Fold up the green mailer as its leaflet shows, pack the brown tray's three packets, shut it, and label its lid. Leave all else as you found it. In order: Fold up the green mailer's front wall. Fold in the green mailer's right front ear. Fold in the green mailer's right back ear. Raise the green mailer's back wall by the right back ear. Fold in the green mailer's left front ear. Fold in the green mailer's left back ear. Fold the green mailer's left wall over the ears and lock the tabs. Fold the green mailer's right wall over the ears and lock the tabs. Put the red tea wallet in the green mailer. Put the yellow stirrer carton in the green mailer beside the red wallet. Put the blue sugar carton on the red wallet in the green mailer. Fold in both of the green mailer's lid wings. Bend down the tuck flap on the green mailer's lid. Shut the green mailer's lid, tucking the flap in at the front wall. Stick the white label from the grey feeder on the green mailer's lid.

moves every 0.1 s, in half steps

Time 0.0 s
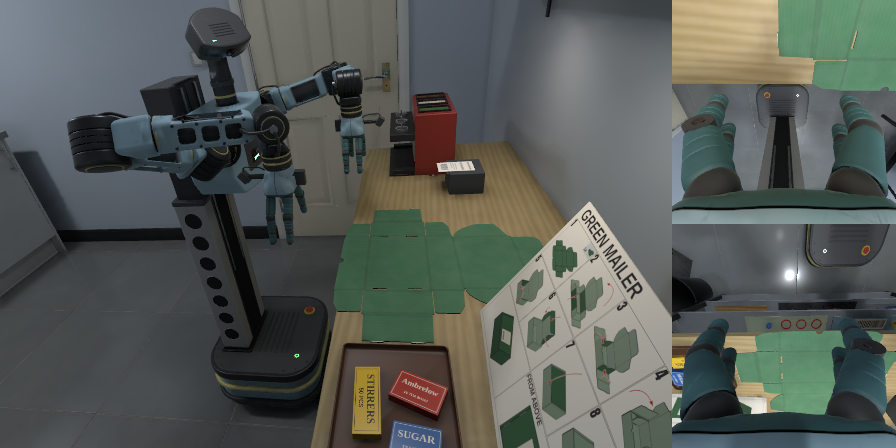C531 R464608431500600500514500599112t519434631i519566631m481566631r481434631e389549414 L504609516500600500487500401112t519566631i519434631m481434631r481566631e494563591

R498498501 L498498501
R498496501 L498496501
R497486503e502488499 L498488501e500488500
R497474503e502474499 L497474503e500476500
R497458503e502458499 L498460504e500460500
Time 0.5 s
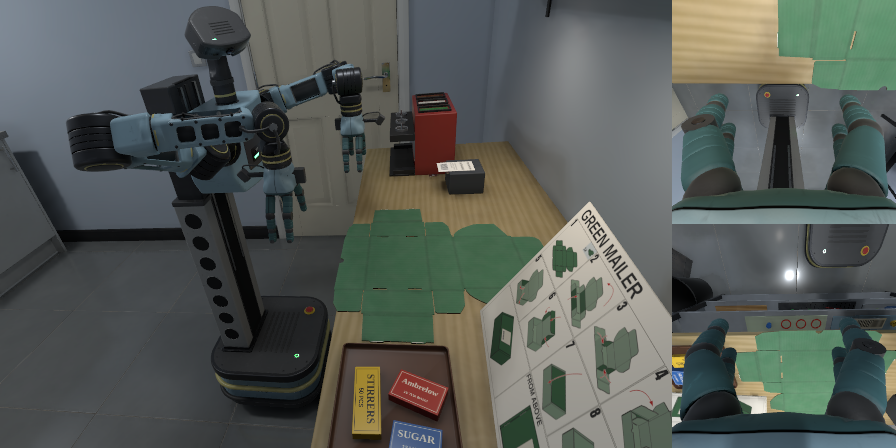C531 R464606431500600500514500599112t519434631i519566631m481566631r481434631e389548414 L504607516500600500487500401112t519566631i519434631m481434631r481566631e494562591

R498446504e502448499 L498446504e500448500
R500432503e502444499 L500434503e499440498
R498430501e502444499 L498430501e499438498
R498434501e502444499 L498434501e499440498
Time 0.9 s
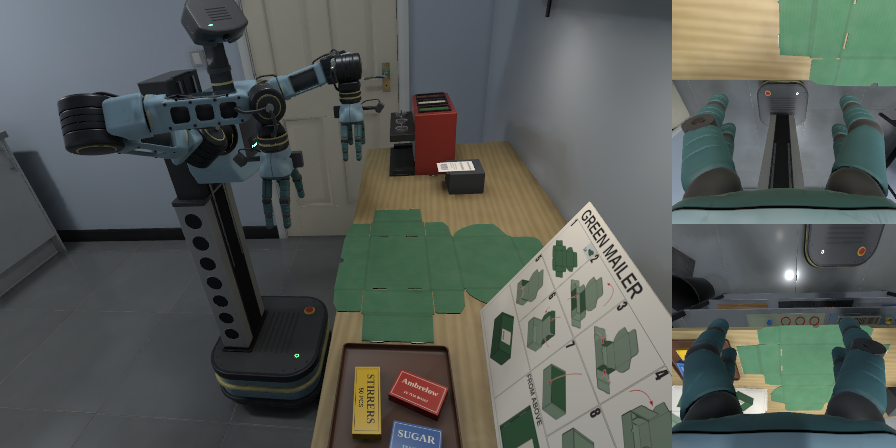C531 R464598431500600500514500599112t519434631i519566631m481566631r481434631e389540414 L504599516500600500487500401112t519566631i519434631m481434631r481566631e494553591

R498440501e502444499 L497438503e499442498
R497442503e502444499 L497440503e500444500
R497440503e502442499 L497440503e500444500
R497440503e502442499 L497440503e500442500
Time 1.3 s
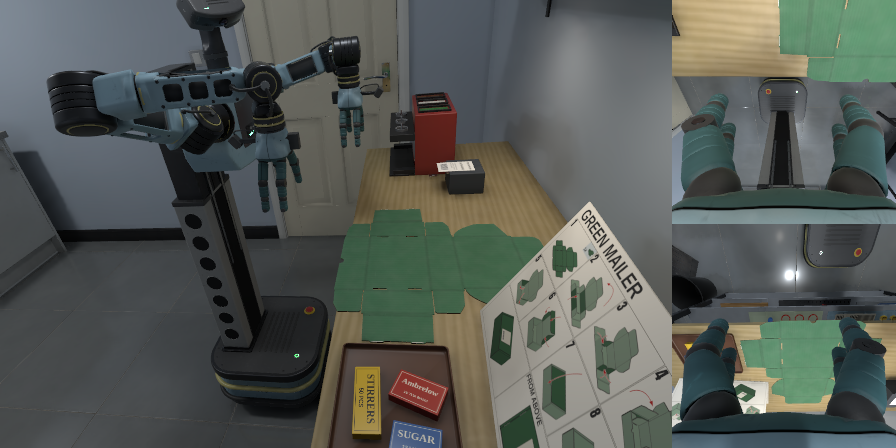C531 R463587431500600500514500599112t519434631i519566631m481566631r481434631e389531414 L504588516500600500487500401112t519566631i519434631m481434631r481566631e494544591

R498440501e502442499 L498442501e500442500
R498440501e502442499 L500442503e500442500
R500442503e502442499 L500442503e500442500
R498440504e502442499 L498442504e500444500
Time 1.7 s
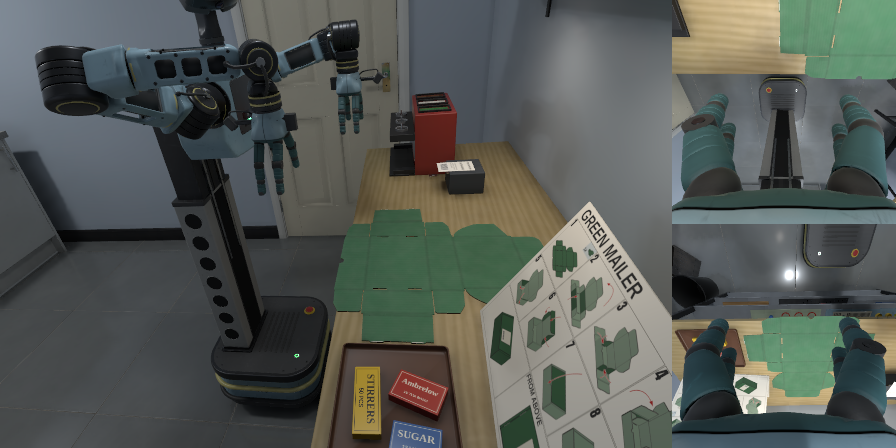C531 R464578431500600500514500599112t519434631i519566631m481566631r481434631e389521414 L504579516500600500487500401112t519566631i519434631m481434631r481566631e494534591

R498442504e502444499 L497442503e500444500
R497442503e502444499 L497444503e502444499
R497442503e502442499 L497442503e500442497
R498444501e502442499 L498444501e502442499
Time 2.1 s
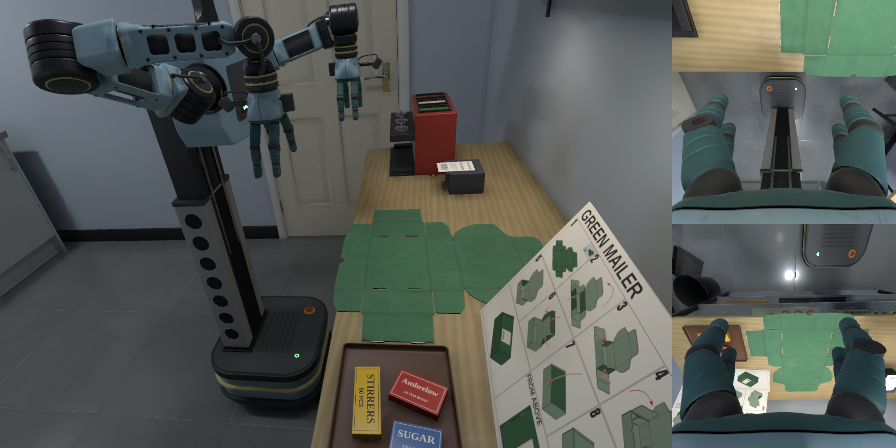C531 R464570431500600500514500599112t519434631i519566631m481566631r481434631e389512414 L504571516500600500487500401112t519566631i519434631m481434631r481566631e494525591

R498450501e502442499 L498450501e502446499
R497464503e502454499 L498464501e502458499
R497478503e502470499 L497478503
L498490504
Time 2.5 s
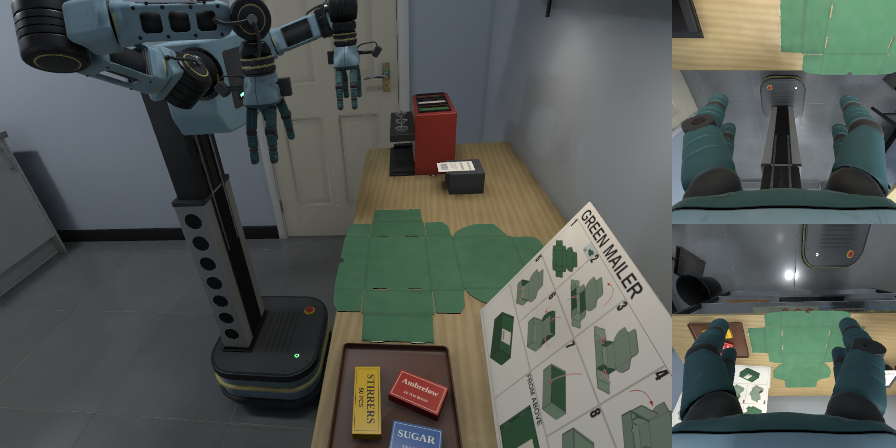C531 R463563431500600500514500599112t519434631i519566631m481566631r481434631e389504414 L504564516500600500487500401112t519566631i519434631m481434631r481566631e494518591

hold
hold
hold
B500498500
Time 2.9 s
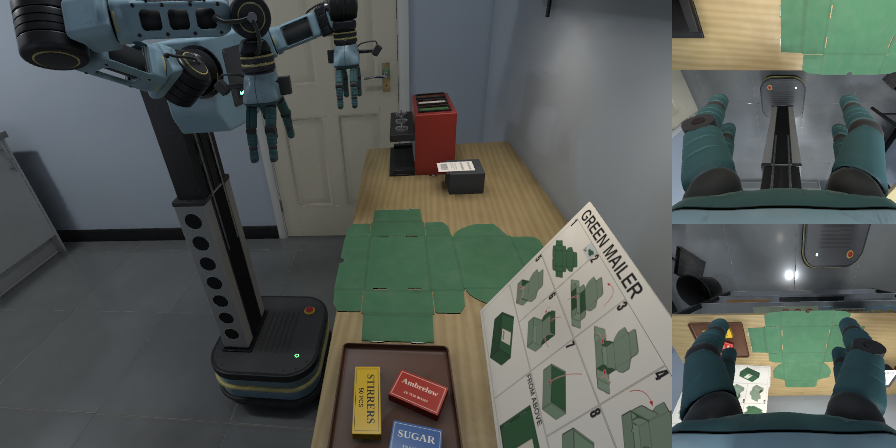C531 R464562431500600500514500599112t519434631i519566631m481566631r481434631e389504414 L504563516500600500487500401112t519566631i519434631m481434631r481566631e494518591

B500490500
B500480499
B501469499
B501460499
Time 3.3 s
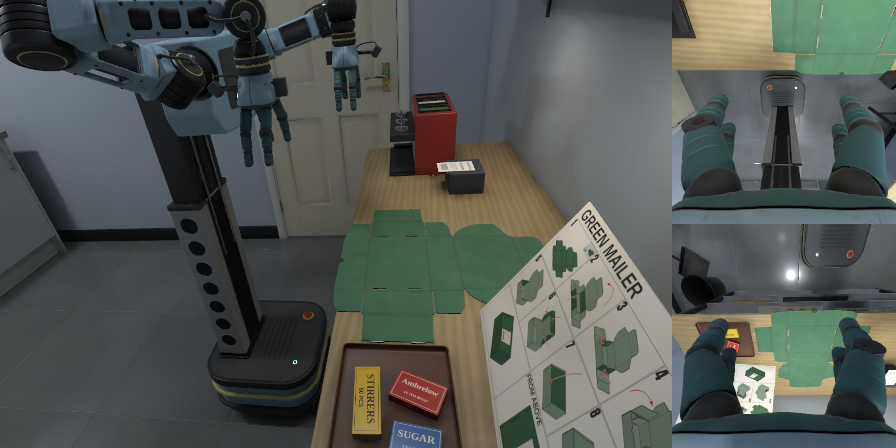C531 R462562422500600500514500599112t519434631i519566631m481566631r481434631e388504406 L503563507500600500486500401112t519566631i519434631m481434631r481566631e493518583

B501453499
B501449499
B502446499
B501445498
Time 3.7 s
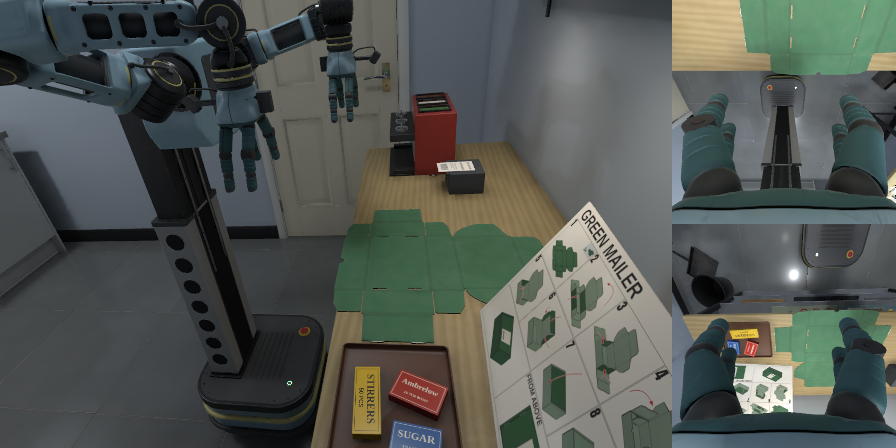C531 R459562398500600500514500599112t519434631i519566631m481566631r481434631e385504384 L500563482500600500486500401112t519566631i519434631m481434631r481566631e491518561

B501446498
B501449499
B501455499
B501463499
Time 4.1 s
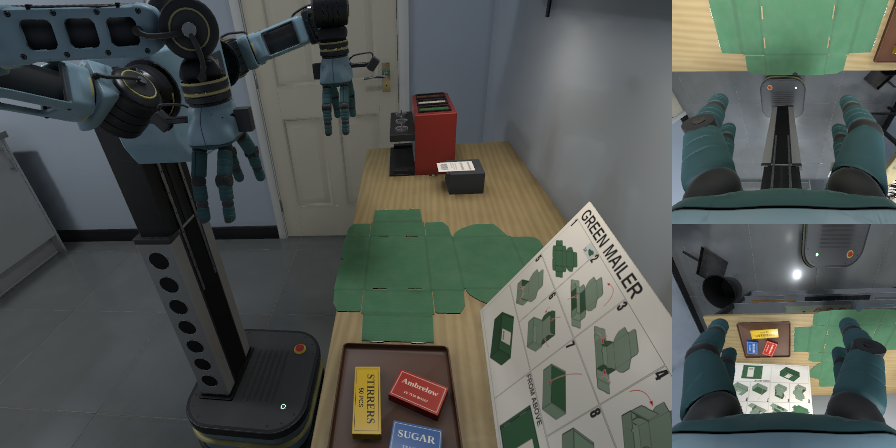C531 R456563375500600501515499599112t519434631i519566631m481566631r481434631e382504362 L497563460500600500486500401112t519566631i519434631m481434631r481566631e489518539

B501471499
B500481500
hold
hold
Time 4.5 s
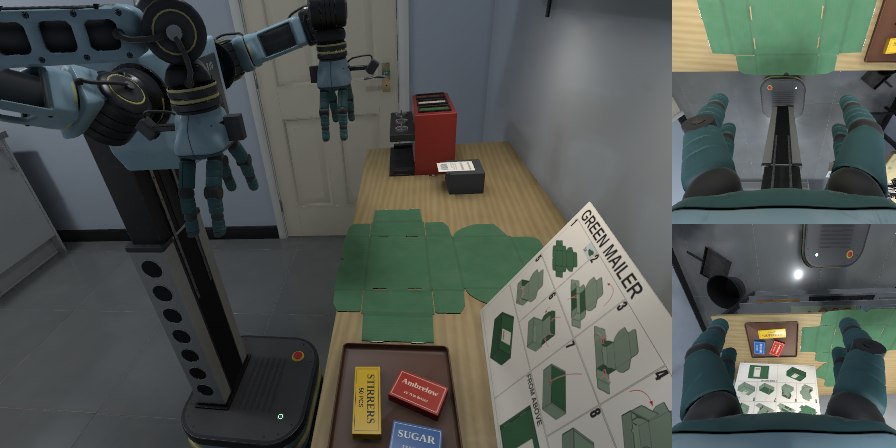C531 R455562369500600501515500599112t519434631i519566631m481566631r481434631e381504353 L496563454500600500486500401112t519566631i519434631m481434631r481566631e487518531

hold
hold
hold
hold
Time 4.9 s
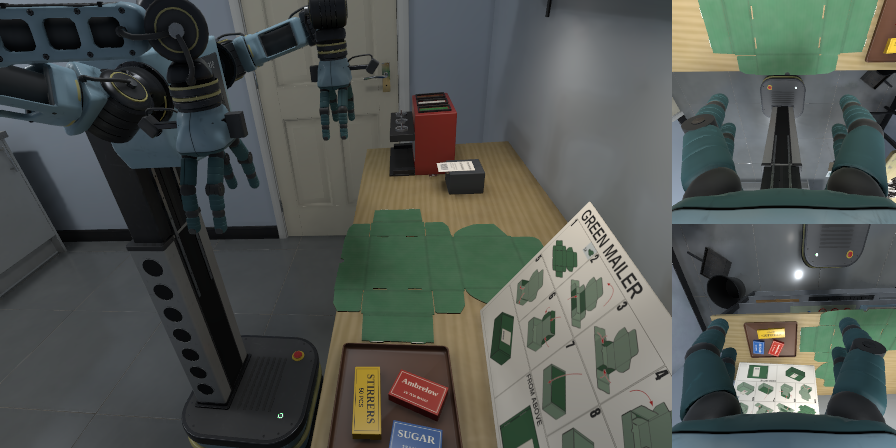C531 R455562370500600500515500599112t519434631i519566631m481566631r481434631e380504354 L496563455500600500486500401112t519566631i519434631m481434631r481566631e488518530

hold
hold
hold
hold
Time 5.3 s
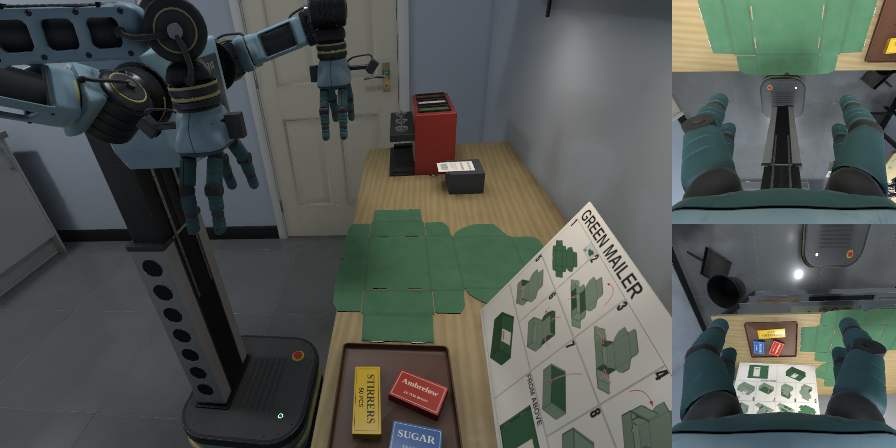C531 R455562370500600500515500599112t519434631i519566631m481566631r481434631e380504354 L496563455500600500486500401112t519566631i519434631m481434631r481566631e488518530

hold
hold
hold
L496502501499500501500
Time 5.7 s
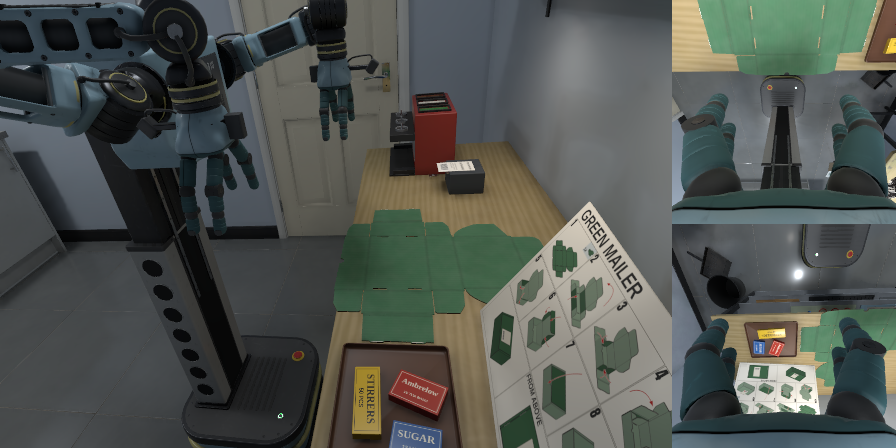C531 R455562370500600500515500599112t519434631i519566631m481566631r481434631e380504354 L496563454500600500486500401112t519566631i519434631m481434631r481566631e488518530

L489510494494502505500
L480524480487506512500e503512500
L467538465480508520500e503514500
L453550451471510528500e504520499
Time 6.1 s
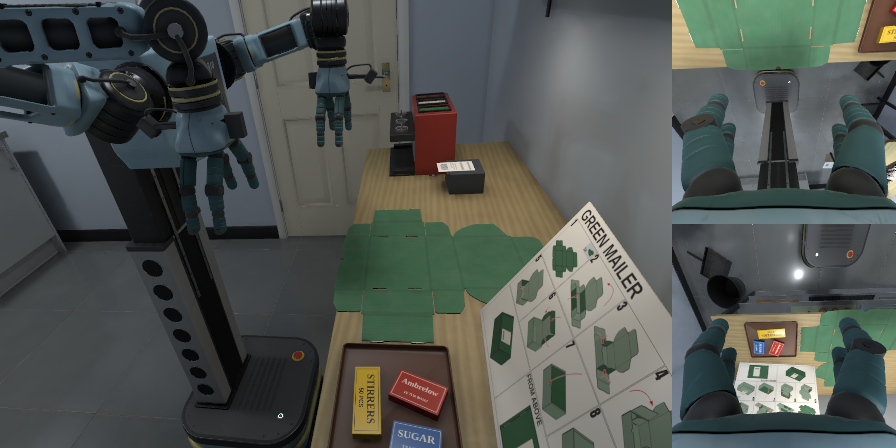C531 R455562370500600500515500599112t519434631i519566631m481566631r481434631e380504354 L493567451493600494483492402112t519566631i519434631m481434631r481566631e488519530

L440560436463508536500e506530500
L426564424452506543500e507538502
L419564412445500549500e505540503
L418560405436492552500e505548506
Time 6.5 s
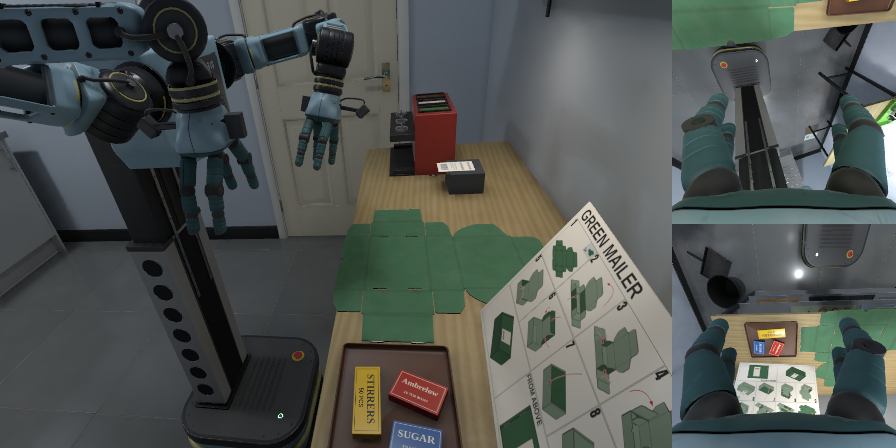C531 R455562370500600500515500599112t519434631i519566631m481566631r481434631e380504354 L481578437470591471485465408112t519566631i519434631m481434631r481566631e489524530

L426556399430480554500e505556506
Re501500499 L442552399429464553500e504560510
L466554405432448550500e502562509
L492558413438432545500e500564508
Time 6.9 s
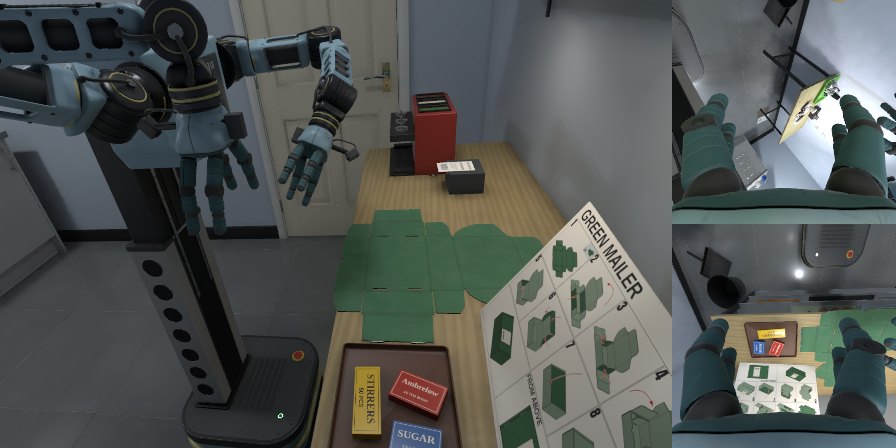C531 R455562370500600500515500599112t519434631i519566631m481566631r481434631e380504354 L472586420456562435515434427112t519566631i519434631m481434631r481566631e489532530

L517562426447418539500e497568505
L533568444460408533500e496562498
L539578465474400528500e493562493
L543592491490396525500e492558485
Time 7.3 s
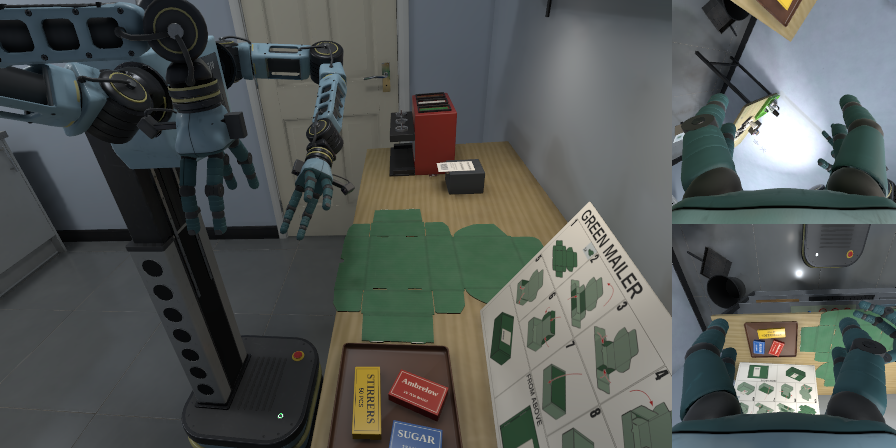C531 R455562370500600500515500599112t519434631i519566631m481566631r481434631e380504354 L476594410480540411552427456112t519566631i519434631m481434631r481566631e489542530

L543610524506394519500e491554481
L536626559522398513500e490550477
L525634591538402506500e489546475
L510634620549410501500
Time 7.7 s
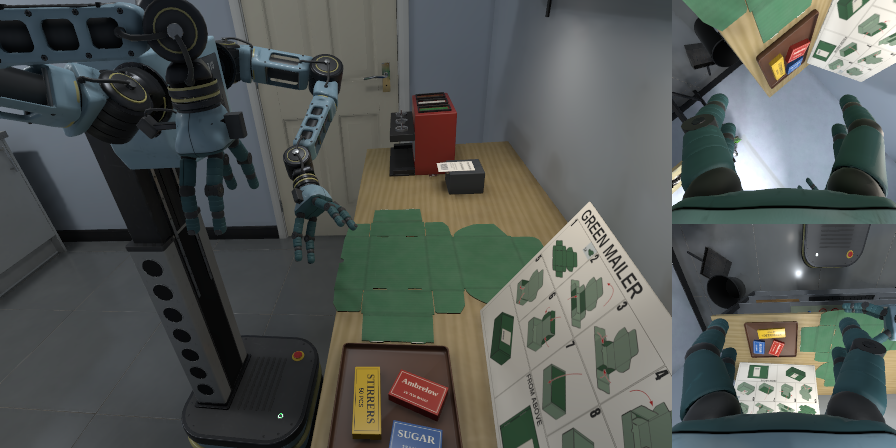C531 R455562370500600500515500599112t519434631i519566631m481566631r481434631e380504354 L484615418530549418576435490112t519566631i519434631m481434631r481566631e487550527

L492624638560420498500
L477606649563430495500
L467584650564442494500
L462562644563452492500e488528471
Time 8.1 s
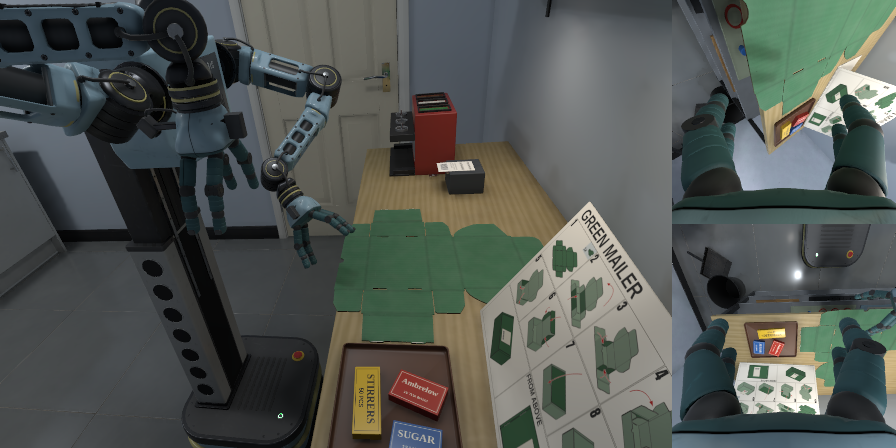C531 R455562370500600500515500599112t519434631i519566631m481566631r481434631e381504354 L482630438554567449577436498112t519566631i519434631m481434631r481566631e485557524

L461544634559462491500e490522474
L464526615553470490500
L469514595544476490500
L476506572534484493500
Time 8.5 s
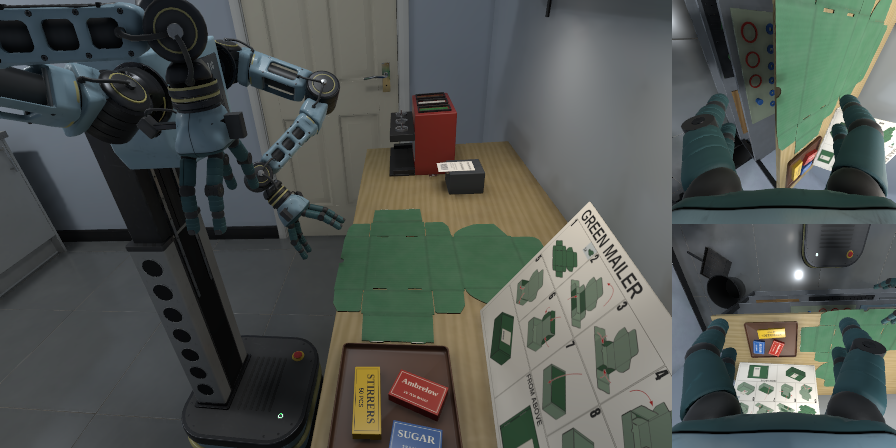C531 R455562370500600500515500599112t519434631i519566631m481566631r481434631e381504354 L477636459564574482574434492112t519566631i519434631m481434631r481566631e484560521

L484502549523490496500
L490500528
hold
hold
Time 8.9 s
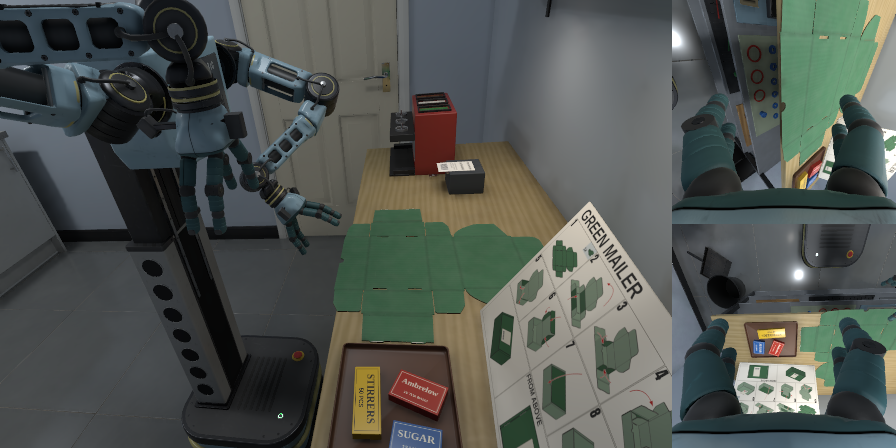C531 R455562370500600500515500599112t519434631i519566631m481566631r481434631e381504354 L475637463566575490574433489112t519566631i519434631m481434631r481566631e484561521

L498500504501498499500
hold
hold
hold
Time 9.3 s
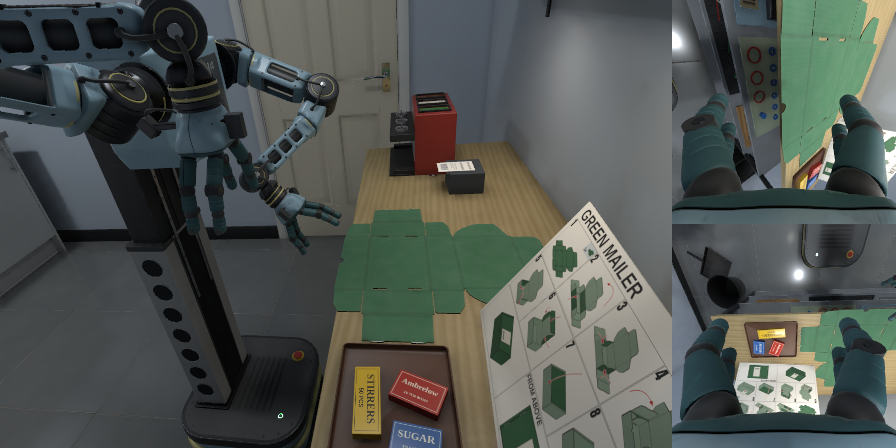C531 R455562370500600500515500599112t519434631i519566631m481566631r481434631e381504354 L475637463566574490574433489112t519566631i519434631m481434631r481566631e483561520

Re505528485
Re507556472
Re512574465
Re518580466
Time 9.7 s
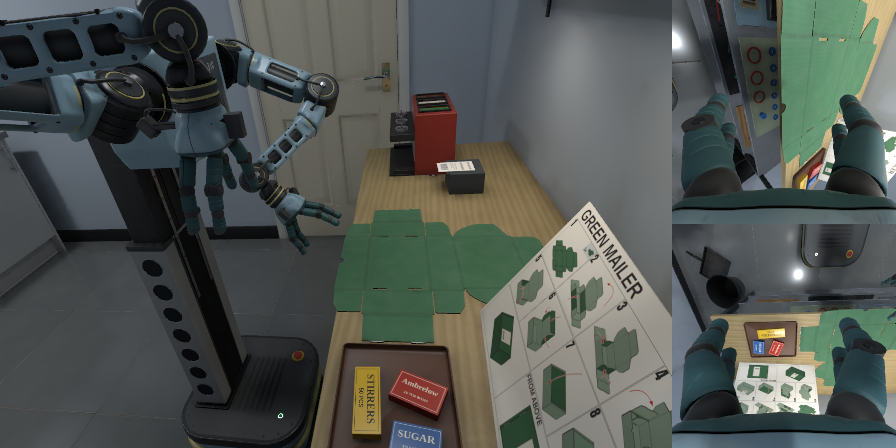C531 R455562370500600501515499599112t519434631i519566631m481566631r481434631e381510351 L475637463566574490574433489112t519566631i519434631m481434631r481566631e483561520

Re519576470
Re521568476 L499500501
R512516516 L496522504t500488500i500512500m500512500r500488500
R537546539 L491564505
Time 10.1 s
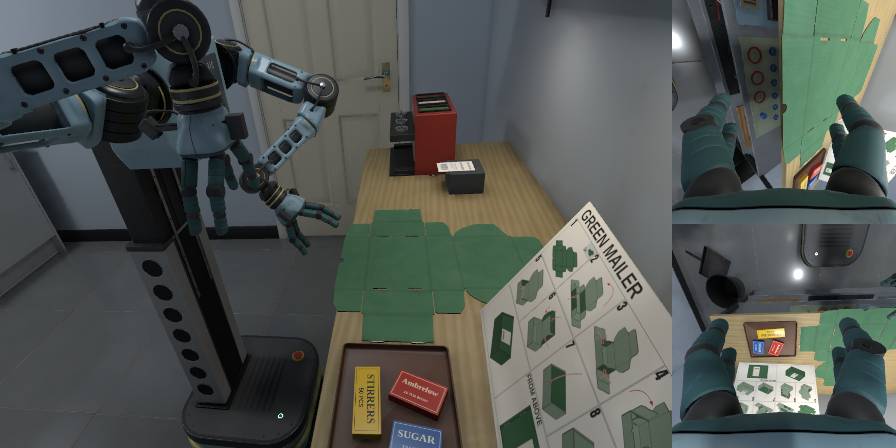C531 R456563371500600500515500599112t519434631i519566631m481566631r481434631e384521346 L475638464566574491574433489103t519559632i519440632m481440632r481560632e483561520

R562576557 L490578504t500489500i500511500m500511500r500489500
R575594569 L491560502t500489499i500510499m500510499r500490499
R582600574e623586484 Lt500489500i500511500m500511500r500489500
R582602577 Lt500489500i500511500m500511500r500489500
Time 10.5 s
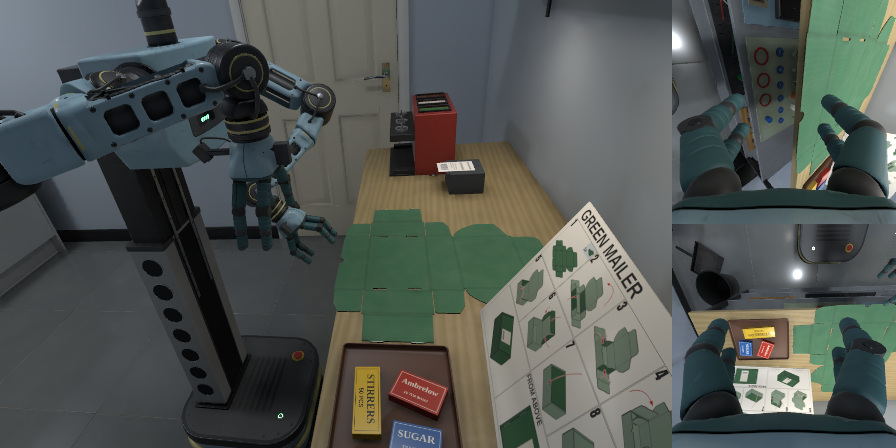C531 R466576379499600500515500599112t519434631i519566631m481566631r481434631e401533342 L474647464566574491573433489079t519547631i519451631m481451631r481549631e480567518

R582602580 Lt500488500i500512500m500512500r500488500
R582602580 Lt500488500i500511500m500511500r500489500
R582602580500498497500 Lt500488500i500511500m500511500r500489500
R583604578 Lt500495500i500511500m500511500r500489500
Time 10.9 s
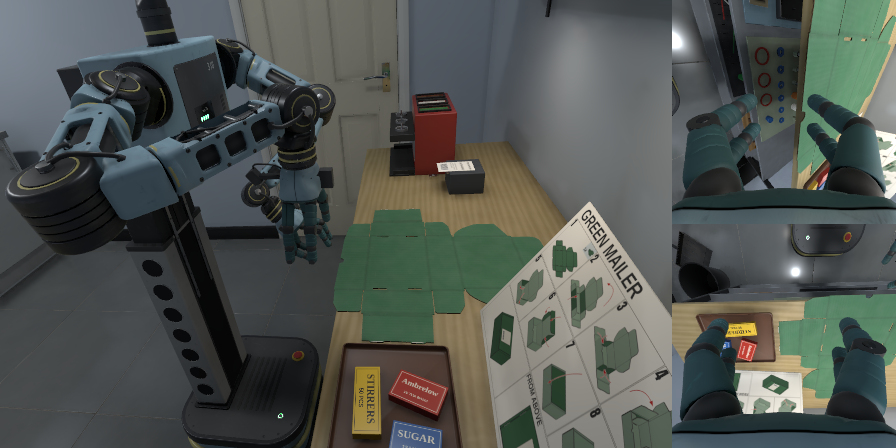C531 R482594392499600500514500599112t519434631i519566631m481566631r481434631e420547346 L474648464566574491574433489048t519531631i519466631m481466631r481534631e480567518

R583604578 Lt500496500i500505500m500505500r500495500
R582604577 Lt500499500i500501500m500501500r500499500
R582604577 Lt500493499i500507499m500507499r500493499
R582604577 Lt500499500i500501500m500501500r500499500
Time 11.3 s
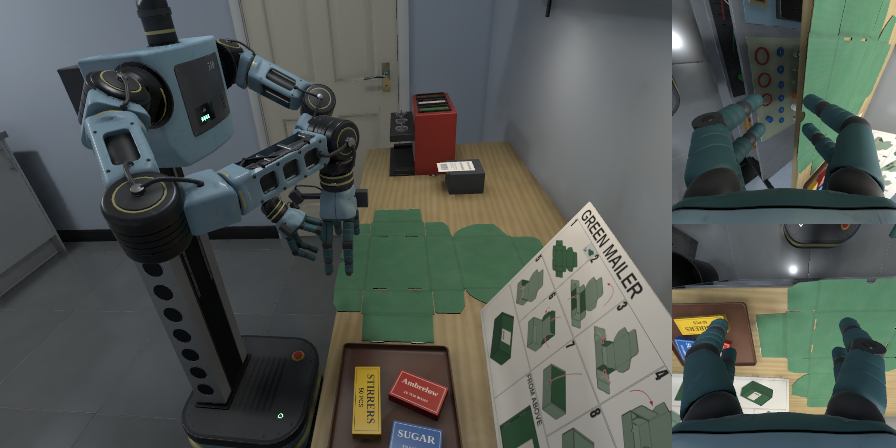C531 R495611404498600501514500599112t519434631i519566631m481566631r481434631e435558355 L474648464566574491574433489038t519526631i519472631m481472631r481528631e480567518

R582604577 Li500502500m500502500r500498500
R582602577499498496500
R578604572
R571606565
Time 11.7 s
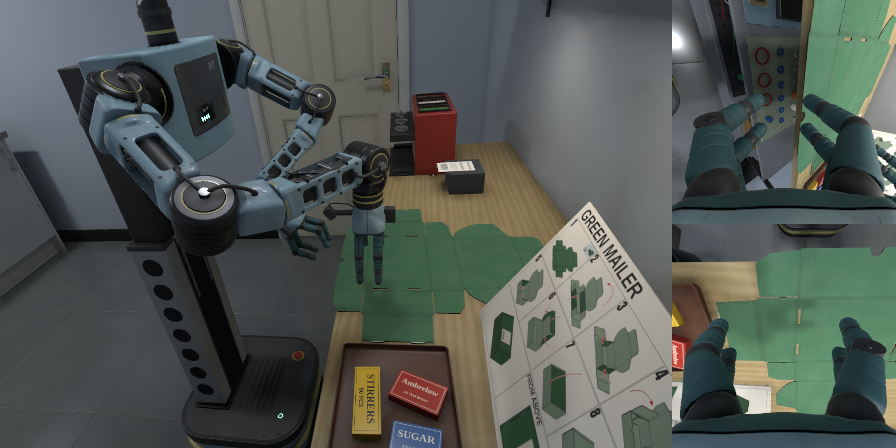C531 R508627416498600500513500599112t519434631i519566631m481566631r481434631e446567369 L474648464566574491574433489039t519528631i519472631m481472631r481528631e480567518

R557612551
R535618533
R515614516 L499500501
R504596504
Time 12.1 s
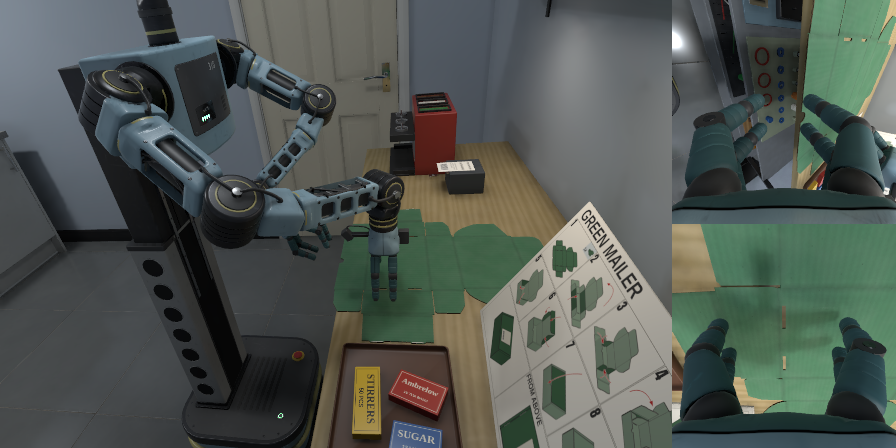C531 R514645421499600500513500599112t519434631i519566631m481566631r481434631e451573381 L474648464566574490574433489039t519528631i519472631m481472631r481528631e480567518

R499568499
hold
R490518504
R477514510
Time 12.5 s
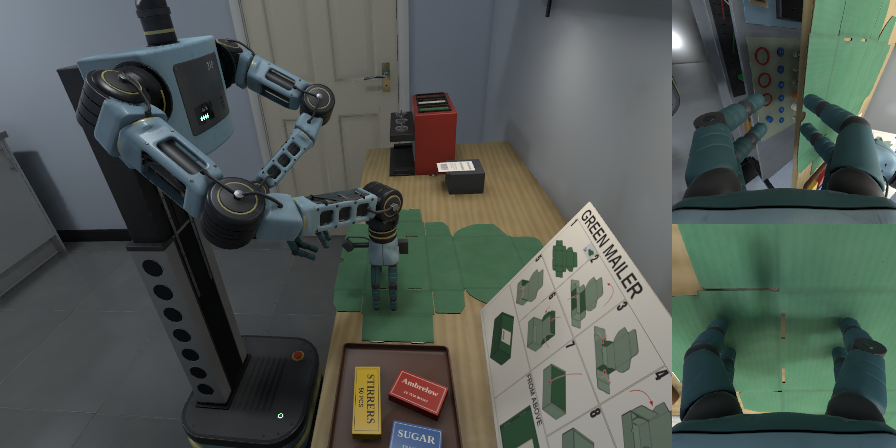C531 R514650422501600500513500599112t518433631i519566631m481566631r481433631e451575383 L474648464566574490573433489039t519528631i519472631m481472631r481528631e480567518

R462514518
R451514523
R445514525r500502501
R443514524499498501500t501503501r500503501
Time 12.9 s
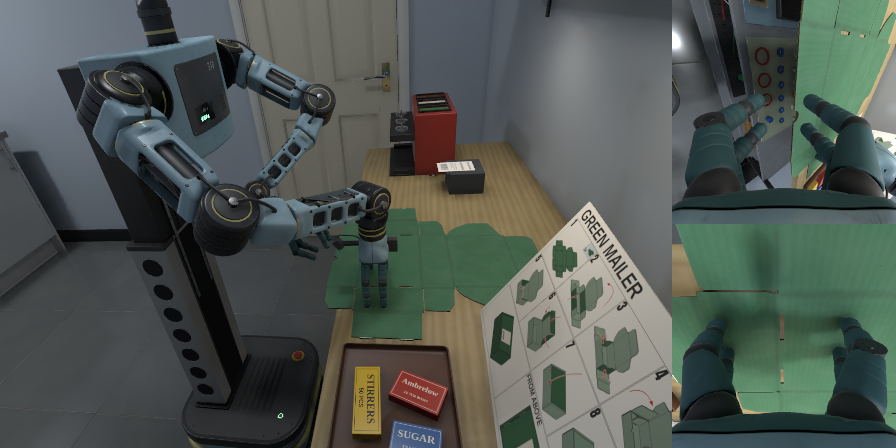C531 R509650425501600500513500599112t518432630i519567631m481566631r481432630e448576381 L474648464566574490574433489039t519528631i519472631m481472631r481528631e480567518

R452514521
R465514512500498503500r500504501
Ri500498501r500503502
Rt501503502r500503502
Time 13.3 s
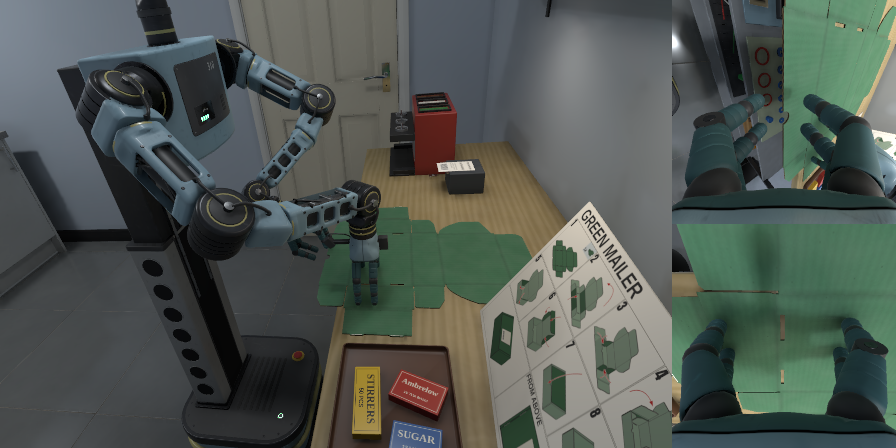C531 R504650427501600500512500599112t518433630i519568630m481567631r481433630e446577380 L474648464566574490574433489039t519528631i519472631m481472631r481528631e480567518

Rm500498501r500504502
Rt501504502i500497502
hold
Rr500505501
R492514500t501504501i500496501m500498501 L501502501t500495500i500505500m500505500r500495500
R496512501 L517514498e497508508
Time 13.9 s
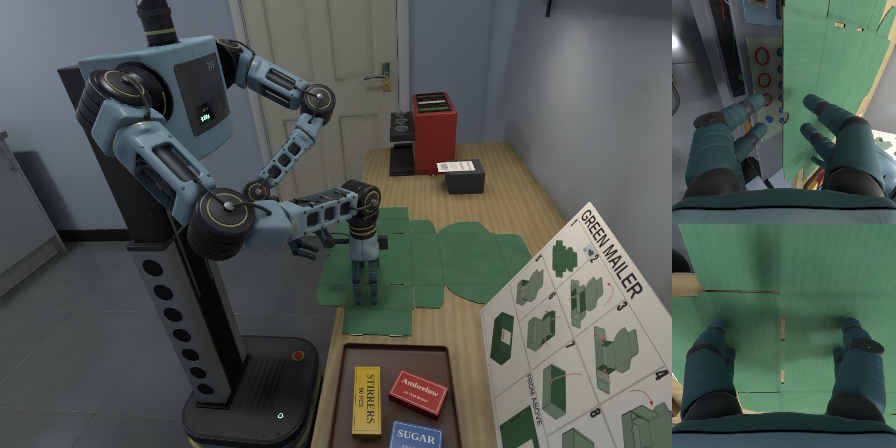C531 R504650427501600500512500599112t518433631i519568631m481567631r481433631e446577380 L474648464566574490574433489037t519527631i519473631m481473631r481527631e480567518

R497510503t501504501i500495501m500497501r500505502 L534526496t500495500i500505500m500505500r500495500e493516519
L550528493t500495500i500505500m500505500r500495500e491520529
L557520495t500495500i500505500m500505500r500495500e494516532
R497510500 L547502496t500495500i500505500m500505500r500495500e498506528
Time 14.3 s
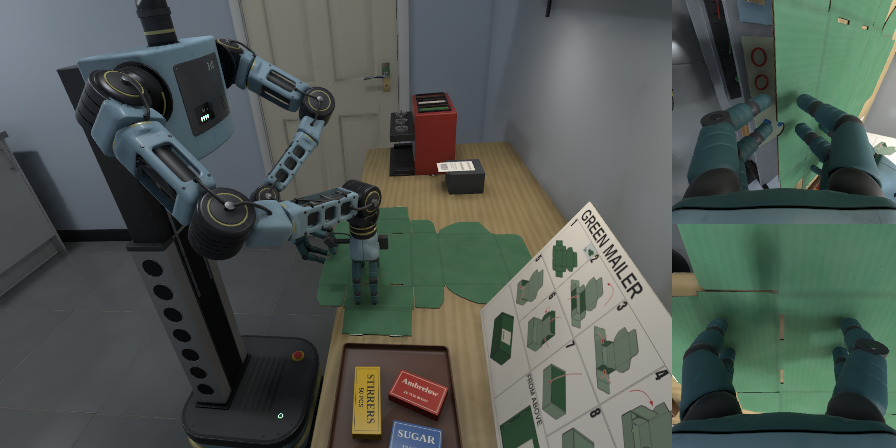C531 R504650427500600500512500599112t519433631i519567630m481566631r481433630e447577380 L481652463566574491574433489024t519520631i519479631m481479631r481520631e479570522

L536486498t500495500i500505500m500505500r500495500
Rt500505502i500495502 L521474500t500495500i500501500m500505500r500495500
Rm500497501r500506503 L516468499501500501500t500494500m500505500r500495500
L517464498502500514500t500494500m500501500r500495500
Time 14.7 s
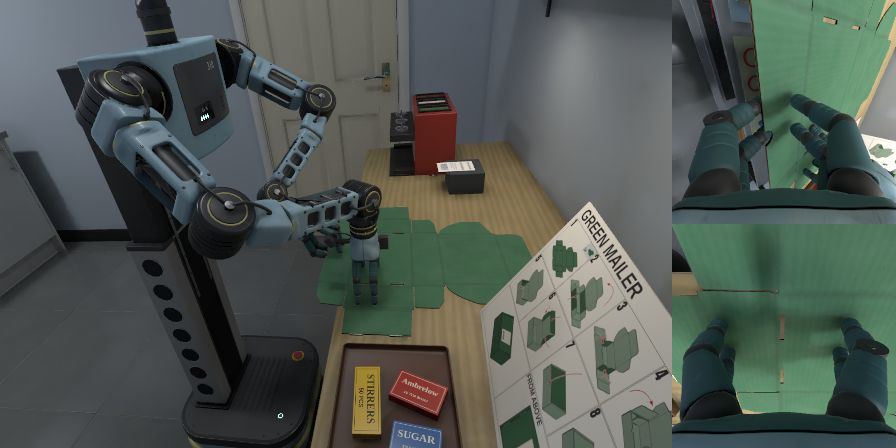C531 R504650427500600500512500599112t519433631i519567630m481566631r481433631e447577380 L485650463566574491574433489018t519514631i519480632m481483632r481515631e480568525

Rt500505502 L521462497504500529500t500494500m500501499r500495500
Rr500506502 L527462497505498541500t500494500i500502499r500495500
Rm500497502 L530464495506500548500t500495500r500495500
Ri500494503r500506502 L534468493507500553500i500503499r500495500
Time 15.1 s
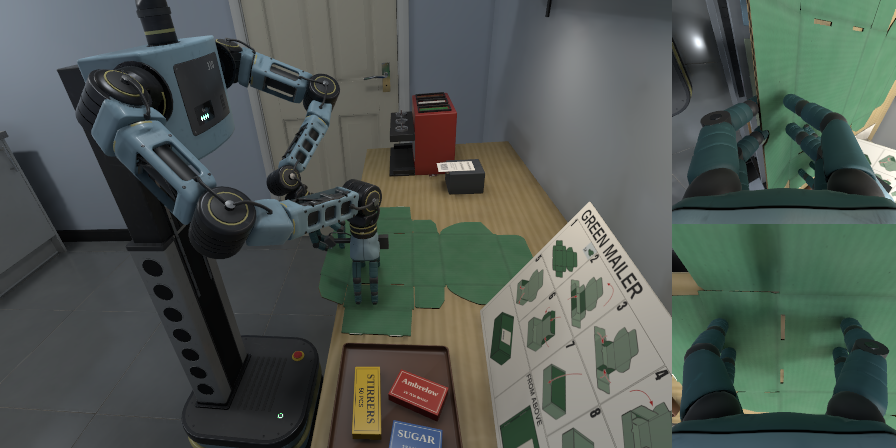C531 R504650427501600500512500599112t519434631i519567630m481567631r481434631e447577380 L488645463554584493583446488013t519507631i519477632m481479632r481510631e483562530

Rr500506502 L536470492507500553500t500499499i500504499m500505498r500498499
L537476491505500554500t500494497i500514496m500515495r500491495
L537482491505500554500t500487492i500526489m500527488r500481488
Rm500496501 L536486492505500554500t500481487i500535481m500537480r500472480
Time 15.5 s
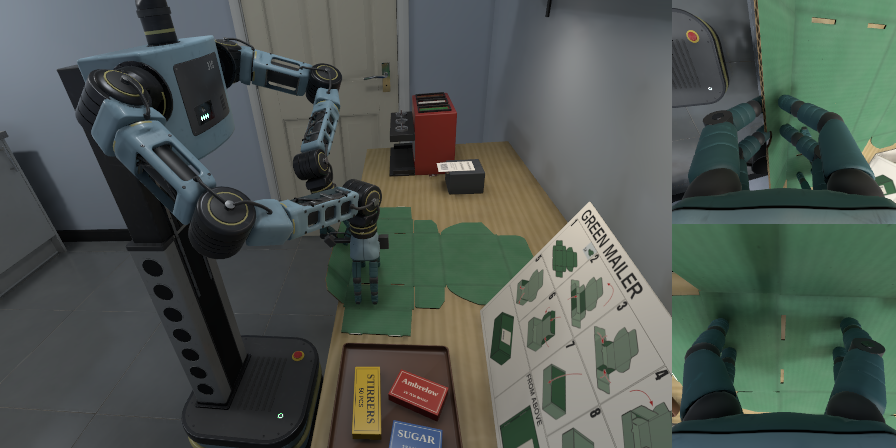C531 R505650427501600500513500599112t519435631i519567631m481567631r481434631e447577380 L493641462524597498596475486000t519500628i519485630m481485630r481500627e485556532

L532490493506498551500t500484489i500530483m500533481
Ri500493502m500496501 L522492494502498538500r500479485
Lt500485491
Rm500496501
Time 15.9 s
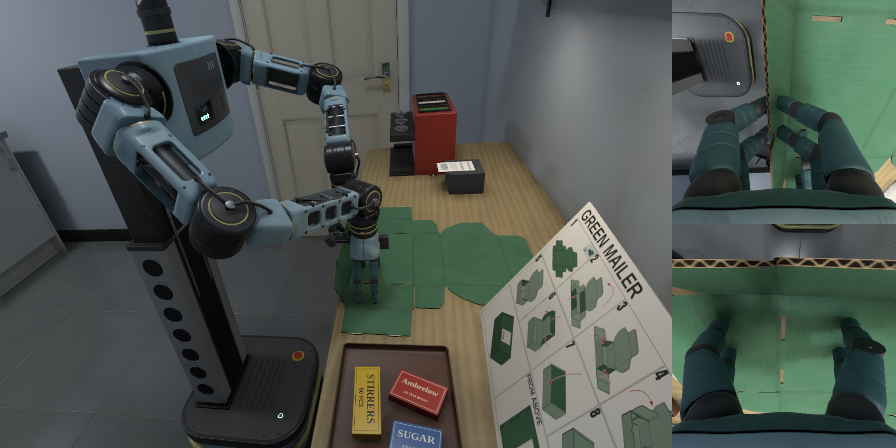C531 R505650427500600500513500599112t519434631i519566631m481566631r481434631e447577380 L496640461502600500599498486000t519499627i519486629m481486630r481498626e486556531

hold
Rt500503502
L502498496500500500500
Rm500496502
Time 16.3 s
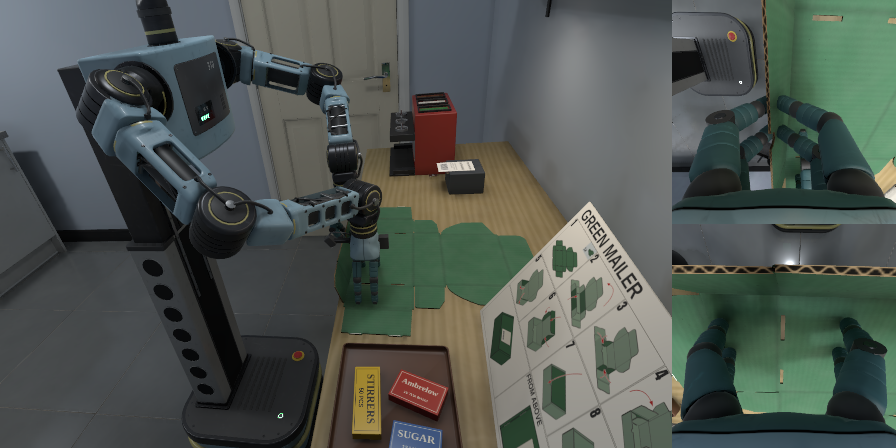C531 R505650428500600500513500599112t519434632i519566631m481566631r481434631e447577380 L496640461500600500599500486000t519499628i519486629m481486630r481498626e486556531

R495510497t500504501
R493502495t500508500i500491501m500491501r500509501
R492464488t500513500i500487500m500488500r500513500 L507498496500500508500
R493420480m500488500 L513498496501502516500
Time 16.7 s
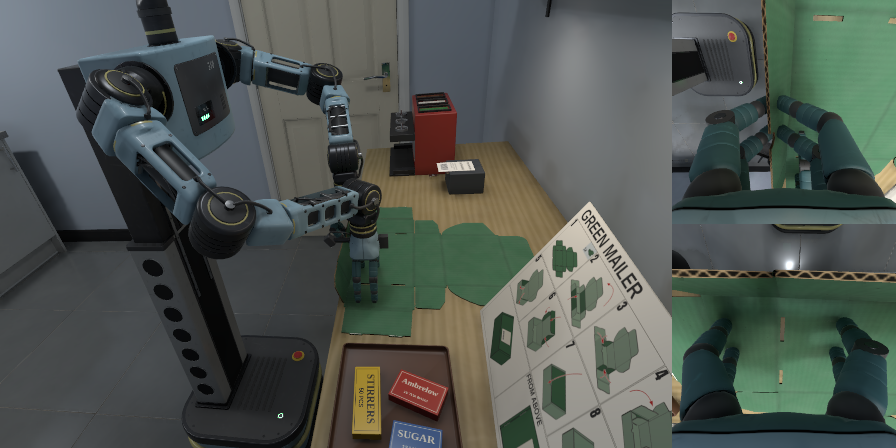C531 R504649427500600500512500599102t519441632i519560632m481560632r481441632e447577379 L497640461500600500599500485000t519499628i519486629m481486630r481498626e486556531

R493384474t500510499i500490499m500490499r500510499 L516498499503502521500
R485374471t500510499i500489499m500490499r500510499 L513500502503502524500
R458400465502500496500t500510500i500489500m500489500r500511500 L494500503503502527500
R430434461506500492500t500512500i500488500m500488500r500512500 L473502506504500529500
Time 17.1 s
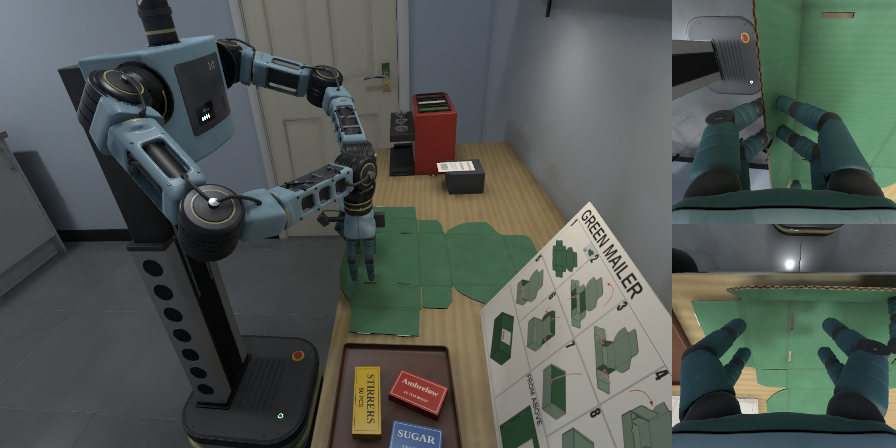C531 R502632423502600500512499599075t519454631i519546631m481547631r481454631e445571371 L499640461487599502598513485000t519498627i519485630m481486630r481498626e485557528

R405466456509498489500t500506500i500494500m500493500r500506500 L456502505504498531500
R392482454508498488500t500510499i500484499m500485499r500515499 L447504504505496533500
R385490455508498488500t500504500i500496500m500496500r500504500 L445504504505494533500
R385492455509498486500t500504500i500494500m500494500r500506500 L445504504504494534500
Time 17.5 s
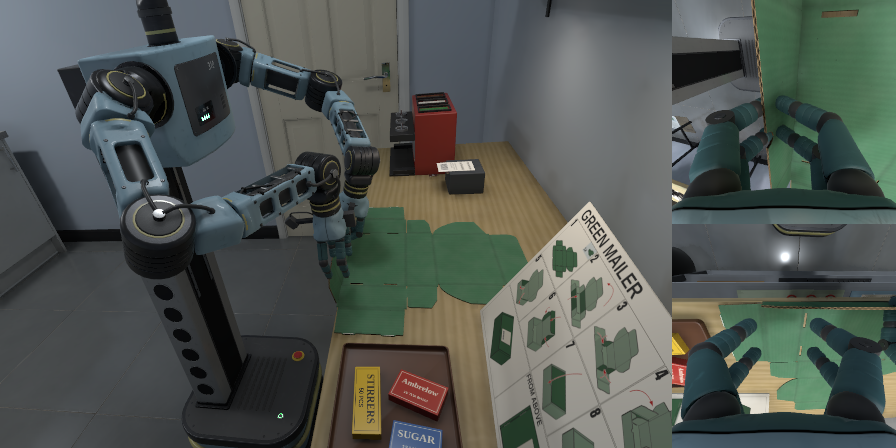C531 R489627417508600504511495599054t519464631i519535631m481535631r481465631e430568358 L492640461473596504595527486000t519498627i519485630m481486630r481498626e484560527

R384492456509498486500t500500501i500502500m500501500r500499500 L444504507504494534500
R385496458509498489500i500501500 L447502507504496531500
R399510462508498491500t500499500 L459502505503498524500e495512491
R420530470506498492500 Lt500486491i500530482m500532479r500480486
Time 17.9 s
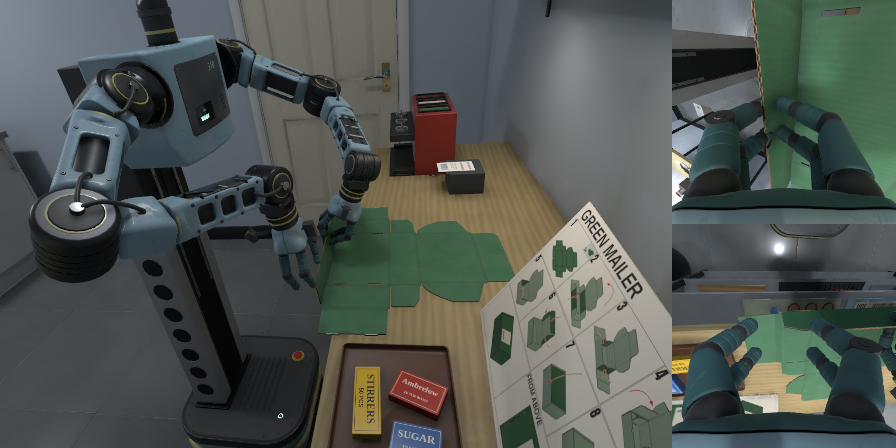C531 R470627409517598510510489599053t519465632i519534631m481535631r481465631e412557347 L483641462457590505589544490000t519498627i519485630m481486631r481498626e483563526

R450562480
R478584490503500497500
R495572497
R499544499
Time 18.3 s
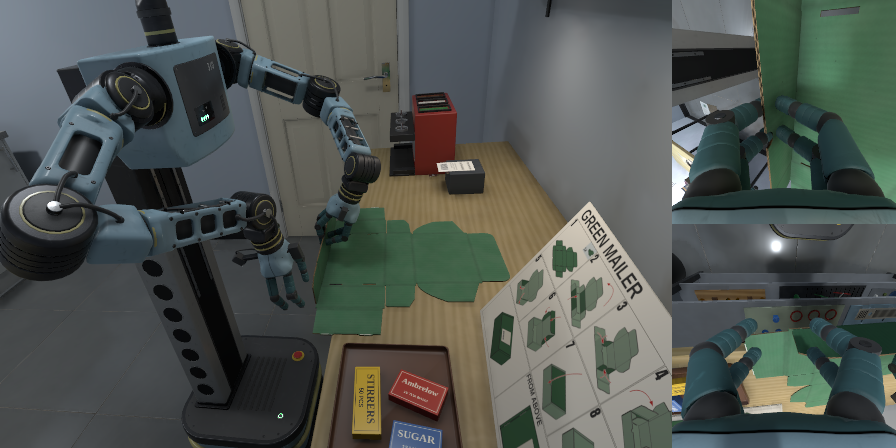C531 R464636407519598512509487599054t519465631i519534631m481535631r481465631e408556346 L482641462454589506588546490000t519498627i519485630m481486631r481498626e483563526

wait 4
Lt500487492m500533479r500481487
hold
R498498504 L498500504
hold
L497500505
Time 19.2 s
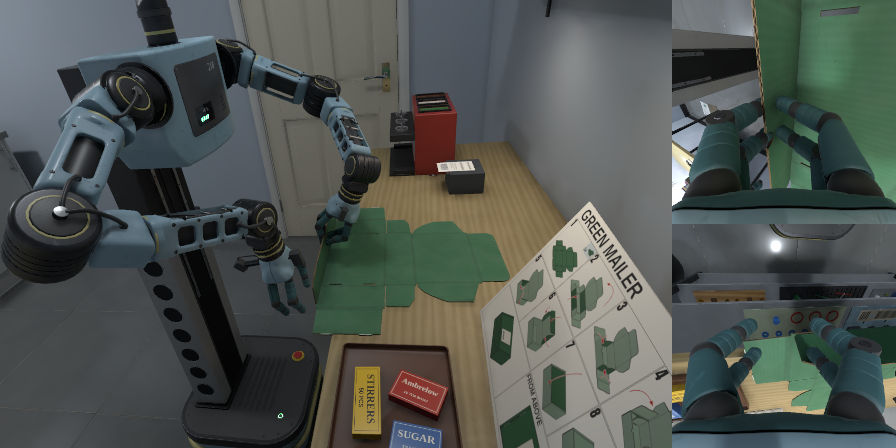C531 R464640406519597512509486599054t519465631i519534631m481535631r481465631e408557347 L482641462454589506588546490000t519498627i519485630m481486631r481498626e483563526

hold
hold
hold
R530498500
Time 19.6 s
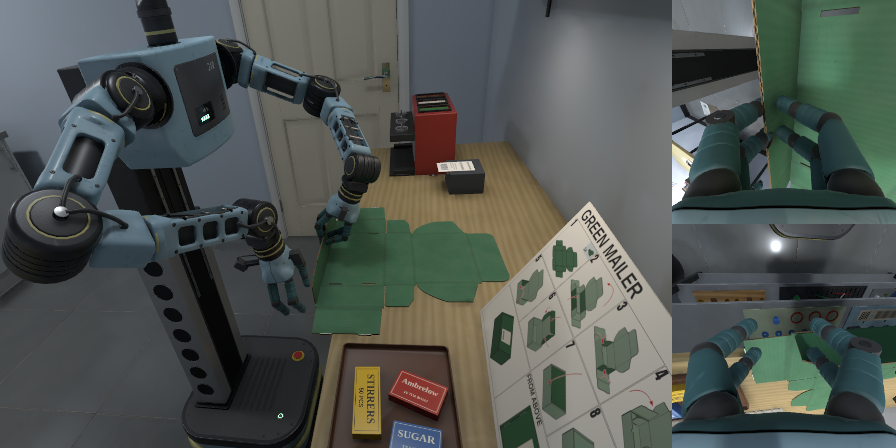C531 R465640406519597512509486599054t519465631i519534631m481535631r481465631e408557347 L482641462454589506588546490000t519498627i519485630m481486631r481498626e483563526

R559496501 L497500500
R580496512500502500500e551534521
R583498527
R575498548
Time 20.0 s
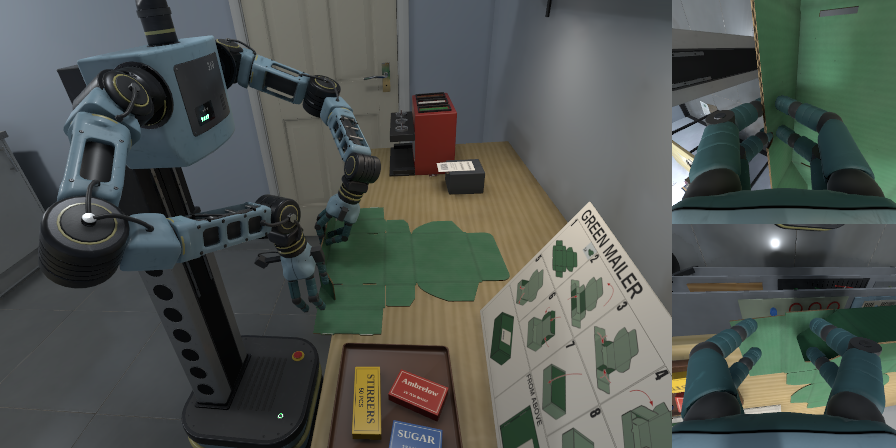C531 R477640408518598512510486599054t519465631i519534631m481534631r481465631e414562349 L482641462454589506588546490000t519498627i519485630m481486630r481498626e483563526

R564498566
R548496578 Lt500488493i500531481m500533478
R533496585
R518498586m500502501
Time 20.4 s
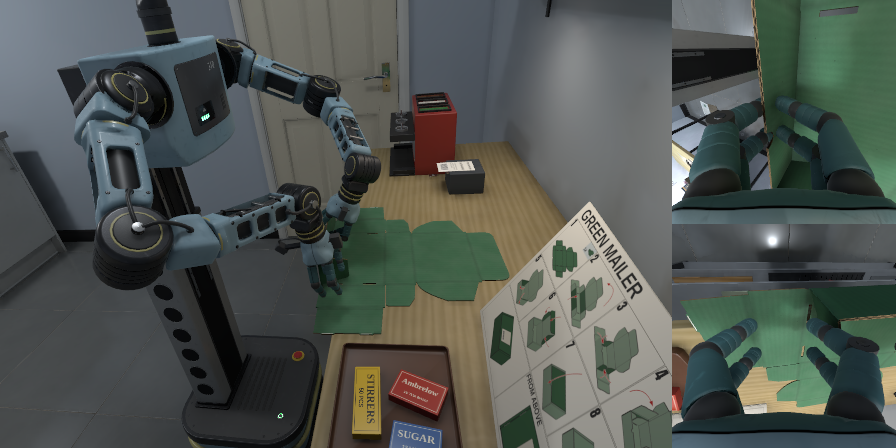C531 R484640418518598512510486599050t519465631i519531631m481535631r481465631e423570356 L482641462454589506588546490000t519498627i519485630m481486630r481498626e483563526

R508498581i500504501m500501501
R499500565i500506501
R499492541m500499500
R509458508i500504500
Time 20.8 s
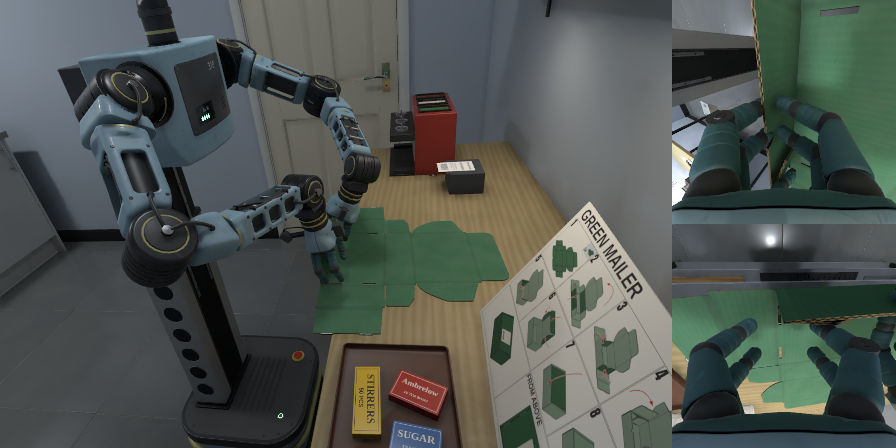C531 R485639429519598512510486599054t519465631i519535631m481535632r481465631e429575363 L481641462454589506588546490000t519498627i519485630m481486630r481498626e483563526

R525422477505498503500i500503500 L497498500
R549410432520498514500 L497484500
R574420399538496525500i500501500 L499468501
R601450391548496524500i500499500 L499454501
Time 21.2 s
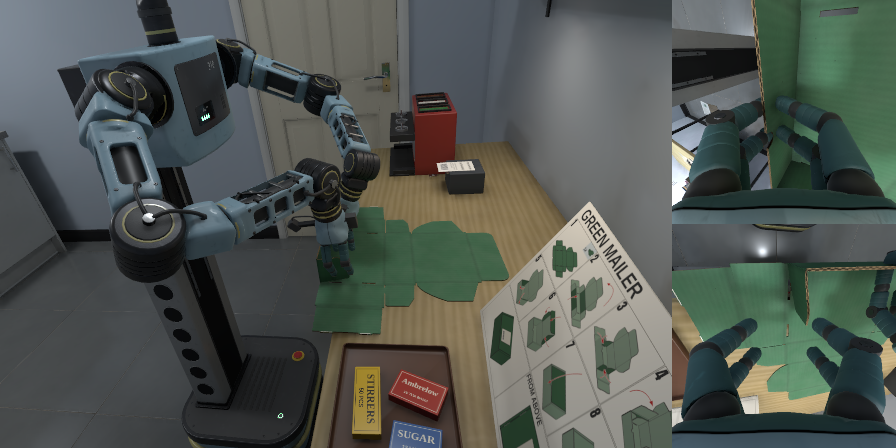C531 R493627419510597523510476597056t519465631i519537631m481535631r481465631e429569358 L481638462454589506588546490000t519498627i519485630m481486630r481498626e483562526

R623480404550498514500i500498500 L499446501
R636514424545498505500 L497444503t500488494m500533477r500482488
R635544447540500499500 L497444503
R604576472 L498444504
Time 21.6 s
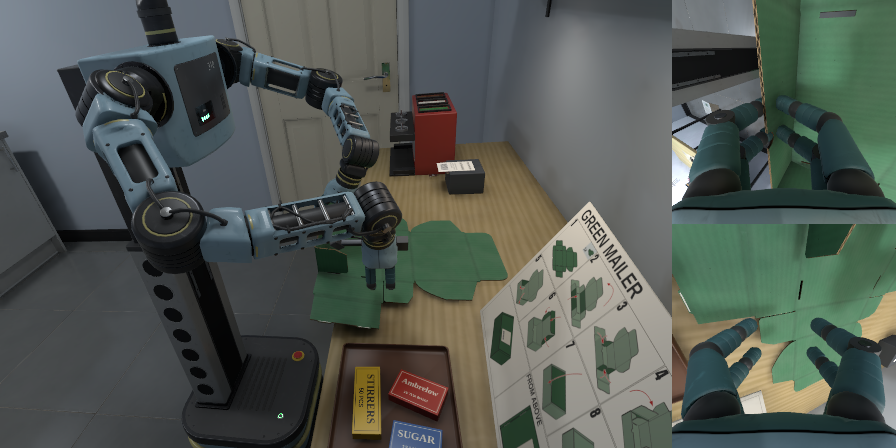C531 R514630407504588547511453588055t519465631i519535631m481535631r481465631e436569362 L481629462454589506588546490000t519499628i519485630m481486630r481498626e485558529

R564600497513502496500 L497446503
R531594520 L497460503
R513570539
R506538551
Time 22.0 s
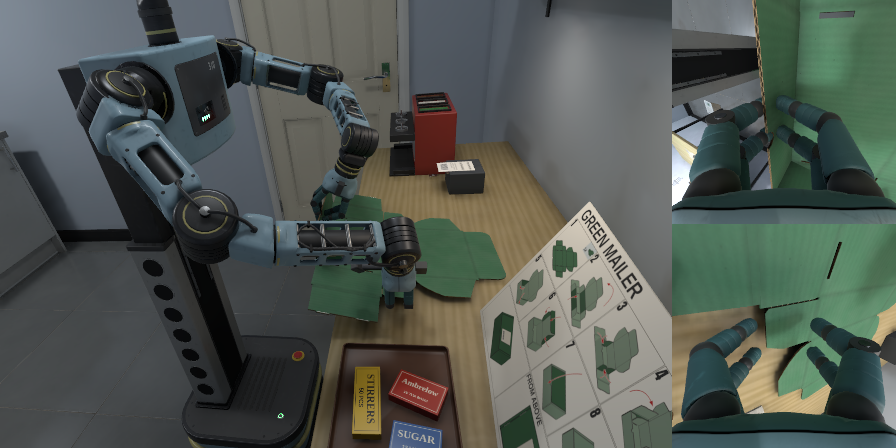C531 R521643410505586550511449586054t519465631i519535631m481535631r481465631e444574373 L481624462454589506588546490000t519499628i519485630m481486630r481498626e486556530

R504510555
R506476543
R508450527
R511432525497500500500
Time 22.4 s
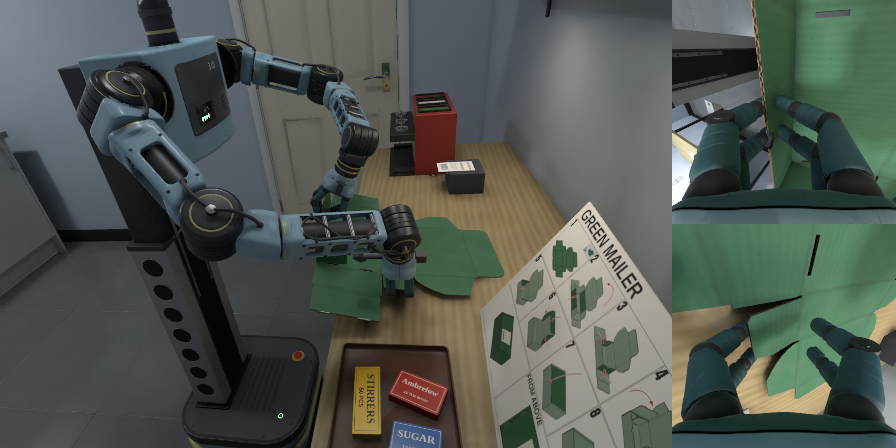C531 R522639416506587549511450586055t519465631i519535631m481535631r481462631e445574374 L481623462454588506588547490000t519498628i519485630m481487630r481499626e486556530

R511430530493500501500r500504500e519474494 L499502501
R510442544492500500500 L499514501e500500492
R508458557493500501500r500504500 L499528501
R505478568493500501500r500504500 L499542501499502501500
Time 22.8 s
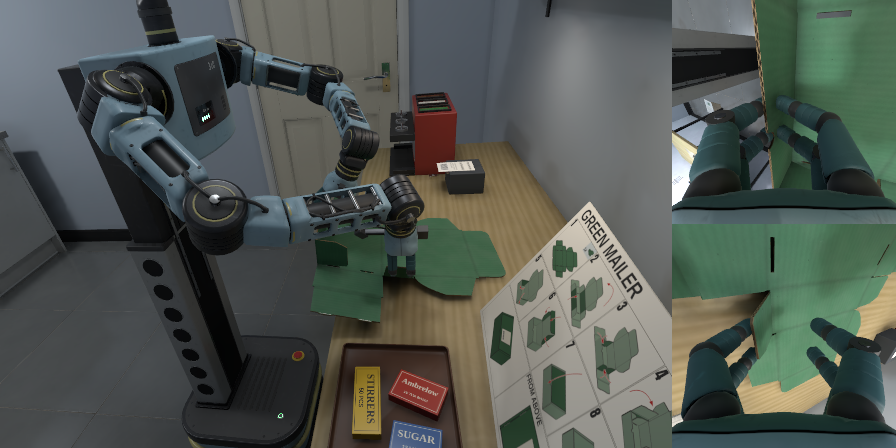C531 R524631423506589546511454588055t519464631i519535631m481535631r481464631e448571374 L481626462453588506588547490000t519498628i519485630m481487630r481499626e486556530

R501496574r500504500 L499554501
R498514576493500501500 L499560501
R497526578 L497562500
R497536572t500501500 L497558503
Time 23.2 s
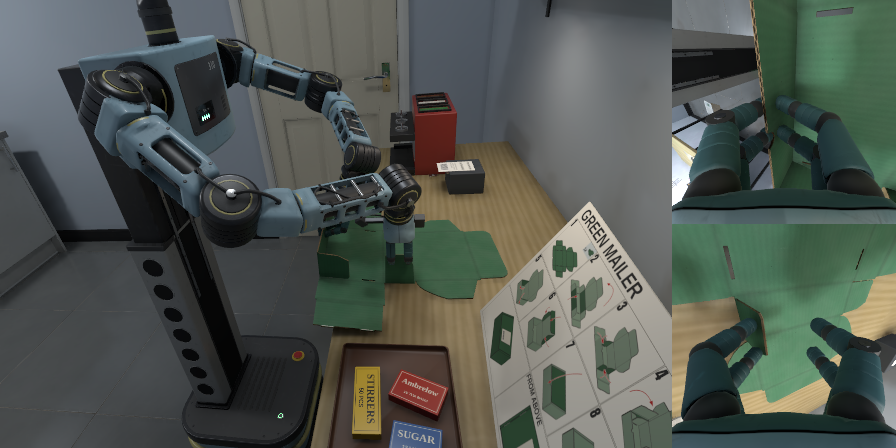C531 R524633433505590543511457589055t519464631i519535631m481535631r481466631e451572380 L481634462453588506587547490000t519498628i519485630m481487630r481499626e484560527

R496544565497500500500 L497550503500500497500
R498550555 L497534503
R499552544
R501542531r500499500
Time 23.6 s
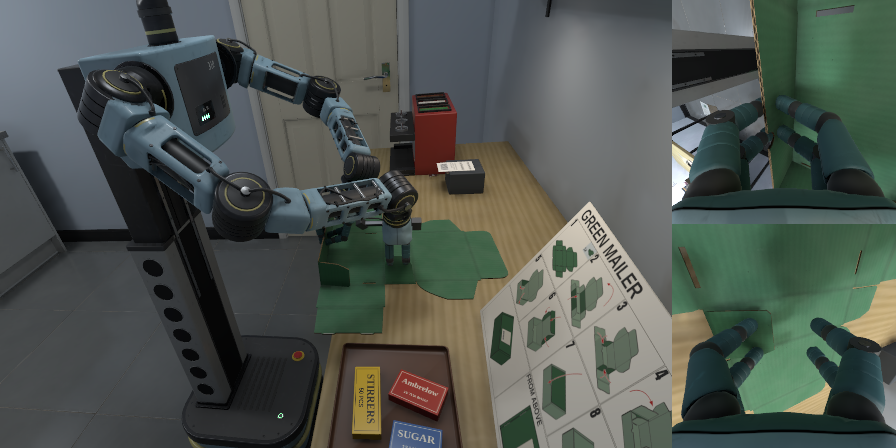C531 R524641443505591542511458590054t519465631i519535631m481535631r481467631e454574388 L481641462454589506588546490000t519498628i519485630m481487630r481499626e483563526

R499526514497500500500r500498500
R494494490487500501500
R485466465473500503500
R480454451463500504500
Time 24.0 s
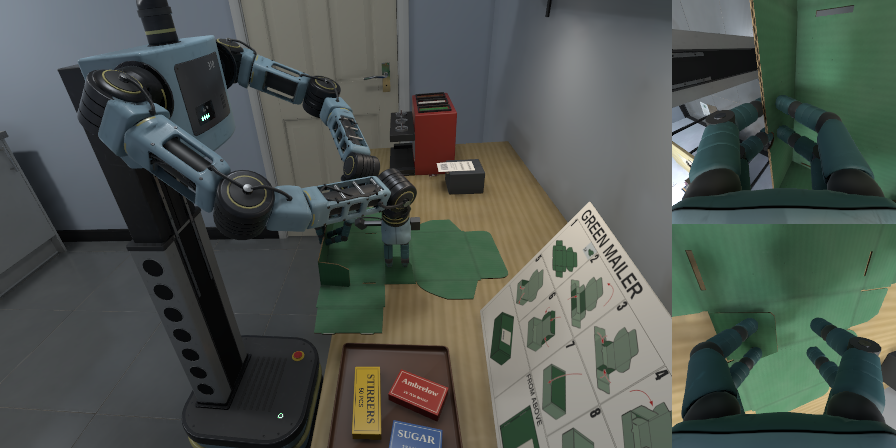C531 R524641442504593537511463592054t519465631i519535631m481535631r481466631e454574388 L481641462454589506588546490000t519498628i519485630m481487630r481499626e483563526

R478460442459500505500
R472476439459500505500
R468490437461500505500
R461502435461500505500
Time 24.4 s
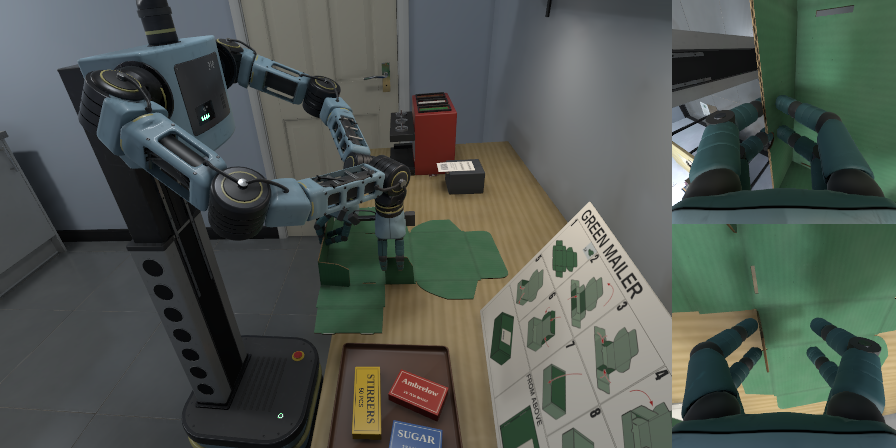C531 R519637431502599513512486598054t519465631i519535631m481535631r481465631e454570383 L481641462454589506588546490000t519498628i519485630m481487630r481499626e483563526

R460510437466500504500
R467510454474500504500
Lt500489493i500531480r500482489
hold
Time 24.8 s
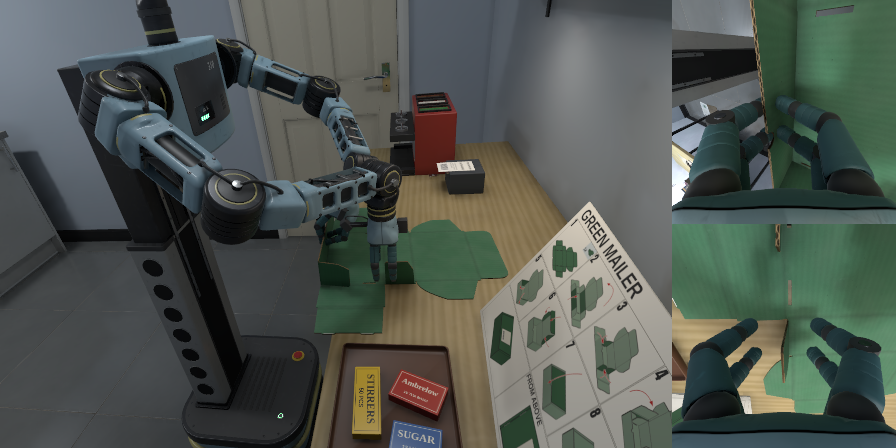C531 R514638424501600500512499599054t519465631i519535631m481535631r481465631e453570380 L481641462454589506588546490000t519498627i519485630m481487630r481499626e483563526

hold
hold
hold
Rm500490500r500509500
Rm500487499r500512499
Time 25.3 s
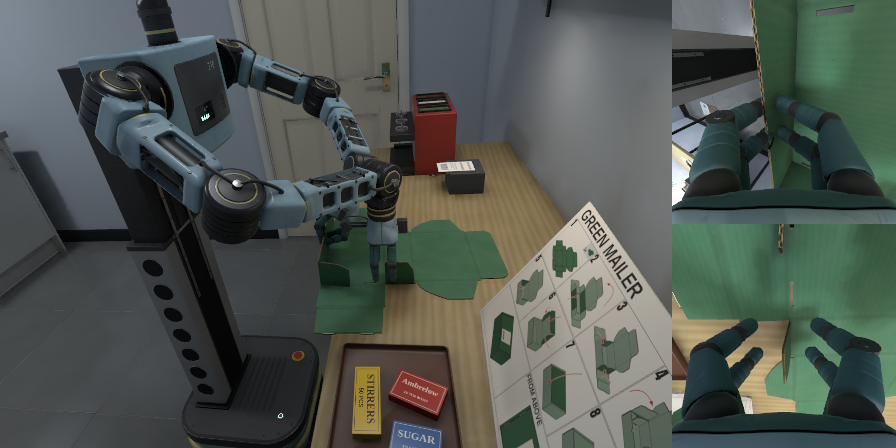C531 R514638424500600500512500599054t519465631i519535631m481531632r481469631e453570380 L481641462454589506588546490000t519498627i519485630m481487630r481499626e483563526

Rm500486498r500514498
Rm500486497r500514497
Rm500487496r500513496
Rm500487496r500513496
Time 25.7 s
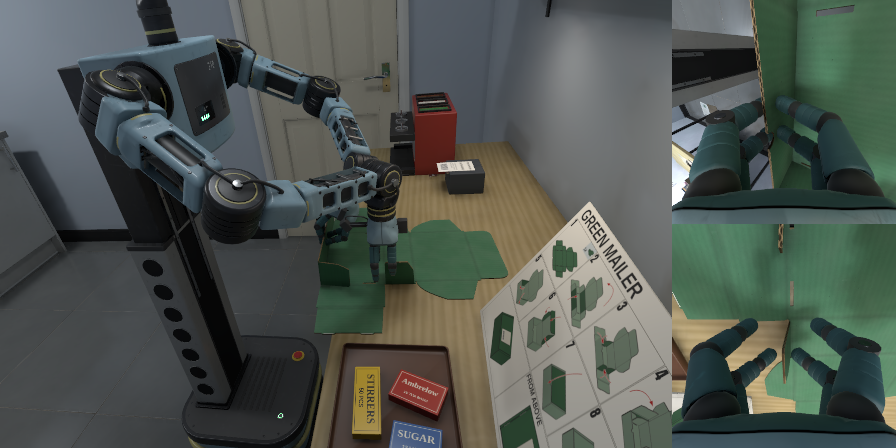C531 R514638424500600500512500599054t519465631i519535631m481514628r481485628e453570380 L481641462454589506588546490000t519498627i519485630m481487630r481499626e483563526

Rm500487495r500513495
Rm500488494r500512494
Rm500488494r500512494
Rm500488494r500512494
Rm500488494r500512494
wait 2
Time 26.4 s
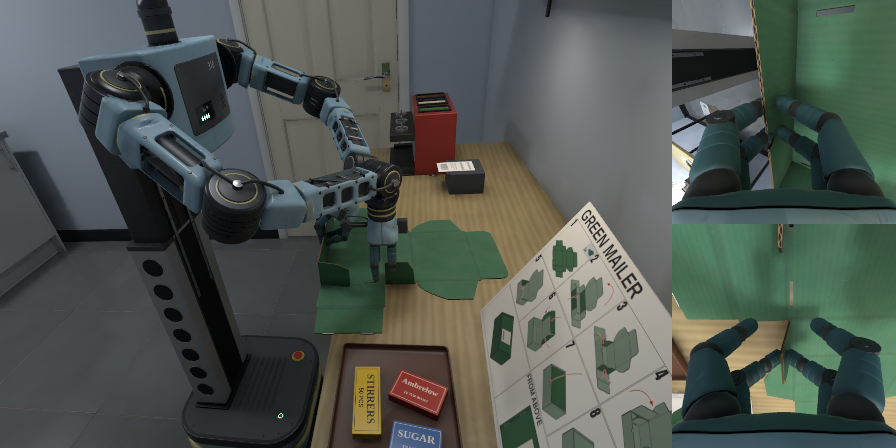C531 R514638424500600500512500599054t519465631i519535631m481507626r481493625e453570380 L481641462454589506588546490000t519498627i519485630m481487630r481499626e483563526

R486496502500498500500e499494490 L499500501500498503500t500490495m500533477
R470496505500496500500 L497500503500496503500
R451494509500496500500
R438494512 L497500503500496500500
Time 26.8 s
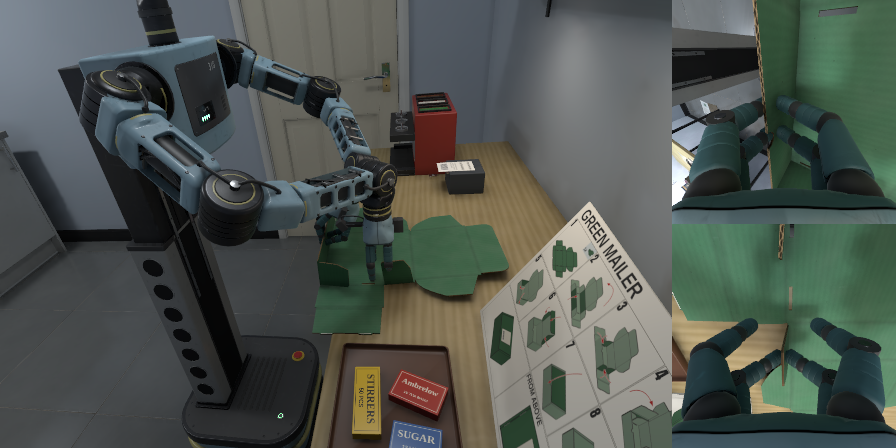C531 R511638424501600500510500599054t519465631i519535631m481507626r481493625e452569377 L481641462453588505588547491000t519499628i519486630m481486630r481498626e483563526

R434498513 L499500501499498496500t500489494i500531480r500484490
R434506513 L500500500498498491500
R438514515 L501498499497498484500m500536475r500486491
R443524514 L501498499497496479500e506484519
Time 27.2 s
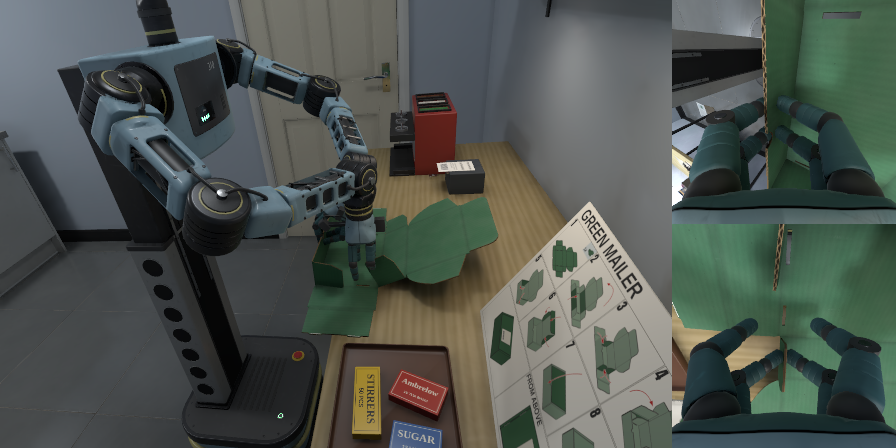C531 R502638426501600500510500599054t519465631i519535631m481507626r481493625e447570373 L481641463457590506590543490000t519499628i519486629m481485631r481497626e483563527

R450532513 L500498500496496474500
R460538509 L501498499496496474500
R470540505 L501498499496496477500
R483540502 L501498499495496480500
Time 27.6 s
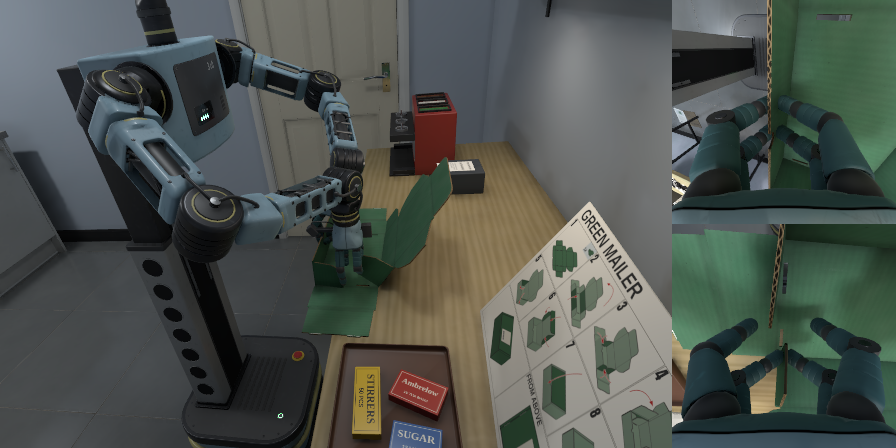C531 R495643428501600500510500599054t519465631i519535631m481507626r481493625e445573372 L480640463470595504595530490000t519500628i519487629m481485630r481497626e484560530

R494538500 L501500499498496486500
R503532500 Lt500487493i500529482
R503524500 L501500501499498496500
Lr500483490
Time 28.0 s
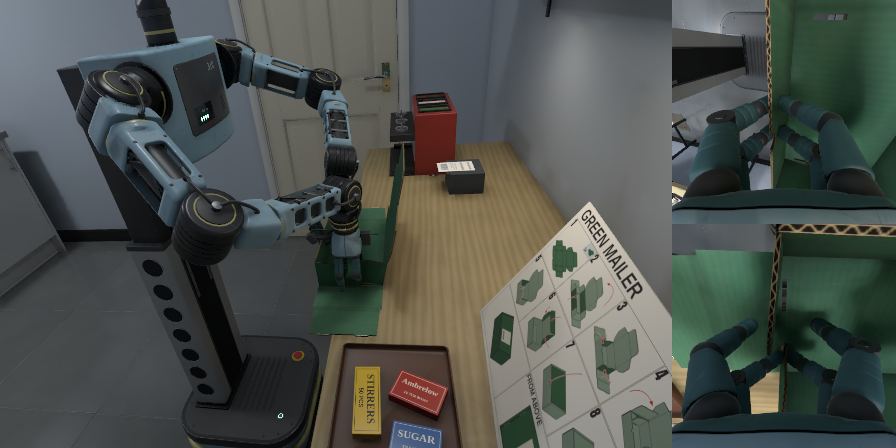C531 R495647428501600500510500599054t519465631i519535631m481507626r481493625e444574373 L481640462476597503597524490000t518500628i519487629m481486630r481499627e484559531

hold
hold
hold
R504502496499496499500 L497500500500496506500
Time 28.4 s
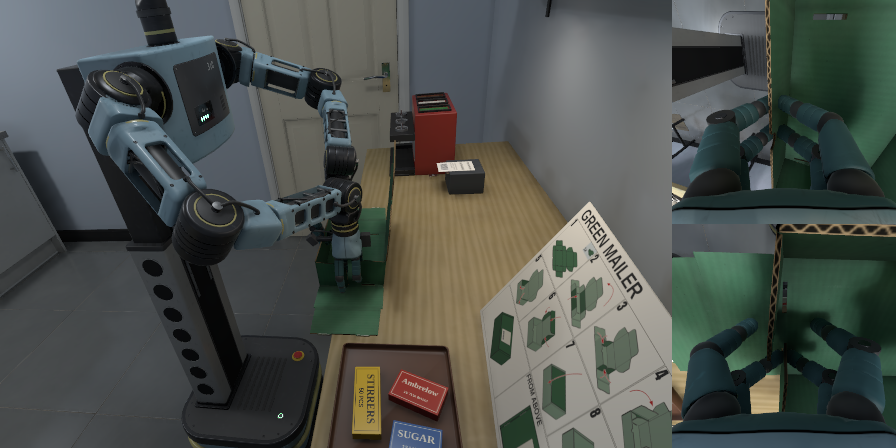C531 R495648428501600500510500599054t519465631i519535631m481507626r481493625e444574373 L481640462477597503597524490000t518500628i519487629m481486630r481499627e485559531

R508502491500494497500 L496500498500494508500
R508502491500494497500 L496500496
hold
R500502497 L496500498500496503500
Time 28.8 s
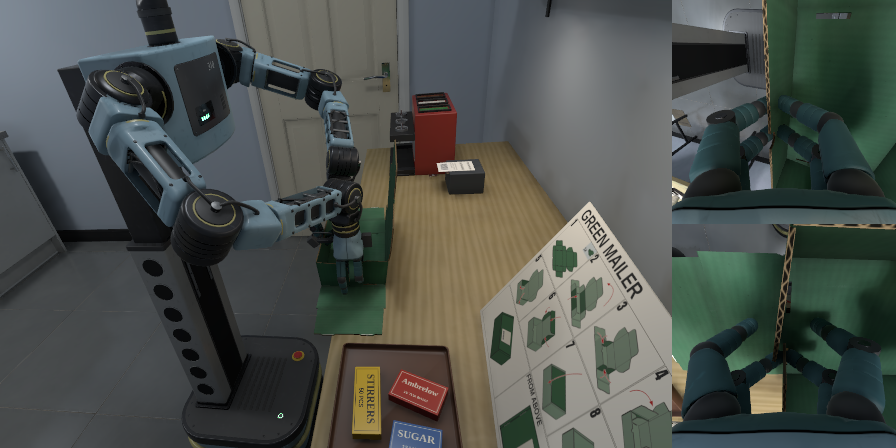C531 R496648427502600500507500600054t519465631i519535631m481507626r481493625e444574372 L481640462474596502596527492000t518500628i519487629m481486630r481499627e484560531

Li500529482m500534477r500482489
hold
hold
Rt500516500i500490500
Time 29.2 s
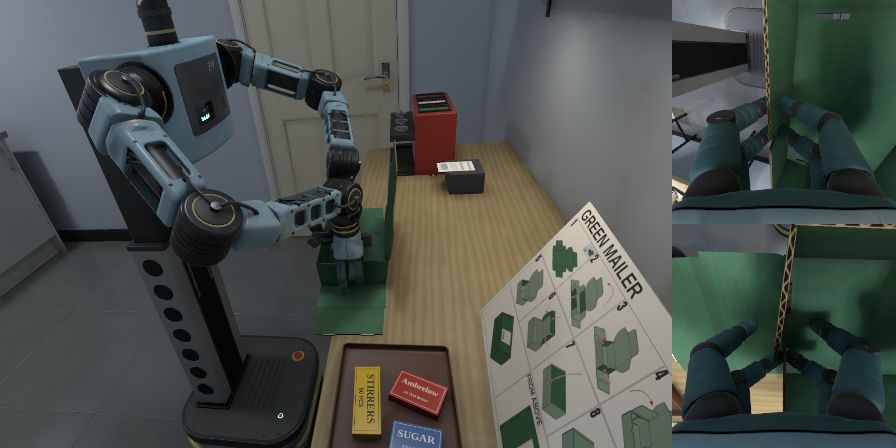C531 R496648426502600500507500600053t519466631i519535631m481507626r481493625e444574372 L481640462473596502596527493000t518500628i519487629m481486630r481499627e484560531

Ri500487499
Rt500516500i500486498
Rt500516498i500486497
Rt500516497i500487497
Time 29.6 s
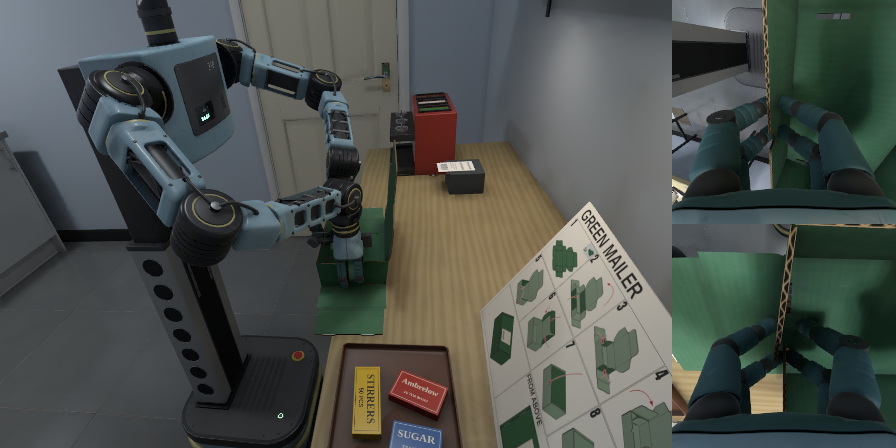C531 R496648426502600500507500600019t519486631i519521630m481507626r481493625e444574372 L481640462473596502596527493000t518500628i519487629m481486630r481499627e484560531

Rt500514496i500487496
Ri500487495
Rt500505498i500488494
hold
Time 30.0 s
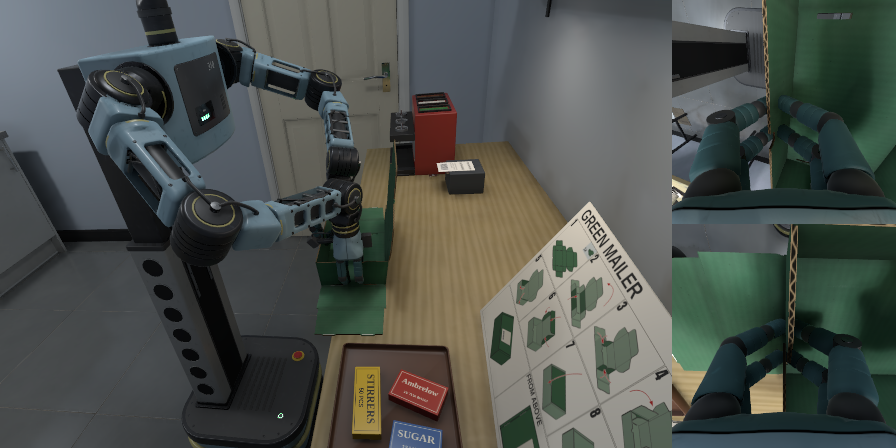C531 R496648426502600500507500600000t519496629i519511627m481507626r481493625e443574372 L481640462473596502596527493000t518500628i519487629m481486630r481499627e484560531

hold
R500510500i500488494 Lt500493497i500515493m500519491r500491495
R500518500t500508497 Lt500501500i500501500m500501500r500501500
R500526500t500511495 Lt500502500i500498500m500498500r500502500
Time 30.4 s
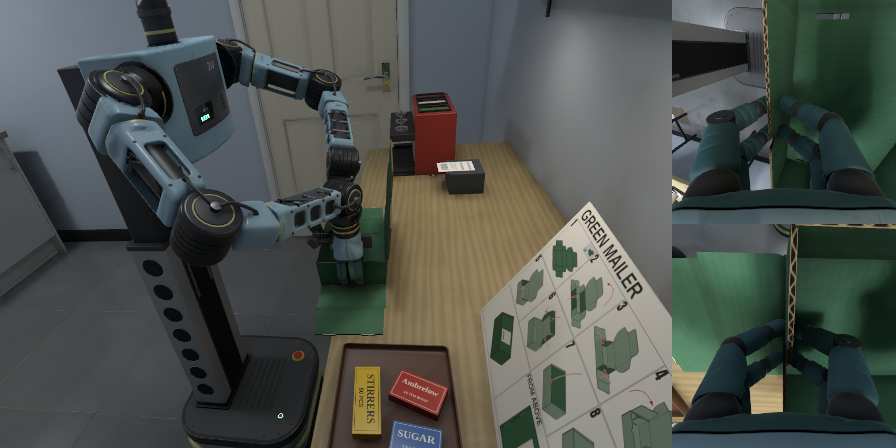C531 R496648426502600500507500600000t519497629i519511627m481507626r481493625e443574372 L481640462473596502596527494000t518501628i519485630m481485631r481500627e484560531

R500530500t500514493 L499496501t500504500i500496499m500496499r500504500
Rt500516492 L499476501t500516501i500489500m500489500r500515502
Rt500516491 L498454504t500530501i500476501m500477500r500533502
L498442513500492497500t500533503i500467502m500468501r500542502e510468526
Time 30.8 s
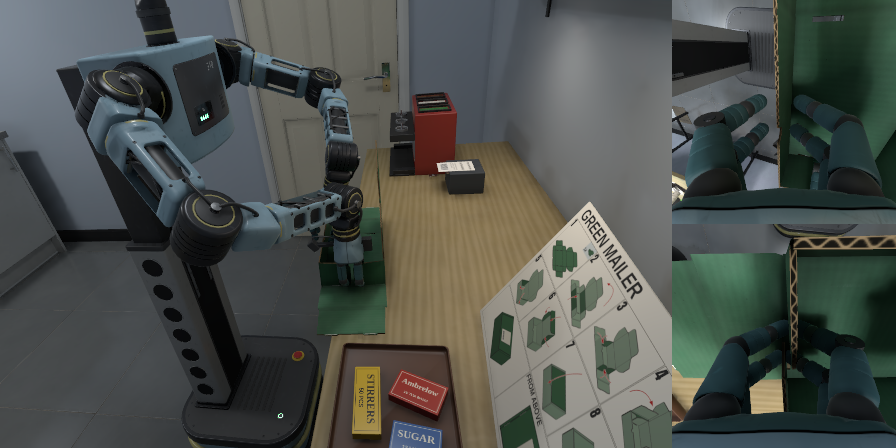C531 R496650426502600500507500600000t518500627i519513627m481507626r481493625e443575373 L480636462473596502596527494038t518524630i519470631m481470631r481522630e485559532

L497444527500480497500t500530501i500472501m500473500r500534501e507466544
R500516503 L491458551499456493500i500485500m500486500r500519501
L486474574498434491500i500498499m500497499r500508500
L482486591498420489500m500501500
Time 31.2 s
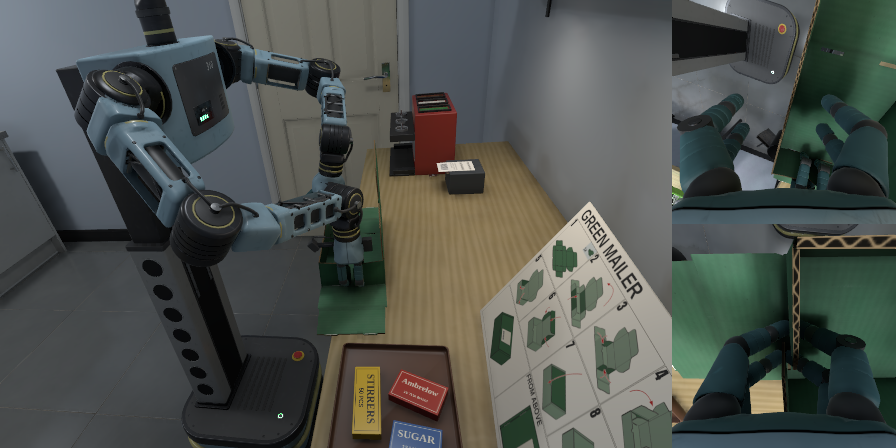C531 R496650426502600500507499600000t518501627i519514627m481507626r481493625e444575373 L479629469478597495596523518080t518547631i519451631m481451631r481547631e485554543

L482492600498414489500i500502500
L479494602498410489500t500501500
L479496602496410487500
L479496599496408487500
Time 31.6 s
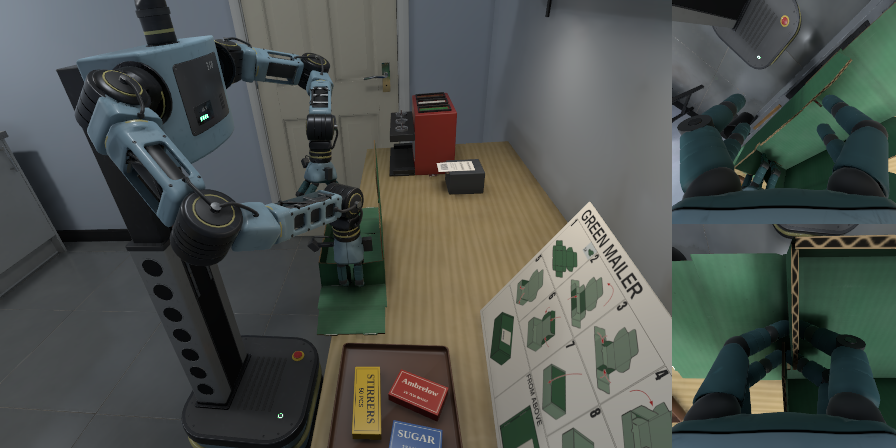C531 R496650426502600500507500600000t518501627i519514627m481507626r481493625e444575373 L476629485491598485578516561079t518548631i519452631m481452631r481548631e476552564

L480500598496410487500
L485516594496412487500
L490536592498414489500
L495556588498416489500
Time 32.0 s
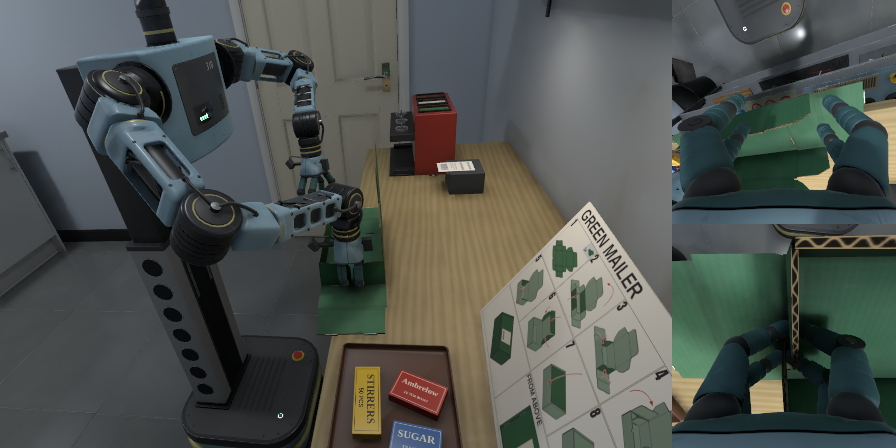C531 R496650426502600500507500600000t518501627i519514627m481507626r481493625e444575373 L474632500506598482541514590080t518548631i519452631m481452631r481548631e463551579

L507566580498422489500
L536554556498442491500
L569532529499470496500e506498498
L591514497500502497500
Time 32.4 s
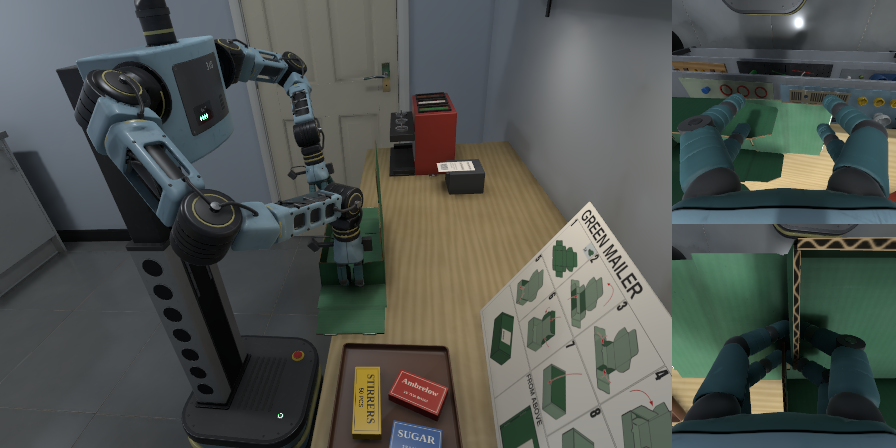C531 R496650426502600500507500600000t518501627i519514627m481507626r481493625e444575373 L481640509515598484514514598080t518548631i519452631m481452631r481548631e456552584

L597504470500526497500
L588502446500542500500
L575500428500550500500
L556498418500552500500
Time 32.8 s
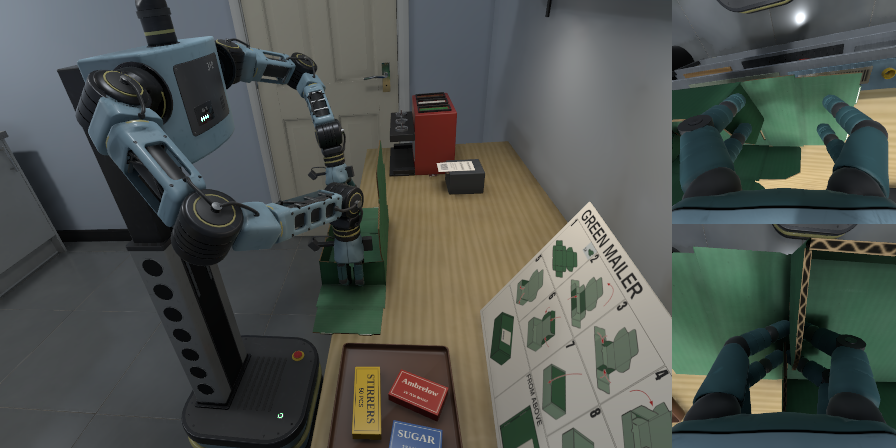C531 R496650427502600500507500600000t518501627i519514627m481507626r481493625e444575373 L494640501511598482535514593080t518548631i519452631m481455632r481548631e465552577

L533498414499550499500
L512498417499534499500m500494499
L496500423500516497500m500494499
L484500440501494499500i500495499m500498499
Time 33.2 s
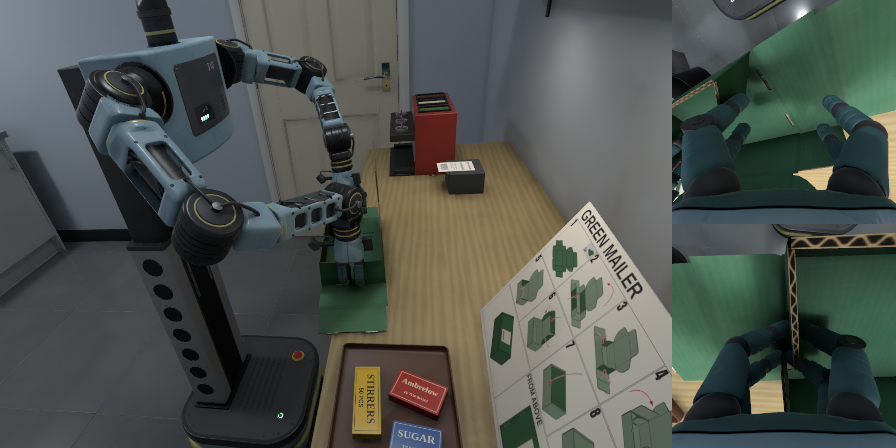C531 R496650427502600500507499600000t518501627i519514627m481507626r481493625e444575373 L497640490508598479551514585076t518548631i519456632m481452631r481548631e473555568

L485500462500474500500i500494499
Rt501498501 L523498498500450500500m500501500e503504492
Rt502496501 L564498536500434500500i500495499
Rt503495501 L586496581500438500500
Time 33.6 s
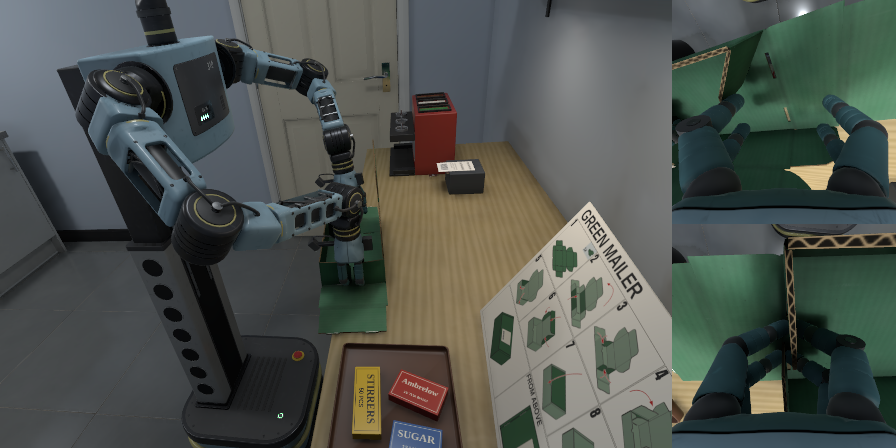C531 R496650427502600501507499600000t518499627i519513627m481507626r481493625e444575373 L499640488512598482532513594081t518548631i519451631m481452631r481548631e474556565

L587498618500454500500i500498500
Rt502499501 L578496639i500501500
Rt501502501 L577496643i500502500
L600498612
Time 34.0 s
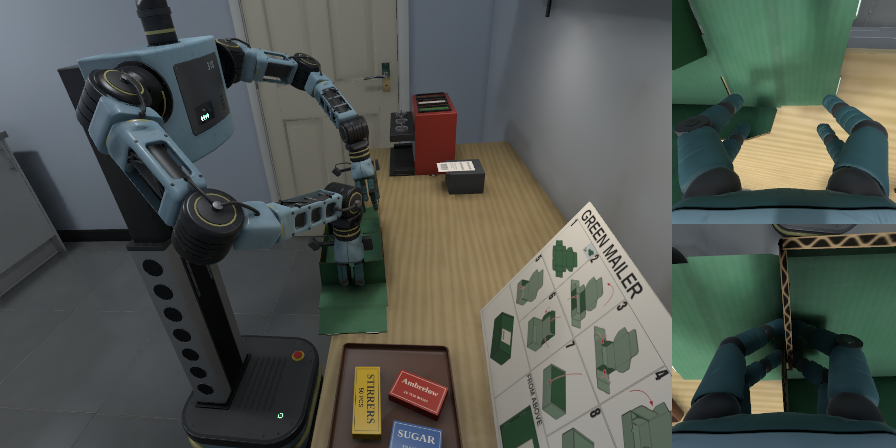C531 R496650427502600500507500600000t519497628i519511626m481507626r481493625e444575374 L514640510515598484513514598081t518548631i519450630m481452631r481548631e468552574

L621500566500498497500
L608504501499498487500e536504460
L569504452498498477500
L503502446500500479500i500501501
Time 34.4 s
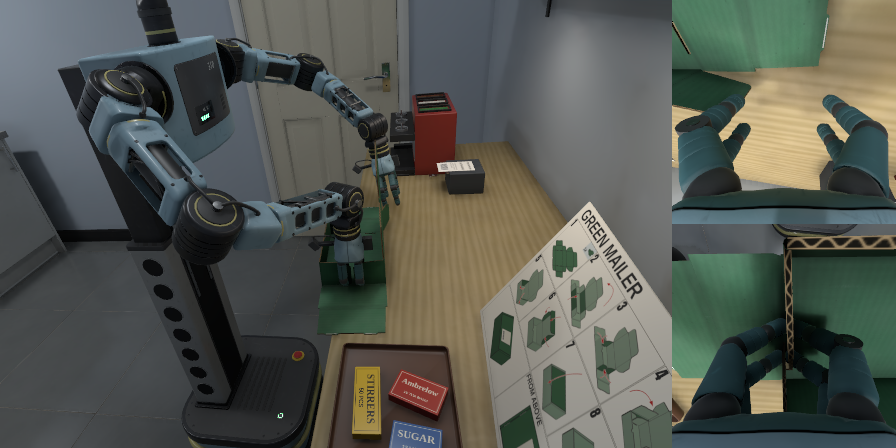C531 R496650427502600500507500600000t520497628i519511627m481507626r481493625e444575373 L529640512521596484513514598080t518548631i519452630m481452631r481548631e471552571

L447500462499498484500
L411500472500484492500
L398500467500468497500
L399500450500456500500
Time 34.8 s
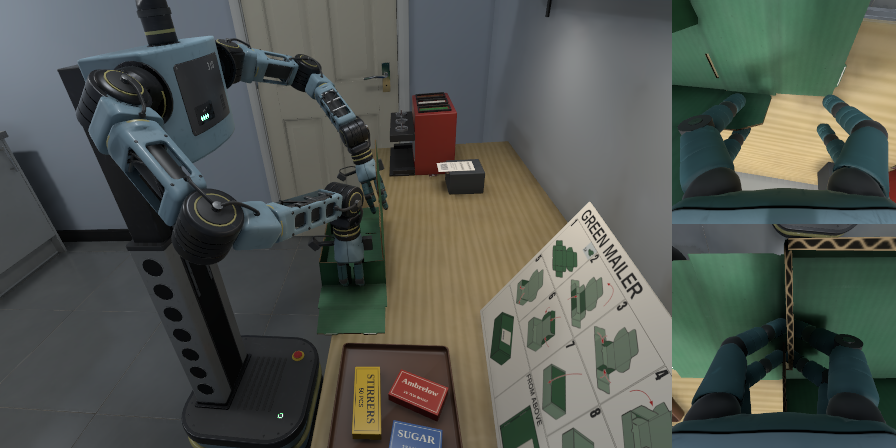C531 R496650427502600500507500600000t519497628i519511627m481507626r481493625e444575373 L517640507527595487504513599080t518548631i519452631m481453631r481548631e469553573

L410500433500448500500
L428498419500448500500m500499500
L448498412500450500500m500497500
L475498412
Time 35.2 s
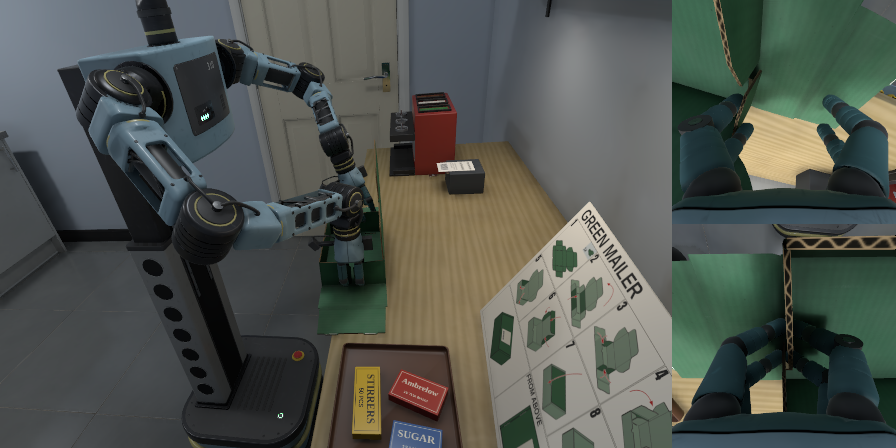C531 R496650427502600500507500600000t519497628i519511627m481507626r481493625e444575374 L506640496530595495476513596081t518548631i519450631m481458631r481548631e470559568

L496500415500486500500m500494500e535524431
L513500427500508500500m500489500
L519496443500528503500i500506500m500482499
Rt498505499 L513470472501548510500i500509500m500477498
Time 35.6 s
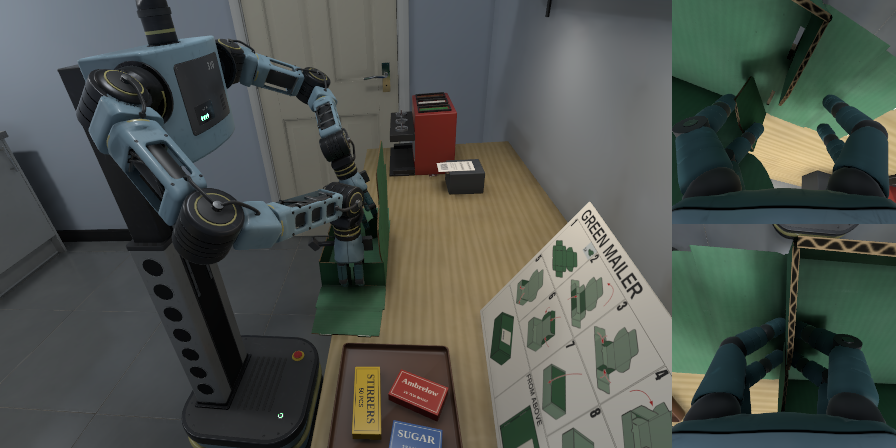C531 R496650427501600500507500600000t520496628i519511626m481507626r481493625e444575374 L508640487530595494475514596087t518548631i519444630m481468632r481548631e475562560

Rt497508497 L499442501499562517500i500511501m500473498
Rt496512496 L481434539495560518500i500513501m500471497
Rt495514495 L468446572486544518500i500503500m500483496
Rt495515494 L452474605478522514500i500498500m500502500
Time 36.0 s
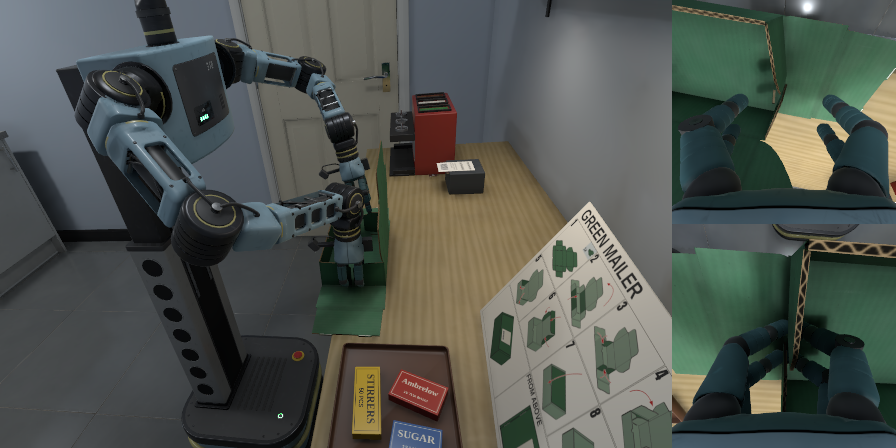C531 R495650426501600500507500600000t517500628i519513627m481507626r481493625e444575373 L505631492518597483505517598077t518548631i519455631m481439629r481548631e473555568

Rt496514493 L440498628471500513500m500510502
L432514643467488511500m500512502
L428522647465482509500
L426524649465480509500
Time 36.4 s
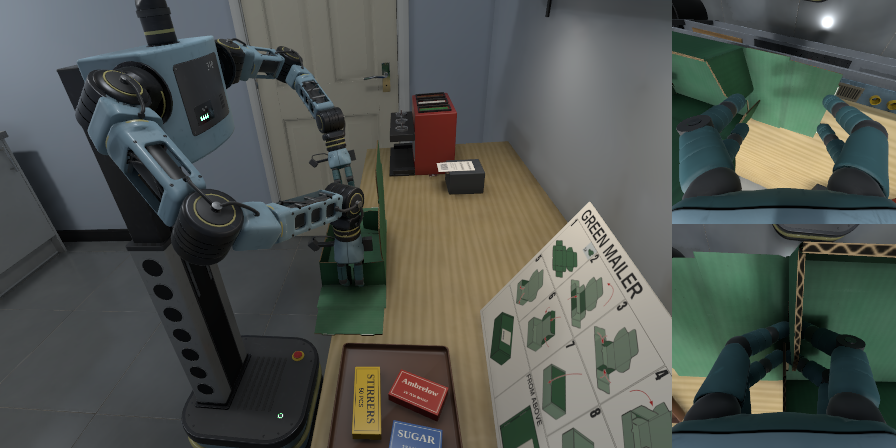C531 R496650426501600500507500600000t516501628i519514627m481507626r481493625e444575373 L494633513514593467498534594080t518548631i519452631m481451631r481548631e453547587

L426528646465478509500
L437538634467478508500
L448556616471478507500
L467582586476480506500
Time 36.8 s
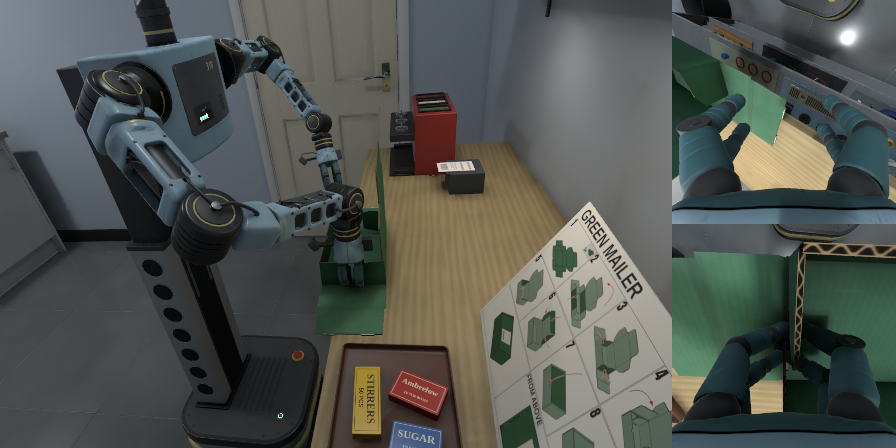C531 R495650426501600500507500600000t516501628i519514627m481507626r481493625e444575373 L483639533514586451486550585080t518548631i519452631m481452631r481548631e435539595

L481606557481484503500
L492626534484486503500
L497630521489488502500
L499600511493490501500
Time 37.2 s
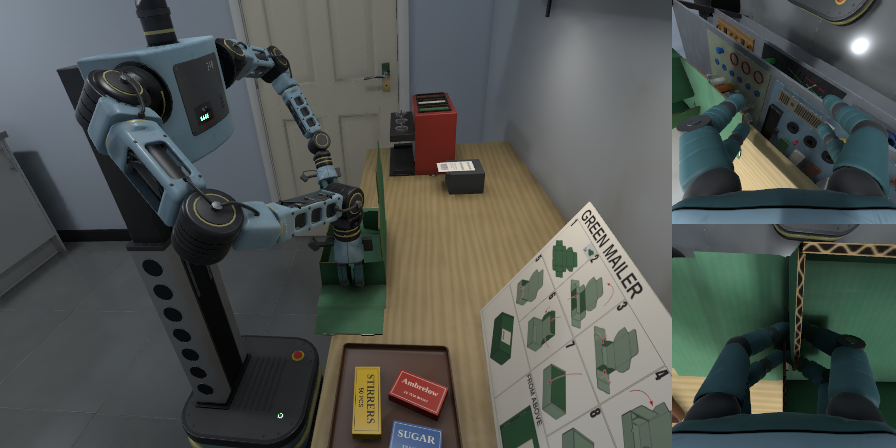C531 R496650426501600500507500600000t516501628i519514627m481507626r481493625e444575373 L482658539515582444479558579080t518548631i519452631m481452631r481548631e440546593

hold
L499524501
L499508501500500500500
hold
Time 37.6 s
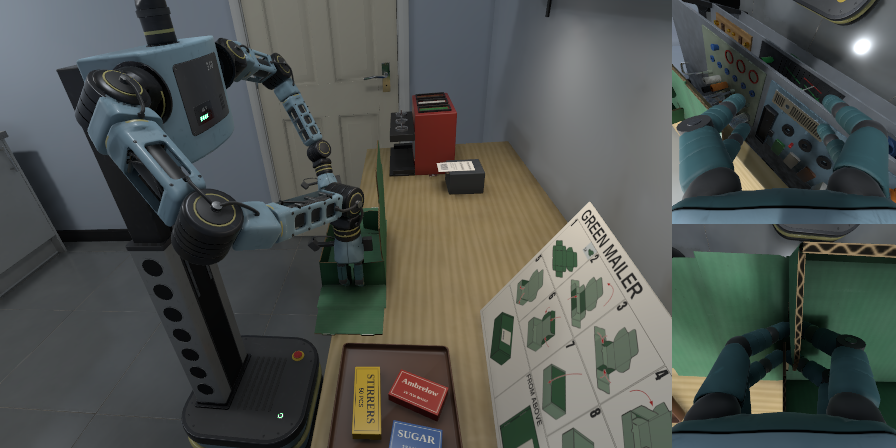C531 R496650426501600500507500600000t516501628i519514627m481507626r481493625e444575373 L482663539517581444477559578080t518548631i519452631m481452631r481548631e442552591

hold
L500500497
hold
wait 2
L503498495
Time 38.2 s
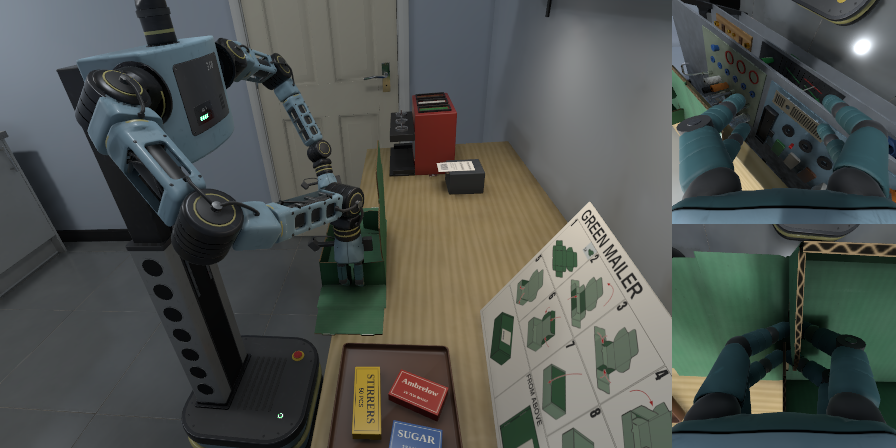C531 R496650426501600500507500600000t516501628i519514627m481507626r481493625e444575373 L482663539516581444477559578080t518548631i519452631m481452631r481548631e442552591

hold
hold
hold
hold
R499514501498500489500 L500454500
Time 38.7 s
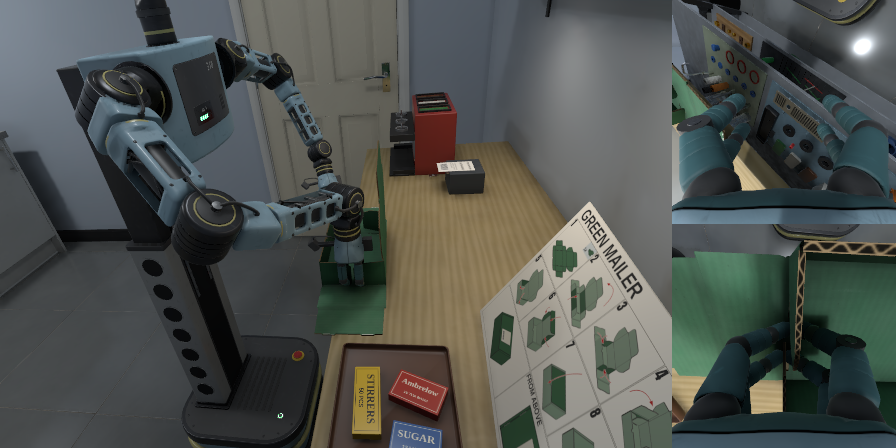C531 R496650426501600500507500600000t516501628i519514627m481507626r481493625e444575373 L482663538516581444477559578080t518548631i519452631m481452631r481548631e442552591

R497514500497500479500 L503410497
R497512500497500470500 L518388484507504496500
R496512501497500470500 L539396465516510494500
R497512500497500476500t503498500 L570422443528518489500
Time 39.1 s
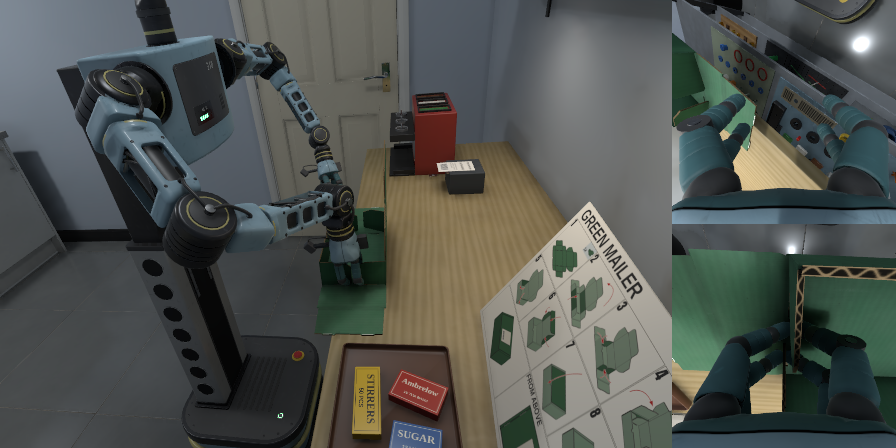C531 R496650426511599499507501600000t516501627i519514627m481507626r481493625e441575371 L483651538516582445479557579080t518548631i519452631m481452631r481548631e438543594

Rt505497499 L599448428539524481500
R499516499t506496499 L622466415547528477500
Rt505498499 L634474407553530472500
Rt504502500 L639474403555530472500
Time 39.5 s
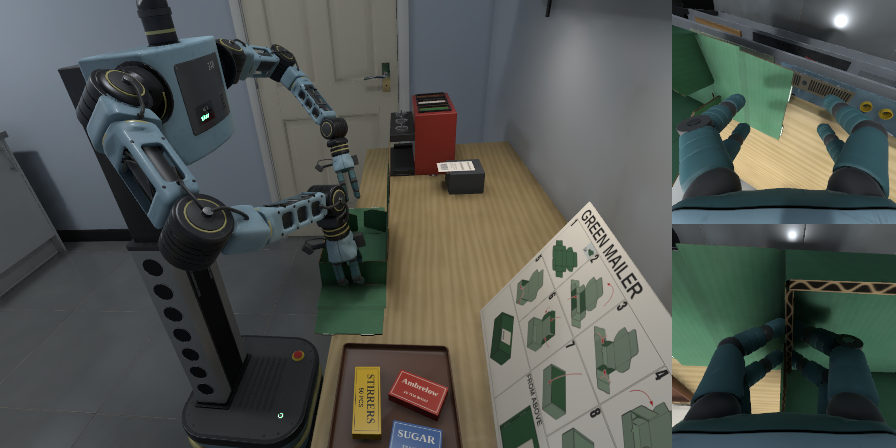C531 R496650427518598498506501600000t521496626i519510626m481507626r481493625e440575370 L500643525517591462498538592080t518548631i519452631m481452631r481548631e449547589

Rt502506501 L633476400554528471500
L586484402541506480500
Rt496504500 L528494402525482489500
Rt494505499 L473500406512462495500
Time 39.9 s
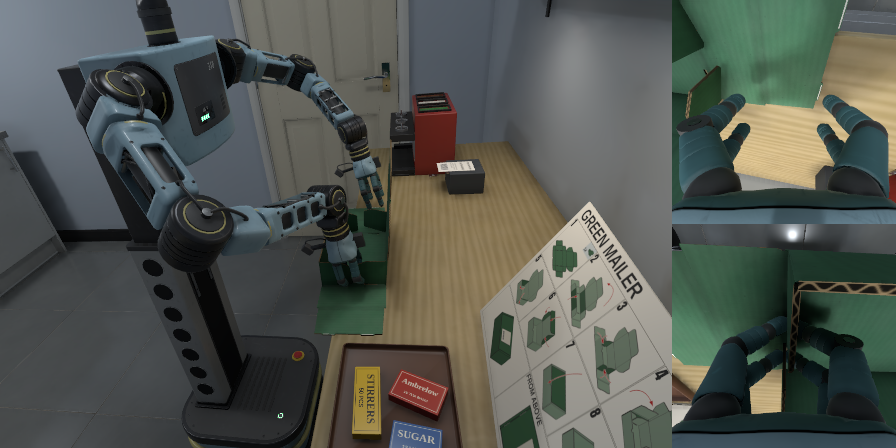C531 R496649427518598498506501600000t521498628i519512627m481507626r481493625e440575370 L516640510525595484508515599080t518548631i519452631m481452631r481548631e465554577

Rt494506498 L440502412504450496500
Rt494508497 L438500413501446499500
R497516497500500497500t494509497 L451500412500448497500
Rt495510496 L474498414499464499500
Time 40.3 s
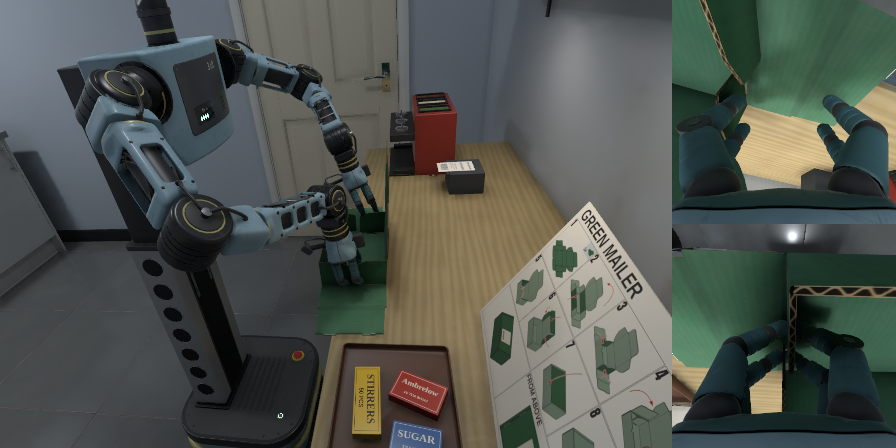C531 R495649427518598498507501600000t518499628i519512627m481507626r481493625e440575370 L509640498529595492484513598080t518548631i519452631m481452631r481548631e469561568

L495500419500482500500
L512500433500504500500
L520496450500524500500
L514466482500548500500m500497500
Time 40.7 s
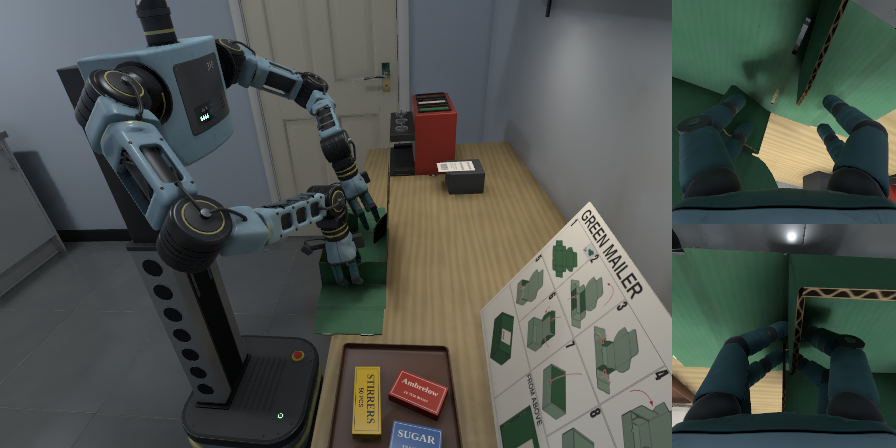C531 R495649426518598498507500600000t517499628i519513627m481507626r481493625e440575370 L508640485530595494478513597080t518548631i519452631m481455631r481548631e473565559

L501434516497566500500m500496500
L477432561490558504500m500496500
L455452599481536506500
L437484634472510511500m500499500
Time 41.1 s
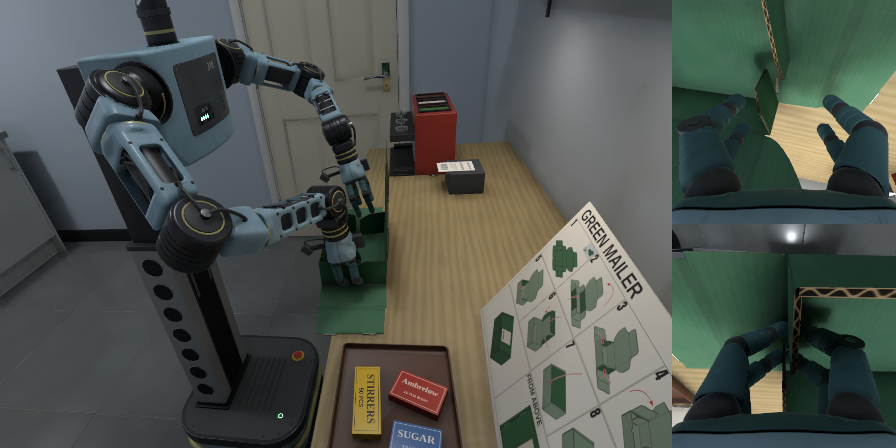C531 R495649426518598499507500600000t516500628i519513627m481507626r481493625e440575370 L507632489526595484505515599080t518548631i519452631m481451631r481548631e469557571

L427506653465494515500m500501500
L420520665462484518500
L417526668461478519500
L420534663461476519500
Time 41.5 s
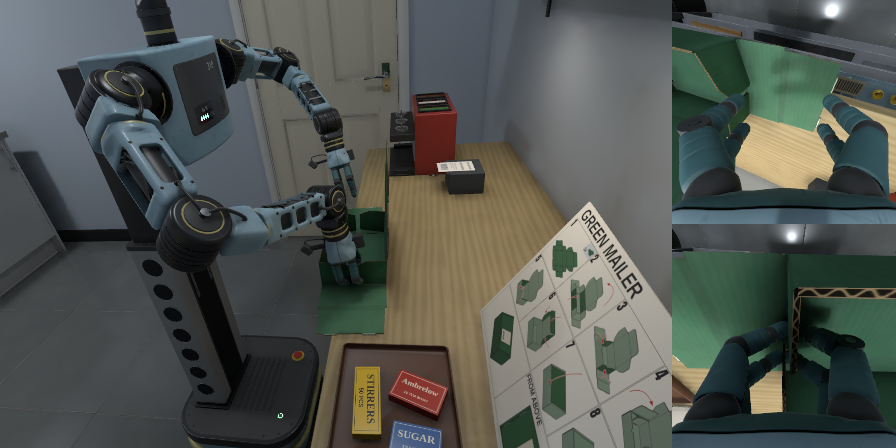C531 R495649427518598498507501600000t516499628i519513627m481507626r481493625e440575370 L494634516518592465500536593080t518548631i519452631m481452631r481548631e447546590

L429544649462474518500
L449572620467476514500
L471602588474480510500
L488630556480484507500
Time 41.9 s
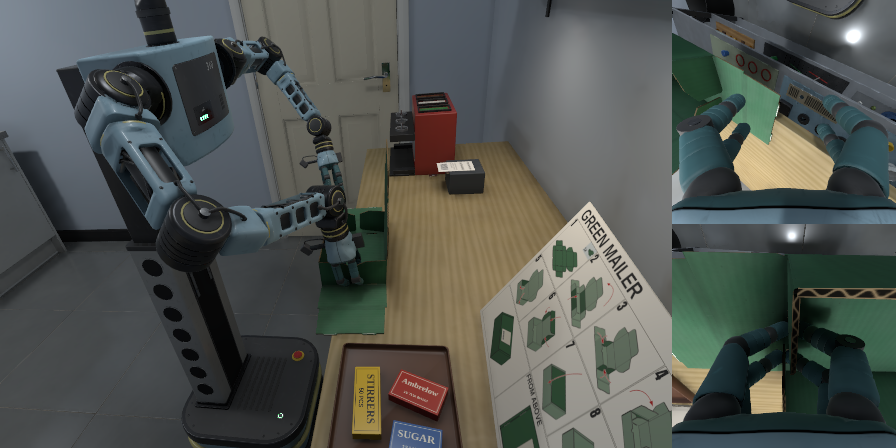C531 R495649427518598498507501600000t516499628i519513627m481507626r481493625e440575370 L484643535515585449485553583080t518548631i519452631m481452631r481548631e436540595

L495642534484486506500
L498612518490490504500
L497568508
hold
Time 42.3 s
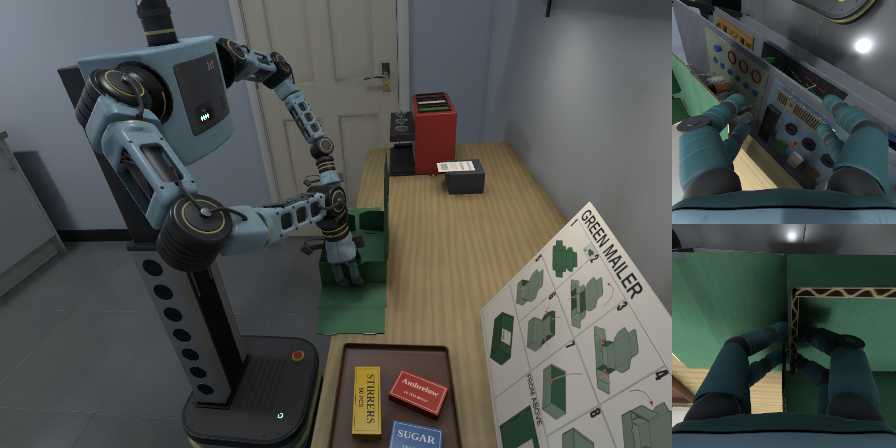C531 R495649427518598498507501600000t516499628i519513627m481507626r481493625e440575370 L484662539515581443479559578080t518548631i519452631m481452631r481548631e442552591

hold
hold
hold
Lt500501500i500499500r500494500
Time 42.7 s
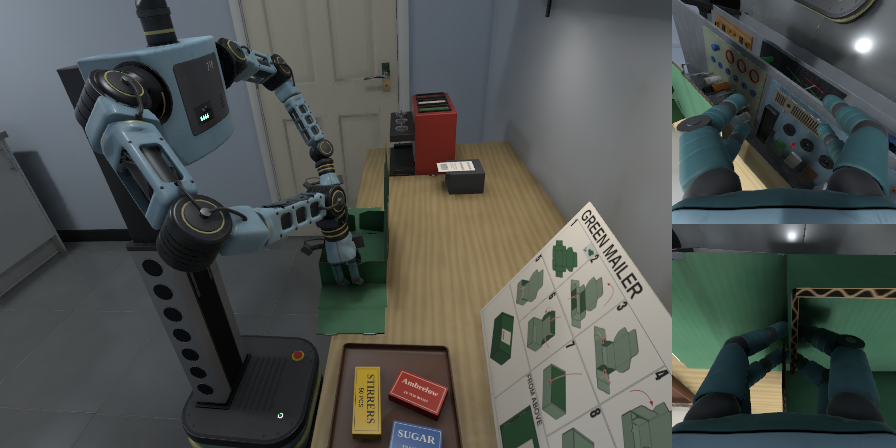C531 R495649427518598498507501600000t516499628i519513627m481507626r481493625e440575370 L483663539516581443478559578080t518548631i519452631m481452631r481548631e442553591

Lr500486500
Lr500489501
L501500499r500486499
Lr500486498
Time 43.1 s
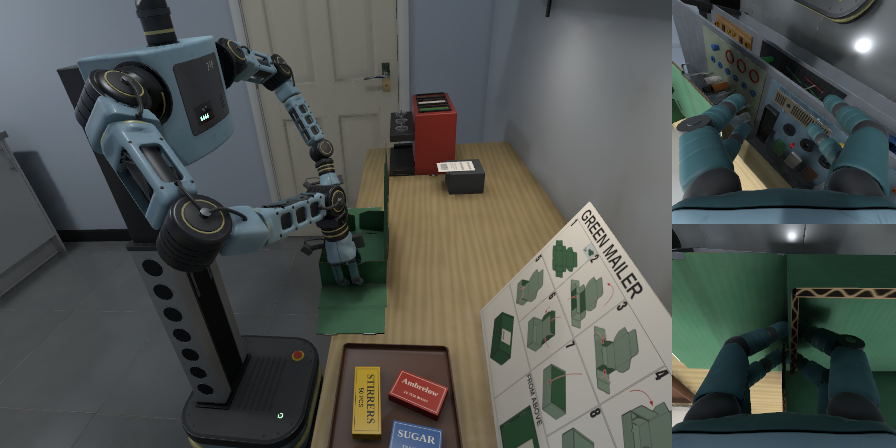C531 R495649427518598498507501600000t516499628i519513627m481507626r481493625e440575370 L484663539516581444478559578081t518549631i519451631m481452631r481535631e442553591

Lr500486498
Lr500486497
Lr500487496
Lr500487496
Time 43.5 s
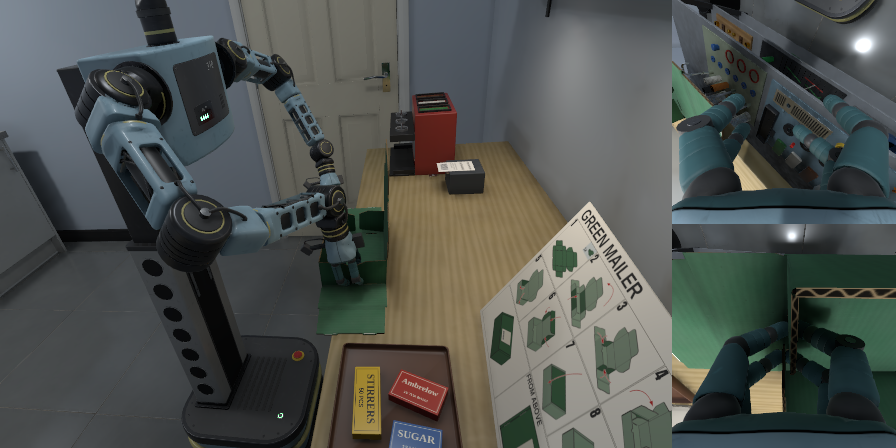C531 R495649427518598498507501600000t516499628i519513627m481507626r481493625e440575370 L484663539516581444478559578081t518549631i519451631m481452631r481517627e442553590

Lr500487495
Lr500488494
Lr500488494
Lr500489493
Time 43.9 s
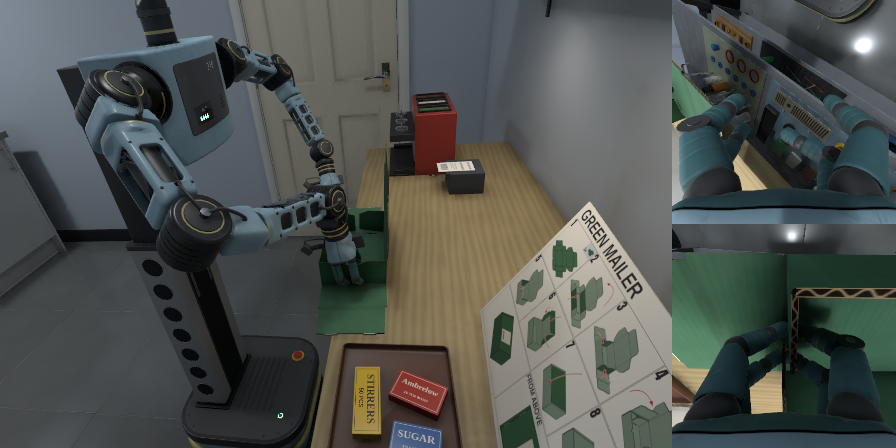C531 R495649427518598498507501600000t516499628i519513627m481507626r481493625e440575370 L484663539516581444478559578081t518549631i519451631m481452631r481502621e442553590

Lr500489493
L498502494r500490492
L491512463500498500500r500490492
L485516435r500491491
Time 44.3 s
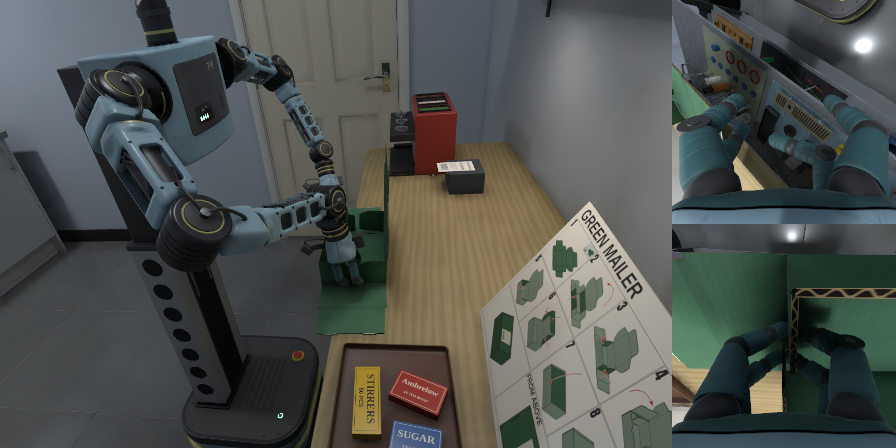C531 R495649427518598498507501600000t516499628i519513627m481507626r481493625e440575370 L483664537516581444478559578081t518549631i519451631m481452631r481490612e442553590

L491484441503506497500r500491491
L501440465507520493500r500492490
L509402484513534488500m500498500r500493490
L514386485519542483500m500497500r500495492
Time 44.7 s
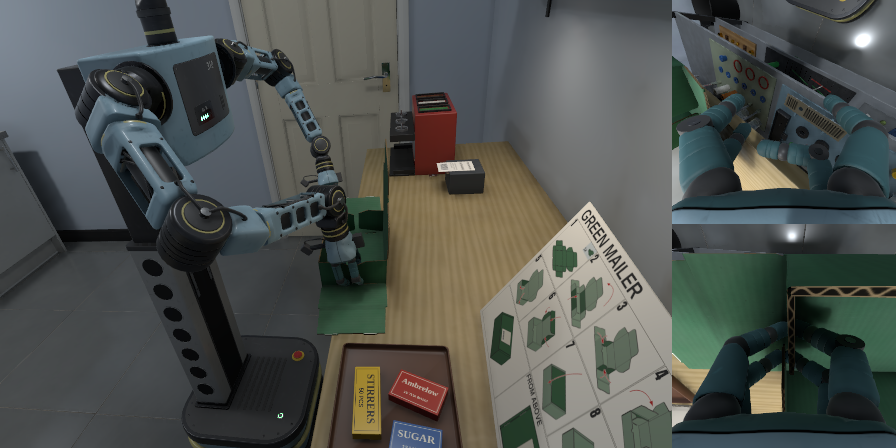C531 R495649427518598498507501600000t516499628i519513627m481507626r481493625e440575370 L483655531513583445489556582081t518549631i519451631m481453631r481481601e444549591

L518380476525548480500m500495500r500497493
L521382463531550481500m500495499r500498494
R500516497 L523390450534550484500m500495499r500499494
L526398439538546488500r500500495
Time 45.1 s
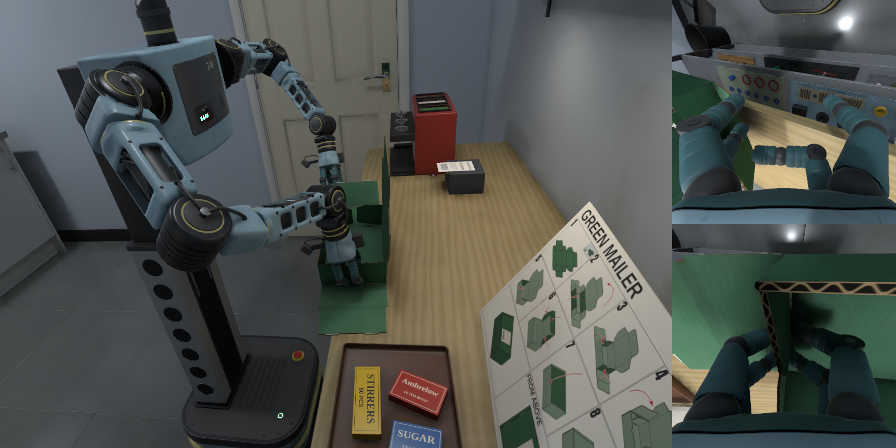C531 R495649427518598498507500600000t515499628i519512626m481507626r481493626e440575370 L485637525508589455517543589081t518549631i519451631m481449631r481478593e440541593

L534408427542536492500m500498499r500500495
L544416418546524497500m500501499r500500495
L552426408547506501500m500502499r500500495
L557438401545492505500m500501500r500500495e639514416
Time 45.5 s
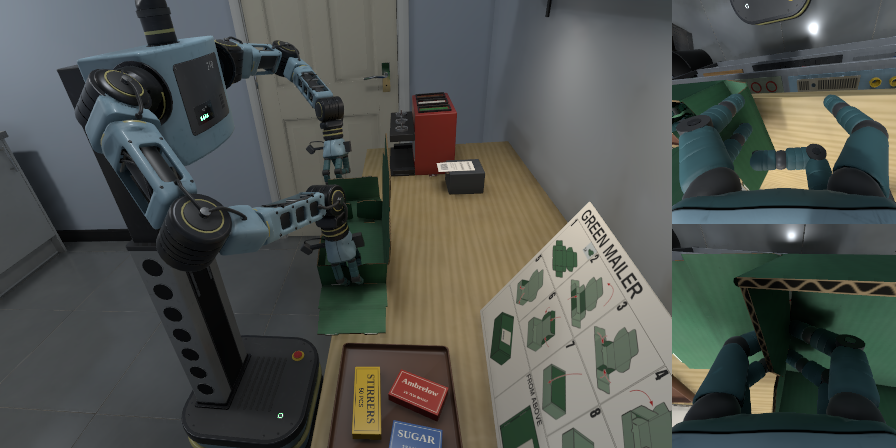C531 R495649427518598498507500600000t515498629i519511625m481507626r481493626e440575370 L491625513504597476529522593081t518549631i519451631m481455630r481479588e451543589

L552452402541478509500m500496501e638512399
L544464405536470513500m500495500e625506391
L523472415531470510500m500496500
L506482422524476506500m500499500
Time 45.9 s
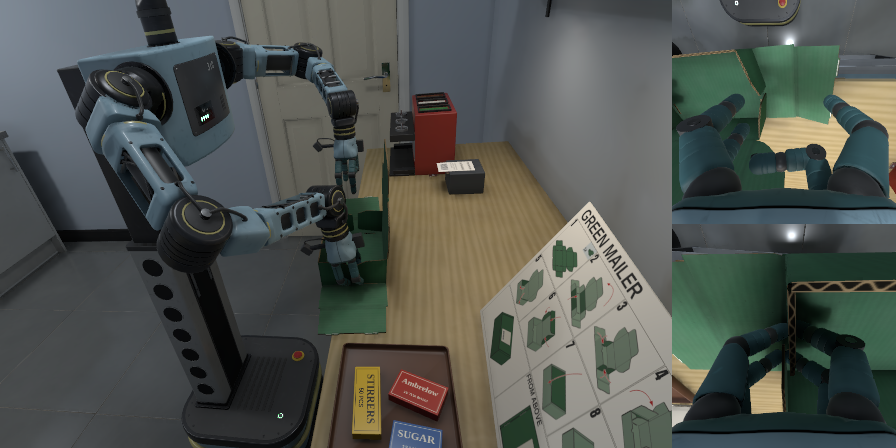C531 R495649427518598498507501600000t515499628i519513626m481507626r481493625e440575370 L498619499500600495514505599081t518549631i519451631m481451631r481479585e472544573

L494498425514484501500
L491516427
L494536433
L493548442501500499500
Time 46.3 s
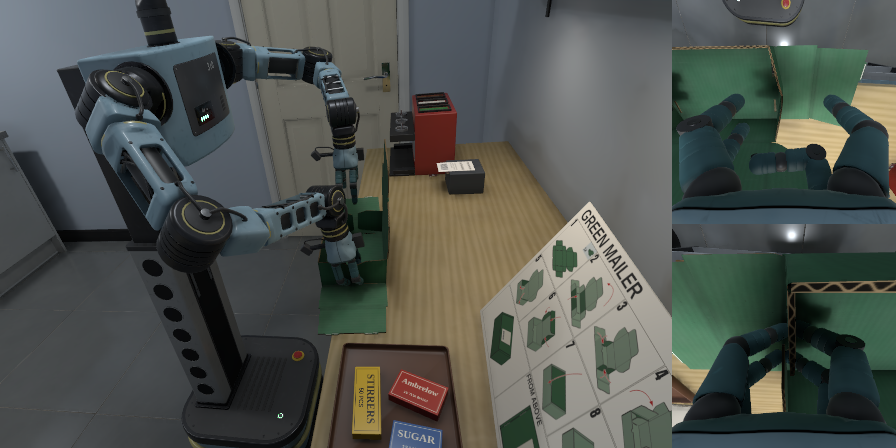C531 R495649427518598498507501600000t514499628i519513626m481507626r481493625e440575370 L497622488500600500508500600081t518549631i519451631m481451631r481479585e480547561

L494558452506500500500
L495562464511500498500
L497562481519500497500
L499558496526500496500
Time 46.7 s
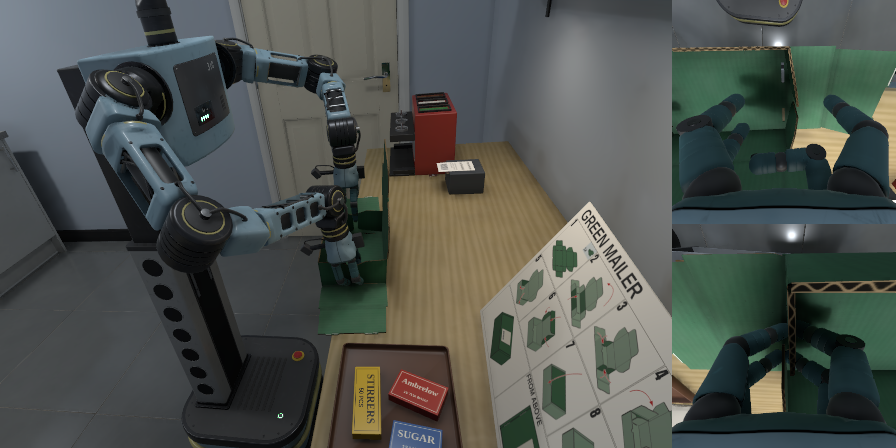C531 R495649427518598498507501600000t514499628i519513626m481507626r481493625e440575370 L496632483500600508508492599081t518549631i519451631m481451631r481479585e483552551

L501544513530500497500
L503532527534500496500e511504455
L504518534531500496500
L502508536531502496500
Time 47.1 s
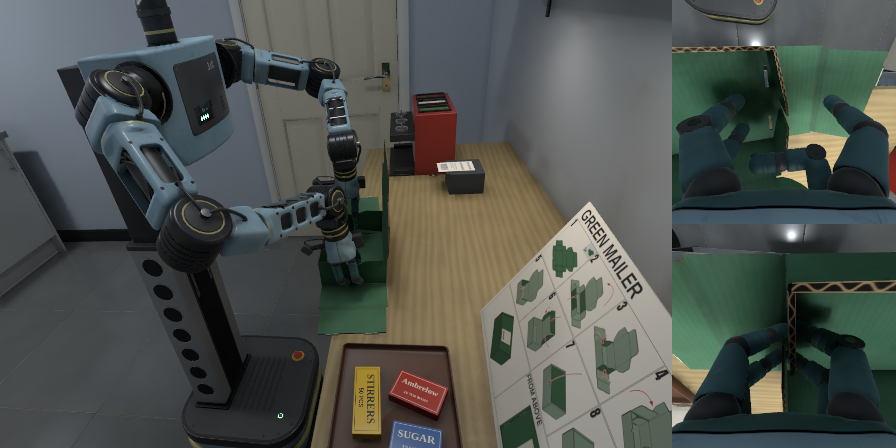C531 R495649427518598498507500600000t514499628i519513626m481507626r481493625e440575370 L497637488502597525508475597081t518549631i519451631m481451631r481479585e484554544

L502500533533500498500
L503496530536500498500
L503496524527500497500
L502498520517500498500
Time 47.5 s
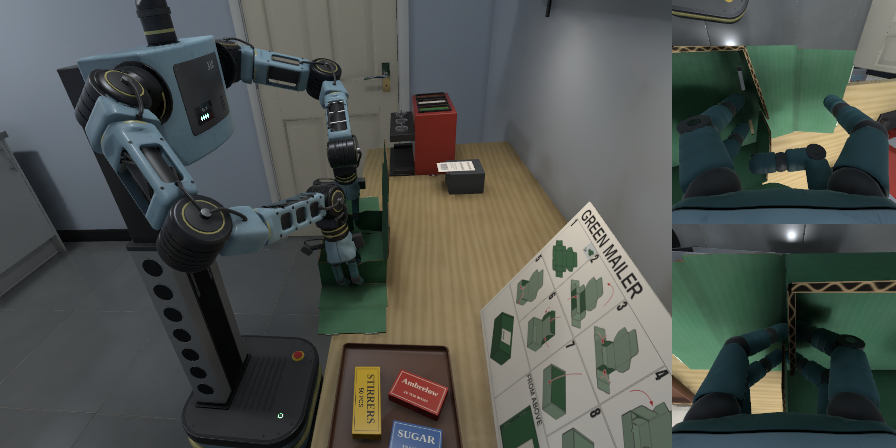C531 R495649427518598498507500600000t514499628i519513626m481507626r481493625e440575370 L497636493503592540508460591081t518549631i519451631m481451631r481479585e485554539

L501498513
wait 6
L499500501
hold
hold
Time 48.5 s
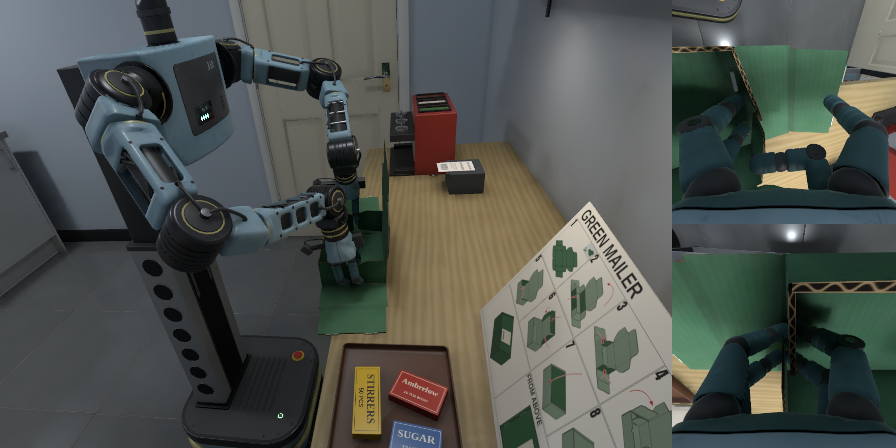C531 R495649427518598498507500600000t514499628i519513626m481507626r481493625e440575370 L497636494503591542508458590081t518549631i519451631m481451631r481479585e485554539

hold
R500510497500500503500 L495500494500498500500
R501506499500500508500 L491500487497496500500
R500500500499500511500 L491506481487496501500
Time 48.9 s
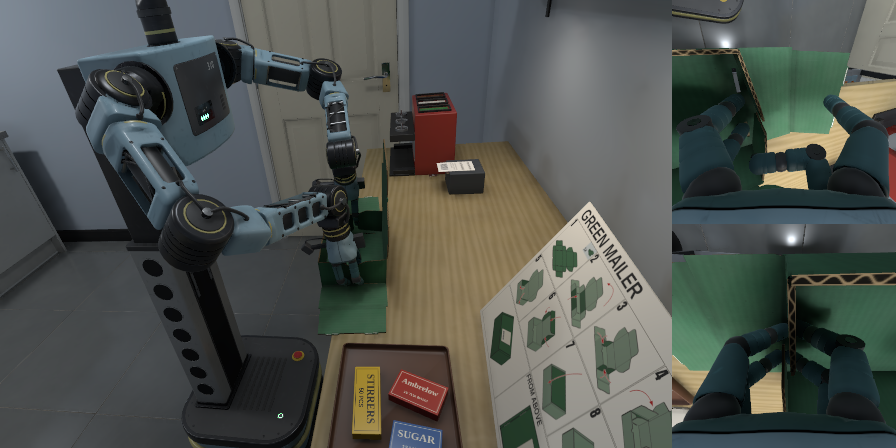C531 R495650427515599498507501600000t514500628i519513627m481507626r481493625e440575370 L497636493503591541507458591081t518549631i519451631m481451631r481479585e485554539

R500496500501500513500 L493512480472498501500
R499490501501500513500t506501498 L494516481459498502500
R499488501501500513500t506501496 L495518483449500503500
R498490504501500510500t505503496 L497520484446500503500
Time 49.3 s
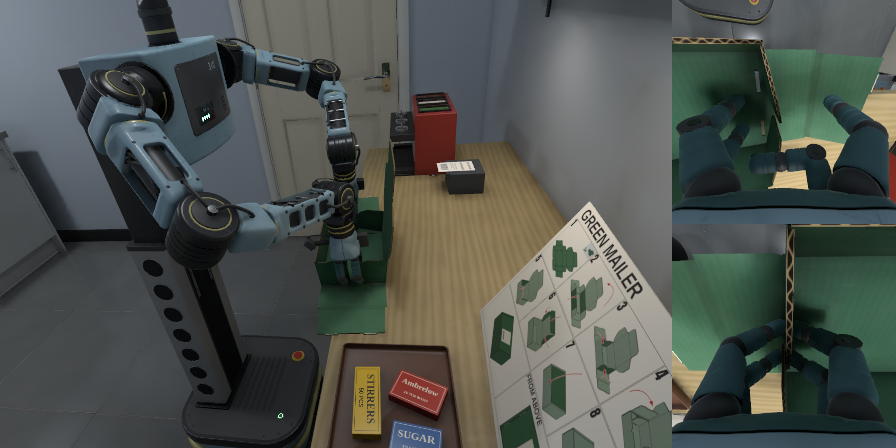C531 R495648427508600499507501600000t519495628i519510626m481507626r481493625e442574371 L496639489501598521506479597081t518549631i519451631m481451631r481479585e484555545

Rt502505495i500490496 L499520484447500504500
R499498501 L501516489462500502500
Rm501488494r501511494 L500508494476500500500
hold
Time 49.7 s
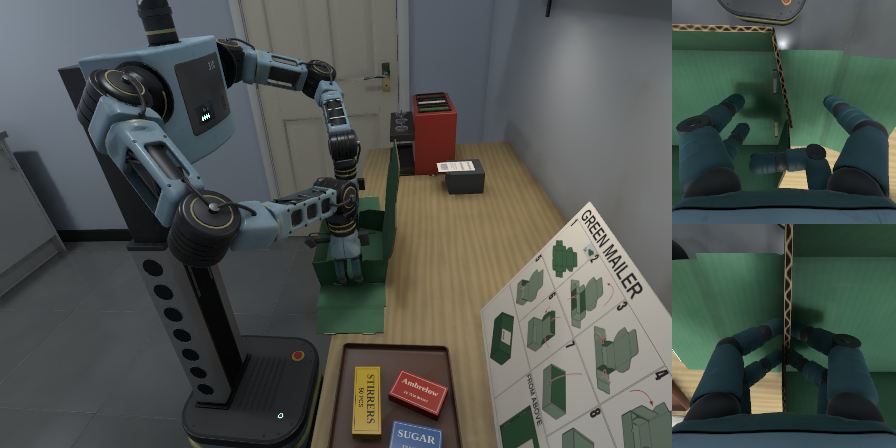C531 R495648427506600499507501600000t520495627i519509626m481507626r481493625e443574372 L496641487500600502507498600081t518549631i519451631m481451631r481479585e480556554

hold
hold
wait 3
L497502500
hold
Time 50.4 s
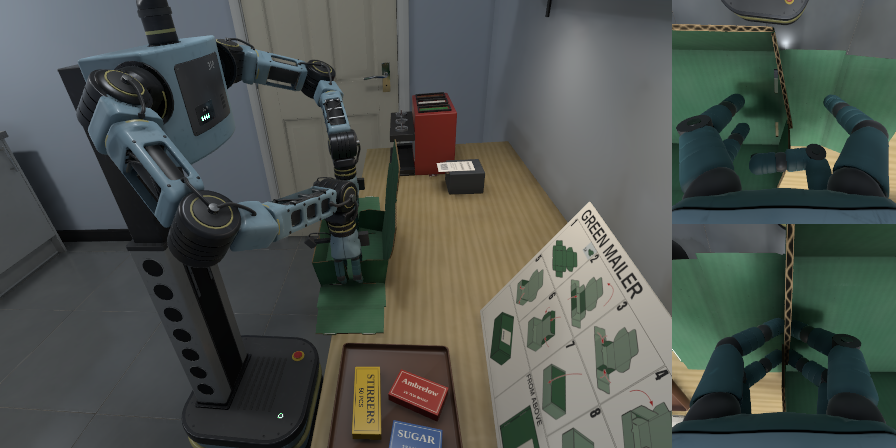C531 R495648427506600499507501600000t520495627i519509626m481507626r481493625e443574372 L496642487500600500507500600081t518549631i519451631m481451631r481479585e479556555

hold
hold
Lt500491500i500507500
Lt500478500i500514500
Lt500483502i500512501
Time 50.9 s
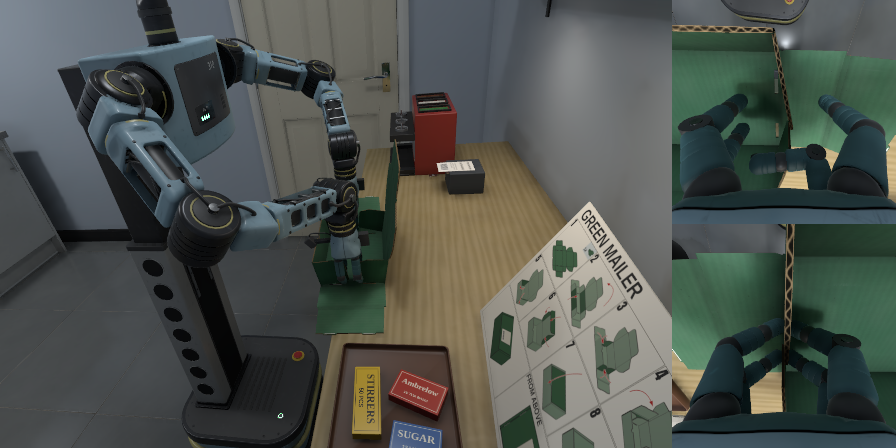C531 R495648427506600499507501600000t520495627i519509626m481507626r481493625e443574372 L496642487500600500507500600066t518539631i519457631m481451631r481479585e479556555

Lt500482499i500514499
Lt500483498i500514498
Lt500482497i500514498
Lt500485497i500514497
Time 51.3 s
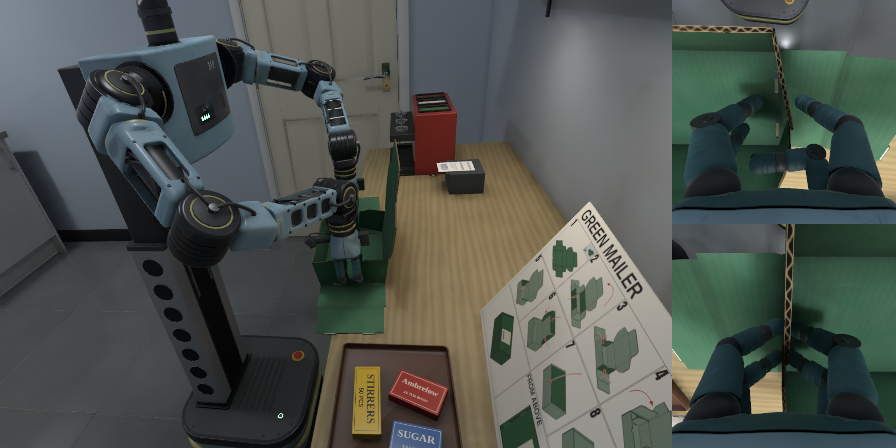C531 R495648427506600499507501600000t520495627i519509626m481507626r481493625e443574372 L496642487500600500507500600026t518516630i519473630m481451631r481479585e479556555

Lt500485497i500513496
Lt500486496i500513496
Li500512496
Lt500494498i500511496
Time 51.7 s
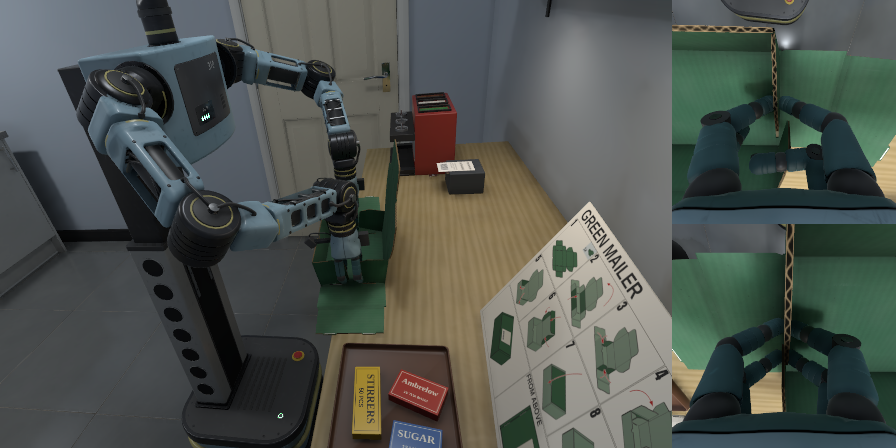C531 R495648427506600499507501600000t520495627i519509626m481507626r481493625e443574372 L496642487500600500507500600000t518501627i519486627m481451631r481479585e479556555

Lt500492497i500512494
Lt500488495
Lt501486493
Lt501484491
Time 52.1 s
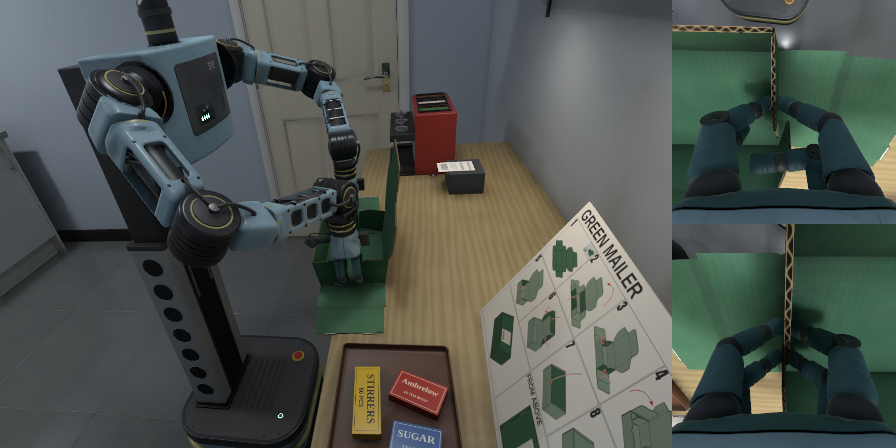C531 R495648427506600499507501600000t520495627i519509626m481507626r481493625e443574372 L496642487500600500507500600000t519498627i519485627m481451631r481479585e479556555

Lt501484490
Lt500485489i500514494
hold
Rt500495500i500504499 L497498500
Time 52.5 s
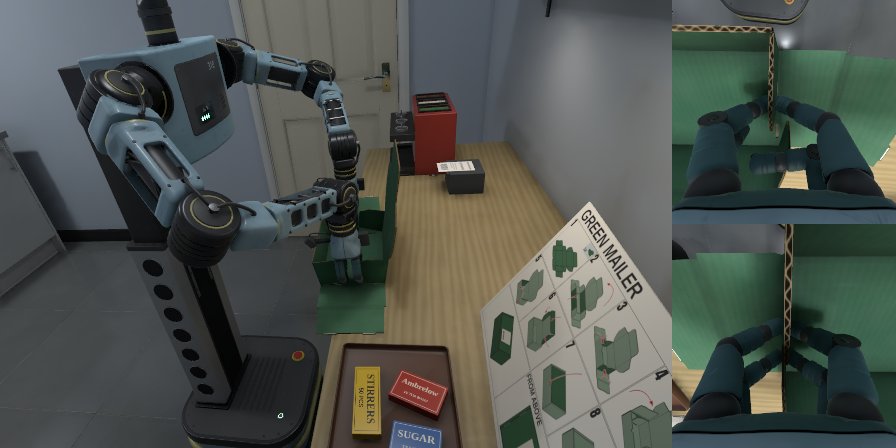C531 R495648427506600499507501600000t520494627i519509626m481507626r481493625e443574372 L496642487500600500507500600000t519496626i519483627m481451631r481479585e479556555

Rt500489500i500505499
Rt500490499i500505499
Rt500492500i500506499
Rt500500501i500505500
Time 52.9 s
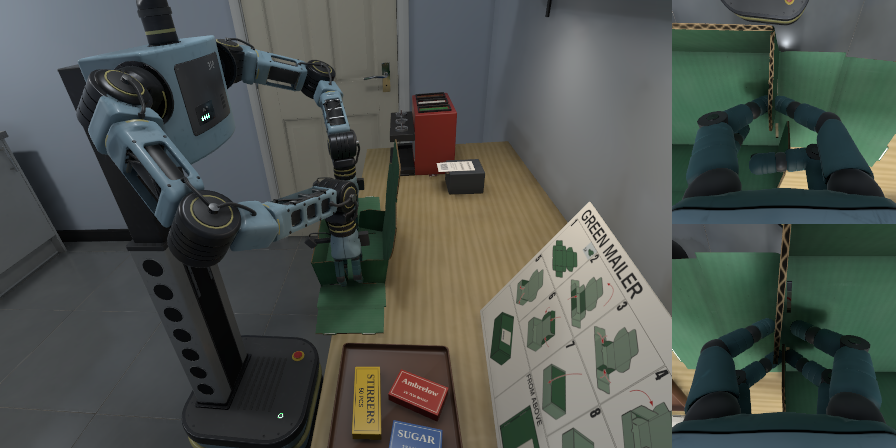C531 R495648427506600499507501600014t520484626i519514625m481507626r481493625e443574372 L496642487500600500507500600000t519496626i519483627m481451631r481479585e479556555

Rt500503501
Ri500501501
hold
hold
hold
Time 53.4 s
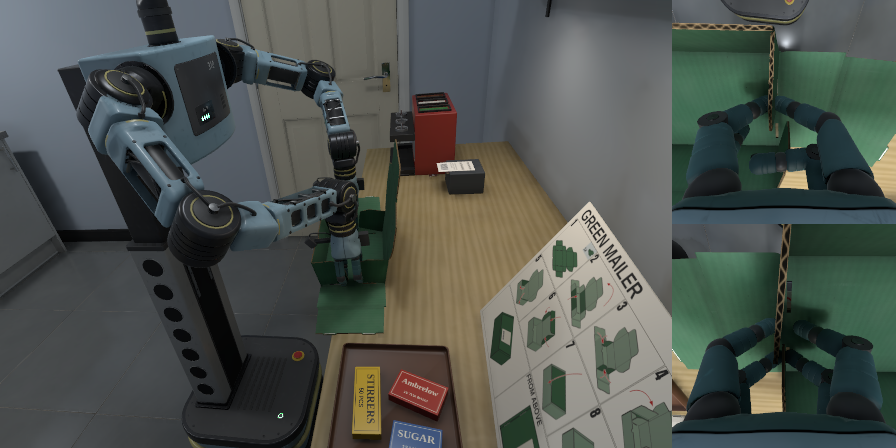C531 R495648427506600499507501600014t520487627i519517626m481507626r481493625e443574372 L496642487500600500507500600000t519496626i519483627m481451631r481479585e479556555

R497502500499500493500
R496502501498500486500
R494502502498500480500
R494502502498500480500
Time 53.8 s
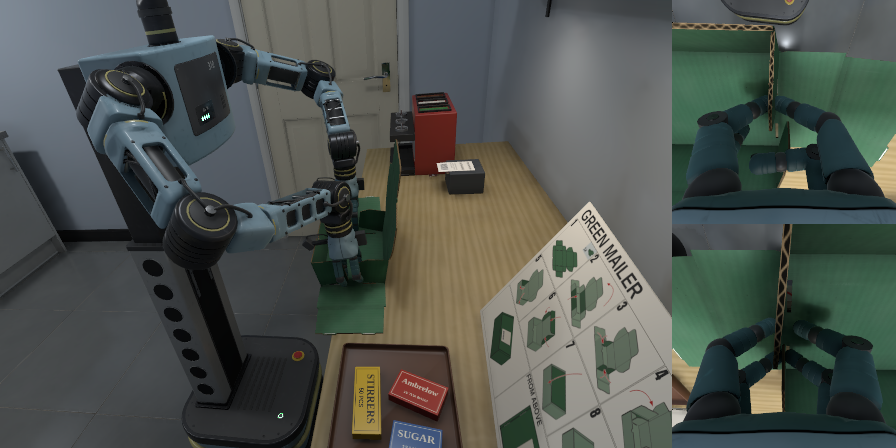C531 R495648427513599498507501600014t520487627i519517626m481507626r481493625e441574371 L496642487500600500507500600000t519496626i519483627m481451631r481479585e479556555

R494502502499500484500
hold
hold
hold
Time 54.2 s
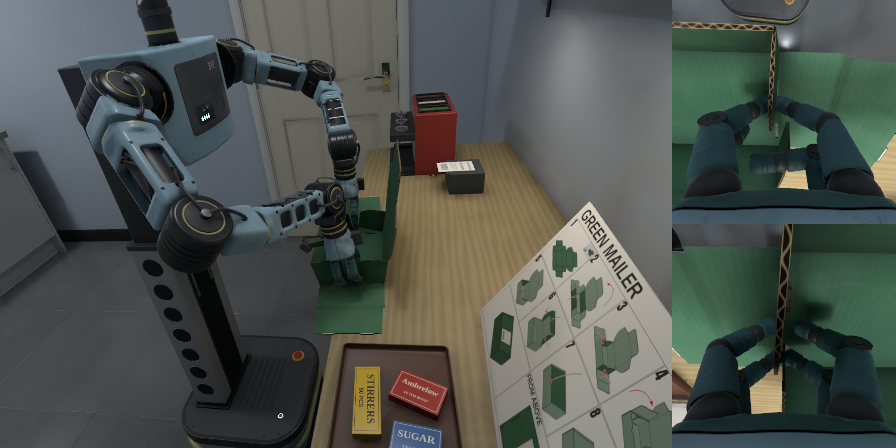C531 R495648427518598498507501600014t520487627i519517626m481507626r481493625e440575370 L496642487500600500507500600000t519496626i519483627m481451631r481479585e479556555

hold
Rt498503504i500495502
Rt498510501i500488496
Rt499512499i500488495
Rt500510497i500488494
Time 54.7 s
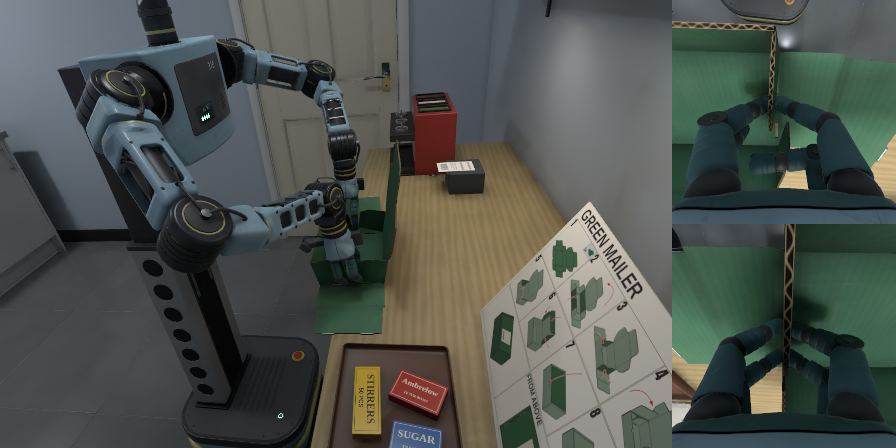C531 R495648427519598498507501600000t519495629i519509624m481507626r481493625e440575370 L496642487500600500507500600000t519496626i519483627m481451631r481479585e479556555

Rt500509496i500488493
Rt500513494
Rt500517491i500489494
Rt500519490
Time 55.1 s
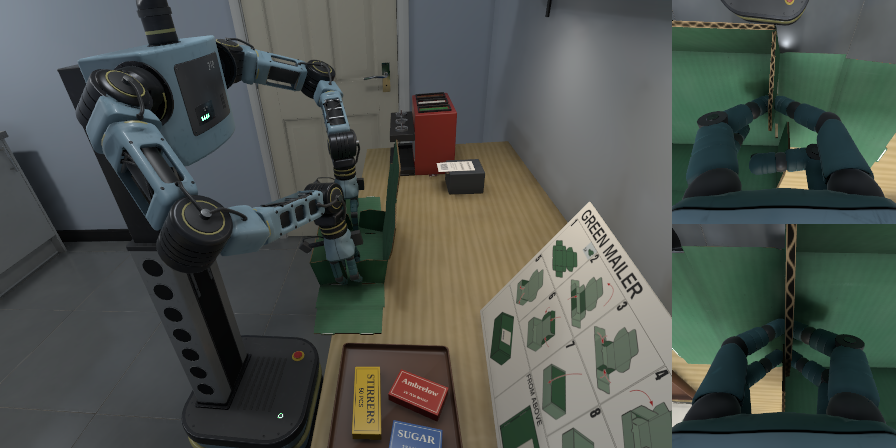C531 R495648427519598498507501600000t519498629i519510624m481507626r481493625e440575370 L496641487500600500507500600000t519496626i519483627m481451631r481479585e479556555

hold
Rt500503498
Rt500503496
Rt500505495
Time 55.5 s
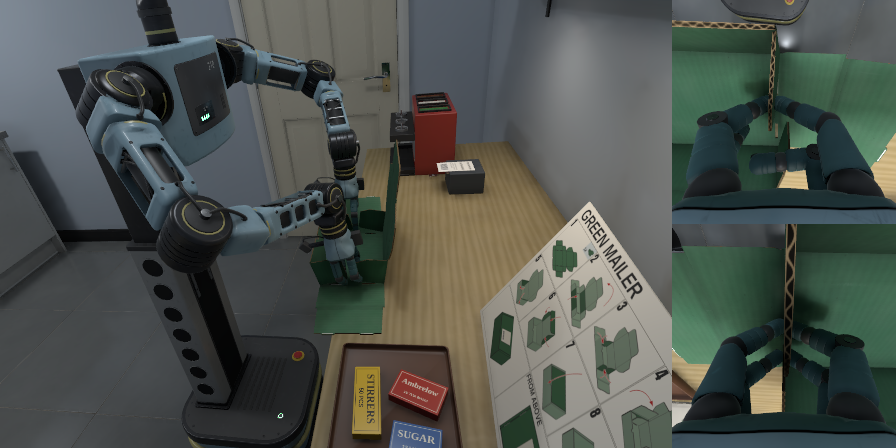C531 R495648427519598498507501600000t519496629i519509623m481507626r481493625e440575370 L496641487500600500507500600000t519496626i519483627m481451631r481479585e479556555

Rt500510492
Rt500514491i500490495
Rt500517490
hold
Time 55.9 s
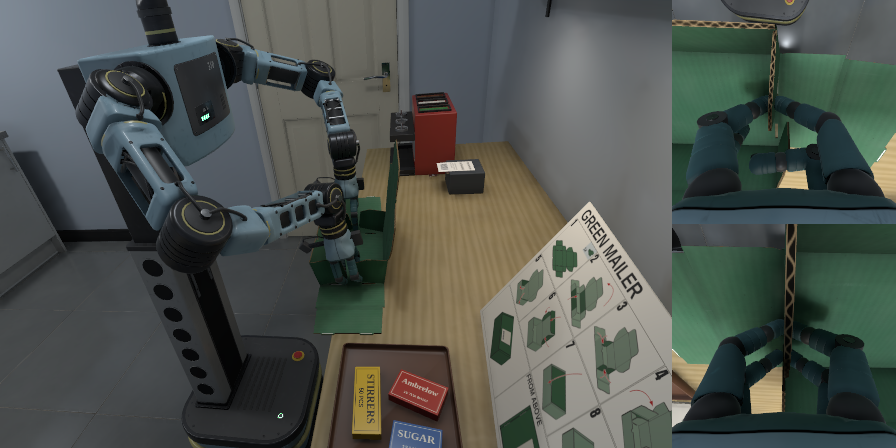C531 R495648427519598498507501600000t519497627i519509623m481507626r481493625e439575370 L496641487500600500507500600000t519496626i519483627m481451631r481479585e479556556

Rt500482504i500507500
Rt500480505i500510502
Rt500478506i500512504
Rt500488502i500508503
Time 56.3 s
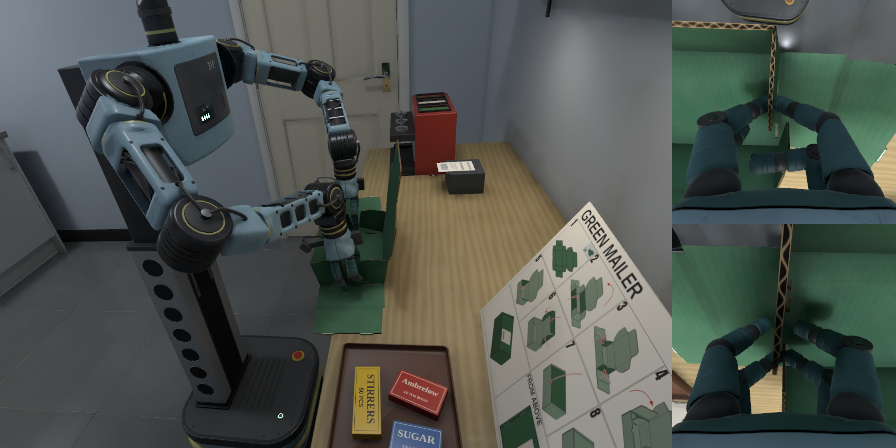C531 R495648427519598498507501600025t519477633i519518626m481507626r481493625e440575370 L496642487500600500507500600000t519496626i519482627m481451631r481479585e479556555

Rt500498500i500502501
Rt500505498i500499500
Rt500508497i500498499
hold
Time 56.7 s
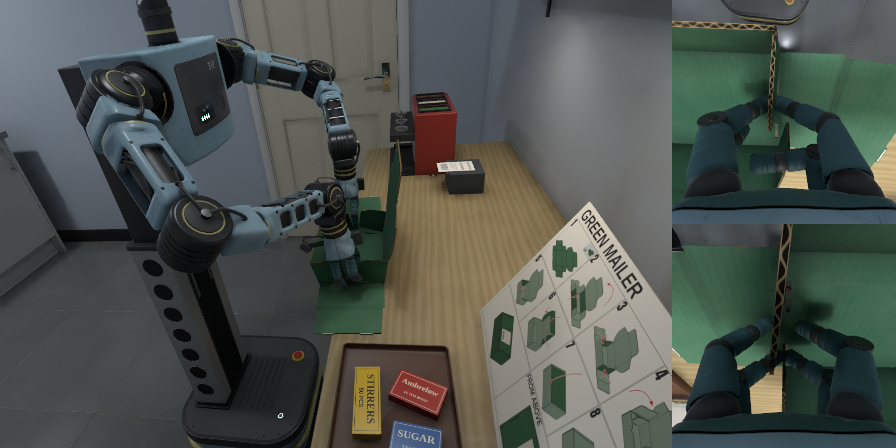C531 R495648427519598498507501600021t519481631i519519626m481507626r481493625e440575370 L496642487500600500507500600000t519496626i519482627m481451631r481479585e479556555

hold
hold
R497500500500500494500 L500504500
R496500501499500490500 L503506500
R494502502499500487500 L503506500
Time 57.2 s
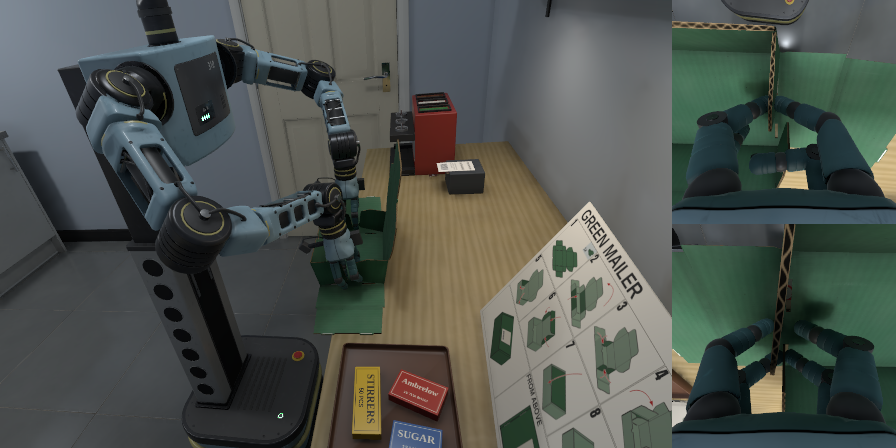C531 R495648427521598498507501600019t519483630i519518625m481507626r481493625e439575369 L496642487500600500507500600000t519496626i519482627m481451631r481479585e479556555

R496502504499500487500 L504506499
L503506500
L503504500500500500500
Rt500498502
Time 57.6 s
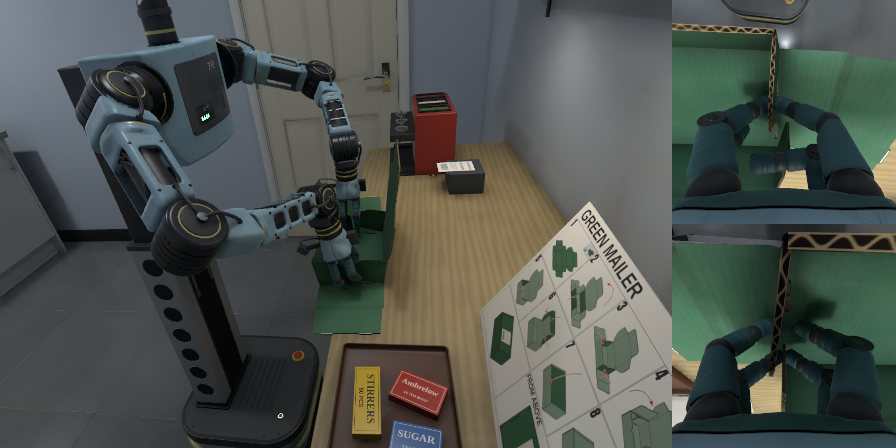C531 R495648428526597498507501600019t519483630i519518625m481507626r481493625e438575369 L497643487500600500507500600000t519496626i519482627m481451631r481479585e480557555

Rt500496503
Rt500494504
R497502500t500493504
Rt500492504
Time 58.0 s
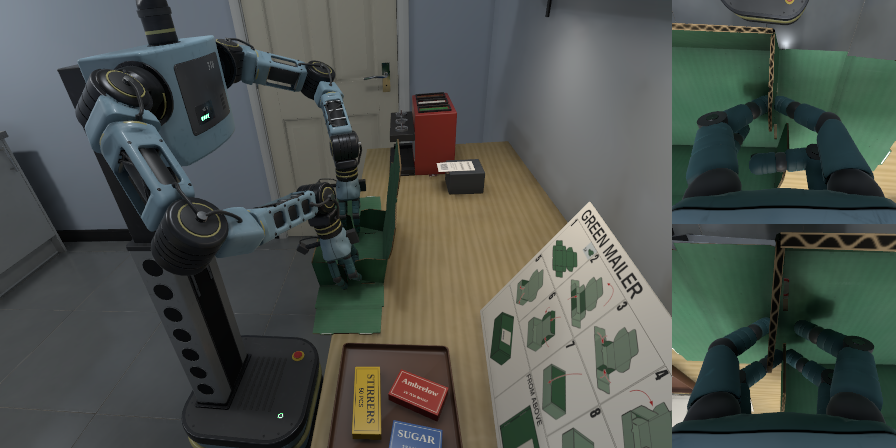C531 R495648428526597497507501600020t519482633i519518625m481507626r481493625e438575369 L497643487500600500507500600000t519496626i519482627m481451631r481479585e480557555

Rt499491502
Rt499491501 L499500499
L496498498e504494496
hold
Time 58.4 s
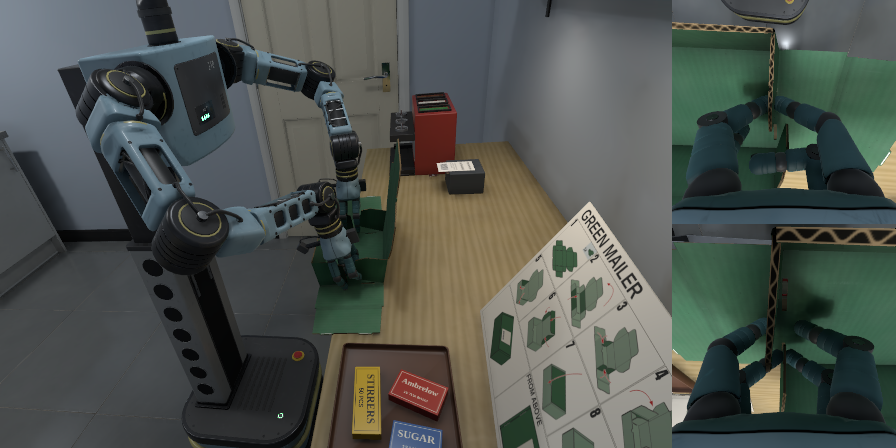C531 R495648428526597497507501600022t518479633i519518625m481507626r481493625e438575369 L497643487500600500507500600000t519496626i519482627m481451631r481479585e480557555

L496498498
hold
hold
Rt501505498i500498501
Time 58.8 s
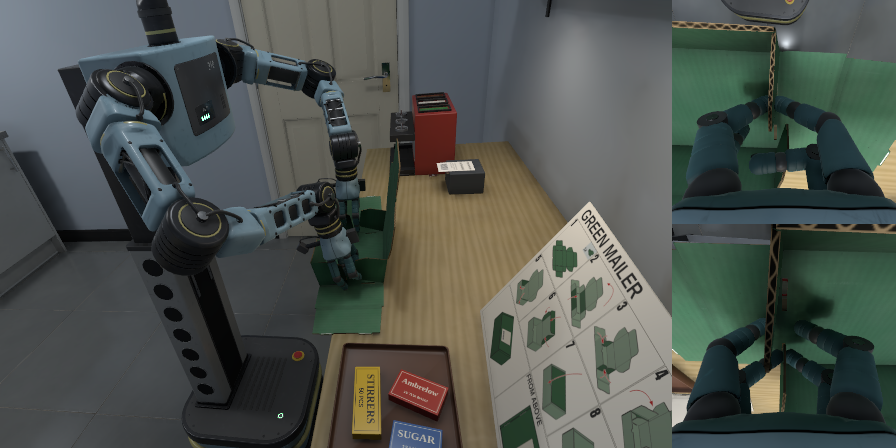C531 R495648428526597497507501600023t518478633i519518625m481507626r481493625e438575369 L497642487500600500507500600000t519496626i519482627m481451631r481479585e480556555

Rt501519495i500495502
Ri500488495
Rt500511498i500488495
Rt500507497i500488494
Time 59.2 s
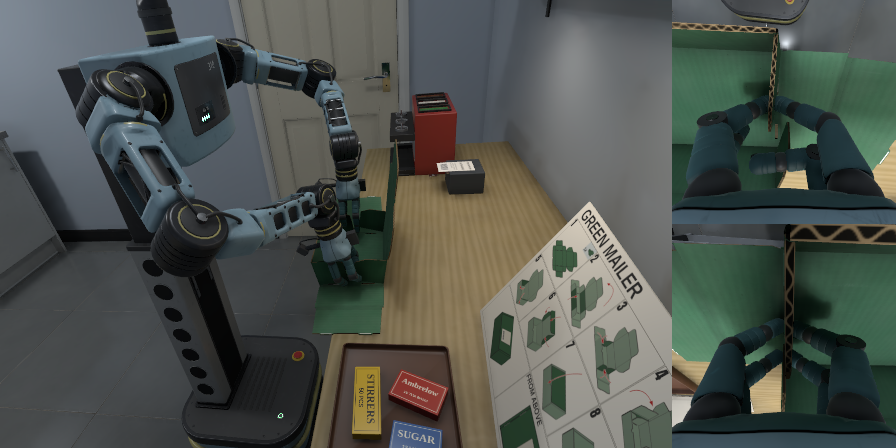C531 R495648428526597498507501600000t519494629i519510624m481507626r481493625e438575369 L497642487500600500507500600000t519496626i519482627m481451631r481479585e480556555

R497500500499500499500t500508497i500488494
Rt500510496
Rt500512495i500489494
hold
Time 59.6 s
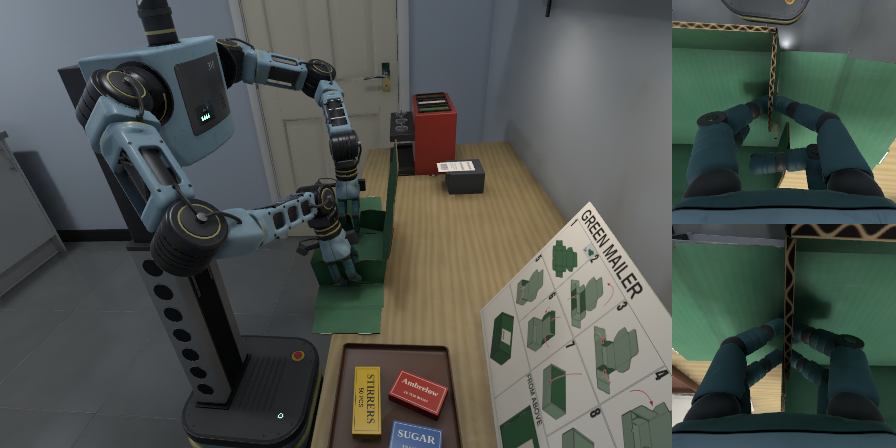C531 R494648427526596497507501600000t519496629i519509624m481507626r481493625e438575368 L497642487500600500507500600000t519496626i519482627m481451631r481479585e480556555

hold
Lt500504502i500508497
Lt500515504i500491500
Lt500516504i500487502
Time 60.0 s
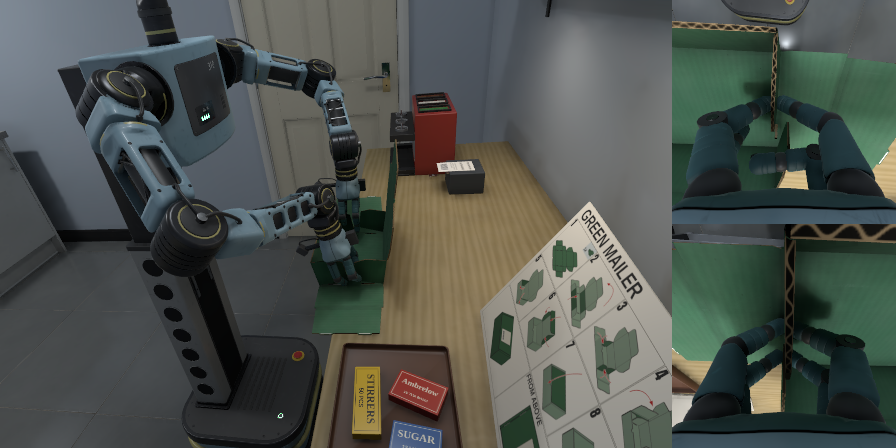C531 R494648428526596497507501600000t519497629i519510624m481507626r481493625e438575369 L497642487500600500507500600002t519501628i519483626m481451631r481479585e480556555

Lt500522506
Lt500522505i500486502
Lt500521502i500486501
Lt500518500i500487501
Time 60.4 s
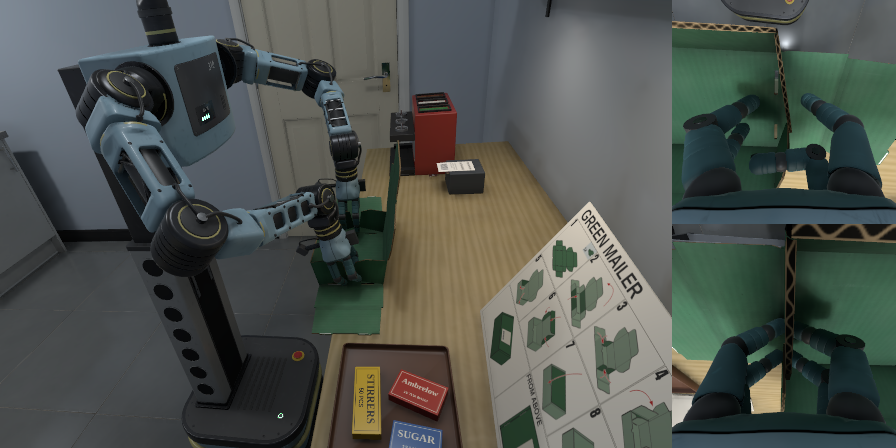C531 R494648428526596497507501600000t519497629i519510624m481507626r481493625e438575369 L497643487500600500507500600041t519525634i519468629m481451631r481479585e480556555

Lt500517498i500491501
Lt500515498i500494501
Li500495501
Li500495501
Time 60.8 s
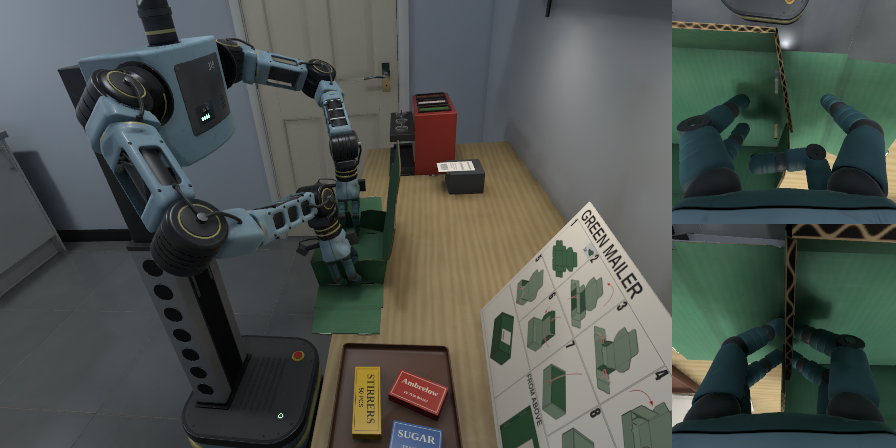C531 R494648428526596497507501600000t519497629i519510624m481507626r481493625e438575369 L497643487500600500507500600075t519547632i519456630m481451631r481479585e480556555

Li500495501
hold
hold
R499502501494500500500 L499454501
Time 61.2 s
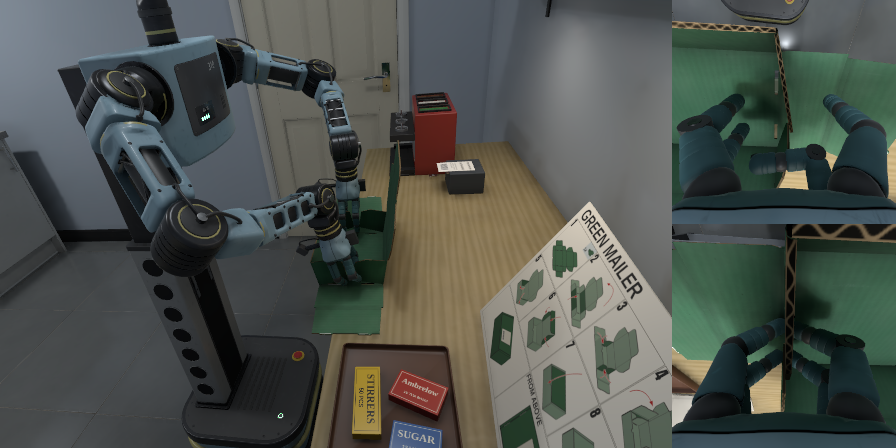C531 R494648428526596497507501600000t519497629i519510624m481507626r481493625e438575369 L497643487500600500507500600081t519549631i519451631m481451631r481479585e480556555

R500506503490500501500 L497414508499500501500
R500508503487500501500 L492410539487500501500
R500512503484500501500 L483438577476502503500
R500514503483500502500 L475478619461504505500
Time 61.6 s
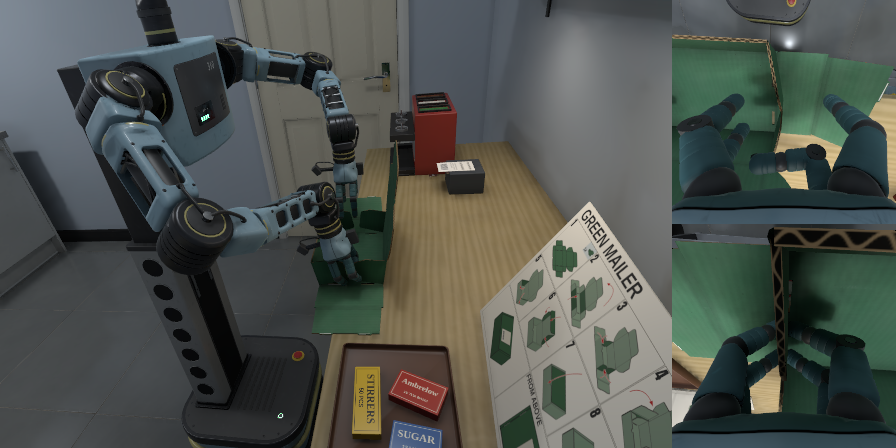C531 R494649428526596492507507600000t519497629i519510624m481507626r481493625e439576371 L496631492500600495507505600082t519549631i519451631m481451631r481479585e477550564

R500516503483500502500e521506527 L469506648452504506500
R499516501487500501500e517504519 L465524665444504507500
L466532669443504505500
L469540664443504505500
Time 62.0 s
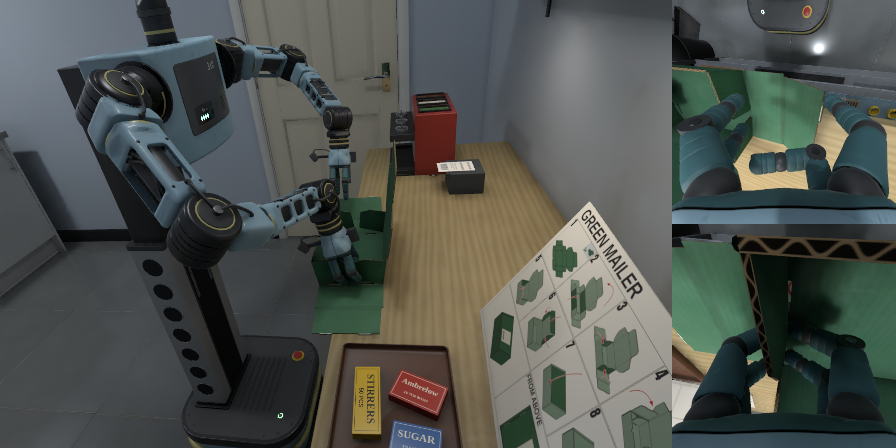C531 R494649428525596485507514599000t519497629i519509623m481507626r481493626e442576374 L491632512495596471509530595082t519549631i519451631m481451631r481479585e453545587

L474548652443502502500
L482570615443502500500
L493592573445500495500
L499598523455498495500
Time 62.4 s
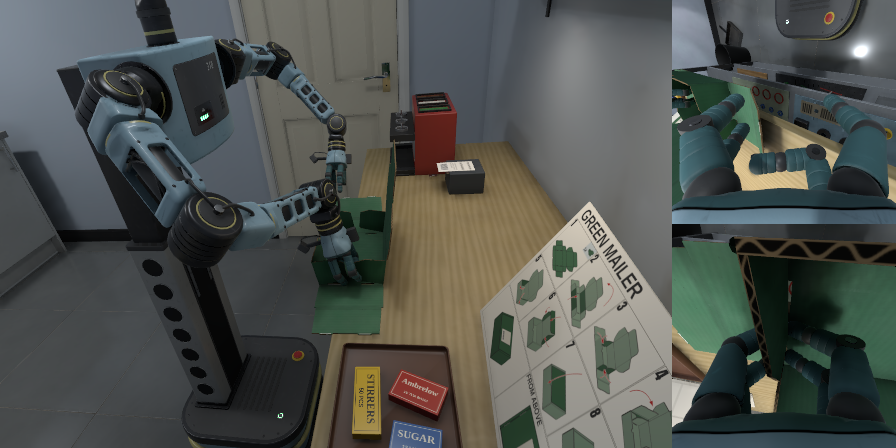C531 R494649428525595484507515599000t519497629i519509623m481507626r481492626e443576374 L486643534491579439509561579082t519549631i519451631m481451631r481479585e444545592

L501590489468498494500
L500562476482498495500
L498534480
hold
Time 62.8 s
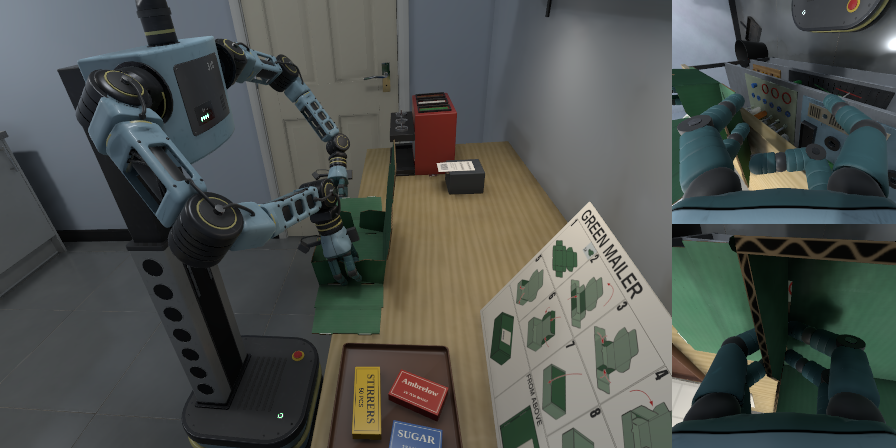C531 R494649428525596484507515599000t519497629i519509623m481507626r481492626e443576374 L486655533494570429510572569082t519549631i519451631m481451631r481479585e448554588

hold
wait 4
L500498497
L502498496
hold
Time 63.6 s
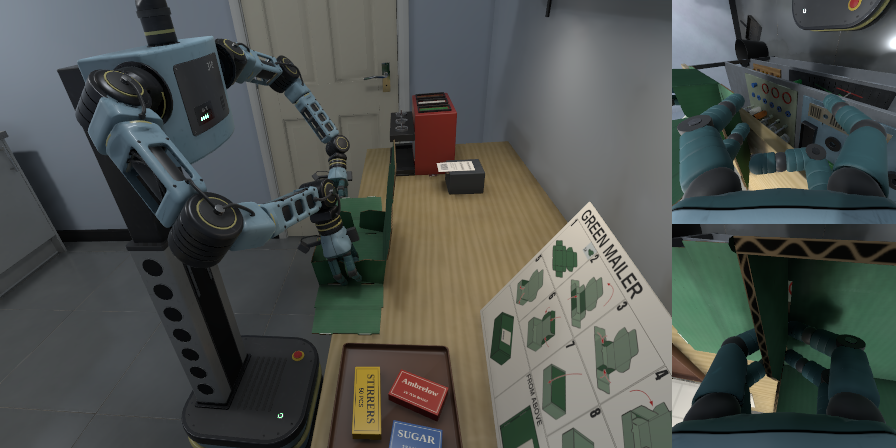C531 R494649428525595484507515599000t519497629i519509623m481507626r481492626e443576374 L486655533494570428510572569082t519549631i519451631m481451631r481479585e448554588

L502498496
hold
hold
L496508469493500501500
L493512444489500502500
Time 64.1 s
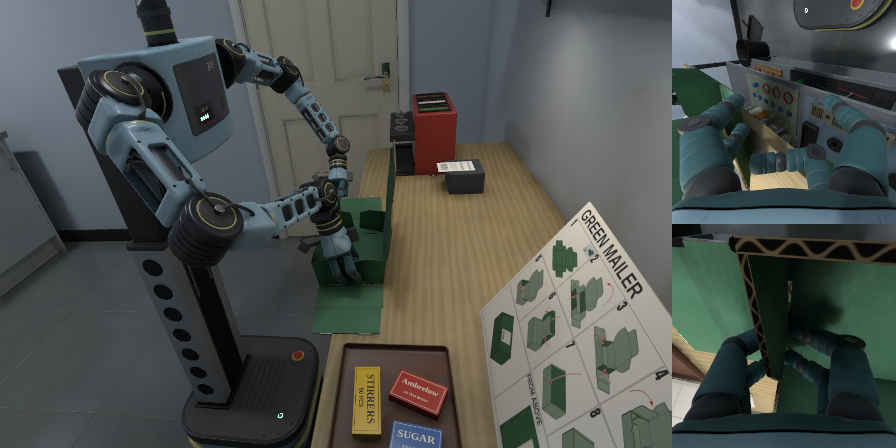C531 R494649428525595484507515599000t519497629i519509623m481507626r481492626e443576374 L486655530494568427510573568082t519549631i519451631m481451631r481479585e448555587

L492492440500500500500e496508498
L493462456517500495500
L498434467533502489500
L502420469541506485500
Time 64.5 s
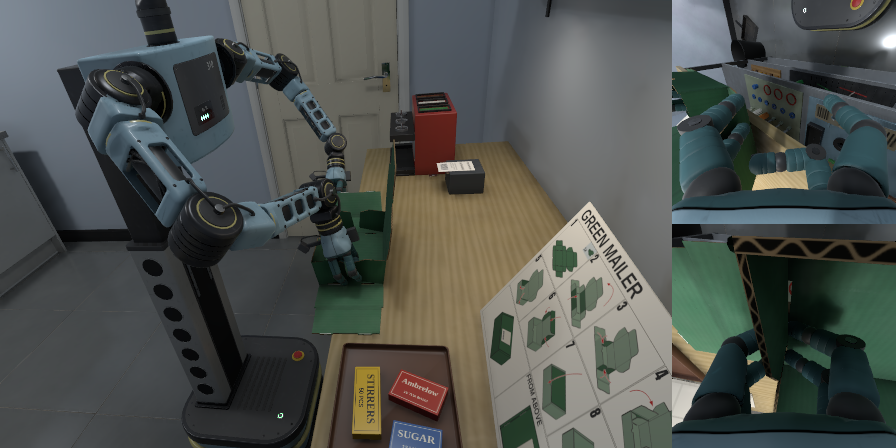C531 R494649428525595484507515599000t519497629i519509623m481507626r481492626e443576374 L485650524495575434512566574082t519549631i519451631m481451631r481479585e448553588

L505416463543512483500m500501501
L508418458544516480500
L513424451545518479500m500498500
L519430446545518481500m500495499
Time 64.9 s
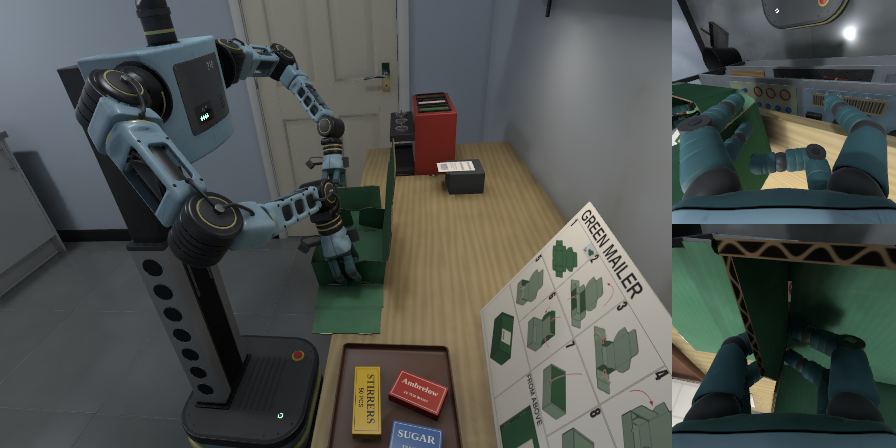C531 R494649428525595484507515599000t519497629i519509623m481506626r481492626e443576374 L486639518498587451523548585082t519549631i519451631m481455632r481479585e447545591

L528434438545512484500m500491498
L536440433545506487500m500489498
L540446424543498491500m500488498
L540452419541490498500m500490498e608514420
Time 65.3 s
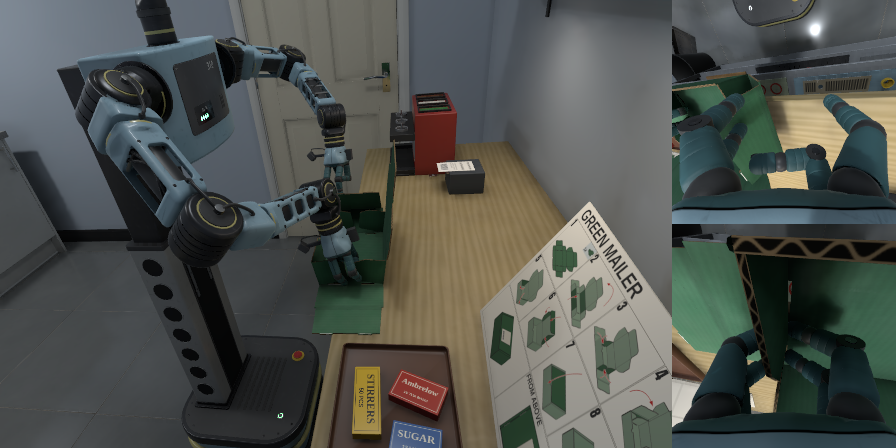C531 R494649428525595484507515599000t519497629i519509623m481506626r481492626e443576374 L491629508503597475530523593082t519549631i519451631m481447630r481479585e456546585

L537458416538482504500m500494499
L533464414535476506500m500500499
R499516499501500504500 L522470413529472509500m500507501
R499516499502500509500 L513478416524474508500
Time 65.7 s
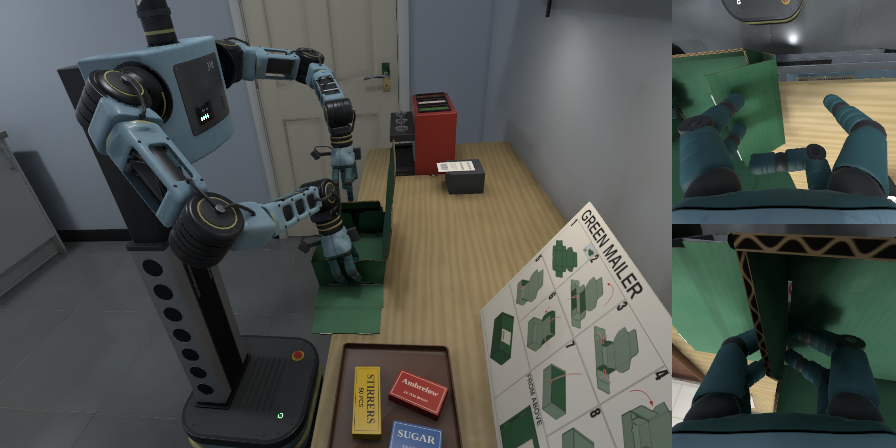C531 R494649428524596484507515599000t518497629i519509623m481506625r481492626e443576374 L496623495501600493518506598082t519549631i519451631m481449630r481479585e473548571

R500516497502500511500 L503498422518480505500
R501516499504500513500 L498522432513490502500m500502501
R501516499502500514500 L495544446513496499500m500502500
R501516499502500514500 L497556460514498498500
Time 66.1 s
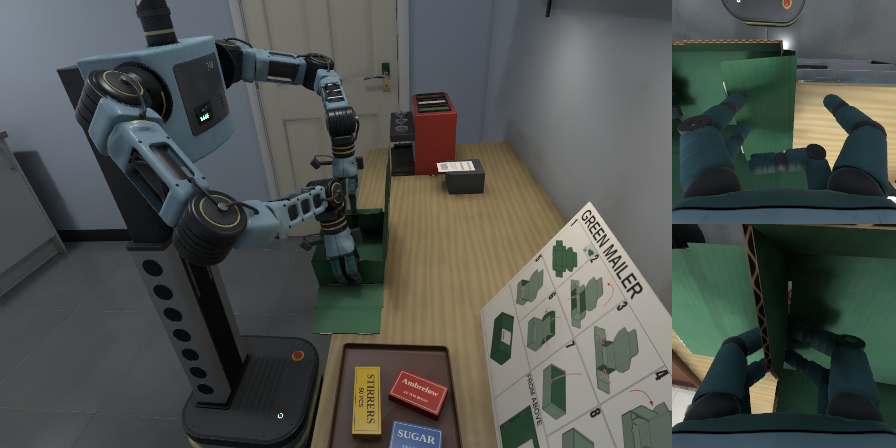C531 R494649428517597485506515599000t518497629i519509623m481506625r481492625e444576375 L496627485500600502511498599081t519549631i519451631m481453631r481479585e480551557

L498560477520500498500
L499558496526500496500
L501548513531500496500e513512448
L503534527534500496500i500502500
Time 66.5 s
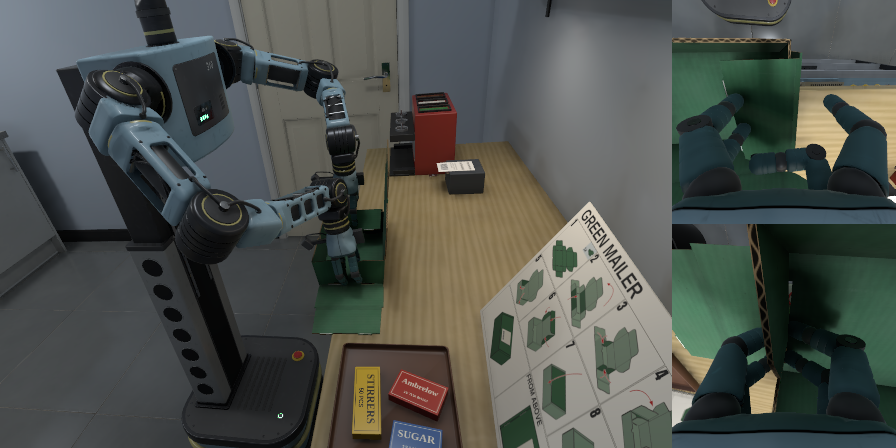C531 R495649428514598485505514599000t518497629i519510624m481506625r481492625e445576376 L496635484501599515511485598083t519549631i519450631m481452630r481479585e483555548

L504520534534500496500i500503500
L505510539533500495500i500505500
L504504537536500495500i500508501
L502498533536500495500i500510501e512490457
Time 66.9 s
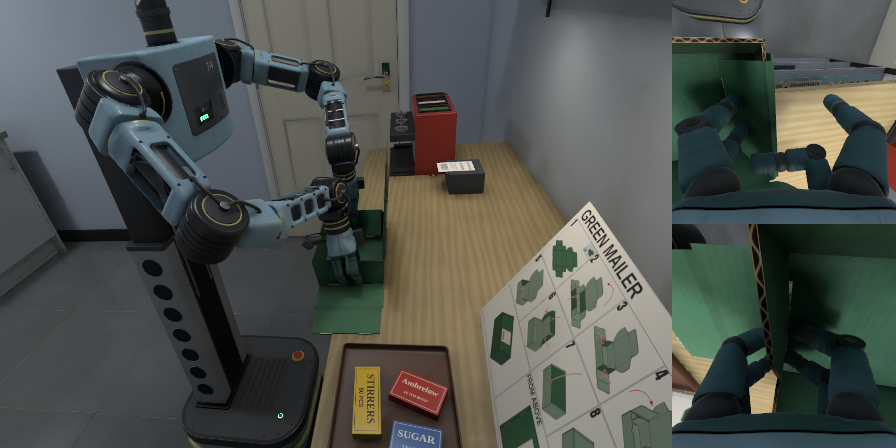C531 R495649428514598485505514599000t518497629i519510624m481506625r481492625e445576376 L497636489503595530510469595083t519549631i519449631m481450630r481479585e484555542

L504498529529500496500i500512502e510488467
L503498524
L502498520510500499500i500504501
Li500507501
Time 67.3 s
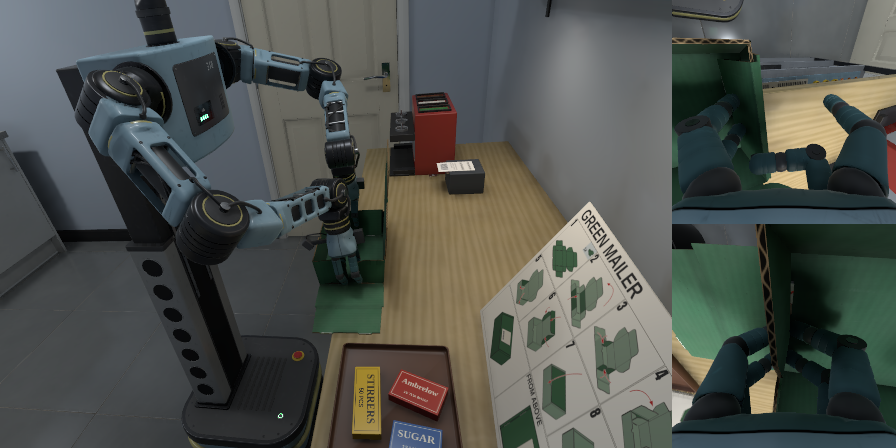C531 R495650428514598485506514599000t518498628i519511624m481506625r481492625e445576376 L497636492505591541510459591087t519549631i519445631m481446630r481479585e486554539

L501502513i500511501
Li500514502
hold
hold
L500502497
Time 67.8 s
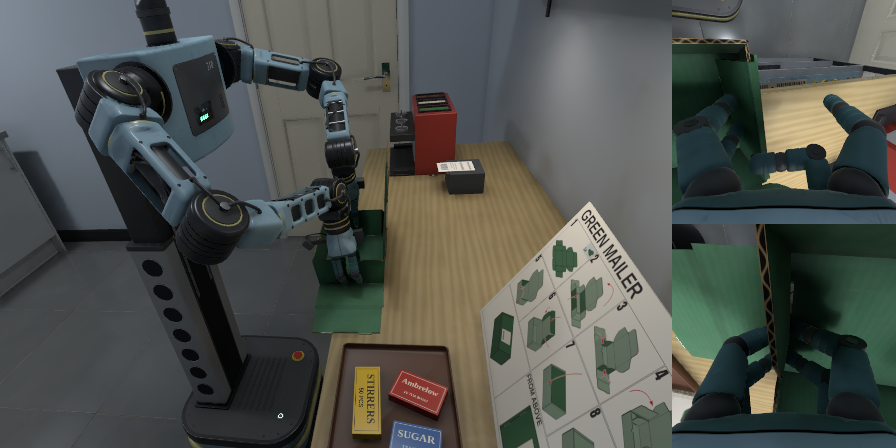C531 R495650428514598485506514599000t518498628i519511624m481506625r481492625e445576376 L497636493505591541510458590088t519549631i519445630m481445629r481479585e486554539

L499504487
L498514483
L499522484
L500522497
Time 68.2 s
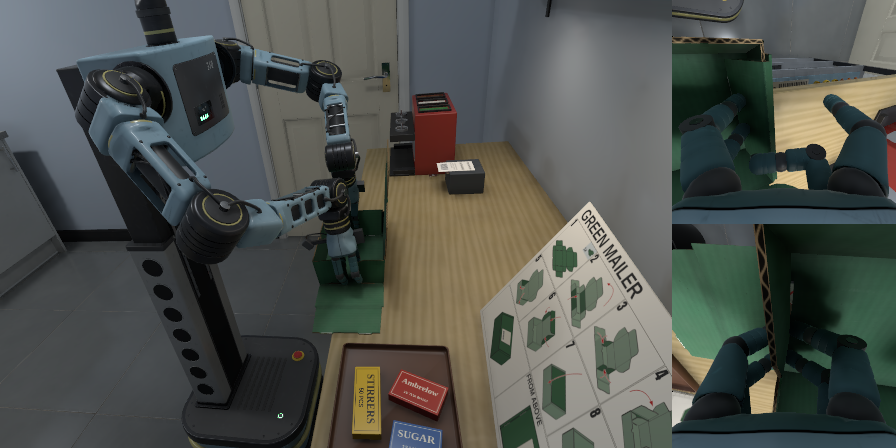C531 R495650428514598485506514599000t518498628i519511624m481506625r481492625e445576376 L497637490504591542510458590079t519549631i519453632m481452630r481479585e486555536

L501516510i500508501m500503501
L502508520
L503502524m500502500
L504500529m500502500
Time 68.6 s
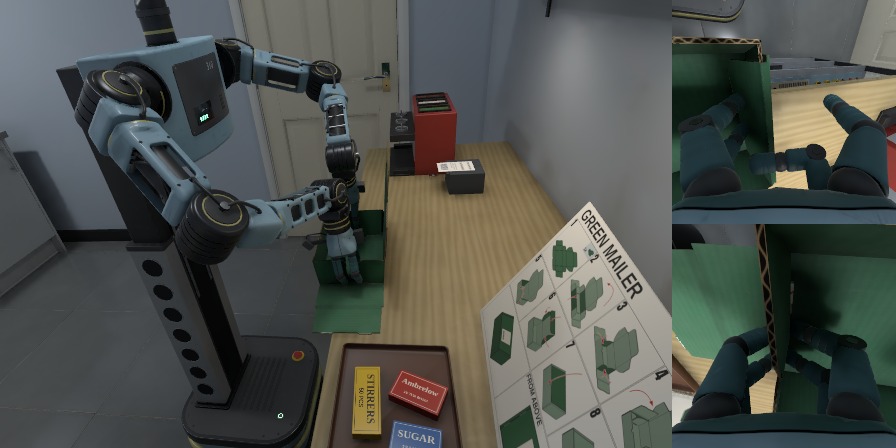C531 R495650428514598485506514599000t518498628i519511624m481506625r481492625e445576376 L497638491504591541510459590082t519549631i519451631m481450631r481479585e485555537

L504498529i500510501
L503496524
R497514497 Lm500508501
Li500516502
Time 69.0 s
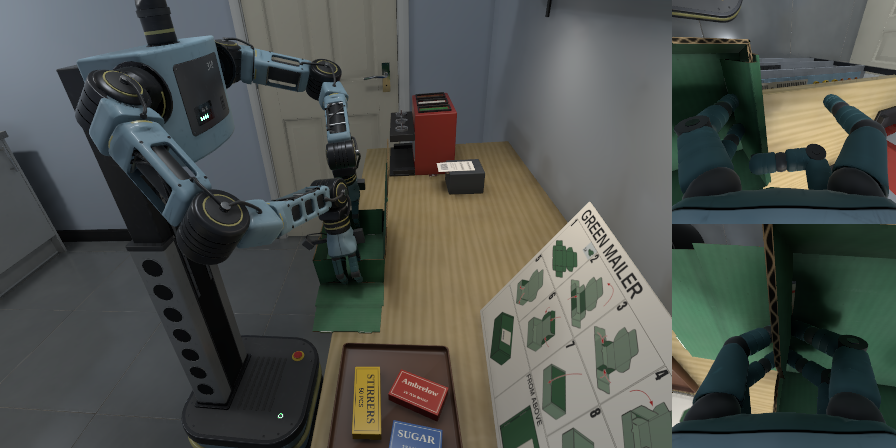C531 R495650429514598486506514599000t518500628i519512624m481506625r481492625e445576376 L497637493504591541510459591087t519549631i519446631m481446630r481479585e485554539

hold
L501500510
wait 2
L497502497503500492500
L495502486504500483500
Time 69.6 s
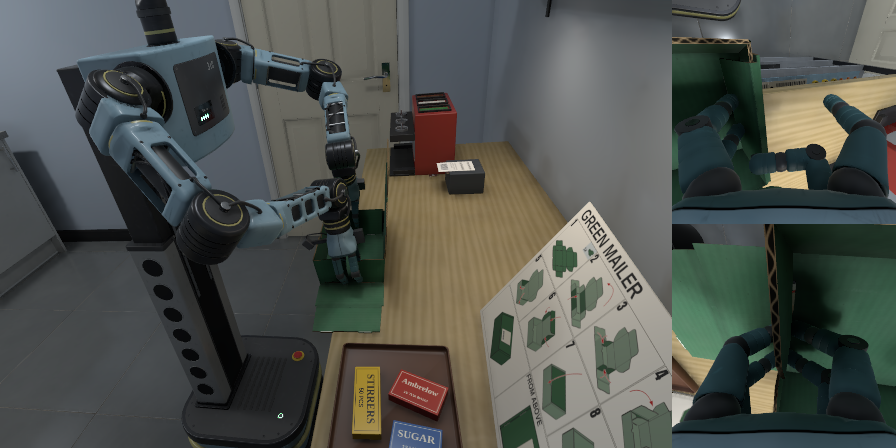C531 R495650429514598486506513599000t518500628i519512624m481506625r481492625e445576376 L497637493505591542509458590087t519549631i519446631m481446630r481479585e485554539

L490510480506500471500
L487516482506500462500
L490516498506500468500i500511501
R498516491 L495514515i500509501
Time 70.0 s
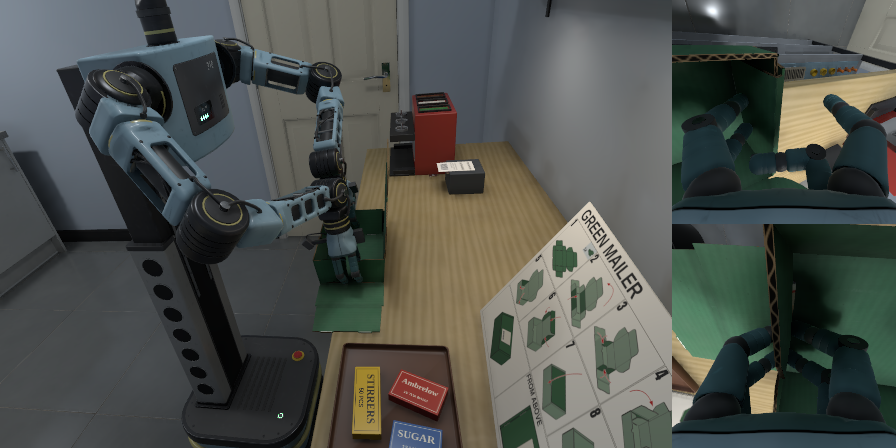C531 R495650429514598486506514599000t518500628i519512624m481506625r481492625e445576376 L496638491521587544501455589077t519549631i519456632m481455631r481479585e485556535

L500510530i500507501
R496516490 L502508536m500501500
R496516490 L504508537e500492518
R496516487 L505508536
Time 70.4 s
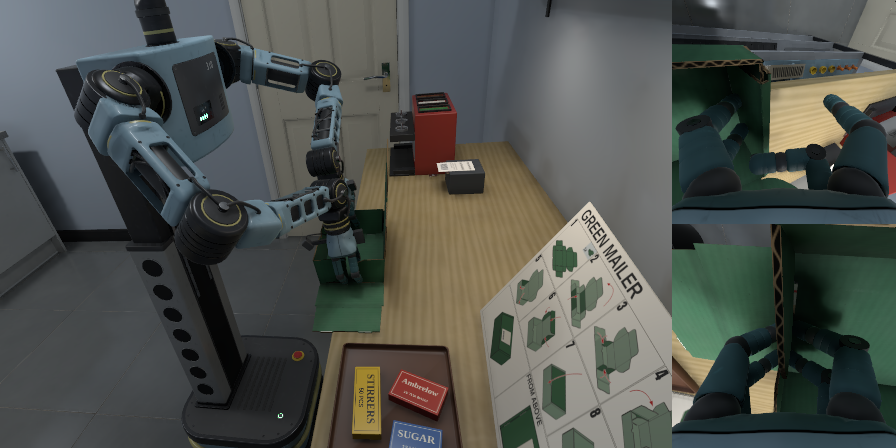C531 R495650428514598486506513599000t517501627i519514624m481506625r481492625e445576376 L496638493523588542501456590085t519549631i519448631m481449630r481479585e485555538

L504510531
R496516490
hold
hold
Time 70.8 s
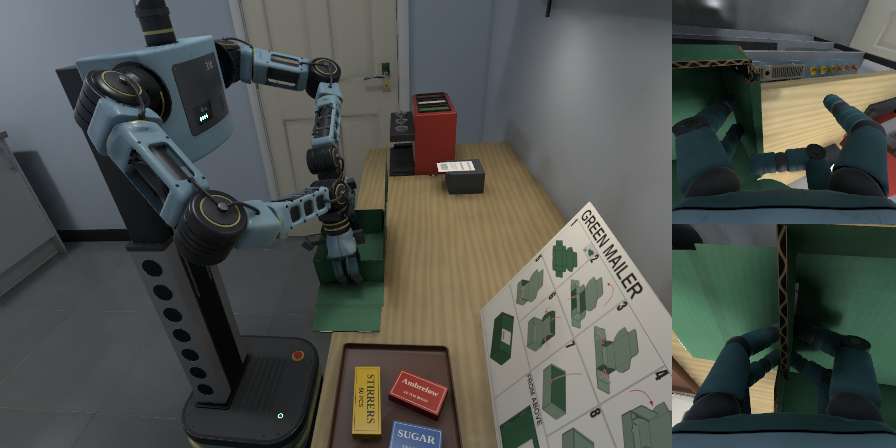C531 R495650428514598486506513599000t518502627i519514624m481506625r481492625e444576376 L496638495523588541501457590089t519549631i519444630m481445629r481479585e485554540

hold
L503510519
L503506519
L503504516
L503502516
hold
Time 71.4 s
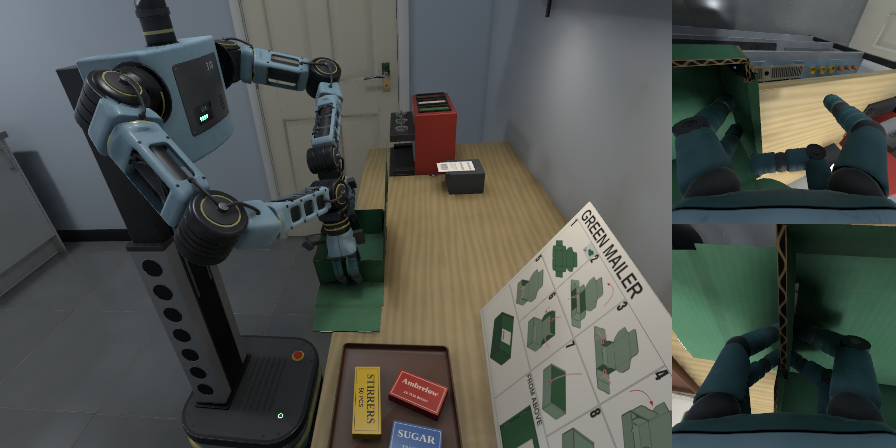C531 R495650428514598486506513599000t518502627i519514624m481506625r481492625e444576376 L496637495523588542501457590090t519549631i519442630m481444629r481479585e485554540

hold
L502504514
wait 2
L501502499
L501502483506500498500
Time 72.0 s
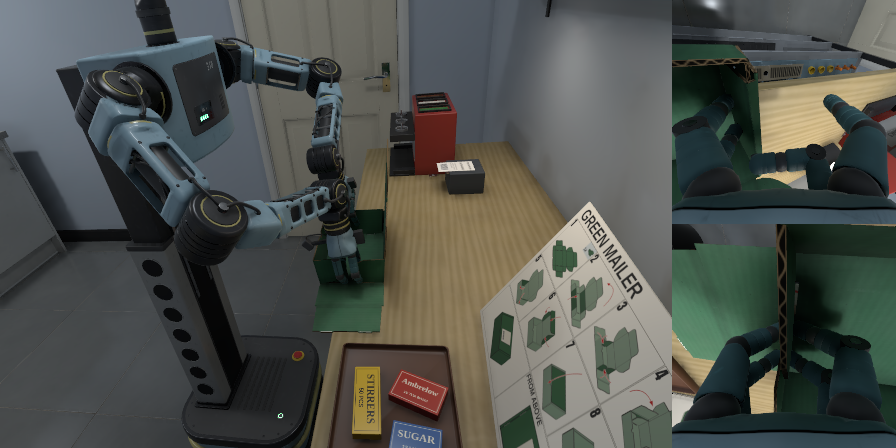C531 R495650428514598486506513599000t518502627i519514624m481506625r481492625e444576376 L496637495523587543501456590091t519549631i519442630m481444629r481479585e485554539

L502504472
L500506467
L499512474i500514502m500505501
L498516483i500511501m500503501
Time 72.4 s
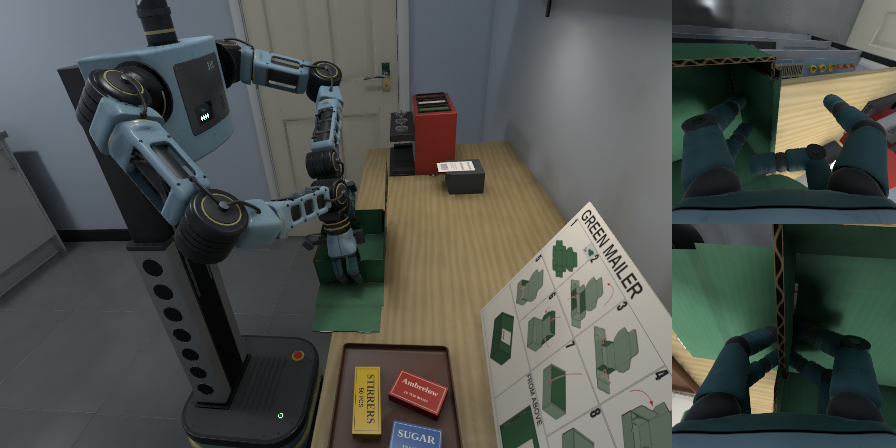C531 R495650428514598486506513599000t518501627i519514624m481506625r481492625e444576376 L496638491523587544500454589078t519549631i519455632m481454631r481479585e486556534

L499514493m500502500
L501510501
L502506511i500504500
L503504521
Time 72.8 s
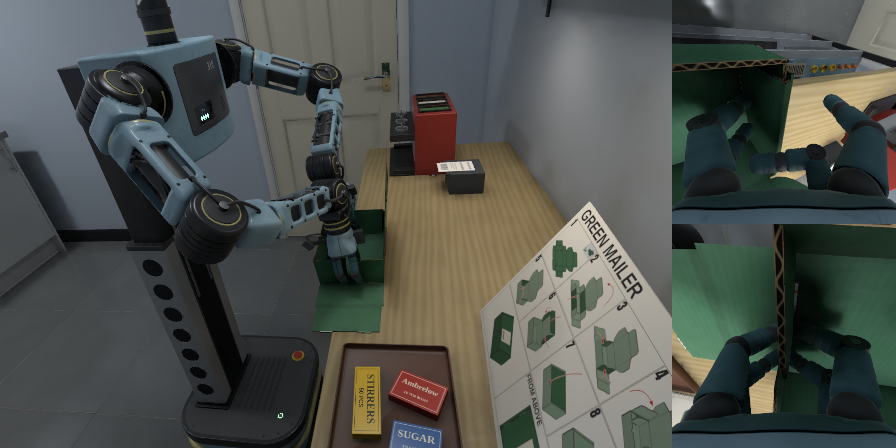C531 R495650428514598486506513599000t518501627i519514624m481506625r481492625e444576376 L496639490524586544500454589073t519549631i519459633m481456631r481479585e485556533

L504504529
L504504534
L504504534
L504506534
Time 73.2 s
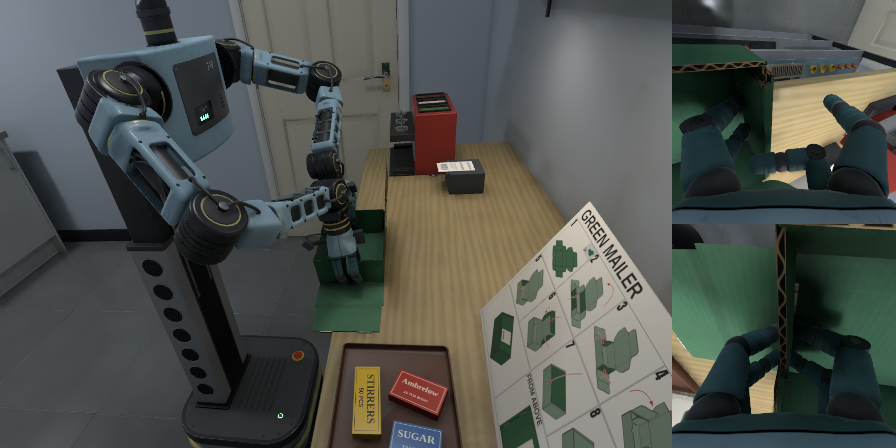C531 R495650428514598486506513599000t518502627i519514624m481506625r481492625e444576376 L497639493524587543501455589081t519549631i519451632m481452631r481479585e485556537

L504506529i500512501
hold
hold
Li500516502
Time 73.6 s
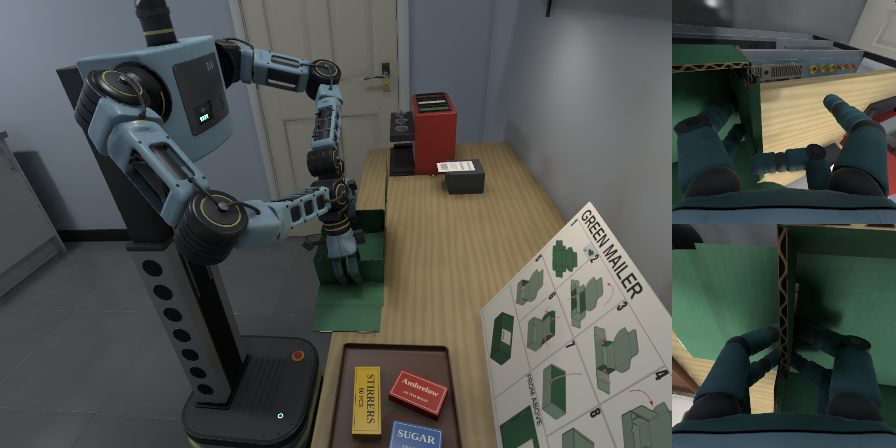C531 R495650428514598486506513599000t518502627i519514624m481506625r481492625e444576376 L497639495524587542501456590086t519549631i519446631m481447630r481479585e485555539

hold
hold
L505506520
L504502523
L504502523
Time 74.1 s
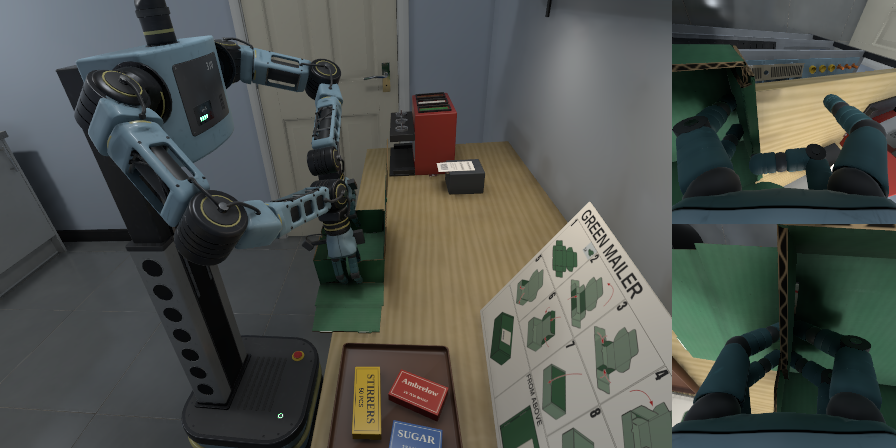C531 R495650428514598486506513599000t518502627i519514624m481506625r481492625e444576376 L497638496524588542501457590089t519549631i519444630m481444629r481479585e485555540

hold
L503504519
hold
hold
L501504499
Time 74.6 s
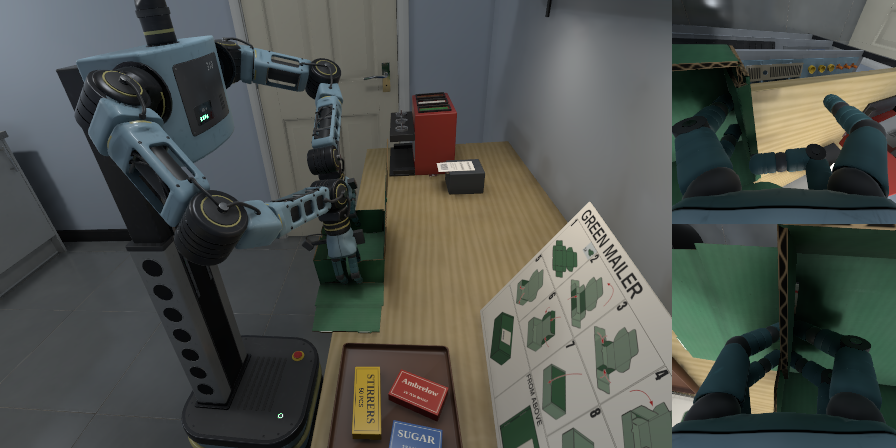C531 R495650428514598486506513599000t518502627i519514624m481506625r481492625e444576376 L497638496524588542501456590091t519549631i519442630m481443629r481479585e485554541

L501504483507500499500
L499504472
L499506469
L499508474
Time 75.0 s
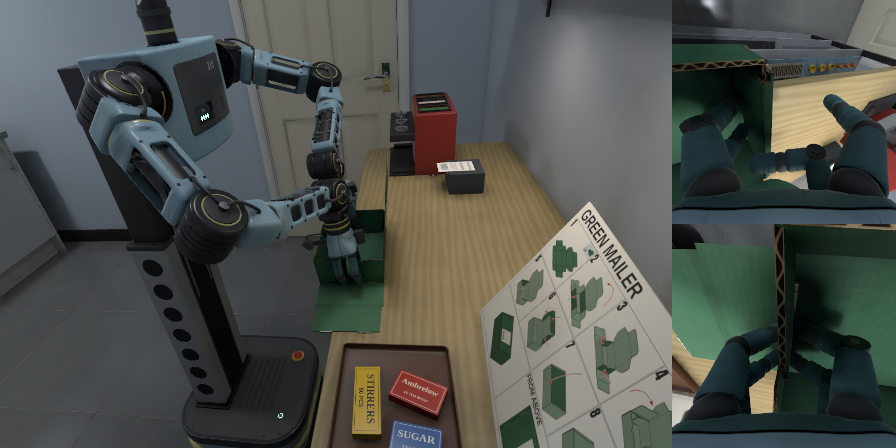C531 R495650428514598486506513599000t518501627i519514624m481506625r481492625e444576376 L497639493524587544501454589081t519549631i519452632m481452631r481479585e485556536

L499510484
L499510493
L500506500500500500500e501496499
L502504514
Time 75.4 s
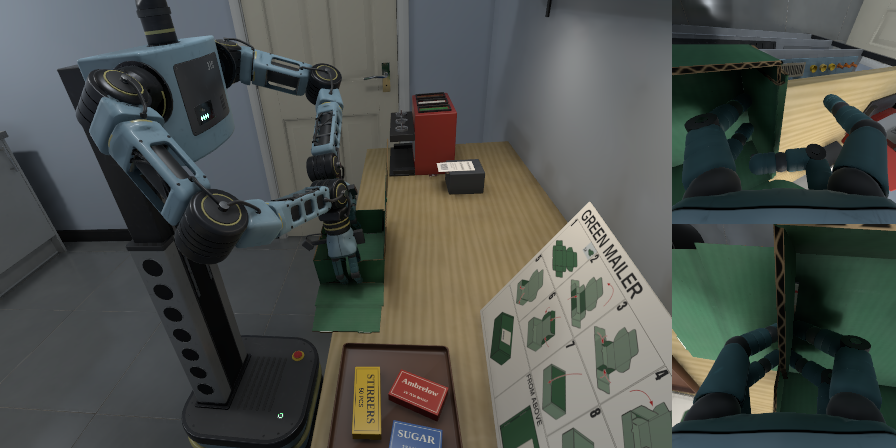C531 R495650428514598486506513599000t518501627i519514624m481506625r481492625e444576376 L497640491524586544501454589074t519549631i519459632m481456631r481479585e485557534

L503502527
L505500536
L505498539
L504500531i500509501
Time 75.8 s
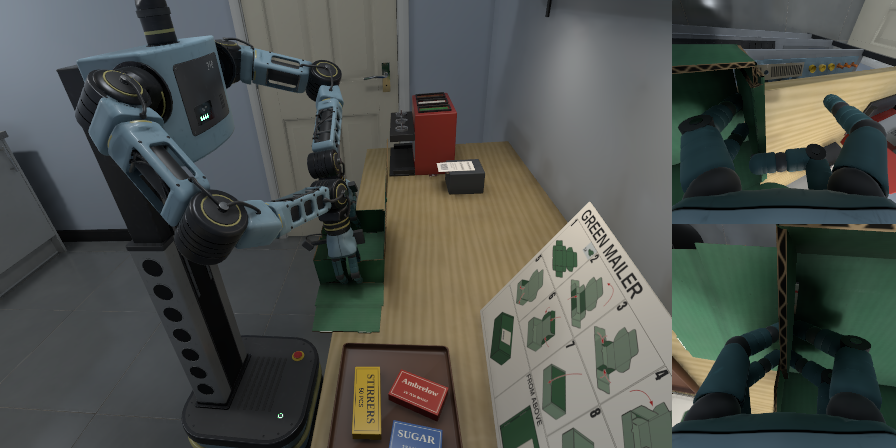C531 R495650428514598486506513599000t518502627i519514624m481506625r481492625e444576376 L497639495524587543502455589083t519549631i519449631m481450630r481479585e485555537

L504502526i500513501
hold
hold
Li500517502
hold
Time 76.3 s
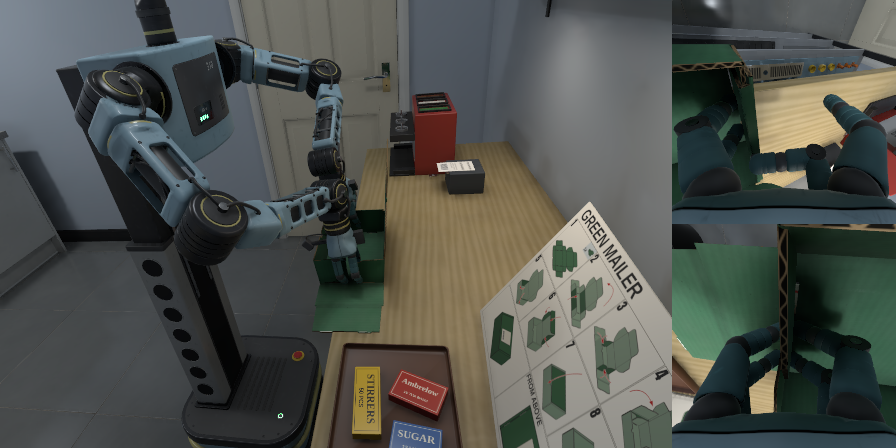C531 R495650428514598486506513599000t518502627i519514624m481506625r481492625e444576376 L497639496524587542502456590087t519549631i519445631m481446630r481479585e485555539

L504504513506498500500
L502506509504498507500
L504510504503500516500
L507514502502500520500
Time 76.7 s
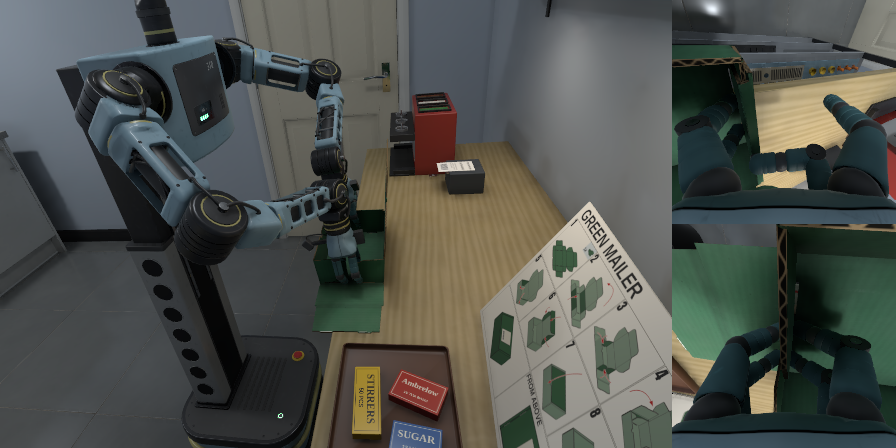C531 R495650428514598486506513599000t518502627i519514624m481506625r481492625e444576376 L497639495520588542504456590086t519549631i519446631m481447630r481479585e485555540

L507520499502500523500
L508526500501500526500
L507528502501500526500
L505528503r500501505
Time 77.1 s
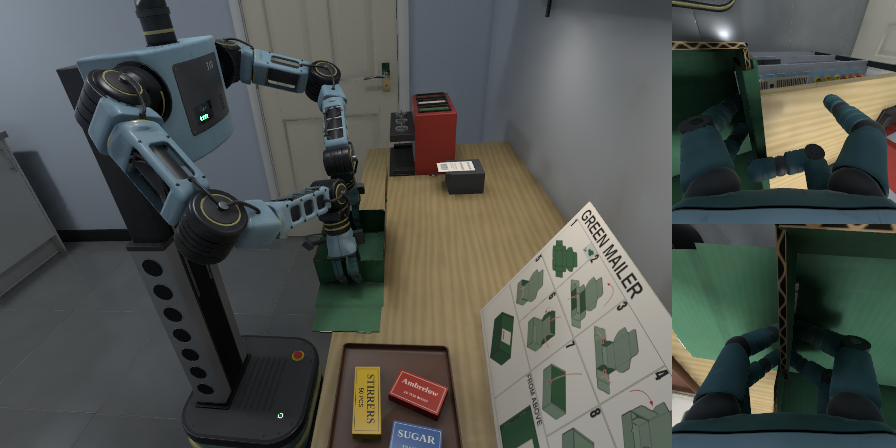C531 R495650428514598486506513599000t518502627i519514624m481506625r481492625e444576376 L498641494508591541509459591081t519549631i519451632m481451630r481479578e485556539

L504526504
L502524506505500506500r500503510
L502520506
L501506504
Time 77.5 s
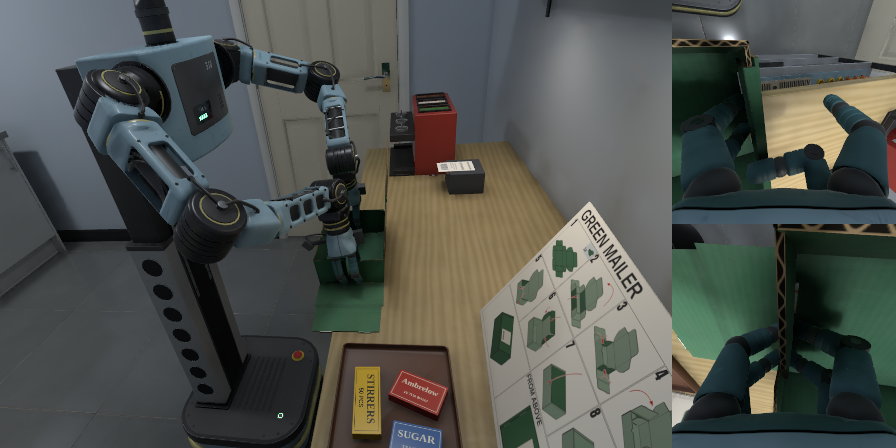C531 R495650428514598486506513599000t517502627i519514624m481506625r481492625e445576376 L498642494507592539510461591080t519549631i519453632m481453631r481479578e485556539

L501494501
L501492501
Lr500500506
L500494503
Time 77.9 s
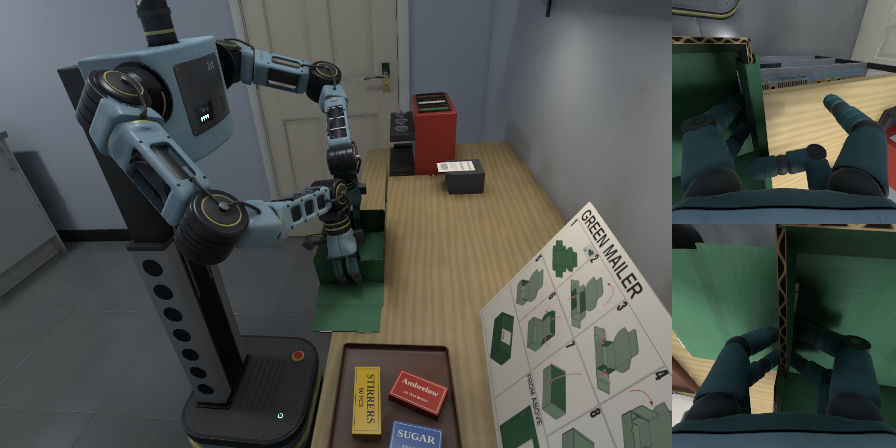C531 R495650428514598486506513599000t518502627i519514624m481506625r481492625e444576376 L498641494506591541511458590080t519549631i519453632m481453631r481480581e485556538

Lr500500505
Lr500500506
hold
Rt500492504i500500499 Lr500501506
Rt500485504i500508502
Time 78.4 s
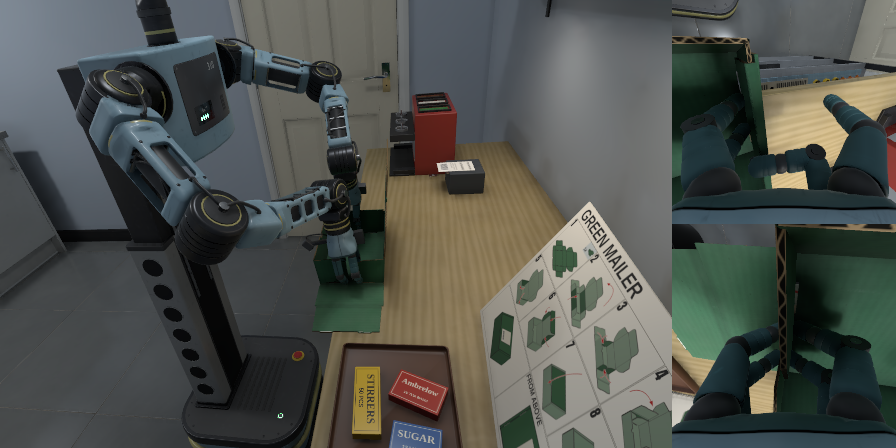C531 R495650428514598486506513599000t517501627i519515624m481506625r481492625e444576376 L498640494506591542511458590081t519549631i519452632m481453631r481479583e485556538

Ri500511503
Rt501484504
Rt502481505i500508503
Rt502478506i500505503
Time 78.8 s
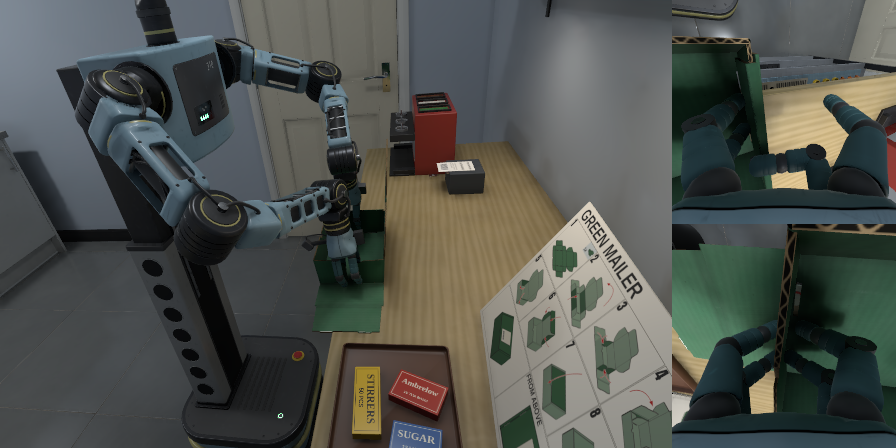C531 R495650427513598486506513599011t518492628i519519624m481506625r481492625e444576375 L498640494505590542511457590080t519549631i519453632m481453631r481479583e485556538

Rt502475506i500502503
hold
hold
hold
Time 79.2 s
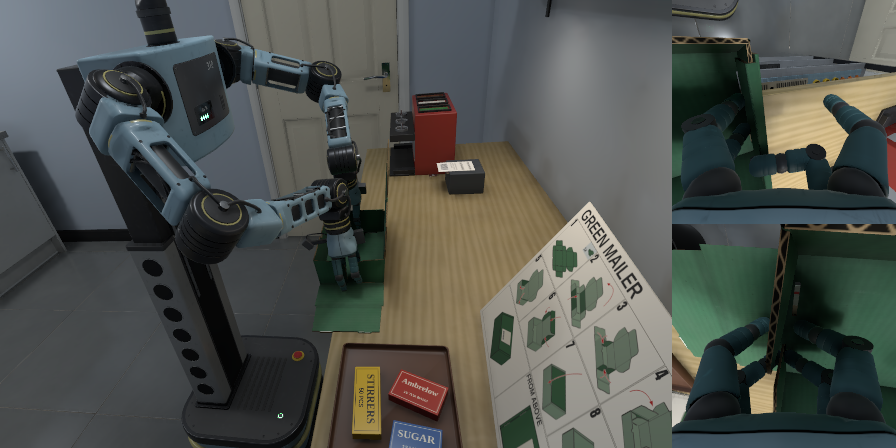C531 R495649428513598485506514599022t520479631i519517625m481506625r481492626e445576376 L498640494505591542511457590080t519549631i519452632m481453631r481479583e485556538

R499520493501500504500 L501508507
R499520493501500510500 L502514509
L502520509
R499520493 L502526509r500500503
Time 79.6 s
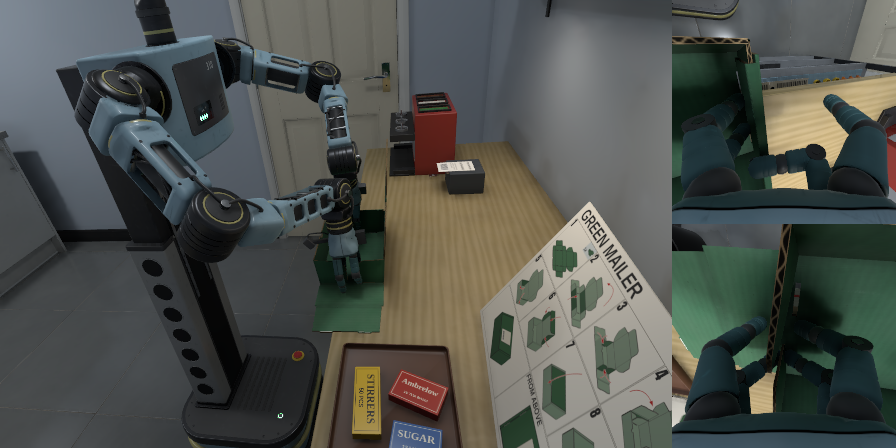C531 R495650428509599485505514599027t520474633i519518626m481506625r481492626e446576377 L498640494506591542511458590080t519549631i519453632m481453631r481479581e485556538

L502528509r500500505
L501526507
Lr500500507
L501522507r500501508
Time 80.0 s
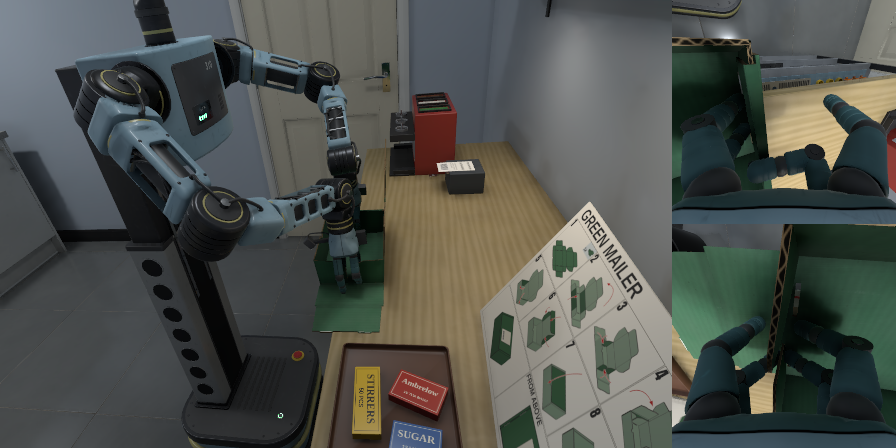C531 R494650428508599485505514599028t520473633i519518626m481506625r481492626e446576377 L498642494506592540510460591080t519549631i519453632m481453631r481479578e485556539

Lr500503510
hold
hold
hold
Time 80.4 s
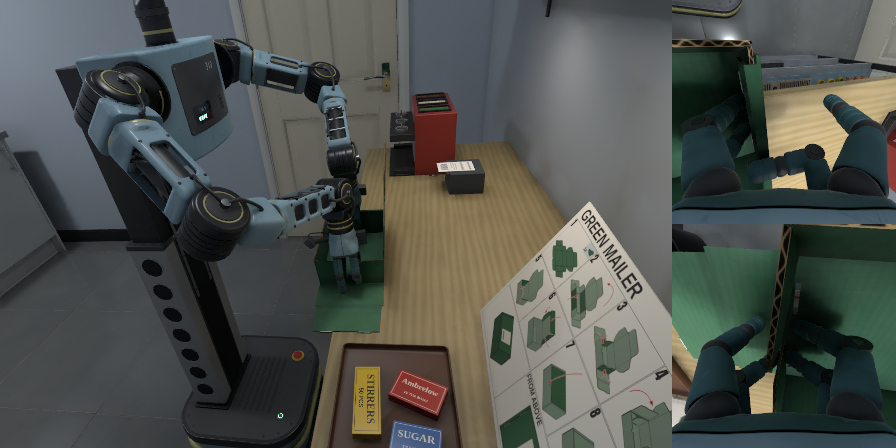C531 R494650428508599485505514599028t520473633i519518626m481506625r481492626e446576377 L498642494506592539510460591079t519549631i519453632m481453631r481479578e485556539

hold
hold
hold
L500508506
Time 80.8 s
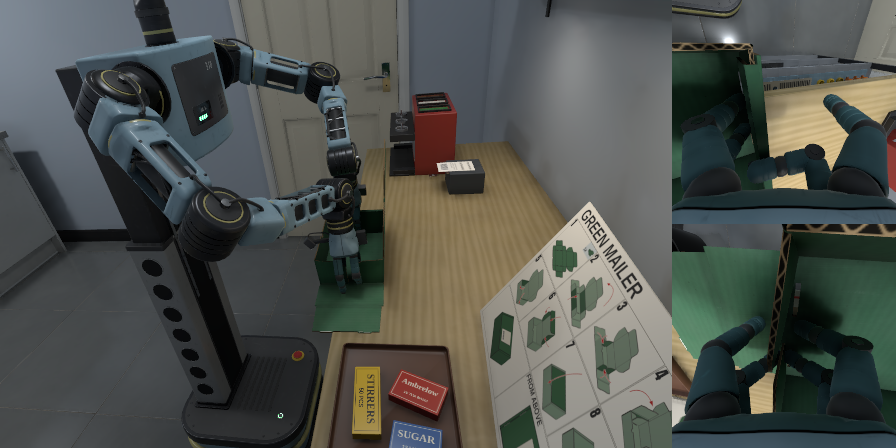C531 R494650428508599485505514599028t520473633i519518626m481506625r481492626e446576377 L498642494506592539510460591079t519549631i519453632m481453631r481479578e485557539

L499496501
L496484496e506488486
L496468490r500499505
R499518493501498499500 L497446481499500501500r500499504
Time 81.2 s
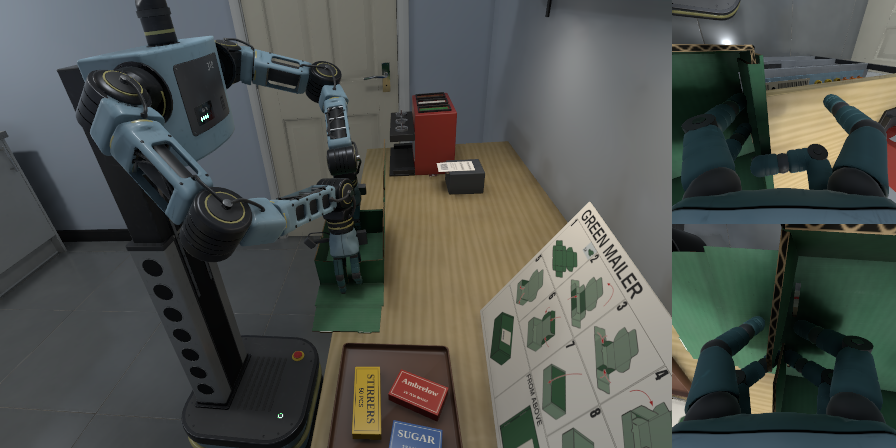C531 R495650428508599485505514599028t520473633i519517625m481506625r481492626e446576377 L498640493505591541511458590078t519549631i519454632m481454631r481480584e485555537

L499430474490500504500r500497502
Rt500495501i500501501 L502438472470500505500r500499501
Ri500502501 L507456475453500507500r500500499
Ri500503501 L510472478440500508500
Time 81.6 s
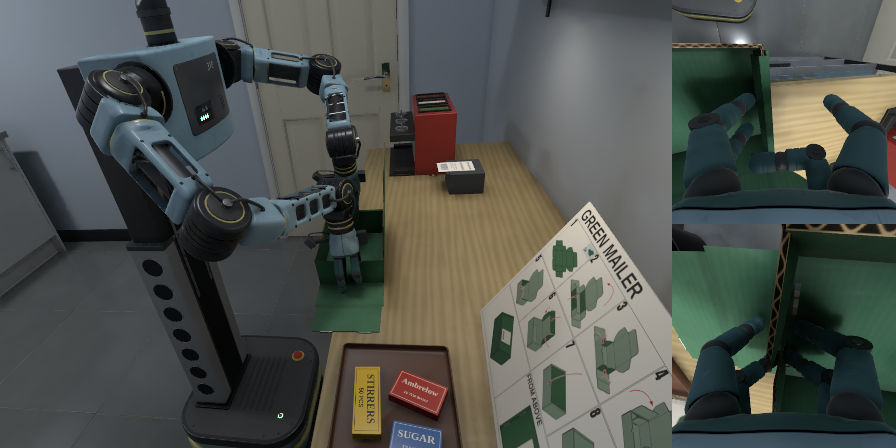C531 R495650428508599485504514599028t520473633i519517625m481506625r481492626e446576377 L498631490504594533511467594071t519549631i519462633m481456631r481478586e486551543

L511480479437500508500
Ri500504502 L508486485452500506500
Ri500505502 L506492489
hold
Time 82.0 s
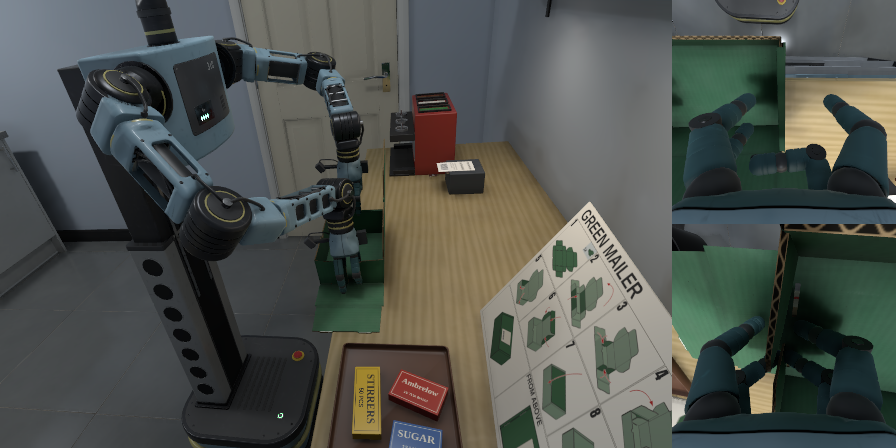C531 R495650428508599485504515599028t520472633i519517625m481506625r481492626e446576377 L499628487500600502512498599070t519549631i519463633m481456631r481479584e482550555

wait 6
L499502499
hold
hold
hold
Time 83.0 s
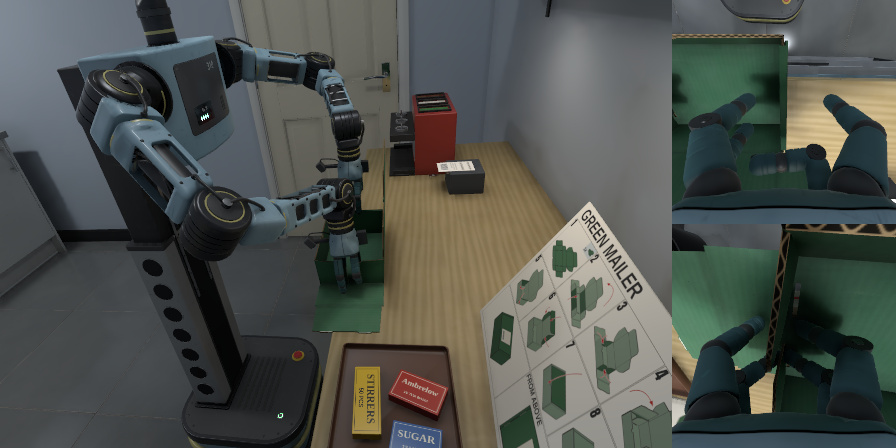C531 R495650428508599485504515599028t520473633i519517625m481506625r481492626e446576377 L500628486500600500512500599070t519549631i519463633m481456631r481479584e481551556

Lt500495499i500504498m500506500r500510523
L501502499t500489499i500510498m500512500r500545546
Lt500488500i500511499m500512500r500544542
L504506499t500487500i500505499m500512500
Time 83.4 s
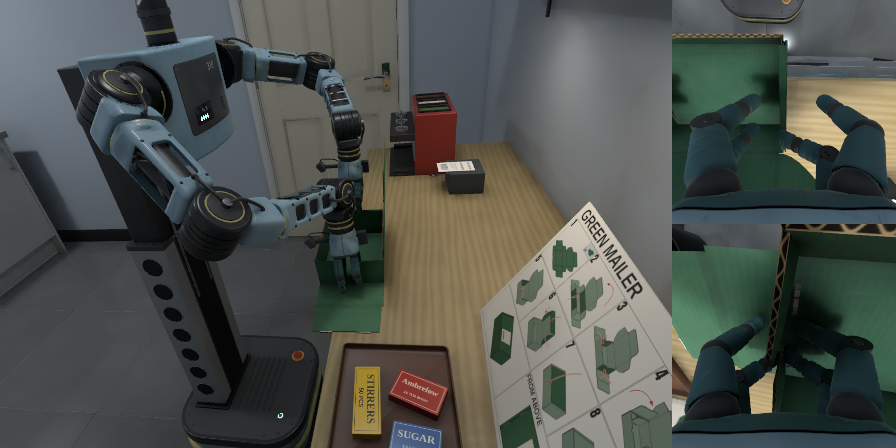C531 R495650428508599485504515599028t520473633i519517625m481506625r481492626e446576377 L500628487500600500512500599056t519541631i519469631m481463631r481498617e481551556

L501526499t500488500i500505500m500511500
L500550497t500488500i500504500m500505500
L500570497t500495500m500505500e499524484
L500578497i500501500m500501500
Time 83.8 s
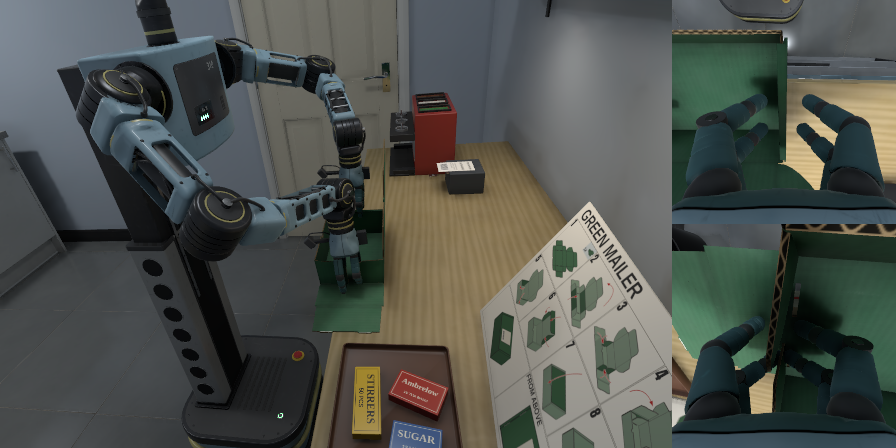C531 R495650428508599485504515599028t520473633i519517625m481506625r481492626e446576377 L500635487500600501512499599034t519526631i519475631m481474631r481523631e481553555

L500582497t500497499i500507498m500508498r500494498
L500578497t500499500i500501500m500501500r500500499
L499556499t500496500i500506499m500506499r500495499
L499532499t500500501i500497501m500498501r500503501
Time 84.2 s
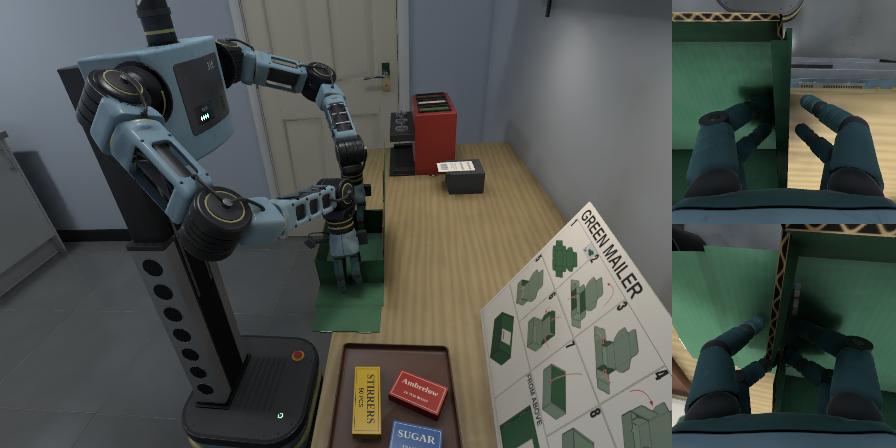C531 R495650428508599485504515599028t520473633i519517625m481506625r481492626e446576377 L500647487499600501512499599029t519524631i519479630m481478631r481521630e480558551

Lr500503501
Lt500501500
hold
hold
R499512496t500496501i500501501m500492496r500509496 Lt500495500i500505500m500505500r500496500
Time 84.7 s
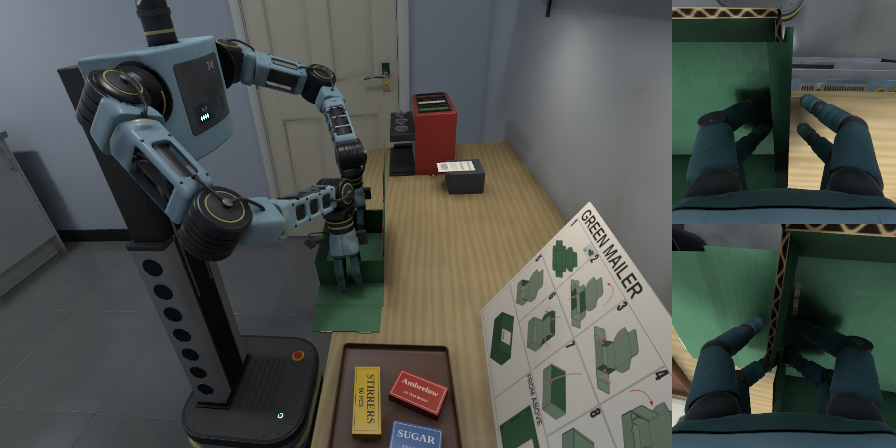C531 R495650428508599485504515599028t520473633i519517625m481506625r481492626e446576377 L500648487500600500512500599032t519524631i519476631m481476631r481523631e480559551

R497506497t500499500i500501500m500497499r500503499
R497500500m500501500r500499500 Lt500495500i500505500m500505500r500495500
R496492501t500496500i500503500m500503500r500497500 Lt500495500i500505500m500505500r500496500
R497486503t500494500i500505501m500505501r500496500 Lt500495500i500505500m500505500r500496500
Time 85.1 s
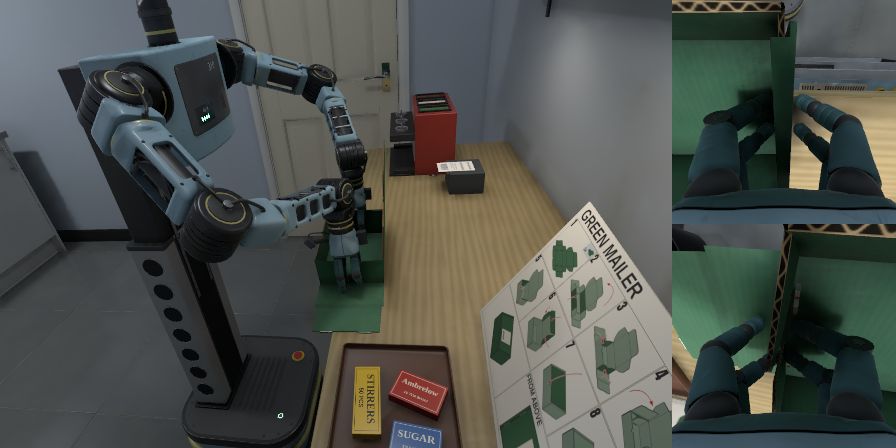C531 R495650428508599485504514599029t520473633i519518625m481507625r481490626e446576376 L500649486500600501512499599021t519519631i519481631m481481631r481519631e480559551

R497472503t499486498i500520504m500528504r500475503 Lt500495500i500505500m500505500r500496500
R497434503t499481498i500529505m500537505r500466504 Lt500495500i500505500m500505500r500496500
R496396501t499486499i500523504r500470504 Lt500495500i500505500m500505500r500496500
R489378488504502499500m500519502r500482502 Lt500495500i500505500m500505500r500496500
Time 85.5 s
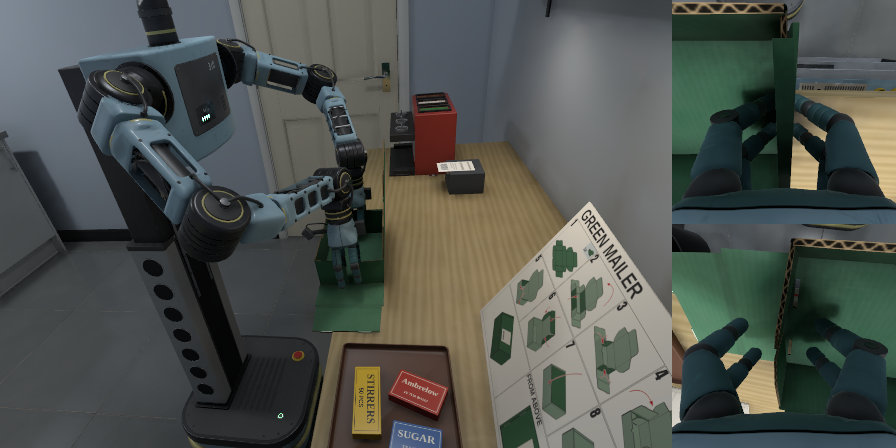C531 R494643428508599486504514599067t519455631i519539630m481534630r481465630e446573374 L500648486500600501512499599009t519512631i519487631m481487631r481515631e480559551

R476386470510508499500 Lt500500499i500501500m500501500r500496500
R452428431524516497500i500502500m500504500r500496500 Lt500501499r500496500
R425474395539524495500 L500500500500502500500t500498500i500503499m500503499r500499500
R404508368547530493500 L506500498500506500500t500489496i500516493m500516493r500487494
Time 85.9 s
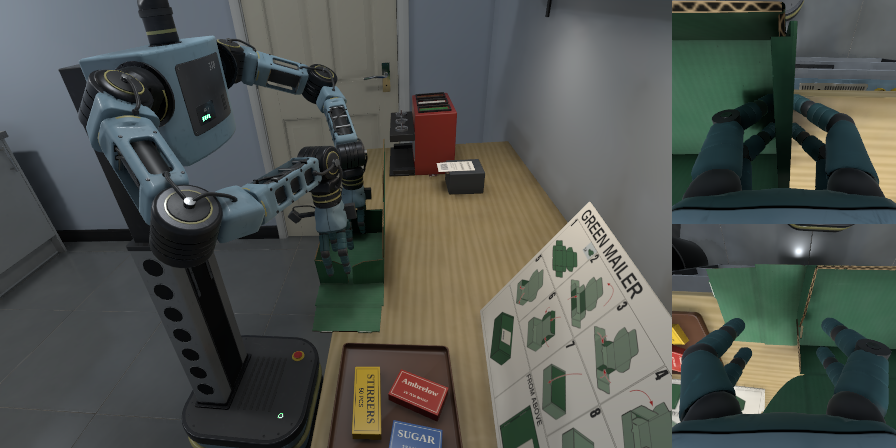C531 R489628420510599497511502599079t519452631i519547631m481547631r481453631e437567361 L500649486500600500512500599008t519512631i519488632m481488632r481511631e480559551

R394524356553532490500m500501500r500499500 L513500496500512500500t500481491i500528484m500528484r500475485
R388530353556532490500i500501500 L513504496t500476487i500535477m500535477r500467478
R389532355556532490500 L509508498t500477487m500533478
R403542367553534490500 L503512500t500478487
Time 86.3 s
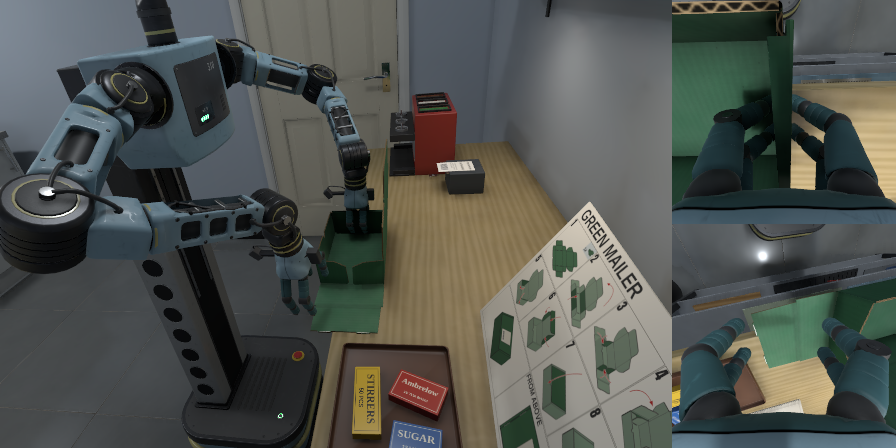C531 R471633399515596524527472592080t519451631i519548631m481548631r481452631e407549344 L502649486500600501517499599003t519509630i519490631m481491631r481510630e481559550

R420556381547534490500 L501516501
R449586406539530489500
R471614432529526490500
R488634457523522493500
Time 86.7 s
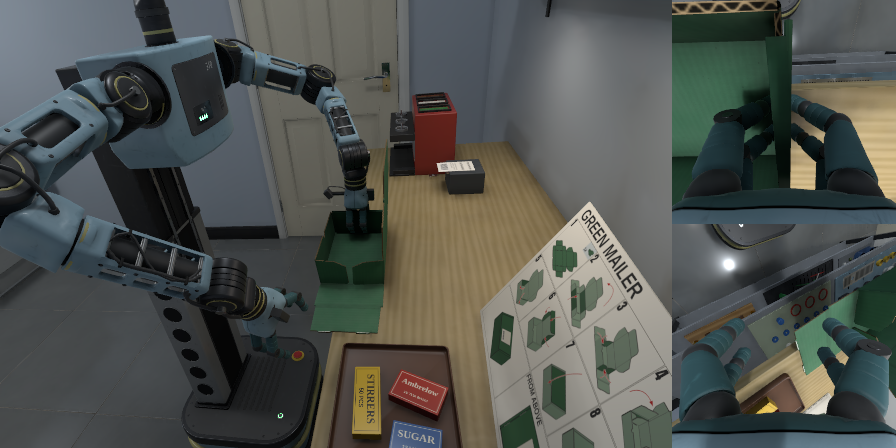C531 R461644384525586544538449577080t519451631i519548631m481548631r481452631e399541343 L502649486500600500517500598002t519509630i519490631m481491631r481510630e481559550

R493638474519518494500
R495604486514512495500
hold
R499526499501504499500
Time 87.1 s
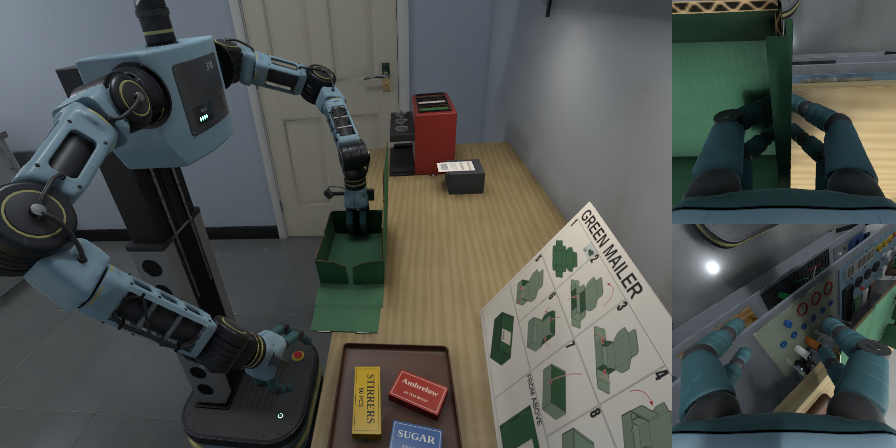C531 R461661381530581550542441569080t519451631i519548631m481548631r481452631e401554346 L502649486500600500517500598002t519509630i519490631m481491630r481510630e481559550

hold
hold
hold
hold
hold
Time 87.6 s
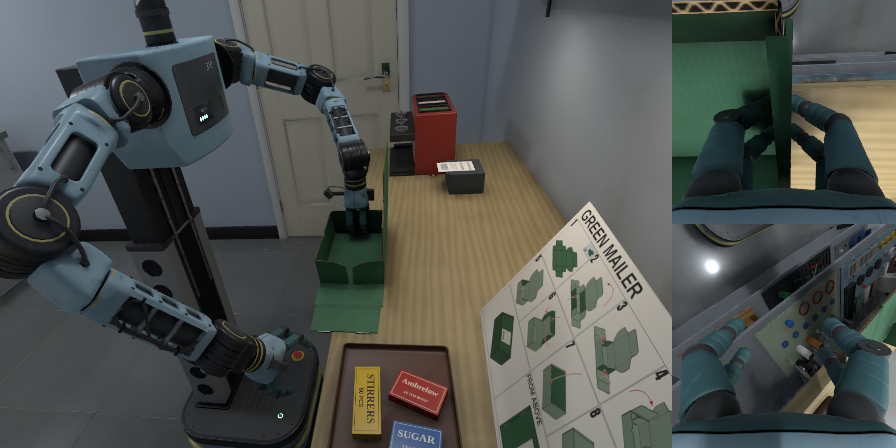C531 R461663381531581550543441568080t519451631i519548631m481548631r481452631e401555346 L502649486500600500517500598002t519509630i519490631m481491630r481510630e481559550

hold
R503500500
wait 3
Rm500501500r500508500
Rr500514501
Rr500513501
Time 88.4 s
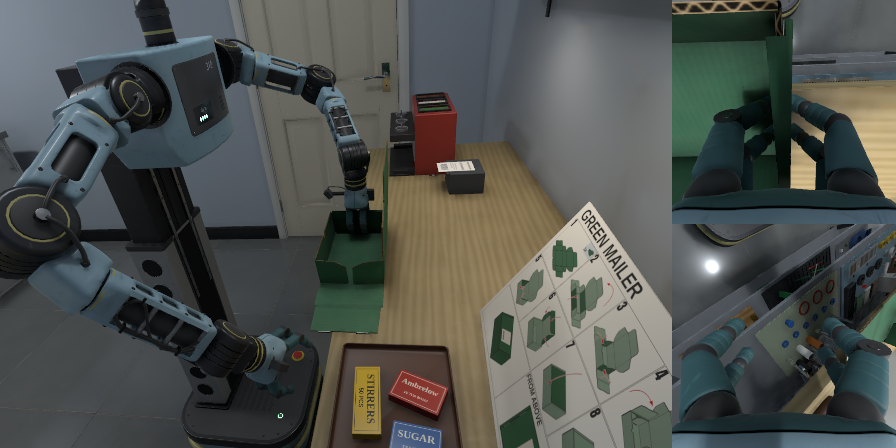C531 R461663380531581550543441569080t519451631i519548631m481548631r481458632e401555346 L502649486500600500517500598002t519509630i519490631m481491630r481510630e481559550

Ri500501500r500514499
Rr500514499
Rr500514498
Rr500514497
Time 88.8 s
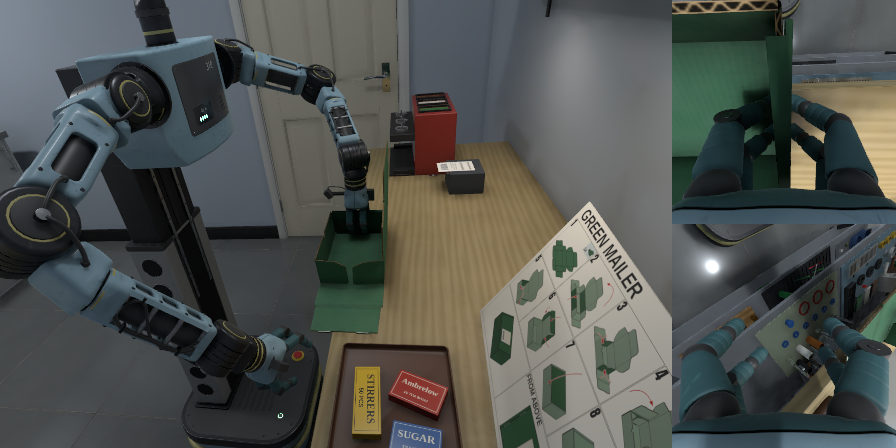C531 R461663381531581550543441569081t519451631i519548631m481549631r481473631e401555346 L502649486500600500517500598002t519509630i519490631m481491630r481510630e481559550

Rr500514497
Rr500513496
Rr500513495
Rr500513495
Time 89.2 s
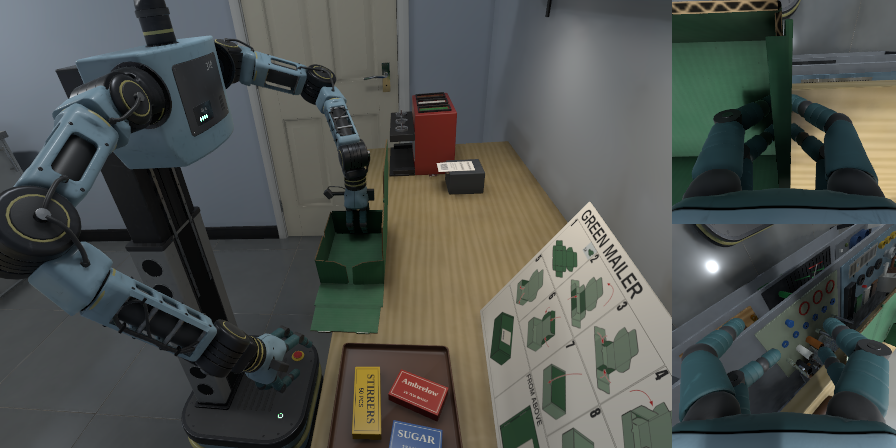C531 R461663380531581550543441569081t519451631i519548631m481549631r481490627e401555346 L502649486500600500517500598002t519509630i519490631m481491630r481510630e481559550

Rr500512494
Rr500512493
Rr500511493
R504502507r500511492e510500499
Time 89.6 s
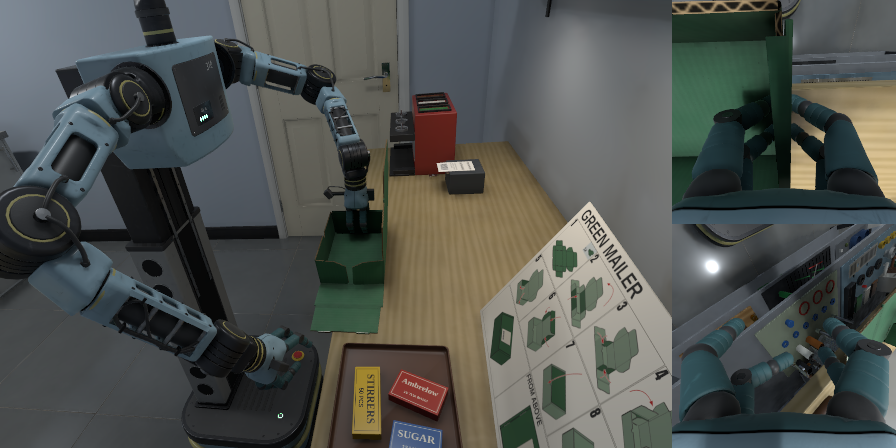C531 R461663380531581550543441569081t519451631i519548631m481549631r481505619e401555346 L502649486500600500517500598002t519509630i519490631m481491630r481510630e481559550

R518512535500498500500r500510492
R533514559500494500500r500510491
R534484553496484498500r500509491
R528442529490474495500r500506492
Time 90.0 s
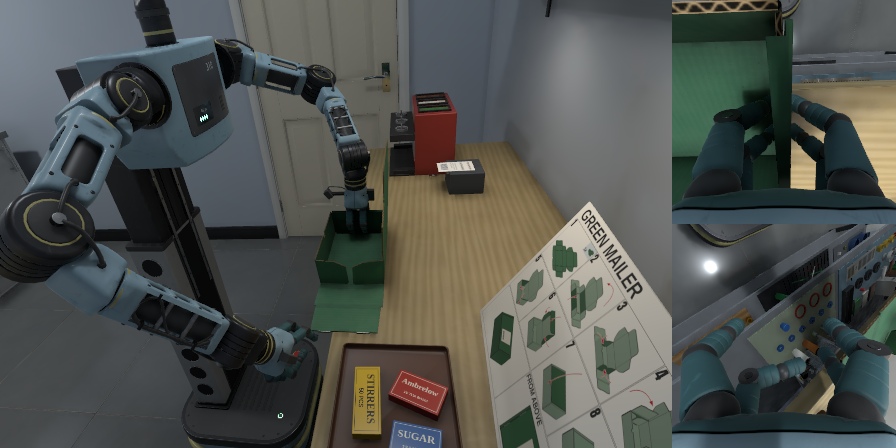C531 R464664387530581551541441570081t519451631i519549631m481548631r481516610e405557347 L502649486500600500517500598002t519509630i519490631m481491630r481510630e481559550

R523404511484464491500r500504494
R521386508477456489500m500501499r500502494
R526380520471452488500m500502499r500502495
R529382533467448490500r500501495
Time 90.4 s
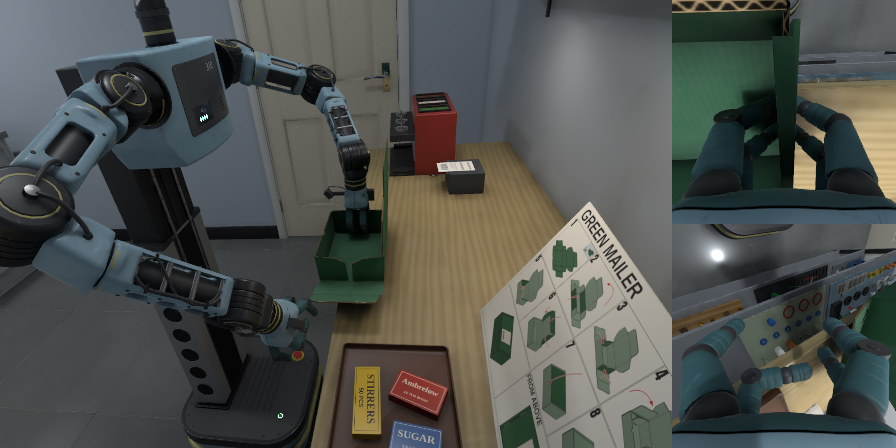C531 R467648389524585547521448583081t519451631i519549631m481548631r481520602e404548344 L502649486500600500517500598002t519509630i519490631m481491630r481510630e481559550

R533388546465450494500m500504499r500501495
R538398555463454498500r500501495
R549408564460464503500r500501495
R560418570458476508500m500502500r500501495
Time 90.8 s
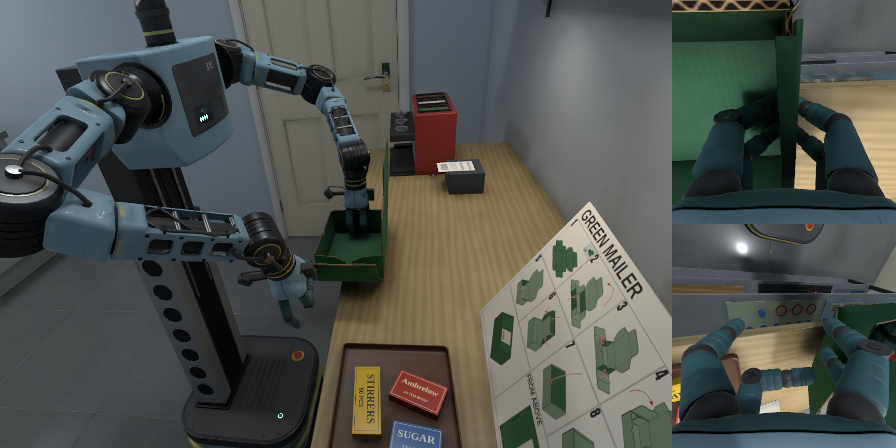C531 R472631396515592536497464593081t519451631i519549631m481550630r481521596e406545343 L502649486500600500517500598002t519509630i519490630m481491630r481510630e481559550

R571428576457492512500m500501501r500500495
R579438580459508515500m500499502r500500495e636554545
R576450582463522519500m500498502r500500495e645552561
R566462580468530521500m500497501r500500495 L500516503
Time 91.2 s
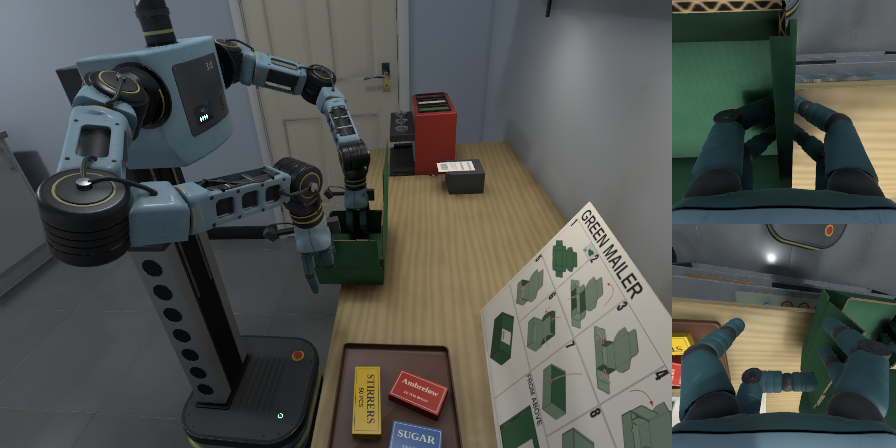C531 R482623406508598518497483598081t519451631i519549631m481549632r481522591e424554349 L502649486500600500517500598002t519509630i519490631m481491630r481510630e481559550

R544474579473530518500m500498500r500500495
R525484577478524511500m500500499r500499496
R514500576484516506500m500503498
R510518574r500500498
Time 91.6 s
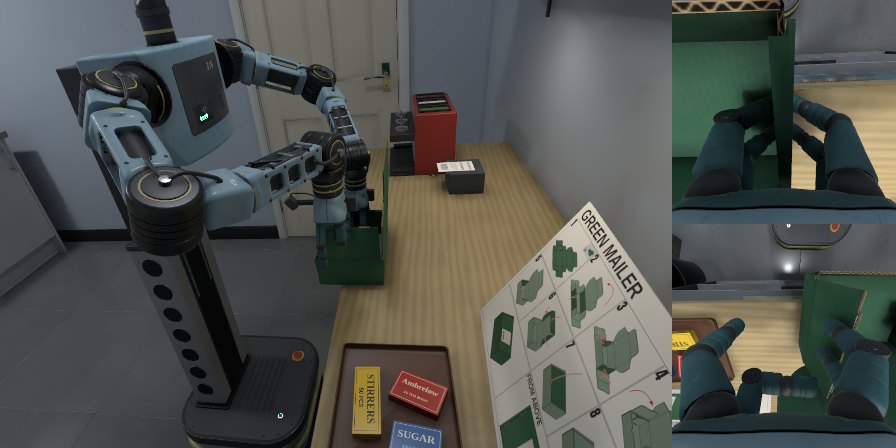C531 R489619419500600502514498599080t519451631i519548631m481547632r481521585e441559359 L502649486500600500517500598002t519509630i519490631m481491630r481510630e481559550

R510534569i500502501r500500499
R509548561i500504501m500504500
R507558550494500500500i500506501m500507500
R505564539489500499500i500509499m500507500
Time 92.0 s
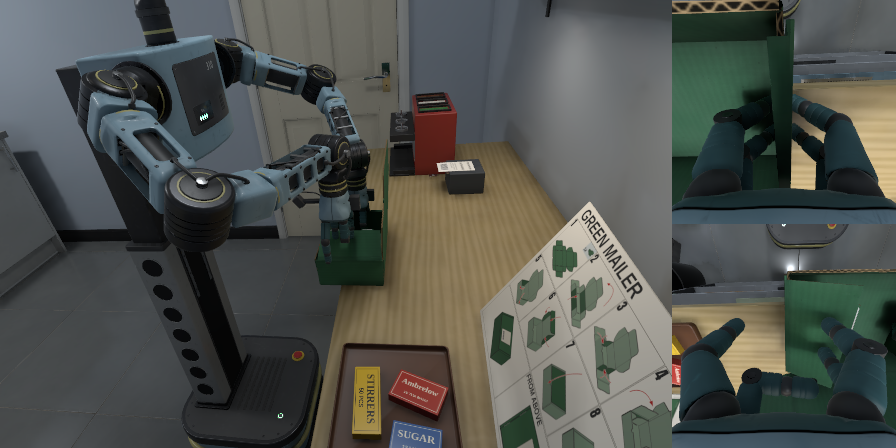C531 R490625429500600499515501599080t519451631i519547632m481550631r481521585e447564367 L502649486500600501517500598002t519509630i519490631m481491630r481510630e481559550

R503564521480500502500i500509498m500503500
R500558506476500503500i500508497m500498500
R496546487469500504500i500503497m500496500
R494534473466500504500i500497499m500494500
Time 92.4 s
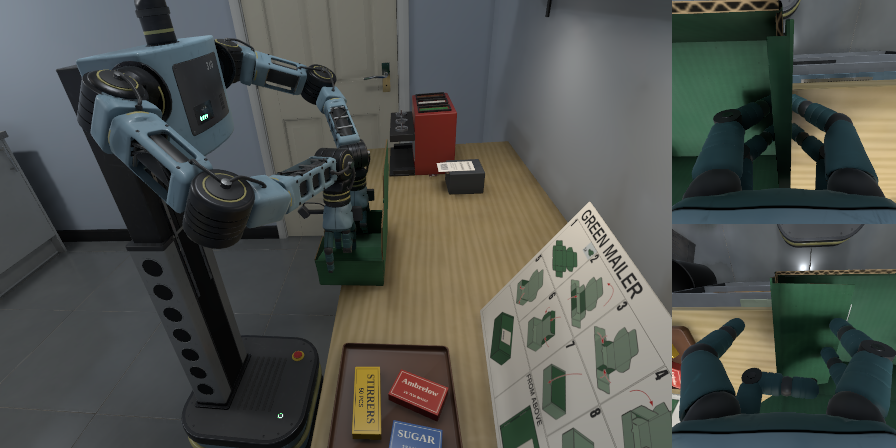C531 R491634431498599489515511598087t519451631i519555630m481552631r481521585e451567374 L502649486500600500517500598002t519509630i519490631m481491630r481510630e481559550

R495520467467500505500i500494501m500492500
R493512466469500504500m500488501
R494512478468502494500i500493502m500486501
R493518495466502482500i500492503m500487501
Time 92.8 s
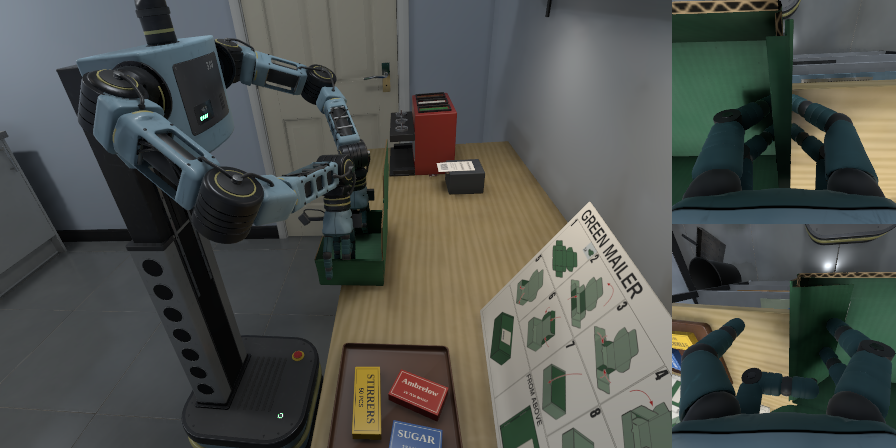C531 R490637425497595470515530594083t519451631i519551630m481550631r481521585e453568378 L502649486500600500517500598002t519509630i519490631m481491630r481510630e481559550

R492520509463502474500i500492503m500487501
R492520518465502470500i500493502m500490501e520514552
R494514514474502477500i500496501m500496502
R496508504485502486500i500501499m500504501
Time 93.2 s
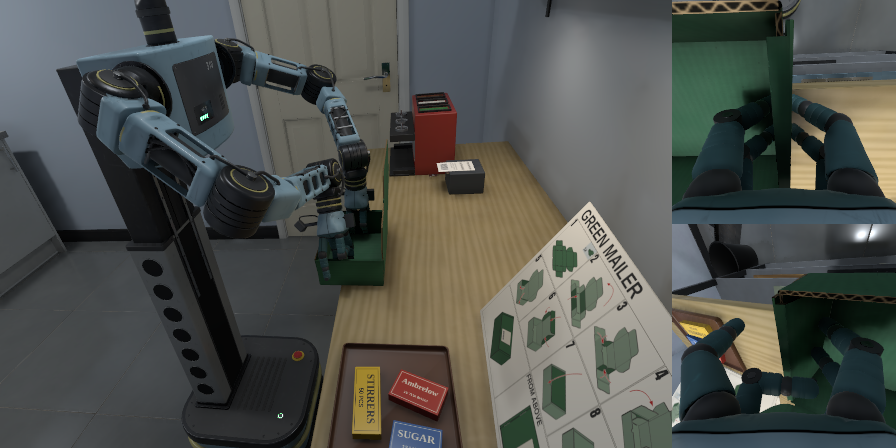C531 R489640427509588454521544587076t519451631i519544633m481540632r481521585e455570385 L502649486500600500517500598002t519509630i519490631m481491630r481510630e481559550

R496504487
R497502476 L500516506
R495502467i500506498m500509498
R495502461i500505498m500508497 L500516508
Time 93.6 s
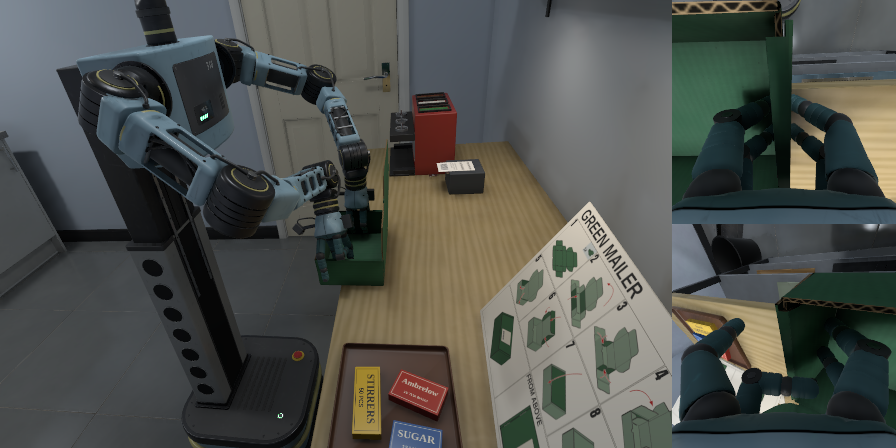C531 R488640425512587452523545586084t519451631i519551631m481549631r481521585e455570383 L502649486500600500518500598002t519509630i519490631m481491630r481510630e481559550

R495502459i500500499m500506497
R495502461i500491502m500499499 L501516510
R496504469i500485504m500489502
R497504476i500481504m500485503
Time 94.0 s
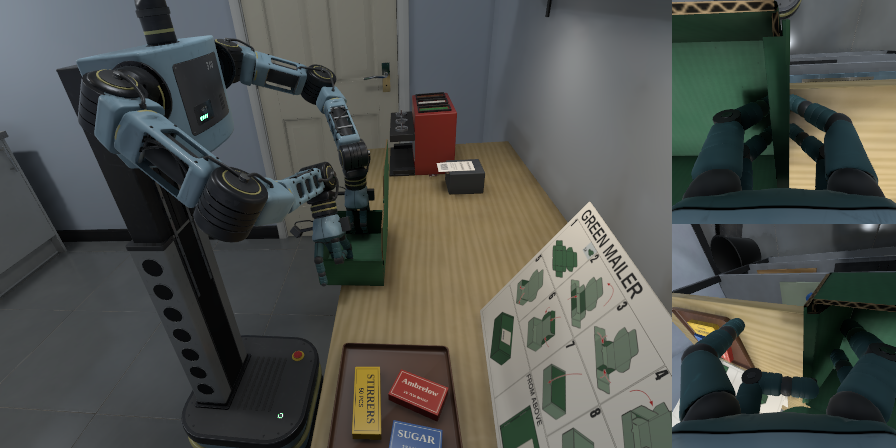C531 R487639421512588453523543587097t519451631i519565627m481562627r481521585e453569379 L502649486500600499518501598002t519508629i519490631m481491631r481509630e481559550

hold
R500506482493502501500
hold
hold
R504506499
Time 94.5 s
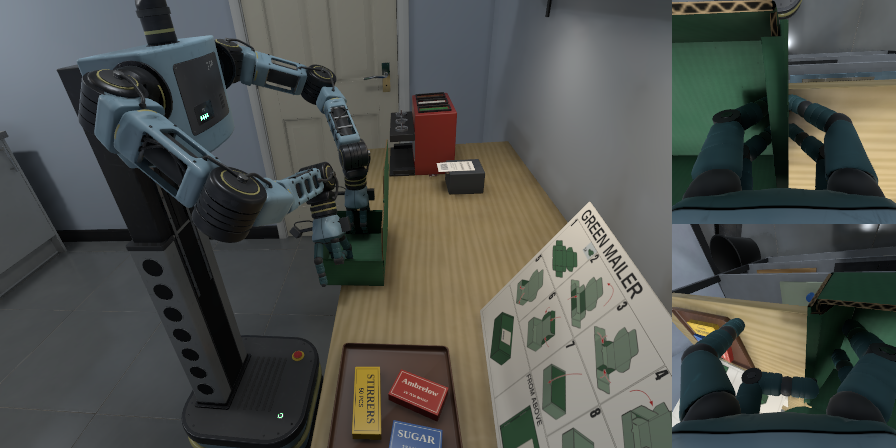C531 R487639421512588454523543587098t519451631i519566626m481563627r481521585e453569379 L502649486500600499518501598002t519508629i519489631m481490631r481509630e480559550

R508506515493500501500
R510506532
R509508537
R508508530i500488503m500492502
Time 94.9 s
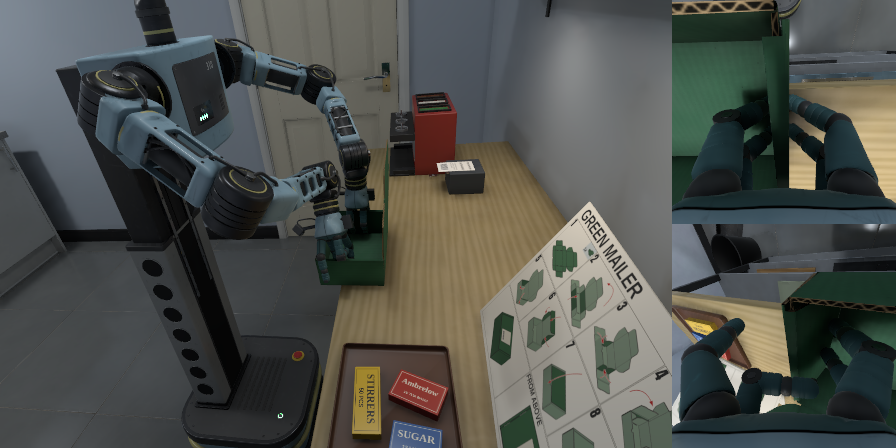C531 R488640424512587452522545587086t519451631i519553629m481551630r481521585e455570383 L502649486500600500517500598002t519508629i519489631m481491630r481509630e480559550

R503506516
R500504494i500493501m500497500
R497502476i500494501
R495500461
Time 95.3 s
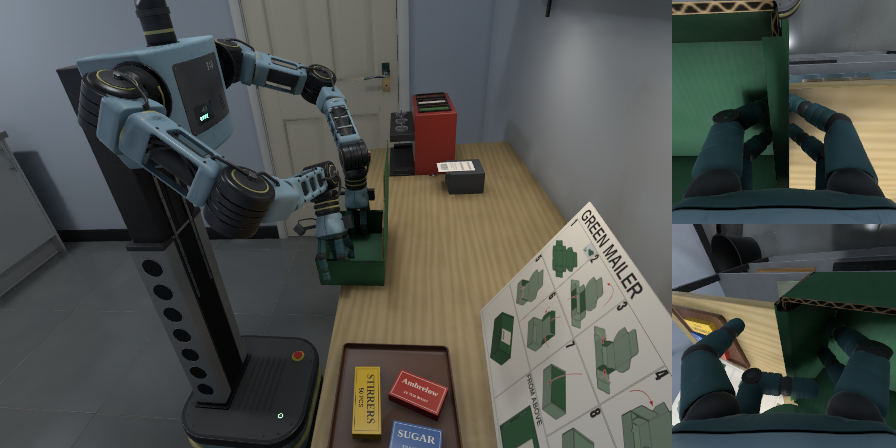C531 R489640425512587452522545587083t519451631i519551630m481548630r481521585e455570384 L502649486500600499517501598002t519508629i519489631m481491631r481509630e480559550

R494500454i500492501
R495500459i500487501m500495500
R497502470i500485502
R500504492
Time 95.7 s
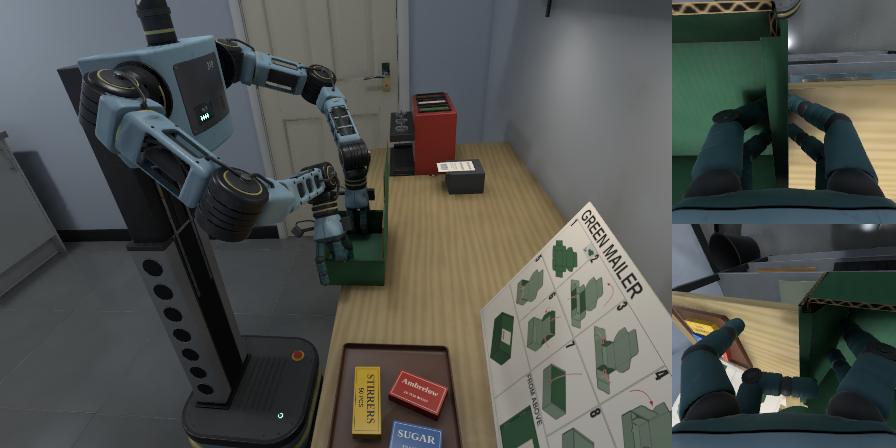C531 R488639422513588453522543587094t519451631i519562628m481559628r481521585e453569380 L502649486500600499517501598002t519508629i519489631m481490631r481509630e480559550

R502504509
R504506520
R506506524
hold
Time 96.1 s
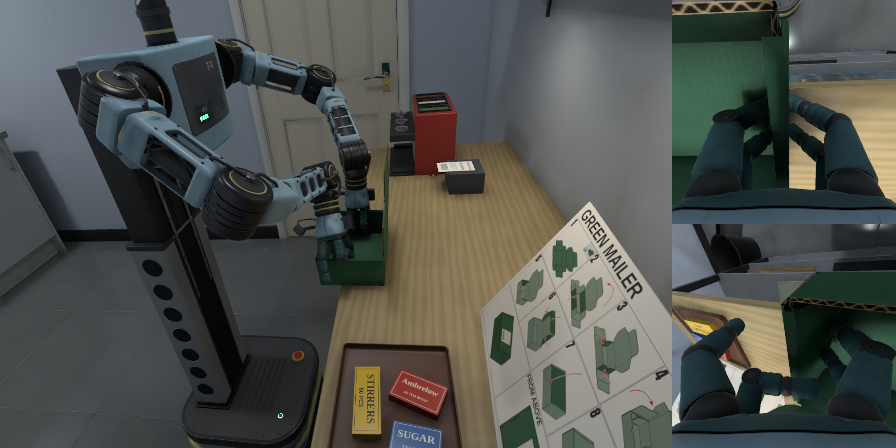C531 R489640425512587452522545587084t519451631i519552630m481549629r481521585e454570383 L502649486500600500517500598002t519508629i519489631m481491630r481509630e480559550

R500504506i500490502
R498502489i500490501m500495500
R494502473
R494500460i500489501m500497500
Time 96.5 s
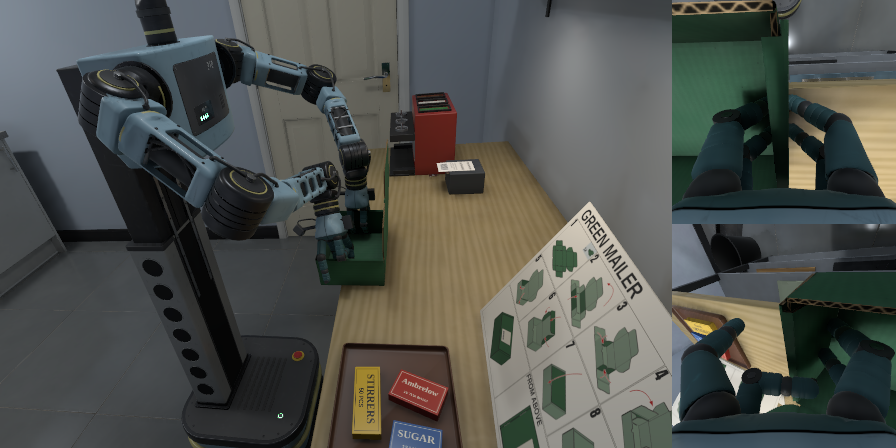C531 R489640425512587452522545587084t519451631i519552630m481548629r481521585e454570383 L502649486500600499518501598002t519508629i519489631m481491631r481509630e480559550

R493500453
R495500459i500483502m500492501
Ri500481503
hold
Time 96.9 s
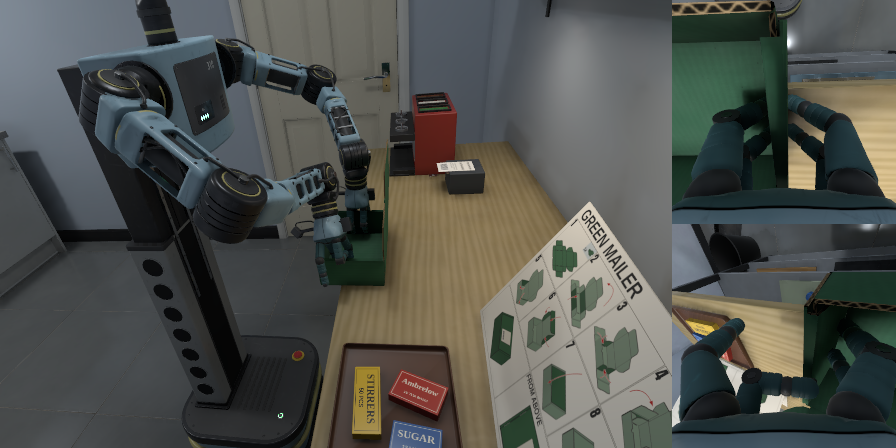C531 R488639421513588453522543587094t519451631i519561628m481558627r481521585e453569379 L502649486500600499517501598002t519508629i519489631m481490631r481509630e480559550

hold
hold
hold
hold
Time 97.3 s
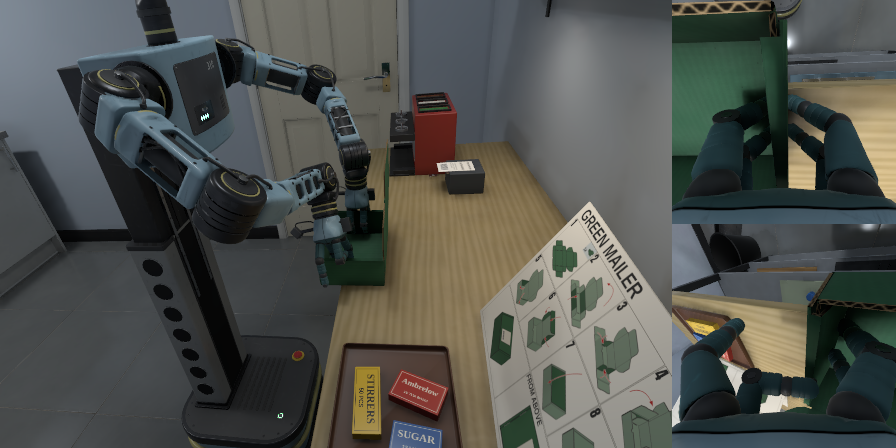C531 R488639421513588453522543587094t519451631i519561628m481559627r481521585e453569379 L502649486500600499518501598002t519508629i519489631m481490631r481509630e480559550

hold
hold
hold
R501504499
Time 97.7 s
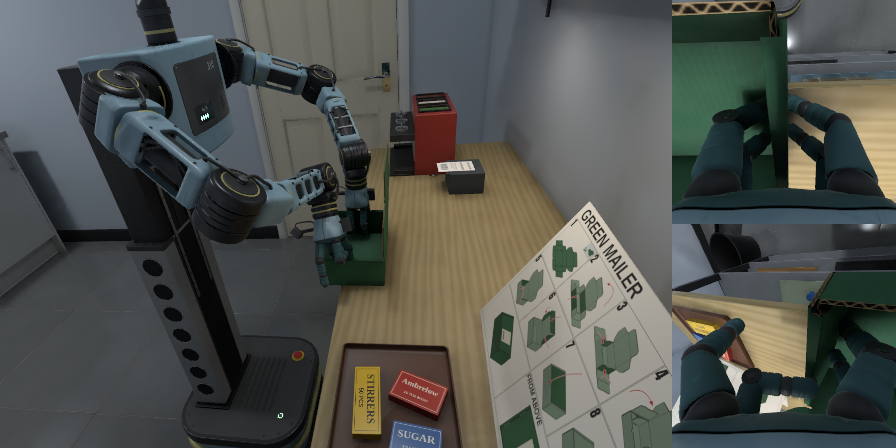C531 R488639421513587453522543587094t519451631i519561628m481559627r481521585e453569379 L502649486500600499518501598002t519508629i519489631m481490631r481509630e480559550

R504504513e515502526
R506506527
R507506532
R504506526i500486502m500492501
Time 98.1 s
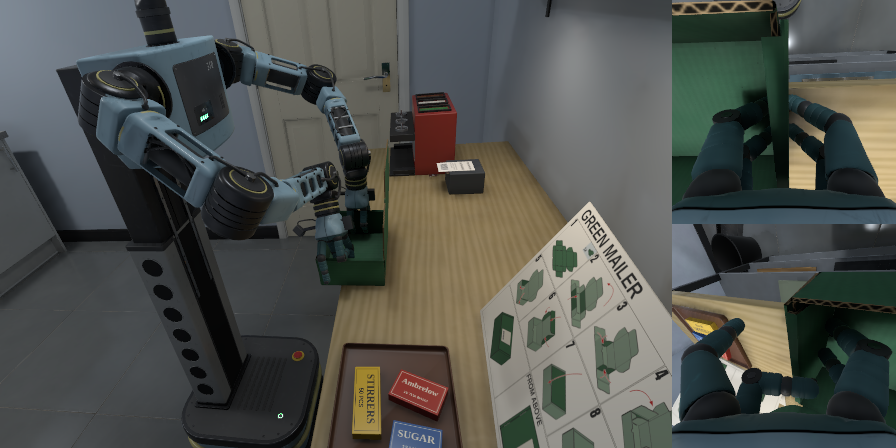C531 R489640424512587452522545586081t519451631i519548631m481547629r481521585e455570383 L502649486500600500517500598002t519508629i519489631m481491631r481509630e480559550

R501504513i500491501
R499502493i500493501m500497500
R496502477
R494500463i500494500
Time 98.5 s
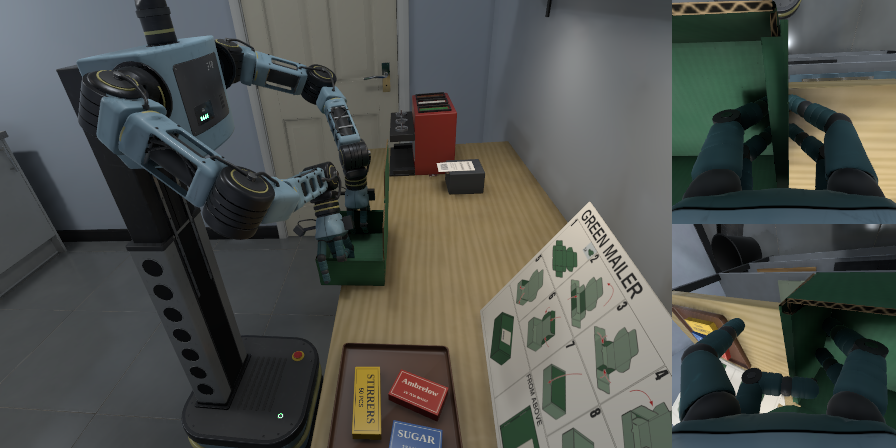C531 R489640424512587452522545586081t519451631i519549631m481546629r481521585e455570384 L502649486500600499517501598002t519508629i519489631m481490631r481509630e480559550

R493498456i500492500
R494500460i500488501
R496502471i500484502
R500502492i500483503
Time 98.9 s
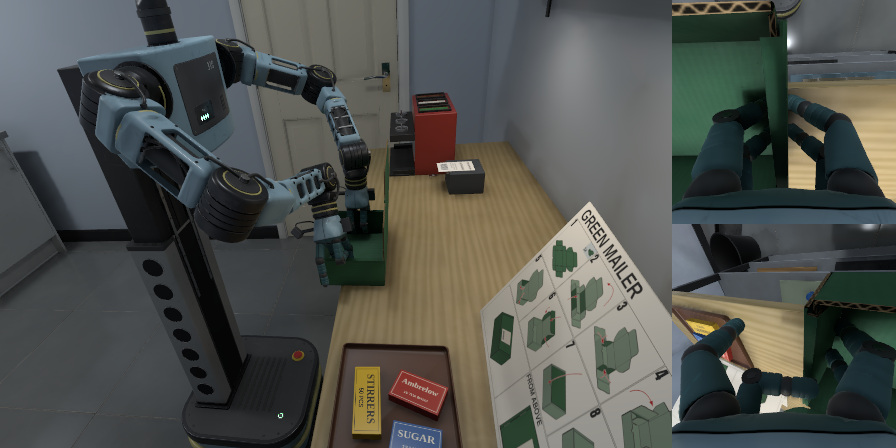C531 R488639421513587453522544587091t519451631i519558629m481556628r481521585e453569379 L502649486500600499517501598002t519508629i519489631m481490631r481509630e480559550

R502504509
R504506520
R504506526
hold
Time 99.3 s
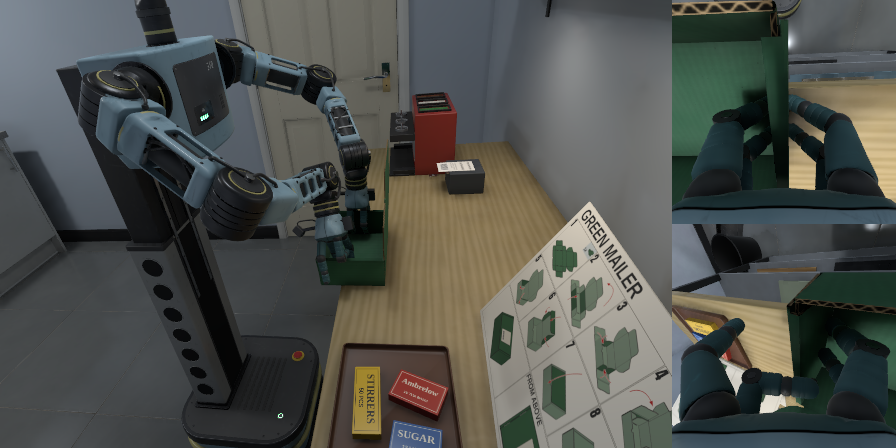C531 R489640424512587452522545586081t519451631i519549632m481547629r481521585e454570382 L503649486500600500517501598002t519508629i519489631m481491631r481509630e480559550

R501504507i500490501
R499502490i500492501
R496500477
R495498464
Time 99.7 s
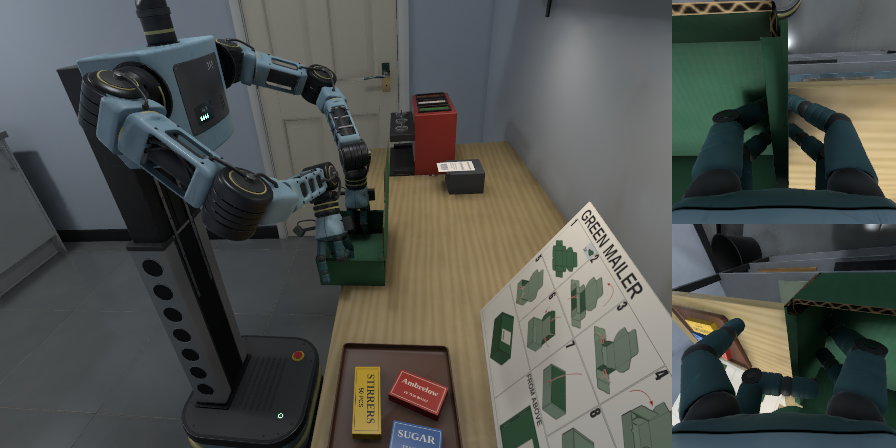C531 R489640423512587452522545587082t519451631i519550632m481547629r481521585e454570383 L503649486500600499517501598002t519508629i519489631m481490631r481509630e480559550

R494498460i500490501m500496500
R495500464
R496502471i500483502
Ri500482502
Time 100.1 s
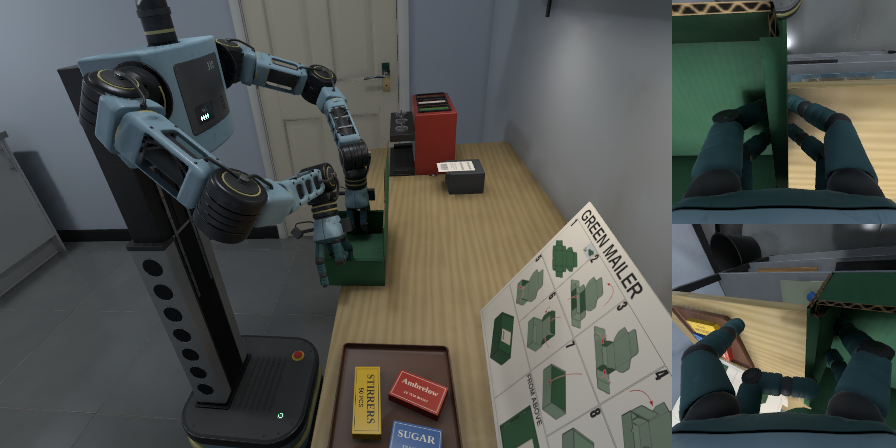C531 R488639420513587453522544587090t519451631i519558630m481556628r481521585e453569379 L502649486500600499517501598002t519508629i519489631m481490631r481509630e480559550

hold
hold
hold
R503502500491500502500 L499514511494500500500
R508502515489500502500 L498514513486500502500
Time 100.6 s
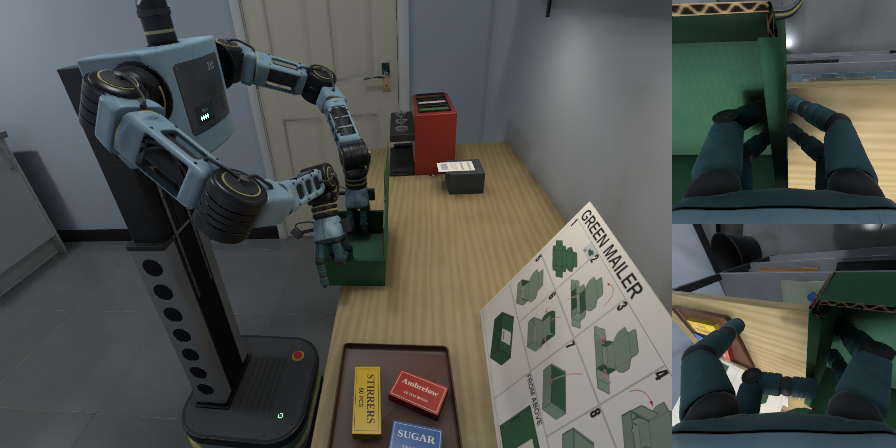C531 R488639420512587452522545587090t519451631i519558630m481555628r481521585e453569379 L502649486500600497518503598002t519508629i519489631m481490631r481509630e480559551

R510500529480502507500 L498514513479500503500
R511500536472504511500 L499514511477500504500
R509500535465506515500i500487502m500493501e537508598 L498514510483500502500
R507502529464506516500i500491501e535500600
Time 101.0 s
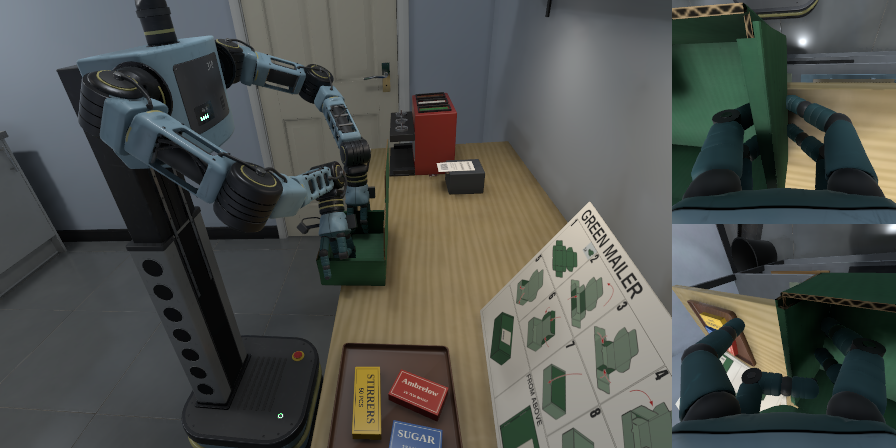C531 R490639425506580440521558579077t519451631i519545633m481544629r481521585e457571390 L503649486498599486517514597002t519507629i519489631m481490631r481509629e478560556

R505500517471504513500i500493501m500498500e528492574 L498514507
R501500504i500495500e519488539
R498498489e514480506
R496500474m500499500e512474487
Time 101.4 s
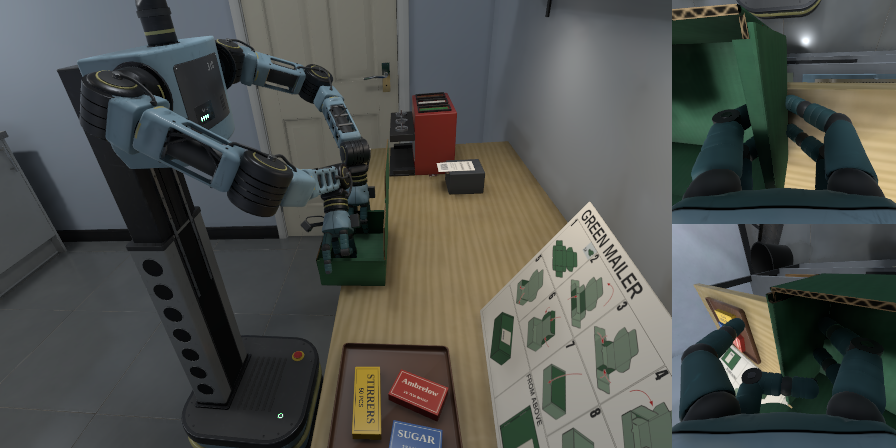C531 R490639426502574433519566573077t519451631i519544632m481543629r481521585e461569398 L503649486498599484517516597002t519507629i519488631m481490631r481508629e477560557

R495500464e513468475
R495500459e510468472
R495502461i500490501e507476478 L498514507501500501500t500481490m500535477r500471481
Ri500487501m500494500
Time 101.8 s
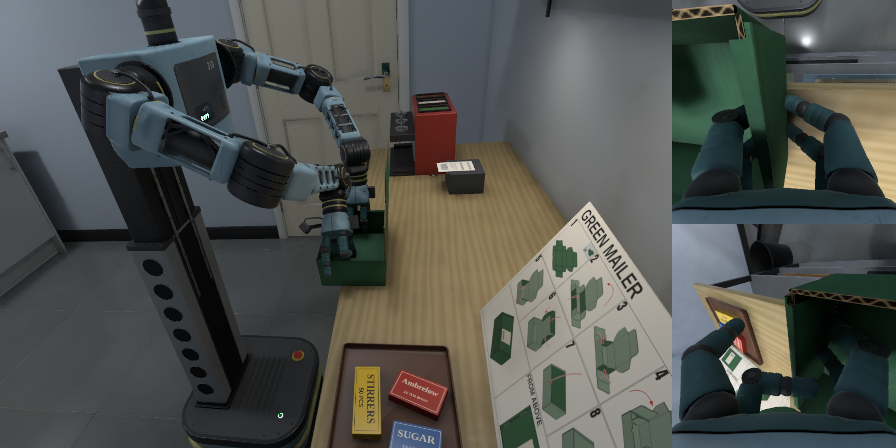C531 R489639422503575434519565574083t519451631i519551631m481549628r481521585e463564395 L503649486498599484517516597002t519506628i519488631m481489631r481508629e477560557

hold
Ri500487502m500492501
Rm500492501
hold
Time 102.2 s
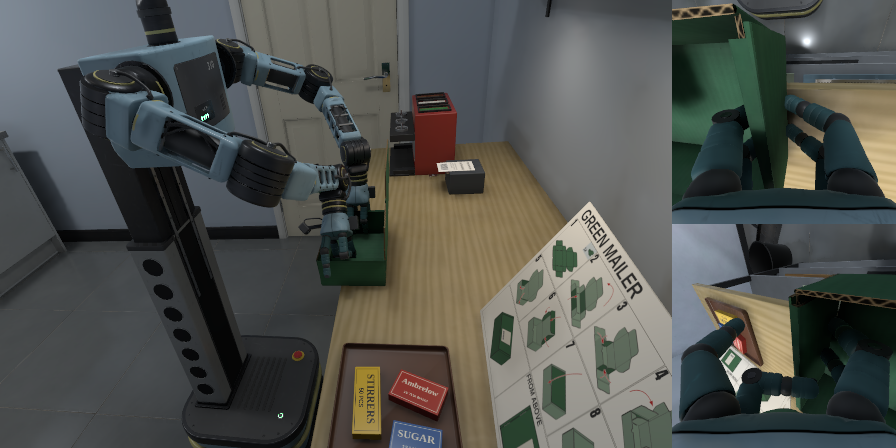C531 R489638422502575434519564574085t519451631i519553631m481551628r481521585e463563394 L503649486498599484517517597002t519506629i519488631m481489631r481508629e477560557

hold
R496506487500500494500 L498514507507500499500
R496506493509500486500 L497514505517500498500
R495506494522498483500 L497514505524500497500
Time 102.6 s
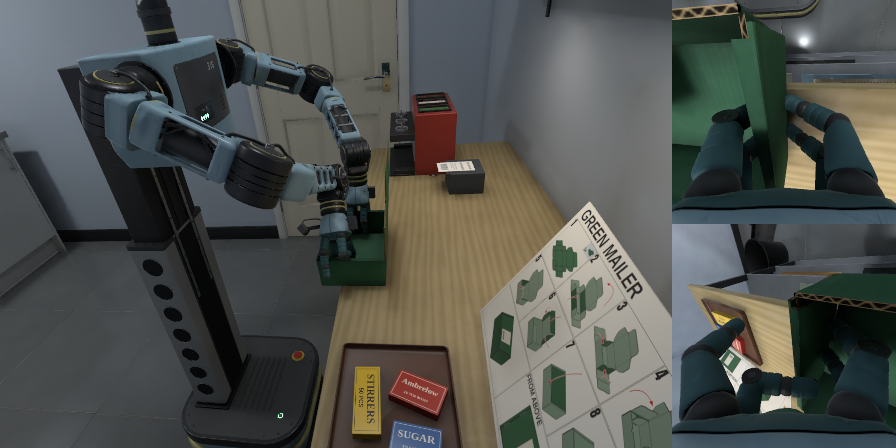C531 R489639422505577436520562576085t519451631i519552631m481550628r481521585e463563392 L503649486498599486517514597002t519506629i519488631m481489631r481508629e478560556

R498504491531496486500 L497514505529500496500
R501504489533496498500 L497514505524500497500
R505506488526496511500m500492500 L498514507517500498500
R508510491521498524500
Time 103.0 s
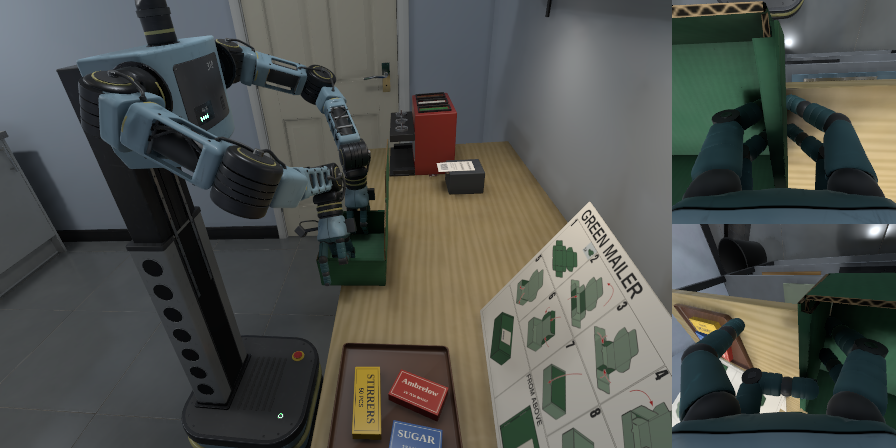C531 R489640421507587451520547586082t519451631i519550632m481548628r481521584e460562384 L502649486500600498518502598002t519507629i519488631m481490631r481509629e480560551

R510512491518498532500
R508516491514500528500i500489501
R505522490509500519500i500489501m500495501r500499505
R503524492
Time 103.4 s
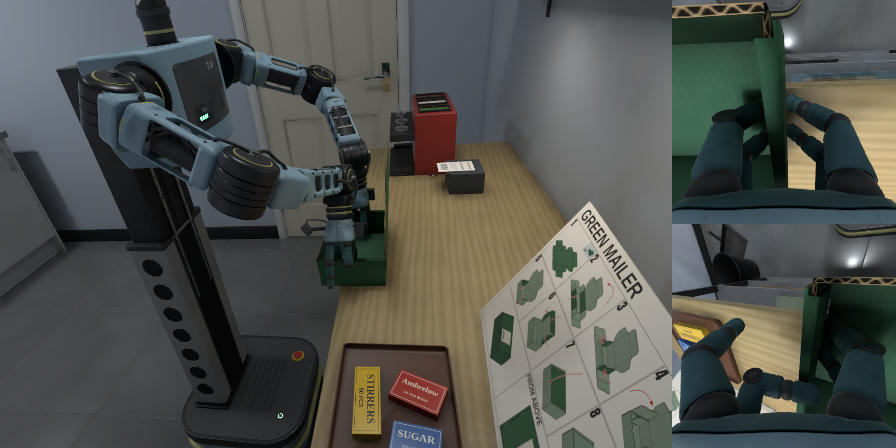C531 R490641421496591459513542590080t519451631i519548633m481546628r481521578e459561382 L502649486500600498518502598002t519507629i519488631m481490631r481509629e480560551

R502524493r500499507
hold
R503500500500500500500r500497510 L503502500500500500500
hold
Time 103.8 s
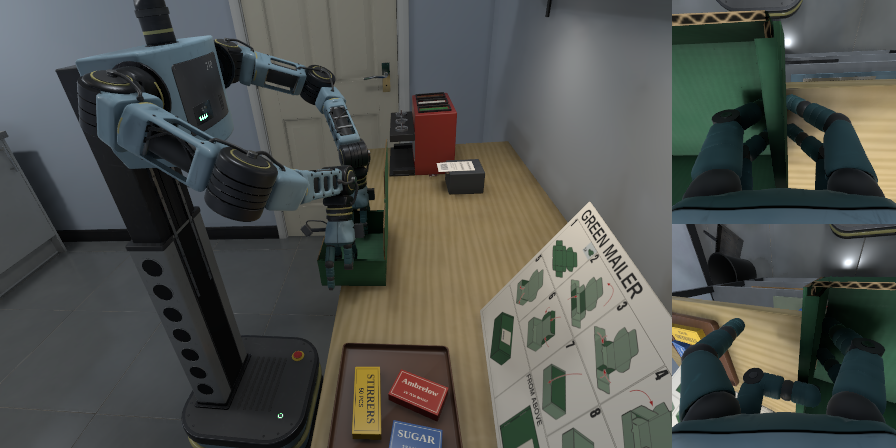C531 R490642421497592461513539591078t519451631i519546633m481545629r481521579e459562382 L502649486500600498517502598002t519507629i519488631m481490631r481509630e480560551

R501500499
Rr500497510
Rr500501504
Rr500502503
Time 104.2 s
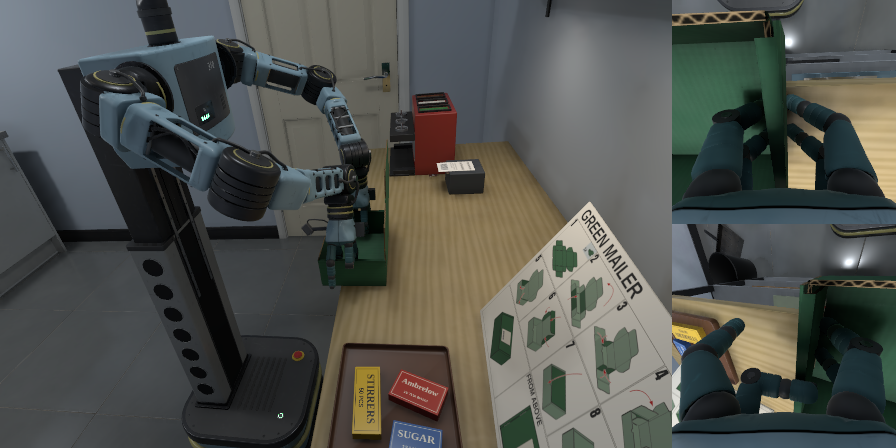C531 R491642422497592460513540591077t519451631i519545633m481544629r481520581e459562382 L503649485500600498517502598002t519507629i519488631m481490631r481509630e480560551

R497500497496500504500r500503502
R497494497494500505500
R497488500494500505500r500502504
R497480500r500500506
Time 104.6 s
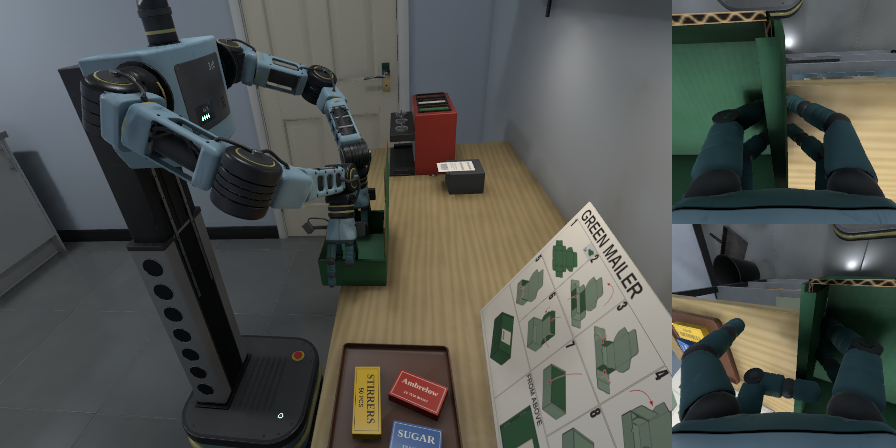C531 R491641422495591458513542590078t519451631i519545633m481544629r481523582e460561383 L503649485500600498518502598002t519507629i519489631m481490631r481509630e480560551

R500460508500500503500 L497500503
R501440516507500502500
R505438520523500498500r500498501 Lt500479488m500534477r500469479
R510450520544500495500r500498499 L499500501
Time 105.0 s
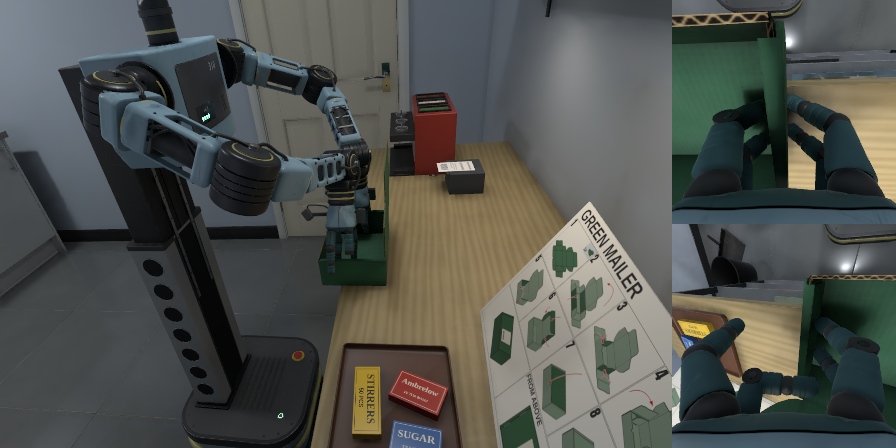C531 R491633424494593464513537592072t519451631i519539633m481542629r481521586e460559381 L503649486500600498517502598002t519508630i519489631m481490631r481509630e480559551

R512468516558500493500r500499499 L509500492
R515478514566500492500r500500499 L528500480
R528480499554500492500 L543500470
R546482480534502493500e474486462 L552500462
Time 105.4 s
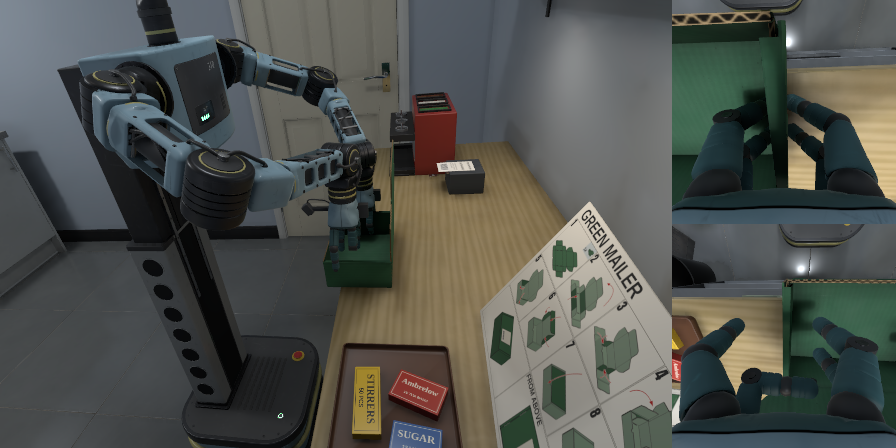C531 R495629426498600494513506599070t519451631i519538633m481542629r481521585e453557370 L507649483500600499518502598002t519508630i519489631m481490631r481509630e481560548

R562484464e493482483 L553500461
R569486454 L555500462
R572484452 L555500462
R571484450 L555500462
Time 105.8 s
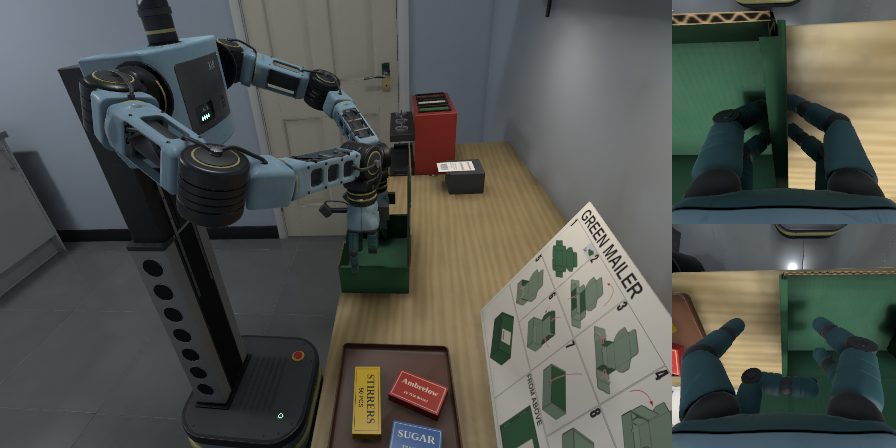C531 R504627420499600499514501599070t519451631i519538633m481542629r481521585e453555368 L515649477500600498518502598002t519508630i519489631m481490631r481509630e483561539

R555488459 L541500471
R534492475 L525500483i500534478m500533478
L509500492499502499500
hold
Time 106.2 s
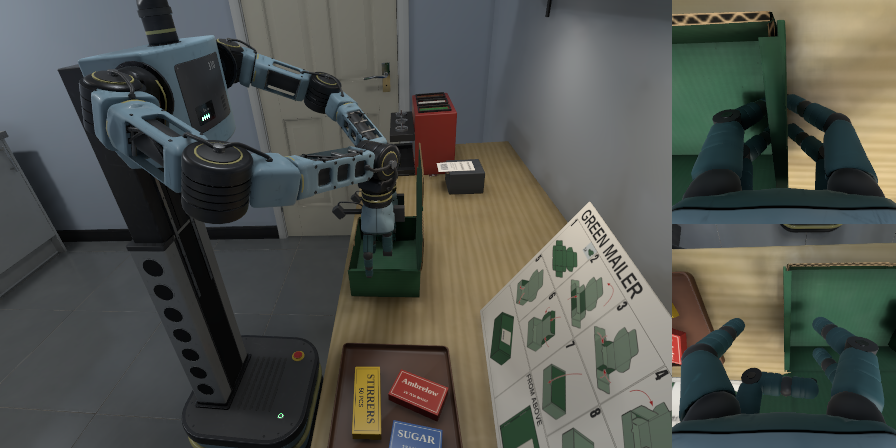C531 R511626415499600499514501599070t519451631i519538633m481542629r481521585e454554369 L521649473500600498518502598002t519508630i519489631m481490631r481509630e483562533

hold
hold
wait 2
L499500501
R494500500
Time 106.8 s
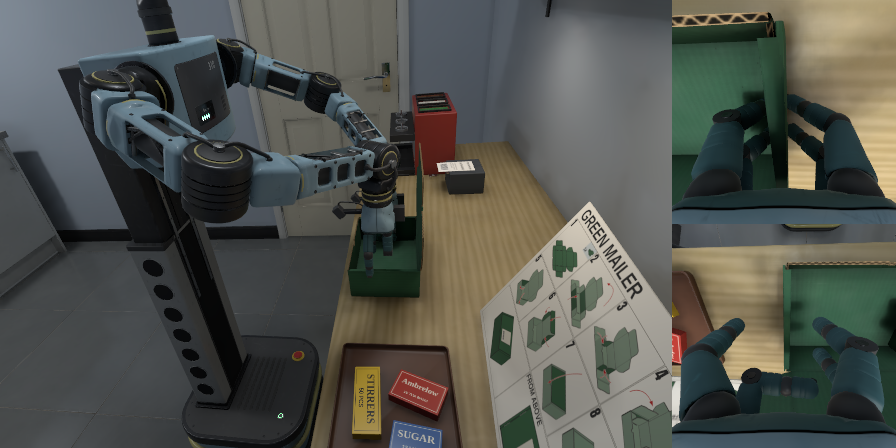C531 R512626415499600499514501599070t519451631i519538633m481542629r481521585e454554369 L521649473500600498518502598002t519508630i519489631m481490631r481509630e483562533

hold
hold
hold
hold
R493496447500512500500i500510498m500506502r500480532 Lt500485493i500524488m500523488r500478488
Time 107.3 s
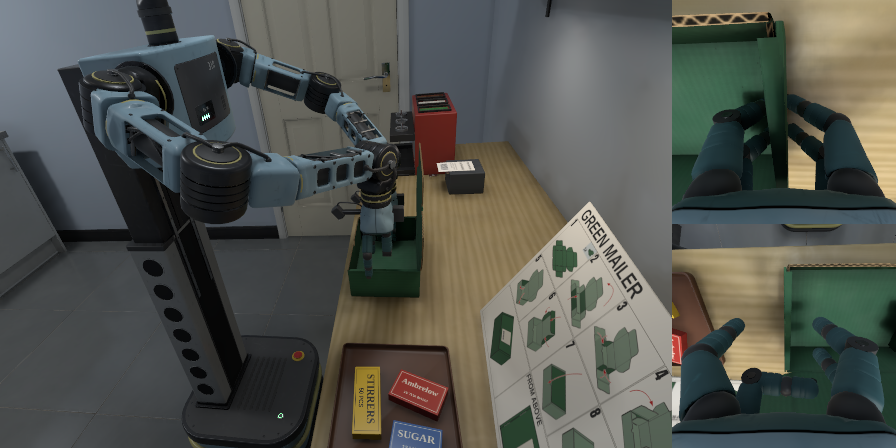C531 R511626415499600499514501599070t519451631i519538633m481542629r481521585e453554368 L521649473500600498518502598002t519508630i519489631m481490631r481509630e483562533

R488496393500522500500r500440547 L499498501t500496499i500506498m500506498r500494498
R483494349500530500500r500441539 L499494501t500502500i500499500m500499500r500502500
R481494332500534500500 L499484501t500503500i500497500m500497500r500503500
R480494327500536500500r500471503e434476441 L499446501t500507499i500494499m500493499r500506499
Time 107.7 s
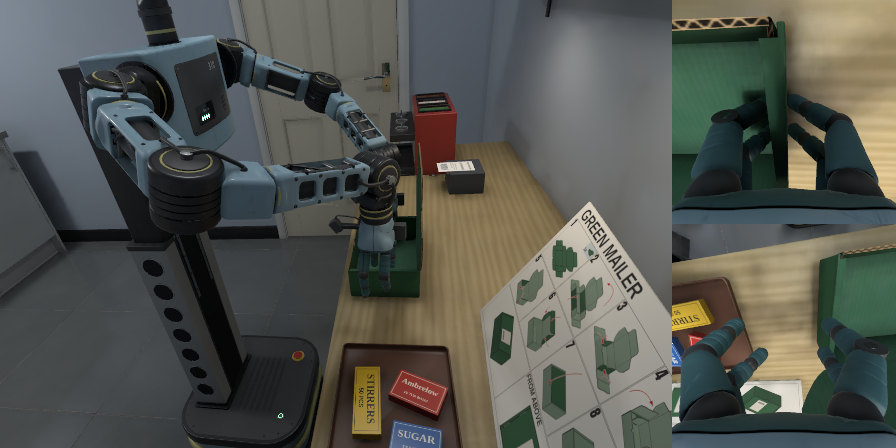C531 R510625396499600500528501596080t519451631i519547632m481548631r481468630e445552359 L521648473500600498518502598008t519510630i519486632m481488632r481512631e483561534

R479494326500536500500 L499406501t500510500i500492499m500491499r500509500e517454522
R479494326499536499500 L496380504t500508501i500494500m500493500r500507501
R480494336497534500500 L491376508500508500500i500497500m500497500r500504501
R484494380497524500500 L479404521501530501500
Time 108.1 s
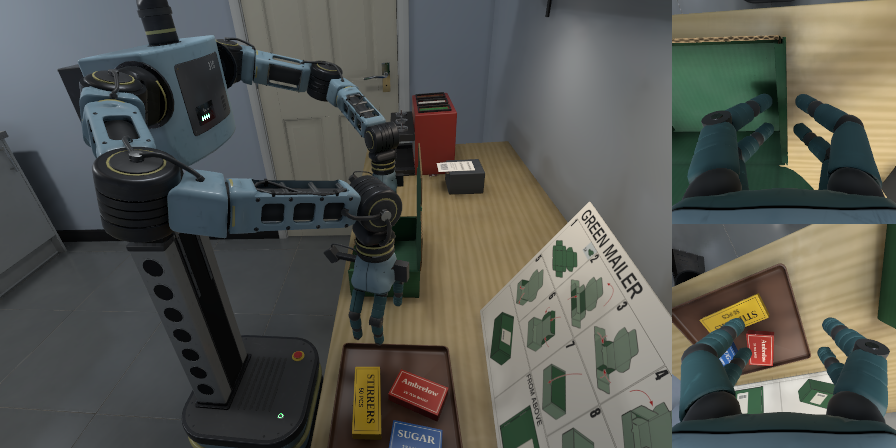C531 R507625368499600500546500589080t519451631i519548631m481548631r481453631e435548352 L521632473501600498519502598024t519520631i519480631m481480631r481519631e486553539

R491496433 L465440536503558500500
L455470548503578500500
R498498494500502500500 L447486555503588500500e487480560
L444494558503590500500e485480559
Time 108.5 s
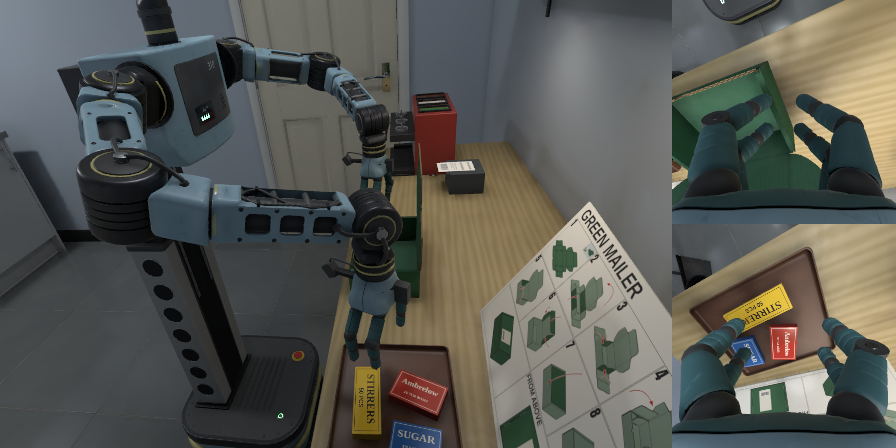C531 R506624359499600500551501586080t519451631i519548631m481548631r481452631e433548351 L515625479501600499552501585024t519520631i519479631m481480631r481520631e485549548

L443496556501592501500
L442496555501592501500
L442496555501594501500
L443496556503594500500
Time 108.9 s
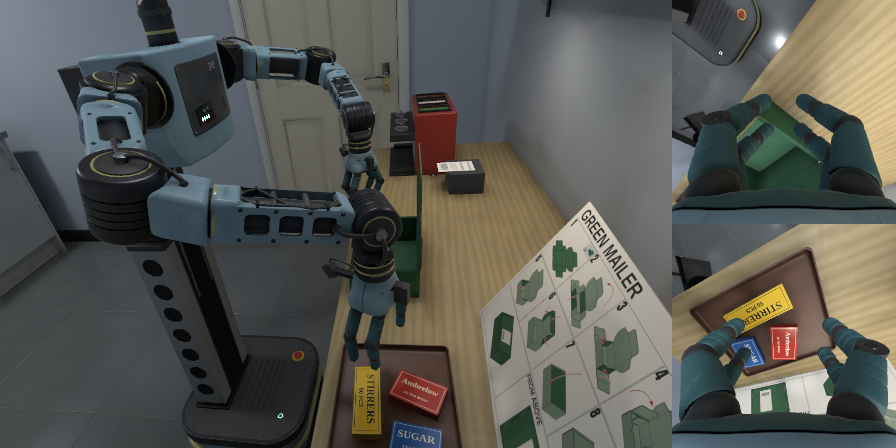C531 R506624359499600500551501586080t519451631i519548631m481548631r481452631e433548351 L506624488501600499587500550024t519520631i519479631m481480631r481520631e481546558

L443496556501592499500
L443496556501592499500
L445496552503588500500e472480549
L460496539501564501500
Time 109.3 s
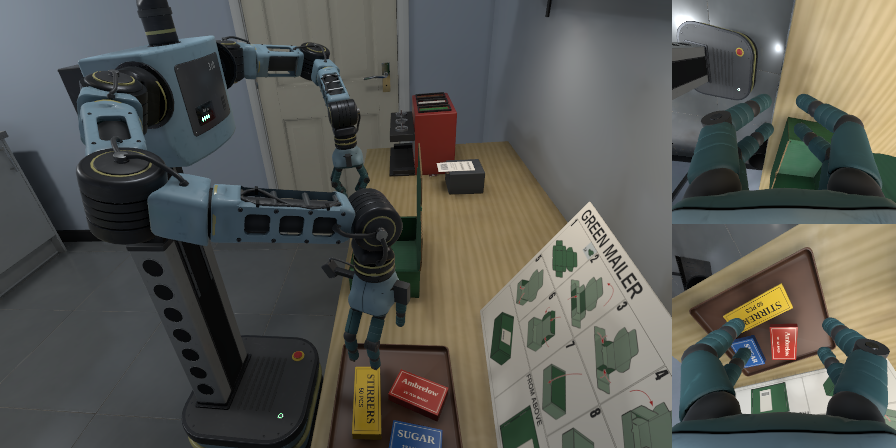C531 R506624359499600500551501586080t519451631i519548631m481548631r481452631e433548351 L497624497501600499600499501024t519520631i519479631m481480631r481520631e477544567

hold
hold
L496500504
L497500503500502500500
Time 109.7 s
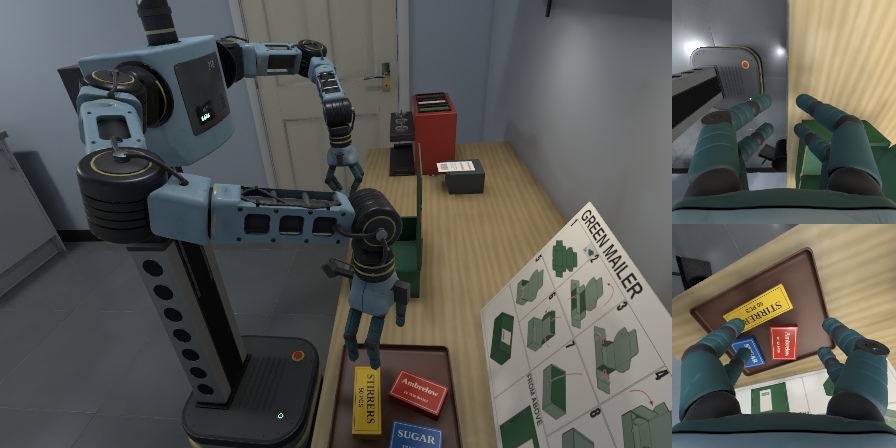C531 R506624359499600500551501586080t519451631i519548631m481548631r481452631e433548351 L495623499501600500599499486024t519520631i519479631m481480631r481520631e475543569

hold
hold
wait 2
L497498503
L498498504
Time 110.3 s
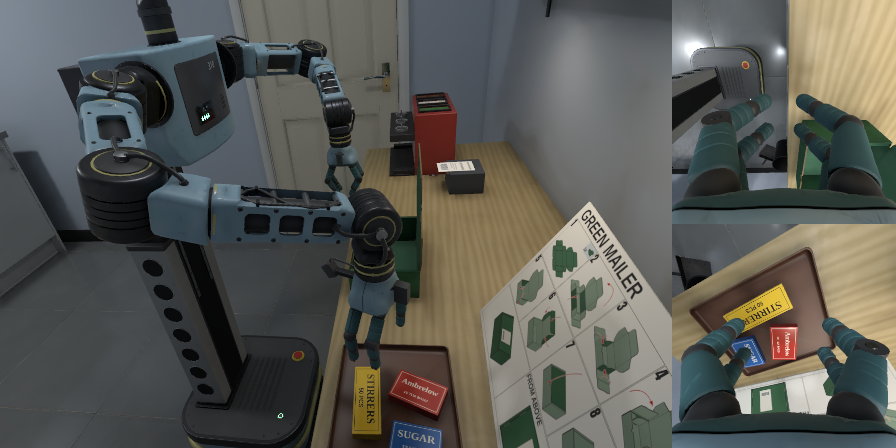C531 R506624359499600500551501586080t519451631i519548631m481548631r481452631e433548351 L495623499501600500599499485024t519520631i519479631m481480631r481520631e475543569

hold
hold
hold
B501500500
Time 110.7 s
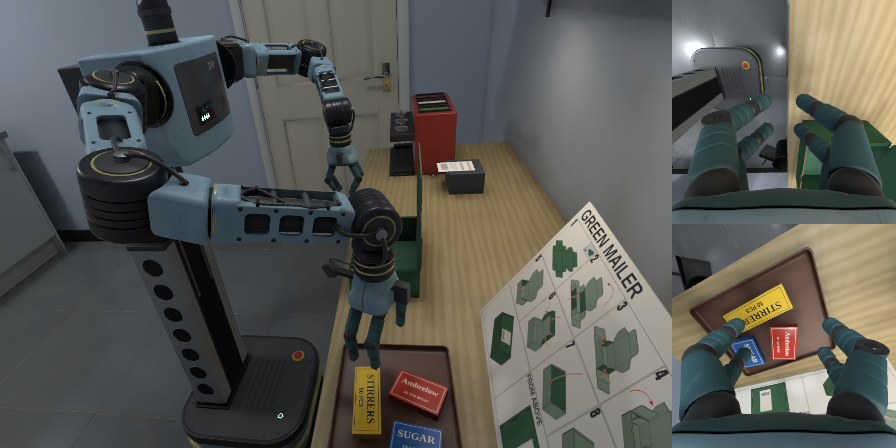C531 R506624359499600500551501586080t519451631i519548631m481548631r481452631e433548351 L495623500501600500599499485024t519520631i519479631m481480631r481520631e475543570

B508496500
B520490500
B530485500
B533484500
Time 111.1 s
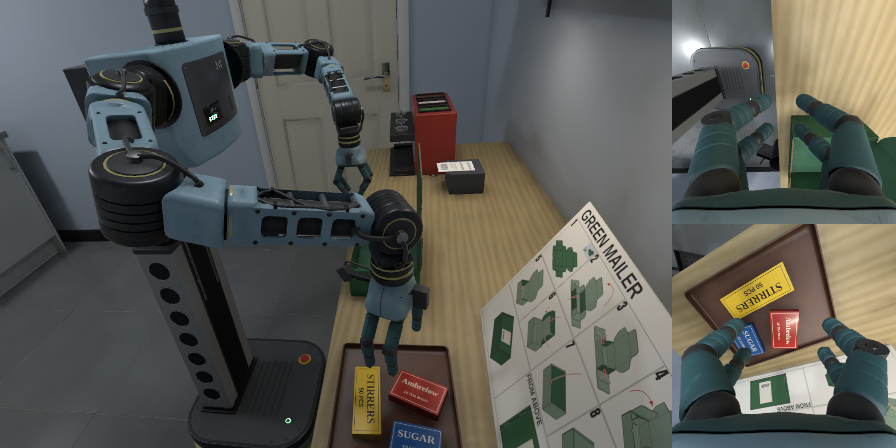C531 R514624354499600500551501586080t519451631i519548631m481548631r481452631e440548346 L503623494501600499599499485024t519520631i519479631m481480631r481520631e482543565

B527486500
B515492500
hold
hold
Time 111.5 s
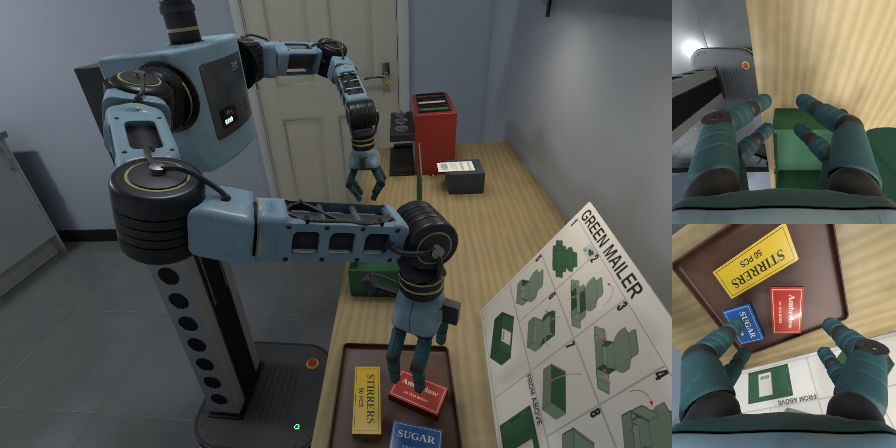C531 R520624349499600500551501586080t519451631i519548631m481548631r481452631e446547340 L509623490501600500599499485024t519520631i519479631m481480631r481520631e488542560

hold
hold
hold
hold
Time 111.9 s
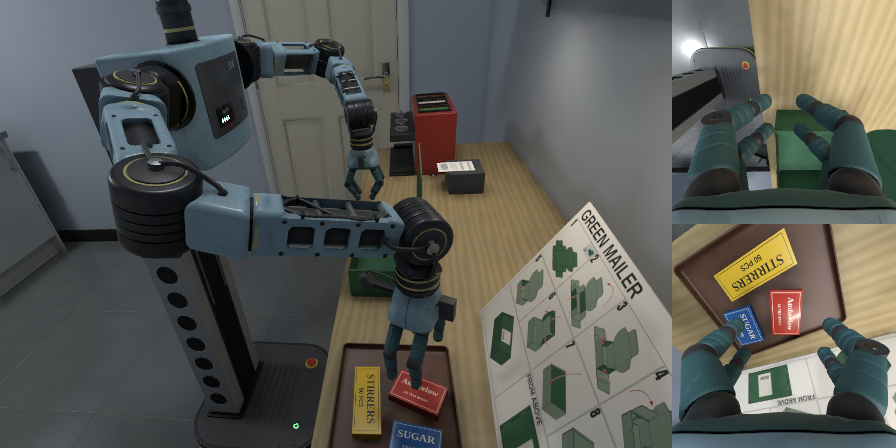C531 R520624350499600500551501586080t519451631i519548631m481548631r481452631e447548341 L509623490500600500599499485024t519520631i519479631m481480631r481520631e488543560

hold
hold
hold
hold
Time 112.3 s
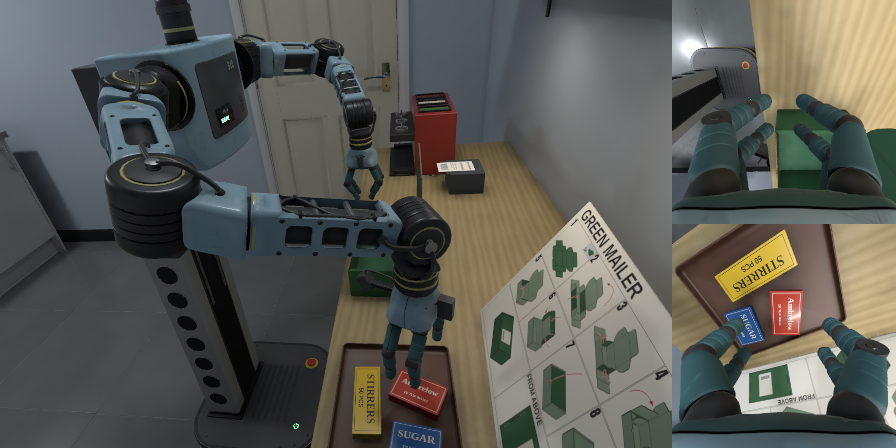C531 R519624350499600500551501586080t519451631i519548631m481548631r481452631e447548341 L508623490501600500599499485024t519520631i519479631m481480631r481520631e488543560

hold
hold
hold
R501538504t500504500i500496500m500495500r500506500
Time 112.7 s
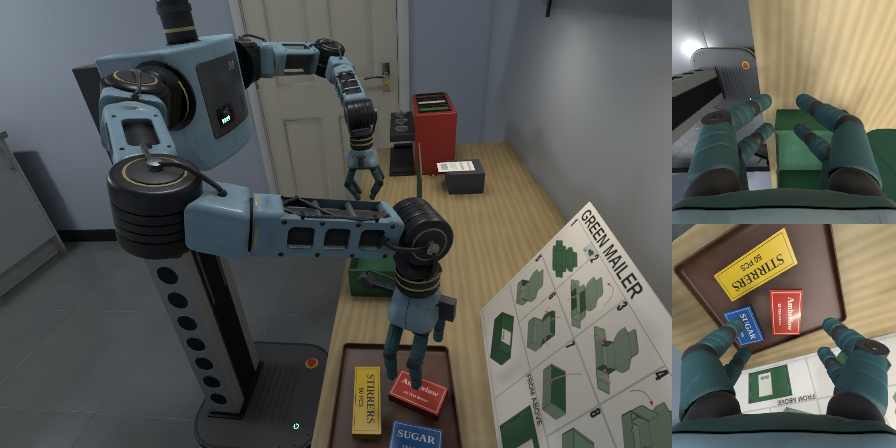C531 R520624350499600500551501586080t519452631i519548631m481548631r481452631e447548341 L508623490501600500599499485024t519520631i519479631m481480631r481520631e488543560

R504578507500500497500
R505606506t500504500i500496500m500495500
R504608504t500504500i500496500m500495500r500505500
R500594503t500504500i500496500m500495500r500505500
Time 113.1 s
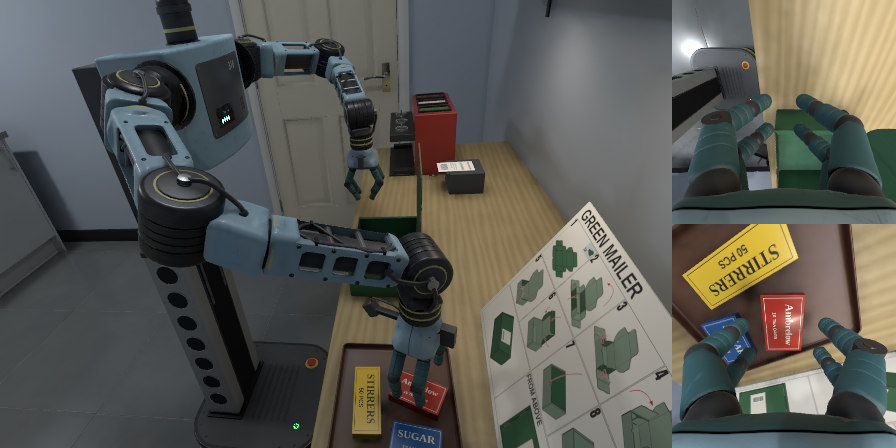C531 R521638350499600500551500586071t519456631i519544631m481543631r481458631e450554345 L509623490501600500599499485024t519520631i519479631m481480631r481520631e488543560

R497572503t500504500i500496500m500495500r500505500
R496548501t500504500i500496500m500495500r500505500
R499530501t500505500i500496500m500495500r500505500
R499516501t500505500i500496500m500495500r500505500
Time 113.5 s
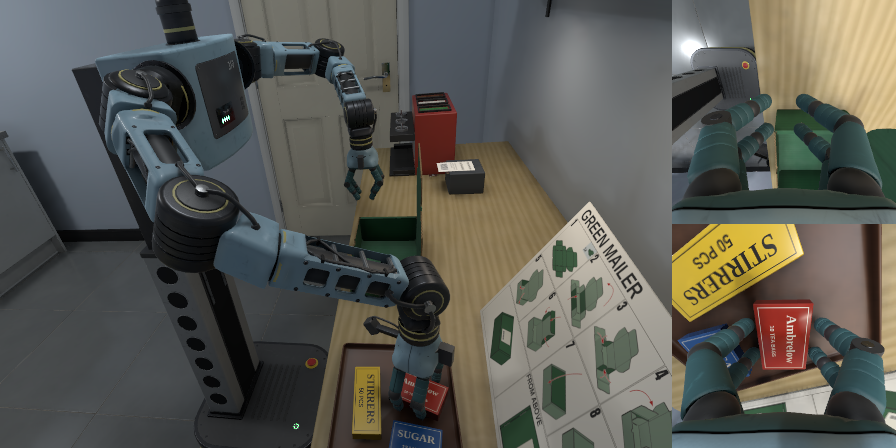C531 R520648350500600500551500586060t519462631i519539631m481536631r481464631e452558348 L508623490501600500599499485024t519520631i519479631m481480631r481520631e488543560

Rt500505500i500495500m500495500r500505500
Rt500505500i500495500m500495500r500501500
Rt500505500i500495500m500501500
Rt500501500i500499500m500499500
Rt500505499i500492499m500491499r500509499
R499496501t500510498i500484497m500482497r500517497
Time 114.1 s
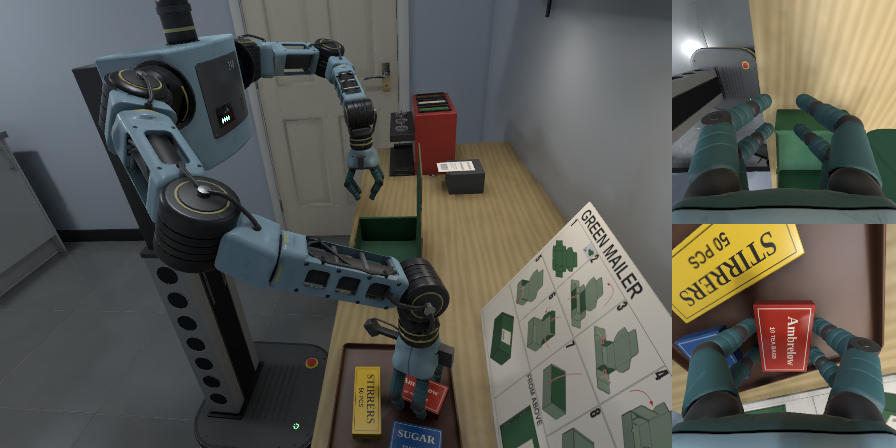C531 R521649350500600500551500586052t519467631i519535631m481534631r481466631e452559348 L508623490501600500599499485024t519520631i519479631m481480631r481520631e488543560

R499480501t500514497i500478495m500477495r500522495
R499460501
R498436504
R498418510e489462478
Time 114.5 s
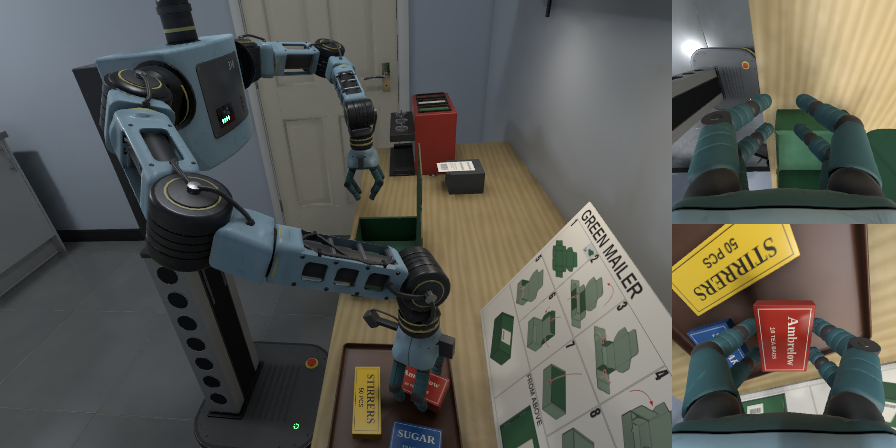C531 R521642351500600500551500586050t519467631i519534631m481534631r481467631e451556346 L508623490501600500599499485024t519520631i519479631m481480631r481520631e488543560

R499404517
R500400518
R499424514
R498454510
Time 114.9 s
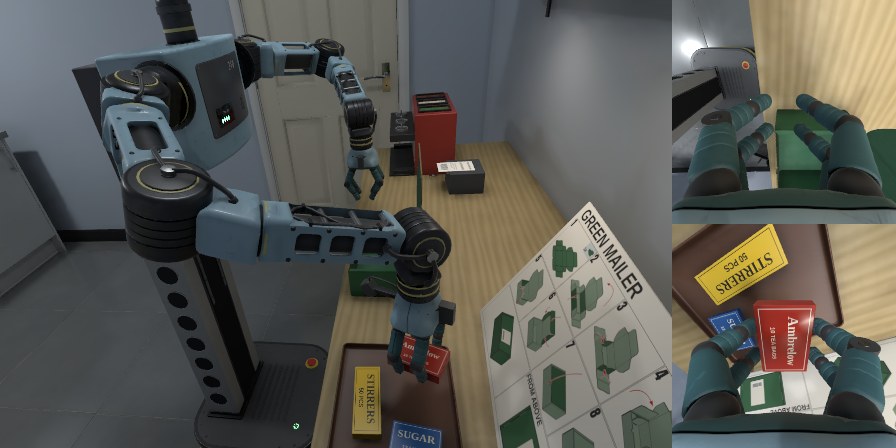C531 R521629353500600500551500586050t519468631i519534631m481534631r481467631e448550343 L508623490501600500599499485024t519520631i519479631m481480631r481520631e488543560

hold
hold
hold
R499498501
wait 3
R500498503
hold
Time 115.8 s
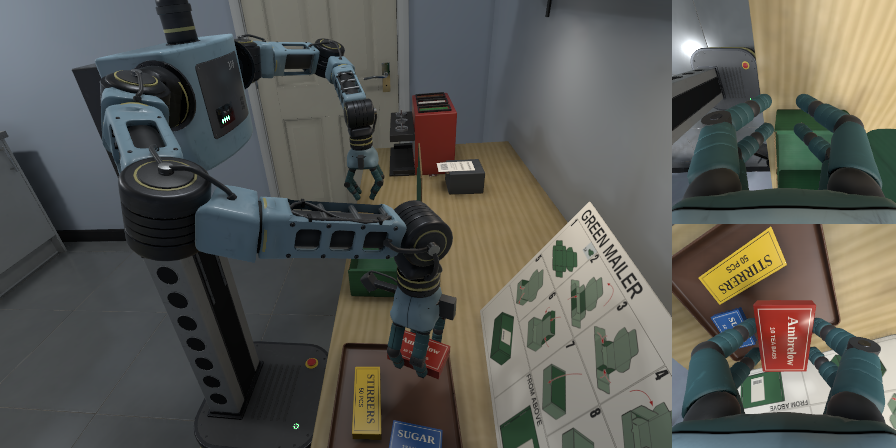C531 R521627353500600500551500586050t519468631i519534631m481534631r481467631e448549342 L508623490501600500599499485024t519520631i519479631m481480631r481520631e488543560

hold
hold
R493484552500492500500
R484472602500484500500
R466470640500478500500
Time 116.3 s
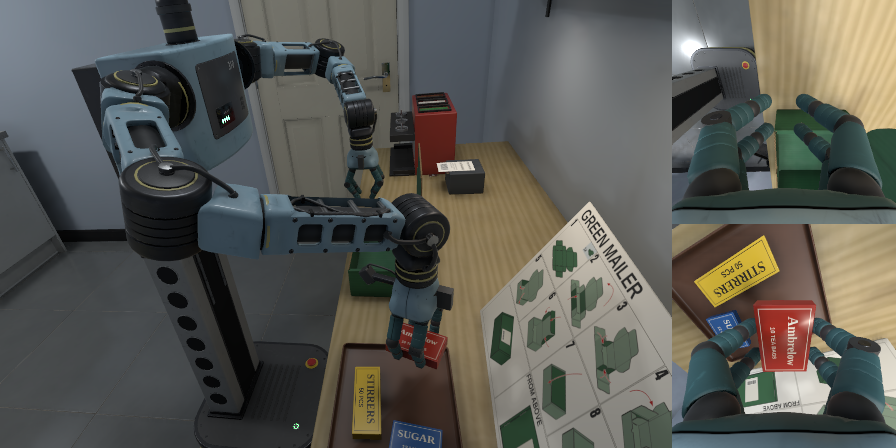C531 R521626359500600500548500588050t519468631i519534631m481534631r481467631e449549342 L508623490501600500599499485024t519520631i519479631m481480631r481520631e488543560

R450476654500474500500
R437486658500474500500e511502506
R433492656500474500500e520508514
R443496655501474501500e537514526
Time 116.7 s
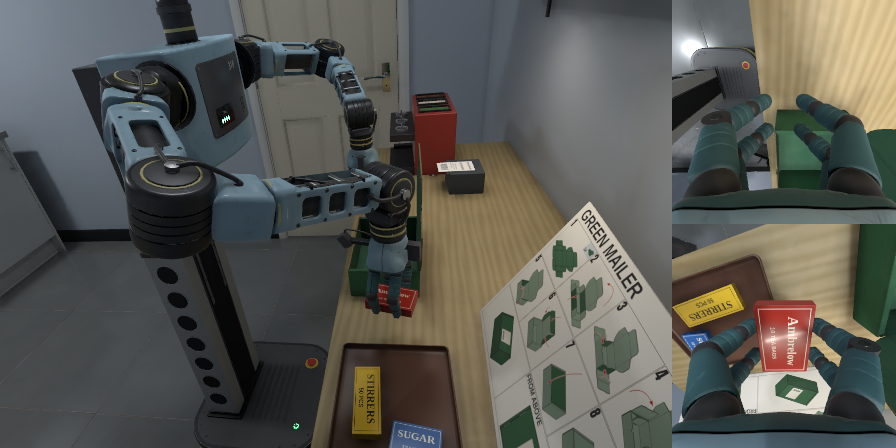C531 R514623381500600499537501593050t519468631i519534631m481534631r481467631e450550343 L508623490501600500599499485024t519520631i519479631m481480631r481520631e488543560

R460498654501476501500e553522541
R484500653501480501500e572524559
R507502652503482500500e583526578
R522504651503484500500e588524593
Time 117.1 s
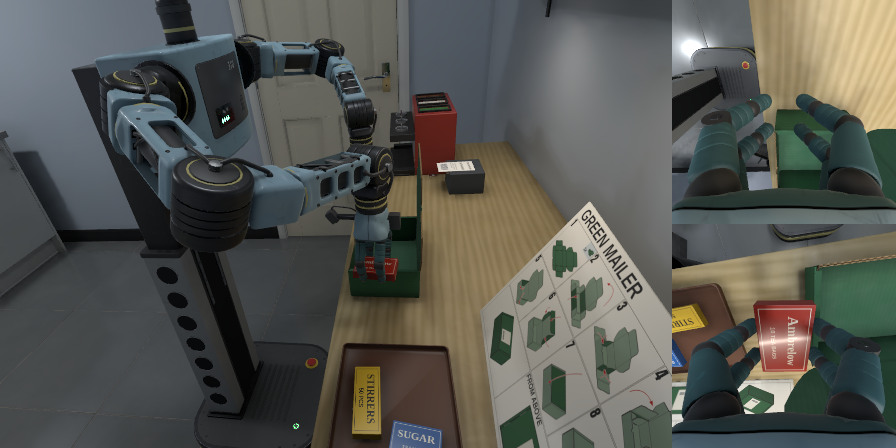C531 R508623405500600499525501597050t519468631i519534631m481534631r481467631e460553351 L508623490501600500599499485024t519520631i519479631m481480631r481520631e488543560

R533506648501484499500
R533516634501486499500
R528532612501488499500
R517558573
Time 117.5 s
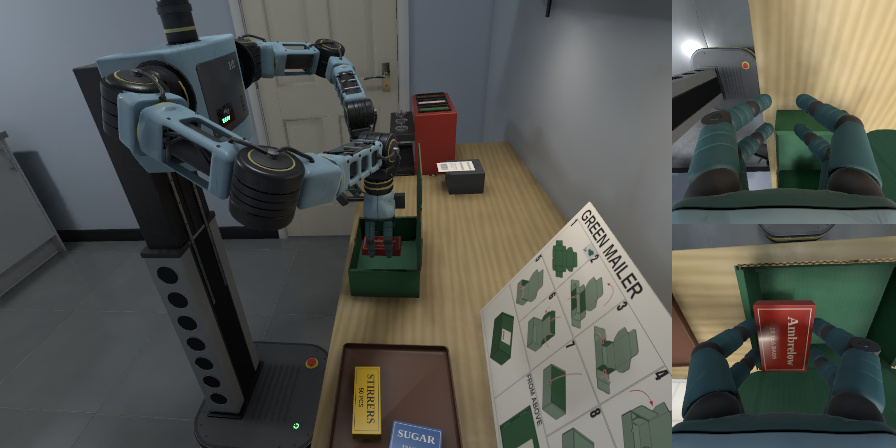C531 R514626430500600500516500599050t519468631i519534631m481534631r481467631e472557367 L509623490501600500599499485024t519520631i519479631m481480631r481520631e488543560

R508582539
R502598514
R499602501
R497588497
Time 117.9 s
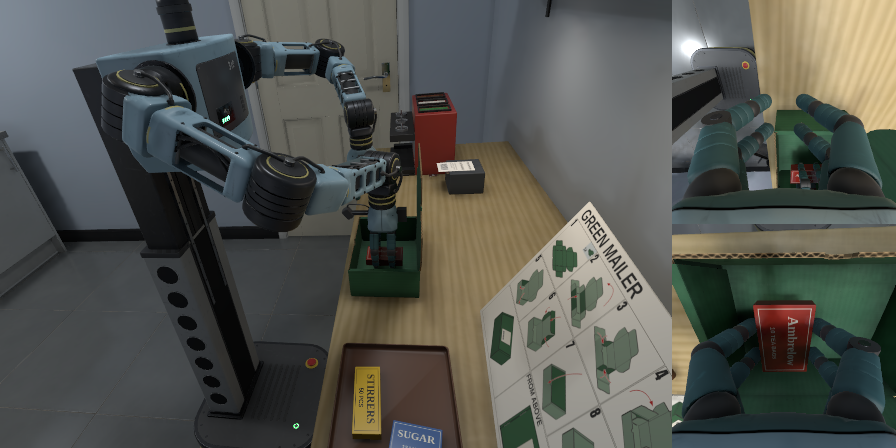C531 R515638435499600500515500599050t519468631i519534631m481534631r481467631e473564375 L508623490501600500599499485024t519520631i519479631m481480631r481520631e488543560

R497568497
R497540497
hold
R497508497
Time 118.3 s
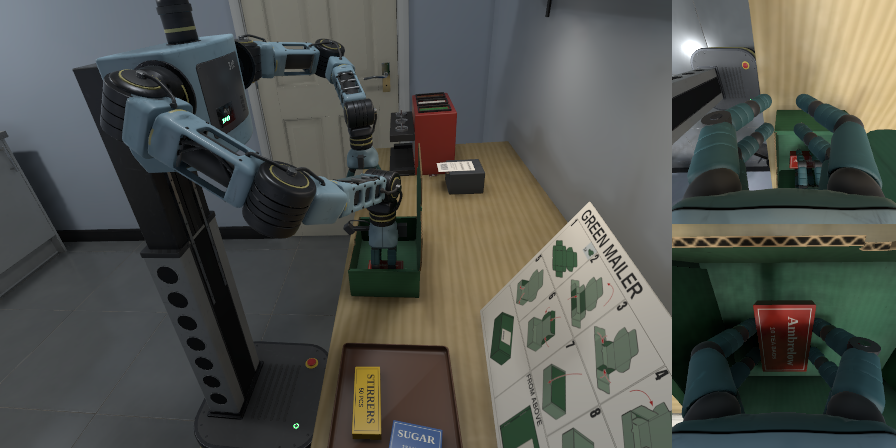C531 R515648435500600500515500599050t519468631i519534631m481534631r481467631e472567377 L509623490501600499599499485024t519520631i519479631m481480631r481520631e488543560

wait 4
R497498500
hold
R496498498
hold
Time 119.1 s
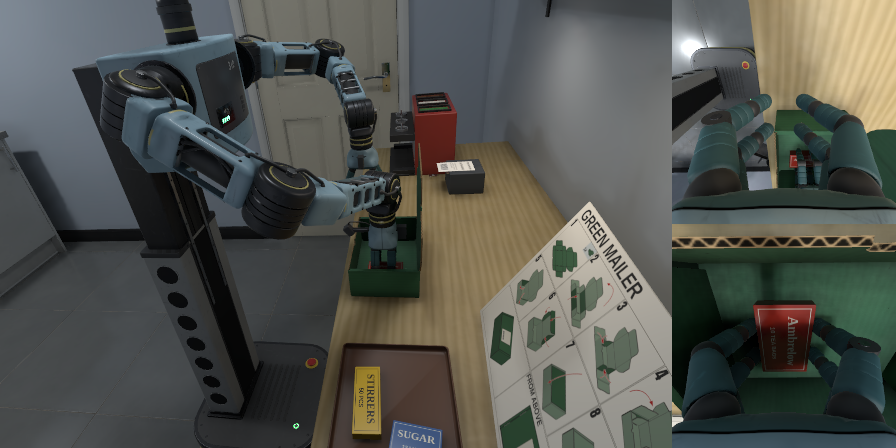C531 R515649435500600500515500599050t519468631i519534631m481534631r481467631e472567377 L508623490501600500599499485024t519520631i519479631m481480631r481520631e488543560

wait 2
R499498499t500506499i500489498m500489498r500510498
R499496499t500499500i500499500m500499500r500499500
R499488499t500498500i500502500m500502500r500498500
R497472500t500496500i500504500m500504500r500496500
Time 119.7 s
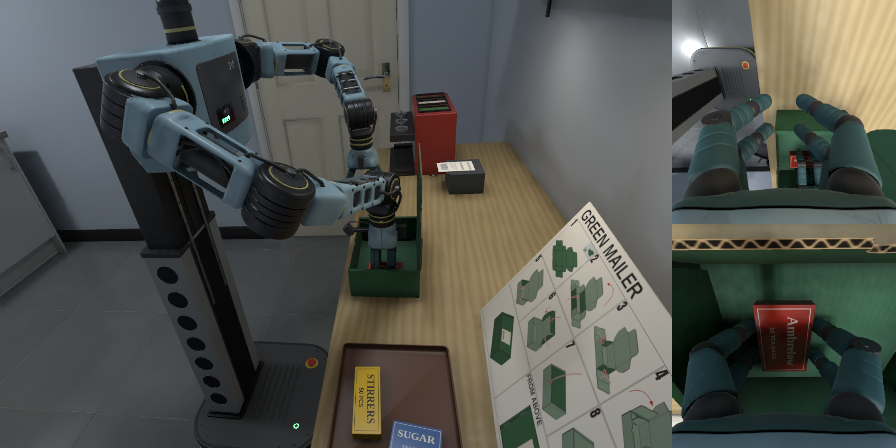C531 R515648434500600500515500599054t519465631i519535631m481535631r481465631e472567376 L508623490501600500599499485024t519520631i519479631m481480631r481520631e488543560

R497434500t500491500i500509500m500509500r500492500e509470484
R497398497r500492500e511456474
R495378486500506500500t500495500i500504500m500505500r500495500e509446462
R488378468499512501500t500499500m500501500
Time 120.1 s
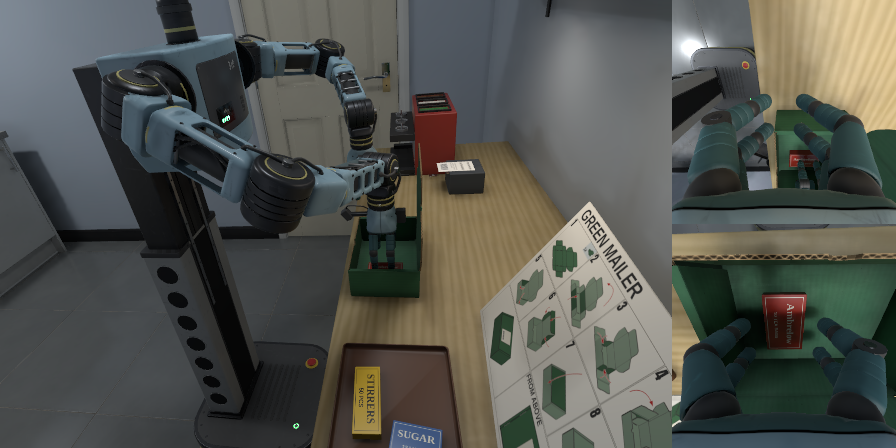C531 R515635434501600500515499599069t519457631i519543631m481543631r481458631e473562372 L509623490501600499599499485024t519520631i519479631m481480631r481520631e488543560

R477406432499534501500
R468436398499558501500
R458464369500574503500
R456480352501582501500
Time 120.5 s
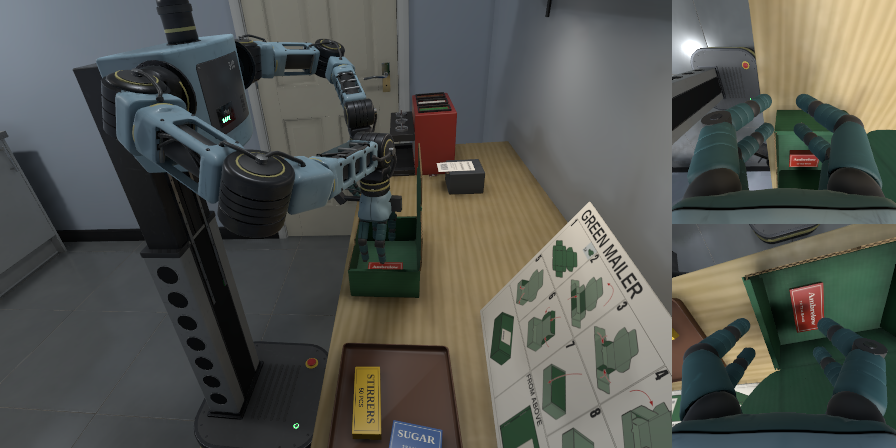C531 R511623421501600500539500592069t519457631i519543631m481543631r481458631e466556359 L509623491501600499599499485024t519520631i519479631m481480631r481520631e488543560

R457490343500586500500
R460496340499588501500e397470412
R465500338499588501500
R470504337499586501500
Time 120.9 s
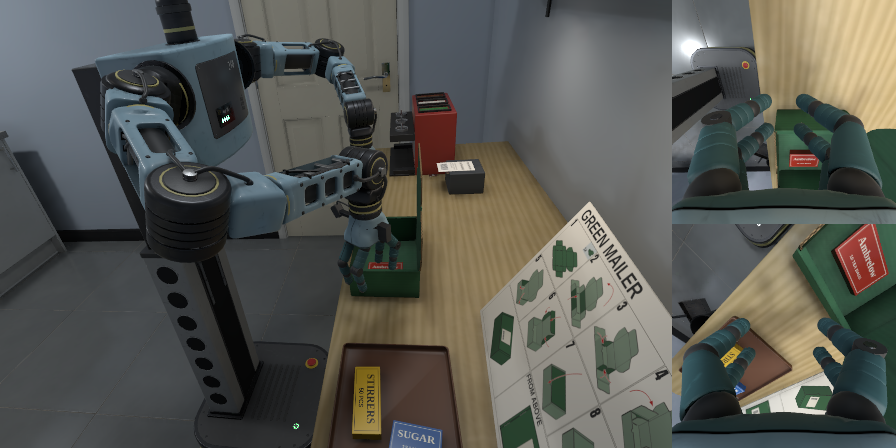C531 R505622396501600500577499564069t519457631i519543631m481543631r481458631e450552344 L508623490501600499599499485024t519520631i519479631m481480631r481520631e488543560

R473506337499586501500
R477508339499584501500
R476518347499578501500
R479530356499568501500
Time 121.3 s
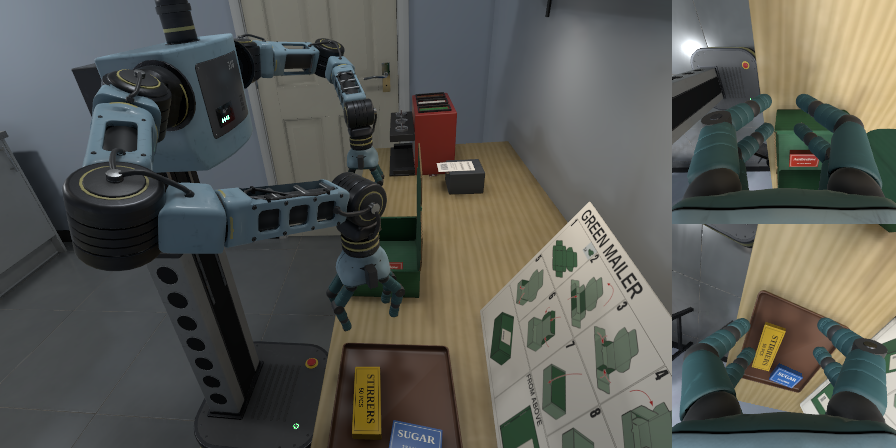C531 R502623374500600500596500528069t519457631i519543631m481543631r481458631e436548337 L508623490501600500599499485024t519520631i519479631m481480631r481520631e488543560

R479546371499558501500
R481554386499546499500
R486542421499530499500
R490524455
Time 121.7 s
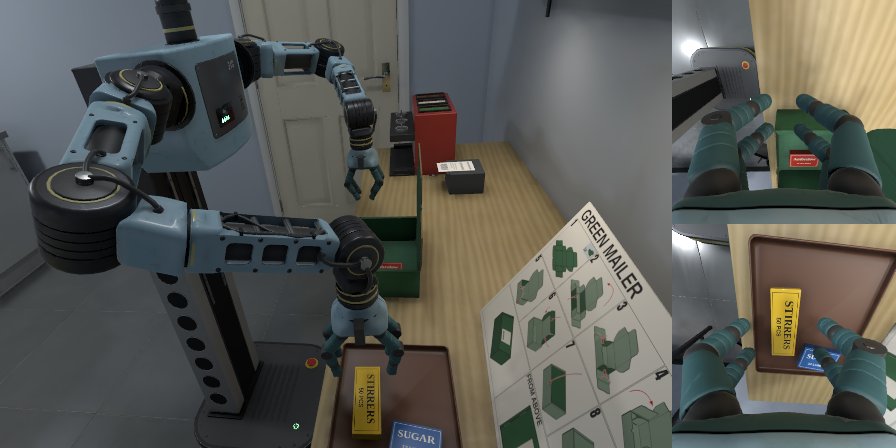C531 R499631352500600501600500495069t519457631i519543631m481543631r481458631e430547335 L508623490501600500599499485024t519520631i519479631m481480631r481520631e488543560

hold
hold
hold
hold
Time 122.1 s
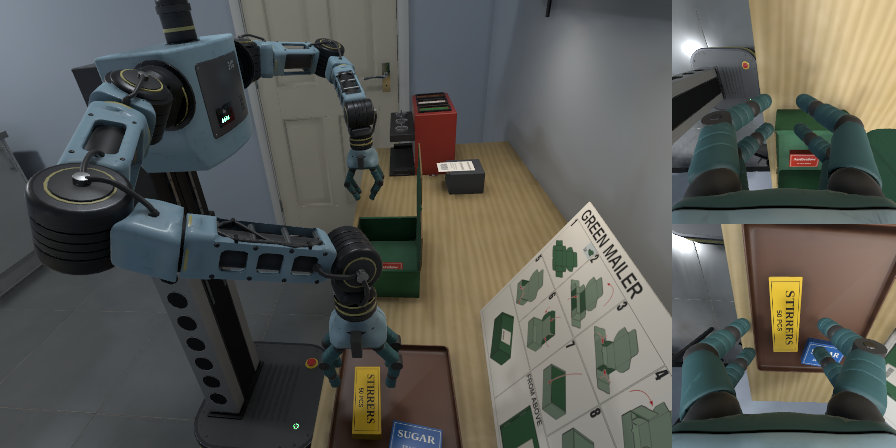C531 R498633350500600500600500493069t519457631i519543631m481543631r481458631e429547335 L508623490501600500599499485024t519520631i519479631m481480631r481520631e488543560

hold
hold
R500500503
hold
hold
R500498503
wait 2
R501524499t500505500i500495500m500496500r500505500
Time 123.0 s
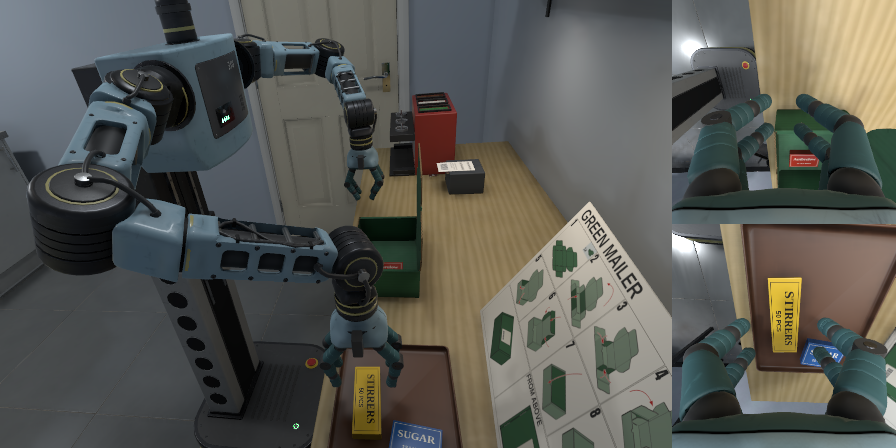C531 R499633350500600500600500493069t519457631i519543631m481543631r481458631e430547335 L508623490501600500599499485024t519520631i519479631m481480631r481520631e488543560

R504550496
R503568495t500505500i500495500m500496500r500505500
R500570497t500505500i500495500m500495500r500505500e526522511
R499560499t500505500i500495500m500495500r500505500e523520511
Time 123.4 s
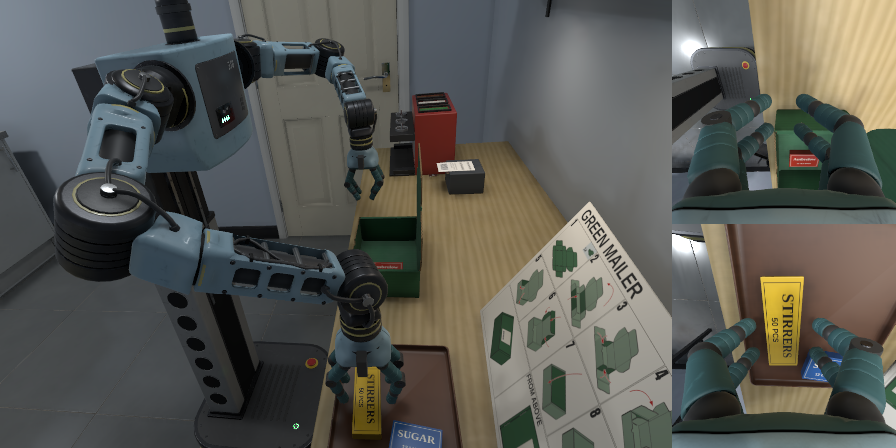C531 R499642349499600500600501493058t519463631i519537631m481538631r481463631e433551337 L508623490501600500599499485024t519520631i519479631m481480631r481520631e488543560

R499546501t500505500i500495500m500495500r500505500
R497532503t500505500i500495500m500495500r500505500
R497520503t500505500i500495500m500495500r500505500
Rt500505500i500495500m500495500r500505500
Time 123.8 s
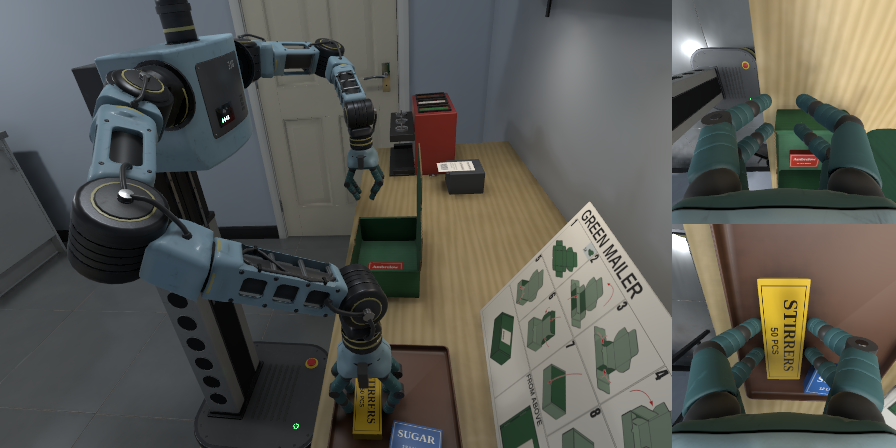C531 R499648349500600500600500493044t519470631i519531631m481532631r481469631e435553338 L508623490501600500599499485024t519520631i519479631m481480631r481520631e488542560

Rt500505500i500495500m500495500r500505500
Rt499500500i500499500m500495500r500505500
Rt500501500i500498500m500498500r500501500
Rt500506499i500490498m500491498r500508499
Rt500512497i500483496m500484496r500516496
R499496501t500514496i500478494m500479494r500521494
R499480501
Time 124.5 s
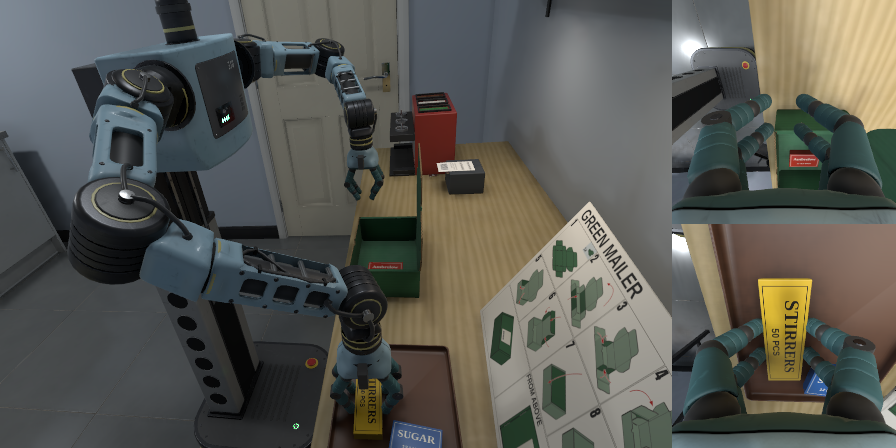C531 R499649349500600500600500493039t519474631i519529631m481528631r481473631e435553338 L508623490501600500599499485024t519520631i519479631m481480631r481520631e488543560

R499460501
R500436506
R501418510
R501404516
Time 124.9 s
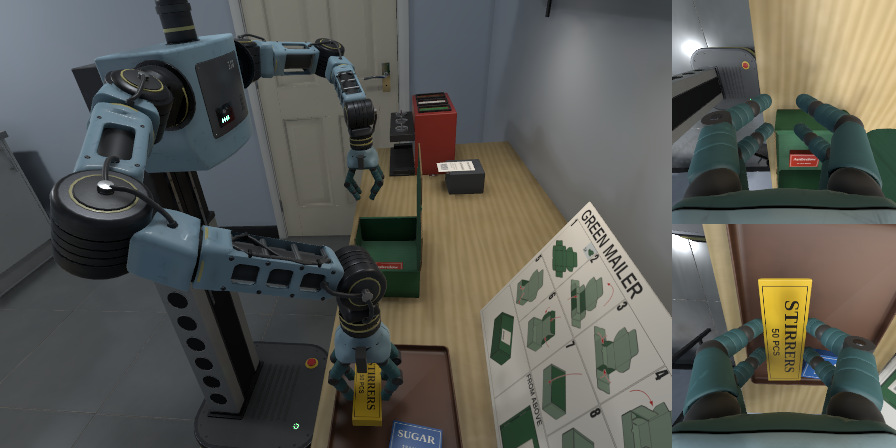C531 R499639350500600500600500493039t519474631i519528631m481528631r481473631e433550337 L508623490501600500599499485024t519520631i519479631m481480631r481520631e488543560

R502400520
R501424516
hold
hold
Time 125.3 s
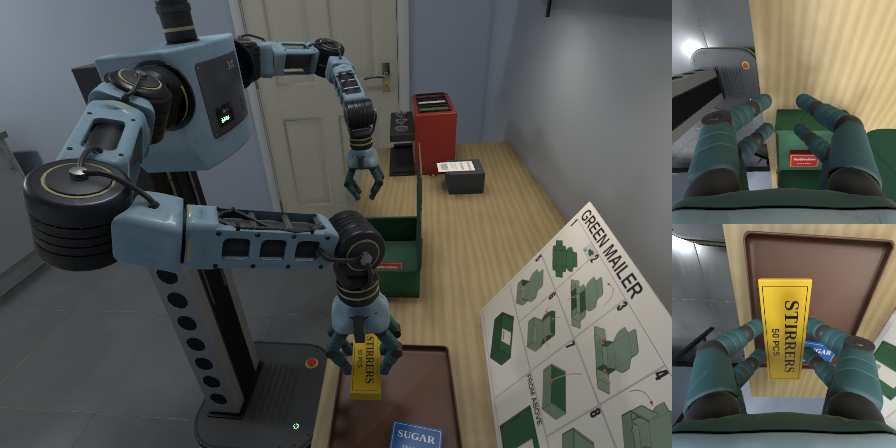C531 R500628352500600500600500493039t519474630i519528631m481528631r481473631e430546335 L508623490501600500599499485024t519520631i519479631m481480631r481520631e488543560

R499492501
hold
hold
R508484554500474500500
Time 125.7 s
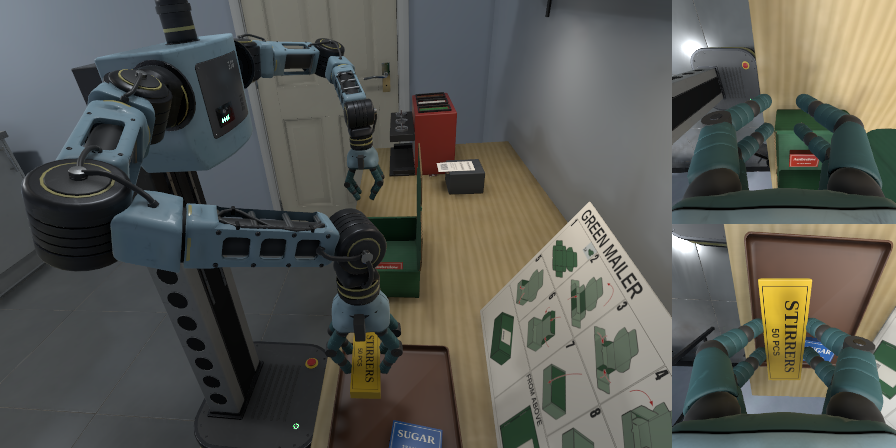C531 R500627352500600500600500493039t519474630i519528631m481528631r481473631e430545335 L508623490501600500599499485024t519520631i519479631m481480631r481520631e488543560

R515472607500448500500
R520470651500426500500
R519478668500416500500e575522527
R517486675500414500500
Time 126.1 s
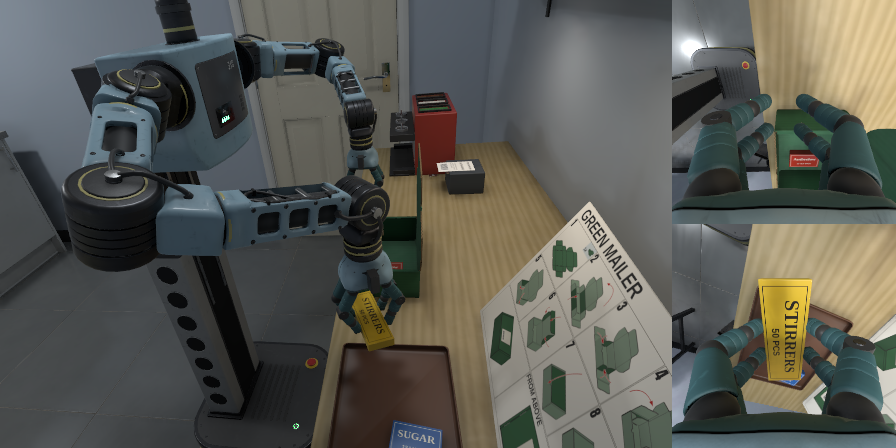C531 R503624371500600500597500526039t519474630i519528631m481528631r481473631e437548337 L508623490501600500599499485024t519520631i519479631m481480631r481520631e488543560

R515492677500414500500
R517496672500420500500
R520498670500426500500
R527500666501432499500
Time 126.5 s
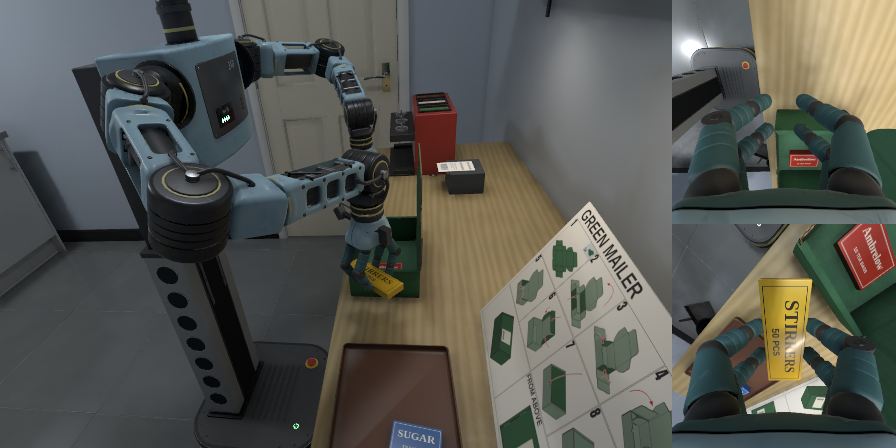C531 R506623402500600499573501569039t519474630i519528631m481528631r481473631e452553346 L508623490501600500599499485024t519520631i519479631m481480631r481520631e488543560

R530500663501438499500e601524595
R535502659501440499500e597518606
R535502656501442499500e591512614
R535502656501442499500
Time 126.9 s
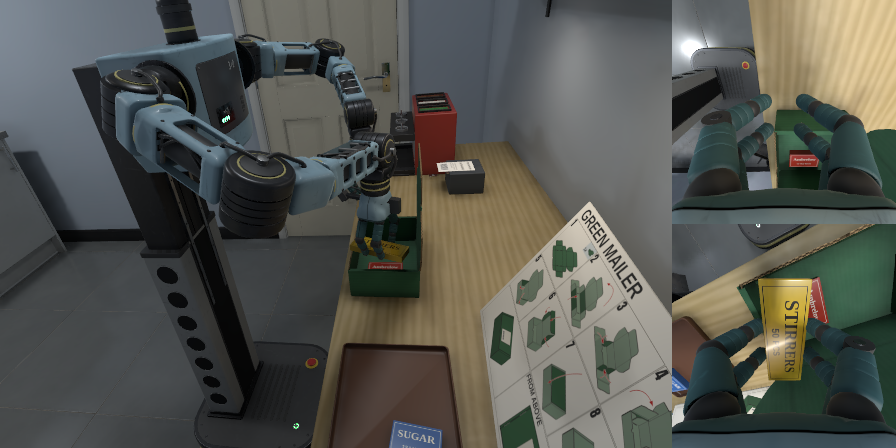C531 R512624427499600499546501589039t519474630i519528631m481528631r481473631e468557362 L509623490501600500599499485024t519520631i519479631m481480631r481520631e488543560

R535502654501444499500
R533510642501448499500
R530524624501456499500
R519554585501470499500
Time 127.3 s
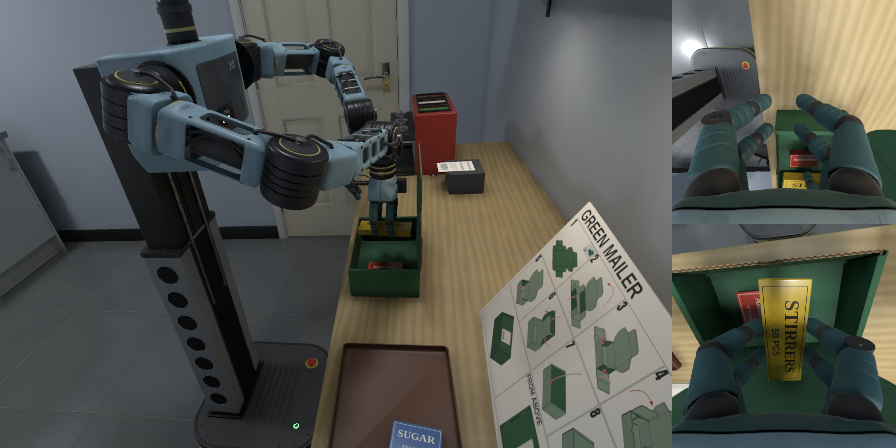C531 R518626449499600499520501598039t519474630i519528631m481528631r481473631e478559382 L509623491501600500599499485024t519520631i519479631m481480631r481520631e488543560

R509580546
R502600517
R499606501
R499592496
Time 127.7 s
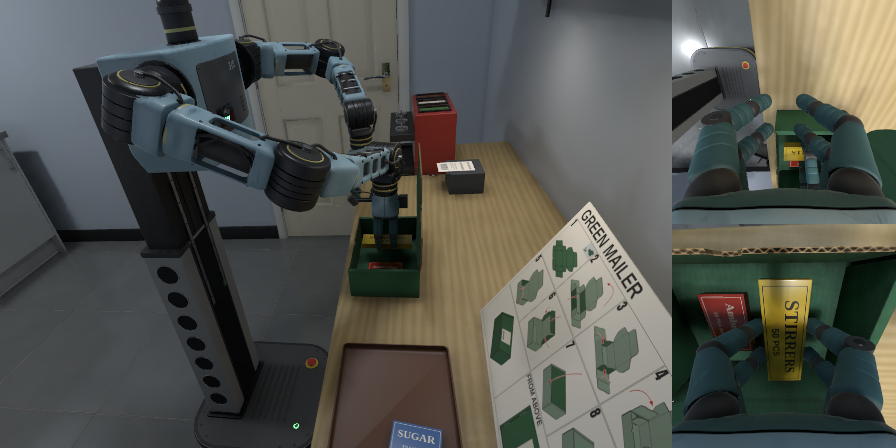C531 R519641453499600500515501599039t519474630i519528631m481528631r481473631e478565392 L508623490501600500599499485024t519520631i519479631m481480631r481520631e488543560

R499570496
R499542496500500497500
R496522496
hold
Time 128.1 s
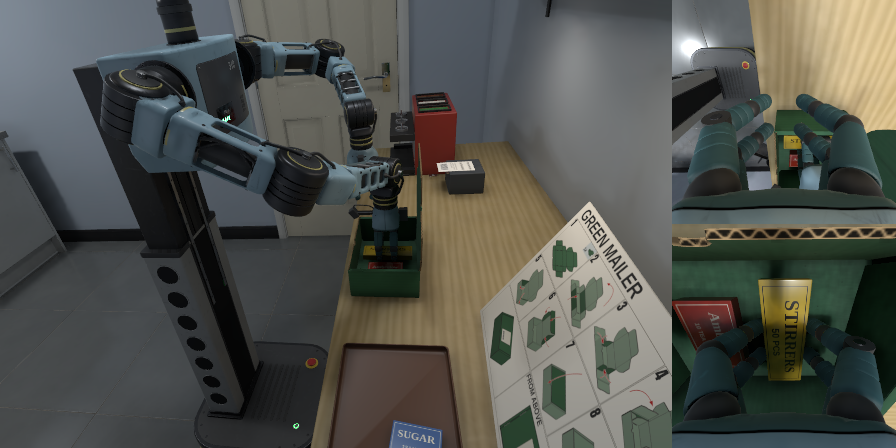C531 R519648453500600500515501599039t519474630i519528631m481528631r481473631e476568395 L509623491501600499599499485024t519520631i519479631m481480631r481520631e488543560

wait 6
R497500497
hold
hold
R497498497
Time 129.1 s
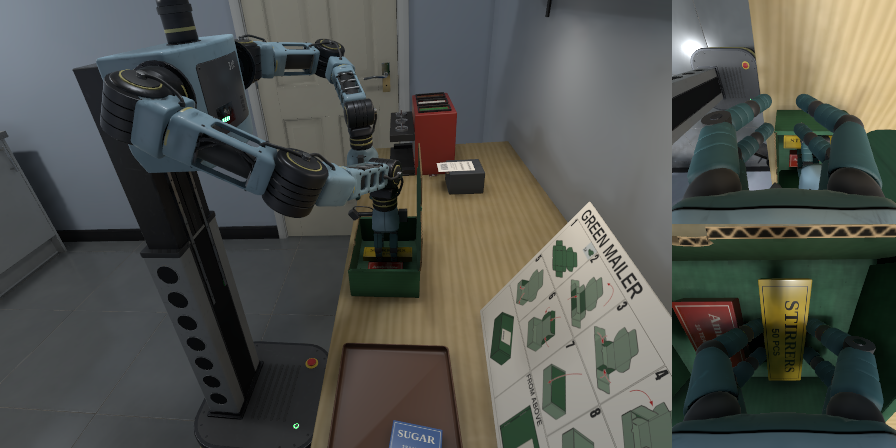C531 R519649453500600500515500599039t519474630i519528631m481528631r481473631e476568394 L509623491501600499599499485024t519520631i519479631m481480631r481520631e488543560

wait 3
Rt500506499i500489498m500490498r500510498
R499496499t500499500i500499500m500499500r500499500
R499486499t500498500i500502500m500502500r500498500e506488498
R499468499t500496500i500504500m500504500r500496500
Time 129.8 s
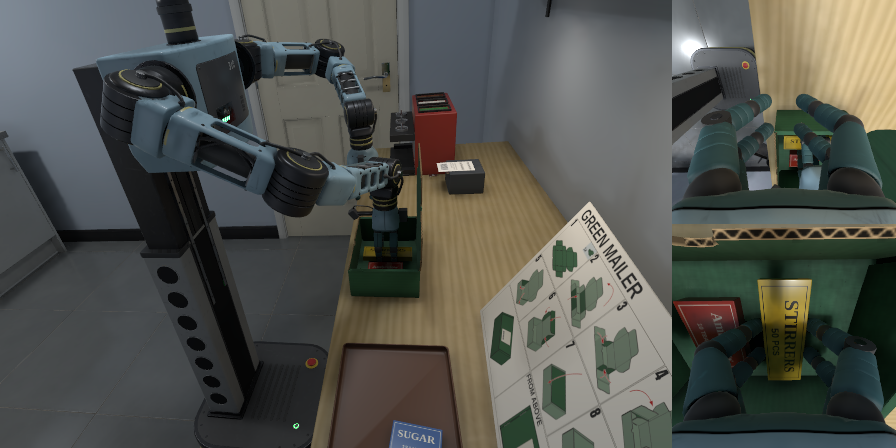C531 R519648452500600500515500599043t519471631i519531631m481530631r481471631e476568394 L509623491501600499599499485024t519520631i519479631m481480631r481520631e488543560

R499426499t500490500i500510500m500510500r500490500
R496388496t500482500i500518500m500518500r500482500
R491372478i500514500m500514500r500485500
R484380452500502500500t500492500i500508499r500491500
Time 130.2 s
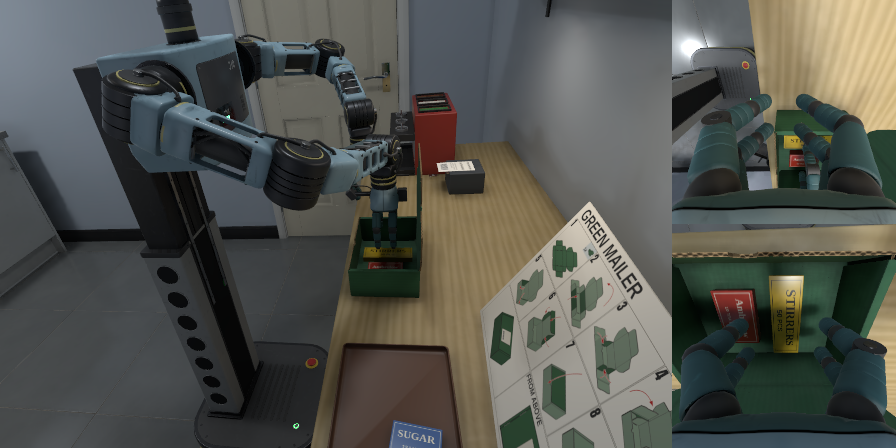C531 R518632451501600500515500599075t519454631i519545632m481545632r481455631e478562388 L509623491501600499599499485024t519520631i519479631m481480631r481520631e488543560

R474412411e486460400
R465446370501504501500e463470377
R457472343500504503500e441472362
R453486330500506503500
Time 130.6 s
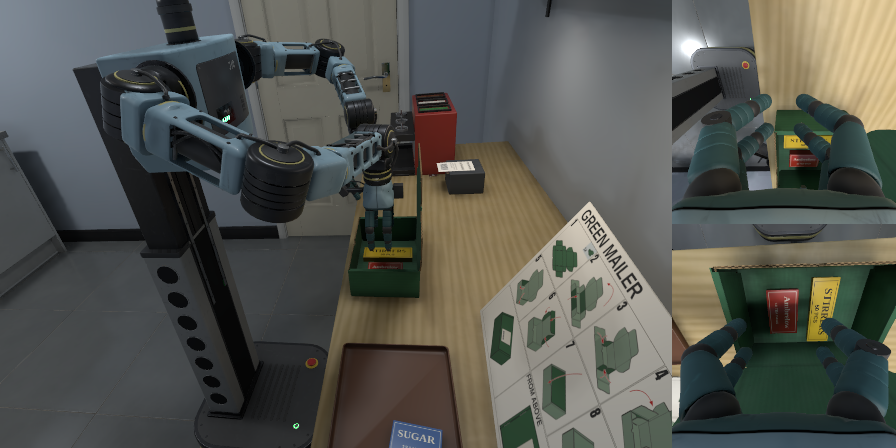C531 R514623435501600500517499599077t519453631i519547631m481547631r481454631e474557370 L509623491501600499599499485024t519520631i519479631m481480631r481520631e488543560

R455490326499506501500
R459494325499506501500
R472496324499506501500
R486498325499506501500
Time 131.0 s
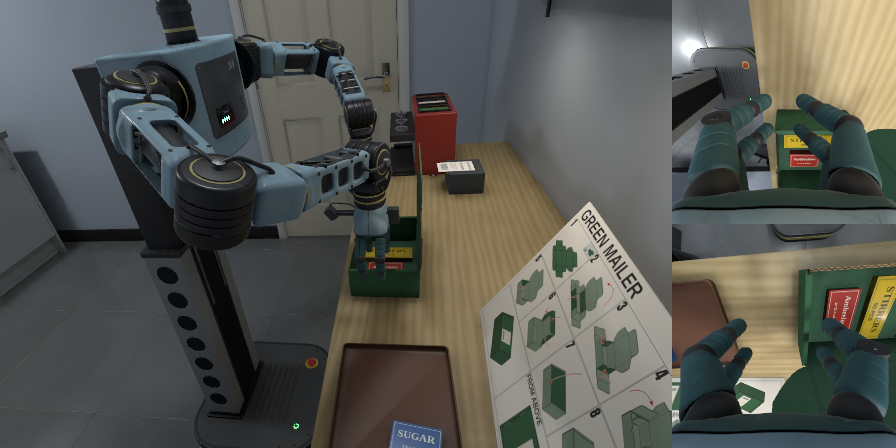C531 R508622408501600501520499598077t519453631i519547631m481547631r481454631e459553350 L508623490501600499599499485024t519520631i519479631m481480631r481520631e488543560

R503502323499506501500
R519502323499506501500
R527504323499506501500e448472466
R530504323499506501500
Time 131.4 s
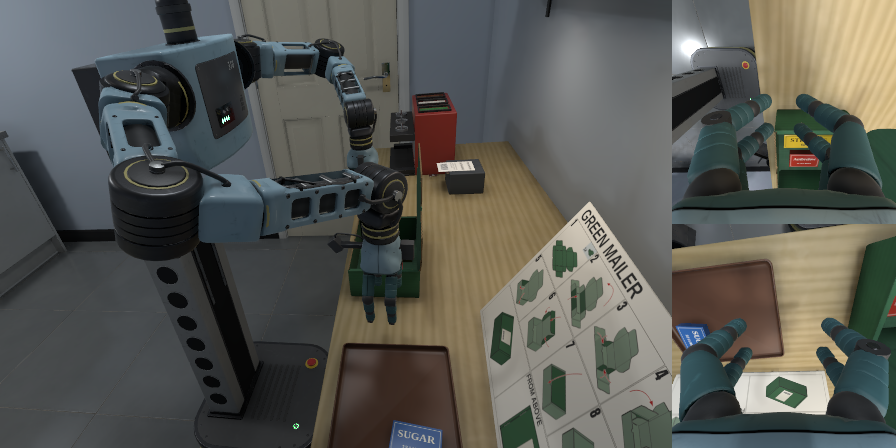C531 R511623376500600501523499597077t519453631i519547631m481547631r481454631e447548341 L508623490501600500599499485024t519520631i519479631m481480631r481520631e488543560

R530504323497506500500
R530506326
R522514333497506500500
R515528345
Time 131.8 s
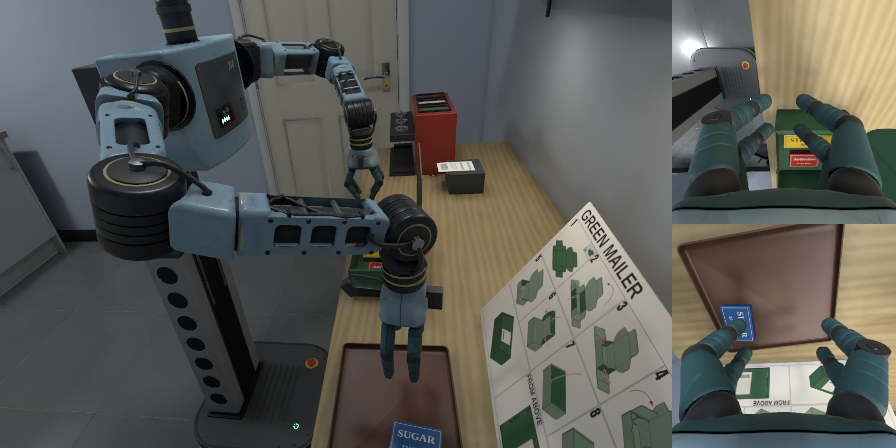C531 R516624349499600501526499597077t519453631i519547631m481547631r481454631e443547339 L508623490501600500599499485024t519520631i519479631m481480631r481520631e488543560

R502546358499504499500
R493558378
R489548416
R491528454
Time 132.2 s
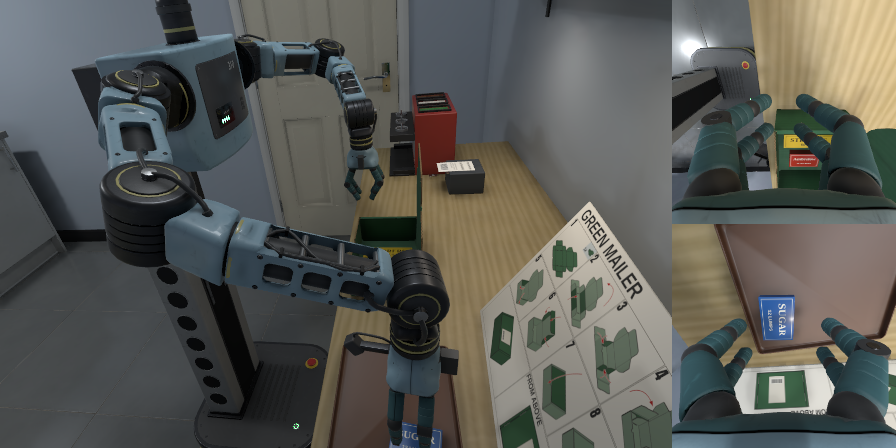C531 R516632331500600501527499596077t519453631i519547631m481547631r481454631e444550340 L508623490501600500599499485024t519520631i519479631m481480631r481520631e488543560

hold
hold
hold
hold
hold
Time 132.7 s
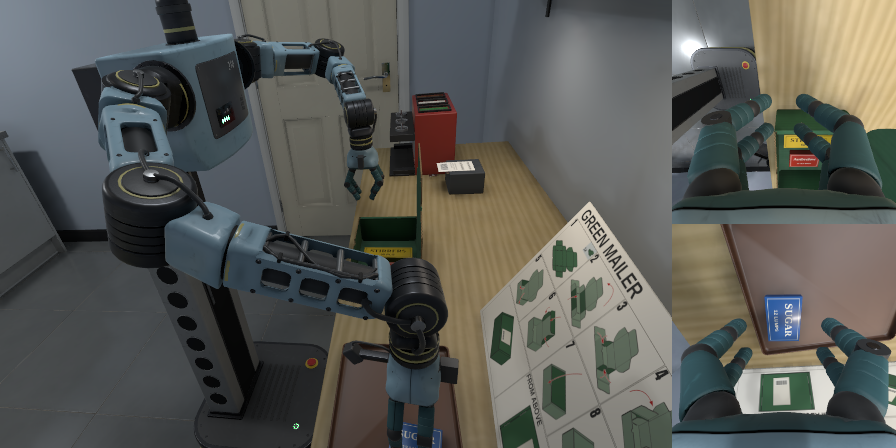C531 R515633329500600500527500596077t519453631i519547631m481547631r481454631e444550341 L508623490501600500599499485024t519520631i519479631m481480631r481520631e488543560

hold
R498498504
R500498506
hold
hold
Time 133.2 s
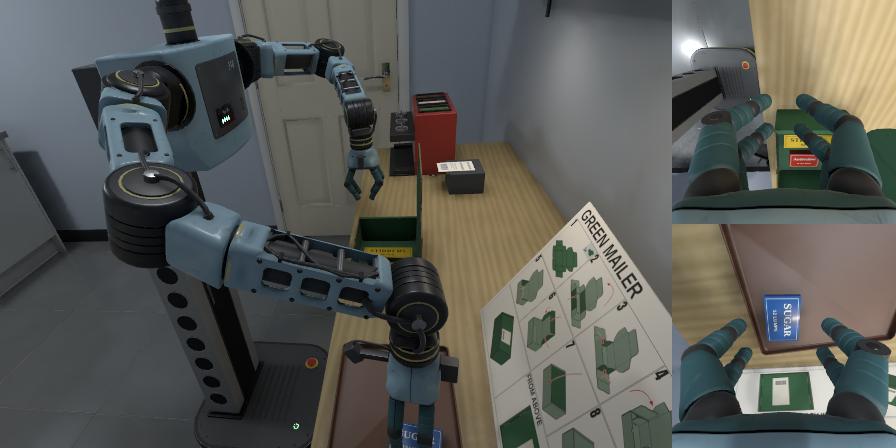C531 R516633330500600500527500596077t519453631i519547631m481547631r481454631e444550341 L508623490501600500599499485024t519520631i519479631m481480631r481520631e488543560

hold
hold
R500524503t500505500i500494500m500496500r500504500
R501548501
R501566501t500505500i500494500r500504500
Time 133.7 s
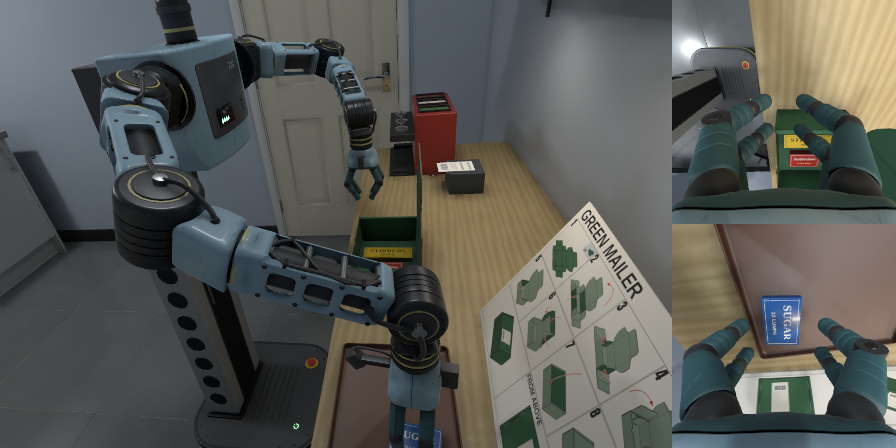C531 R516638330500600500527500596068t519458631i519542631m481544631r481456631e446552342 L508623490501600500599499485024t519520631i519479631m481480631r481520631e488543560

R501566501t500504500i500496500m500496500r500504500e530526524
R500550506m500496500r500504500
R501530510t500502500i500497500m500498500r500502500
R502514517t500506500i500490500m500492500r500509500
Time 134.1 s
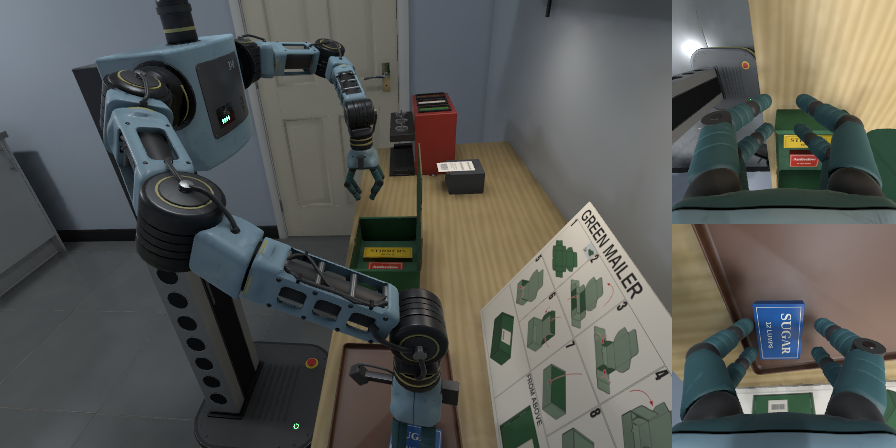C531 R516646331500600500527500596061t519461631i519539631m481541631r481460631e449555345 L508623490501600500599499485024t519520631i519479631m481480631r481520631e488543560

R503506521t500501500i500500501m500498500r500501500
R503512519t500499500i500502500
R501518513t500497500
R500518506t500498500
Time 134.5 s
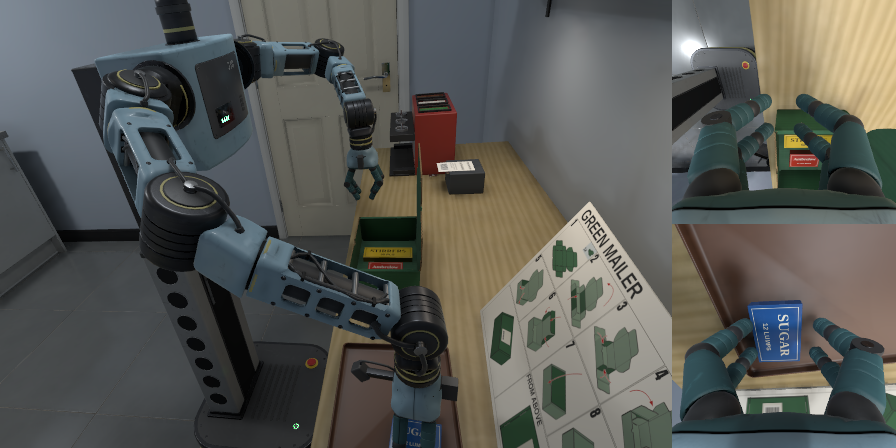C531 R517647333500600500527500596062t519460631i519538631m481538631r481460631e450556346 L508623490501600500599499485024t519520631i519479631m481480631r481520631e488543560

R498516504
hold
Rt500501500
hold
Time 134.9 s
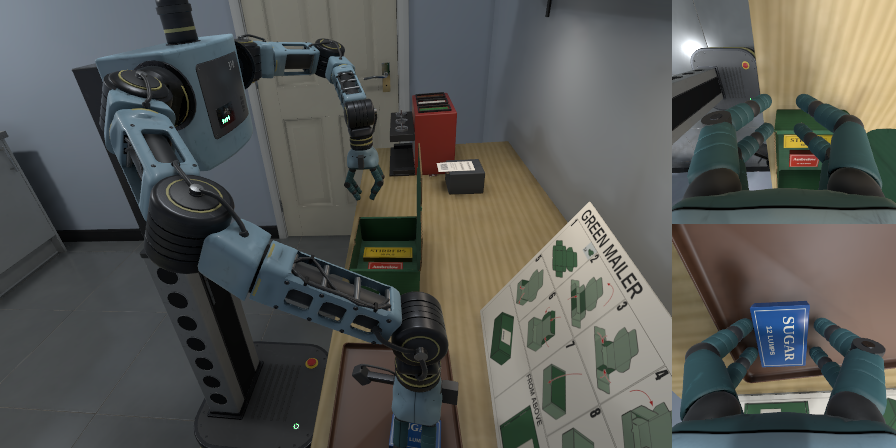C531 R517649333500600500527500596062t519460631i519539631m481538631r481461631e451557346 L508623490501600500599499485024t519520631i519479631m481480631r481520631e488543560

hold
Rt500505500i500495500m500495500r500505500
Rt500505500
Rt500505500i500495500m500495500r500505500
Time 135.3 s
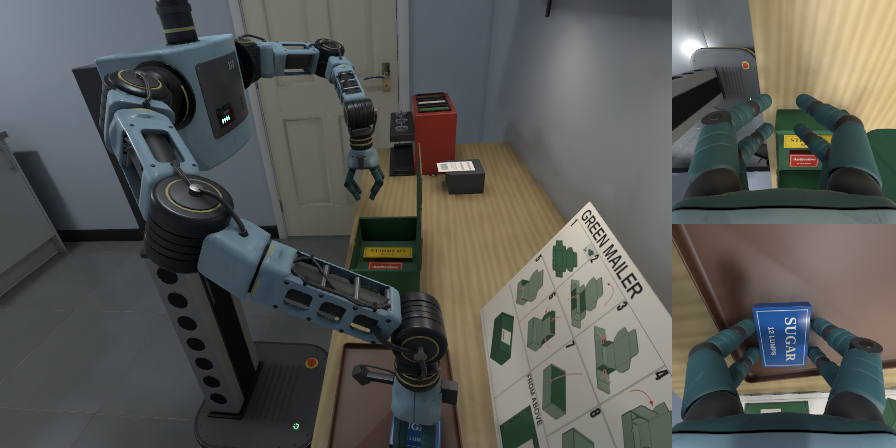C531 R517649333500600500527500596054t519465631i519535631m481535631r481464631e451557346 L508623490501600500599499485024t519520631i519479631m481480631r481520631e488543560

Rt500505500i500495500m500495500r500505500
Rt500500501i500495500m500499500r500505500
Rt500499500i500499500r500501500
Rt500506499i500493499m500492499r500507499
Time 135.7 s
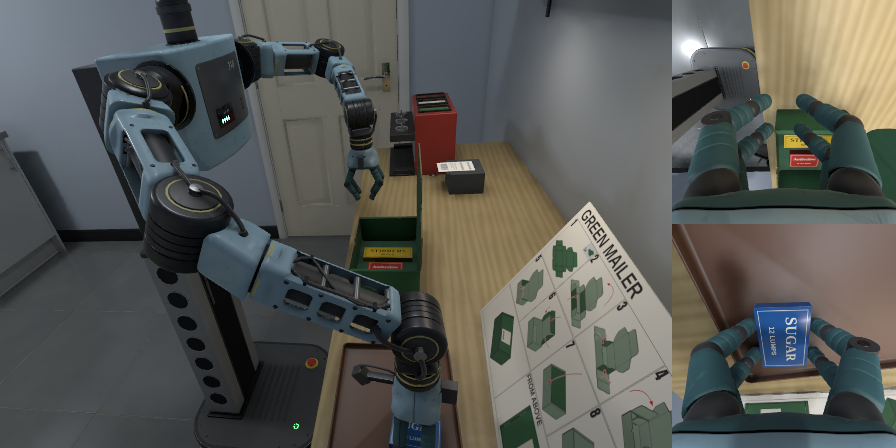C531 R517649333500600500527500596052t519465631i519533631m481534632r481466631e451557346 L508623490501600500599499485024t519520631i519479631m481480631r481520631e488543560

Rt500512497i500485497m500483496r500515497
Rt500515497i500479495m500478494r500521495
hold
Rm500479495
hold
R499494501
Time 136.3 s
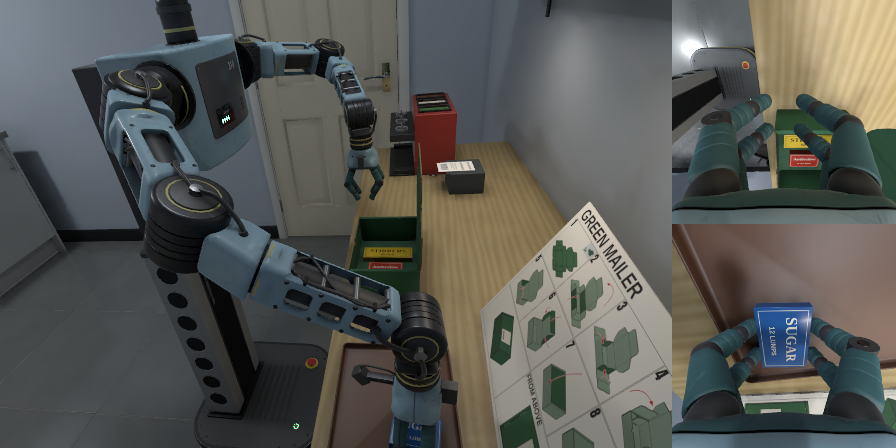C531 R517649333500600500527500596048t519468631i519532631m481532631r481468631e451557346 L508623490501600500599499485024t519520631i519479631m481480631r481520631e488543560

R499478501
R499458501
R498434507
R499416511
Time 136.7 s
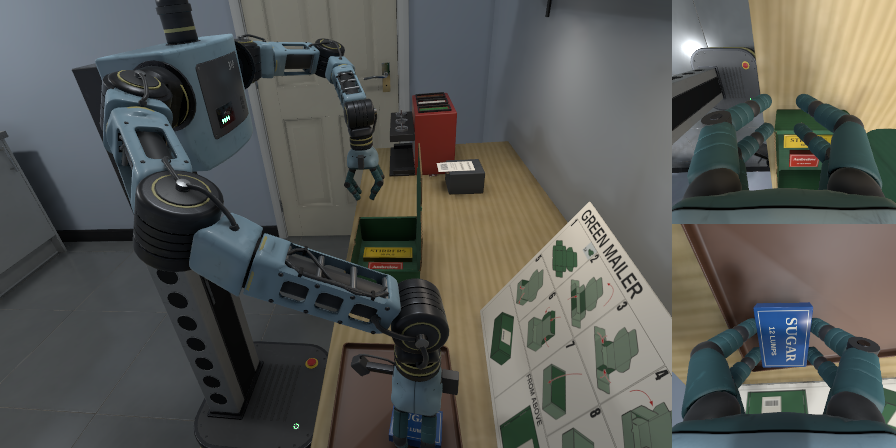C531 R517642333501600500527500596048t519468631i519532631m481532631r481468631e449555344 L508623490501600500599499485024t519520631i519479631m481480631r481520631e488543560

R499402517
R500400518
R501424516
R499454511
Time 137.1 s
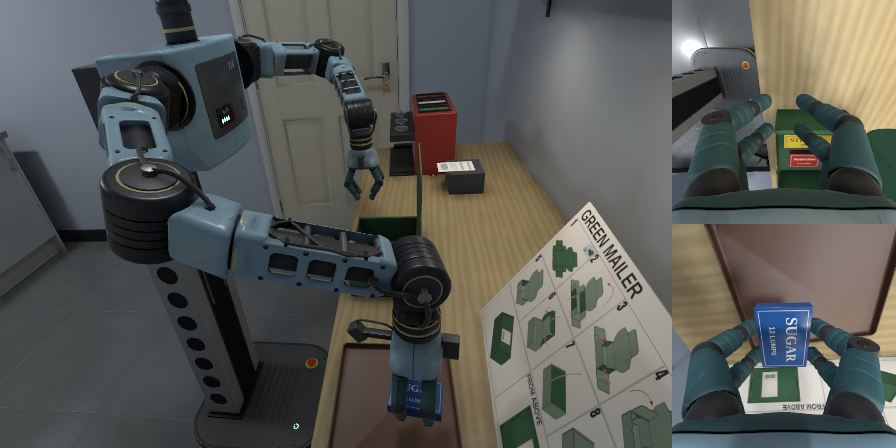C531 R518629336501600500527500596048t519468631i519532631m481532631r481468631e445549340 L508623490501600500599499485024t519520631i519479631m481480631r481520631e488543560

hold
R497492503
hold
hold
hold
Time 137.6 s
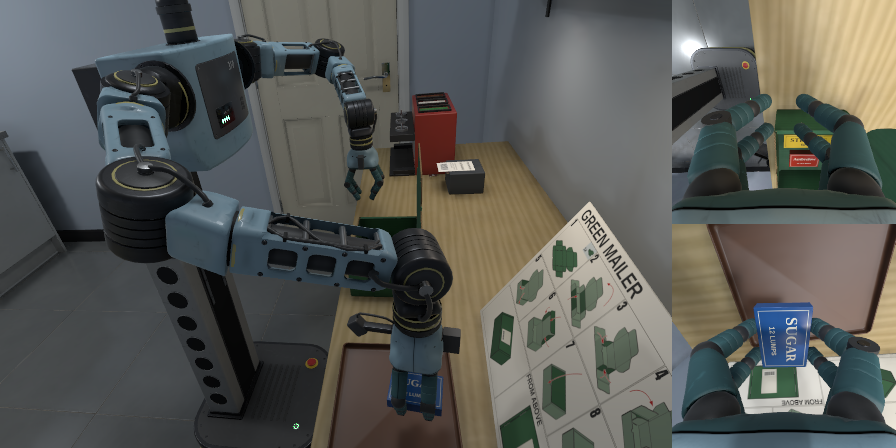C531 R517627336500600500527500596048t519468631i519532631m481532631r481468631e444548340 L508623490501600500599499485024t519520631i519479631m481480631r481520631e488543560

R494484551
R490472600500496500500
R481470641500494500500e496488496
R472478658500494500500e506492500
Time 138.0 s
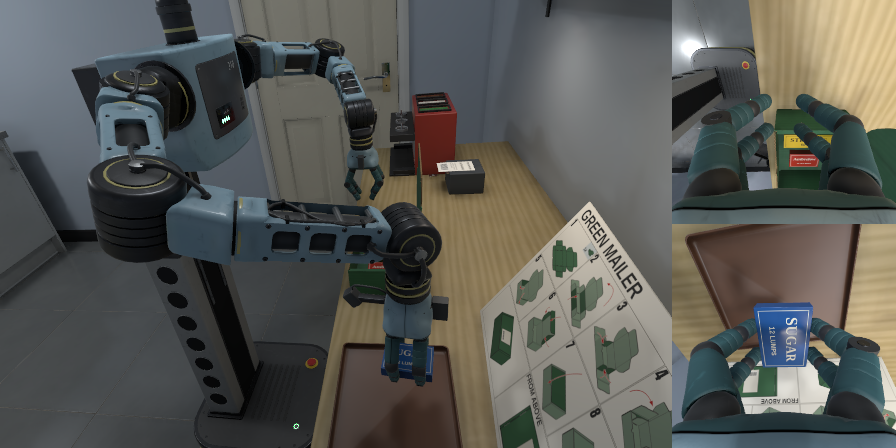C531 R516624350500600500525500597048t519468631i519532631m481532631r481468631e443547339 L508623490501600500599499485024t519520631i519479631m481480631r481520631e488543560

R464486664500494500500
R459492665501492501500
R458496666501492501500
R459496665501492501500
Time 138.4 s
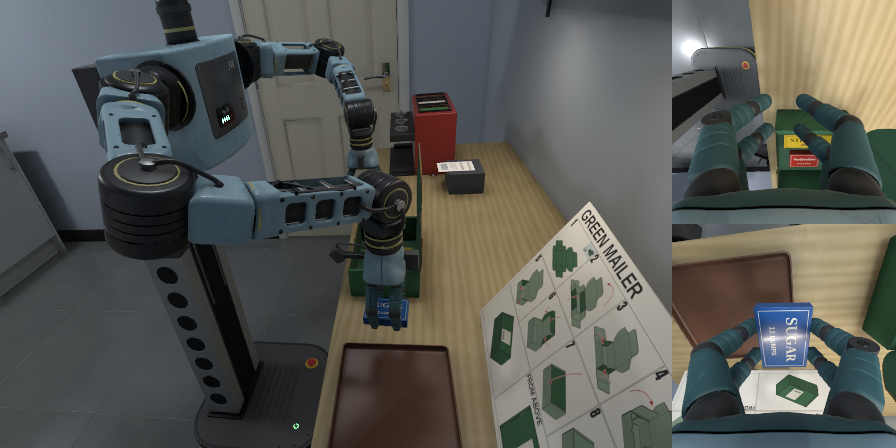C531 R511623373500600499522501598048t519468631i519532631m481532631r481468631e445547340 L508623490501600500599499485024t519520631i519479631m481480631r481520631e488543560

R466498664501494501500
R477498660503494500500
R494500658503494500500e579524558
R508502653
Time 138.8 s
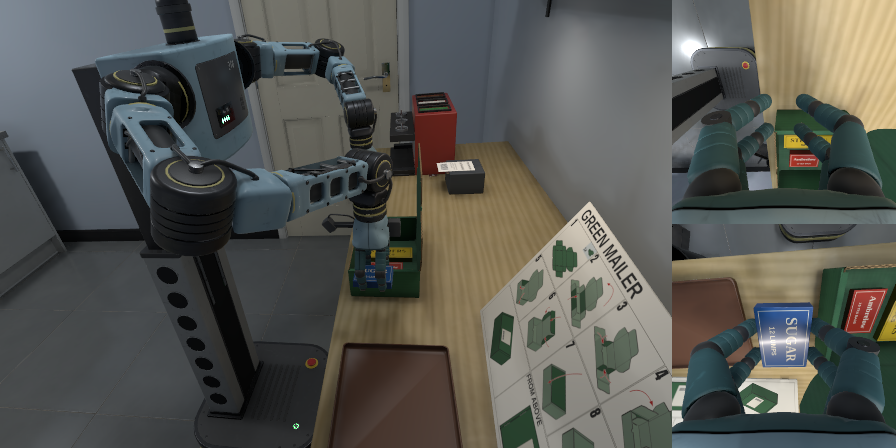C531 R508623401500600500518500598048t519468631i519532631m481532631r481468631e454551346 L508623490501600500599499485024t519520631i519479631m481480631r481520631e488543560

R523502649500496500500
R533504645500496500500
R536506639501496499500
R535514630501496499500
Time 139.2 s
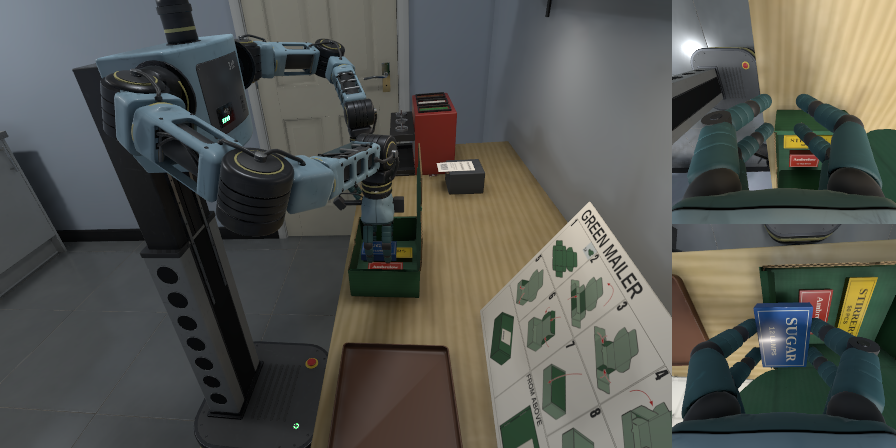C531 R513624424499600499516501599048t519468631i519532631m481532631r481468631e468555361 L509623490501600500599499485024t519520631i519479631m481480631r481520631e488543560

R526538598501496499500
R515564562
R507584529e506536543
R501592510e498534531
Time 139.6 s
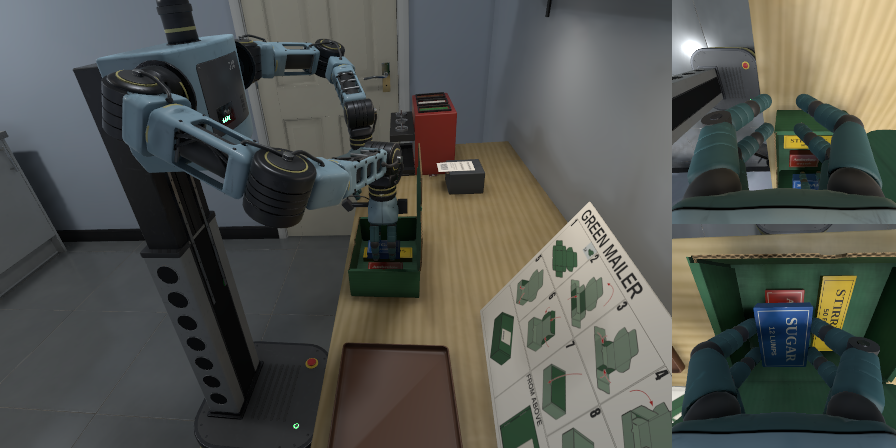C531 R516632434499600499515501599048t519468631i519532631m481532631r481468631e474560373 L509623491501600500599499485024t519520631i519479631m481480631r481520631e488543560

R499580501
R497562497
R497538497
hold
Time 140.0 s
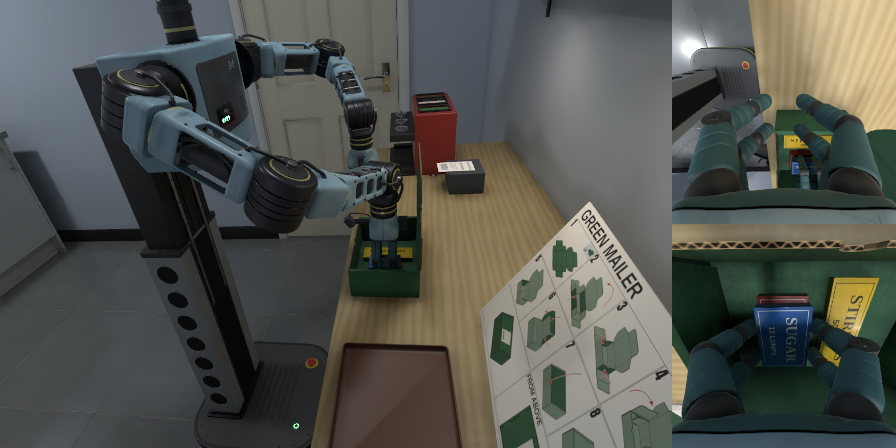C531 R516643435499600500515500599048t519468631i519532631m481532631r481468631e473564376 L509623490501600500599499485024t519520631i519479631m481480631r481520631e488543560

hold
hold
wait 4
R499498496
hold
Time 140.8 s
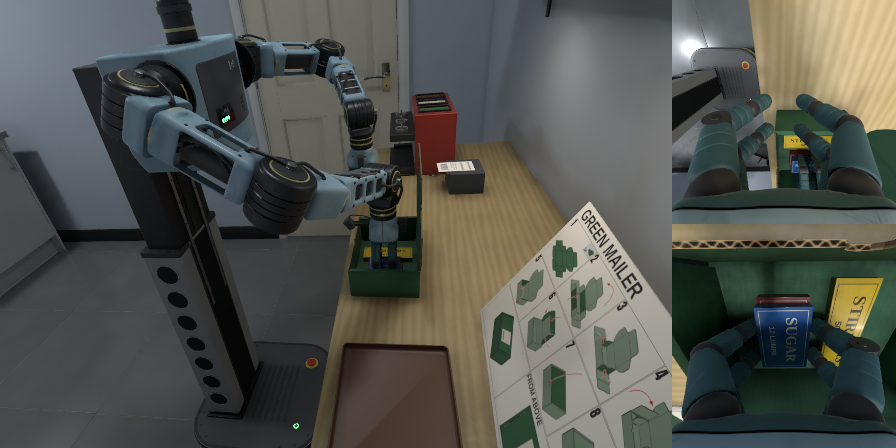C531 R516644435500600500515500599048t519468631i519532631m481532631r481468631e473565376 L508623490501600500599499485024t519520631i519479631m481480631r481520631e488543560

hold
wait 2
Rt500507499i500490498m500489498r500510498
R496496498t500501500i500501500m500501500r500501500
R496486498t500498500i500502500m500502500r500498500
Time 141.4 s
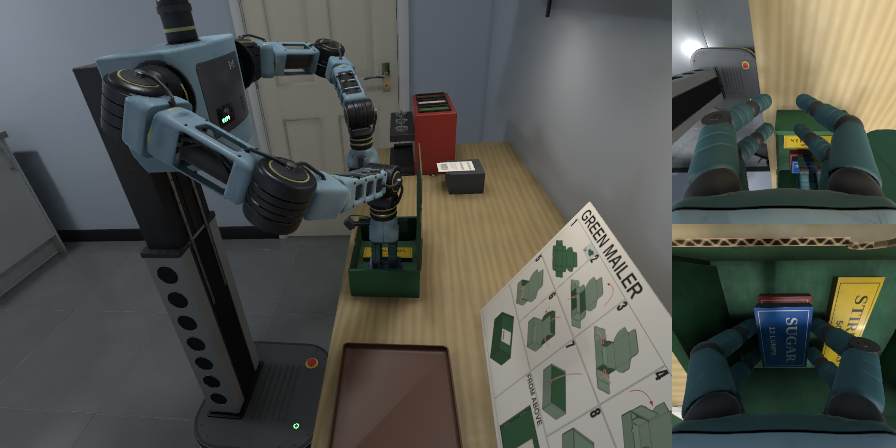C531 R516644434500600500515500599050t519467631i519533631m481534631r481467631e473565376 L509623490501600500599499485024t519520631i519479631m481480631r481520631e488543560

R496468498t500496500i500504500m500504500r500496500
R497426497t500496500i500503500r500496500
R495388491501498499500
R484380461506484489500m500502500r500498500
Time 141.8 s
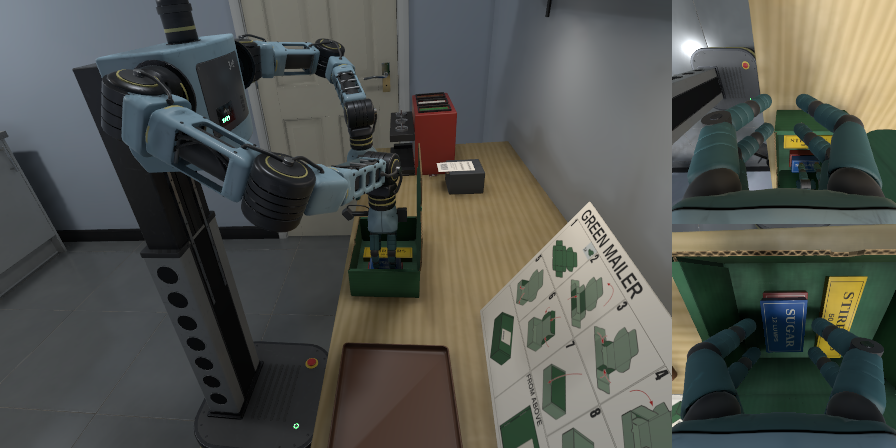C531 R516635434500600500515500599057t519463631i519537631m481537631r481464631e473561373 L509623490501600499599499485024t519520631i519479631m481480631r481520631e488543560

R469396423511466479500t500499500i500501500e446446385
R453422381517446468500r500499500e398444350
R445442357521434463500e353442339
R452450356524426457500e327442354
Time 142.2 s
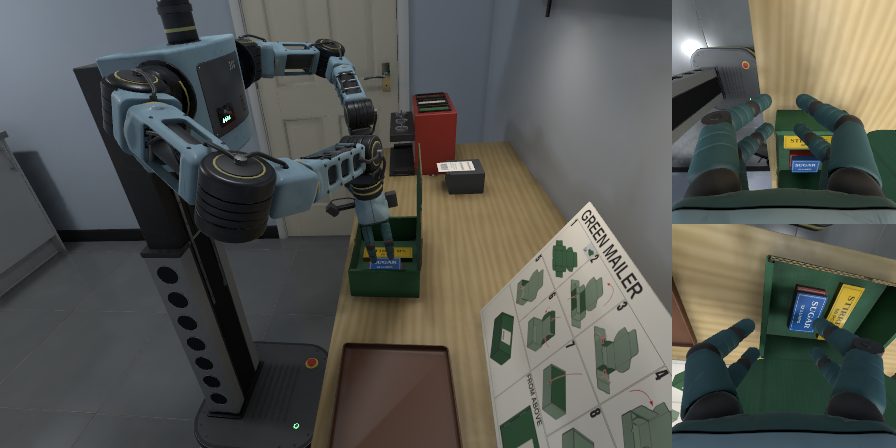C531 R511621419514599510491491599059t519462631i519537631m481538631r481463631e460553351 L509623490501600499599499485024t519520631i519479631m481480631r481520631e488543560

R468448371524424455500e331438388
R497438398523422453500e358446425
R526430424524422452500
R547422442524424452500
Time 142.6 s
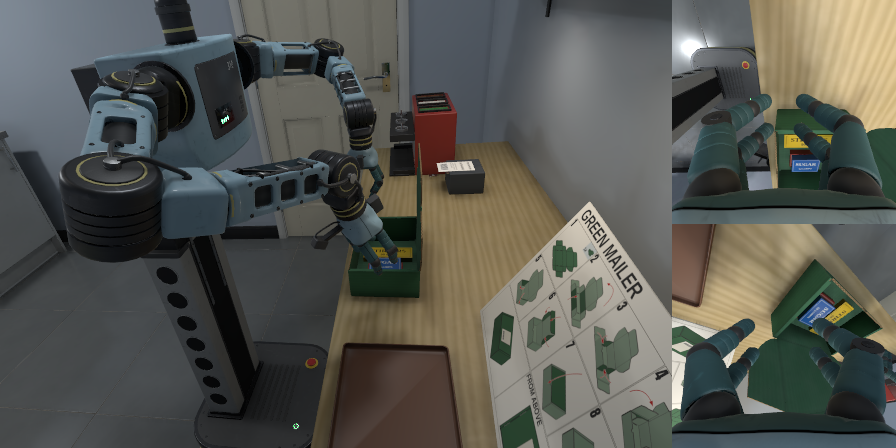C531 R509612402528590532448486584059t519462631i519537631m481538631r481462631e436544336 L508623490501600500599499485024t519520631i519479631m481480631r481520631e488543560

R562420450526424450500
R566418454526424450500
R563420457524426452500
R546438470519446464500
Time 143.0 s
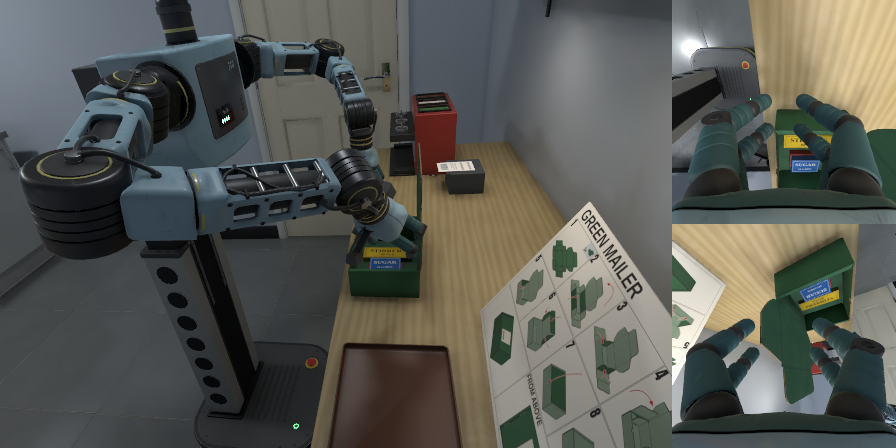C531 R518601395531579554419492558059t519462631i519538631m481538631r481462631e432542335 L508623490501600500599499485024t519520631i519479631m481480631r481520631e488543560

R525462486511468477500
hold
R501494501
hold
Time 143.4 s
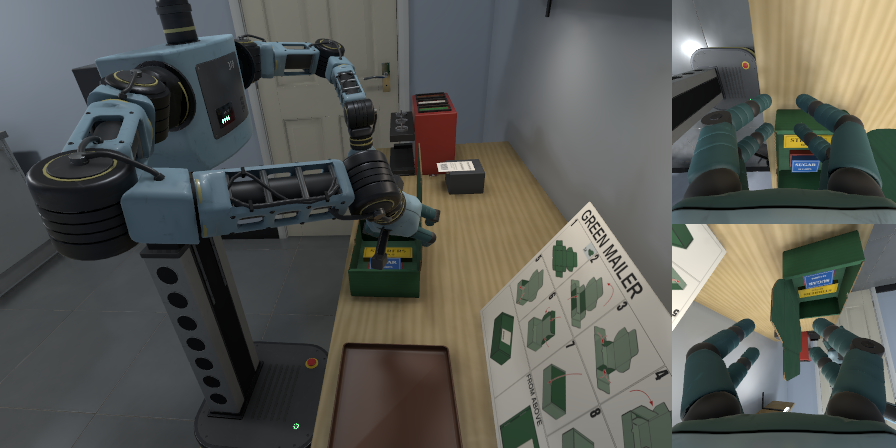C531 R522595392530571564409500542059t519462631i519537631m481538631r481462631e433543335 L508623490501600500599499485024t519520631i519479631m481480631r481520631e488543560

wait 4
R497498503
hold
R497498503
hold
hold
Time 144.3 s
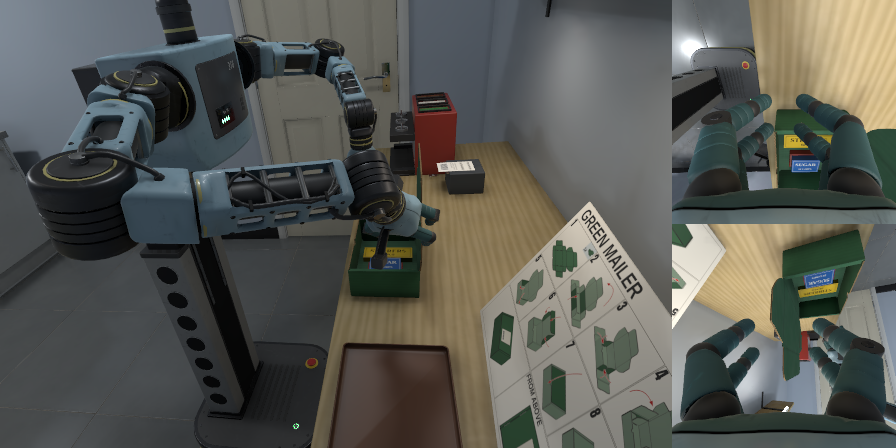C531 R522595393530571564409500542059t519462631i519537631m481538631r481462631e433543335 L508623490501600500599499485024t519520631i519479631m481480631r481520631e488543560

B496498500
B485493499
B474488497
R487496498 B470487497
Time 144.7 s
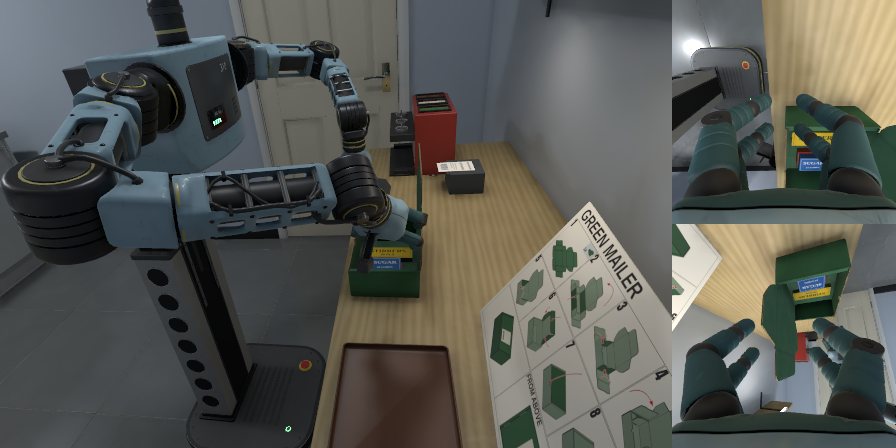C531 R515595390530571564409500542059t519462631i519537631m481538631r481462631e426543333 L501624488500600499599500485024t519520631i519479631m481480631r481520631e482543558

B476490498
hold
hold
R519506509500500503500
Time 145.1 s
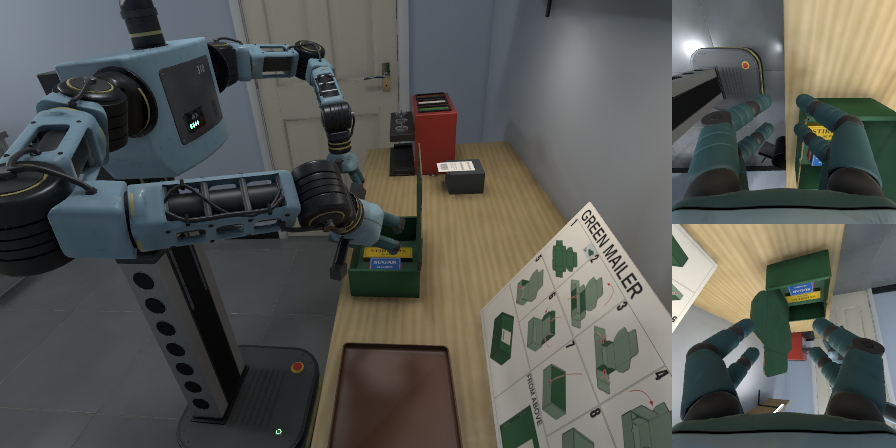C531 R509595388530571564409500542059t519462631i519537631m481538631r481462631e420543332 L496623486501600500599499484024t519520631i519479631m481480631r481520631e476543556

hold
hold
hold
R490496498
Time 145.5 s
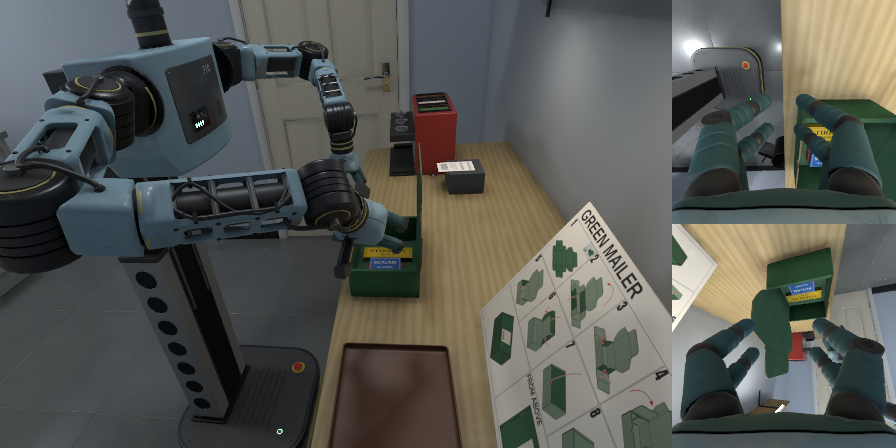C531 R509594389530570564409500542059t519462631i519537631m481538631r481462631e420543332 L495623486501600500599499484024t519520631i519479631m481480631r481520631e476543556

hold
hold
hold
hold
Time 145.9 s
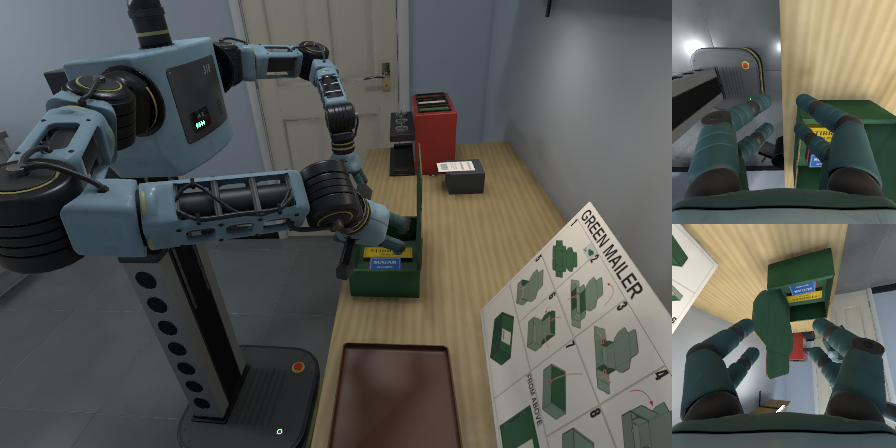C531 R510595389530571564409500542059t519462631i519537631m481538631r481462631e420543332 L496623486500600500599499484024t519520631i519479631m481480631r481520631e477543556

hold
hold
R531506504t500503500i500498500m500498500r500502500 L530460494499500496500t500499500i500501500m500501500r500499500
R565516509t500512500i500488500m500488500r500512500 L564420488499500493500t500497499i500505499m500504499r500495499
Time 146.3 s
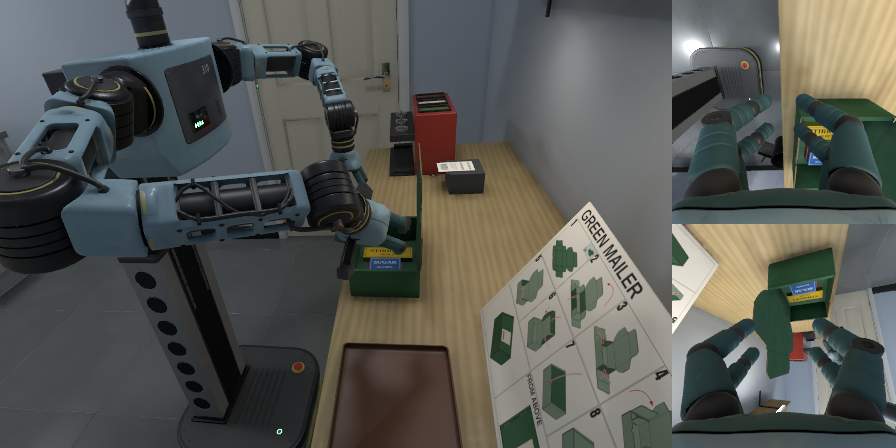C531 R511595389530571564409500542056t519464631i519537631m481537631r481463631e421543332 L498620486502600499599498485023t519519631i519480631m481481631r481519631e477542556

R590522513t500512500 L589388482499500490500t500499500i500501500m500501500r500499500
R595528516t500512500i500488500m500488500r500512500 L599376481499500490500r500501500
R578536529t500505500i500495500m500494500r500505500 L600372480499500490500
R555544542t500504500i500493499m500493499r500507499 L597376479498500489500
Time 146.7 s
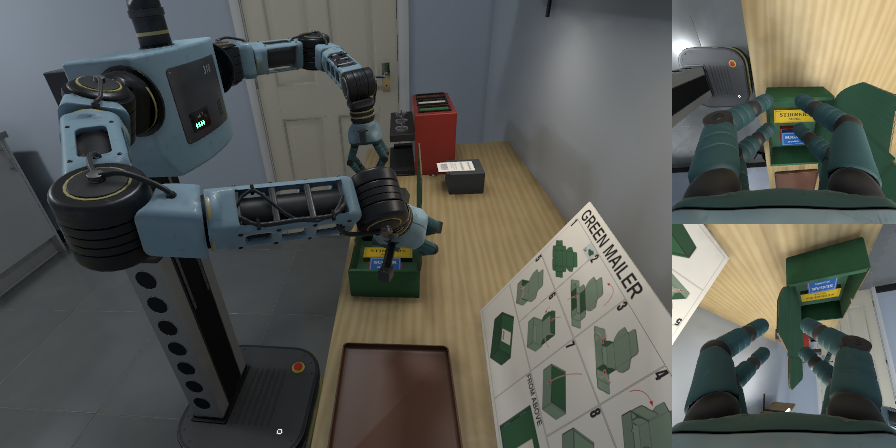C531 R526600392529570565409499542031t519477631i519524631m481525631r481475631e434548338 L514601482507600499599493485021t519519631i519481631m481482631r481519631e479536553

R531552553t500504500i500496500m500495500r500505500 L599394481498500489500e525456459
R518556556i500496500m500495500r500505500 L601420481499500490500m500499500
R510556556t500503499i500495499m500495499r500505499e533520527 L607452481500500492500
R507552553t500508498i500487496m500487496r500513496 L606482483499500493500
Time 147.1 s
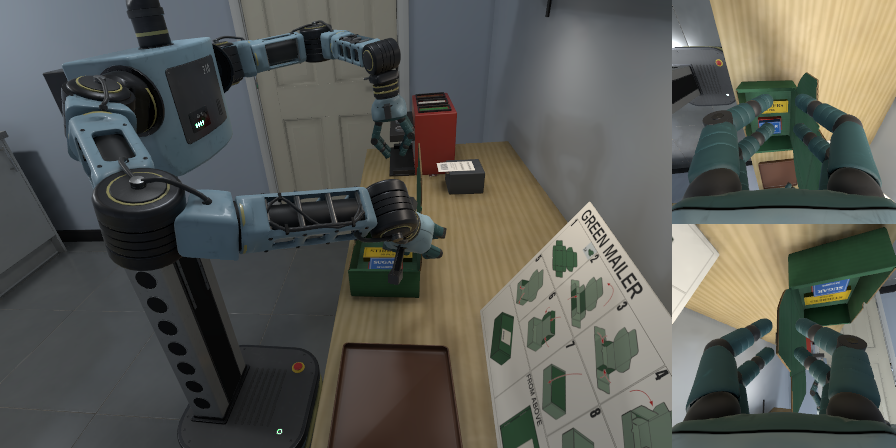C531 R529609400530570564409500542021t519481630i519519630m481518630r481482630e440552343 L531589479511599498598489485022t519519631i519481631m481481631r481519631e483530546

R504536537t500501500i500498500m500497499r500503499 L587516486
Rt500505499i500493498m500492498r500507498 L560544492
Rt500496501i500506502m500506502r500494502 L531566496500500494500
Rt500497501i500505502 L513578499
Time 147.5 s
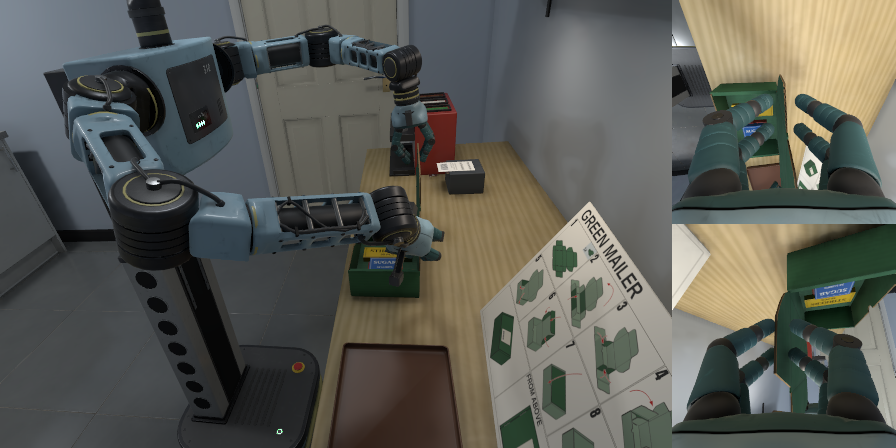C531 R530612404530571564409500542016t519483630i519515630m481514630r481485630e442554345 L541596477512599498598487485022t519519631i519481631m481481631r481519631e487532539

Rt500496501 L501584501
L499578501
R499500501 L499556501
hold
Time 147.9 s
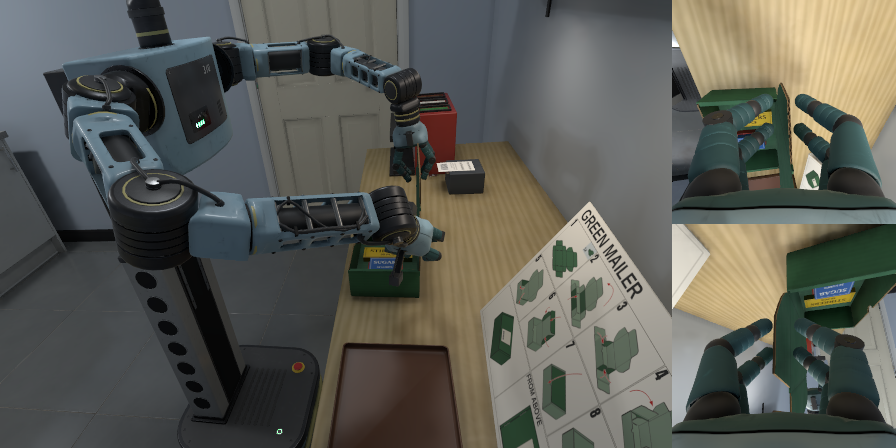C531 R530613404530571564409500542022t519481631i519519631m481519631r481481631e442554345 L541607477514599498598486485022t519519631i519481631m481481631r481519631e487538538

L496512501
L496504501
hold
hold
Rt500504500i500495500m500496500r500504500 Lt500495500i500505500m500505500r500495500
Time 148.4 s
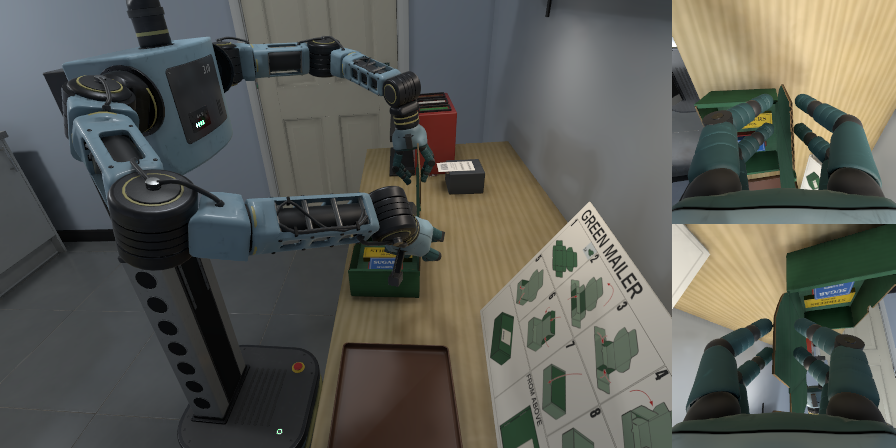C531 R529613404530571564409500542022t519481631i519519631m481519631r481481631e442554345 L541608478514599498598486485022t519519631i519481631m481481631r481519631e487539538

hold
Rt500504500i500495500m500496500r500504500 Lt500495500i500505500r500495500
Rt500504500i500495500m500496500r500504500 Lt500495500i500505500m500505500r500495500
Rt500502500i500495500m500496500r500504500 Lt500495500i500505500m500505500r500495500
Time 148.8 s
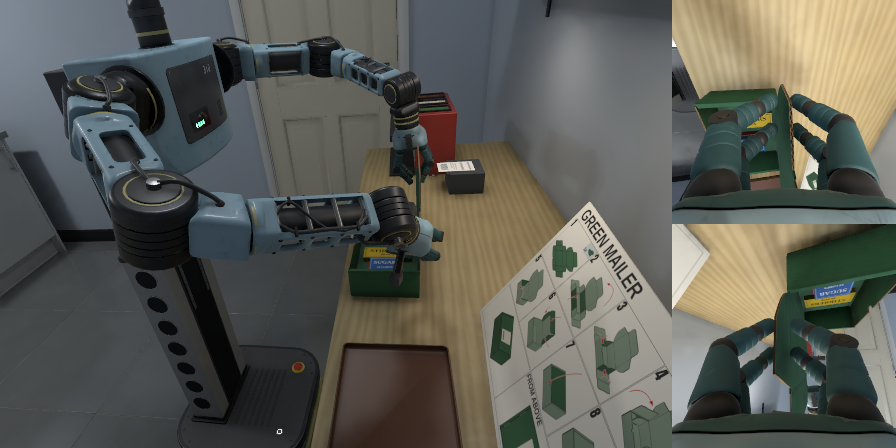C531 R530613404530571564409500542012t519485631i519513631m481514631r481486631e442554345 L541608477514599498598486485010t519513631i519486631m481486631r481514631e487539538

Rt500499500i500495500m500496500r500504500 Lt500495500i500505500m500505500r500495500
Ri500495500m500496500r500504500 Lt500495500i500505500m500505500r500495500
Ri500495500m500496500r500504500 Lt500495500i500505500m500505500r500495500
Ri500495500m500495500r500504500 Lt499500500i500501500m500505500r500497500
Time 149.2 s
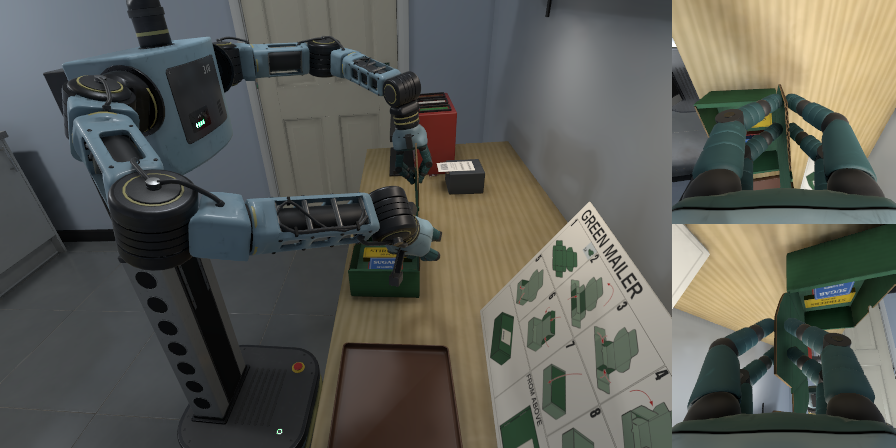C531 R530613404530571564409500542007t519484631i519508631m481511631r481490631e442554345 L541608477514599498598486485001t519508631i519491631m481491631r481509631e487539538

Rm500501500r500504500 Lt500496498i500505498m500504498r500495498
Rm500501500r500504500 Lt500489495i500516492m500514493r500484492
Rt500507498i500491495m500489495r500509496 Lt500483491i500525485m500523486r500475485
Rt500514494i500481488m500478488r500519489 Lt500482490i500528483m500526484r500473483
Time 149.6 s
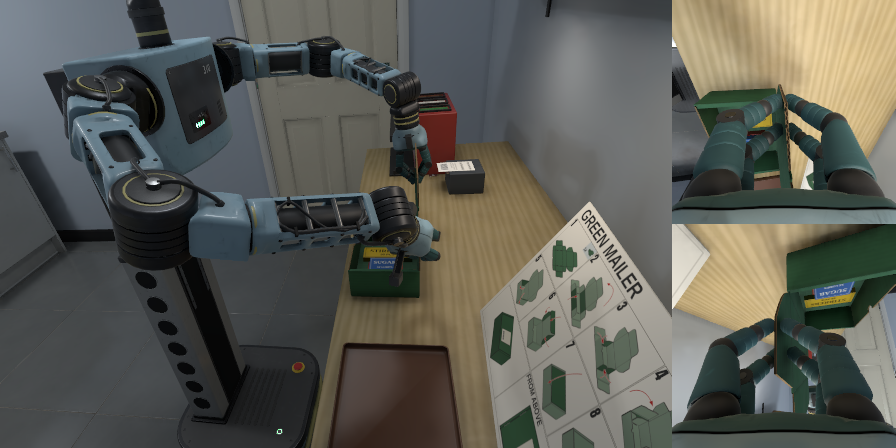C531 R530613404530571564409500542001t519485631i519503631m481510631r481494631e442554345 L541608477514599498598486485000t519506631i519492631m481493631r481507631e487539538

Rt500518492i500475483m500471483r500525483
Ri500477484 L497498503500498500500
R496498501500502500500t500515493i500478485 L496498501499494501500
R493498501500504500500 L494498503497486503500
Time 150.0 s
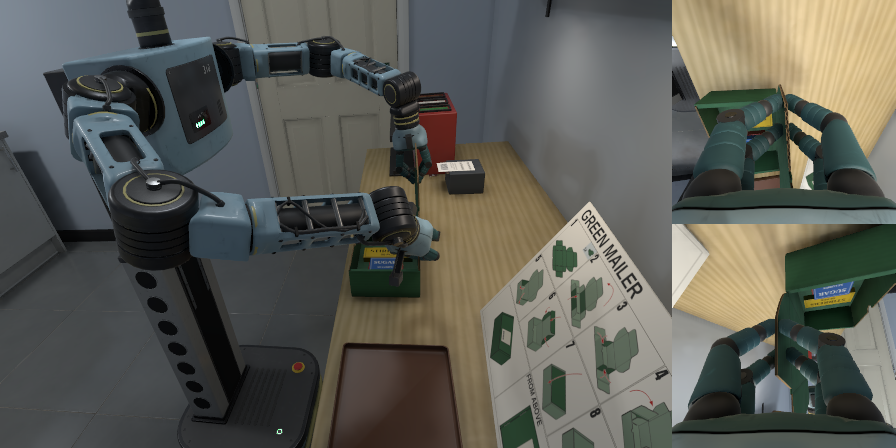C531 R530613404530571564409500542000t518488630i519501629m481508630r481495630e442554345 L541608478514599498598486485000t519506631i519493631m481494630r481507631e487539538

R489498502500510500500 L490498501497474506500
R483498505500516500500r500525484 L486498502497462508500e503498492
R475498509500524500500 L479498500497444511500e503494492
R471498513499532501500 L475498499496428514500
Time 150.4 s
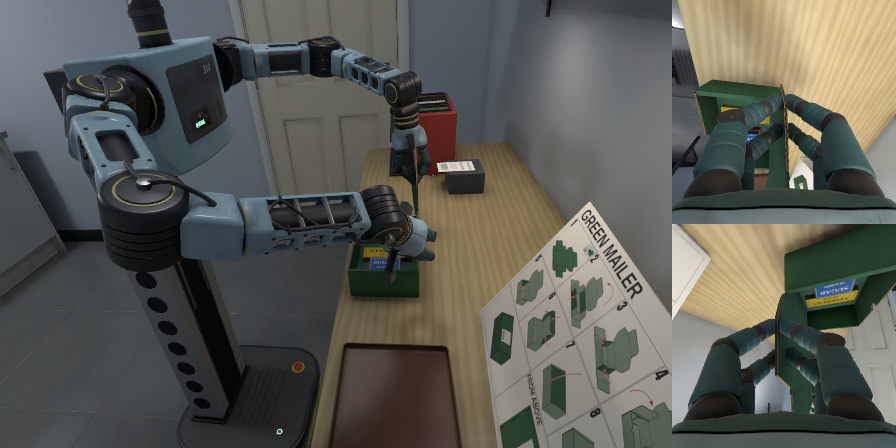C531 R528613404535571562413500549000t518488630i519501629m481508630r481494630e440553343 L539608478510600499599490504000t519506631i519493631m481494631r481507631e487538537

R468500518499548501500 L472498496496418517500
R466500525499562501500e474482480 L471498491498412515500
R466500534500576500500e476506489 L472498487498410513500
R468500539501584499500 L472498484498408507500
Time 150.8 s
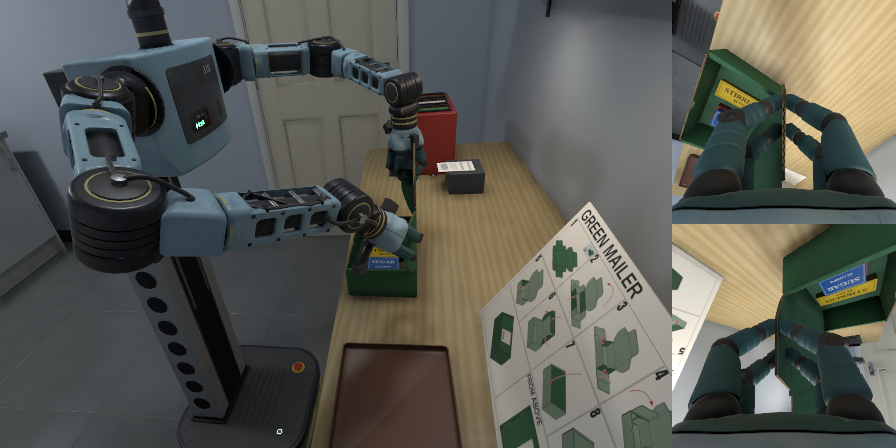C531 R523613406550572547432500573000t518488630i519501629m481507630r481494630e435550339 L535608476502600501588498548000t519506631i519493631m481493631r481506630e488539536

R475498544503590497500m500475485r500525484 L473498479498406504500
R482498546502598493500 L473498476497404500500
R486500547501600489500m500477486 L473500473496404496500
R486502547502596482500i500477485m500476485 L469502474493408490500e500498503
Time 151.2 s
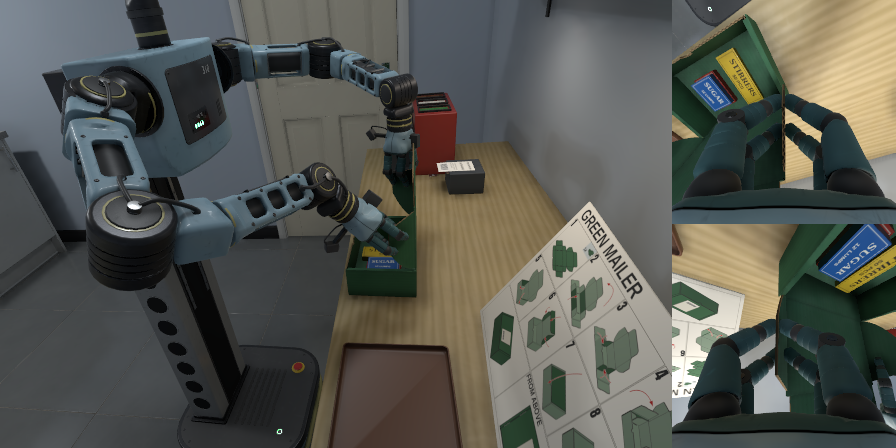C531 R520613412568572517475501597000t519488629i519501629m481505629r481492630e436560343 L531608473502600500552499585000t519506630i519493631m481494631r481507631e488540535

R482508546503588473500 L464508476490416480500
R475518541502576460500 L456516481486428467500
R467526535501558448500 L448524487483446454500
R459534526499536439500 L442534496482468444500
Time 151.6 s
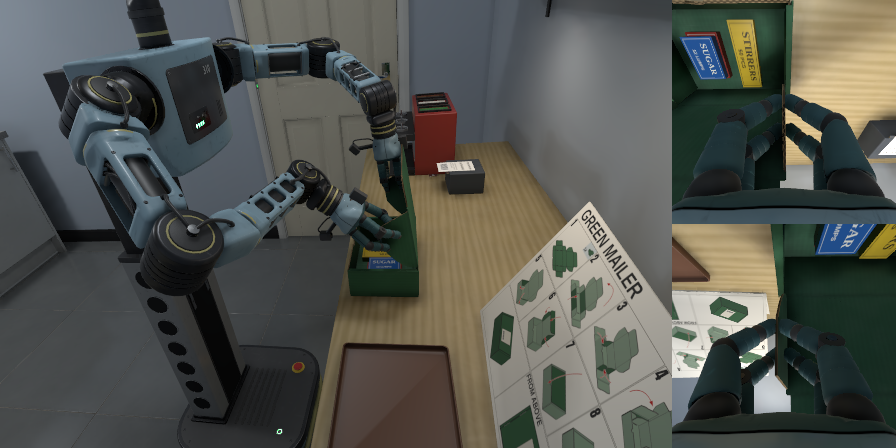C531 R517615417580558486518500598000t519488629i519501629m481506630r481492630e440575356 L526611470518598499512499599000t519506630i519493631m481494631r481507630e486539540

R457542518495518435500e474556543 L442540501485486438500
R457546509489502434500e472544531 L443548506488500436500
R463544507487494441500e476534524 L452544503490506444500
R474530504491494460500 L466530501492508461500
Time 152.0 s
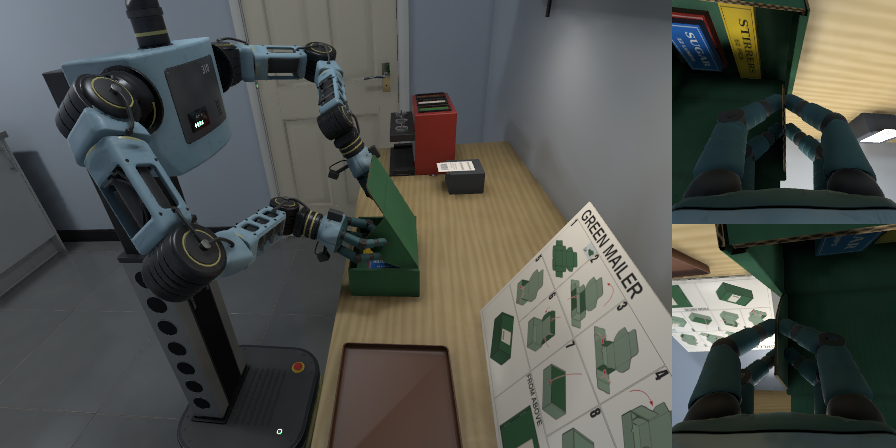C531 R511621419594527479523496597000t519488629i519501629m481506630r481493630e436582362 L518617471549587494507503600000t519506630i519493631m481494631r481507630e483544546

hold
hold
hold
hold
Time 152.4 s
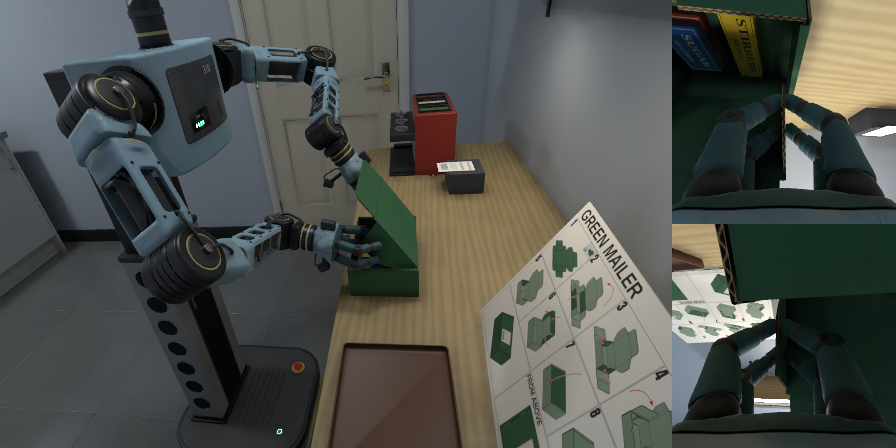C531 R510623419596518480521495598000t519488629i519501629m481505630r481492631e435584363 L517618471557582491509504599000t519506630i519493631m481494631r481507631e482546547

hold
R497500500497496500500 L496500498503504500500t500490495i500517491m500516491r500484492
R499500499496494501500 L494500500506508500500t500498499i500503499m500503499r500497499
R499498499493492501500 L493496501t500502500i500498500m500498500r500502500
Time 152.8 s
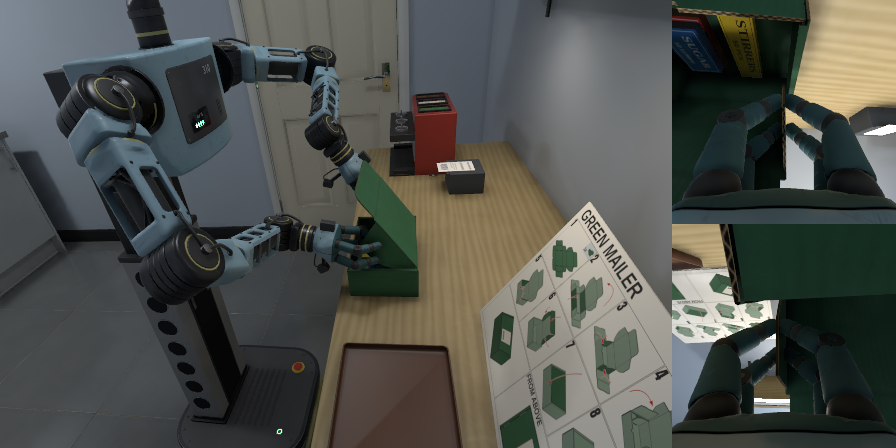C531 R509623419597517481519496598000t519488629i519501629m481505630r481492631e435584362 L516618471557582491511503599000t519507631i519492631m481493631r481508631e482546547

R497498497 L486486502504506502500t500503500i500496500m500496500r500503500
R497498497494494500500 L464462508505506512500t500507500i500492500m500492500r500507500
L443434511509508522500t500520500i500482500m500481500r500519499
R499500499497498500500 L431408511515520538500t500521499
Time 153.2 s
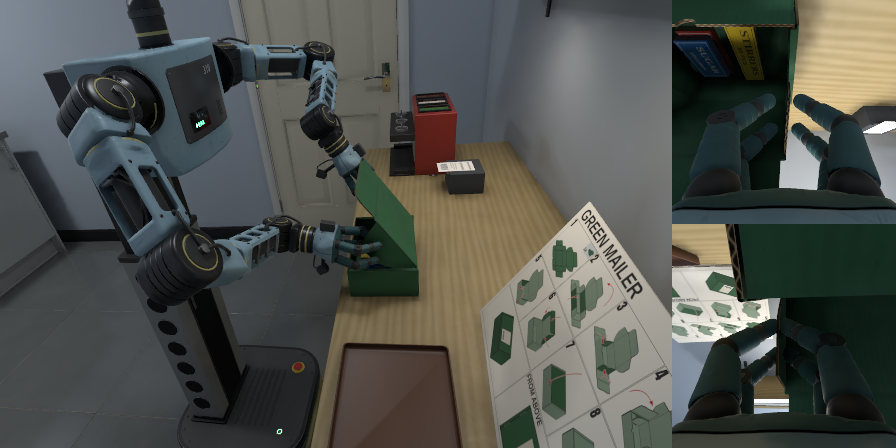C531 R509623419597517484517498599000t519489629i519502630m481505630r481492631e435583361 L511612472550586492514501599025t519522631i519480631m481481631r481521631e481543549

L430394509522534551500t500514499r500511500
L435384505525546561500t500502500m500495500
L439384498525554564500
L459396478524566556500
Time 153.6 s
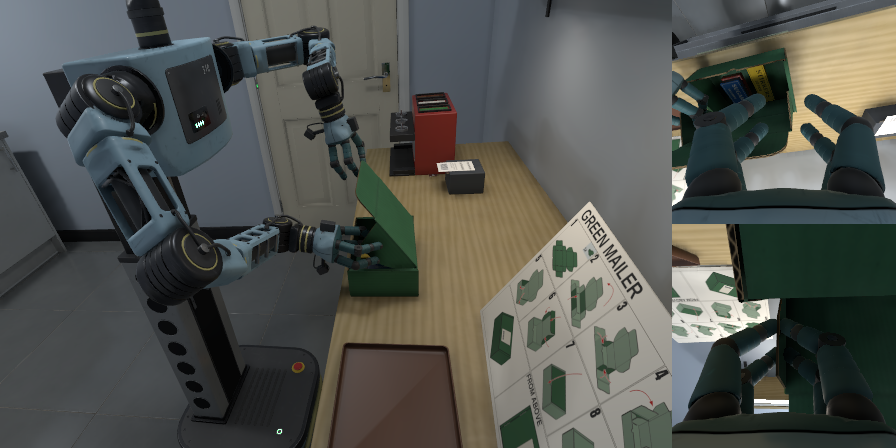C531 R509623419597518484517498599000t519489629i519502630m481505630r481492631e435583361 L501597473525597495533496594039t519529631i519473631m481474631r481528631e481532551

L484414455519576545500r500499500e528456445
L513436431513586532500t500499500e537470421
L535454414507594520500e539480406
L547466403504598513500
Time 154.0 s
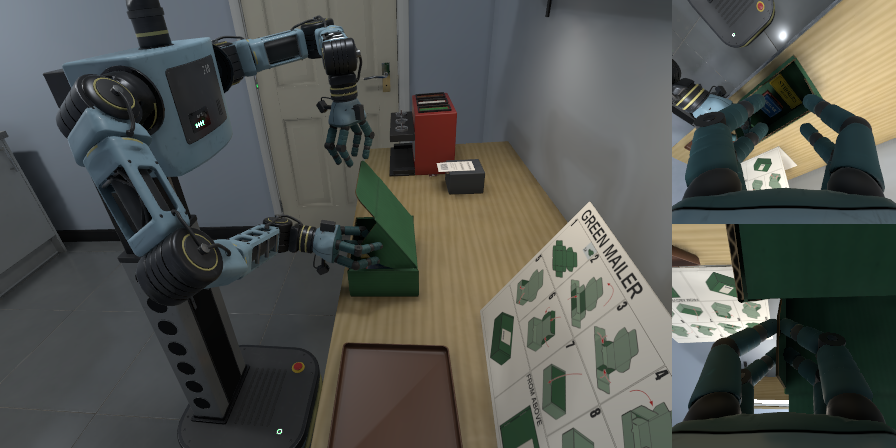C531 R510623419597518484517498599000t519489629i519502630m481505630r481492631e435583361 L502585463502600499575499566038t519527631i519473631m481473631r481527631e486527541

L553472401502598509500
L556474398500598506500
L555476399500598506500
L553482404498594504500
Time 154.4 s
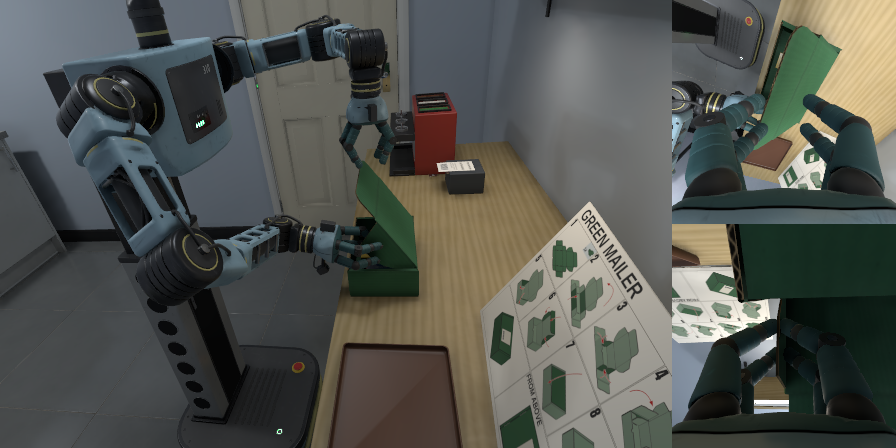C531 R510623419597518484517498599000t519489629i519502630m481505630r481492631e435583361 L510582449497600500597503524038t519527631i519473631m481473631r481527631e490527522

L545496413498586504500
L531528439499560501500e500514416
L516558467
L496562490499514499500
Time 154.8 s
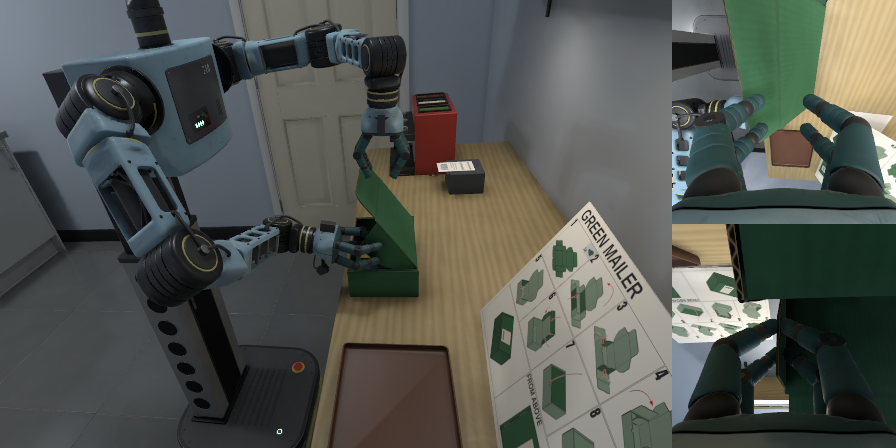C531 R509623418597518484517498599000t519489629i519502630m481505630r481492631e435583361 L516586437494600501599506486038t519527631i519473631m481473631r481527631e491529508

L480550502
L463538507497502494500
L454534509498500489500
L451538509495500477500
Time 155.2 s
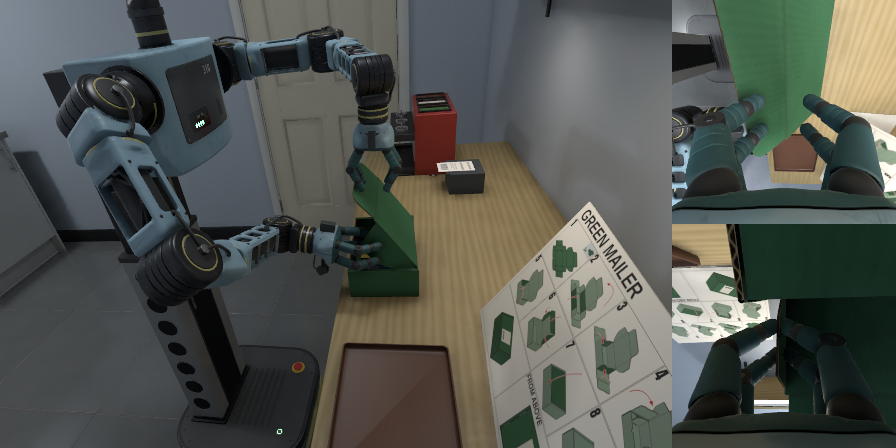C531 R509623418597518484517498599000t519489629i519502630m481505630r481492631e435583361 L512592438498600501599502485037t519527631i519473631m481474631r481527631e491532510

L454542509495500464500
L461546508493500450500
Rt500513494i500475482r500527483 L468548507492500443500m500496501e500494521
L476548506490502439500i500497501m500495501e500492506
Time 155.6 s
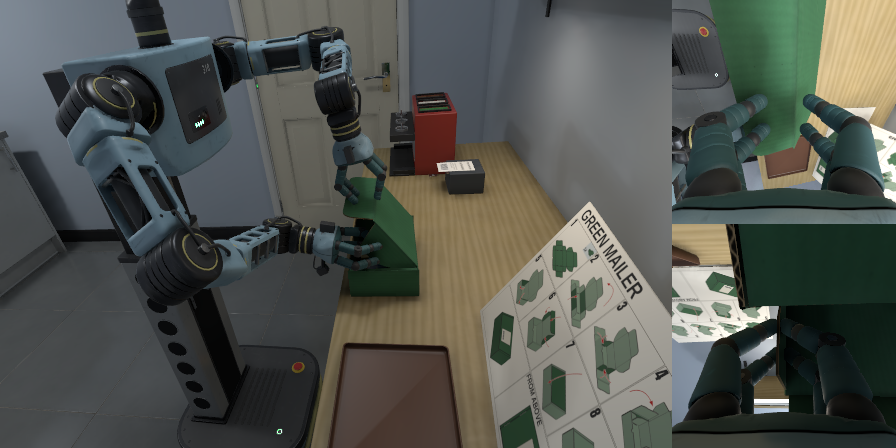C531 R509623419597517484517498599000t519489629i519502630m481505630r481492631e435583361 L507599439524597497596476486036t519527631i519475630m481476630r481527631e491532515

L484542503490502444500
L489526502493502466500i500496501m500494502
L494506500498500489500i500495501m500494502
L499486501502500511500
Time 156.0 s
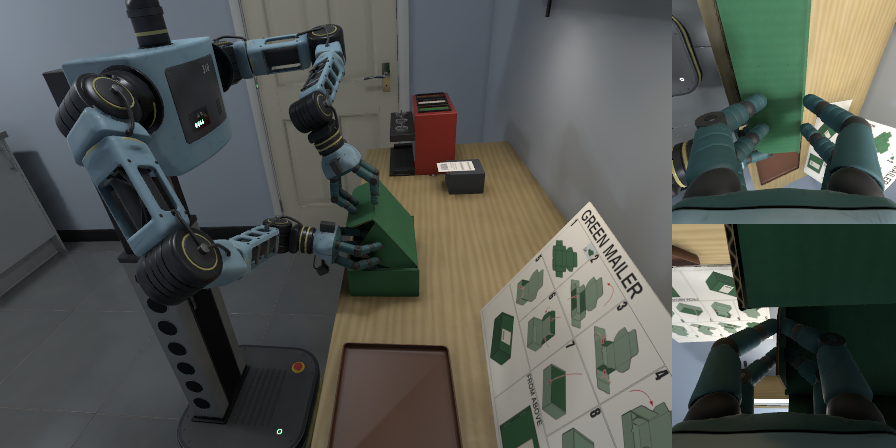C531 R509623419597517484517498599000t519489629i519502630m481505630r481492631e435583361 L506602439541591494590458486036t519527631i519474631m481474631r481527631e491531515

L501474501505500523500i500495501m500495501
L501476501503500521500m500495501
hold
Li500499500
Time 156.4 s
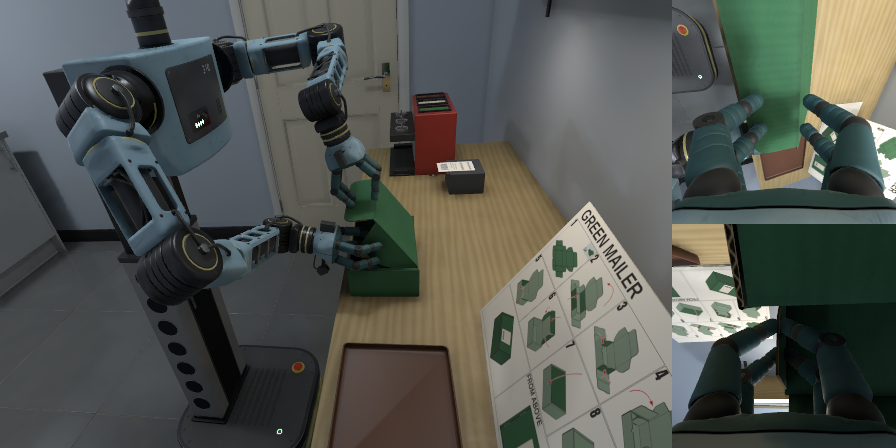C531 R510623419597517484517498599000t519489629i519502630m481505630r481492631e435583361 L506599439531595495594468485040t519527631i519471632m481472632r481527631e491530516

Lm500497500
Li500502500
hold
Rt500509496i500481488m500482489r500521488 Li500503500m500498500
R496498501t500503499i500493497m500493497r500508497
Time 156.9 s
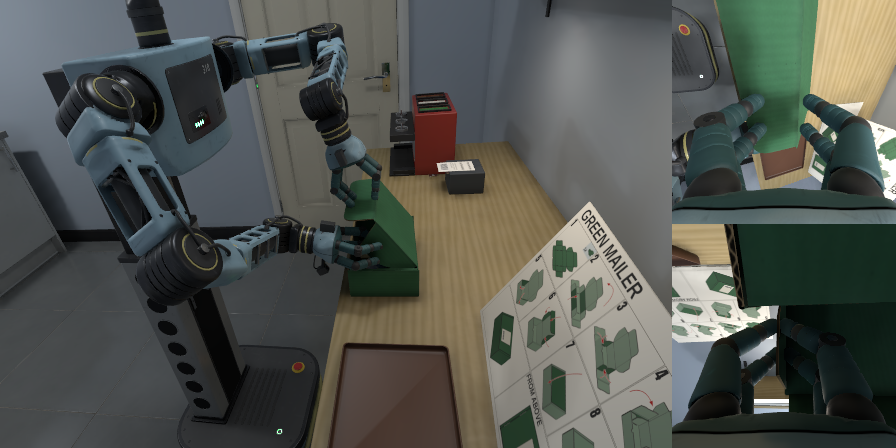C531 R509623418597517484517498599000t519489629i519502630m481505630r481492631e435583361 L506599439531595495594469485039t519527631i519472632m481471631r481527631e491530516

R493498501t500499500i500501500m500501500r500499500 Lm500499500
R484496503t500497500i500503500m500503500r500497500
R470492506t500495500i500505500m500505500r500495500
R437488511t500481501i500525500m500521500r500481499
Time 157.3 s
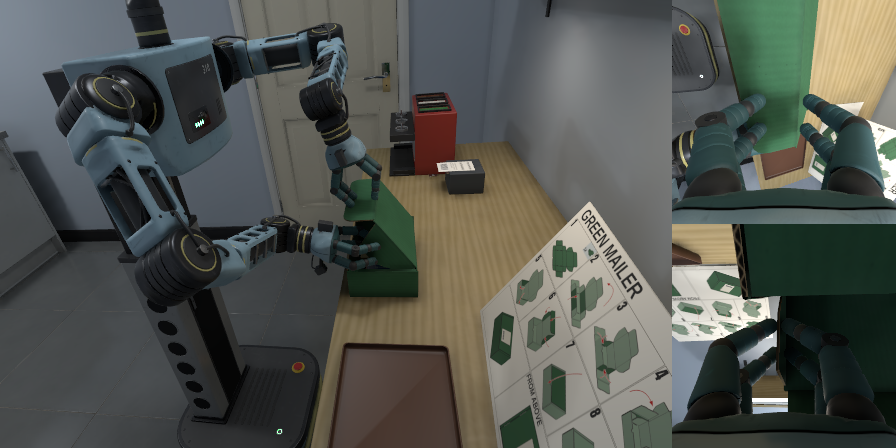C531 R508623419597517484517499599003t519486630i519505630m481508630r481489631e434583361 L506599439530595495594469485038t519527631i519473632m481471631r481527631e491530516

R412484507499498501500t500471502i500535501m500531501r500470500 Lm500500501
R420480465491488505500t500478501m500527501e462468437 Li500500499
R445480415482474510500t500490500m500517500r500485500e453420394 Lm500501500
R485484385475460517500
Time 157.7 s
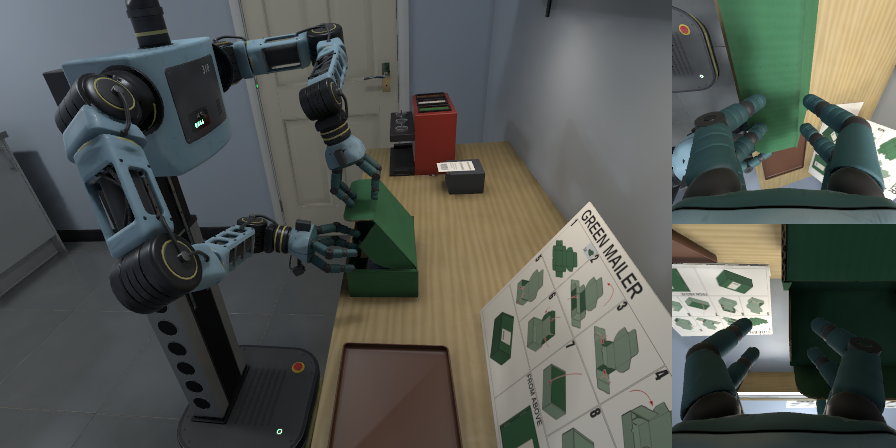C531 R496620415597520489511503599062t519459631i519538631m481537631r481461631e428579353 L506599439530595495594469485037t519527631i519473631m481472632r481527631e491530516

R522488378469448523500i500503500
R567494404462436526500
R605500437457428530500i500501500
R634504463453422534500 L500500503
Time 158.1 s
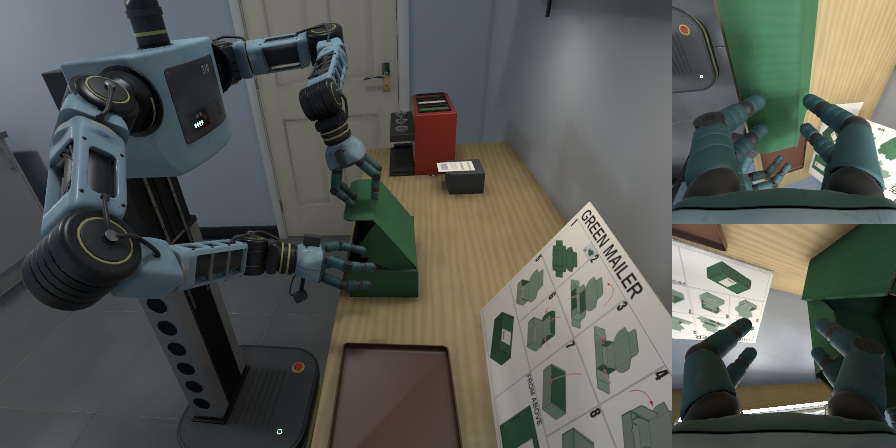C531 R504620400593533514478521595065t519459631i519540631m481541631r481459631e422559337 L506599439531595495594469485038t519527631i519473631m481473631r481527631e491530516

R647504478453418537500e581410500
R654500485454414539500e634394532
R655496489454414536500
R650494502456420532500
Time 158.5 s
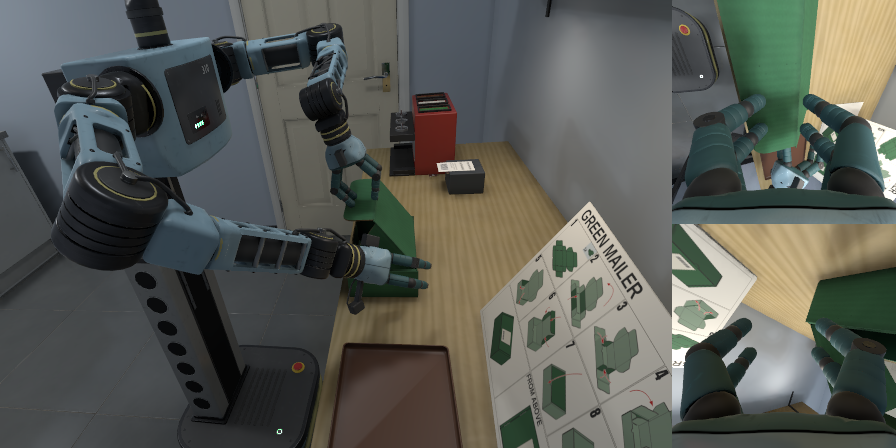C531 R526624398570557542433533567066t519459631i519541631m481541631r481459631e438546340 L506599439530595495594469485038t519527631i519473631m481473631r481527631e491530516

R638496521455428527500
R613502562458440519500
R585514603463450512500e607504651
R564526636467458508500e582544650
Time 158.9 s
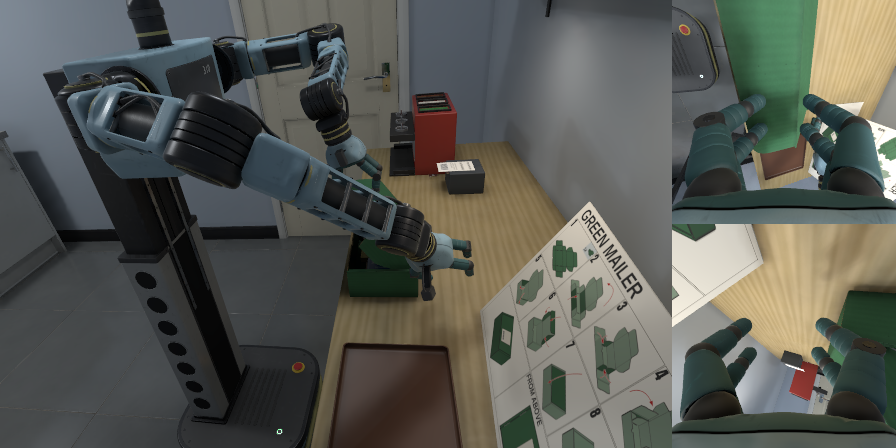C531 R546625405546574549411534531066t519459631i519541631m481541631r481459631e462537361 L506599439530595495594469485038t519527631i519473631m481473631r481527631e491530516

R548540651471464507500e559572652
R528542639478472509500e538572644
R508540617485480511500e521564624 Lm500500501
R487534587491488514500e507552588
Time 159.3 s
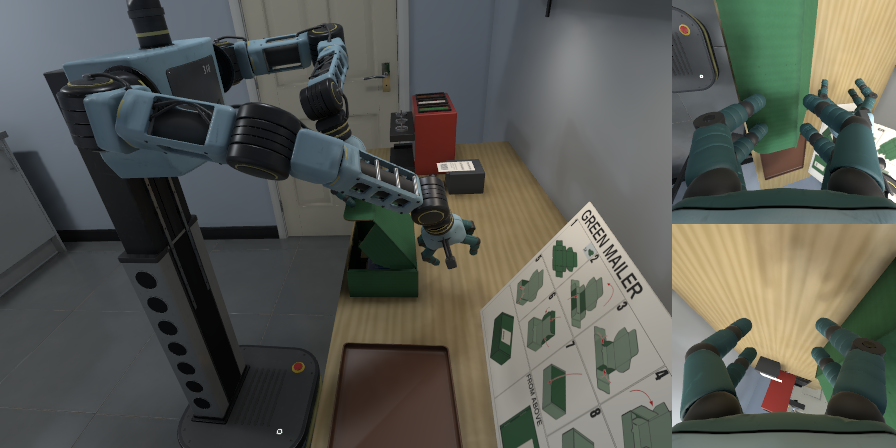C531 R552631427533582546406533509066t519459631i519541631m481541631r481459631e470547383 L506599439530595495594469485038t519527631i519473631m481473631r481527631e491530516

R473528560495494515500
R474518534
R482510516 Lm500499500
hold
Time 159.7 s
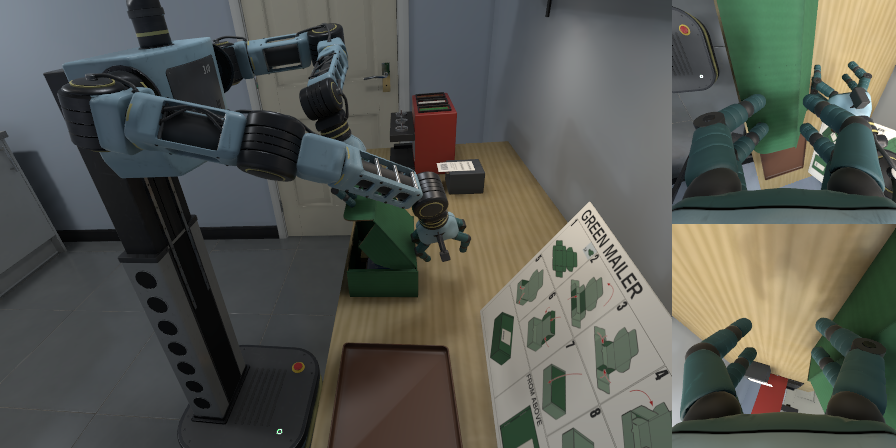C531 R549635434526585545404527506066t519459631i519541631m481541631r481459631e470551389 L506599439530595495594469485038t519527631i519473631m481474631r481527631e491530516

hold
hold
L497516500499500490500m500499500
L496532501497500479500
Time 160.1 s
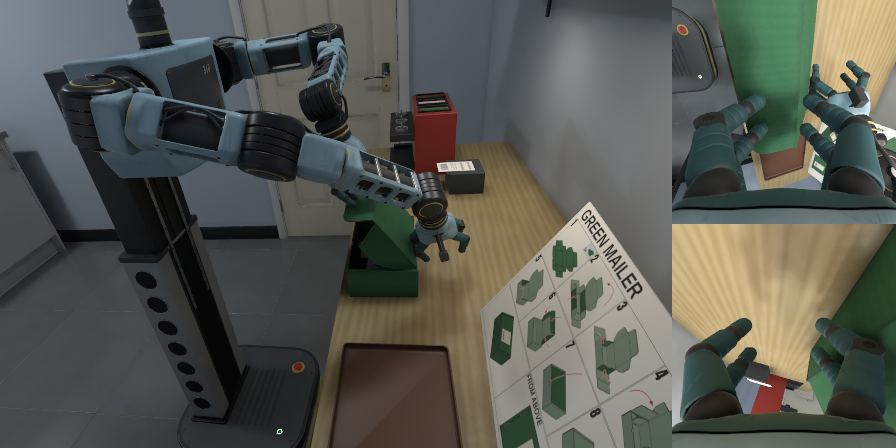C531 R549635434526585545404526506065t519459631i519540631m481541631r481459631e470551389 L506600439533594495593467485038t519527631i519473631m481473631r481527631e491530516

L496544501495500467500m500499500
R496498501500502500500i500501500 L497550500494500460500
L503552500
L509552498498500486500i500500501
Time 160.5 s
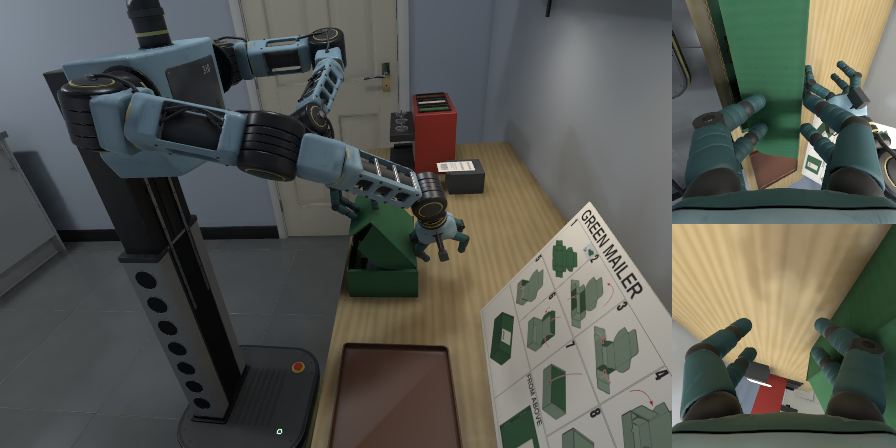C531 R549635434526585545404526506064t519459631i519540631m481541631r481459631e470551389 L506607439548587493586451487038t519527631i519473630m481472631r481527631e491533514

L516550497500500503500
Ri500503499 L517550498501500513500m500501500
L506550500500500506500i500499501
L491554502499500490500e498526486
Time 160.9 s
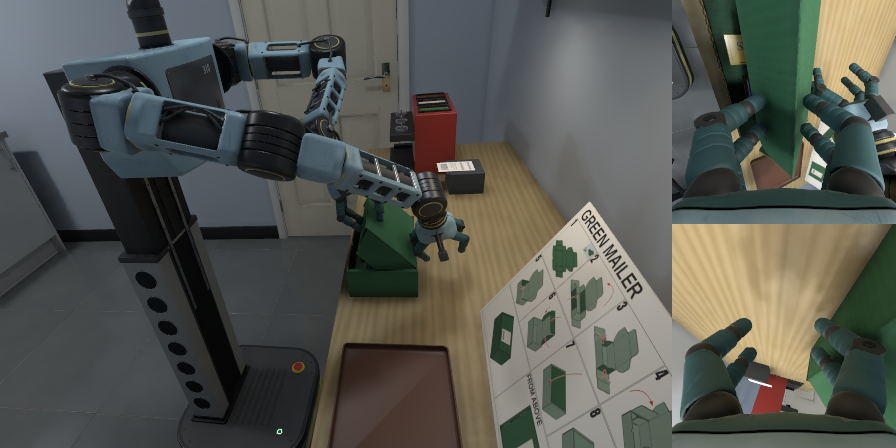C531 R549635434526585545404526506064t519459631i519540631m481541631r481459631e470551389 L508615439545589494588455487038t519527631i519473631m481473631r481527631e491537513

Ri500504500 L480556505496500471500e497526476
L474556504493502463500e494536470
L474550504493502466500e494534473
Ri500504500 L477542502e494534478
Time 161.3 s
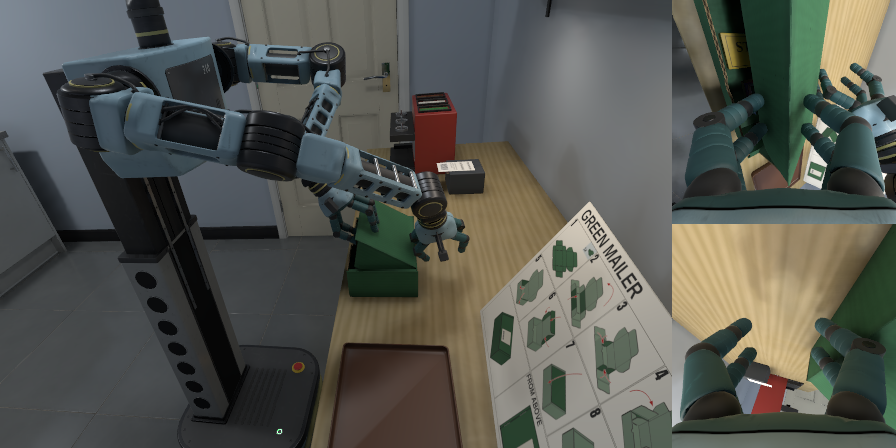C531 R549635434526585545404526506065t519459631i519540631m481541631r481459631e470551390 L505622439558581492580441487039t519527631i519472631m481472631r481528631e490541509

L481530503500500506500e497516494
L484518503505500533500i500502500
L489512502508500557500i500503500m500502500
Ri500504499 L490510501511500571500t500496500i500507499m500506499r500494499
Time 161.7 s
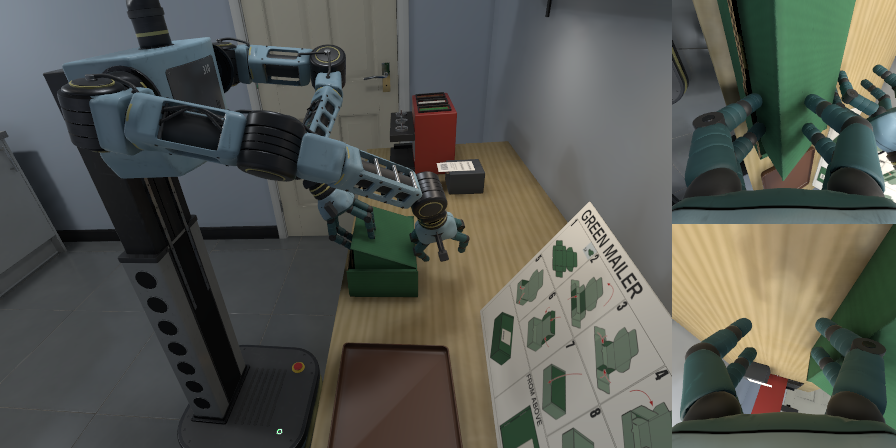C531 R549635434526585545404526506065t519459631i519541631m481541631r481459631e470551389 L502626440545589494588454486043t519529631i519470632m481471631r481529631e490543509

L493512501510500574500t500493499i500511497m500510498r500490498
L493516501509500573500
L493520498507500561500
L493524498503500548500i500508498r500492498
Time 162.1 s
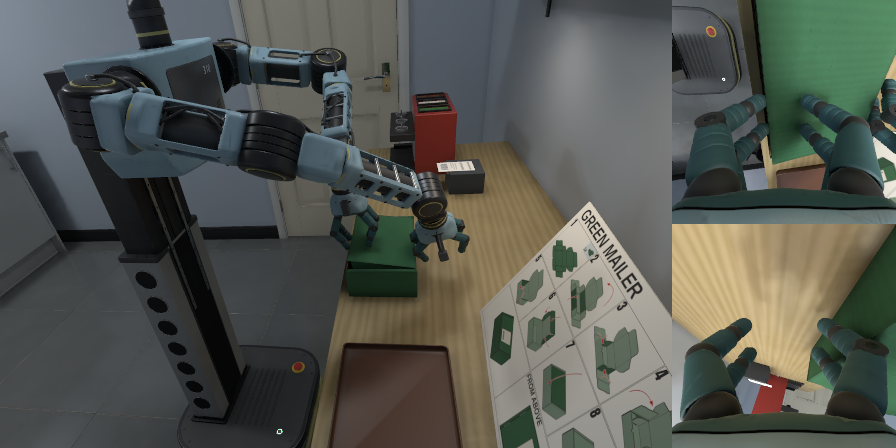C531 R549635434526585545404526506067t519459631i519542631m481541631r481459631e470550389 L501629440510599499598490485033t519524631i519475630m481476631r481525630e490544511

Ri500502500 L493524498501500531500m500506498
R496494498 L496520498t500497500m500505499r500495500
R499472490 L496514501501500507500t500501500i500499501m500499500r500501501
R504448480i500500501 L497502500t500505501i500493502m500493502r500507502
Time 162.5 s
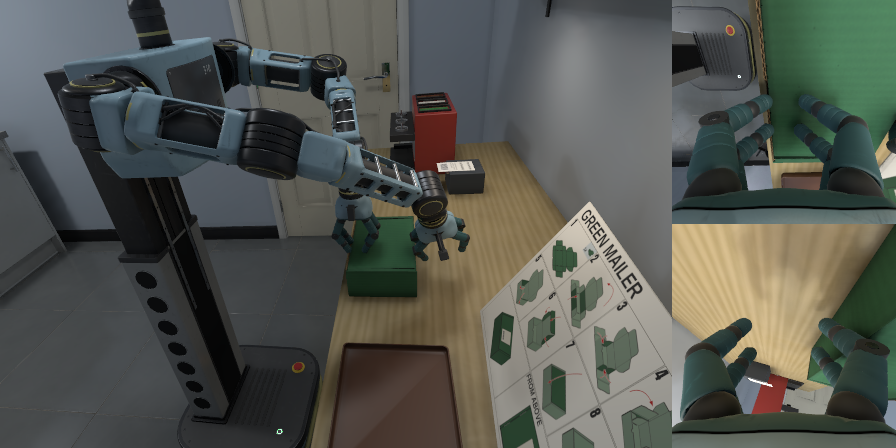C531 R549633434526585545404526506069t519459631i519544631m481541631r481459631e470550388 L500632440500600500599500485027t519523630i519480630m481480630r481520630e489548510

R504426475i500498501 L497476500t500506501m500492502
R500416473i500497500 L499448501t500506501
R496412474 L499426501t500502500
R493414480 L499422501t500499500m500499500
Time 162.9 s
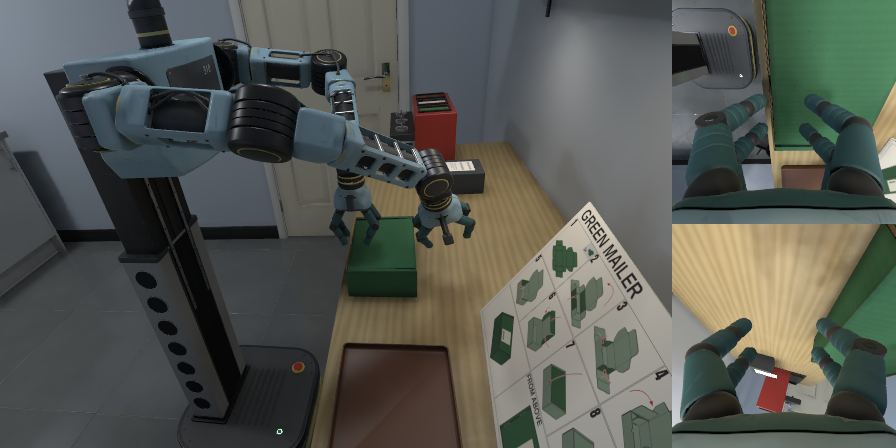C531 R550621429526585545404526507066t519459631i519541631m481541631r481459631e471540382 L500625440500600500599500485038t519529631i519474631m481473631r481526631e490545511

R491436487 L499440501i500499500r500501500
hold
hold
hold
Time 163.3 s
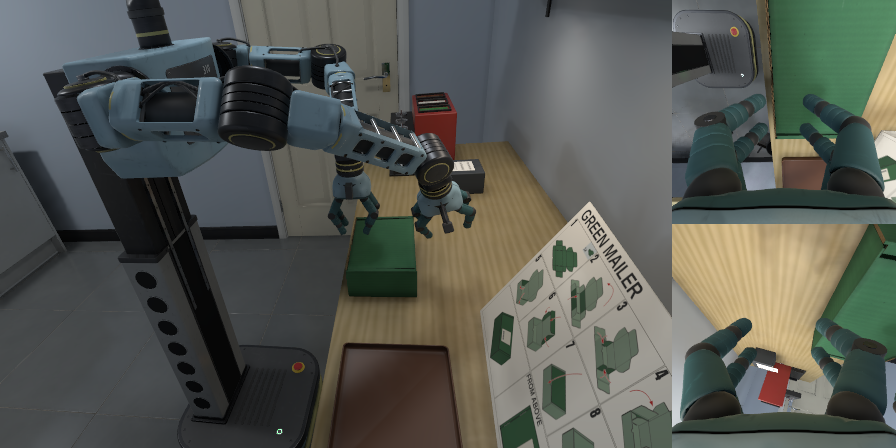C531 R549615428526585545404526507066t519459631i519541631m481541631r481459631e470534378 L500619440500600500599500485038t519527631i519473631m481473631r481527631e491542512

hold
hold
B500501500
B500509500
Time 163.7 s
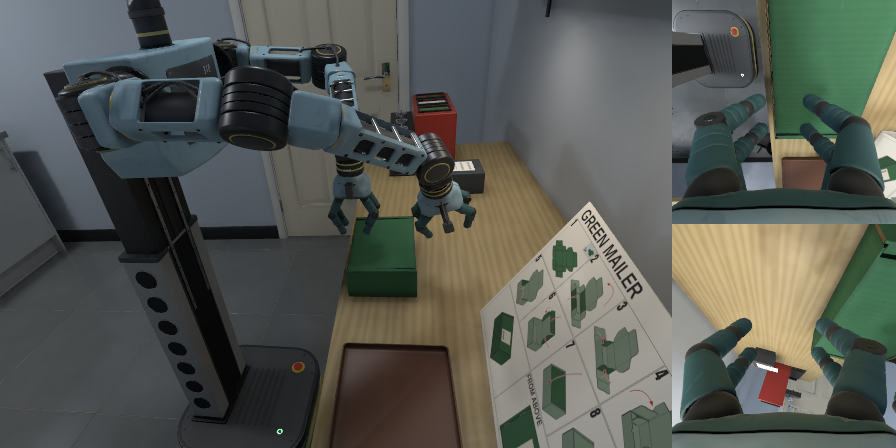C531 R549615428526585545404526507066t519459631i519541631m481541631r481459631e470534378 L500619440500600500599500485038t519527631i519473631m481473631r481527631e491542513

B500524500
B500536500
B500539501
B500532501
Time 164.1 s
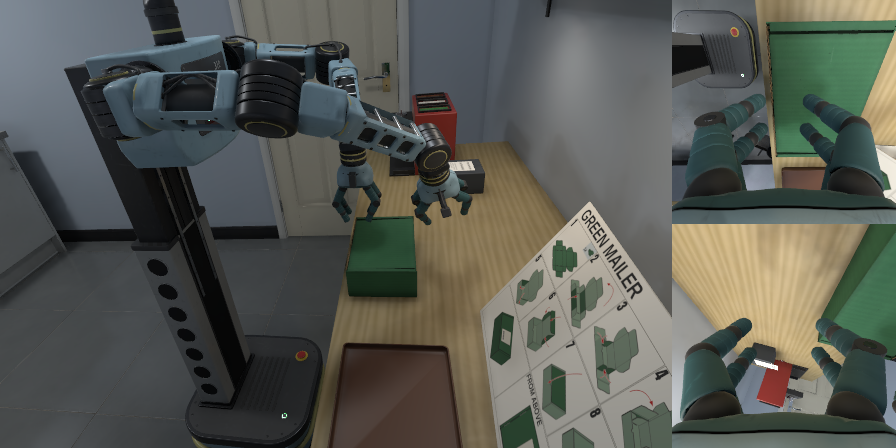C531 R551615442526585545404526506066t519459631i519541631m481541631r481459631e472534392 L502619454500600500599500485038t519527631i519473631m481473631r481527631e493542526

B500518500
hold
hold
hold
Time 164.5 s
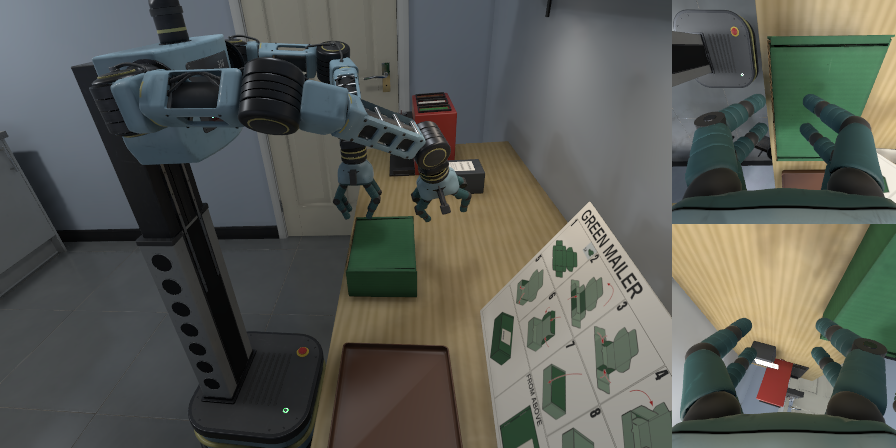C531 R551615444526585545404526507066t519459631i519541631m481541631r481459631e473534395 L503619456500600501599500485038t519527631i519473631m481473631r481527631e493542529

hold
hold
hold
hold
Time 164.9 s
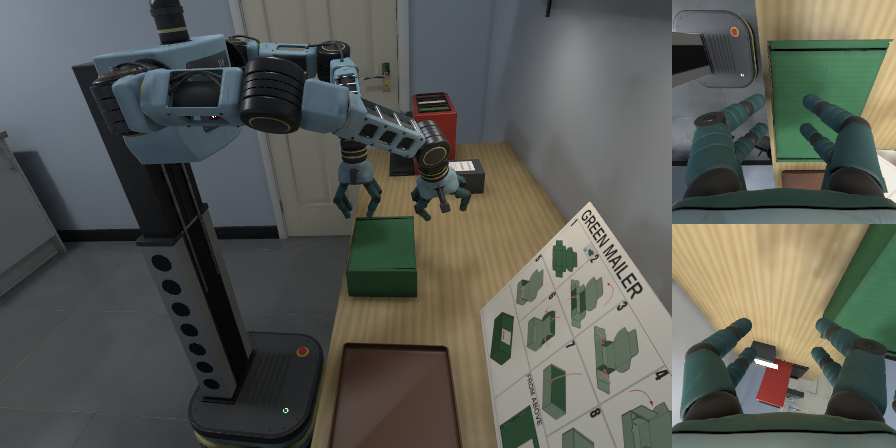C531 R552615446526586545404526506066t519459631i519541631m481541631r481459631e473534396 L503619458500600500599500485038t519527631i519473631m481473631r481527631e493542530

hold
hold
hold
hold
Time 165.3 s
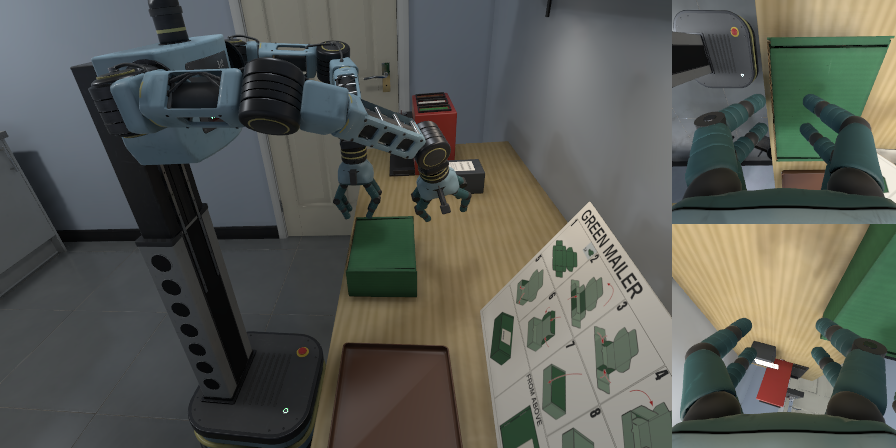C531 R552615446526585545404526506066t519459631i519541631m481541631r481459631e473534396 L503619457500600500599500485038t519527631i519473631m481473631r481527631e493542530

R478500482490478498500t500502500i500497500m500498500r500502500 L523498546500496476500t500497500i500502500m500503500r500498500
R458502460480456496500t500512500i500488500m500488500r500512500 L551498589501490450500t500497499i500505499m500505499r500495499
R442504442473438494500i500488500 L570496623498484435500t500491497i500515496m500515496r500485496
R434504439471432494500t500512500i500488500m500488500r500512500e482492457 L578494637494478430500t500496499i500506499m500506499r500494499
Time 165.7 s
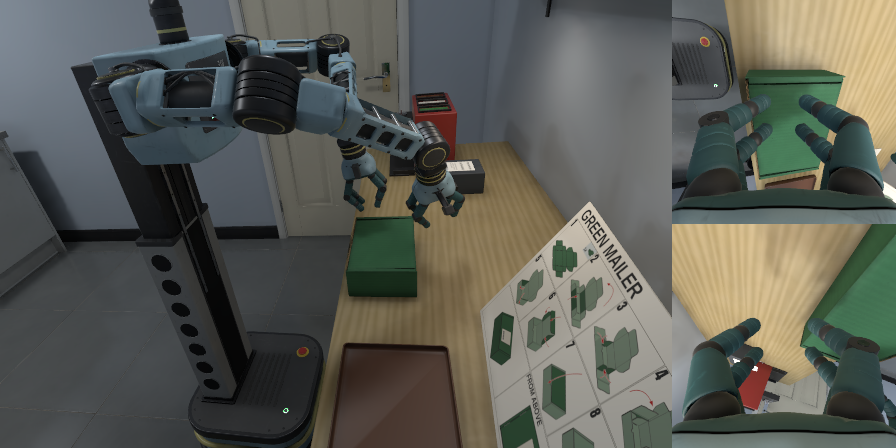C531 R546616439518589541406528482045t519470631i519531631m481531631r481469631e472532392 L512619470525597501597476490023t519521629i519482629m481482629r481519629e493538539

R434504436469428493500t500512500i500488500m500488500r500512500 L581494640489474431500t500501501i500497501m500497501r500503501
R433504434468428494500t500502499i500497499m500497499r500503499 L582496642485470433500t500504502
R433504434468426494500t500508498i500487497m500487497r500513497e479492459 L582496642482466435500
R433504434468428494500t500504500i500496500m500495500r500506500 L583498643481464437500
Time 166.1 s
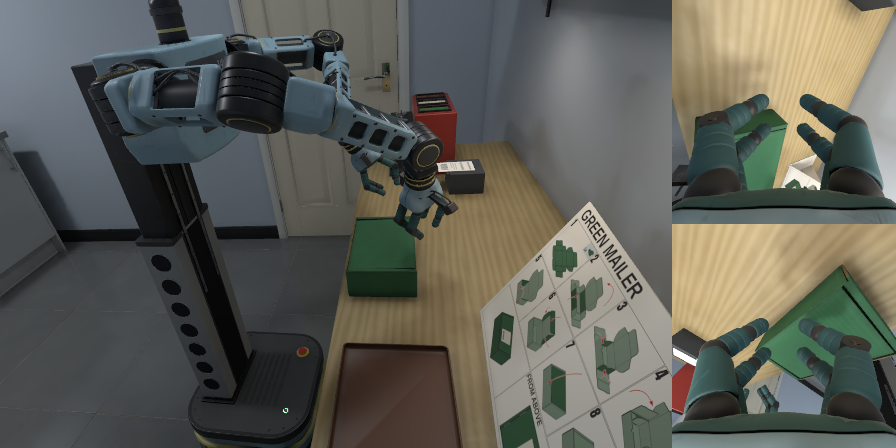C531 R535617429508595531422525443025t519479630i519520630m481520630r481479630e468530385 L526618493557582500582443509031t519524631i519477631m481477631r481524631e489537558

R433506434468428494500i500497501 L583498643481466437500
R433506434468428494500t500503499i500495499m500495499r500505499e476492462 L586498643481468437500e448526582
R433506434468426494500t500511496i500483494m500483494r500517494e474494459 L583498643482474435500e442538576
R433506434468426494500t500500501i500500501m500501501r500499501e470500455 L585500645486478434500e443544565
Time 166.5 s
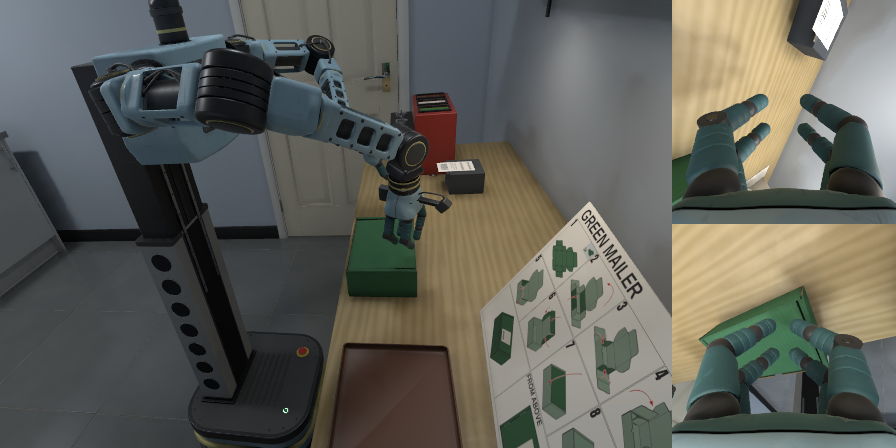C531 R525618418503599516451515414008t519487629i519511628m481510628r481490628e464528378 L541617515581559504556422528032t519524631i519476631m481476631r481524631e480541572

R431506433466426495500r500494502e470500457 L585500645492486434500
R435506437468430494500t500494502m500509503e465504456 L586502646500492435500
R453504454478450496500e472506466 L582506639507504437500
R473502473487472498500e485508481 L574516627519516440500e475550509
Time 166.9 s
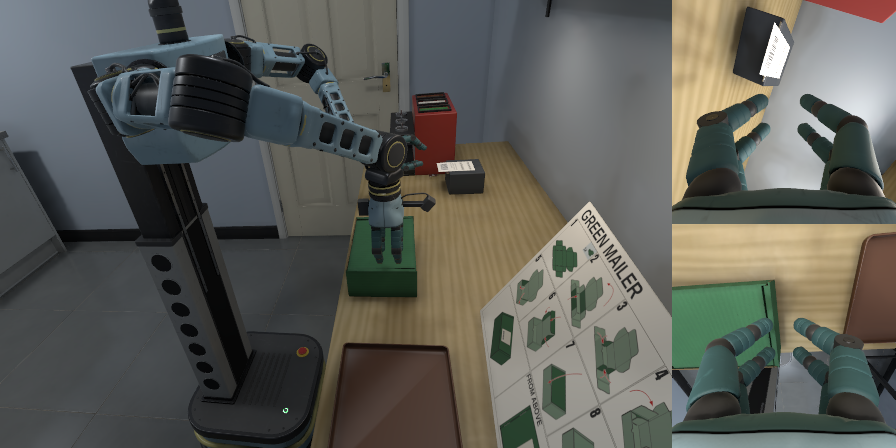C531 R516619409503600502483502401021t519481631i519518631m481519631r481481631e458528370 L555617537596528507524408530032t519524631i519476631m481476631r481524631e473547579

Ri500501500 L558538604539538451500e480556499
R494500497 L538562578556550463500e488560487
L520588549549542480500
L506600524532526490500
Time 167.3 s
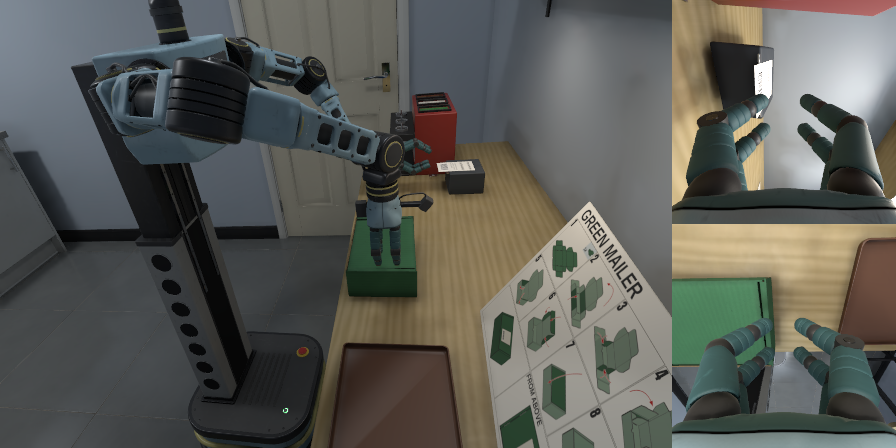C531 R515619409503600500486500401022t519481631i519519631m481519631r481481631e458528369 L562624548599509491510401506032t519524631i519476631m481476631r481524631e471556578

L498578510
L496546501
L497518500
hold
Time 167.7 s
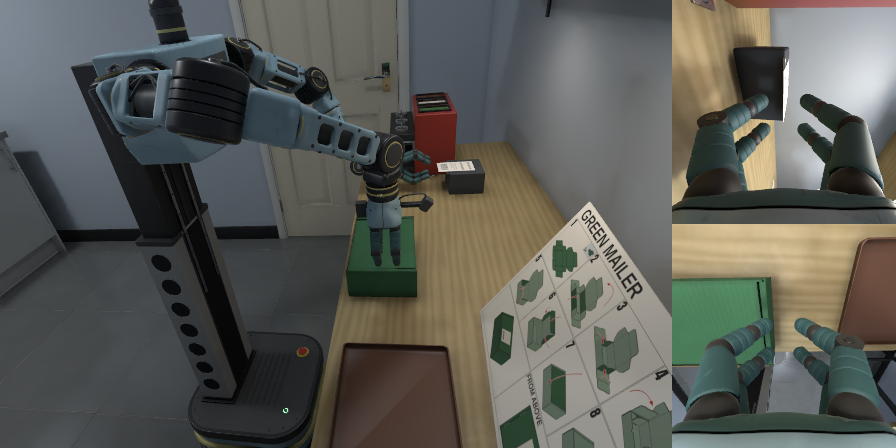C531 R515619408503600500486500401022t519481631i519519631m481519631r481481631e458528369 L562634549599508486508400499032t519524631i519476631m481476631r481524631e472563573

hold
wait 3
R497498497
L499498499
R497498497
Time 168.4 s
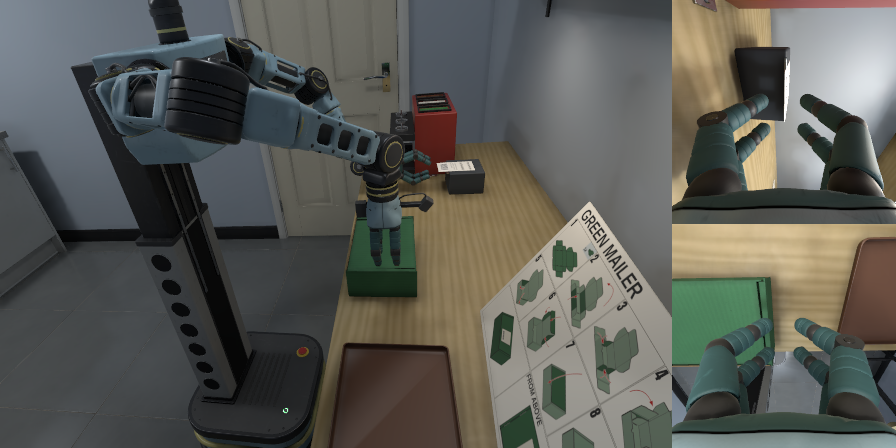C531 R515619408503600500486500401022t519481631i519519631m481519631r481481631e457528369 L562634549599509486509400499032t519524631i519476631m481476631r481524631e472563573

R497500497
hold
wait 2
L516500497500498500500t500495500i500505500m500505500r500495500
L533500495500496500500
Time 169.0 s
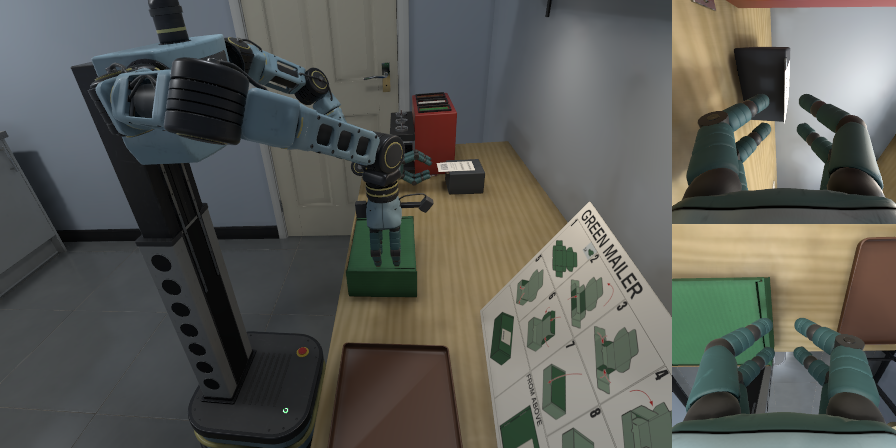C531 R515619408503600500486500401022t519481631i519519631m481519631r481481631e457528369 L563635549599509487509400499027t519522631i519478631m481478631r481522631e472564572

L547500492t500495500i500505500m500505500r500495500
L550500493t500495500i500505500m500505500r500495500
L540498494t500495500i500505500m500505500r500495500
L529498496t500495500i500505500m500505500r500495500
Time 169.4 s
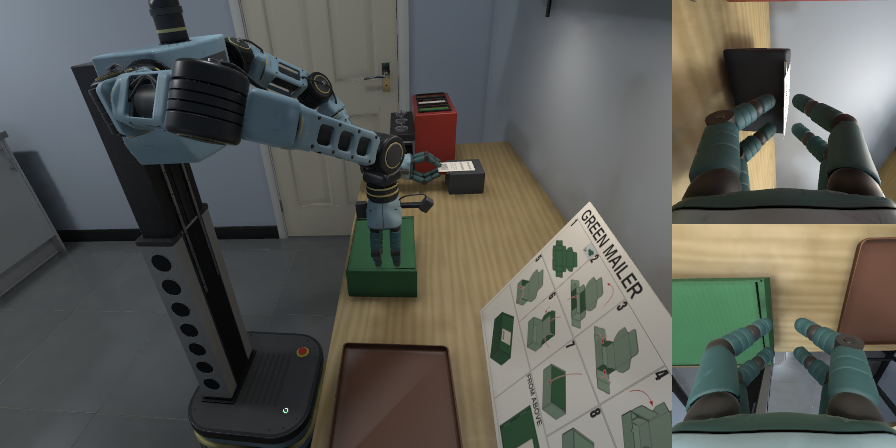C531 R515619408503600500486500401022t519481631i519519631m481519631r481481631e457528369 L571635548599509488509400499015t519515631i519484631m481484631r481516631e475566567

L514496498t500495500i500505500m500505500r500495500
Lt500495500i500505500m500505500r500495500
Lt500495500i500505500m500505500r500495500
Lt500495500i500505500m500505500r500495500
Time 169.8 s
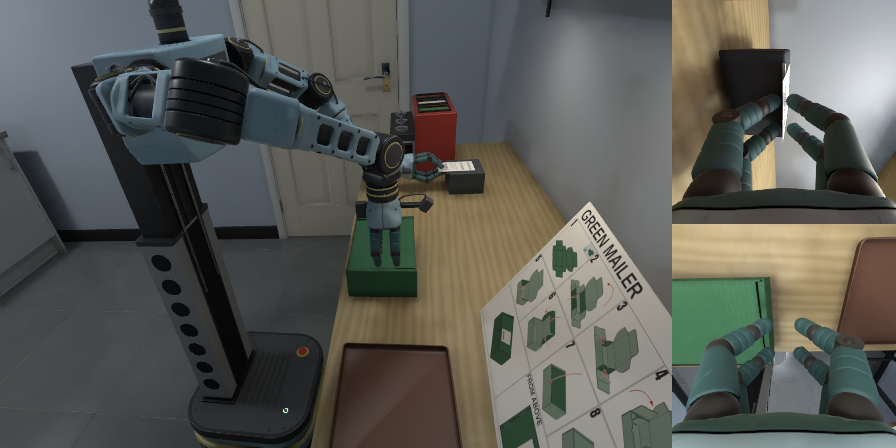C531 R515619408503600500486500401022t519481631i519519631m481519631r481481631e457528369 L572635548599509488509400499003t519509631i519490631m481490631r481511631e475567565

Lt500495500i500505500m500505500r500495500
Lt500496500i500505500m500505500r500495500
Lt500499499i500501499m500501499r500499499
Lt500495497i500507497m500507497r500494497
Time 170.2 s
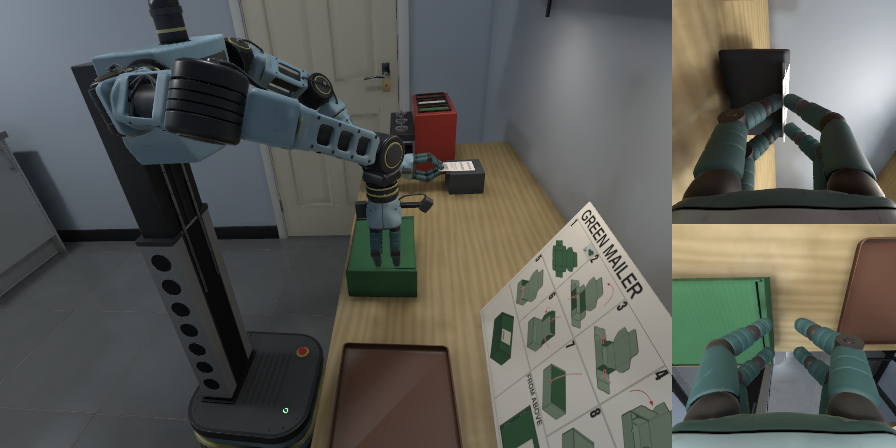C531 R515619408503600500486500401022t519481631i519519631m481519631r481481631e457528369 L572635548599509488509400499000t519507631i519492631m481493631r481507631e475567565

L497496500t500491495i500513493m500512493r500488493
L497484500t500490495i500515492m500515492r500485493
L496470498r500486493
L496456498
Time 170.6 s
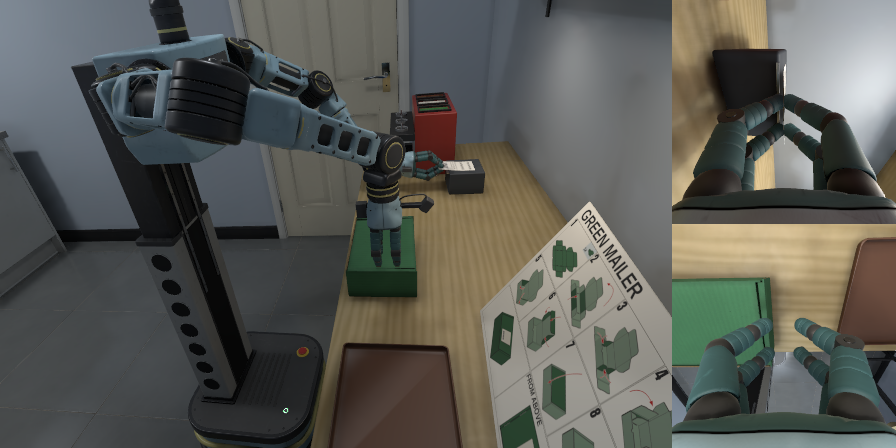C531 R515619408503600500486500401022t519481631i519519631m481519631r481481631e457528369 L573632548599509488509400499000t519505630i519494630m481494630r481506630e475565567

L494448500m500513493
L496436501503500506500
L493428495502500511500e492434551
L480432472502502514500
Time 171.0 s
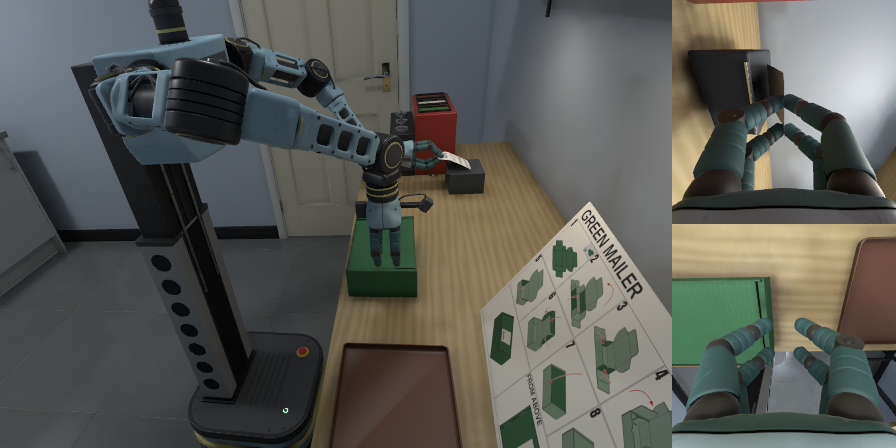C531 R515619408503600500486500401022t519481631i519519631m481519631r481481631e457528369 L572623548599513489513401498000t519505630i519494630m481494630r481506630e474558574

L462446446501502513500
L442466415501502510500
L430480393501502507500
L424490380e512502486
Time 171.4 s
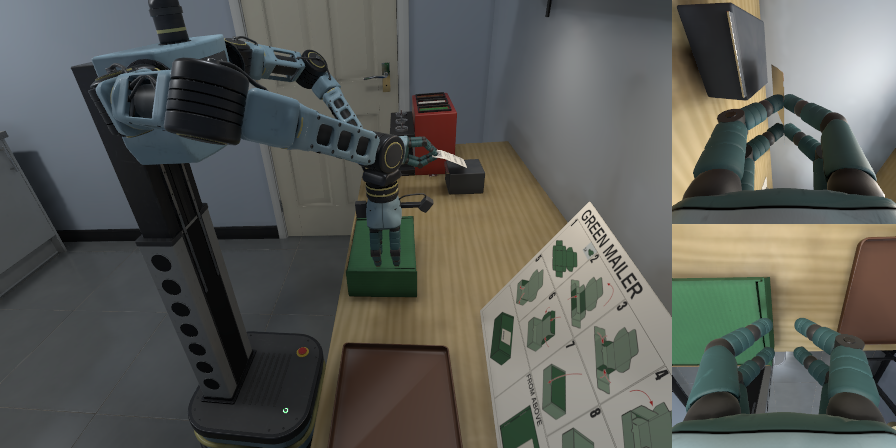C531 R515619408503600500486500401022t519481631i519519631m481519631r481481631e457528369 L563617535598518489518402498000t519505630i519494630m481494630r481506630e472552579

L420496373501502504500e520510474
L419498371e524516464
L417498373501502504500e528522456
L416498374e530528449
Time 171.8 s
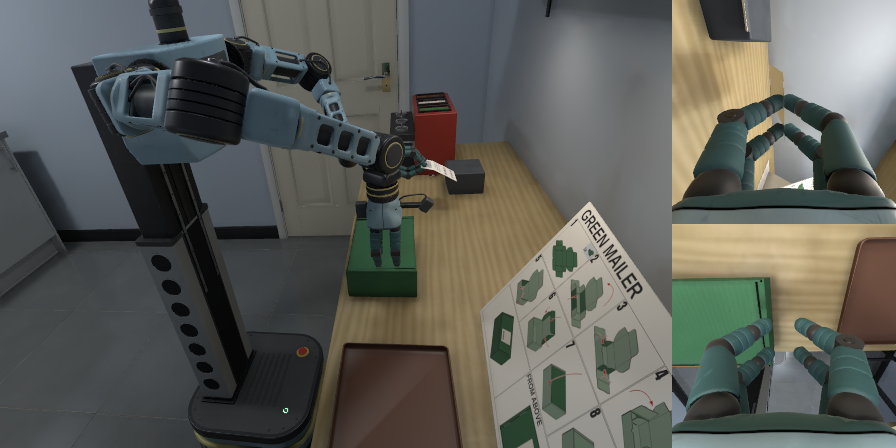C531 R515619408503600500486500401022t519481631i519519631m481519631r481481631e457528369 L553617517597520488520402497000t519505630i519494630m481494630r481506630e476553574

L416498374500502503500e530532441
L419498374500500503500
L419498374500500503500
L419498374500500503500
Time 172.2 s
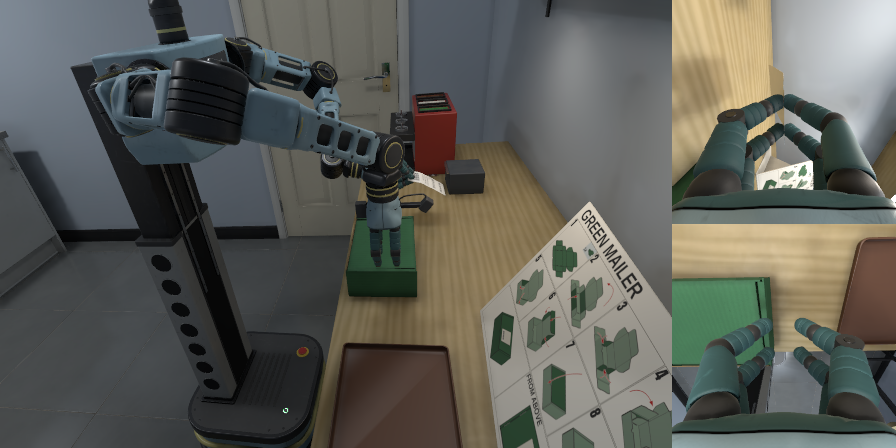C531 R515619408503600500486500401022t519481631i519519631m481519631r481481631e457528369 L538617495597522488522403497000t519505630i519494630m481494630r481506630e480559565

L416498374501502504500
L417496375e516544405
L417498375500502503500e511544396
L419496374500502503500e504544391
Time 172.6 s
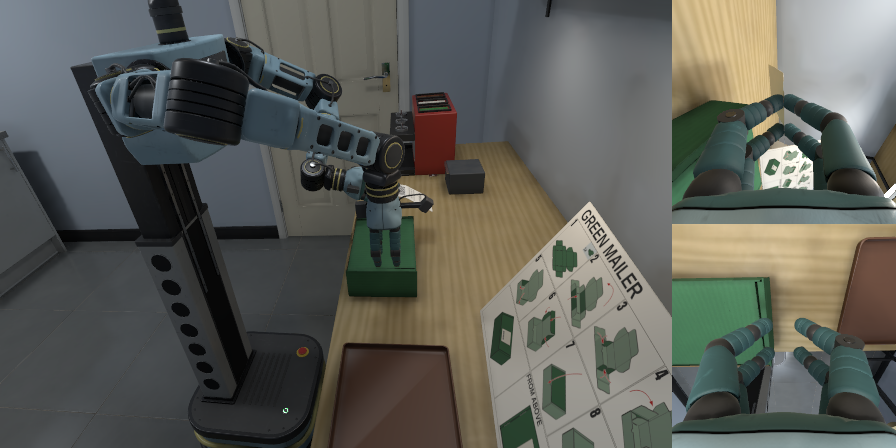C531 R515619408503600500486500401022t519481631i519519631m481519631r481481631e457528369 L526617475596524487524403497000t519505630i519494630m481494630r481506630e483566550

L419498374e494544386
L419496374500502503500e485542385
L417496375500502506500e476538381
L417496375
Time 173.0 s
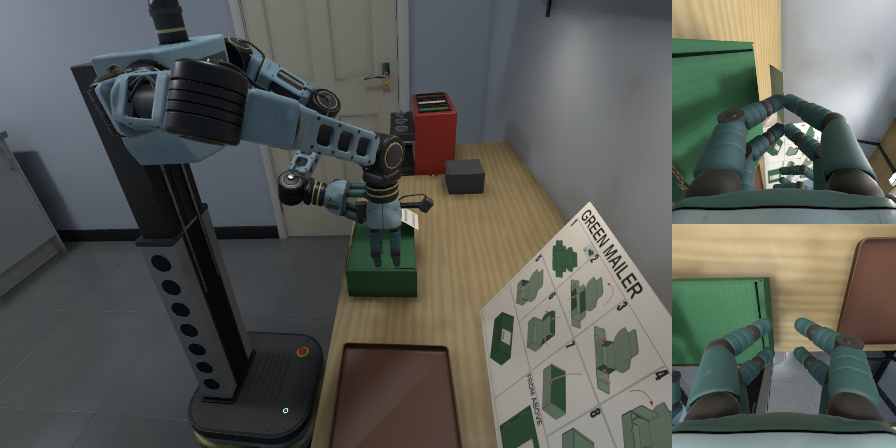C531 R515619408503600500486501401022t519481631i519519631m481519631r481481631e457528369 L513617454596526487526403496000t519505630i519494630m481494630r481506630e481573532

L421496383
L441498416500500503500
L466498453
hold
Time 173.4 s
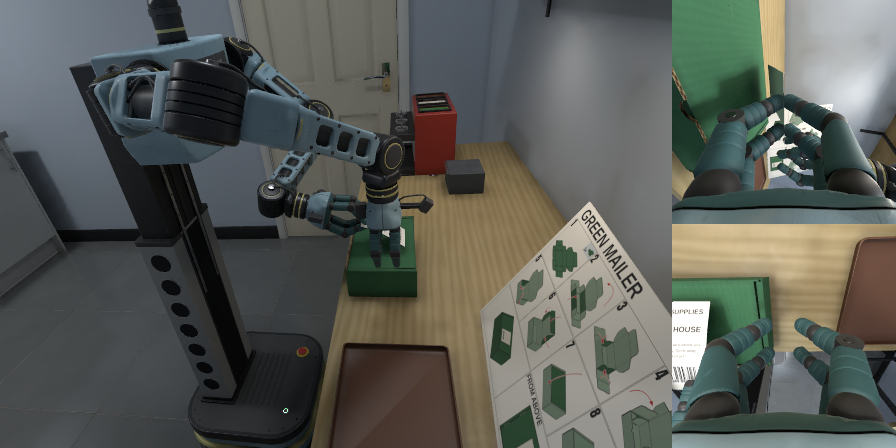C531 R515619407503600500486501401022t519481631i519519631m481519631r481481631e457528369 L505617441595527487527404496000t519505630i519494630m481494630r481506630e476577517

L494498497
hold
hold
hold
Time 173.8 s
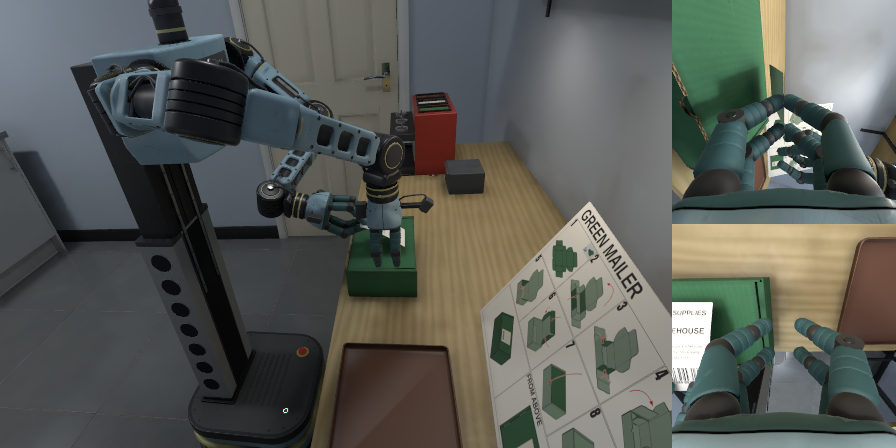C531 R515619408503600500486501401022t519481631i519519631m481519631r481481631e457528369 L504617441595528487527404496000t519505630i519494630m481494630r481506630e476577517

hold
hold
L498500504
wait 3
R510498534 L500510503501500501500
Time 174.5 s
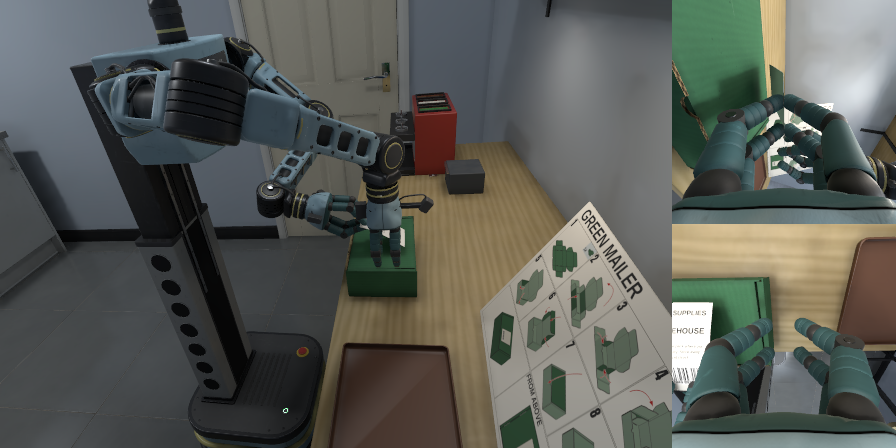C531 R515619408503600500486501401022t519481631i519519631m481519631r481481631e457528369 L504617441595528487527404496000t519505630i519494630m481494630r481506630e476577517

R519496566 L500518503501500504500
R528496593 L500526503501500510500
R532496604 L500526503501500516500
R531496606499498499500 L497528503503500524500
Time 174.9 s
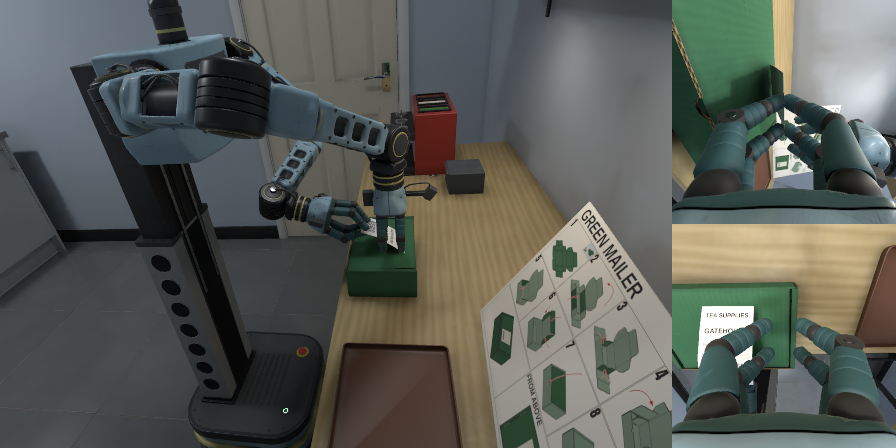C531 R520619421502600500486500401022t519481631i519519631m481519631r481481631e464529377 L505621441593533487533406495000t519505630i519494630m481494630r481506630e475578517

R530498605 L496530501504500531500
R523504595 L494530503504500537500
R517514582 L494528503504500537500
R503532557 L496522501504500531500
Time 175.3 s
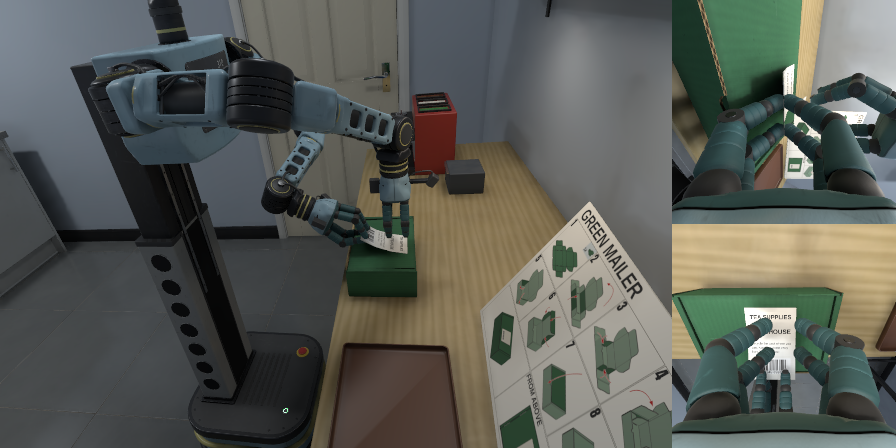C531 R524620435502600499487500401022t519481631i519519631m481519631r481481631e470532388 L504626441586550488550414493000t519505630i519494630m481494630r481506630e475579519

R493546534 L499516501504500523500
R485552516500500500500
R484550506501500501500 L499504501501500507500
R489544502501500504500
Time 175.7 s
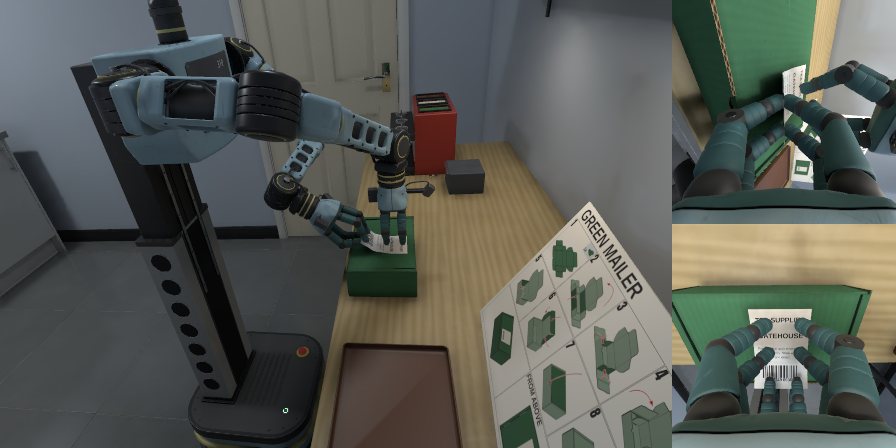C531 R522628438502600500487500401022t519481631i519519631m481519631r481481631e472536392 L504628441581557489557418492000t519505630i519494630m481494630r481506630e475579520

R493536501
R496524501
hold
hold
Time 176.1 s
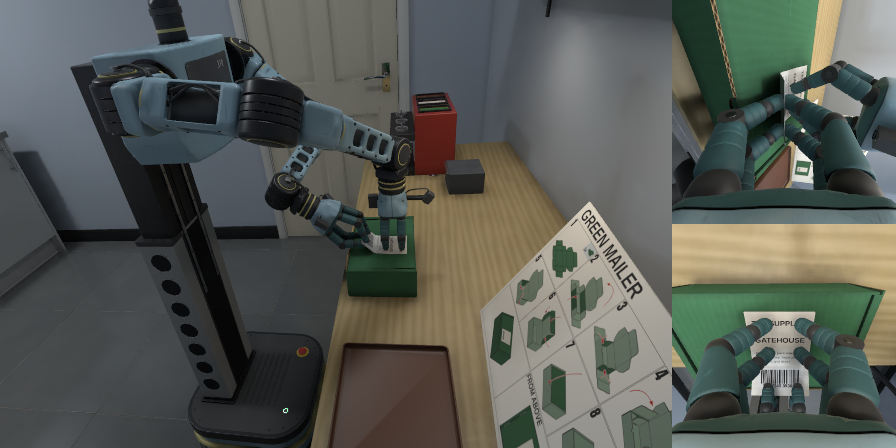C531 R522631438500600500487500401022t519481631i519519631m481519631r481481631e472539393 L504628441581558489557418492000t519505630i519494630m481494630r481506630e475579520

R497508500500500500500
hold
hold
hold
Ri500501500 Lt500493497i500510495m500510496r500490495
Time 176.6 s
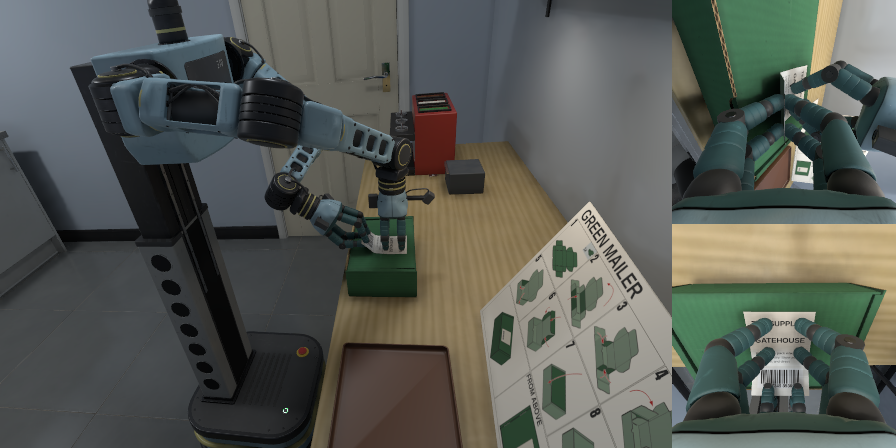C531 R522631438500600500487500401022t519481631i519519631m481519631r481481631e472539393 L504629441581558489557418492000t519505630i519494630m481494630r481506630e475579520

Lt500498499i500504499m500503499r500496499
Rr500499501 Lt500501500i500499500m500499500r500501500
Lt500503500i500497500m500497500r500503500
R497506500t499500500 Lt500505500i500495500m500495500r500505500
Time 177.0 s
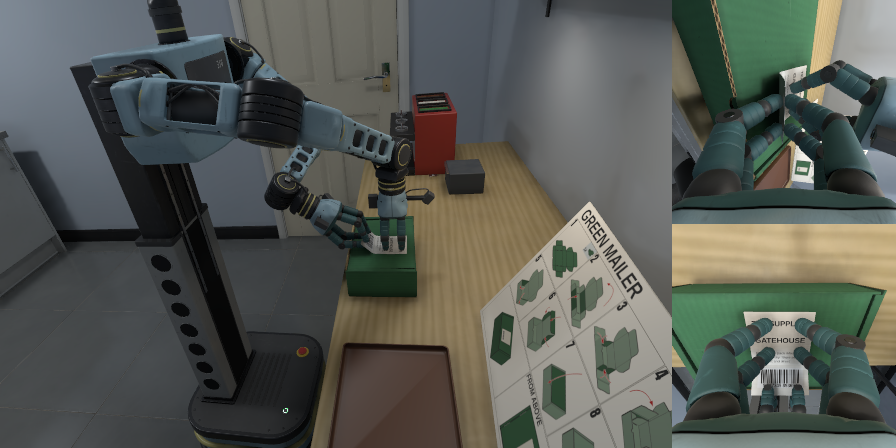C531 R522631439500600500487500401022t519481631i519519631m481519631r481481631e472539393 L504628441581558489557418492001t519508631i519491631m481491631r481508630e475579520

L497498500t500508500i500493500m500493500r500507500
Lm500493499
Rt500500501m500500501r500498501 Lm500494499
hold
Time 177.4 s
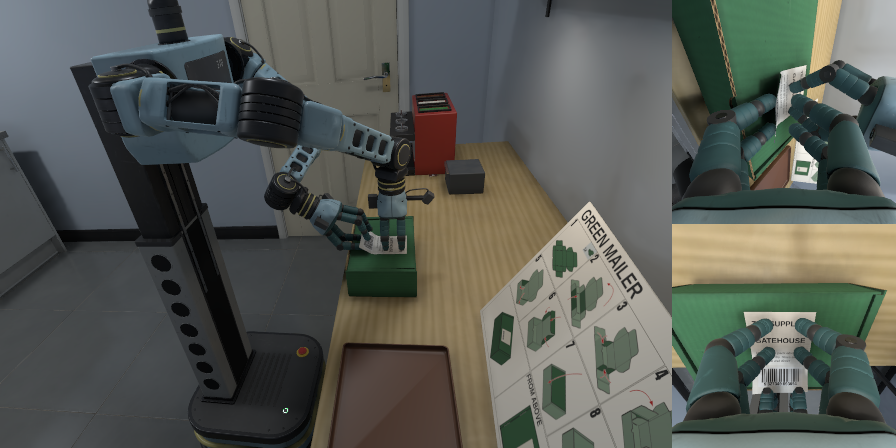C531 R522631439500600500487500401022t518481631i519519631m481519631r481481631e472539393 L504628441581557489557418492015t519515631i519484631m481483631r481514630e475579520

L493498501r500501500
L490498501r500501501
L486498502
L483496502m500501500
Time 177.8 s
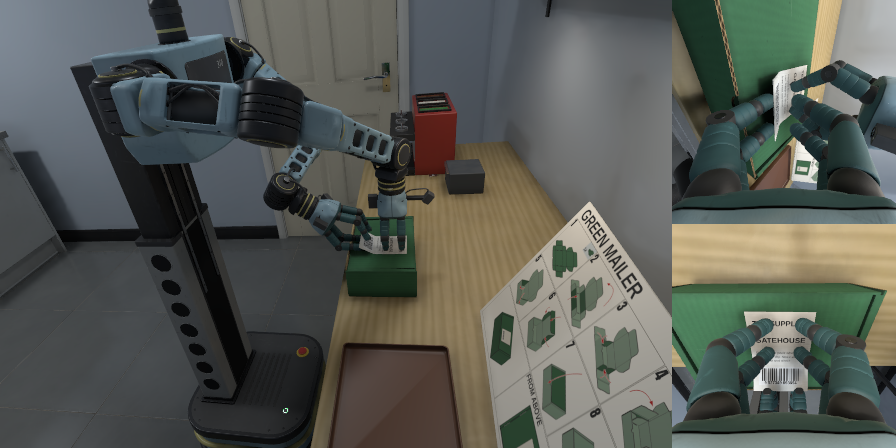C531 R522631439500600500487500401022t518481631i519519631m481519632r481481632e472539393 L503628441581557489557418492016t519515631i519482632m481482631r481515631e475579520

L483496502m500503500
Rt500499500r500499500 L481496503
L481496503i500503499
Ri500499500 L481496503
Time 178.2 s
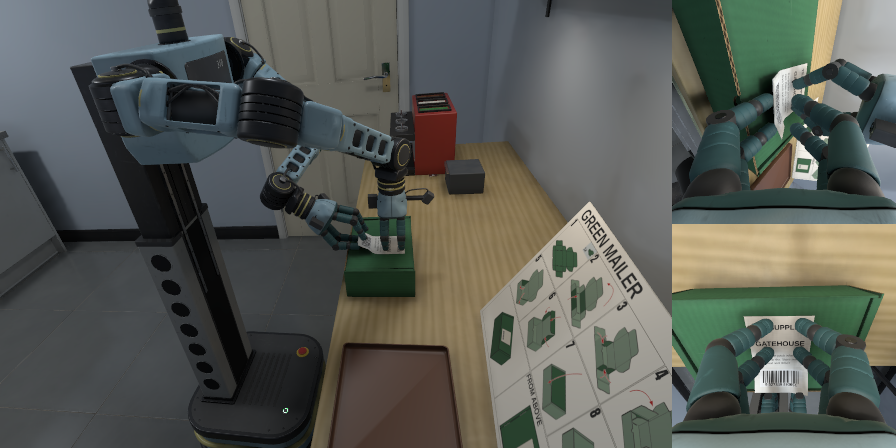C531 R521631439500600500487500401021t518482631i519519631m481519632r481480632e472539393 L501628442581557489557418492017t519515631i519482632m481484631r481515631e475579520

Rm500501500 L481496503i500504498
L481496503
Rt501498501i500500501r500501500 L480496505i500503499
L484500503i500501500
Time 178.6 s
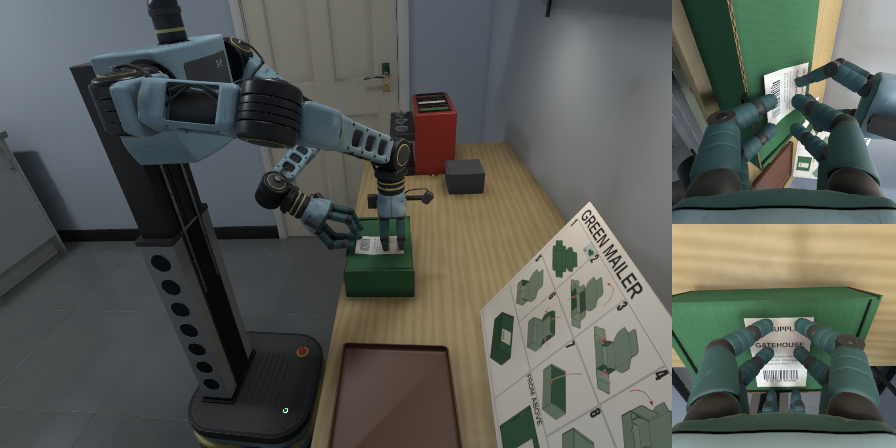C531 R521631439501600500487500401021t518481631i519519631m481519631r481480632e472539393 L498627442581557489557418492013t519515631i519485631m481484631r481515631e474580520

Rm500501499r500501499 L489500502i500500501
Ri500501501
hold
hold
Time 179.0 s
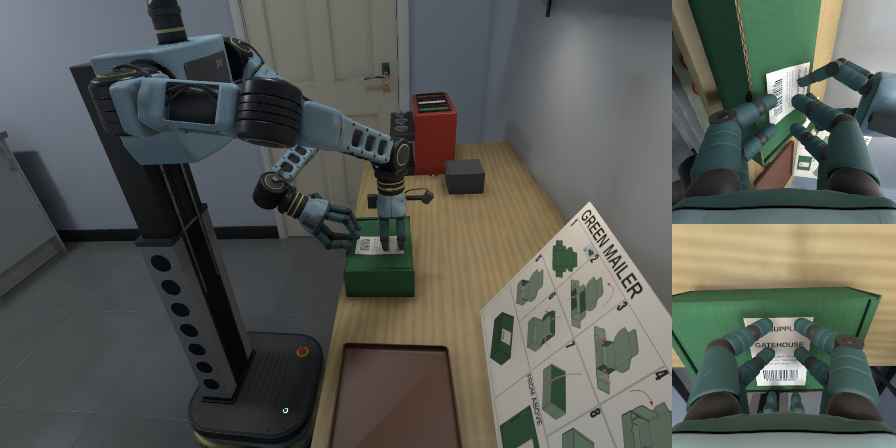C531 R521631438501600500487500401021t519481631i519518631m481520631r481481631e472539393 L497628442581557489557418492014t519515631i519485631m481484631r481515631e474580520

Rm500499501
hold
Ri500502501
hold
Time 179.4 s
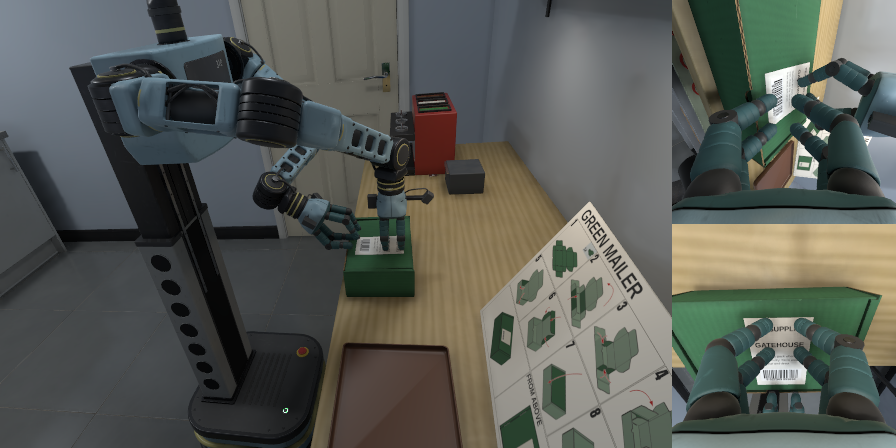C531 R521631438501600500487500401021t519481631i519518631m481519631r481481631e472539393 L497628442581557489557418492014t519515631i519485631m481484631r481515631e474580520

hold
L501500501
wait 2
R491500502499498499500t500498501i500503501e500490500 L477492516
R486492505499496496500 L455486530
R480478505 L451482553499500496500
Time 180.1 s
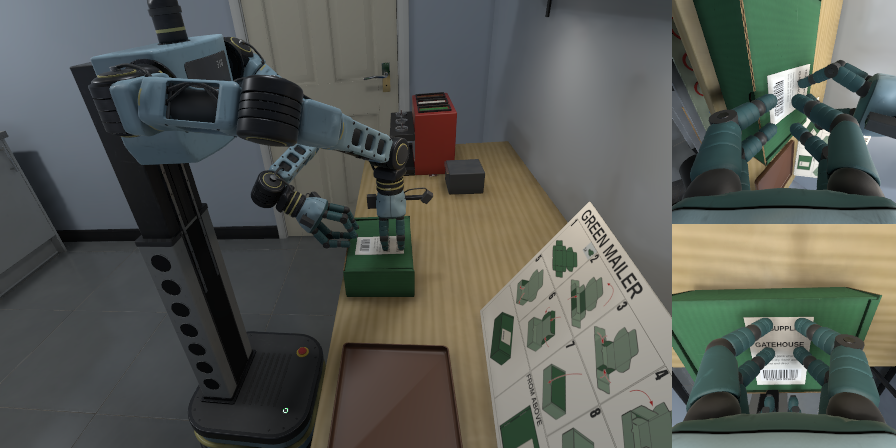C531 R521631439502600500488500401023t519481631i519519631m481519632r481481631e472538393 L495627444581558489557418492014t519515631i519485631m481484631r481515631e474580521

R477464504 L462482572499500493500
R467464505t500501499i500499499 L483484588499498490500e516492566
R454474506 L500488602499498487500e520484579
R444488507 L511490608498498486500e520480587
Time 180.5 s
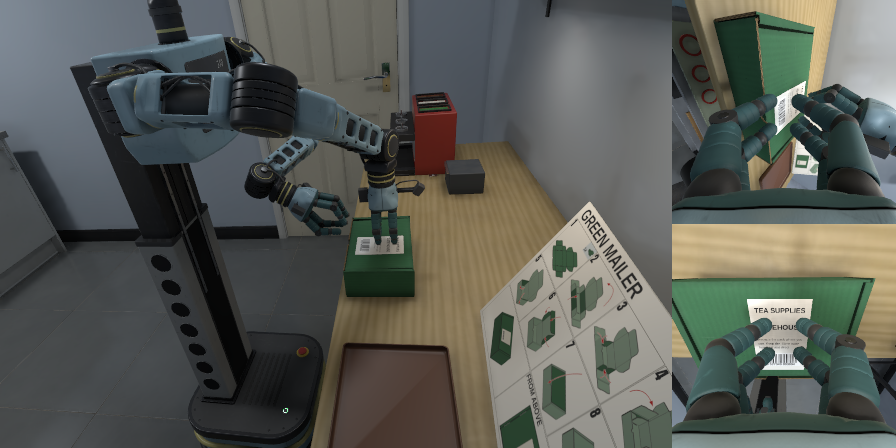C531 R516626439503600499489500401023t519480631i519520631m481519632r481481631e471533390 L491624456583554488553416493014t519515631i519485631m481484631r481515631e476580530

R442498507 L517492611498496486500e515476591
R452514506 L517490611499496484500
R467528505 L517490611499496484500
R481536503501500504500 L520490611499498484500
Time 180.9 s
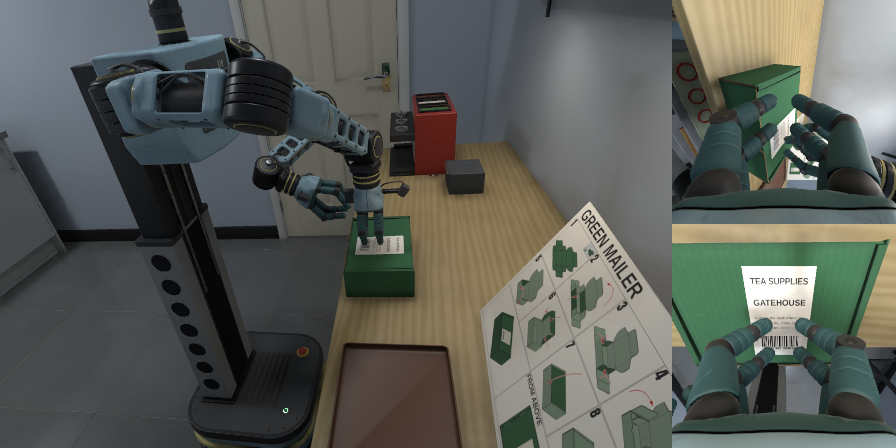C531 R509628440503600499489500401022t519481631i519519631m481519632r481481631e470532387 L494623473588547489546412494014t519515631i519485631m481484631r481515631e478576545

R493536501501500504500 L517492606498498486500
R496526501 L513494577e486478572
R497514500500500497500 L505496544499498493500
R497506500500500492500
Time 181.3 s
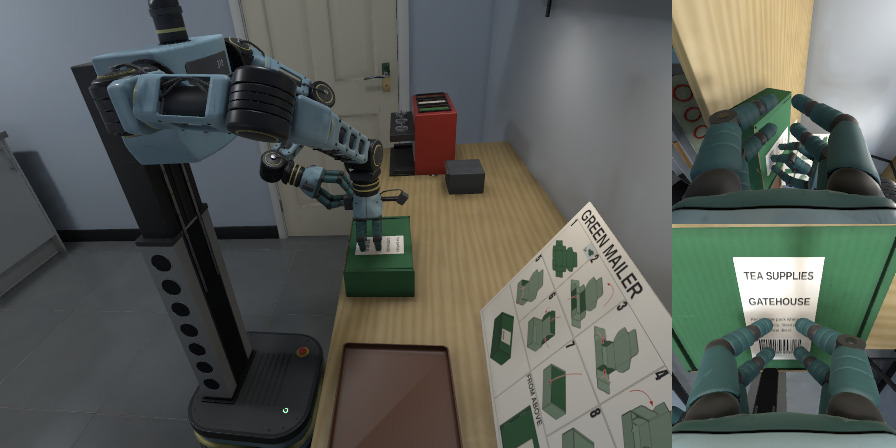C531 R508632440501600500488500401022t519481631i519519631m481519631r481481631e470535388 L496621487590541489541409495014t519515631i519485631m481484631r481515631e476572557

R496506498499500487500
hold
R497506500m500501500
L500500500
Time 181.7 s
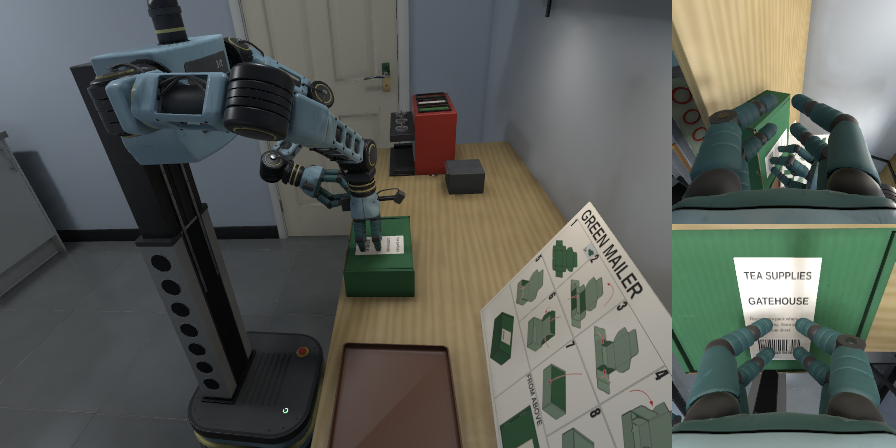C531 R508632440506600499488500401022t519481631i519519631m481518631r481481630e470534388 L496621488591541489540409495014t519515631i519485631m481484631r481515631e476572558

Rr500500501
hold
Rm500501501
Rr500499501
Rr500498501
hold
L499500499
Rm500501501
Rr500498501
Rr500497501
Rr500497501
Rr500497502
Rm500501502
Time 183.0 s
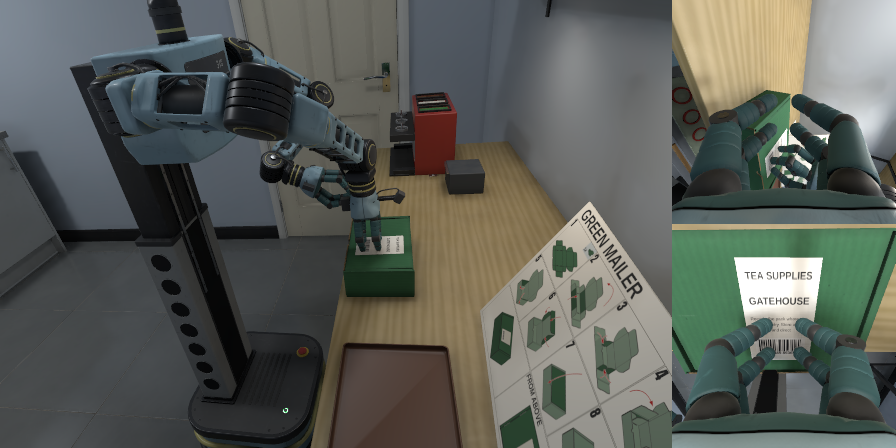C531 R508632440506600499488500401022t519481631i519519631m481519631r481482631e470534388 L496622488591540489540409495014t519515631i519485631m481484631r481515631e476572558

R497488500t500487500i500512500m500516501r500483501 L500500503t500512501i500487500m500488501r500512500
R497454500t500484500i500516500m500523500r500475500 L499500511t500520501i500479500m500480501r500521500e492500515
R492428485m500524499r500475499 L500498518t500518500m500482500e486500526
R481416458m500508499r500492499e470442452 L500498524i500489499e481500533
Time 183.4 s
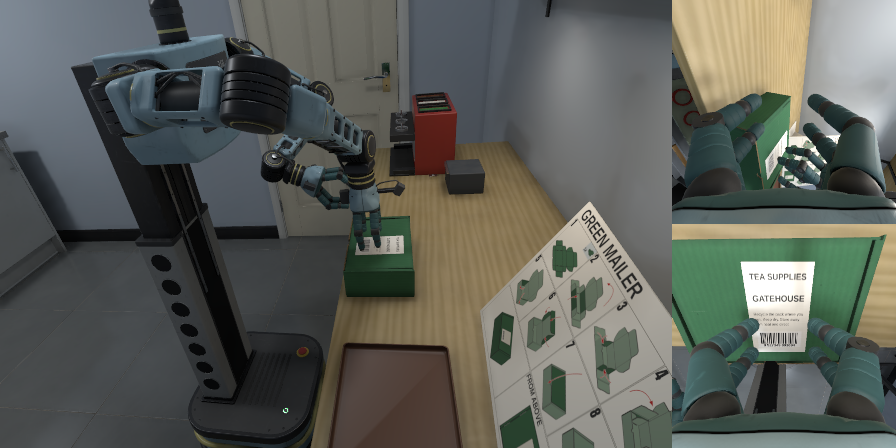C531 R508625439507600499488500401051t519466631i519533631m481540631r481459631e469531386 L497622489591541489540409495050t519534631i519467632m481467631r481533632e475572560

R466426426m500499499r500502499 L499498525e483496532
R452440396m500495500r500506500 L499498525
R443452374e407480388 L500498521
R439458364e386504379
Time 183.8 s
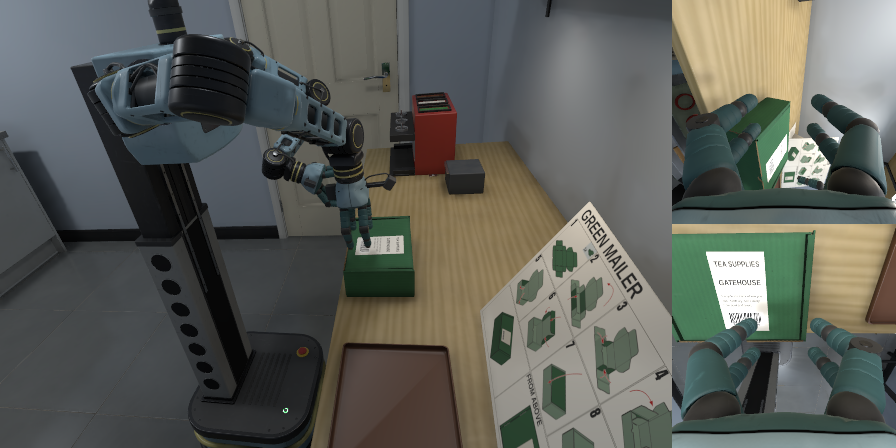C531 R502616426508600500488500401054t519465631i519535631m481536631r481463631e459523372 L497621493591541489540409495055t519536631i519465631m481465631r481536631e473571565

R438460359e370522383
R436460358e362524398
R444468381e377524423 L499500501
R463480423
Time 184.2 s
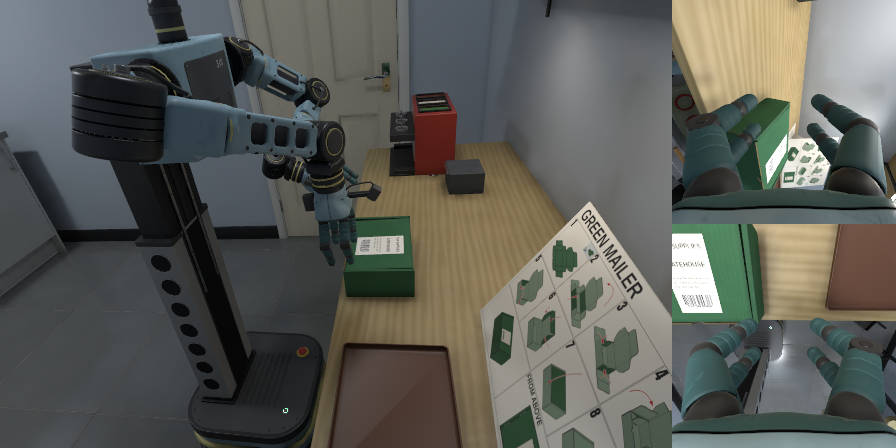C531 R492609402508600500488501401054t519465631i519535631m481535631r481464631e438526355 L497621493591540489540409495055t519536631i519465631m481464631r481536631e473570565

hold
hold
hold
hold
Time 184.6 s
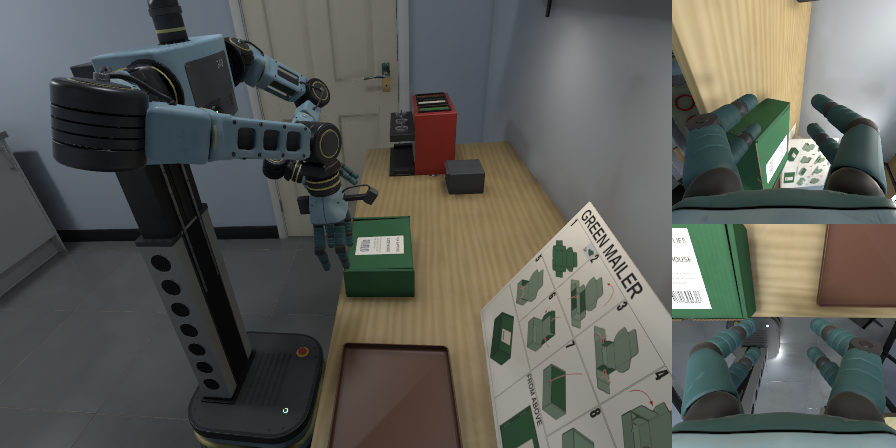C531 R491609400507600499488500401054t519465631i519535631m481535631r481464631e433527352 L497622494591541489540409495055t519536631i519465631m481464631r481536631e473570565

hold
hold
hold
L497500503
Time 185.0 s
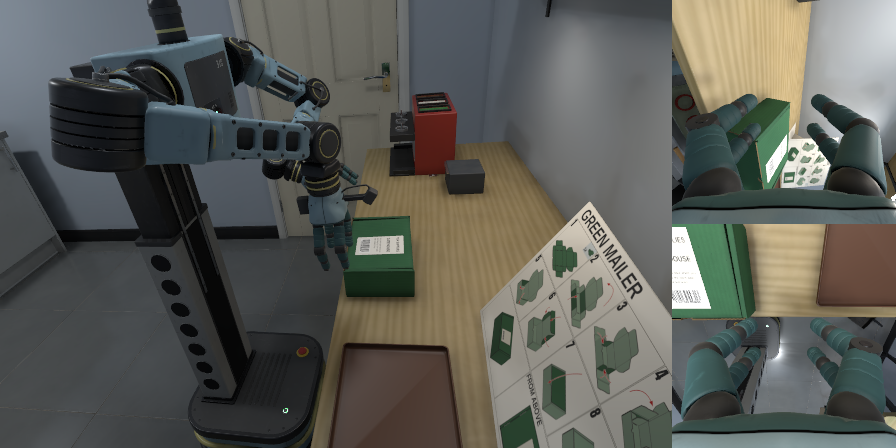C531 R491609400507600499488500401054t519465631i519535631m481535631r481464631e433527352 L497621493591541489540409495055t519536631i519465631m481464631r481536631e473571565

hold
hold
hold
hold
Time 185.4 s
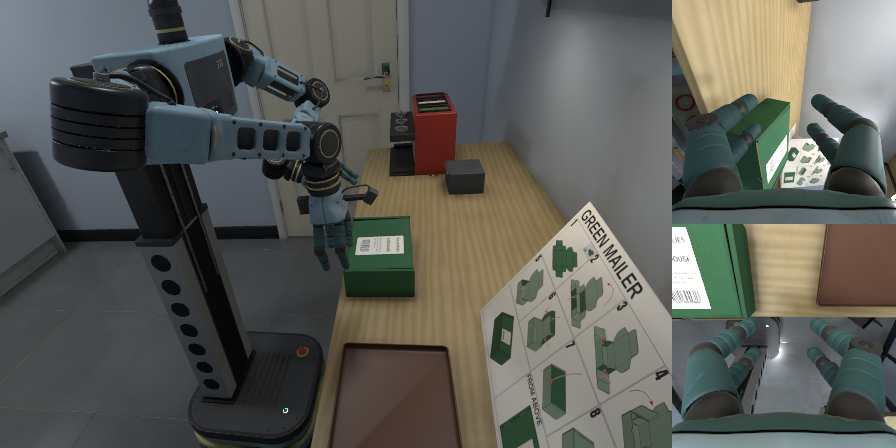C531 R491609400507600499488500401054t519465631i519535631m481535631r481464631e433527352 L497621494591541489540409495055t519536631i519465631m481464631r481536631e472571565

hold
hold
hold
hold
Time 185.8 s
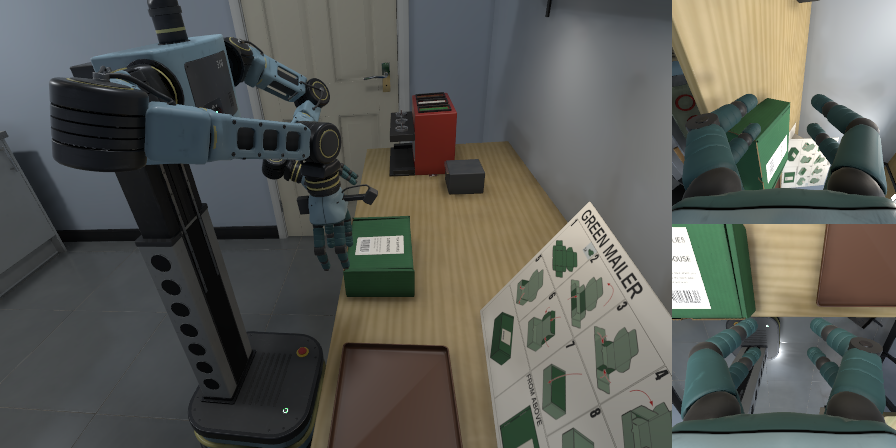C531 R491609400507600499488500401054t519465631i519535631m481535631r481464631e433527352 L497621494591541489540409495055t519536631i519465631m481464631r481536631e472571565

done
